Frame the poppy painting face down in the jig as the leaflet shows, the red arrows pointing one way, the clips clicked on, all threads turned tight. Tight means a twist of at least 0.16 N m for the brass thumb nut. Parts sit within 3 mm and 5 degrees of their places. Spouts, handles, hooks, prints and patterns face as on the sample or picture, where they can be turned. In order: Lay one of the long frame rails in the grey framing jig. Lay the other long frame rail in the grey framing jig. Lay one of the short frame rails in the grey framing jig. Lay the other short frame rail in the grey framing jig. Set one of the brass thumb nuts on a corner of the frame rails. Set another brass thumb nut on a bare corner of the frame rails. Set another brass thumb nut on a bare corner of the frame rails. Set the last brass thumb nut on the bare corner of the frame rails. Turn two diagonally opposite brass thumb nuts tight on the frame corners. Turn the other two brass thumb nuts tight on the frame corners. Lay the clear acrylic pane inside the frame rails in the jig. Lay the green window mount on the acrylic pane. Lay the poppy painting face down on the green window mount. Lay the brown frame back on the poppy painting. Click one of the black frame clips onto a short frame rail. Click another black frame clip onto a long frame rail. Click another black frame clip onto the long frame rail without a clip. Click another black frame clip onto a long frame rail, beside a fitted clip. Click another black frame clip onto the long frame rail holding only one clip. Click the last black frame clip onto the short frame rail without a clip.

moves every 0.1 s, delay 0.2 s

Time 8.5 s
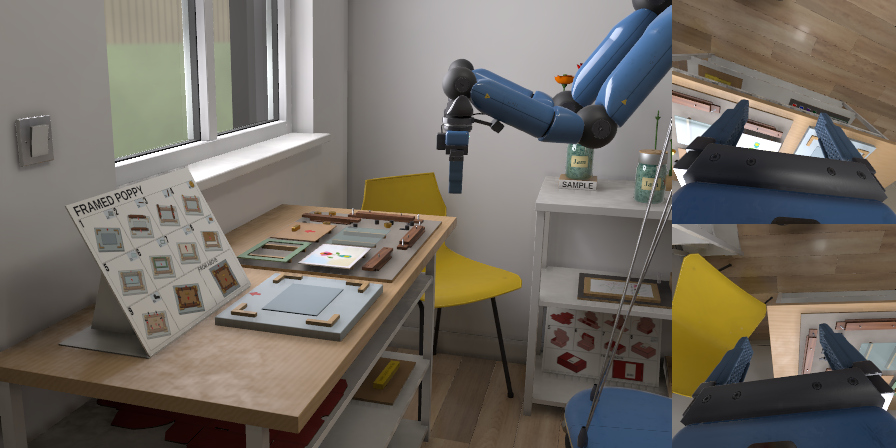C514 R591587815500600500483500401094e664553795 L568587673501600500484500401094e644552674

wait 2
B503502497
B507505494
B510507492
B512509490
B516510487
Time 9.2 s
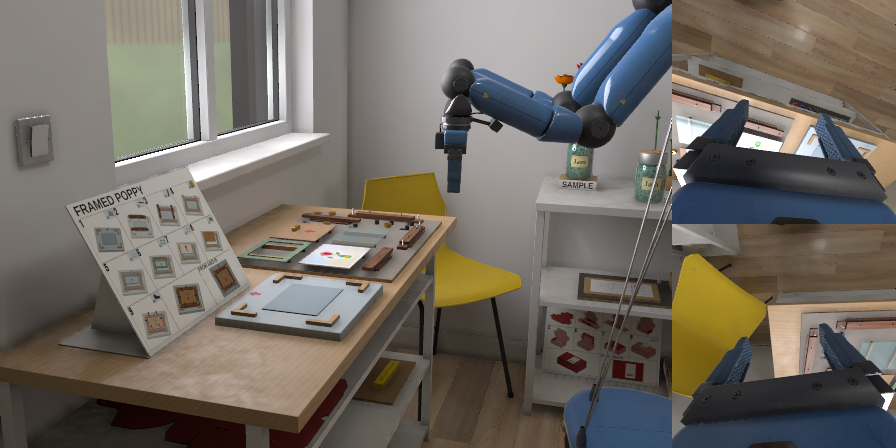C514 R590587816500600500482500402094e663553794 L565587674500600500482500402094e640552674

B519512485
B521514483
B523516481
B525517478
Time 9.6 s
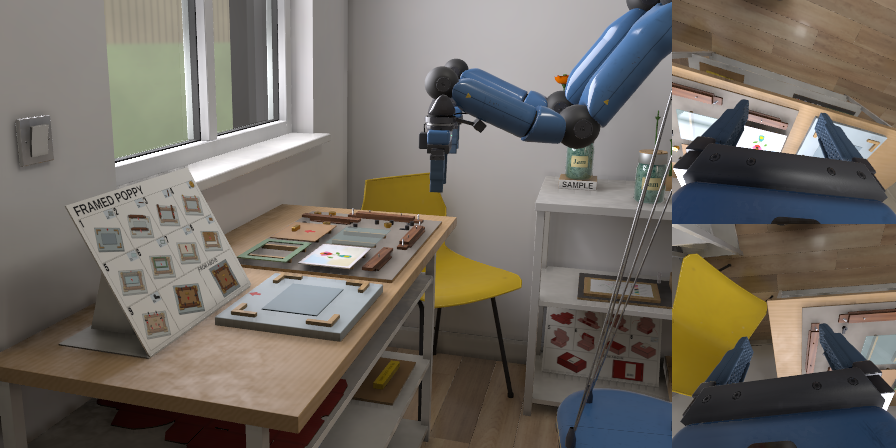C514 R586587818500600500478500402094e657553793 L555587677500600500478500402094e629552674

B527518477
B529519476
B531521474
B533522473
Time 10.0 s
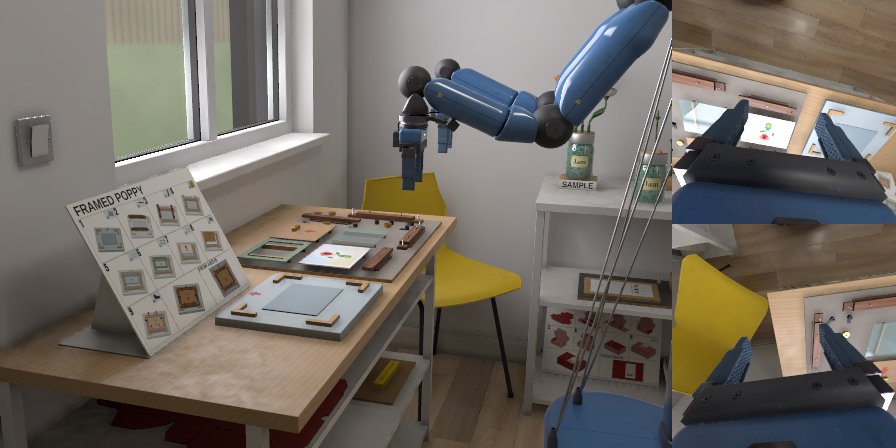C514 R580587821500600500472500404094e649553792 L540587682500600500472500404094e613552675

B534522472
B534522472
R500500500 L500500500 B534523471
B535523471
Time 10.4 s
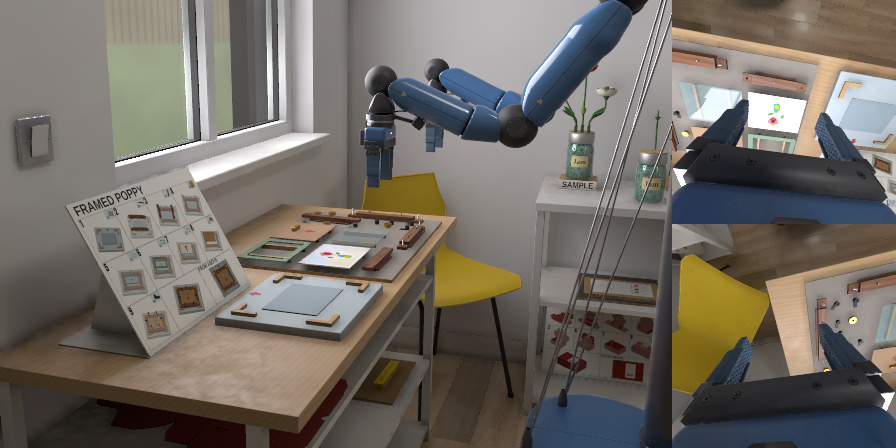C514 R572587826500600500464500407094e639553791 L520587691500600500464500407094e593552678

B535523471
B534522471
B534522472
B533522473
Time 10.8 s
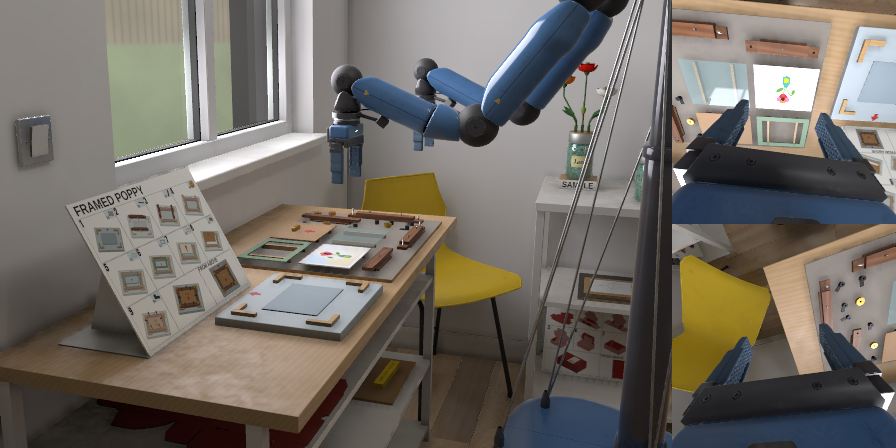C514 R565587832500600500456500410094e628553792 L501587702500600500456500410094e572552682

B532521474
B530520475
B528518476
B526517478
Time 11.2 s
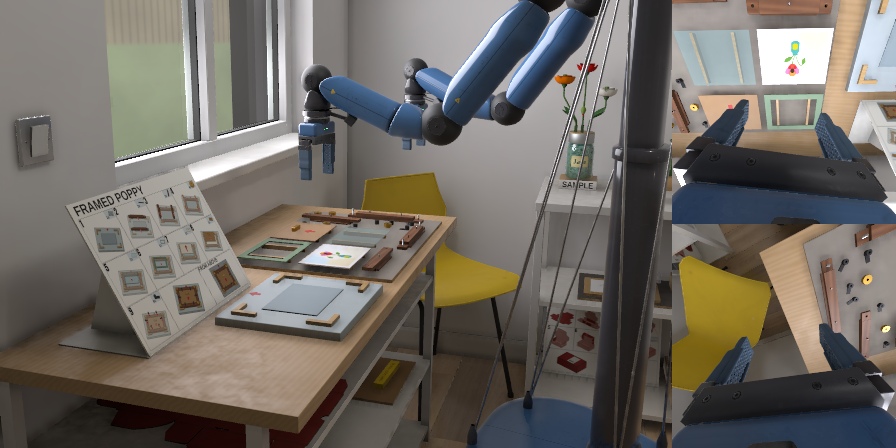C514 R558587838500600500448500414094e618553793 L484587714501600500448500414094e554552688

B524516480
B521515482
B519513484
B516511486
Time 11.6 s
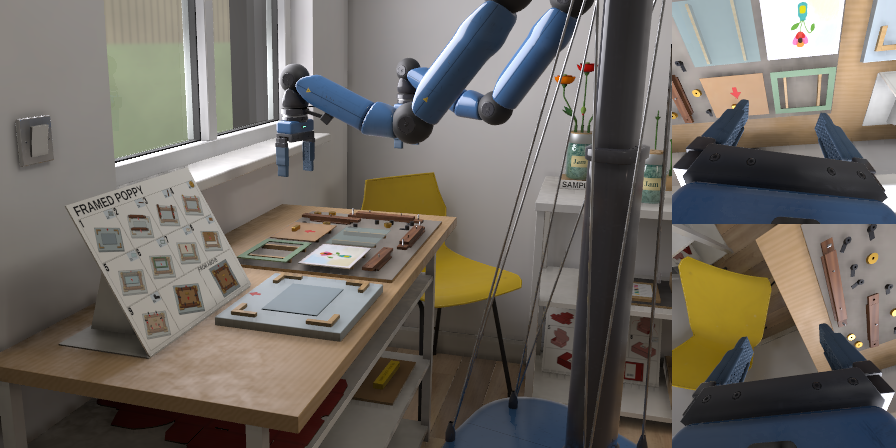C514 R554587843500600500443500418094e612553794 L473587724501600500443500418094e543552693

B514509489
B510507491
B507505494
B504503496
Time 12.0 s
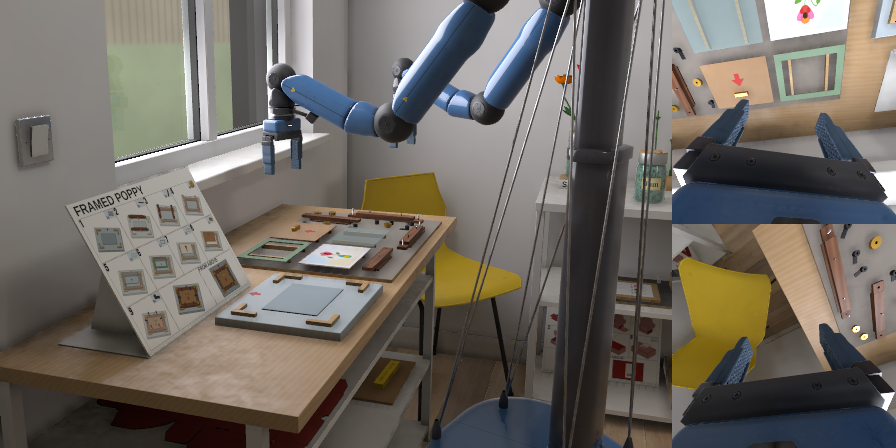C514 R551587847500600500440500420094e607553795 L464588732501600500440500420094e532552698

hold
hold
hold
hold
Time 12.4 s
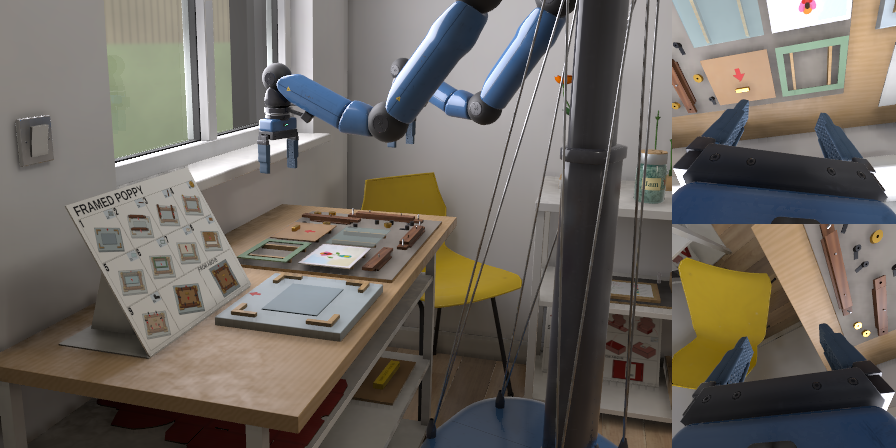C514 R551587848500600500439500421094e606553795 L463587733500600500439500421094e531552698

hold
hold
R500503500e500503500 L500503500e500503500
R500510500e500510500 L500510500e500510500
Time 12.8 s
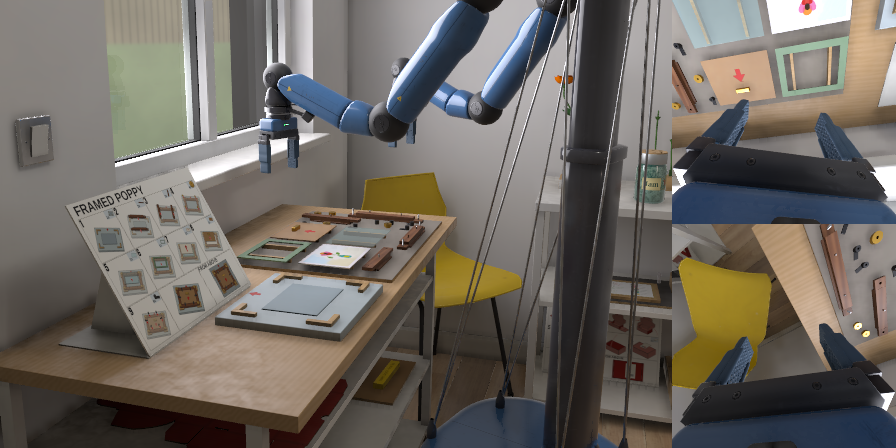C514 R551587848500600500439500421094e606553795 L463587733500600500439500421094e531552698

R501518500e500518500 L501518500e500518500
R500523500e501522499 L500523500e501522500
R500526500e501522499 L500526500e501522499
R500523500e501521499 L500523500e501521499
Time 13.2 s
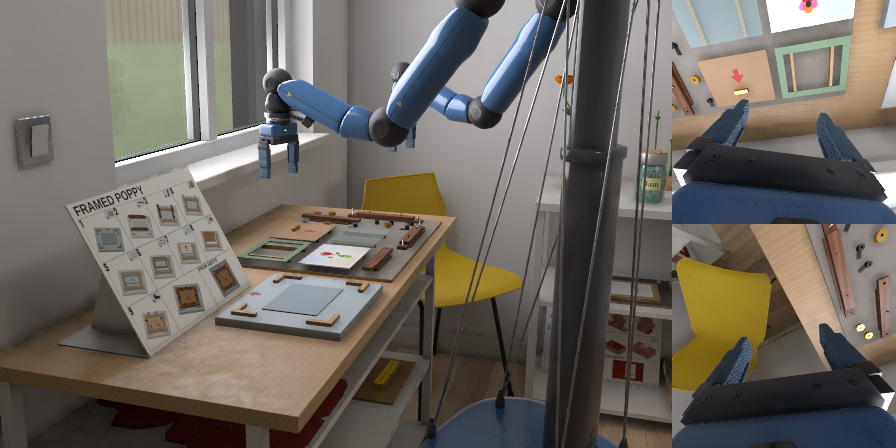C514 R551593848500600500439500421094e606559795 L463593733500600500439500421094e531559698

R500519500e500520500 L500519500e500520500
R500515500e499519501 L500515500e499519501
R500509500e499515501 L500509499e498515501
R500502500
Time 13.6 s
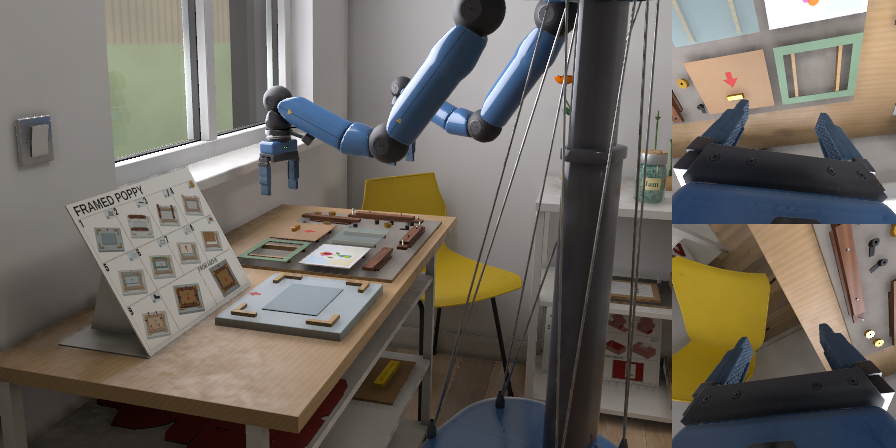C514 R551603848500600500439500421094e606568795 L463603733500600500439500421094e531568698

L500499500
hold
hold
L502500501
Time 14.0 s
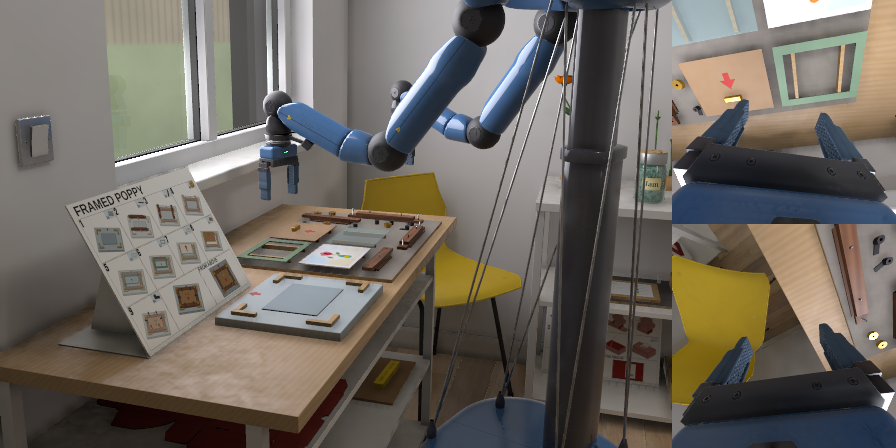C514 R551604848500600500439500421094e606570795 L463605733500600500439500421094e531569698

L506500505500503500500
L513500511501506501500
L525500520503511505500
L537499530505516510460
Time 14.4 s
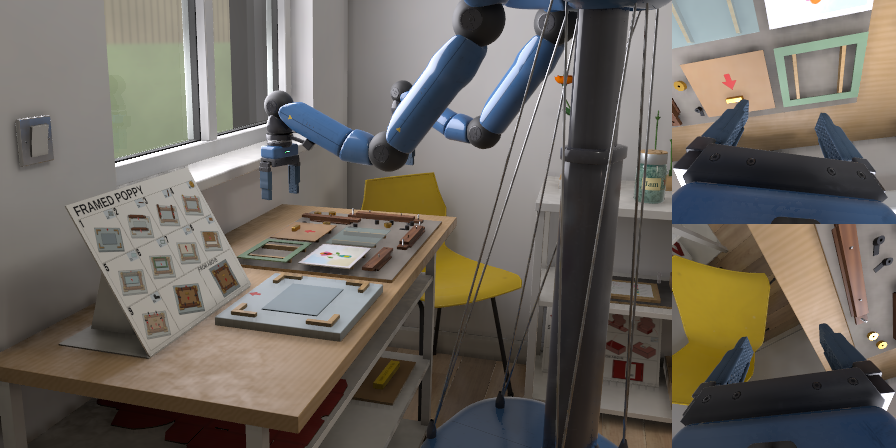C514 R551604848500600500439500421094e606570795 L465605735500600500436500423094e533570699

L544499538510520516460
L546498541514522521460
L549497540515523522500
L551497538514524519463
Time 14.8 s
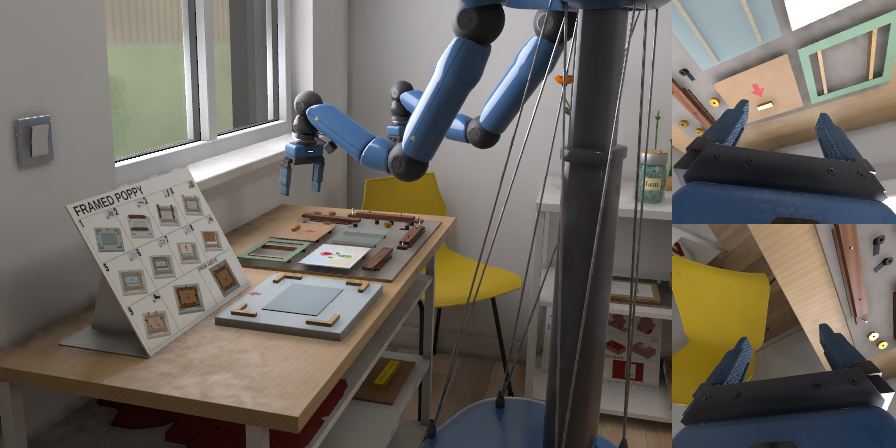C514 R551604848500600500439500421094e606570795 L481605749483598513419494441089e552580695

L555499531510523513500
L560500521504523508500
L564503509497522503500
L565506498491522498500
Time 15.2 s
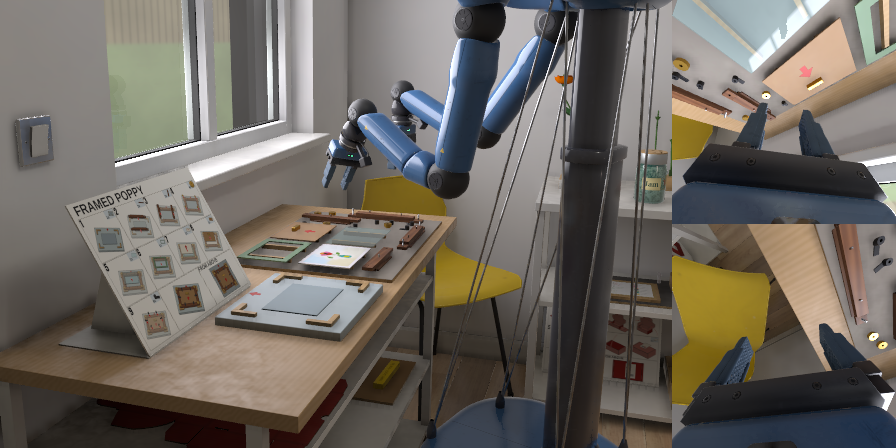C514 R551604848500600500439500421094e606570795 L504604764469587538407479470045e570585683

L565512488485521494500
L563518480480520491500
L556528476475520490500
L548537476474518490500
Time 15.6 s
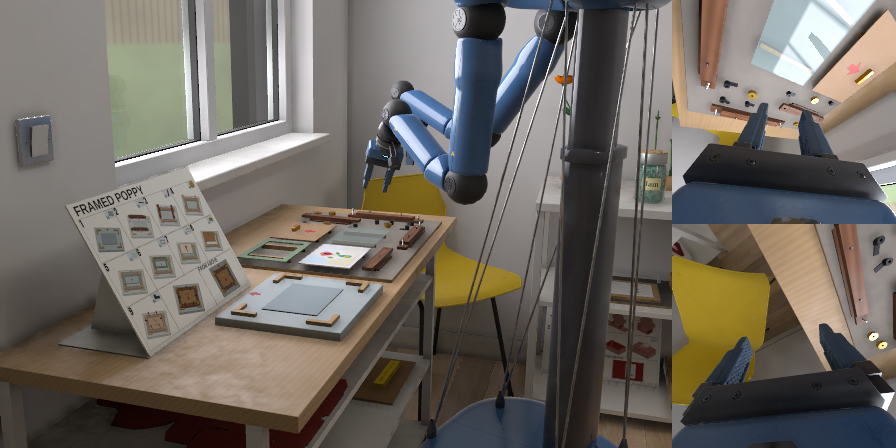C514 R551604848500600500439500421094e606570795 L533607762483594531402481505045e575586678

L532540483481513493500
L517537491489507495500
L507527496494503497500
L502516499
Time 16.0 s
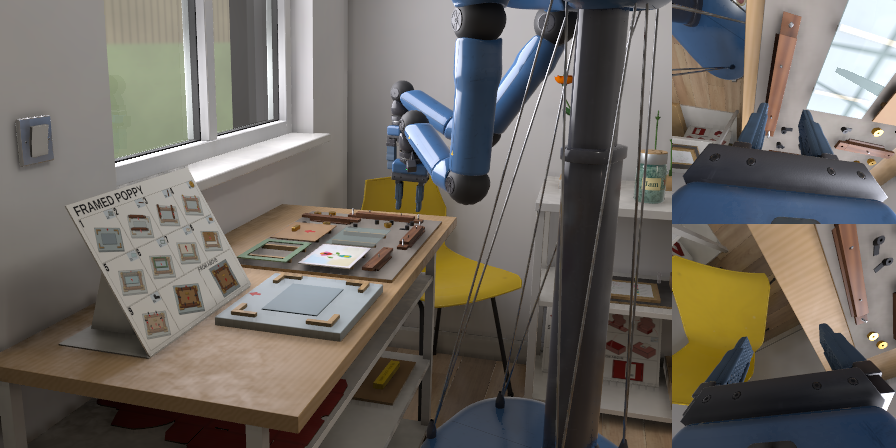C514 R551604848500600500439500421094e606570795 L550620754497600505405496530045e576586678

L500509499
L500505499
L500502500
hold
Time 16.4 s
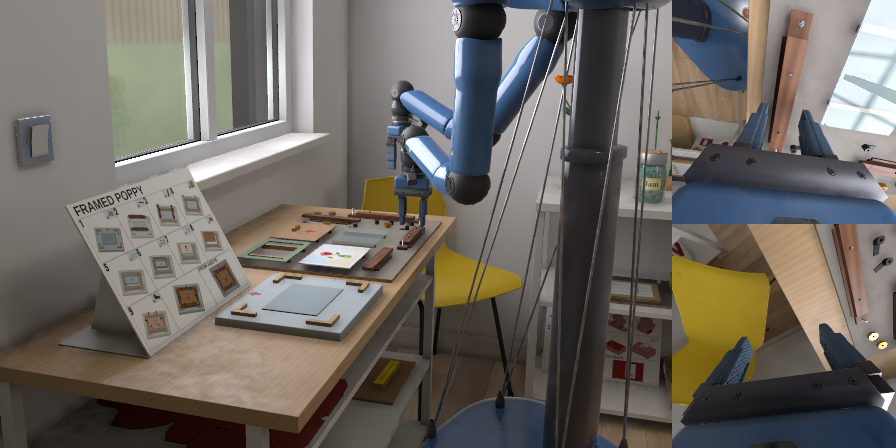C514 R551604848500600500439500421094e606570795 L552629753500600500405500532045e576586678

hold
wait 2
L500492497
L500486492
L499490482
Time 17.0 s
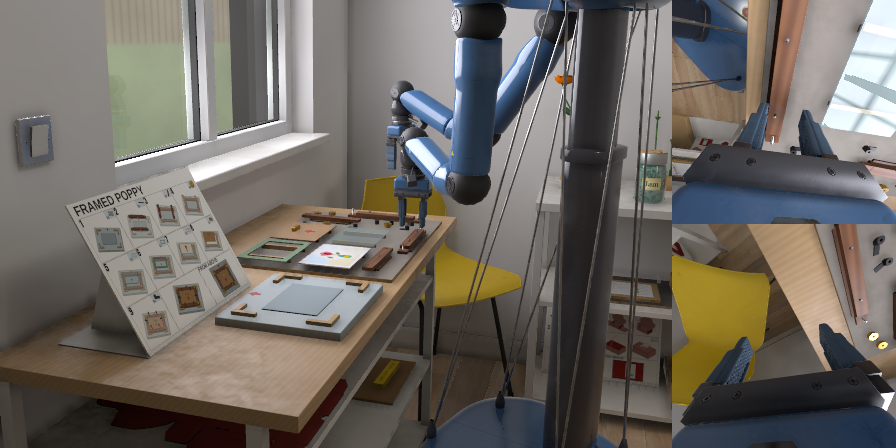C514 R551604848500600500439500421094e606570795 L552629753500600500405500532045e576586678

L498499474500499500500
L499507479
L500511491
L500509498
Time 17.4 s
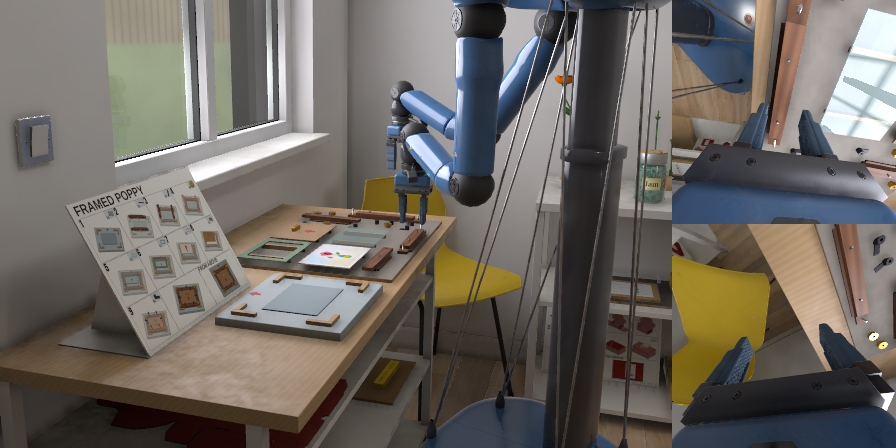C514 R551604848500600500439500421094e606570795 L551627744500600500405500531045e578586670

L500506500
hold
hold
hold
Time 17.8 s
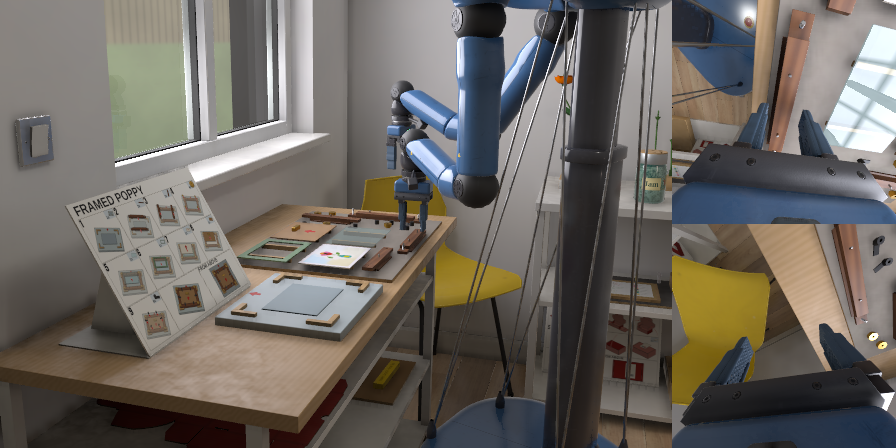C514 R551604848500600500439500421094e606570795 L551630743500600500405500531045e579585669

hold
hold
hold
L500507500
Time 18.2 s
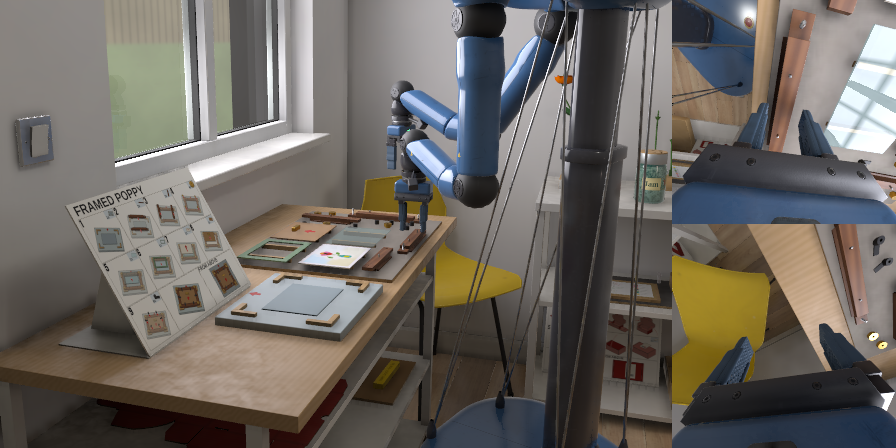C514 R551604848500600500439500421094e606570795 L551630743500600500405500531045e579585669

L500514500
L500517500
L500516500
L500510499
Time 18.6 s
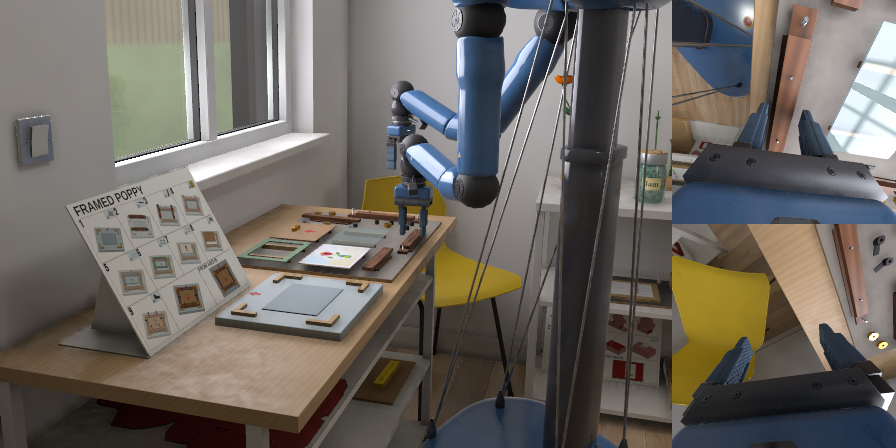C514 R551604848500600500439500421094e606570795 L551635743500600500405500531045e579585669

hold
hold
L500499500501501500460
L500499500500501500460
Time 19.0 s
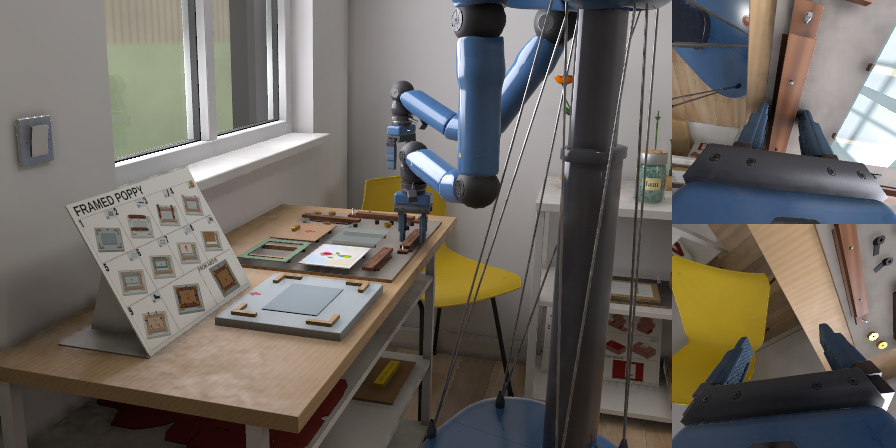C514 R551604848500600500439500421094e606570795 L551638743500600500405500531045e579585668

L500500500500500500460
hold
L500500500500500500464
hold
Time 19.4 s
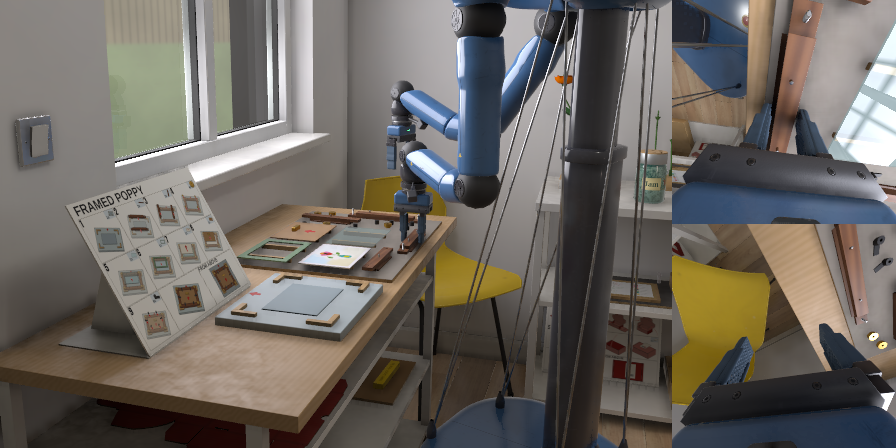C514 R551604848500600500439500421094e606570795 L551638743500600500405500532026e579585668

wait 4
L500491500
L498481498
L490472487
L481469474
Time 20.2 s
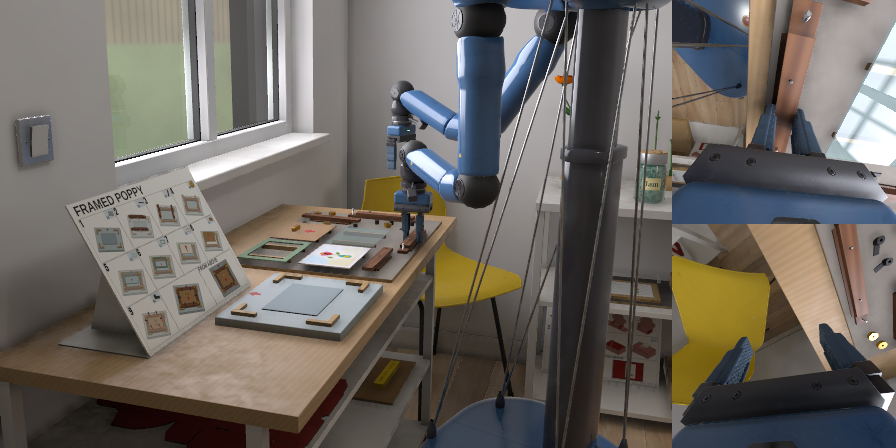C514 R551604848500600500439500421094e606570795 L551635743500600500405500532025e579585669

L471477459
L463487449
L460494444499499501500
L459498443
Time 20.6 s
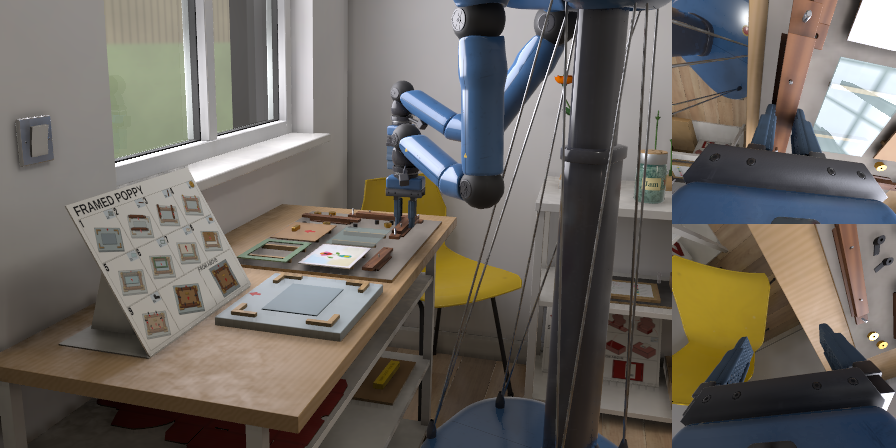C514 R551604848500600500439500421094e606570795 L541624730501600501405501532025e585585664

L459500444
L459501444
L459501443
L459500443499500501500
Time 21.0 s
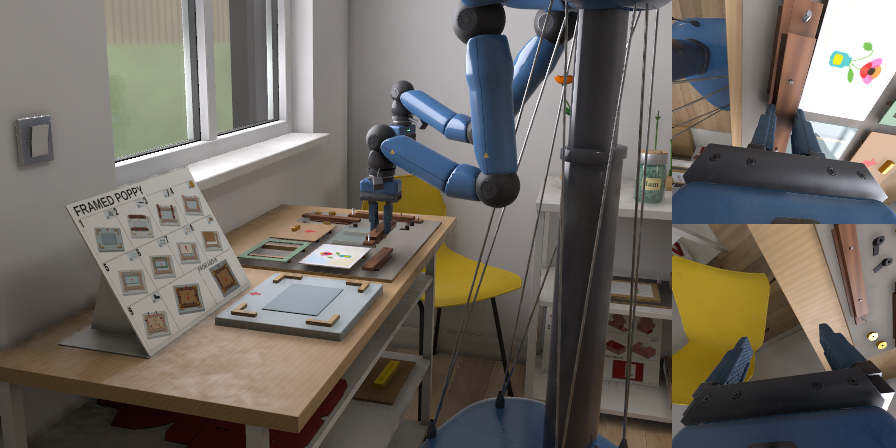C514 R551604848500600500439500421094e606570795 L523623705501600501405500531025e590584668

L459500443
L458500443
L458500443
L459500443
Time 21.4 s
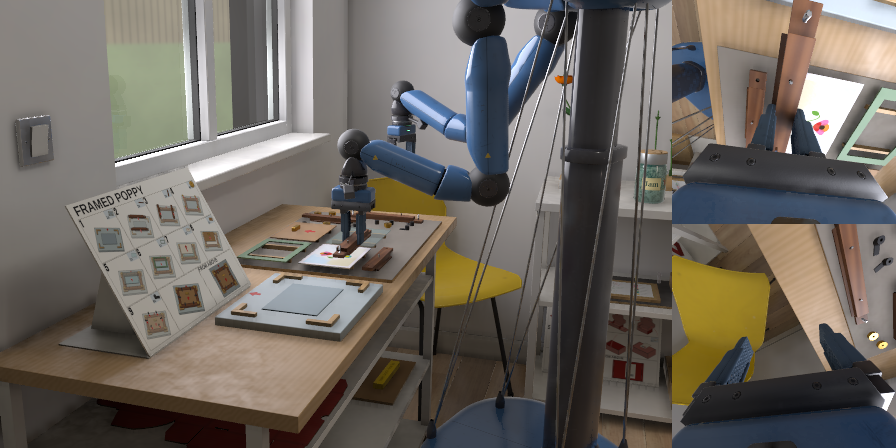C514 R551604848500600500439500421094e606570795 L506623681501600501405500531025e580586675

L459500443
L458500444
L458500444
L460501444
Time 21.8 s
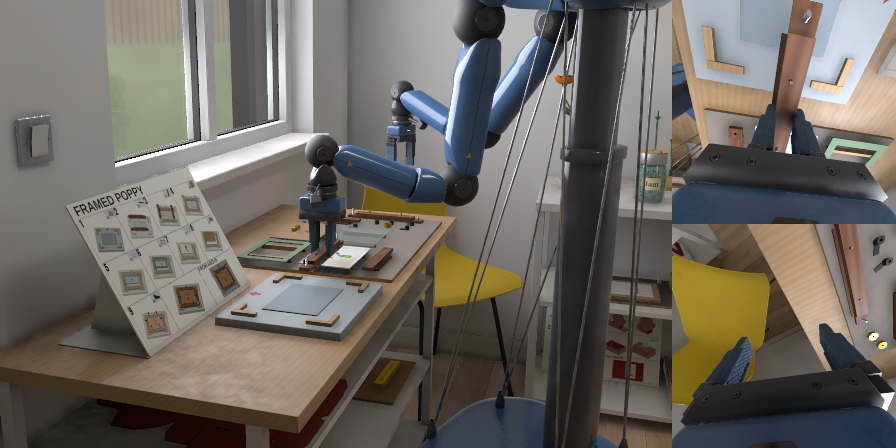C514 R551604848500600500439500421094e606570795 L488624656501600501405500531025e561584671

L465504451
L471508461
L482511475
L492512489
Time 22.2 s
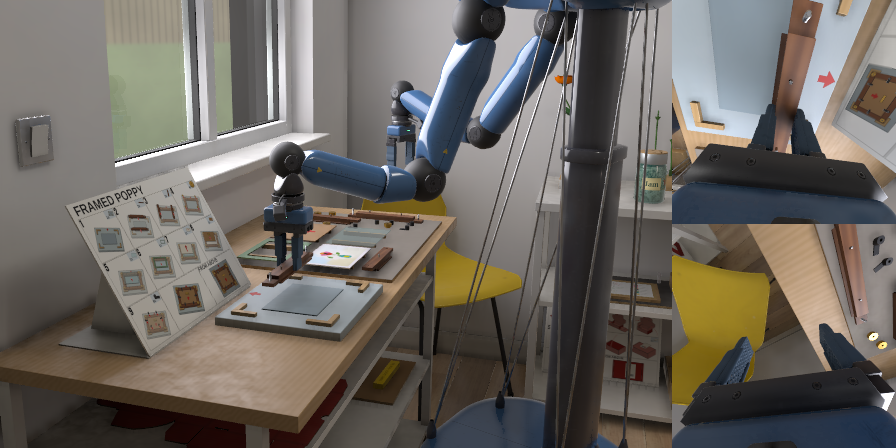C514 R551604848500600500439500421094e606570795 L472625634501600501405500531025e544578661

L498509497499500501500
L499505499
L500502500
hold
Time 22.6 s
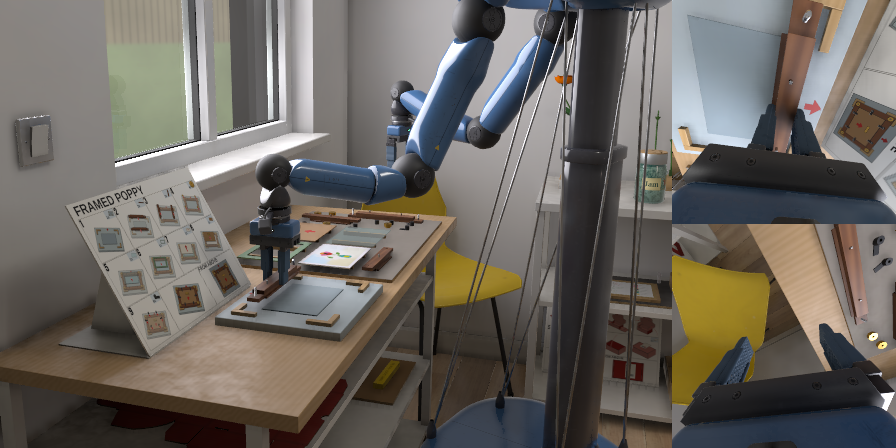C514 R551604848500600500439500421094e606570795 L468629629500600500405500531025e542577660

hold
hold
hold
L496502500498500500500
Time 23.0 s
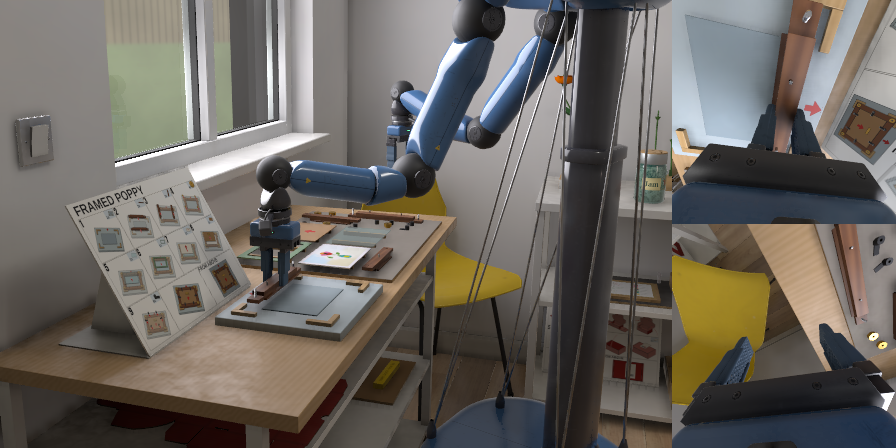C514 R551604848500600500439500421094e606570795 L468630629500600500405500531025e542577660

L492504499497500501500
L492506499498501501500
L495507499498501501500
L498504501
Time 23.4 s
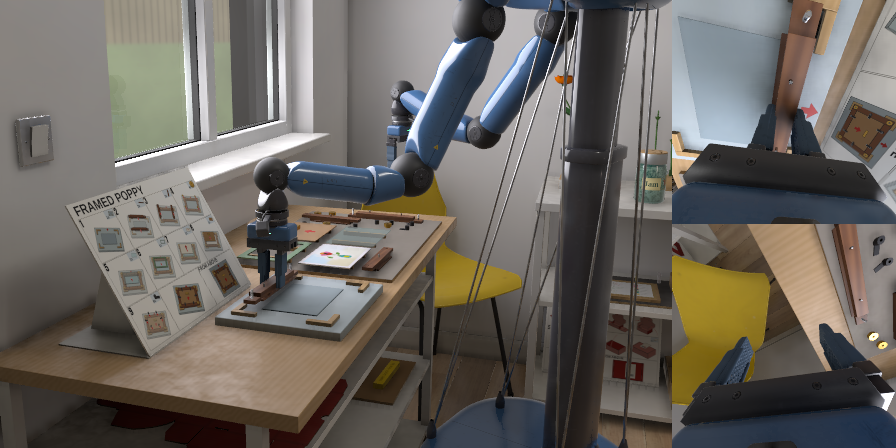C514 R551604848500600500439500421094e606570795 L465632629499600497405500532025e541577660

L500501502
L501501501501500500500
L501502501503500499500
L500502501503500499500
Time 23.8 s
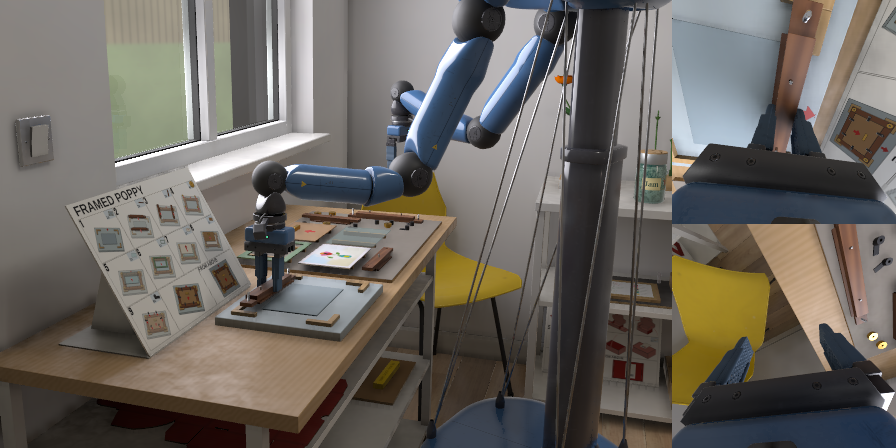C514 R551604848500600500439500421094e606570795 L465633629498600496405500532025e540577660

L500501501502500499500
L499501501
L499501501501500500500
L499501501
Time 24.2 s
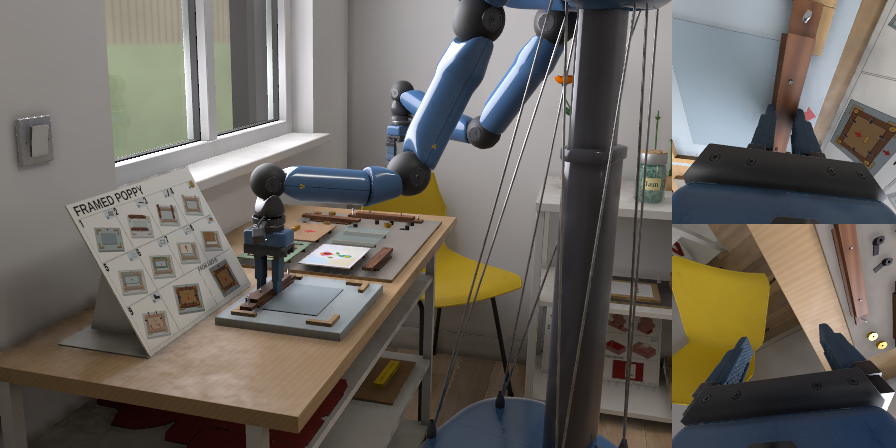C514 R551604848500600500439500421094e606570795 L465634629500600499405500532025e539576660

L500502501
L500502501
L501502501
hold
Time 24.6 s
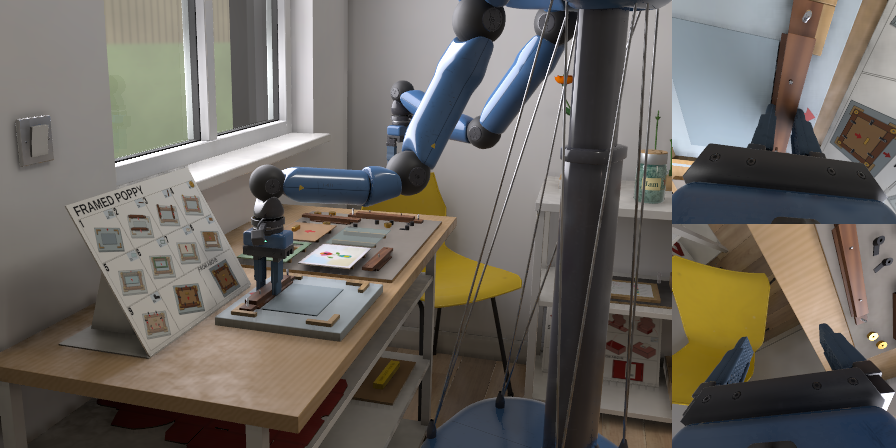C514 R551604848500600500439500421094e606570795 L464635629500600500405500532025e539576659

L501501501500500500500
hold
hold
L500499500
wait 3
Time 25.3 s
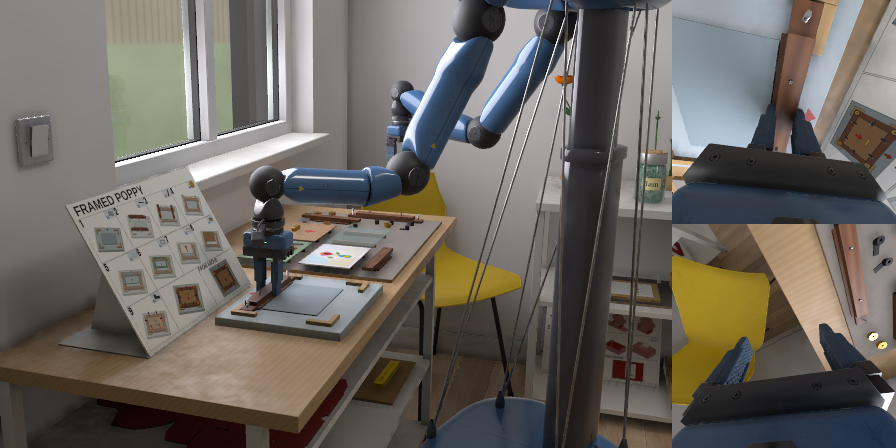C514 R551604848500600500439500421094e606570795 L464635629500600501405500532025e539576659

L500500500500500500511
hold
hold
hold
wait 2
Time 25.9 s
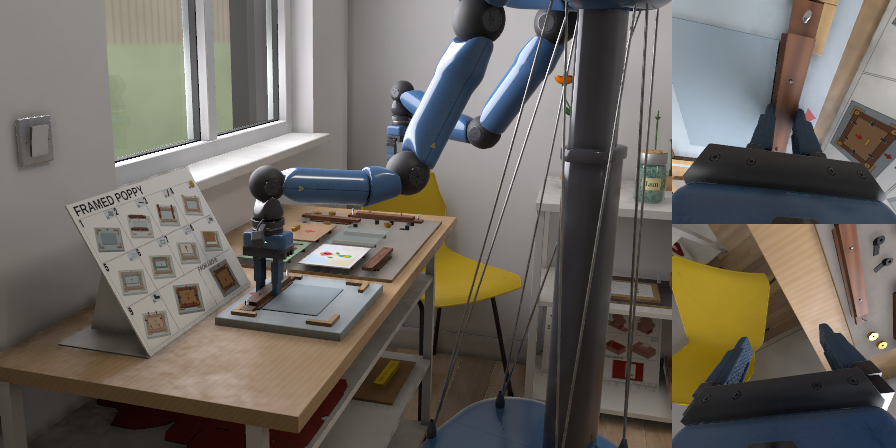C514 R551604848500600500439500421094e606570795 L464635629500600500405500532036e539576659

R500500497 L501496500
R497500490 L501489500
R493499479502498502460 L501477502500496501500
R488499464505495506460 L503459507501488503500
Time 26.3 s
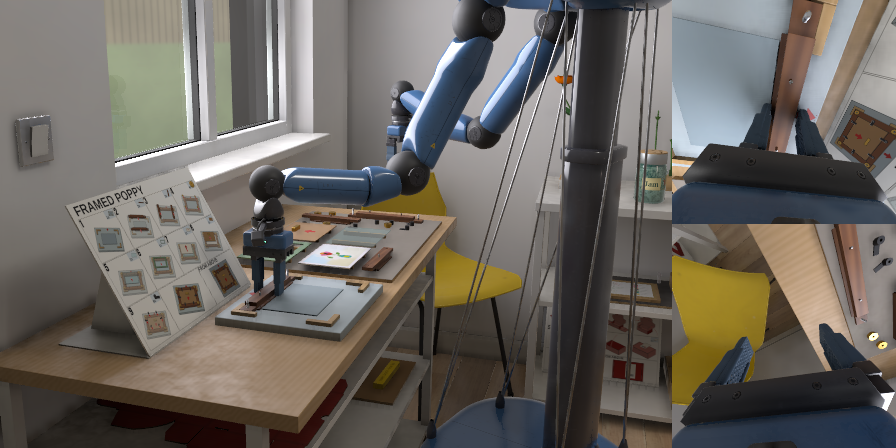C514 R551605847500600500439500421094e606570794 L465634630500600500405500532036e539576659

R484501452506492508460 L507451515502478506500
R481504444505489507500 L513457525504466509500
R482513444502488504460 L517468534506459510500
R487531453497488497468 L519479540508457510500
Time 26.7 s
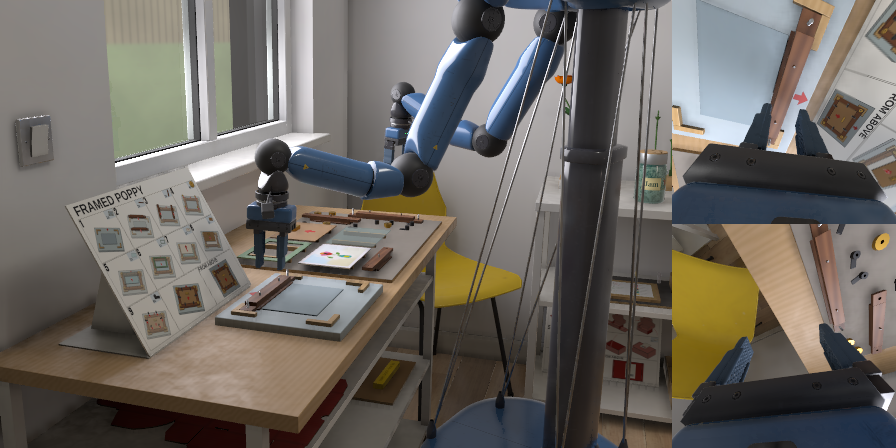C514 R544605830491599507446501416083e611577781 L466617634492600501401492508036e545579663

R492544466495489492500 L521487544511456511500
R496545480495492492500 L522494546513456511500
R499538491497495494500 L522498546515457510500
R501525497 L522499545517459510500
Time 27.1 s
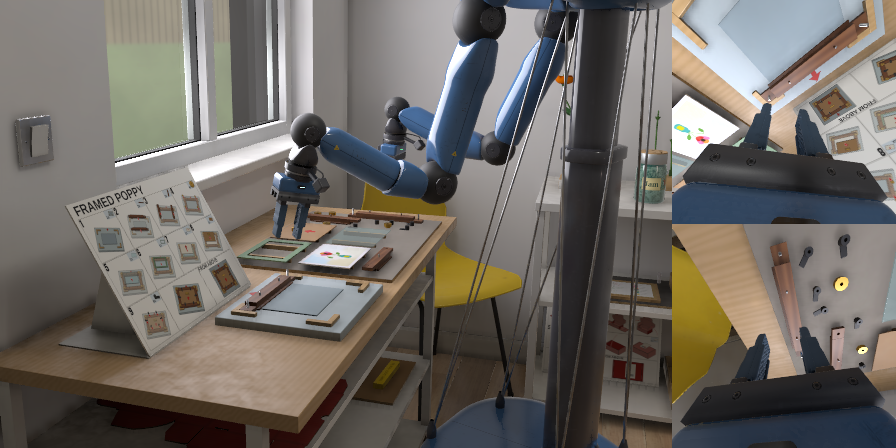C514 R539619811496600502461501408043e611579775 L475608652474597503419480444036e563585671

R501513499499499500500 L523499545517461510500
R501507500 L524499546517465509500
R500503501 L522499542515473507500
L517499531509485503500
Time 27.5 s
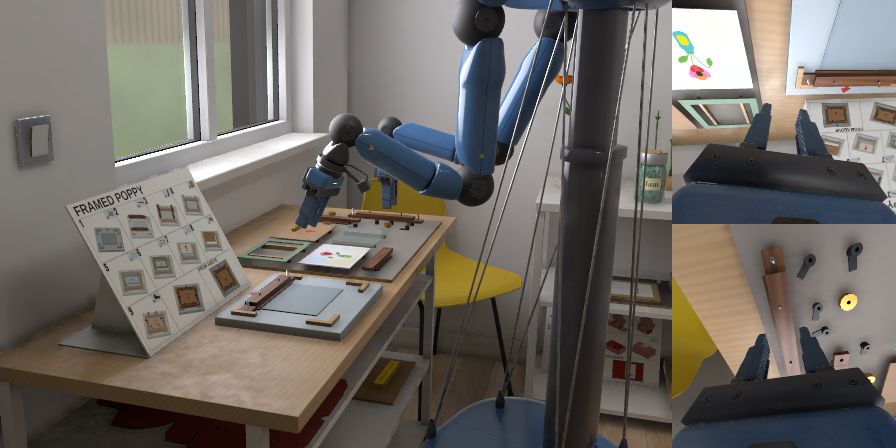C514 R540629810500600500464500407043e611579775 L484608669459591504463488408036e581586675

R499500500 L510500519504495501500
L504501508
hold
hold
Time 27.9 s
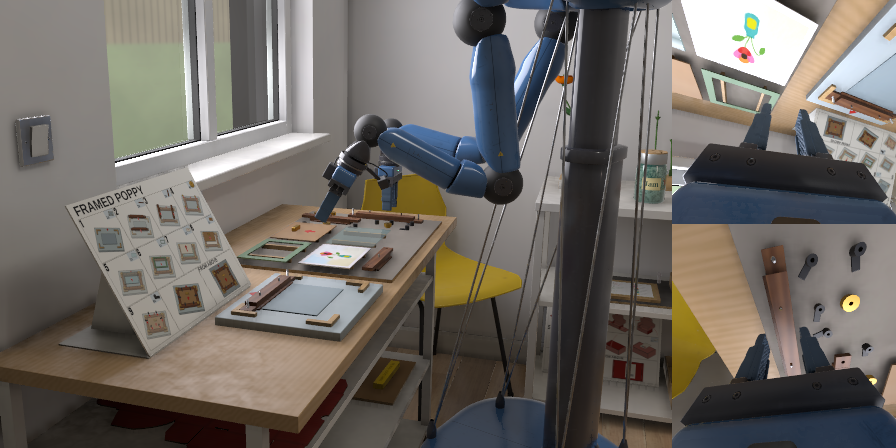C514 R540630810500600500465500406043e611579775 L491607683452588505489499401036e594584673

hold
R495506500
R490513500500501500500
R492517500
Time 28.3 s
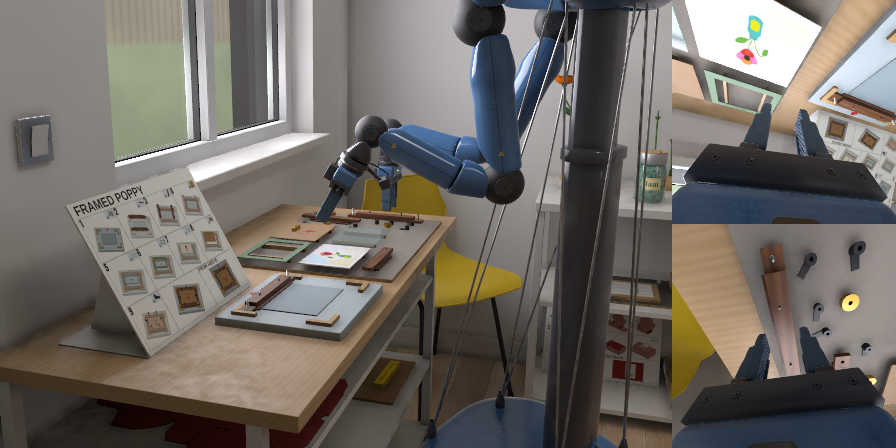C514 R539630810500600500465500406043e611579775 L491607684452588505489500401036e594584673

R497517500
R500510500
hold
R500500500
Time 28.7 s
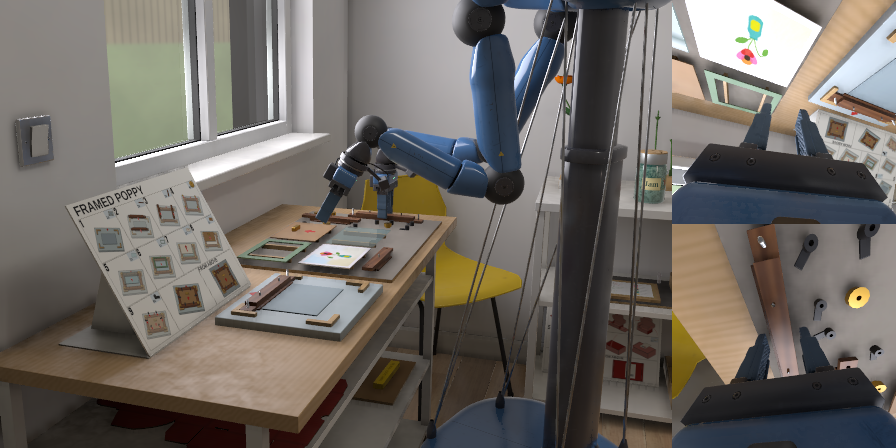C514 R536637810500600500464500407043e609578776 L491608684452588505489500401036e594584673

R500500500500500500460
R500500500500500500460
R500500500500500500460
hold
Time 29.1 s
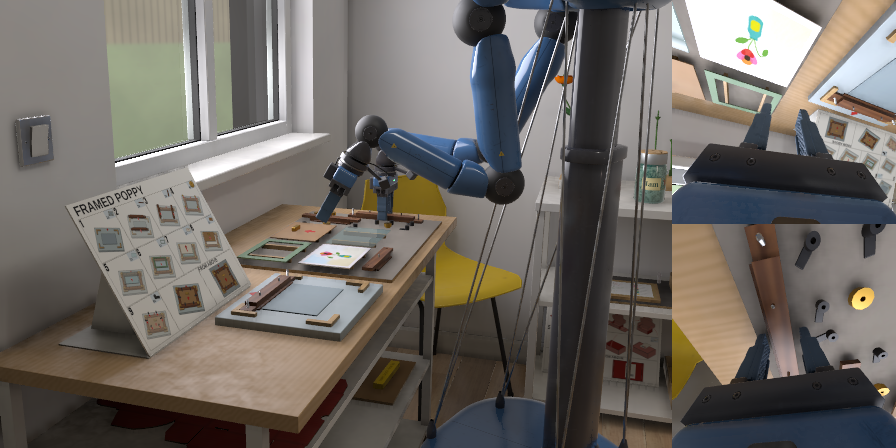C514 R536638810500600500464500407043e609578776 L491607684452588505489500401036e594584673

R500499500500500500468
R501501500
hold
hold
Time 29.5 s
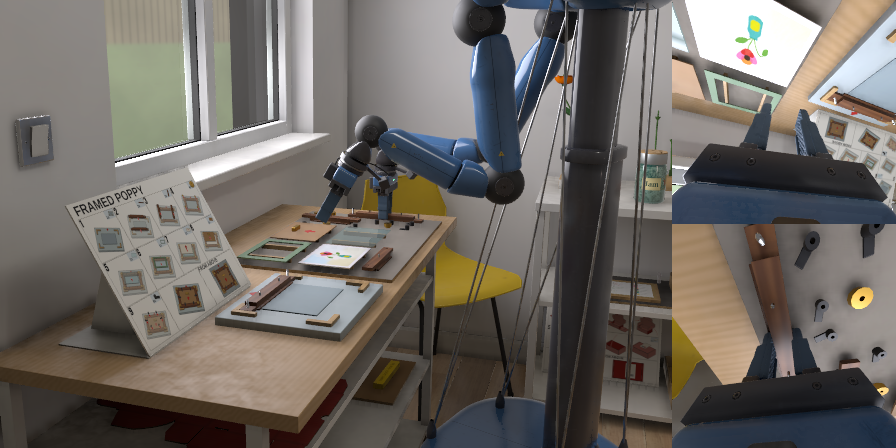C514 R536637810500600500464500407025e609578776 L491607684452588505489500401036e594584673

R500493500
R500484500
R501470499
R503459498
R511461494
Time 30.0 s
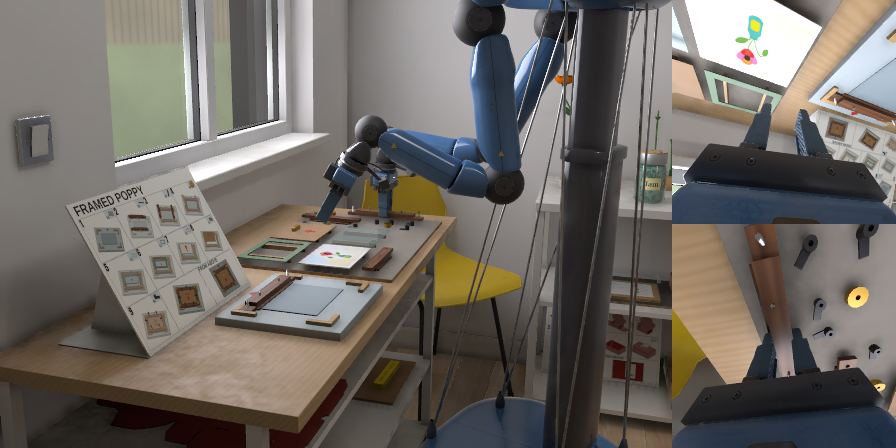C514 R536634810500600500464500407025e609578776 L491607684452588505489500401036e594584673

R520471491
R521485491
R516495493
R508500496
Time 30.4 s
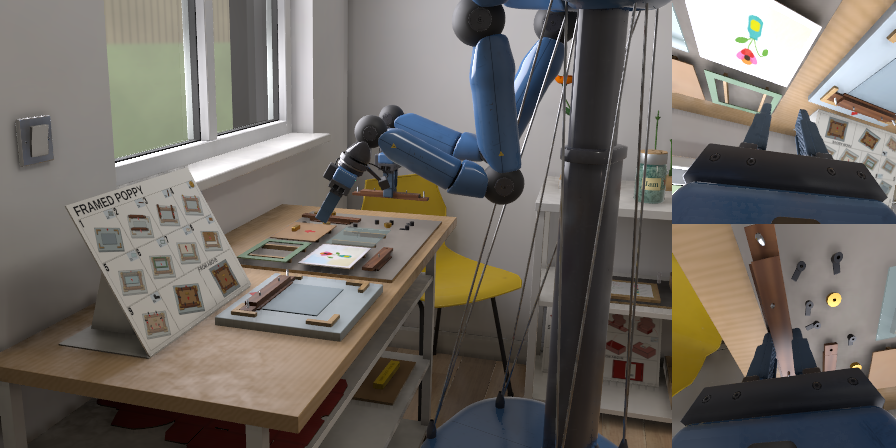C514 R542618807499600500464500407025e613580774 L491607684452588505489500401036e594584673

hold
R500500499
hold
hold
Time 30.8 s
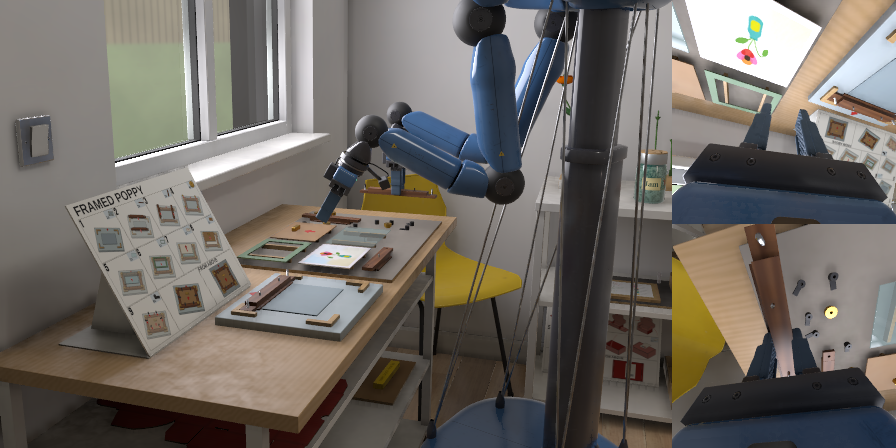C514 R545617806500600500464500407025e615580773 L491607684452588505489500401036e594584673

B500505506
B500513517
B500523530
R497499497501500499500 L497502497 B500532541
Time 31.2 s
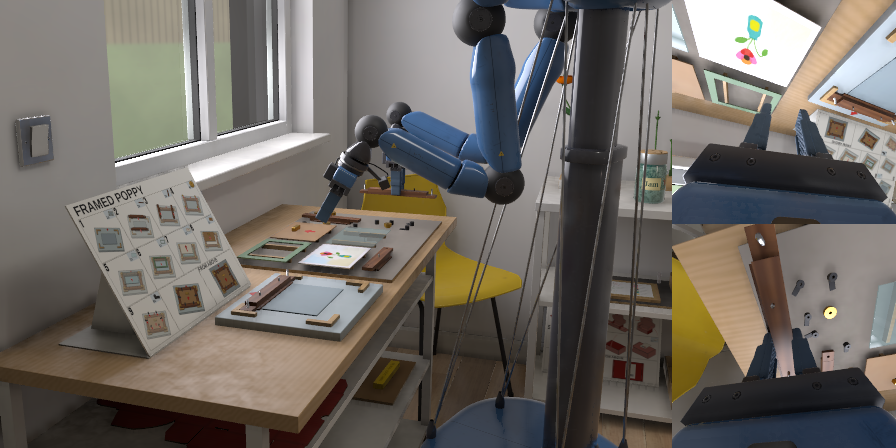C514 R544618804500600499465499406025e612580771 L491607682452588504490500400036e593584670

B499540551
B498546559
B498551566
B498554570
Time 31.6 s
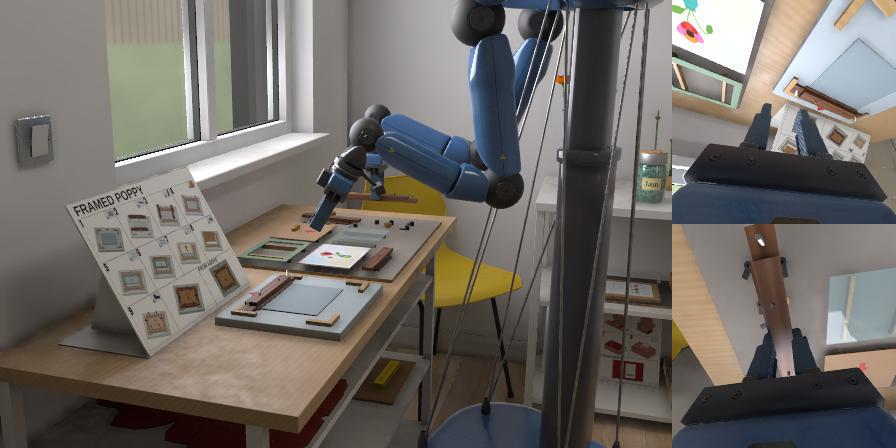C514 R522618780500600500478500402025e593580754 L486607651452588498504500400036e589584652

B497556574
B496556575
B497555573
B498553570
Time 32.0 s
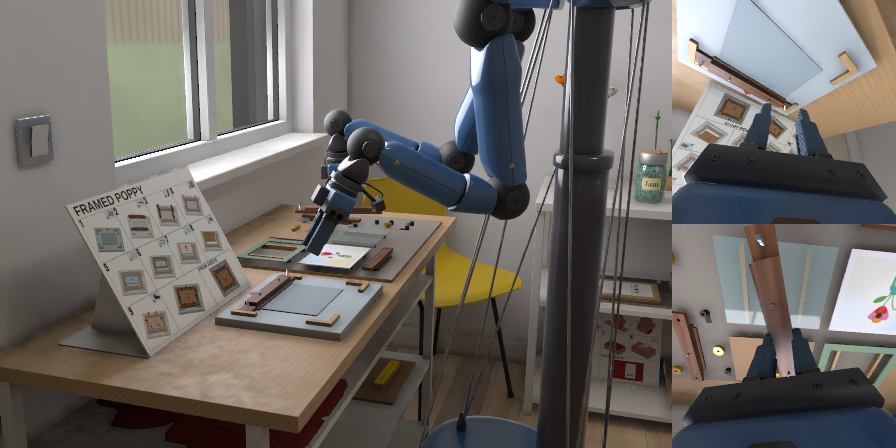C514 R495618734501600500500500400025e569580725 L488607602454588488526500403036e589584624

R502499501 B498550565
B498544558
B499537549
B500529539
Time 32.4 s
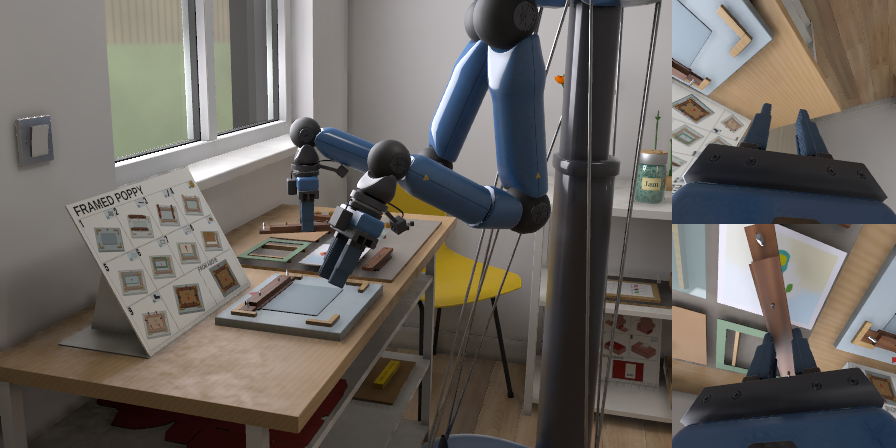C514 R480618692501600501519500402025e557580701 L499608560457588479543500410036e592584605

B500521528
B500512516
hold
hold
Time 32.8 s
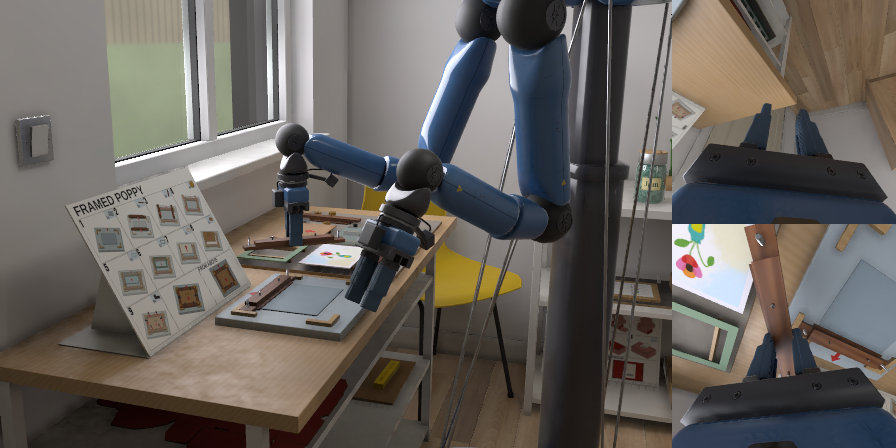C514 R475617661500600501531501405025e550580680 L511608533460588474555500416036e597584590

R503500496499499500500 B500500500
R508500485500497500500
R515499468501488500500
R521499455500477500500
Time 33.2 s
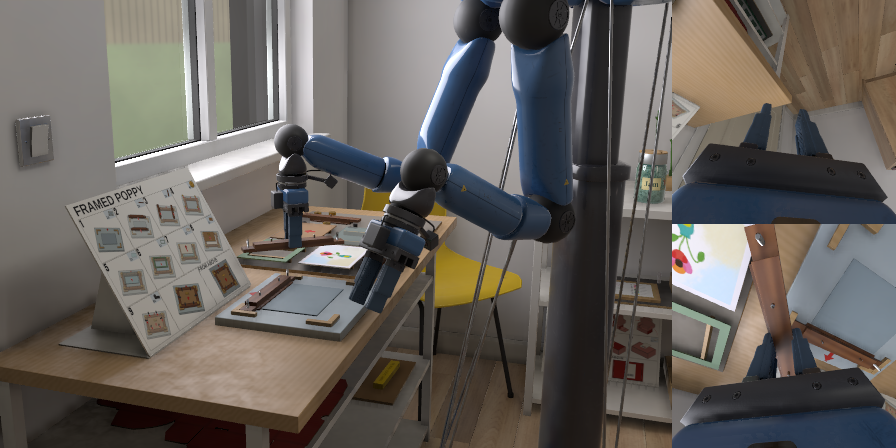C514 R476618660500600500533500406025e551581679 L511607533460588473555500416036e597584590

R525499448500469500500
R527501446500464500500
R528505445499462499500
R526510447499463499500
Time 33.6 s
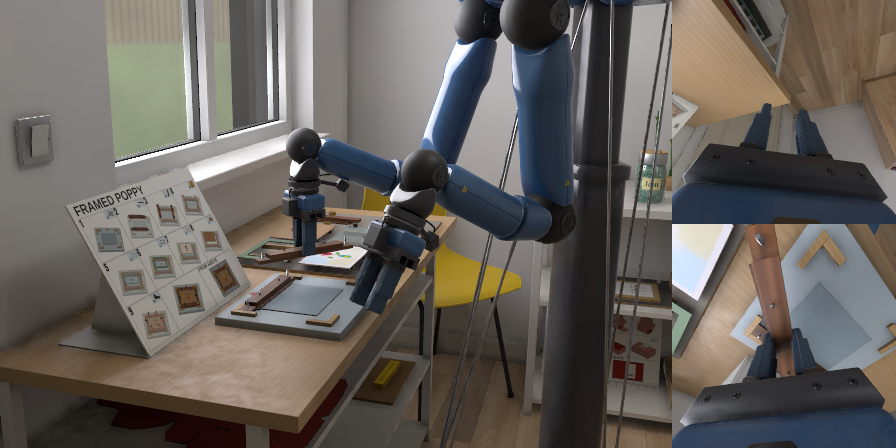C514 R486617639500600501565501424025e554581673 L511608532460588474555500416036e598584589

R520518459499472500500
R513524472499483500500
R507521486500492500500
R502514496500497500500
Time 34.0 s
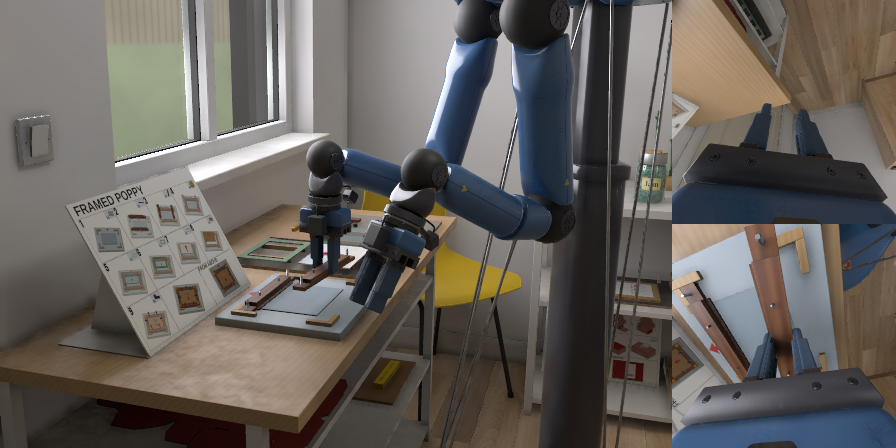C514 R495622620500600501592500460025e556581669 L511607533460588473555500416036e597584589

R500508500
R500504501
R500501500
R500500500
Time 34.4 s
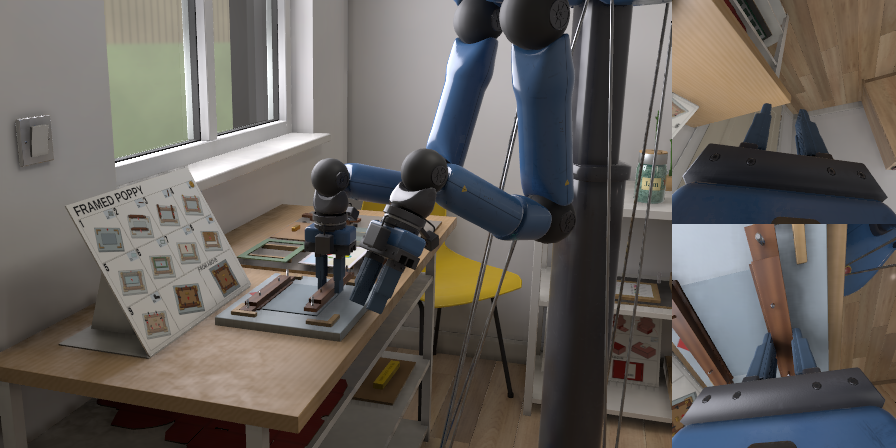C514 R497630617500600501594500467025e557581668 L511607533460588474555500416036e597584589

hold
hold
hold
R507499499
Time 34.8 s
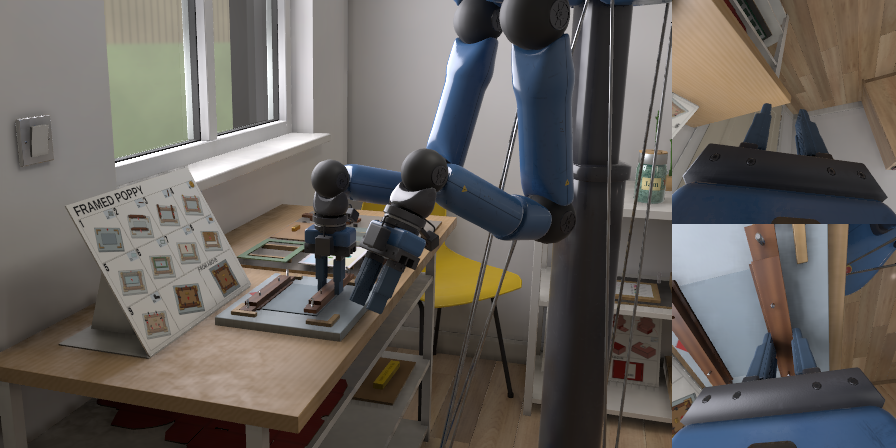C514 R497630617500600501594500467025e557581668 L511607532460588474555500416036e597584589

R512499499500499500500
R512500499
R508500499
R504499499
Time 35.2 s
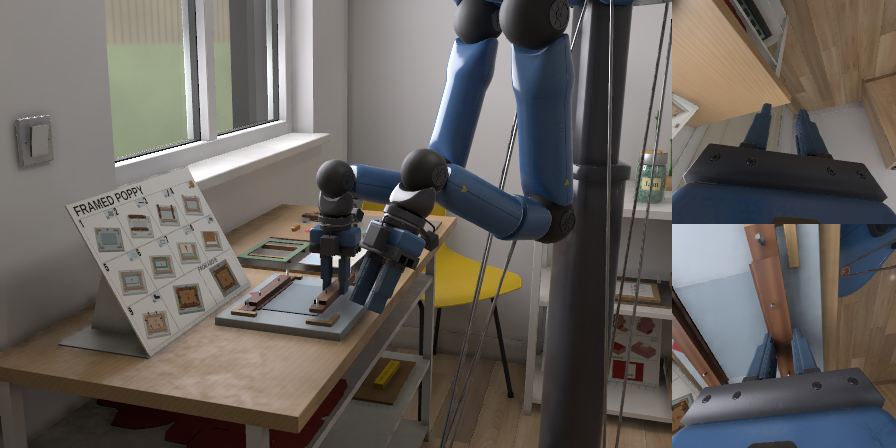C514 R500630617500600501595500468025e559581669 L511607533460588474555500416036e597584589

hold
hold
hold
hold
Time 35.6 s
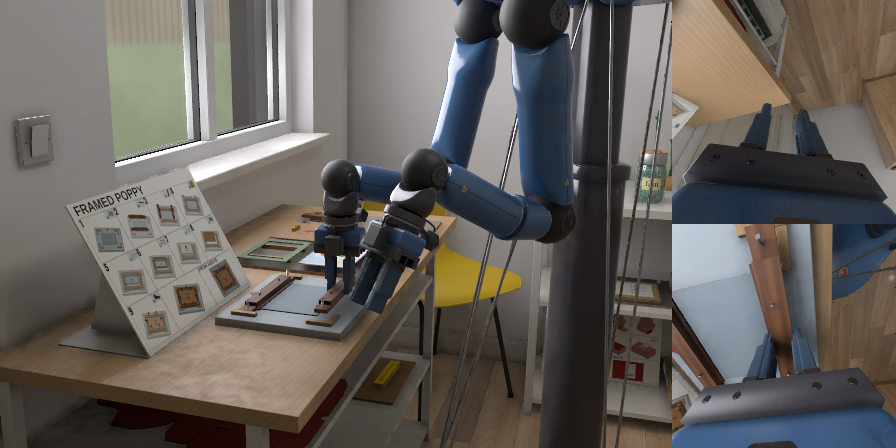C514 R502630616500600501595500468025e560582670 L511607533460588474555500416036e597584589

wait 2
R500502502502499499500
R499505503504499498500
R499507502
R500506500
R500504499
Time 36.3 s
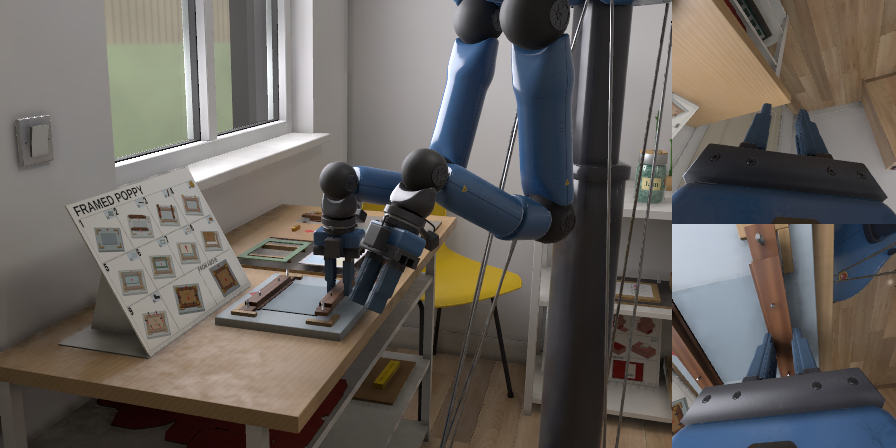C514 R501631617502600504595499469025e559581668 L511607533460588474555500416036e597584589

R500501498
R500501499499500501500
R500502500498500501500
R501502500498500501500
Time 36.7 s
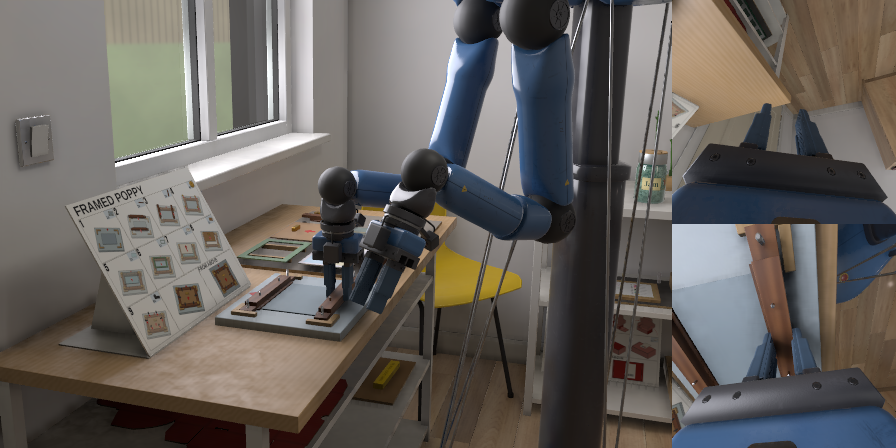C514 R501633616502600504595500469025e559581669 L511607533460588474555500416036e597584589

R501501500498500501500
R501501500
R501501500499500500500
R501501500
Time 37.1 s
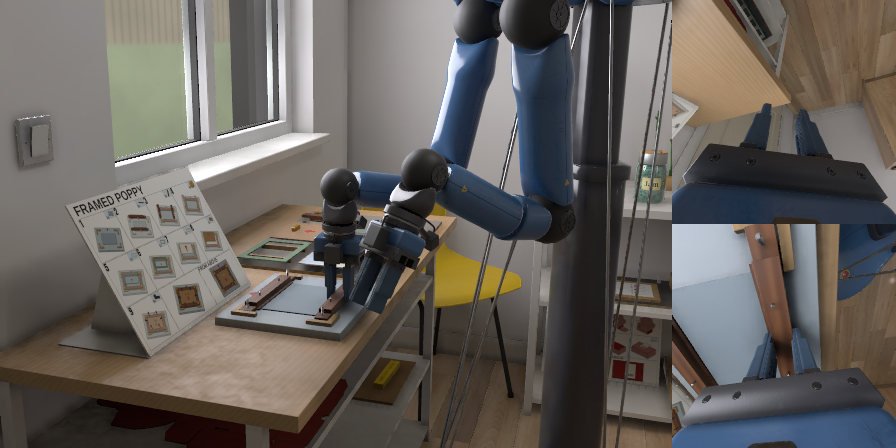C514 R502634616500600501595500469025e560582670 L511607533460588474555500416036e597584589

R501502501
R501502501
R500502500
hold
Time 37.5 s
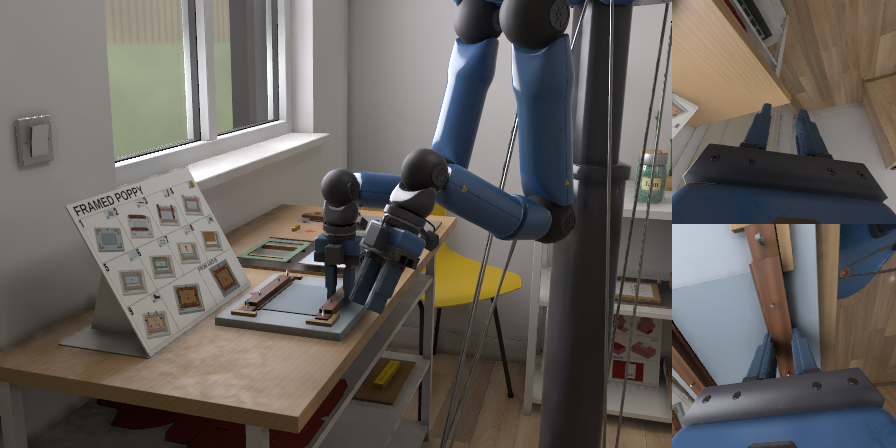C514 R502635617500600500595500468025e561582670 L511607533460588474555500416036e597584589

hold
hold
R500500500500500500511
hold
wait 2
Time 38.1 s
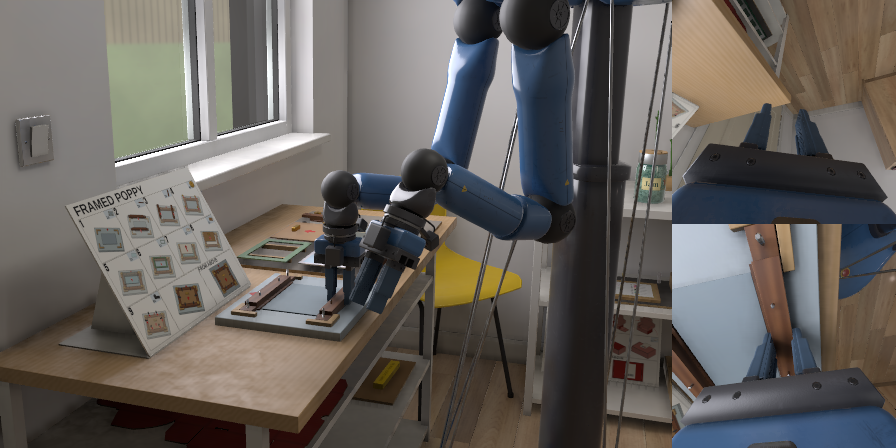C514 R502635616500600500595500469025e561582670 L511607533460588474555500416036e597584589

hold
hold
R500495500
R501486500
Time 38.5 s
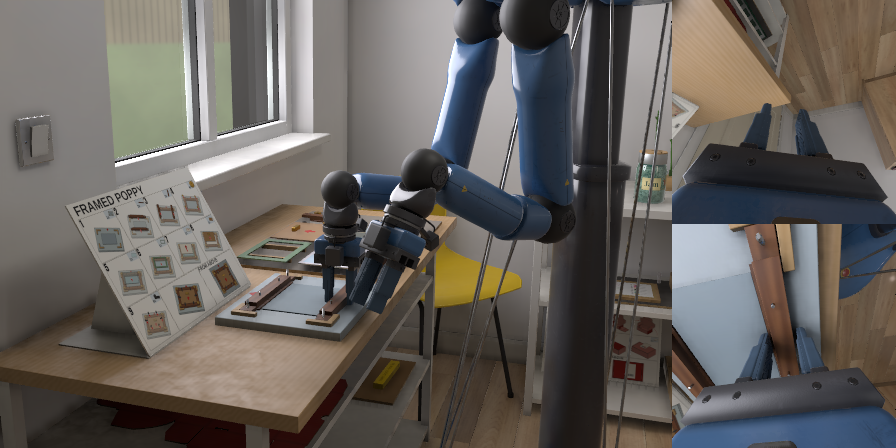C514 R502635616500600500595500469036e560582670 L511607533460588474555500416036e597584589

R504479510
R509477528
R515481545500500500508
R520489558
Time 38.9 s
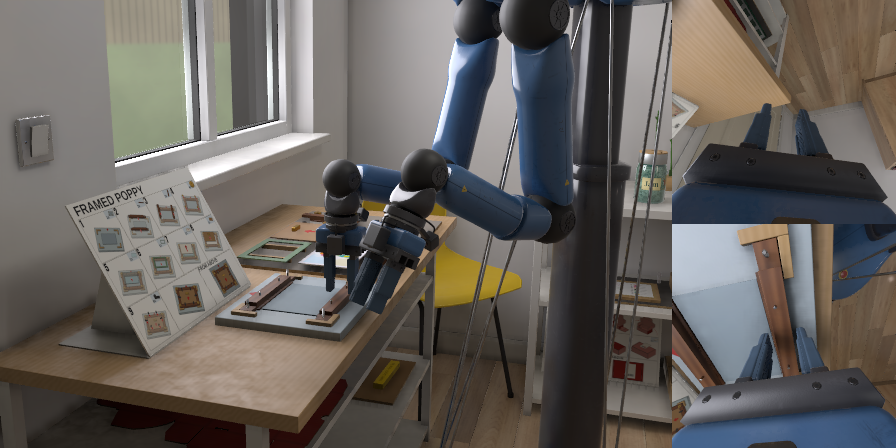C514 R504627622500600500595500469036e563583674 L511608532460588474555500416036e597584589

R522496565
R522499567
R522500566
R523500566
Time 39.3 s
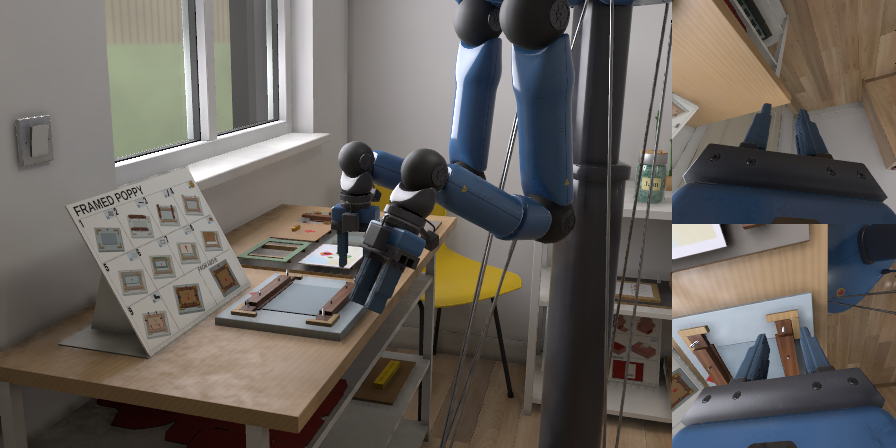C514 R512624649500600500595500469044e580586688 L511607533460588474555500416036e597584590

R523501566
R523501567
R521502562
R518505552
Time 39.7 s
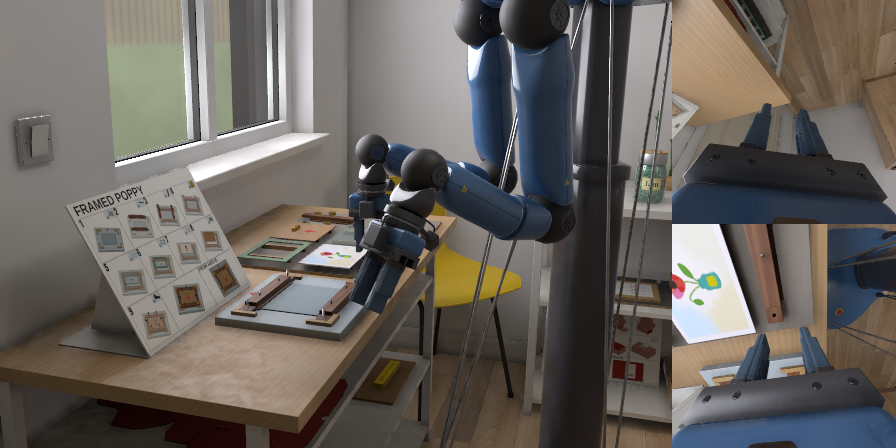C514 R522624678500600499595500469044e599583691 L511607533460588474555500416036e597584589

R513508537
R506511521
R502511510
R501508504
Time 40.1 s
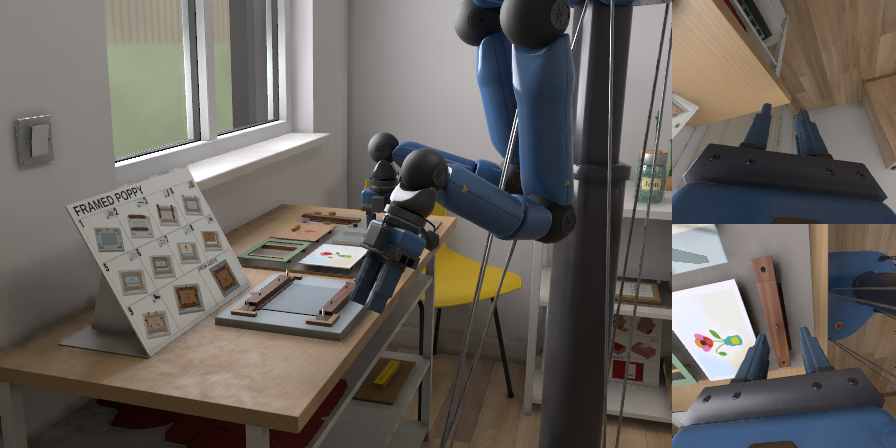C514 R528627694500600500595500469044e606582684 L511607532460588474555500416036e597584589

R501504501
hold
R500500500
hold
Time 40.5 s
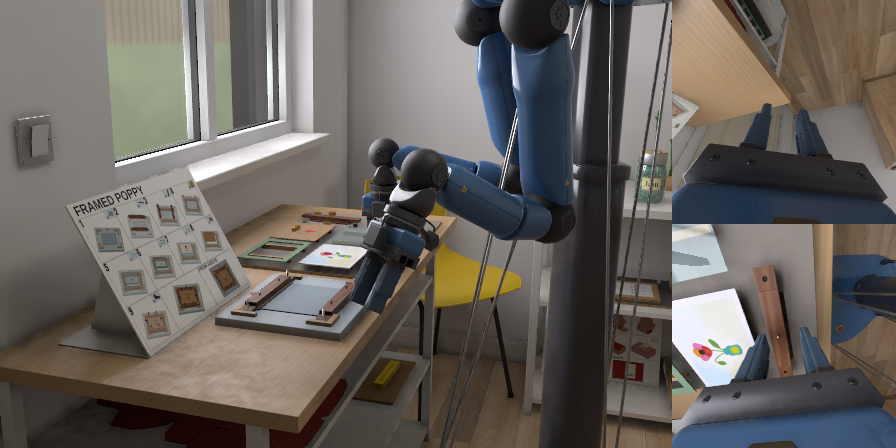C514 R528629695500600500595500469044e607581684 L511607533460588474555500416036e597584589

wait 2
R494506500500501500500
R490513500500502500500
R493517501
R497517501
R500510500
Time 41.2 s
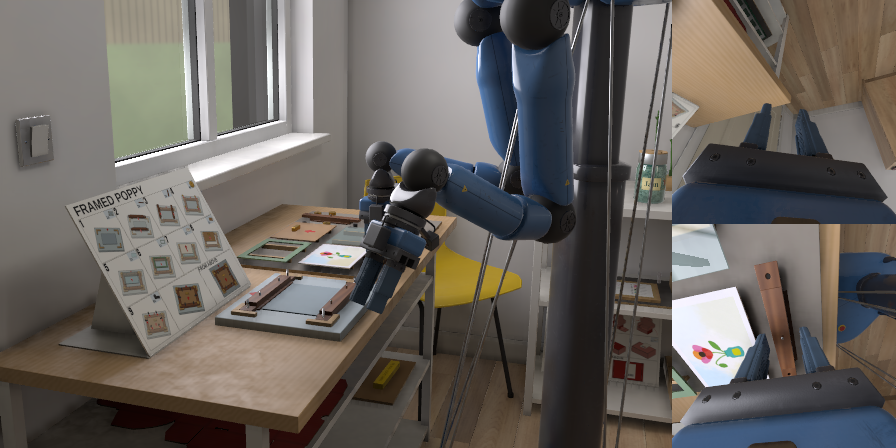C514 R526632695500600500594500467044e605582684 L511607533460588474555500416036e597584589

hold
hold
R500500500500500500460
R500500500500500500460
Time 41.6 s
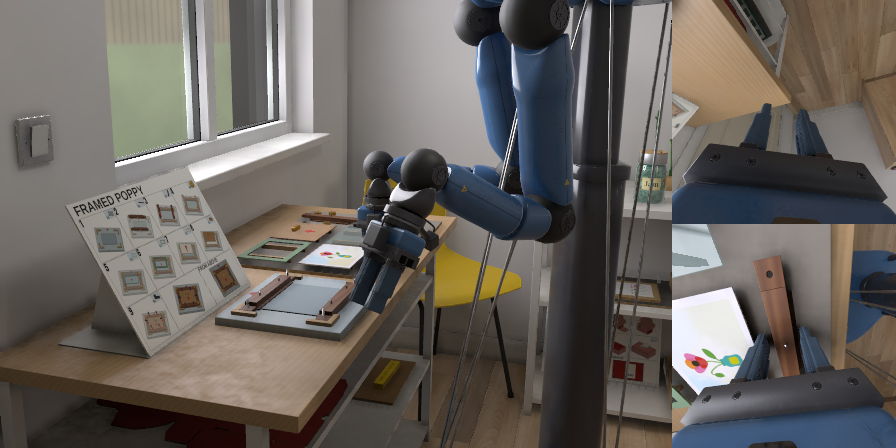C514 R525637695500600500594500467044e604582684 L511607533460588474555500416036e597584589

R500500500500500500460
R500500500500500500466
hold
hold
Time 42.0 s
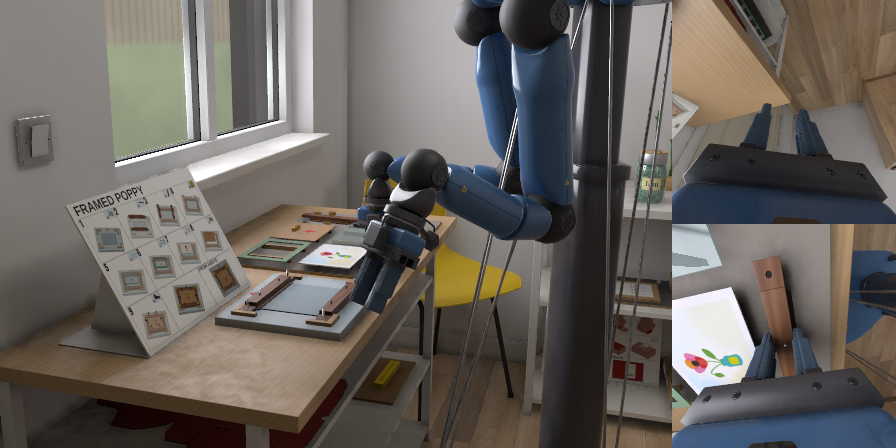C514 R525637695500600500594500467025e604582684 L511607533460588474555500416036e597584589

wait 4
R500491500
R499481498500499500500
R493473486500497500500
R485469471500493500500
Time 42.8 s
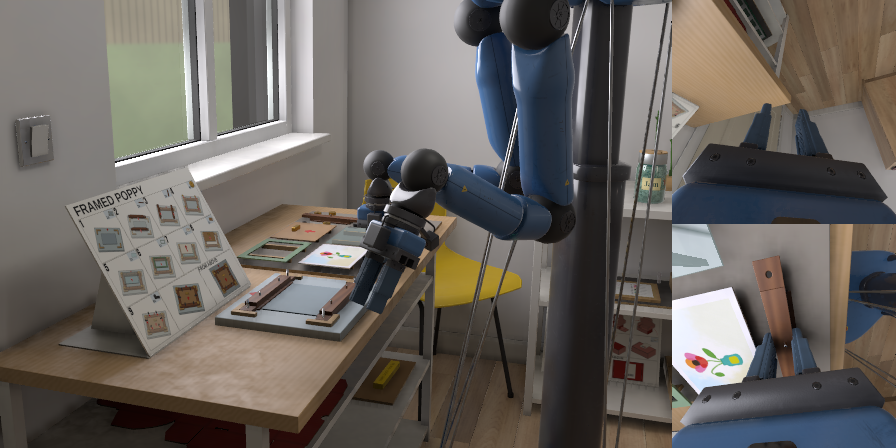C514 R525634695500600500594500467025e604582684 L511607533460588474555500416036e597584589

R476476456500485500500
R471487445499476499500
R468495440499470499500
R468498439499467500500
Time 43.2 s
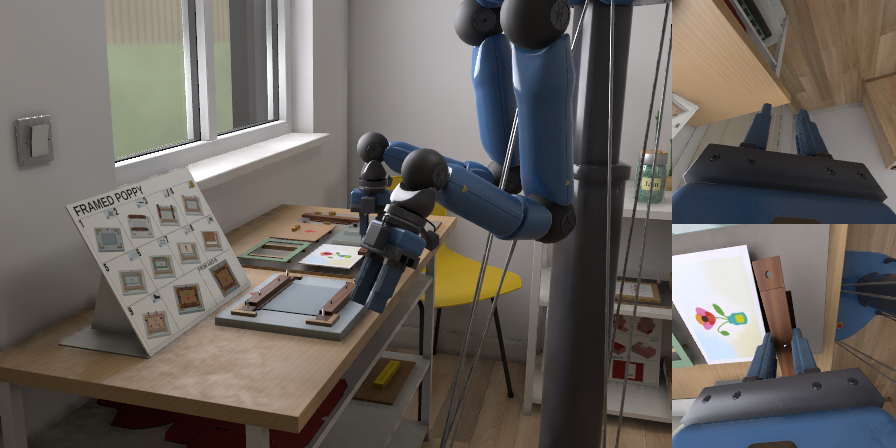C514 R518624681500600501599500484025e592585690 L512607533460588473555500416036e598584589

R468500438499466500500
R468500438499466500500
R468499439499465500500
R468500439499465500500
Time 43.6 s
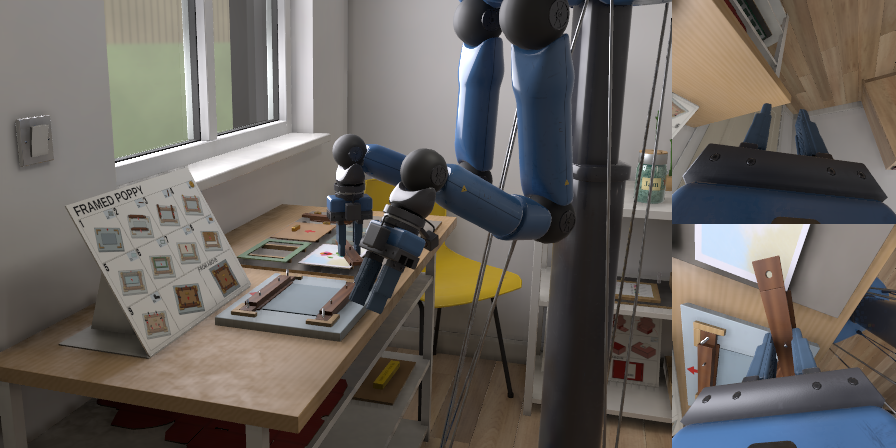C514 R504623654500600501595499533025e571585684 L511607533460588473555500416036e597584589

R467500439499466500500
R468500438499466500500
R468500438499468500500
R468500440499471501500
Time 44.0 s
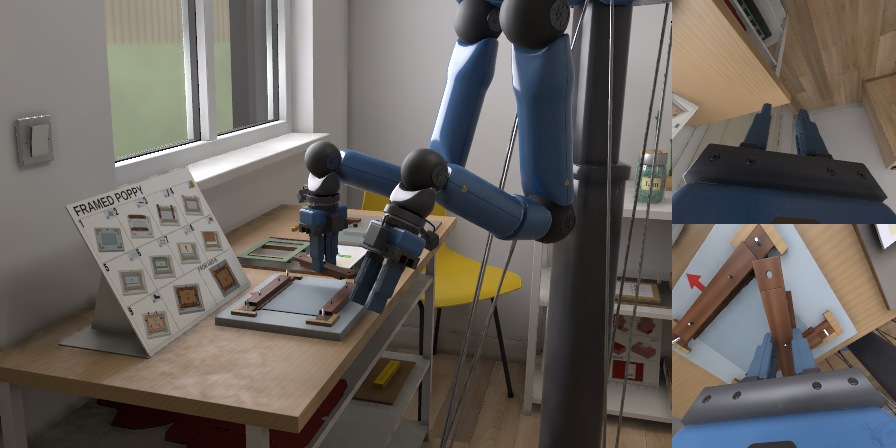C514 R490623627501600501566499575025e552579669 L511607533460588473555500416036e598584589

R472502448499480501500
R478506459499489501500
R487509475499495501500
R494511488
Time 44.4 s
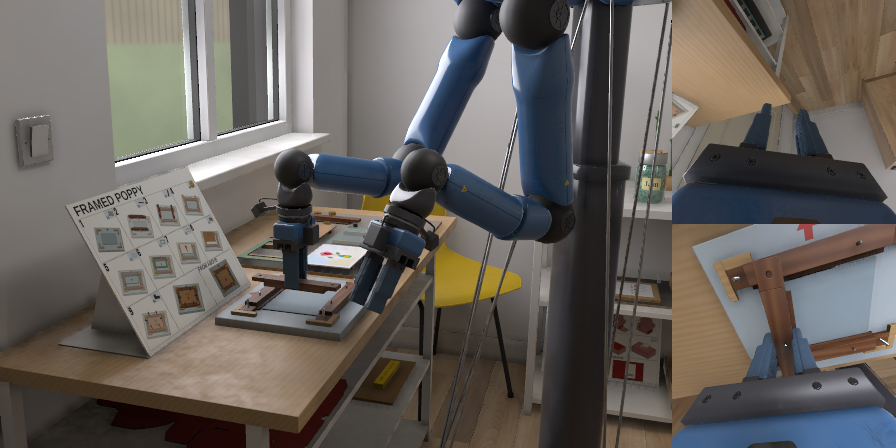C514 R477624603501600501535499594025e537567652 L511608532460588474555500416036e598584589

R497509497500499500500
R499505500
hold
hold
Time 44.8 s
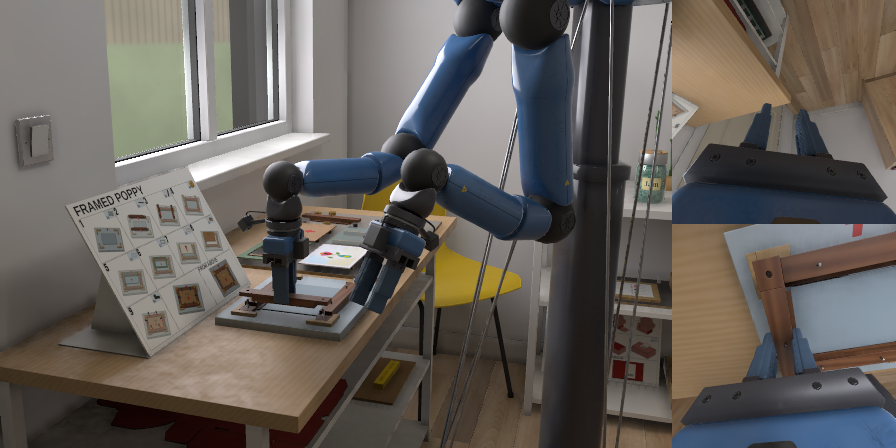C514 R475628598500600501531499595025e535565650 L511607533460588474555500416036e598584589

hold
hold
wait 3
R500502500
R500504501
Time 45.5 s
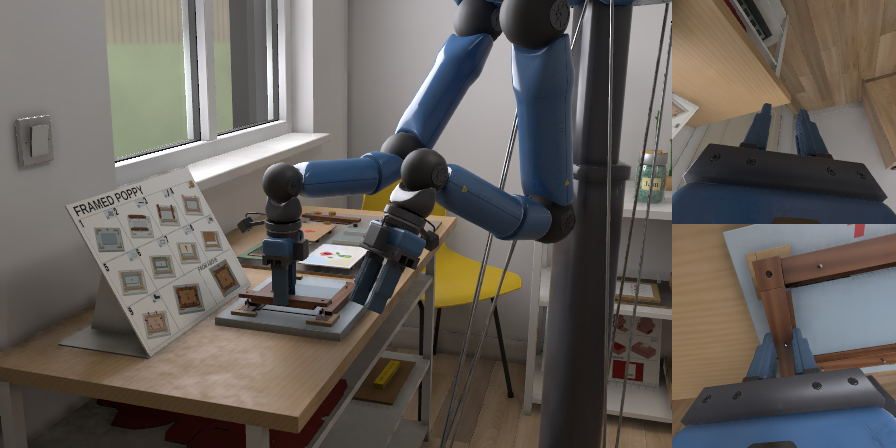C514 R475628598500600501532499595025e535565650 L511607533460588474555500416036e597584589

R500504501
R500503501
R500502500
R500502500
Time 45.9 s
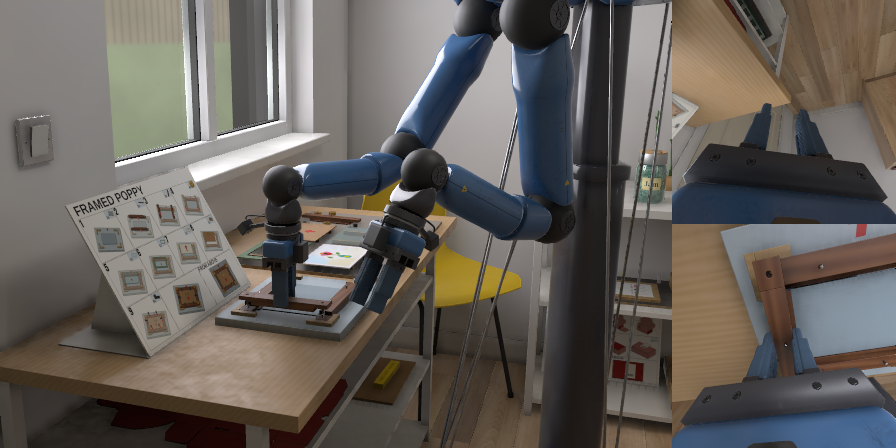C514 R475630599500600501532499595025e535565650 L511607532460588474555500416036e597584589

R500503500
R500504500
R500503500500500501500
hold
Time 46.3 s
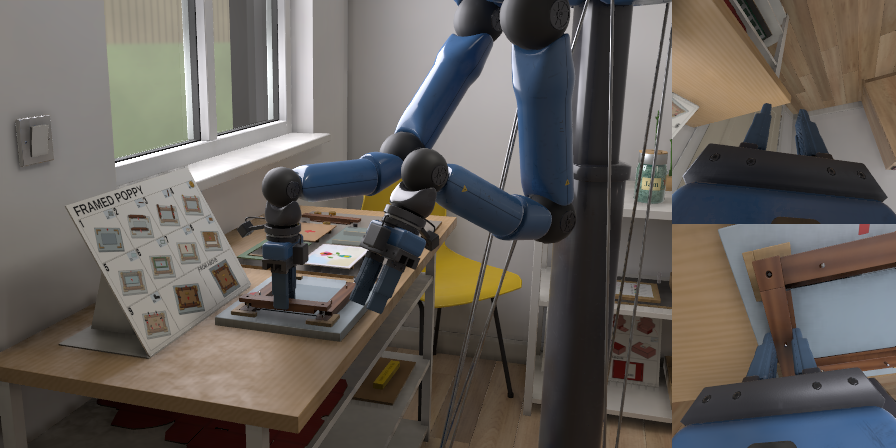C514 R475631598500600500532500595025e535565650 L511607533460588474555500416036e598584589

hold
hold
hold
R500500501
R500501502
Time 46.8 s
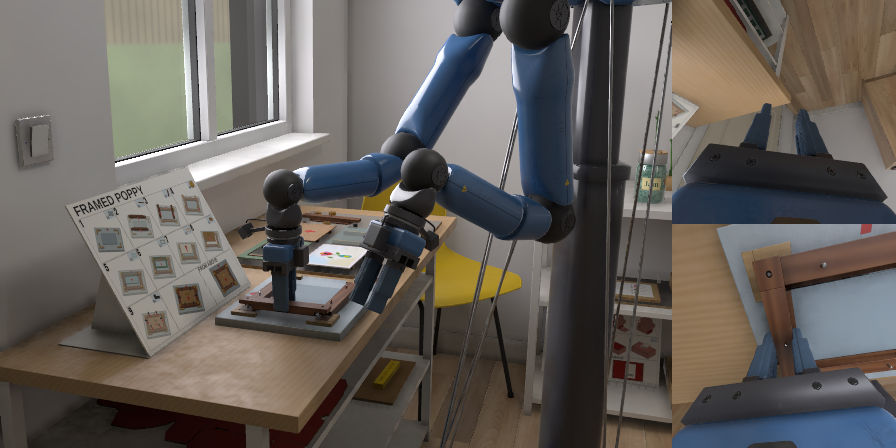C514 R475632598500600500532500595025e535565650 L511607533460588474555500416036e597584589

R500502501
R500502500
R500502500
R500502500
R500502499
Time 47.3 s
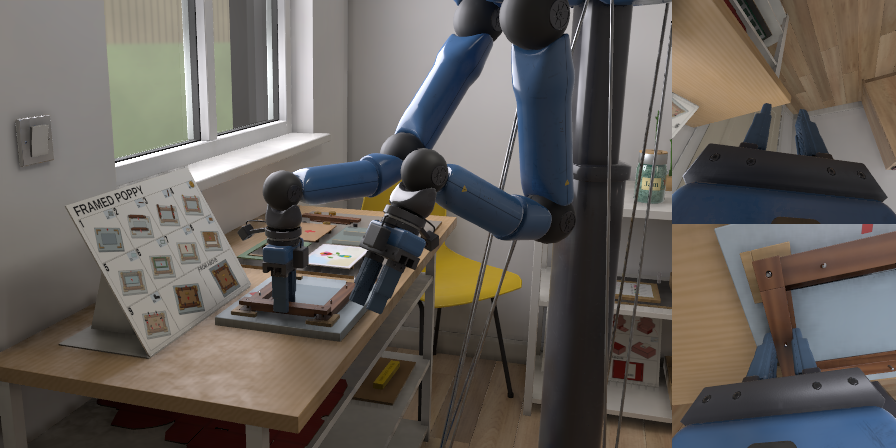C514 R475632599500600500532500595025e535565650 L511607532460588474555500416036e597584589

R501503499
R500504499
hold
hold
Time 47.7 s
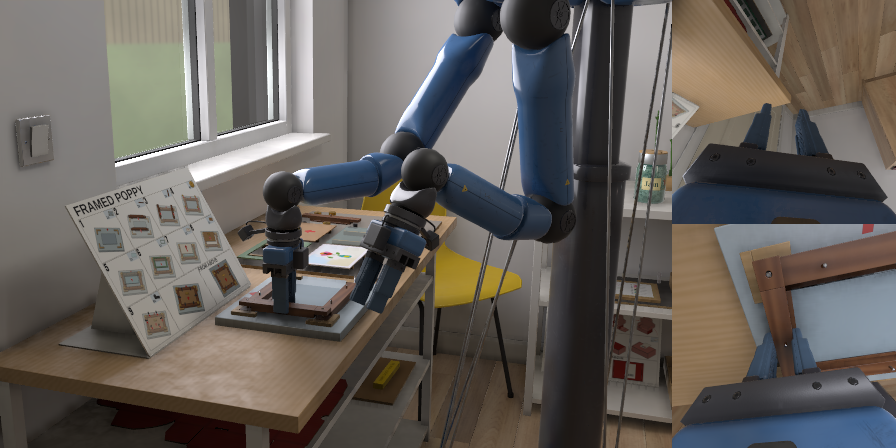C514 R475633599500600500532500595025e535564650 L511607533460588474555500416036e597584589

R499502499
R499501499
R500500499
R501500499
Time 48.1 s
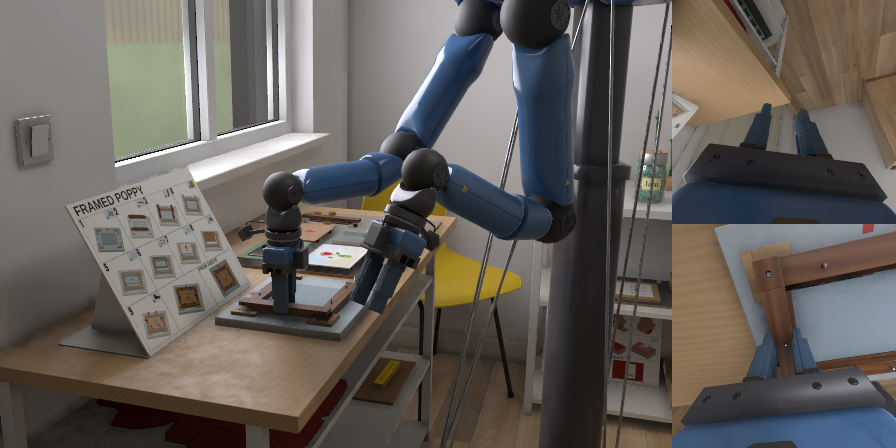C514 R475633598500600501532499595025e535564650 L512607533460588474555500416036e598584590

hold
R502500500
R502500502
hold
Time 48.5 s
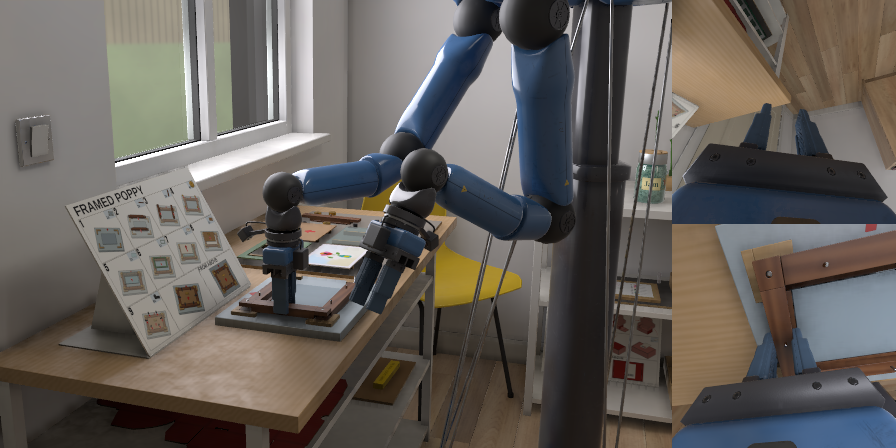C514 R475633598500600500532500595025e535565650 L511607532460588474555500416036e597584589

R499500502
R498500502
hold
R498500500
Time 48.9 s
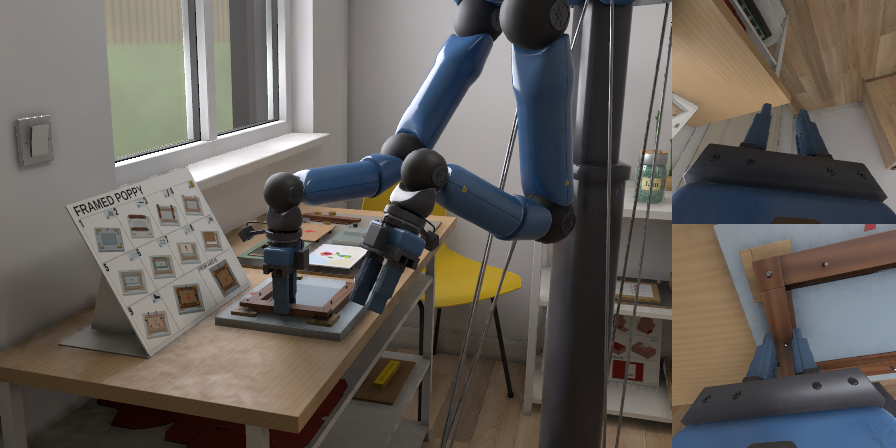C514 R475633598500600500532500595025e535565650 L511607532460588474555500416036e597584589

R499500499
hold
R500500499
R502500499
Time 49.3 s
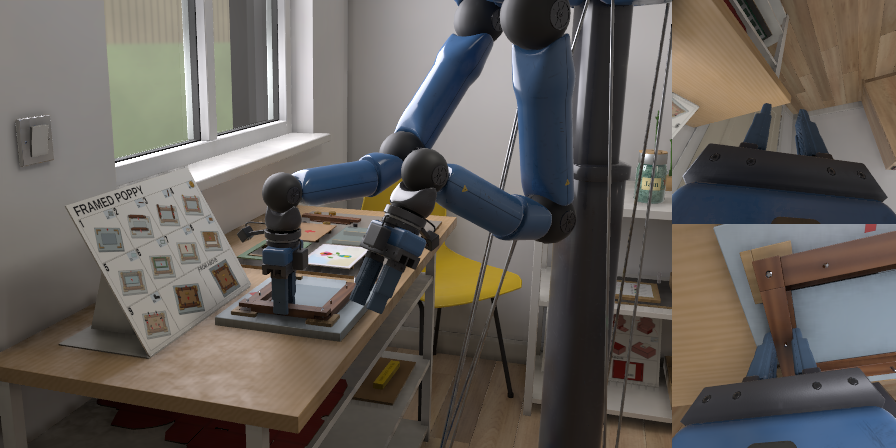C514 R475633598500600500532500595025e535564650 L511607533460588474555500416036e598584589

R502500500
R502500501
R500501501
R499502501
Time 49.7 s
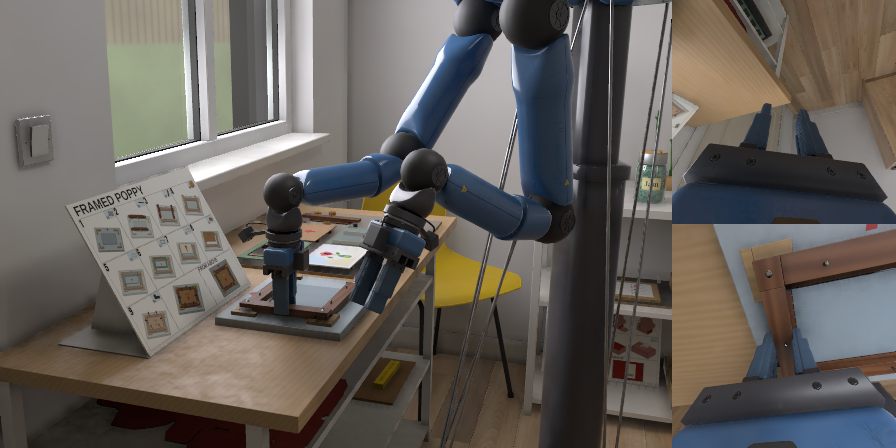C514 R475633598500600500532500595025e535565650 L511607533460588474555500416036e597584589

hold
hold
hold
R499501500
hold
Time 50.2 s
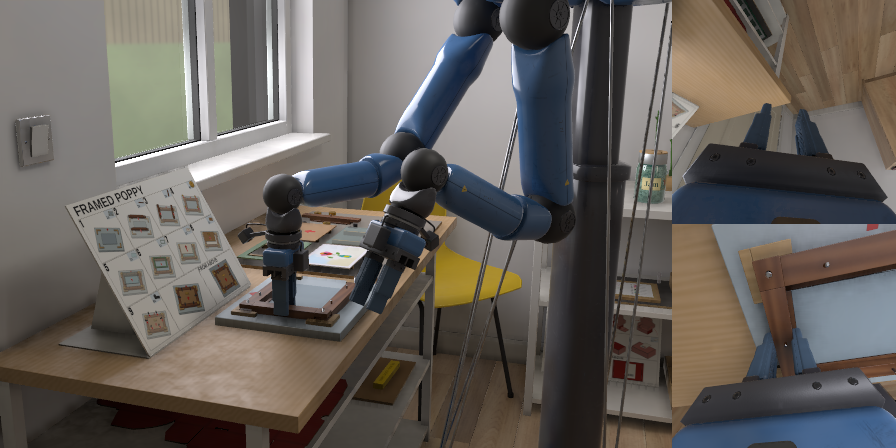C514 R475634598500600500532500595025e535565650 L511607532460588474555500416036e597584589

R500502500
R501502499
R500502500
hold
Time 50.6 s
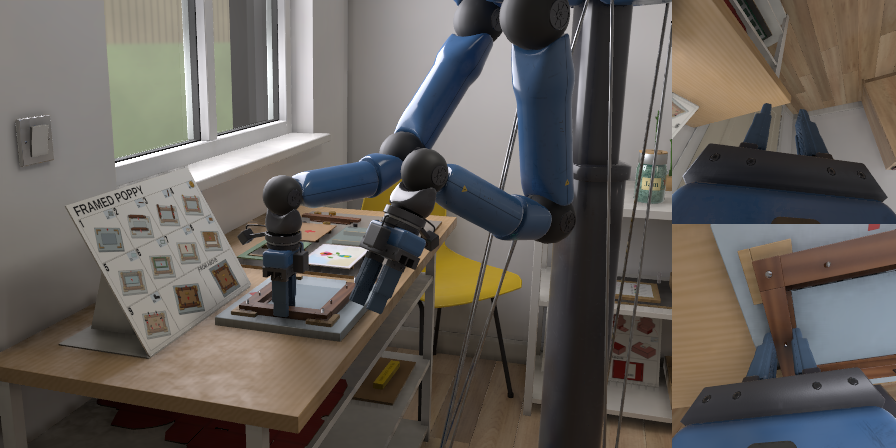C514 R475635598500600500532500595025e535564650 L511607533460588474555500416036e597584589

R500501501
hold
hold
R500501501500500500511
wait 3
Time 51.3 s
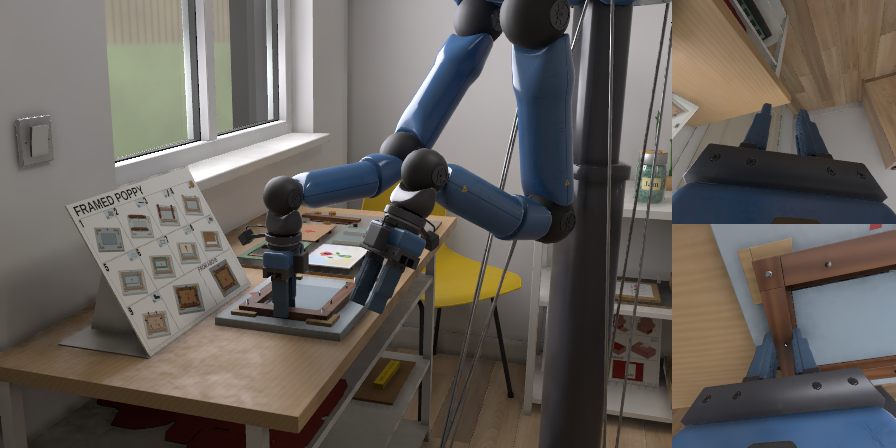C514 R475635598500600500532500595025e535564650 L511607532460588474555500416036e598584589

R500500500
hold
R501495500
R500486500
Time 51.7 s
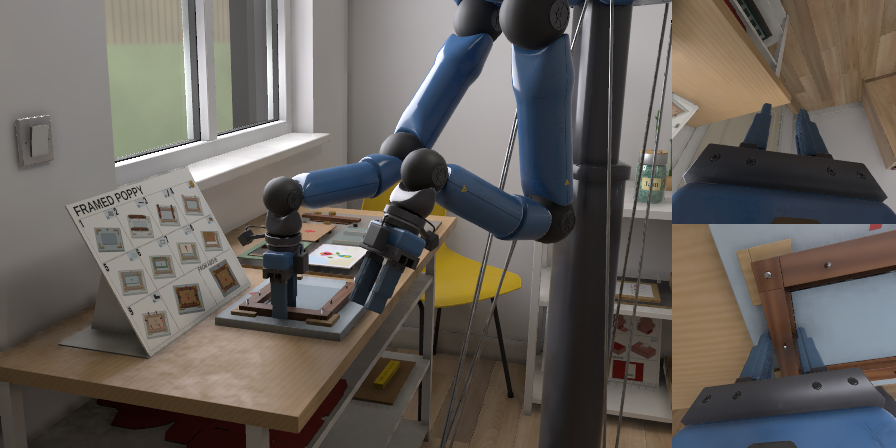C514 R475635599500600500532500595036e535564650 L511607533460588474555500416036e597584589

R501479510500501500500
R503476528500503500500
R505481547500507499500
R506490561500513499500
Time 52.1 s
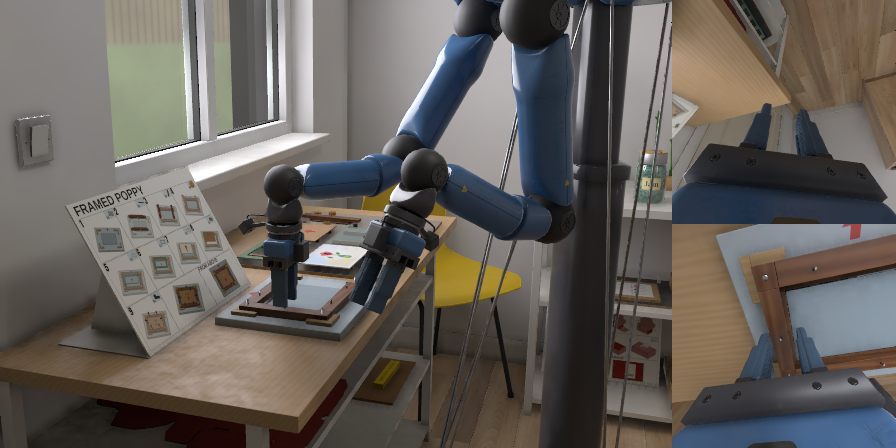C514 R475628602500600500533500594036e536566651 L511608532460588474555500416036e597584589

R507497568500521500500
R508500570501528500500
R508500570501533499508
R508500569501536499500
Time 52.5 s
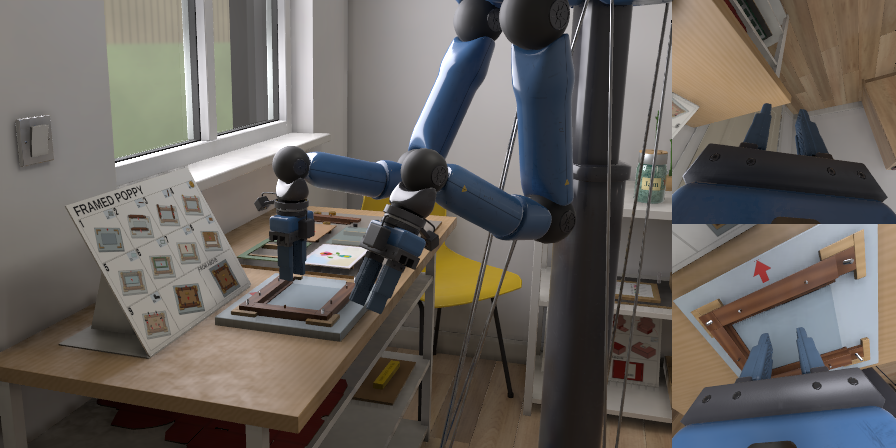C514 R478624632500600500560501580036e547578670 L511607533460588474555500416036e597584589

R507500569501538500500
R507500570501540500500
R507501570500540500500
R508501570500539500500
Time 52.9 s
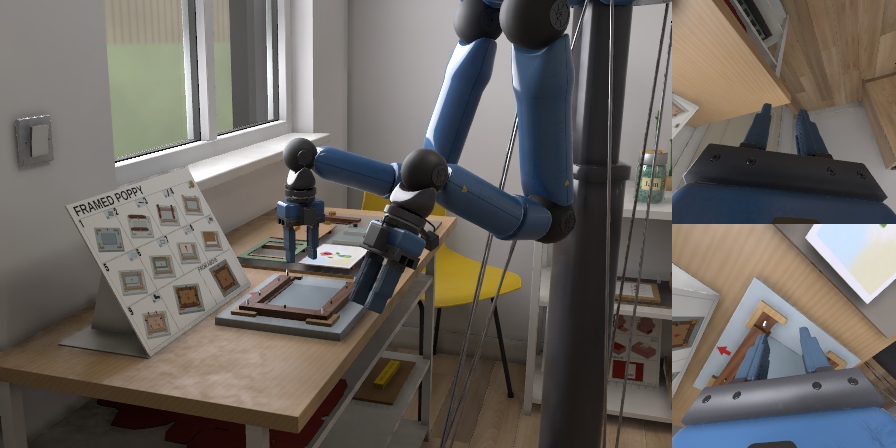C514 R481624662500600500594500535044e557583682 L511607532460588474555500416036e597584589

R508500570501539500500
R507500570501539499500
R507500570501540499500
R507500570501540500500
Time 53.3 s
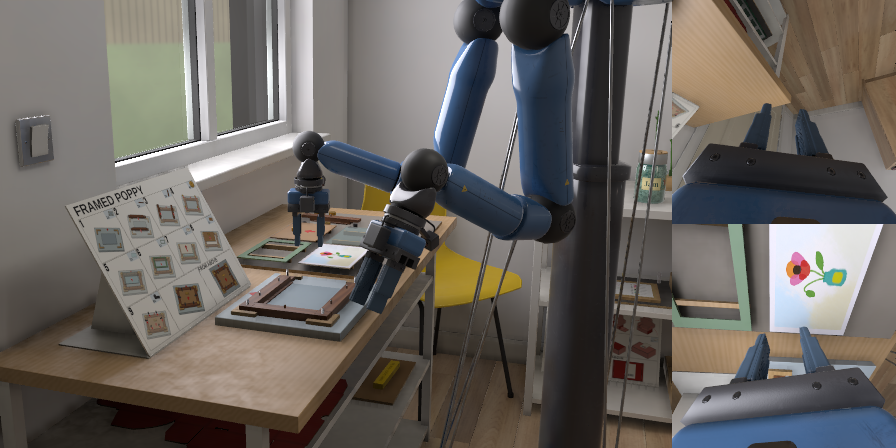C514 R484624692500600499597500478044e562584689 L511607533460588474555500416036e597584589

R507500570501539500500
R507500570501539500500
R507500570501539500500
R507500570501540499500
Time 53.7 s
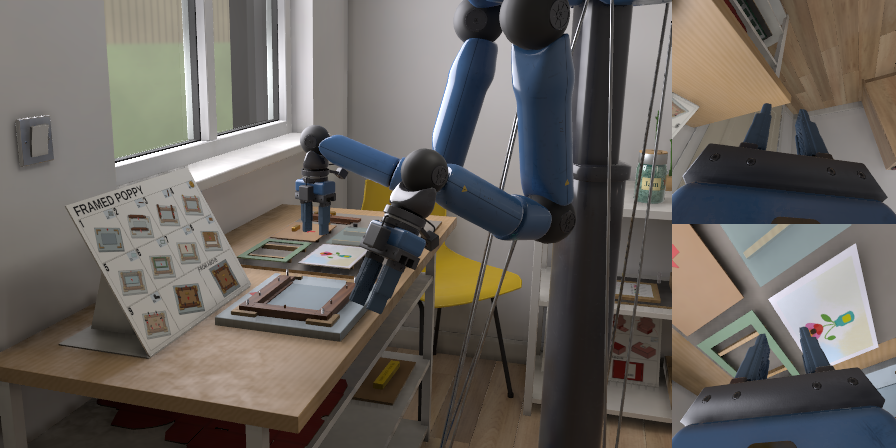C514 R487624719500600499573499432044e561584693 L511607533460588474555500416036e597584589

R507500570501540499500
R507500570501539500500
R507500571501538500500
R508499571501536500500
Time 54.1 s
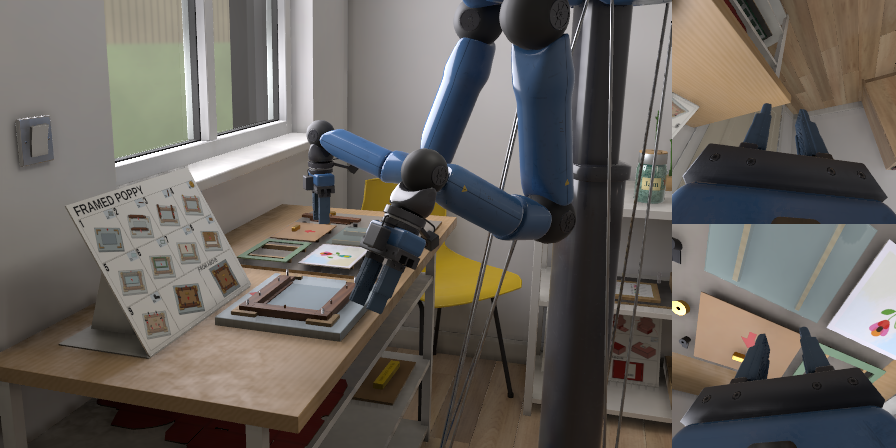C514 R490624749500600499523499403044e555581703 L511607533460588474555500416036e597584589

R507499570501531500500
R507500570501525500500
R507501565501517500500
R506504555501510500500
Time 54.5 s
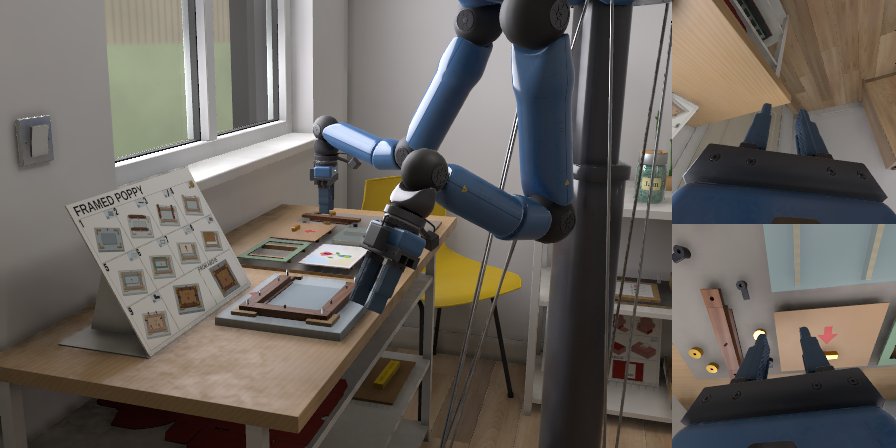C514 R493624783500600500469500405044e547571724 L511607533460588474555500416036e597584589

R504507539501505500500
R503510522
R501510509501501500500
R500507503
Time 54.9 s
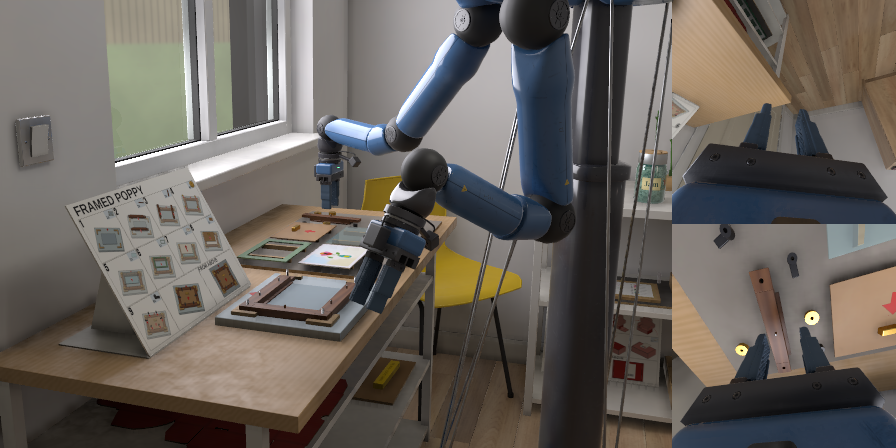C514 R495628800500600500461500408044e543562737 L511607533460588474555500416036e597584589

R500503501
hold
hold
hold
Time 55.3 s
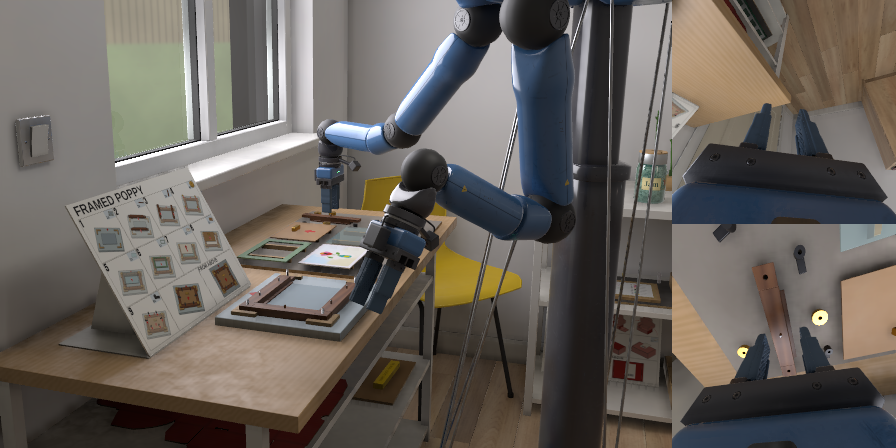C514 R495630801500600500460500408044e543562737 L511607533460588474555500416036e597584589

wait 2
R500506503500499500500
R501513506500498500500
R501517505
R501517502
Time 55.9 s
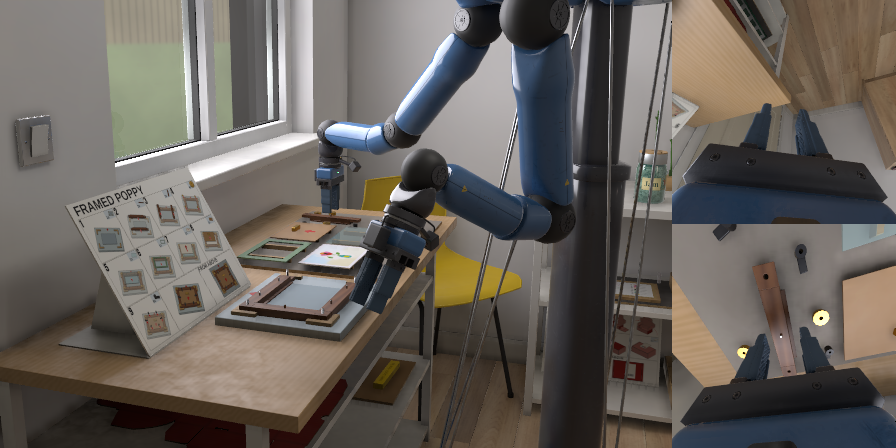C514 R495631802500600500461501408044e542560739 L511607532460588474555500416036e597584589

R500509501
R500502500
R500500499
R500500499500500500460
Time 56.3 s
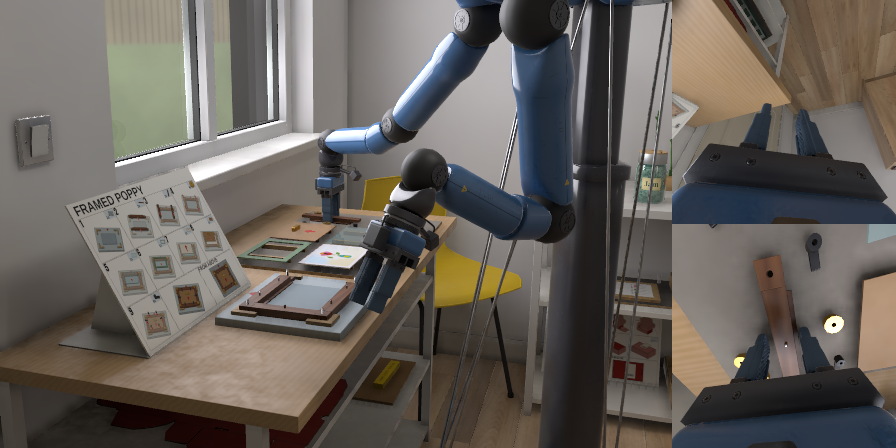C514 R495637803500600500462500408044e541558740 L511607533460588474555500416036e597584589

R500500500499500500460
R500500500499500500460
hold
R500499500501500500466
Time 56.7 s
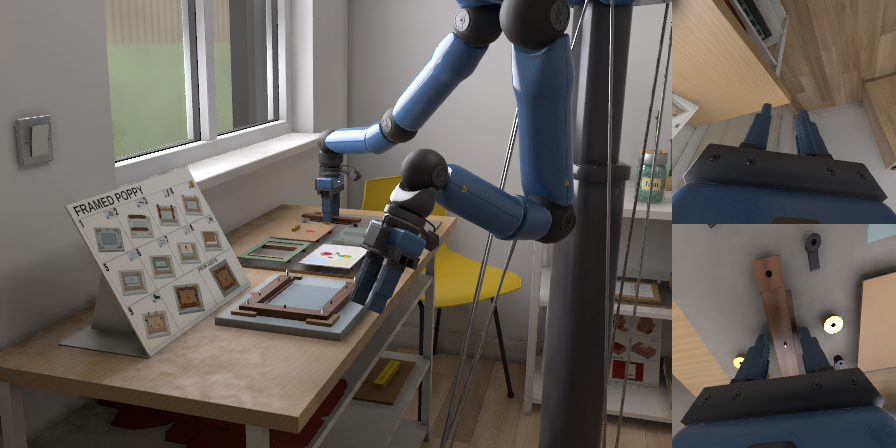C514 R496637803500600500462500408041e541558741 L511607533460588474555500416036e597584589

hold
R500499500500500500500
hold
R500500500
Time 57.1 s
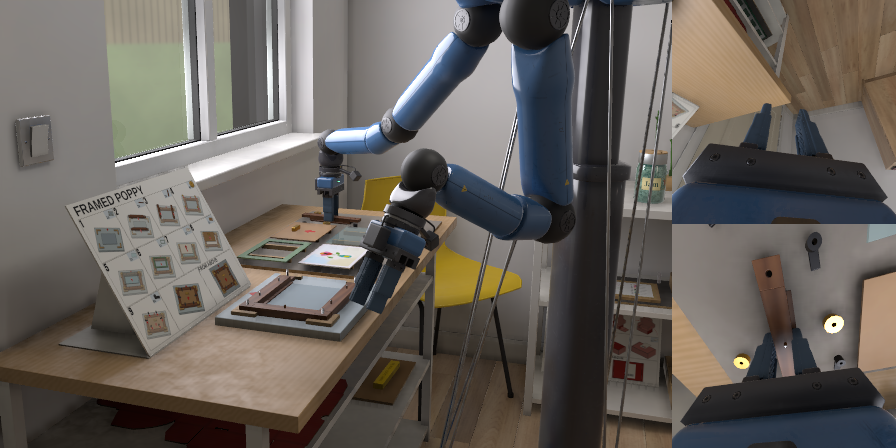C514 R495637803500600500462500408025e541558740 L511607533460588474555500416036e597584589

hold
hold
R500490500
R500481498
R500474485
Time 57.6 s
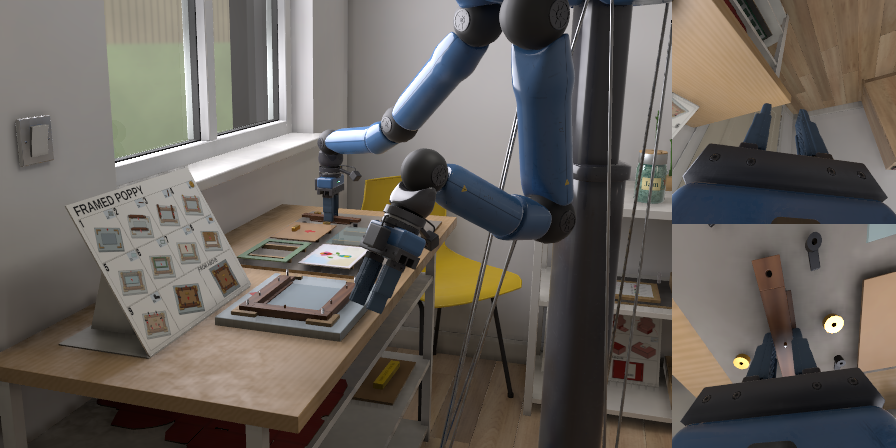C514 R495637803500600500462500408025e541559740 L511607533460588474555500416036e597584589

R499470469
R499476451
R499486438
R499494432499499500500
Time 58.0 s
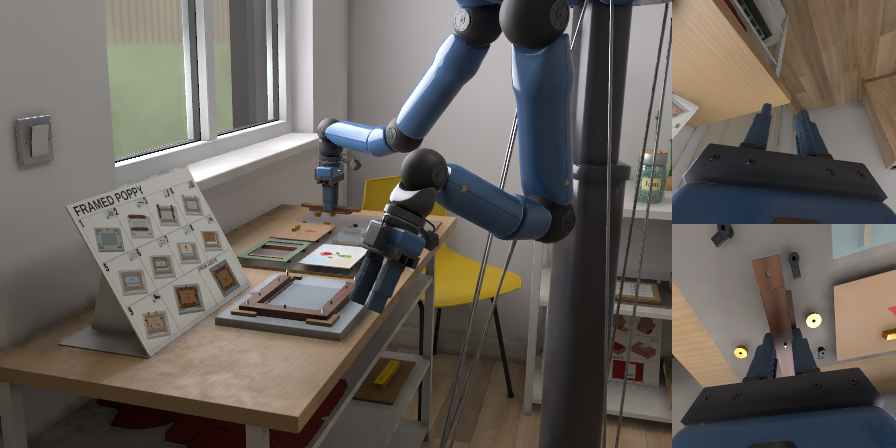C514 R495625794500600501461501408025e546569728 L511607533460588473555500416036e597584589

R498498431499498500500
R498501430
R498501430499499500500
R498501430
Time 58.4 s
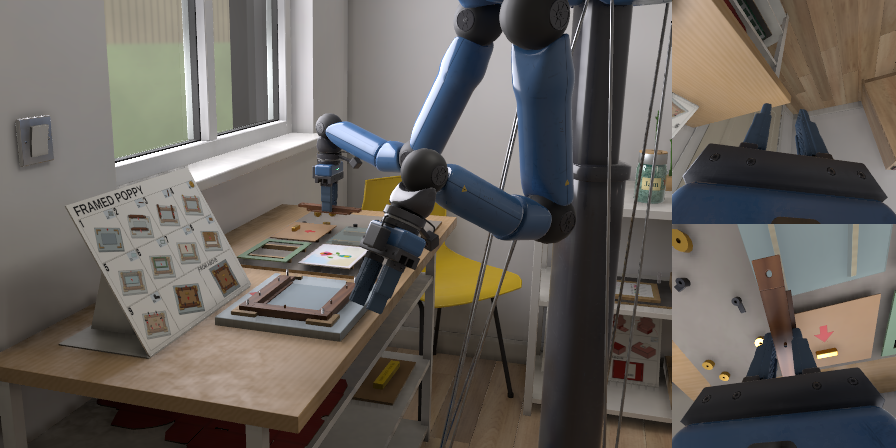C514 R494622765500600501463501407025e554579709 L511607532460588473555500416036e598584589

R498500431499499500500
R499500430
R498501430499499500500
R498501431499498500500
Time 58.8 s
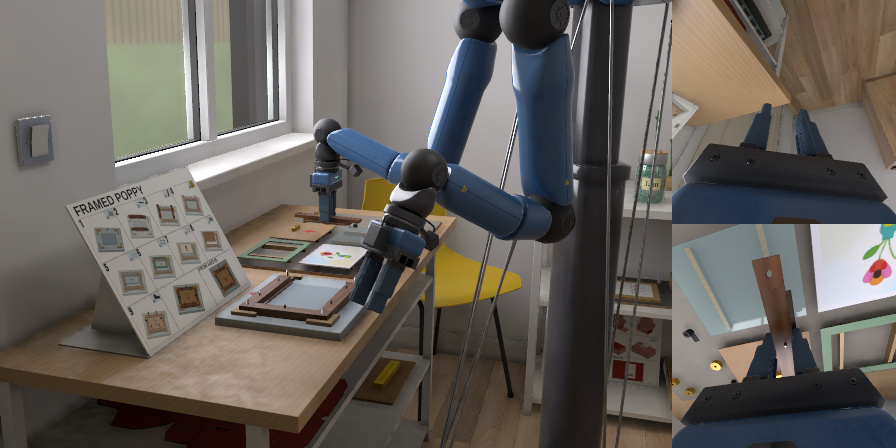C514 R494622734500600501464500407025e563584696 L511607533460588473555500416036e598584589

R498501431
R498501431499499500500
R498500430499499500500
R498500430499499500500
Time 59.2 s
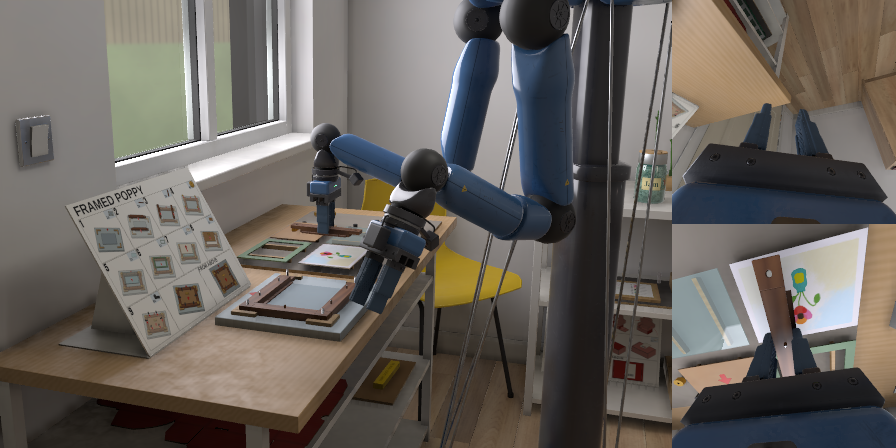C514 R493623704500600501466501406025e569585689 L511607533460588473555500416036e598584589

R498501430499499500500
R498501430499499500500
R497501431499499500500
R498503440
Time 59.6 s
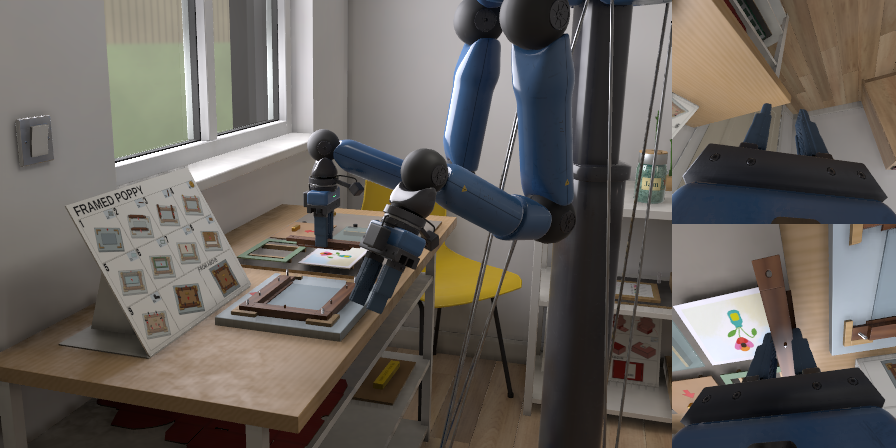C514 R492623674500600501467501405025e568585685 L511607533460588473555500416036e598584589

R498506451
R499510468
R499511484
R500509495
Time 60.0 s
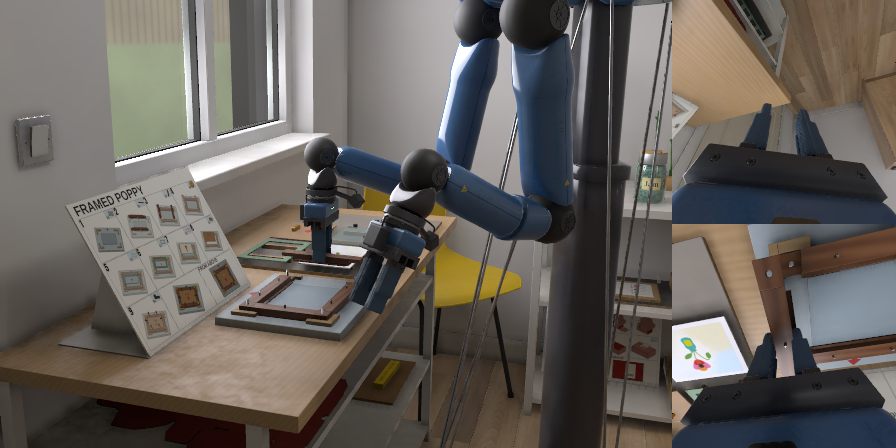C514 R491625650500600500468500405025e563584680 L511607532460588474555500416036e598584589

R500506499
hold
hold
hold
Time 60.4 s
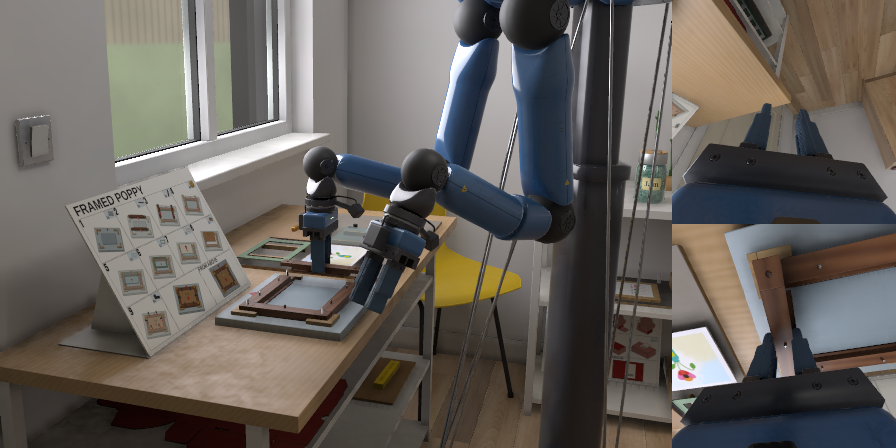C514 R491628648500600500468500405025e563584680 L511607533460588474555500416036e597584589

hold
hold
R500500500
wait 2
R499502499
R498504499
R499504500
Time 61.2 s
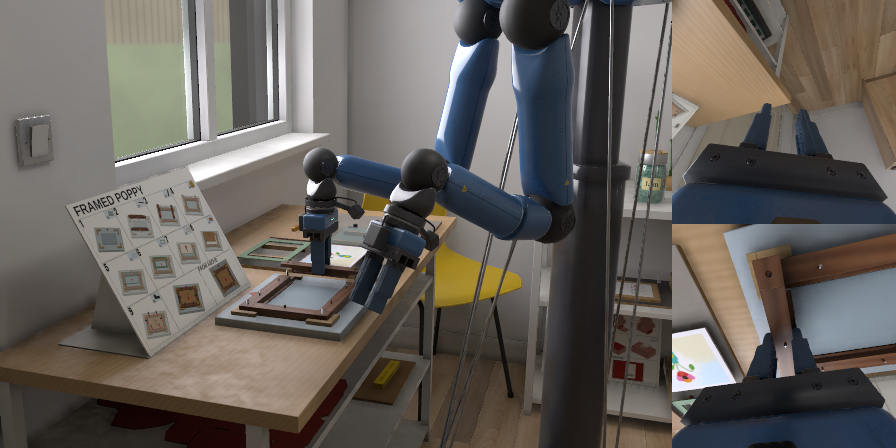C514 R491629648500600500468500405025e563584680 L511607533460588474555500416036e597584589

R500503500
R501502500
R500502500
R500503500
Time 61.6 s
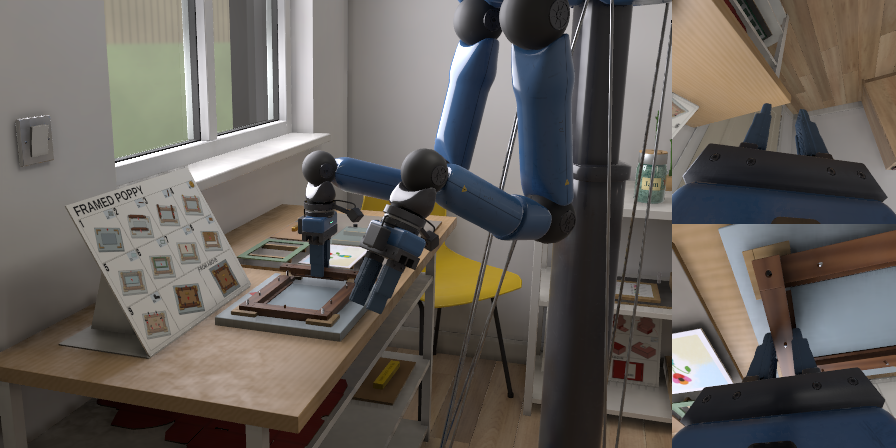C514 R491630647500600500468500405025e563584680 L511607533460588474555500416036e597584589

R500504500
hold
hold
R500502501
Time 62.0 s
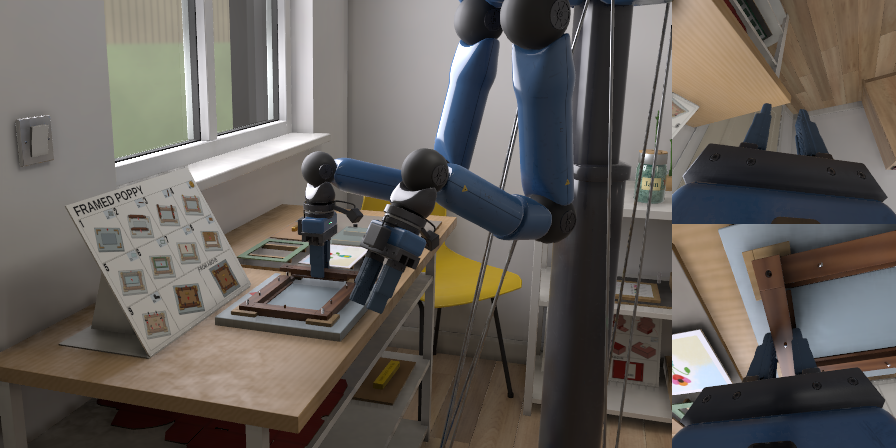C514 R491630647501600500468500405025e563584680 L512607533460588474555500416036e597584589

R501500501
R501499501
R500500501
R499500501
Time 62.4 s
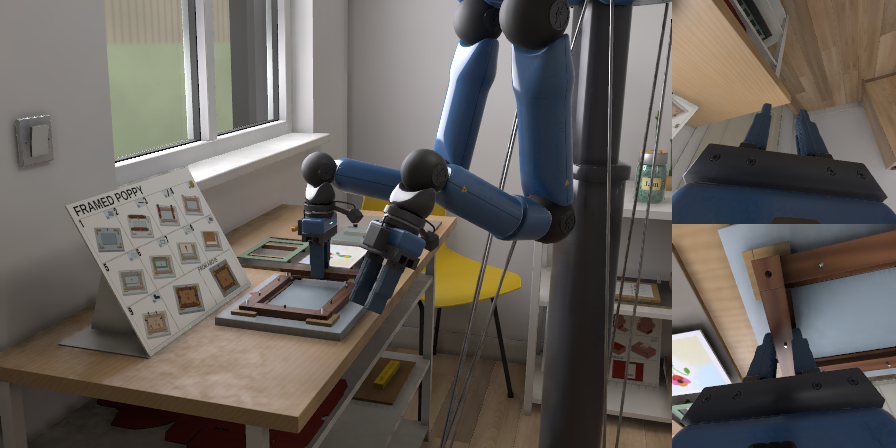C514 R491631648500600500468500405025e563584680 L511608532460588474555500416036e598584589

R498499500
R499499499
R500500498
hold
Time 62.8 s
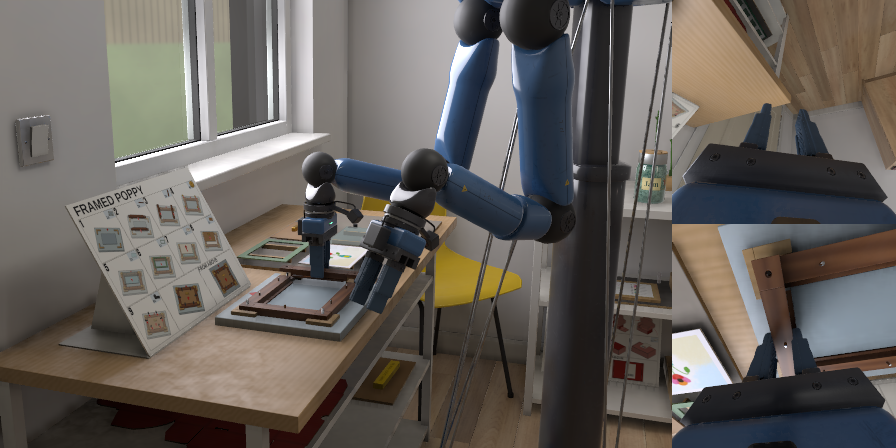C514 R491631648500600500468500405025e563584680 L511607533460588474555500416036e597584589

R501500499
R502500500
hold
R501500501
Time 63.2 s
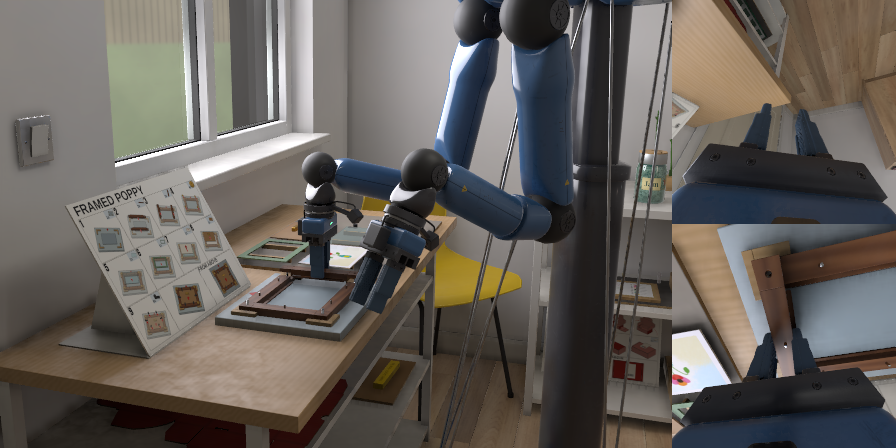C514 R491631647500600500468500405025e563584680 L511607533460588474555500416036e597584589

R500500502
R499500502
R498500501
R498500499
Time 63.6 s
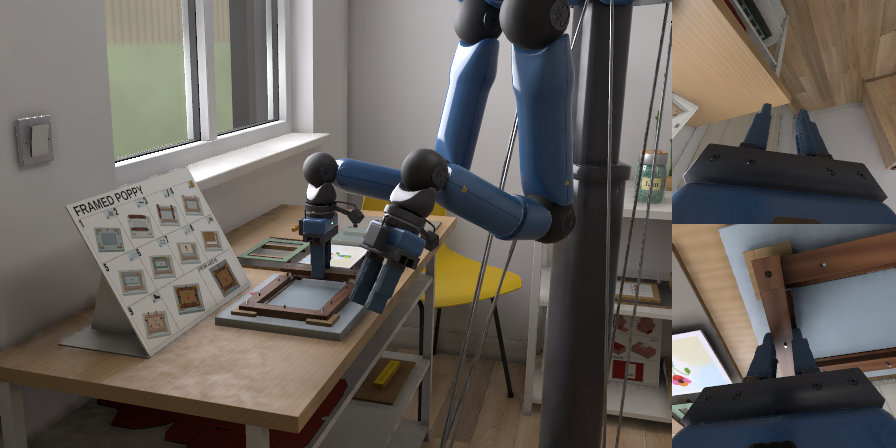C514 R491631648500600500468500405025e563584680 L511607533460588474555500416036e597584589

hold
R500500499
R501501499
hold
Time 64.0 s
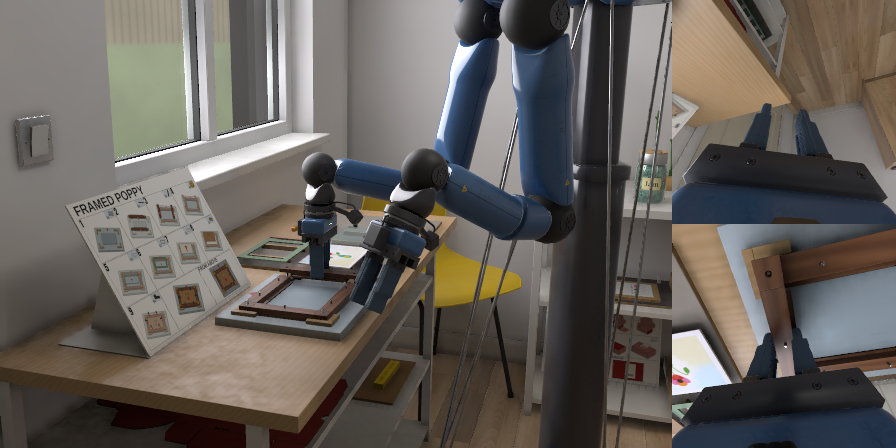C514 R491631648500600500468500405025e563584680 L511607533460588474555500416036e597584589

hold
hold
R500501500
R499502499
R500502499
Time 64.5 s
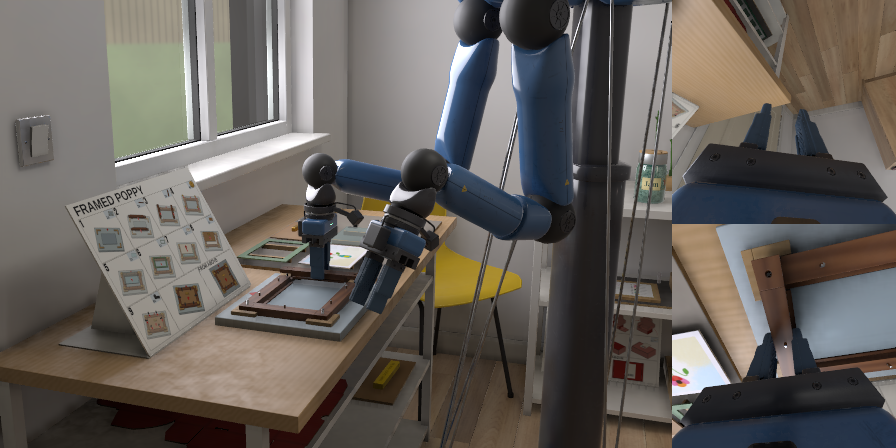C514 R491632647500600500468500405025e563584680 L511607533460588474555500416036e597584589

R500501500
R501502500500500500500
R501503500
R500502501
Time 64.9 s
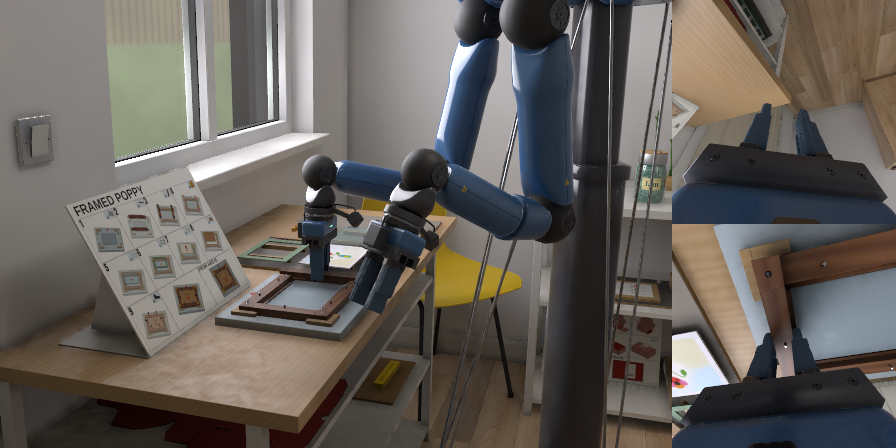C514 R491632647500600500468500405025e563584680 L511607533460588474555500416036e597584589

R500502501
R500502501
R501503501
hold
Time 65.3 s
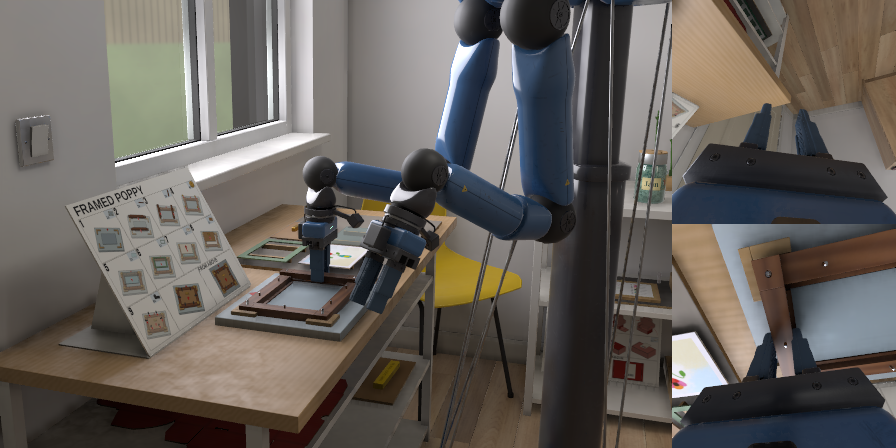C514 R491633647499600500468499405025e563584680 L512607532460588474555500416036e598584589

hold
R501501501
R502500501
R501500501
R499499501
R498499500
hold
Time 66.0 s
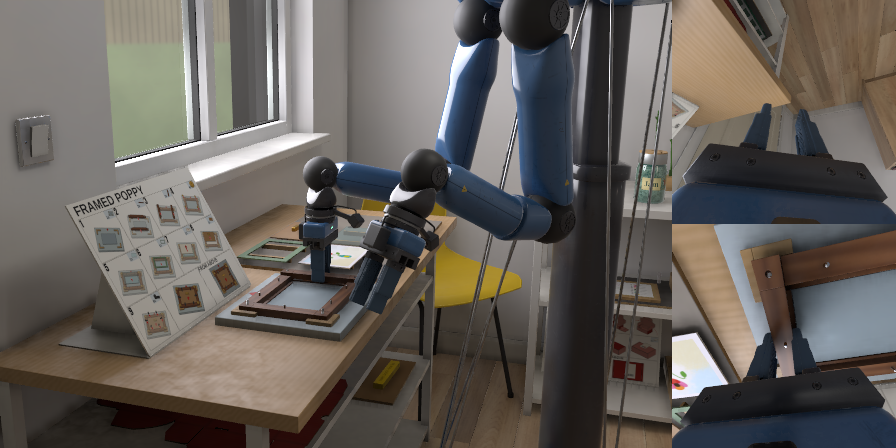C514 R491633648500600500468500405025e563584680 L511607533460588474555500416036e597584589

R498500499
R499500498
R500499498
R501500498
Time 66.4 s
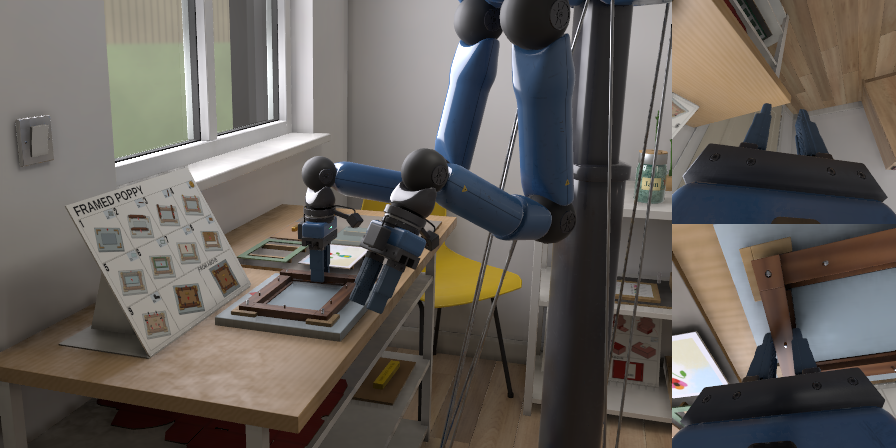C514 R491633648500600500468500405025e563584680 L511607533460588474555500416036e597584589

R502500499
R502500500
R501500501500499500500
R500500502
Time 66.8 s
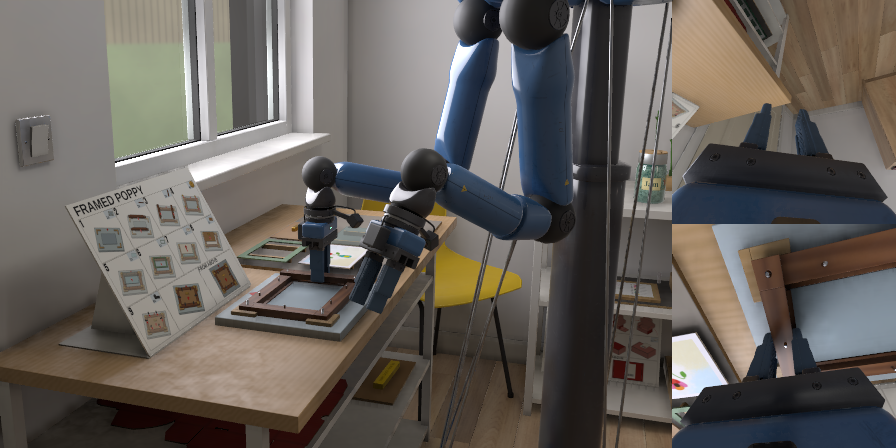C514 R491633647500600500468500405025e563584680 L511607533460588474555500416036e597584589

R499500502
R498500501
R498500500
R498500499
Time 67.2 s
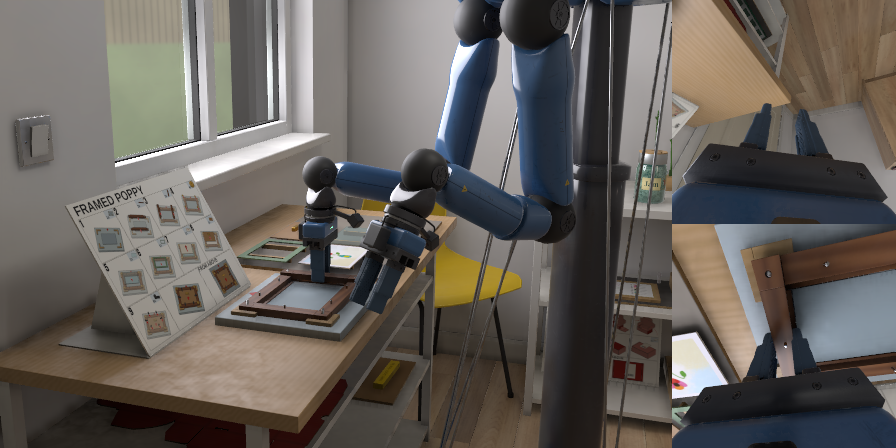C514 R491633648500600500469500405025e563584680 L511607532460588474555500416036e597584589

R499501499
R500501499
hold
hold
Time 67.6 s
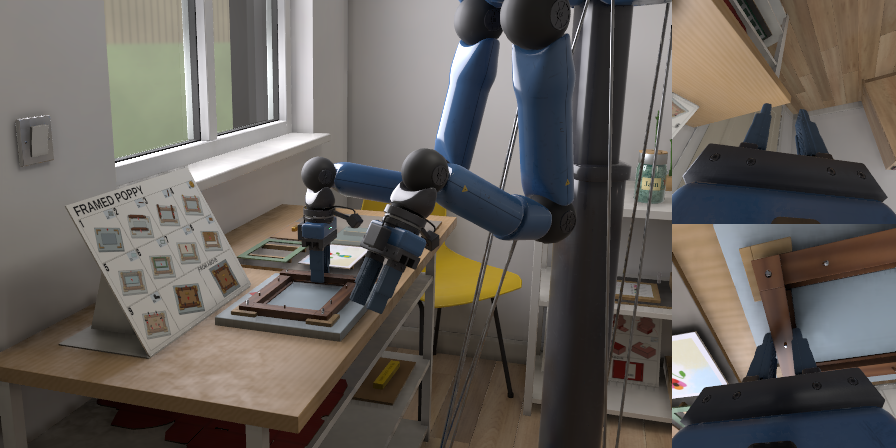C514 R491633648500600500468500405025e563584680 L512607533460588474555500416036e598584589

hold
R501501500
R501502500
R500502500
R499501500
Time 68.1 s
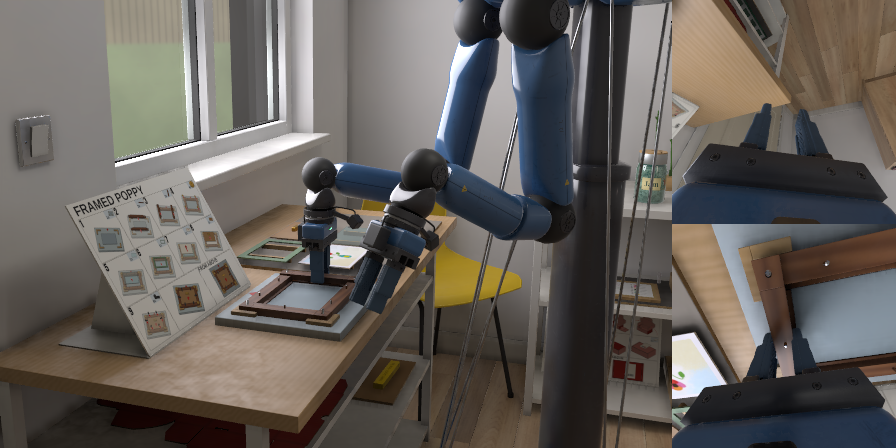C514 R491634648500600500469500405025e563584680 L511607533460588474555500416036e597584589

R499501500
R500501500
R500501500
hold
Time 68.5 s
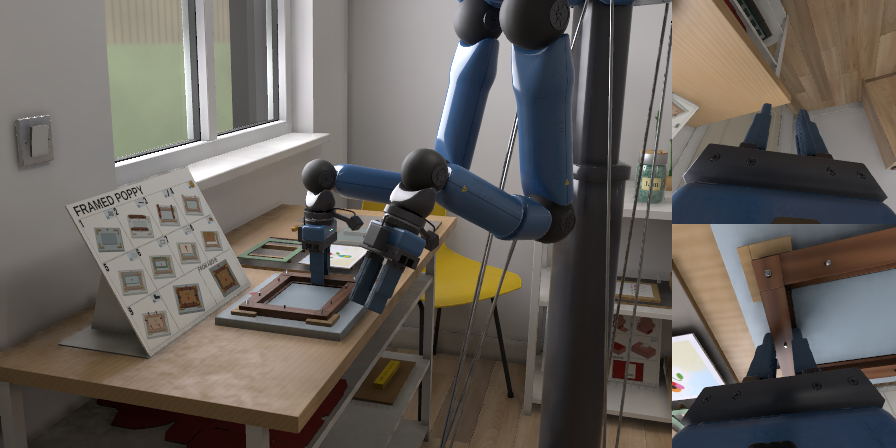C514 R491635648500600500468500405025e563584680 L511607533460588474555500416036e597584589

hold
R500500500500500500511
hold
hold
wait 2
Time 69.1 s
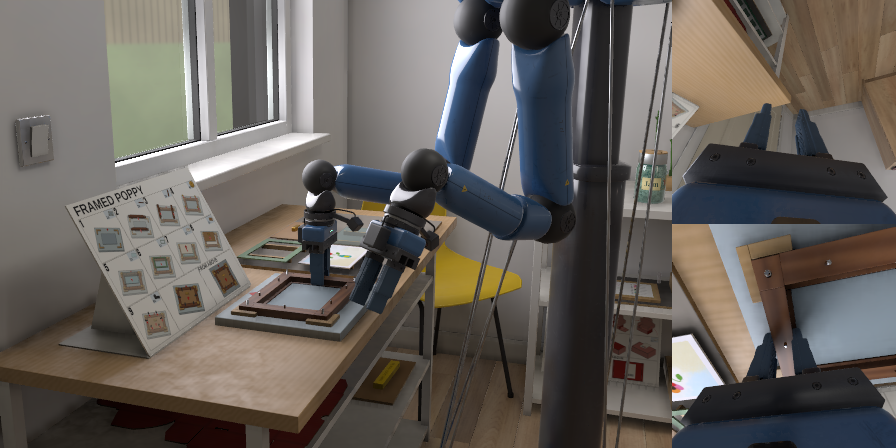C514 R491635648500600500468500405027e563584680 L511607533460588474555500416036e597584589

hold
R501498500
R501491500
R500483503
R500478518
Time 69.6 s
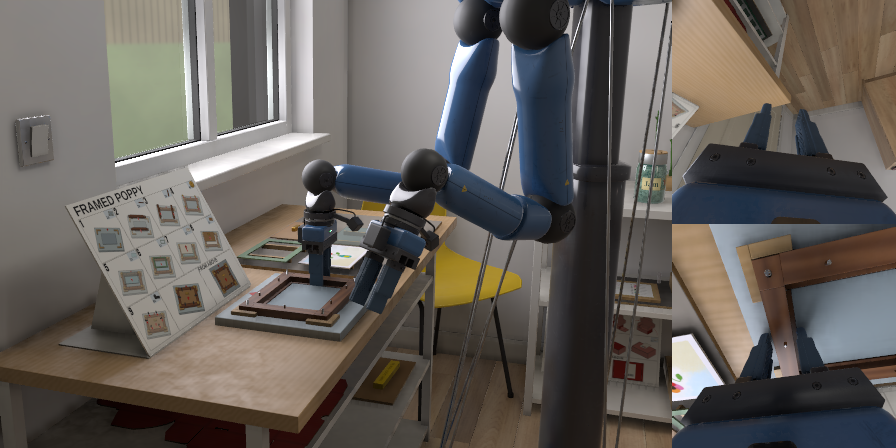C514 R491634648500600500468500405036e563584680 L511607533460588474555500416036e597584589

R500478536
R500485553
R500493563500500500493
R501498568
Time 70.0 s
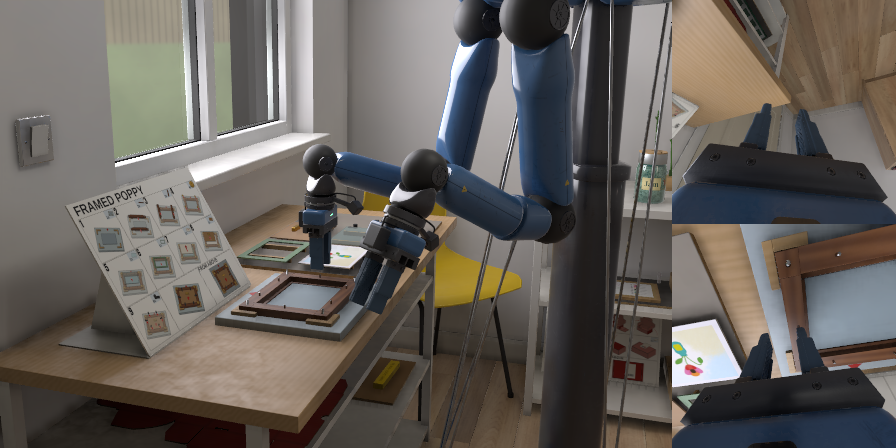C514 R491625658500600500468500405036e566584684 L511608532460588474555500416036e597584589

R501499568
R501500568
R500500568
R500500568
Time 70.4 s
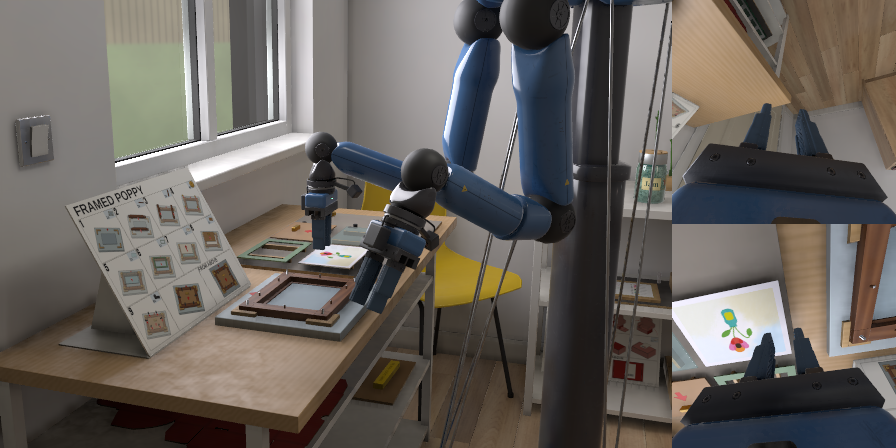C514 R491624688500600499468499405029e569585688 L511607533460588474555500416036e597584590

R500500568
R501500569
R500500569
R500500568
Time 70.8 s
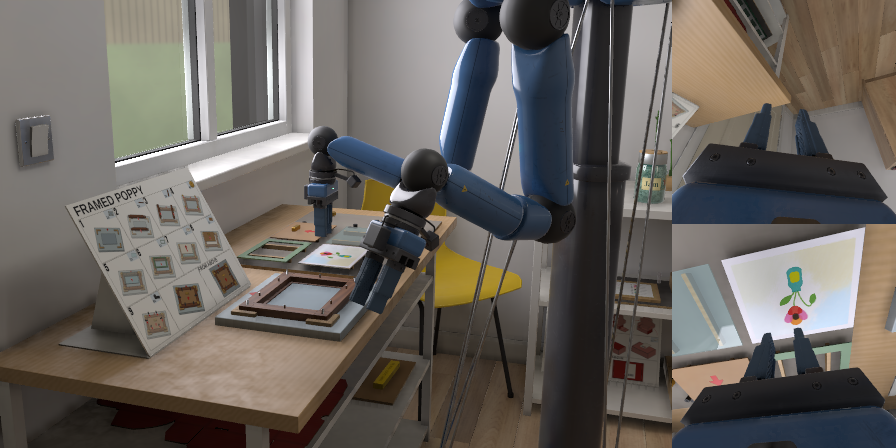C514 R492624718500600499468499405029e564584694 L511607532460588474555500416036e597584589

R500500569
R500500569
R500500569
R500500569
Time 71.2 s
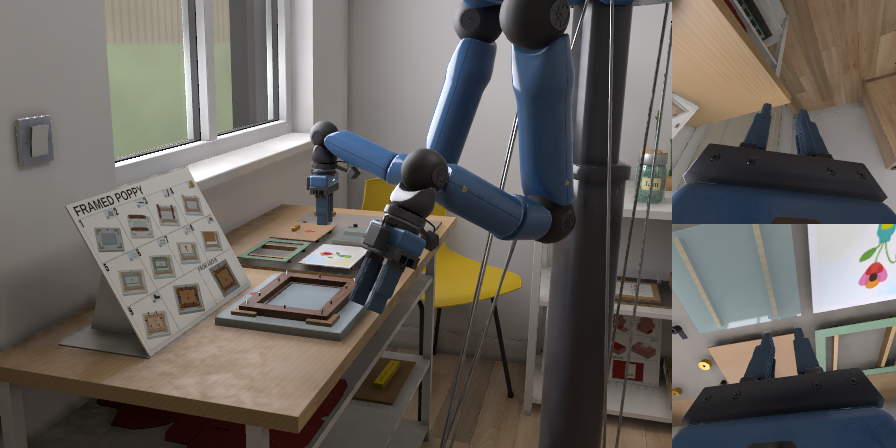C514 R492624748500600499468499405029e555581705 L511607533460588474555500416036e597584589

R500501567
R500504558
R500508546
R499510529
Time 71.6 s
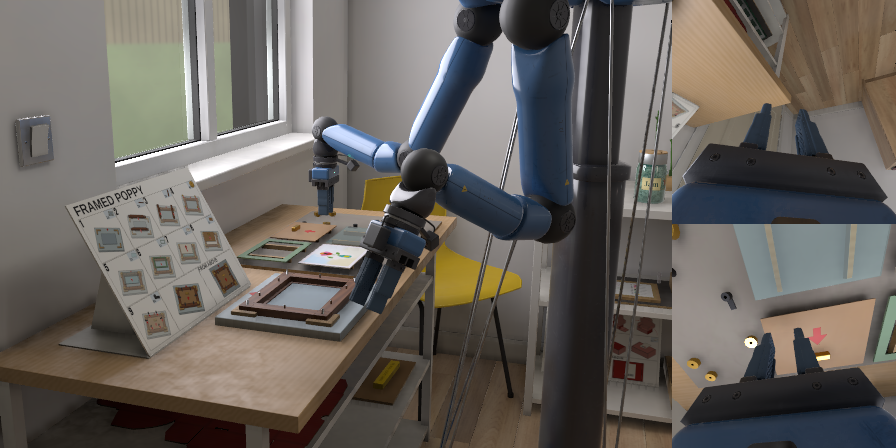C514 R492625777500600499468499405029e547573722 L511607533460588474555500416036e597584589

R499511513
R499509503
R499505500
hold
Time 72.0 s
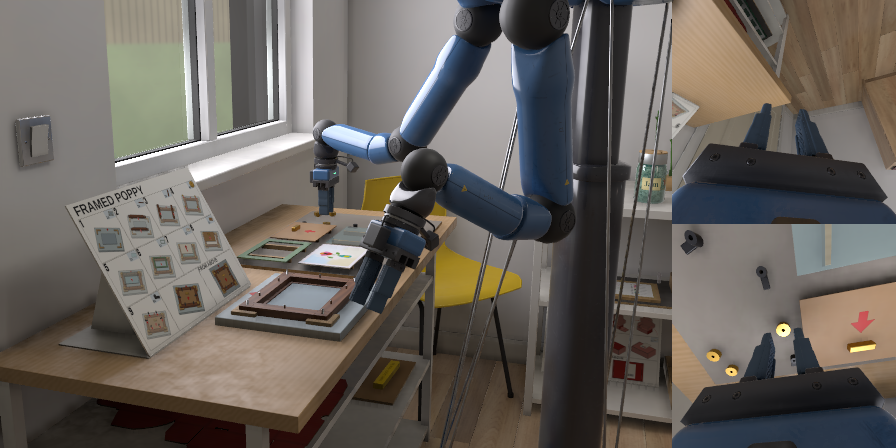C514 R492630787500600499468499405029e545569727 L511607533460588474555500416036e597584589

hold
R500500500
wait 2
R500507500
R501514500
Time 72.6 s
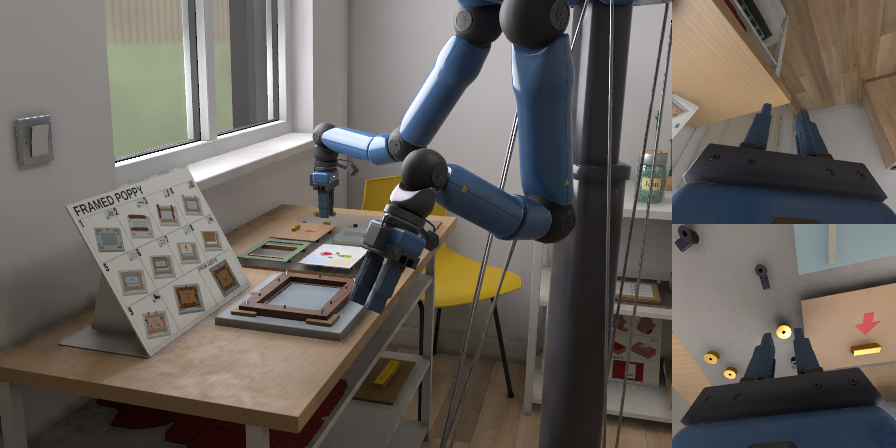C514 R492630787500600500468500405029e545569727 L511607533460588474555500416036e597584589

R501517500
R500515500
R500509500
hold
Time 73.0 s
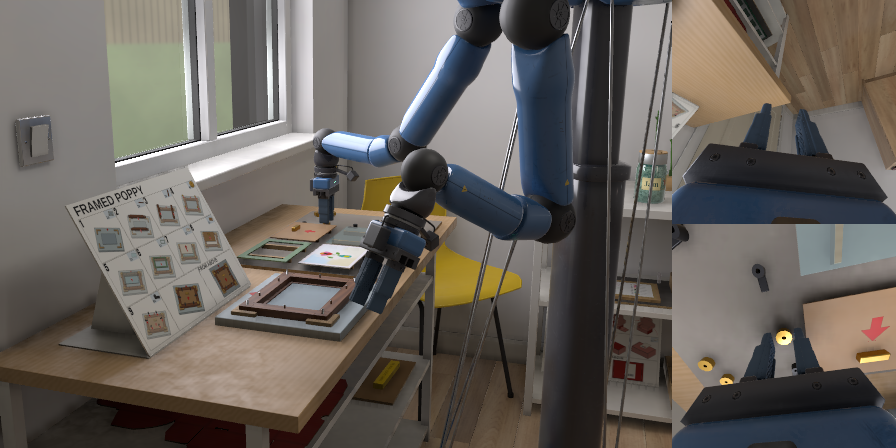C514 R492637787500600500468500405029e545569728 L511607533460588474555500416036e597584589

hold
R500500500500501500471
R500500500
hold
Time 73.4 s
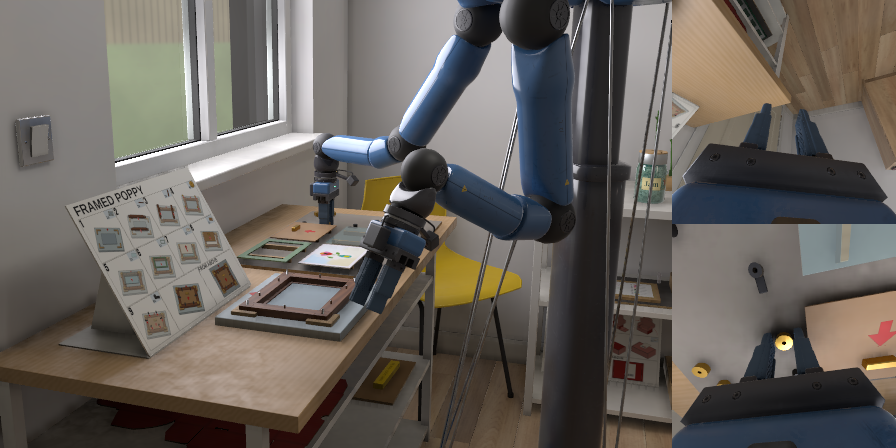C514 R492638787500600500468500405029e544569728 L511607533460588474555500416036e597584589

hold
hold
hold
hold
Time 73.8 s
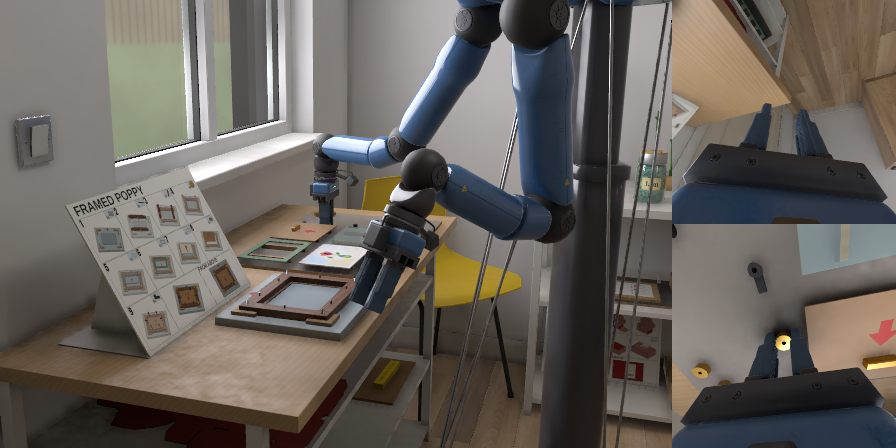C514 R492638787500600500468500405021e544569728 L511607533460588474555500416036e597584589

hold
R500491500
R500481497500499500500
R498470485500498500500
R495465469500496500500
R493472452500492500500
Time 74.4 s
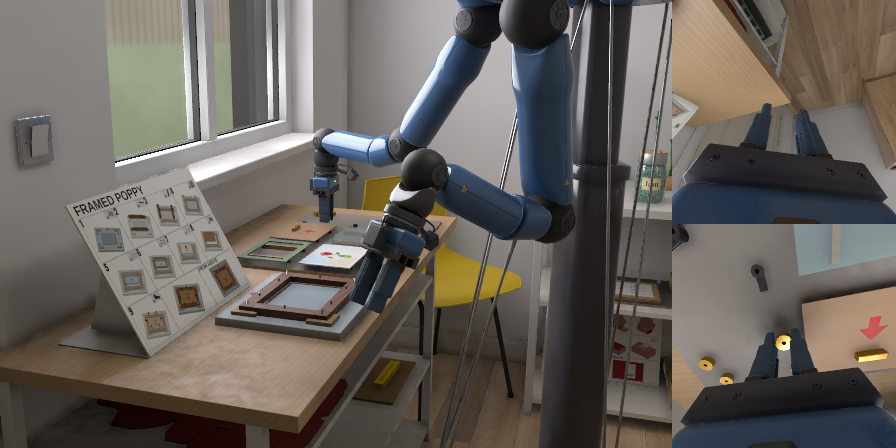C514 R492630785500600500469500405021e546570725 L511607533460588473555500416036e597584589

R491483439500487500500
R490491433499482499500
R490496432499480499500
R490499432499479500500
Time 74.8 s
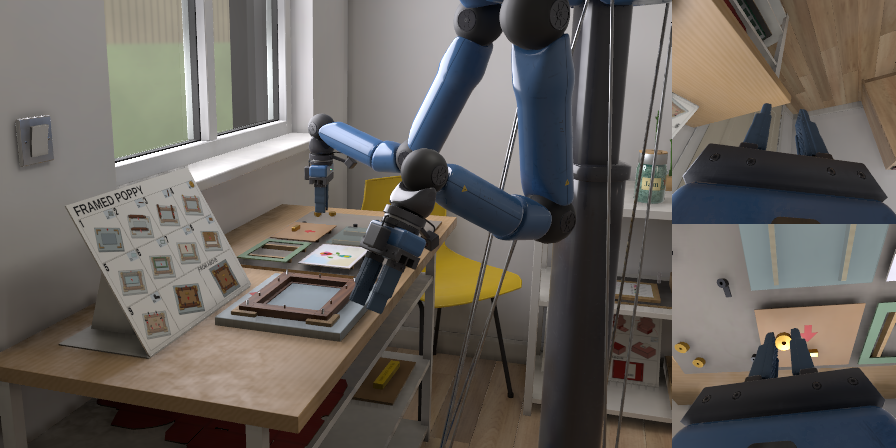C514 R488621760500600501487501401021e550577711 L511607532460588473555500416036e598584589

R490501432499478500500
R490501432499478500500
R489500431499478500500
R489500431499478500500
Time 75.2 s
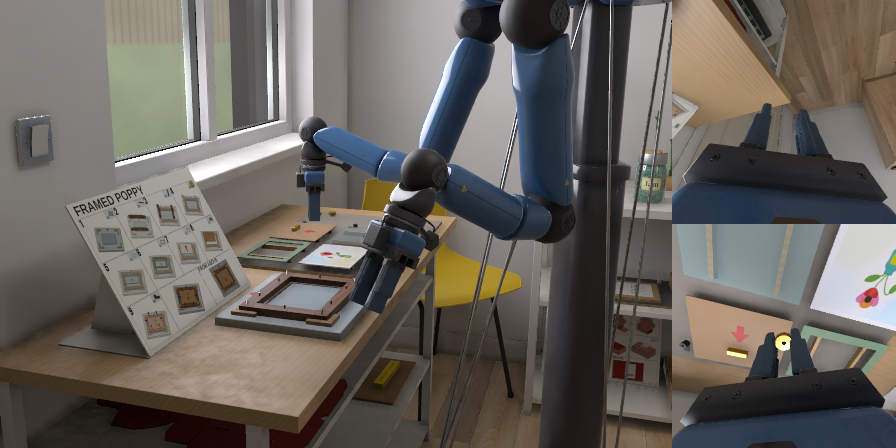C514 R484621731500600501520500402021e555581699 L511607533460588473555500416036e597584589

R490501431499478500500
R490501432500478500500
R489500432500478500500
R489500432499479500500
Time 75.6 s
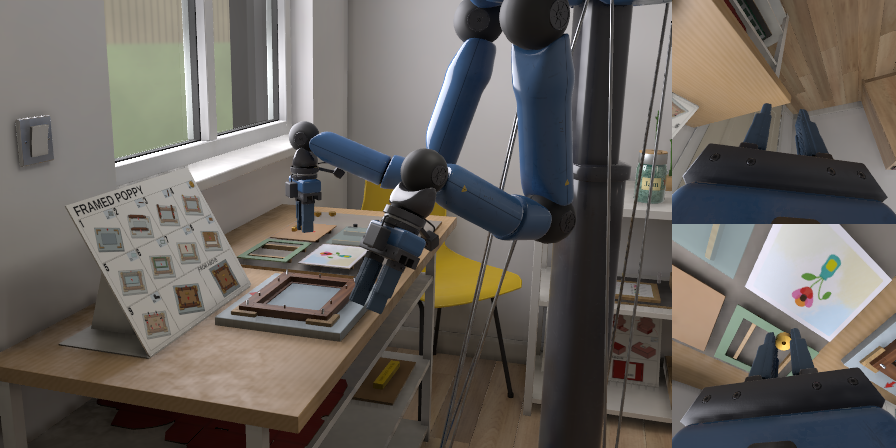C514 R479621701500600501550501414021e556582691 L511607533460588473555500416036e598584589

R490501432499480500500
R490500433499483500500
R490500437499487500500
R492500449499492500500
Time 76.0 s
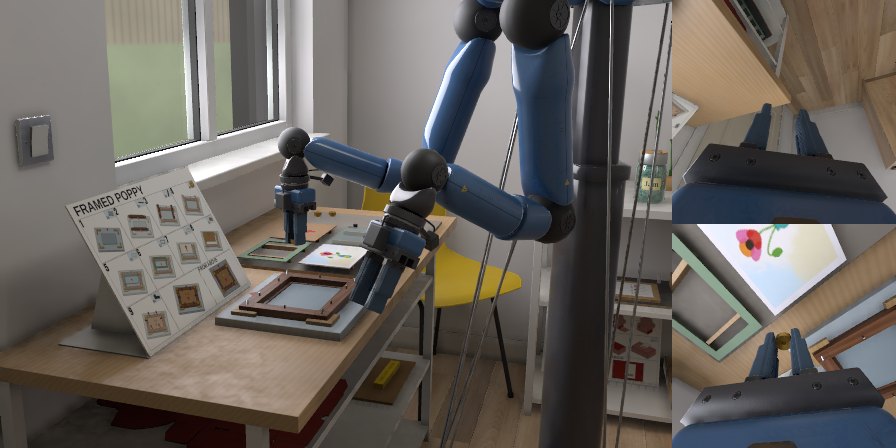C514 R475621672500600501573500432021e552581683 L511607533460588473555500416036e598584589

R494501463
R496502477499499500500
R498503488
R500504495
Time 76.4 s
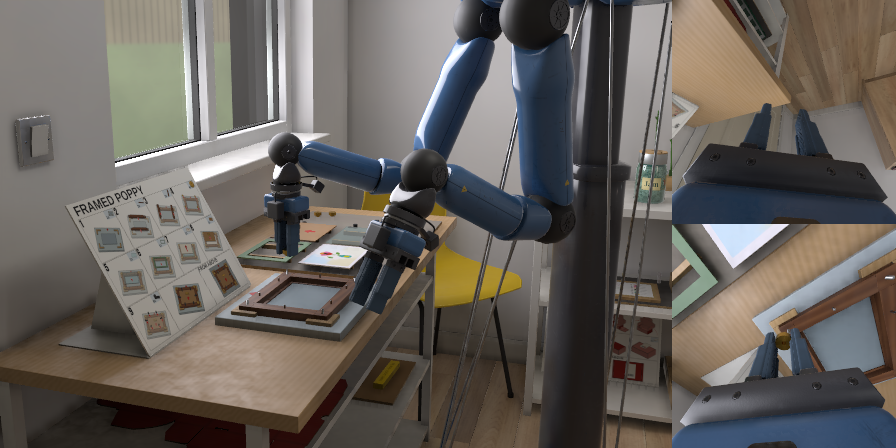C514 R472622654500600500578500438021e547579678 L511607532460588474555500416036e598584589

R500504499
R500503500
hold
hold
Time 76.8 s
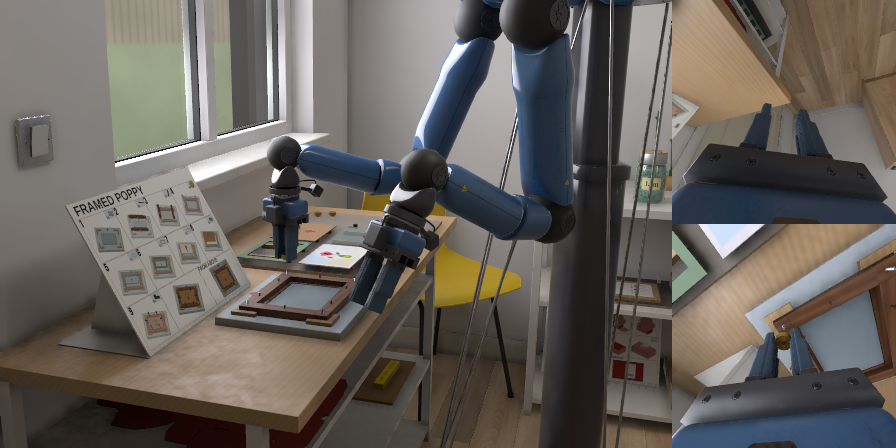C514 R472623653500600500578500438021e547579677 L511607533460588474555500416036e597584589

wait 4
R501504501
R502509501
R502512501
R501511500
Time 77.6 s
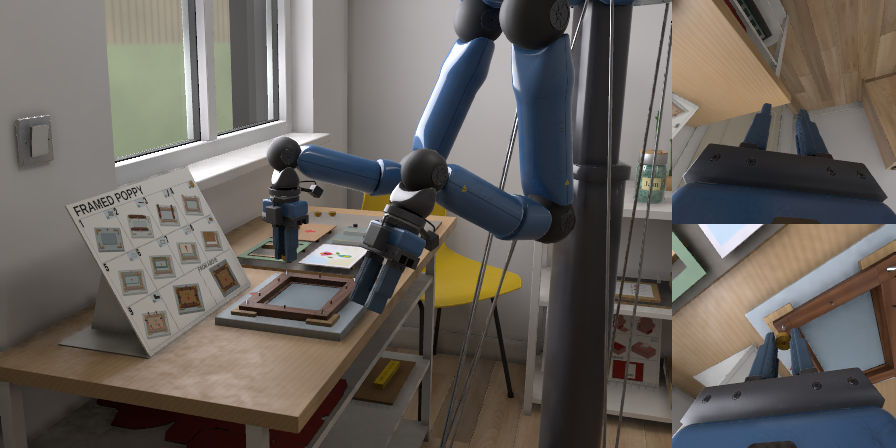C514 R472625653500600500578500438021e547579678 L511607533460588474555500416036e597584589

R500508500
R500505500
R500505500
R500505500
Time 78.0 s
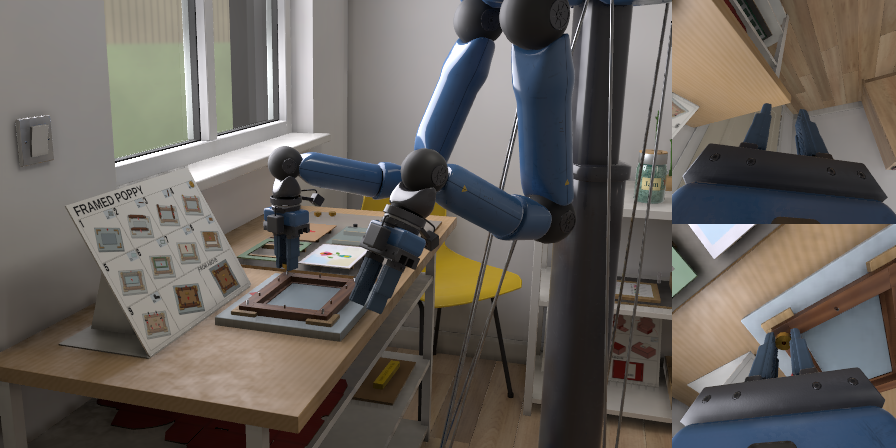C514 R472629654500600500578500438021e548579678 L511607533460588474555500416036e597584589

R500503500
hold
hold
R500500500500500500511
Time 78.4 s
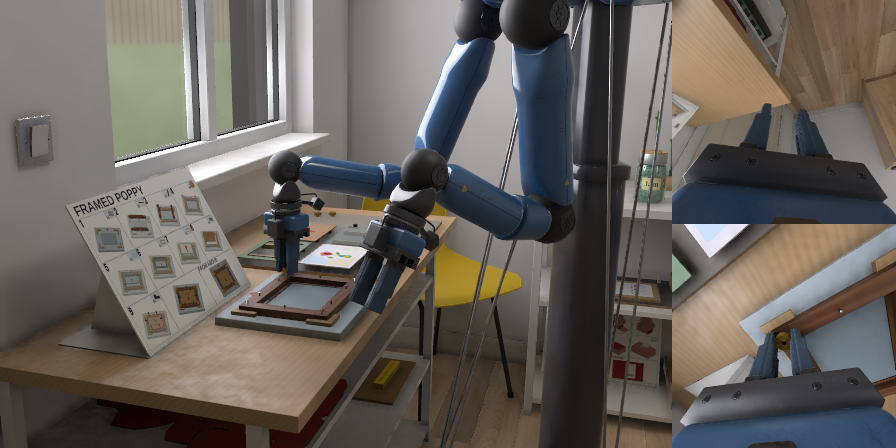C514 R472631654500600500578500438021e548580678 L511607533460588474555500416036e597584589

hold
hold
hold
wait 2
R500495500
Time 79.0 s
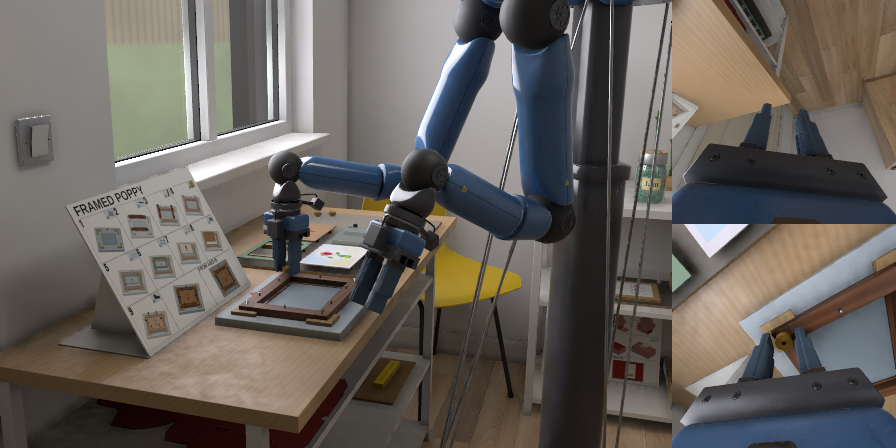C514 R472631654500600500578500438032e548580678 L511607533460588474555500416036e597584589

R500486500
R505483511
R515486530
R524492547501501501500
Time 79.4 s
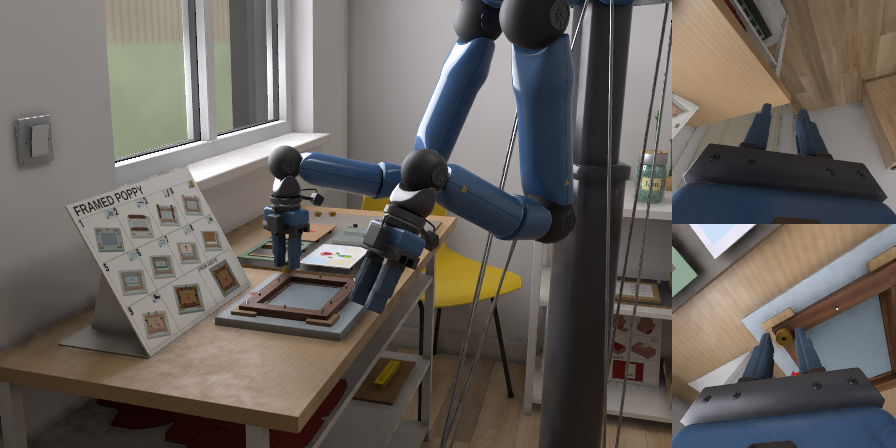C514 R473626655500600500578500438032e549580678 L511607532460588474555500416036e597584589

R529497557502501502500
R531499562503502502496
R531500564505503503500
R531500564506504502500
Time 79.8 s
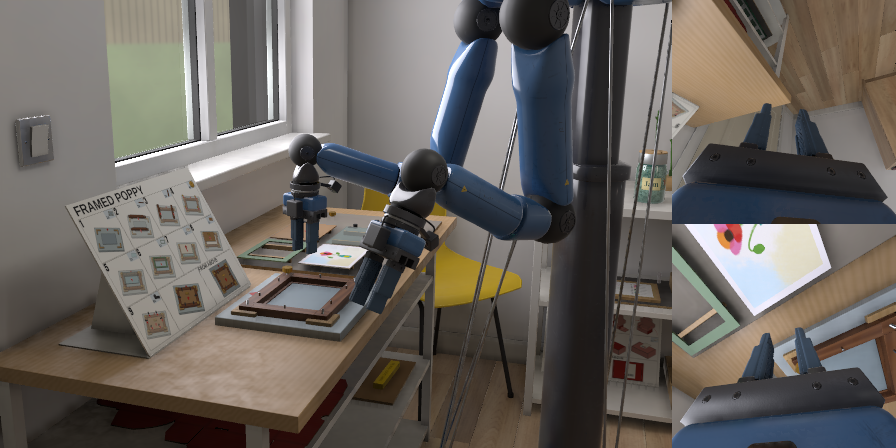C514 R485624679497600502577503436032e563584686 L511607533460588474555500416036e597584589

R531500563507504501500
R531501564508504499500
R531501564508504498500
R532500564507504496500
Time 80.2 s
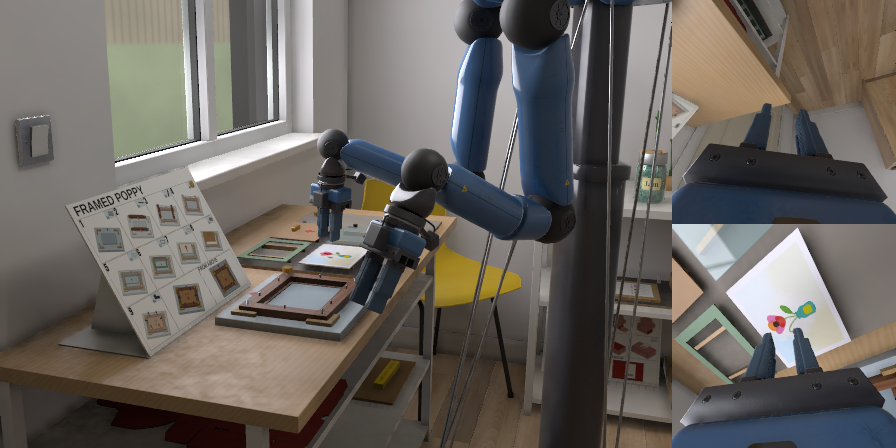C514 R498624707496599511573510433028e577586688 L511607532460588474555500416036e597584589

R533500564507504495500
R533500565506504493500
R533499564505503492500
R533499564504503491500
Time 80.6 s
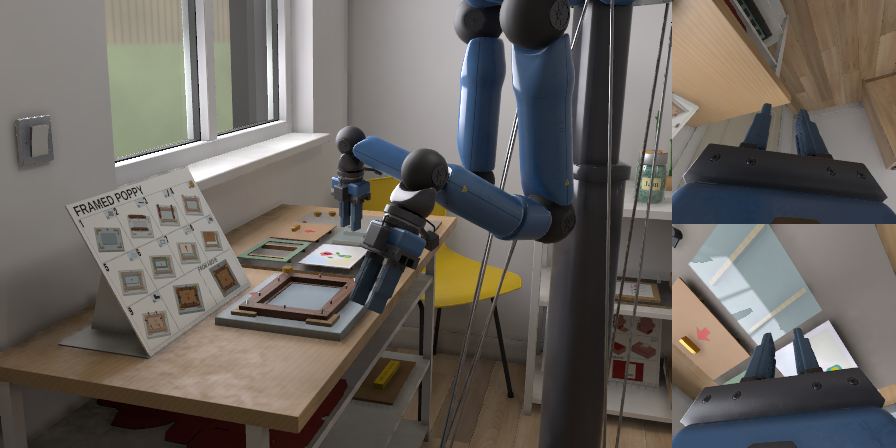C514 R513624734504598519570511429028e580586688 L511607533460588474555500416036e597584589

R534500563502504490500
R534500563501504491500
R533500563500503492500
R530501558500501494500
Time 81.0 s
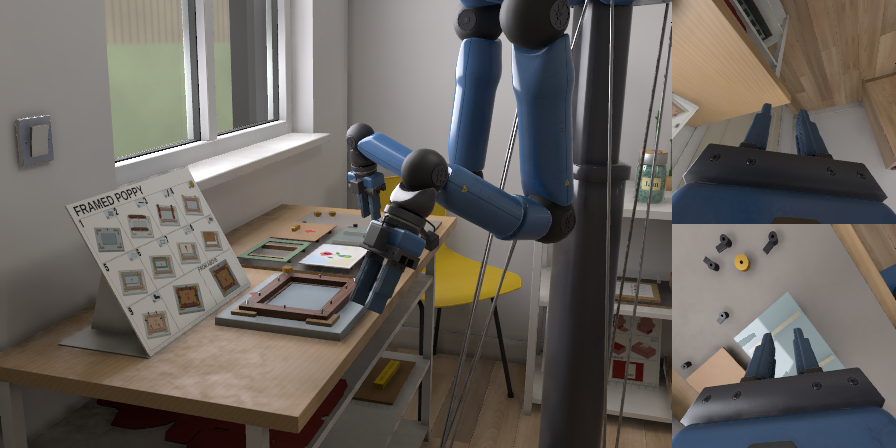C514 R527624762517596521567504426028e573585694 L511607532460588474555500416036e597584589

R525504550
R518508536501501498500
R510511520
R504510508
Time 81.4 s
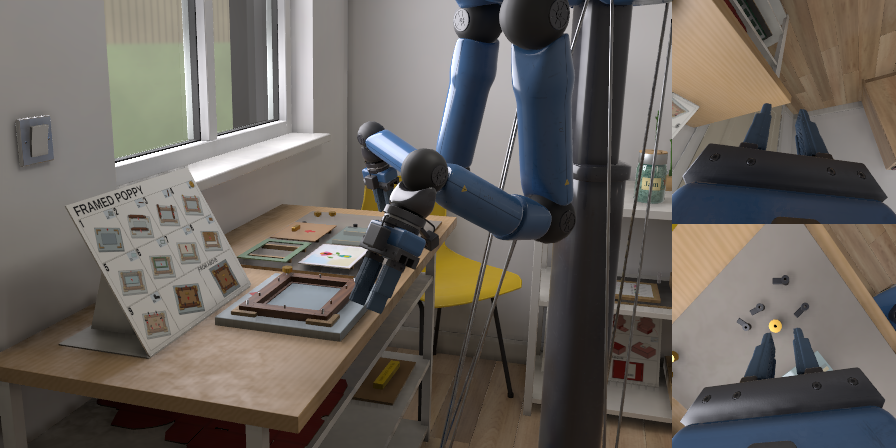C514 R538625781522595520566500425028e569584703 L511607533460588474555500416036e597584589

R501507503
hold
R499501500
hold
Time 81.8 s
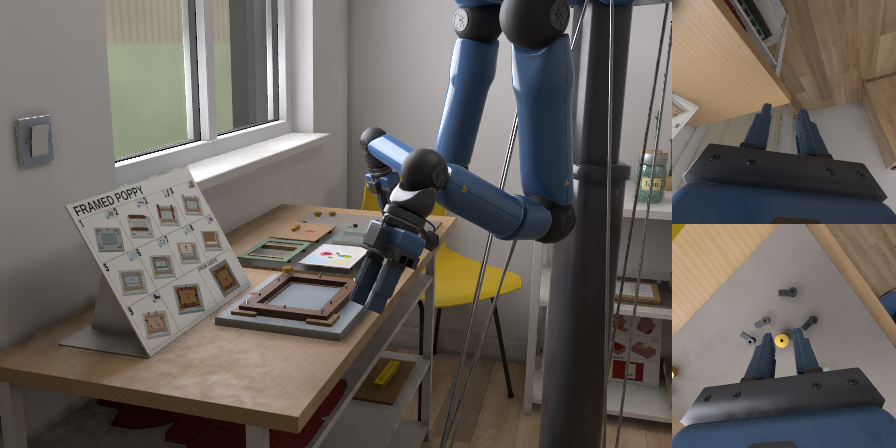C514 R539629785524595520566500425028e568583706 L511607532460588474555500416036e597584589

R500500500
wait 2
R498507502500499500508
R495514503
R496517502
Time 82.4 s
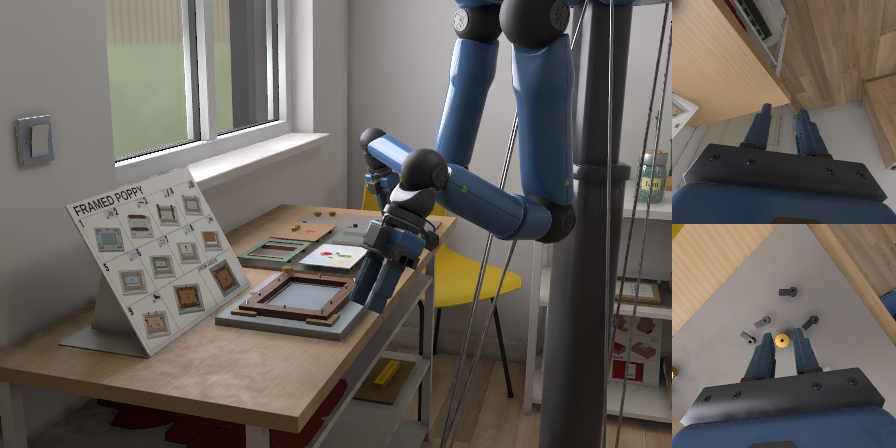C514 R539630785523595521566500425028e568583706 L511607533460588474555500416036e597584589

R498516501
R500510500
R500503500
hold
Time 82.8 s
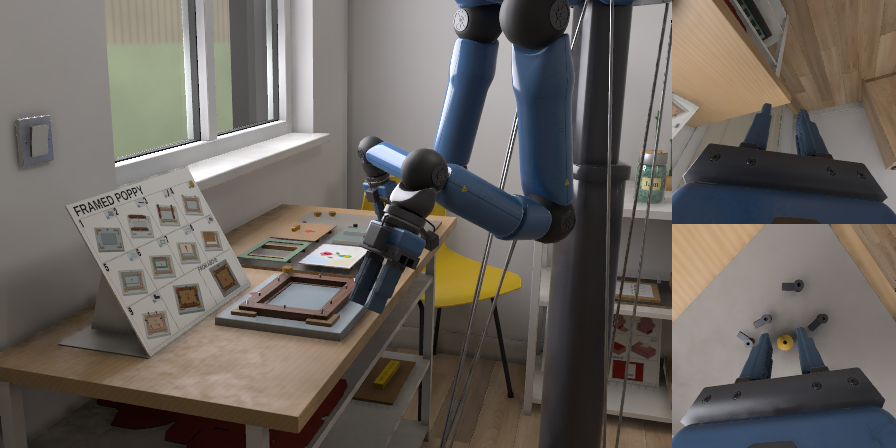C514 R538637786524595521566500425036e567583707 L511607533460588474555500416036e597584589

R501500500500500500464
hold
R500500500
hold
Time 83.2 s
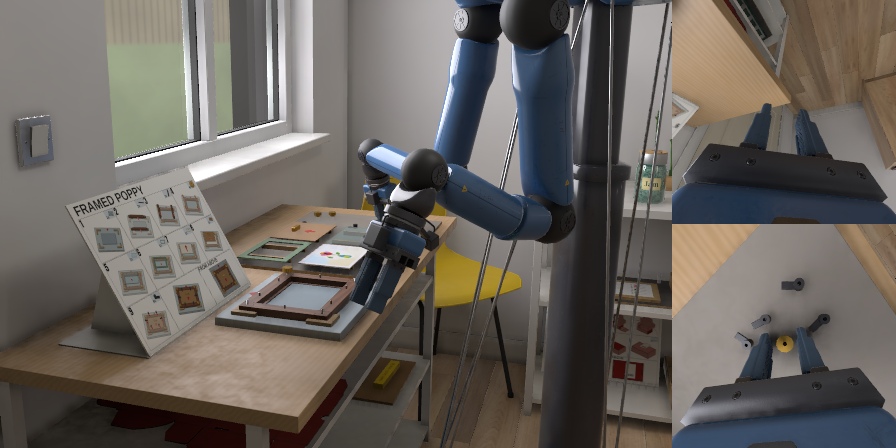C514 R538637786523595521566500425028e567583706 L511607533460588474555500416036e597584589

hold
hold
hold
hold
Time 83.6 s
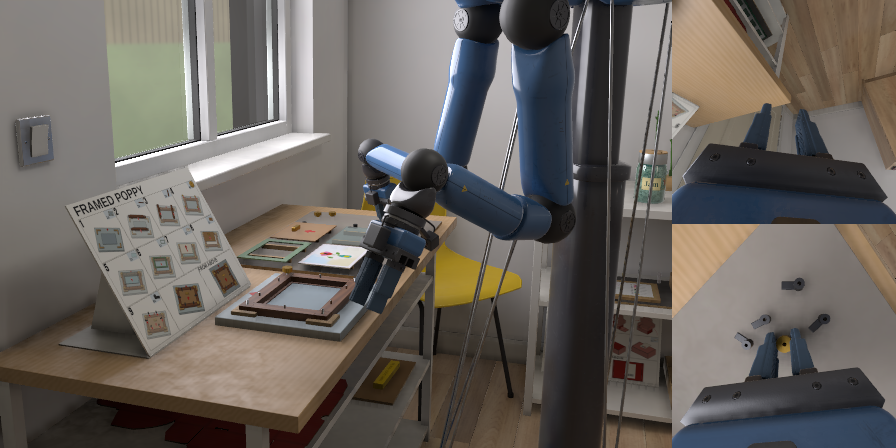C514 R538637786523595521566500425021e567583706 L511607533460588474555500416036e597584589

R500491500
R500481498
R498471486499498501500
R495466471499496501500
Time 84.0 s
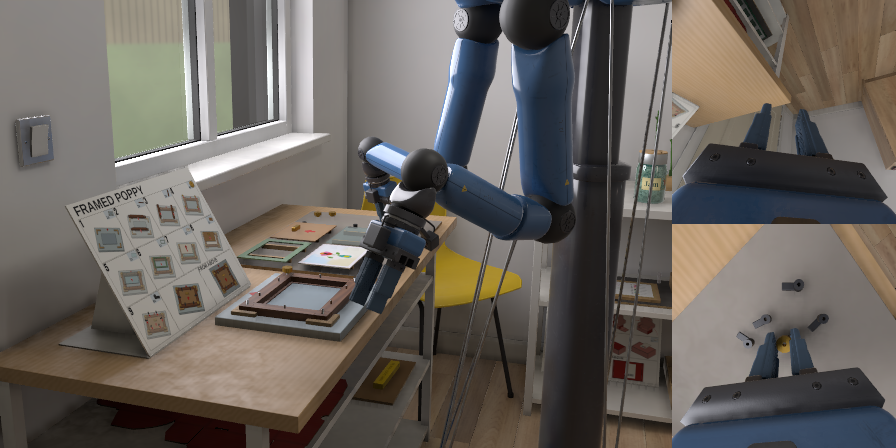C514 R538633786523595521566500425020e567583706 L511607533460588474555500416036e597584589

R492472454498491500500
R489482440496485500500
R488491434495479501500
R488496433495474502500
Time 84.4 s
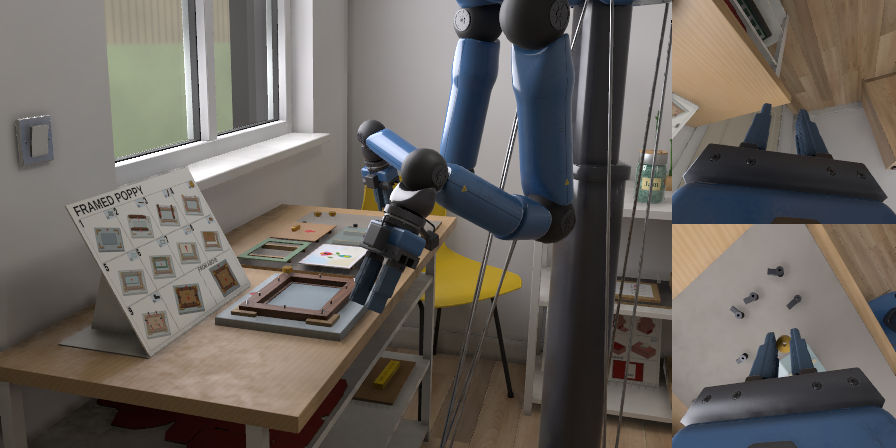C514 R534621767519596521576499435020e573585695 L511607533460588473555500416036e598584589

R488499433495472502500
R488501433496472502500
R487501433497472502500
R487501433497472502500
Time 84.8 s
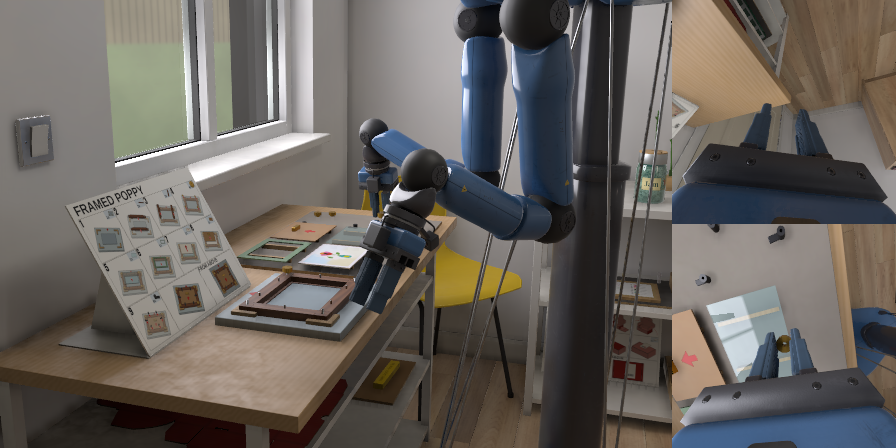C514 R529620738508597521596498471020e588585682 L511607533460588473555500416036e598584589

R487501433498472502500
R487501433499472502500
R487501433500471502500
R487501433500471502500
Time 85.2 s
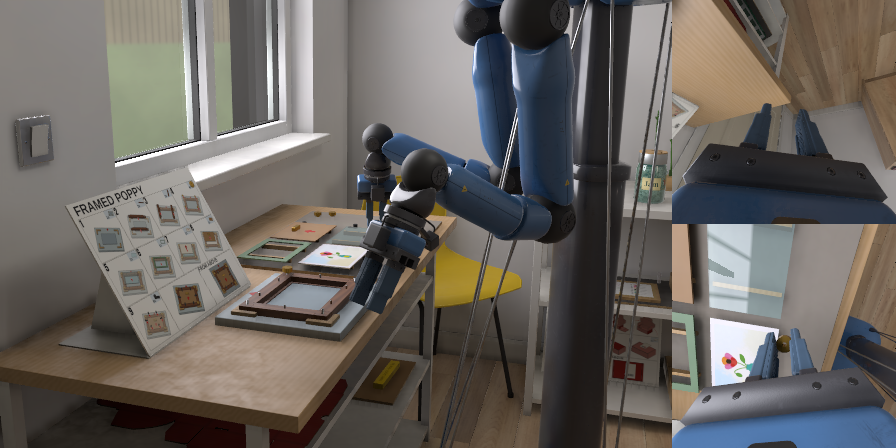C514 R523620709497598521599500512020e601583684 L511607532460588474555500416036e598584589

R487500433501472502500
R486500432502472502500
R486500432503473502500
R487500432503475502500
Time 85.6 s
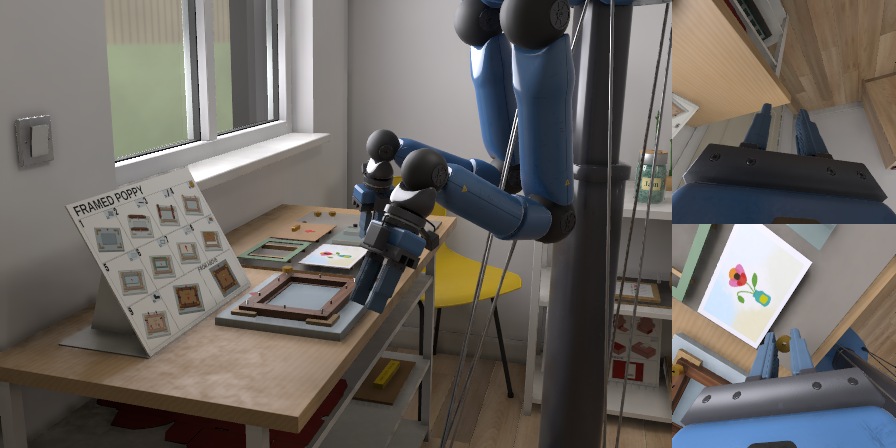C514 R518620683487597521588502548020e601583693 L511607533460588473555500416036e597584589

R488501434502480501500
R489501439502485501500
R492500451501491501500
R494500465500496500500
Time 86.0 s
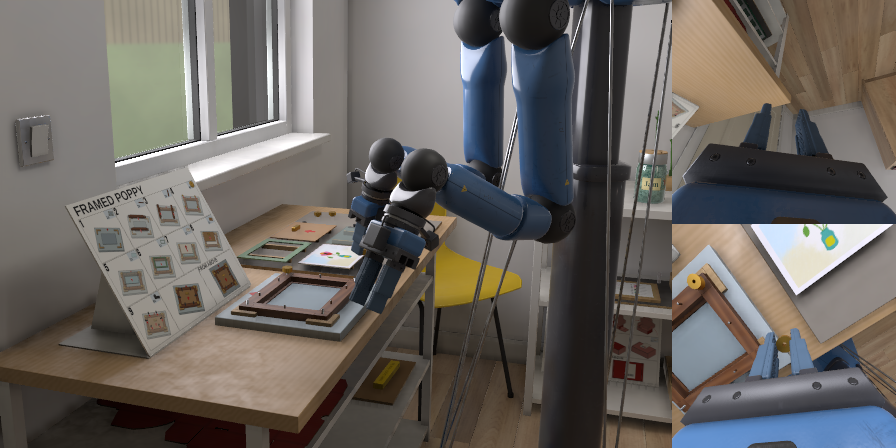C514 R512620652477595520565500576020e584585691 L511607533460588473555500416036e597584589

R496502479
R498504489500499500500
R499505495
R500504498
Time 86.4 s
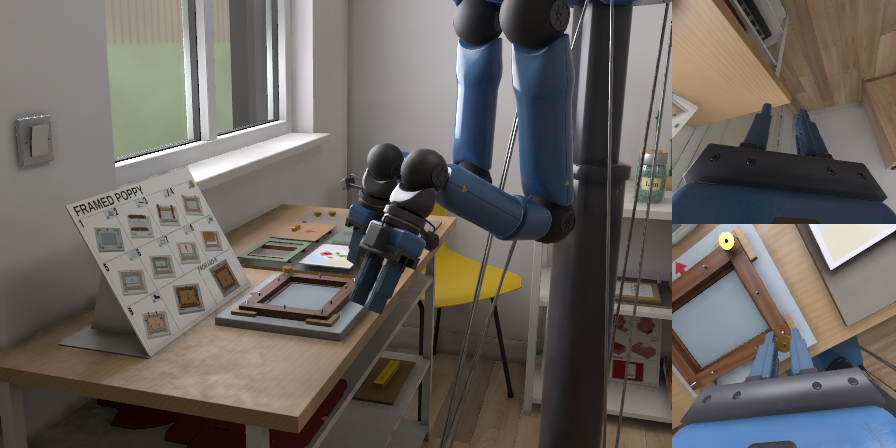C514 R511621641476595520562500578020e578586686 L511607532460588474555500416036e598584589

hold
hold
hold
hold
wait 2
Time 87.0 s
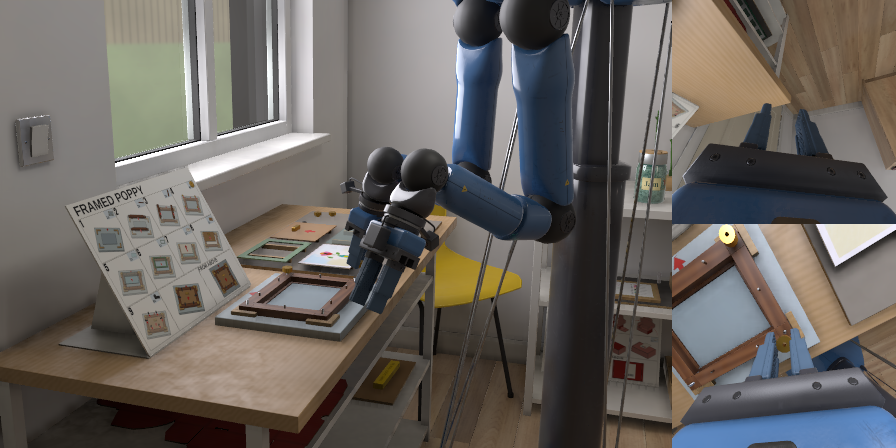C514 R511622640476595519562500578020e578586686 L511607533460588474555500416036e597584589

hold
R497504503
R494508505
R495511504
R497512502
R499510501
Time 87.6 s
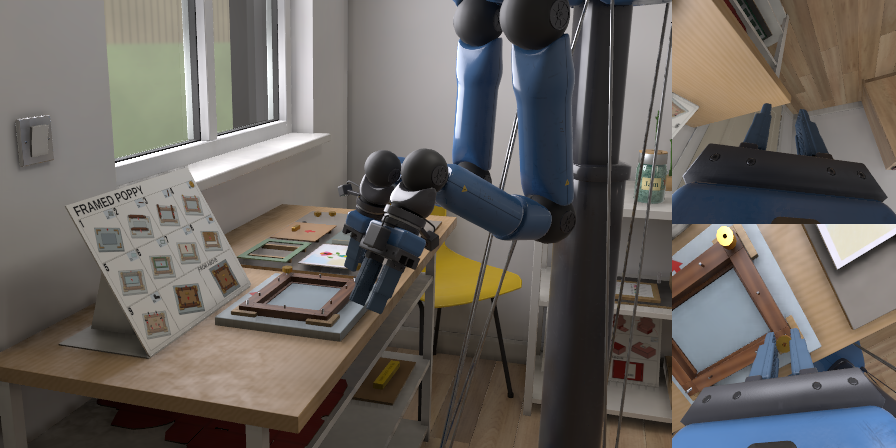C514 R509626642476595519562500578020e578586686 L511607533460588474555500416036e597584589

R500506500
R500505500
R500506500
hold
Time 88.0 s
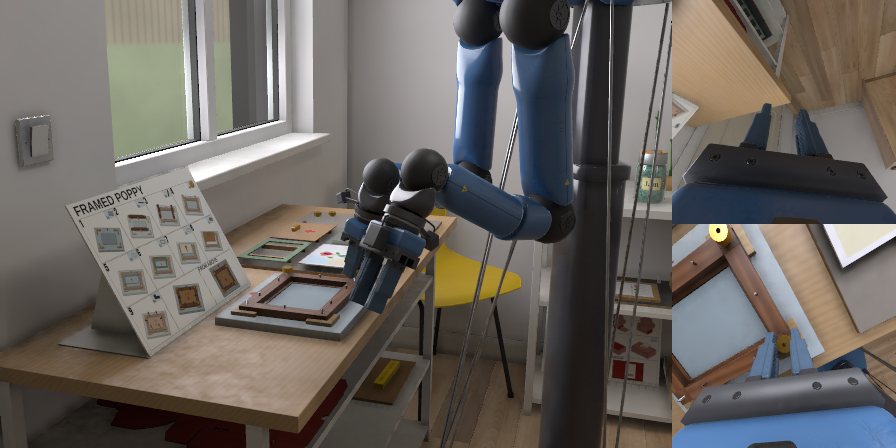C514 R509629642476595519562500578020e578586687 L511607533460588474555500416036e597584589

hold
R500500500
hold
R500500500499500500512
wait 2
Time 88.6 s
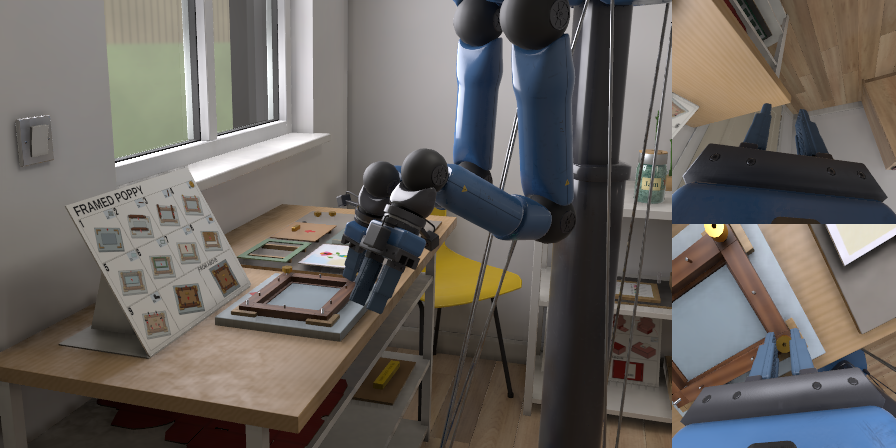C514 R509630642476595520562500578020e579586687 L511607533460588474555500416036e597584589

hold
hold
hold
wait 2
R500498500
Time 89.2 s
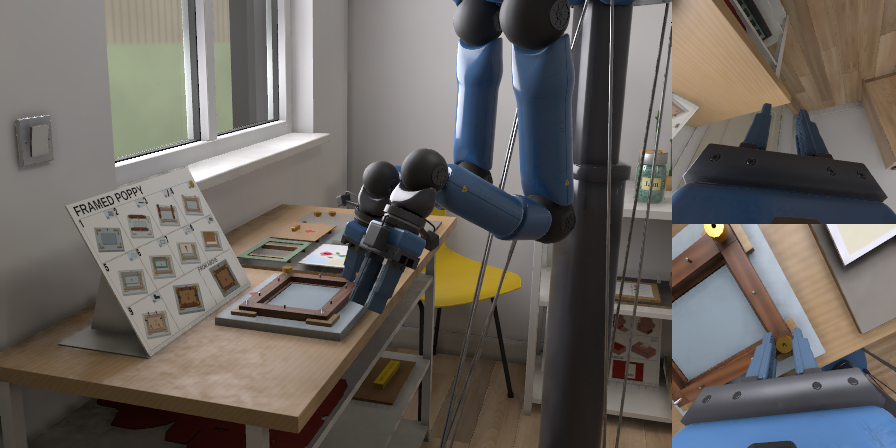C514 R509630642476595519562500578032e579586687 L511607533460588474555500416036e597584589

R500492500
R499485503
R497484520
R495488539501501500500
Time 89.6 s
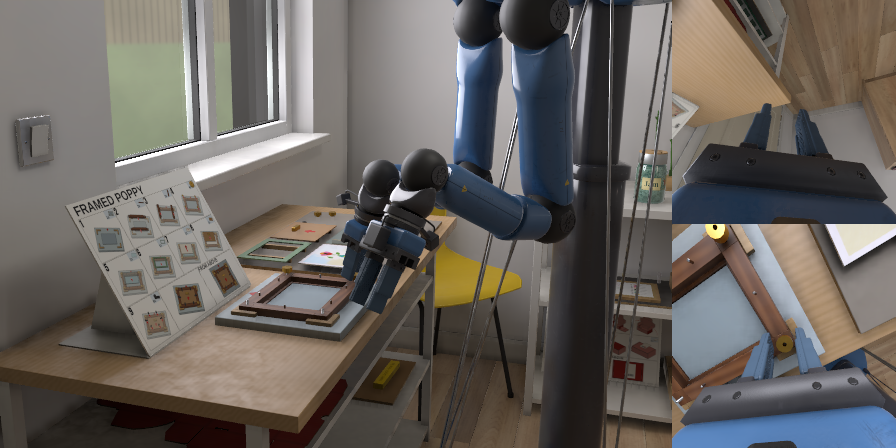C514 R509628642476595519562500578032e579586687 L511607533460588474555500416036e597584589

R493494554501503500500
R492498562501505501500
R491499566502506501500
R491499567503508501504
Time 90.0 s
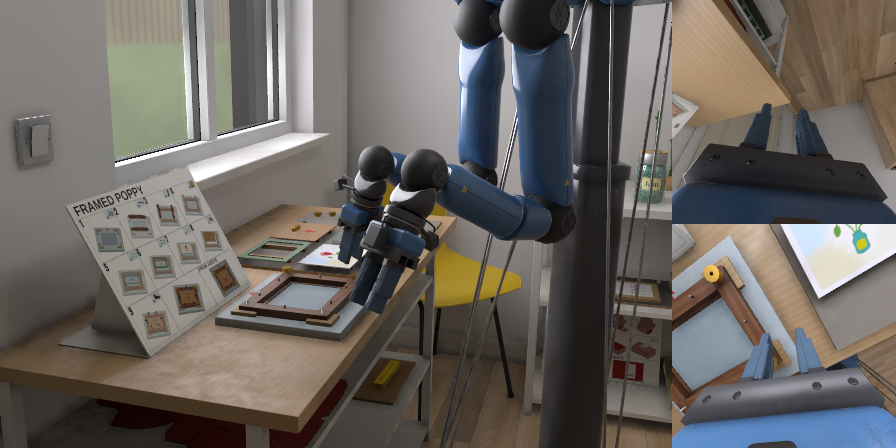C514 R506623661477595520564500576032e586585692 L511607533460588474555500416036e597584589

R491500566504509501500
R491500566504509501500
R491499567504509501500
R491499568504510501500
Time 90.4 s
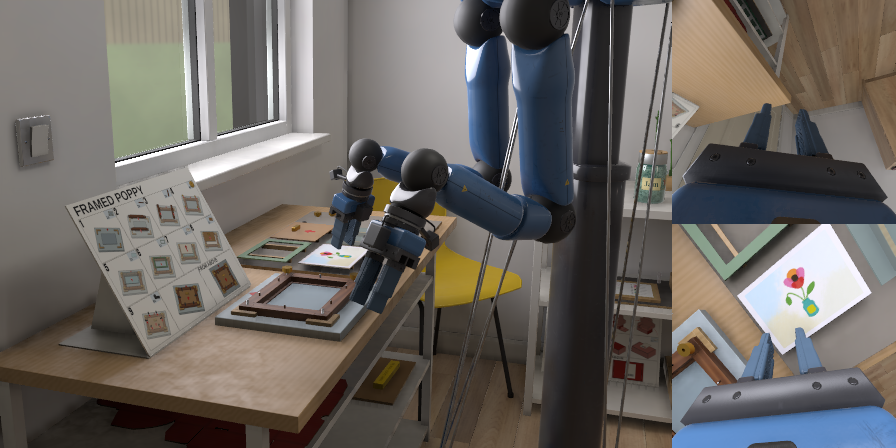C514 R502623690479594526573498568036e591585690 L511607533460588474555500416036e597584589

R490500567504510501500
R490500567504509501500
R491499567504509502500
R491499567504509502500
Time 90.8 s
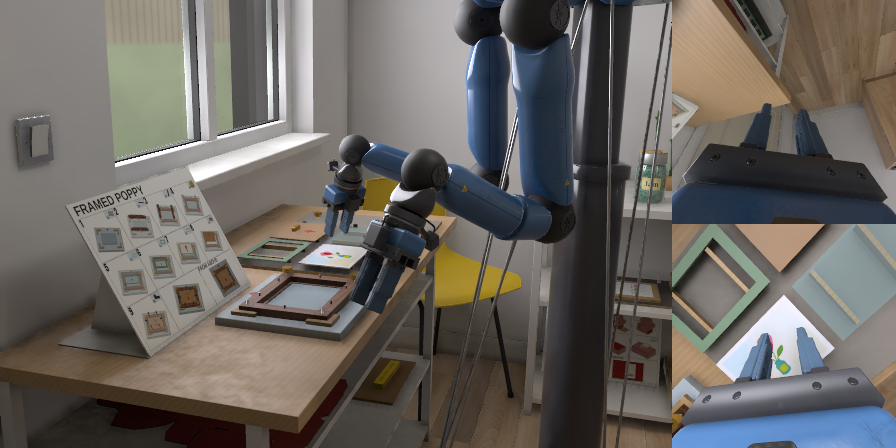C514 R498623719482593532582496557036e585585687 L511607533460588474555500416036e597584589

R490499567504509502500
R490499567504509502500
R491499568504509502500
R491499568504510502500
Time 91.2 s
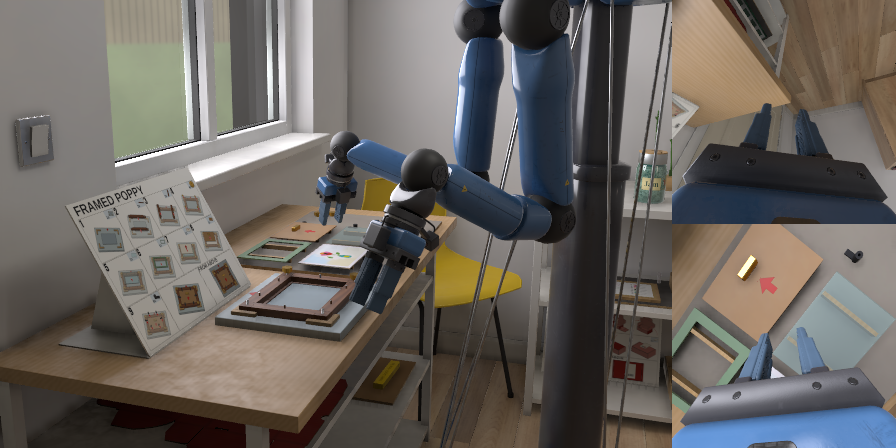C514 R494623748484591539589496545036e572585691 L511607532460588474555500416036e597584589

R490499567504509503500
R490499567504509503500
R490499567504509503500
R490498567504508503500
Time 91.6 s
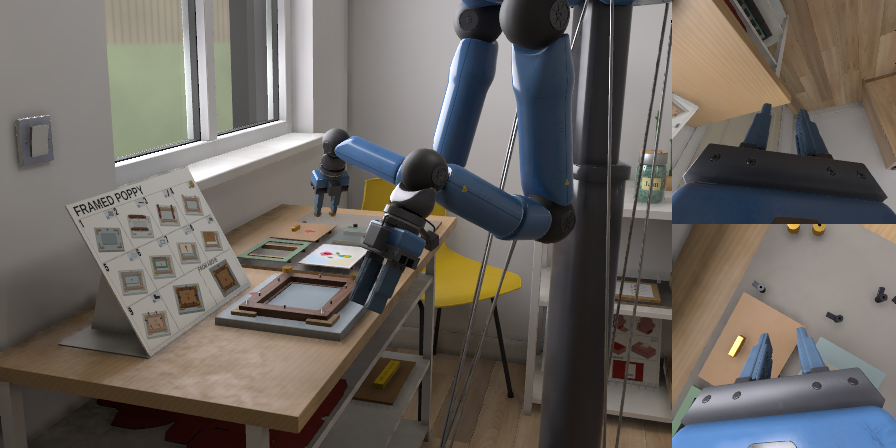C514 R491623777487588545594498533036e559582704 L511607533460588474555500416036e597584589

R490499566503506502500
R490500564503505502500
R492503554
R493507542
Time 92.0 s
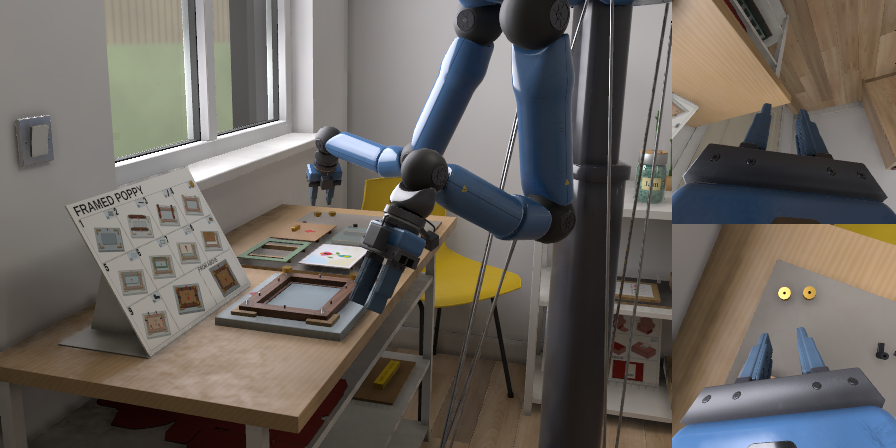C514 R487623807489586550598499522036e547573722 L511607533460588474555500416036e597584589

R496510525
R498511510
R499508502
R499504500
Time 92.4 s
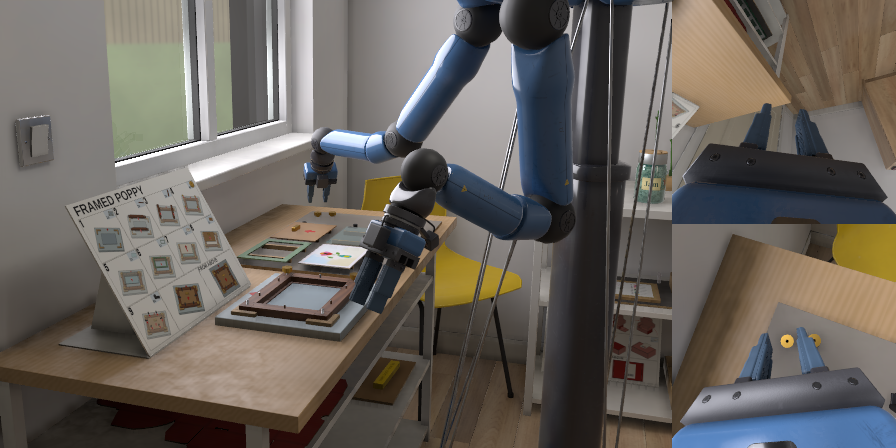C514 R485627822489585551598500521036e542565732 L511607533460588474555500416036e597584589

R499502500
R499501500500501500500
hold
hold
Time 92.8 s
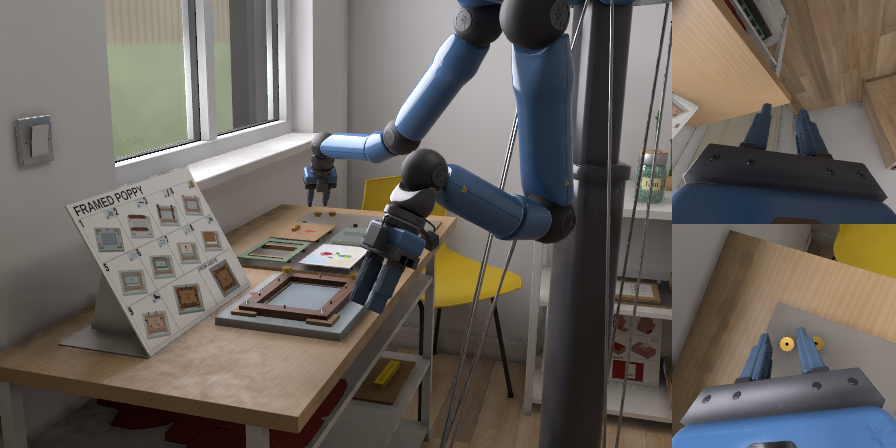C514 R484629822489585552598500520036e542564732 L511607533460588474555500416036e597584589

hold
R501506499
R501514499500501500500
R501517500
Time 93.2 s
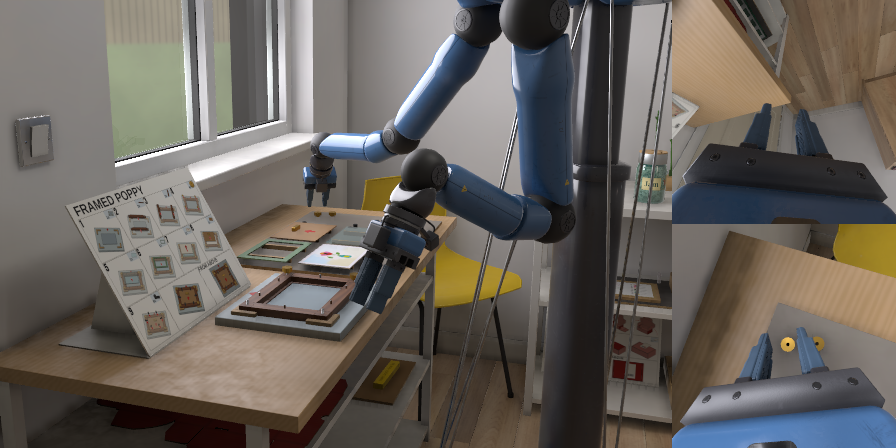C514 R484630822490585552598500520036e541564732 L511607533460588474555500416036e597584589

R500515500
R500508500
R500502500
hold
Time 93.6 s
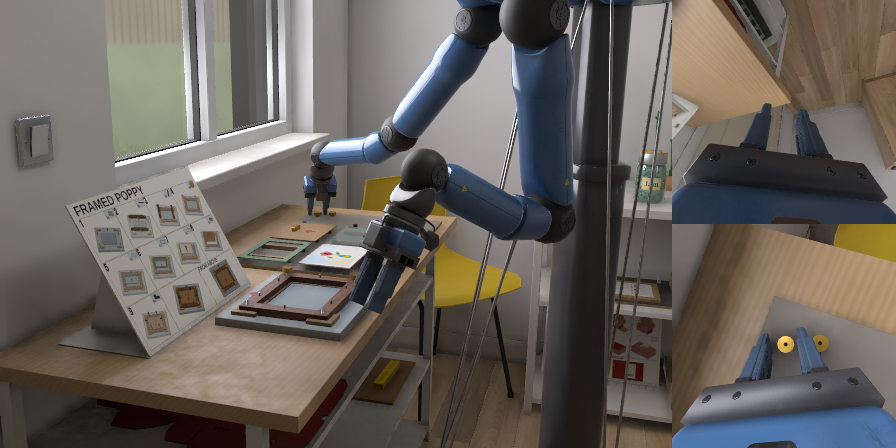C514 R484636822490585552598500519036e540563734 L511607533460588474555500416036e597584589

R500499500500500500464
hold
R500500500
hold
hold
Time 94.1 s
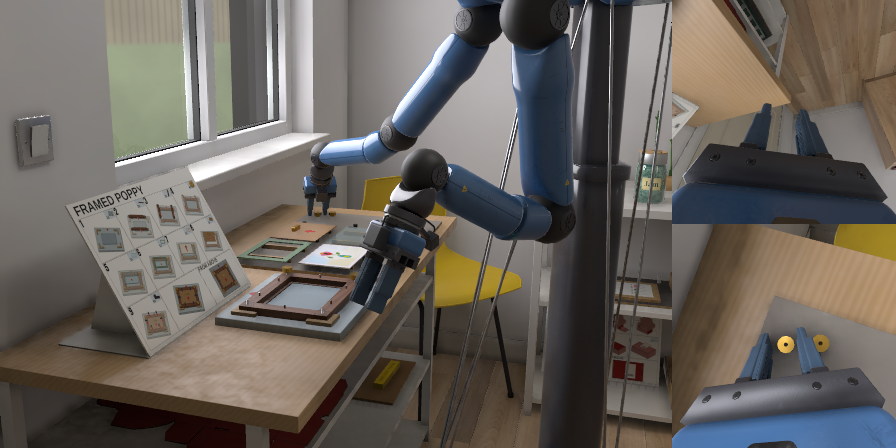C514 R484636822490585552598500519023e540563734 L511607533460588474555500416036e597584589

hold
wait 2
R500492500
R500483498
R499472487
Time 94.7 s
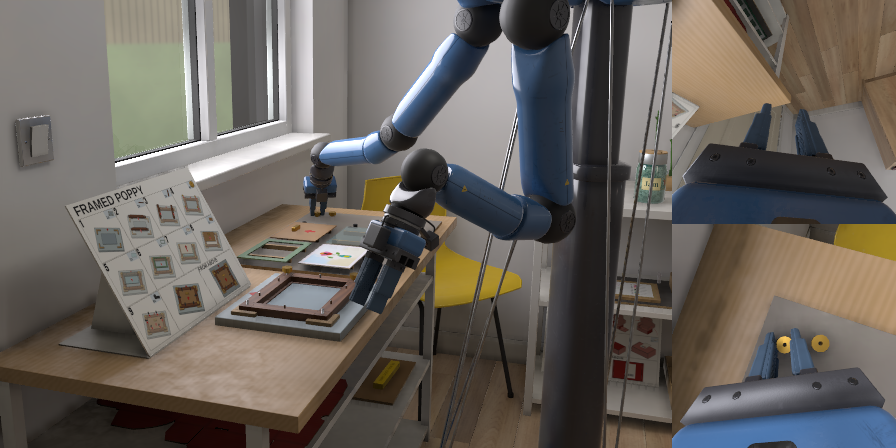C514 R484635822490585552598500519021e540563733 L511607533460588474555500416036e597584589

R497465473500499500500
R494471455499496499500
R493481442498494498500
R492490435498492498500
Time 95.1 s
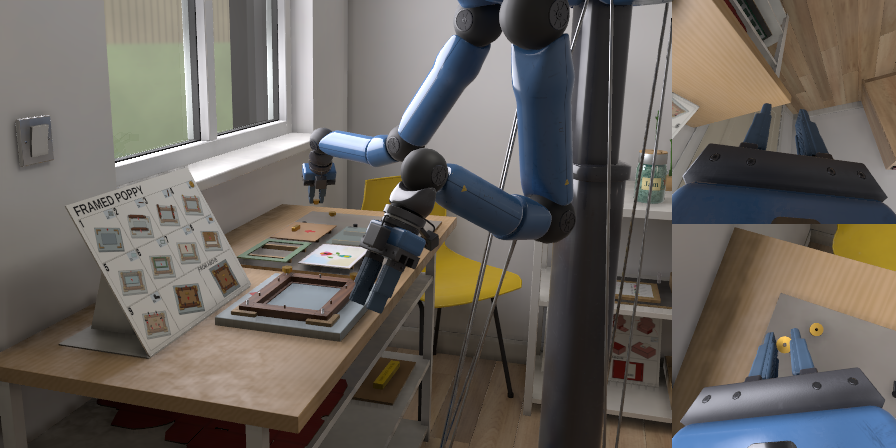C514 R483623814489585552598500520021e544569727 L511607533460588473555500416036e597584589

R492496434497490498500
R492500433496488498500
R491501433496486498500
R491501433497485498500
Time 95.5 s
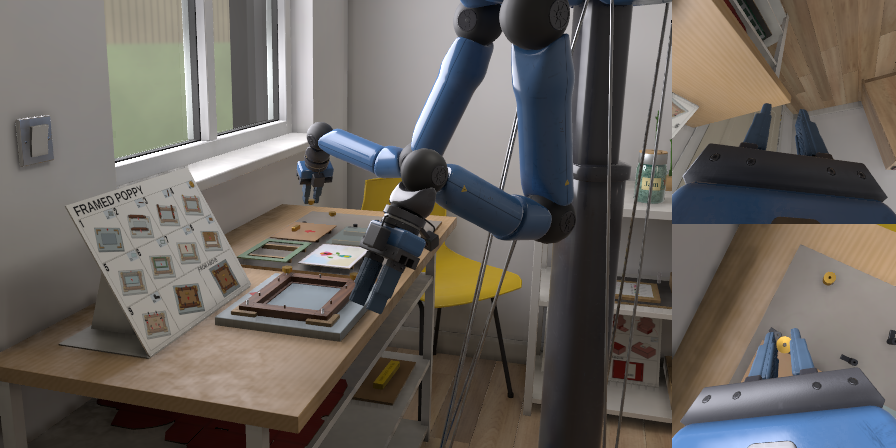C514 R480619782484587546593498536021e553579708 L511607533460588473555500416036e598584589

R491501432497484498500
R491501432497484499500
R491501432497485499500
R491501432497485499500
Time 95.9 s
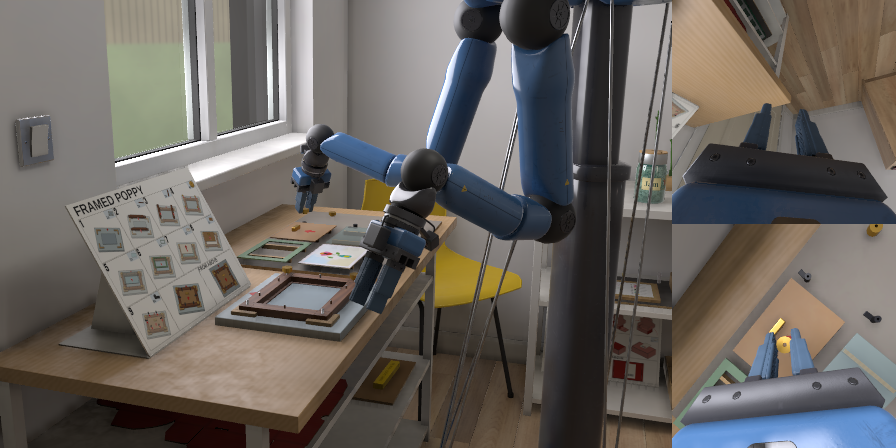C514 R476620753477590538583498556021e560583697 L511607533460588473555500416036e598584589

R491501433497484500500
R491501433497484500500
R491500432498484500500
R490500432499484501500
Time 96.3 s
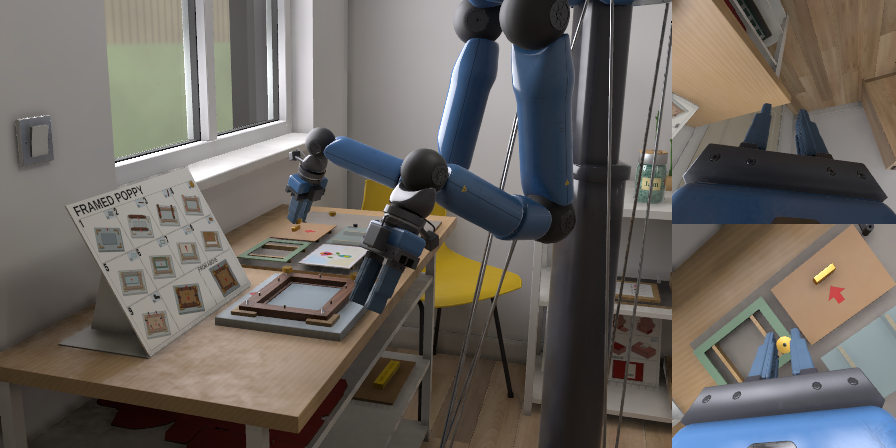C514 R472620723470591529567499574021e566585690 L511607533460588473555500416036e597584589

R491501432499484501500
R491501432499484502500
R491500432499484502500
R491500432499484502500
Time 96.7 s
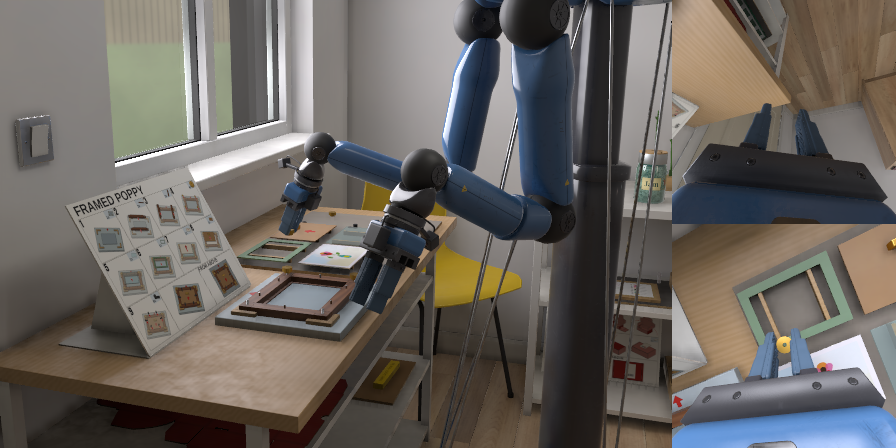C514 R468620694462590520548500588021e568585687 L511607533460588473555500416036e598584589

R490500432499485503500
R491500432500485503500
R491500431501484503500
R491500431501485503500
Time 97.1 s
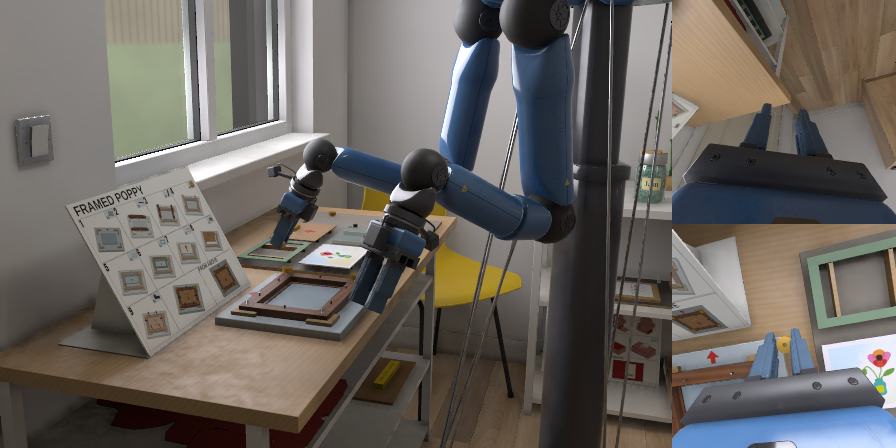C514 R465620665455589511527502596021e565584683 L511607533460588473555500416036e597584589

R491499432500486504500
R491499432500487504500
R491500432501489503500
R492500435501492502500
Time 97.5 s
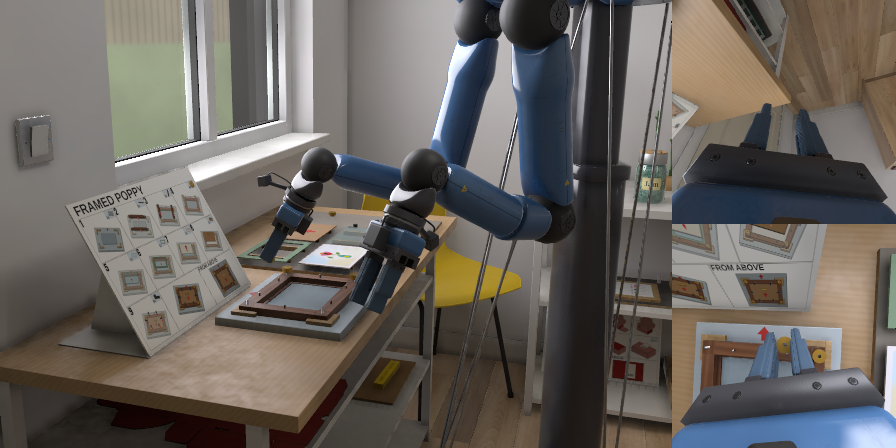C514 R461619635450586503506501600021e558582675 L511607533460588473555500416036e597584589

R493499440500495502500
R495499453
R497500467499498501500
R498502480
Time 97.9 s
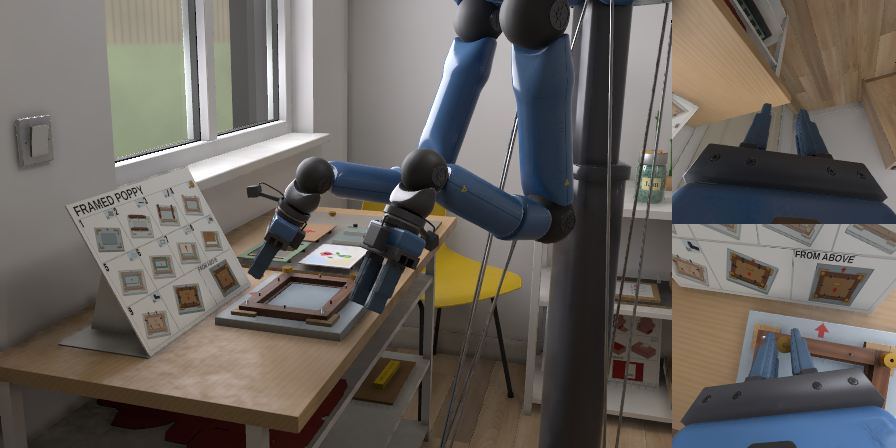C514 R458619610447585500499500600021e550577662 L511608532460588474555500416036e598584589

R499503490500500500500
R499503496
R500503499
R500502500
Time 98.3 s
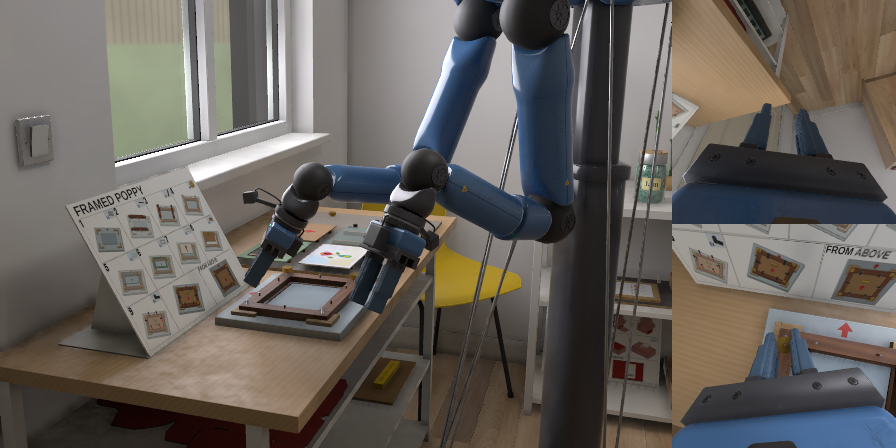C514 R457621604447585499498500600021e548575659 L511607533460588474555500416036e598584589

hold
hold
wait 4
R495504500
R491508501
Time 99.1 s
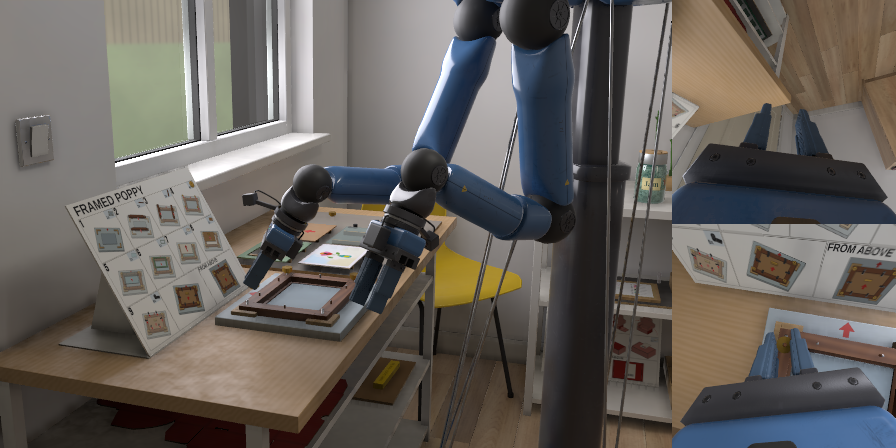C514 R457621604447585499498500600021e548575659 L511607533460588474555500416036e597584589

R492511501
R496512500
R498509500
R500506500
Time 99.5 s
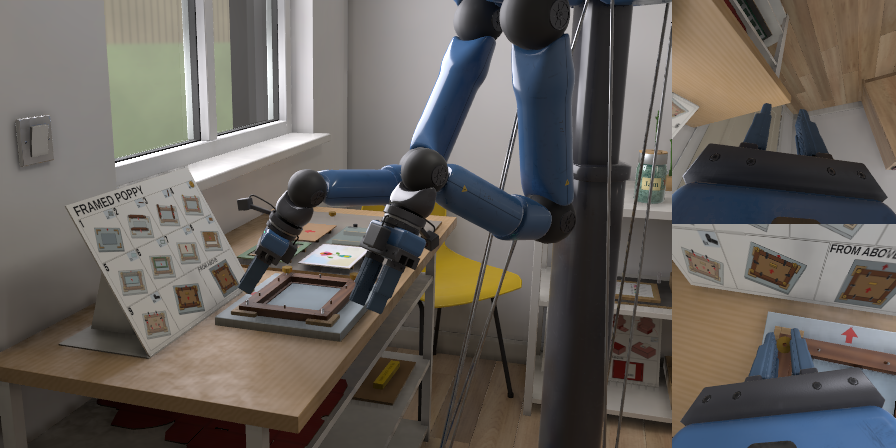C514 R454625605447585499498500600021e545574658 L511607532460588474555500416036e597584589

R500505500
R501506500
R500503500
hold
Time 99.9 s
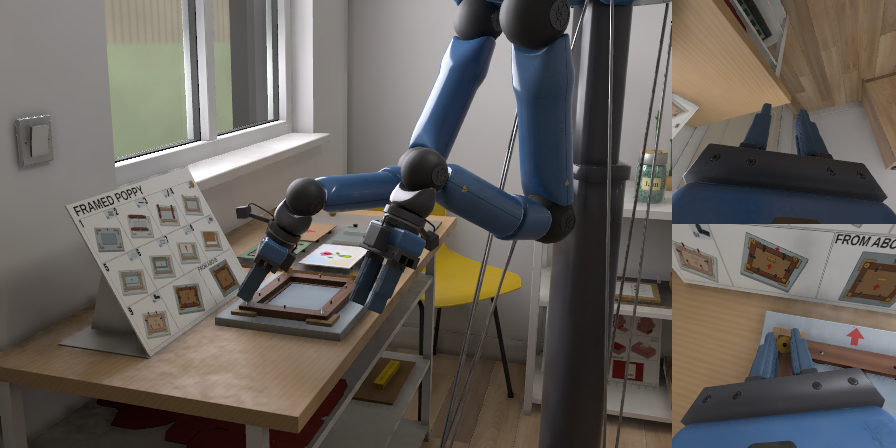C514 R454628605447585499498500600021e545573658 L511607533460588474555500416036e597584589

hold
R500500500500500500511
hold
hold
hold
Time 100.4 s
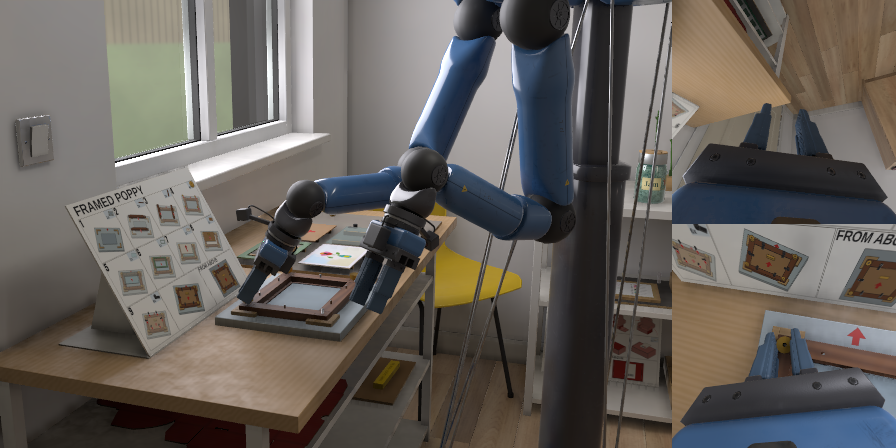C514 R454629605447585499498500600028e545573658 L511607533460588474555500416036e597584589

R500495500
R500487500
R502483511
R506486532
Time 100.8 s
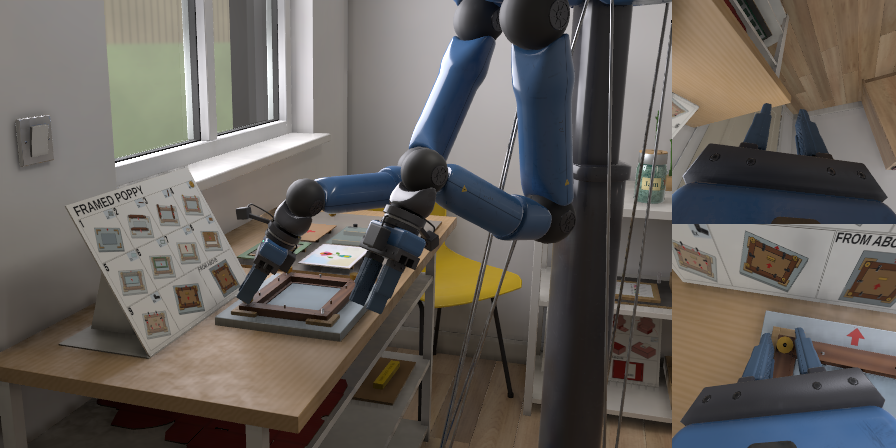C514 R454626604447585499498500600032e545574658 L511607533460588474555500416036e597584589

R510492551499502499500
R512497563499505498500
R512500568499508497500
R512501568499510497500
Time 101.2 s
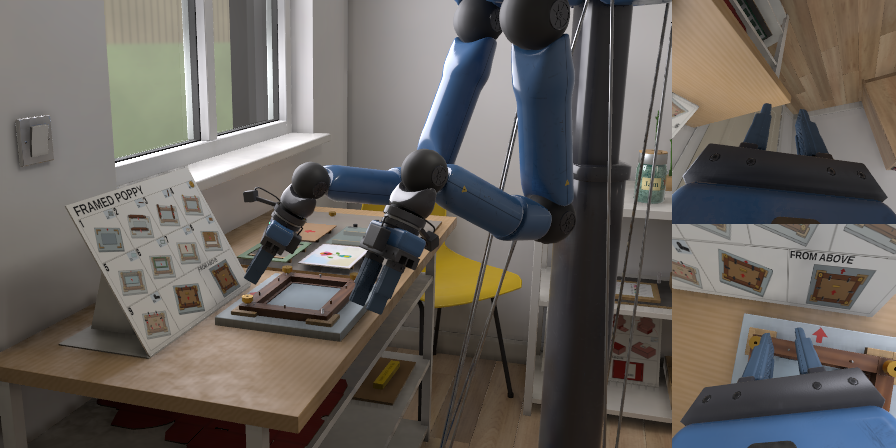C514 R458622624448585500501501600032e554580670 L511607532460588474555500416036e597584589

R513501568499513497504
R513501569500515496500
R513501569500516496500
R513501569499516496500
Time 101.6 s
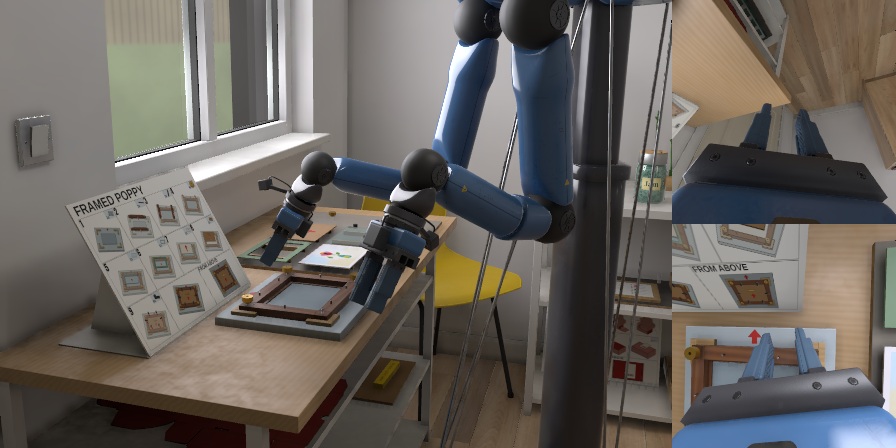C514 R463622650452588506516503599032e561583679 L511607533460588474555500416036e597584590

R513501570500516497500
R513500570501517497500
R514500569501517498500
R514501569501516498500
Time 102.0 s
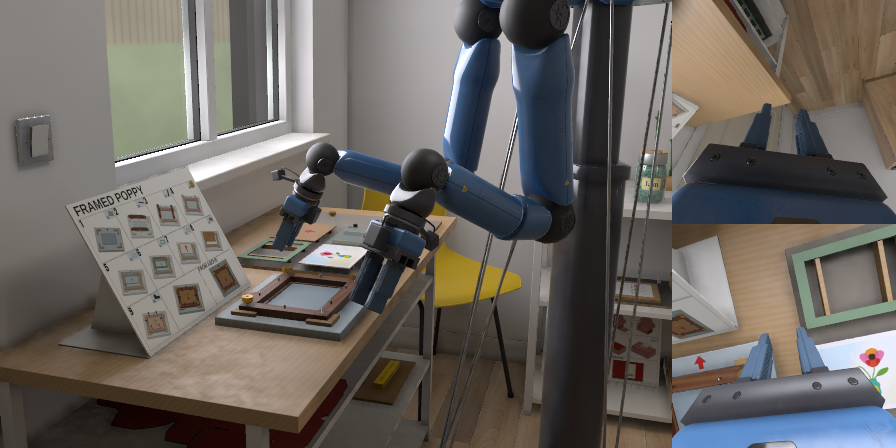C514 R469623685460590516542502591036e570585686 L511607533460588474555500416036e597584589

R513501570501516498500
R513500570501517499500
R513500570502517499500
R513500570503517499500
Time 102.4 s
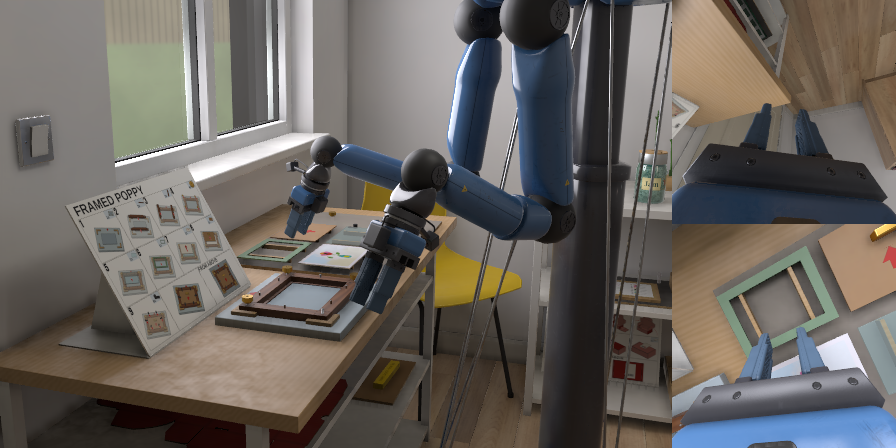C514 R475623715468591525563501578036e572585689 L511607532460588474555500416036e597584589

R512500570503517500500
R513500570503516501500
R513499570503516501500
R513499570503516501500
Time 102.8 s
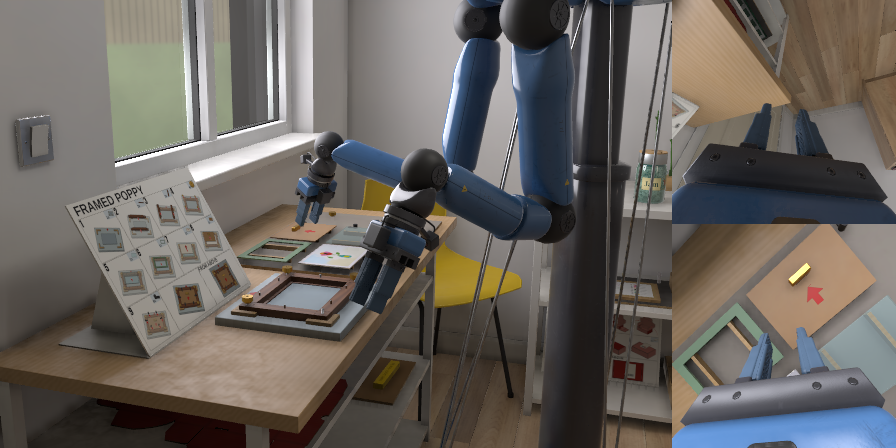C514 R481623745475590535580499560036e568585693 L511607533460588474555500416036e597584589

R513499570504516501500
R513499570504516501500
R513499570504516502500
R513499570504514502500
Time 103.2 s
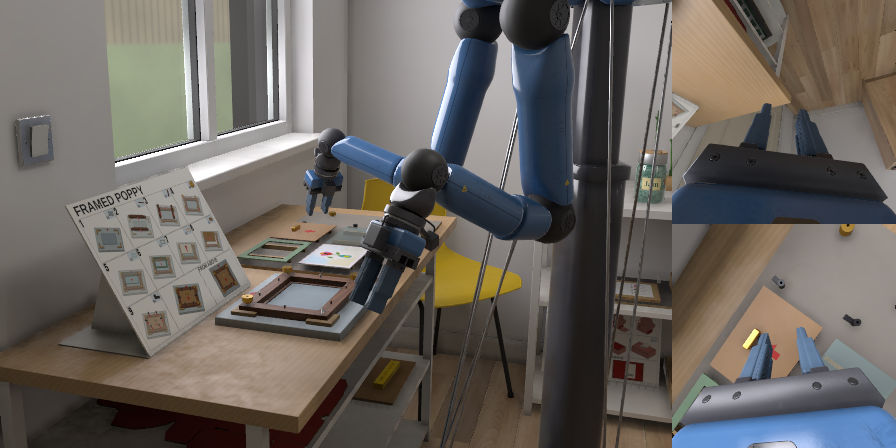C514 R487623775483588544592498540036e560582702 L511607533460588474555500416036e597584589

R513499570504512502500
R512499569504509502500
R512502563503506501500
R510506554502504501500
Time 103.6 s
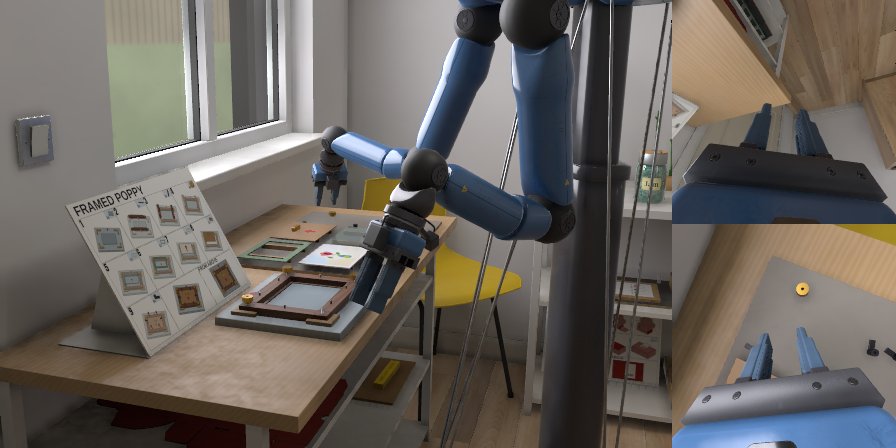C514 R493623805489586550597500523036e553577717 L511607533460588474555500416036e597584589

R507509539
R503511521501501500500
R500510508
R500507502
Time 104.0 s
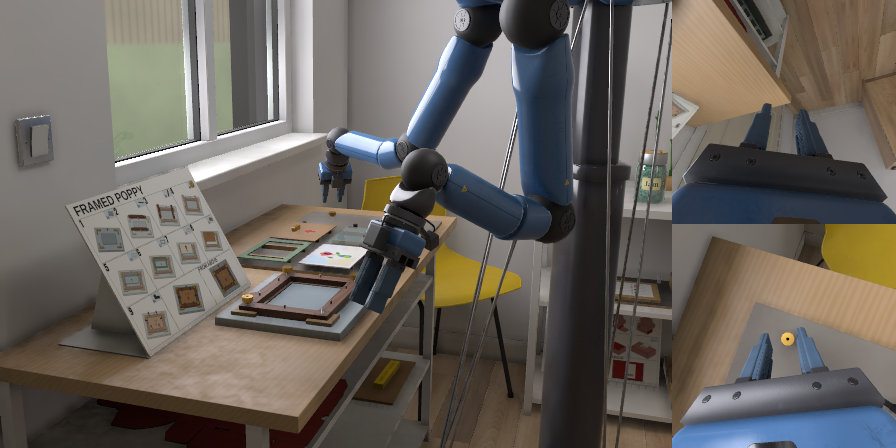C514 R496627822490585552598500519036e550571728 L511607533460588474555500416036e597584589

R500503500500500500500
hold
hold
hold
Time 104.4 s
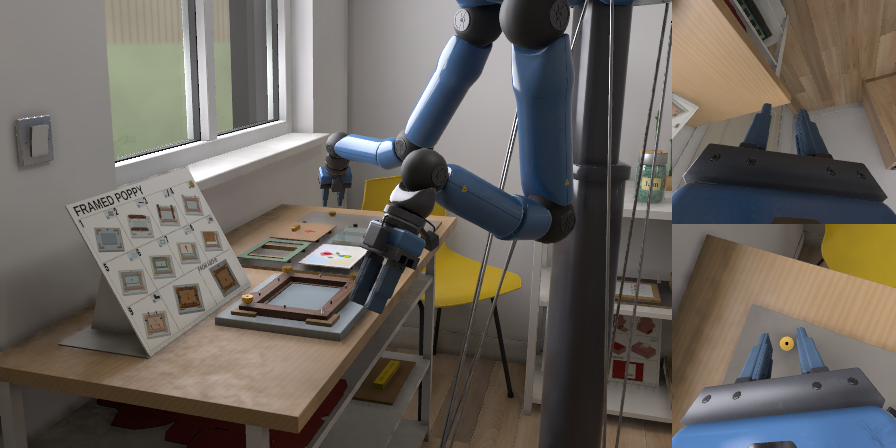C514 R496629823490585552598500519036e549570728 L511607533460588474555500416036e597584589

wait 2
R500507500
R501514500500499500500
R501516500
R500515500
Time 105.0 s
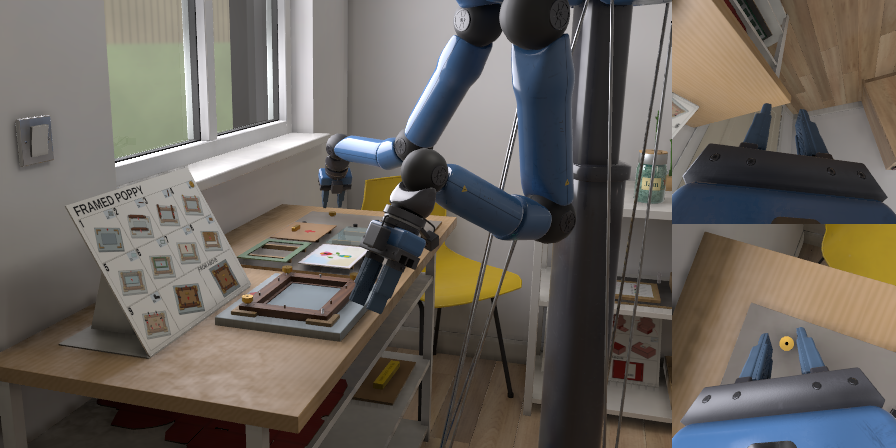C514 R496632823490585552598500519036e549570729 L511607532460588474555500416036e597584589

R500510500
hold
hold
R500499500500500500464
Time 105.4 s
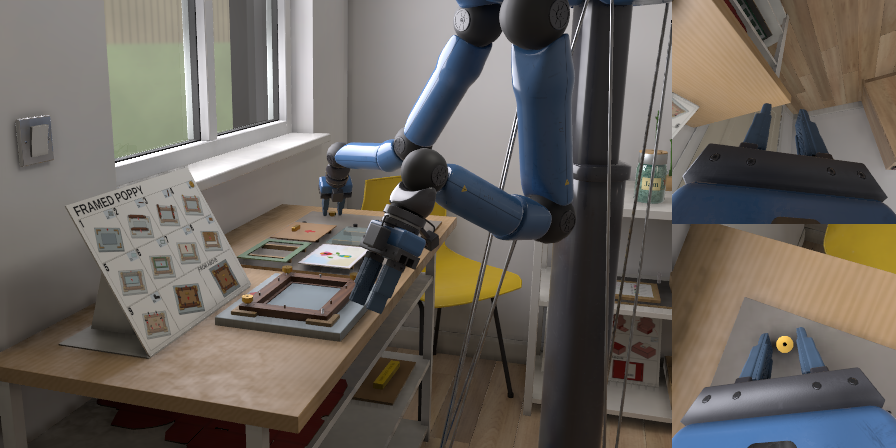C514 R496636823490585552598500520036e549569729 L511607533460588474555500416036e597584589

hold
R500500500
hold
hold
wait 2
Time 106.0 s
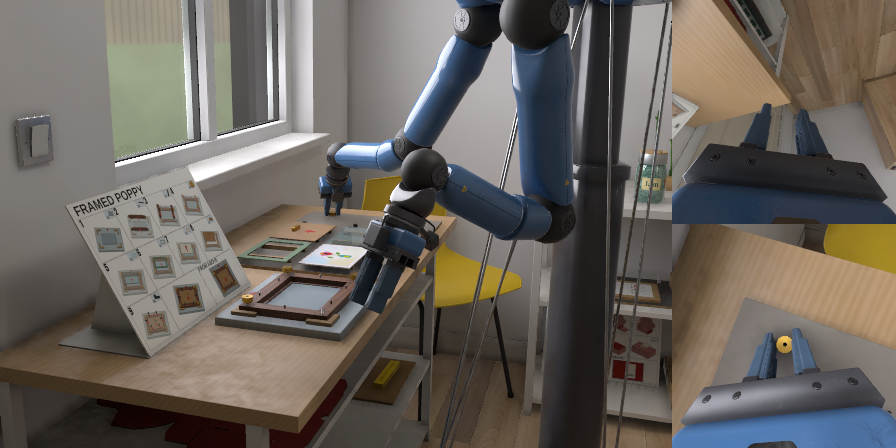C514 R496636823490585552598500520021e548569729 L511607533460588474555500416036e597584589

hold
R500491500
R500481497
R501470485500499500500
R501465470499498499500
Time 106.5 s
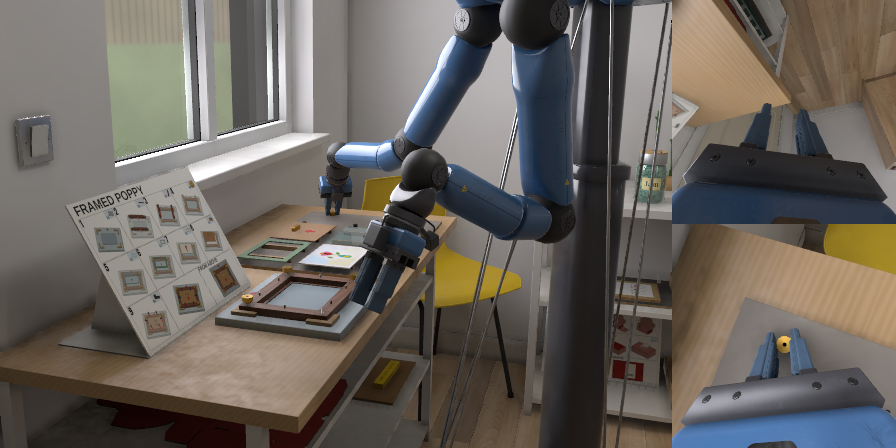C514 R496633823490585552598500520020e549570728 L511607533460588474555500416036e597584589

R500472451498496498500
R499483438498493498500
R500492432497489497500
R499497430495486495500
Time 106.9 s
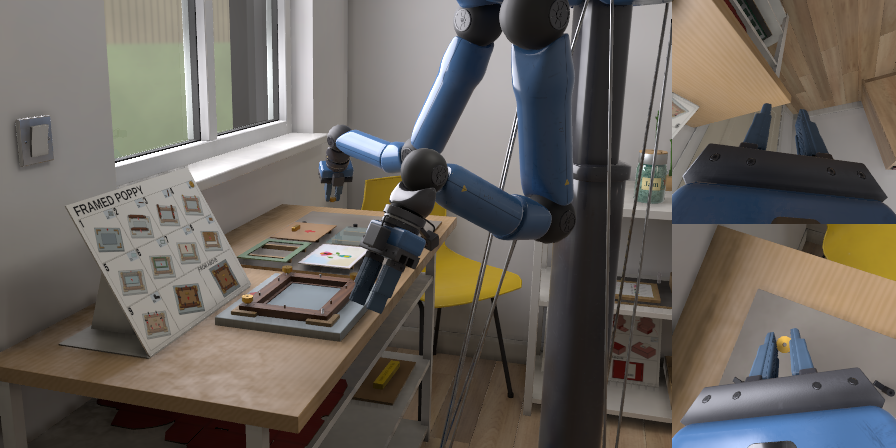C514 R496621807488586550597499524020e556578714 L511607533460588473555500416036e598584589

R499500430494483495500
R499501430494481495500
R499502430494480496500
R499501430494479496500
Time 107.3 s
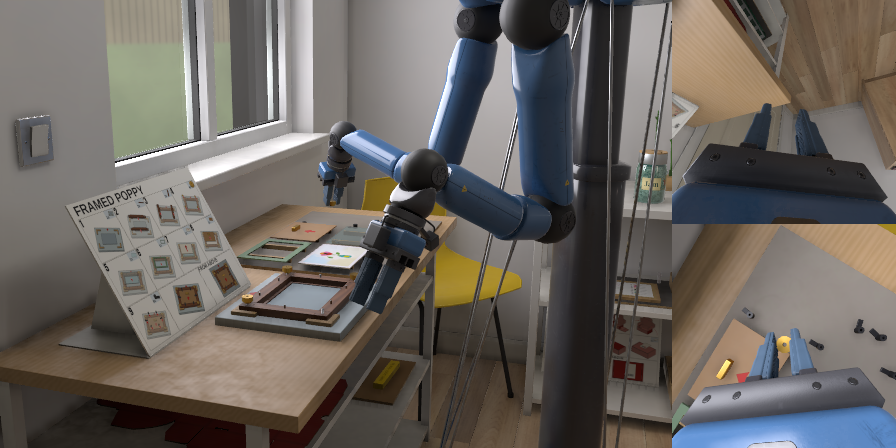C514 R496620776484590541589495546020e566584699 L511607533460588473555500416036e598584589

R499501429494479497500
R499501429495479498500
R499502429495479498500
R499501428495479499500
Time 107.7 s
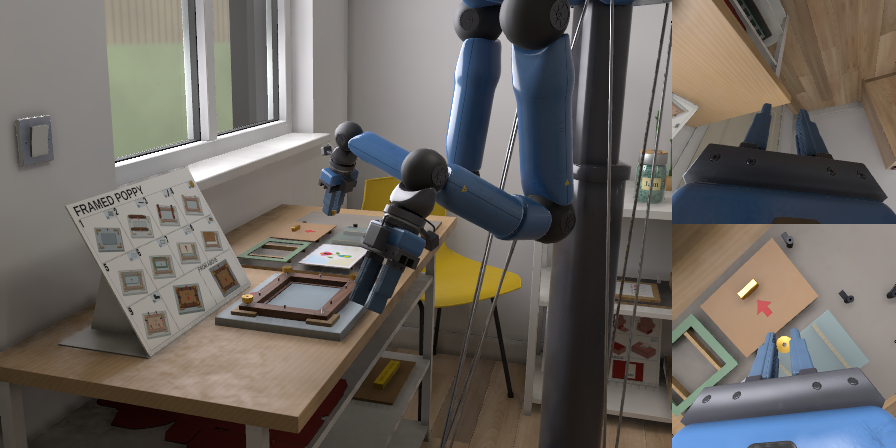C514 R496620746478593529570495571020e577586689 L511607533460588473555500416036e598584589

R499501428496478500500
R499501429496478501500
R499501429496478501500
R499500429497479502500
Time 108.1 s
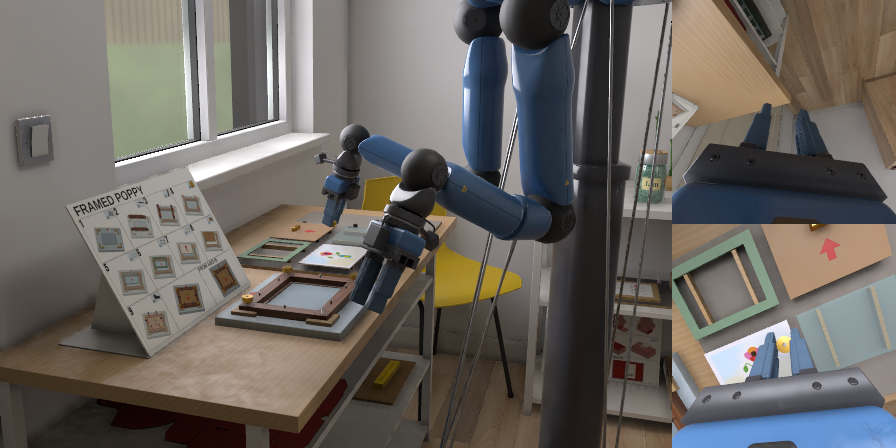C514 R495620714472595516544499590020e588585686 L511607533460588473555500416036e597584589

R499500429497479503500
R499501429497478503500
R499500428497478504500
R499500428497479505500
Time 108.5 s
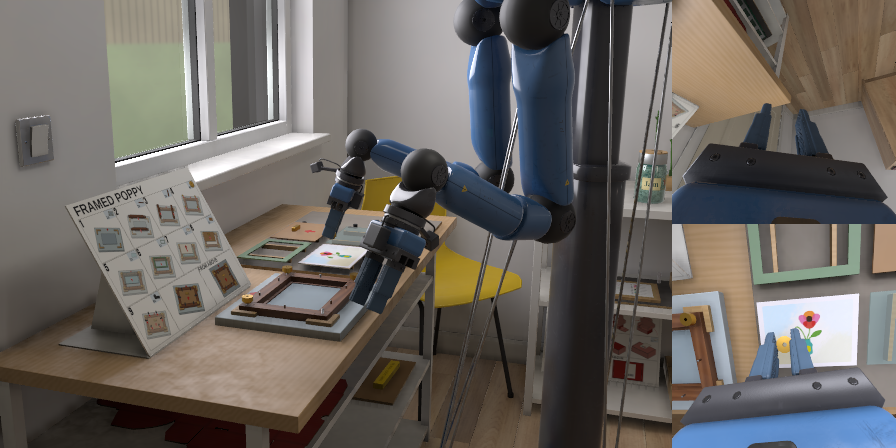C514 R495620684466594502514503599020e592585689 L511607533460588474555500416036e597584589

R499500428498479506500
R499500428498479506500
R499500428499480506500
R499499429499481507500
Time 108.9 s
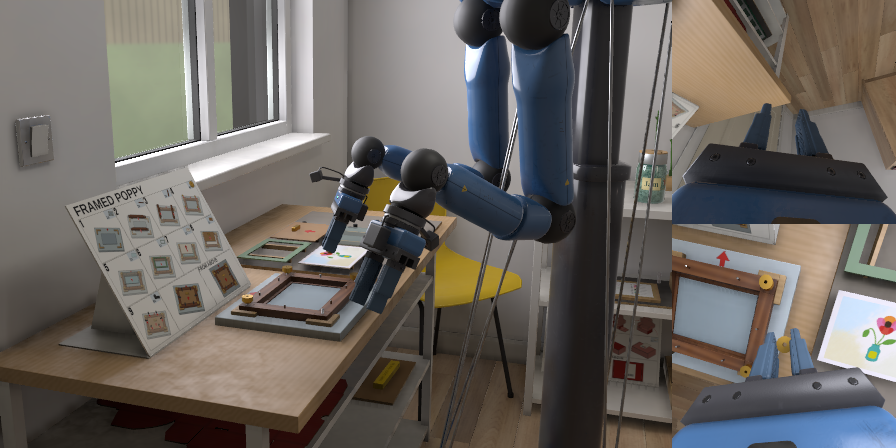C514 R495620653460591489482504598020e588585692 L511607533460588473555500416036e597584589

R499499429499483507500
R500499429499486506500
R500499431499489504500
R500500435499492503500
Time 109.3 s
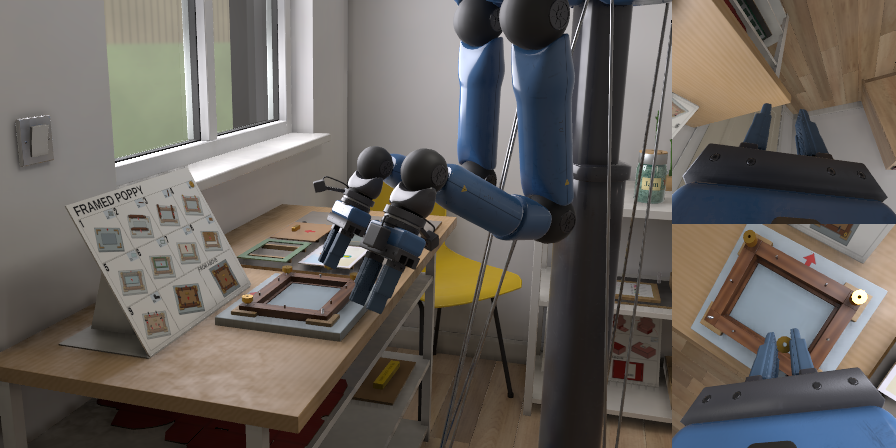C514 R495620622456587477457502590020e578586686 L511607533460588473555500416036e597584589

R500500448500496502500
R500500463500498501500
R500501477
R500503487
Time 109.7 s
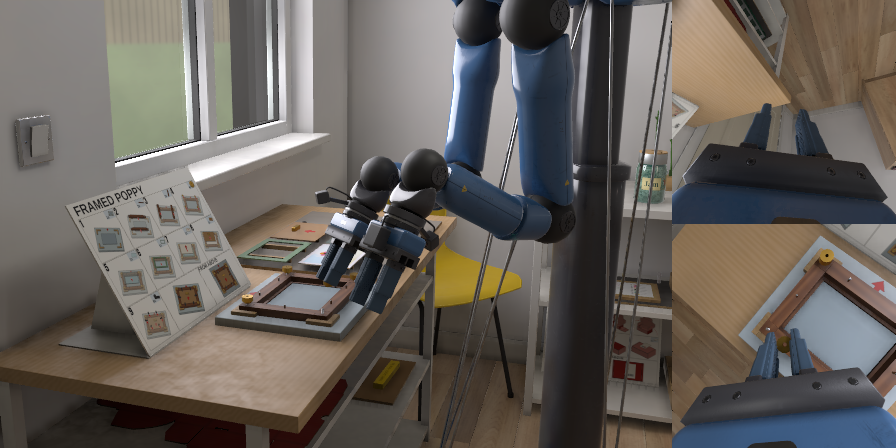C514 R495620598455585473449500586020e569584674 L511608532460588474555500416036e598584589

R500504495
R500504499
hold
hold
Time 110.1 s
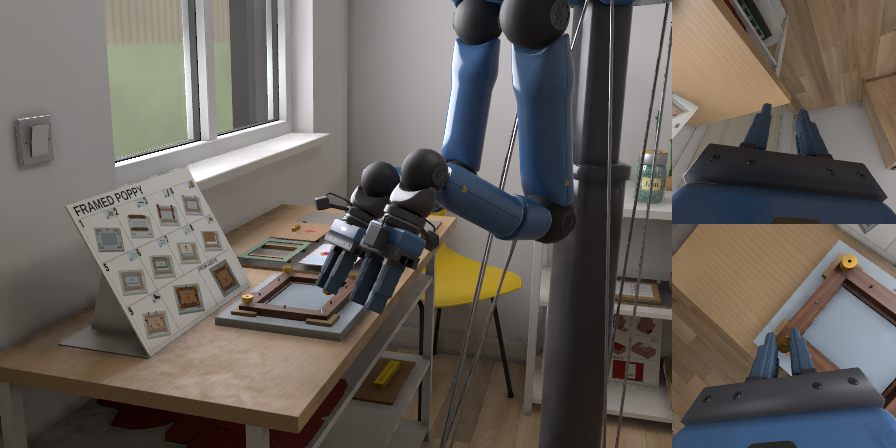C514 R495621593455585473448500585020e568584672 L511607533460588474555500416036e598584589

hold
hold
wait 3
R496504497
R492508495
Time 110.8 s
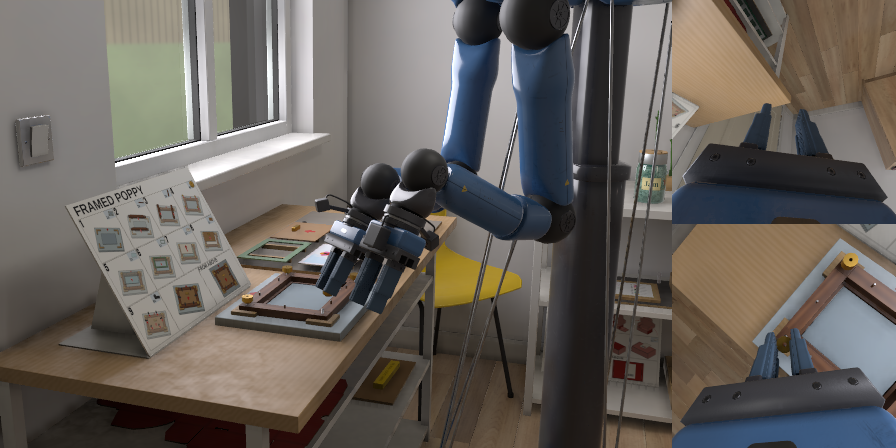C514 R495621593455585473448500585020e568584672 L511607533460588474555500416036e597584589

R493511496
R496512498
R498510500
R499506500
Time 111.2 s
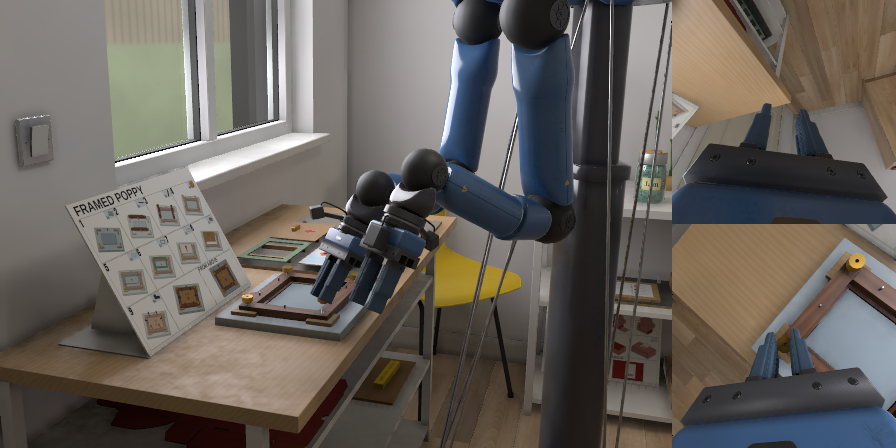C514 R492626591455585473448500585020e566583671 L511607532460588474555500416036e597584589

R501505500
R501506500
R500505500
R499501500
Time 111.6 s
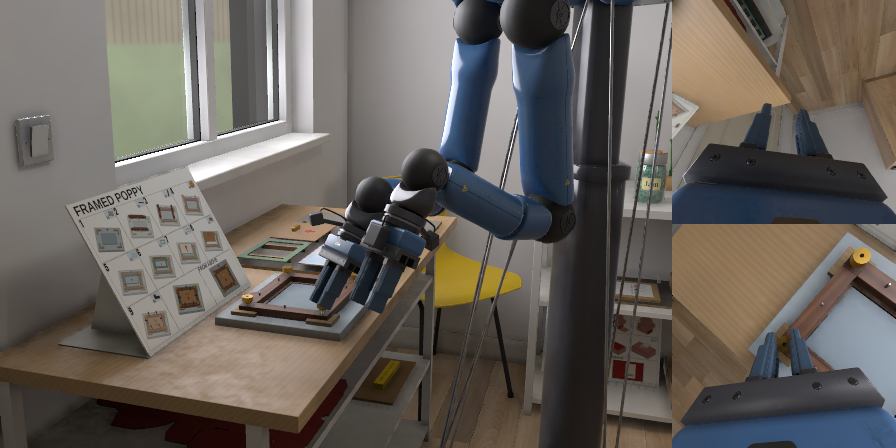C514 R492629591455585473448500585020e567583671 L512607533460588474555500416036e598584589

hold
hold
R500500500500500500512
hold
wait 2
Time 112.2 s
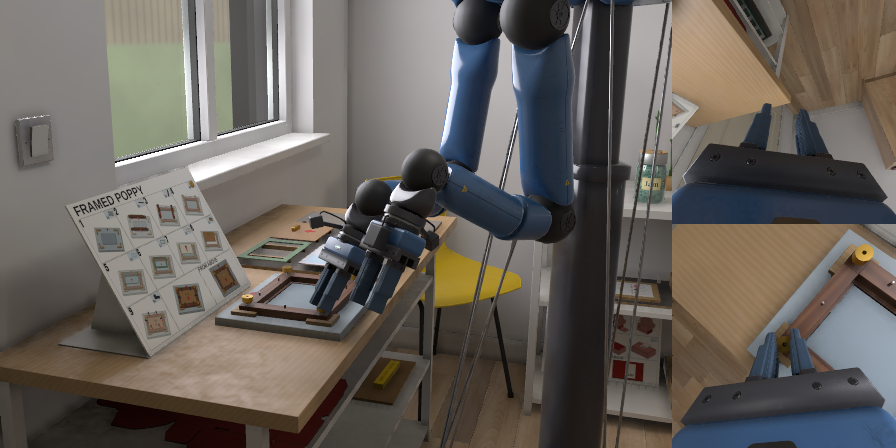C514 R492629591455585473448500585020e566583671 L511607533460588474555500416036e597584589

R500499500 L500499501
R500492500 L498493503500499501500
R499485503 L494486508501497502500
R494485519500502497500 L484484519505489507500
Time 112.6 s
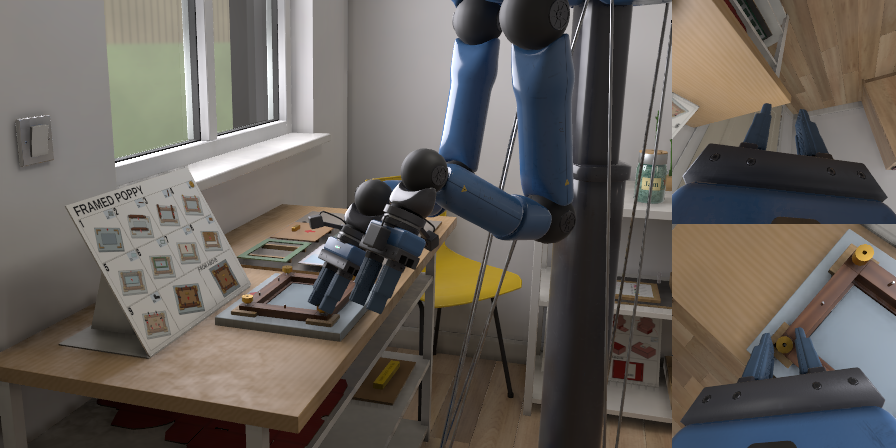C514 R492629591455585473448500585032e566583671 L511607533460588473555500417036e597584589

R488491538500506493500 L476485530509480513497
R483496553500514487500 L475489536514474516500
R481500561501520481500 L477494538518471518500
R481501564503523478500 L479497540523470517500
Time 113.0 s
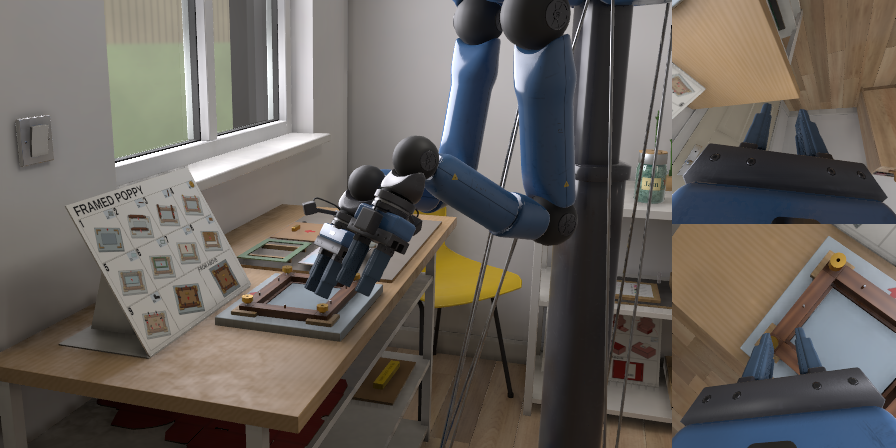C514 R488624602460588476454504589032e566584674 L503601542454584472571516431036e599584585

R481502564505524478500 L482499541527469514500
R481502564506525480500 L484502544530468508500
R482501561507524482500 L487505547532467501500
R485500552507518487500 L491510549531465493500
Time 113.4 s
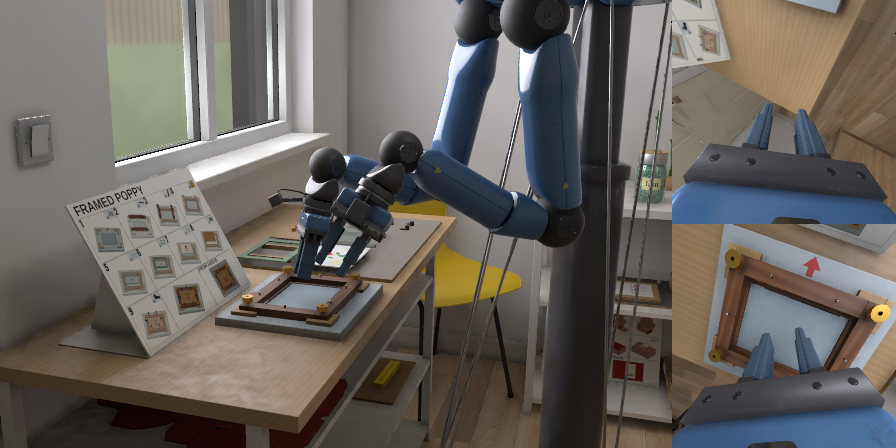C514 R480624630484598490490509599032e556582675 L495599560447582478585549481033e597585581

R488500541505511492500 L496516549530463486500
R491501527503506496500 L501525545525460480500
R494501516 L505533538519460475500
R497502507 L505538527512468477500
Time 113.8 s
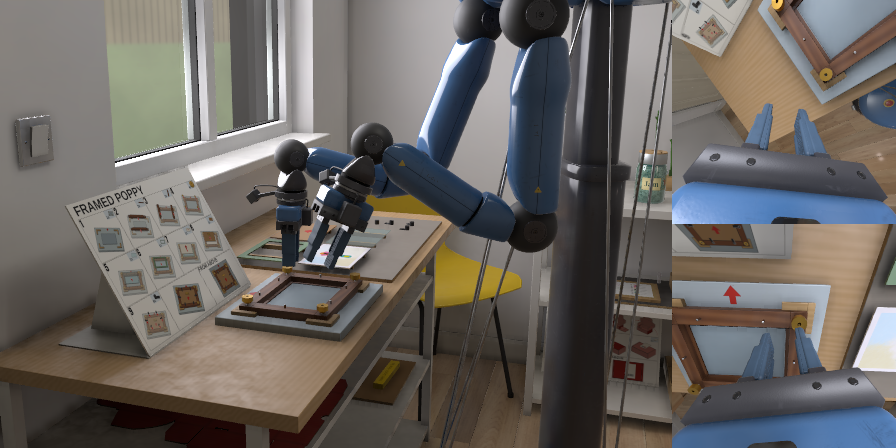C514 R474624651500600499514501599032e548579677 L492605581467594493581532548033e580586580

R499503502 L504538516506478483500
L503529507503488491500
L502518502501495497500
L501510500
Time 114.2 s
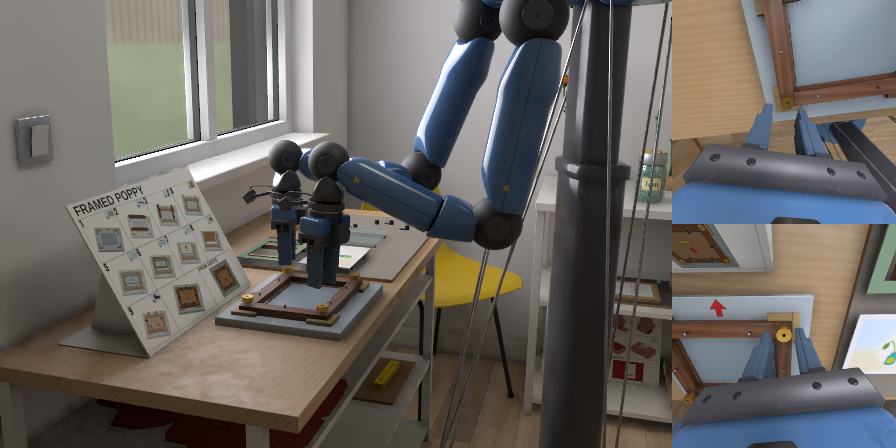C514 R472626654500600500515500599032e548579678 L493621592499600500558501582033e571585582

L501505500
hold
hold
hold
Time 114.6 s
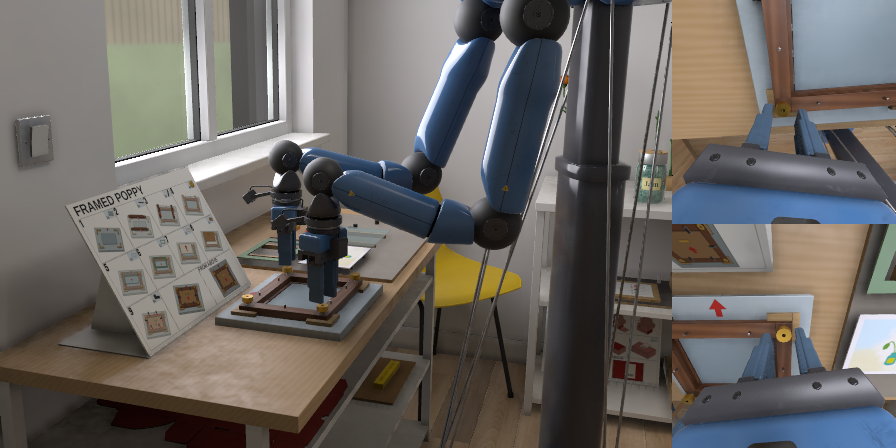C514 R472625654500600500515500599032e548579678 L494625592500600500556500583033e571585582

hold
hold
R500505500 L500505499
R500510499 L499511499
R500512499 L500513499
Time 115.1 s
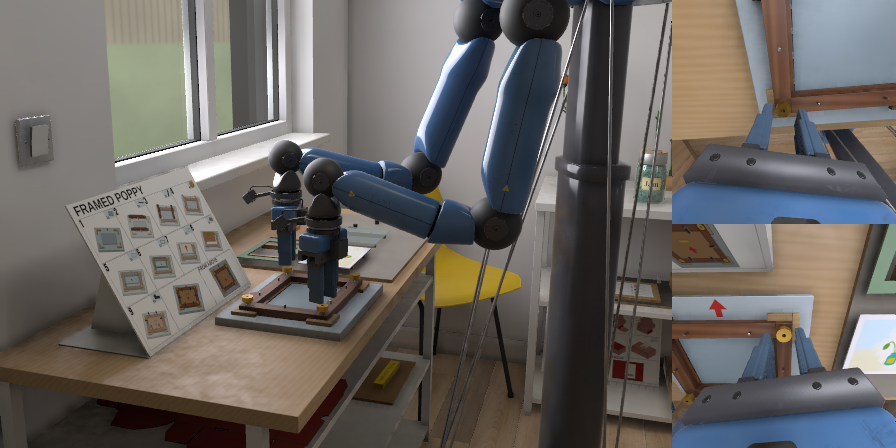C514 R472626654500600500515500599032e548579678 L494626592499600500556500583033e571585582

R500511500500500500483 L500511499500500500482
R501506500 L500507500
R501502500
hold
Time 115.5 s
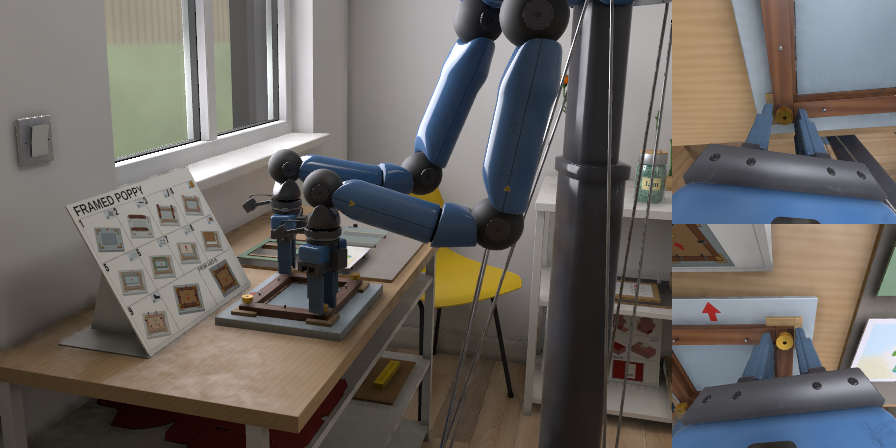C514 R472631654500600500515500599032e548580678 L494631592500600500556500583024e572585581

hold
hold
R500500500500504500500 L500499500500504500500
R500500500500525500492 L500499500500524500490
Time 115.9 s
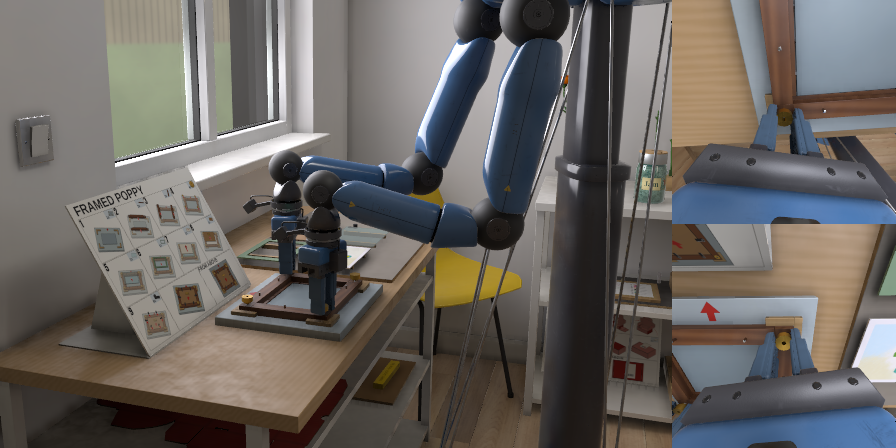C514 R473631654500600500515500599021e549580678 L494631592500600500556500583022e572585581

R500500500500547500500 L500499500500546500500
R500500500500557500500 L500500500500557500500
R500500500500559500500 L500500500500559500500
R500500501500559500500 L500499500499559500500
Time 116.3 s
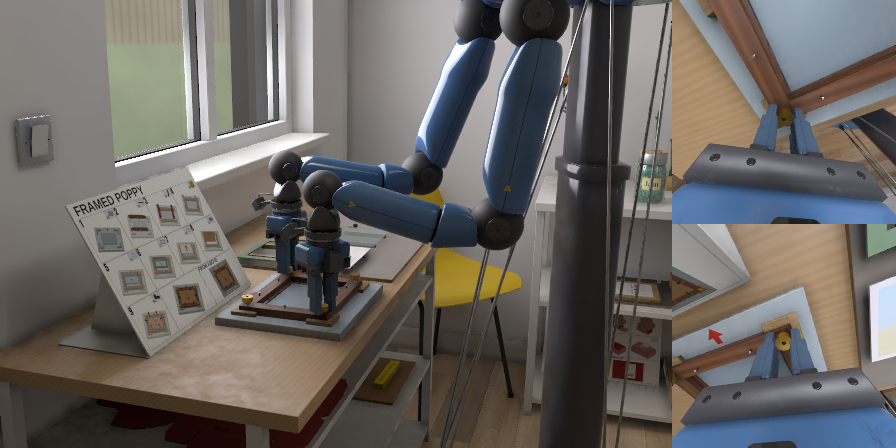C514 R473631654500600500559500581021e549580678 L494631592500600500587500549022e572585581

R500500501500559500500 L500499500499559500500
R500500500500559500500 L500500500500559500500
R500500500500559500500 L500500500500559500500
R500500500500559500504 L500500500500559501500
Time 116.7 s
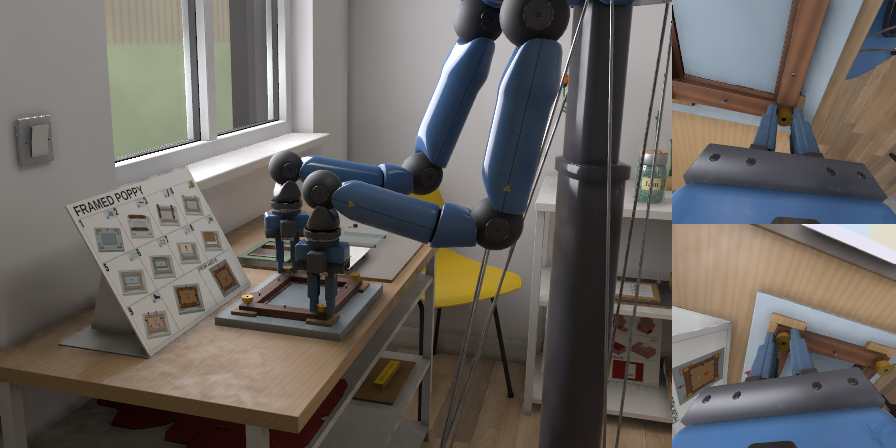C514 R472631654500600500600500493020e548580678 L493631592500600500588500452022e572585581

R500500500500559500500 L501500500499559501500
R500500500500559500500 L501500500499559500500
R500500500500559500500 L500500500499559500500
R500500500500559500500 L500500500500559500500
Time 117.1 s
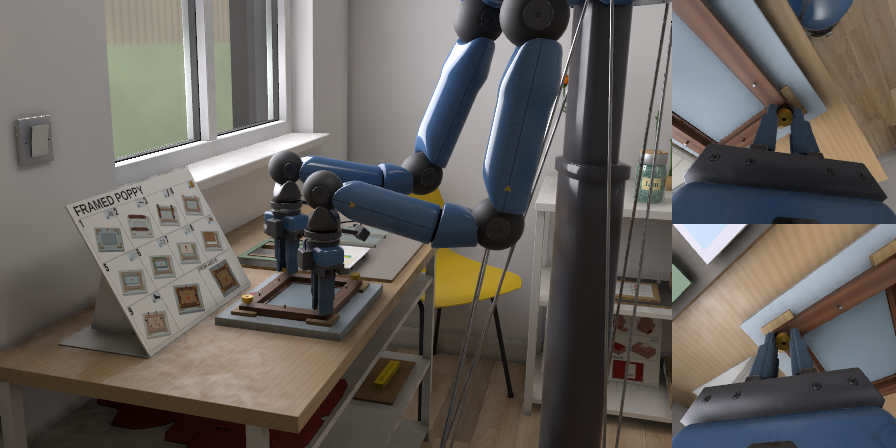C514 R472631654500600500557500418020e548580678 L494631592500600500517500401022e572585581

R500500500500559500500 L500500500500559500500
R500500500500559500500 L500500500499559500500
R500500500500559500500 L500500500500559500500
R500500500500559500500 L500500500500559501500
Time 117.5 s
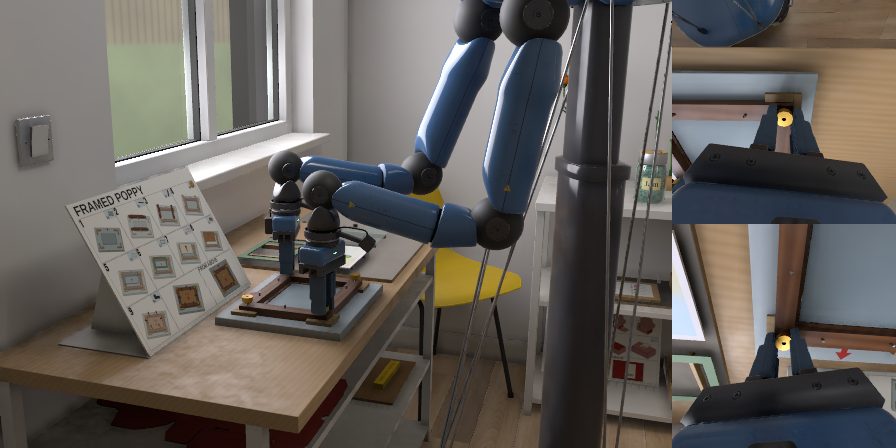C514 R472631654500600500472500404021e548580678 L494631592500600500434500425022e572585581

R500500500500559500500 L500500500500559501500
R500500500500559500500 L500500500500559500500
R500500500500559500500 L499500499499559500500
R500500500500559500500 L499500499500559501500
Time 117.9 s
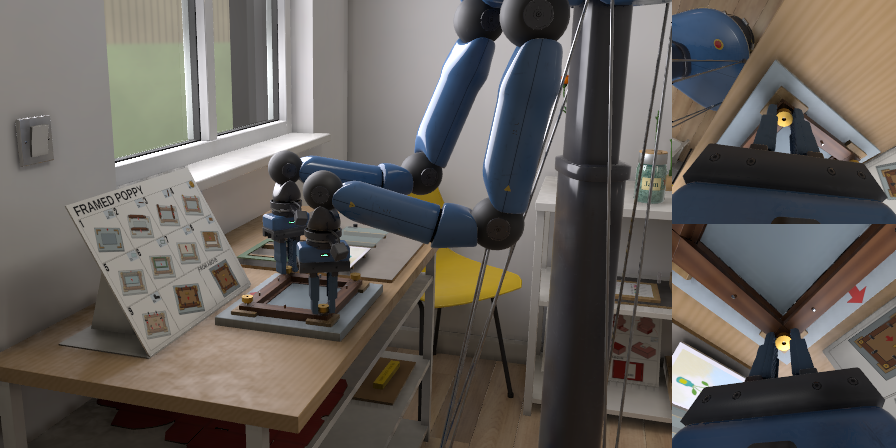C514 R472631654500600500407500462021e548580678 L494631592500600500400500505022e572585581

R500500500500559500500 L499500500500559501500
R500500500500559500500 L499500500500559501500
R500500500500555500500 L499500499500555500500
R500500500500534500500 L500500499500534500500
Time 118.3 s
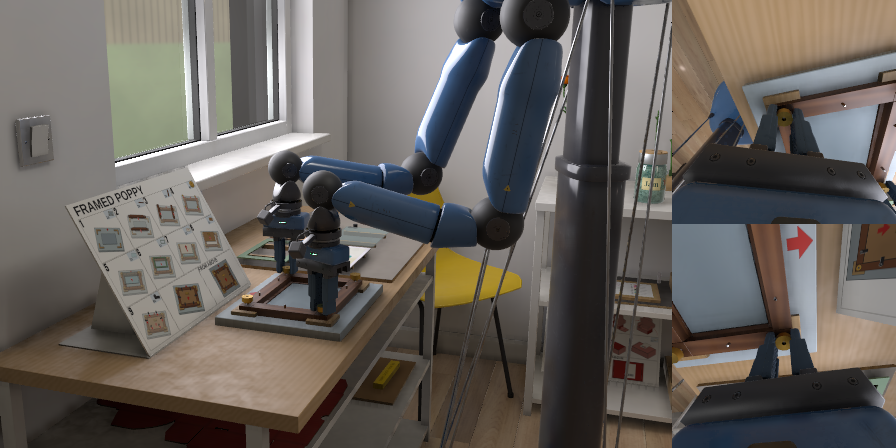C514 R472631654500600500413500549021e548580678 L494631592500600500442500581022e572585581

L500500500500512501500
R500500500500502500500
hold
hold
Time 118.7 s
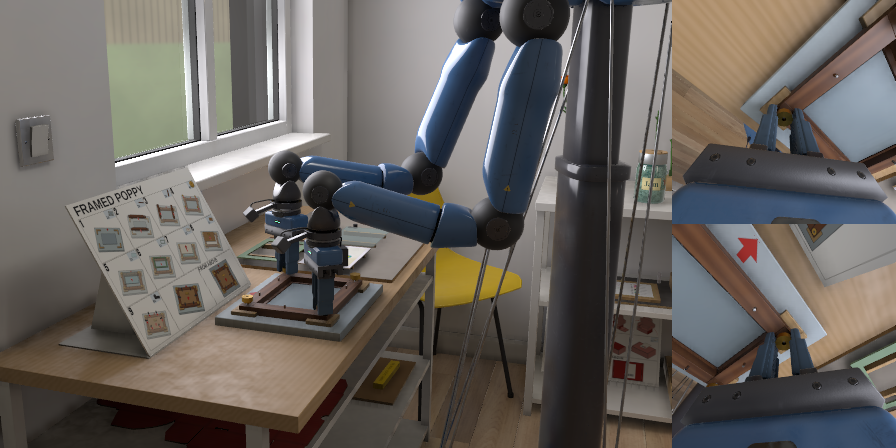C514 R472631654500600500431500573021e548580678 L494631592500600500469500595022e572585581

R500500500500500500511 L500500500500500500510
hold
hold
hold
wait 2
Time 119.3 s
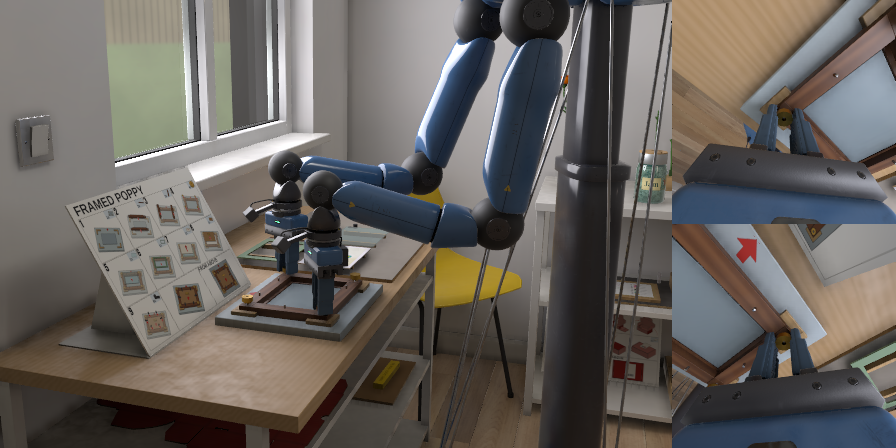C514 R472631654500600500431500573027e548580678 L494631592500600500469500595023e572585581

R500500500500496500500 L500500500500496500500
R500500500500475500500 L500499500500475500500
R500499500500453500500 L500499500500453500500
R500499500500443500500 L500500500501443500500
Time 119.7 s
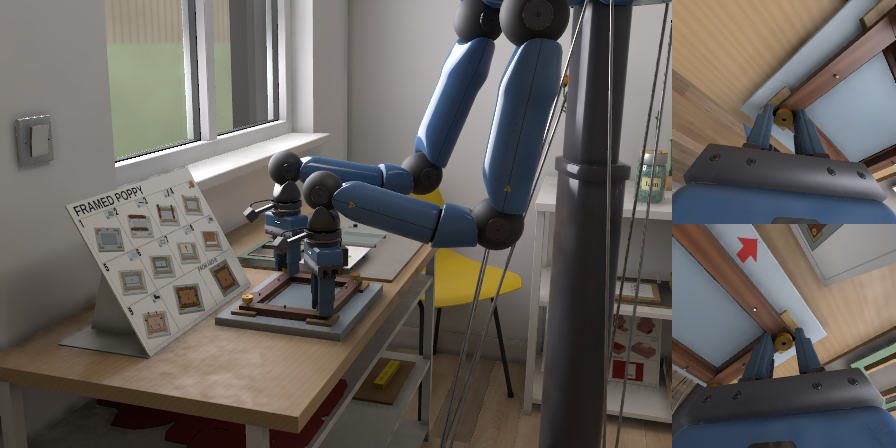C514 R472631654500600500426500567032e548580678 L494631592500600500462500592032e572585581

R500500500500441500500 L500500500501441500500
R500500500500441500500 L500500500500441499500
R500500500500441500500 L500499500500441499500
R500500500500441500500 L500500500500441500500
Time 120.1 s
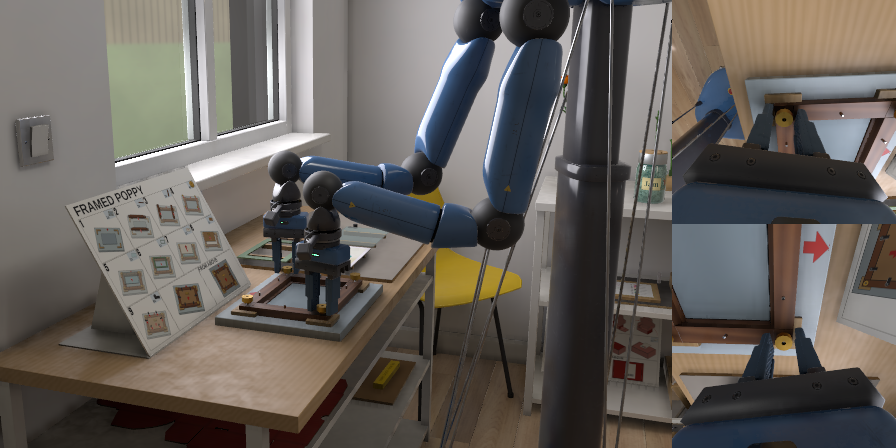C514 R472631654500600500401500489032e548580678 L494631592500600500405500532032e572585581

R500500500500441500500 L501500500500441500500
R501499500500441500500 L501500500500441500500
R501499500500441500500 L500499500501441500500
R500500500500441500500 L500500500501441500500
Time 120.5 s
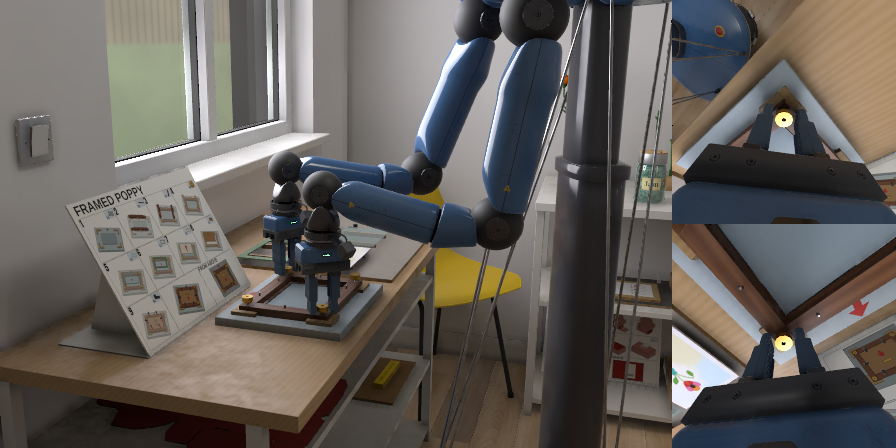C514 R472631654500600500438500422032e548580678 L494631592500600500410500455032e572585581

R500500500500441500500 L500500500500441500500
R500500500500441500500 L500500500500441500500
R500500500500441500500 L500499500501441500500
R500500500500442500500 L500499500501442500500
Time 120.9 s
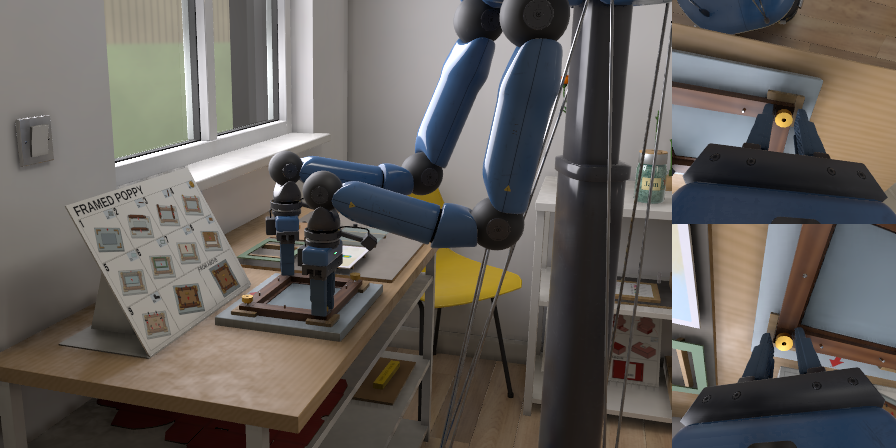C514 R472631654500600500533500406032e549580678 L494631592500600500490500400032e572585581

R500499500500441500500 L500500500500441500500
R500499500500441500500 L500500500500441499500
R500500500500441500500 L500500500501441500500
R500500500500441500500 L500500500501441500500
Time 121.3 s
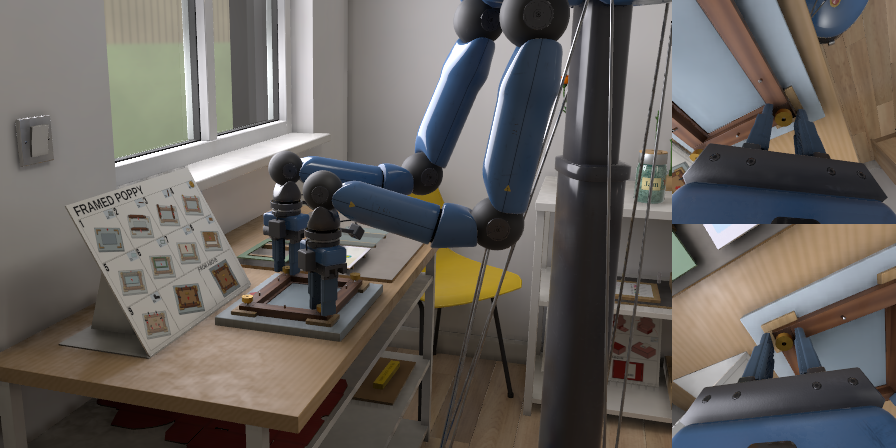C514 R472631654500600500594500467032e548580678 L493631592500600500571500430032e572585581

R500499500500441500500 L501500500500441500500
R500499500500441500500 L500499500500441500500
R500500500500441501500 L500499500500441500500
R501500500500441501500 L500500500501441500500
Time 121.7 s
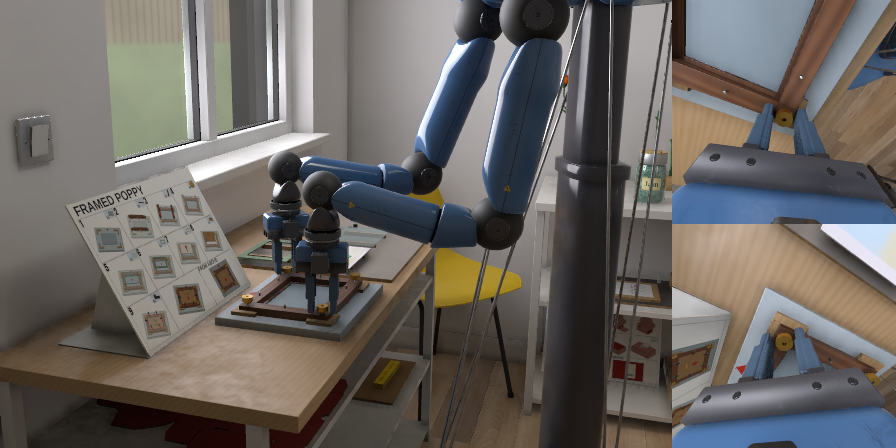C514 R472631654500600500585500553032e548579678 L494631592500600500599500512032e572585581

R501500500500445500484 L500500500501446500484
R500500500500466500500 L501500500500466500500
R500500500500488500500
L500500500500498500500
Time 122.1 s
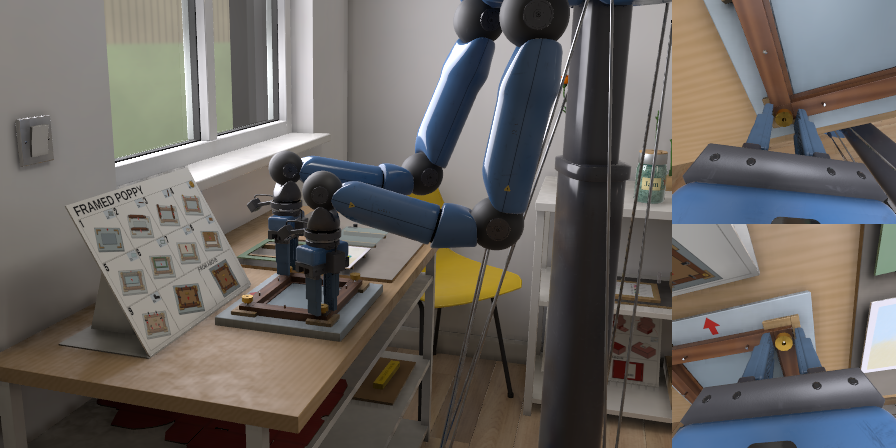C514 R472631654500600500519500598032e548580678 L493631592500600500559500581032e572585581

hold
hold
L500499500500501500492
hold
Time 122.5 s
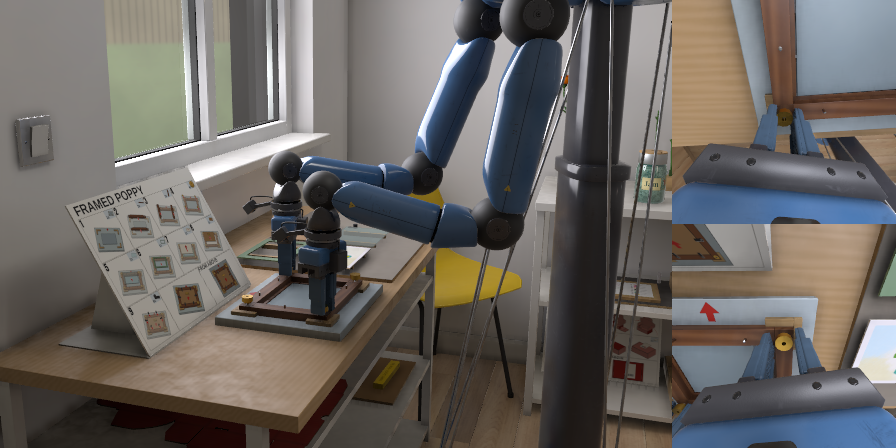C514 R472631654500600500514500599032e548580678 L494631592500600500555500583022e572585581

L500500500500500500500
hold
R500499500500504500500 L500499500500504500500
R500499500500525500493 L500500500500525500500
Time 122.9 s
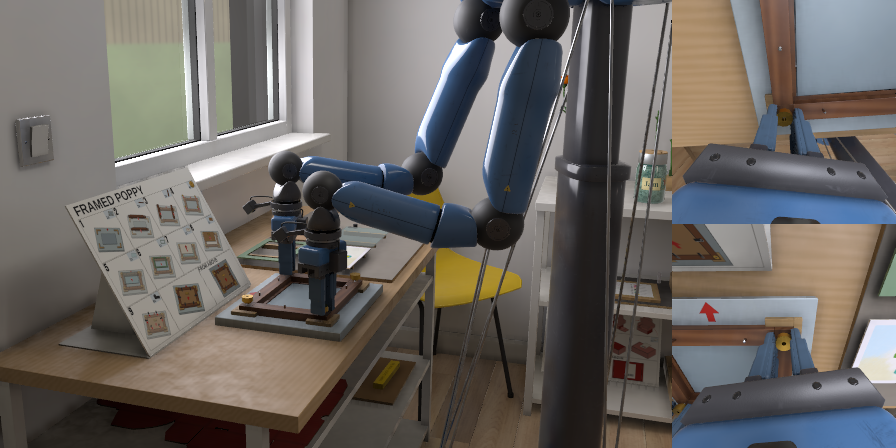C514 R472631654500600500514500599021e548580678 L494631592500600500556500583022e572585581

R500500500500547500504 L500500500500547500500
R500500500500557500500 L500500500500557500500
R500499500500559500500 L500500500500559500500
R500500500500559500500 L500500500499559500500
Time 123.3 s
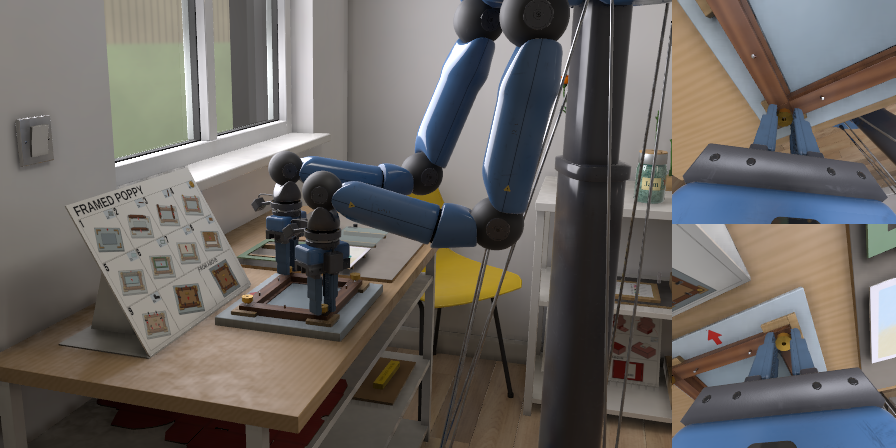C514 R472631654500600500567500574021e549580678 L493631592500600500593500538022e572585581

R500500500500559500500 L500500500499559501500
R500500500500559500500 L501500500500559500500
R500500500500559500500 L501500500500559500500
R500500500500559500500 L500500500500559500500
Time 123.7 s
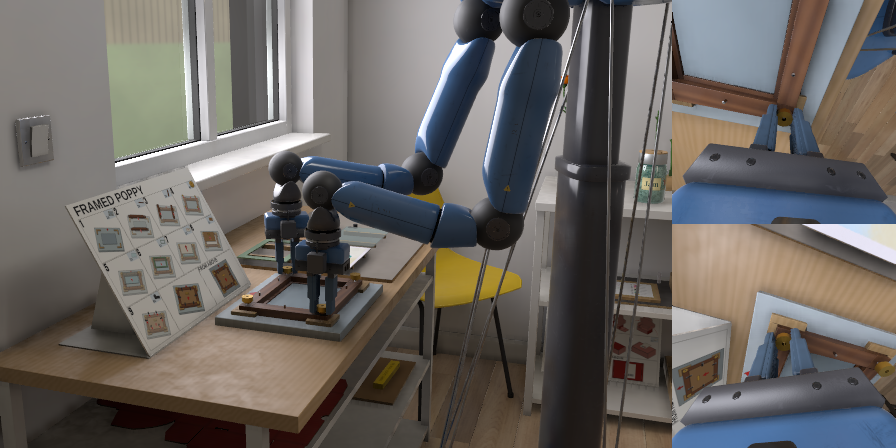C514 R472631654500600500600500505021e549580678 L493631592500600500592500461022e572585581

R500500500500559500500 L500500500500559500500
R500500500500559500500 L500500500500559500500
R500500500500559500500 L500500500500559500500
R500500500500559500500 L500500500500558500500
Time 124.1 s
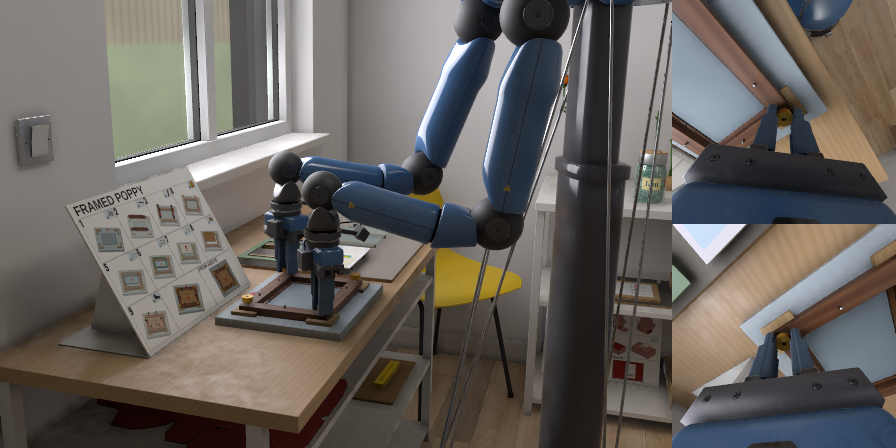C514 R472631654500600500557500418021e548580678 L493631592500600500517500401022e572585581

R500500500500559500500 L500500500500559501500
R500500500500559500500 L500500500500559501500
R500500500500559500500 L500500500500559500500
R500500500500559500500 L500500500499559500500
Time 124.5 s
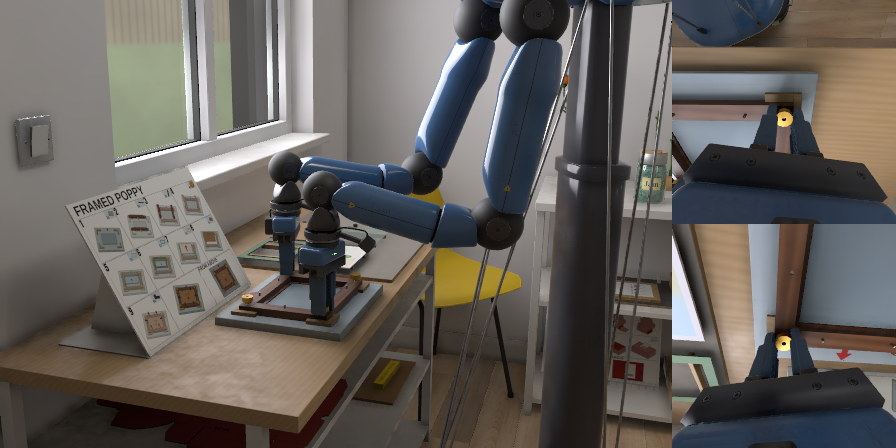C514 R472631654500600500472500404021e548580678 L494631592500600500434500425022e572585581

R500500500500559500500 L500500500500559500500
R500500500500559500500 L500500499500559500500
R500500500500559500500 L500500499500559501500
R500500500500559500500 L500500499500559501500
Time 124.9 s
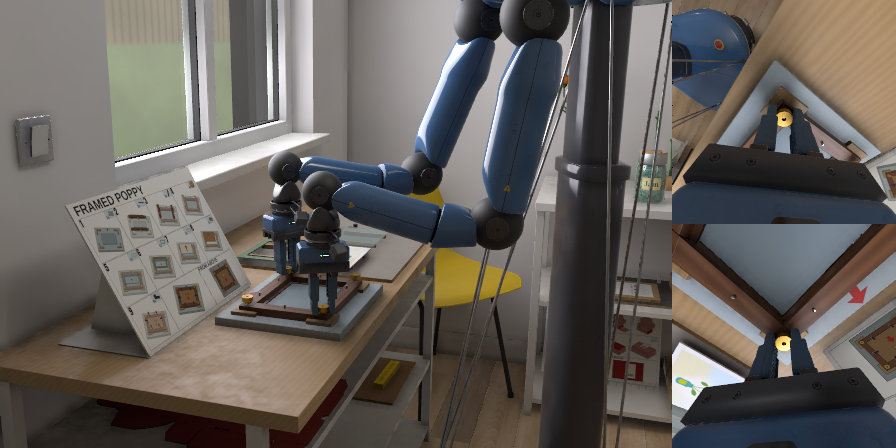C514 R472631654500600500407500462021e548580678 L494631592500600500400500505022e572585581

R500500500500559500500 L499500499499559501500
R500500500500559500500 L499500499499559500500
R500500500500555500500 L499500500500555500500
R500500500500534500500 L499500500500534501500
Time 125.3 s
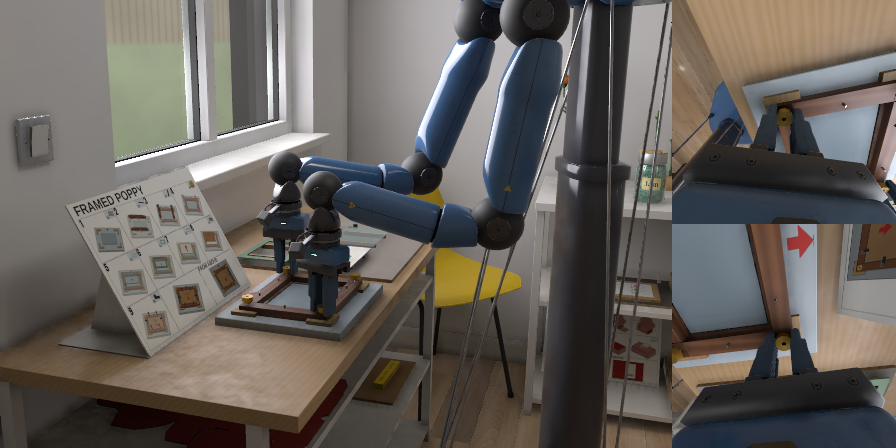C514 R472631654500600500413500549021e548580678 L494631592501600500442500581022e572585581

R500500500500512500500 L499500500500512501500
hold
hold
R500500499500500500511 L500500499500500500510
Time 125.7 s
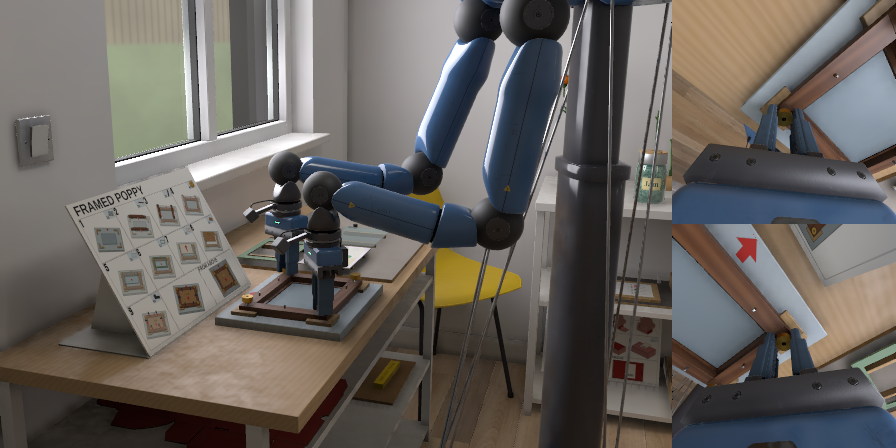C514 R472631654500600500431500573021e548580678 L494631592500600500469500595022e572585581

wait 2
R500500500
L500500500
hold
R500500500500496500500 L500500500500496500500
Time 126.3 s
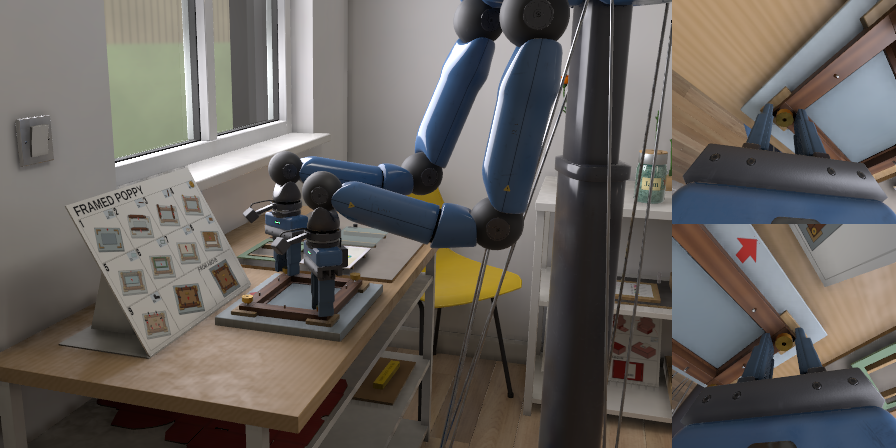C514 R472631654500600500431500573032e548580678 L493632592500600500469500595032e572585581

R500499500500475500500 L500500500500475500500
R500499500500453500500 L500500500500453500500
R500500500500443500500 L500499500500443500500
R500500500500441500500 L500499500500441500500
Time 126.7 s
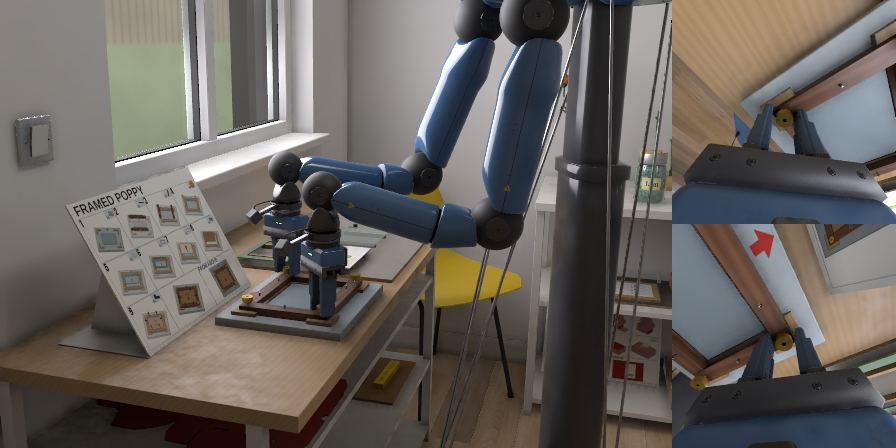C514 R472631654500600500410500543032e548580678 L493632592500600500437500577032e572585581

R500500500500441500500 L500500500501441500500
R500499500500441500500 L501500500501441500500
R500499500500441500500 L501500500500441500500
R500500500500441500500 L500500501500441500500
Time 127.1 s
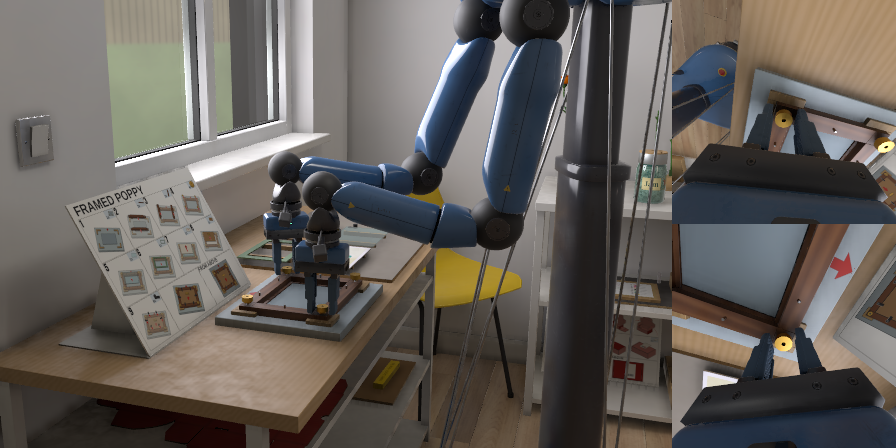C514 R472631654500600500410500456032e548580678 L494632592500600500400500499032e572585581

R500500500500441500500 L500500500500441500500
R501500500500441500500 L500499500500441500500
R501500500500441500500 L500499500501441500500
R500500500500441500500 L500500500501441500500
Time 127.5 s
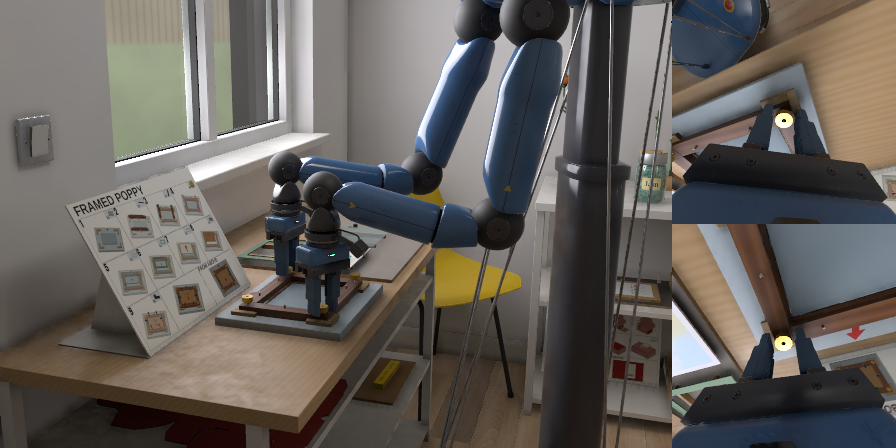C514 R472631654500600500478500402032e548580678 L494632592500600500438499421032e572585581

R500499500500441500500 L500500500501441499500
R500499500500441500500 L500500500500441500500
R500500500500441500500 L500500500500441500500
R500500500500441500500 L500500500501441500500
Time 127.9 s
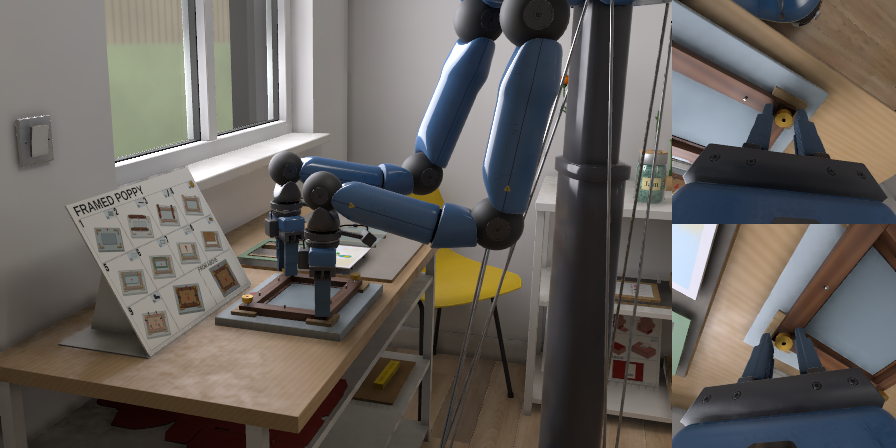C514 R472631654500600500562500422032e549580678 L493632592500600500523500403032e572585581

R500500500500441500500 L500499500501441500500
R500500500500441500500 L501499500500441500500
R500499500500441500500 L501500500500441500500
R500499500500441500500 L500500500501441500500
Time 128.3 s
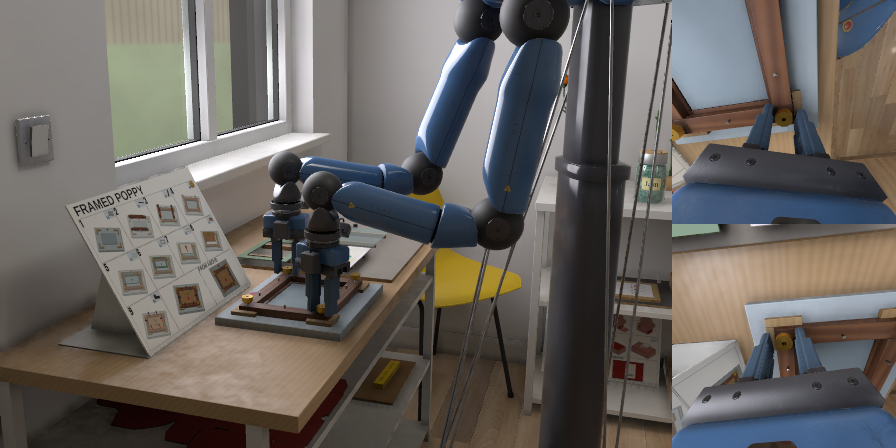C514 R472631654500600500600500500032e548580678 L494631592500600500590500457032e572585581

R500500500500441500500 L500500500501441500500
R500500500500441500500 L500500500500441500500
R500500500500441501500 L500500500500441500500
R501500500500446501483 L500499500501446500484
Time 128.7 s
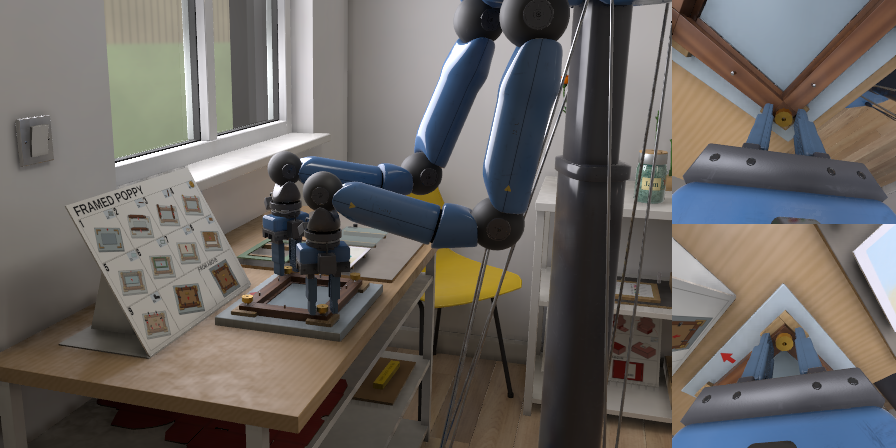C514 R472631654500600500562500578032e548579678 L494632592500600500590500544032e572585581

R501500500500466500500 L500499500501466500500
L500500500500488500500
L500500500
R500499500500500500500
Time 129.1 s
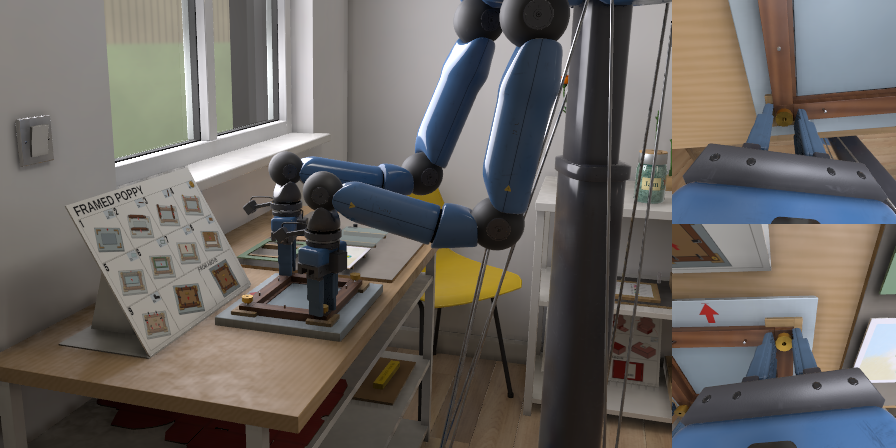C514 R472631654500600500515500599022e549580678 L494632592500600500556500583032e572585581

hold
R500499500500504500492 L500499500500504500500
R500500500500525500500 L500499500500525500493
R500500500500547500500 L500500500500547500500
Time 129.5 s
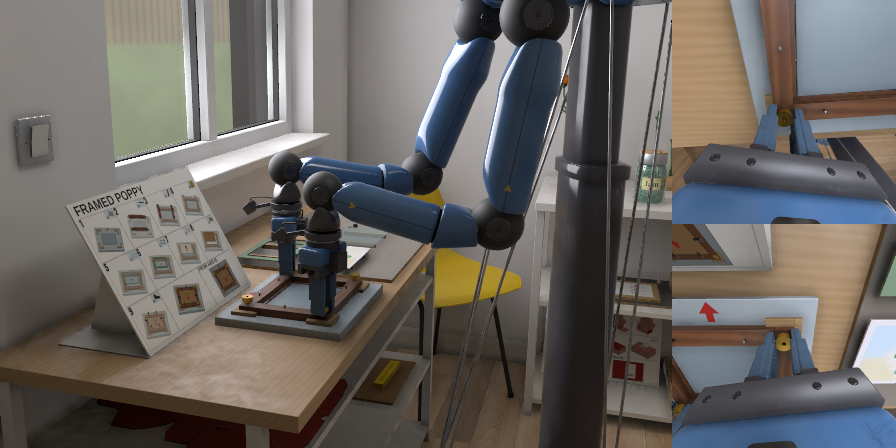C514 R472631654500600500517500599022e548580678 L494632592500600500557500582022e572585581

R500499500500557500500 L500500500500557500500
R500499500500559500500 L500500500499559500504
R500500500500559500500 L500500500499559500500
R500500500500559500500 L500500500500559500500
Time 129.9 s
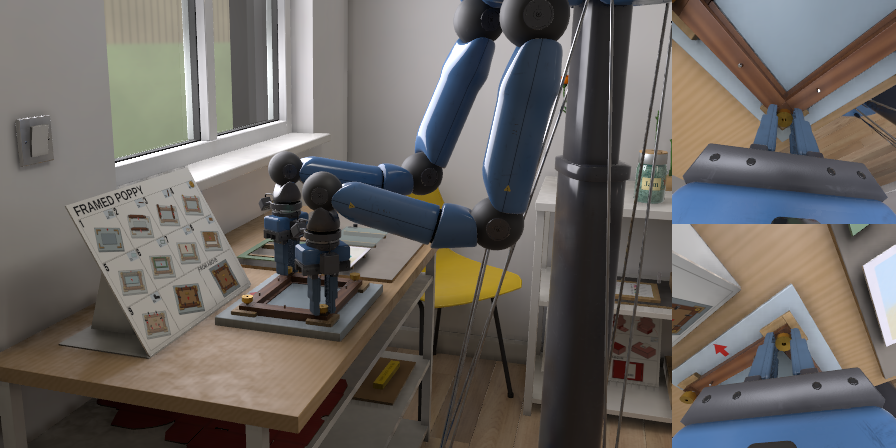C514 R472631654500600500582500557022e548580678 L493632592500600500599500516022e572585581

R500500500500559500500 L500500500500559500500
R500500500500559500500 L501500500500559500500
R500500500500559500500 L501500500500559500500
R500500500500559500500 L500500500500559500500
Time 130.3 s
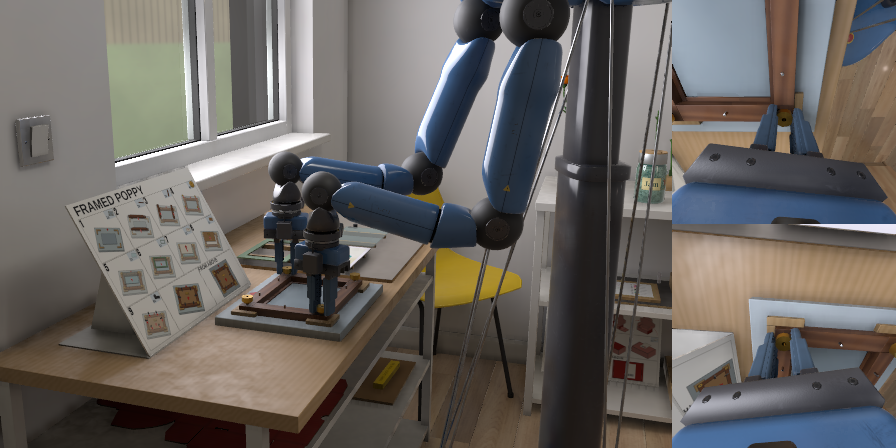C514 R472632654500600500596500472022e548580678 L493632592500600500575500433022e572585581

R500500500500559500500 L500500500500559500500
R500500500500559500500 L500500500500559501500
R500500500500559500500 L500500500500559501500
R500500500500559500500 L500500500499559500500
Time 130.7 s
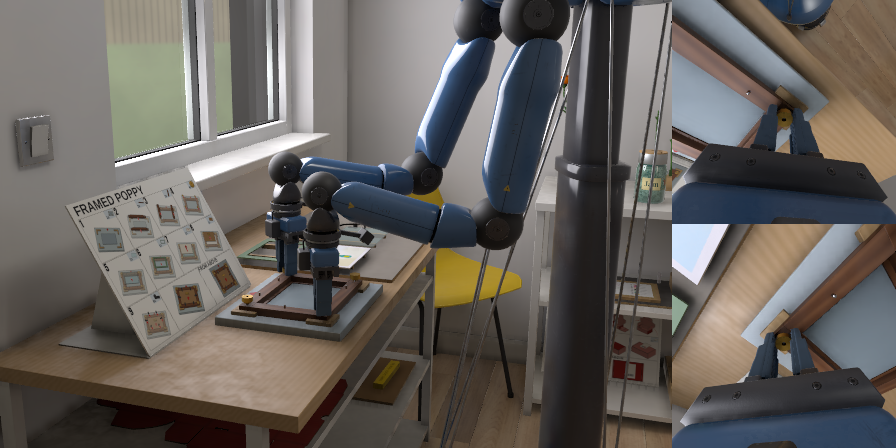C514 R472632654500600500538500407022e548580678 L493632592500600500494500400022e572585581

R500500500500559500500 L500500500499559500500
R500500500500559500500 L500500500500559500500
R500500500500559500500 L500500500500559500500
R500500500500559500500 L500500500500559500500
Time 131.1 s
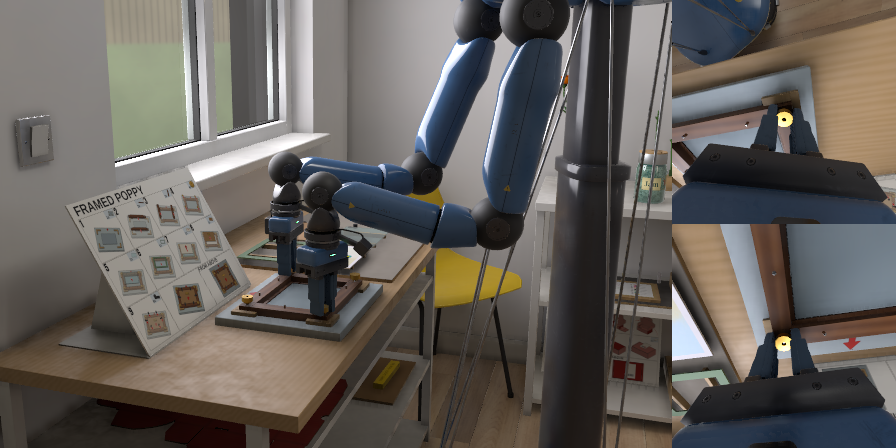C514 R472632654500600500451500413022e548580678 L494632592500600500419500442021e572585581

R500500500500559500500 L500500499500559500500
R500500500500559500500 L500500499500559501504
R500500500500559500500 L500500499500559501500
R500500500500559500500 L500500499499559500500
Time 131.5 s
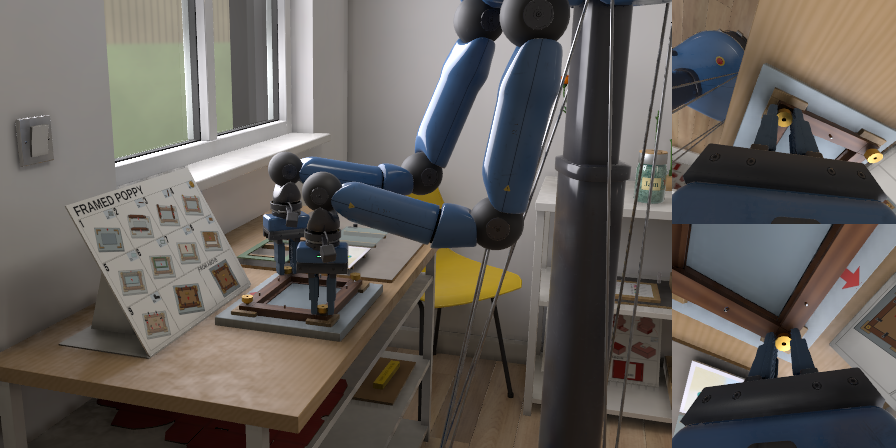C514 R472632654500600500401500483022e548580678 L494632592500600500404500527021e572585581

R500500500500559500500 L499500499499559500500
R500500500500555500500 L499500500500555501500
R500500500500534500500 L499500500500534501500
R500500500500512500500
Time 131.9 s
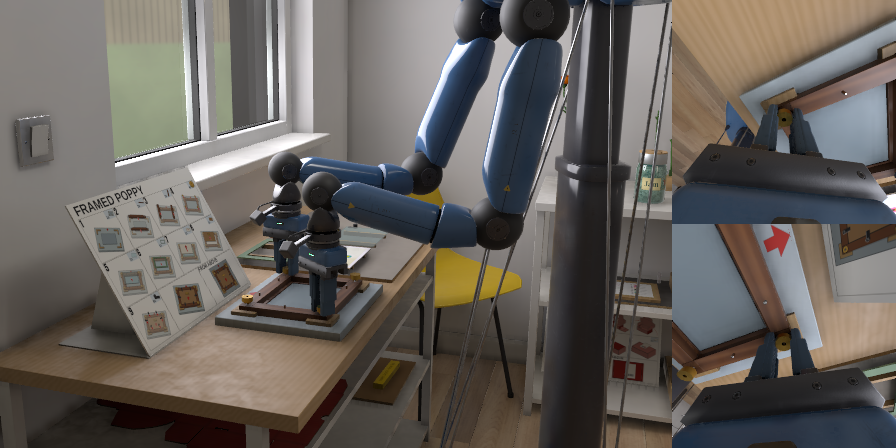C514 R472632654500600500418500557022e548580678 L494632592501600500450500587021e572585581

L500500500500502500500
hold
hold
hold
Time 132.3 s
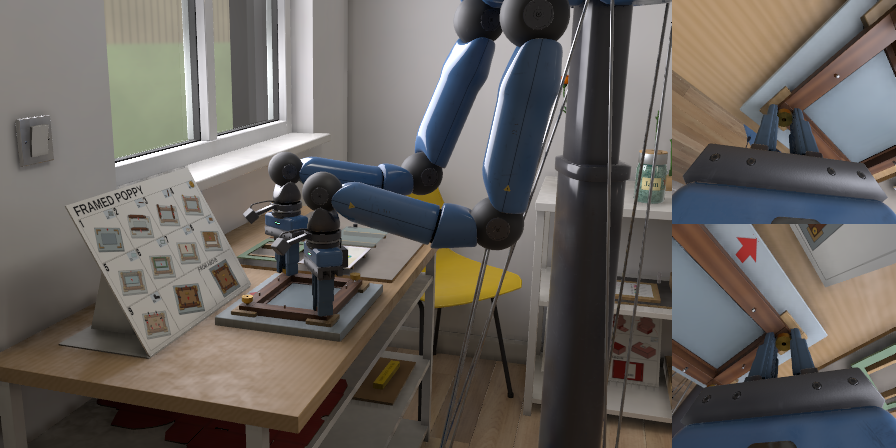C514 R472632654500600500431500572022e548580678 L494632592500600500469500595021e572585581

R500500500500500500510 L500500500500500500511
hold
hold
hold
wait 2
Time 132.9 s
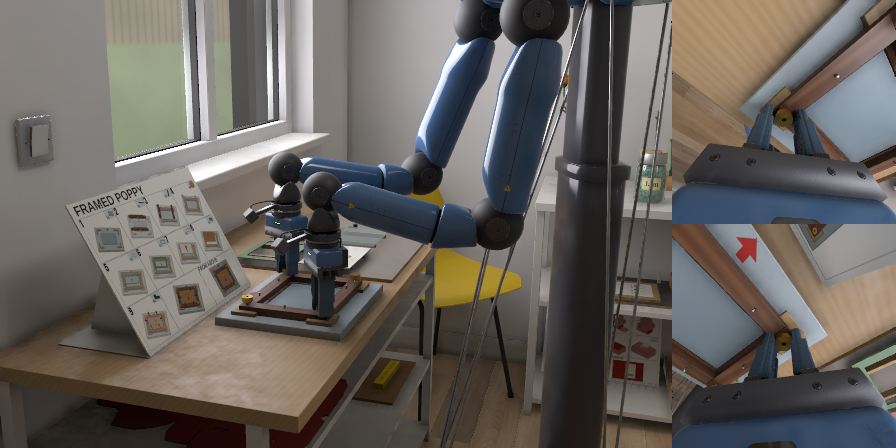C514 R472632654500600500431500572032e548580678 L494632592500600500469500595032e572585581

R500499500500487500500 L500500500500486500500
R500499500500463500500 L500500500500462500500
R500500500500447500500 L500499500500447500500
R500500500500442500500 L500499500500442500500
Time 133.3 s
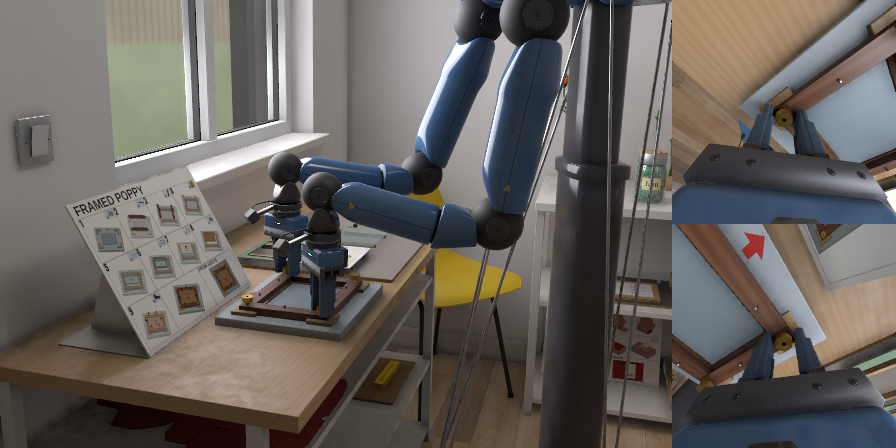C514 R472632654500600500415500552032e548580678 L494632592500600500445500583032e572585581

R500500500500441500500 L500500500500441500500
R500500500500441500500 L500500500500441500500
R500500500500441500500 L500500500500441500500
R501499500500441500500 L500500500501441500500
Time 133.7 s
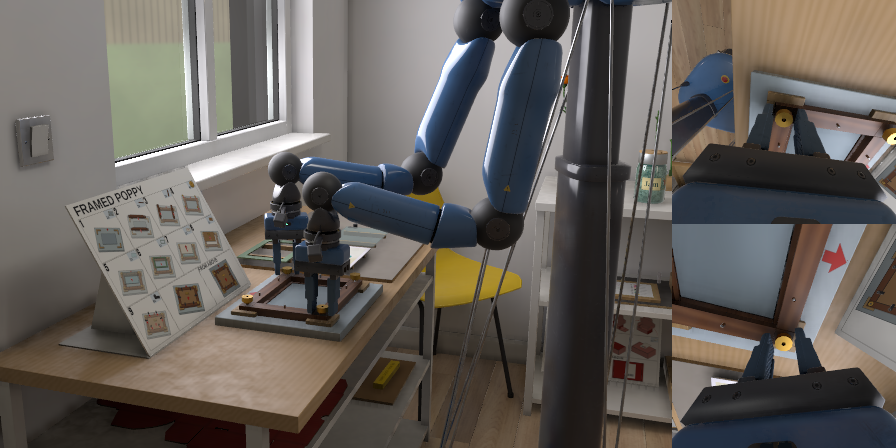C514 R472632654500600500406500467032e548580678 L493632592500600500400500510032e572585581

R501499500500441500500 L500500500501441500500
R500500500500441500500 L500499500500441500500
R500500500500441500500 L500499500500441500500
R500500500500441500500 L500500500500441500500
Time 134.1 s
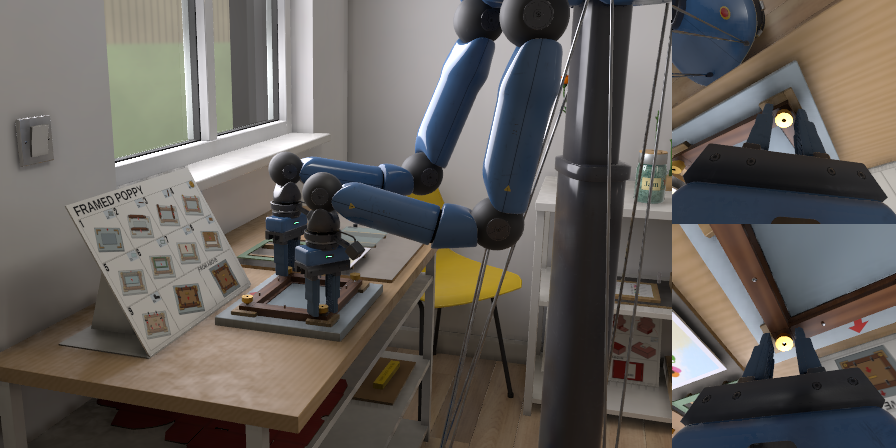C514 R472632654500600500467500406032e549580678 L493632592500600500430500428032e572585581

R500500500500441500500 L501500500501441500500
R500500500500441500500 L500500500501441500500
R500499500500441500500 L500500500501442500500
R500499500500441500500 L500499500500441500500
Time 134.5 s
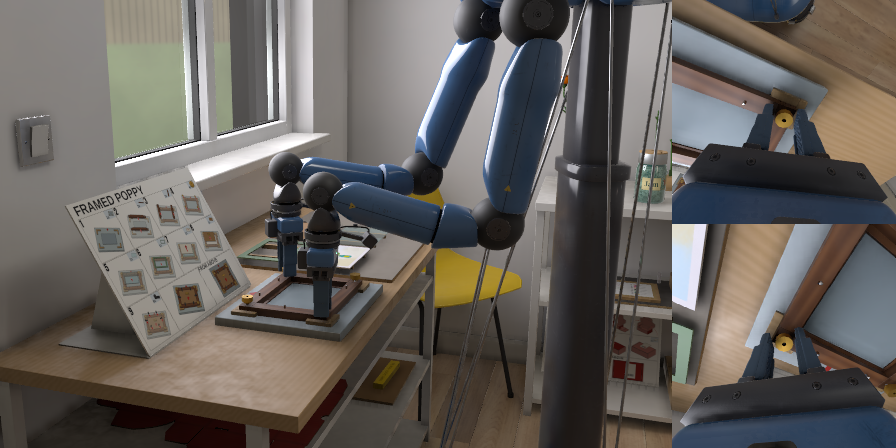C514 R472632654500600500553500415032e549580678 L494632592500600500512500401032e572585581

R500500500500441500500 L500499500500441499500
R500500500500441500500 L500500500501441500500
R500500500500441500500 L500500500501441500500
R500499500500441500500 L501500500500441500500
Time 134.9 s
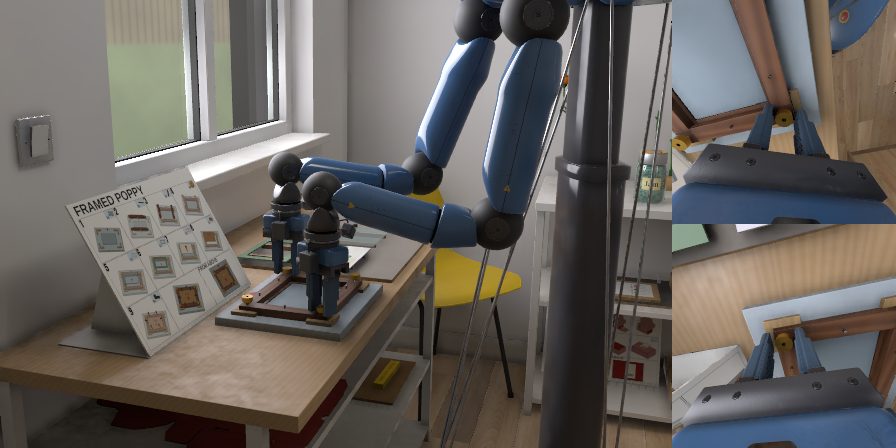C514 R472632654500600500599500489032e548580678 L493632592500600500585500447032e572585581

R500499500500441500500 L500500500500441500500
R500500500500442501500 L500500500501441500500
R501500500500441501500 L500499500501441500500
R501500500500441500500 L500499500500441500500
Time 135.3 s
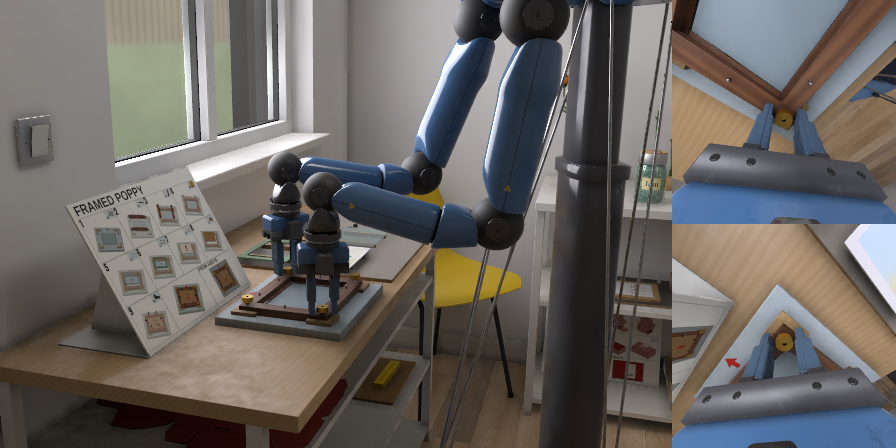C514 R472632654500600500571500570032e548580678 L493632592500600500594500534032e572585581

R500500500500454500484 L500500500500455500484
R500500500500478500500 L500500500500478500500
hold
R500499500
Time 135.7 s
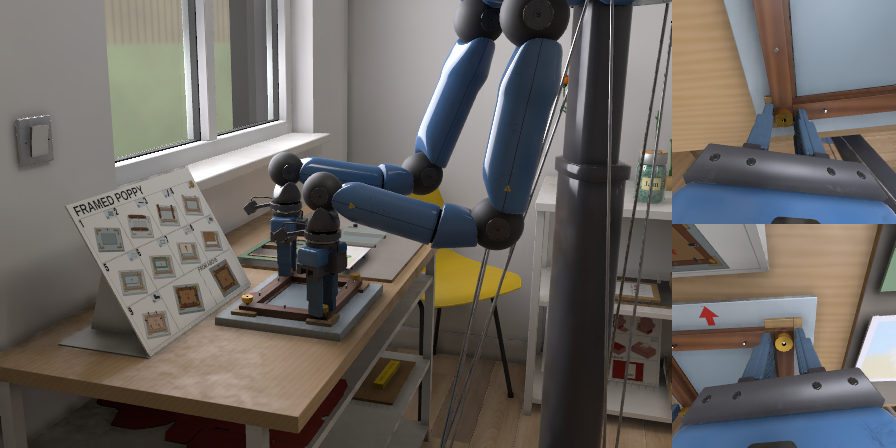C514 R472632654500600500515500599029e548580678 L493632592500600500555500583032e572585581

hold
hold
R500500500500513500492 L500500500500514500500
R500500500500537500500 L500500500500537500493
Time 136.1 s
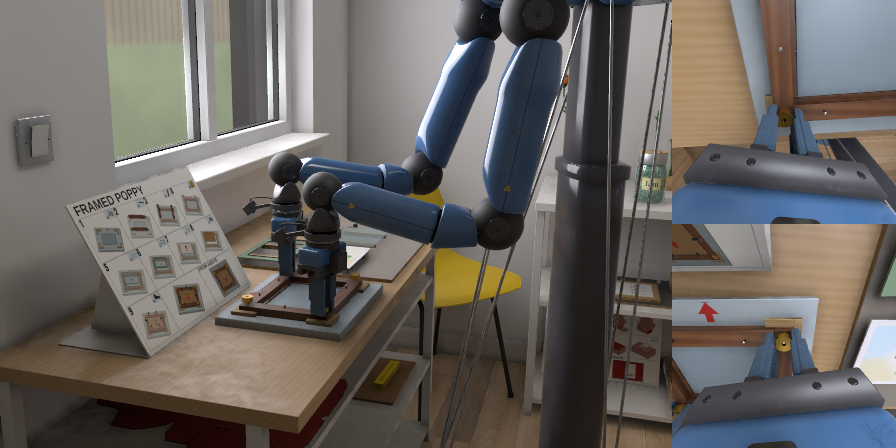C514 R472632654500600500515500599022e548580678 L493632592500600500555500583021e572585581

R500499500500554500500 L500500500500553500504
R500499500500558500500 L500500500500558500500
R500500500500559500500 L500500500500559500500
R500500500500559500500 L500500500499559500500
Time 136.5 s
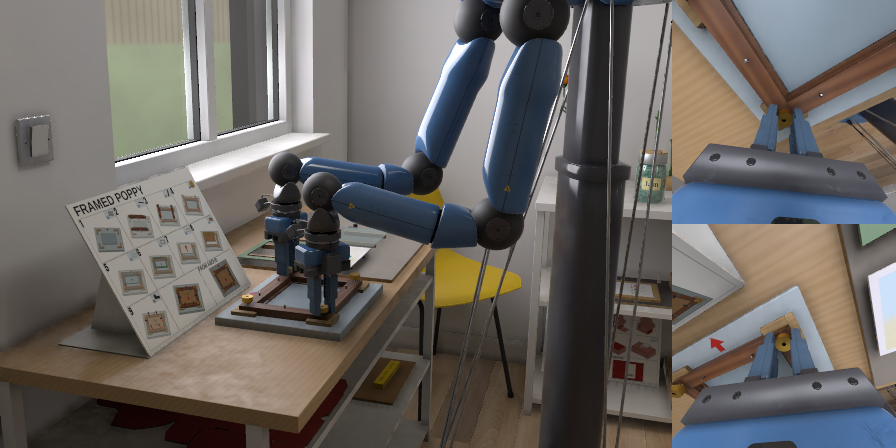C514 R472632654500600500575500566022e548580678 L493632592500600500596500528021e572585581

R500500500500559500500 L500500500499559501500
R500500500500559500500 L500500500500560500500
R500500500500559500500 L501500500500559500500
R500500500500559500500 L501500500500559500500
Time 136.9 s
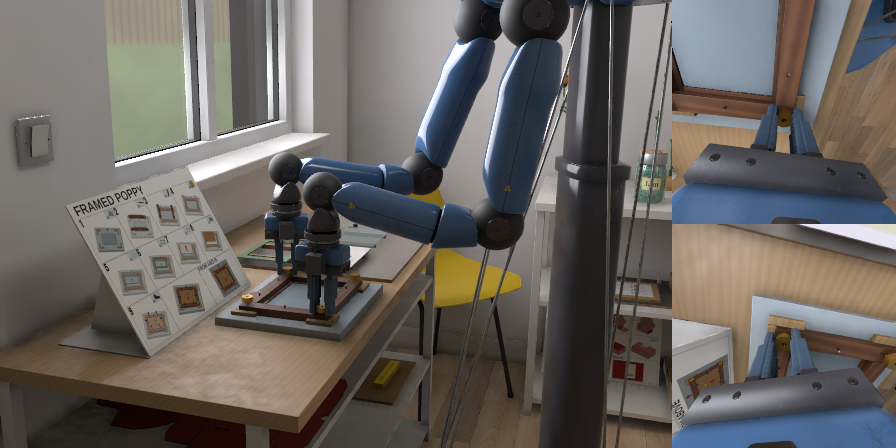C514 R472632654500600500598500483022e549580678 L493632592500600500581500442021e572585581

R500500500500559500500 L500500500500559500500
R500500500500559500500 L500500500499559500500
R500500500500559500500 L500500500499559500500
R500500500500559500500 L500500500500559500500
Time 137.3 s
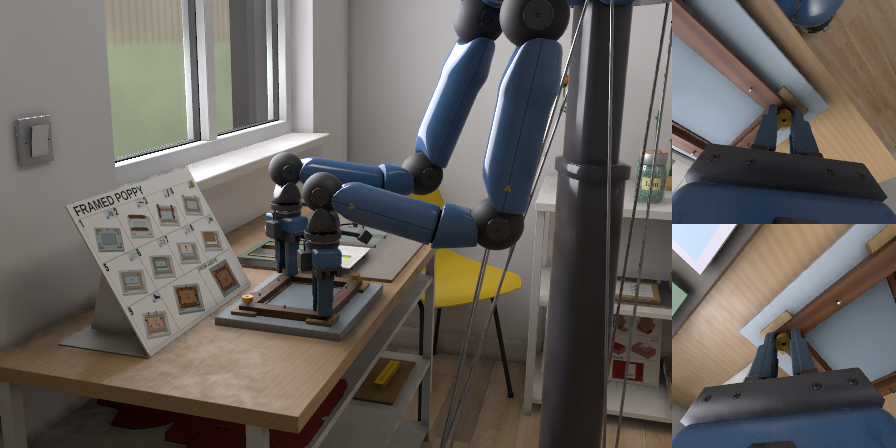C514 R472632654500600500548500412022e549580678 L494632592500600500506500400021e572585581

R500500500500559500500 L500500500500559500500
R500500500500559500500 L500500500500559500500
R500500500500559500500 L500500500500559500500
R500500500500559500500 L500500500500559501500
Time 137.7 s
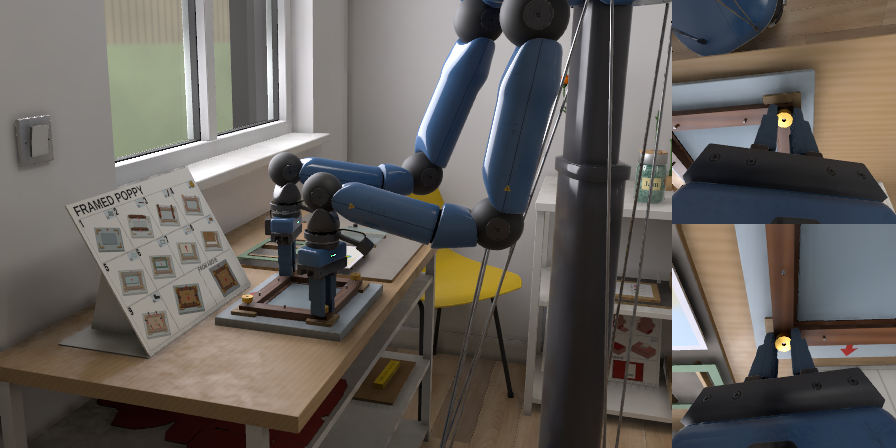C514 R472632654500600500472500404022e548580678 L494632592500600500434500425021e572585581

R500500500500559500500 L500500500500559501500
R500500500500559500500 L500500500499559501500
R500500500500559500500 L500500500499559500500
R500500500500559500500 L500500500500559500500
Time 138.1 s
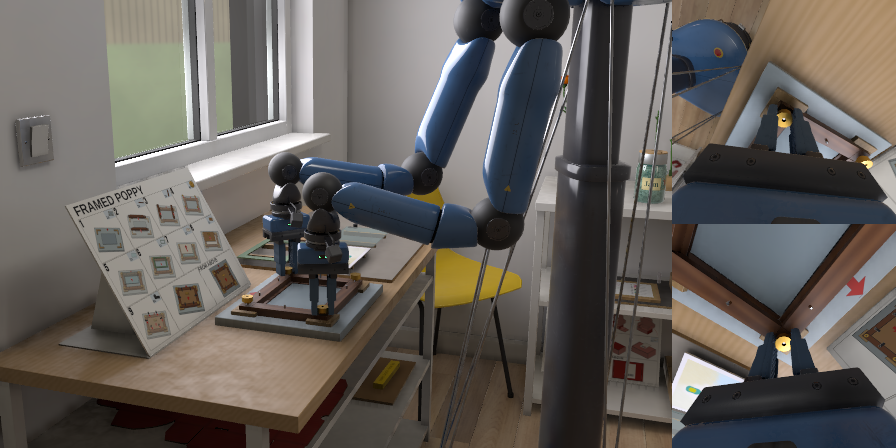C514 R472632654500600500404500472022e548580678 L494632592500600500401500516021e572585581

R500500500500559500500 L500500500500559500500
R500500500500559500500 L500500500500559501500
R500500500500546500500 L500500500500546501500
R500500500500522500500 L500500500500522500500
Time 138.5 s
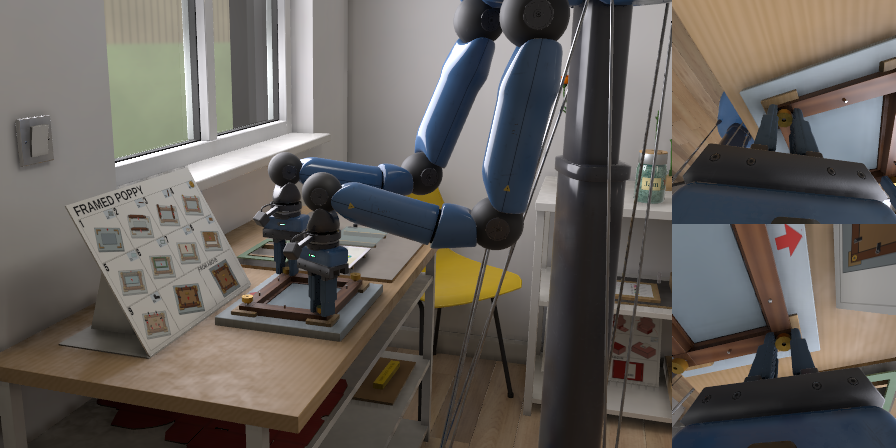C514 R472632654500600500418500558022e548580678 L494632592500600500451500587021e572585581

hold
hold
R500500500500500500510 L500500500500500500511
hold
hold
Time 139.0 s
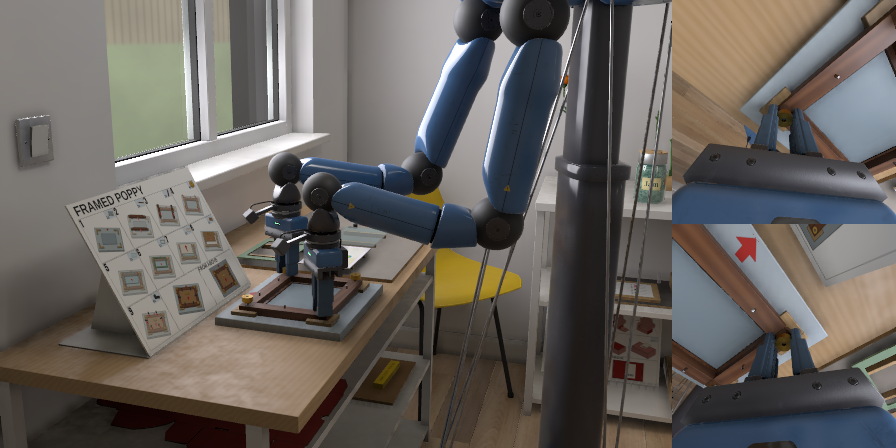C514 R472632654500600500431500572022e548580678 L494632592500600500469500595021e572585581

hold
R500499500500496501500 L500500500500496500500
R500499500500475501500 L500500500500475500500
R500500500500453500500 L500500500500453500500
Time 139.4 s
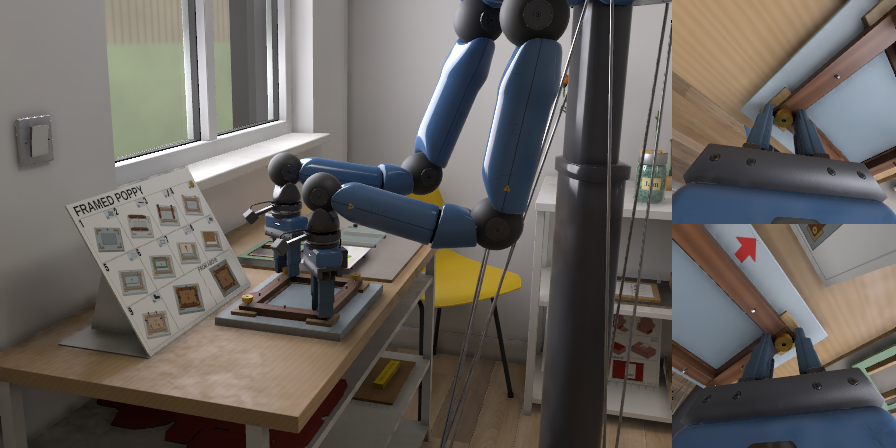C514 R472632654500600500431500572032e549580678 L493632592500600500468500595032e572585581

R500500500500443500500 L500500500500443500500
R500500500500441500500 L500500500500441500500
R500500500500441500500 L501500500500441500500
R500500500500441500500 L501500500500441500500
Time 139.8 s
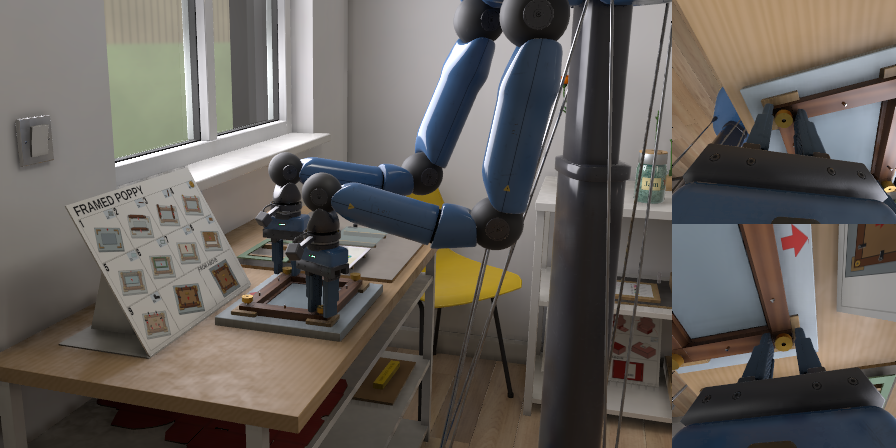C514 R472632654500600500401500511032e549580678 L493632592500600500415500552032e572585581

R500499500500441500500 L500499500500441500500
R500500500500441500500 L499500500500441501500
R500500500500441500500 L499500500501441500500
R500500500500441500500 L500500500501441500500
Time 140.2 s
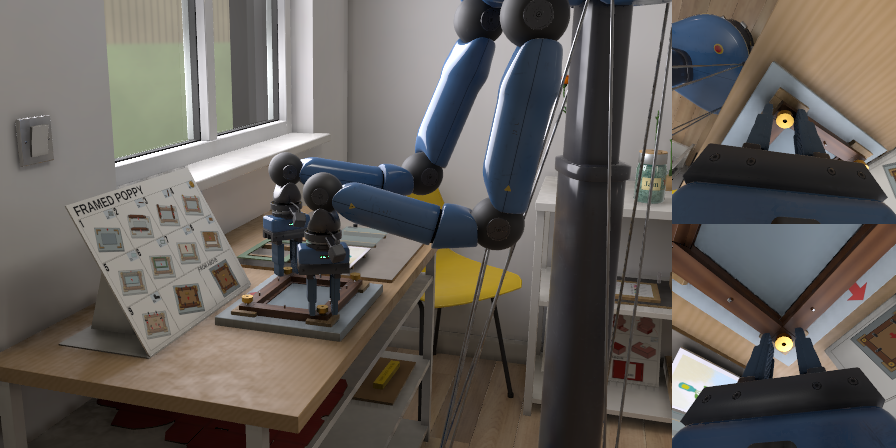C514 R472632654500600500430500429032e548580678 L494632592500600500406500466032e572585581

R500500500500441500500 L500500500500441500500
R500499500500442500500 L500500500500441500500
R501499500500441500500 L500500500501441500500
R500500500500441500500 L500500500501441500500
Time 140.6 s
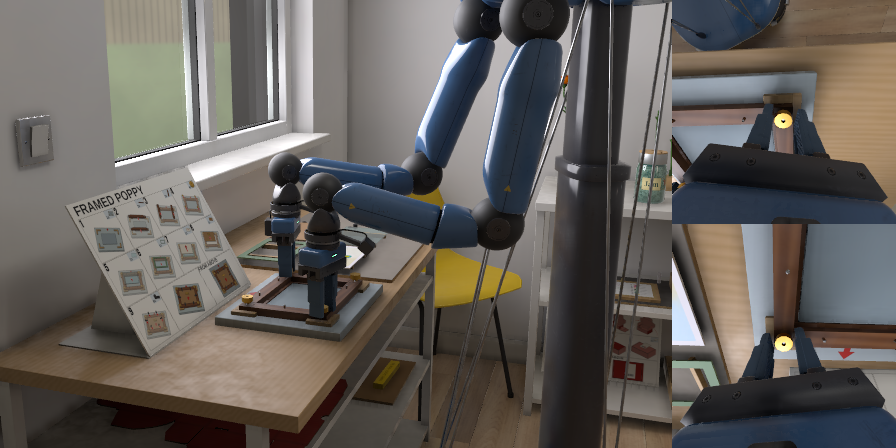C514 R472632654500600500511500401032e548580678 L494632592500600500468500405032e572585581

R500500500500441500500 L500500500500441500500
R500500500500441501500 L500500500500441500500
R500500500500441501500 L500500500501441500500
R500500500500441500500 L500500500501441500500
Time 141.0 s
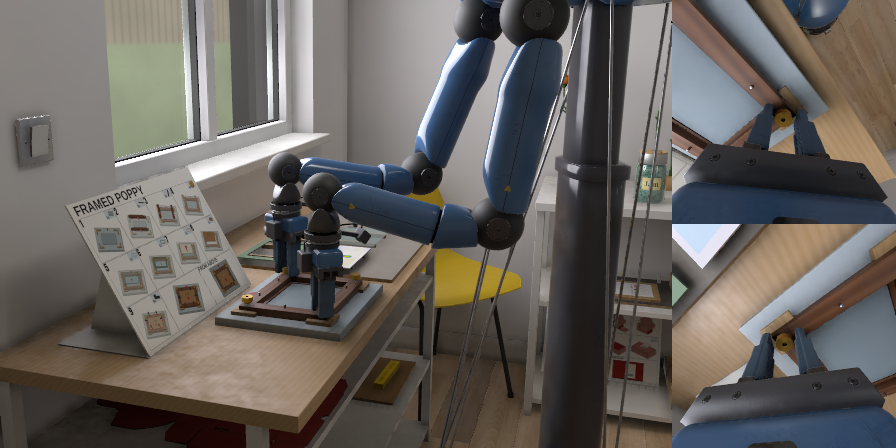C514 R472632654500600500585500447032e549580678 L493632592500600500554500416032e572585581

R500499500500441500500 L501500500500441500500
R500499500500441500500 L500499500500441500500
R500500500500441500500 L500499500501441500500
R500500500500441500500 L499500500501441500500
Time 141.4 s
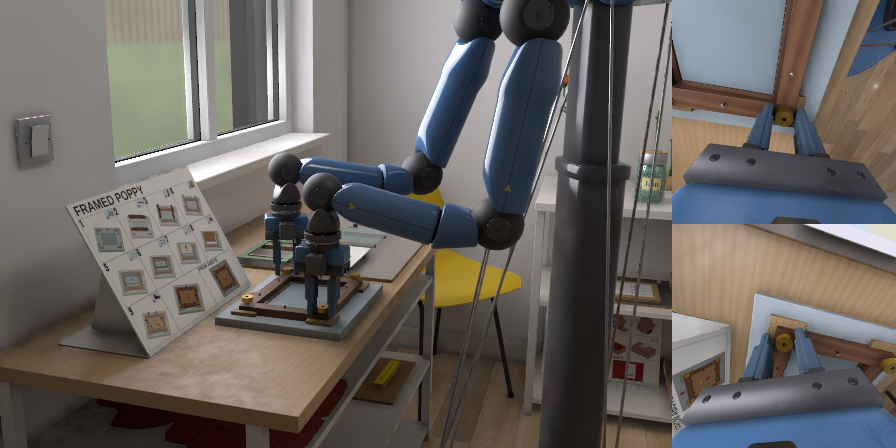C514 R472632654500600500594500533032e548580678 L494632592500600500599500490032e572585581

R500500500500441501500 L499500500500441500500
R500500500500446501484 L500500500500445500484
R500500500500466500500 L500500501500466500500
R501499500500488500500 L500500500500488500500
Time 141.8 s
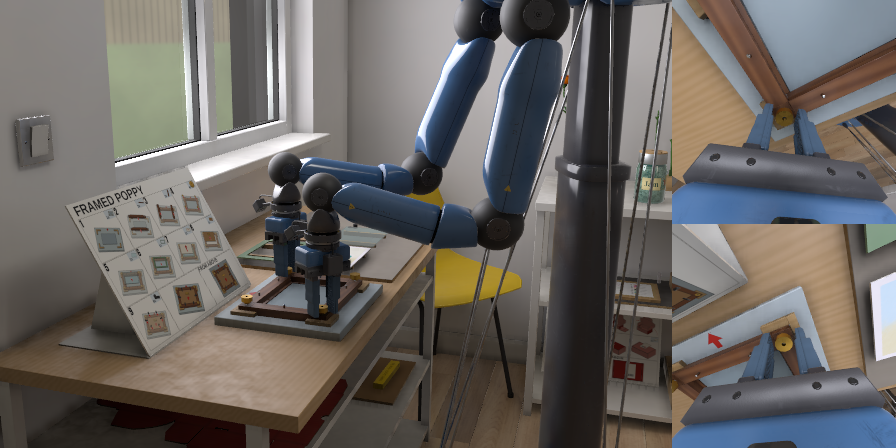C514 R472632654500600500534500594032e549580678 L493632592500600500571500571032e572585581

hold
R500500500
hold
R500500500500504500500 L500500500500505500493
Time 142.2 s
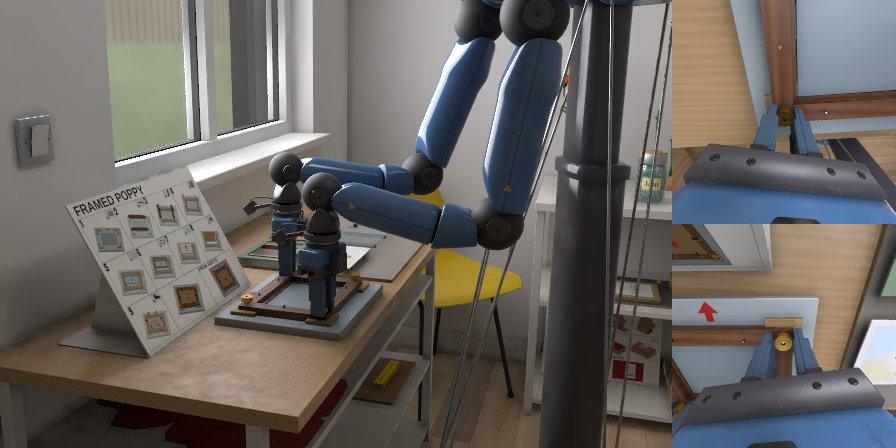C514 R473632654500600500515500599022e549580678 L493632592500600500555500583022e572585581

R500500500500525500492 L500500500500525500504
R500500500500547500500 L500500500500547500500
R500500500500557500500 L501500500500557500500
R500500500500559500500 L501500500500559500500
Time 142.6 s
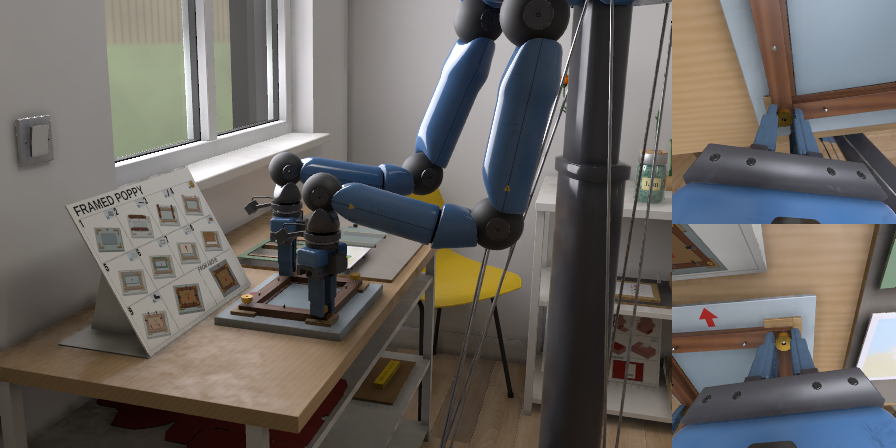C514 R472632654500600500540500592022e549580678 L493632592500600500575500566022e572585581

R500500500500559500500 L500500500500559500500
R500501500500559500500 L500500500500559500500
R500501500500559500500 L500500500500559501500
R500501500500559500500 L500500500500559501500
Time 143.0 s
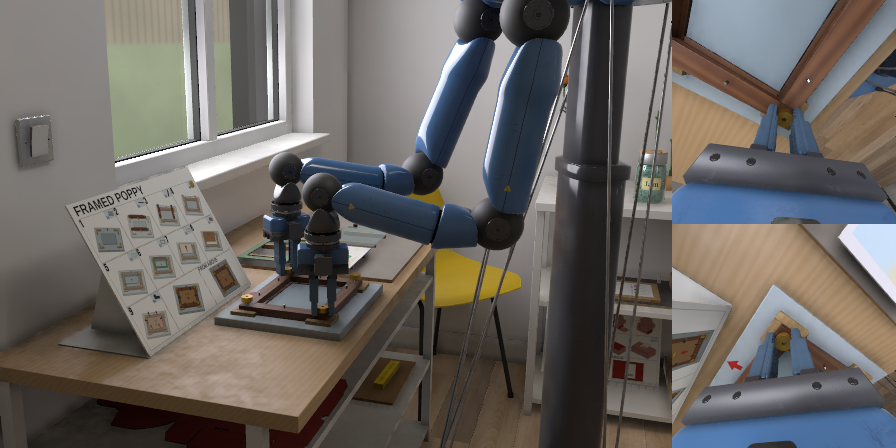C514 R472632654500600500596500527022e549580678 L494632592500600500599500483022e572585581

R500501500500559500500 L500500500499559500500
R500501500500559500500 L500500500499559500500
R501501500500559500500 L501500500500559500500
R501501500500559500500 L501500500500559500500
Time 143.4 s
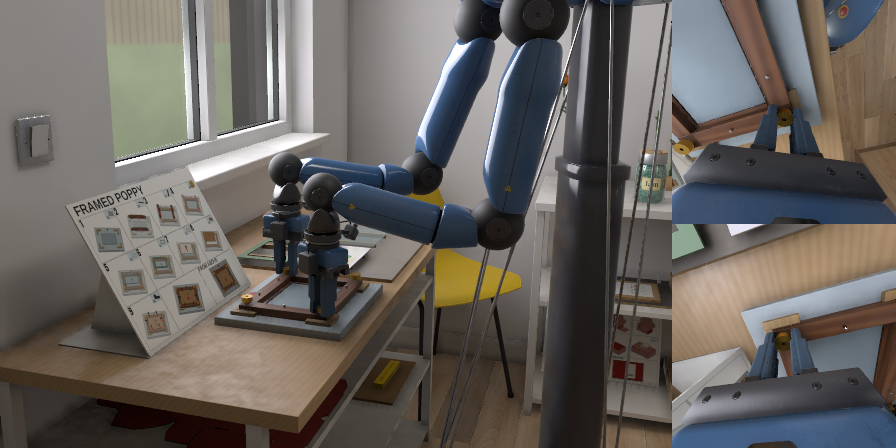C514 R472632654500600500581500441022e548580678 L493632592500600500549500413022e572585581

R501501500499559500500 L501500500499559500500
R501501500499559500500 L500500500499559500500
R500501500500559500500 L500500499499559500500
R500501500500559500500 L500500499500559500500
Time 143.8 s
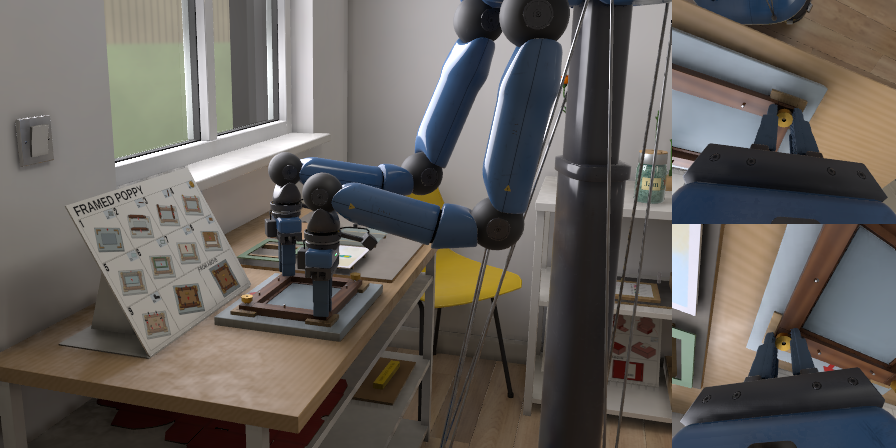C514 R472632654500600500505500400022e549580678 L493632592500600500462500407021e572585581

R500501499500559500500 L500500499500559500500
R500501499500559500500 L500500499499559501500
R500501499500559500504 L500500499499560501500
R500501499500559500500 L500501499500560500500
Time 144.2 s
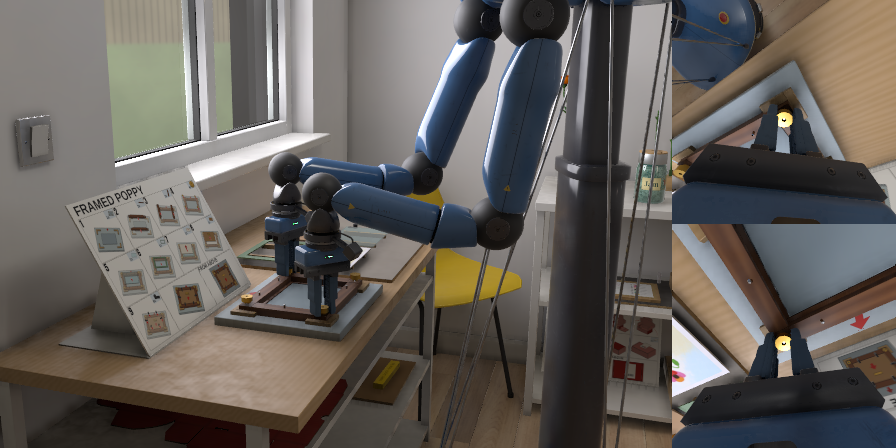C514 R472632654500600500425500434021e548580678 L494632592500600500404500471021e572585581

R500501499500560500500 L500501500500560500500
R499501500500561500500 L500501500499560500490
R499501501500561500490 L500501500499560500500
R500501501500556501500 L501501501500556500500
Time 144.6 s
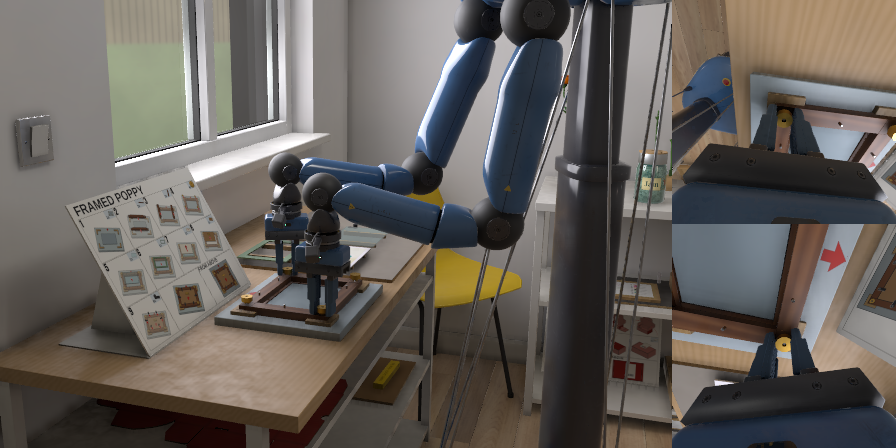C514 R472632653500600500401500516022e548579678 L493632592500600500418500557022e572585581

R501501501500534501500 L502501501500535500490
R500501500500513500500 L501501500
R500501500 L501501500500502500500
L501501500500500500504
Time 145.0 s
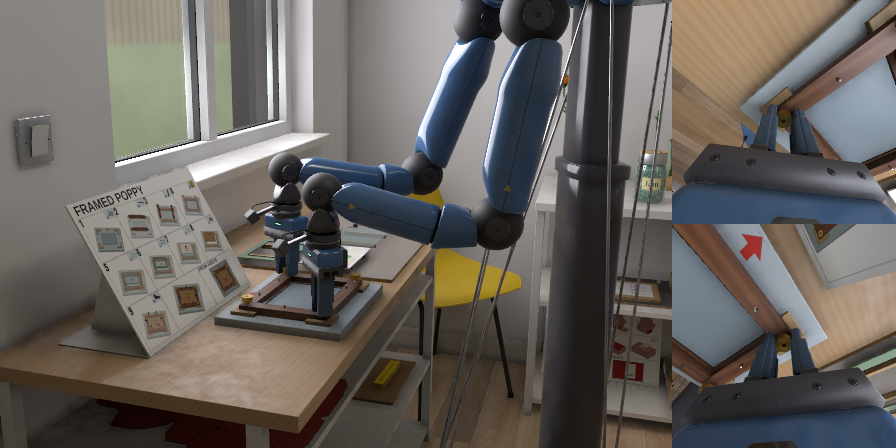C514 R472632654500600500430500572022e548580678 L493632592500600500468500595022e572585581

hold
hold
R500501500500500500510 L501501500500500499511
hold
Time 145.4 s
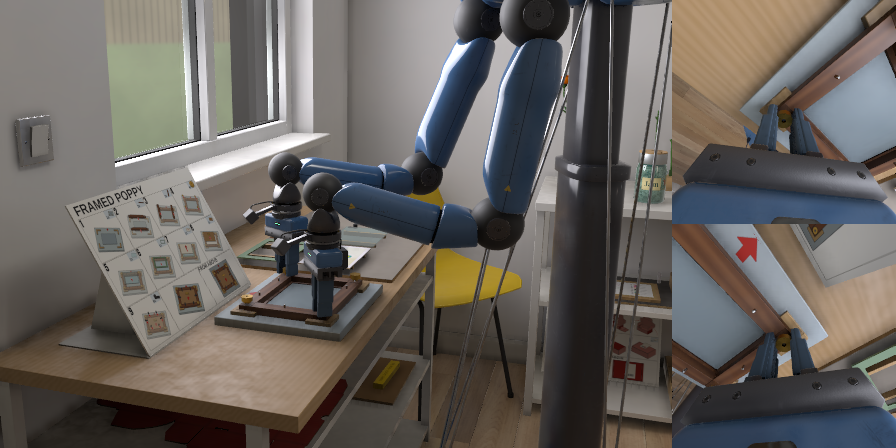C514 R472632654500600500431500572022e548580678 L493632592499600500469500595021e572585581

hold
hold
hold
hold
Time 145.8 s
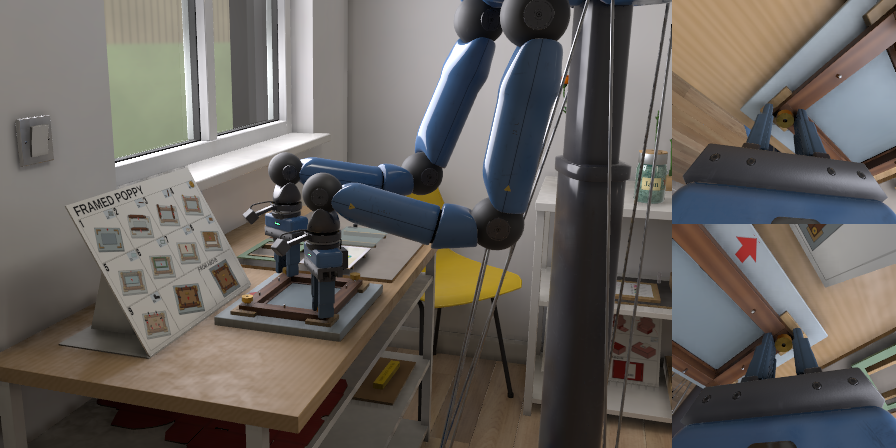C514 R472632654500600500431500573031e548580678 L494632592500600500469500595032e572585581

R501496500 L500496500
R501489500 L500488500
R503485498500494500500 L496485502500493501500
R509487496500483500500 L490487504500482501500
R514491496500470500500 L486491505500469500500
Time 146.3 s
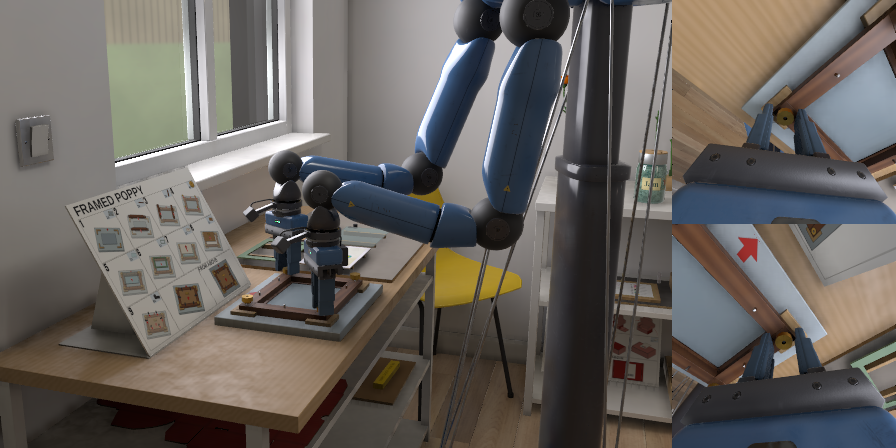C514 R473629654500600500430500572032e549580678 L493629592500600500468500595032e571585582

R514495496500457500500 L485495505500456499500
R513498496500449500500 L487498505501447499503
R512499496500445500500 L488498504501444500500
R511500496500444500503 L489498504500443500500
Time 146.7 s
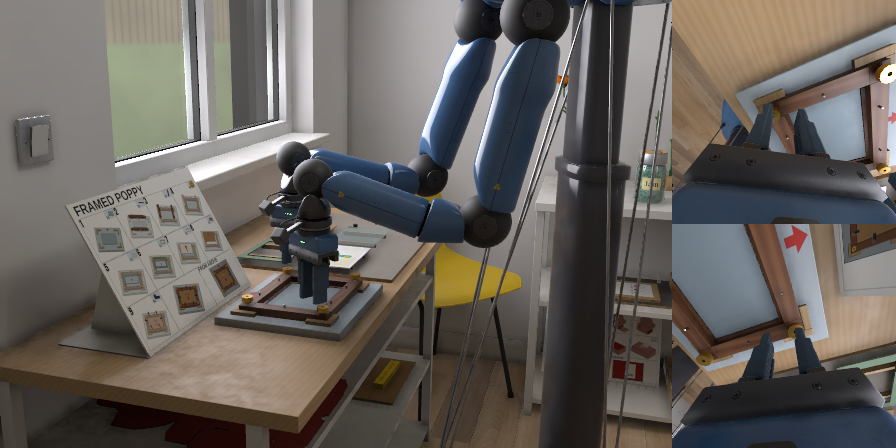C514 R478626652500600500404500527032e553581678 L487626594500600500424500565032e564584583

R511499496500444500500 L489499504500443500500
R511499497500443500500 L489500504500443500500
R511500497500443500500 L488500504500442500500
R511500496500444500500 L489500504500442500500
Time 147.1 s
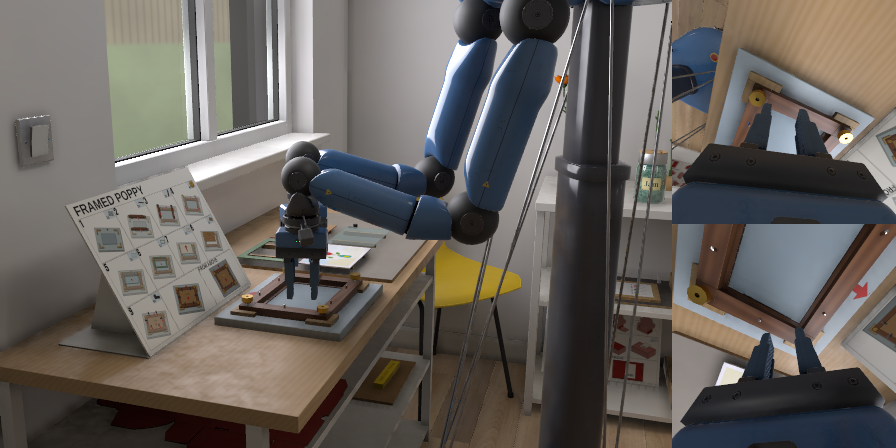C514 R483625650500600500416500446035e557582679 L482625596500600500401500484035e559582584

R511500496500443500500 L489499504500443500500
R510500497501443500500 L489499504501443500500
R510500497501444500500 L489499504501443500500
R511500496500444500500 L489500504500443500500
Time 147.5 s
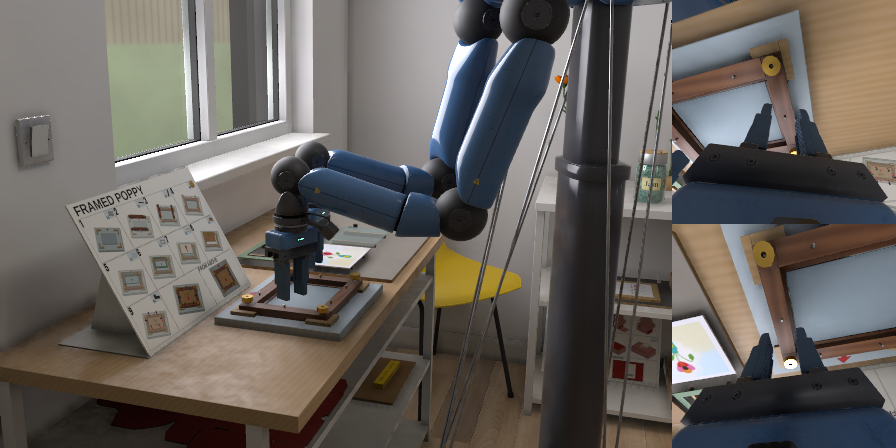C514 R488625649500600500487500401035e560583680 L477625597500600500449500414035e554581585

R511500496500444499500 L489500504500443500500
R510499497500443500500 L489500504500443500500
R511500497500443500500 L489500504501443500500
R511500497500444500500 L489499504501442500500
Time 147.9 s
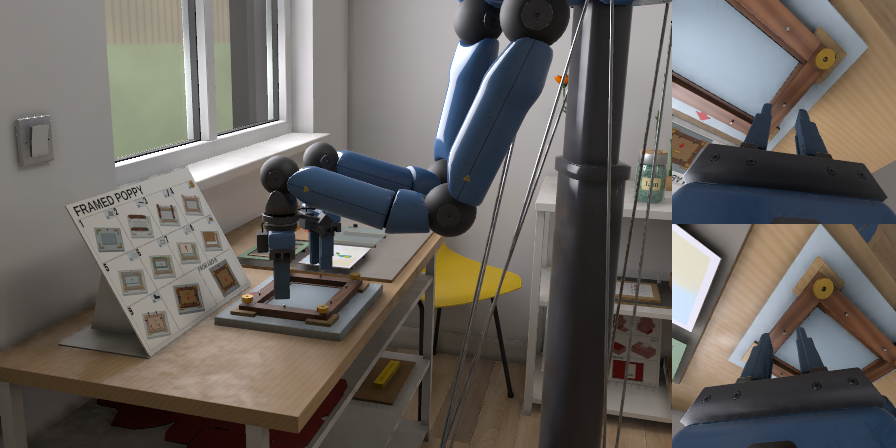C514 R492625647500600500566500425035e564584680 L473625599500600500533500406035e550579586

R511500496500444500500 L489499504500442500500
R511500496500443500500 L488499504500443500500
R511500497500443500500 L489500504500443500500
R510499497500444500500 L489500504500443500500
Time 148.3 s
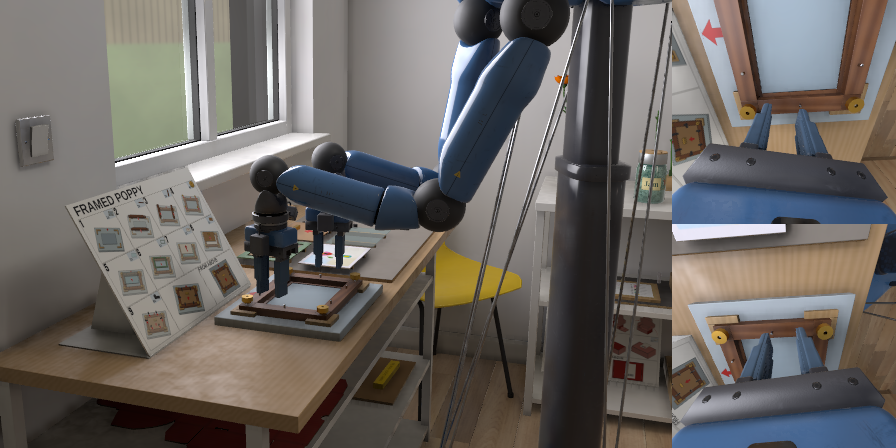C514 R497625646500600500600500501035e567585681 L467625601500600500594500465035e545577587

R510500496500444500500 L488500504500443500500
R511500496500444500500 L487499504500448501500
R512500496500444500500 L487500505500457501500
R513500496500449500500 L488500505501468500500
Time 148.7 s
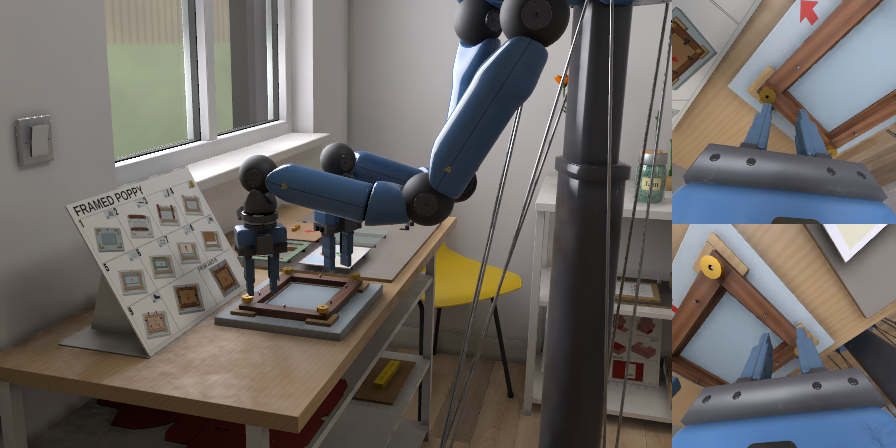C514 R502625644500600500564500577035e570585682 L462625603500600500588500548035e540574588

R513500496500457500500 L489500504501481500500
R513500496500469500500 L491501502500491500500
R511501496500482500500 L496503501
R508502497500492500500
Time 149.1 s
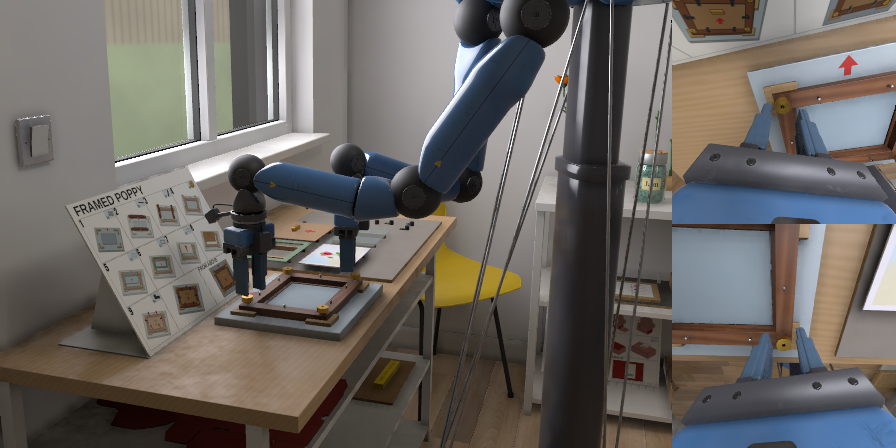C514 R507625642500600500498500600035e574585684 L457626604500600500562500579035e535571589

R504503499500497500500 L500501500
hold
R500501500
hold
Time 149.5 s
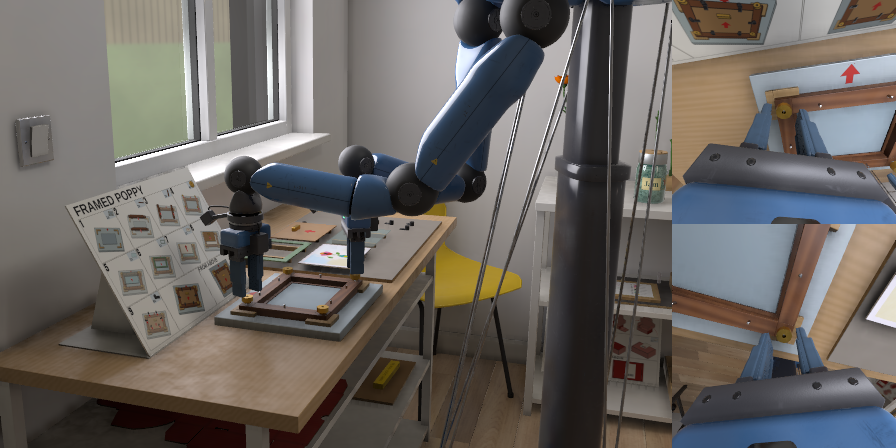C514 R510627641500600500486500599035e575585685 L456627605500600500561500580035e535571589

hold
L501500500
hold
hold
hold
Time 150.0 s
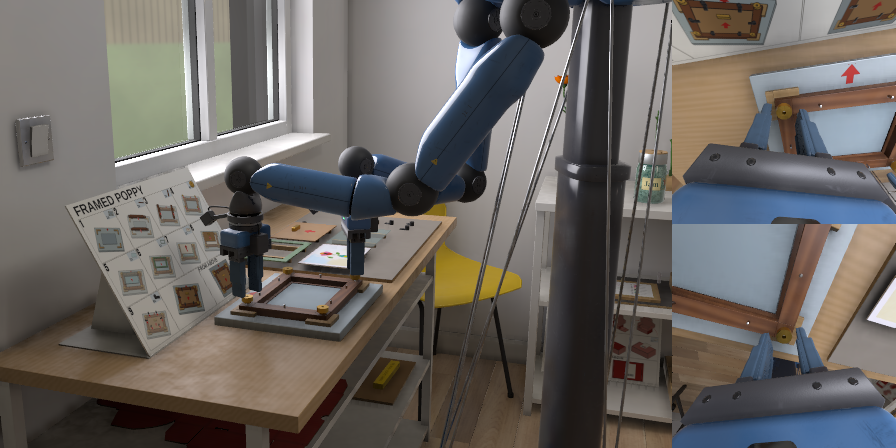C514 R510627641500600500486500599035e575585685 L456627605500600500561500579035e535571589

R500504500 L500504500
R501509500 L500509500
R501511500 L501510500
R500510500500500500481 L500509500500499501481
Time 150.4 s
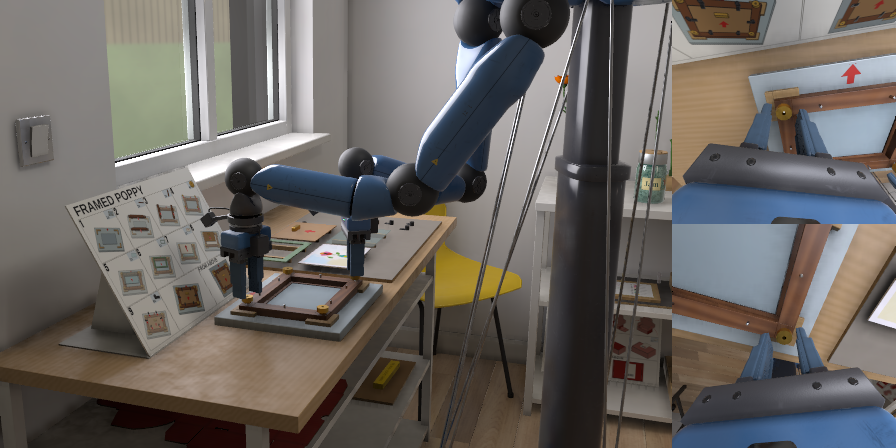C514 R510629641500600500486500599035e575585685 L456629605500600500561500579035e535571589

R500506500 L500506500
L500502500500500500500
L500499500
hold
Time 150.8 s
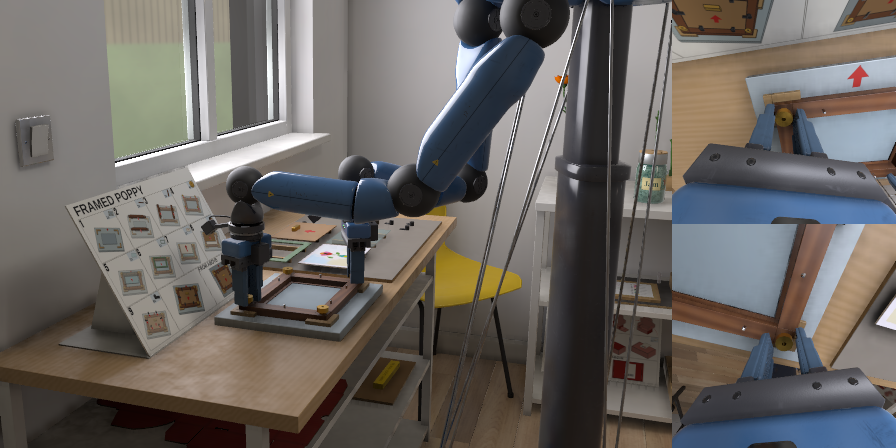C514 R510632641500600500486500599021e576586685 L456631605500600500560500580021e535571589

hold
R500500500500504500494 L500499500500504500494
R500500500500525500500 L500499500500525500500
R500500500500547500500 L500499500500547500500
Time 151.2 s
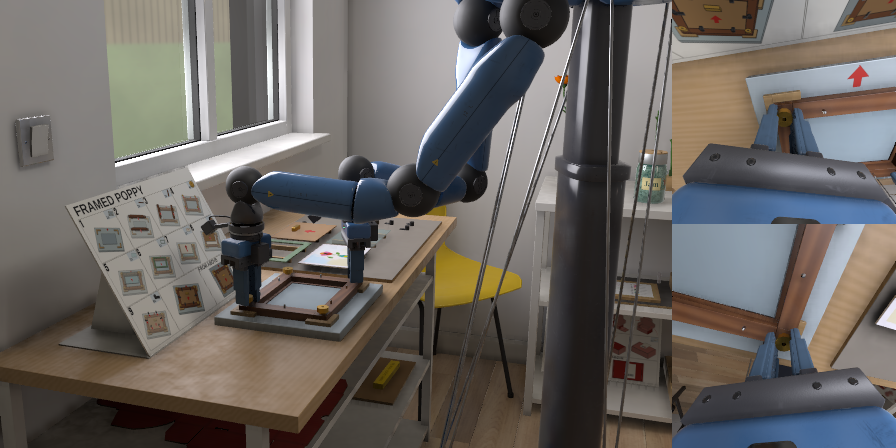C514 R510632641500600500489500599020e576586685 L456631605500600500562500578021e535571589

R500500500500557500500 L500500500500557500500
R500500500500559500500 L501500501500559500500
R500500500500559500500 L501499501499559500500
R500500501500559500500 L501499501499559500500
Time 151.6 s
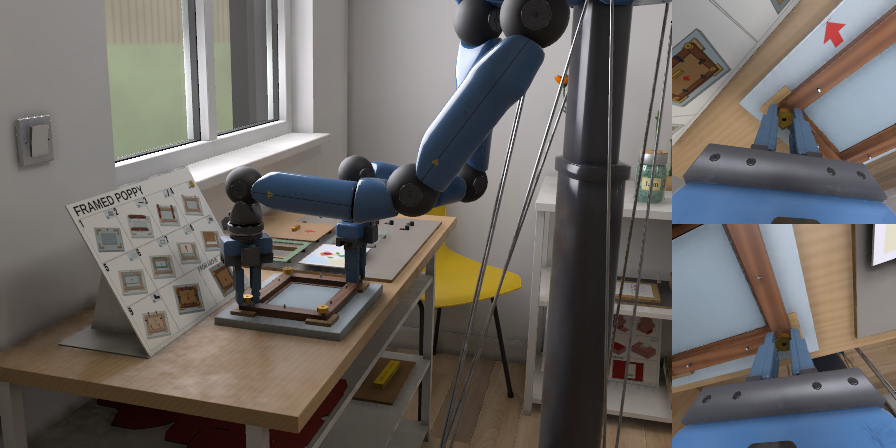C514 R510632641500600500563500578020e576585685 L456631604500600500599500511021e535571589

R500500501500559500500 L501500501500559500500
R501500501500559500500 L501500501500559500500
R501500501500559500500 L502500501500559501500
R501500501500559500500 L502500501500559501500
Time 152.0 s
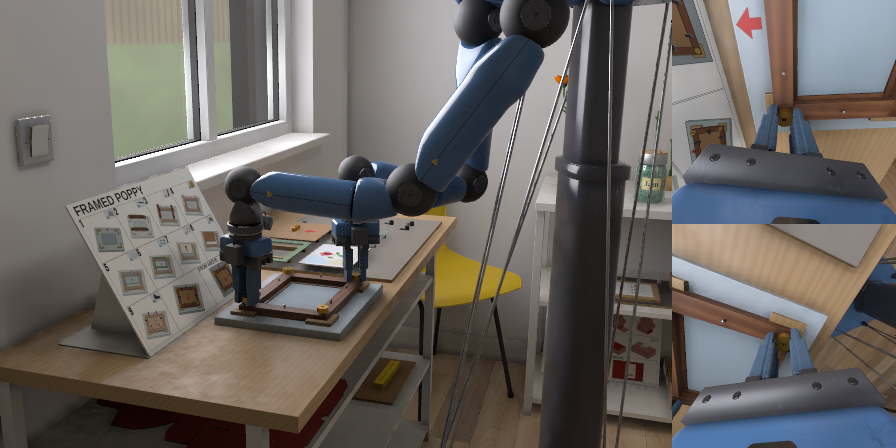C514 R510632641500600500600500499020e576586685 L456631604500600500571500429021e535571589

R501500501500559500500 L502500500499559500500
R501500500500559500500 L502500500499559500500
R501500501500559499500 L502500500499559500500
R501500501500559499500 L502500500499559500500
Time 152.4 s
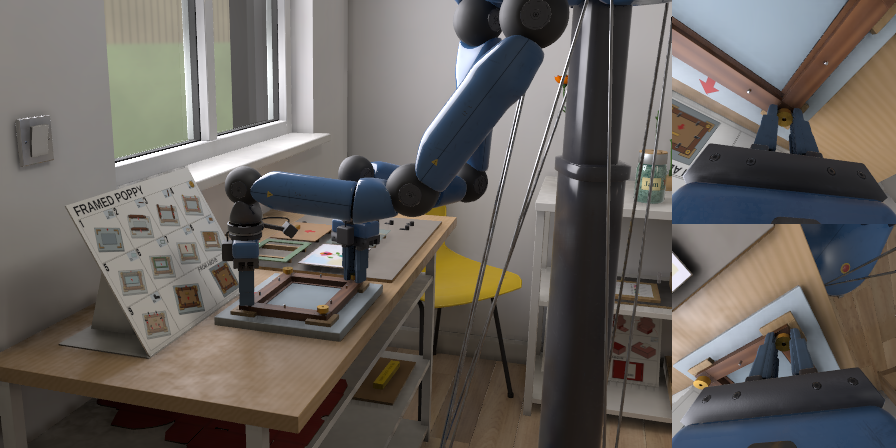C514 R510632641500600500562500421020e576586685 L456631605500600500489500401021e535571589

R501500500500559500500 L502500500499559500500
R501500500500559500500 L502500499499559500500
R501500500500559499500 L502500499499559501500
R501500500500559499500 L501500499499559501500
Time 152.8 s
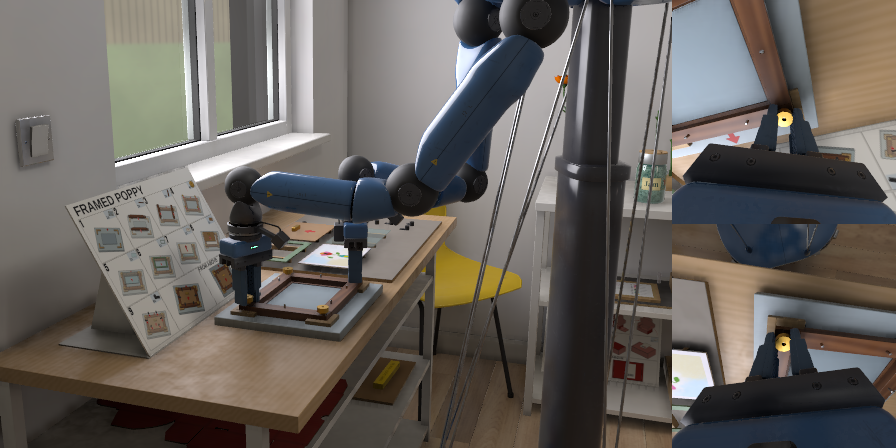C514 R510632641500600500477500403020e576586685 L456631605500600501415500447021e535571589

R501500500500559500500 L501500499499559501500
R501500500500559500500 L501500499499559501500
R501500500500559500500 L501500499499559501500
R501500500500559500500 L500500499499559500500
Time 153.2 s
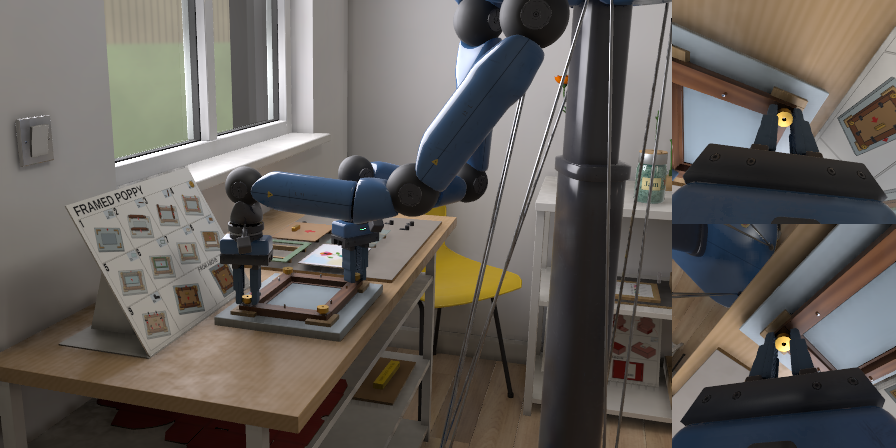C514 R510632641500600500410500457020e576586685 L456631605500600500406500533021e535571589

R501500500500559500500 L500500499499559500500
R501500500500555500500 L500500499500555501500
R501500500500534500500 L500500499500534501500
L500500499499512500500
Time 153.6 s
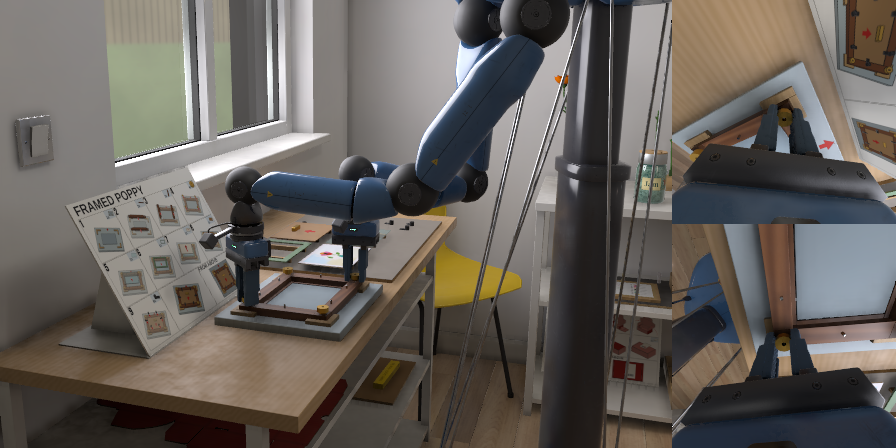C514 R510632641500600500409500541020e576586685 L456632605500600501464500593021e535571589

hold
R500500500500500499500
hold
R500500500500500500500
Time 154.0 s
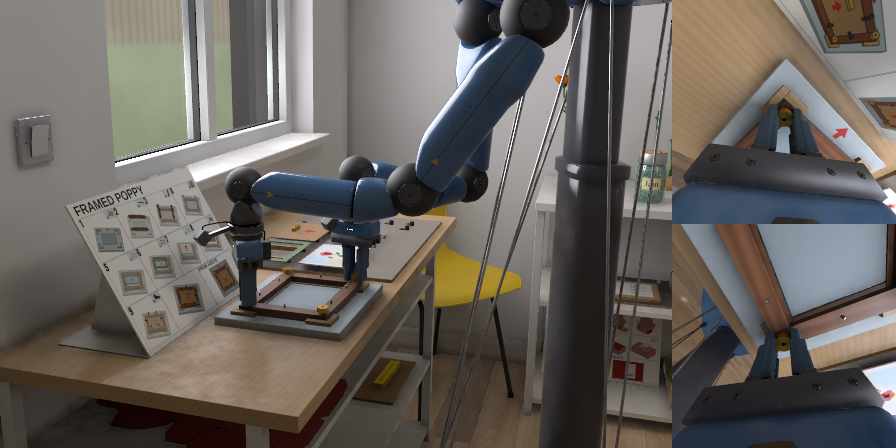C514 R510632641500600500414500550020e576586685 L456632605500600500475500597021e535571589

R500500500500500500511 L500500499500500501511
hold
hold
hold
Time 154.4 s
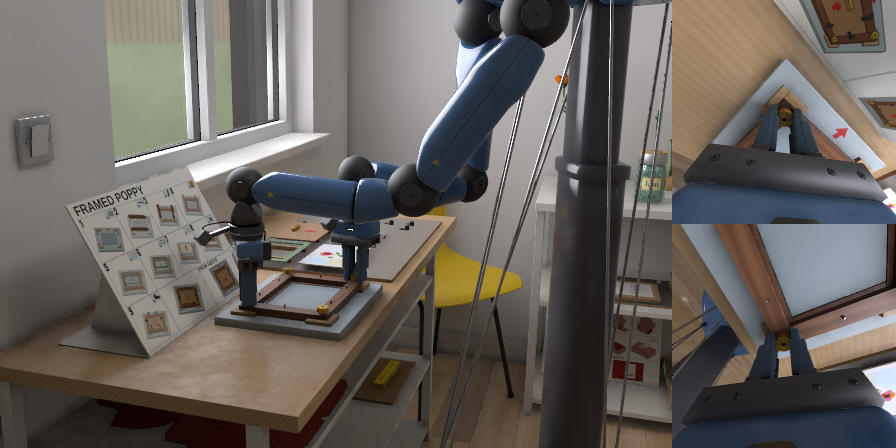C514 R510632641500600500414500551029e576586685 L456632605499600500475499597029e535572589

R500500499500496500500 L500499501500496500500
R500500500500475500500 L500499501500475499500
R500499500500453500500 L500499501500453499500
R500499500500443500500 L500500500500443500500
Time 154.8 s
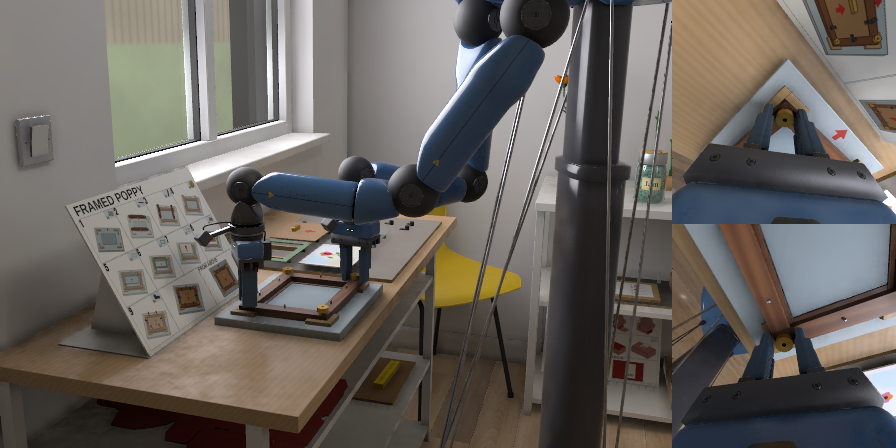C514 R510632641500600500410500544031e576586685 L456632605500600500467500595032e535572589

R500500500500441500500 L500500500500441500500
R500500500500441500500 L500500500500441500500
R501500500500441500500 L500499500501441500500
R501499500500441500500 L501500500501441500500
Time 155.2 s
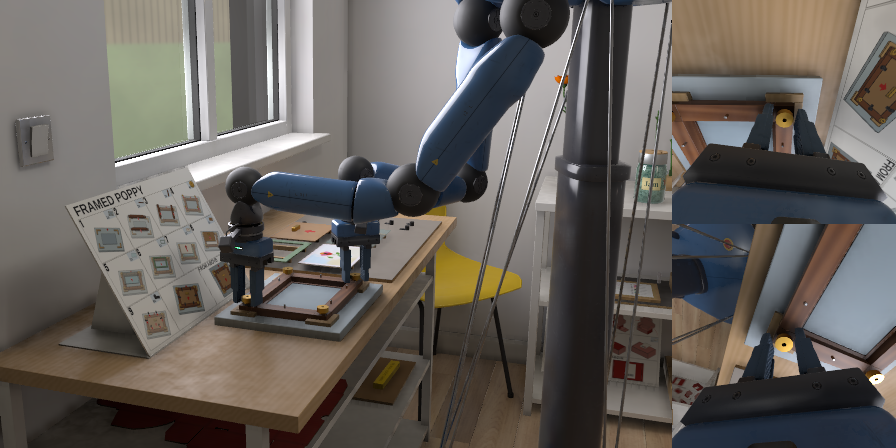C514 R510632641500600500408500461031e576586685 L456632605500600500407500538032e535571589

R500499500500441500500 L501500500500441500500
R500500500500441500500 L500499500500441500500
R500500500500441500500 L500499500501441500500
R500500500500441500500 L500500500501441499500
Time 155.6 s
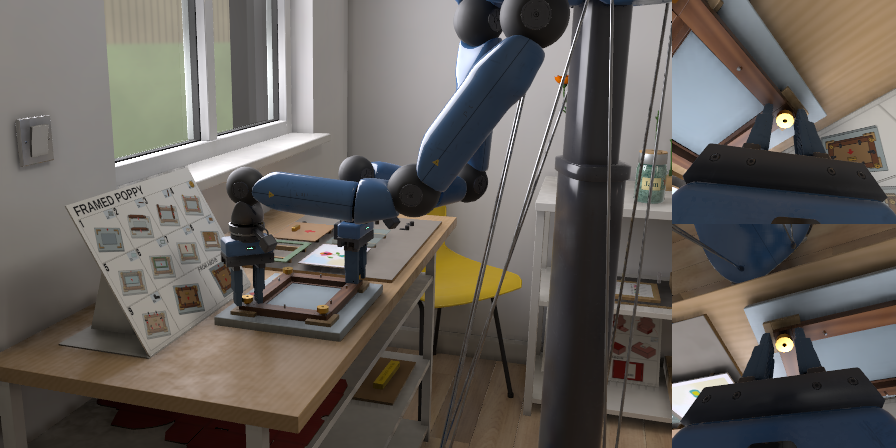C514 R510632641500600500484500401031e576586685 L456631605499600500419499442032e535572589

R500500500500441500500 L500500500501441499500
R500500500500441500500 L500500500500441500500
R500500500500441500500 L500500500500441500500
R500500500500441500500 L500499500501441500500
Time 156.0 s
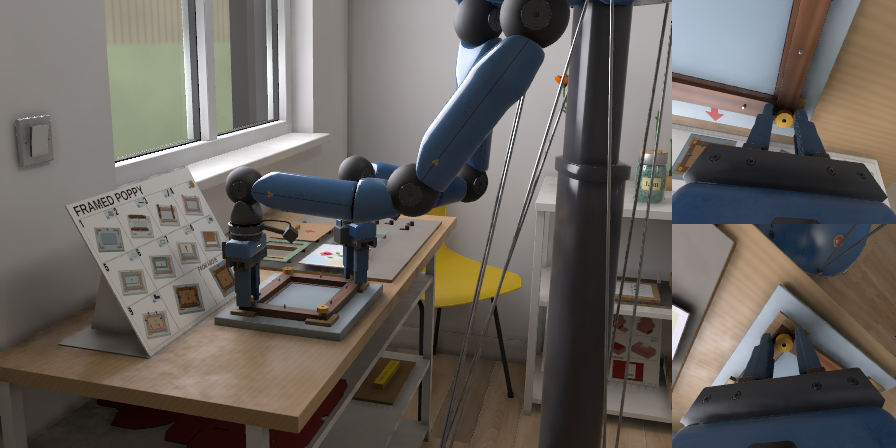C514 R510632641500600500567500426031e576586685 L456632605500600500495500400032e535571589

R500499500500441500500 L500499500501441500500
R500499500500441500500 L500500500500441500500
R500500500500441500500 L500500500500441499500
R501500500500441500500 L500500500501441500500
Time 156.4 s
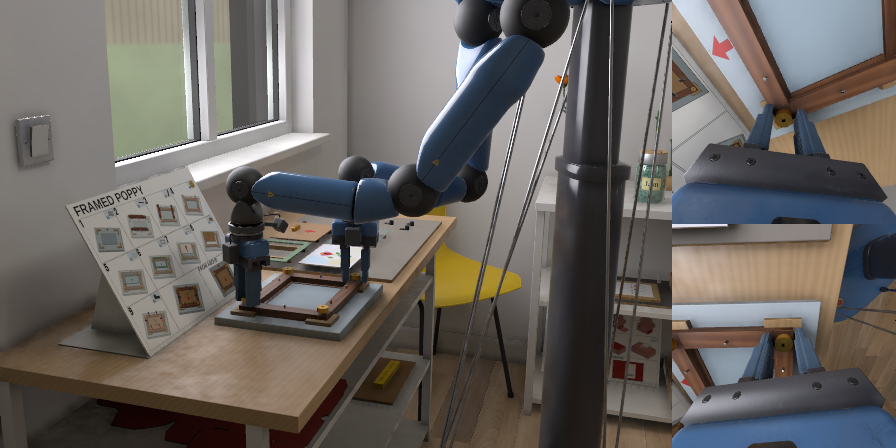C514 R510632641500600500600500506031e576586685 L456632605500600500575500434032e535571589

R500500500500442500500 L500500500501441500500
R500500500500441500500 L501500500500441500500
R500499500500441501500 L500499500500441500500
R500499500500441501500 L500500500501441500500
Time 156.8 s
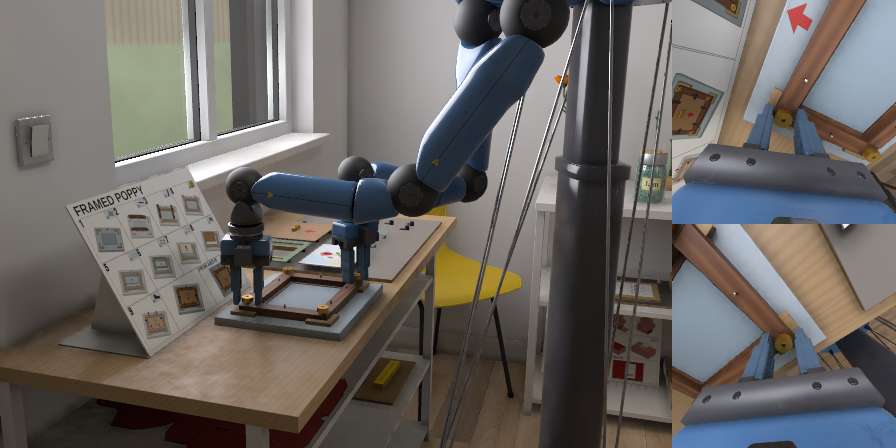C514 R510632641501600500558500582031e576586685 L456632605500600500599500517032e535571589

R501500500500445500483 L500499500501445500483
R501500500500466500500 L501500500500466500500
R500500500500488500500
L500500500
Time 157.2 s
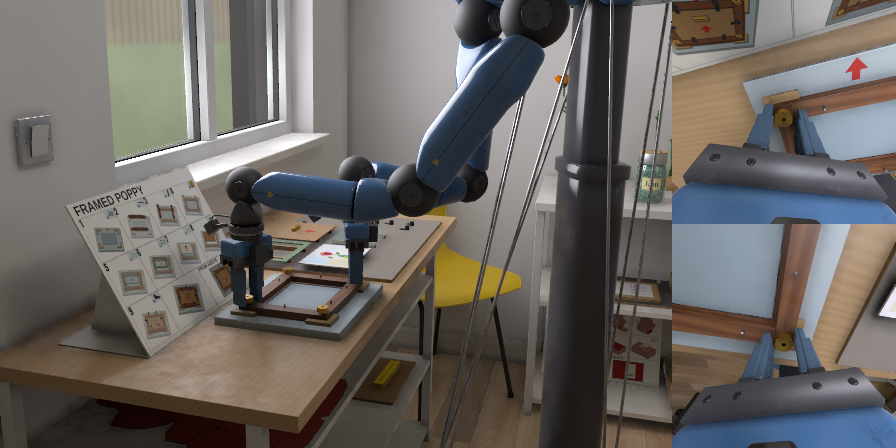C514 R510632641500600500491500600031e576586685 L456631605500600500563500577032e535571589

hold
hold
R500500500500505500492 L500499500500504500492
R500500500500525500500 L500499500500525500500
R500500500500547500500 L500499500500547500500
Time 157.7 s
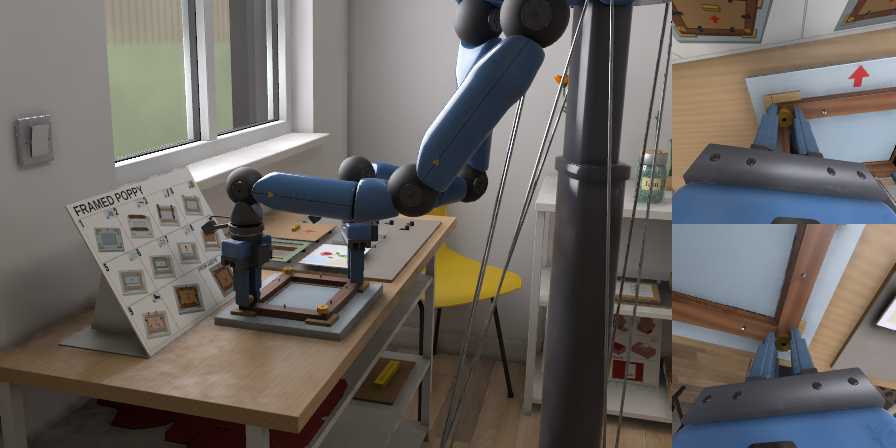C514 R510632641500600500487500599021e576586685 L456632605500600500561500579021e535571589

R500500500500557500500 L500499500500557500500
R500500500500559500500 L500500500499558500500
R500500500500559500500 L501500501499559500500
R500500500500559500500 L501499501500559500500
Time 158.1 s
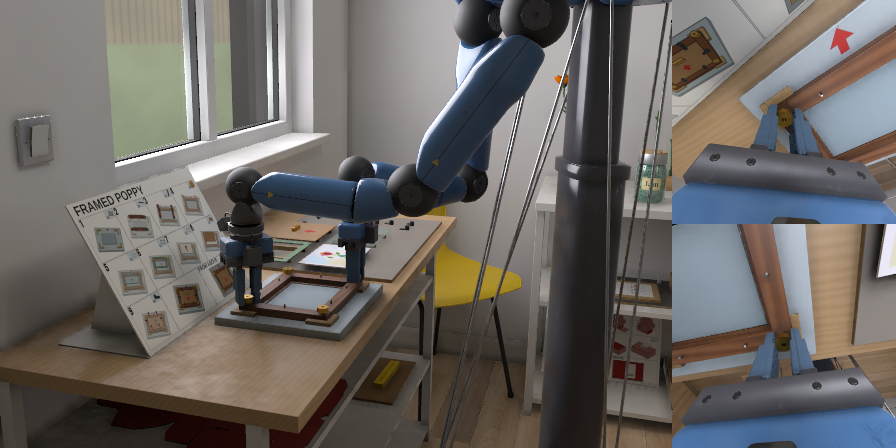C514 R510632641500600500554500584020e576586685 L456632604500600500598500522021e535571589

R500500501500559500500 L501500501500559500500
R500500501500559500500 L501500500500559500500
R501500501500559500500 L501499500500559500500
R501500500500559500500 L501499500499559500500
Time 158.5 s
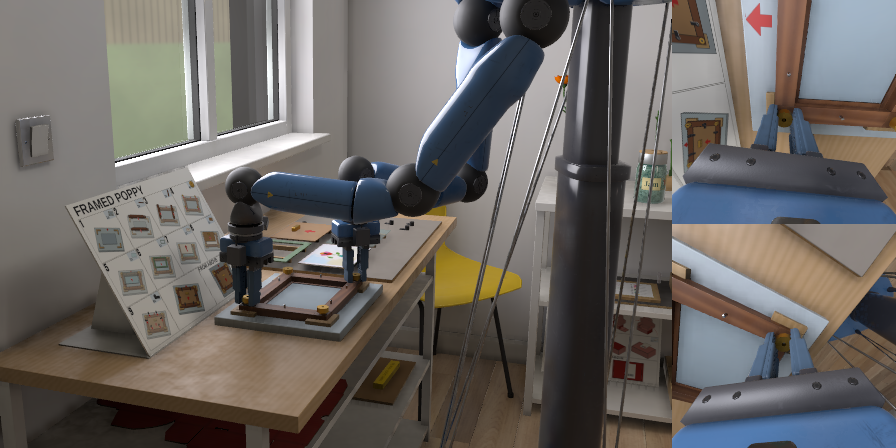C514 R510632641500600500599500510020e576586685 L456632605500600500578500437021e535571589

R501500500500559500500 L501500500499559500500
R501500500500559499500 L501500500500559500500
R501500500500559499500 L501500500500559500500
R501500500500559500500 L501500500499559501500
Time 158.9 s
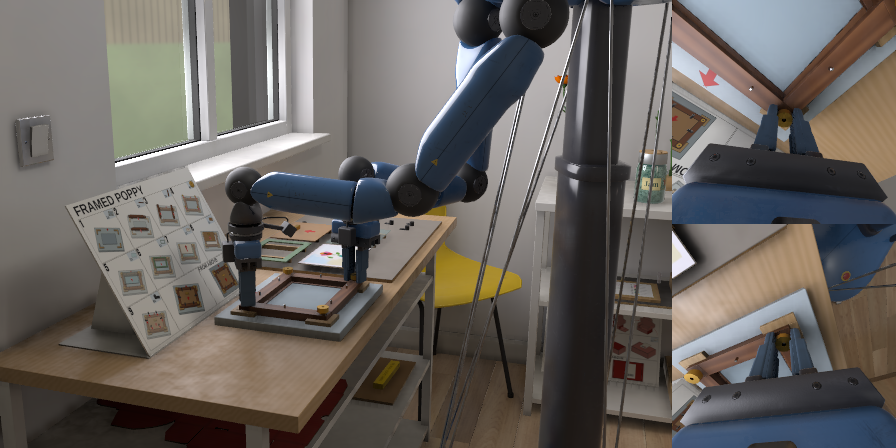C514 R510632641500600500570500429020e576586685 L456632605500600500500500400021e535571589

R501500500500558500500 L501500500499559501500
R501500500500559500500 L501500500499559500500
R501500500500559500500 L501500500499559500500
R501500500500559500500 L501500500500559500500
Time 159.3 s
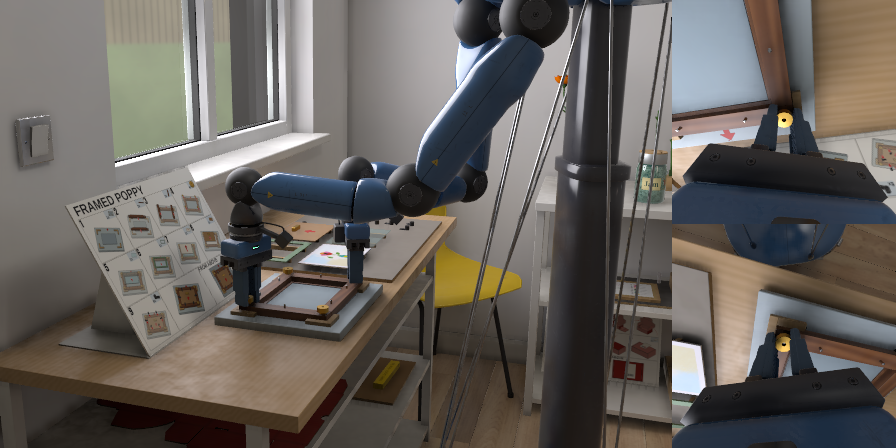C514 R510632641500600500489500401020e576586685 L456632605500600500422500438021e535571589

R501500500500559500500 L501500499500559500500
R501500500500559500500 L501500499500559501500
R501500500500559500500 L501500499499559501500
R501500500500559500500 L501500500499559501500
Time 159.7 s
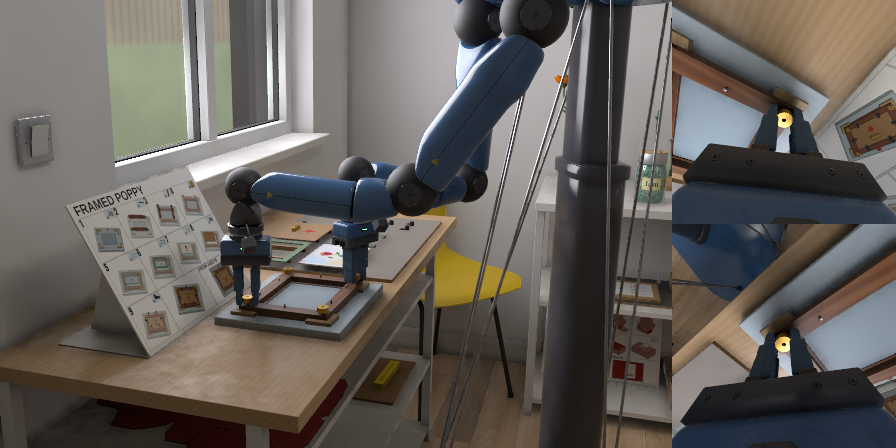C514 R510632641500600500415500447020e576586685 L456632605500600500402500522021e535571589

R501500500500559500500 L501500500500559500500
R500500500500555500500 L500500500500555500500
R500500500500534500500 L500500500500534500500
R500500500500512500500 L500500500500512500500
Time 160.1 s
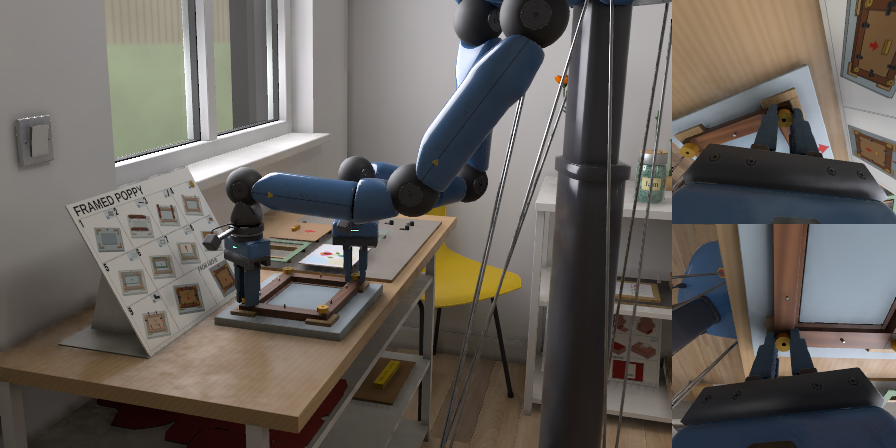C514 R510632641500600500405500532020e576586685 L456632605500600500456500590021e535571589

hold
hold
R500500500500500500511 L500500500500500500511
hold
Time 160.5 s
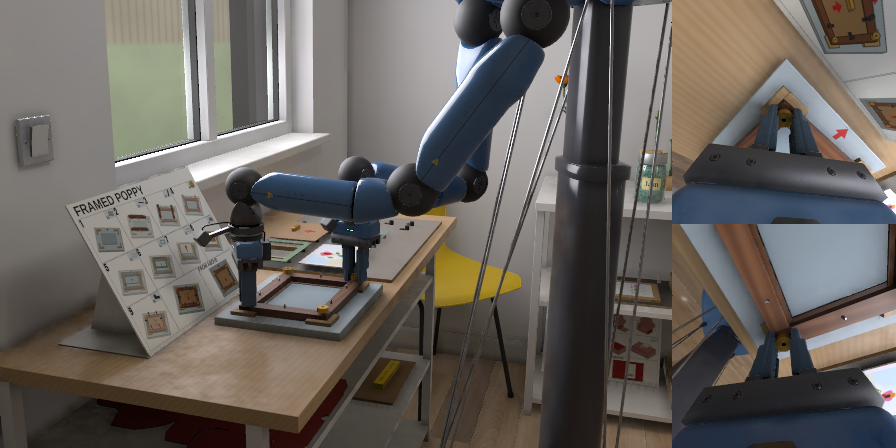C514 R510632641500600500414500550020e576586685 L456632605500600500475500597021e535571589

hold
hold
hold
hold
R500500500500496500500 L501499500500496500500
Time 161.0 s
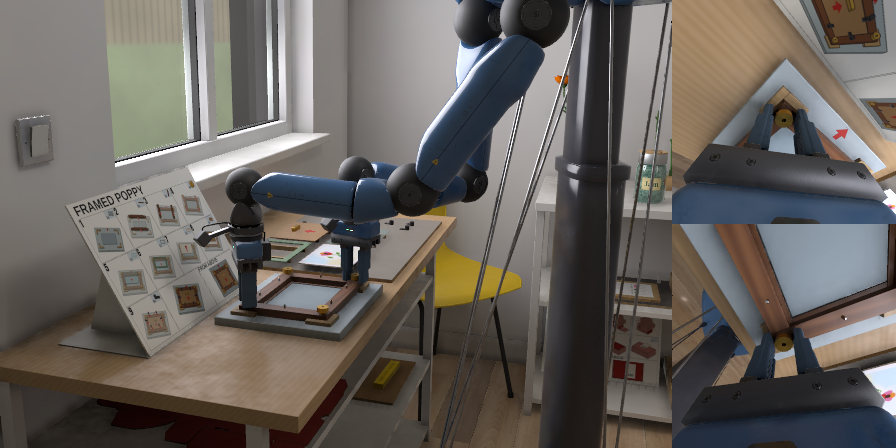C514 R510632641500600500414500550031e576586685 L456632605500600500475500597032e535571589

R500500500500475500500 L501499500500475500500
R501500500500453500500 L500500500500453500500
R501500500500443500500 L499500500500443500500
R500500499500441500500 L500499500500441500500
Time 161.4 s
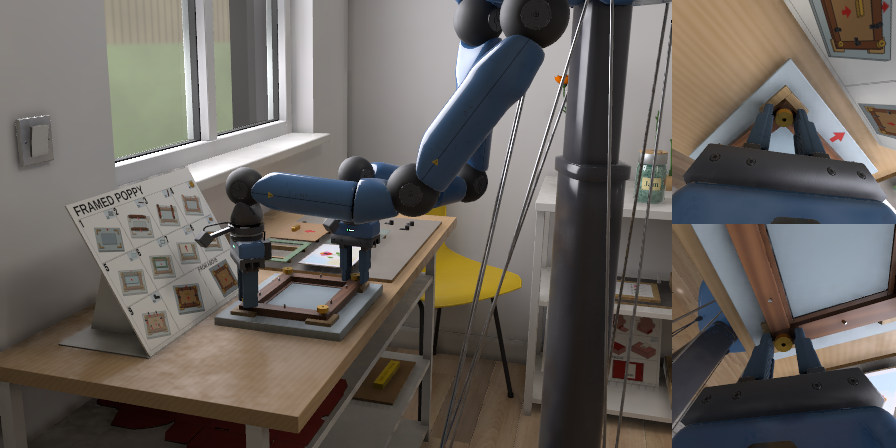C514 R510632641500600500407500536031e576586685 L456632605500600500459500591032e535571589

R500500499500441500500 L500499500500441500500
R500500500500441500500 L500500500501441500500
R500500501500441500500 L500500500501441500500
R500500501500441500500 L501500500500441499500
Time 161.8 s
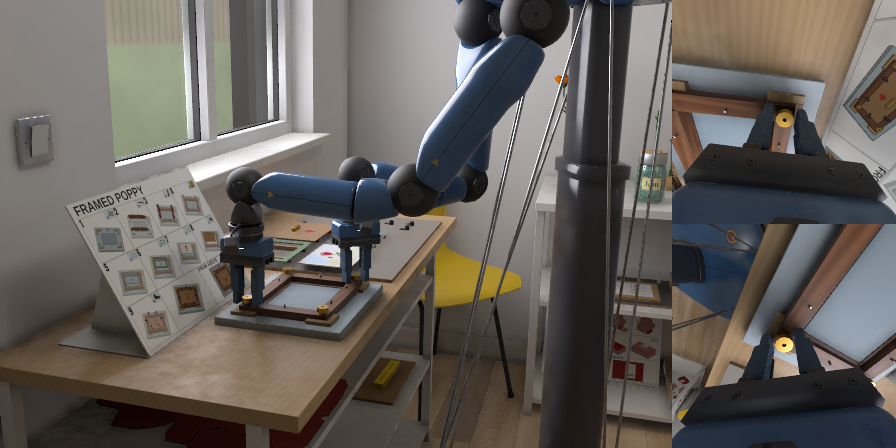C514 R510632641500600500419500442031e576586685 L456632605500600500401500516032e535571589

R500500500500441500500 L500499500500441499500
R500500500500441500500 L500499500500441500500
R500500500500441500500 L500500500501441500500
R500500500500441500500 L500500500501441500500
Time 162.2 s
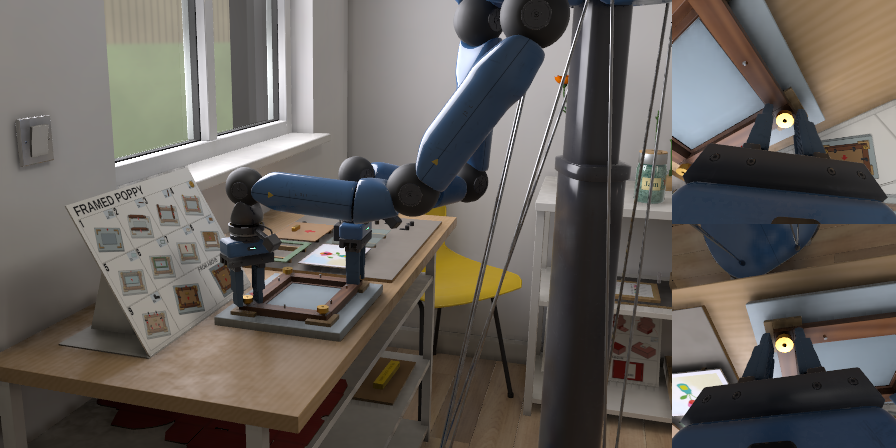C514 R510632641500600500495500400031e576586685 L456632605500600500426500433032e535571589

R500500500500441500500 L500500499500441500500
R500500500500441500500 L500500500500441500500
R500500500500441500500 L500500500501441500500
R500500499500441500500 L500500500501441500500
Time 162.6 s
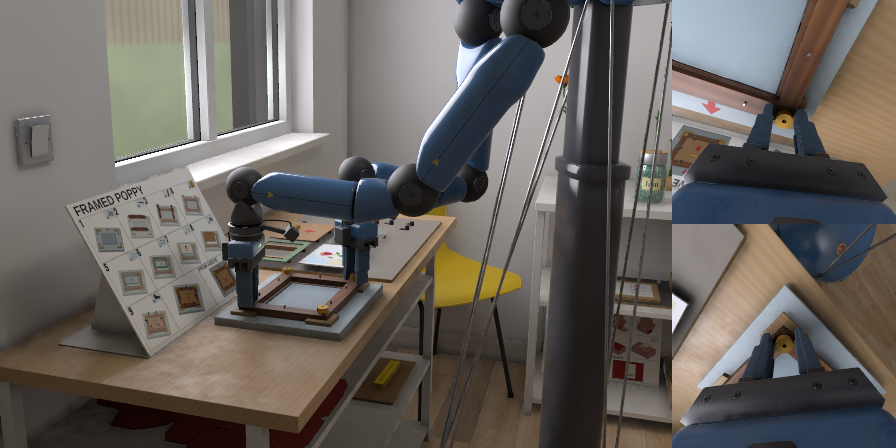C514 R510632641500600500575500434031e576586685 L456632605500600500506500400032e535571589

R500500499500441500500 L500500500501441499500
R500500500500441500500 L500500500500441499500
R500500500500441500500 L500499500500441500500
R500500500500441500500 L500500500500442500500
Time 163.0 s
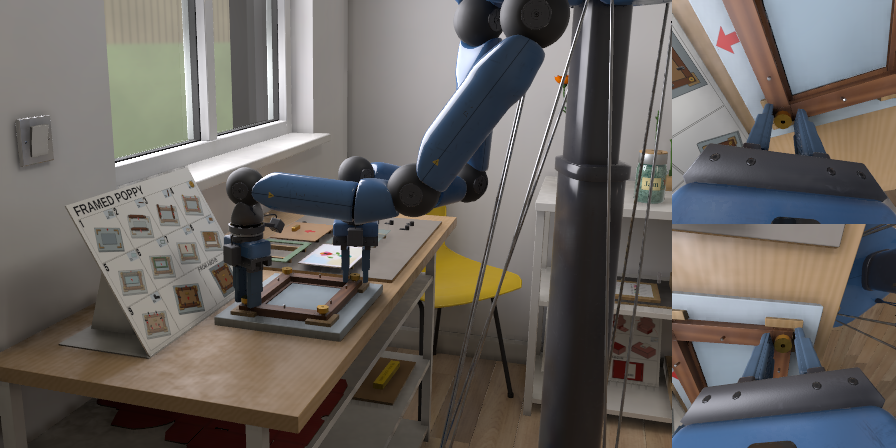C514 R510632641500600500599500517031e576586685 L456632605500600500582500443032e535571589

R500500500500441500500 L500500500501441500500
R500500500500441500500 L500499500501441500500
R501500499500441500500 L501500500500441500500
R501500499500445500484 L500500500500445500484
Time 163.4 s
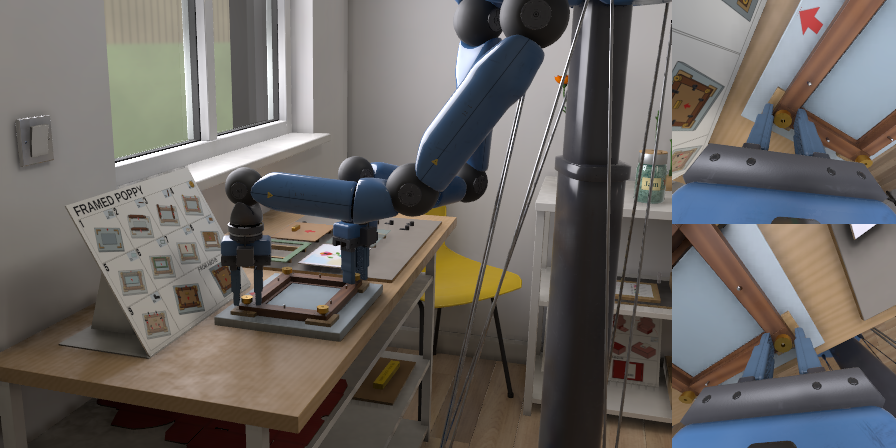C514 R510632641500600500548500587031e576586685 L456632605500600500596500528032e535571589

R500500500500466500500 L500500500500466500500
R500500501500488500500 L500499500500488500500
hold
hold
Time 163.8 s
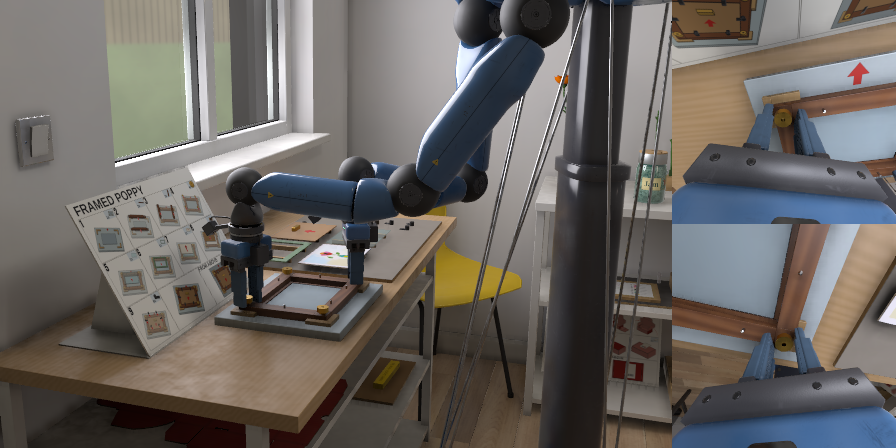C514 R510632641500600500487500599022e576586685 L456632605500600500561500580032e535571589

L501500500
R500500500500504500492 L501500500500504500500
R500500500500525500500 L501500500500525500492
R500500500500547500500 L500500500500548500500
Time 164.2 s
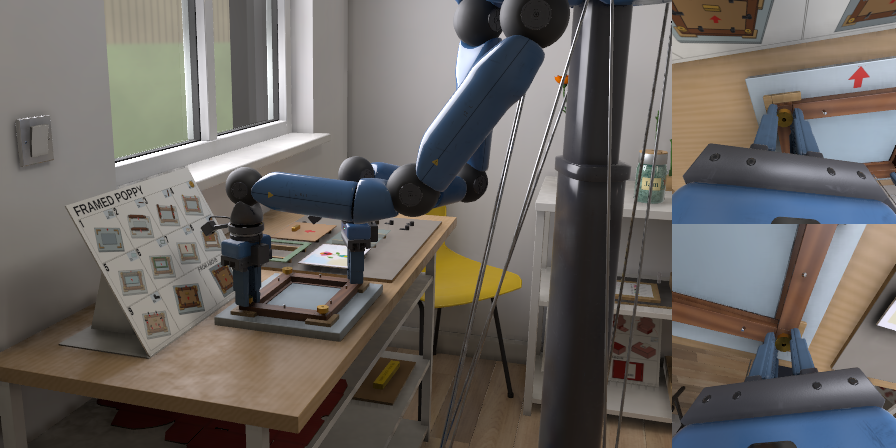C514 R510632641500600500487500599021e576586685 L456632605500600500561500579022e535571589

R500500500500557500500 L501500500500557500500
R500500500500559500500 L501500501499558500500
R501500501500559500500 L501500501499559500500
R501500501500559500500 L501500501500560500500
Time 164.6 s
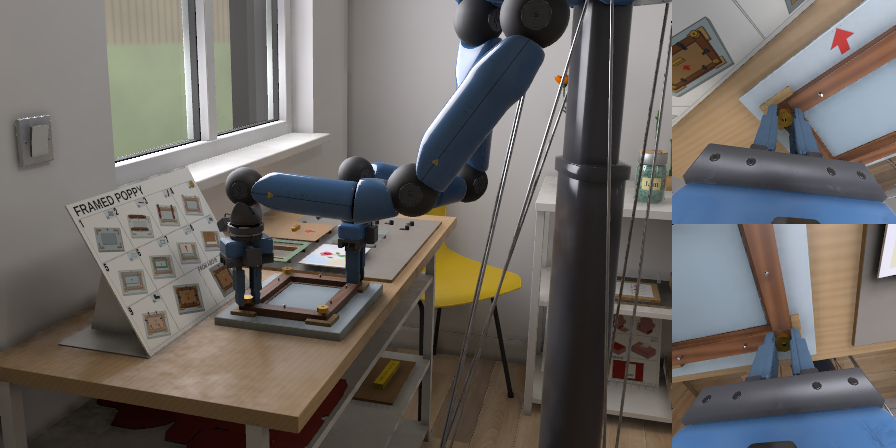C514 R510632641500600500554500584021e576586685 L456632604500600500598500522022e535571589

R500500500500559500500 L501500501500559500500
R500500500500559500500 L501500500500559500500
R501500500500559500500 L501500500500559500500
R501500501500559500500 L501500500500559500500
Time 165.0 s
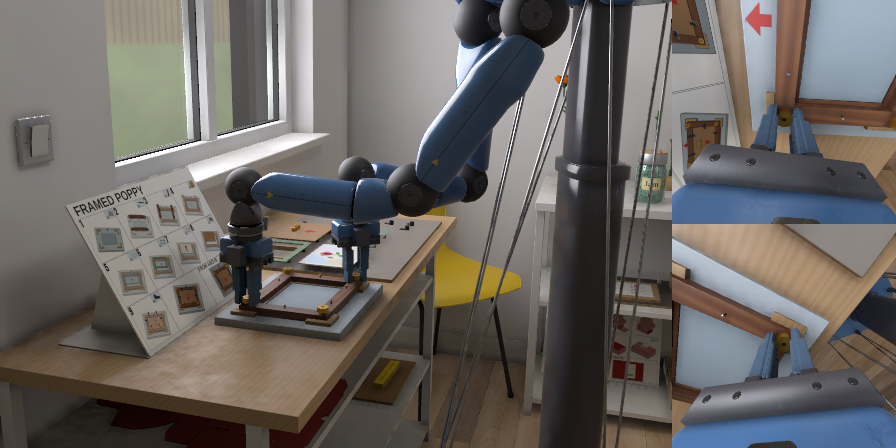C514 R510632641500600500599500511021e576586685 L456632605500600500578500438021e535571589

R501500501500559500500 L501500500499559500500
R501500501500559500500 L501500500499559500500
R501500500500559500500 L501500500499559500500
R501501500500559500500 L501500500500559500500
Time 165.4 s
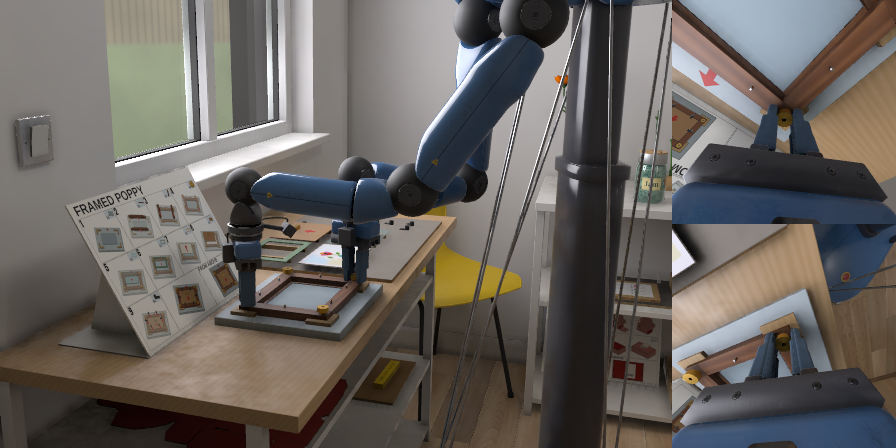C514 R510632641500600500571500429021e576586685 L456632605500600500500500400021e535571589

R501501500500559500500 L501500500500559500500
R501501500500559499500 L501500500500559501500
R501501500500560499500 L501500500499559501504
R501501500500560500500 L501500500499559501500
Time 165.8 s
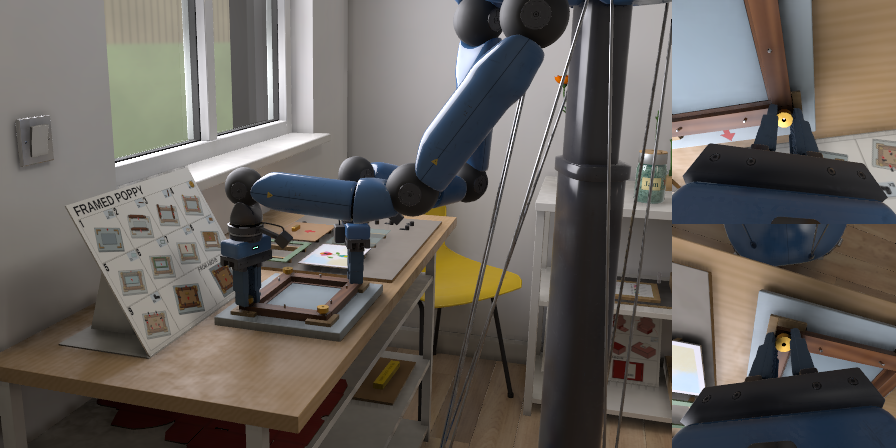C514 R510632641500600500489500401021e576586685 L456632605500600500422500438021e535571589

R501501500500559500500 L501500500499559500500
R501501500500559500504 L501500500499559500500
R501501500500559500500 L501500499500559500500
R500501500500559500500 L501500499500559500500
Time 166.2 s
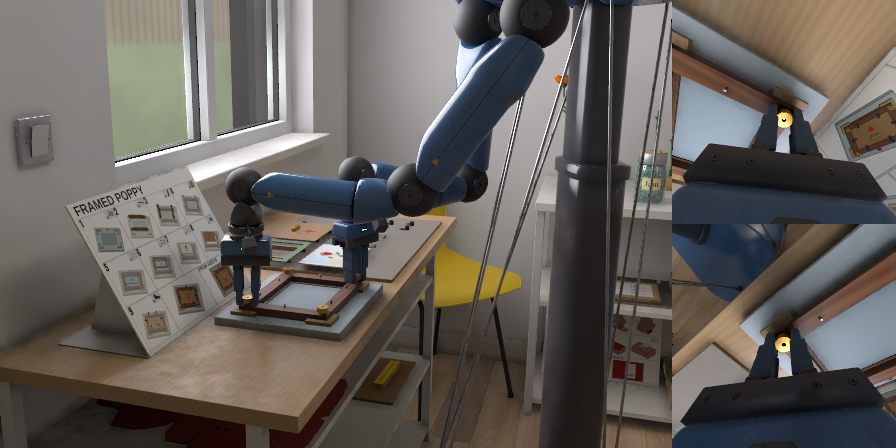C514 R510632641500600500415500447020e576586685 L456632605500600500402500522021e535571589

R500501500500559500500 L501501500499559500500
R500501500500556500500 L500501500499555500500
R501501500500535500500 L500500500500534500500
R500501500500512500500 L501500500500512500500
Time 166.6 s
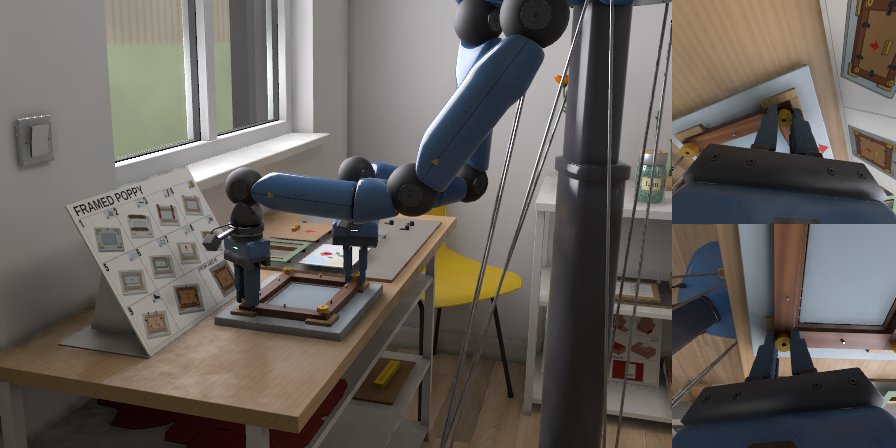C514 R510632641500600500405500532021e576586685 L456632605500600500456500590021e535571589

hold
hold
R500500500500500500500
hold
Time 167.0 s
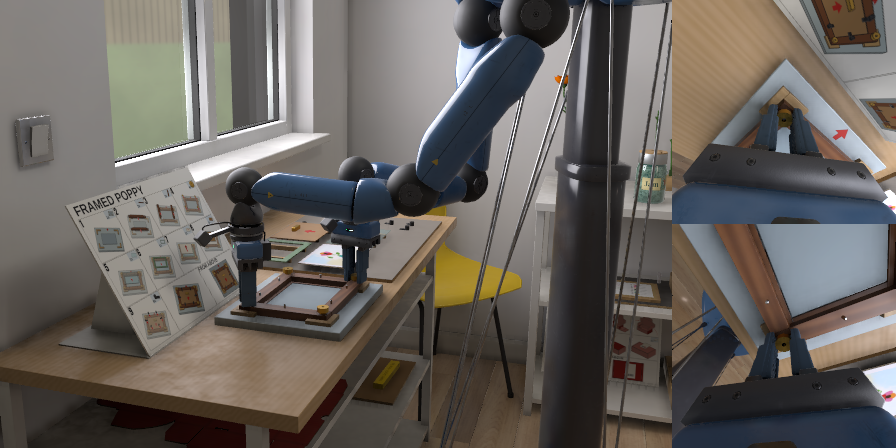C514 R510632641500600500414500551020e576586685 L456632605500600500475500597021e535571589

hold
hold
R500500500500500500511 L500500500500500500511
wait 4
L500500500
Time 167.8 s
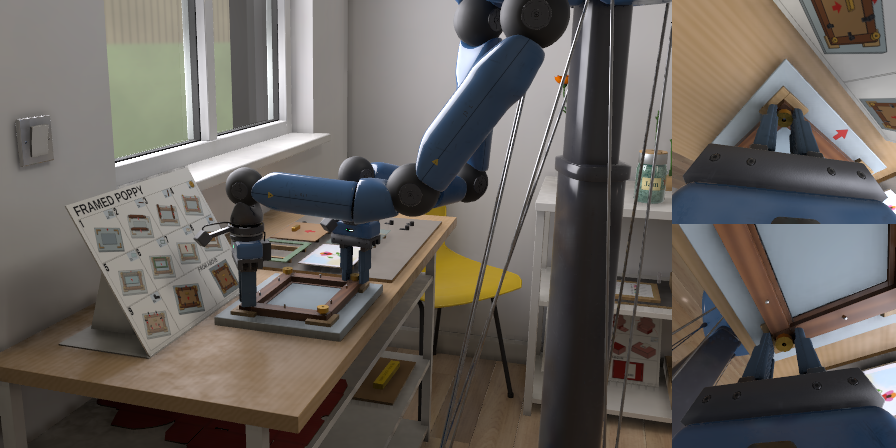C514 R510632641500600500414500551031e576586685 L456632605500600500475500597032e535571589

R500500500500498500500 L500500500500498500500
R500500500500479500500 L500500500500480500500
R500501500500456500500 L500500500501456500500
R500501499500444500500 L500500500501444500500
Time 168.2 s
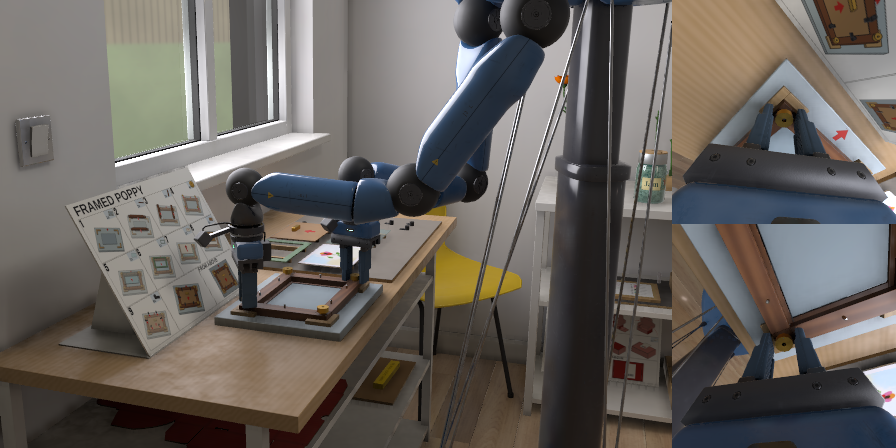C514 R510632641500600500411500546031e576586685 L456632605500600500470500595032e535571589

R500501499500441500500 L500500499500441500500
R501501499500441500500 L500500499500441500500
R500501500500441500500 L500500500501441500500
R500501501500441500500 L500500501501441500500
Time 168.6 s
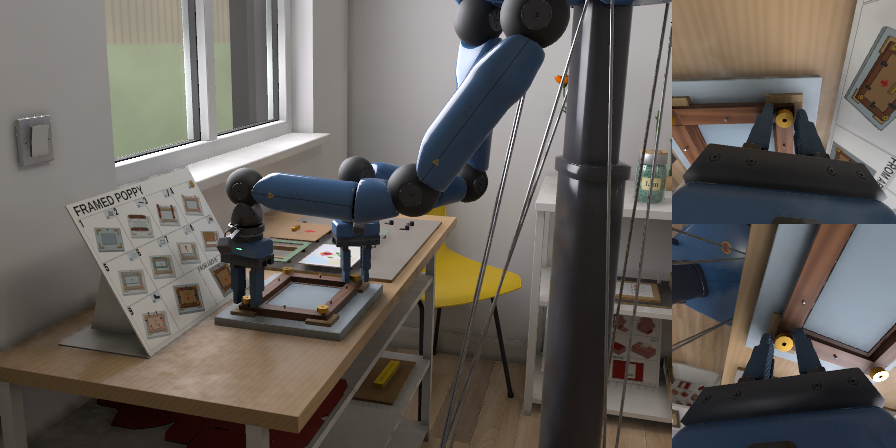C514 R510632641500600500406500466032e576586685 L456632604499600500409500541032e535571589

R500501501500441500500 L500500501500441499500
R500501501500441500500 L500500501500441499500
R500501501500441500500 L500500500501441500500
R501501500500441500500 L500500500501441500500
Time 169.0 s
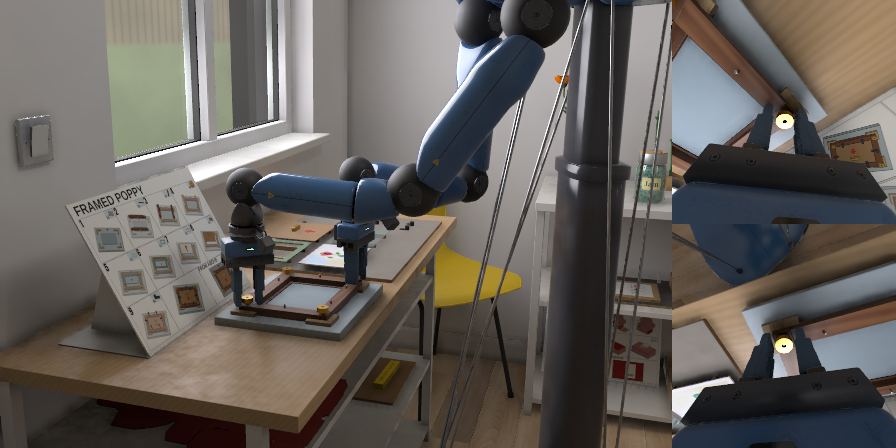C514 R510632641500600500479500402032e576586685 L456632605500600500416500445032e535571589

R501501499500440500500 L500500500501441500500
R499501499500440500500 L499500500500441500500
R498501499500441500500 L499500499500441499500
R498501499500441500500 L499500500501441500500
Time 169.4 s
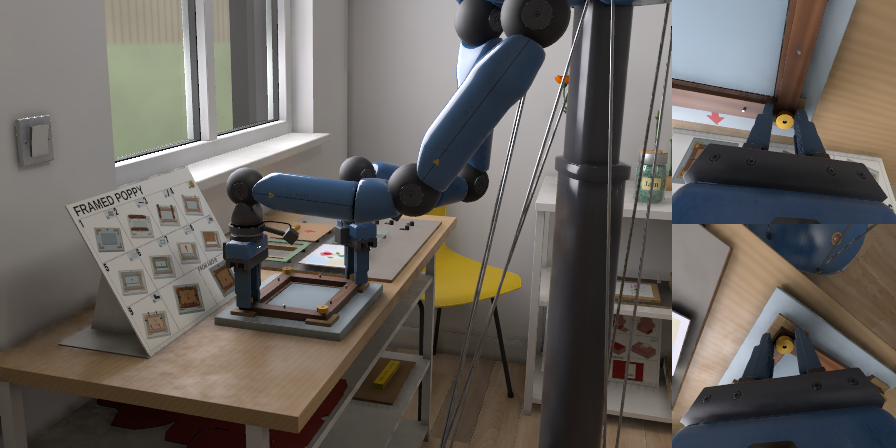C514 R511632642500600500563500423032e576586685 L457632605499600500491500400032e535571589

R499501499500441500500 L500500500501441500500
R500501499500441500500 L501500500501442500500
R501501499500441500500 L500500499500442500500
R501501499500441500500 L500500499500441499500
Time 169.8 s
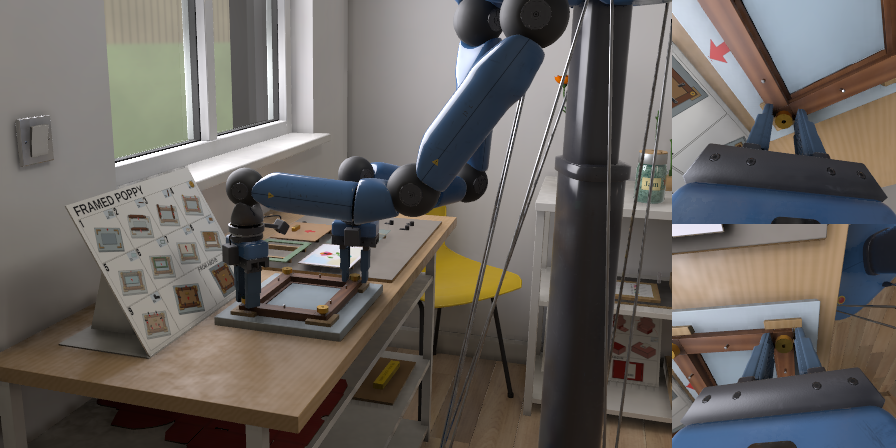C514 R510632642500600500600500501032e576586685 L456632605500600500572501430032e535571589

R500501500500441500500 L500500500501441500500
R500501501500441500500 L500500501501441500500
R500501501500441500500 L500500501500441500500
R499501501500441500500 L500500500500441500500
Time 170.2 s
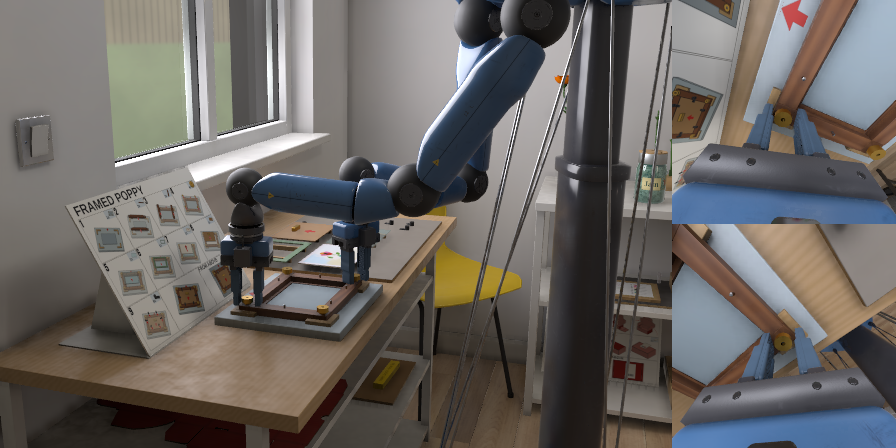C514 R510632641500600500562500579031e576586685 L456632604500600500599500512032e535571589

R500501501500442500483 L500500500501442500483
R501501500500460500500 L500500500501461500500
R501501499500484500500 L500500500500485500500
hold
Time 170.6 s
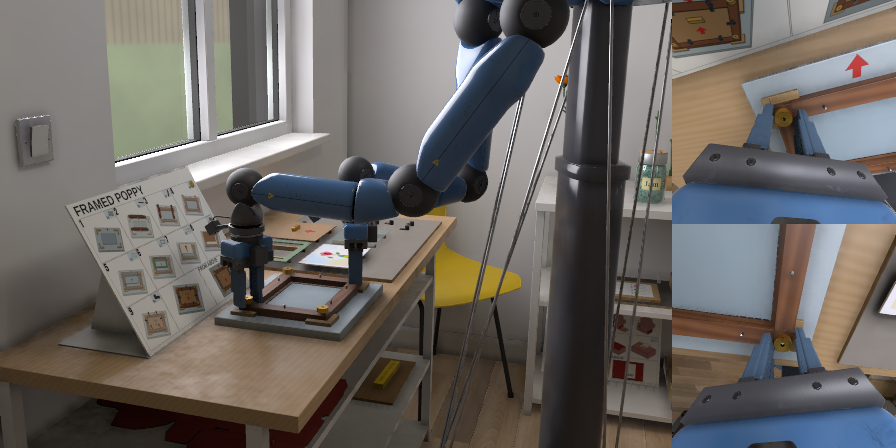C514 R510632641500600500489500599032e576586685 L456632605500600500562500578032e535571589

hold
hold
R500501500500501500492
hold
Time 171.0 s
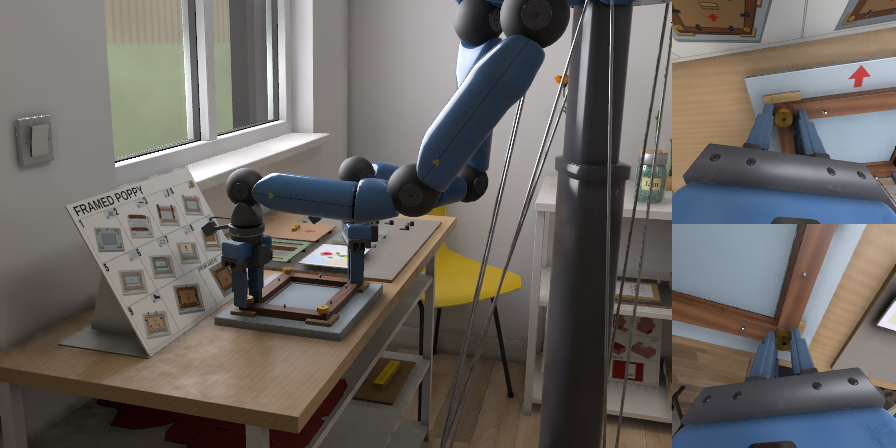C514 R510632641500600500486500599021e576586685 L456632605500600500560500580025e535571589

R500501500500502500500 L500500500500502500500
R500501500500520500500 L500500500500520500500
R500501500500544500500 L500500500500543500492
R500501500500557500500 L500500500500556500500
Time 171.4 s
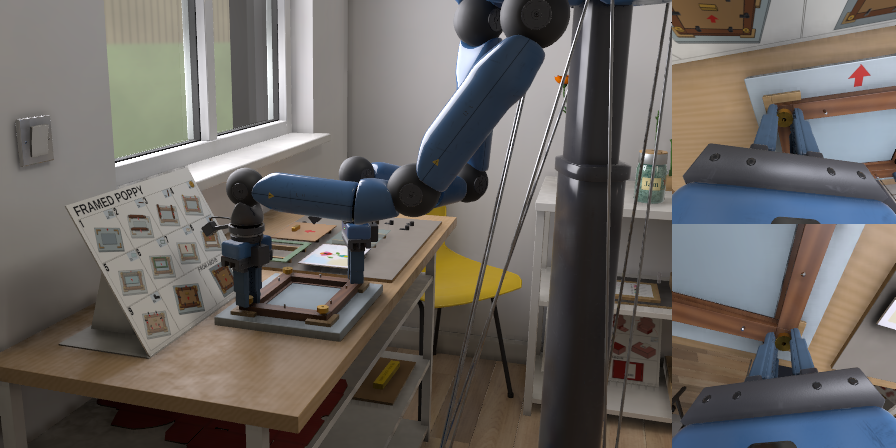C514 R510632641500600500498500600021e576586685 L456632605500600500570500572022e535571589

R500501500500560500500 L500500500499559500500
R500501500500560500500 L500500500499559500500
R500501500500560500500 L500500500500559500500
R500501500500561500500 L501500500500559500500
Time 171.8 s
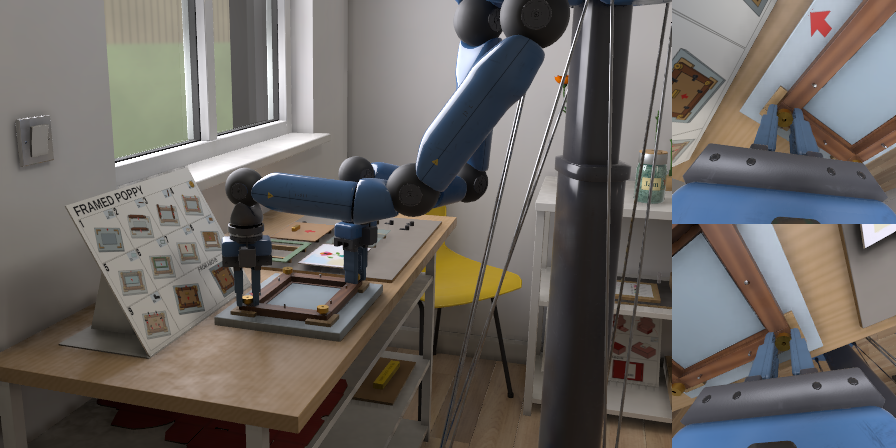C514 R510632641500600500575500566021e576586685 L456632604500600500600500493021e535571589

R501501501500561500500 L501500500500559500500
R501501501500560500500 L501500501500559500500
R501501500500559500500 L501500500500559501500
R501502500500560500500 L501500500500559501500
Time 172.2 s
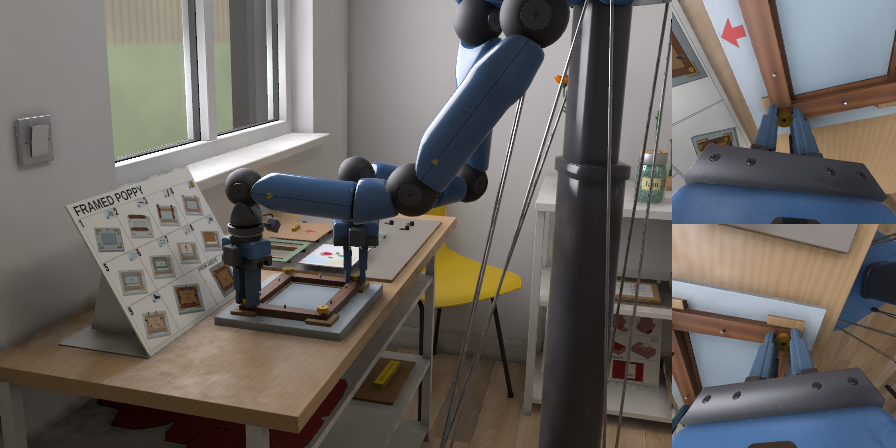C514 R510632641500600500598500482021e576586685 L456632605500600500557500418021e535571589

R501502500500560500500 L501500500499559500500
R501502500500559500500 L501501500499559500500
R501502500500560500500 L501501500500559500500
R501502500500560500500 L501500500500559500500
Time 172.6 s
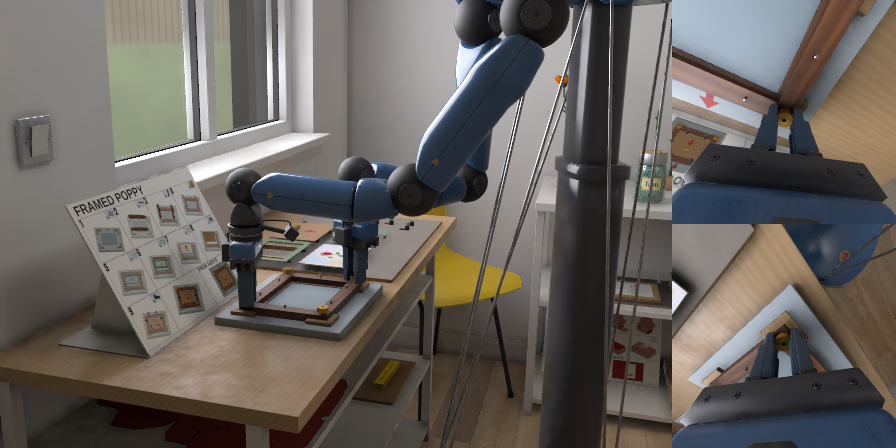C514 R510632641500600500548500412020e576585685 L456632605500600500471500404021e535571589

R501502500500560500500 L501500499499559501500
R501502500500560500500 L501501499499559501500
R501502500500560500500 L500501499499560500500
R501502500500560500500 L500501499499560500500
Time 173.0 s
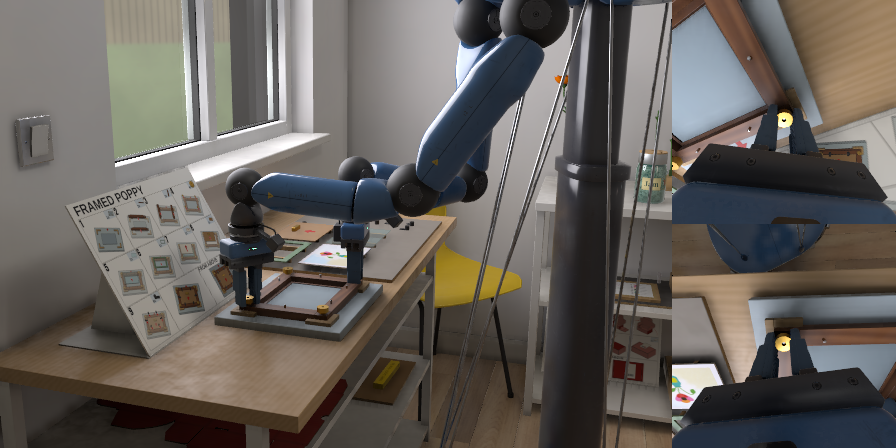C514 R510632641500600500472500404020e576586685 L456632605500600500412500452021e535571589

R501502500500560500500 L500501499500559501500
R501502500500560500500 L500501499500559501500
R501502499500560500504 L500501499500559501500
R501502499500560500500 L500501499500559501500
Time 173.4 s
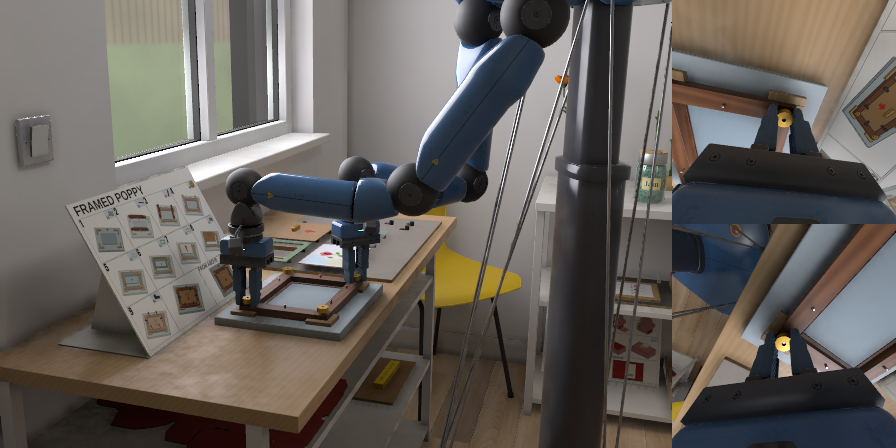C514 R510632641500600500407500462020e576586685 L456632605500600500408500539021e535571589

R500502499500558500500 L500501499499557501500
R500502499500539500500 L500501499499539500500
R500502499500516500500 L500501500500516500500
R500502499500504500500
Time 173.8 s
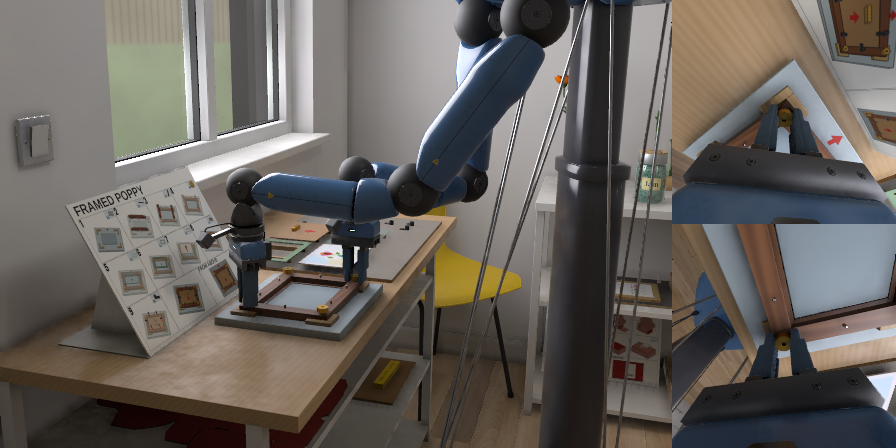C514 R510632641500600500412500547020e576586685 L456632605500600500472500596021e535571589

L500501500500500500504
hold
hold
R500500500
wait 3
R500500500500500500511 L500501499500500500511
hold
hold
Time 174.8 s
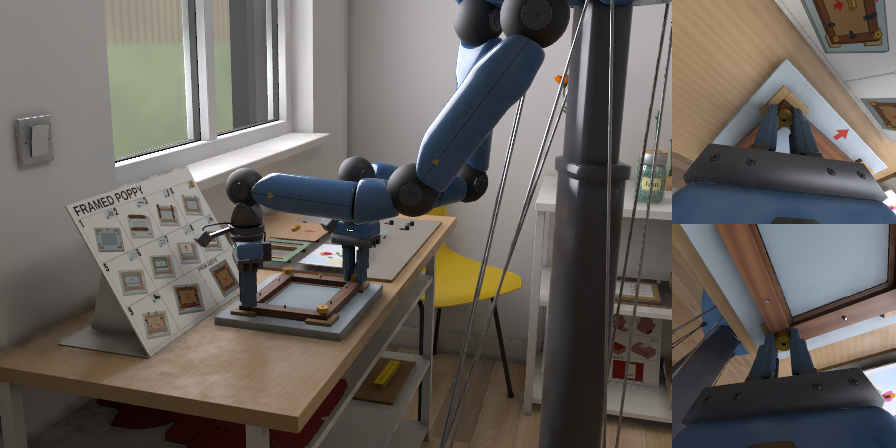C514 R510632641500600500414500550020e576586685 L456632605500600500475500597021e535571589

R500500500 L500501499500499500500
hold
hold
R500500499500494500500 L500501500500494500500
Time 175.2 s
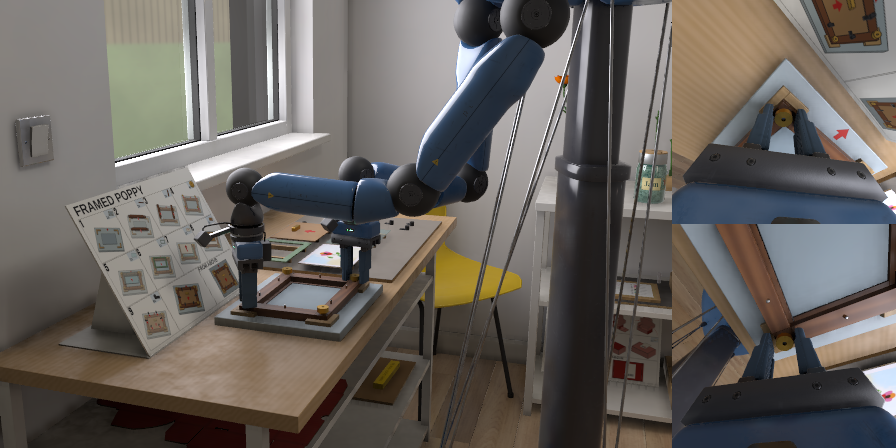C514 R510632641500600500414500550031e576586685 L456632605500600500475500597032e535571589

R500501499500473500500 L500501500500472500500
R500502499500452500500 L500501500501451500500
R500502500500443500500 L501501500501442500500
R500502500500441500500 L501501500501441500500
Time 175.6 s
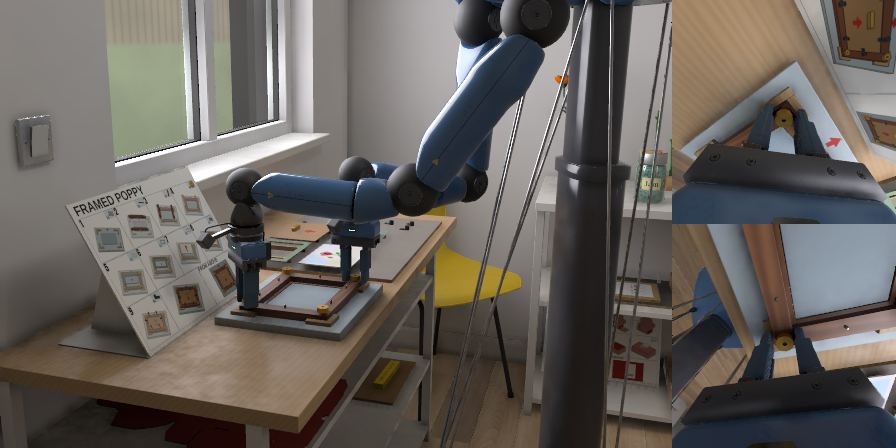C514 R510632641500600500401500514032e576585685 L456632604500600500440500580032e535571589

R501502499500440499500 L500501501501441500500
R500502500500440500500 L499501501501441500500
R499502501500441500500 L500501502501441499500
R499502502500441500500 L500501502501441499500
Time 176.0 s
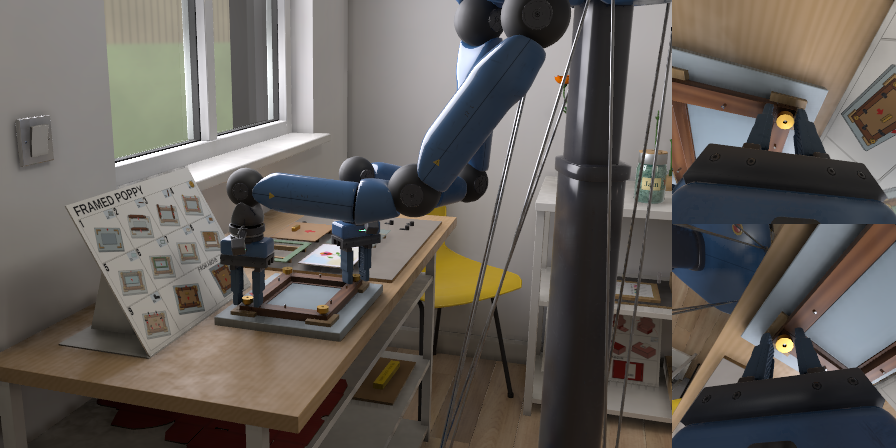C514 R510632641500600500427500431031e576586685 L456632604499600500400499503032e535571589

R500502501500441500500 L499501502500441500500
R500502501500441500500 L499501501500440500500
R500502501500441500500 L500501501501440500500
R499502500500441500500 L499501500501441500500
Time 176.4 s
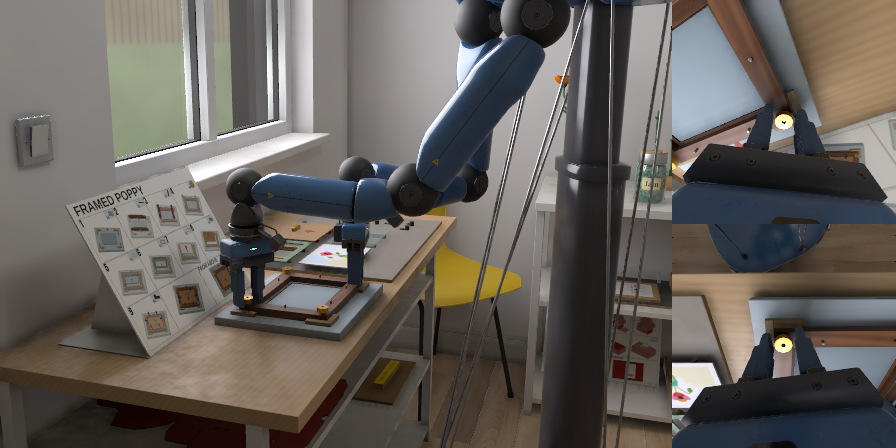C514 R511632641500600500508500400032e576586685 L457632605500600500435500424032e535571589

R498502499500441500500 L498501500500441500500
R498502499500440500500 L498501500500441500500
R500502500500440500500 L499501500501441500500
R501502500500441500500 L501501500501441500500
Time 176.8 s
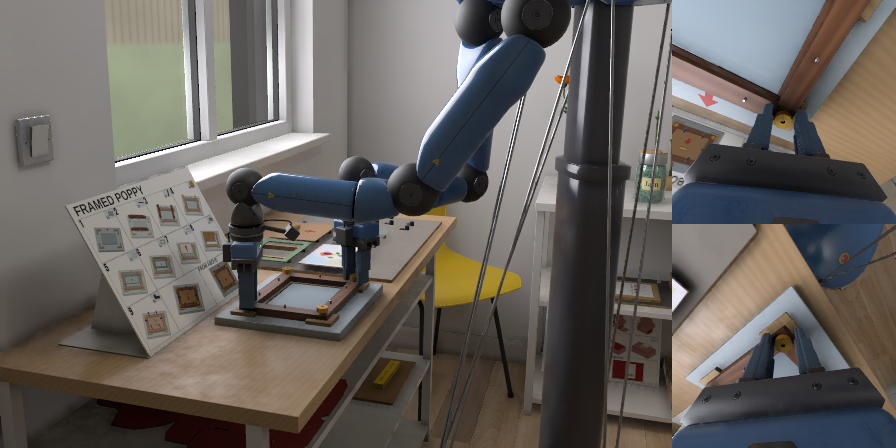C514 R510632641500600500583500444031e576586685 L456632605500600500519500402032e535571589

R500502499500441500500 L502501501501441500500
R500502499500440500500 L501501501501441500500
R501502499500440499500 L500501500501441500500
R500502501500441500500 L500501500501441500500
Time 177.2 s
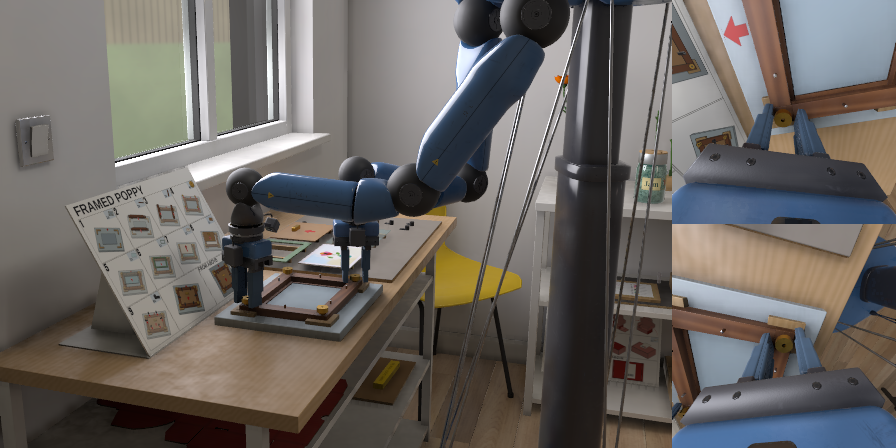C514 R510632641500600500595500530032e576586685 L456632605500600500588500453032e535571589

R500502501500441500500 L500501501501440499500
R500502501500441500500 L500501501501440499500
R499502501500441500500 L500501501500441500500
R500502501500446500483 L500501501500447500483
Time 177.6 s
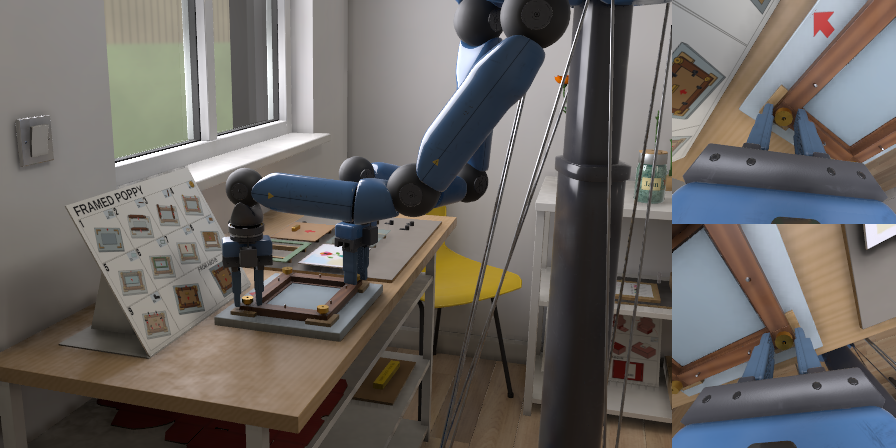C514 R510632641500600500547500588031e576586685 L457632604500600500595500530032e535571589

R501502501500468500500 L499501501500468500500
R500502500500489500500 L499501500500489501500
hold
hold
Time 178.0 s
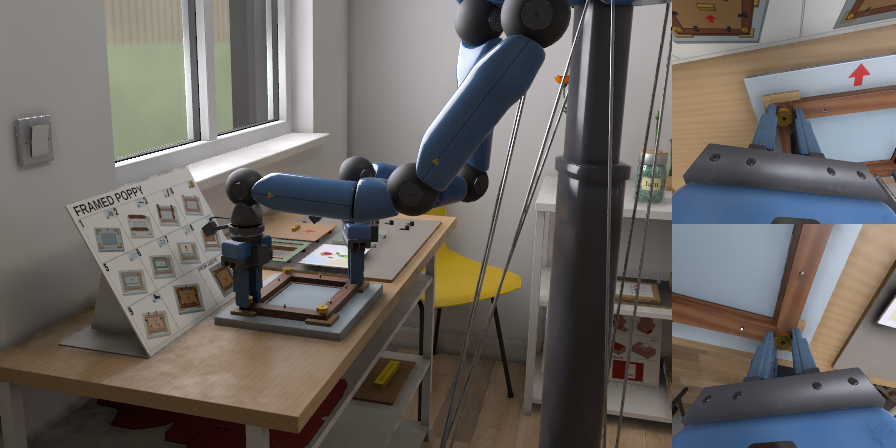C514 R510632641500600500486500599021e576586685 L456632605500600500560500580021e535571589

hold
R499502499500506500492 L500501500500506500493
R499502499500528500500 L500501500500528500500
R499502499500550500500 L500501500500549500500
R500502500500558500500 L500501500500558500504
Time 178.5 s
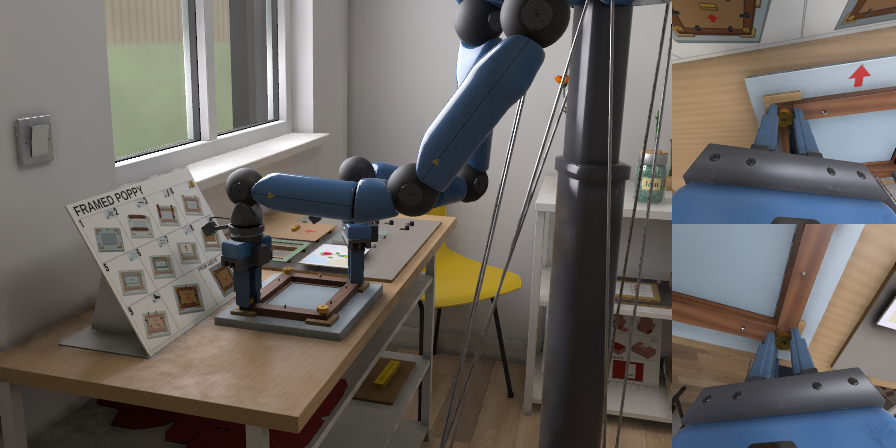C514 R510632641500600500489500599021e576586685 L456632605500600500563500578021e535571589

R500502500500560500500 L500501500500560500500
R500502501500561500500 L500501500499560501500
R500502501500561500500 L500501500499559501500
R500503501500560500500 L500501500500559500500
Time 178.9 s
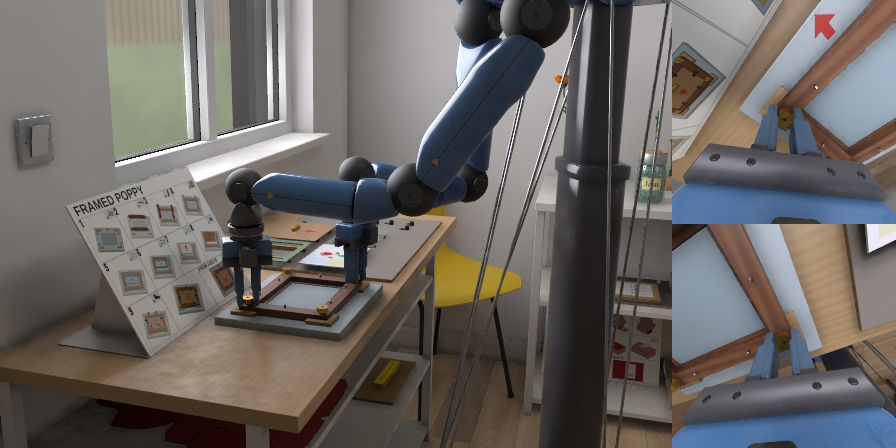C514 R510632641500600500563500577021e576586685 L456632605500600500600500509021e535571589

R501503501500560500500 L501501500500560500500
R501503501500561500500 L501501500500560500500
R501503501500561500500 L501501500499559500500
R502503501500561500500 L501501500499559501500
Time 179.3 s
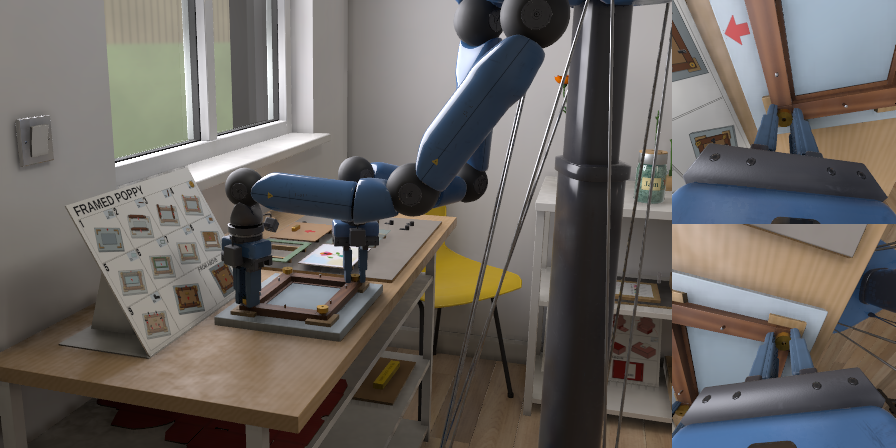C514 R510632641500600500599500488020e576585685 L456632605500600500560500420021e535571589

R502503501500561500500 L501502500500559500500
R502503501500560499500 L501502500500559500500
R502503501500560499500 L501502499499559500500
R502503500500561499500 L501502499499559500500
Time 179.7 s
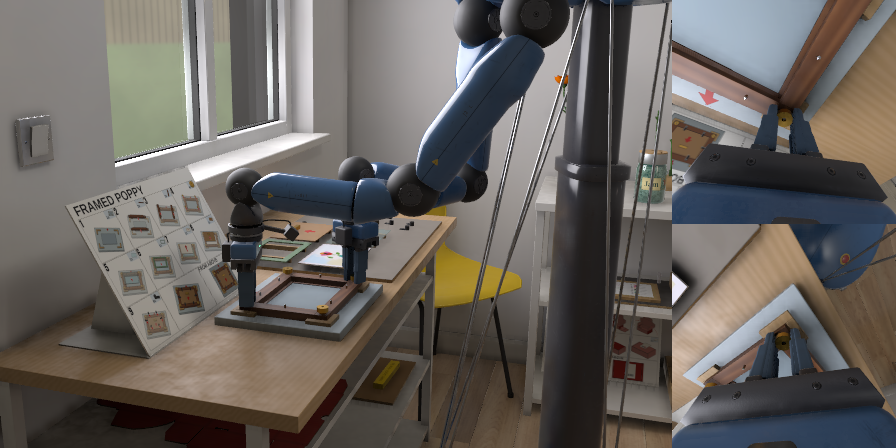C514 R510632641499600500552500415020e576585685 L456632605500600500475500403021e535571589

R502503500500561499500 L501502499499559500500
R502503500500561499500 L501502499499560500500
R502503500500561499500 L501502499500560500500
R501503500500562500500 L500502499500560500490
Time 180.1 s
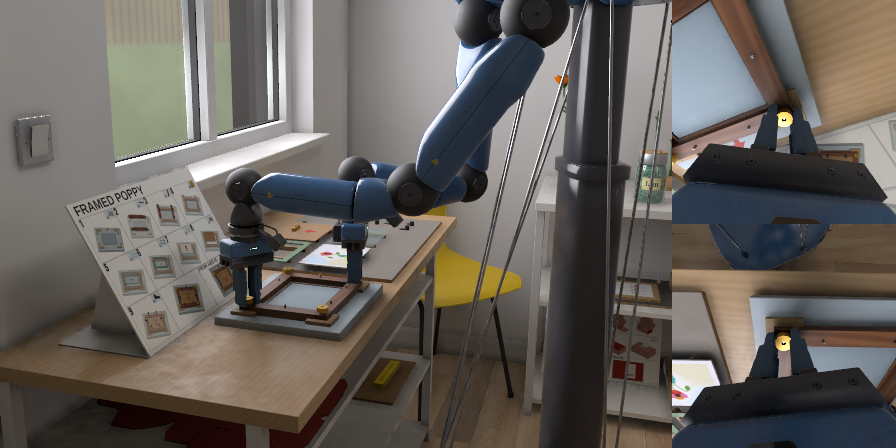C514 R510632641500600500467500406020e576586685 L456632605500600500410500457022e535571589

R500503500501562500490 L500502499499560501490
R500503500500561499490 L500502500499560501490
R500503501500561500500 L501502500499560500500
R500503502500562500500 L501502499499561500500
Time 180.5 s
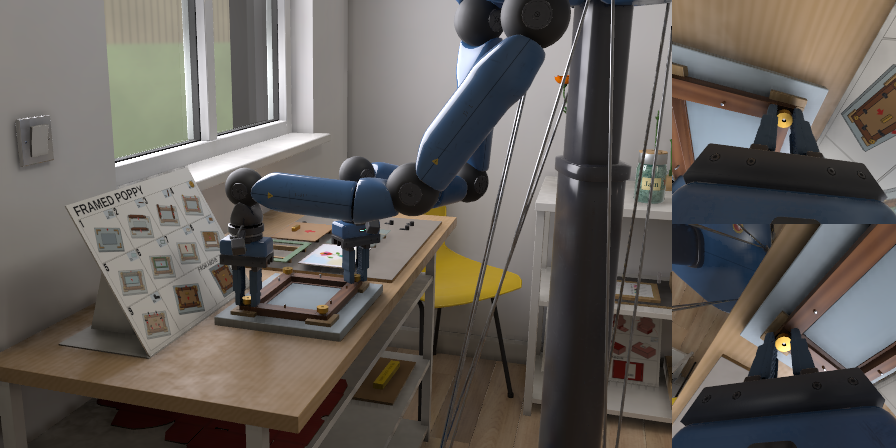C514 R510632641500600500406500467021e576586685 L456632605499600500410499544022e535571589

R501503501500557499500 L500502499500555500500
R501503501500535499500 L500502499500533500500
hold
hold
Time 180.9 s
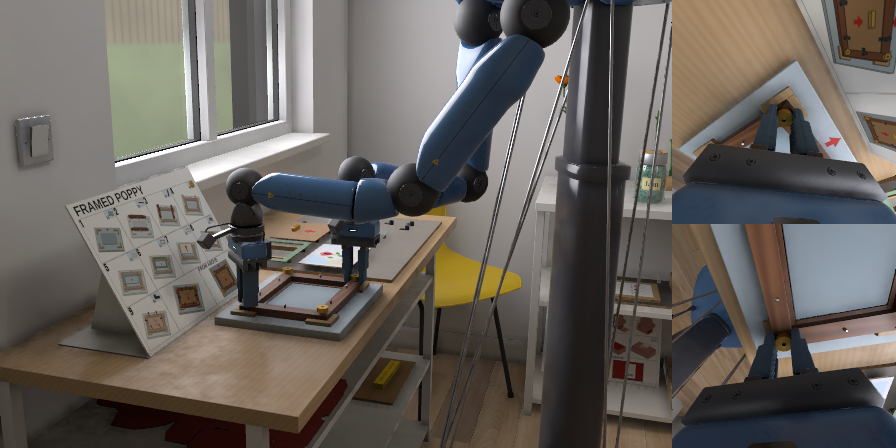C514 R510632641500600499411500546021e576586685 L456632605500600500470500596021e535571589

hold
R501503500500502500504
hold
hold
R500500500500500500500 L500500500
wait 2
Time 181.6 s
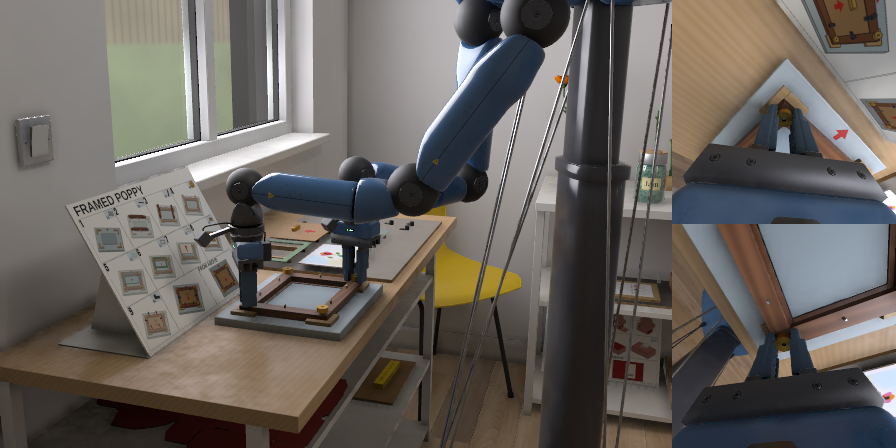C514 R510632641500600499413500550020e576586685 L456632605500600500474500597021e535571589

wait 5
R500500500500500500511 L500500500500500500511
hold
hold
hold
hold
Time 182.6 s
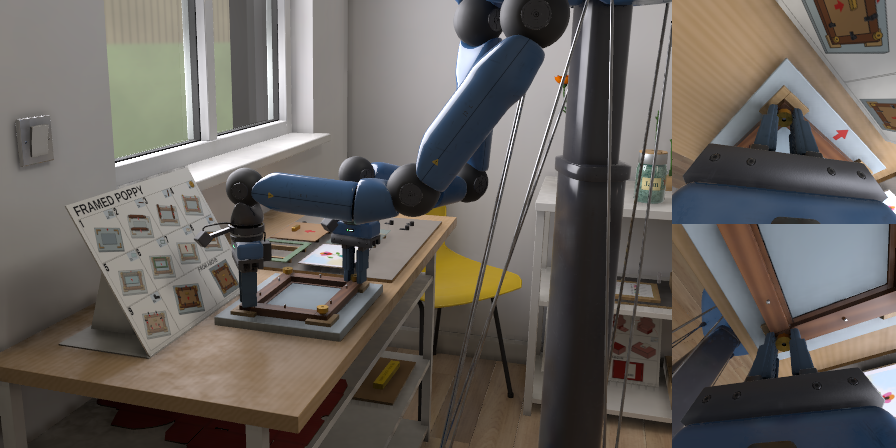C514 R510632641500600499413500549029e576586685 L456632605500600500474500597021e535571589

hold
hold
R501493500500501500500 L500494500
R501484500 L500487499
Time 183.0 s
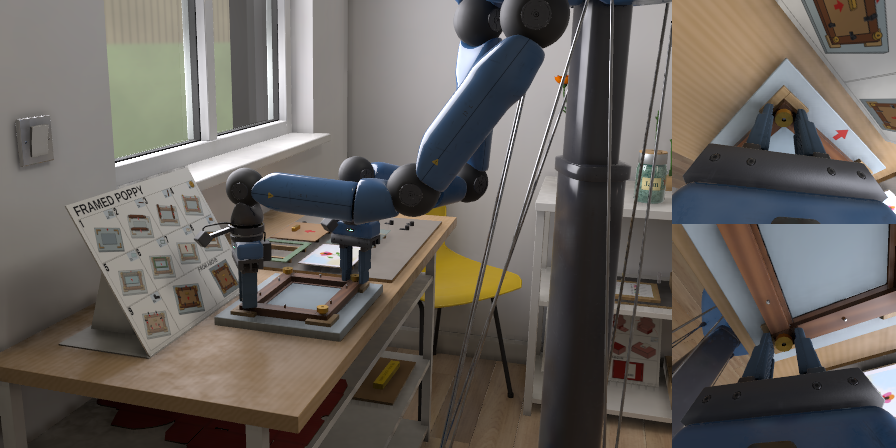C514 R510632641500600499413500549031e576586685 L456632605500600500474500597032e535571589

R500478500 L504473493500493501500
R500476500 L511460486499483502500
R500483500 L516461479498472504500
R501493500 L520472474498462505500
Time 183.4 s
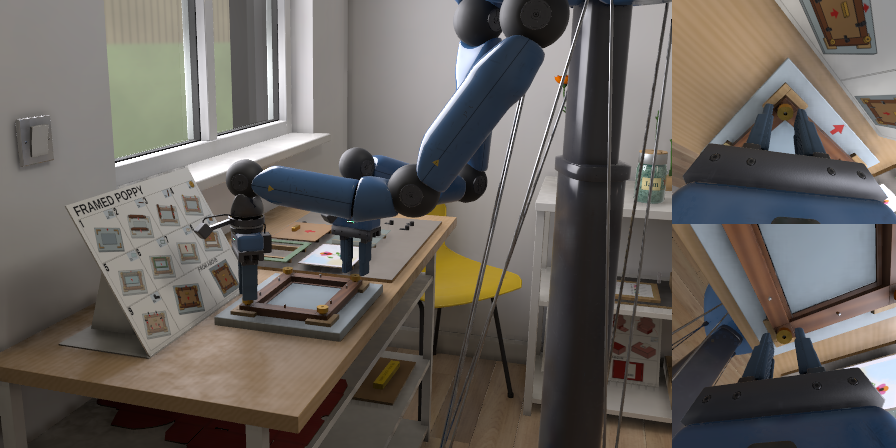C514 R510625641500600499413500550031e575585685 L458623603499600500466500594032e538573588

L521482472499457506500
L521488472500456507500
L521492472501456507500
L521494472502457508500
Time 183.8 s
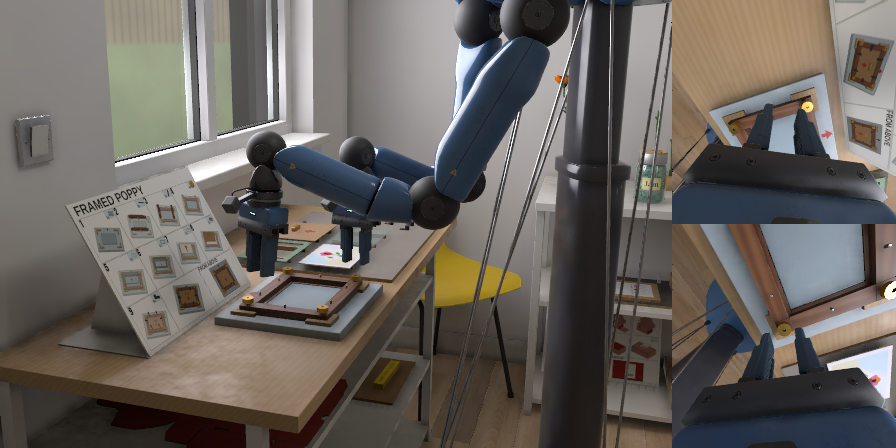C514 R510622641500600499414500550031e574585684 L466612592491599495421496561032e548579584

L521496473502457508500
L521497473503457509500
L521498472504457510500
L521499472505458510500
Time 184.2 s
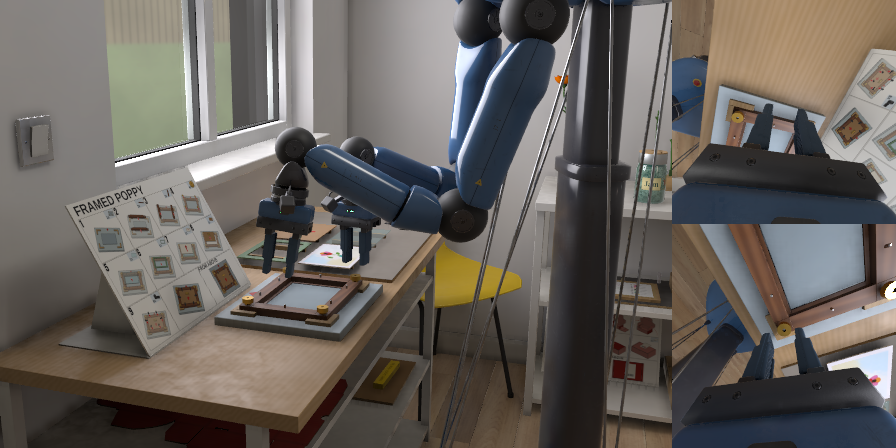C514 R510622641500600499414500550031e574585684 L475609579484598490401483499032e561583581

L521500472506458511500
L521500472507458511500
L521499472508458512500
L521499472508459513500
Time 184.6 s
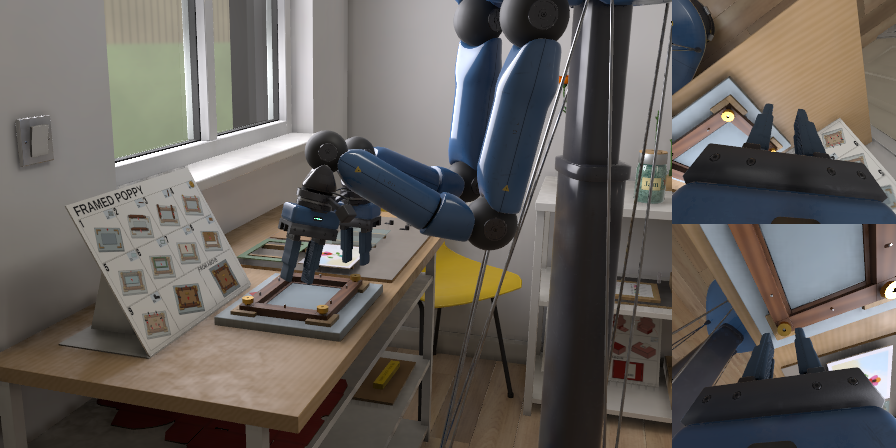C514 R510622641500600499414500550031e574585684 L485609567476596485426471439032e574585579

L521500472509459513500
L521500472510459513500
L521499472511460514500
L522499472512460515500
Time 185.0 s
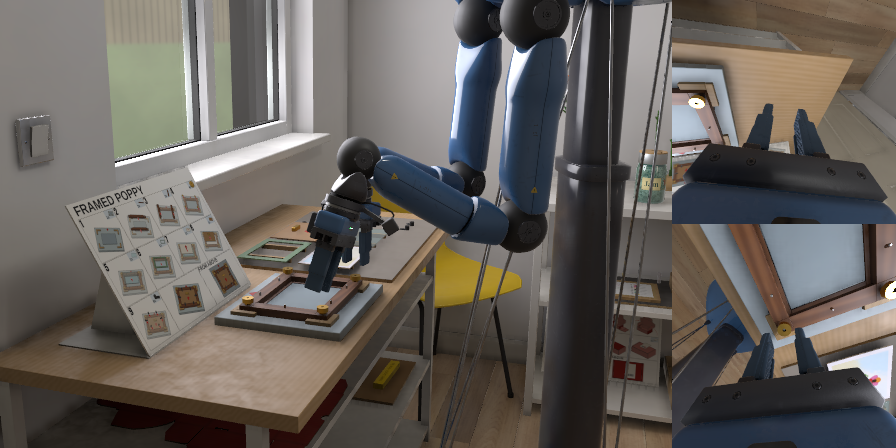C514 R510622641500600499414500550031e574585684 L494609555468593480483473405032e586586581

L525499468512463514500
L529499463510468513500
L526500468507479509500
L518500478503490504500
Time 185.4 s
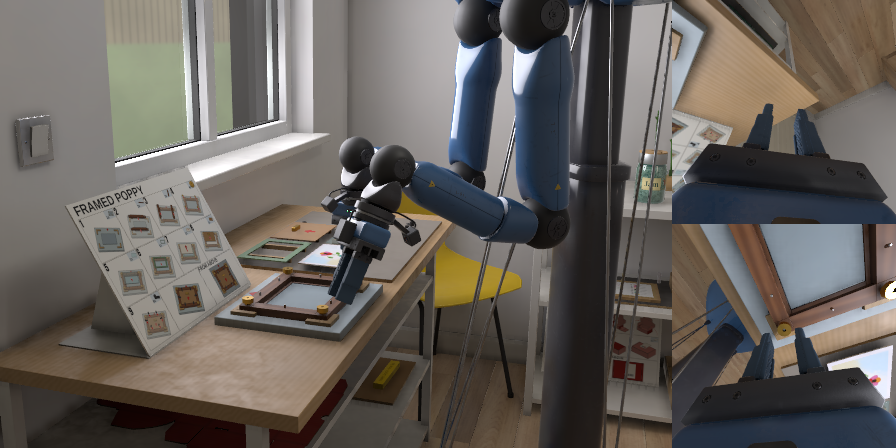C514 R510622641500600499414500550031e574585684 L504609541461589476542494410032e597584587

L509500488
hold
L500500499
hold
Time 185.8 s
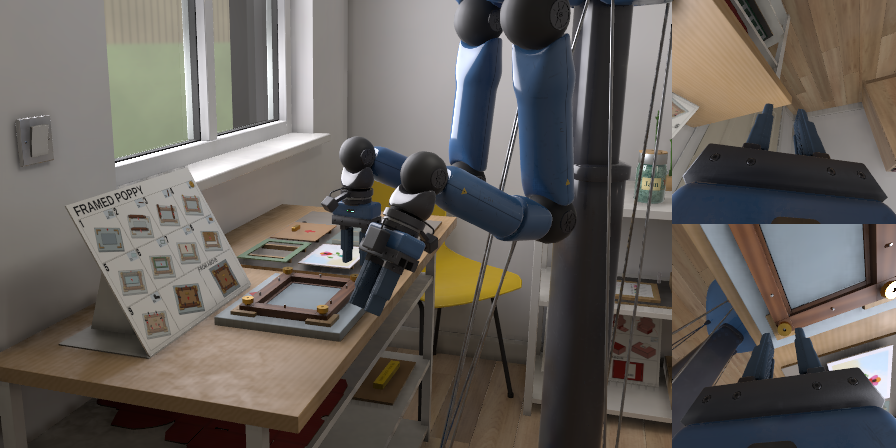C514 R510622641500600499414500550031e574585684 L511609533460588474555501417032e598584590

hold
B498497498
B493490492
B487480485
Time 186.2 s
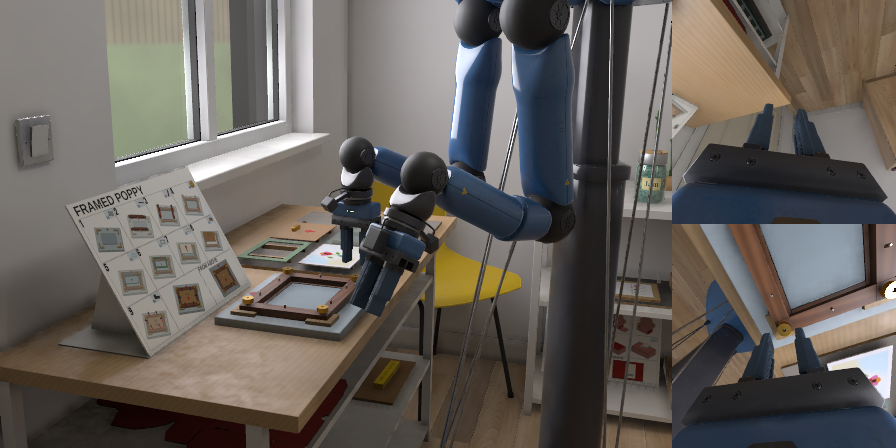C514 R510622642500600500414500550031e575585685 L511609533460588474555500416032e598584590

R501499503500500500500 B482472479
L503496505 B477466475
B474463471
B474462470
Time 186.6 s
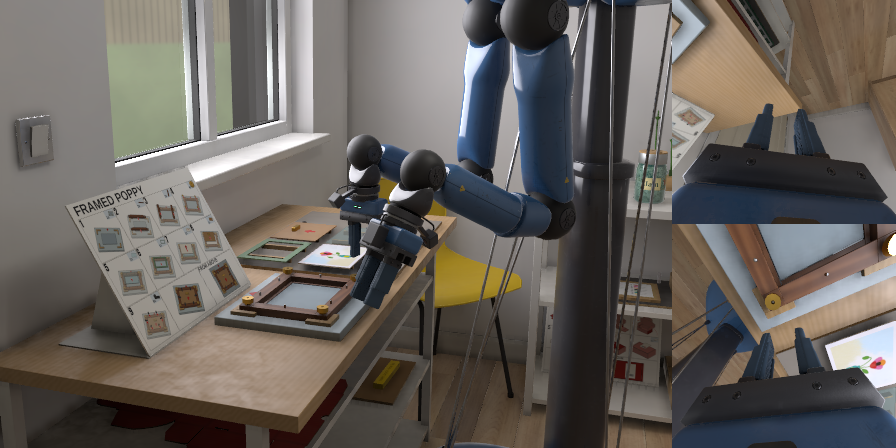C514 R516622655500600500416500555031e581585693 L512609546459588476551500414032e600584597

B476463472
B478467475
B482473479
R500500499 B487481484
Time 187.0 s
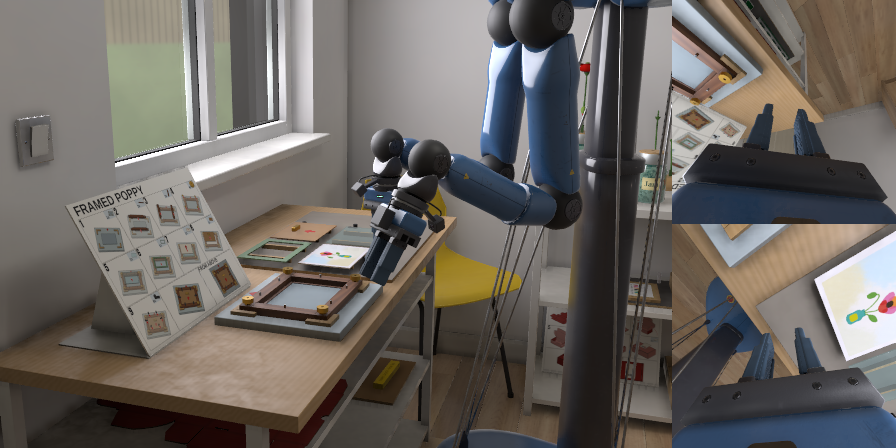C514 R531622682500600500422500562031e601585715 L517608575456588480542500409032e610584618

B493490491
hold
hold
hold
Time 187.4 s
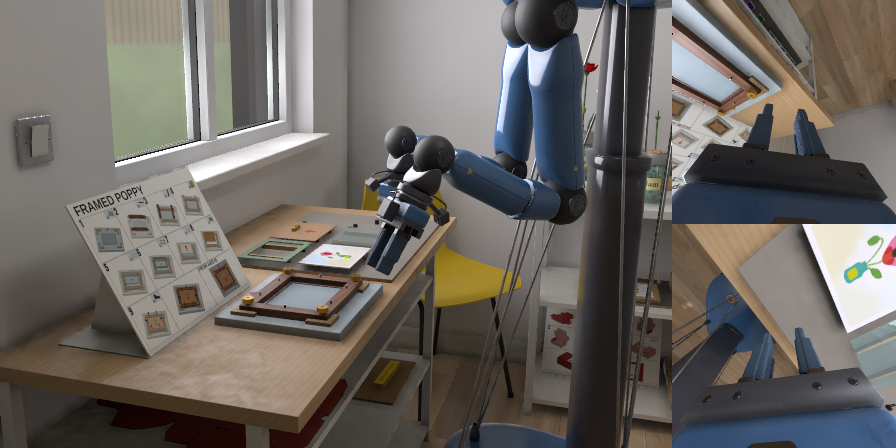C514 R537622691499600499424500565031e607585721 L519608583456588481539500408032e613584624

hold
hold
hold
hold
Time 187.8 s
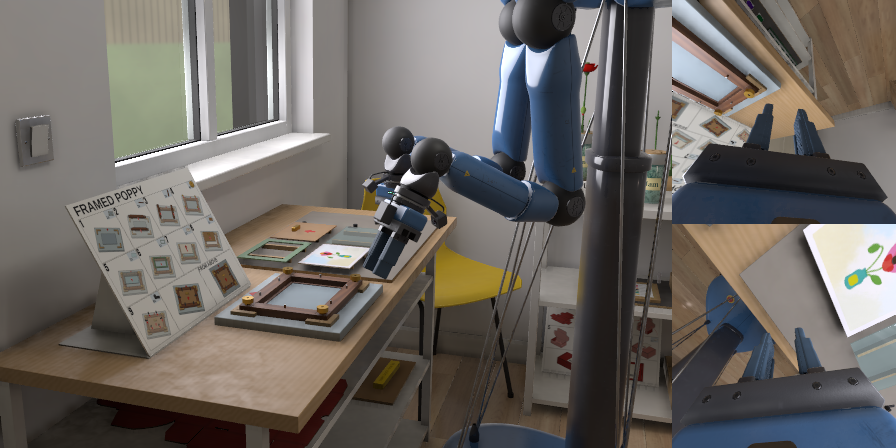C514 R536622689500600500424500565031e607585720 L518609582456588481539500408032e613584623

hold
hold
hold
R501500508501496502500
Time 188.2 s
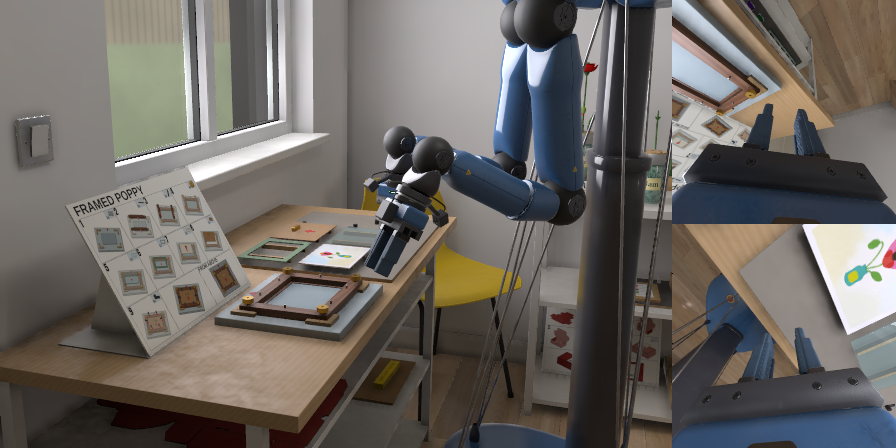C514 R536622690500600500424500565031e607585721 L518609582456588481539500408032e613584623

R501500517502490504500
R500499522504478507500
R499499523507467510523
R498499521510462512500
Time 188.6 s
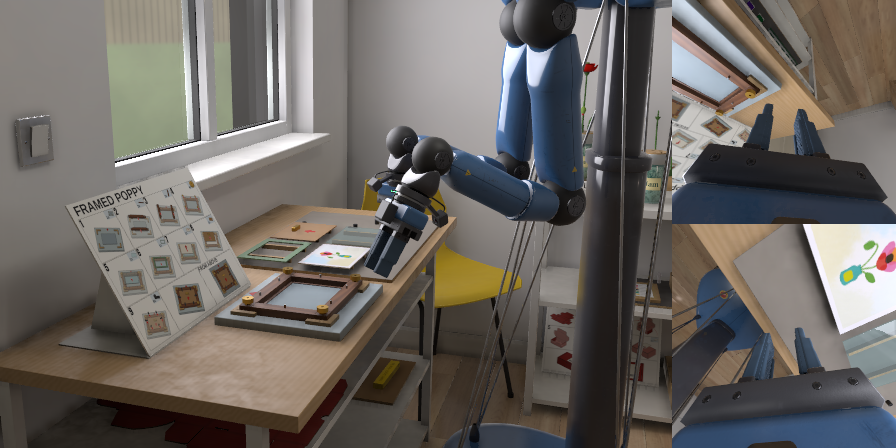C514 R536622696494600502414493550031e611586723 L518609582456588481539500408032e613584623

R497499519512460512500
R498499518515459512500
R498499517518460511500
R498498517520461510500
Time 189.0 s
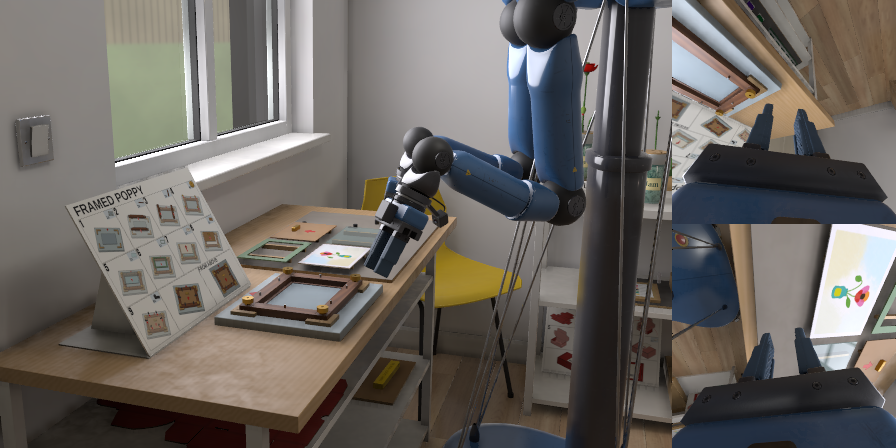C514 R535621705472595510404473490046e624585728 L518609582456588481539500408032e613584623

R498498518522462509500
R498498518524464508500
R498498517526465507500
R499498517528466507500
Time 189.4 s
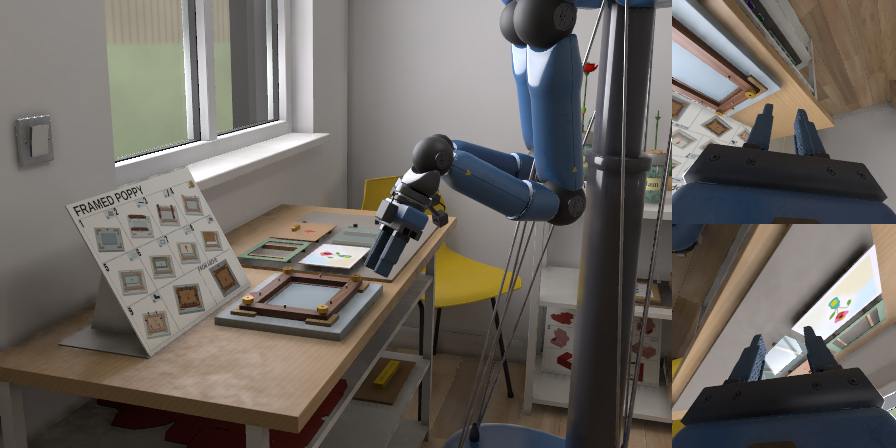C514 R534621712451585518431475432054e636582733 L518609582456588481539500408032e613584623

R499497517530468506500
R499497517532470505500
R499497517534471505500
R499497517535473504500
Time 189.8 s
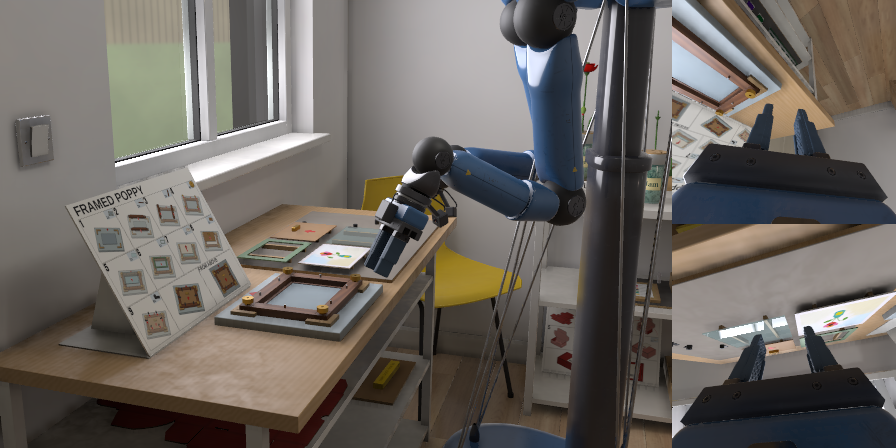C514 R534620720433570525475510404054e646578738 L518609582456588481539500408032e613584623

R499498517536475503500
R499498517538477503500
R500498517539480503500
R500498518540482502500
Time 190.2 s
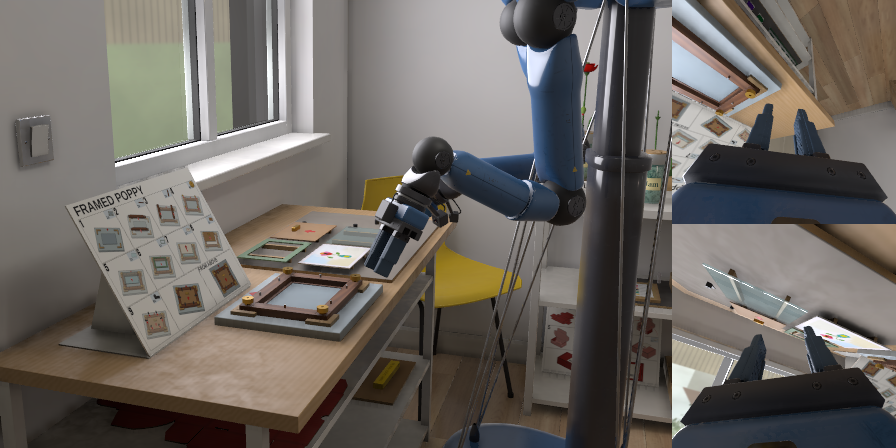C514 R533619727419551529509560421054e654574740 L518609582456588481539500408032e613584623

R500499518540484502500
R501502519537488502500
R501505520532491502500
R501509514521494501500
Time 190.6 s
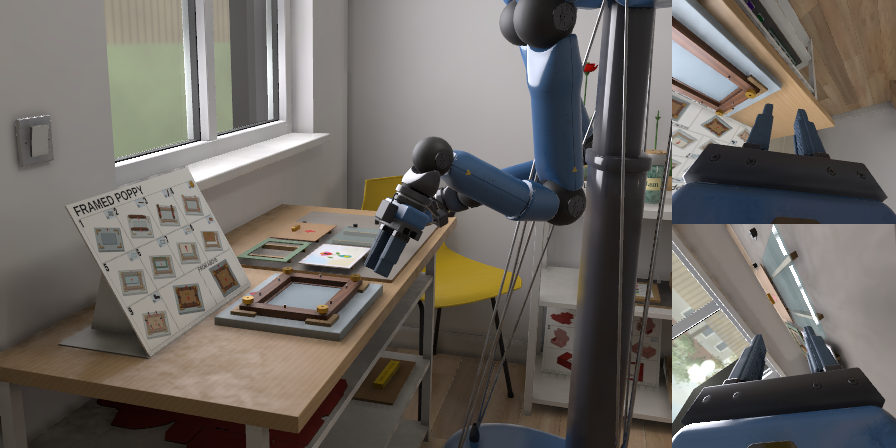C514 R533619735410530533521594472054e658572735 L518609582456588481539500408032e613584623

R500511507509498500500
R499508503
R500505501501500500500
R501503501
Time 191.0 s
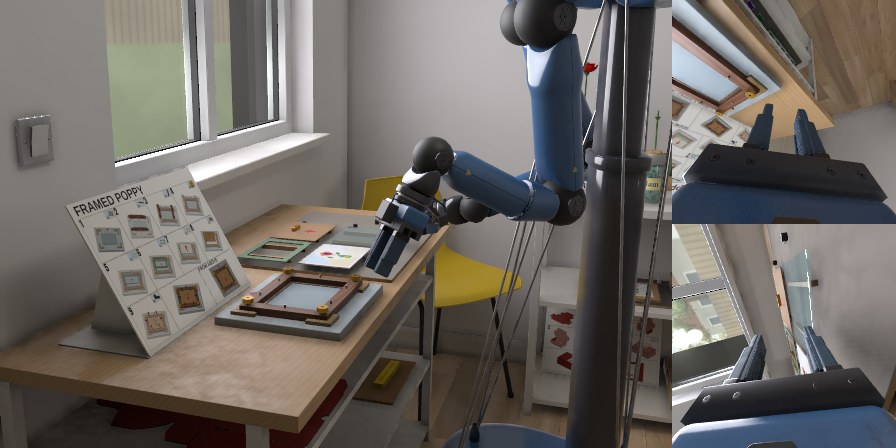C514 R534623739408523533521597492054e658573729 L518609582456588481539500408032e613584623

hold
hold
hold
hold
R495504503500499500500
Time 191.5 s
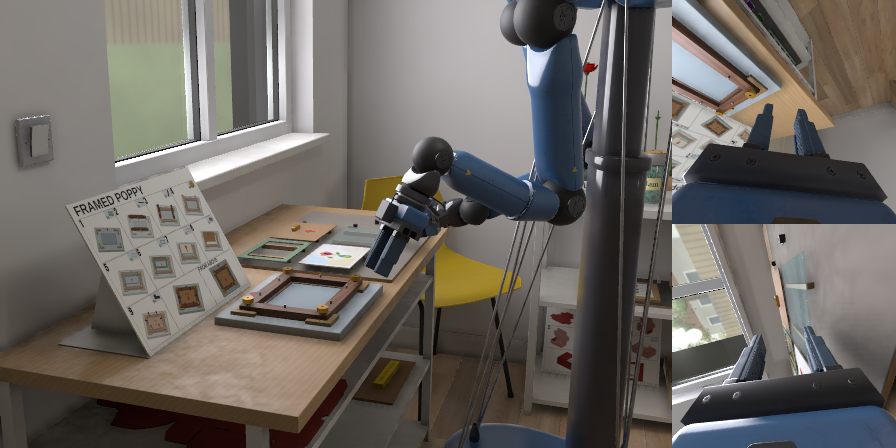C514 R534624740408522533521597493054e658573729 L518609582456588481539500408032e613584623

R491509506500498500500
R491513507500498500500
R492514505
R493510504499499500500
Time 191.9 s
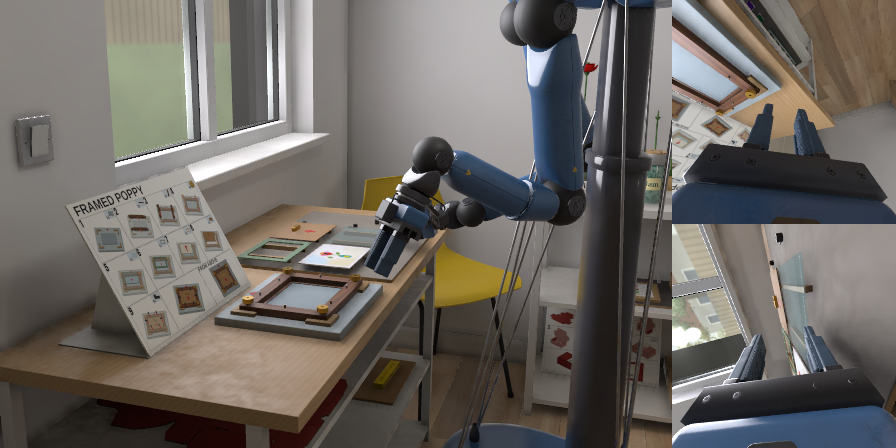C514 R531627742408522531521597493054e655575723 L518609582456588481539500408032e613584623

R493504503
R493501503
R492501503
hold
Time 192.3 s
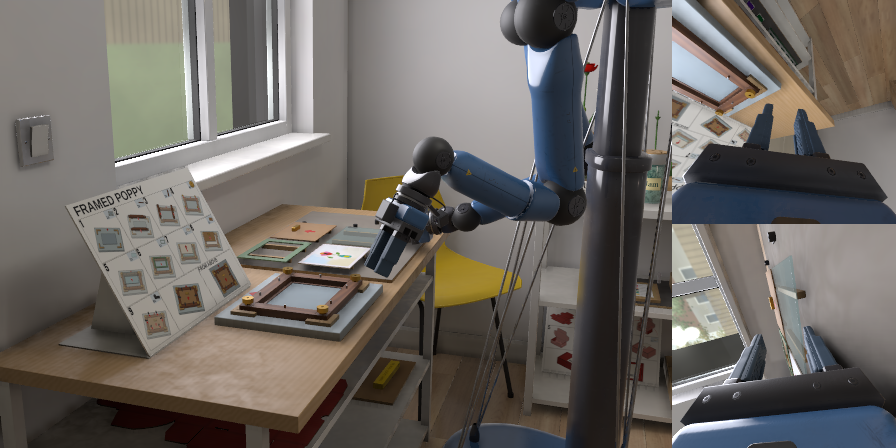C514 R528629743407522530521597492054e652577720 L518608582456588481539500408032e613584623

hold
R498501500500500500460
R498501500500500500460
R497502500500500500460
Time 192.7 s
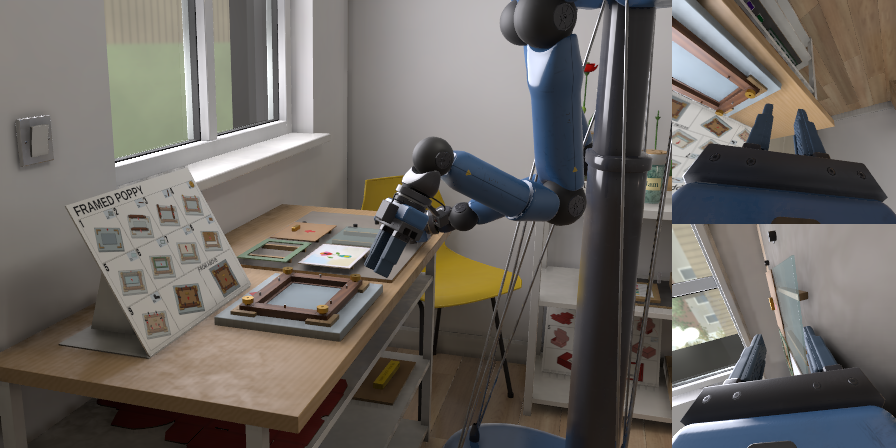C514 R527629743408523531521597492054e651577720 L518609582456588481539500408032e613584623

R498500500500500500460
R500499500500500500470
hold
hold
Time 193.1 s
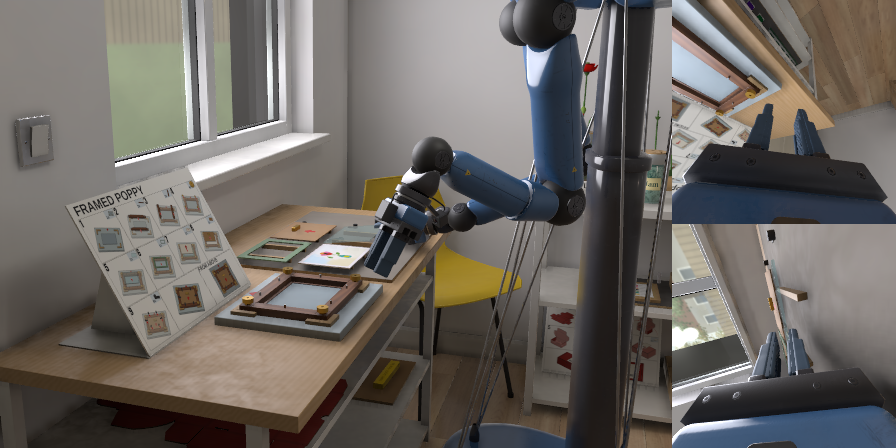C514 R526630743408523531522597492014e650577720 L518609583456588481539500408032e613584623

hold
hold
hold
hold
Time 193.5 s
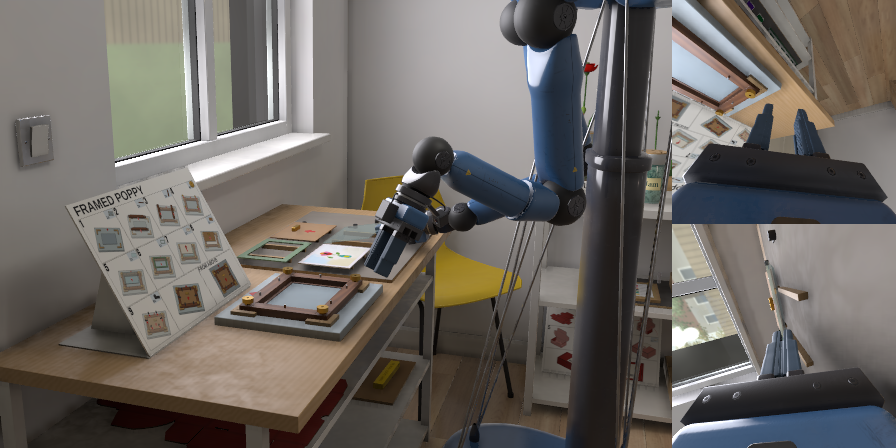C514 R527630743408523531521597493002e651577720 L518608582456588481539500408032e613584623

hold
R500494500
R500485500
R500474500
R500467499
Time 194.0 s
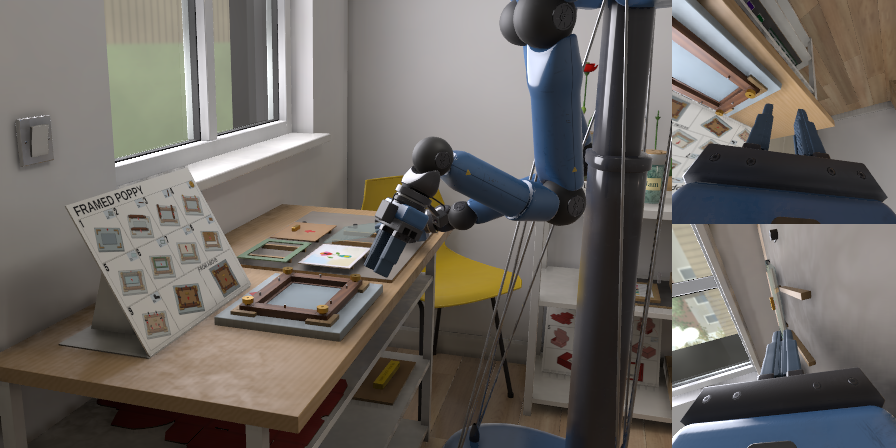C514 R527627743408523530522597492002e652577720 L518609582456588481539500408032e613584623

R500472499
R500480500
R499489500
hold
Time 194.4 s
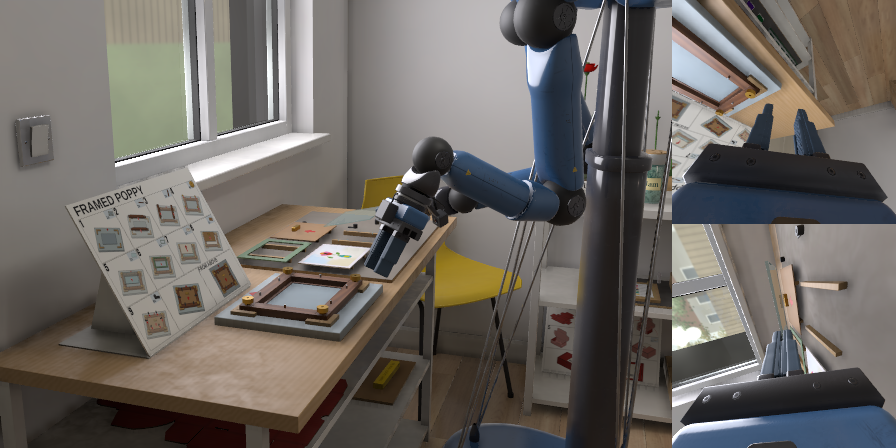C514 R527616743408523531522597492002e656575720 L518609582456588481539500408032e613584623

hold
hold
hold
B501505503
B503515509
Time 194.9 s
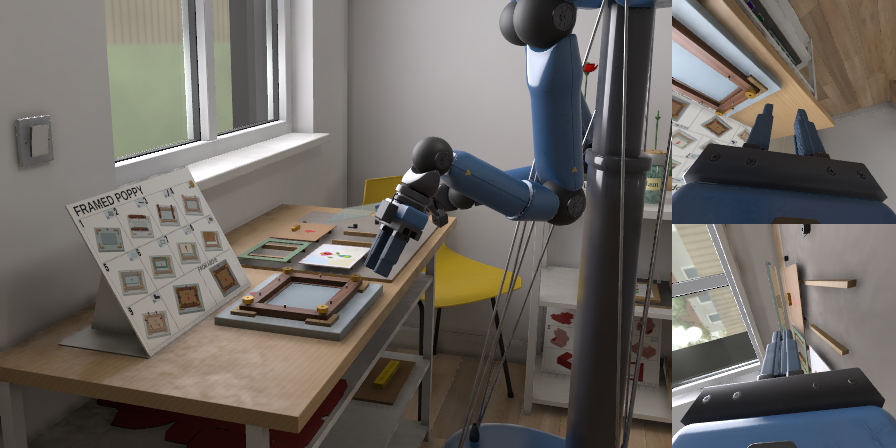C514 R527615743408523531522597492002e656574720 L518609582456588481539500408032e613584623

B506526515
B509536520
B510545525
R499499497 B511553530
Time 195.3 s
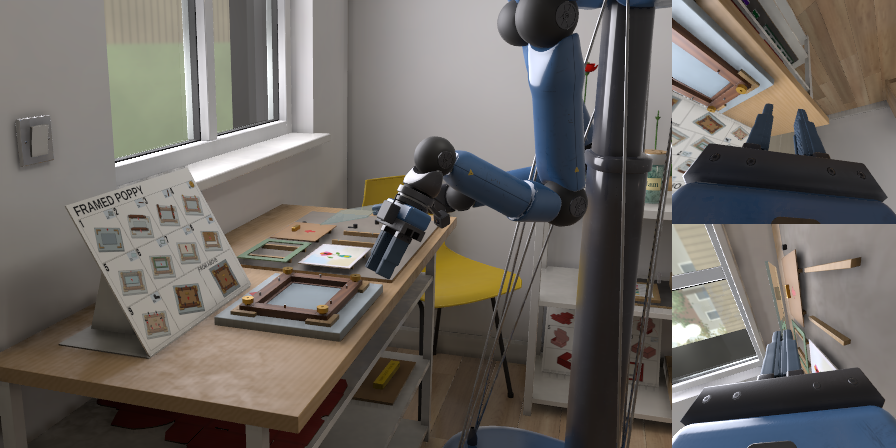C514 R522615734407523527522597493002e650574712 L518608573456588479542500409032e611584613

B512558533
B513561535
B513563536
B514564537
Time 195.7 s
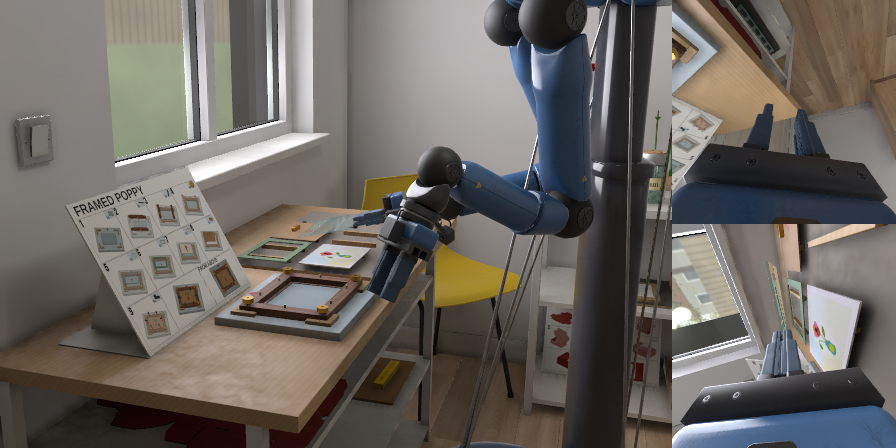C514 R509615704405523520522597495002e641574696 L519609544458588476549500413032e609584595

B514563536
B513560535
B511555532
B510549528
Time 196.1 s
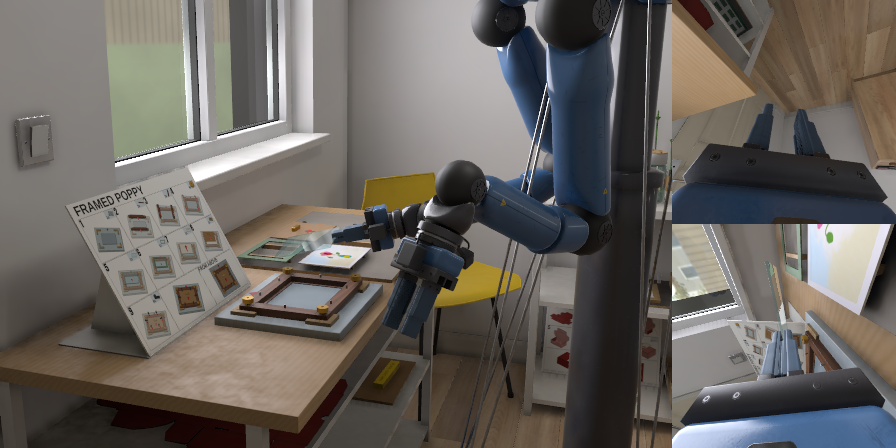C514 R495615659403523508523597498002e625574664 L524609500462588472560500420032e607584560

B509540523
B507531519
B505521513
B503511507
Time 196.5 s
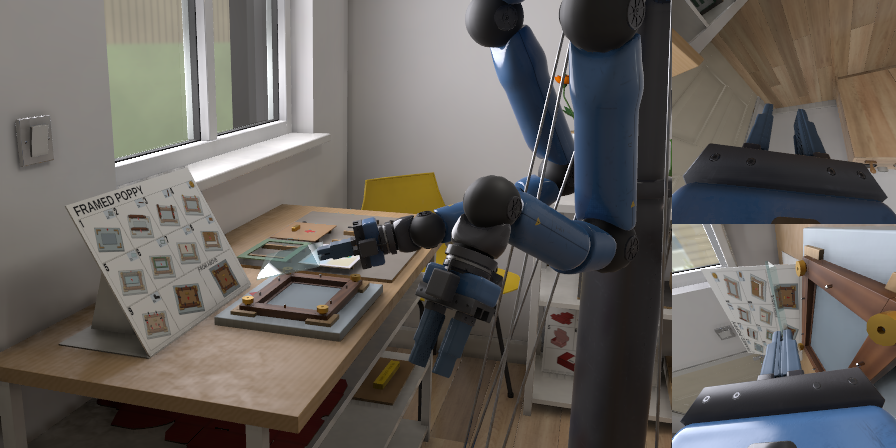C514 R489615628403523500523597500002e619574646 L532609473464588469566501425032e609584541

hold
hold
hold
hold
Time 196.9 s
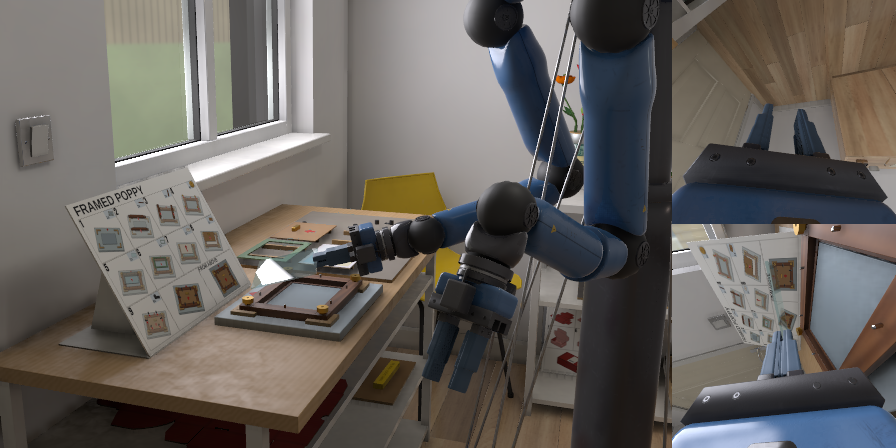C514 R488615622403523498523597500002e618574644 L534609467465588468568500426032e610584538

hold
hold
hold
hold
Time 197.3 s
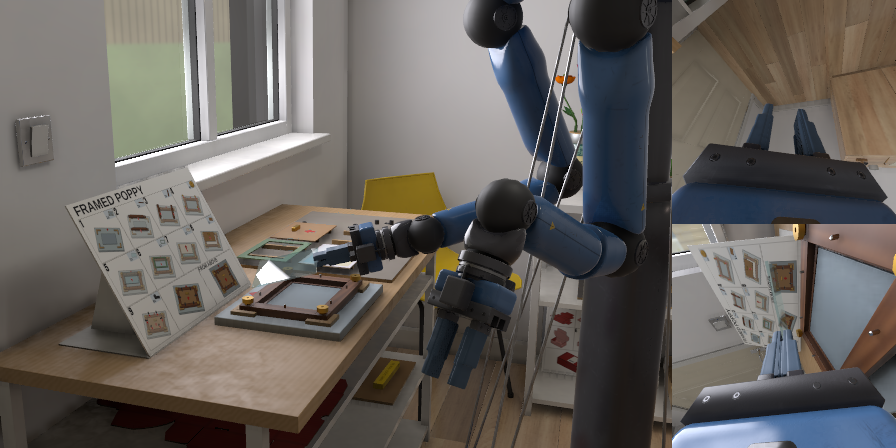C514 R488615622403523498523597500002e618574644 L534609468465588468568500426032e610584538

hold
hold
R504499497500503500500
R510500494500507499500
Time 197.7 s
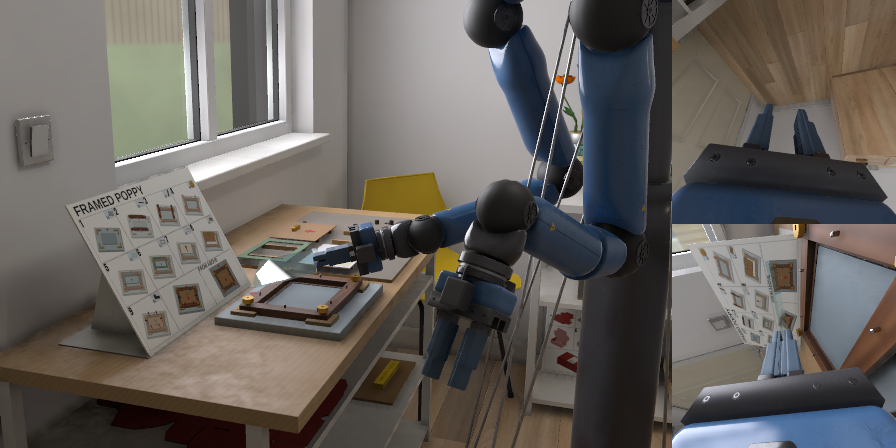C514 R488615622403523498523597500002e618574644 L534608468465588468568500426032e610584538

R513500494500511499500
R513500495500514499500
R513504495500517500500
R514509495500517501500
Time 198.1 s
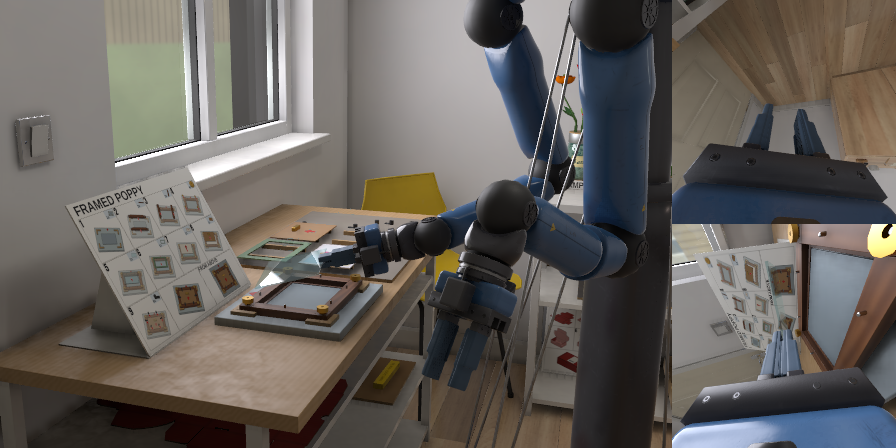C514 R493615620404524510524597497002e610575658 L534609468465588468568500426032e610584538

R509511496501512502500
R503510498
R501508499
R501505500
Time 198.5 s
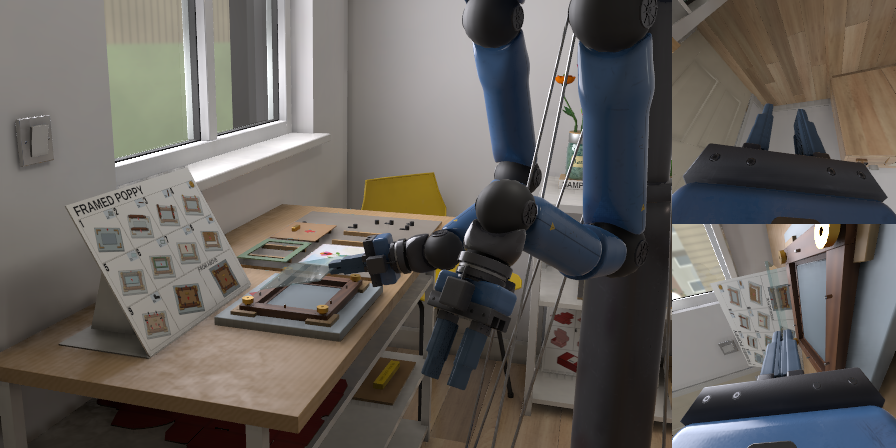C514 R497619619407523530522597493002e598578660 L533609468465588468568500426032e610584538

hold
hold
R500500500500501500500
hold
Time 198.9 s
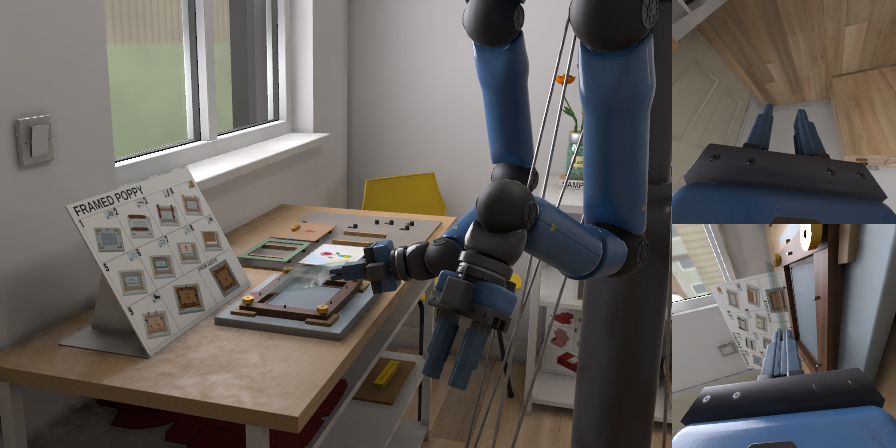C514 R498621619407523530522597493002e598578660 L534608468465588468568500426032e610584538

hold
hold
R498503499498501501500
R496507498496502502500
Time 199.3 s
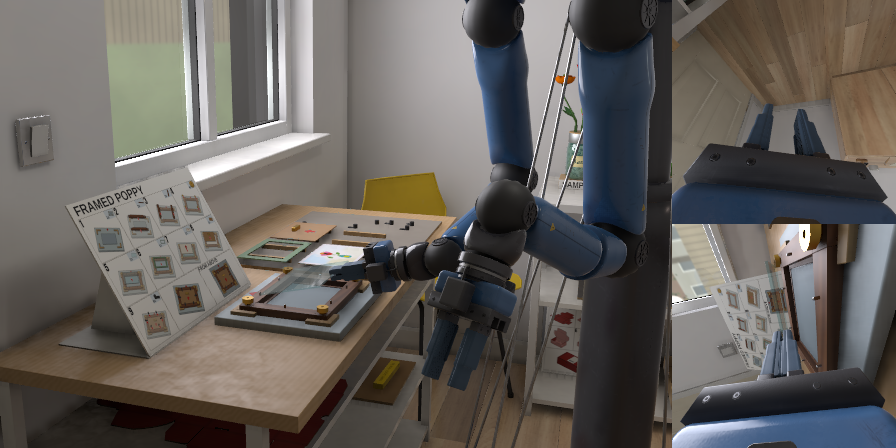C514 R498621619408523531522597493002e597579660 L533609468465588468568500426032e610584538

R497509498497502501500
R498509499498501501500
R500506502
R501502503500500500500
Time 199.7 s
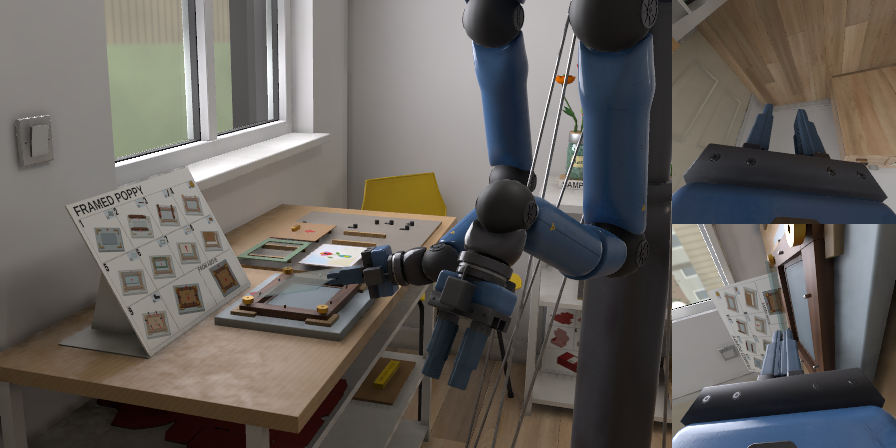C514 R496624618408523532520597488002e596580657 L533609468465588468568500426032e610584538

R501502502501500499500
R500505502503500499500
R499507502504500499500
R499506502503501499500
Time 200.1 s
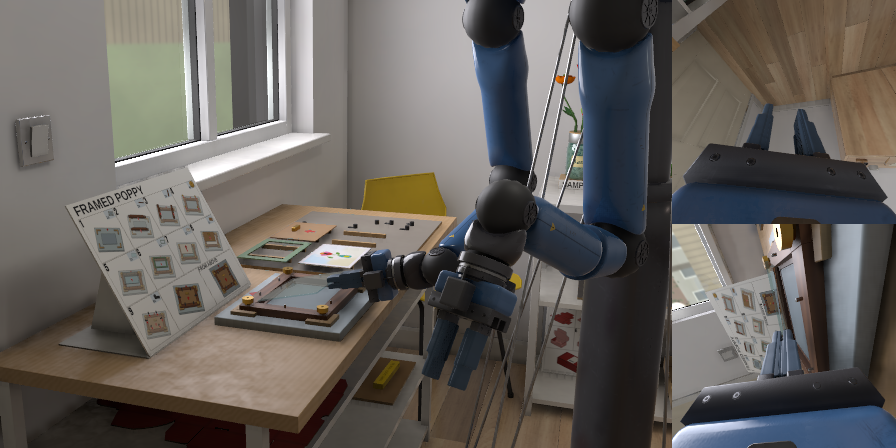C514 R496626618408523531520597489002e596580657 L534609468465588468568500426032e610584538

R498504502
R497502502500501499514
hold
R498500501500502500500
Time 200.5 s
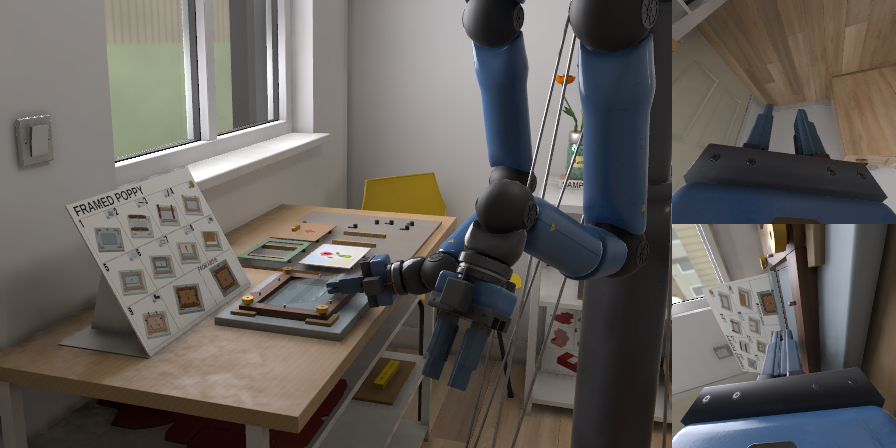C514 R496628619408523531521597492002e596580656 L534609468465588468568500426032e610584538

hold
hold
hold
hold
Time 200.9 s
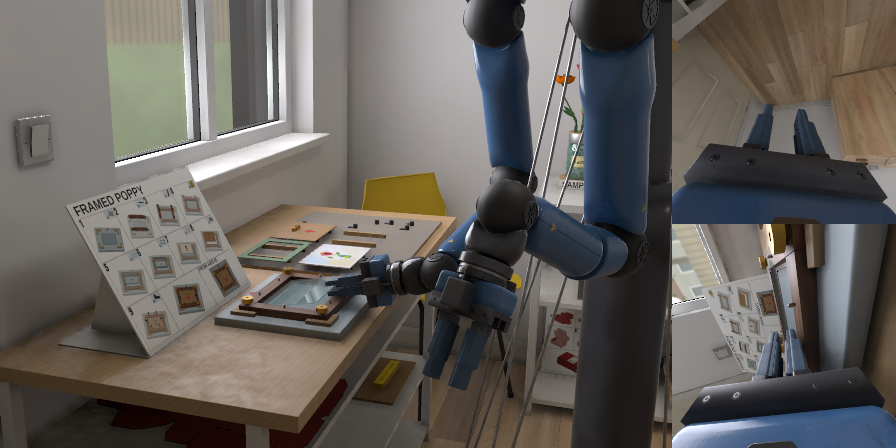C514 R495628619408523532522597492016e596580656 L533609468465588468568500426032e610584538

R500498500
hold
R499498501500500499500
R499498501499500497500
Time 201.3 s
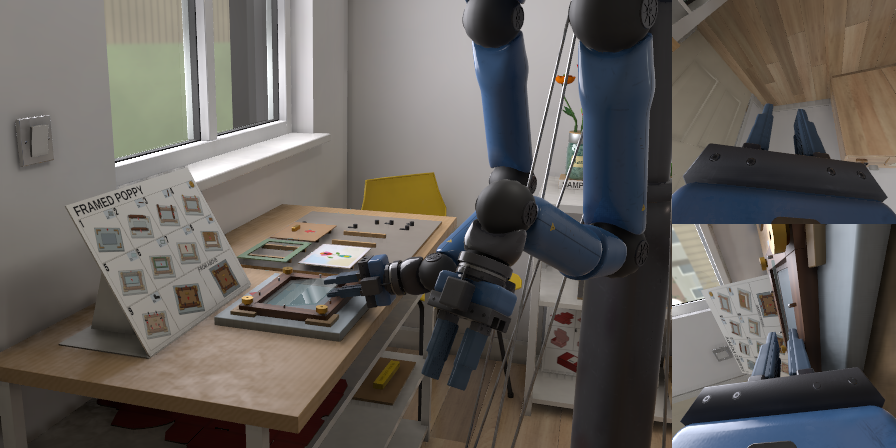C514 R495628619408523532522597492016e596580656 L534609468465588468568500426032e610584538

R500499500498500493500
R500501500496500488500
R499503501492500479500
R500503501490500471500
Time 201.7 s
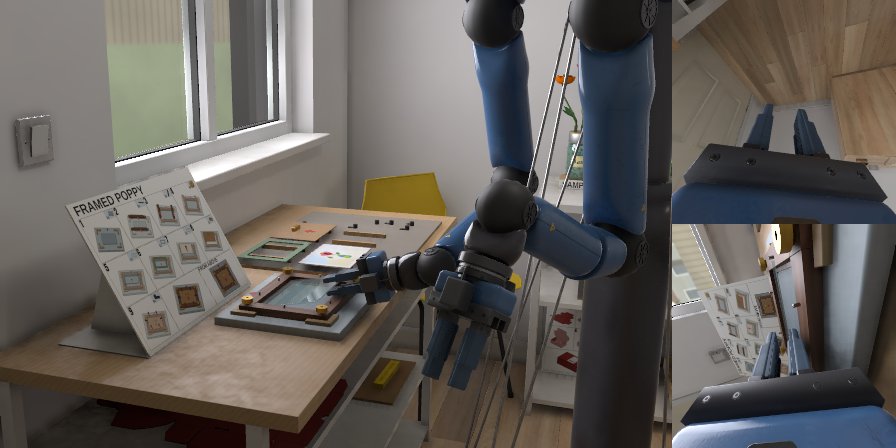C514 R495627619410531532529595490016e598580656 L533609468465588468568500426032e610584538

R501502499490500470500
R501502498490500473500
R503502498492499480500
R506501497495499487500
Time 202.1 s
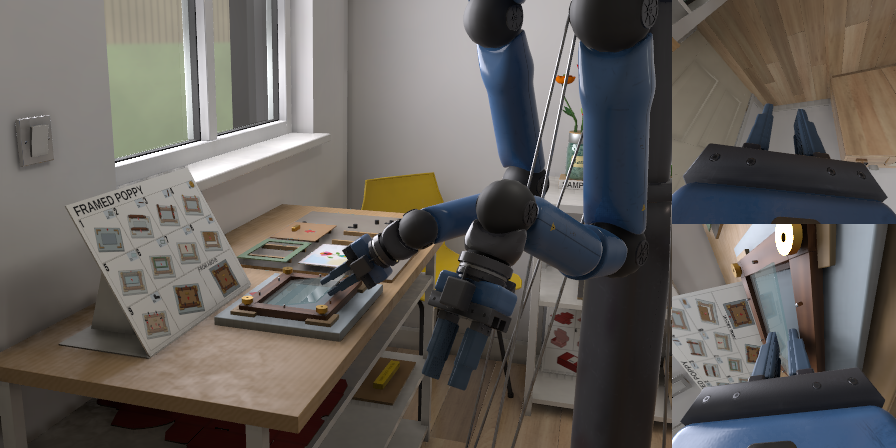C514 R495629620431568525564573477016e601581648 L534608468464588468568500426032e610584538

R508495497497500491500
R508486497498500493500
R506483498498500495500
R504483499499500496500
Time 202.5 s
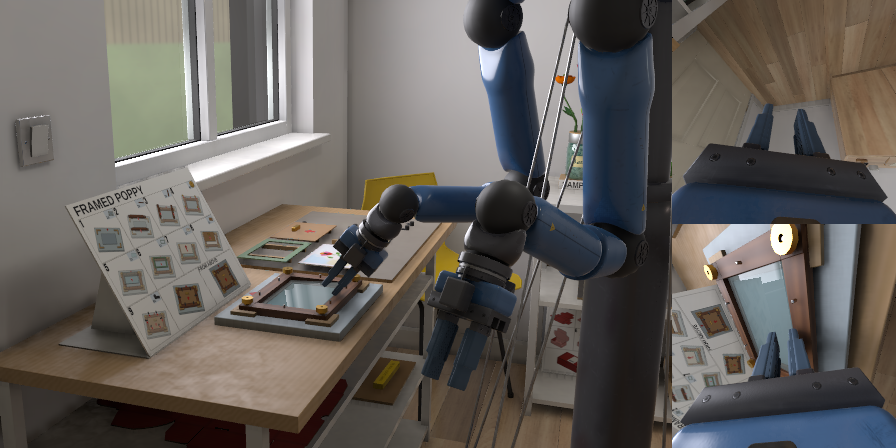C514 R498627618445582519577558473016e600581645 L533609468465588468568500426032e610584538

R502486499500500497500
R500491499500500498500
R500496500
hold
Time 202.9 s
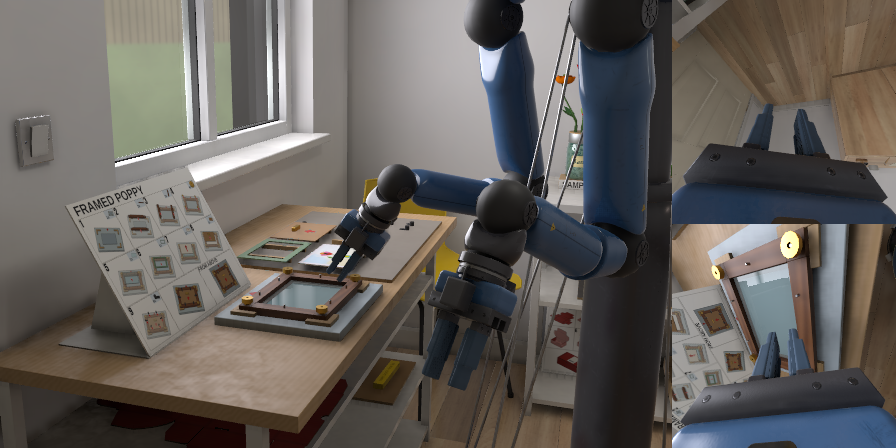C514 R499620618450585517580553472016e599582644 L534609468465588468568500426032e610584538

hold
hold
hold
R497500507
R493500516499500499500
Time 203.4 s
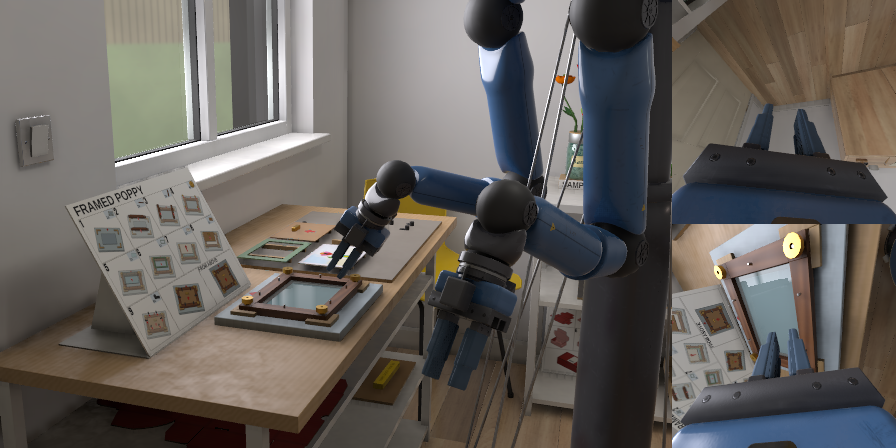C514 R499620618450585517580553472016e599582644 L534609468465588468568500426032e610584538

R488500530499500498500
R483500543499500497540
R481501552498501494540
R479501556497501491540
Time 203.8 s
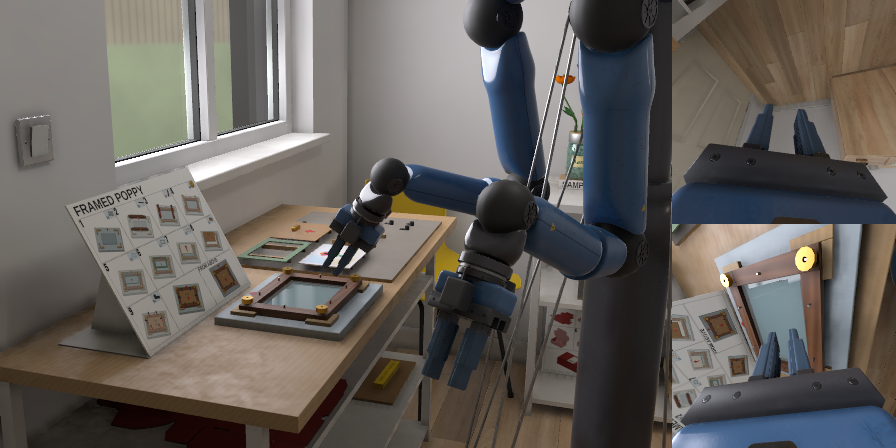C514 R495620627452586516582551472016e599583637 L534609468465588468568500426032e610584538

R478501558497500489540
R478501559497500489536
R479501559496500489500
R479501559496500489500
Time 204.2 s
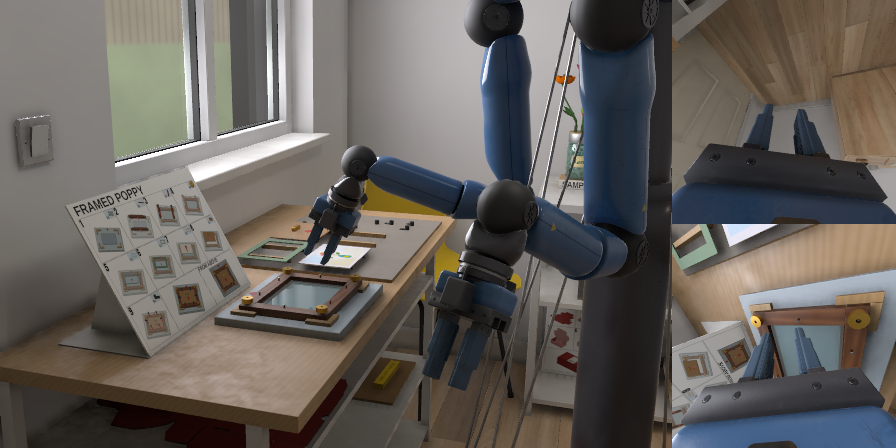C514 R486621652464593512587538469046e580586631 L534609468464588468568500426032e610584538

R479500558497500489500
R479500558497500489500
R479500558497501489500
R479500557497501489500
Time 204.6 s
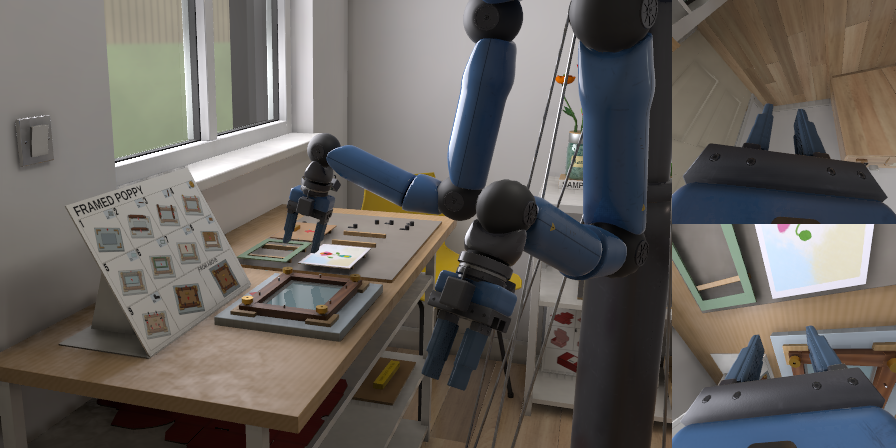C514 R477621678480598506592521468060e555583643 L534609468464588468568500426032e610584538

R479501556497500490500
R480503554498500491500
R483507545499500494500
R486511534
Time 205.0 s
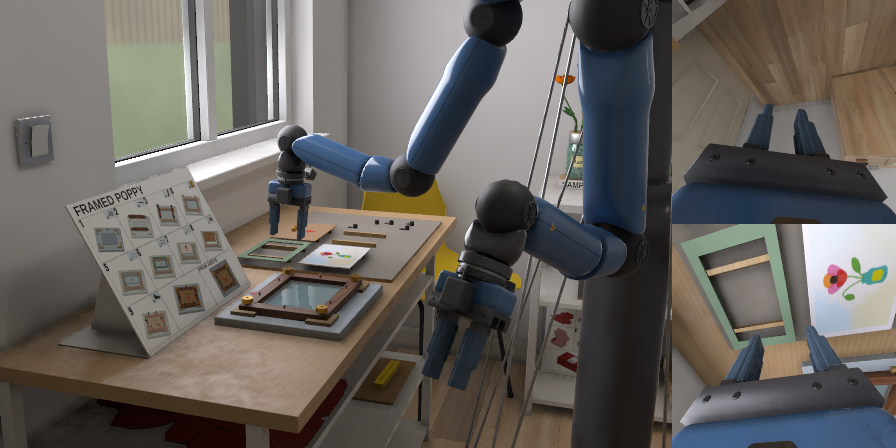C514 R468622703496600500594504467060e534570661 L533609468464588468567500426032e610584538

R492513520
R496512507501500500500
R499509501
R499505500
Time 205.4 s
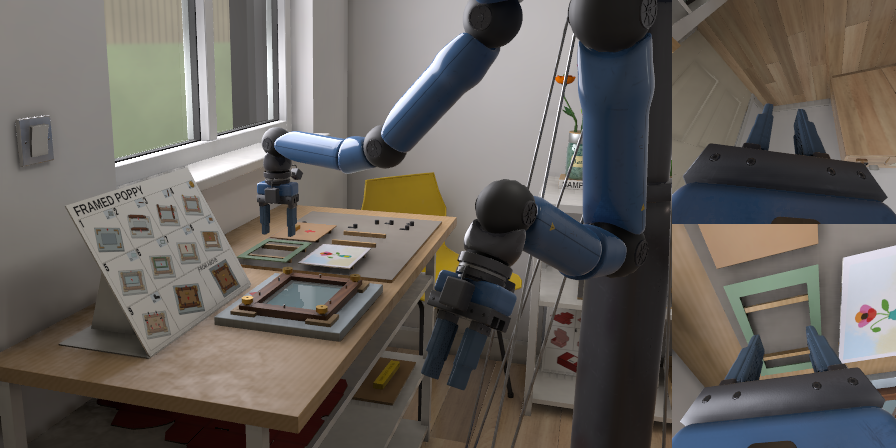C514 R463627716500600499594499467060e526561669 L533608468465588468568500426032e610584538

hold
hold
hold
hold
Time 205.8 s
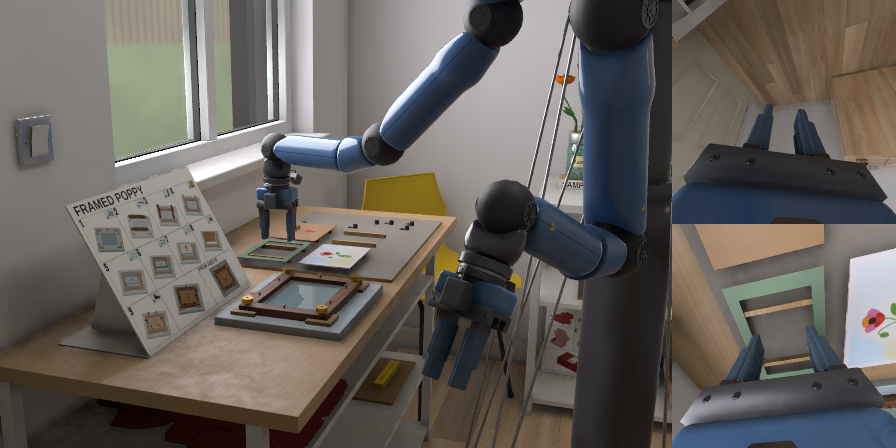C514 R462629716500600500594500467060e526561669 L533609468465588468568500426032e610584538

hold
R497505494
R495511490500499500500
R496515491
R498516496500499500526
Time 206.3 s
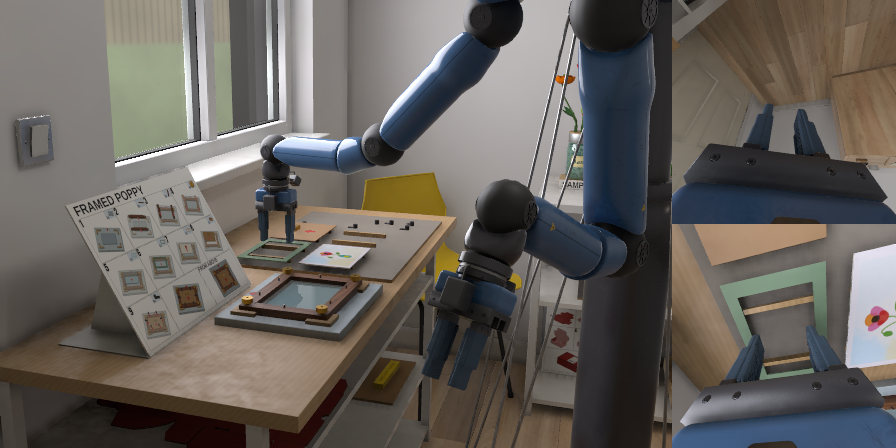C514 R461631714500600500595500467060e526561668 L534609468465588468568500426032e610584538

R500510499
R501504500
hold
R500500500
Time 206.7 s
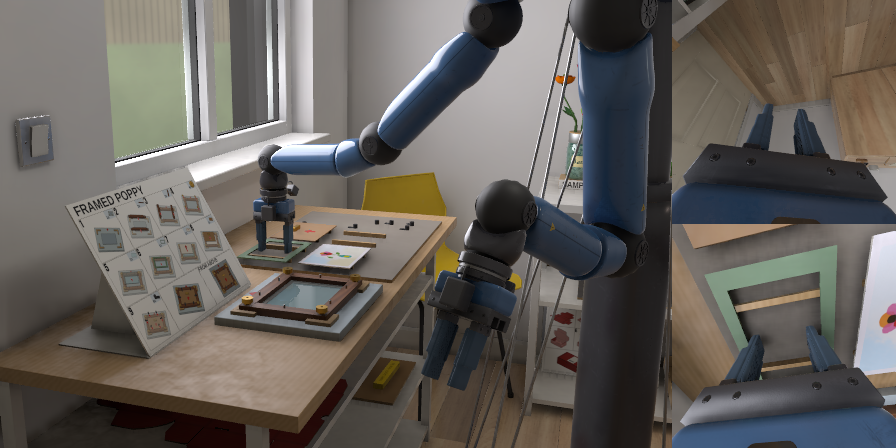C514 R461636713500600500595500468061e525561668 L533609468465588468568500426032e610584538

hold
hold
hold
hold
hold
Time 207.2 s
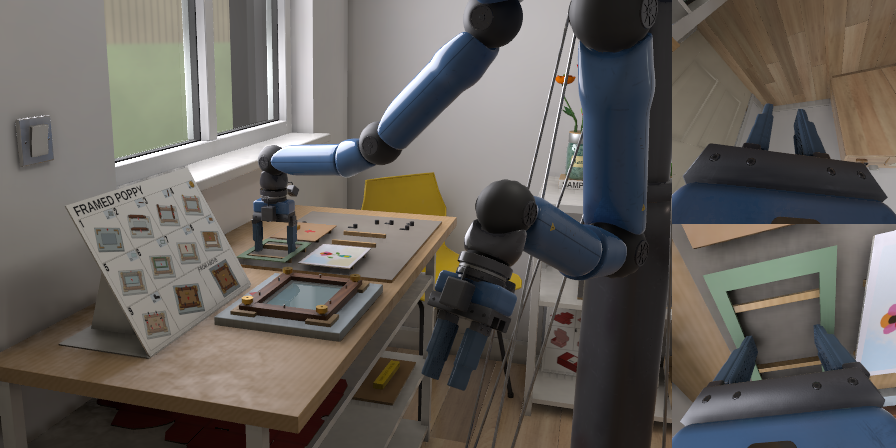C514 R461636713500600500595500468080e525561668 L533609468465588468568500426032e610584538

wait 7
R500491500
R501482498
R504472492501500502500
R507464485503500504500
R512466477504500507500
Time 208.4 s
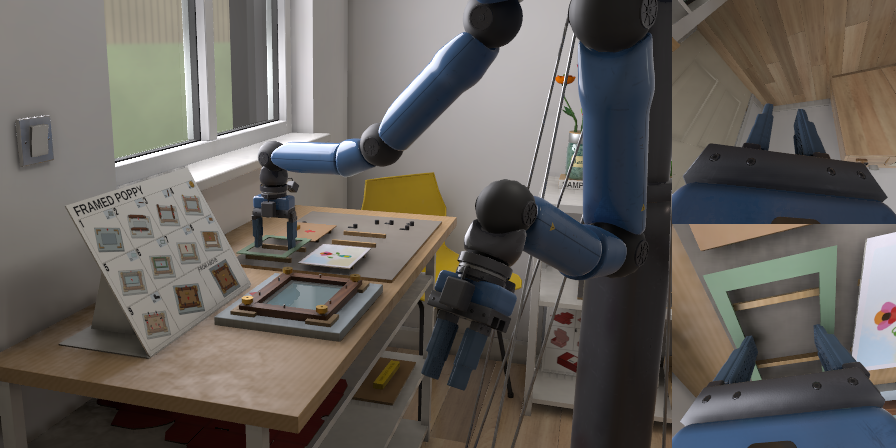C514 R461631712500600500595500468080e528564666 L533609468465588468568500426032e610584538

R517475470504500509500
R521481465504500510500
R526485458504500511500
R532489451504500512500
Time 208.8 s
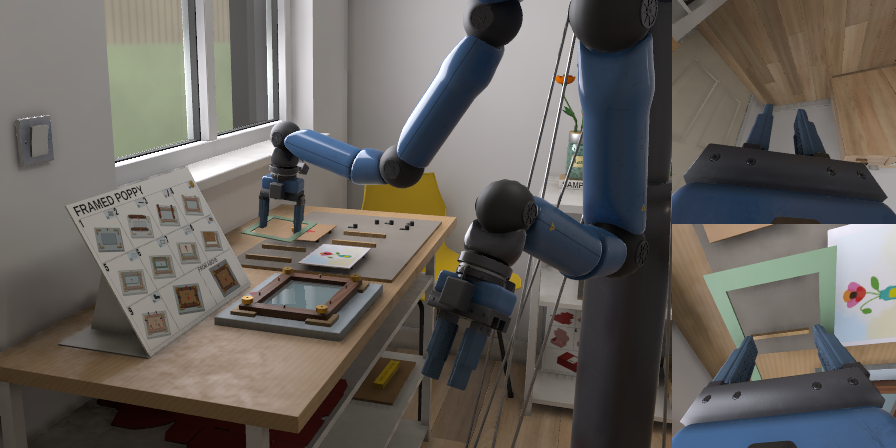C514 R467618701488599506594513468080e542576653 L534609468465588468568500426032e610584538

R534492446502500512500
R533495443499499510500
R524498440497499505500
R513501436494500499500
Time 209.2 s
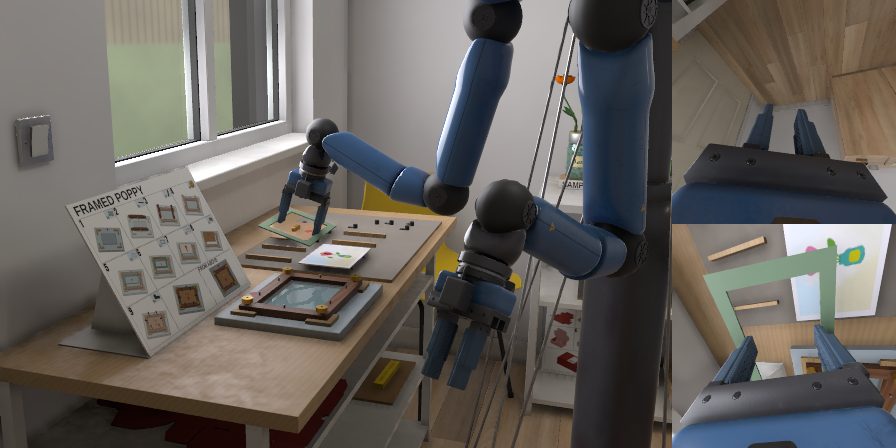C514 R481613680471595511590531469080e567585636 L534609468465588468568500426032e610584538

R500504434493500492500
R489507434493499486500
R488511435495499483500
R493515436497500482500
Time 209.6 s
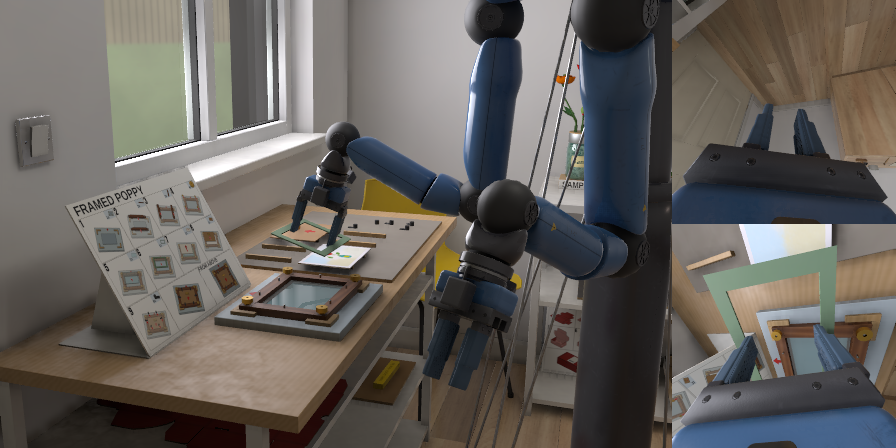C514 R485613652476597504591524468080e570585633 L534608468464588468568500426032e610584538

R498520446498500486500
R502525459499500491500
R503524476
R501518491
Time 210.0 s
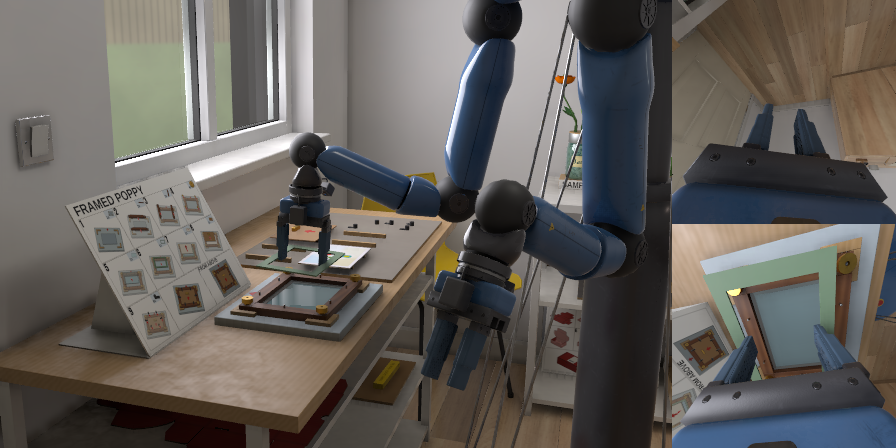C514 R482621627498600500594502467080e560584631 L533609468465588468568500426032e610584538

R500511499
R500506500
R500503500
hold
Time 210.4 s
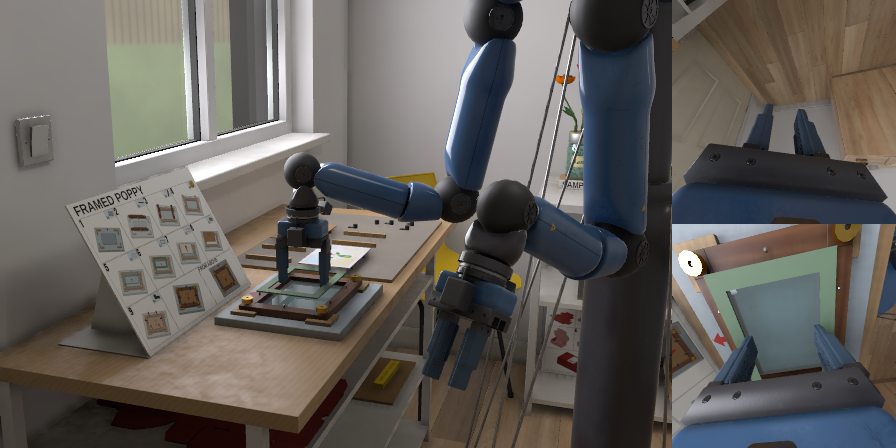C514 R483628623500600500594500467080e561584631 L534608468465588468568500426032e610584538

hold
hold
hold
hold
hold
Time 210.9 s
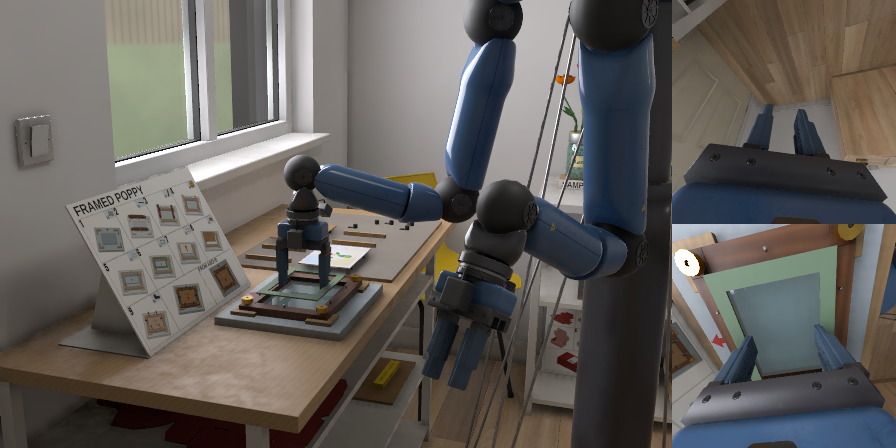C514 R483629623500600500594500467080e561584631 L533609468465588468568500426032e610584538

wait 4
R500503498498500498500
R501506497495500497500
R501508498496500497500
R500508500
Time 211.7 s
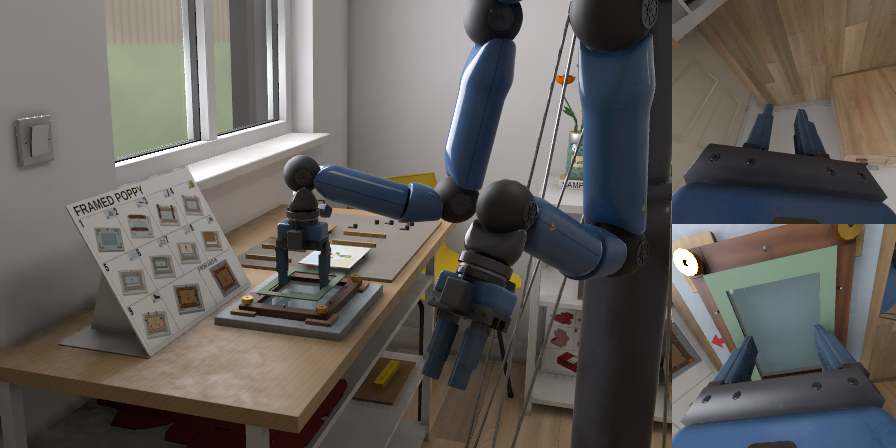C514 R483630622502600497594498467080e560584631 L534609468465588468568500426032e610584538

R498505502
R498501504
R499501503501500501500
R499503501503500502500
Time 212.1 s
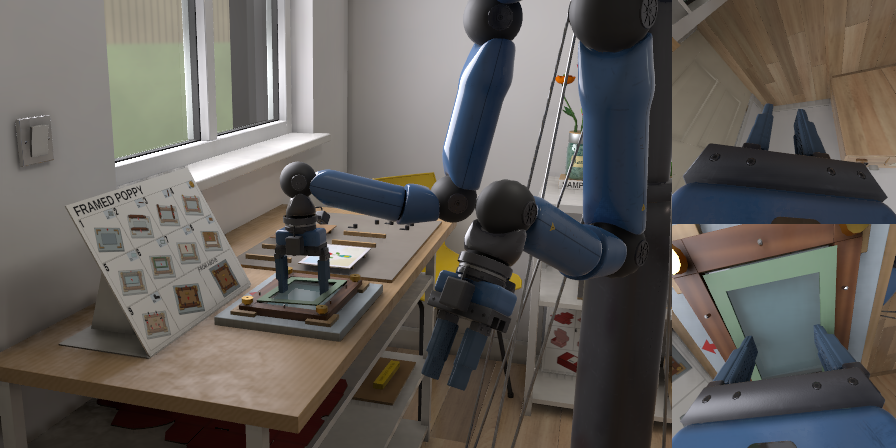C514 R483633623504600495594495467080e560584631 L533609468465588468568500426032e610584538

R499505500503500503500
R499505500503500502500
R500503500502501501500
hold
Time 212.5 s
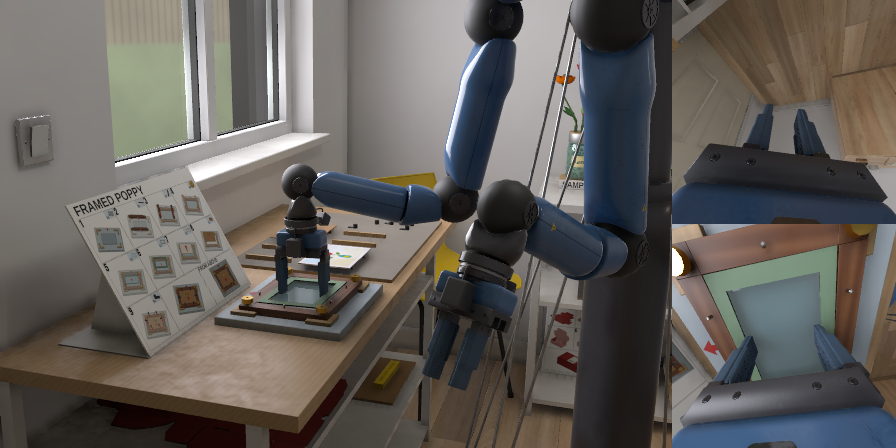C514 R483634623501600498595499468080e561584631 L534609468464588468568500426032e610584538

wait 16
R500500500500500500486
hold
hold
hold
hold
hold
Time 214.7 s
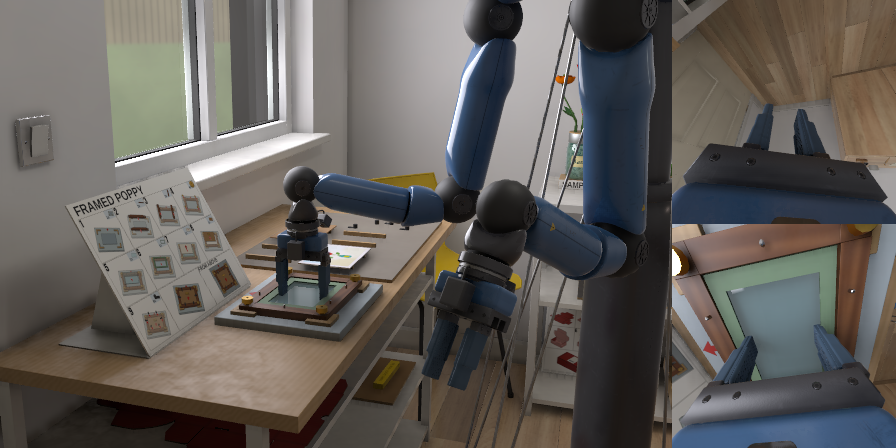C514 R483634623500600499595500468080e562584631 L534609468465588468568500426032e610584538

hold
hold
hold
R500496500
R500488500
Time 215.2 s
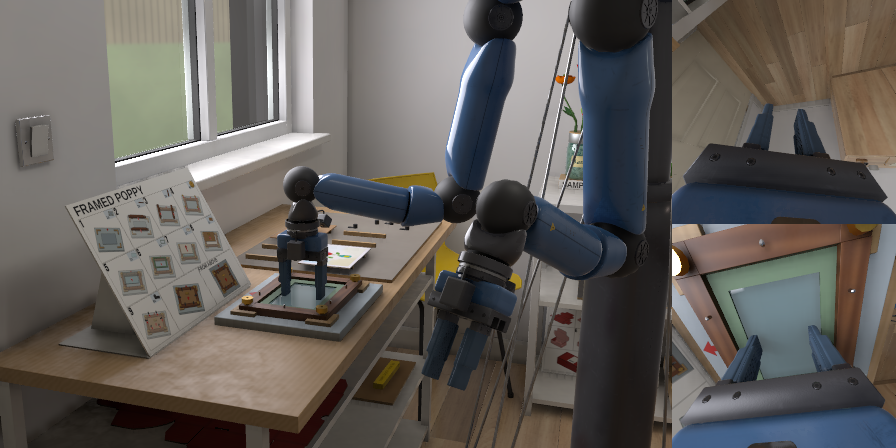C514 R483634623500600500595500467066e562584631 L533609468465588468568500426032e610584538

R500475501500505501500
R500462503501511503500
R501458508502521506500
R503462514502532510500
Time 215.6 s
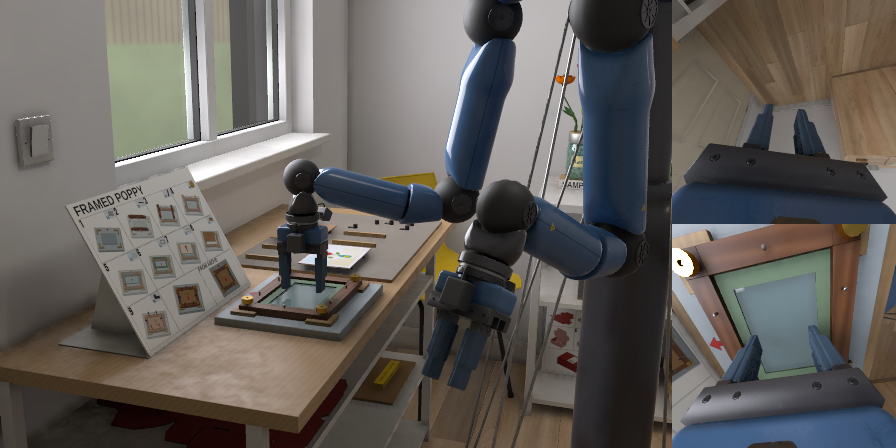C514 R483626623499600500593501462066e561584631 L533609468465588468568500426032e610584538

R506470521500538512500
R508478527499539513500
R510486531497538514500
R511492533496538514500
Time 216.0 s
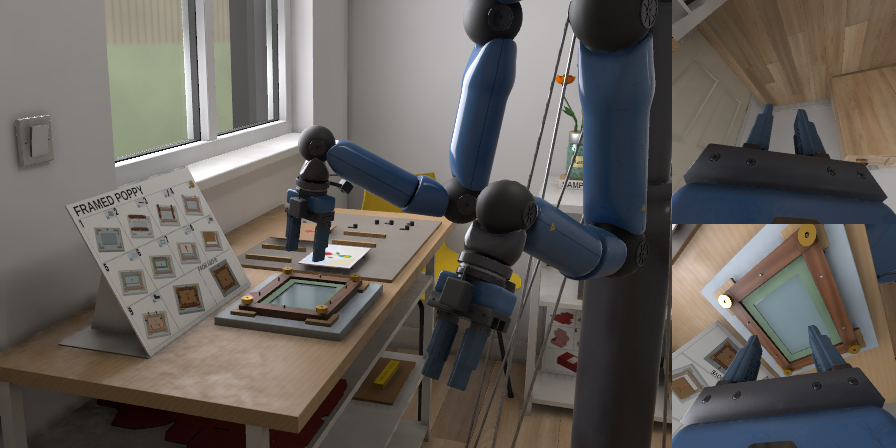C514 R484611631484599505563514424066e568585632 L533609468465588468568500426032e610584538

R512496535494538515500
R512498535493537516500
R512498535492534515500
R513498537491531514500
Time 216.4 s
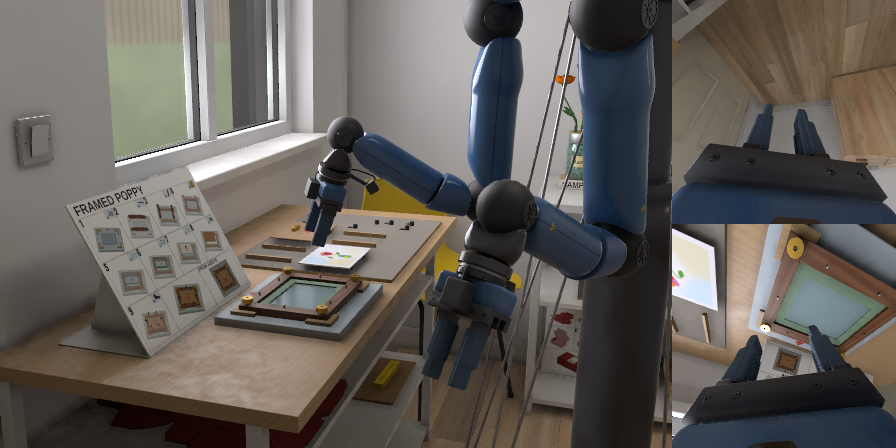C514 R489608645467594511507514401066e583585631 L533609468465588468568500426032e610584538

R512499532493522511500
R509500523497511506500
R504500512499504502500
R502500504
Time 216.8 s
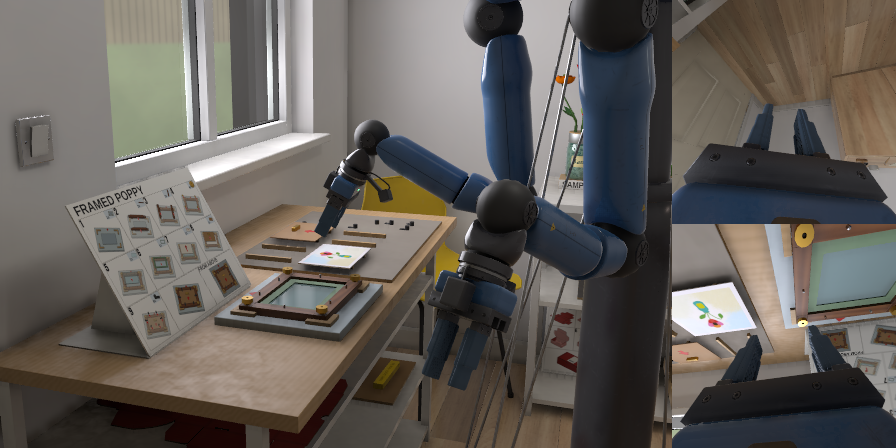C514 R495607660456588516467500406066e591584627 L534608468464588468568500426032e610584538

R500500501
hold
hold
B500499499
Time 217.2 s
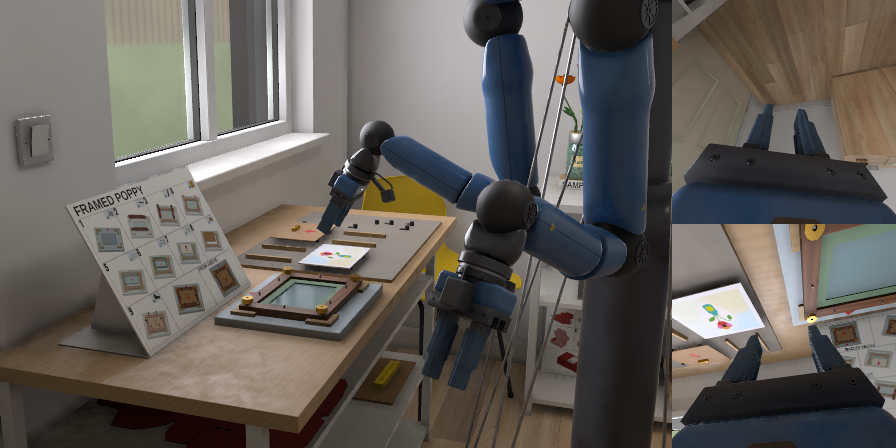C514 R495607662455588516465500406066e591584626 L533609468465588468568500426032e610584538

B498495497
B497489493
B495483489
B494478486
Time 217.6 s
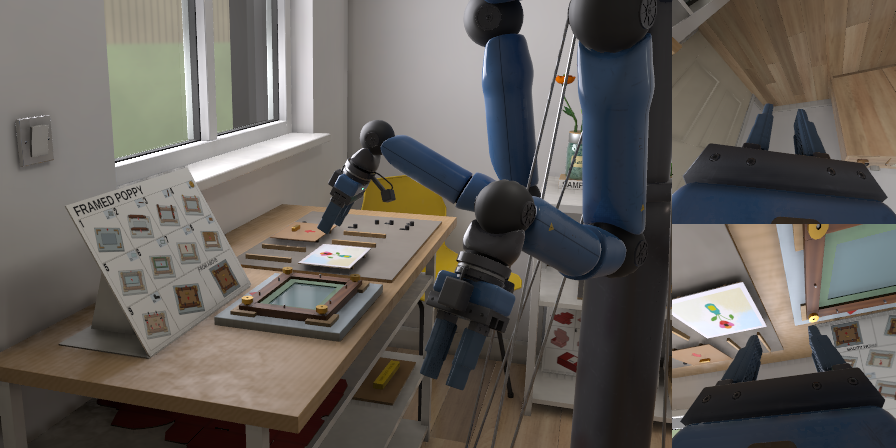C514 R496607665456588517464500407066e592584629 L533609470464588468567500426032e609584540

B492473483
B490469480
B489465477
B488462474
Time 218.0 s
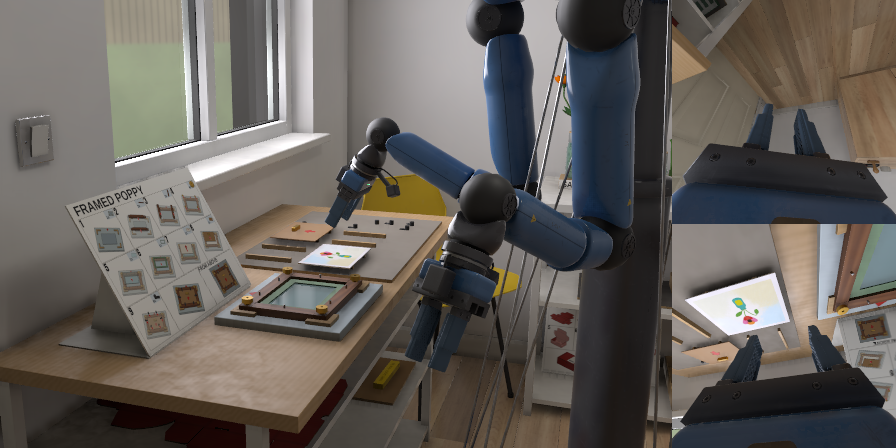C514 R502607683457588519459500409066e596584641 L528609486463588470563500422032e608584552

B487458472
B486455471
B485453469
B484451467
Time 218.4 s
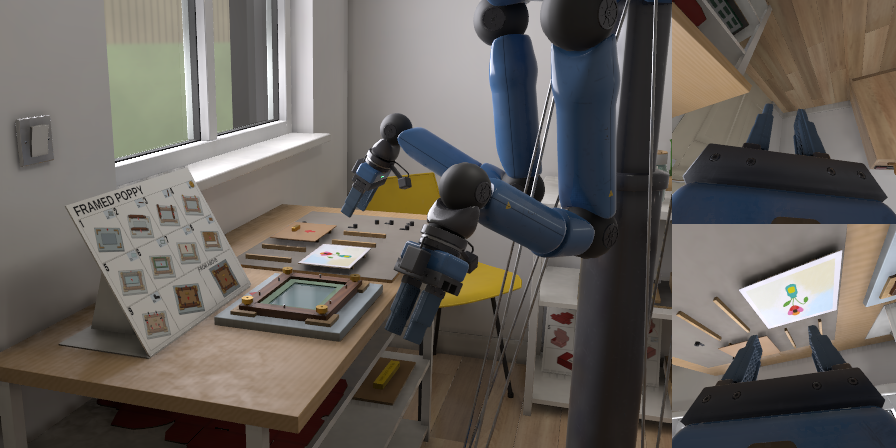C514 R513607710458588523452500412066e603584661 L523609512460588473556500417032e608584571

B484450467
B484449467
B484449466
B484449466
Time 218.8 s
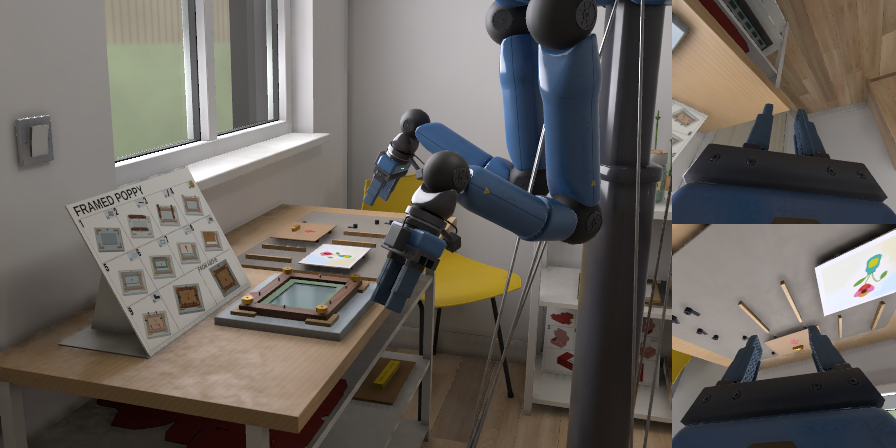C514 R529607742461588527443500418066e614584684 L519609544458588477547500412032e610584594

B484450467
B485452469
B486454470
B487456471
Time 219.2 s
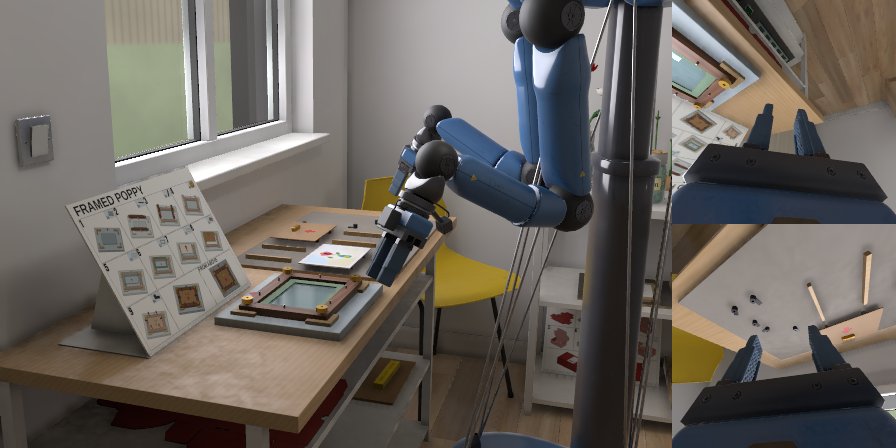C514 R549608772464588530435500424066e627584705 L519608577456588482538500408032e614584616

B487459473
B488463476
B490467478
B492472481
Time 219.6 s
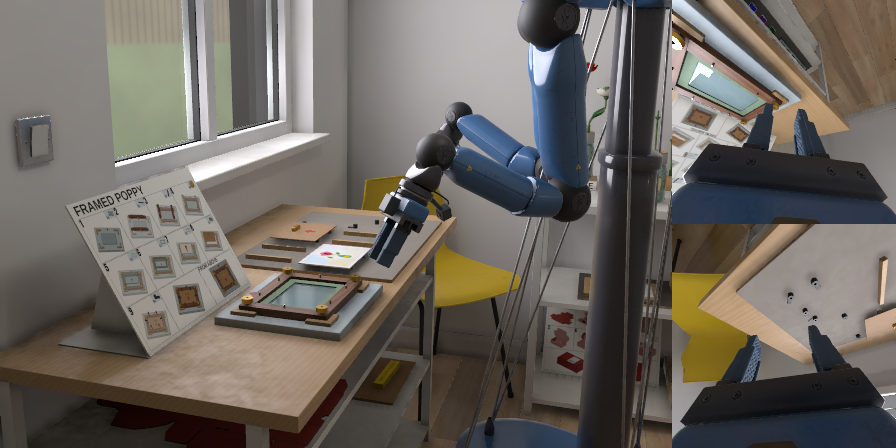C514 R567608795466588533429500429066e640584722 L521608603454588485530500405032e619584635

B493476484
B494481488
B496486491
B498492494
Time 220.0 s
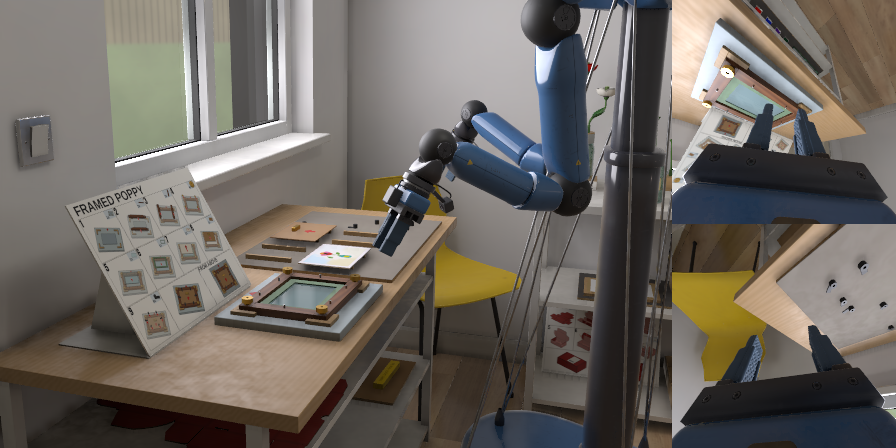C514 R580608808468588535426500433066e648584732 L523608619454588488526500403032e623584645

hold
hold
hold
hold
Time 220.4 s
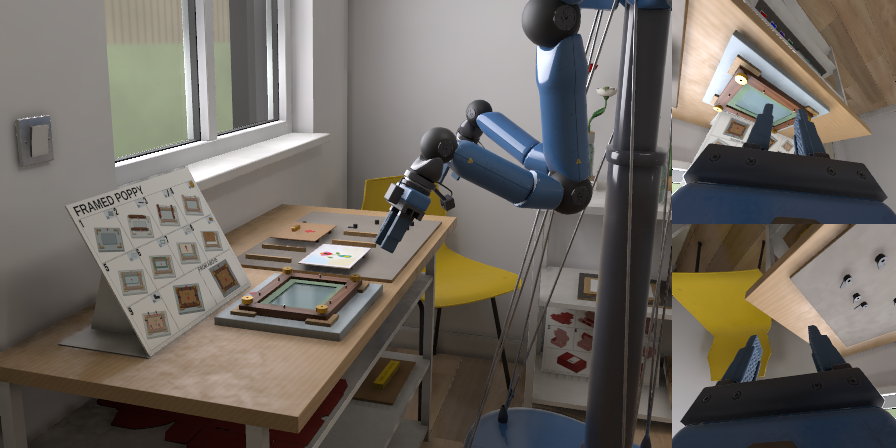C514 R582607811468588535425500434066e649584734 L524608622453588488525500403032e624584647

hold
hold
L500499508500501500500
L499500518499504501500
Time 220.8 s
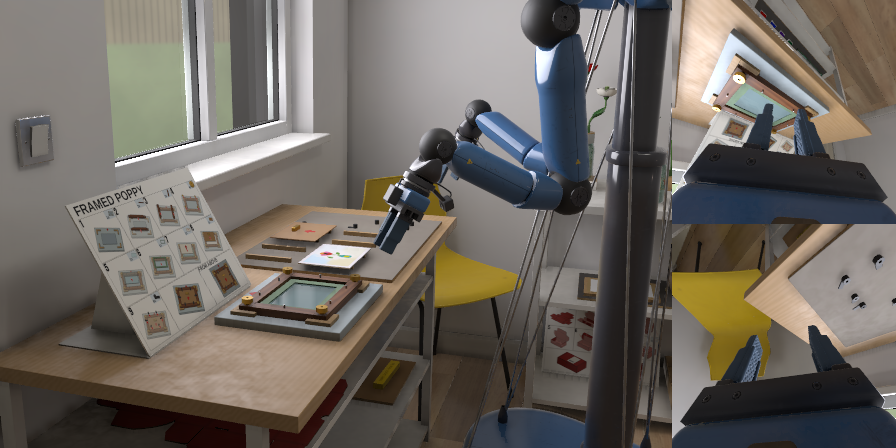C514 R582607810469588536425500434066e649584733 L523609621453588488524500403032e624584647

L497500533496513504500
L496499545493523507523
L496498548490531511500
L496497547487535514500
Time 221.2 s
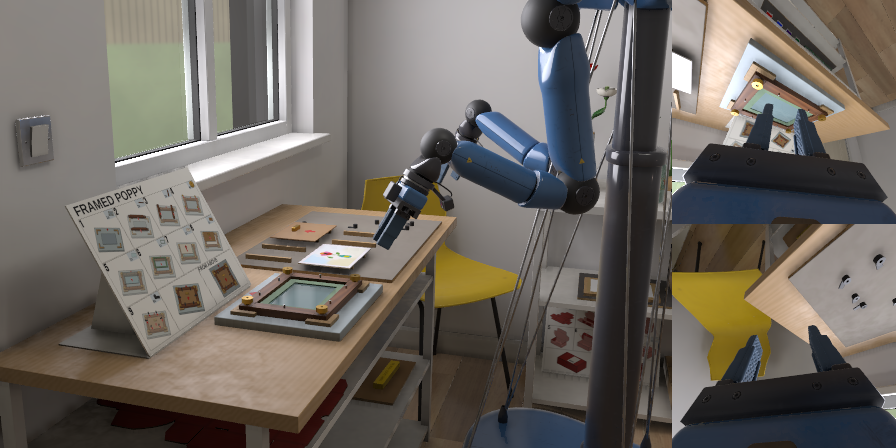C514 R582607811469588536425500434066e649584734 L522608635447584493506495400032e630583644

L496497546484535516500
L496497545482534517500
L496497545480533518500
L496497545478531520500
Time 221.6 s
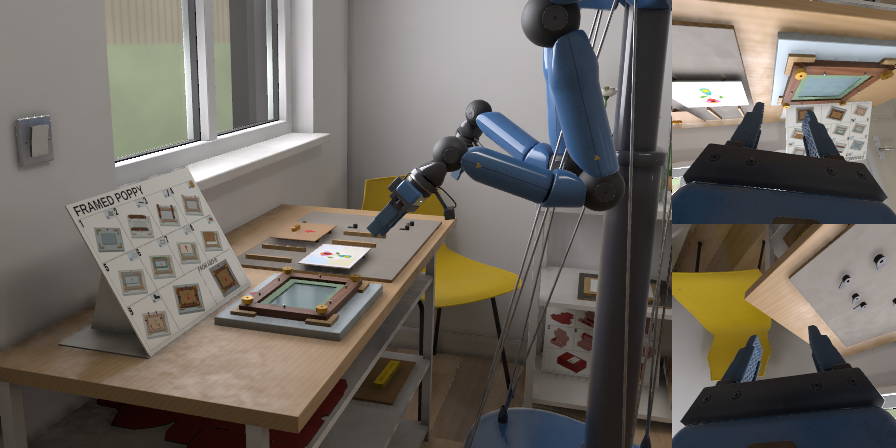C514 R582607811469588536425500434066e649584734 L520607655429570507460468414055e639579637

L496499545477529522500
L497501545476527523500
L497504543474524524500
L497507541474521525500
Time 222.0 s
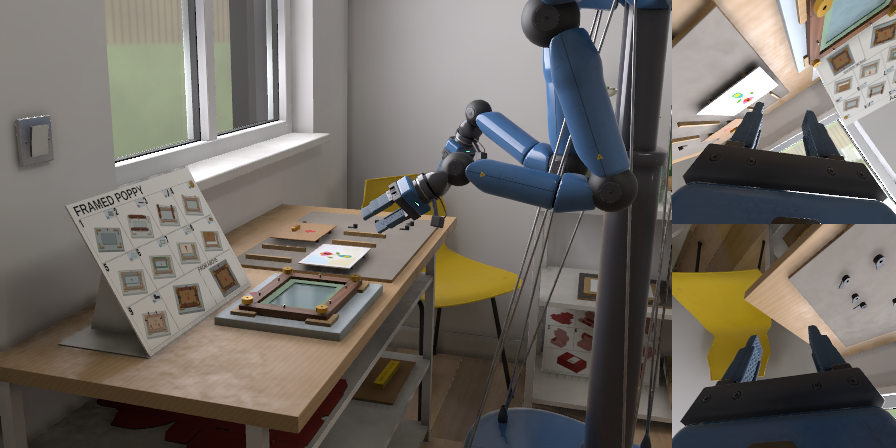C514 R582607811469588536425500434066e649584733 L519607672417553518446434448055e640578629

L498512537477517523500
L499517531480513519500
L499523523485509515500
L499527516489505510500
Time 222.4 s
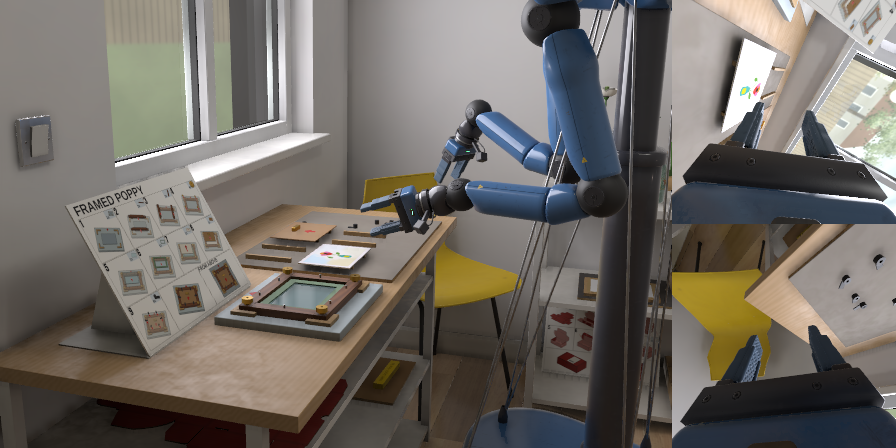C514 R582607811469588536425500434066e649584733 L517612690409529529469405496055e631580622

L500523509494503505500
L500516503
L501510500
L500505499500500501500
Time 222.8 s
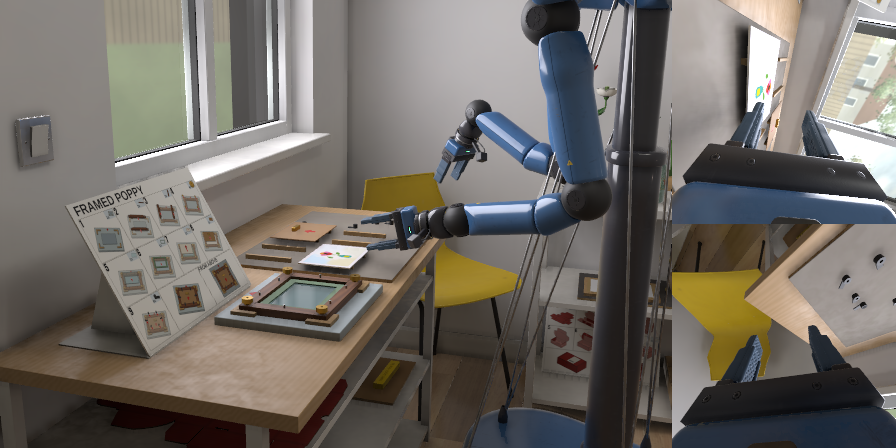C514 R582607811469588536425500434066e649584734 L517622695408523531478403507055e626582625

hold
hold
hold
hold
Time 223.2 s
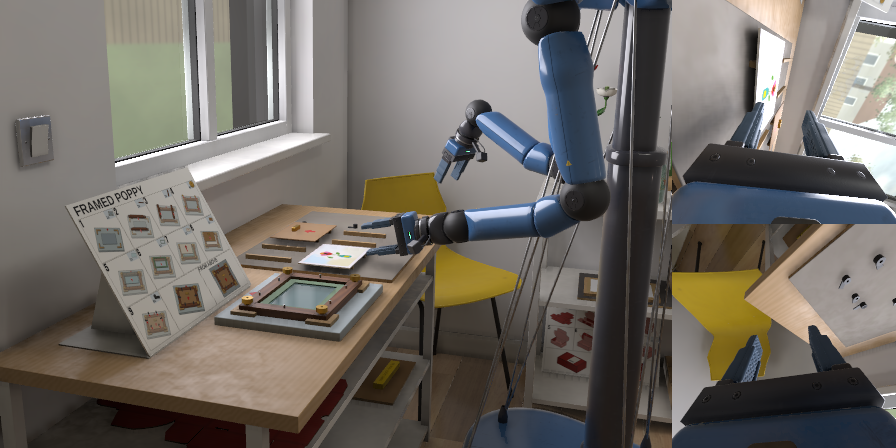C514 R582607811469588536425500434066e649584734 L517623695408522531479402507055e626582625

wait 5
L496505500
L492511500
L491514501
L493515501500500499500
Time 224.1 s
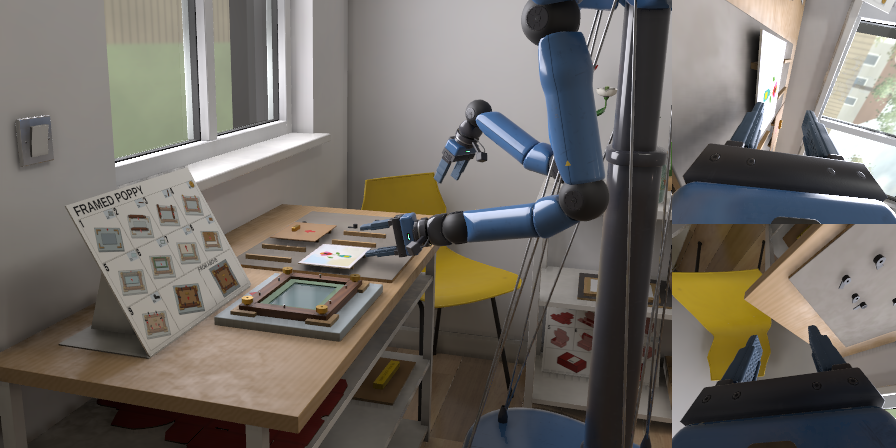C514 R582607811469588536425500434066e649584733 L515625695407522531479402507055e624582627

L493510502
L493504502
L494501502
L493501502
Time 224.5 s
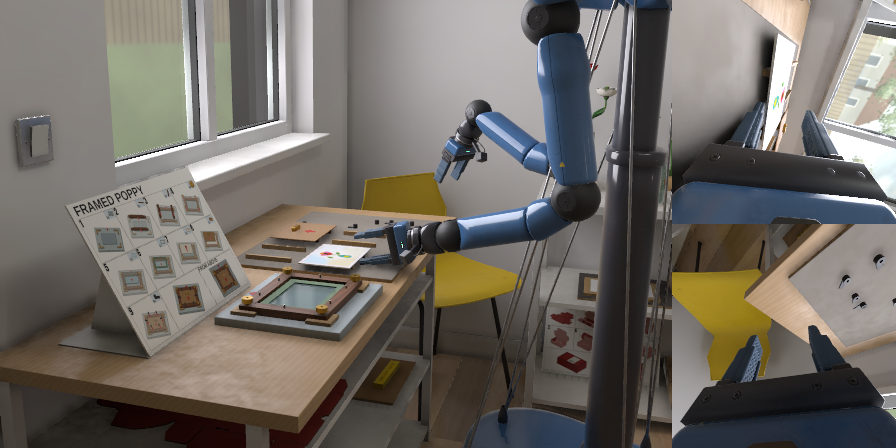C514 R582607811468588536425500434066e649584733 L513629696408523531479403507054e622583630

L494501502
L496501501500500500460
L498501501500500500460
L498501501500500500460
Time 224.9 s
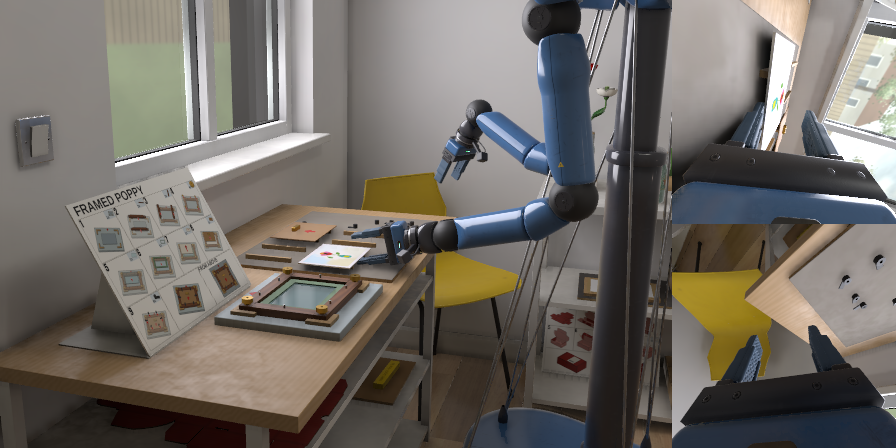C514 R582607811468588536425500434066e650584733 L511630696408523531478403507054e621584631

L498500501500500500460
L500500500500500500469
hold
hold
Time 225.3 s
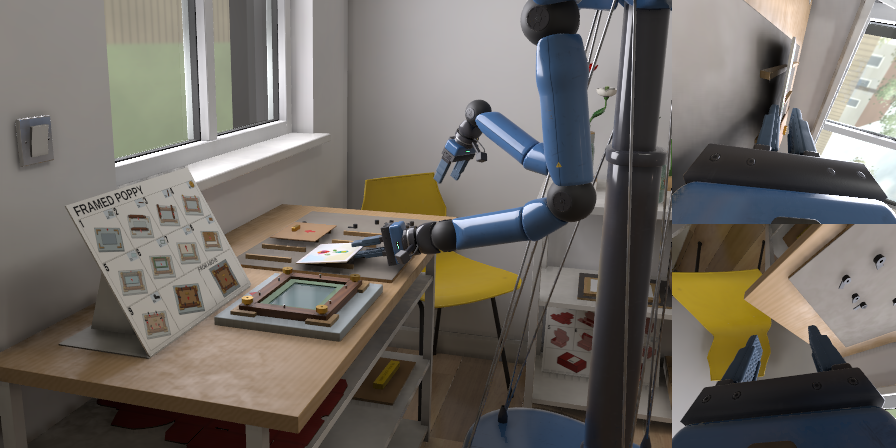C514 R582607811469588536425500434066e649584734 L510630696408523531478403507014e621584631

hold
hold
L500500500
hold
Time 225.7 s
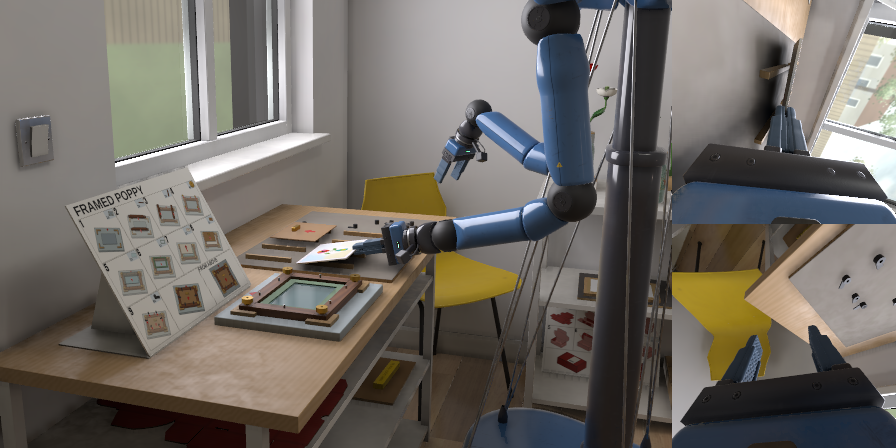C514 R582607811469588536425500434066e649584734 L511630696408523531479403507002e621584631

hold
L500494500
L500486500
L500474500
L500467500500500501500
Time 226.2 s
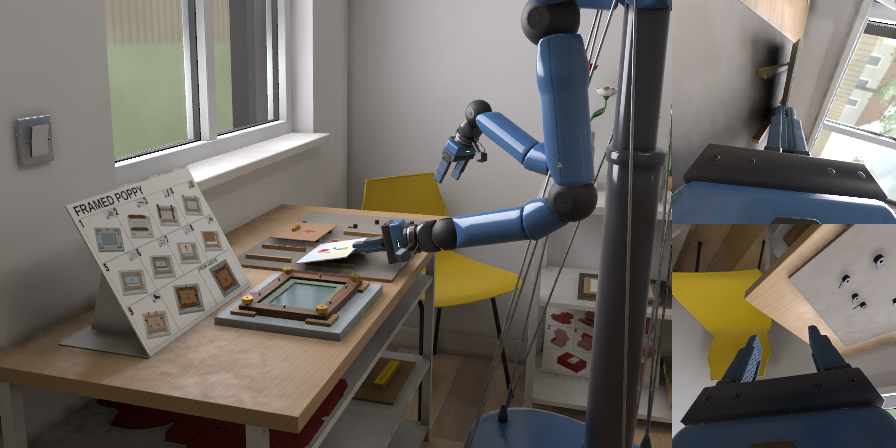C514 R582607811469588536425500434066e649584734 L511627696408523531478403507002e622584630

L500471500
L500481500
L500490500
hold
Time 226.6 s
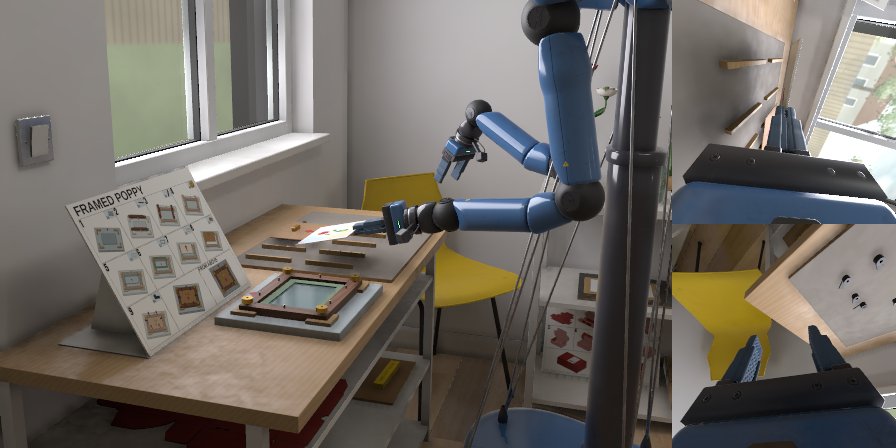C514 R582607811469588536425500434066e649584733 L511616696408523531478403508002e624583628

hold
hold
B502504504
B508513515
B516525530
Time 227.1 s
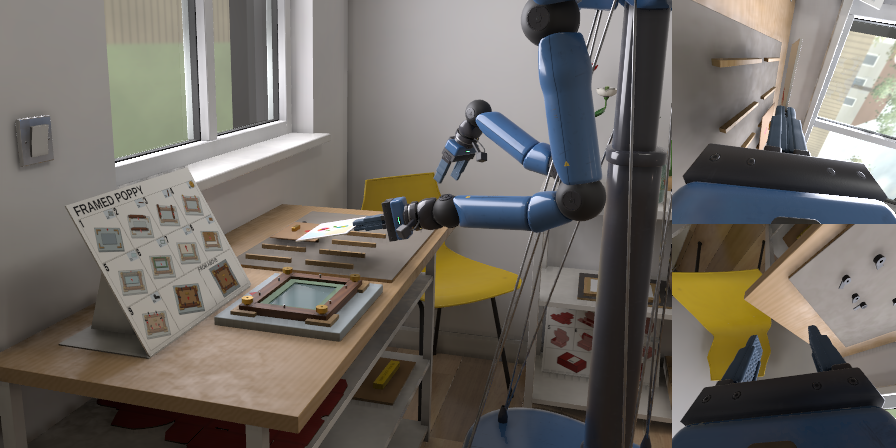C514 R582607811469588535425500434066e649584733 L511615696408523531479403508002e624583627

B523536543
B528545552
B530549557
B529549557
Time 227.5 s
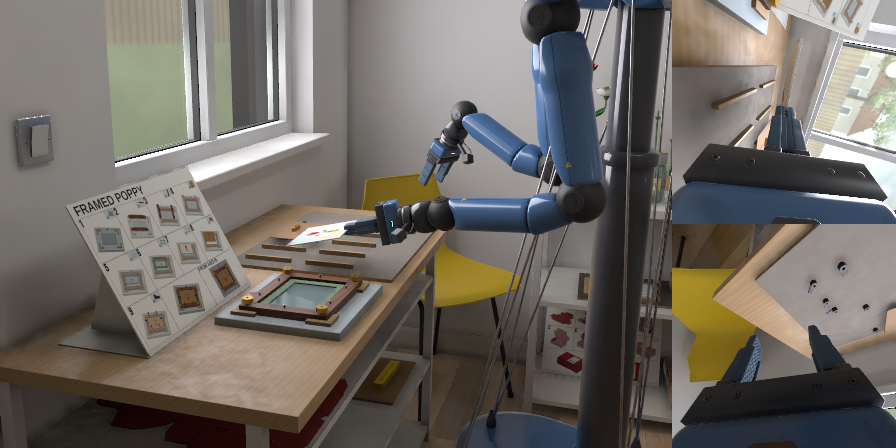C514 R559608795465588532432499427066e631584722 L501615674405523521478403506002e619583614

B525543551
B520534542
B514523529
B506510513
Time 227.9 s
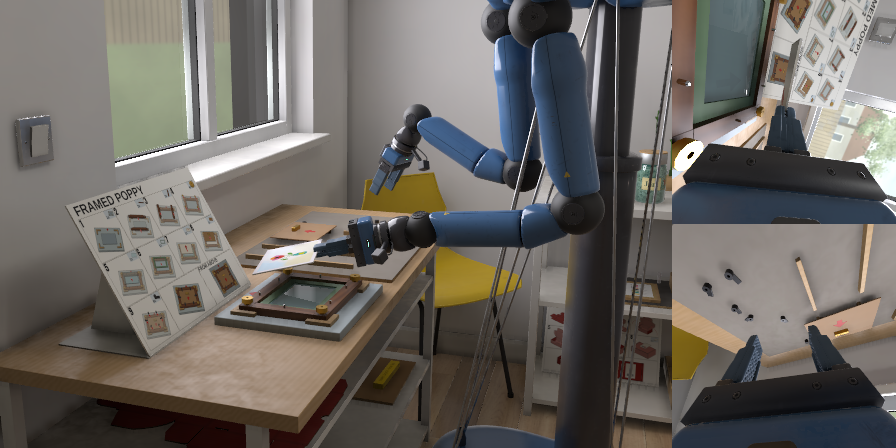C514 R525607762461588526445500416066e609584705 L486616633403523505477403501002e615583596

hold
hold
hold
hold
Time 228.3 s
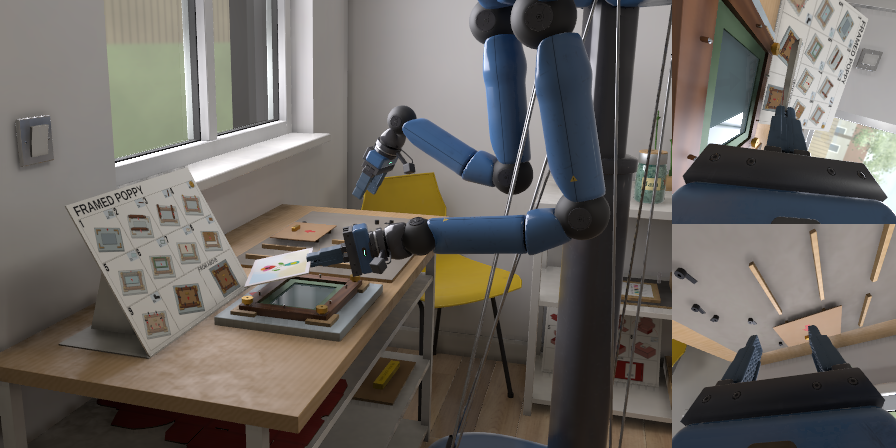C514 R519607755460588525448500414066e607584702 L485615624403523502477403501002e615583594

hold
hold
hold
hold
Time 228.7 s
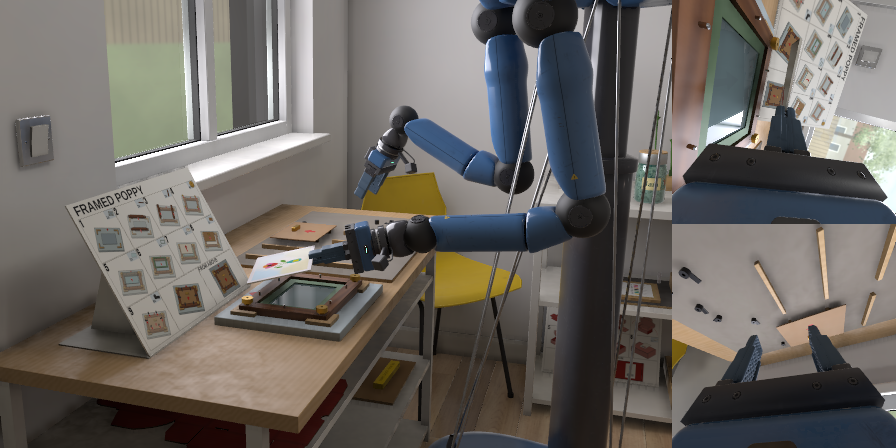C514 R519607755459588525448500414066e607584702 L486615625403523502477403501002e615583594

hold
L503495498506499500500
L505490495514498499500
L506482495525497499500
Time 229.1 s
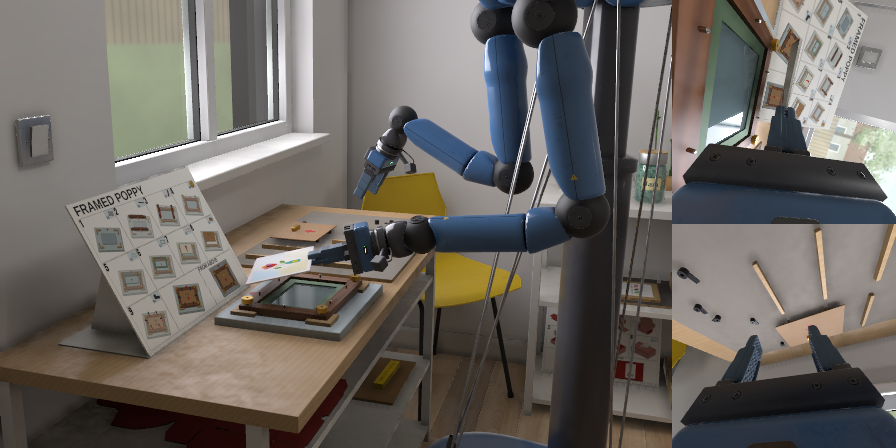C514 R519607755459588524448500414066e607584702 L486615625403523502477403500002e615582594

L506474496535495498500
L505471496540494497500
L505472497542494497500
L504475497543494497500
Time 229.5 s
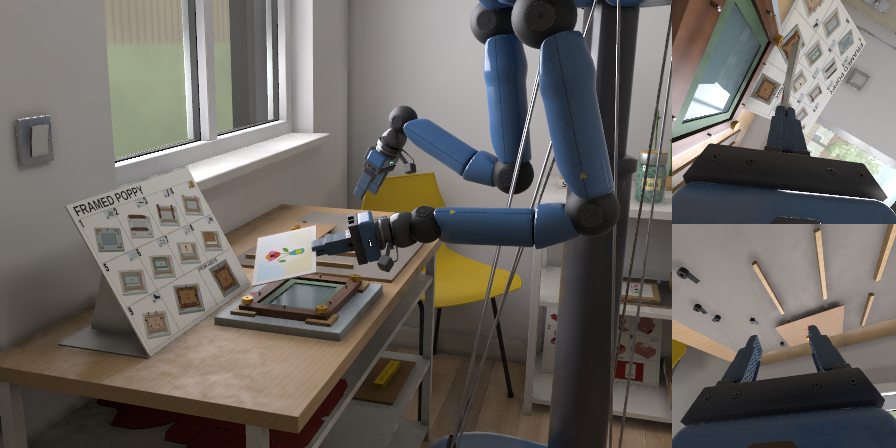C514 R519607755459588525448500414066e607584702 L488608623403524505476410465002e619581593

L504479496543494496500
L504484496543494494500
L505490497544494494500
L506496497543494493500
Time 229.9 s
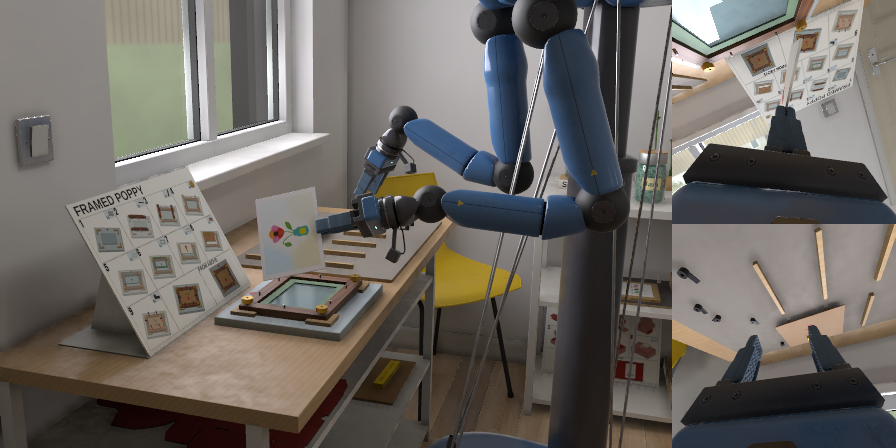C514 R519607755459588524448500414066e607584702 L490596621404524512478459412002e625580595

L505501497543494493500
L504506497543493492500
L505512497542494491500
L505518497542494490500
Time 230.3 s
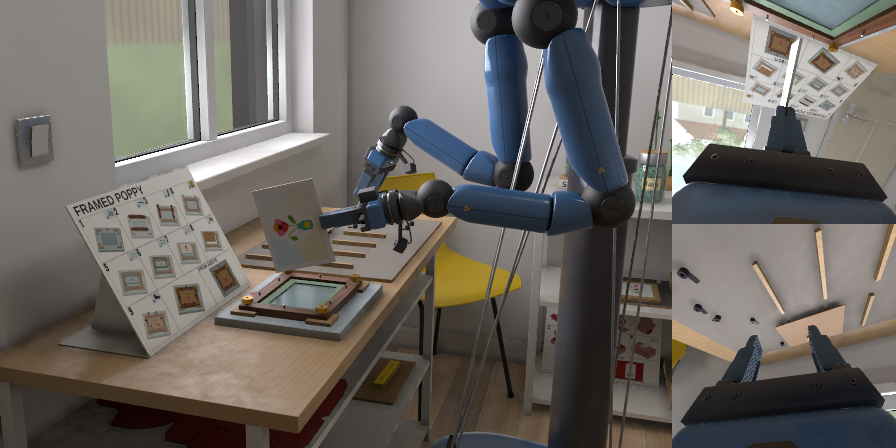C514 R519607755459588524448500414066e607584702 L492595620405524519487525404002e628579598

L505523497542494490500
L505528497542494490500
L505531497542494489500
L504531498538494489500
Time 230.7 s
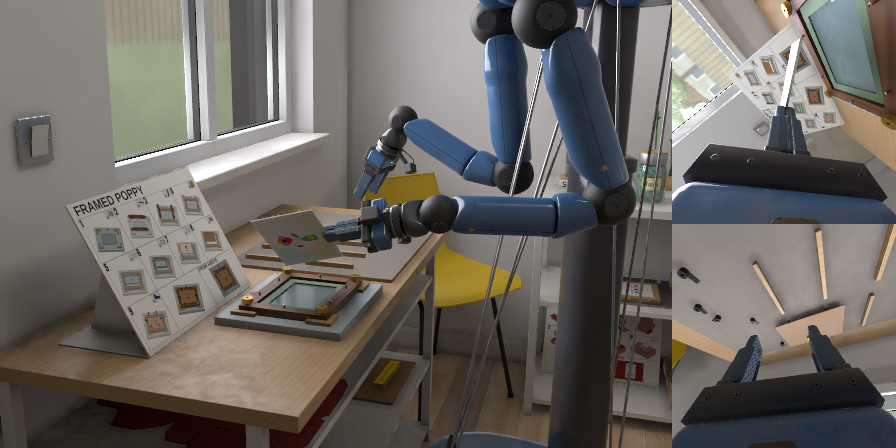C514 R519607755459588524448500414066e607584702 L495604619406524526503578438002e629578602

L503529499532495490500
L502523499521497494500
L501516499510499497500
L500510500504500499500
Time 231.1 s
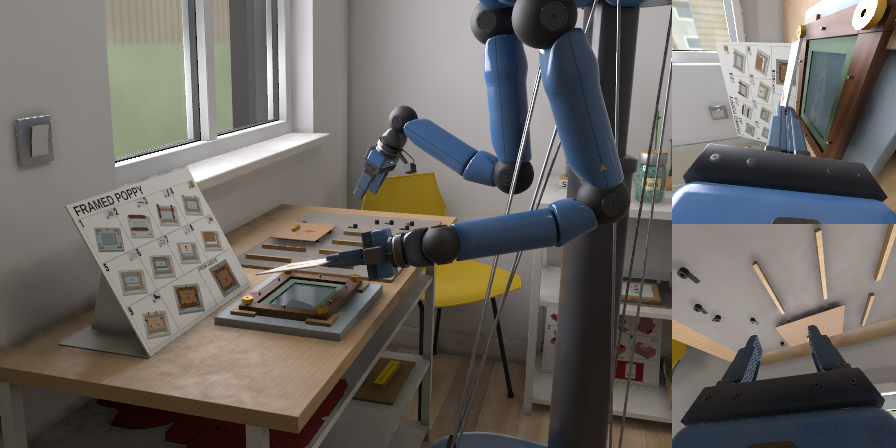C514 R519607755459588524448500414066e607584702 L496617618408523531520597487002e626579605

L500505500
L501502500
hold
hold
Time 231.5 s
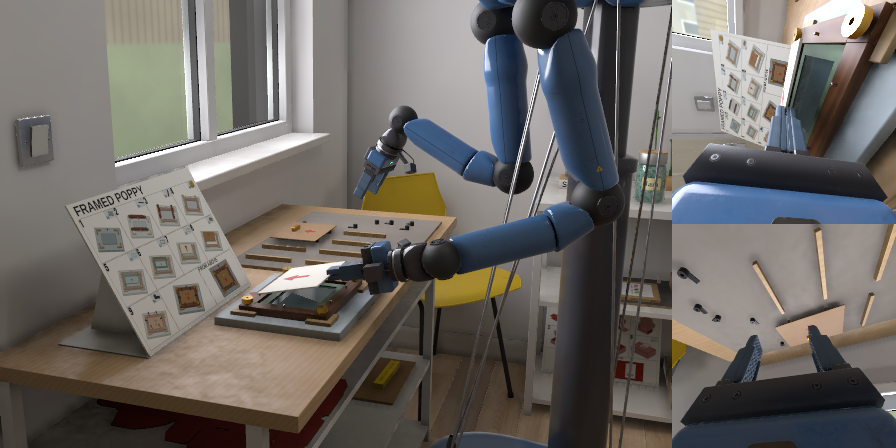C514 R519607755459588524448500414066e607584702 L496621618408523532521597493002e625580605

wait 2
L499504501498501501500
L499508502496501501500
L499509502497501501500
L500508501498501501500
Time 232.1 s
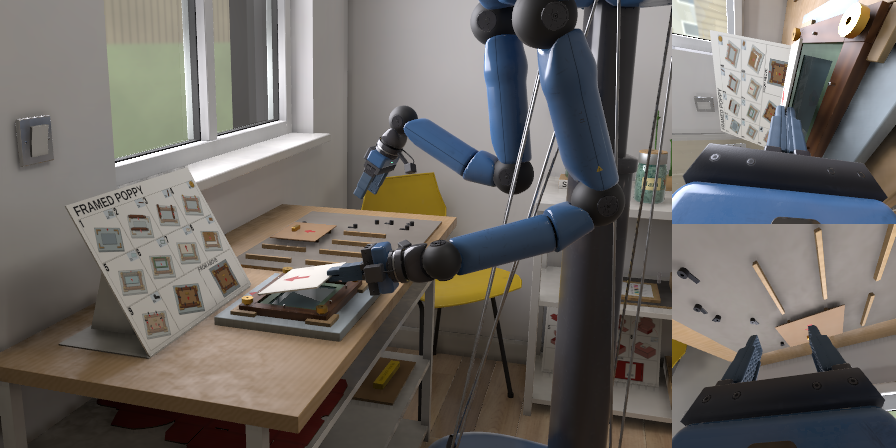C514 R519607755459588524448500414066e607584702 L496622618408523532520597490002e625580605

L501506502
L501502503
L500501502501500499500
L500502501503499499500
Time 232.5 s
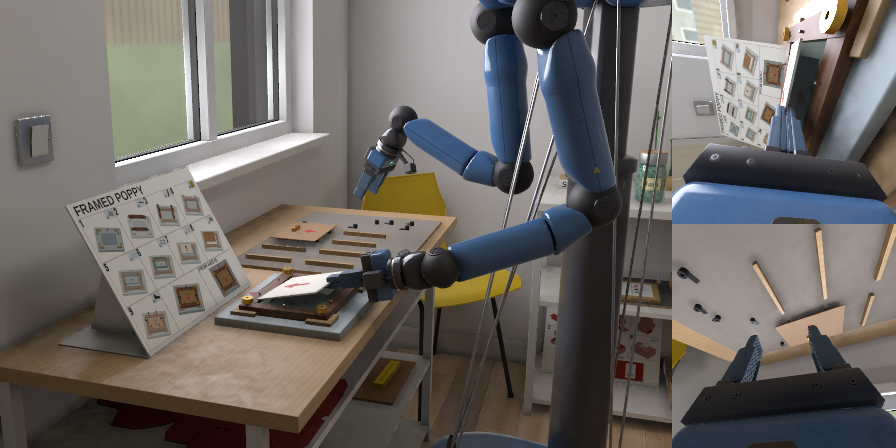C514 R519607755459588524448500414066e607584702 L496625619408523532519597487002e624580604

L499503500504499499500
L499503500503500499500
L498502500
L498501501500500500514
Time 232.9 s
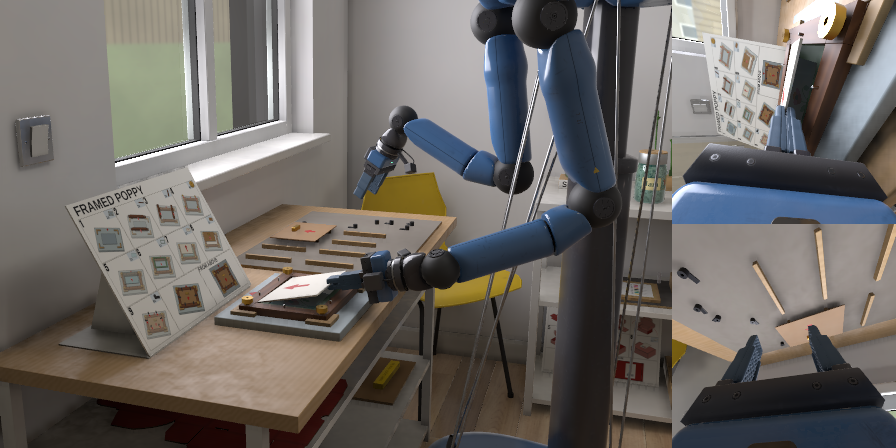C514 R519607755459588524448500414066e607584702 L496626619408523532521597492002e623581604

L498500501
L498500501500500500500
L498500500
hold
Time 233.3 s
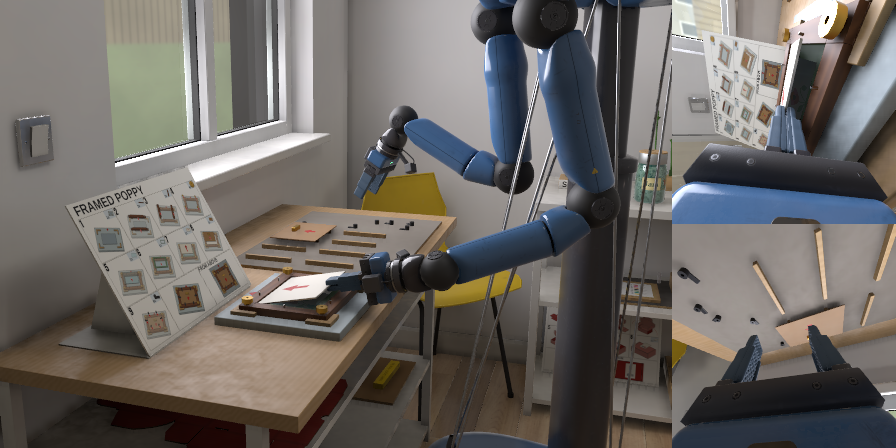C514 R519607755459588524448500414066e607584702 L496627619408522532521597492012e622581604

L500499500
L500497500
L500497500499500499500
L499498501499500498500
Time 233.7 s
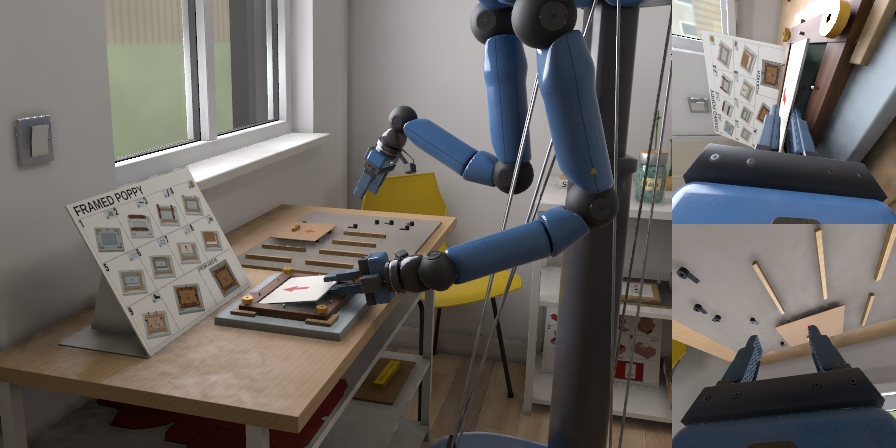C514 R519607755459588524448500414066e607584702 L495627619408523532521597492016e622581604

L499500501498500494500
L500502501497500490500
L500502501496500489500
L500503501496500488500
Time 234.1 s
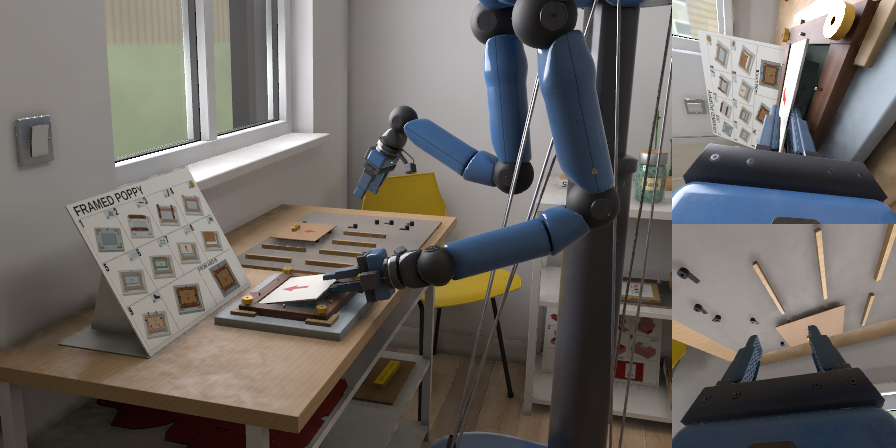C514 R519607755459588524448500414066e607584702 L495626620410530532528596490016e623581604

L499503500496500487500
L499504500495500485500
L500504500494500483500
L500504499493500479500
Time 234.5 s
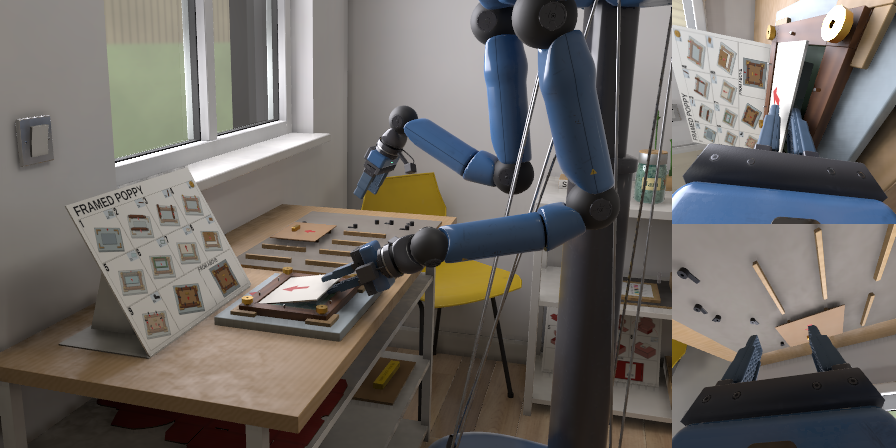C514 R519607755459588524448500414066e607584702 L495628620417548529545588484016e621581602

L500503499492500476500
L503502498493500480500
L506501497495500487500
L508495497497500491500
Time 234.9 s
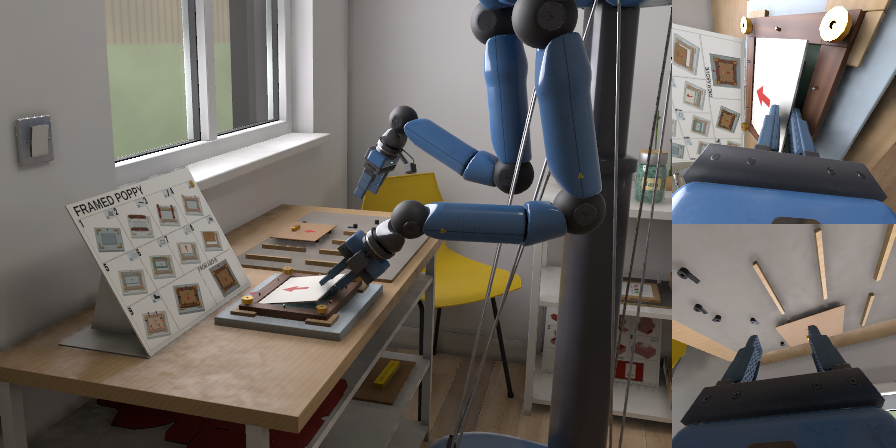C514 R519607755459588524448500414066e607584702 L495629619437574522570567476016e611584602

L508486498498500493500
L507482498498500495500
L504482499498500496500
L501487500499500497500
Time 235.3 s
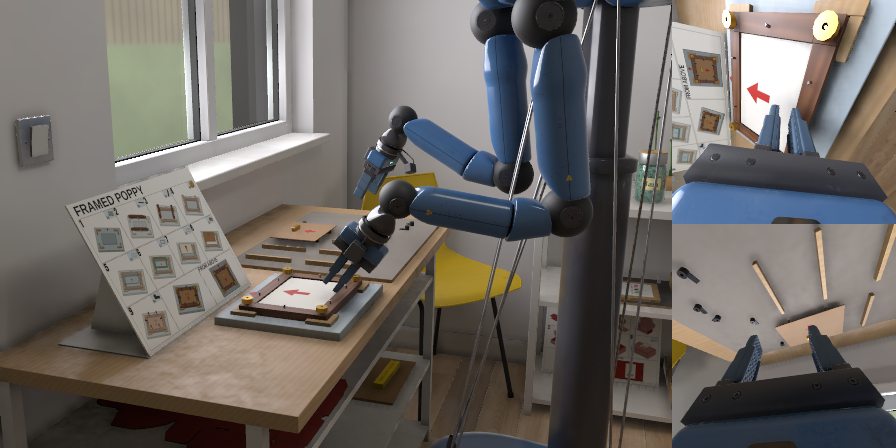C514 R519607755459588524448500414066e607584702 L498625618447583519578556473016e609584602

L500492500
L500496500
hold
hold
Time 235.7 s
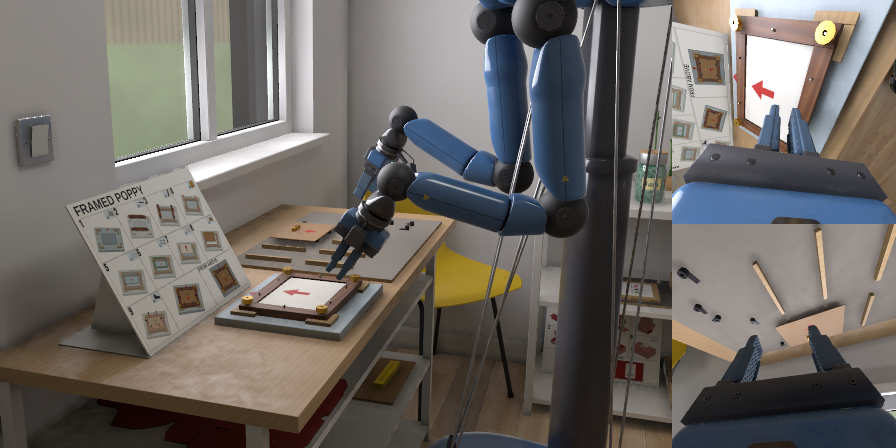C514 R519607755459588524448500414066e607584702 L499620618450585517580553472016e607585602

hold
hold
R492500502499501500500
R482500504497504500500
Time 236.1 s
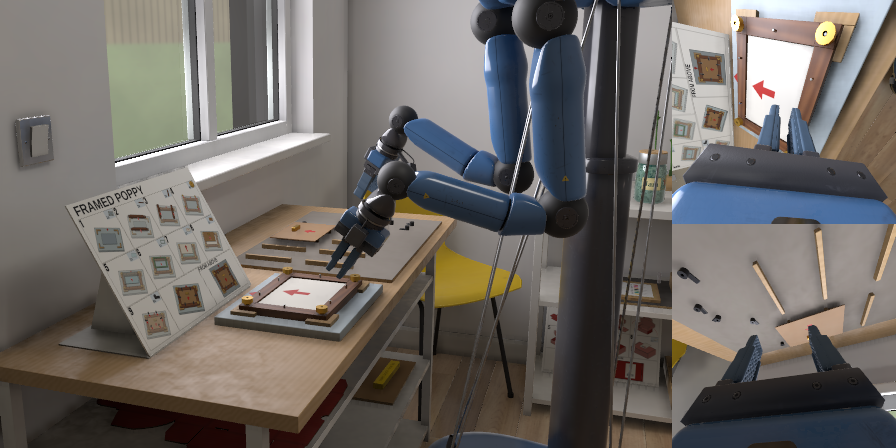C514 R519607755459588524448500414066e607584702 L499620618450585517580553472016e607585602

R469501506492514499500
R458501507486524497464
R453501509482532496500
R453502509481536495500
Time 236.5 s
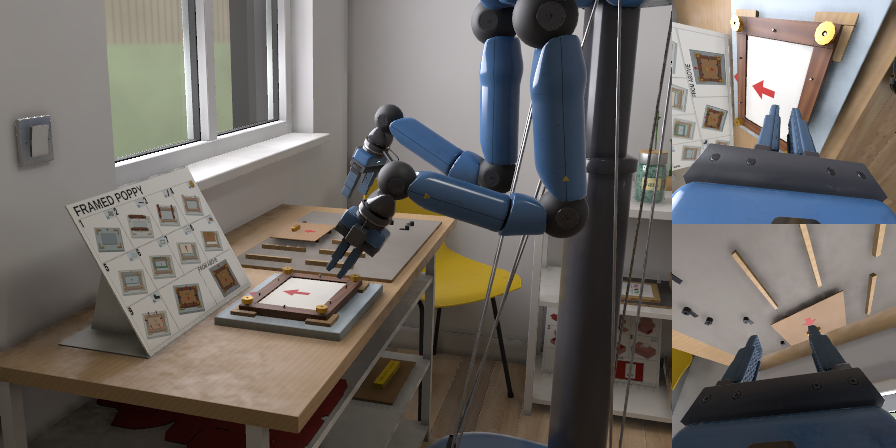C514 R506608757466592521432491427066e591586711 L499620618450585517580553472016e607585602

R454503508482538494500
R455504507484540493500
R458511507486540491500
R462521506488539491500
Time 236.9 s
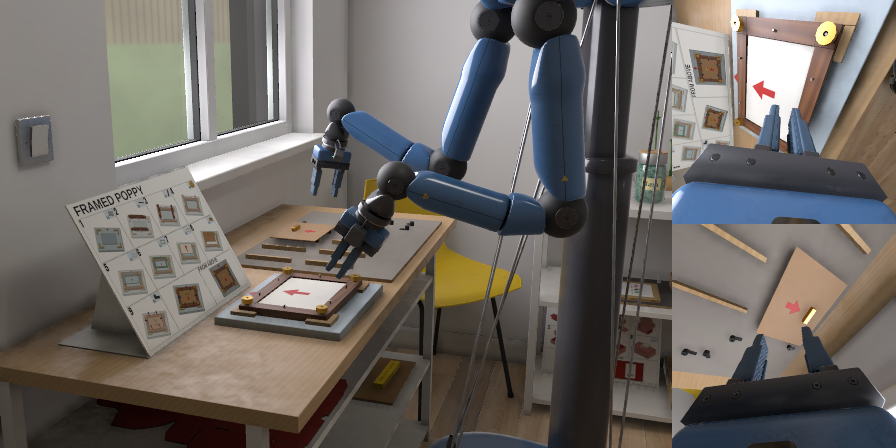C514 R486610761484598510403486480035e563580724 L499620618450585517580553472016e607585602

R472530505492532492500
R483535503495523494500
R492529501498513497500
R498519500
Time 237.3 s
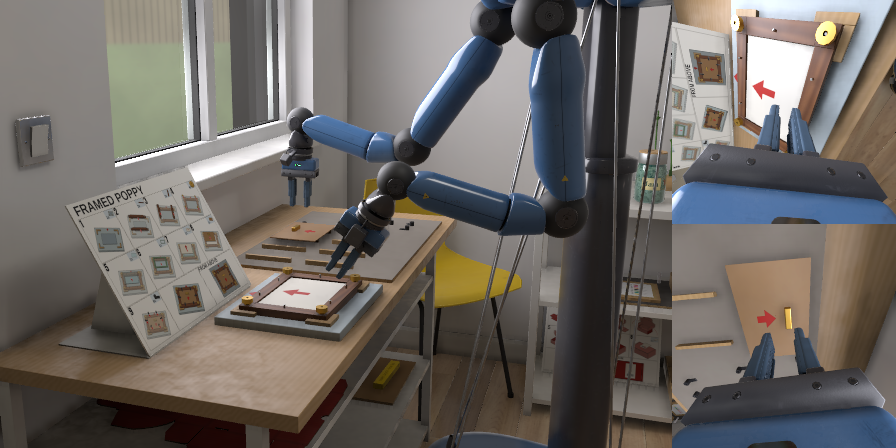C514 R473621763500600500404500529030e546570731 L499620618450585517580553472016e607585602

R501511499
R502506500500500501500
R501503500
R500501500
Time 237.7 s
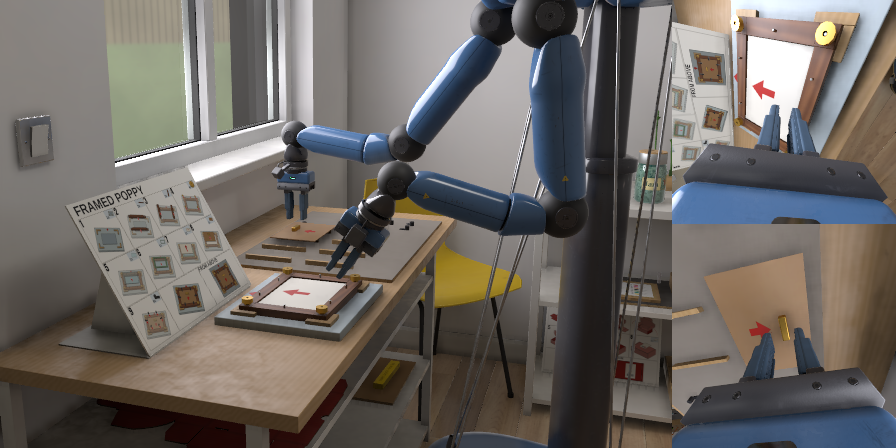C514 R472627763501600500406501533030e545569731 L499620618450585517580553472016e607585602

hold
hold
hold
R499506498500499500500
R497513497
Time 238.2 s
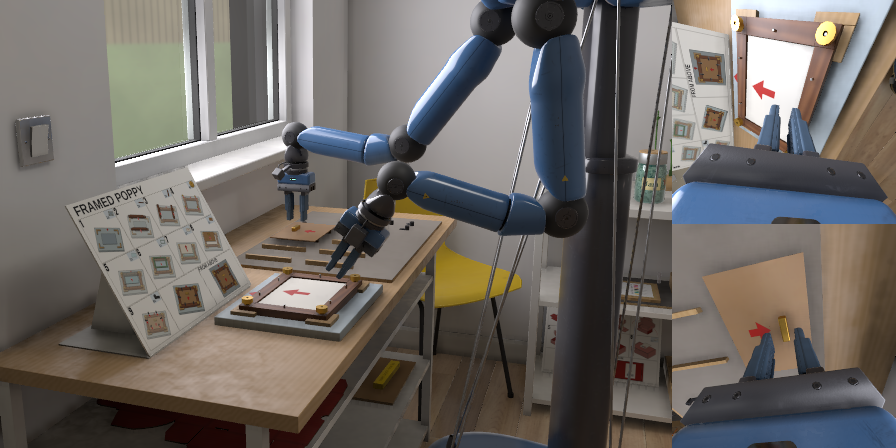C514 R472627763500600500406500533030e545569731 L499620618450585517580553472016e607585602

R497516498500499500500
R498515499
R500509500
hold
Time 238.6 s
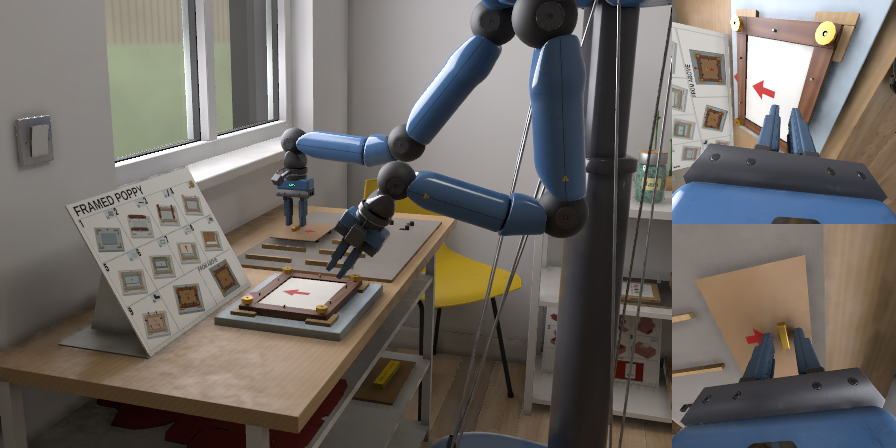C514 R471633762500600500405501532030e544569731 L499620618450585517580553472016e607585602

hold
R500500500500500500470
R500500500
hold
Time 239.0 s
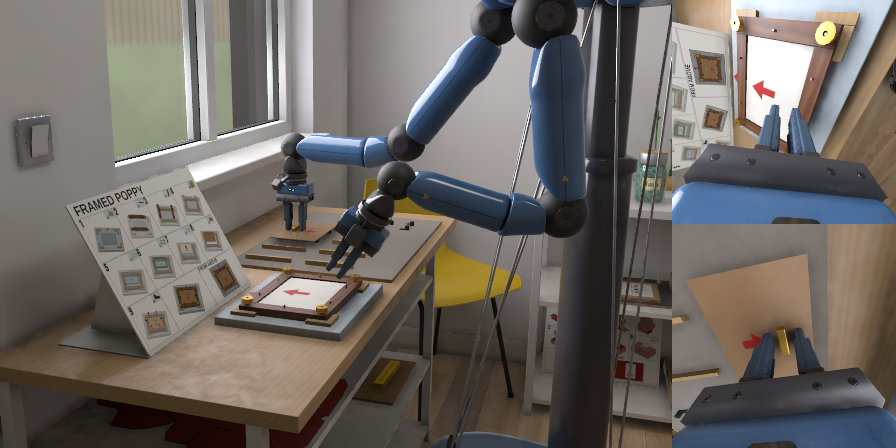C514 R471635762500600500405500532030e544569731 L499620618450585517580553472016e607585602

hold
hold
hold
hold
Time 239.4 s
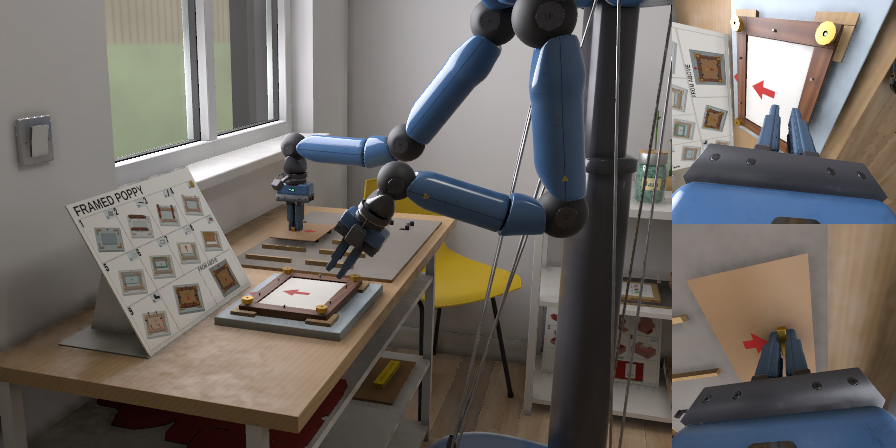C514 R471635763500600500405500532011e544569731 L499620618450585517580553472016e607585602

hold
R500491499 L501491498499501500500
R500482495 L503481493497502499500
R501476478 L508474476490506499500
R503476459 L515473457483510499500
R503483443 L521480442478514499500
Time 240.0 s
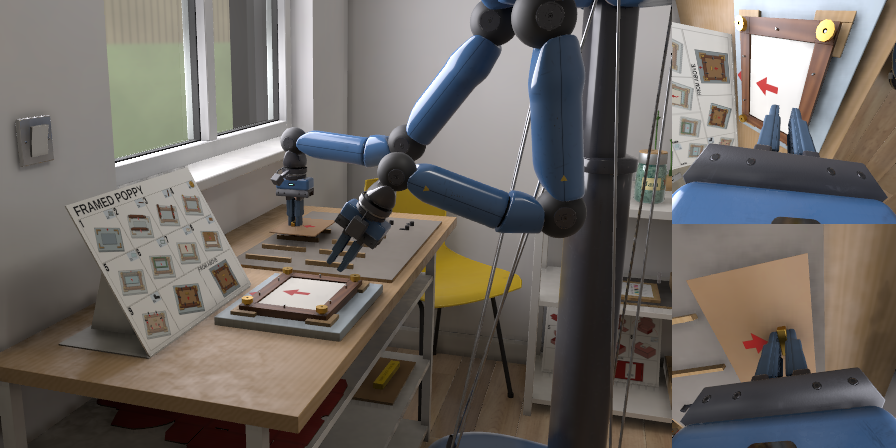C514 R471628758500600500405500532011e546570729 L501613613451586514579550465016e606585602

R503491435 L524490432474517497500
R504496433 L524497429471519495500
R503499433 L524499430472518494500
R503500433 L523500434475516494500
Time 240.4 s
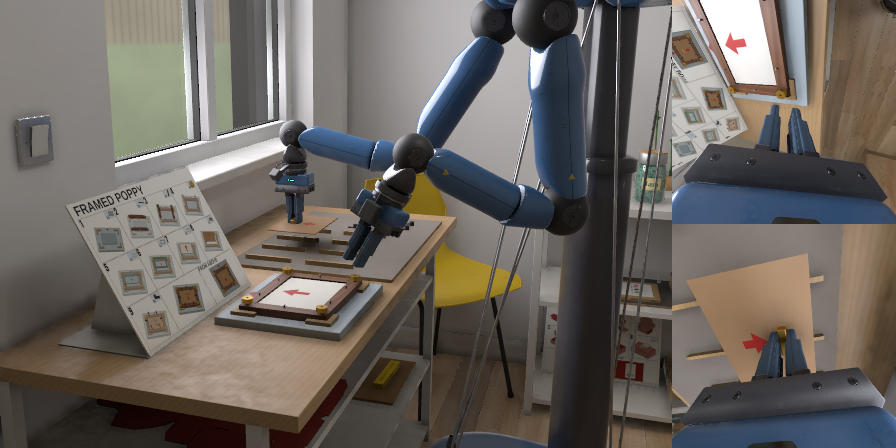C514 R473623731500600500405500532011e551575718 L510607585455589493567528431016e609584606

R503500433 L521500440479513494500
R503499433 L516500455487508496500
R503499432 L510500472494503498500
R503500432 L505500486
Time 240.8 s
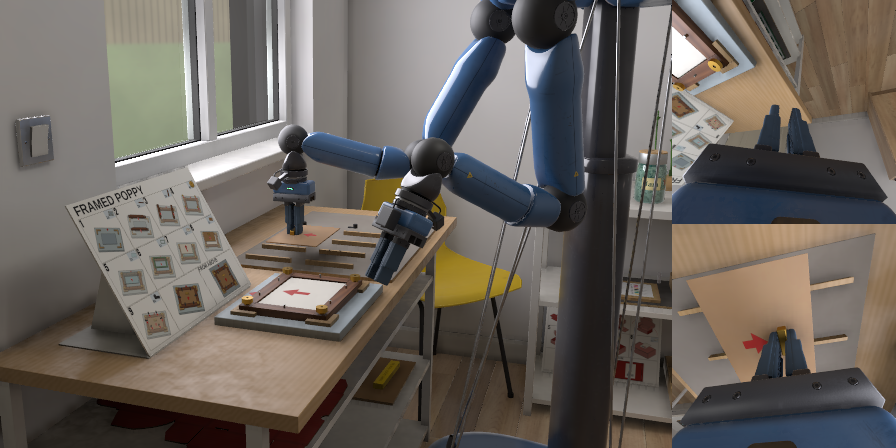C514 R474623702500600500405500532011e553576708 L519607561459588476553502415016e609584611

R503500433
R503499433
R503499433
R503499433
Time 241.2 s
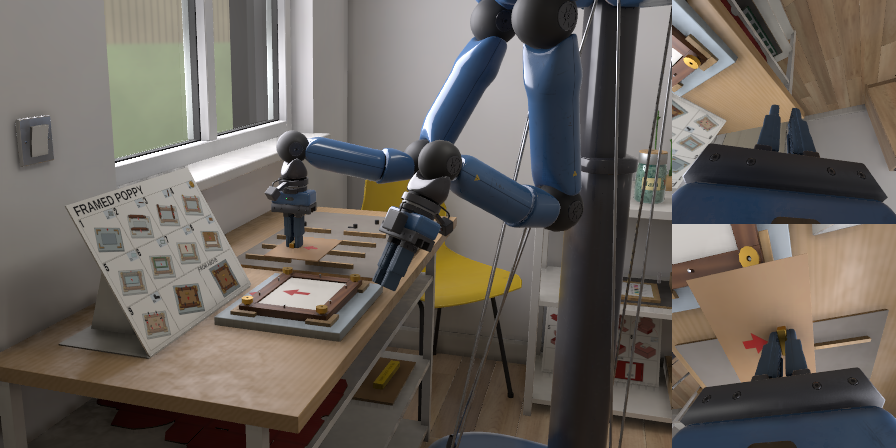C514 R476623672500600500405500532011e551574697 L520607557459588474553500415016e608584612

R503499433
R503499434
R502499438
R502499451
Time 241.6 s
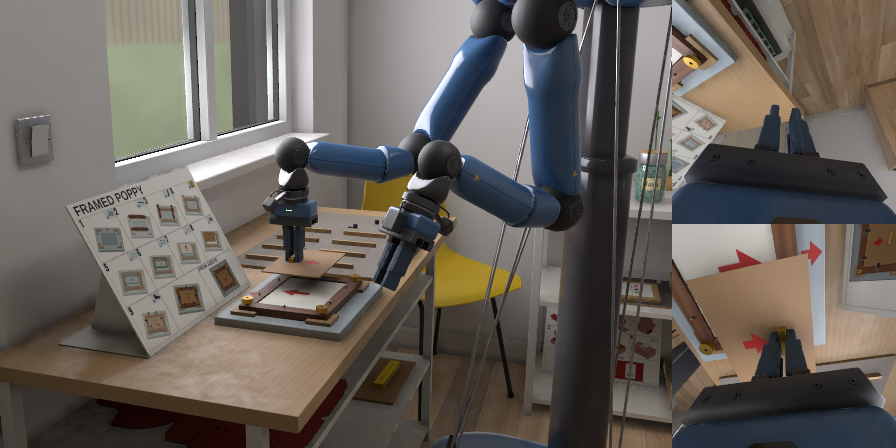C514 R477623642501600500405500532011e546567683 L520607557459588474553500415016e608584612

R501499465
R501502480
R500504490
R500504496
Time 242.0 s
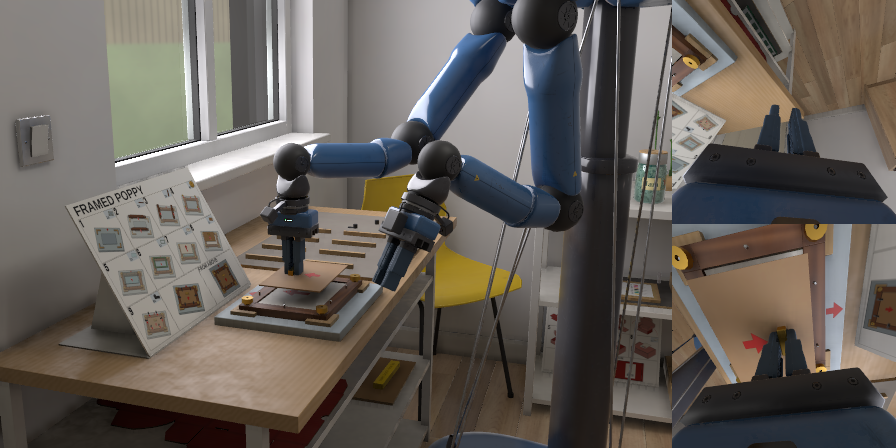C514 R478623626500600500405500532011e542561674 L520607557459588474553500415016e608584612

R500503499
hold
hold
hold
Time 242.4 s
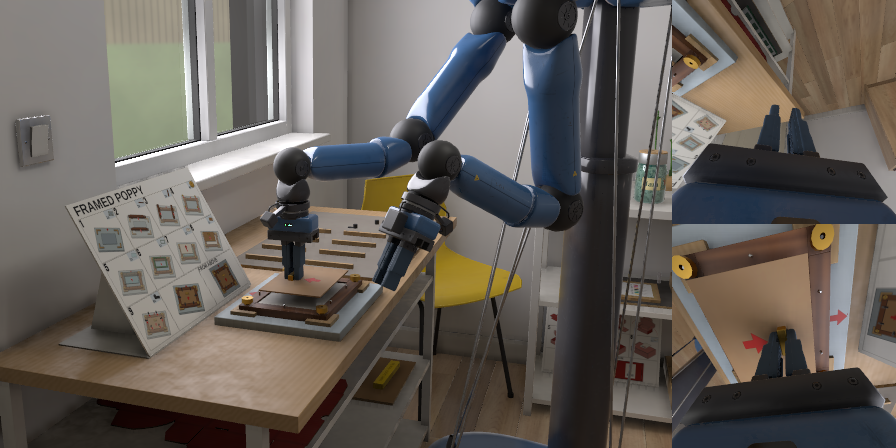C514 R478625625500600500405500532011e542560672 L520607557459588474553500415016e608584612

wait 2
R499505500498500499500
R498510500496501498500
R498512500497501498500
R499511500498501498500
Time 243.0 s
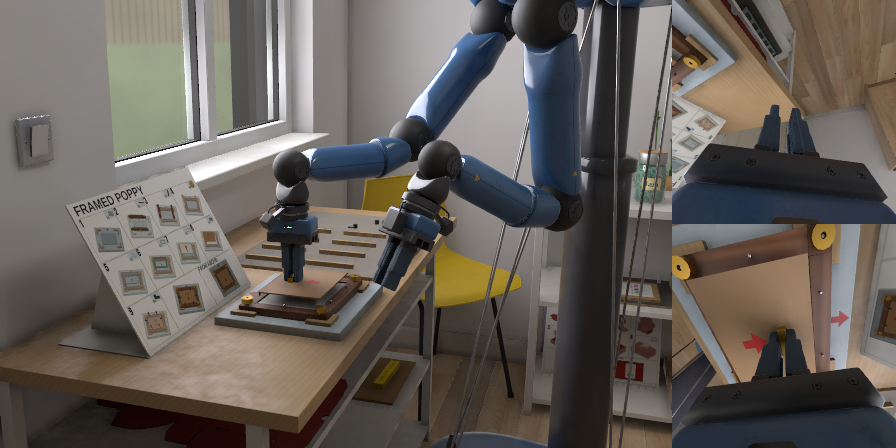C514 R478627625501600498405502532011e541559673 L520607557459588474553500415016e608584612

R499507502
R499502504500500500500
R499501503501500501500
R500501501502500502500
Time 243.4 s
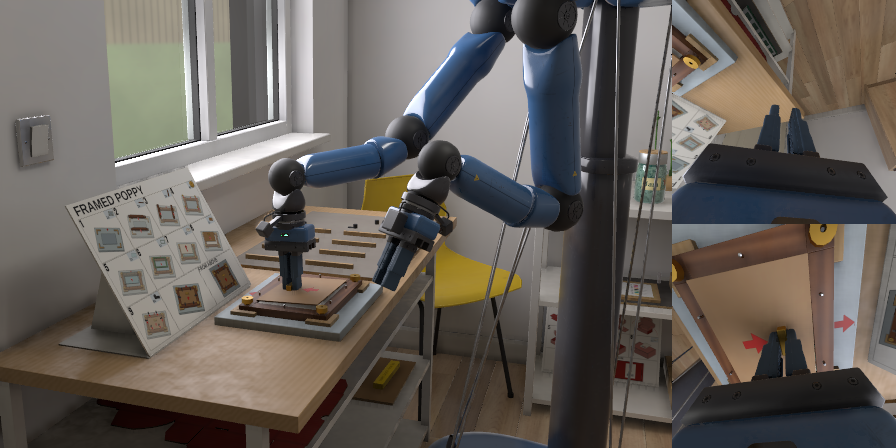C514 R477631625503600495406505533011e539558673 L520607557459588474553500415016e608584612

R500502500503500503500
R500503500503500502500
R500502500502500501500
hold
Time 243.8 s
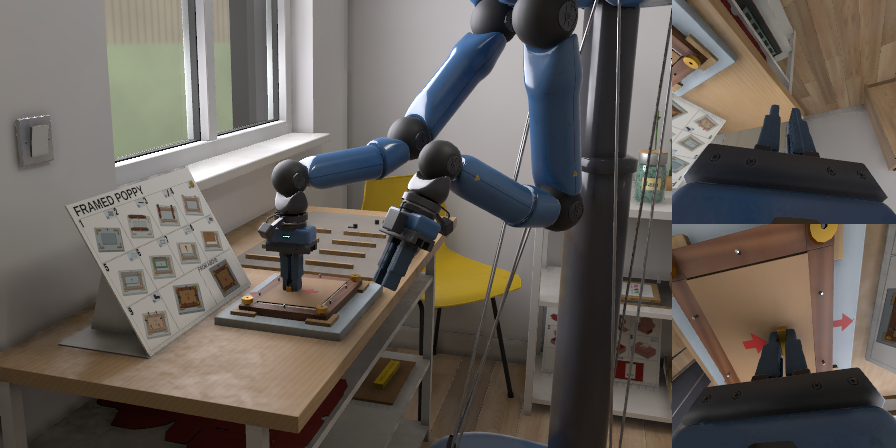C514 R477632625500600499405501533011e540558672 L520607557459588474553500415016e608584612

hold
R500500500500500500512
hold
hold
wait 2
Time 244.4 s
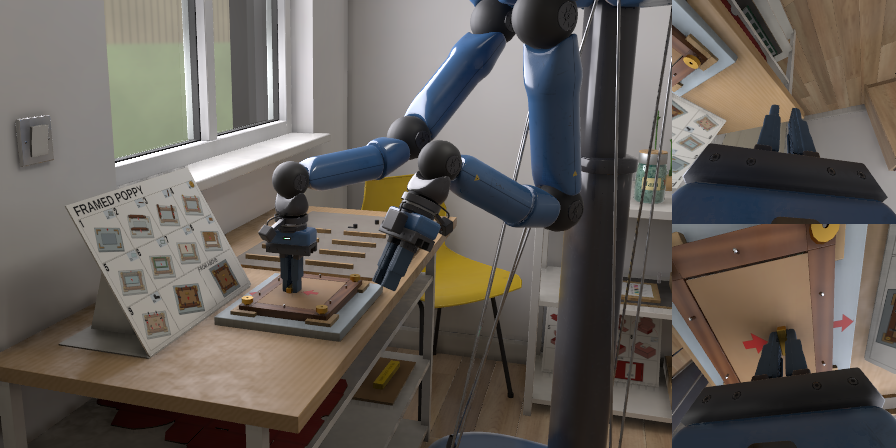C514 R477632625500600500405500532019e540558672 L520607557459588474553500415016e608584612

hold
R501495500
R501487500
R503483509
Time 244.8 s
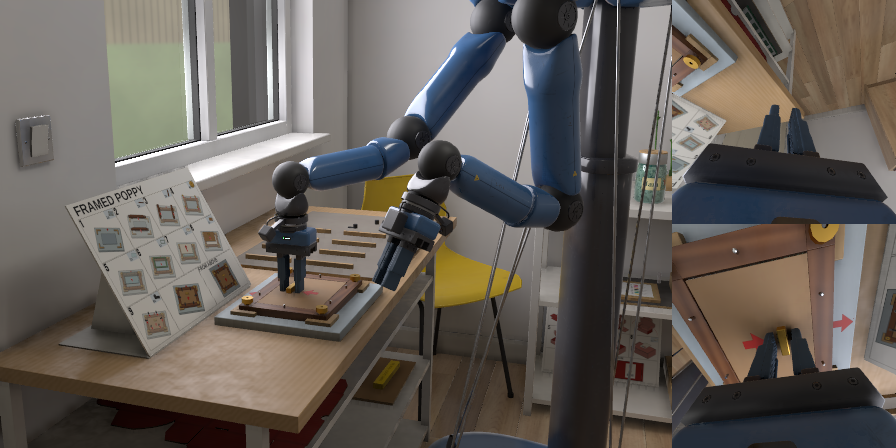C514 R477631625500600500405500532023e540559672 L520607557459588474553500415016e608584612

R506483525
R510488542500501500500
R513494557500502499500
R515499565501503499500
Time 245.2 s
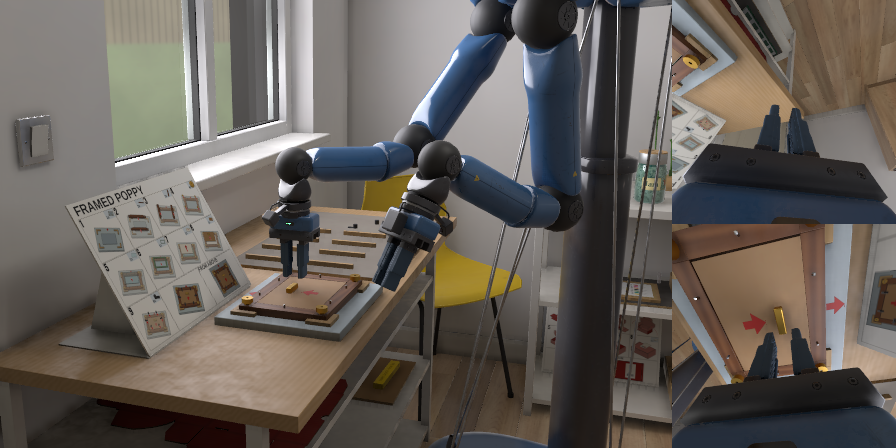C514 R479625635499600500406500533023e546567680 L520607557459588474553500415016e608584612

R516501566501504500500
R516501566500505500503
R516500565500505499500
R516500565501505499500
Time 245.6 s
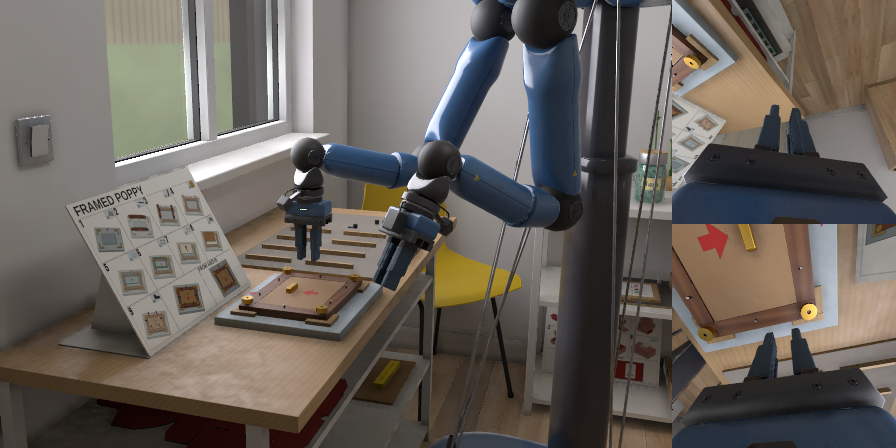C514 R486624664500600499408500538023e559578696 L520607557459588474553500415016e608584612

R516501566501505500500
R516501567501505500500
R516500566501505500500
R516500566501505500500
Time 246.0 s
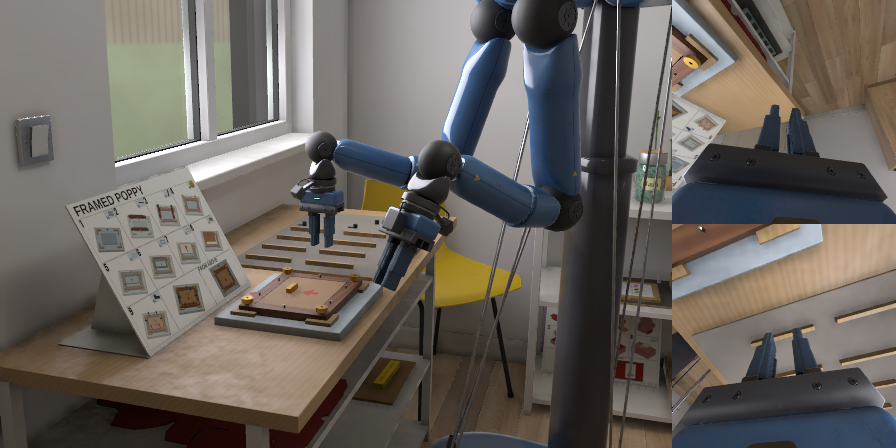C514 R492624688500600499410500544026e567582704 L520607557459588474553500415016e608584612

R516501566500505499500
R515501566500505499500
R515500566501505500500
R516500567501505500500
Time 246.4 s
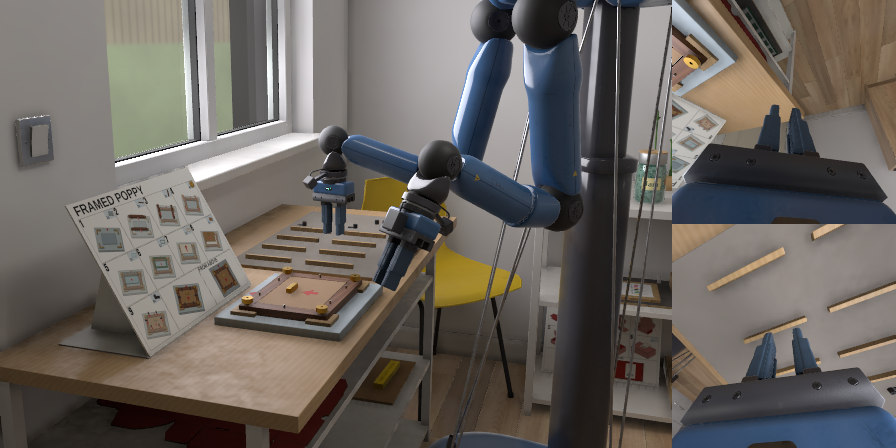C514 R499624717500600499414501551026e576584711 L520607557459588474553500415016e608584612

R516500567501505500500
R516500566501505500500
R516500566501505500500
R515501566501504499500
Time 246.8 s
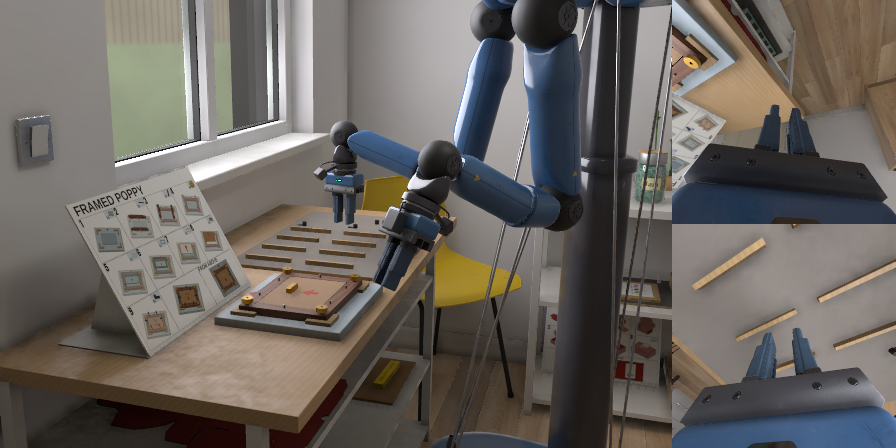C514 R507624749500600499419501558026e577584717 L520607557459588474553500415016e608584612

R515501567501503499500
R514502561501502500500
R512505550
R509508535501501500500
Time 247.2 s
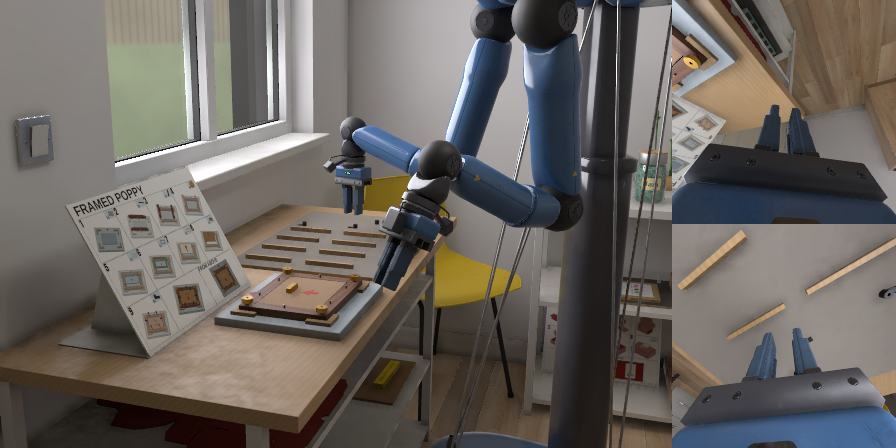C514 R513625776500600499422501562026e573582727 L520607557459588474553500415016e608584612

R505510519
R502509507
R500506502
R500504501
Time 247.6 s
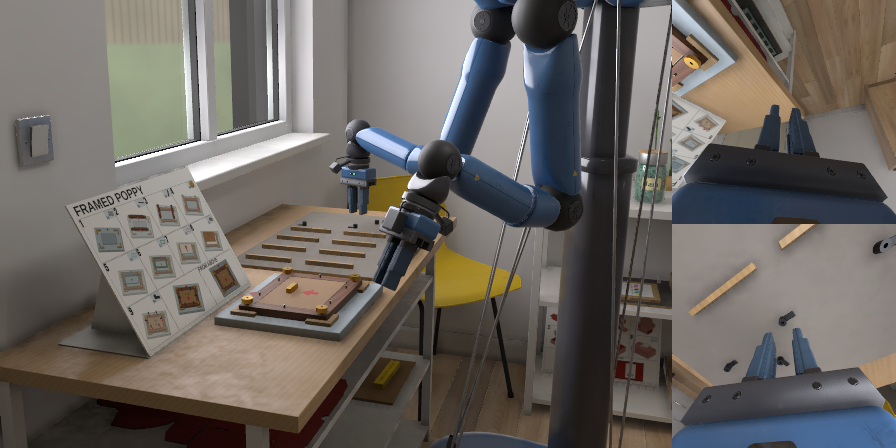C514 R515629786500600499422501563026e572581731 L520607558459588474553500415016e608584612

hold
hold
hold
hold
hold
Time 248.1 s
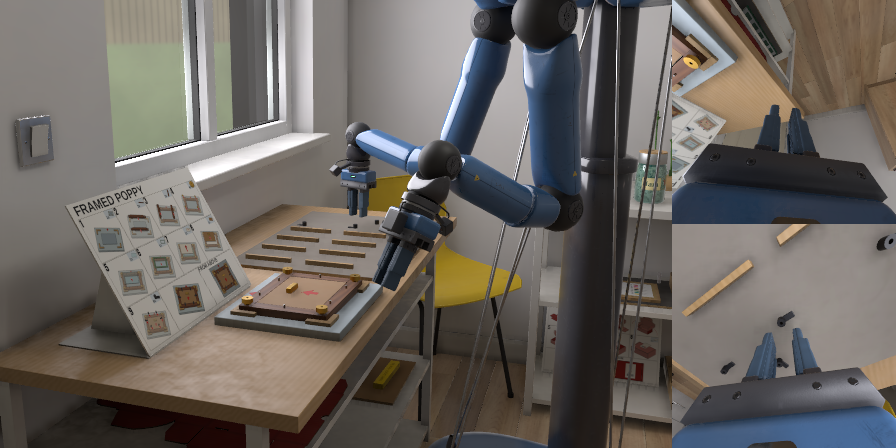C514 R515630786500600500422500563026e572581731 L520607557459588474553500415016e608584612

hold
R498503497
R497507494
R496511493500501500500
R496514493
R497514495
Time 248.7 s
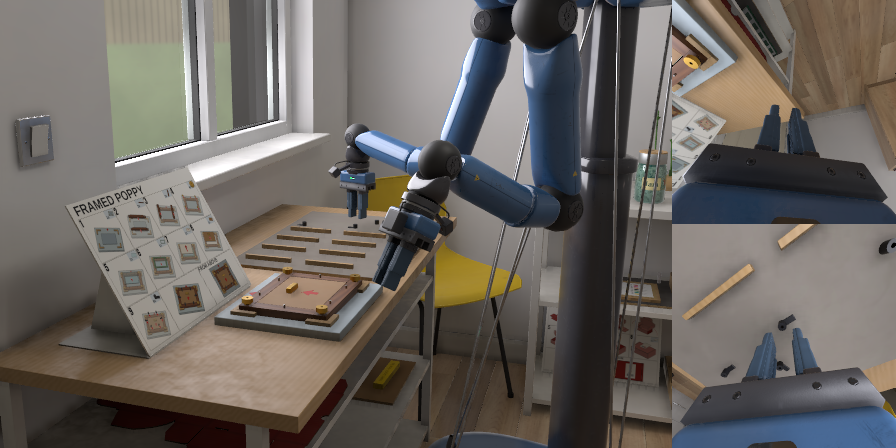C514 R514632785500600500422500563026e572581730 L520607557459588474553500415016e608584612

R499511498
R500506500
hold
hold
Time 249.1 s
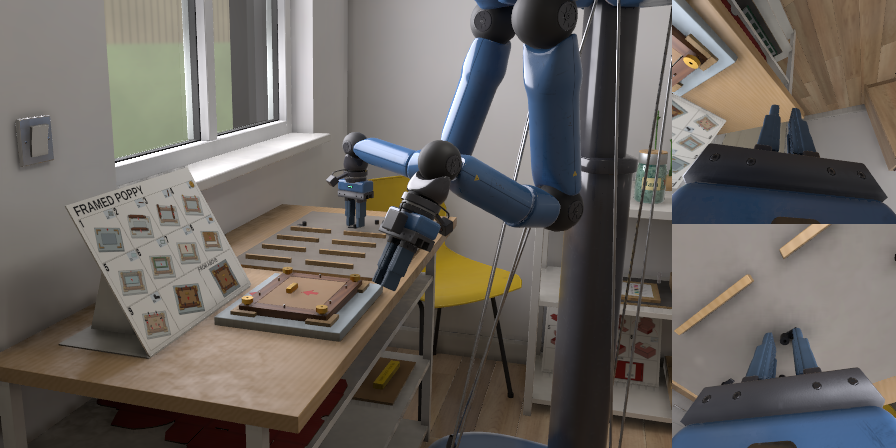C514 R514638783500600499423501563026e572581729 L520607557459588474553500415016e608584612

R500500500500500500474
hold
hold
hold
hold
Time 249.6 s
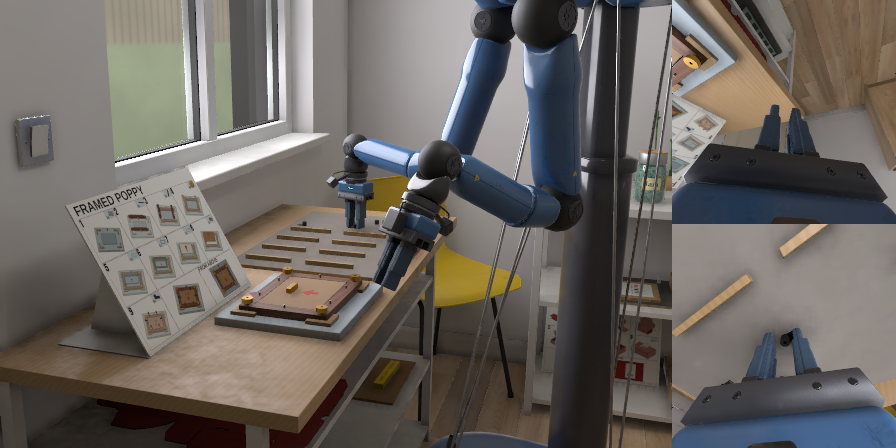C514 R513638783500600500423500563026e572581729 L520607557459588474553500415016e608584612

hold
hold
hold
R500491500
R500482498
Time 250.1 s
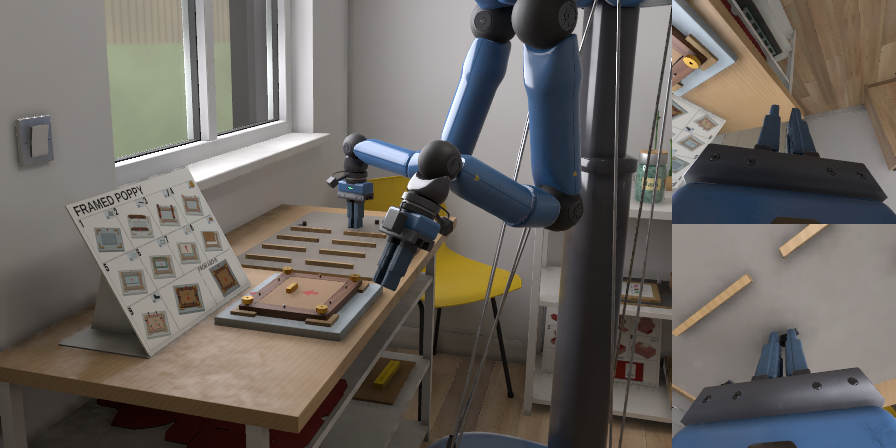C514 R513638783500600500423500563011e572581729 L520607557459588474553500415016e608584612

R497473485500498500500
R494470468500495500500
R491476450500490500500
R490487438500484499500
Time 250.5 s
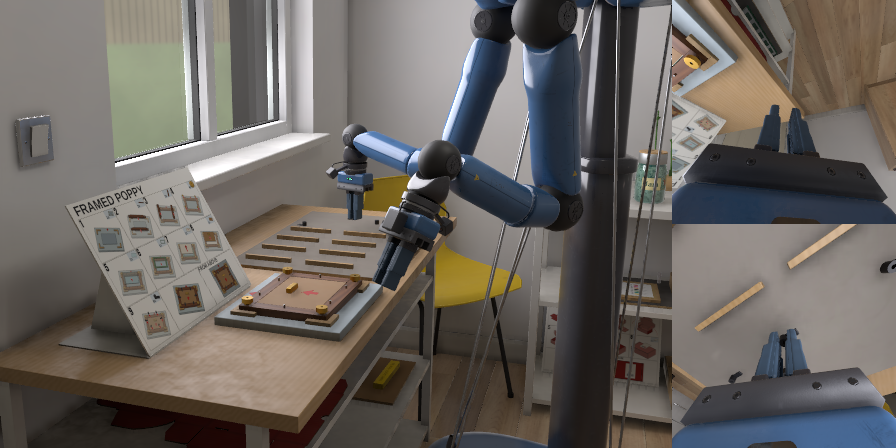C514 R512627776500600500420500561011e573582726 L520607558459588474553500415016e608584612

R489494433500478500500
R488498432499475500500
R488500433499474500500
R488501433499473500500
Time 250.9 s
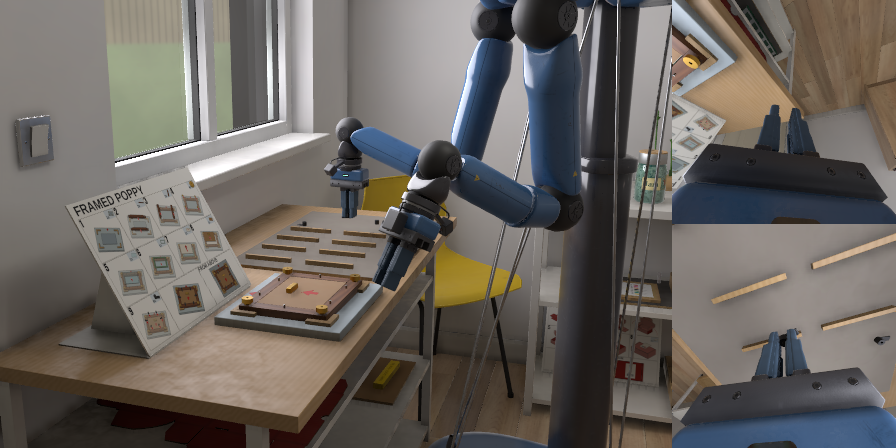C514 R508623752500600501408500539011e577584719 L520607557459588474553500415016e608584612

R488501432499473500500
R488500432499473500500
R488500432499473500500
R488500432499473500500
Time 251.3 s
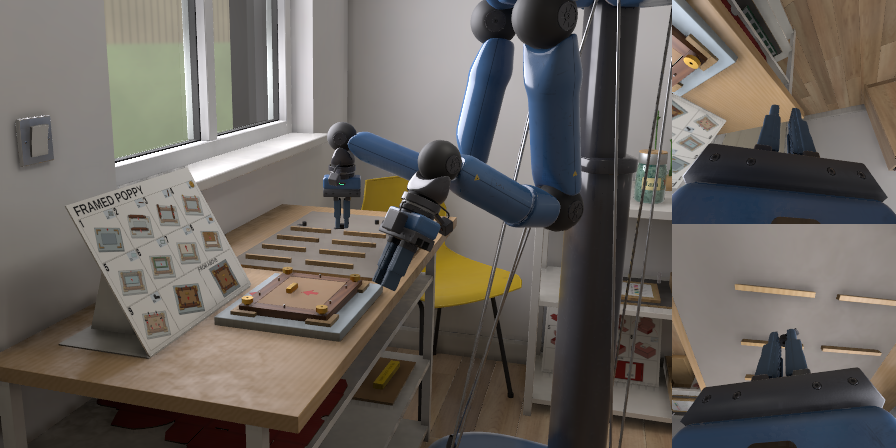C514 R502623719500600501400500494011e579585712 L520607557459588474553500415016e608584612

R488500432499473500500
R488501432499473500500
R487501432499473500500
R487500432499474500500
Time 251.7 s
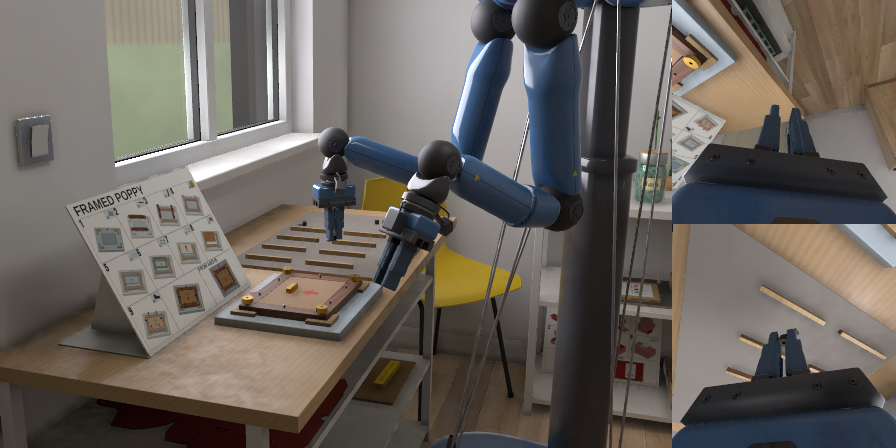C514 R497623689500600501411501455011e573583706 L520607557459588474553500415016e608584612

R488500433499478500500
R489500436499482500500
R490500446499489500500
R493502460499495500500
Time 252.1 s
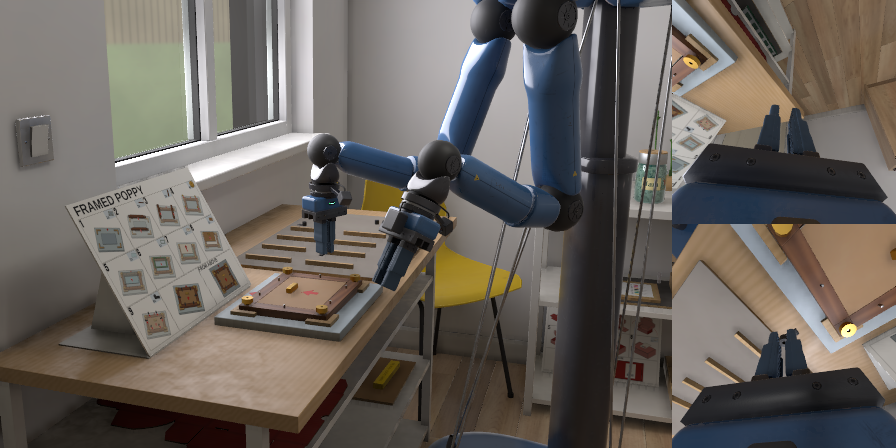C514 R492623661500600501430501428011e562579695 L520607557459588474553500415016e608584612

R495505475499498500500
R498507487
R499506495
R500504499
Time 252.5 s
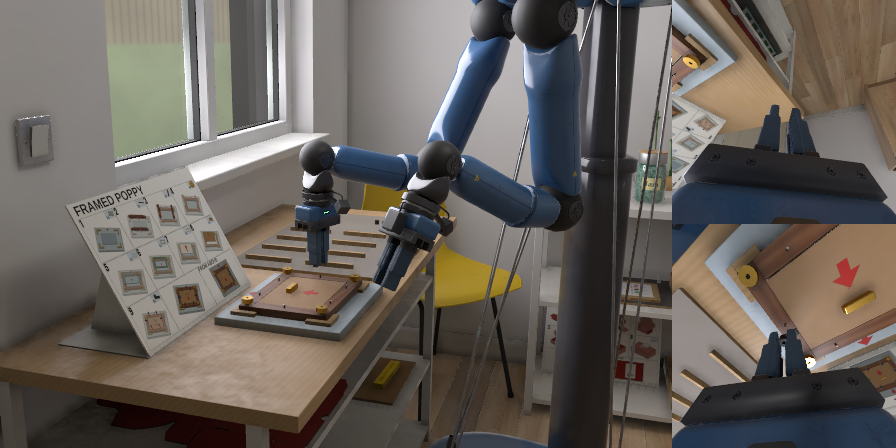C514 R490625648501600500434501425011e558576689 L520607557459588474553500415016e608584612

R500502500
R500501500
hold
hold
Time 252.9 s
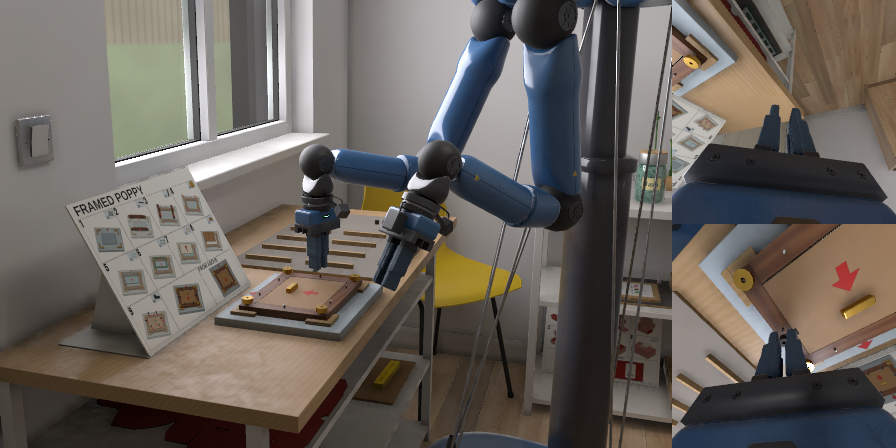C514 R490627648501600500434500425011e558576689 L520607557459588474553500415016e608584612

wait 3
R503503498
R505506496
R504505497
R501503499
R500504500
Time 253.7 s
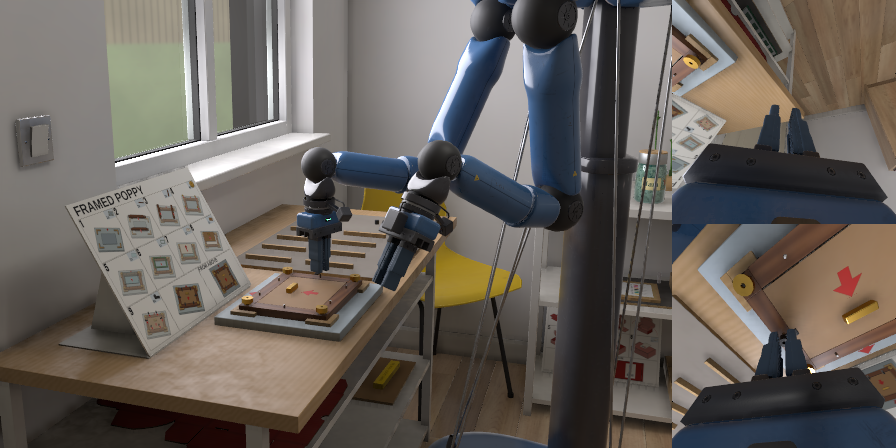C514 R491628647500600500434500425011e558576689 L520607557459588474553500415016e608584612

R500505500
R500505500
R500507500
R500508500
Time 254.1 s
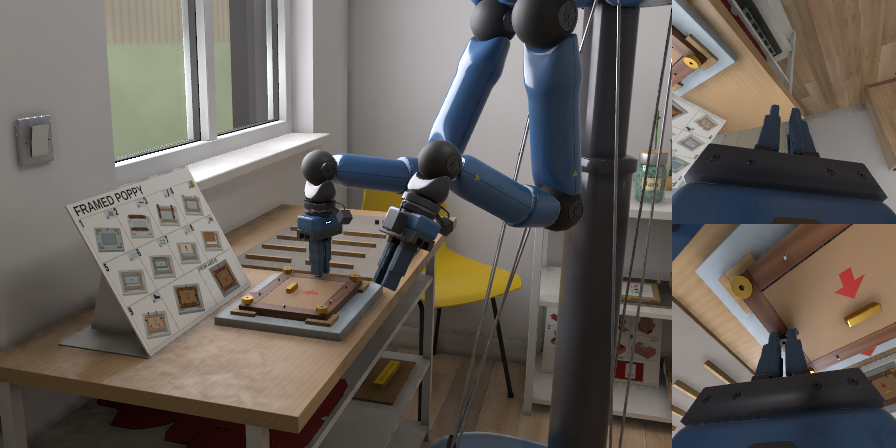C514 R491630647500600500434500425011e558576689 L520607557459588474553500415016e608584612

hold
hold
hold
R500505500
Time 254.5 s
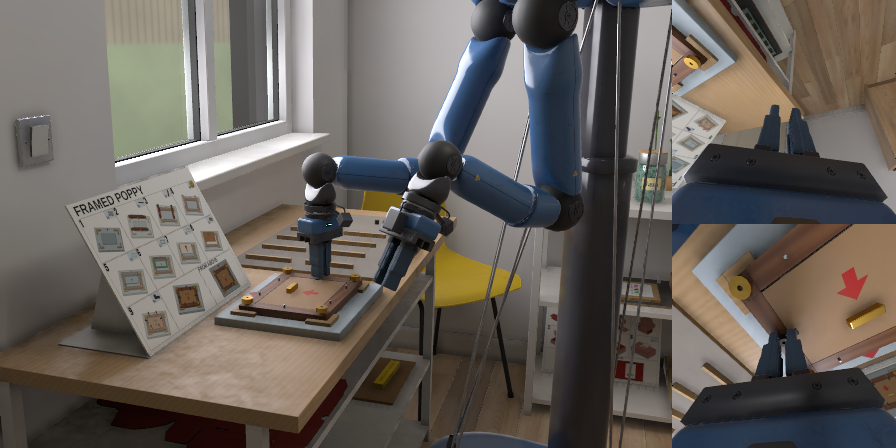C514 R491631647501600500434500425011e559576689 L520607557459588474553500415016e608584612

R500508500
R501511501
R501514501
R501517501
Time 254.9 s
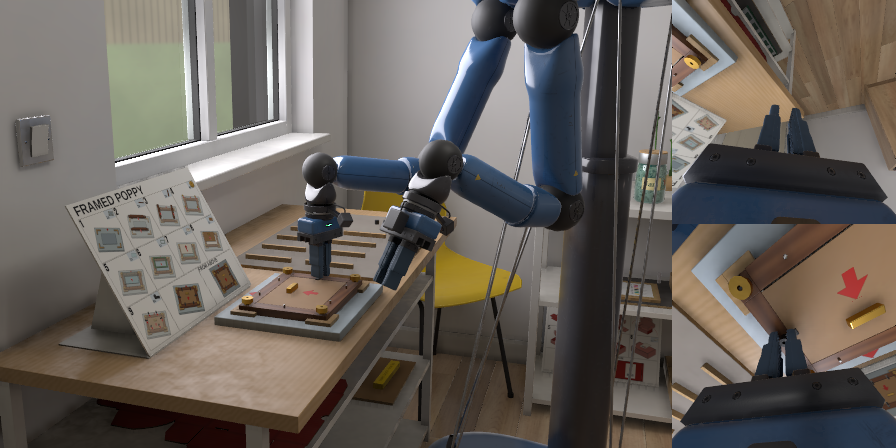C514 R491631647500600500434500425011e559576689 L521607558459587474553500415016e608584612

R501518501
R501519501
hold
hold
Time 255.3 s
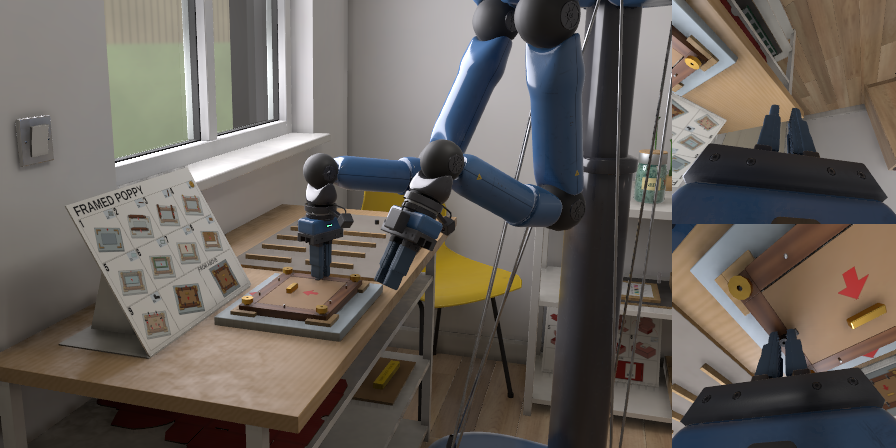C514 R491631647499600499434499425011e558576689 L521607558459587474553500415016e608584612

R501513501
R500507500
R500502500
R500498500
hold
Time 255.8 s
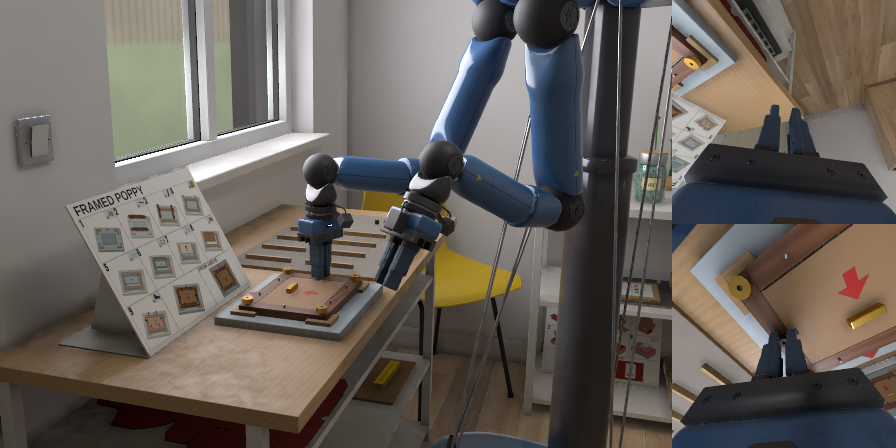C514 R491631647500600500434500425011e559576689 L520607557459588474553500415016e608584612

R500497500
hold
hold
R500499500
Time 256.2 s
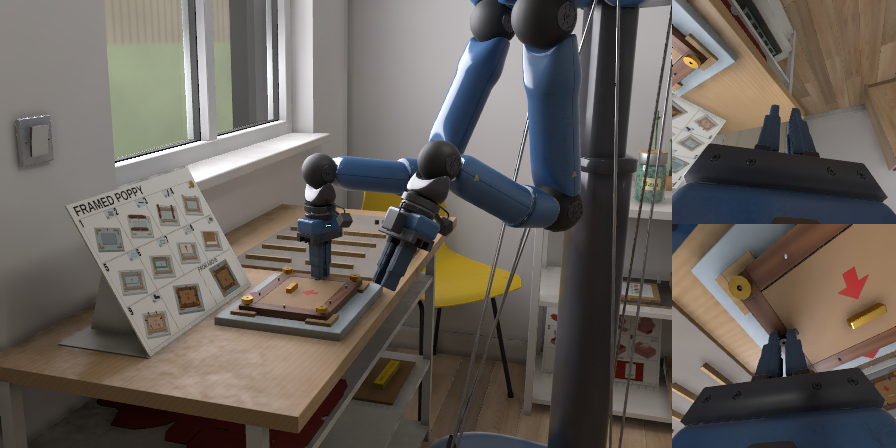C514 R491631647500600500434500425011e559576689 L520607557459588474553500415016e608584612

hold
hold
R500499500500500500511
hold
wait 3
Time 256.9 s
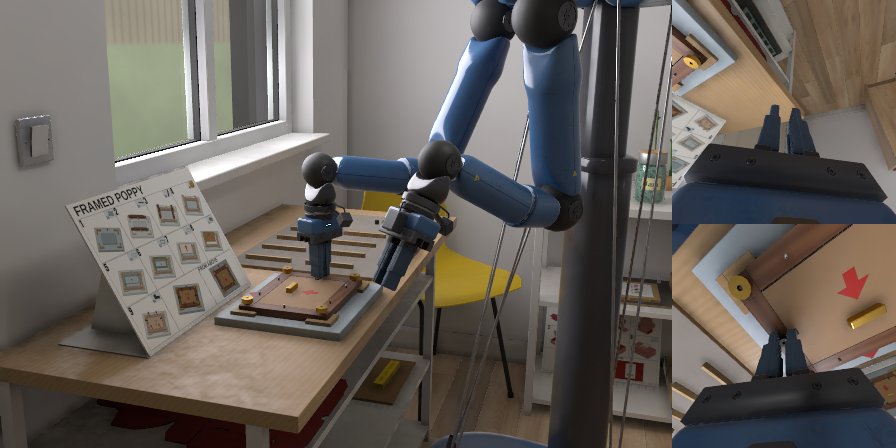C514 R491631647500600500434500425013e559576689 L520607557459588474553500415016e608584612

hold
R500499500
R500492500
R500485503
R499485519
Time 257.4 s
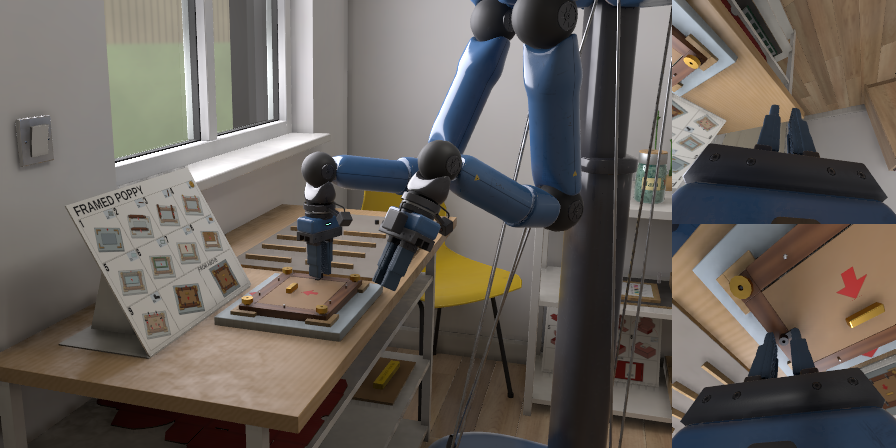C514 R491629647500600500434500425022e558576689 L520607557459588474553500415016e608584612

R497489538500502500500
R495495553500505500500
R494499562500508500504
R494500565500511500500
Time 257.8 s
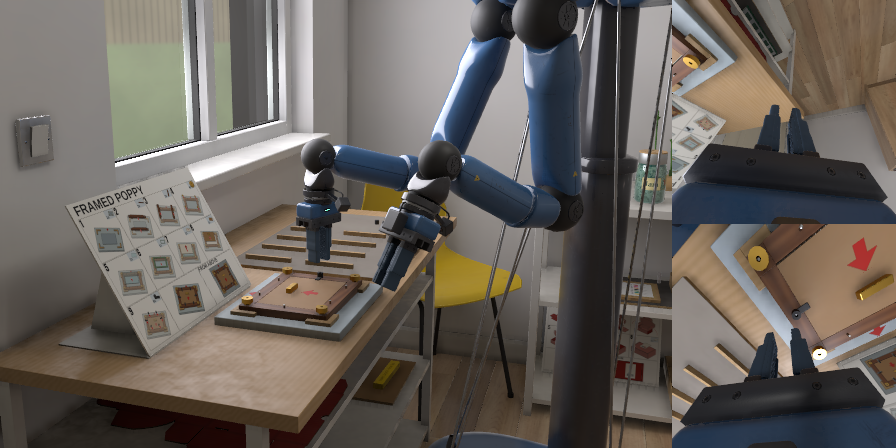C514 R489624662500600499431500427022e561579696 L520607557459588474553500415016e608584612

R493500564501513500500
R493500564501515500500
R494501564501515500500
R494500565501515500500
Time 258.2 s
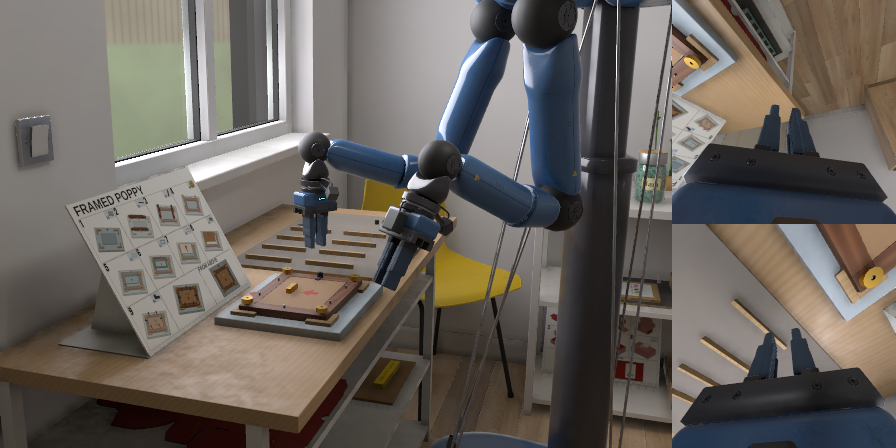C514 R487624690500600499419500442026e564581705 L520607557459588474553500415016e608584612

R494500565501515500500
R493500565501515500500
R493500565501515500500
R493500565501515500500
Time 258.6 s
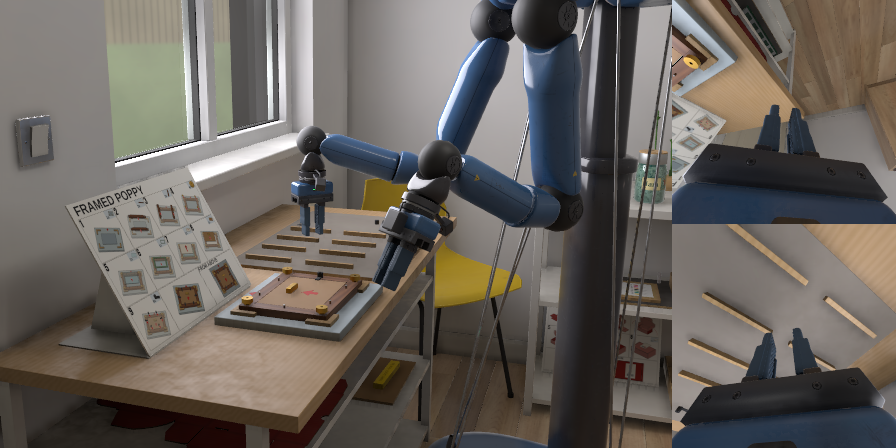C514 R484624719500600500408500462026e562580713 L520607557459588474553500415016e608584612

R493501564500515500500
R492500564500515500500
R493499565501515500500
R493499565501515500500
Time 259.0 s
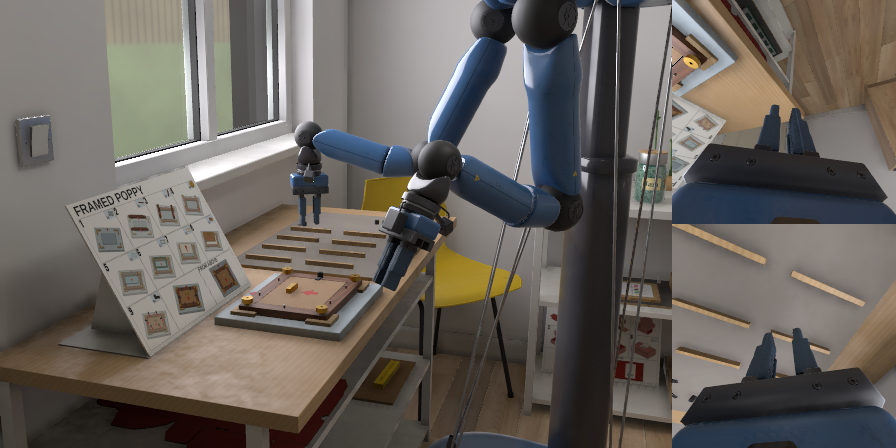C514 R481625747500600499401500484026e556577723 L520607557459588474553500415016e608584612

R493500565501514500500
R493500564501512500500
R493501562501509500500
R494503552501506500500
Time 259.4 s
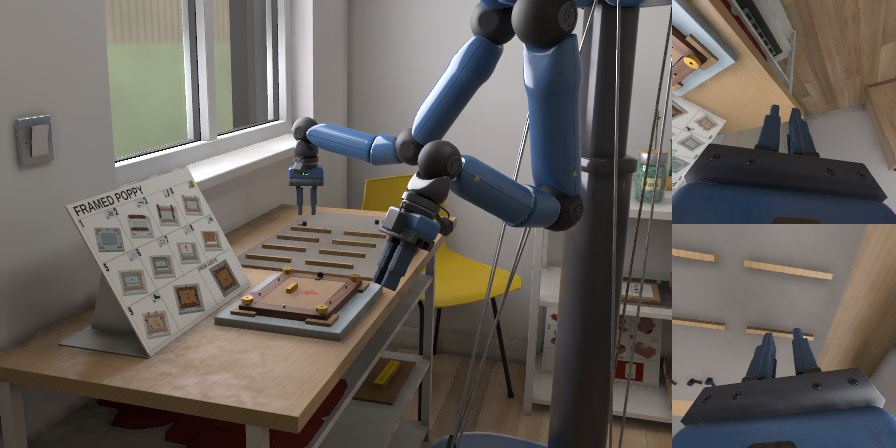C514 R478625776501600499400501505026e547569736 L520607557459588474553500415016e608584612

R495506539
R497508523501501501500
R498509510
R499508502
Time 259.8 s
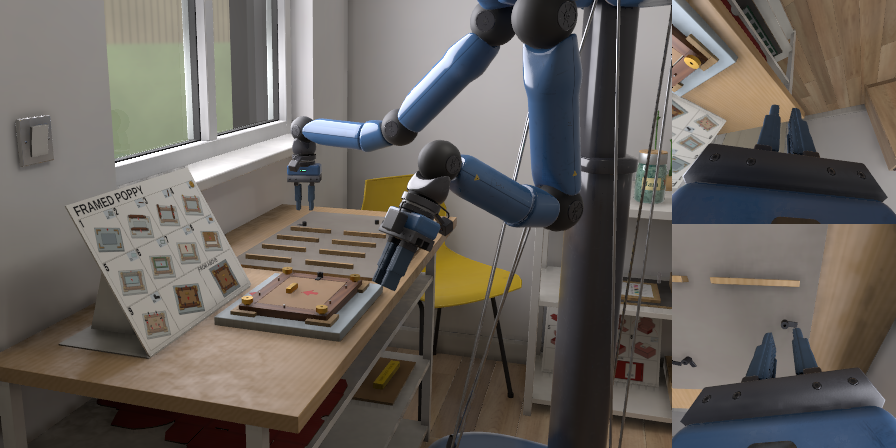C514 R476627794501600500401501511026e541560747 L520607558459588474553500415016e608584612

R499504500
R500502500500500500500
hold
hold
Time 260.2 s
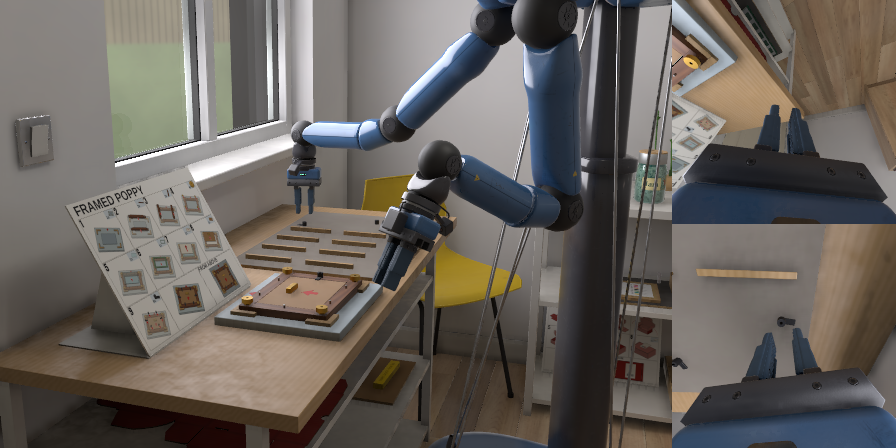C514 R476630794500600500401500511026e540559748 L520607557459588474553500415016e608584612

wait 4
R500500499
hold
R500499499
hold
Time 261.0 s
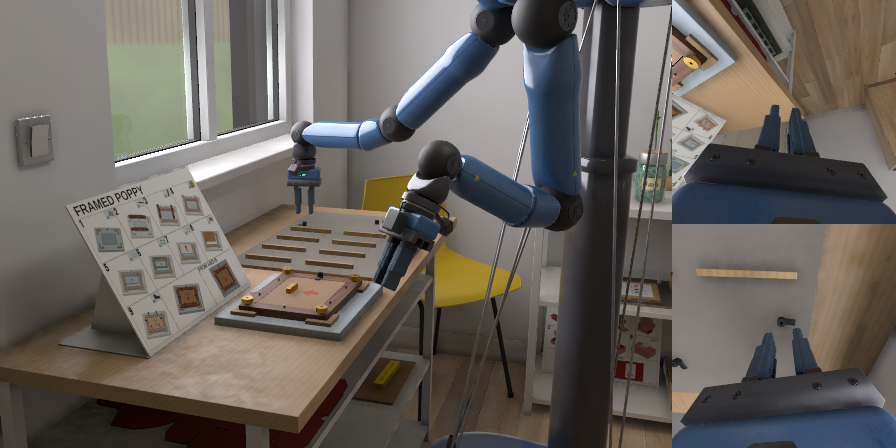C514 R476630794500600500401500511026e540559748 L520607557459588474553500415016e608584612

hold
R500503497500499500500
R500507494500498500500
R500512492500497500500
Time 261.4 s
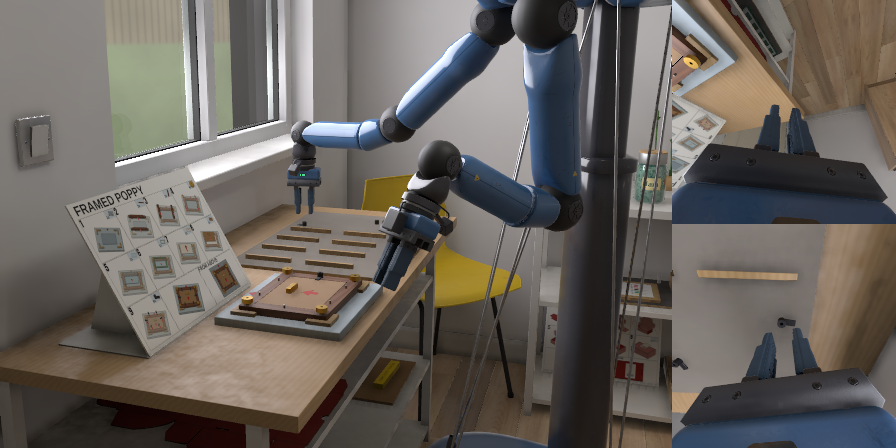C514 R476630793500600500401500510026e540559748 L520607557459588474553500415016e608584612

R499514492500497500500
R500514495
R500511498
R500506500
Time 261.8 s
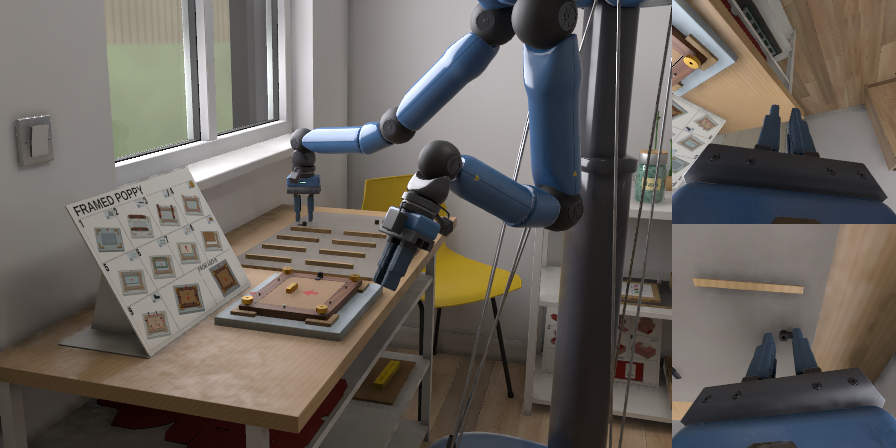C514 R476635790501600500400501507026e540560747 L520607557459588474553500415016e608584612

hold
hold
R500500500500500500474
hold
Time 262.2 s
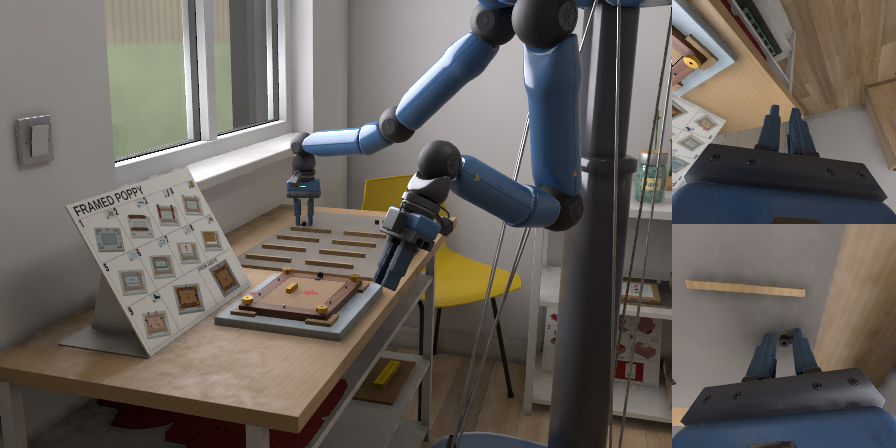C514 R476638790500600500400500507026e540559747 L520607557459588474553500415016e608584612

hold
hold
hold
hold
hold
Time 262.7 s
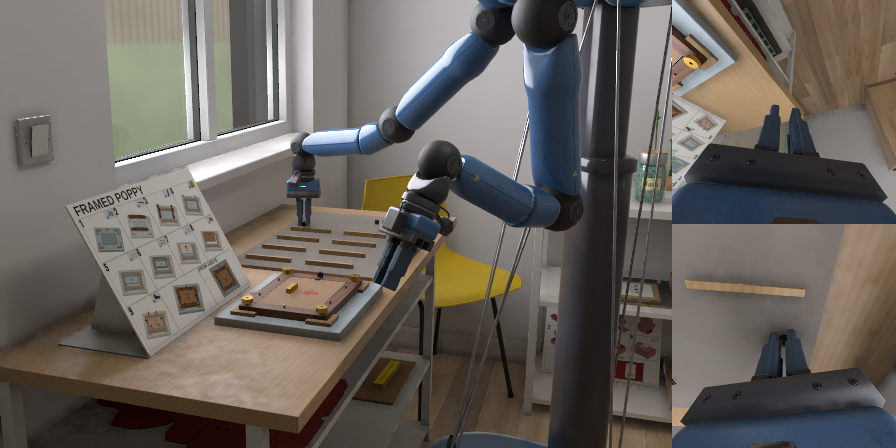C514 R476638790500600500400500507011e540559747 L520607557459588474553500415016e608584612

hold
R501492500
R500482497500499500500
R499473484500496500500
R499470467500492500500
R498476450500483500500
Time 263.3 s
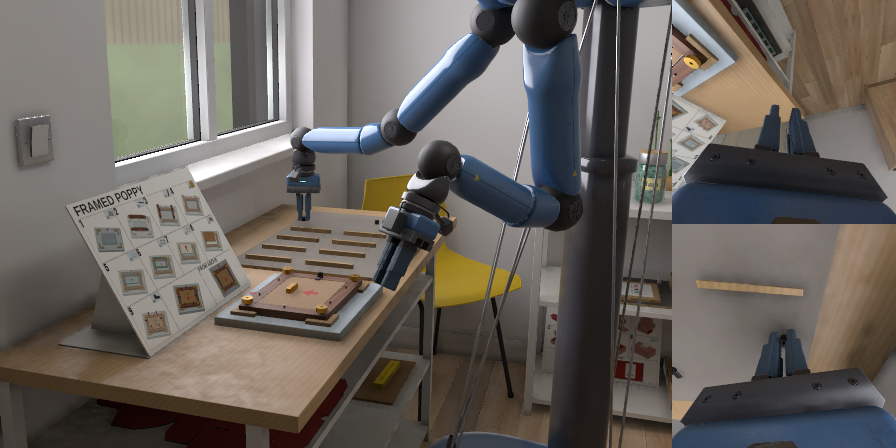C514 R476631788500600500400500504011e542563744 L520607558459588474553500415016e608584612

R497486438500472499500
R497494436499463499500
R497498438499458500500
R497500440499456500500
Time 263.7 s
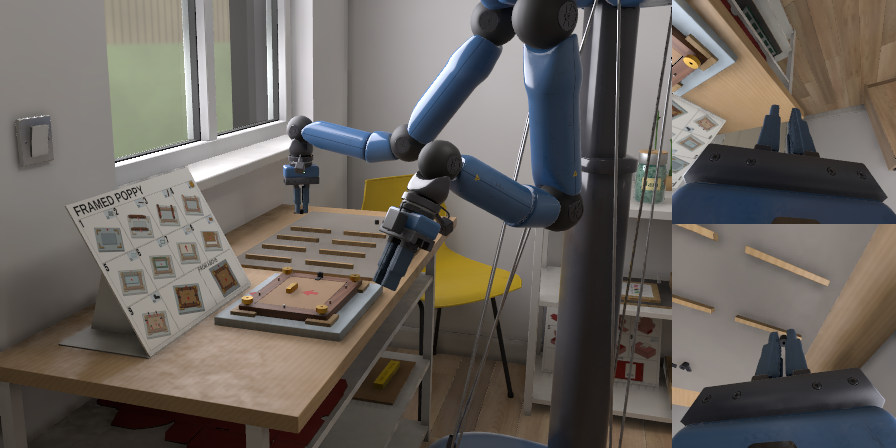C514 R475623763500600500406500466011e547571731 L520607557459588474553500415016e608584612

R497501441499456500500
R497500442500456500500
R497500442500456500500
R497500442499456500500
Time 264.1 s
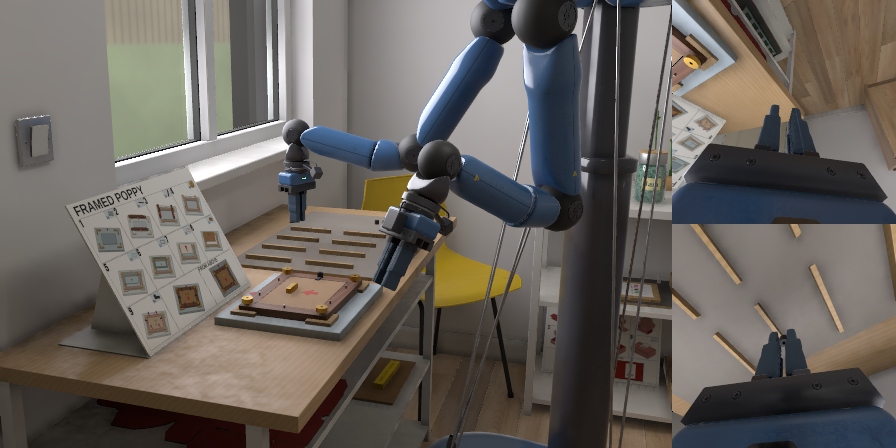C514 R473623737500600500448500415011e551575720 L520607558459588474553500415016e608584612

R497500442499456499500
R497500442500456500500
R497500442500456500500
R497500442499456500500
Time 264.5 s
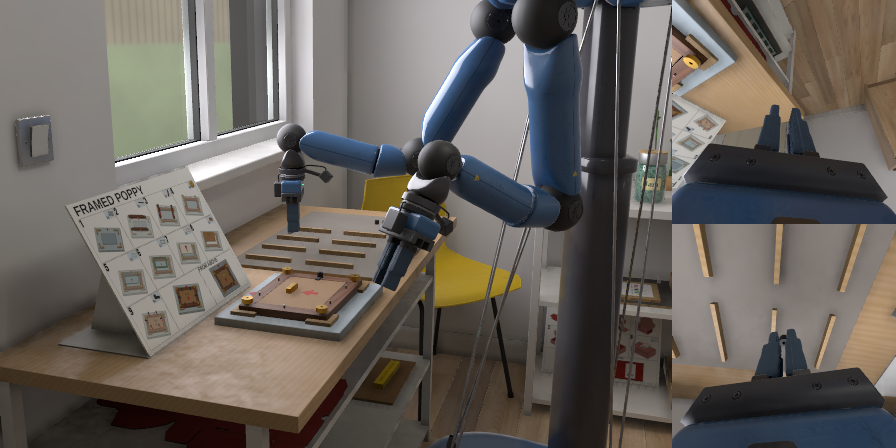C514 R472623711500600501513501401011e551576711 L520607557459588474553500415016e608584612

R497499442499456500500
R497499443499456500500
R497499442499456500500
R497500441500456500500
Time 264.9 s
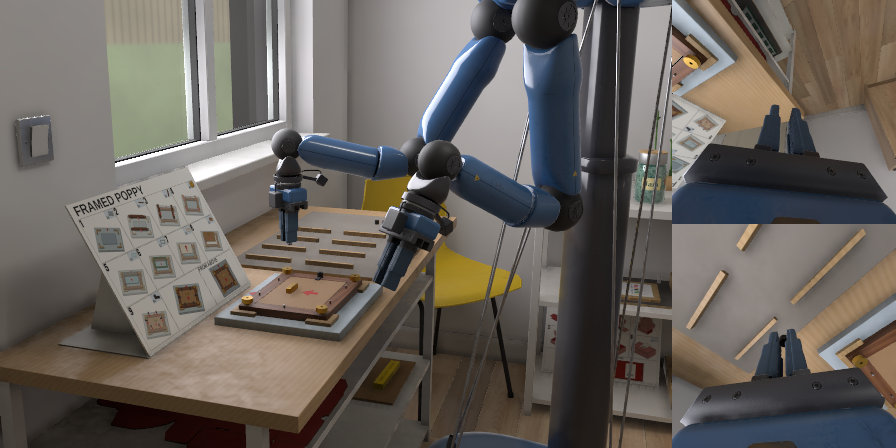C514 R471623686500600500572500431011e548574701 L520607557459588474553500415016e608584612

R497500440500457500500
R497499438499463500500
R497499438499471500500
R497500447499481500500
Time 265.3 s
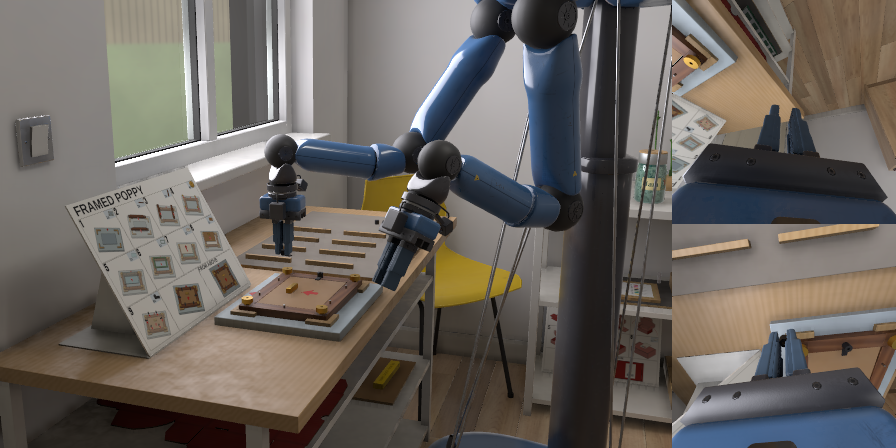C514 R469624659501600501599499487011e543568689 L520607557459588474553500415016e608584612

R498502460499490501500
R499505475
R500507488
R500506496500500500500
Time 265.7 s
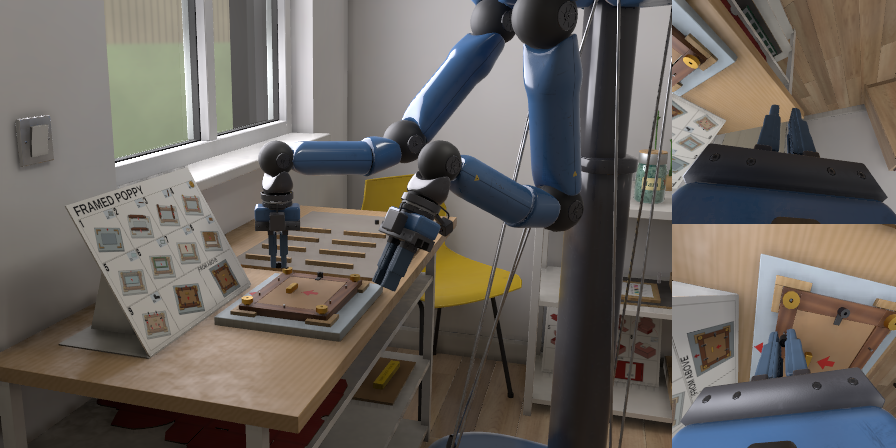C514 R469625640500600500600500507011e538561680 L520607557459588474553500415016e608584612

R500504500
hold
hold
hold
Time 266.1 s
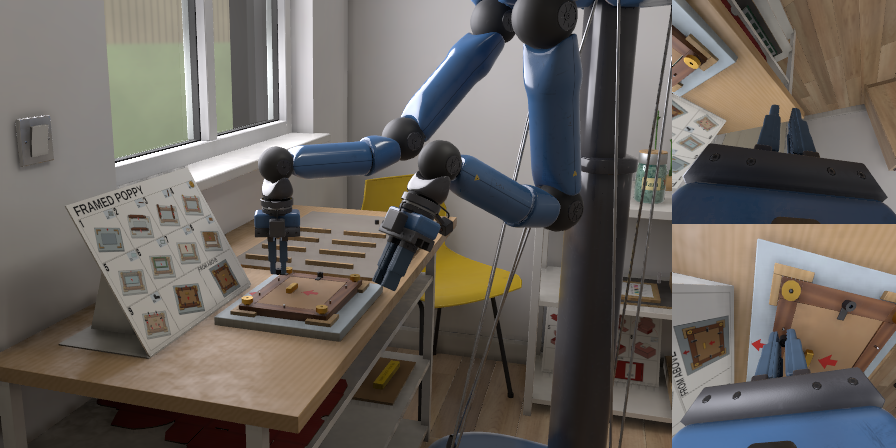C514 R469627639500600500600500507011e538560679 L520607557459588474553500415016e608584612

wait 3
R500500500
hold
hold
R500503503
R500505506
R500505505
R500504502
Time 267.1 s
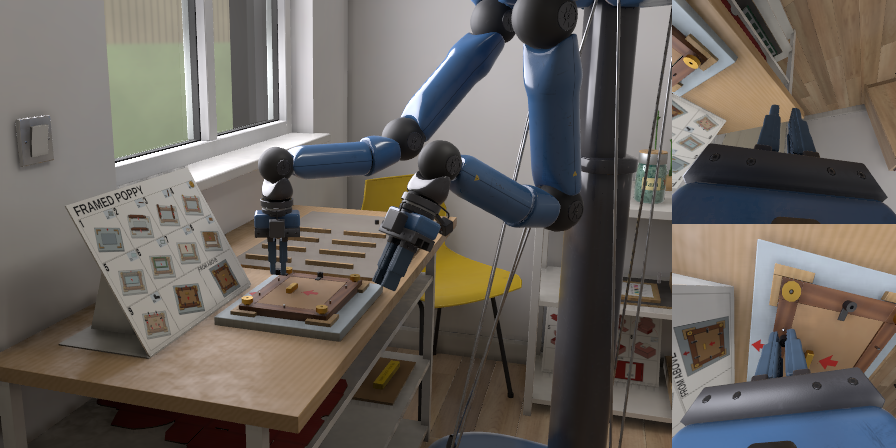C514 R469628640500600500600500507011e538560680 L520607557459588474553500415016e608584612

R500504501
R500504500
R500505500
R500508500
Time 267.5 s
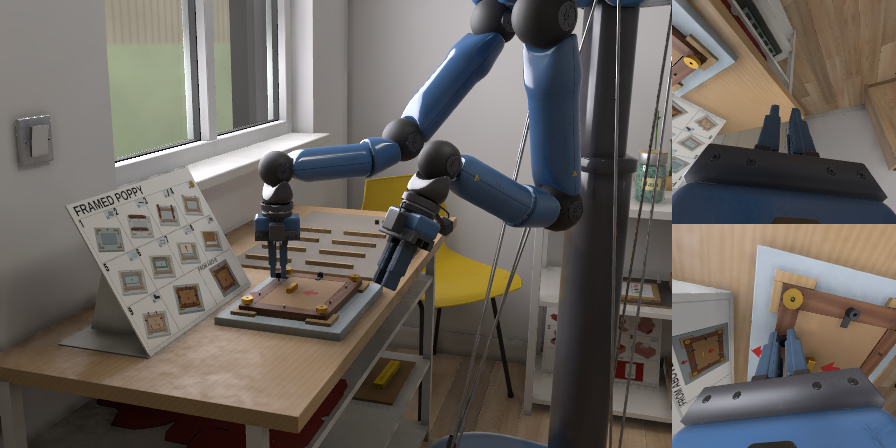C514 R468629641500600500600500507011e537560680 L520607557459588474553500415016e608584612

hold
hold
hold
hold
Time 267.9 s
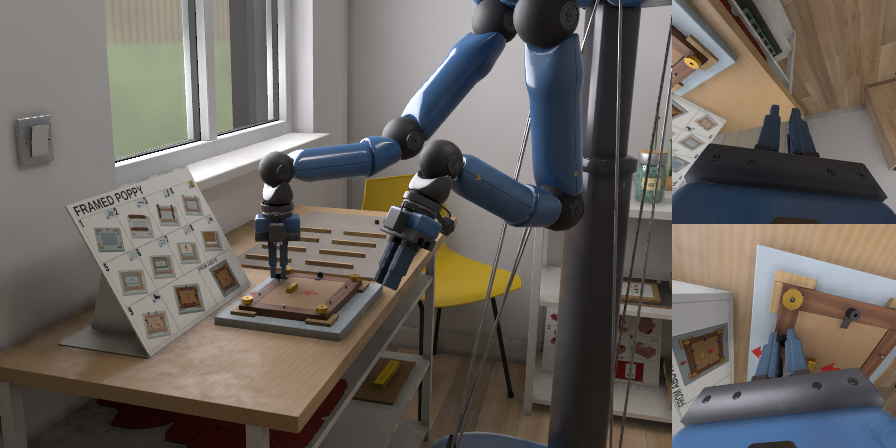C514 R469631641500600500600500507011e537560680 L521607558459587474553500415016e608584612

R500505500
R501509500
R501512500
R501515500
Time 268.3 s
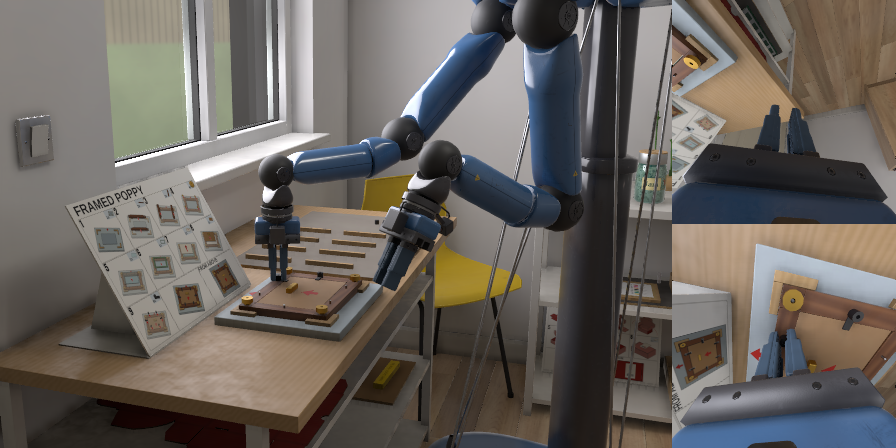C514 R468631641500600500600500507011e537560679 L521607558459587474553500415016e608584612

R501518501
R501520501
R501521501
hold
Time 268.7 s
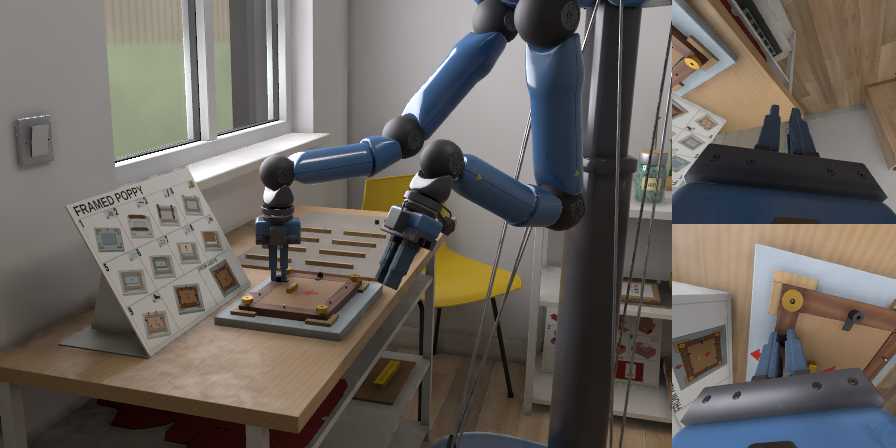C514 R469631641499600500600501506011e537559679 L521607558459587474553500415016e608584612

hold
R501514500
R500507500
R500502500
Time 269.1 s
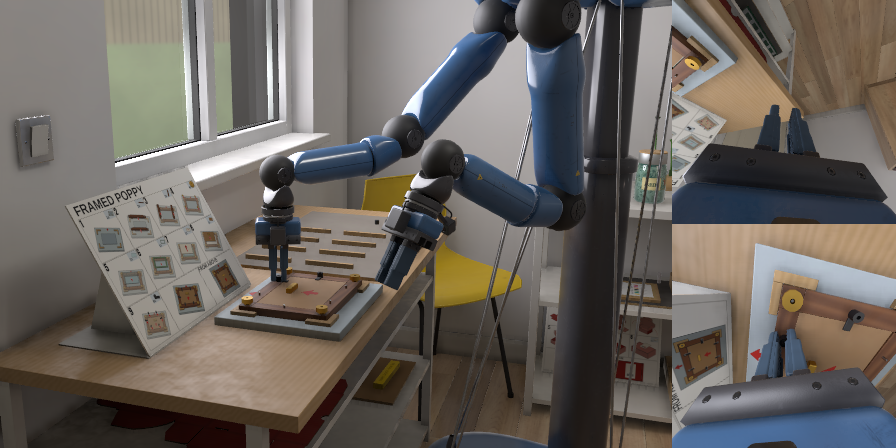C514 R469631641499600500600501506011e537559679 L521607558459587474553500415016e608584612

R500498500
hold
hold
hold
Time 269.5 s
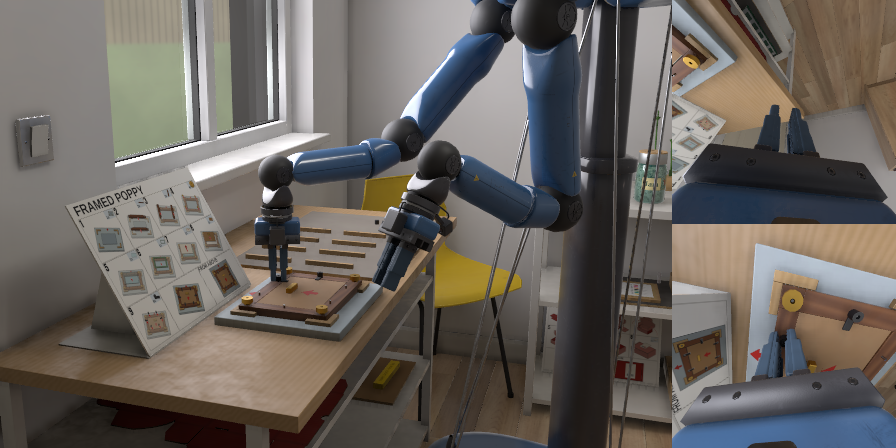C514 R468631641500600500600500507011e538560680 L520607557459588474553500415016e608584612

hold
R500498500
hold
hold
R500498500500500500511
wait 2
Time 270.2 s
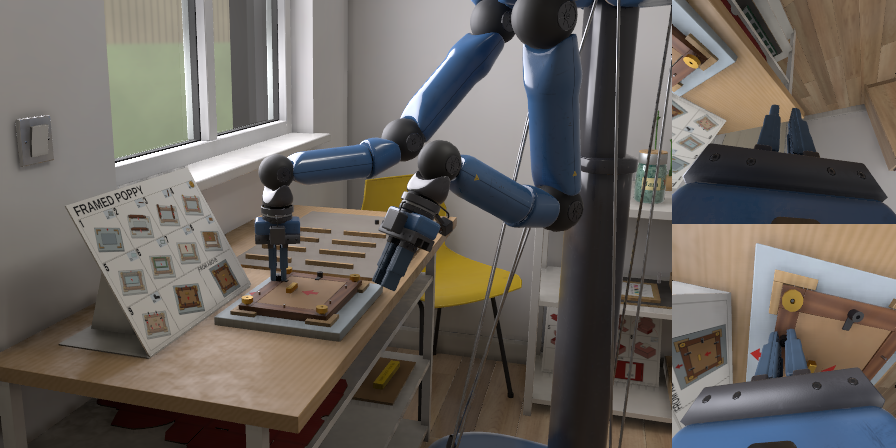C514 R469631641500600500600500507011e538560680 L520607557459588474553500415016e608584612

hold
R501499500
R500493500
R501486503
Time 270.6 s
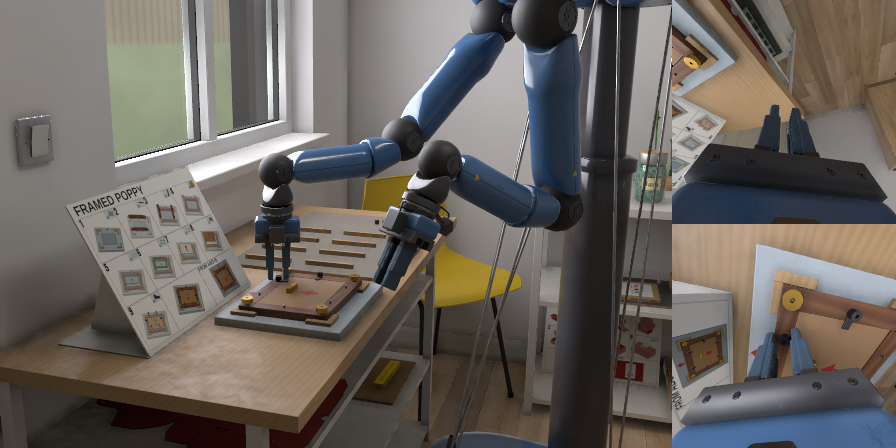C514 R468630641500600500600500507022e538560680 L520607557459588474553500415016e608584612

R507486519500501500500
R515490536500502500500
R520495551500505499500
R522498559500509499500
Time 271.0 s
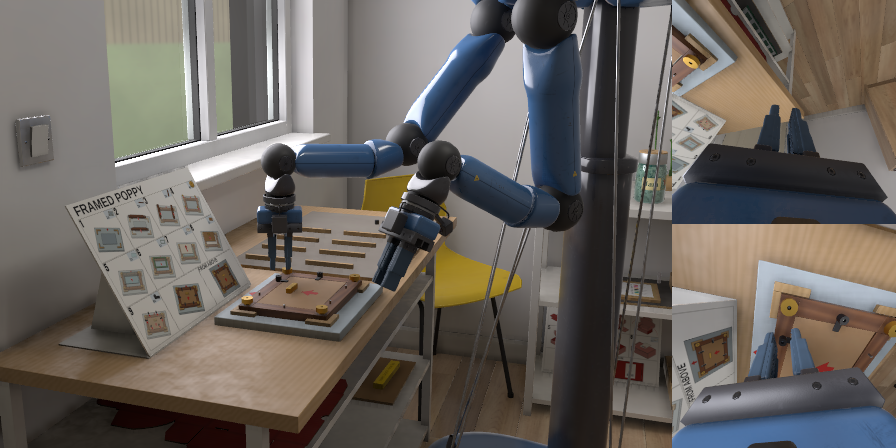C514 R471625649500600500600500505022e543567685 L520607557459588475553500415016e608584612

R524500562500513500500
R524501562500515500504
R524501562501517499500
R524501562501518499500
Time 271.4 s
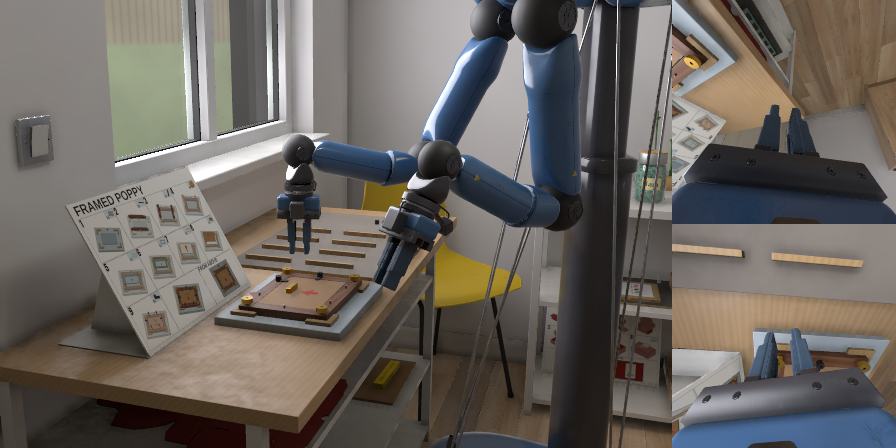C514 R481624675500600499599500488022e557578699 L520607558459588474553500415016e608584612

R524501562501518500500
R524501563501518500500
R523500563500518500500
R523500562500518499500
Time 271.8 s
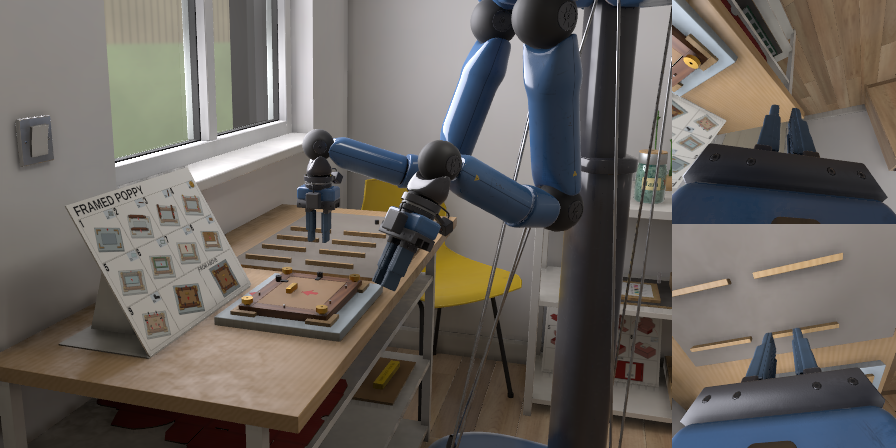C514 R492624702500600500592500462026e570583709 L520607557459588474553500415016e608584612

R524500562501519499500
R524501562501519500500
R524501563501518500500
R523500563501518499500
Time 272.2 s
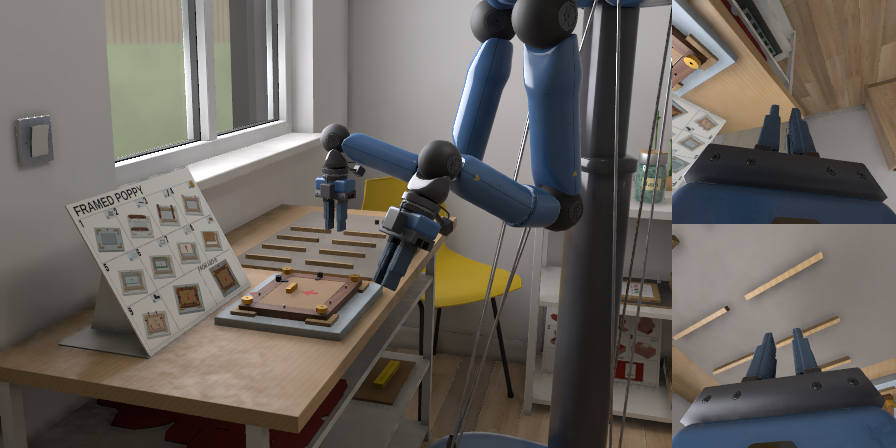C514 R500624726500600499580500440026e576584713 L520607557459588474553500415016e608584612

R523500562501518499500
R524501563501518500500
R524501563501518500500
R524500562501517499500
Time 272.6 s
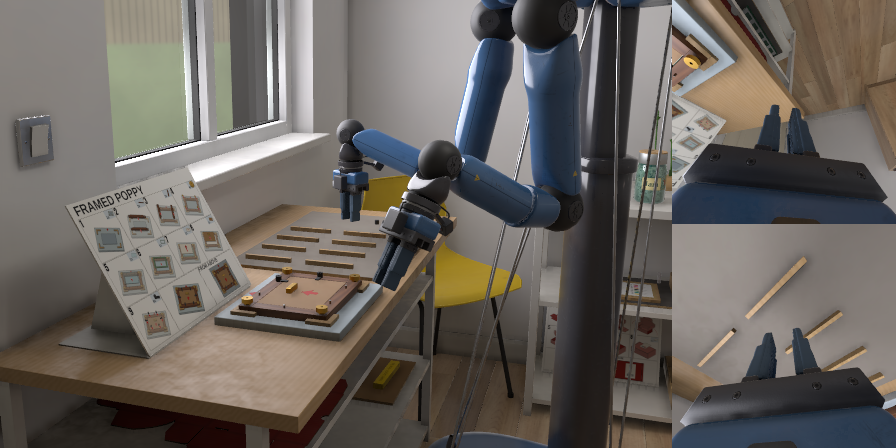C514 R512624756500600499559499419026e579584718 L520607557459588474553500415016e608584612

R523500562501514499500
R522501561501511500500
R519504552501507500500
R516507540
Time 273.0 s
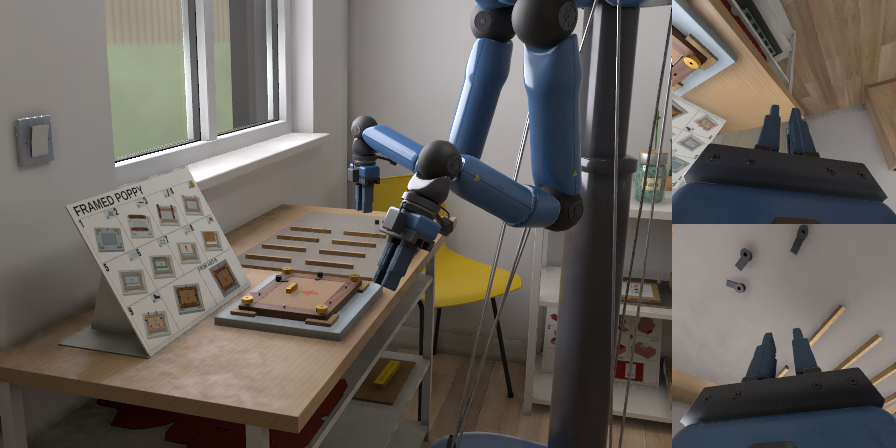C514 R522624782500600499540499409026e576583727 L520607557459588474553500415016e608584612

R509509524
R504510510501501500500
R501508503
R501505501
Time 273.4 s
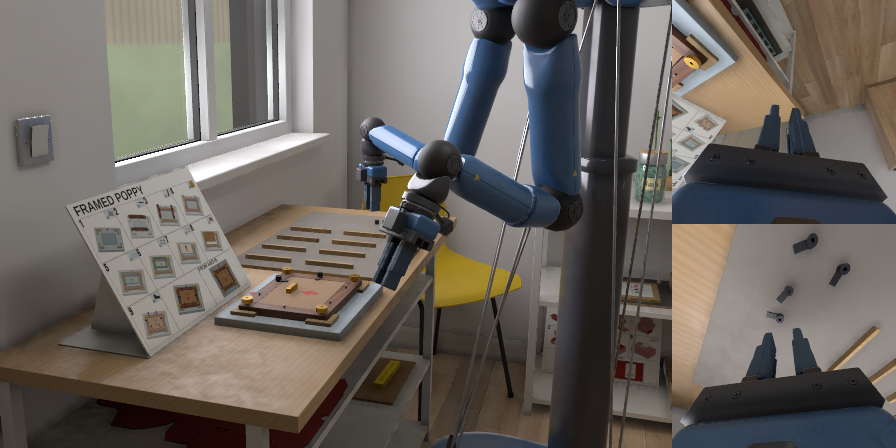C514 R526628794500600500538500407026e575581732 L520607558459588474553500415016e608584612

hold
hold
R500500500
hold
hold
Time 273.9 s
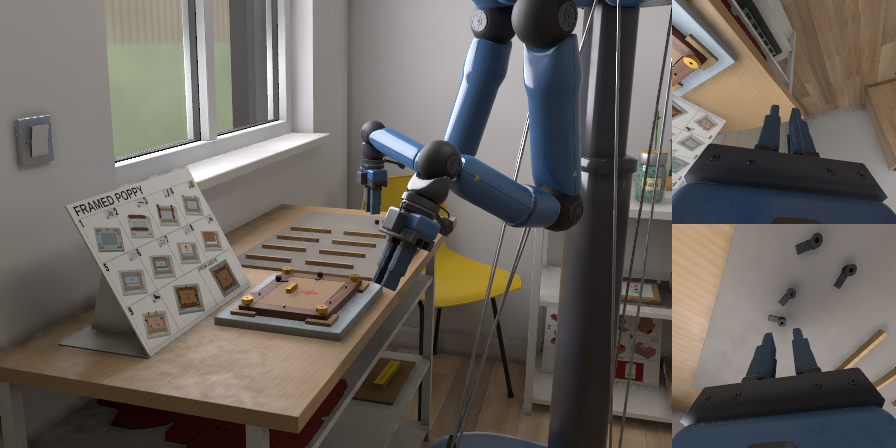C514 R526630794500600500537500407026e576581732 L520607557459588474553500415016e608584612

R506506502500502500500
R510513505500503500500
R508517504
R504518502500501500500
R501512500
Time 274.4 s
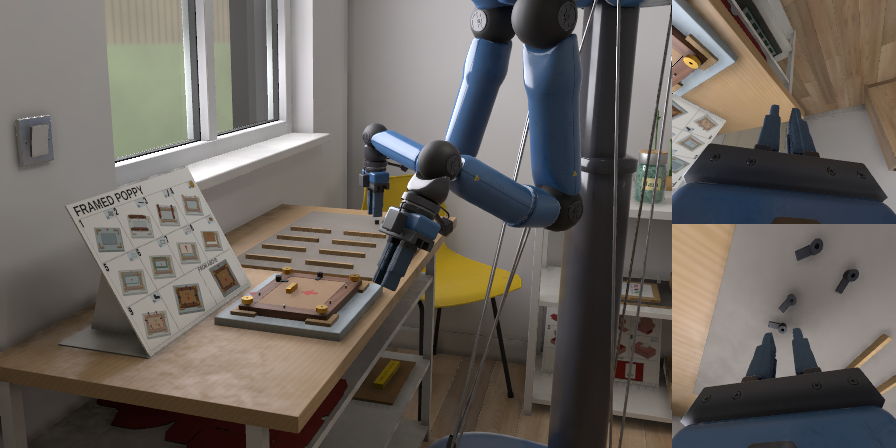C514 R529633796500600500535500406026e577582732 L520607557459588474553500415016e608584612

hold
hold
R500499500500500500474
hold
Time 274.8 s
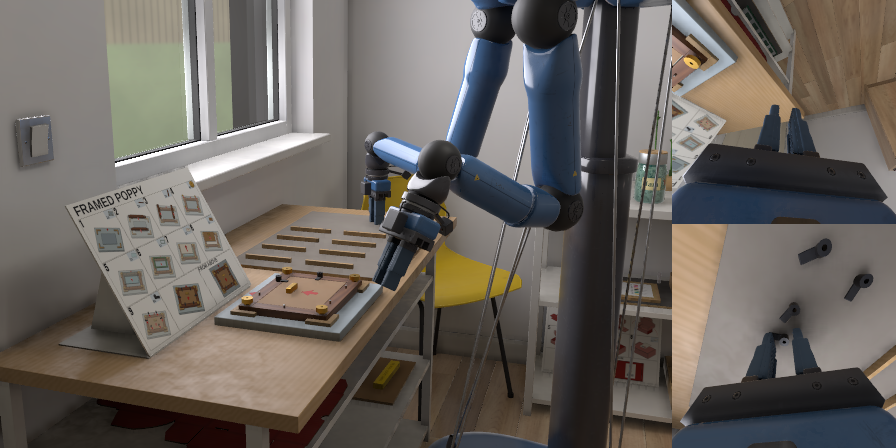C514 R529638796500600500534500406026e577582731 L520607557459588474553500415016e608584612

hold
hold
hold
hold
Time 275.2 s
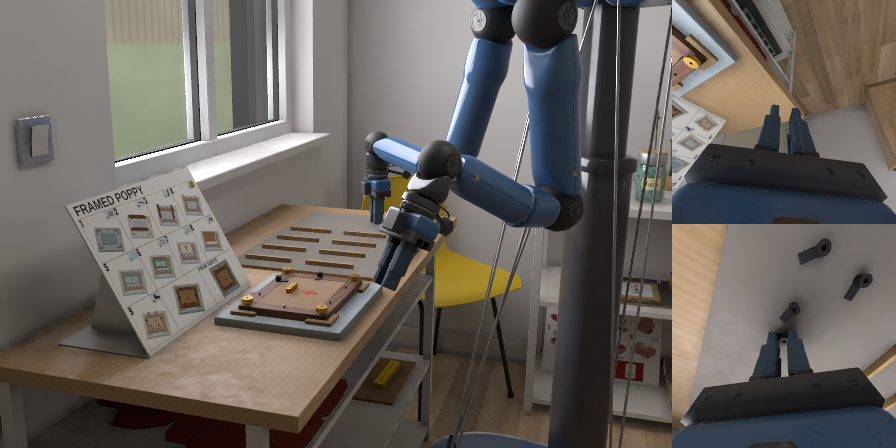C514 R529638796500600500534500406012e577582732 L520607557459588474553500415016e608584612

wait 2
R501491500
R500481497
R497473483500499500500
R495470466500497500500
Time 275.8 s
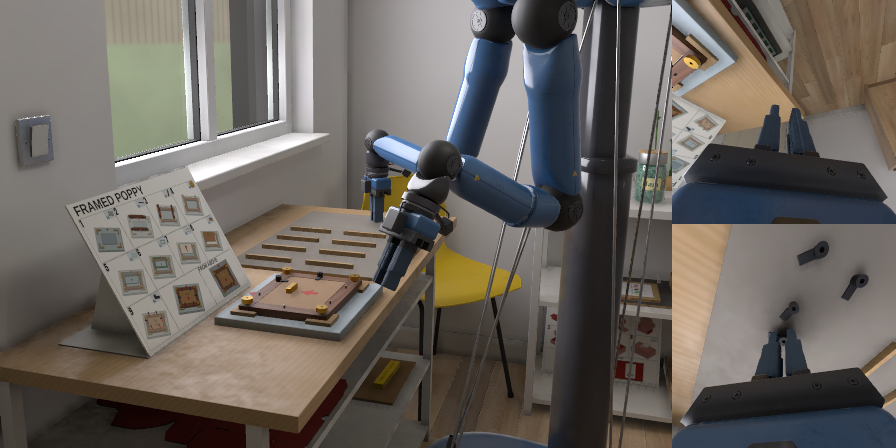C514 R529633795500600500534500406011e577582731 L520607558459588474553500415016e608584612

R493476449499494500500
R491486436499490500500
R490494431499487499500
R490499431499484500500
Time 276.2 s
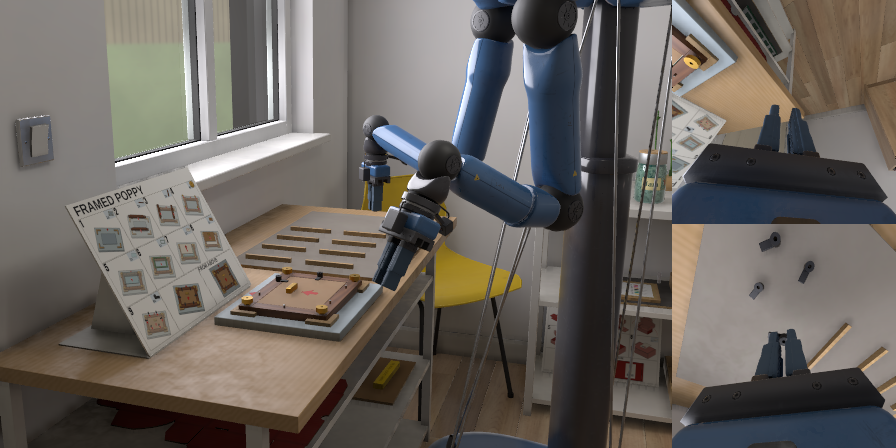C514 R526624775500600501543500410011e582584721 L520607557459588474553500415016e608584612

R490500431499482500500
R490500431499482500500
R490501431499482500500
R490501430499481500500
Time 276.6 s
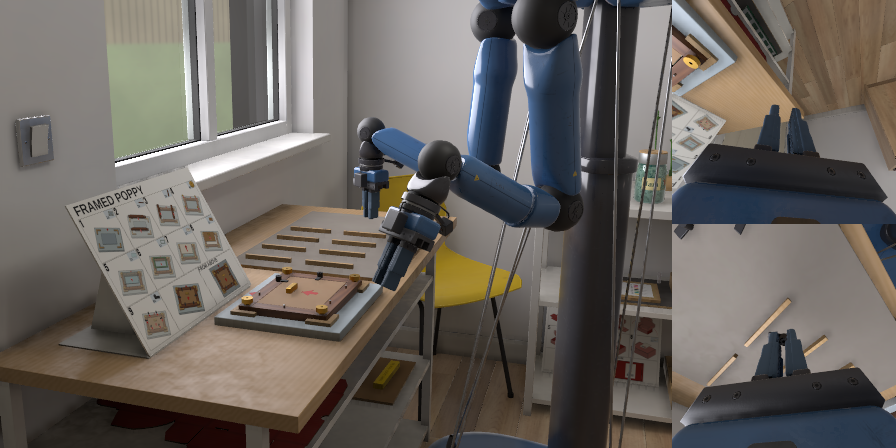C514 R522623745501600501564500423011e591586711 L520607557459588474553500415016e608584612

R490500430499481500500
R490500431499481501500
R490501431499482500500
R490501430499482500500
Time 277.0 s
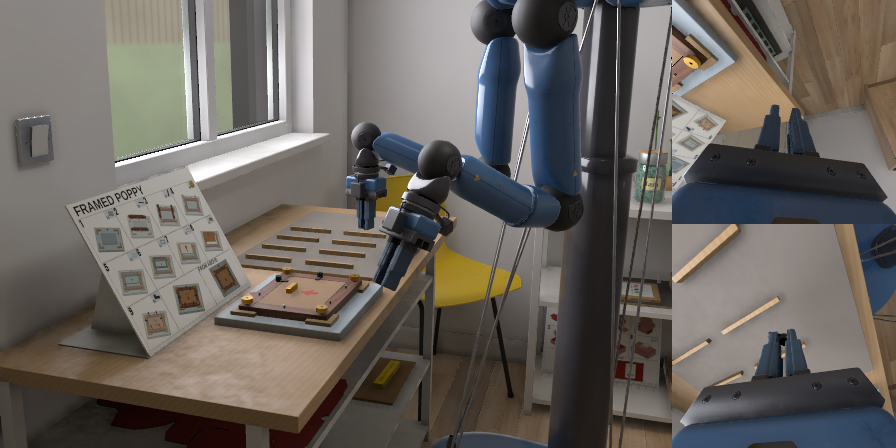C514 R518623715500600501583500444011e595586710 L520607557459588474553500415016e608584612

R490500430498481500500
R490500431498481500500
R489500430499482500500
R489500430499482500500
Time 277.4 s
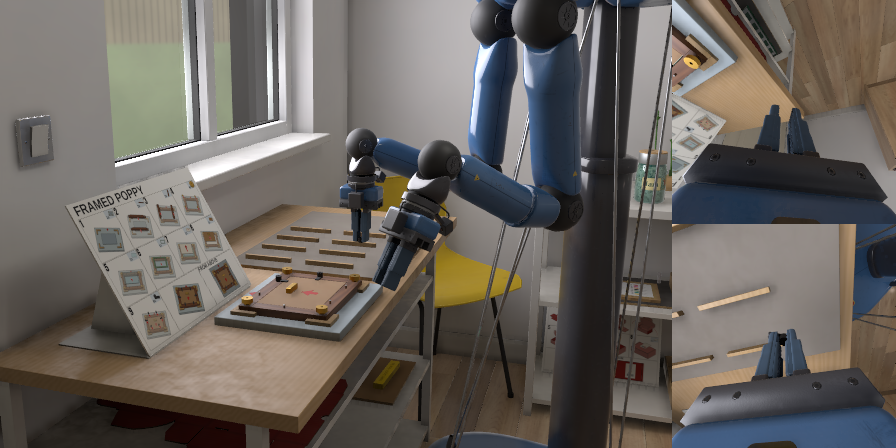C514 R514623685500600501595500469011e587585708 L520607557459588474553500415016e608584612

R490500430499482500500
R490500430499483500500
R490499430499486500500
R490499433499490500500
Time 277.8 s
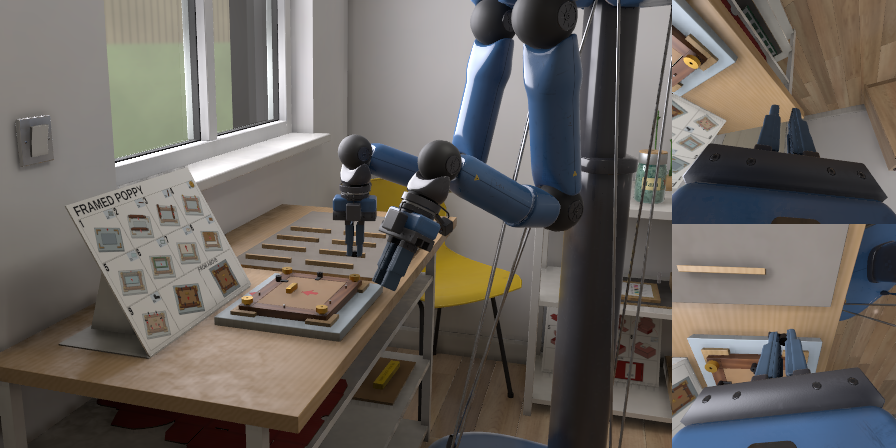C514 R509623654500600501600500495011e574583698 L520607557459588474553500415016e608584612

R492500444499494500500
R494502457499496500500
R496505473
R498507486
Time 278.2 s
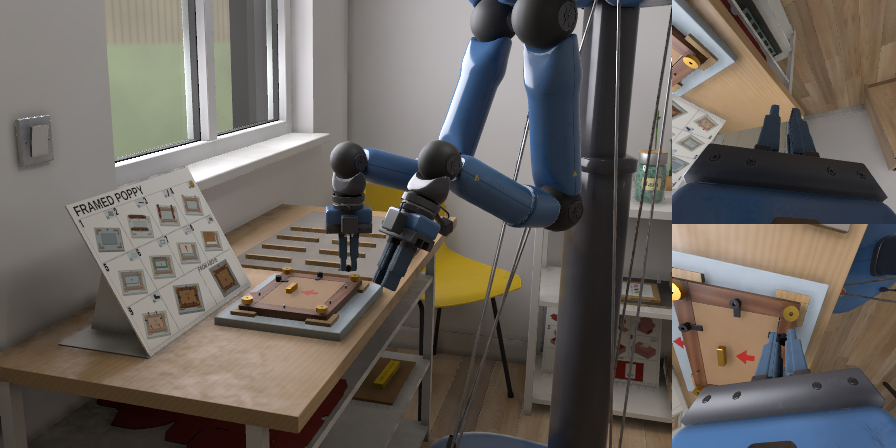C514 R506624630501600501600499506011e564577684 L520607557459588474553500415016e608584612

R499506494
R500504499
R500502500
hold
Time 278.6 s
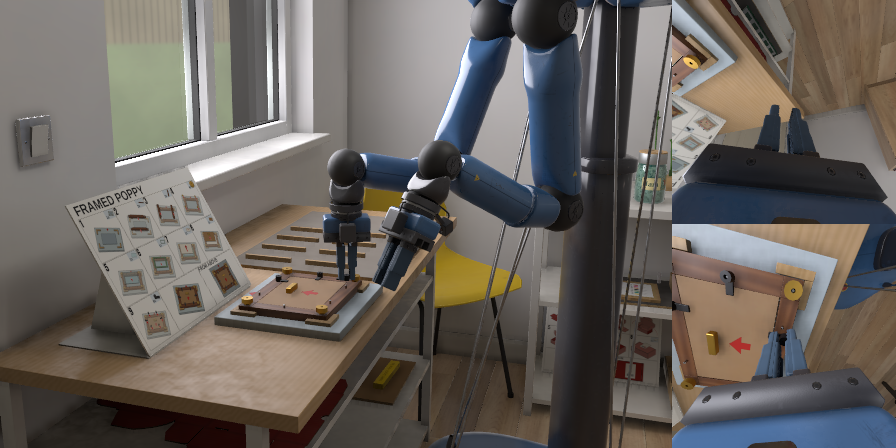C514 R505626626501600500600499507011e562575681 L520607557459588474553500415016e608584612

hold
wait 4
R500503504
R499506507
R499506505
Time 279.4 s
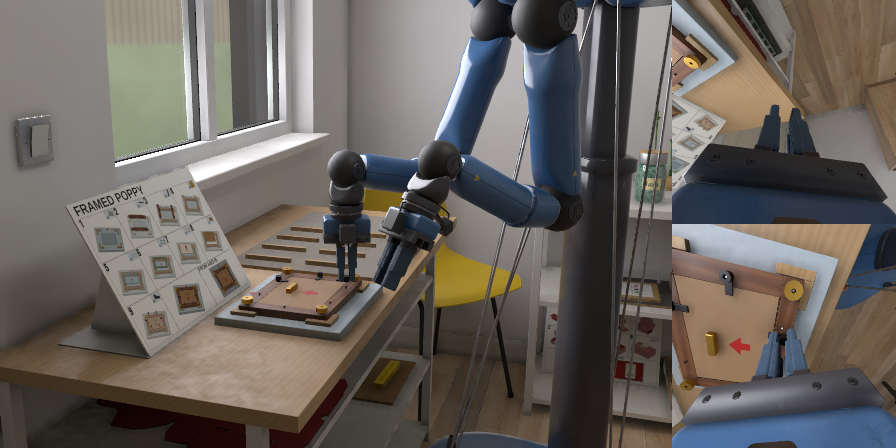C514 R505627627501600500600499507011e563576682 L520607557459588474553500415016e608584612

R500504502
R500503500
R500504500
R500505500
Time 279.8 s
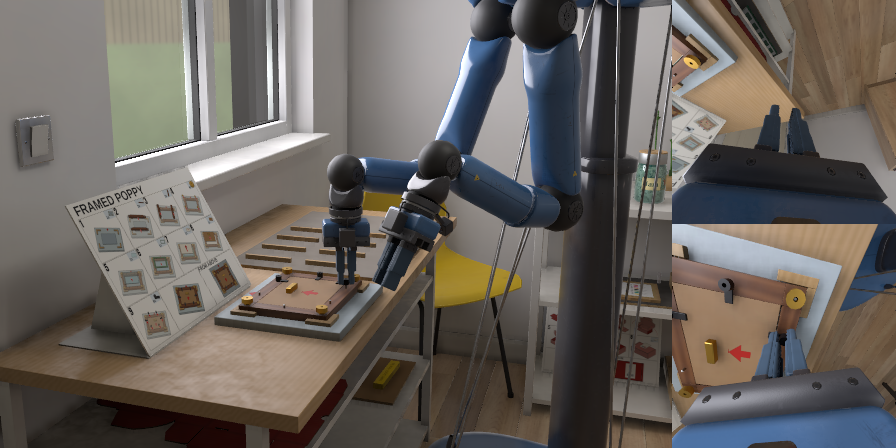C514 R505629629501600500600499507011e563576683 L520607557459588474553500415016e608584612

R500506500
hold
hold
hold
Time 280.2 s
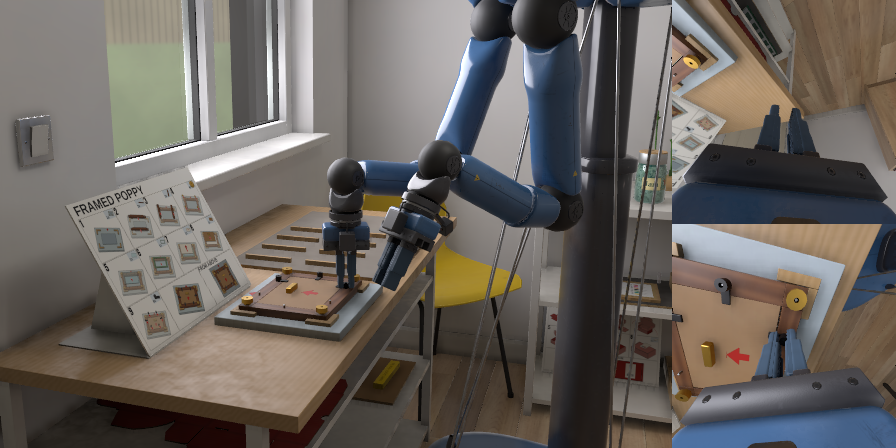C514 R505631628501600500600499507011e563576683 L520607557459588474553500415016e608584612

R500505500
R501508500
R501511501
R501514501500500500500
R501516501
R501519501
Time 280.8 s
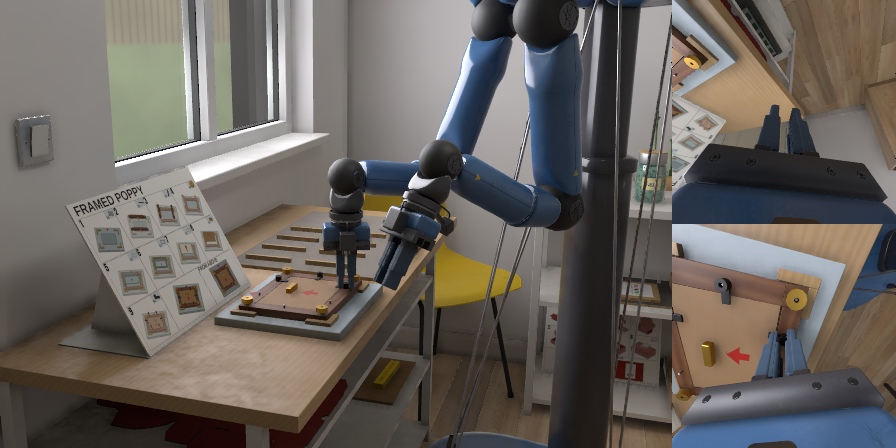C514 R505631628500600500600500507011e563576683 L521607558459587474553500415016e608584612

hold
hold
hold
R501512501
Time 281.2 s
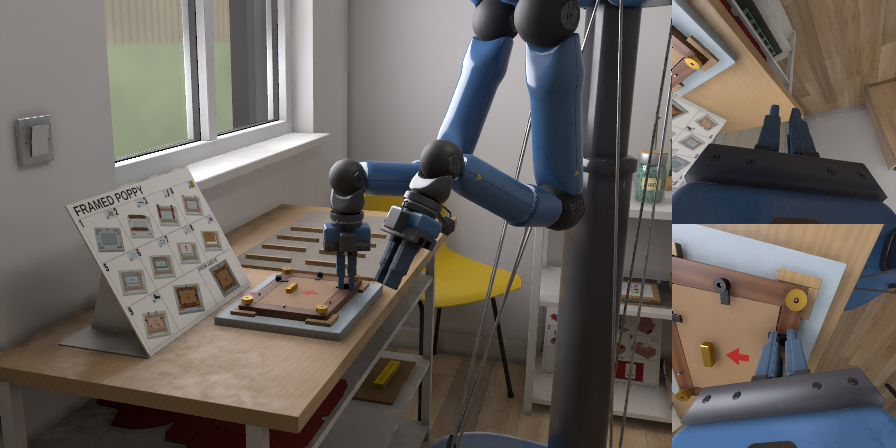C514 R505631628499600500600501507011e563576683 L521607558459587474553500415016e608584612

R500506501
R500502501
R500498501
hold
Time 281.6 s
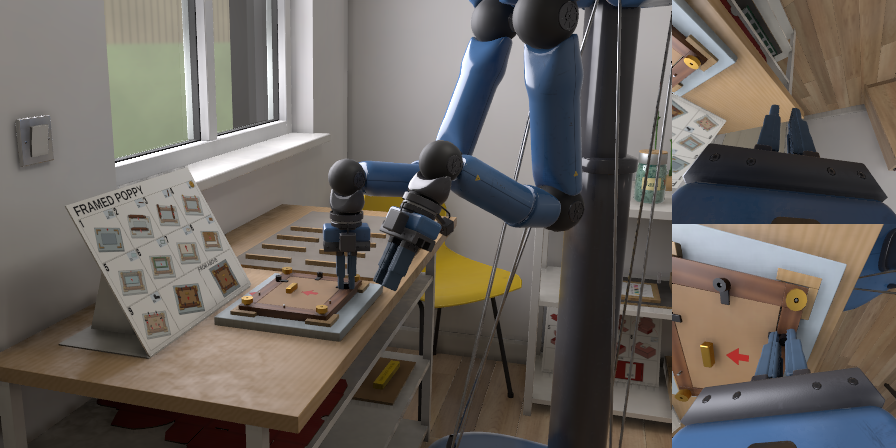C514 R505631628500600500600500507011e563576683 L520607557459588474553500415016e608584612

R500498500
hold
hold
hold
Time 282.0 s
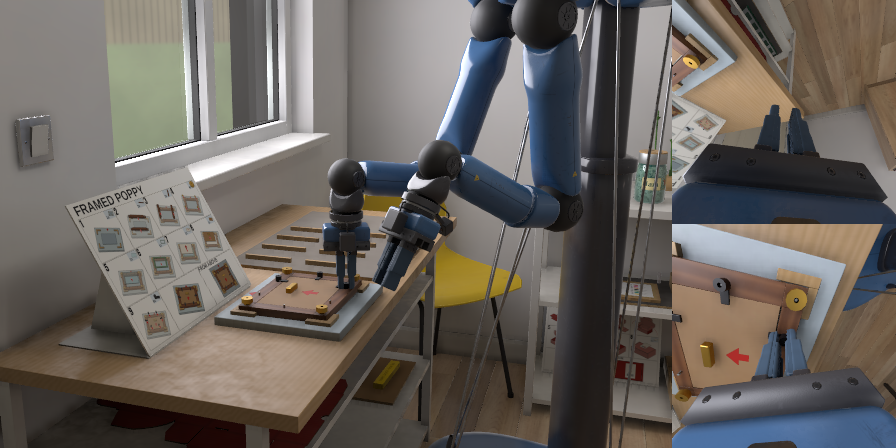C514 R505631628500600500600500507011e563576683 L520607557459588474553500415016e608584612

hold
hold
R500498501500500500511
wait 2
R500500500
hold
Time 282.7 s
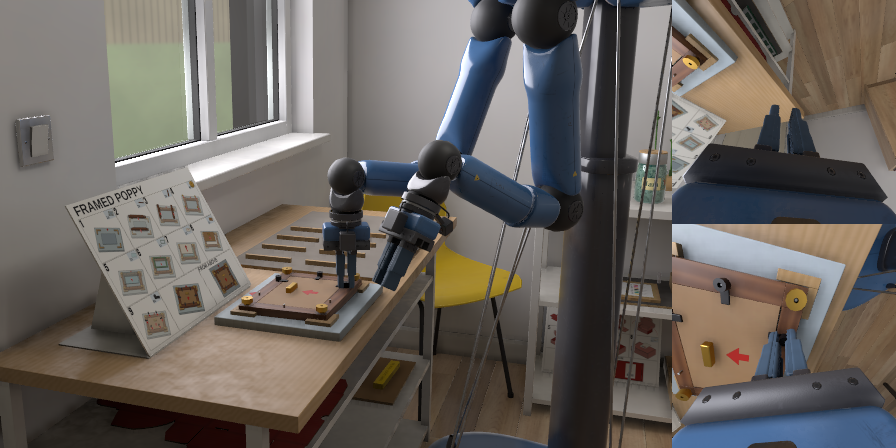C514 R505631628500600500600500507022e563576683 L520607557459588474553500415016e608584612

hold
R500495500
R500487500
R503484511
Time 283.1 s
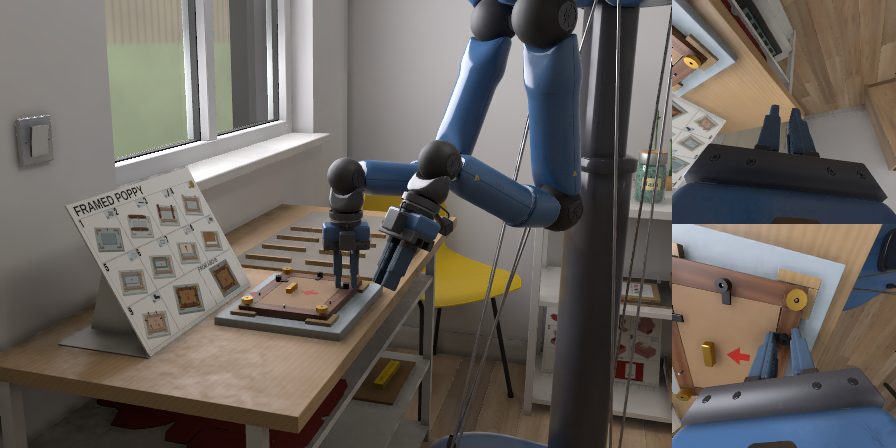C514 R505630628500600500600500507022e563576683 L520607557459588474553500415016e608584612

R507487530
R510493548
R513497559500501500500
R514500564500502500500
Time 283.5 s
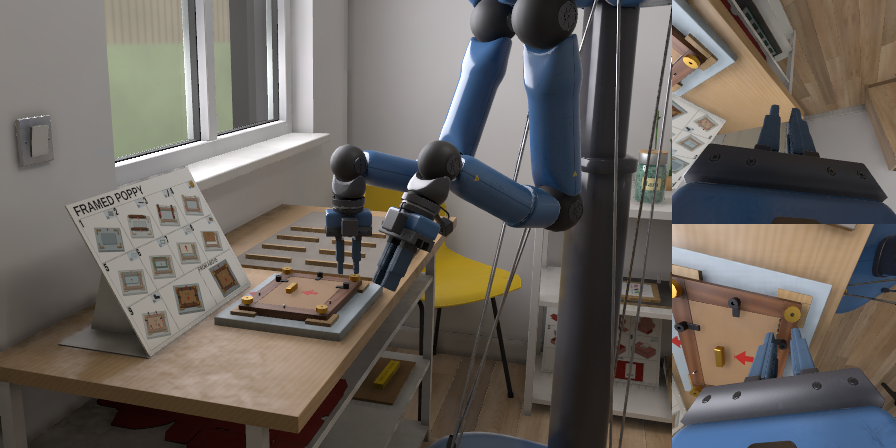C514 R507624640500600500600500507022e568580690 L520607557459588474553500415016e608584612

R514501565501503500500
R515501565501503500504
R515501566501503500500
R514501566501503500500
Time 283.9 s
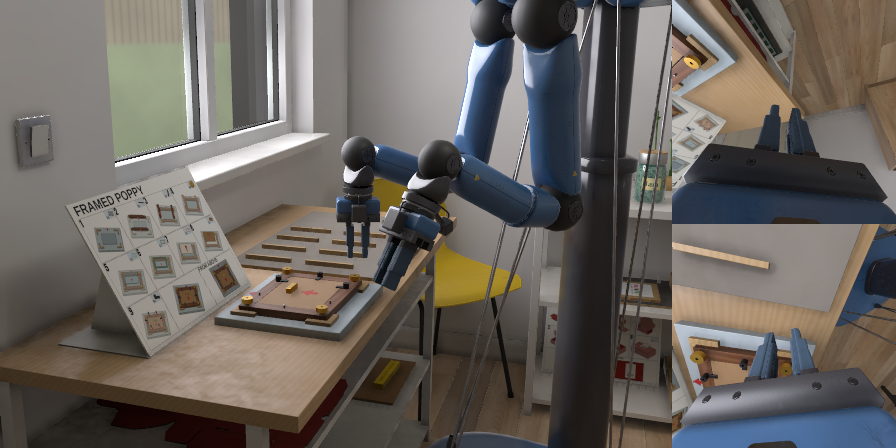C514 R513624668500600499600500503022e582585705 L520607557459588474553500415016e608584612

R514500566501503499500
R514500565501503499500
R514501565501503500500
R514501566501503500500
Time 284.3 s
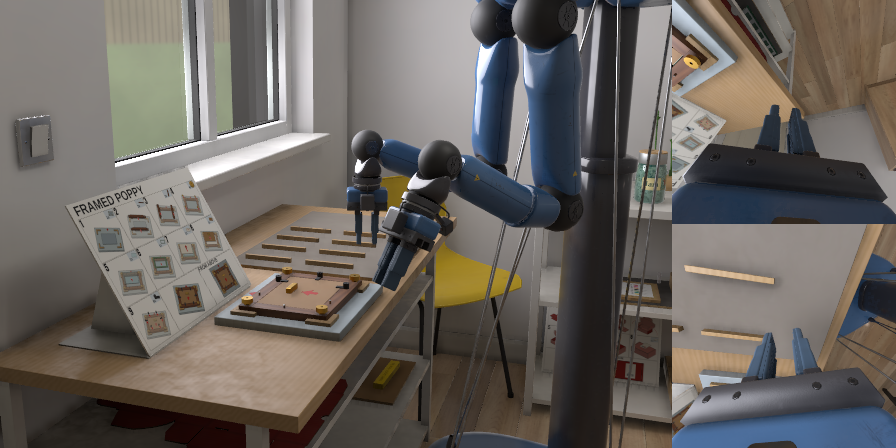C514 R519624697500600499600500498026e595586711 L520607557459588474553500415016e608584612

R515501566501503500500
R514500566501503500500
R514501566501503500500
R514501566501504500500
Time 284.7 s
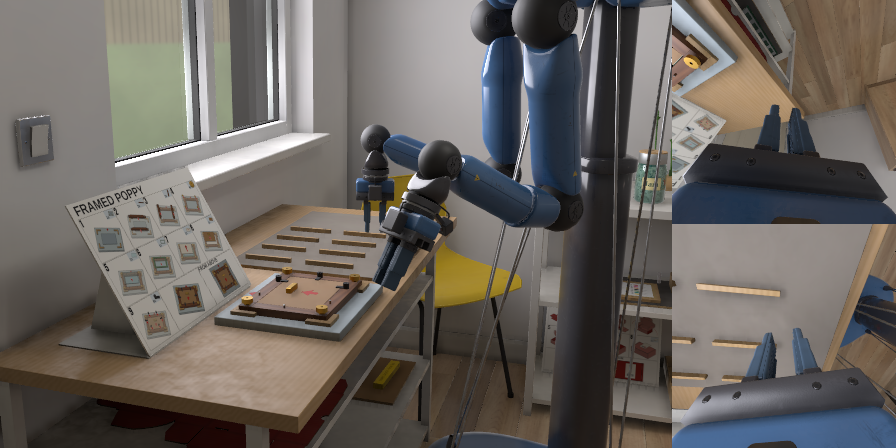C514 R526624725500600499600500494026e601585709 L520607557459588474553500415016e608584612

R514501566502504499500
R514500566502503499500
R514500566501503500500
R514500566
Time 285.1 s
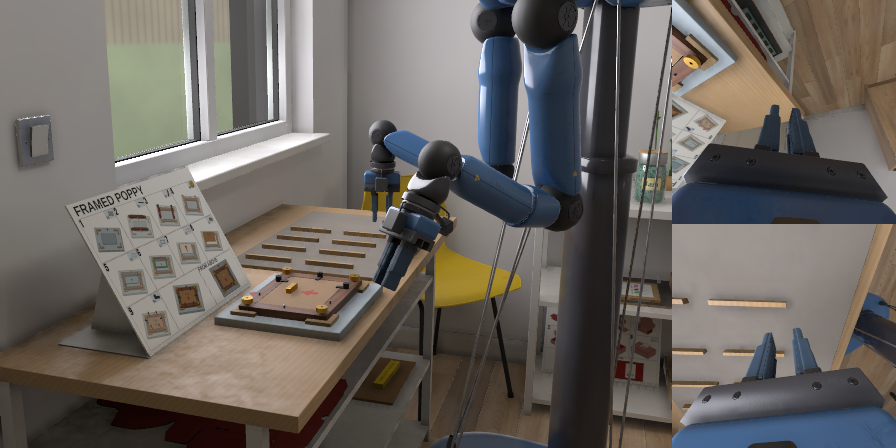C514 R532624754500600499599500488026e595586709 L520607557459588474553500415016e608584612

R514501567501502499500
R513502560
R511505550501501500500
R507508535
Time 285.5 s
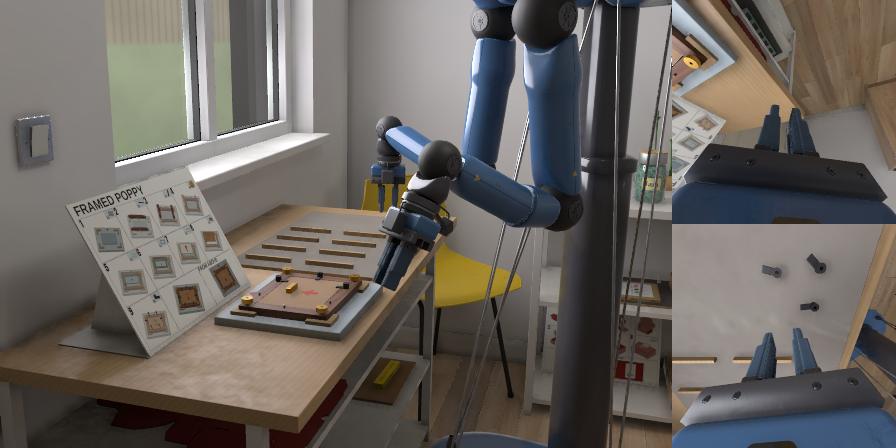C514 R538625781500600499599500485026e585585720 L520607557459588474553500415016e608584612

R504510518
R501509507
R500507502
R500504500
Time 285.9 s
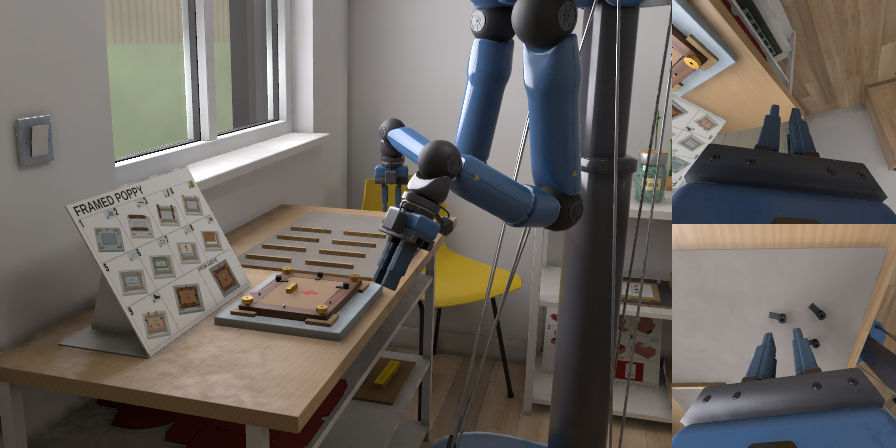C514 R540629791500600499599500485026e583584725 L520607558459588474553500415016e608584612

hold
hold
hold
hold
hold
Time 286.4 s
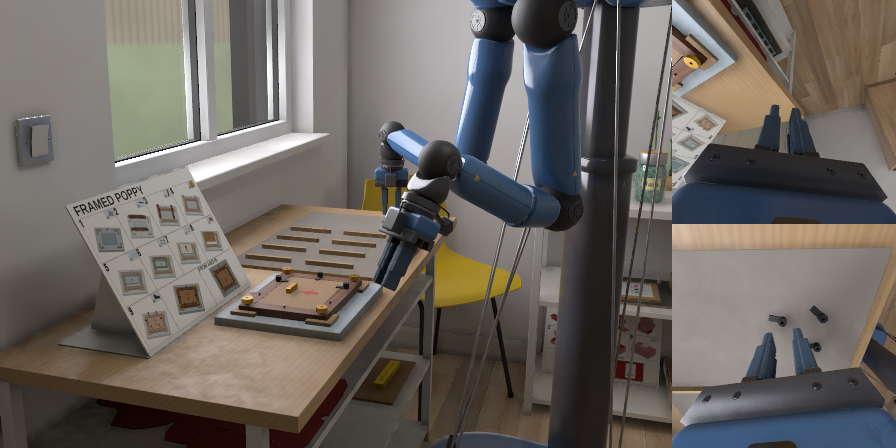C514 R540630791500600500599500485026e583584725 L520607557459588474553500415016e608584612

R501503503
R501507507
R501512509
R501515508
R501514505
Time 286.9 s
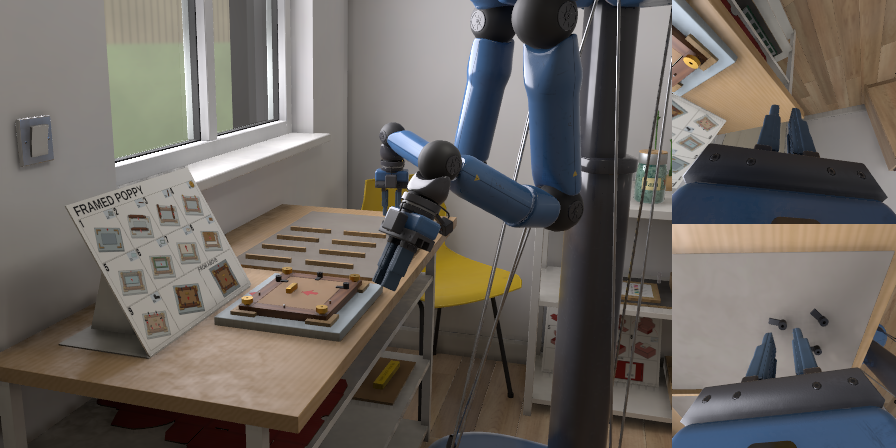C514 R540632793500600500599500485026e583584726 L520607557459588474553500415016e608584612

R500511502
R500506500
hold
R501500499500500500474
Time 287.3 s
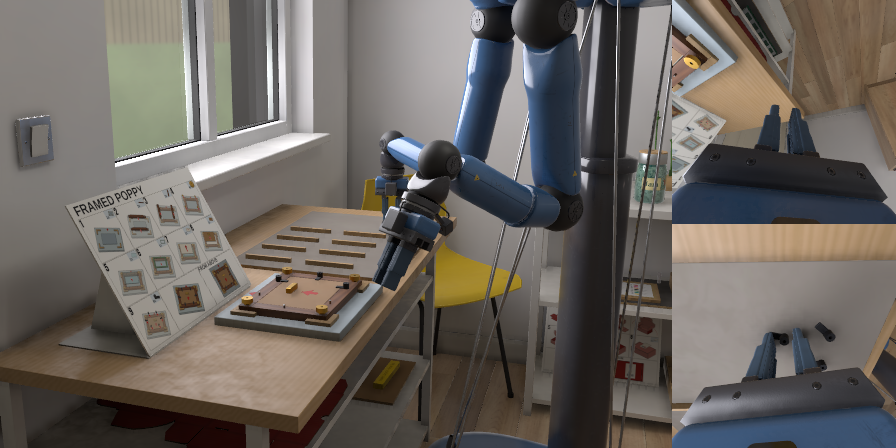C514 R540638795500600500599500485026e582583727 L520607557459588474553500415016e608584612

hold
R500500500
hold
hold
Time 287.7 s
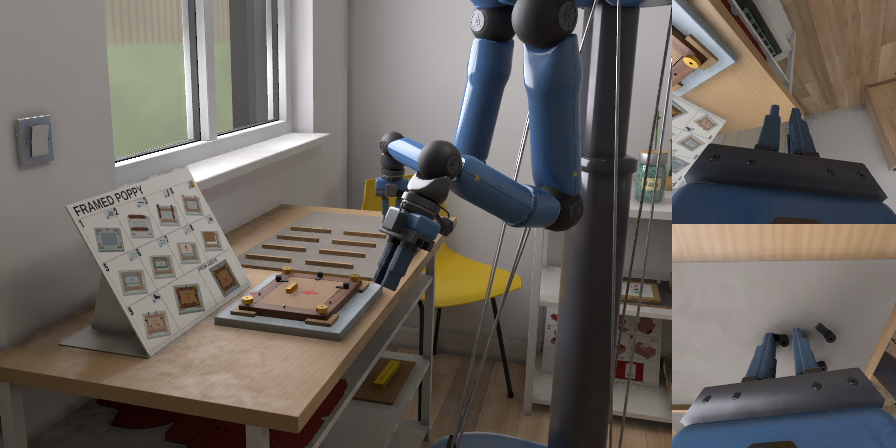C514 R540638795500600500599500485026e583584727 L520607557459588474553500415016e608584612

hold
hold
hold
R500489500
R500478500
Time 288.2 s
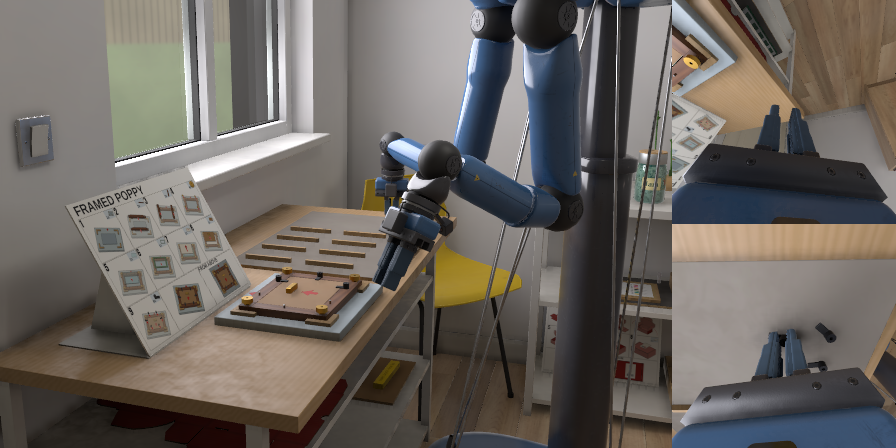C514 R540638795500600500599500485011e583584727 L520607557459588474553500415016e608584612

R500474501
R500476500
R500485500
hold
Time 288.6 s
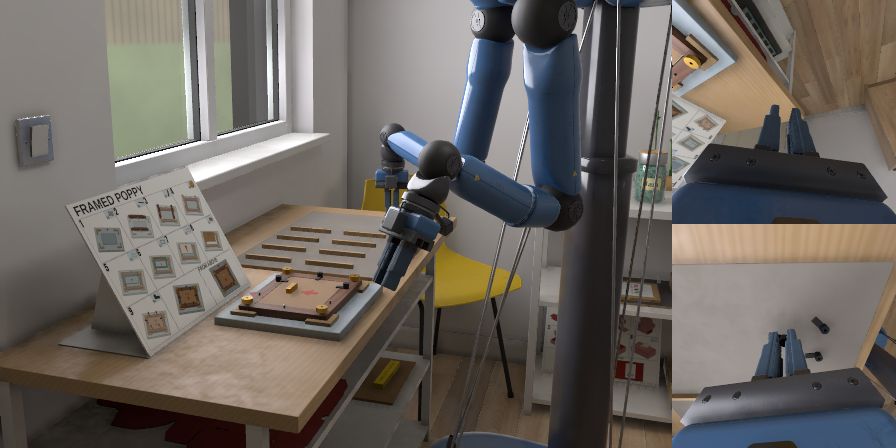C514 R540629795500600500599500485011e582583728 L520607557459588474553500415016e608584612

hold
hold
B500501500
B501507495
B503518486
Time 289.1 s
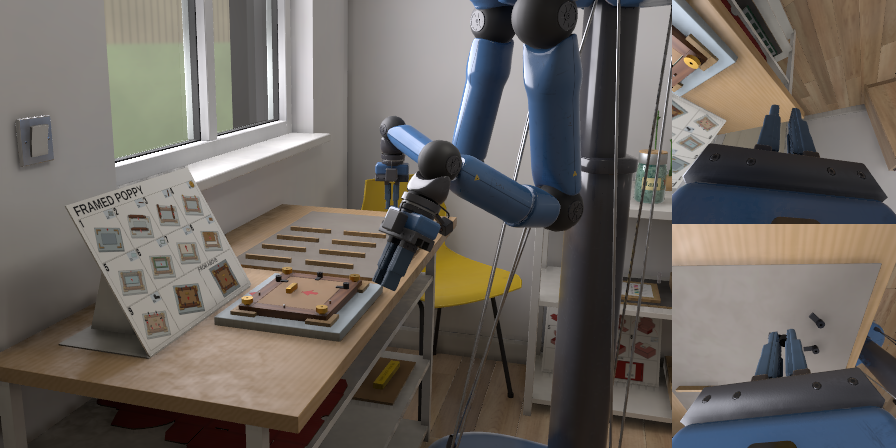C514 R540626795500600500599500485011e582583728 L520607557459588474553500415016e608584612

B505531476
B506542469
B508550462
B510556457
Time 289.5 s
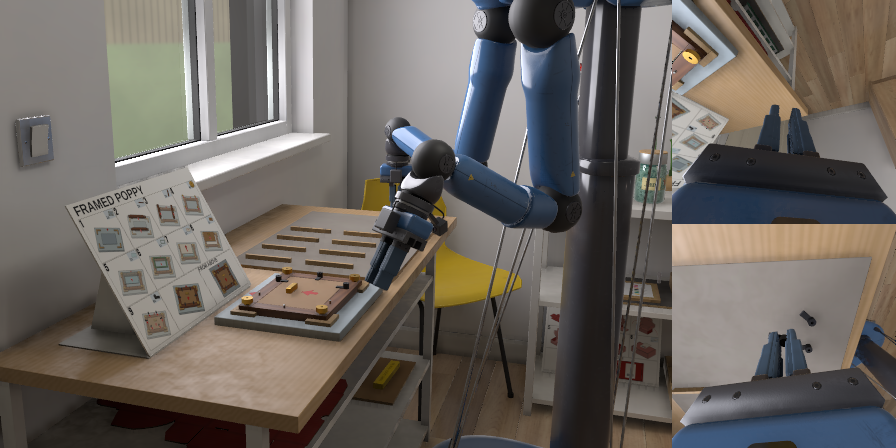C514 R546627790500600499598500480011e585583718 L514607554458587476548499412016e603584600

B510559454
B510559454
B510557455
B509552459
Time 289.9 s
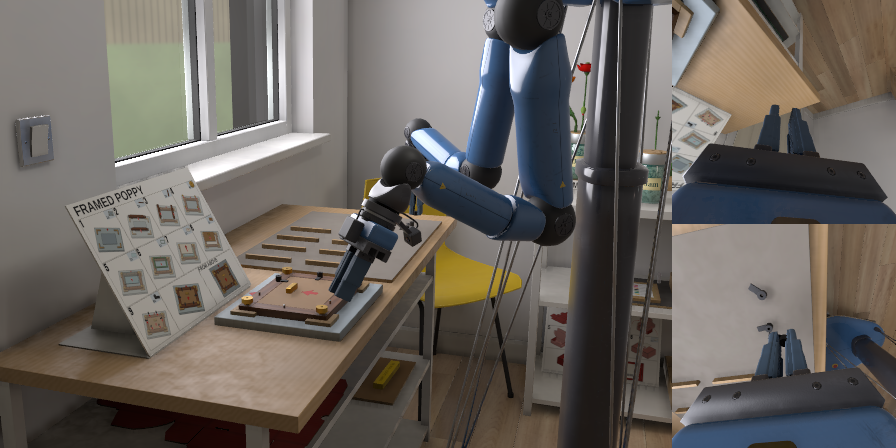C514 R560626771500600500594500467011e588583696 L496607542455588482536500407016e591584576

B508544465
B506535473
B503523482
B501511491
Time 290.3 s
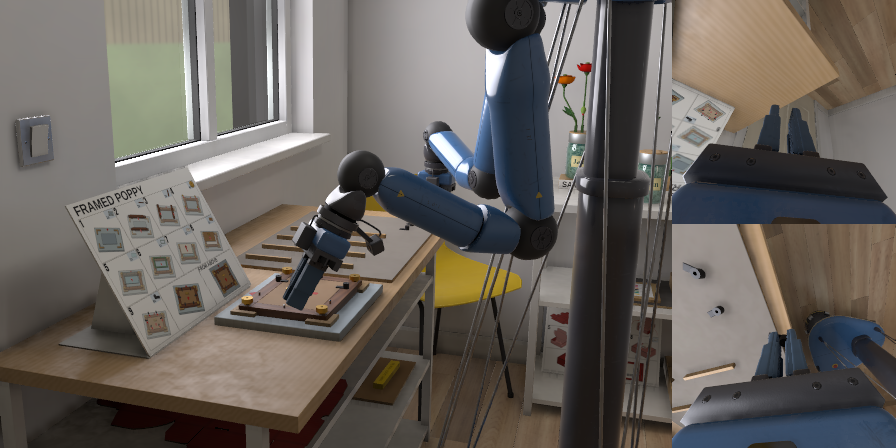C514 R569626755500600500590500456011e589583678 L479608534453588488525500403016e578584559

hold
hold
hold
hold
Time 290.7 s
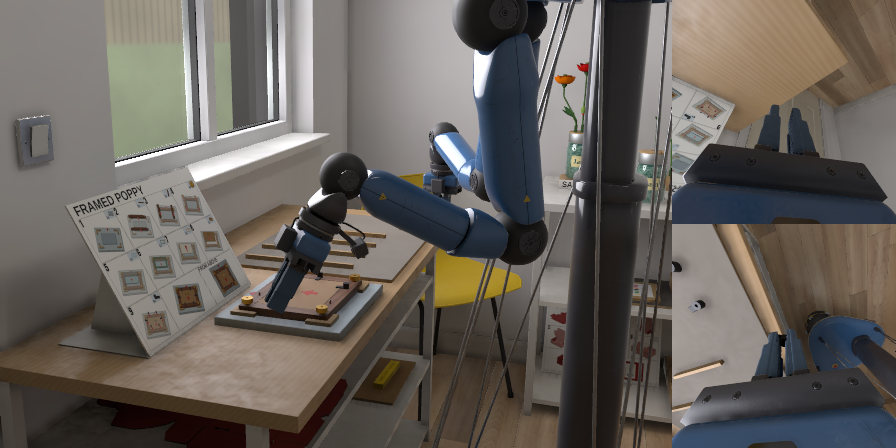C514 R571626752500600500589500454011e589583675 L476607534453588489522500403016e576584557

hold
hold
hold
hold
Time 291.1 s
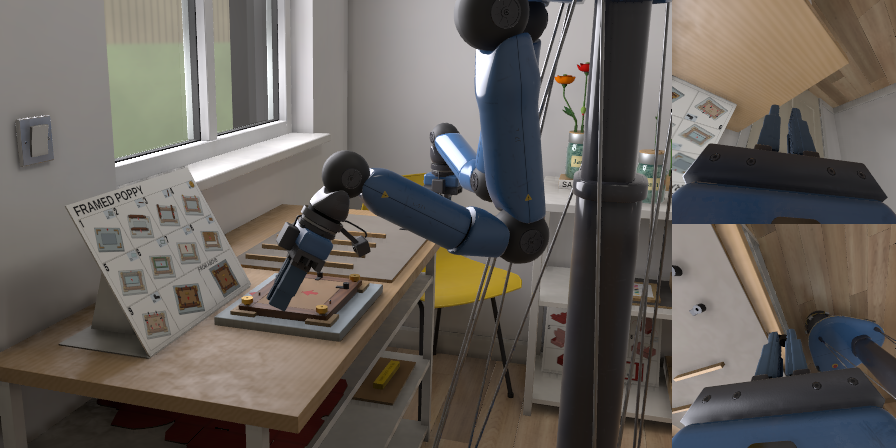C514 R571626752500600500589500454011e589583675 L476607534453588489523500403016e576584557

hold
R497496494
R493491486
R485492471500499500500
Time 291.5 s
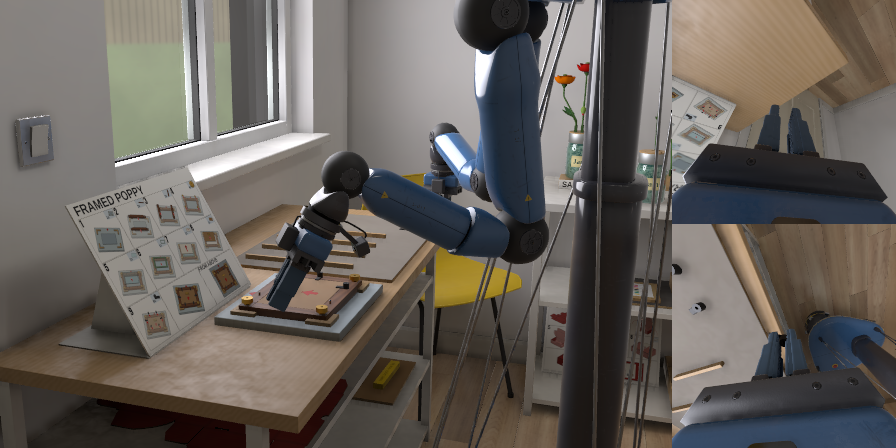C514 R571626752500600500589500454011e589583675 L476607534453588489523500403016e576584557

R478495456500498500500
R474498447500497500500
R472499443499495500500
R471500442499493501500
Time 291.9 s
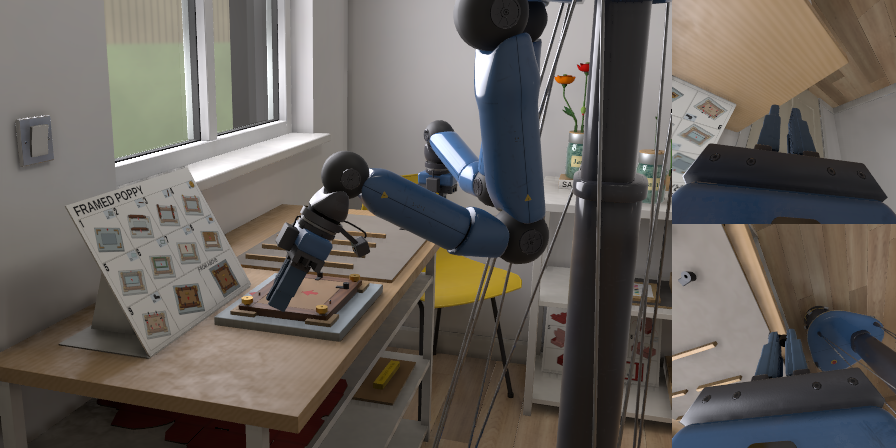C514 R564624737500600501590500456011e591585662 L476607534453588489523500403016e576584557

R471500442499493501500
R471500442499493500500
R471500441499492500500
R471500441499492501500
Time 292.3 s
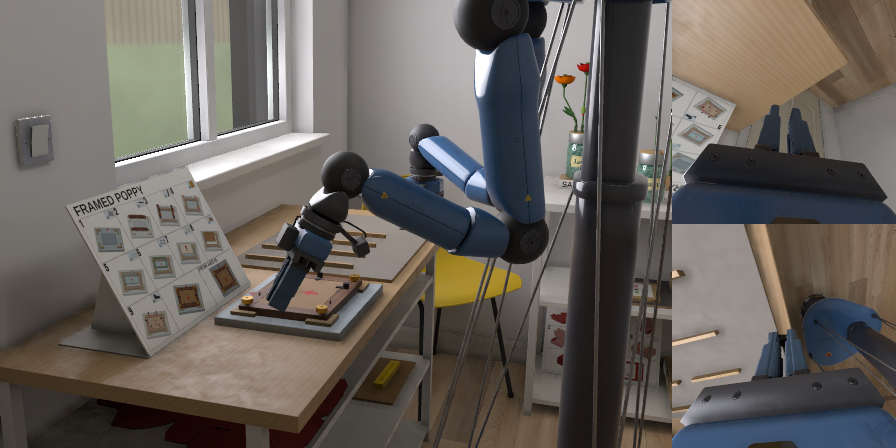C514 R551623711501600500594500465011e599585649 L476607534453588489523500403016e576584557

R470500442499492501500
R470500442499492501500
R471500441499493501500
R470500441499493501500
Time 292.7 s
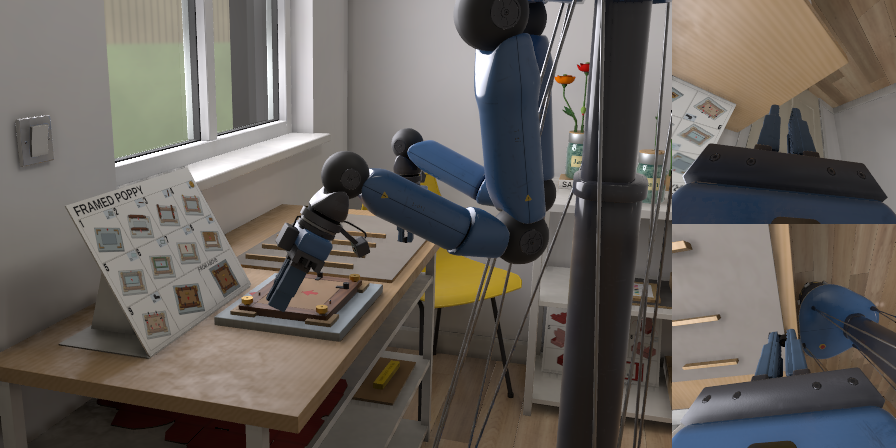C514 R538623686501600501597500476011e607584649 L476607534453588489523500403016e576584557

R470500441499492500500
R470500441499492500500
R469500441499492500500
R469500441499492500500
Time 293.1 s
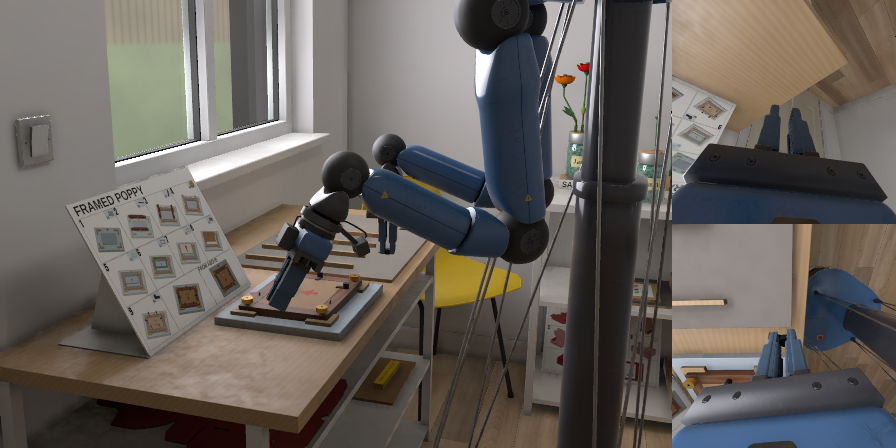C514 R526623660500600501599500488011e601585655 L476607534453588489523500403016e576584557

R470500441499493500500
R470500440499493501500
R470499441499493501500
R470499442499495500500
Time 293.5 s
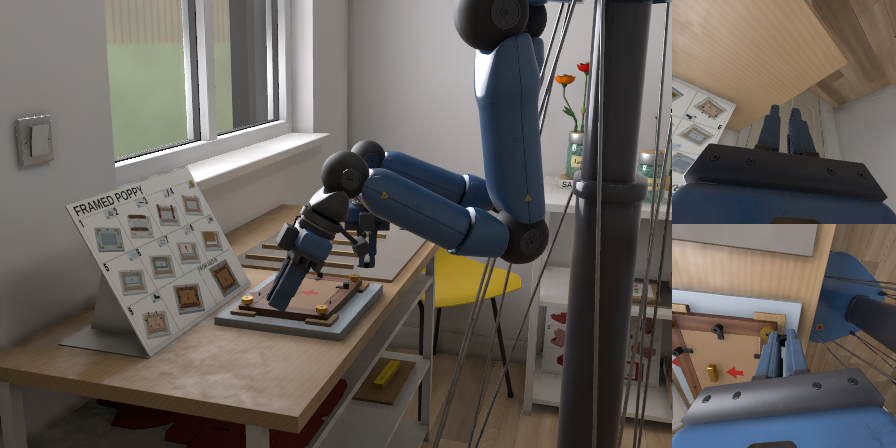C514 R513623634501600501600500499011e586585653 L476607534453588489523500403016e576584557

R471500445499497500500
R477501456499498500500
R483502468
R490504480
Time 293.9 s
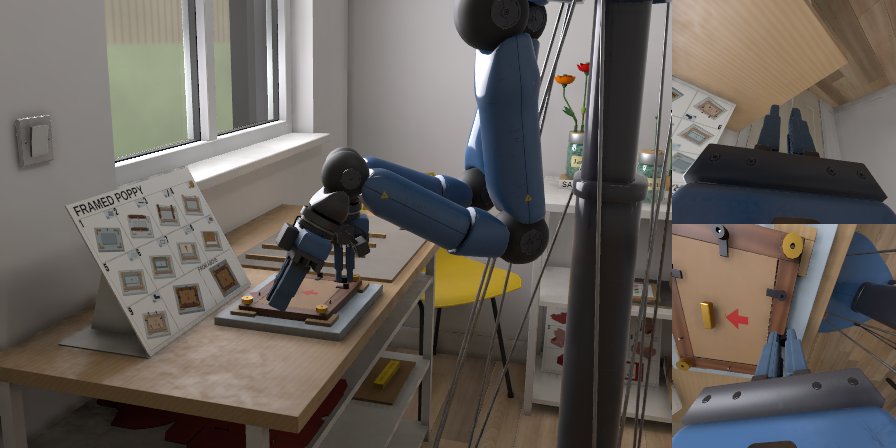C514 R501624610500600501600500506011e570582643 L476607534453588489523500403016e576584557

R495506490
R498505497
R499504499
R499502500
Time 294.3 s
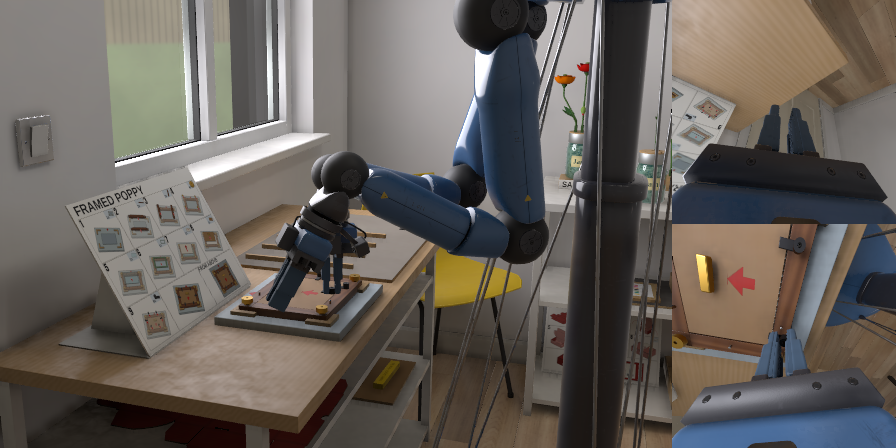C514 R498626603500600500600499506011e567580640 L476607534453588489523500403016e576584557

hold
hold
hold
hold
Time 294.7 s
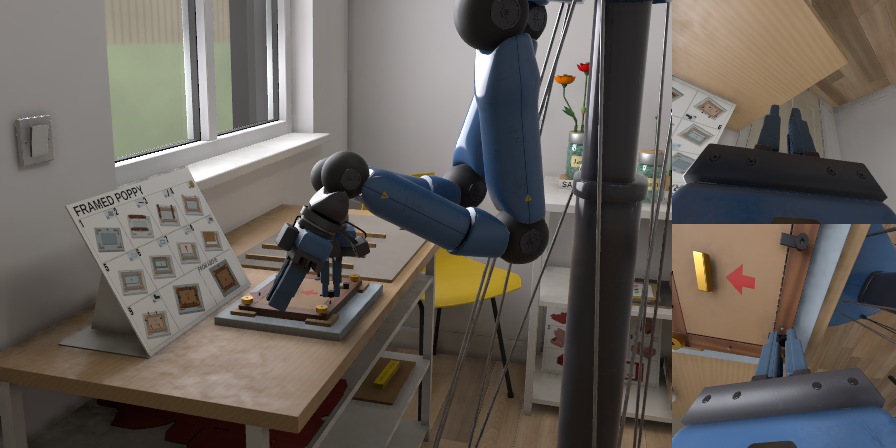C514 R497627603500600500600500506011e567580640 L476607534453588489523500403016e576584557

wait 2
R500501502
R500503505
R500504506
R499504504
R499503502
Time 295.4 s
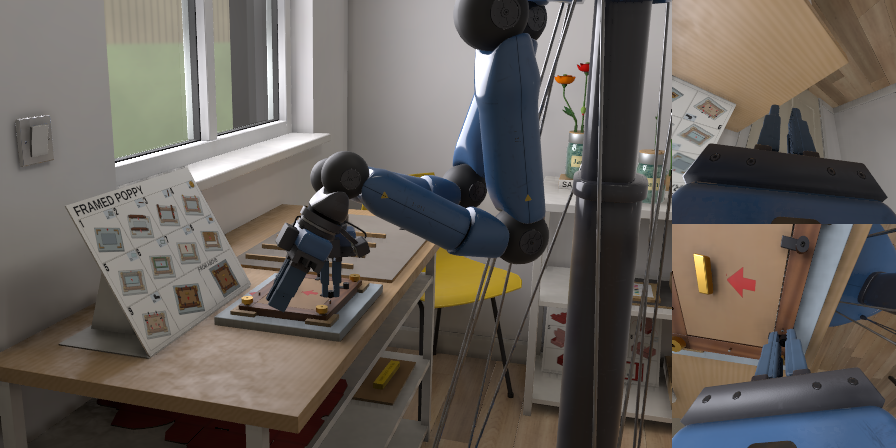C514 R497628604500600500600500506011e567581641 L476607534453588489523500403016e576584557

R500503501
R500504500
R500505500
R500505500
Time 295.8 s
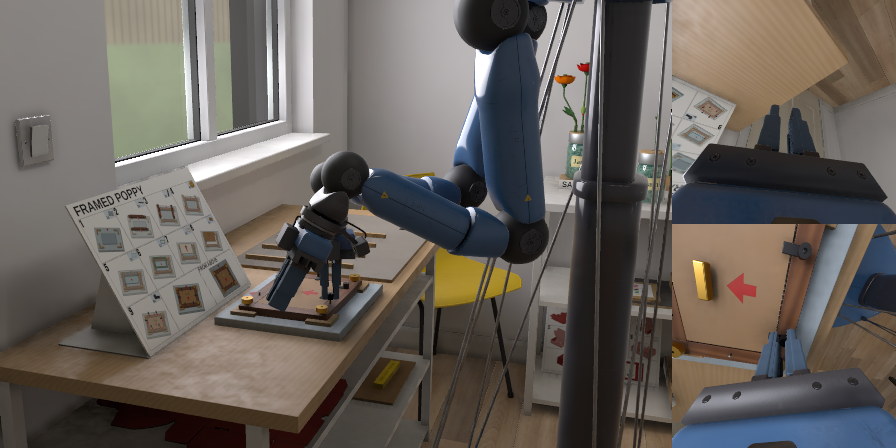C514 R497629605500600500600500506011e567581641 L476607534453588489523500403016e576584557

R500505500
R500503500
R501502500500499500500
hold
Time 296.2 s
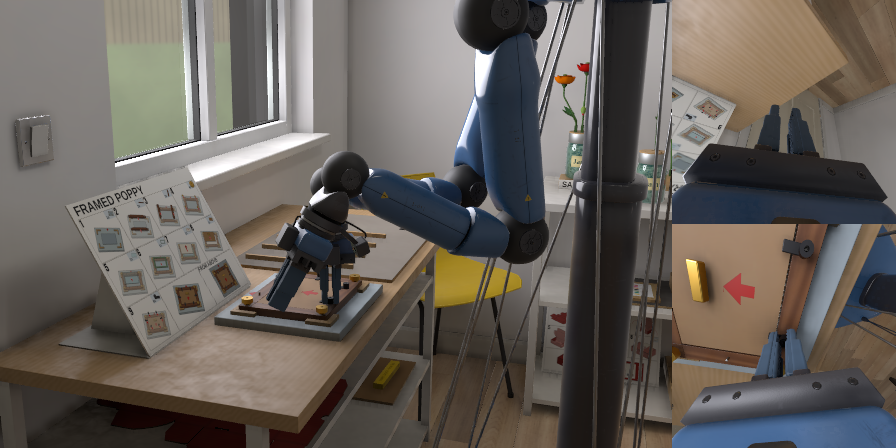C514 R497631605500600500600500506011e567581641 L476607534453588489523500403016e576584557

R500502500500500500500
R500503500
R501505500
R501508501
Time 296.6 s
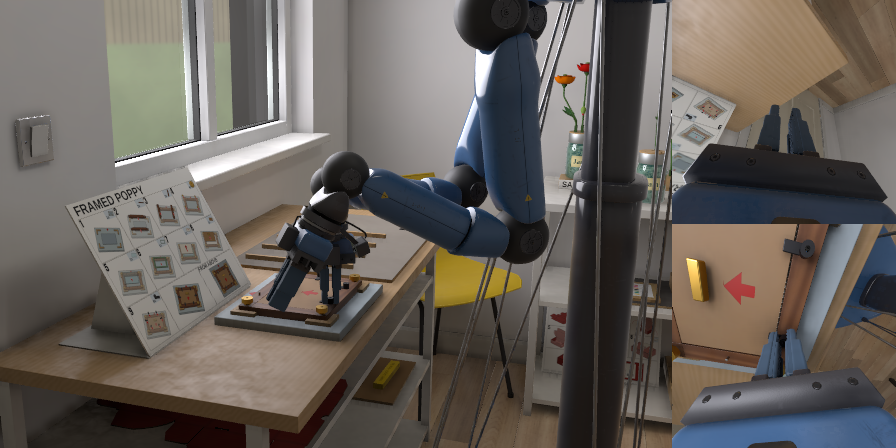C514 R497631605500600500600500507011e567581642 L476607534453588489523500403016e576584557

R501511501
R501513501
R502516501
R502518501
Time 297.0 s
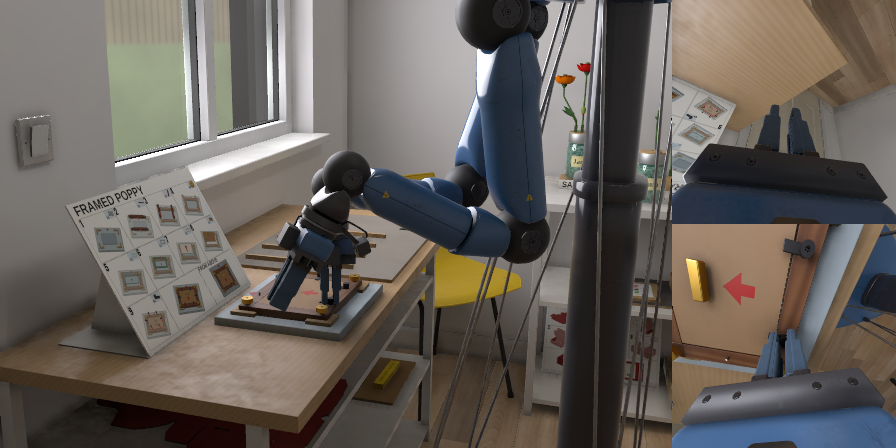C514 R497631605499600500600501507011e568581642 L476607534453587489523500403016e577584557

hold
R502518501
hold
hold
R502512501
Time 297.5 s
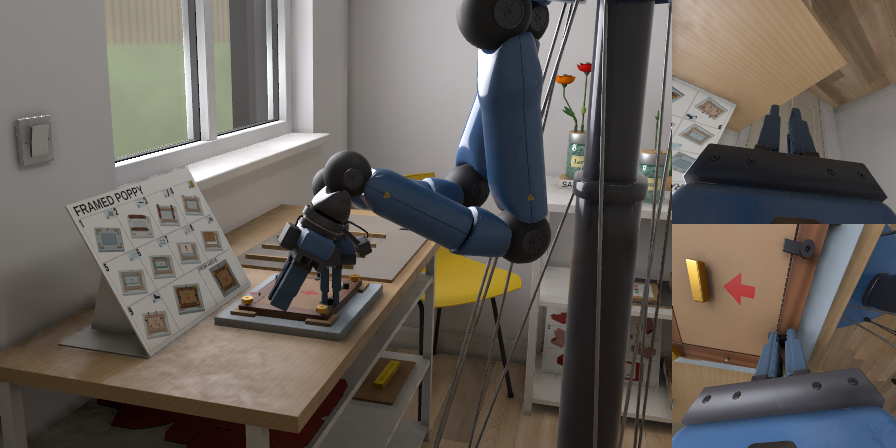C514 R497631605499600500600501507011e568581642 L476607534453587489523500403016e577584557

R501506501
R501502500
R501498500
hold
R501498500
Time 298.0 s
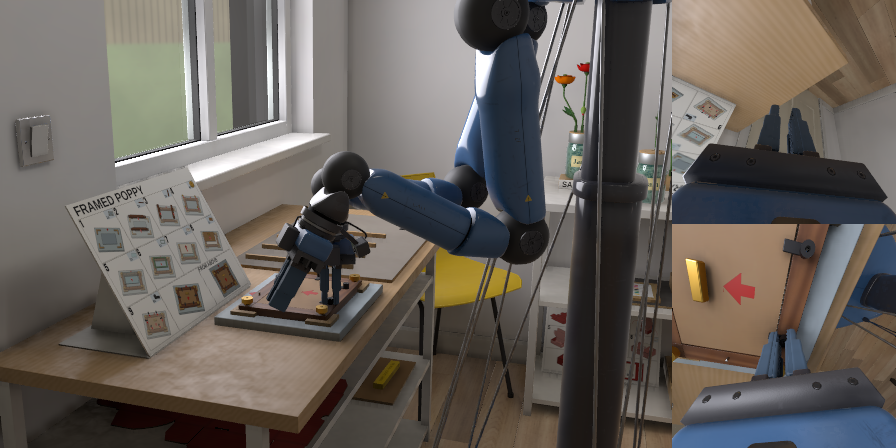C514 R497631605500600500600500507011e568581642 L476607534453588489523500403016e576584557

hold
R500498500
hold
hold
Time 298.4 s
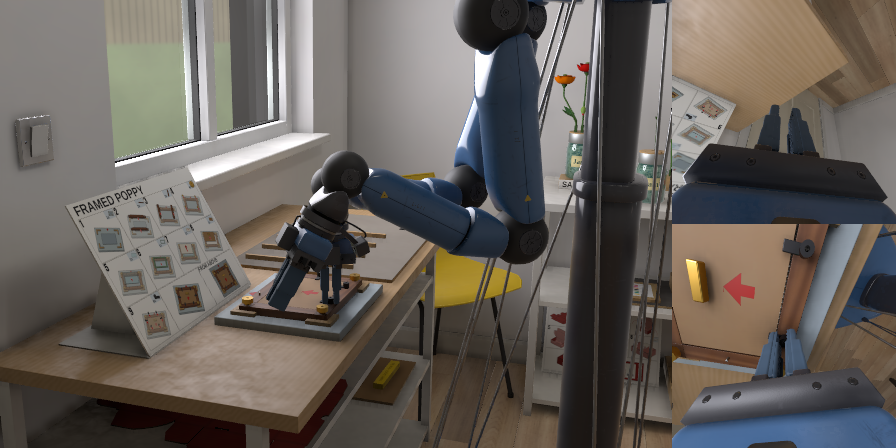C514 R497631605500600500600500507011e568581642 L476607534453588489523500403016e576584557

hold
R500499500500500500511
hold
hold
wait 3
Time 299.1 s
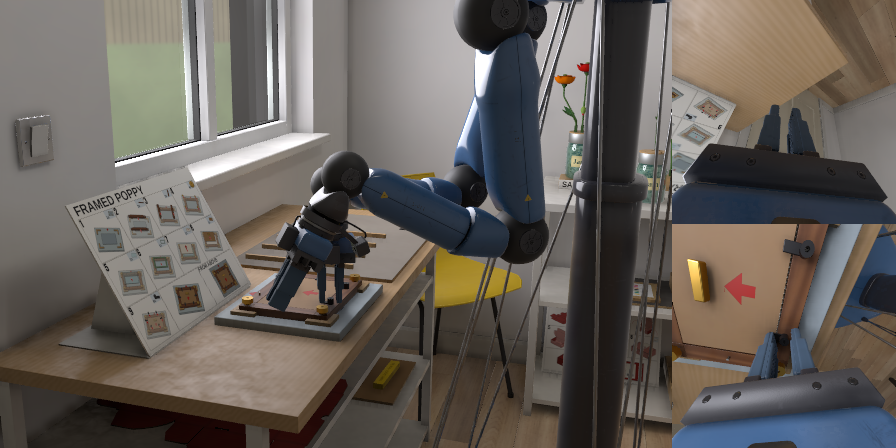C514 R497631605500600500600500507022e568581642 L476607534453588489523500403016e576584557

R500496500
R500488500
R503484510
R509487527
R514492544500502500500
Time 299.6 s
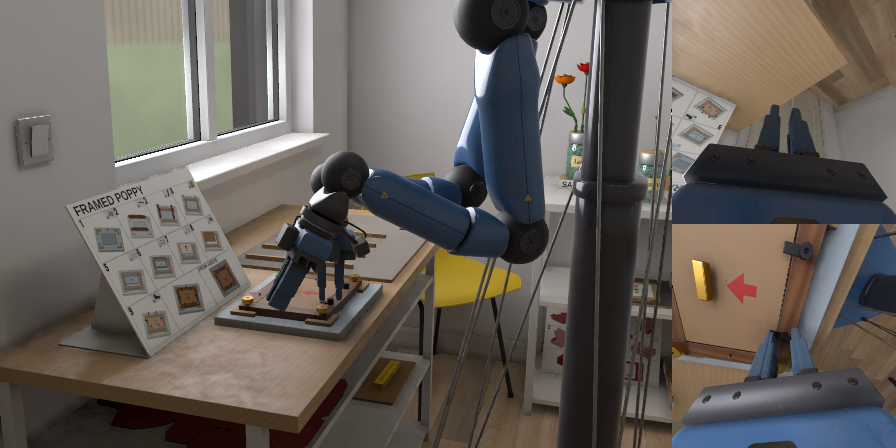C514 R497627605500600500600500507022e568581642 L476607534453588489523500403016e576584557

R518497556500503500500
R519500562500504500500
R520501563501506500500
R519500562501507500504
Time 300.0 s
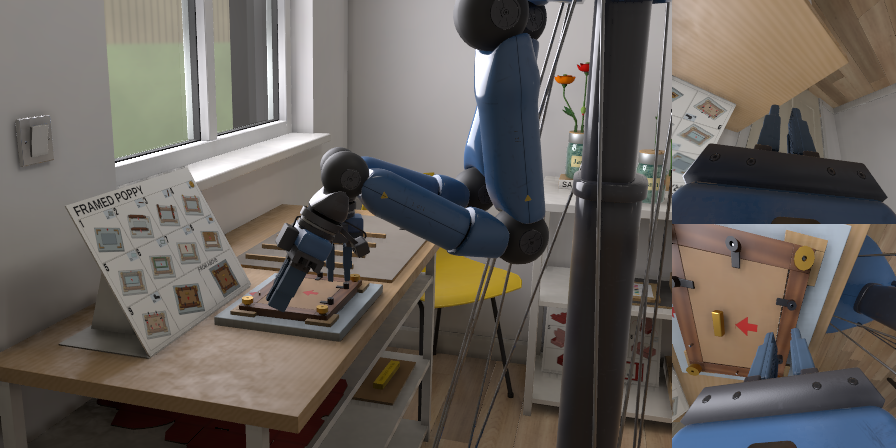C514 R503624626500600499600500504022e579584651 L476607534453588489522500403016e576584557

R519500562501508500500
R519501562501509499500
R519501562501509499500
R519500563501509500500
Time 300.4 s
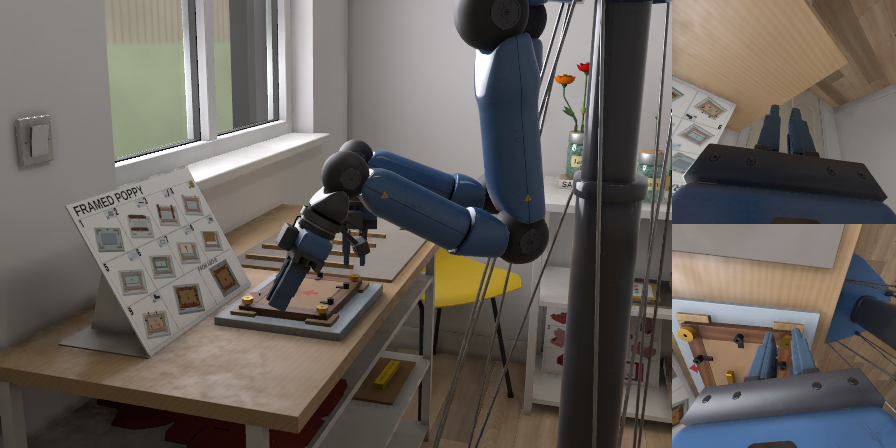C514 R511624650499600499600501494026e588585655 L476607534453588489522500403016e576584557

R519500563501509500500
R519501563501509500500
R519501563501508500500
R519500563501508499500
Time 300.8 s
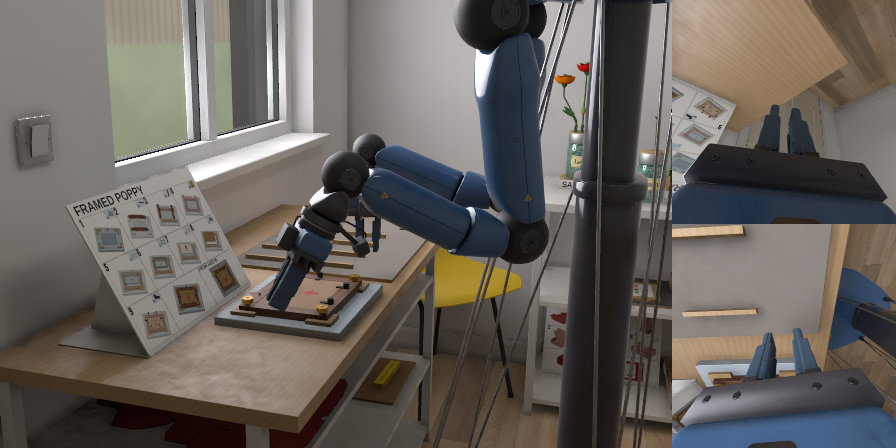C514 R519624677500600499598500480026e593586655 L476607534453588489522500403016e576584557

R519500563501509499500
R519500564501509500500
R519500564501509500500
R519500564501509499500
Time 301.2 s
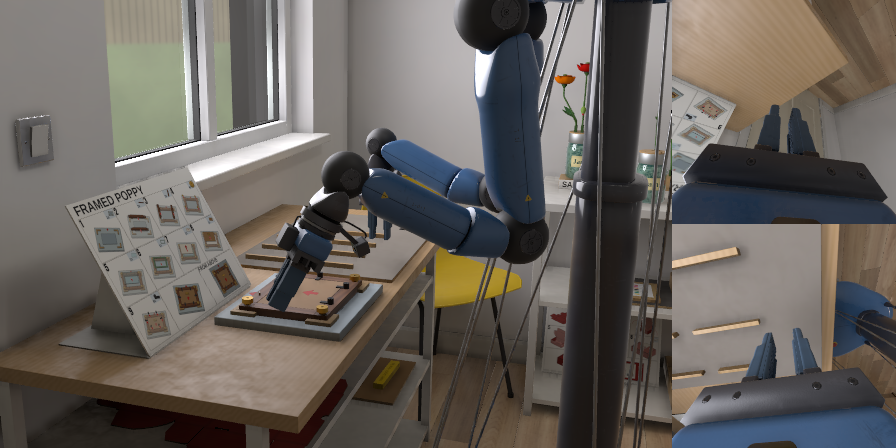C514 R529624708500600499594500466026e588585660 L476607534453588489522500403016e576584557

R519500564501509499500
R519500564501509499500
R519500564501509500500
R518500564501508500500
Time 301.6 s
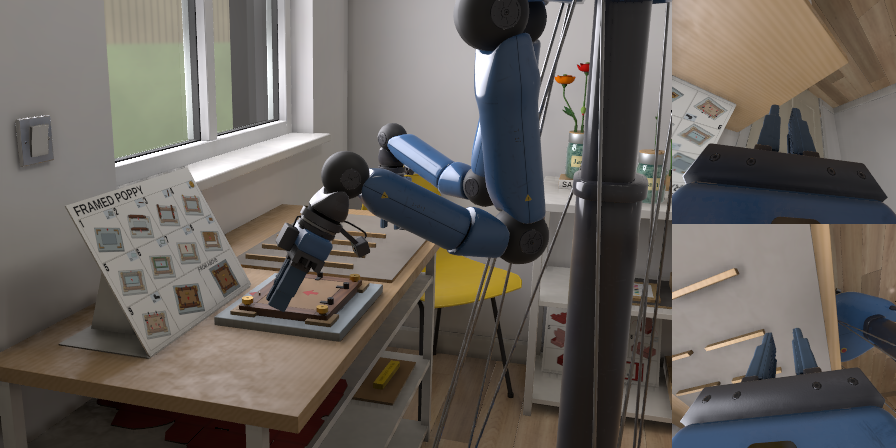C514 R537624735500600499589500454026e581583674 L476607534453588489522500403016e576584557

R519500564501507500500
R519499563501506499500
R518500563501506499500
R516502557501504500500
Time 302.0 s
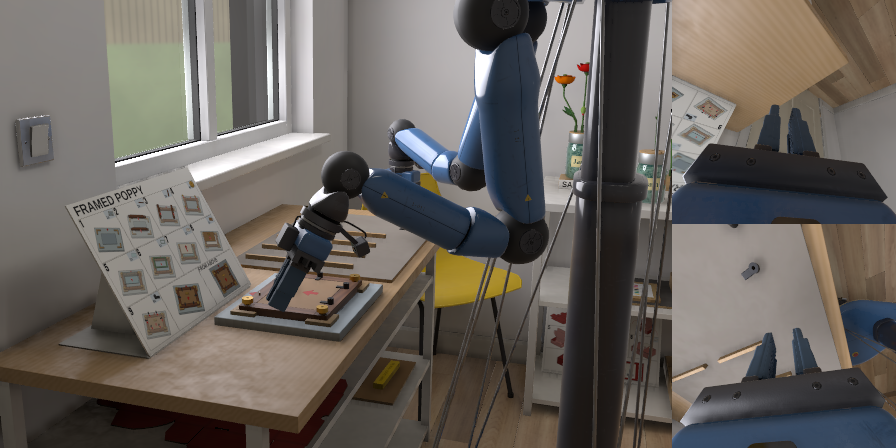C514 R546625763500600499583500444026e578576694 L476607534453588489522500403016e576584557

R514504547
R509507532501501500500
R504509516
R501508506
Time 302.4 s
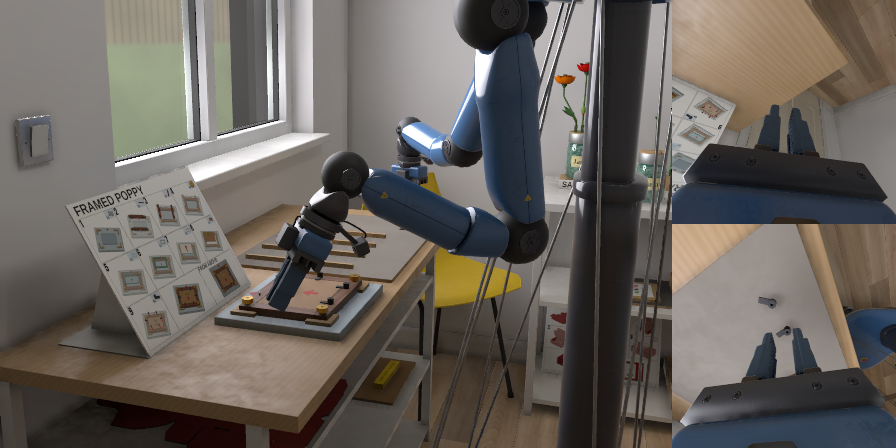C514 R553626785500600499580500440026e577565710 L476607534453588489522500403016e576584557

R500506502
R499503501
hold
hold
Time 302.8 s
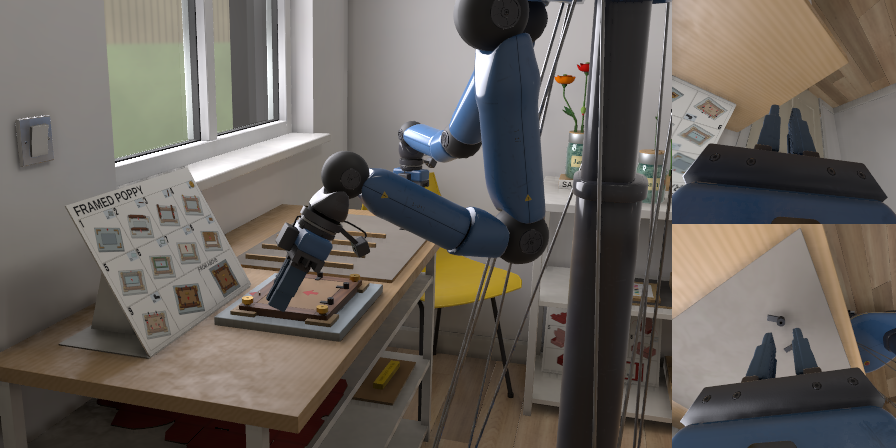C514 R553629788500600500580500440026e577564712 L476607534453588489523500403016e576584557

hold
hold
hold
R502503502
R504507505
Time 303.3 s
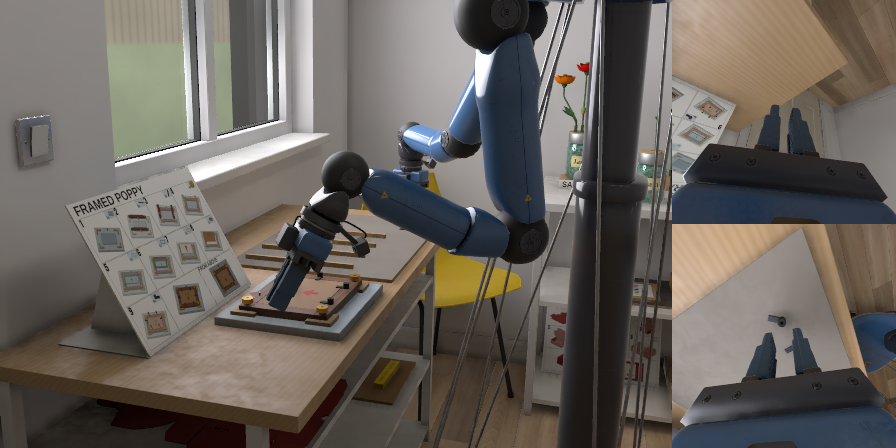C514 R553630788500600500580500440026e576564712 L476607534453588489523500403016e576584557

R505511508500499500500
R505514508
R503513504
R501510501
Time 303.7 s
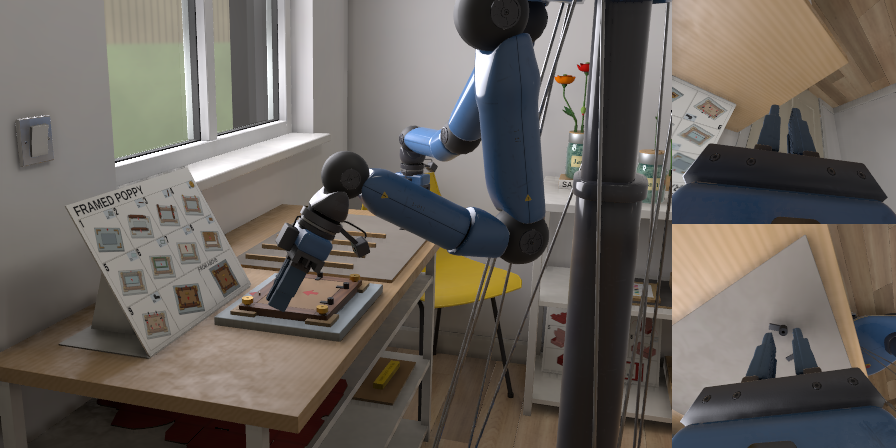C514 R555635791500600500580500440026e576561715 L476607534453588489523500403016e576584557

R500506500
hold
hold
R500500500500500500474
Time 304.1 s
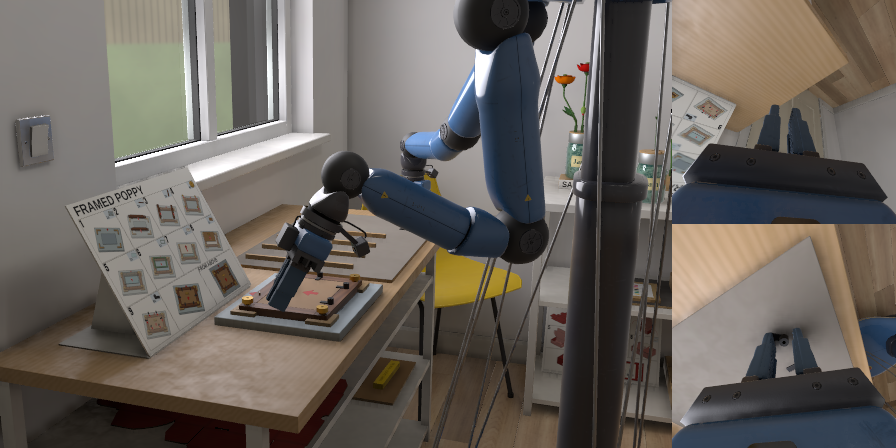C514 R555637791500600500580500440026e576560717 L476607534453588489523500403016e576584557

hold
hold
hold
hold
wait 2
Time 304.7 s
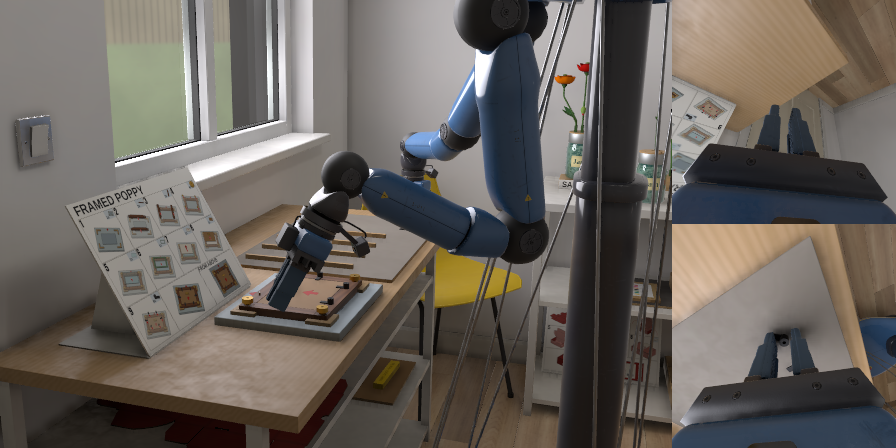C514 R555638791500600500580500440011e576560717 L476607534453588489523500403016e576584557

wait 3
R500491500
R499481497
R492473485500502500500
R484470471500504500500
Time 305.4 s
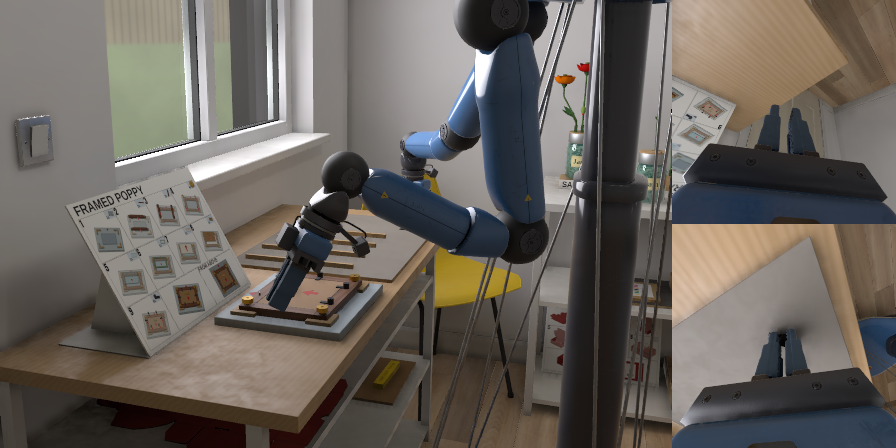C514 R555635791500600500580500440011e577561715 L476607534453588489523500403016e576584557

R476477456500508500500
R470487445499513500500
R468495440499518500500
R467498440499523500500
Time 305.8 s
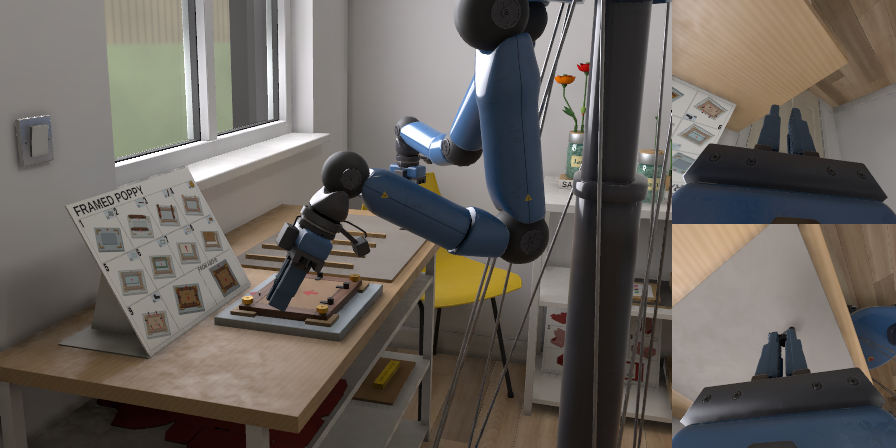C514 R547624777500600501574501433011e576572699 L476607534453588489523500403016e576584557

R467500440499527500500
R467501440499529500500
R467501439499530500500
R467501439499531500500
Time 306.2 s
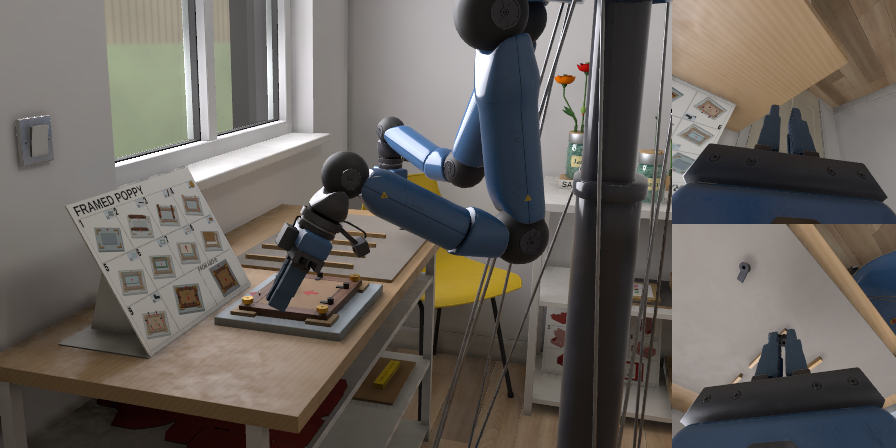C514 R533623750500600501546501411011e575580682 L476607534453588489523500403016e576584557

R467501439499530501500
R467501439499530501500
R467500440499530500500
R467500440499530500500
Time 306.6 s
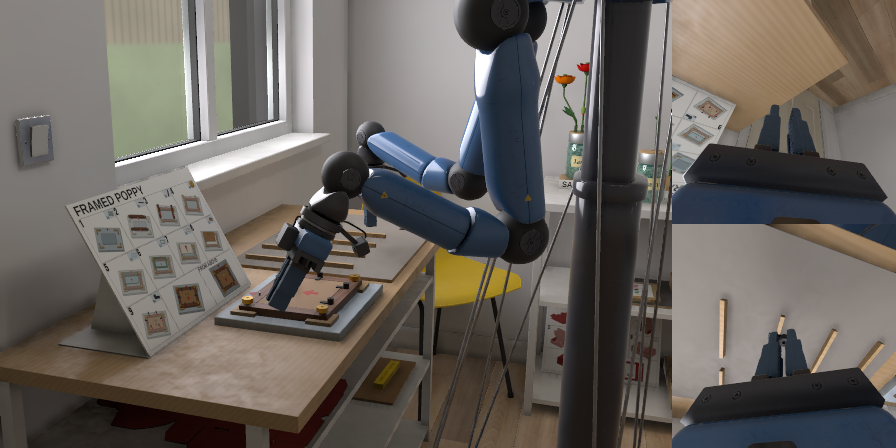C514 R518623724500600501503501400011e576583670 L476607534453588489523500403016e576584557

R466501440499530500500
R466501440499530501500
R466500439500531501500
R467500439500531500500
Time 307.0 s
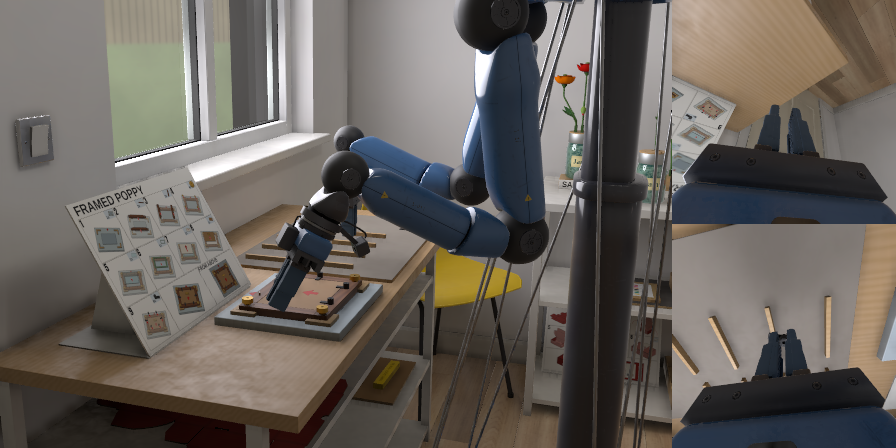C514 R504623698501600500459501409011e574583664 L476607534453588489523500403016e576584557

R467500440499530500500
R466501440499530501500
R466500439499530501500
R467500439499530500500
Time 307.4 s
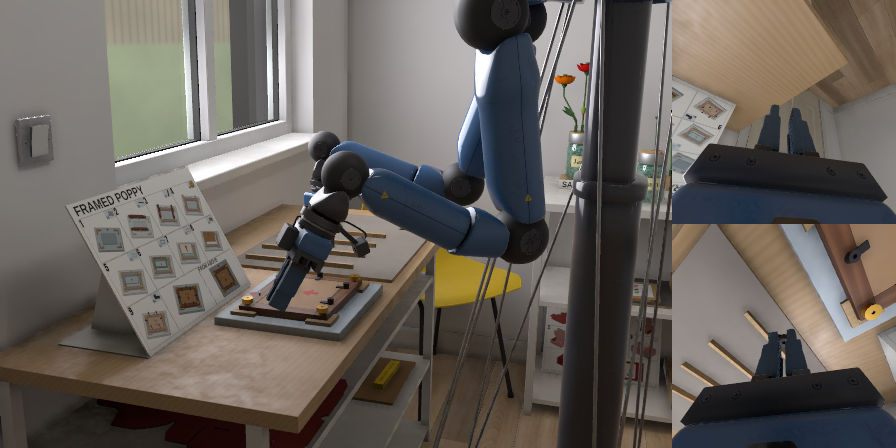C514 R490623672500600501423501436011e565581659 L476607534453588489523500403016e576584557

R466500439499528500500
R466500439500524501500
R467500440500519501500
R469500443499514501500
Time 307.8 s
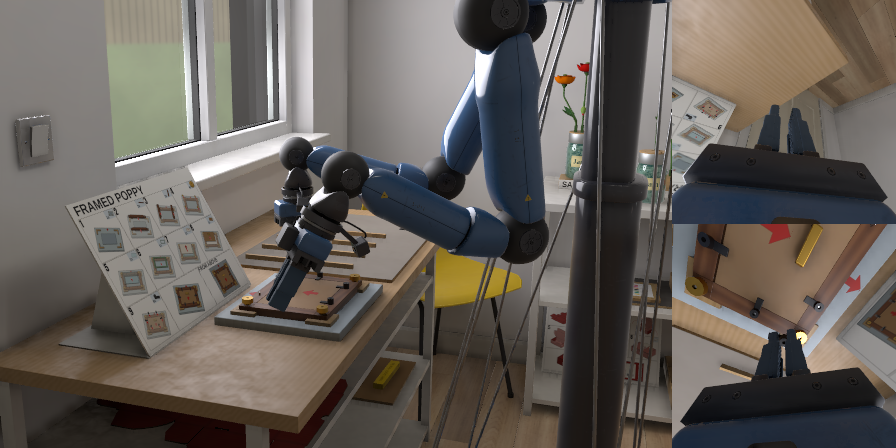C514 R477623649501600500405501470011e556577653 L476607534453588489523500403016e576584557

R474500452499509501500
R480502464499505500500
R488505478
R494507488
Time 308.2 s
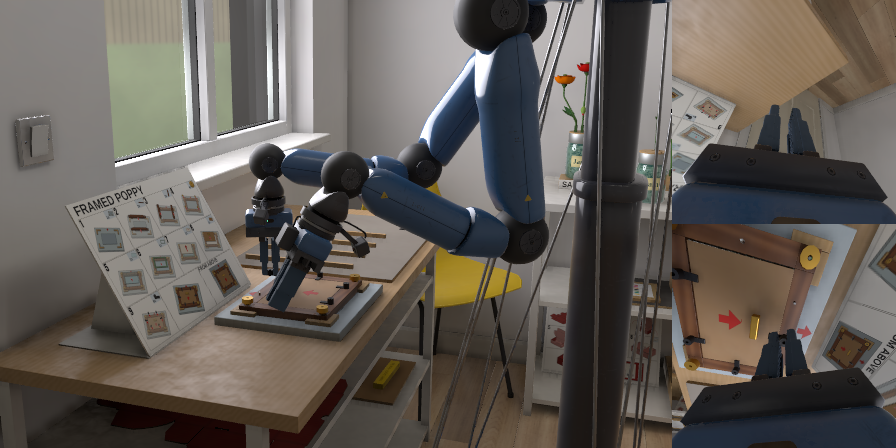C514 R464623625500600500400500491011e542569643 L476607534453588489523500403016e576584557

R498506496500500501500
R499504499
hold
hold
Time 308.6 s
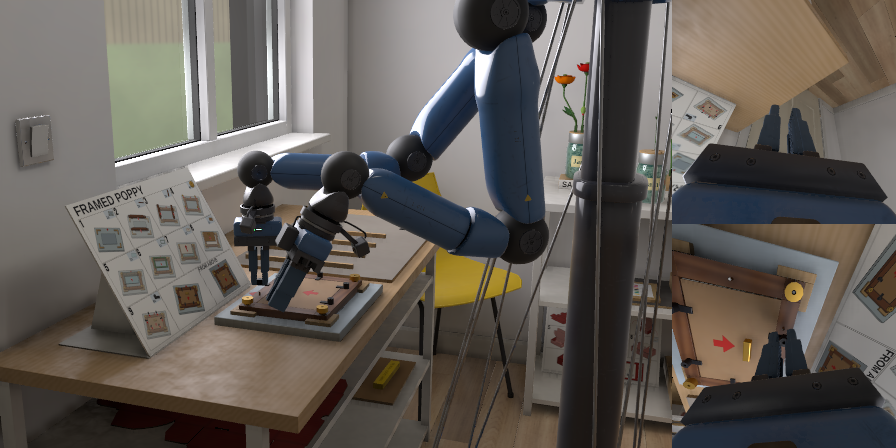C514 R461626619500600500400500493011e538565640 L476607534453588489523500403016e576584557

hold
hold
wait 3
R501503496
R501506493
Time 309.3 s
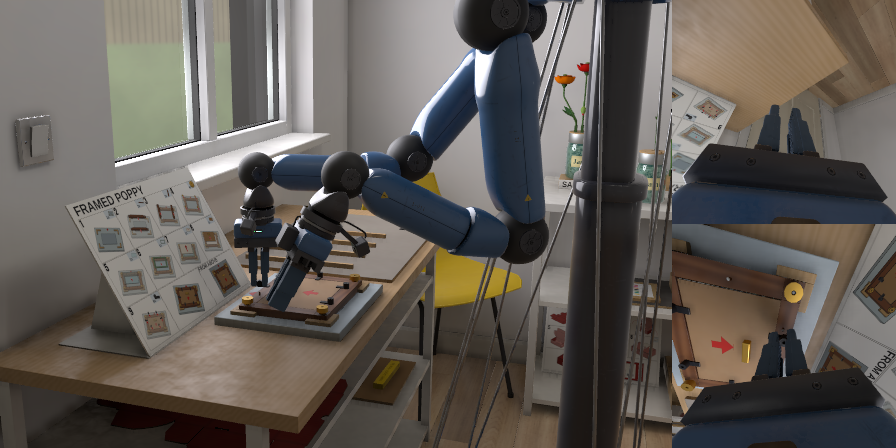C514 R461627619500600500400500493011e538565640 L476607534453588489523500403016e576584557

R500505495
R500503499
R501504500
R501505501
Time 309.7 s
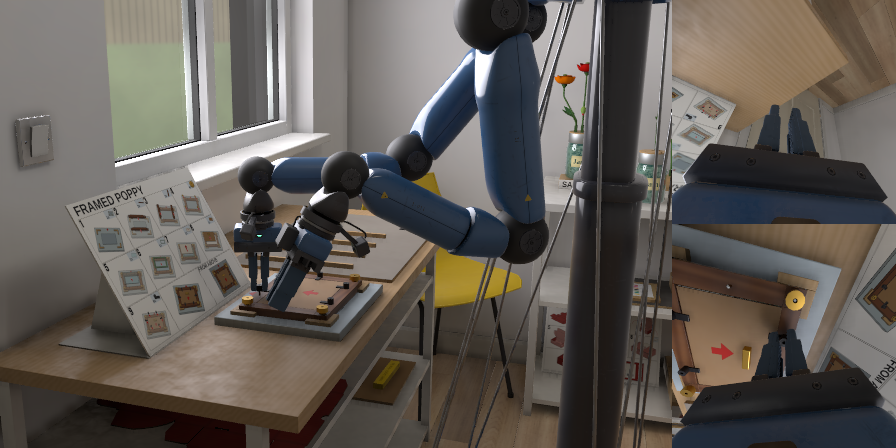C514 R461629617500600500400500493011e537564639 L476607534453588489523500403016e576584557

R500506500
R500508500
hold
hold
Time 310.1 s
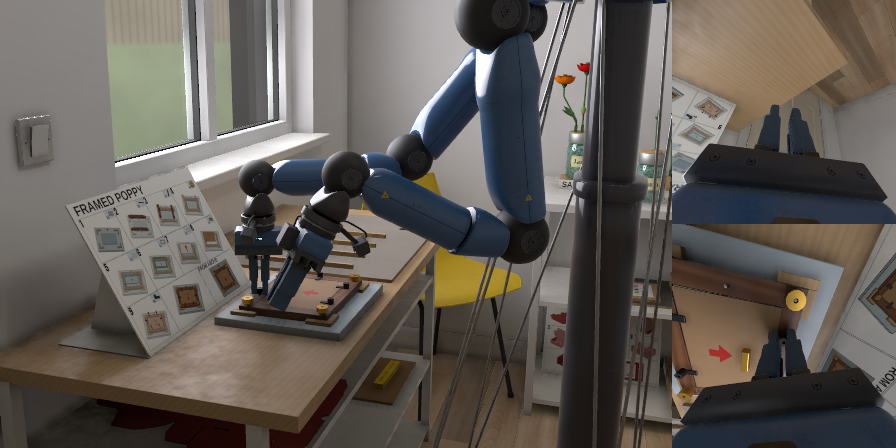C514 R461631617500600500400500493011e537564639 L476607534453588489523500403016e576584557

R501505500
R501508500
R501512500
R501515500
R502518500
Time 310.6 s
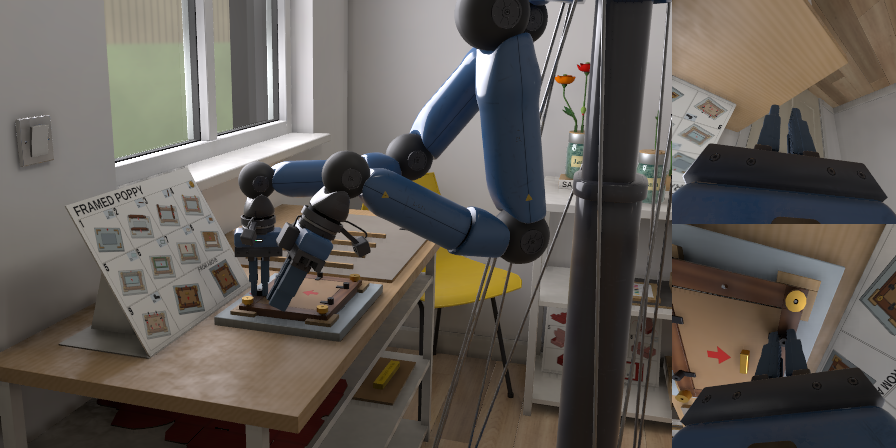C514 R461631617499600500400499493011e537564639 L476607534453587489523500403016e576584557

R502521500
hold
R502521500
hold
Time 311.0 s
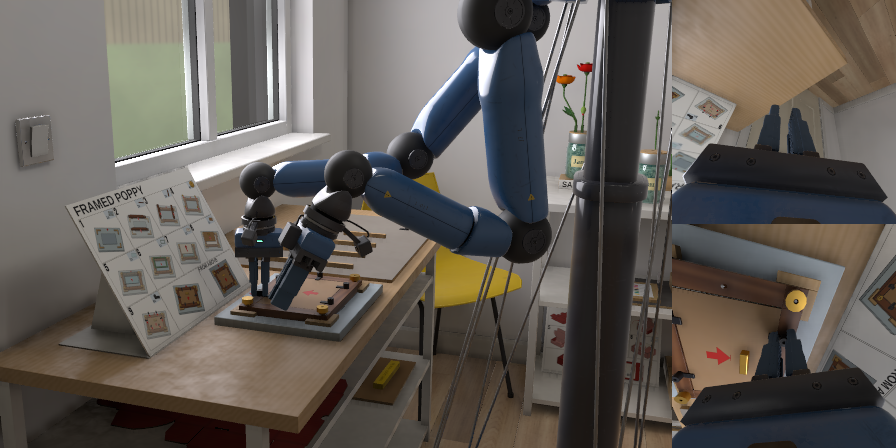C514 R461631617499600500400499493011e537563639 L477607534453587489522500403016e577584557

hold
R502514500
R501507500
R501502499
R501498499
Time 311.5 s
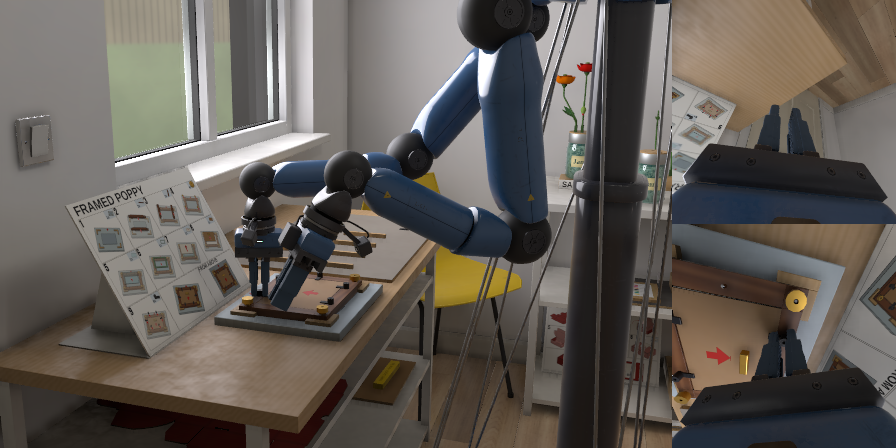C514 R461631617499600500400499493011e537564639 L476607534453587489523500403016e576584557

hold
R500498499
hold
hold
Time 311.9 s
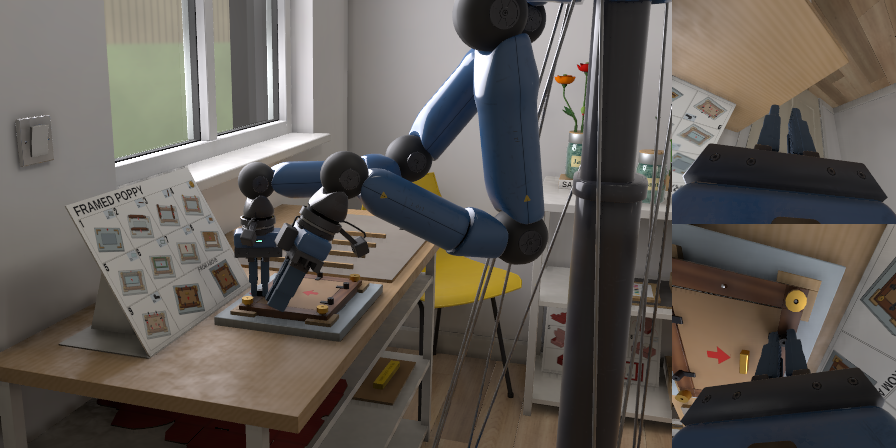C514 R461631617500600500400500493011e537564639 L476607534453588489523500403016e576584557

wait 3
R500497500
R500496500
hold
hold
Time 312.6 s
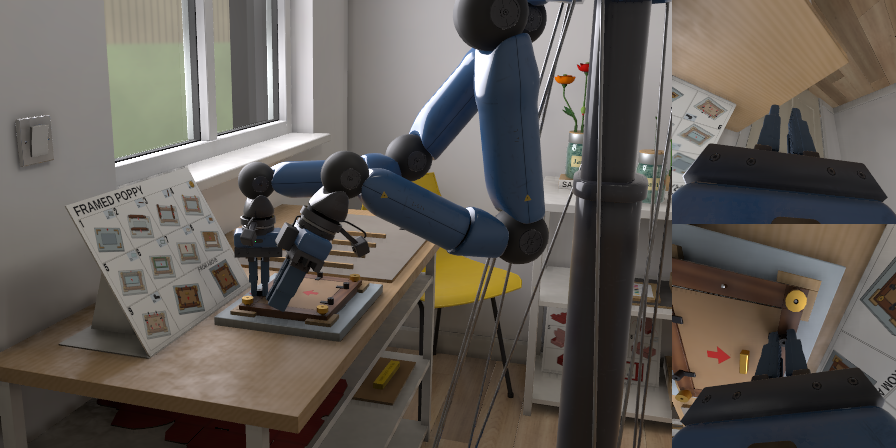C514 R461631617500600500400500493011e537564639 L476607534453588489523500403016e576584557

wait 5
R500499499500500500511
hold
hold
hold
R501499500
hold
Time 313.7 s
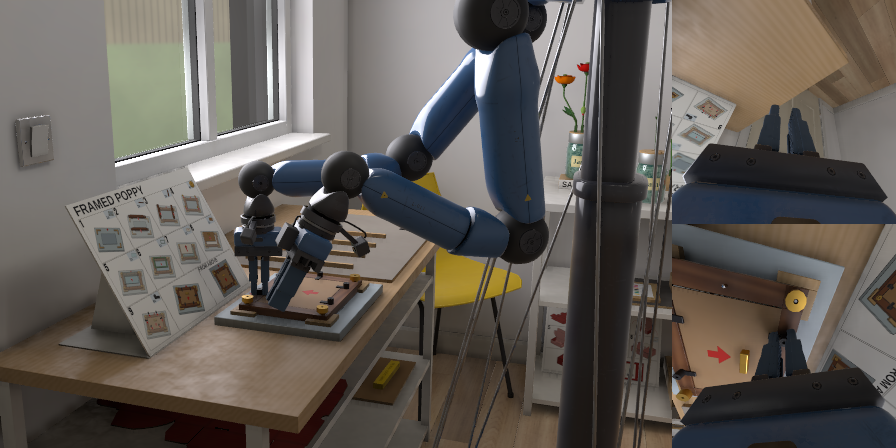C514 R460630617499600500400499493022e537564639 L476607534453588489523500403016e576584557

R501496501
R500487501
R506484511
R516489529
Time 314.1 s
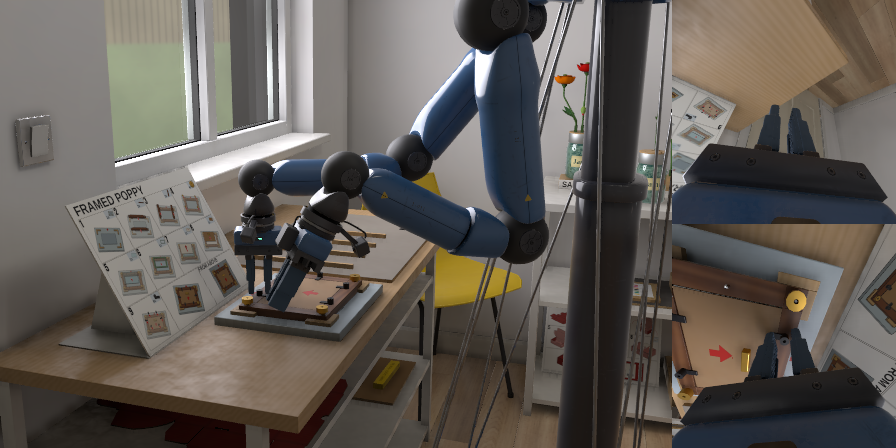C514 R461629617500600500400500493022e538565639 L476607534453588489523500403016e576584557

R525495546
R530498556
R533500560500499499500
R533501560
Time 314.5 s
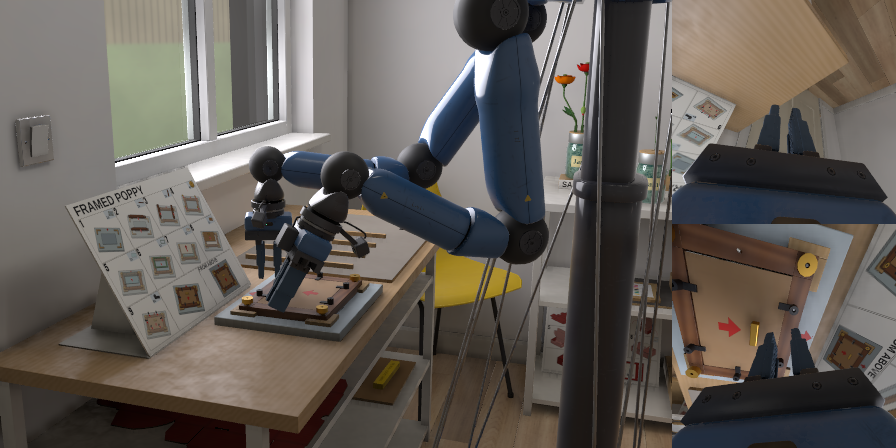C514 R467624628499600500400499493022e545571645 L476607534453588489522500403016e576584557

R533501560500499500504
R533501560501499500500
R533500561501499499500
R533500561501499499500
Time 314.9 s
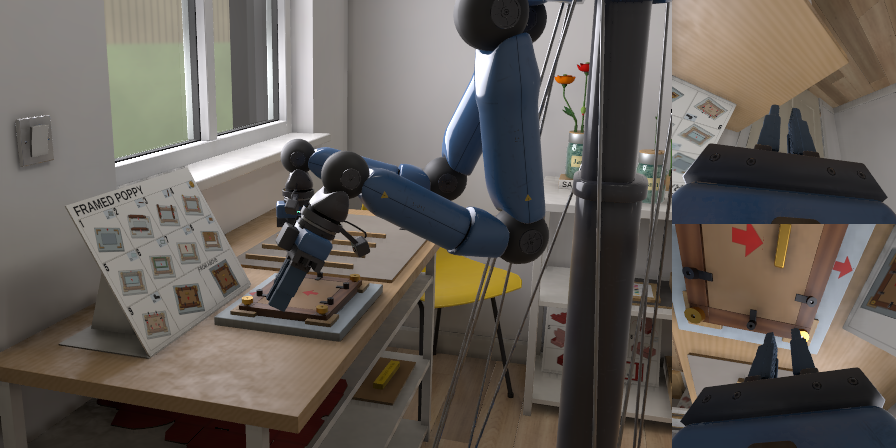C514 R483624658499600499400499492022e563580657 L476607534453588489522500403016e576584557

R533501561501498499500
R533501561
R532500561500499500500
R533500561500499500500
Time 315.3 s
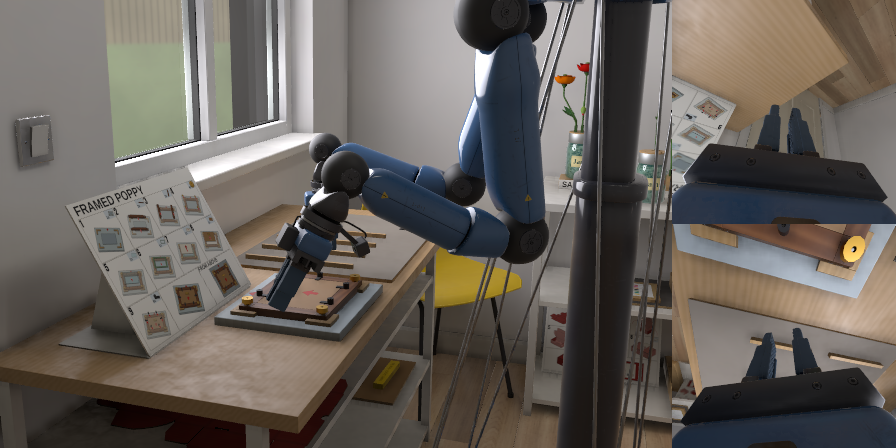C514 R495624681500600500401500490026e571583661 L476607534453588489522500403016e576584557

R533500561
R533501561501499499500
R532501561501498499500
R532500562
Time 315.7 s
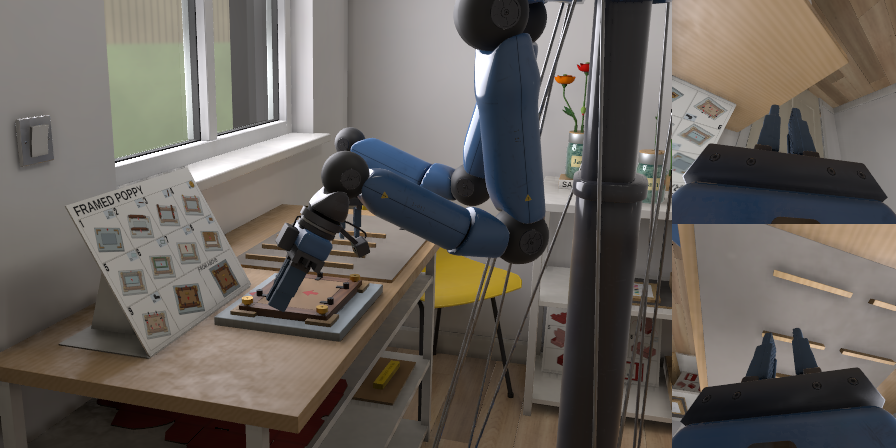C514 R511624710499600499401499488026e576583668 L476607534453588489522500403016e576584557

R533500562501499500500
R533500562501499500500
R533500561
R533500561501499499500
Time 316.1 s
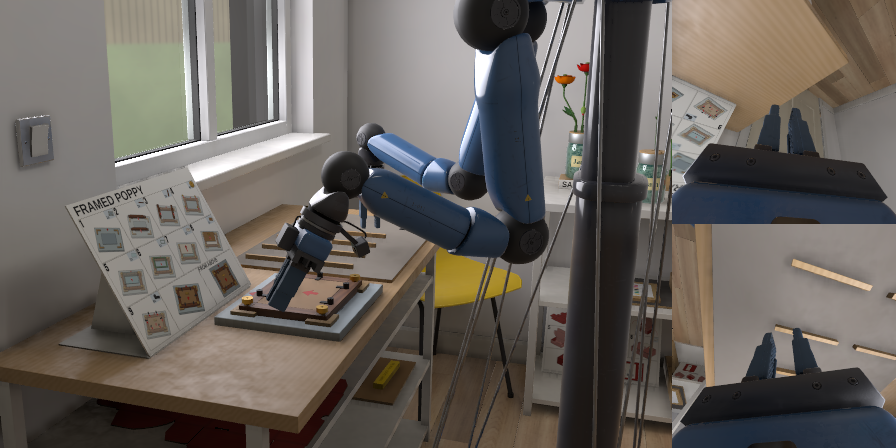C514 R525625737499600499401499486026e576581679 L476607534453588489522500403016e576584557

R533500562501498499500
R533500562
R530502557
R525504548
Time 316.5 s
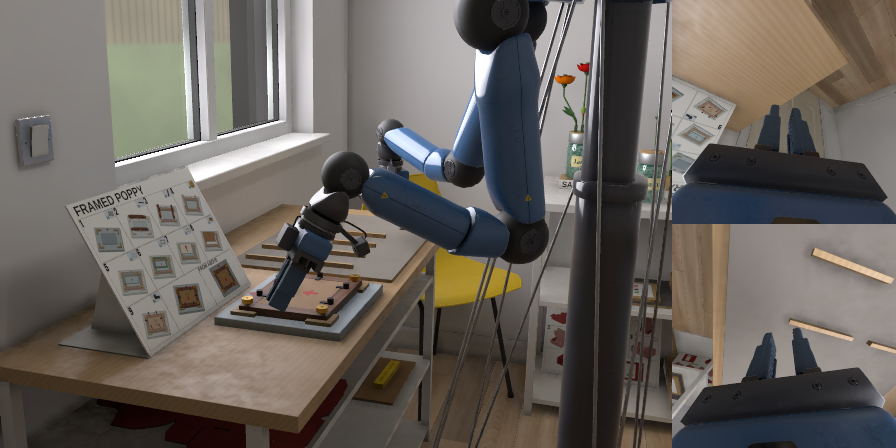C514 R540625763500600499401500484026e575574695 L476607534453588489522500403016e576584557

R518507534
R510510518
R504510507
R501507502
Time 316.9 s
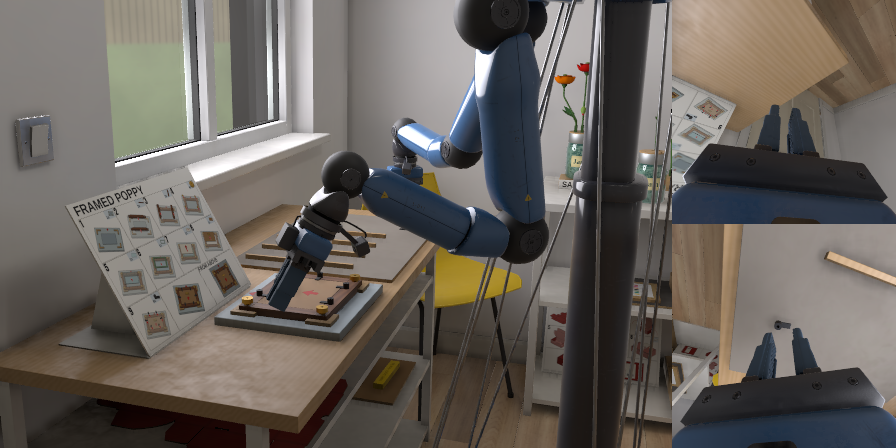C514 R549627781500600499401500484026e576568706 L476607534453588489522500403016e576584557

R500503501
hold
hold
hold
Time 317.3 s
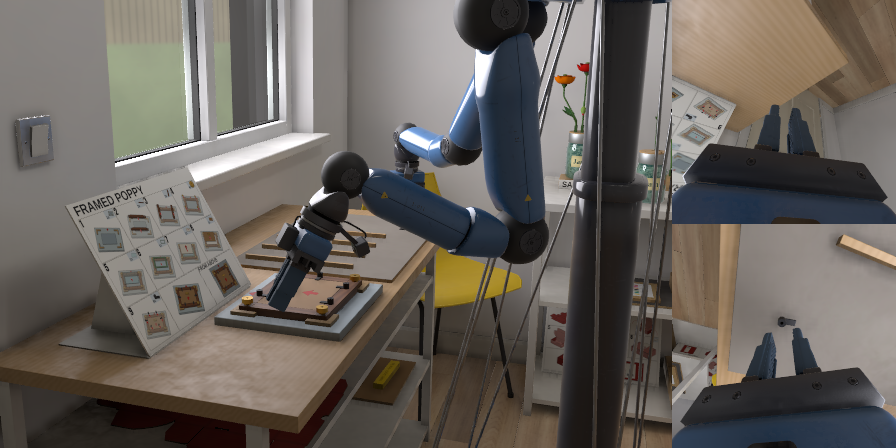C514 R550630782500600500401500484026e576567707 L476607534453588489523500403016e576584557

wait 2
R501503497
R501507493500499500500
R501512491
R502514492
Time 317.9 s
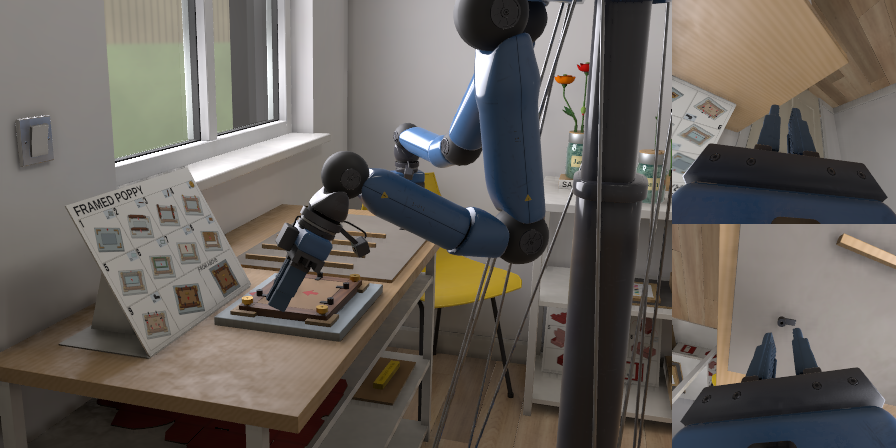C514 R550631782500600500401500484026e576568706 L476607534453588489523500403016e576584557

R501513495
R501511498
R500507499
hold
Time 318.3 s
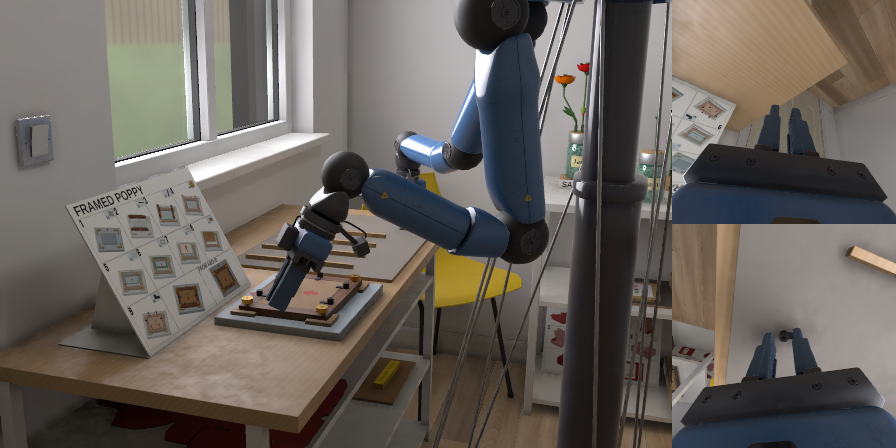C514 R550637779500600500401500483026e577570704 L476607534453588489523500403016e576584557

hold
R500500500500500500474
hold
hold
hold
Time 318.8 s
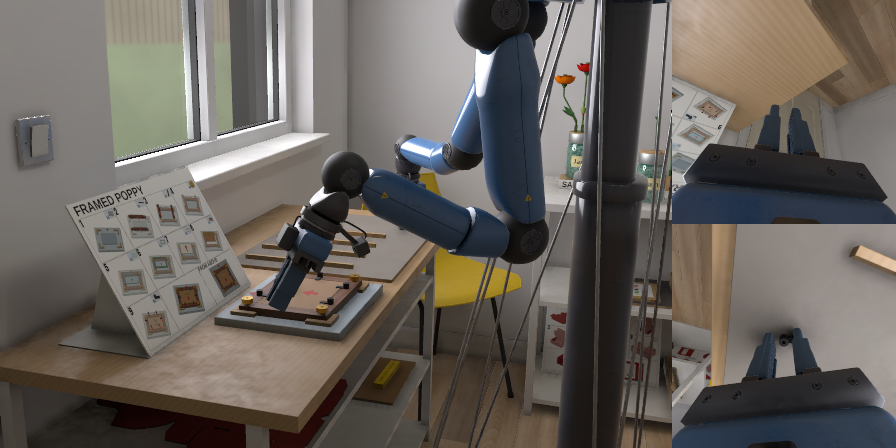C514 R550638779500600500401500483026e577570704 L476607534453588489523500403016e576584557

hold
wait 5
R501501501
hold
hold
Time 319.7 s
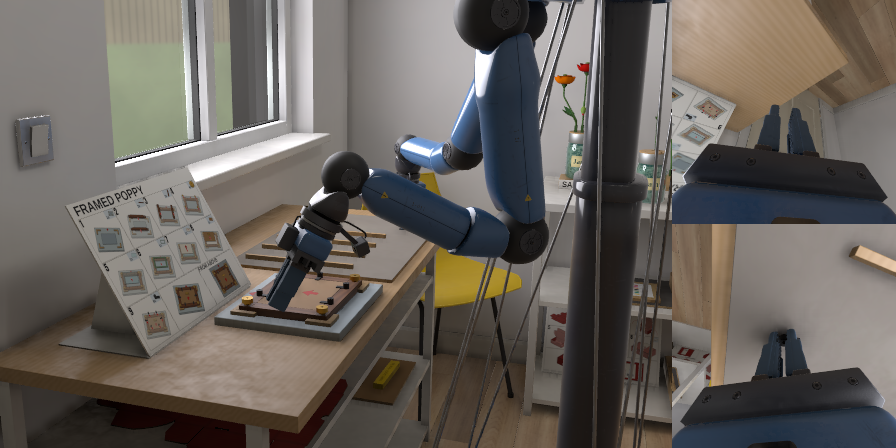C514 R550638779500600500401500483011e577570704 L476607534453588489523500403016e576584557

hold
R500492500
R499482498500499500500
R494473485500497500500
R488470469500493500500
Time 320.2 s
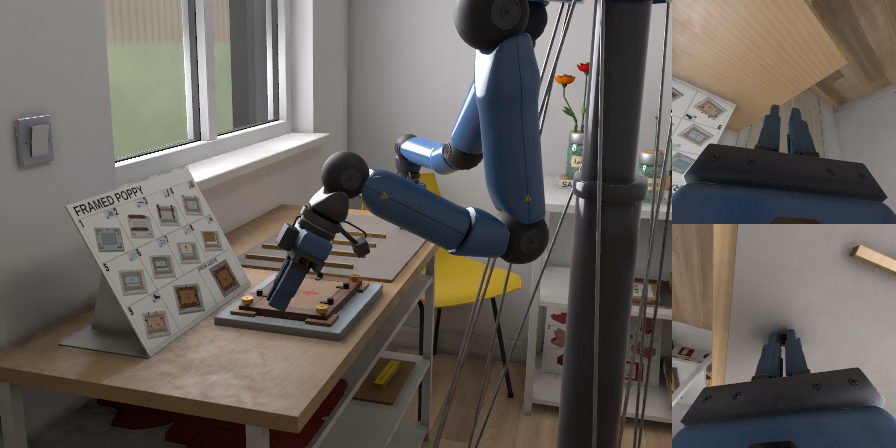C514 R550635779500600500401500483011e577570703 L476607534453588489523500403016e576584557

R481476453500484500500
R476486442499475500500
R475494439499466500500
R476498442499459500500
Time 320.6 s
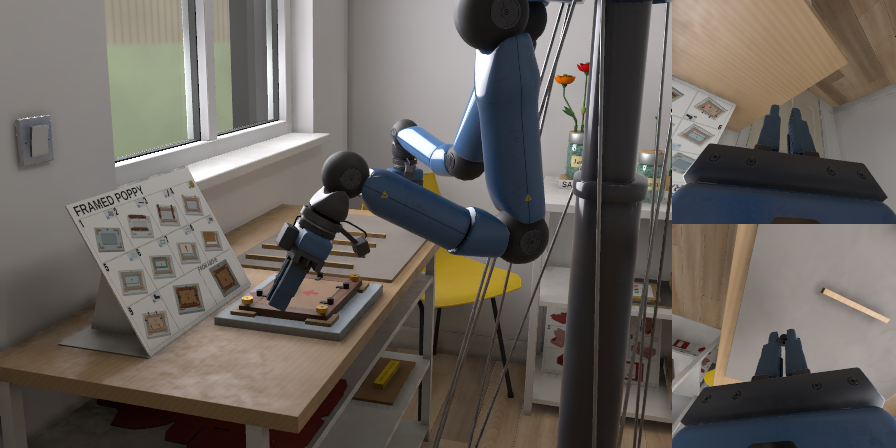C514 R544624763500600501406500466011e577578689 L476607534453588489523500403016e576584557

R477500446499455500500
R479501448499455500500
R479501449499455500500
R479500450499455500500
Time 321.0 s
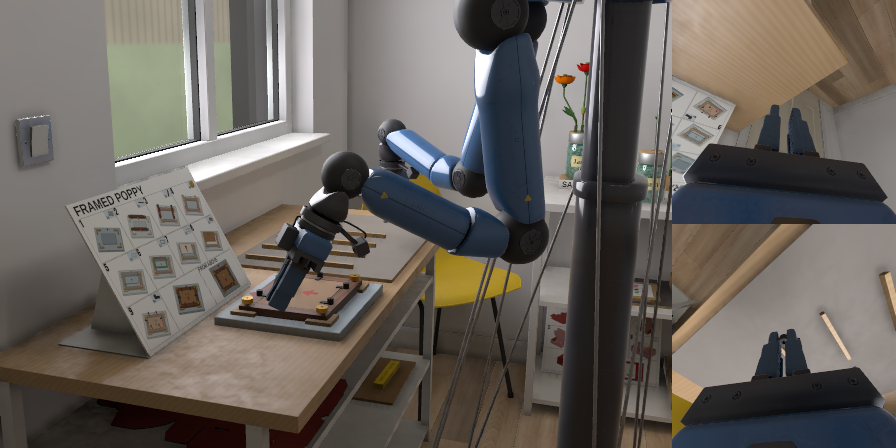C514 R534623739500600501443501418011e580583674 L476607534453588489523500403016e576584557

R480500451500455500500
R480500451500455500500
R480500450499455500500
R480500450499455500500
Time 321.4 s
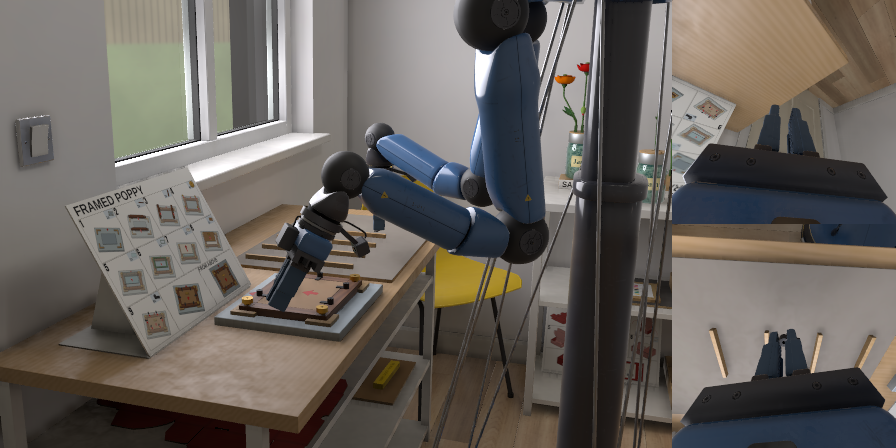C514 R525624717500600501508501400011e583585664 L476607534453588489523500403016e576584557

R479500451499455501500
R479500451499456501500
R479500450499456500500
R479500450499455500500
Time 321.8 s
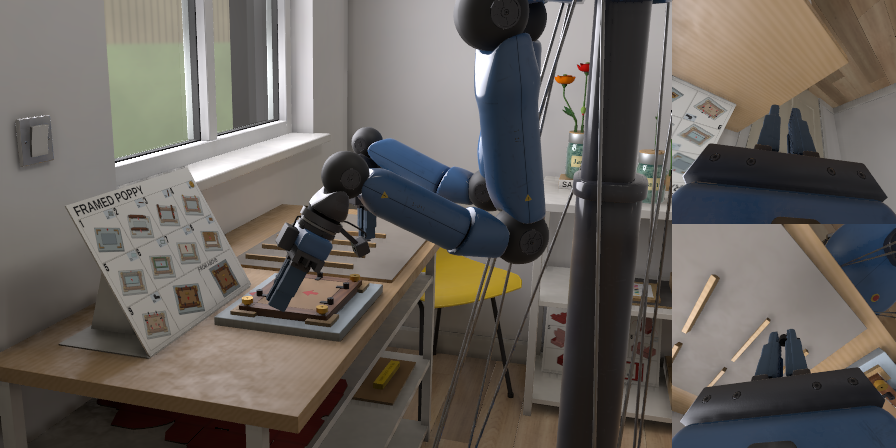C514 R516623695500600501569500428011e585585659 L476607534453588489523500403016e576584557

R479500451499455500500
R479500451500455500500
R479500451500455500500
R479500450499456500500
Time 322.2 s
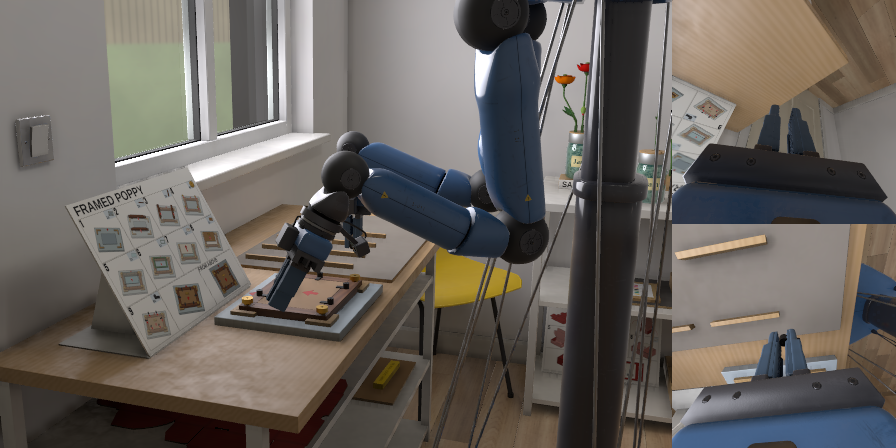C514 R507624673500600500599500488011e582585657 L476607534453588489523500403016e576584557

R479500450499456500500
R479500451499455500500
R479500451499455500500
R478500450499456501500
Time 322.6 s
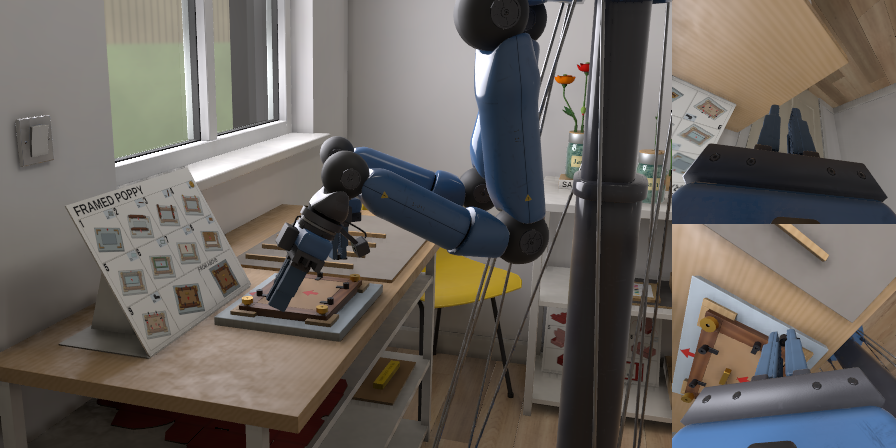C514 R498624651500600501584499554011e574584654 L476607534453588489523500403016e576584557

R477499447499456501500
R476499443499458500500
R475500440499464500500
R475500440499471500500
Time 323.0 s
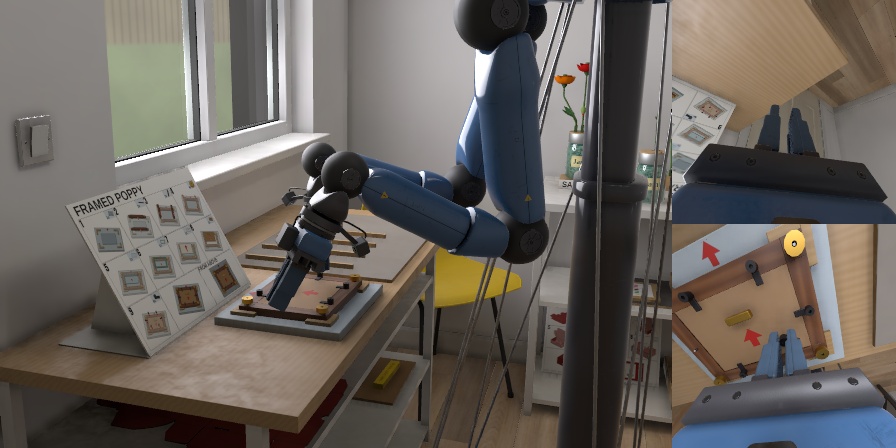C514 R489624629500600500532500595011e563580646 L476607534453588489523500403016e576584557

R478500448500482501500
R482501459500491501500
R489504474499496500500
R494506487
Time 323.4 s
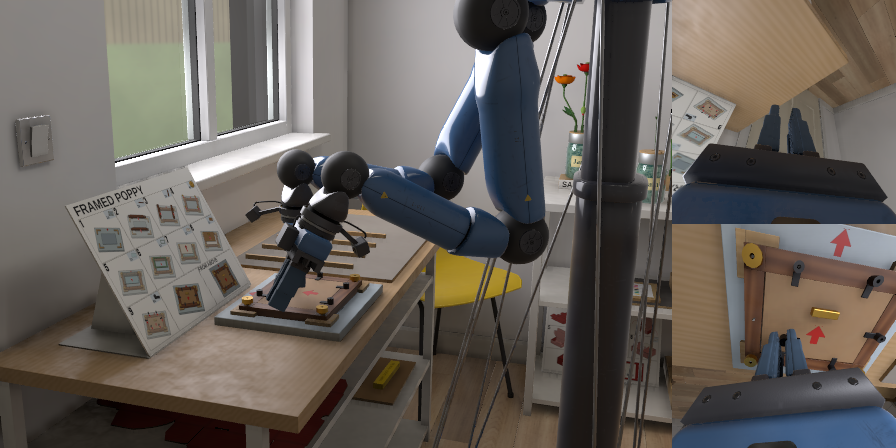C514 R480624607500600501497499600011e553574638 L476607534453588489523500403016e576584557

R497506496
R499505500
hold
hold
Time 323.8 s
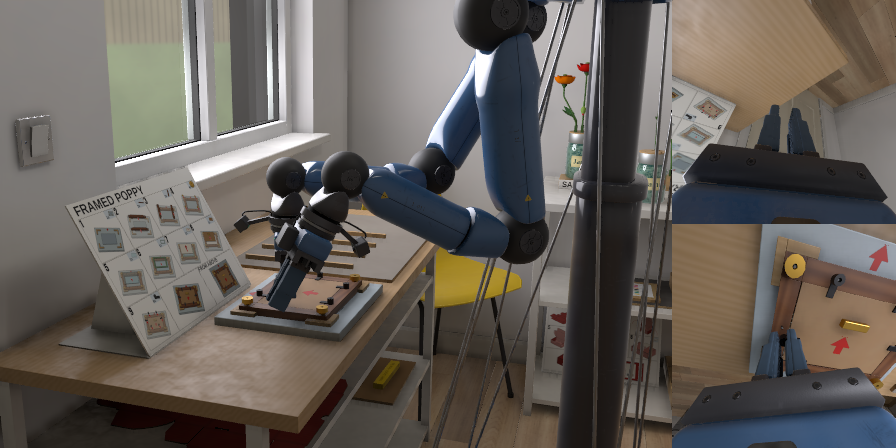C514 R477626599500600500493500600011e549571634 L476607534453588489523500403016e576584557

hold
hold
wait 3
R497503499
R494505498
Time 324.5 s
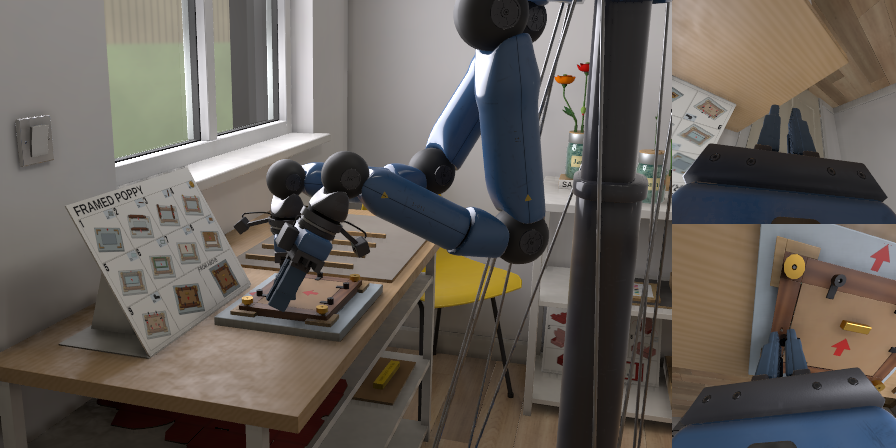C514 R477627599500600500493500600011e549571634 L476607534453588489523500403016e576584557

R495504499
R498503500
R500504500
R501505500
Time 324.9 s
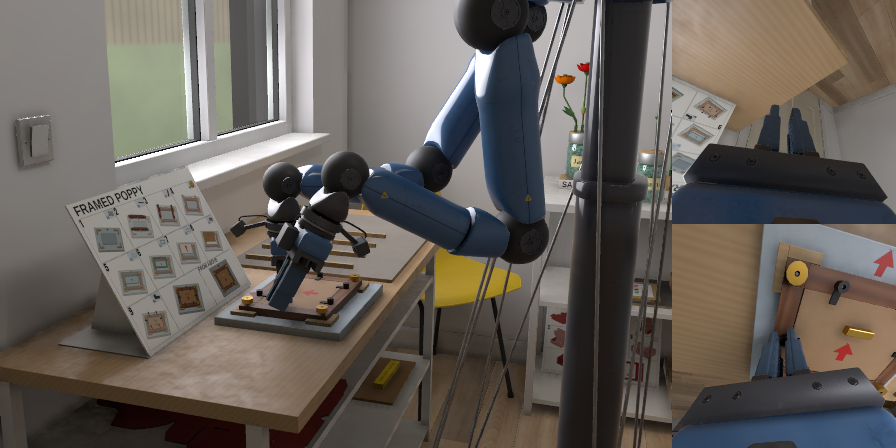C514 R475629599500600500493500600011e547569633 L476607534453588489523500403016e576584557

R501505500
R500506500
hold
R501502501
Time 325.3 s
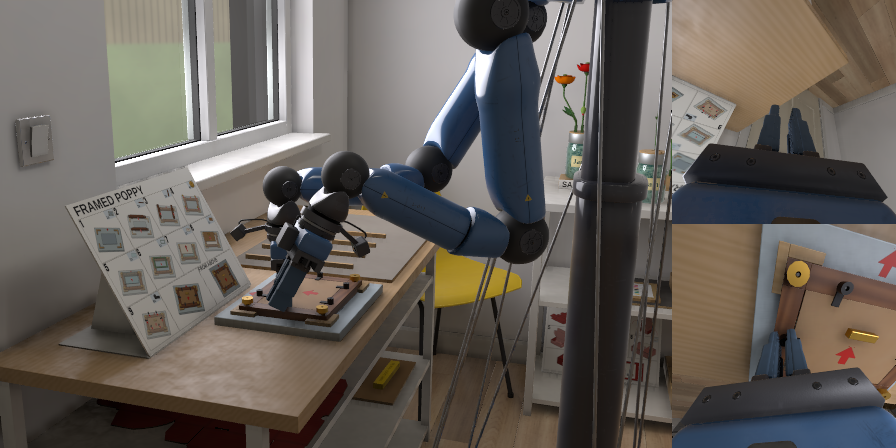C514 R475631599500600500493500600011e547569633 L476607534453588489523500403016e576584557

hold
hold
R501505501
R501508501
R501511501
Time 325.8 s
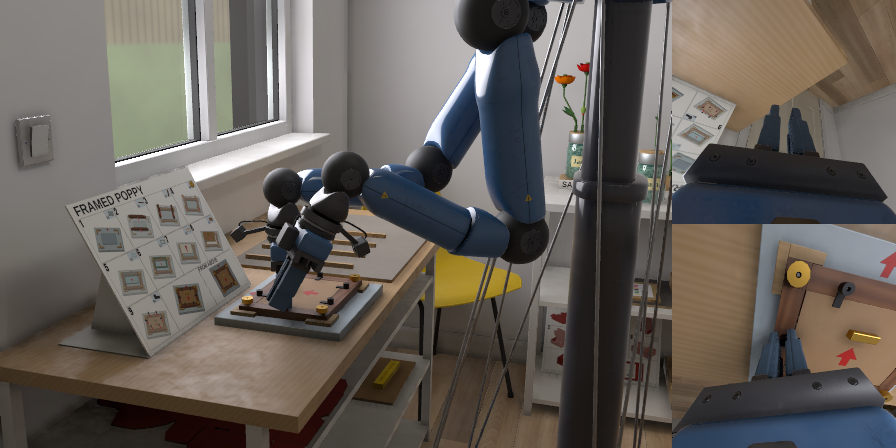C514 R475631599500600500493500600011e547569633 L476607534453588489523500403016e576584557

R502514501
R502516501
R502519502
hold
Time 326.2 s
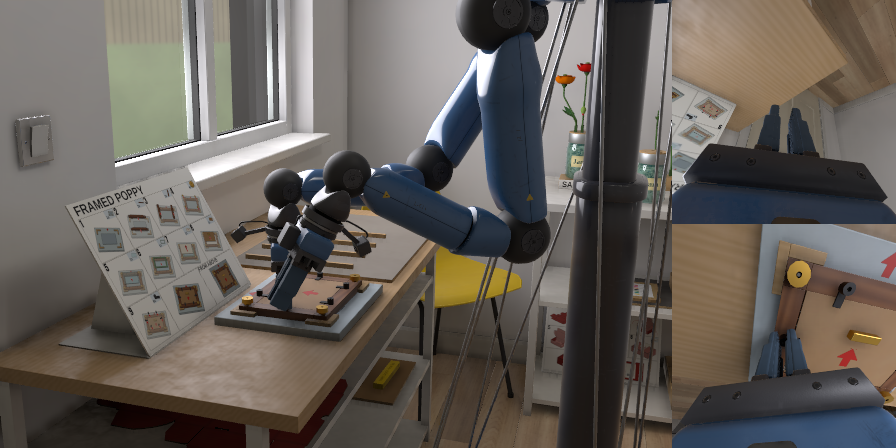C514 R475631599499600500493500600011e547569633 L476607534453587489523500403016e577584557

hold
hold
R502513501
R501507501
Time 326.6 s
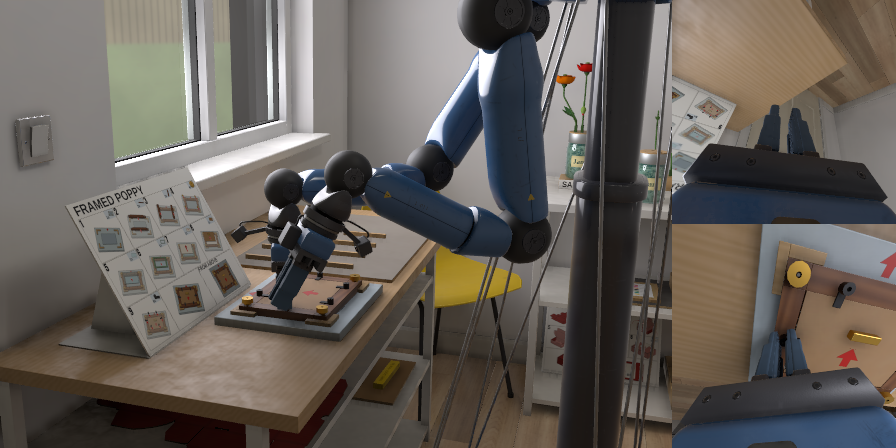C514 R475631599499600500493500600011e547569633 L477607534453587489523500403016e577584557

R501502501
R501499501
R501498501
hold
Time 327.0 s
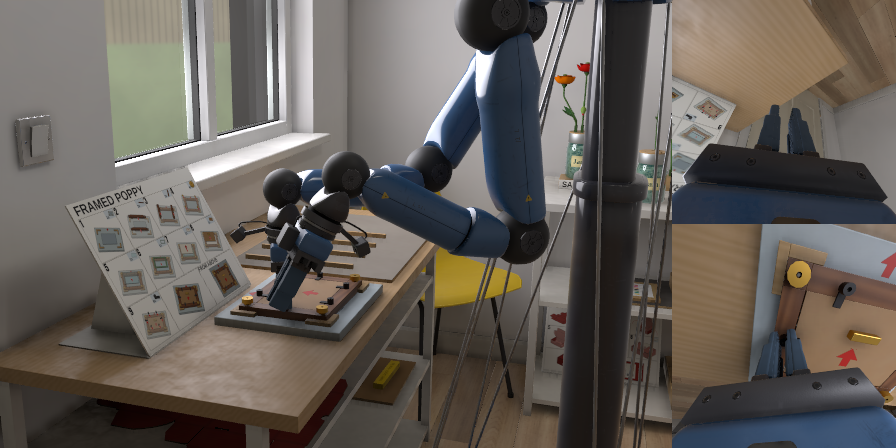C514 R475631599500600500493500600011e547570633 L476607534453588489523500403016e576584557

hold
hold
hold
hold
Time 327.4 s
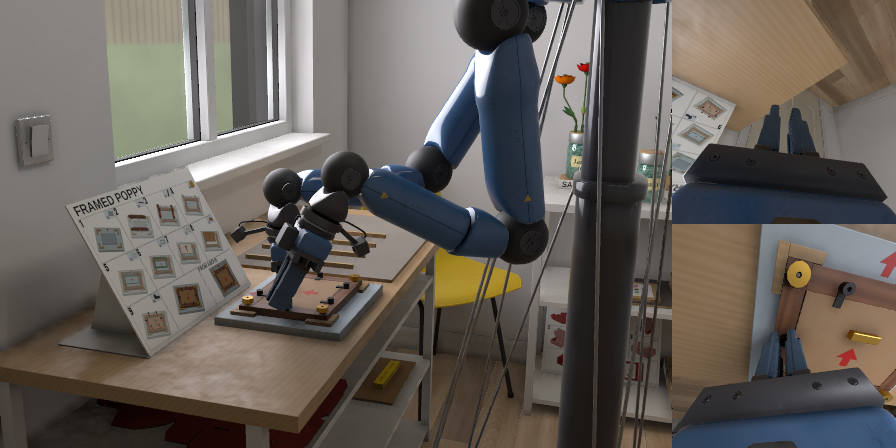C514 R475631599500600500493500600011e547570633 L476607534453588489523500403016e576584557

hold
R500498500
R500497500
hold
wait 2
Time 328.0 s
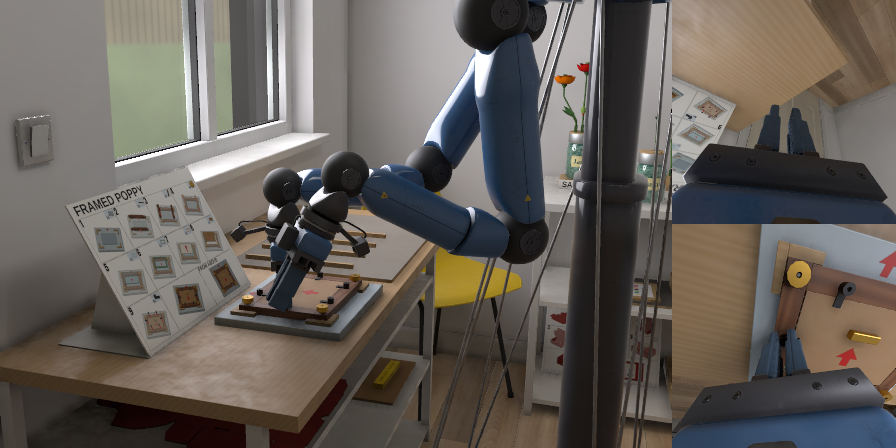C514 R475631599500600500493500600011e547570633 L476607534453588489523500403016e576584557

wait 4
R501498500500500500511
hold
hold
hold
R500495500
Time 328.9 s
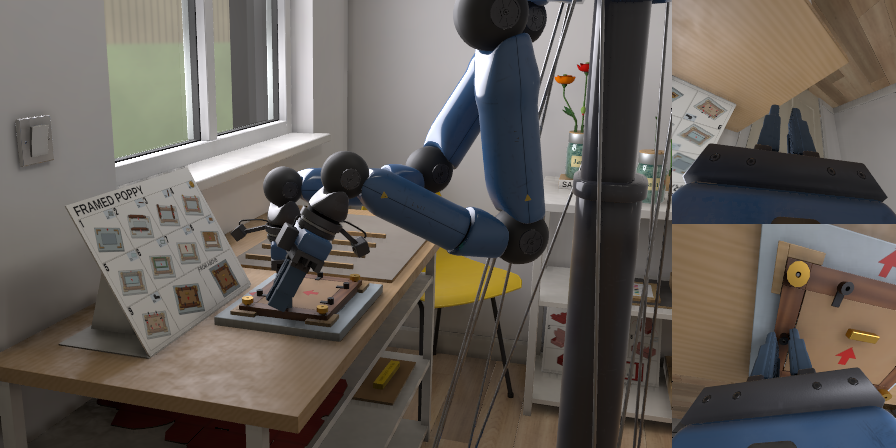C514 R475630599500600500493500600022e547570633 L476607534453588489523500403016e576584557

R500486500
R505473498500500500538
R515460495
R531463490
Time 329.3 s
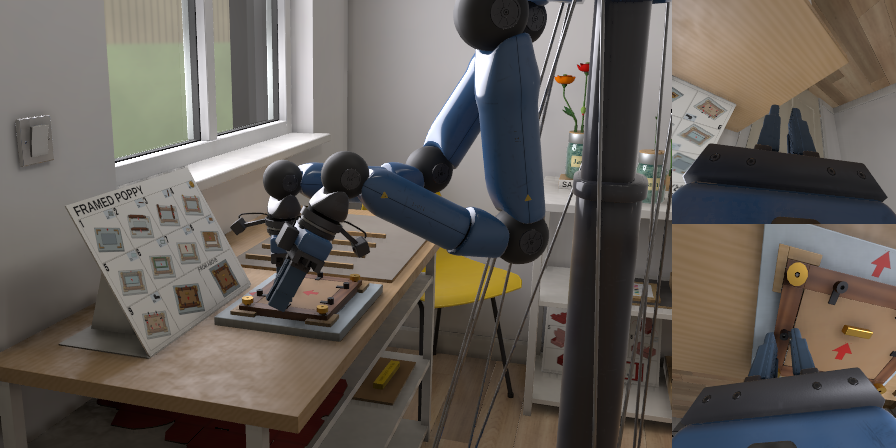C514 R475626599500600500493500600029e547570633 L476607534453588489523500403016e576584557

R548478484
R551492484
R540498487
R526500491
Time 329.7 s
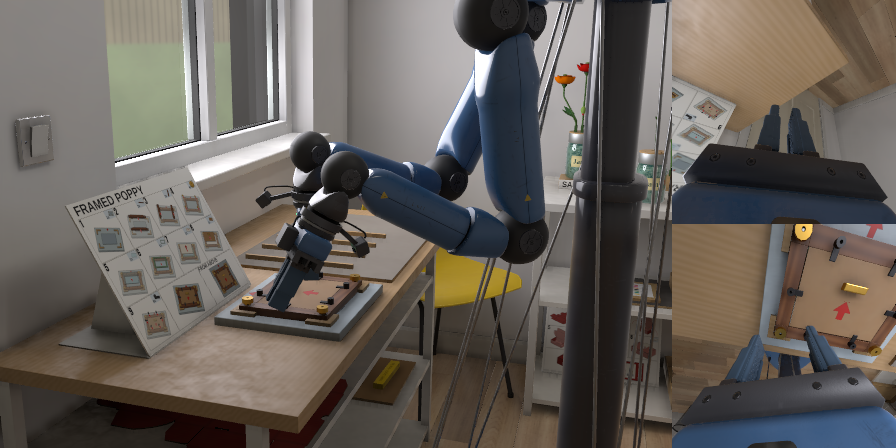C514 R493613593499600500493500600060e559576634 L476607534453588489523500403016e576584557

R515501495
R507501498
hold
R501500499
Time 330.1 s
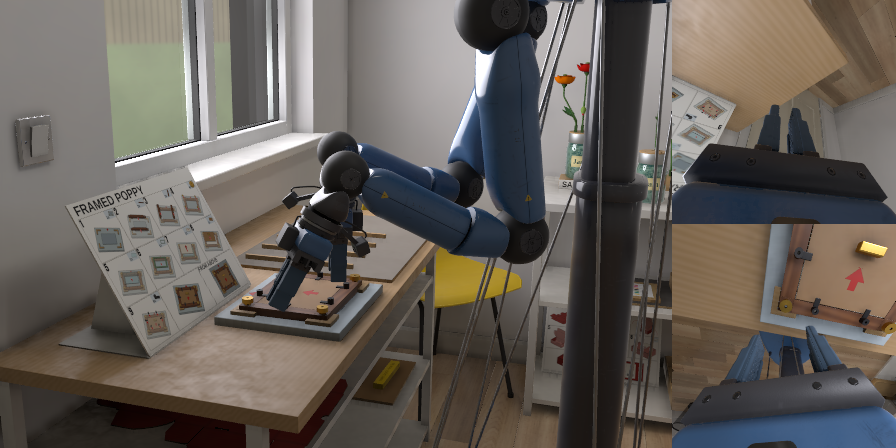C514 R501613590500600500493500600060e564578634 L476607534453588489523500403016e576584557

hold
hold
hold
hold
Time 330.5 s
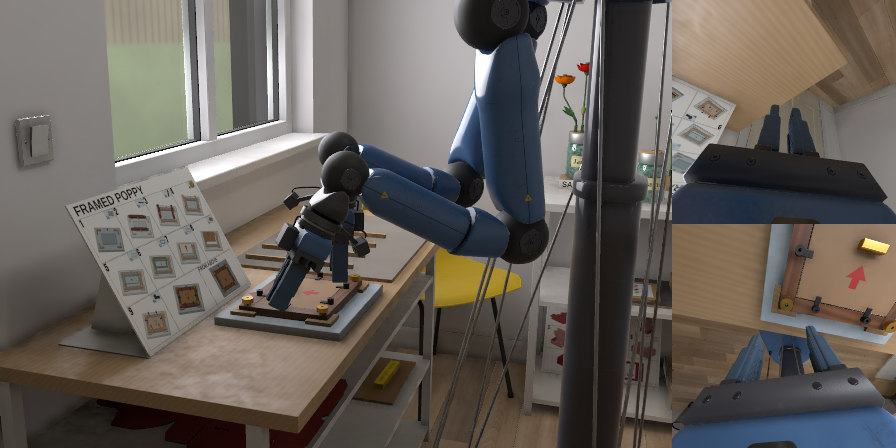C514 R501613590500600500493500600060e564578634 L476607534453588489523500403016e576584557

hold
hold
hold
hold
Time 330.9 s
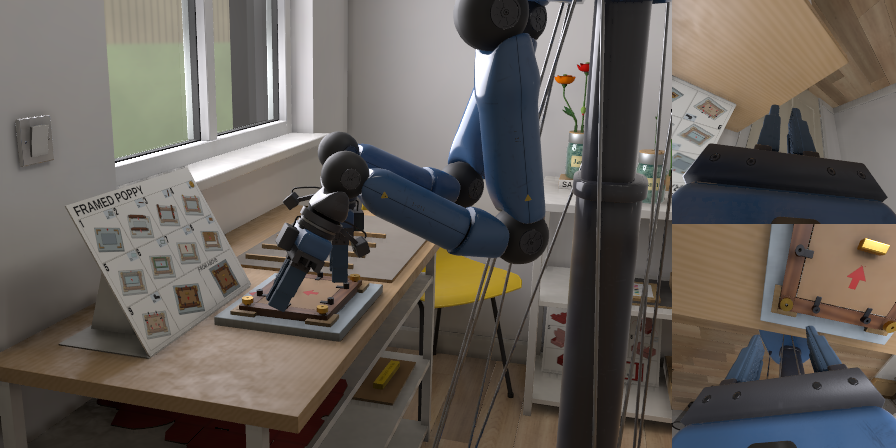C514 R501613590500600500493500600060e564578634 L476607534453588489523500403016e576584557

done
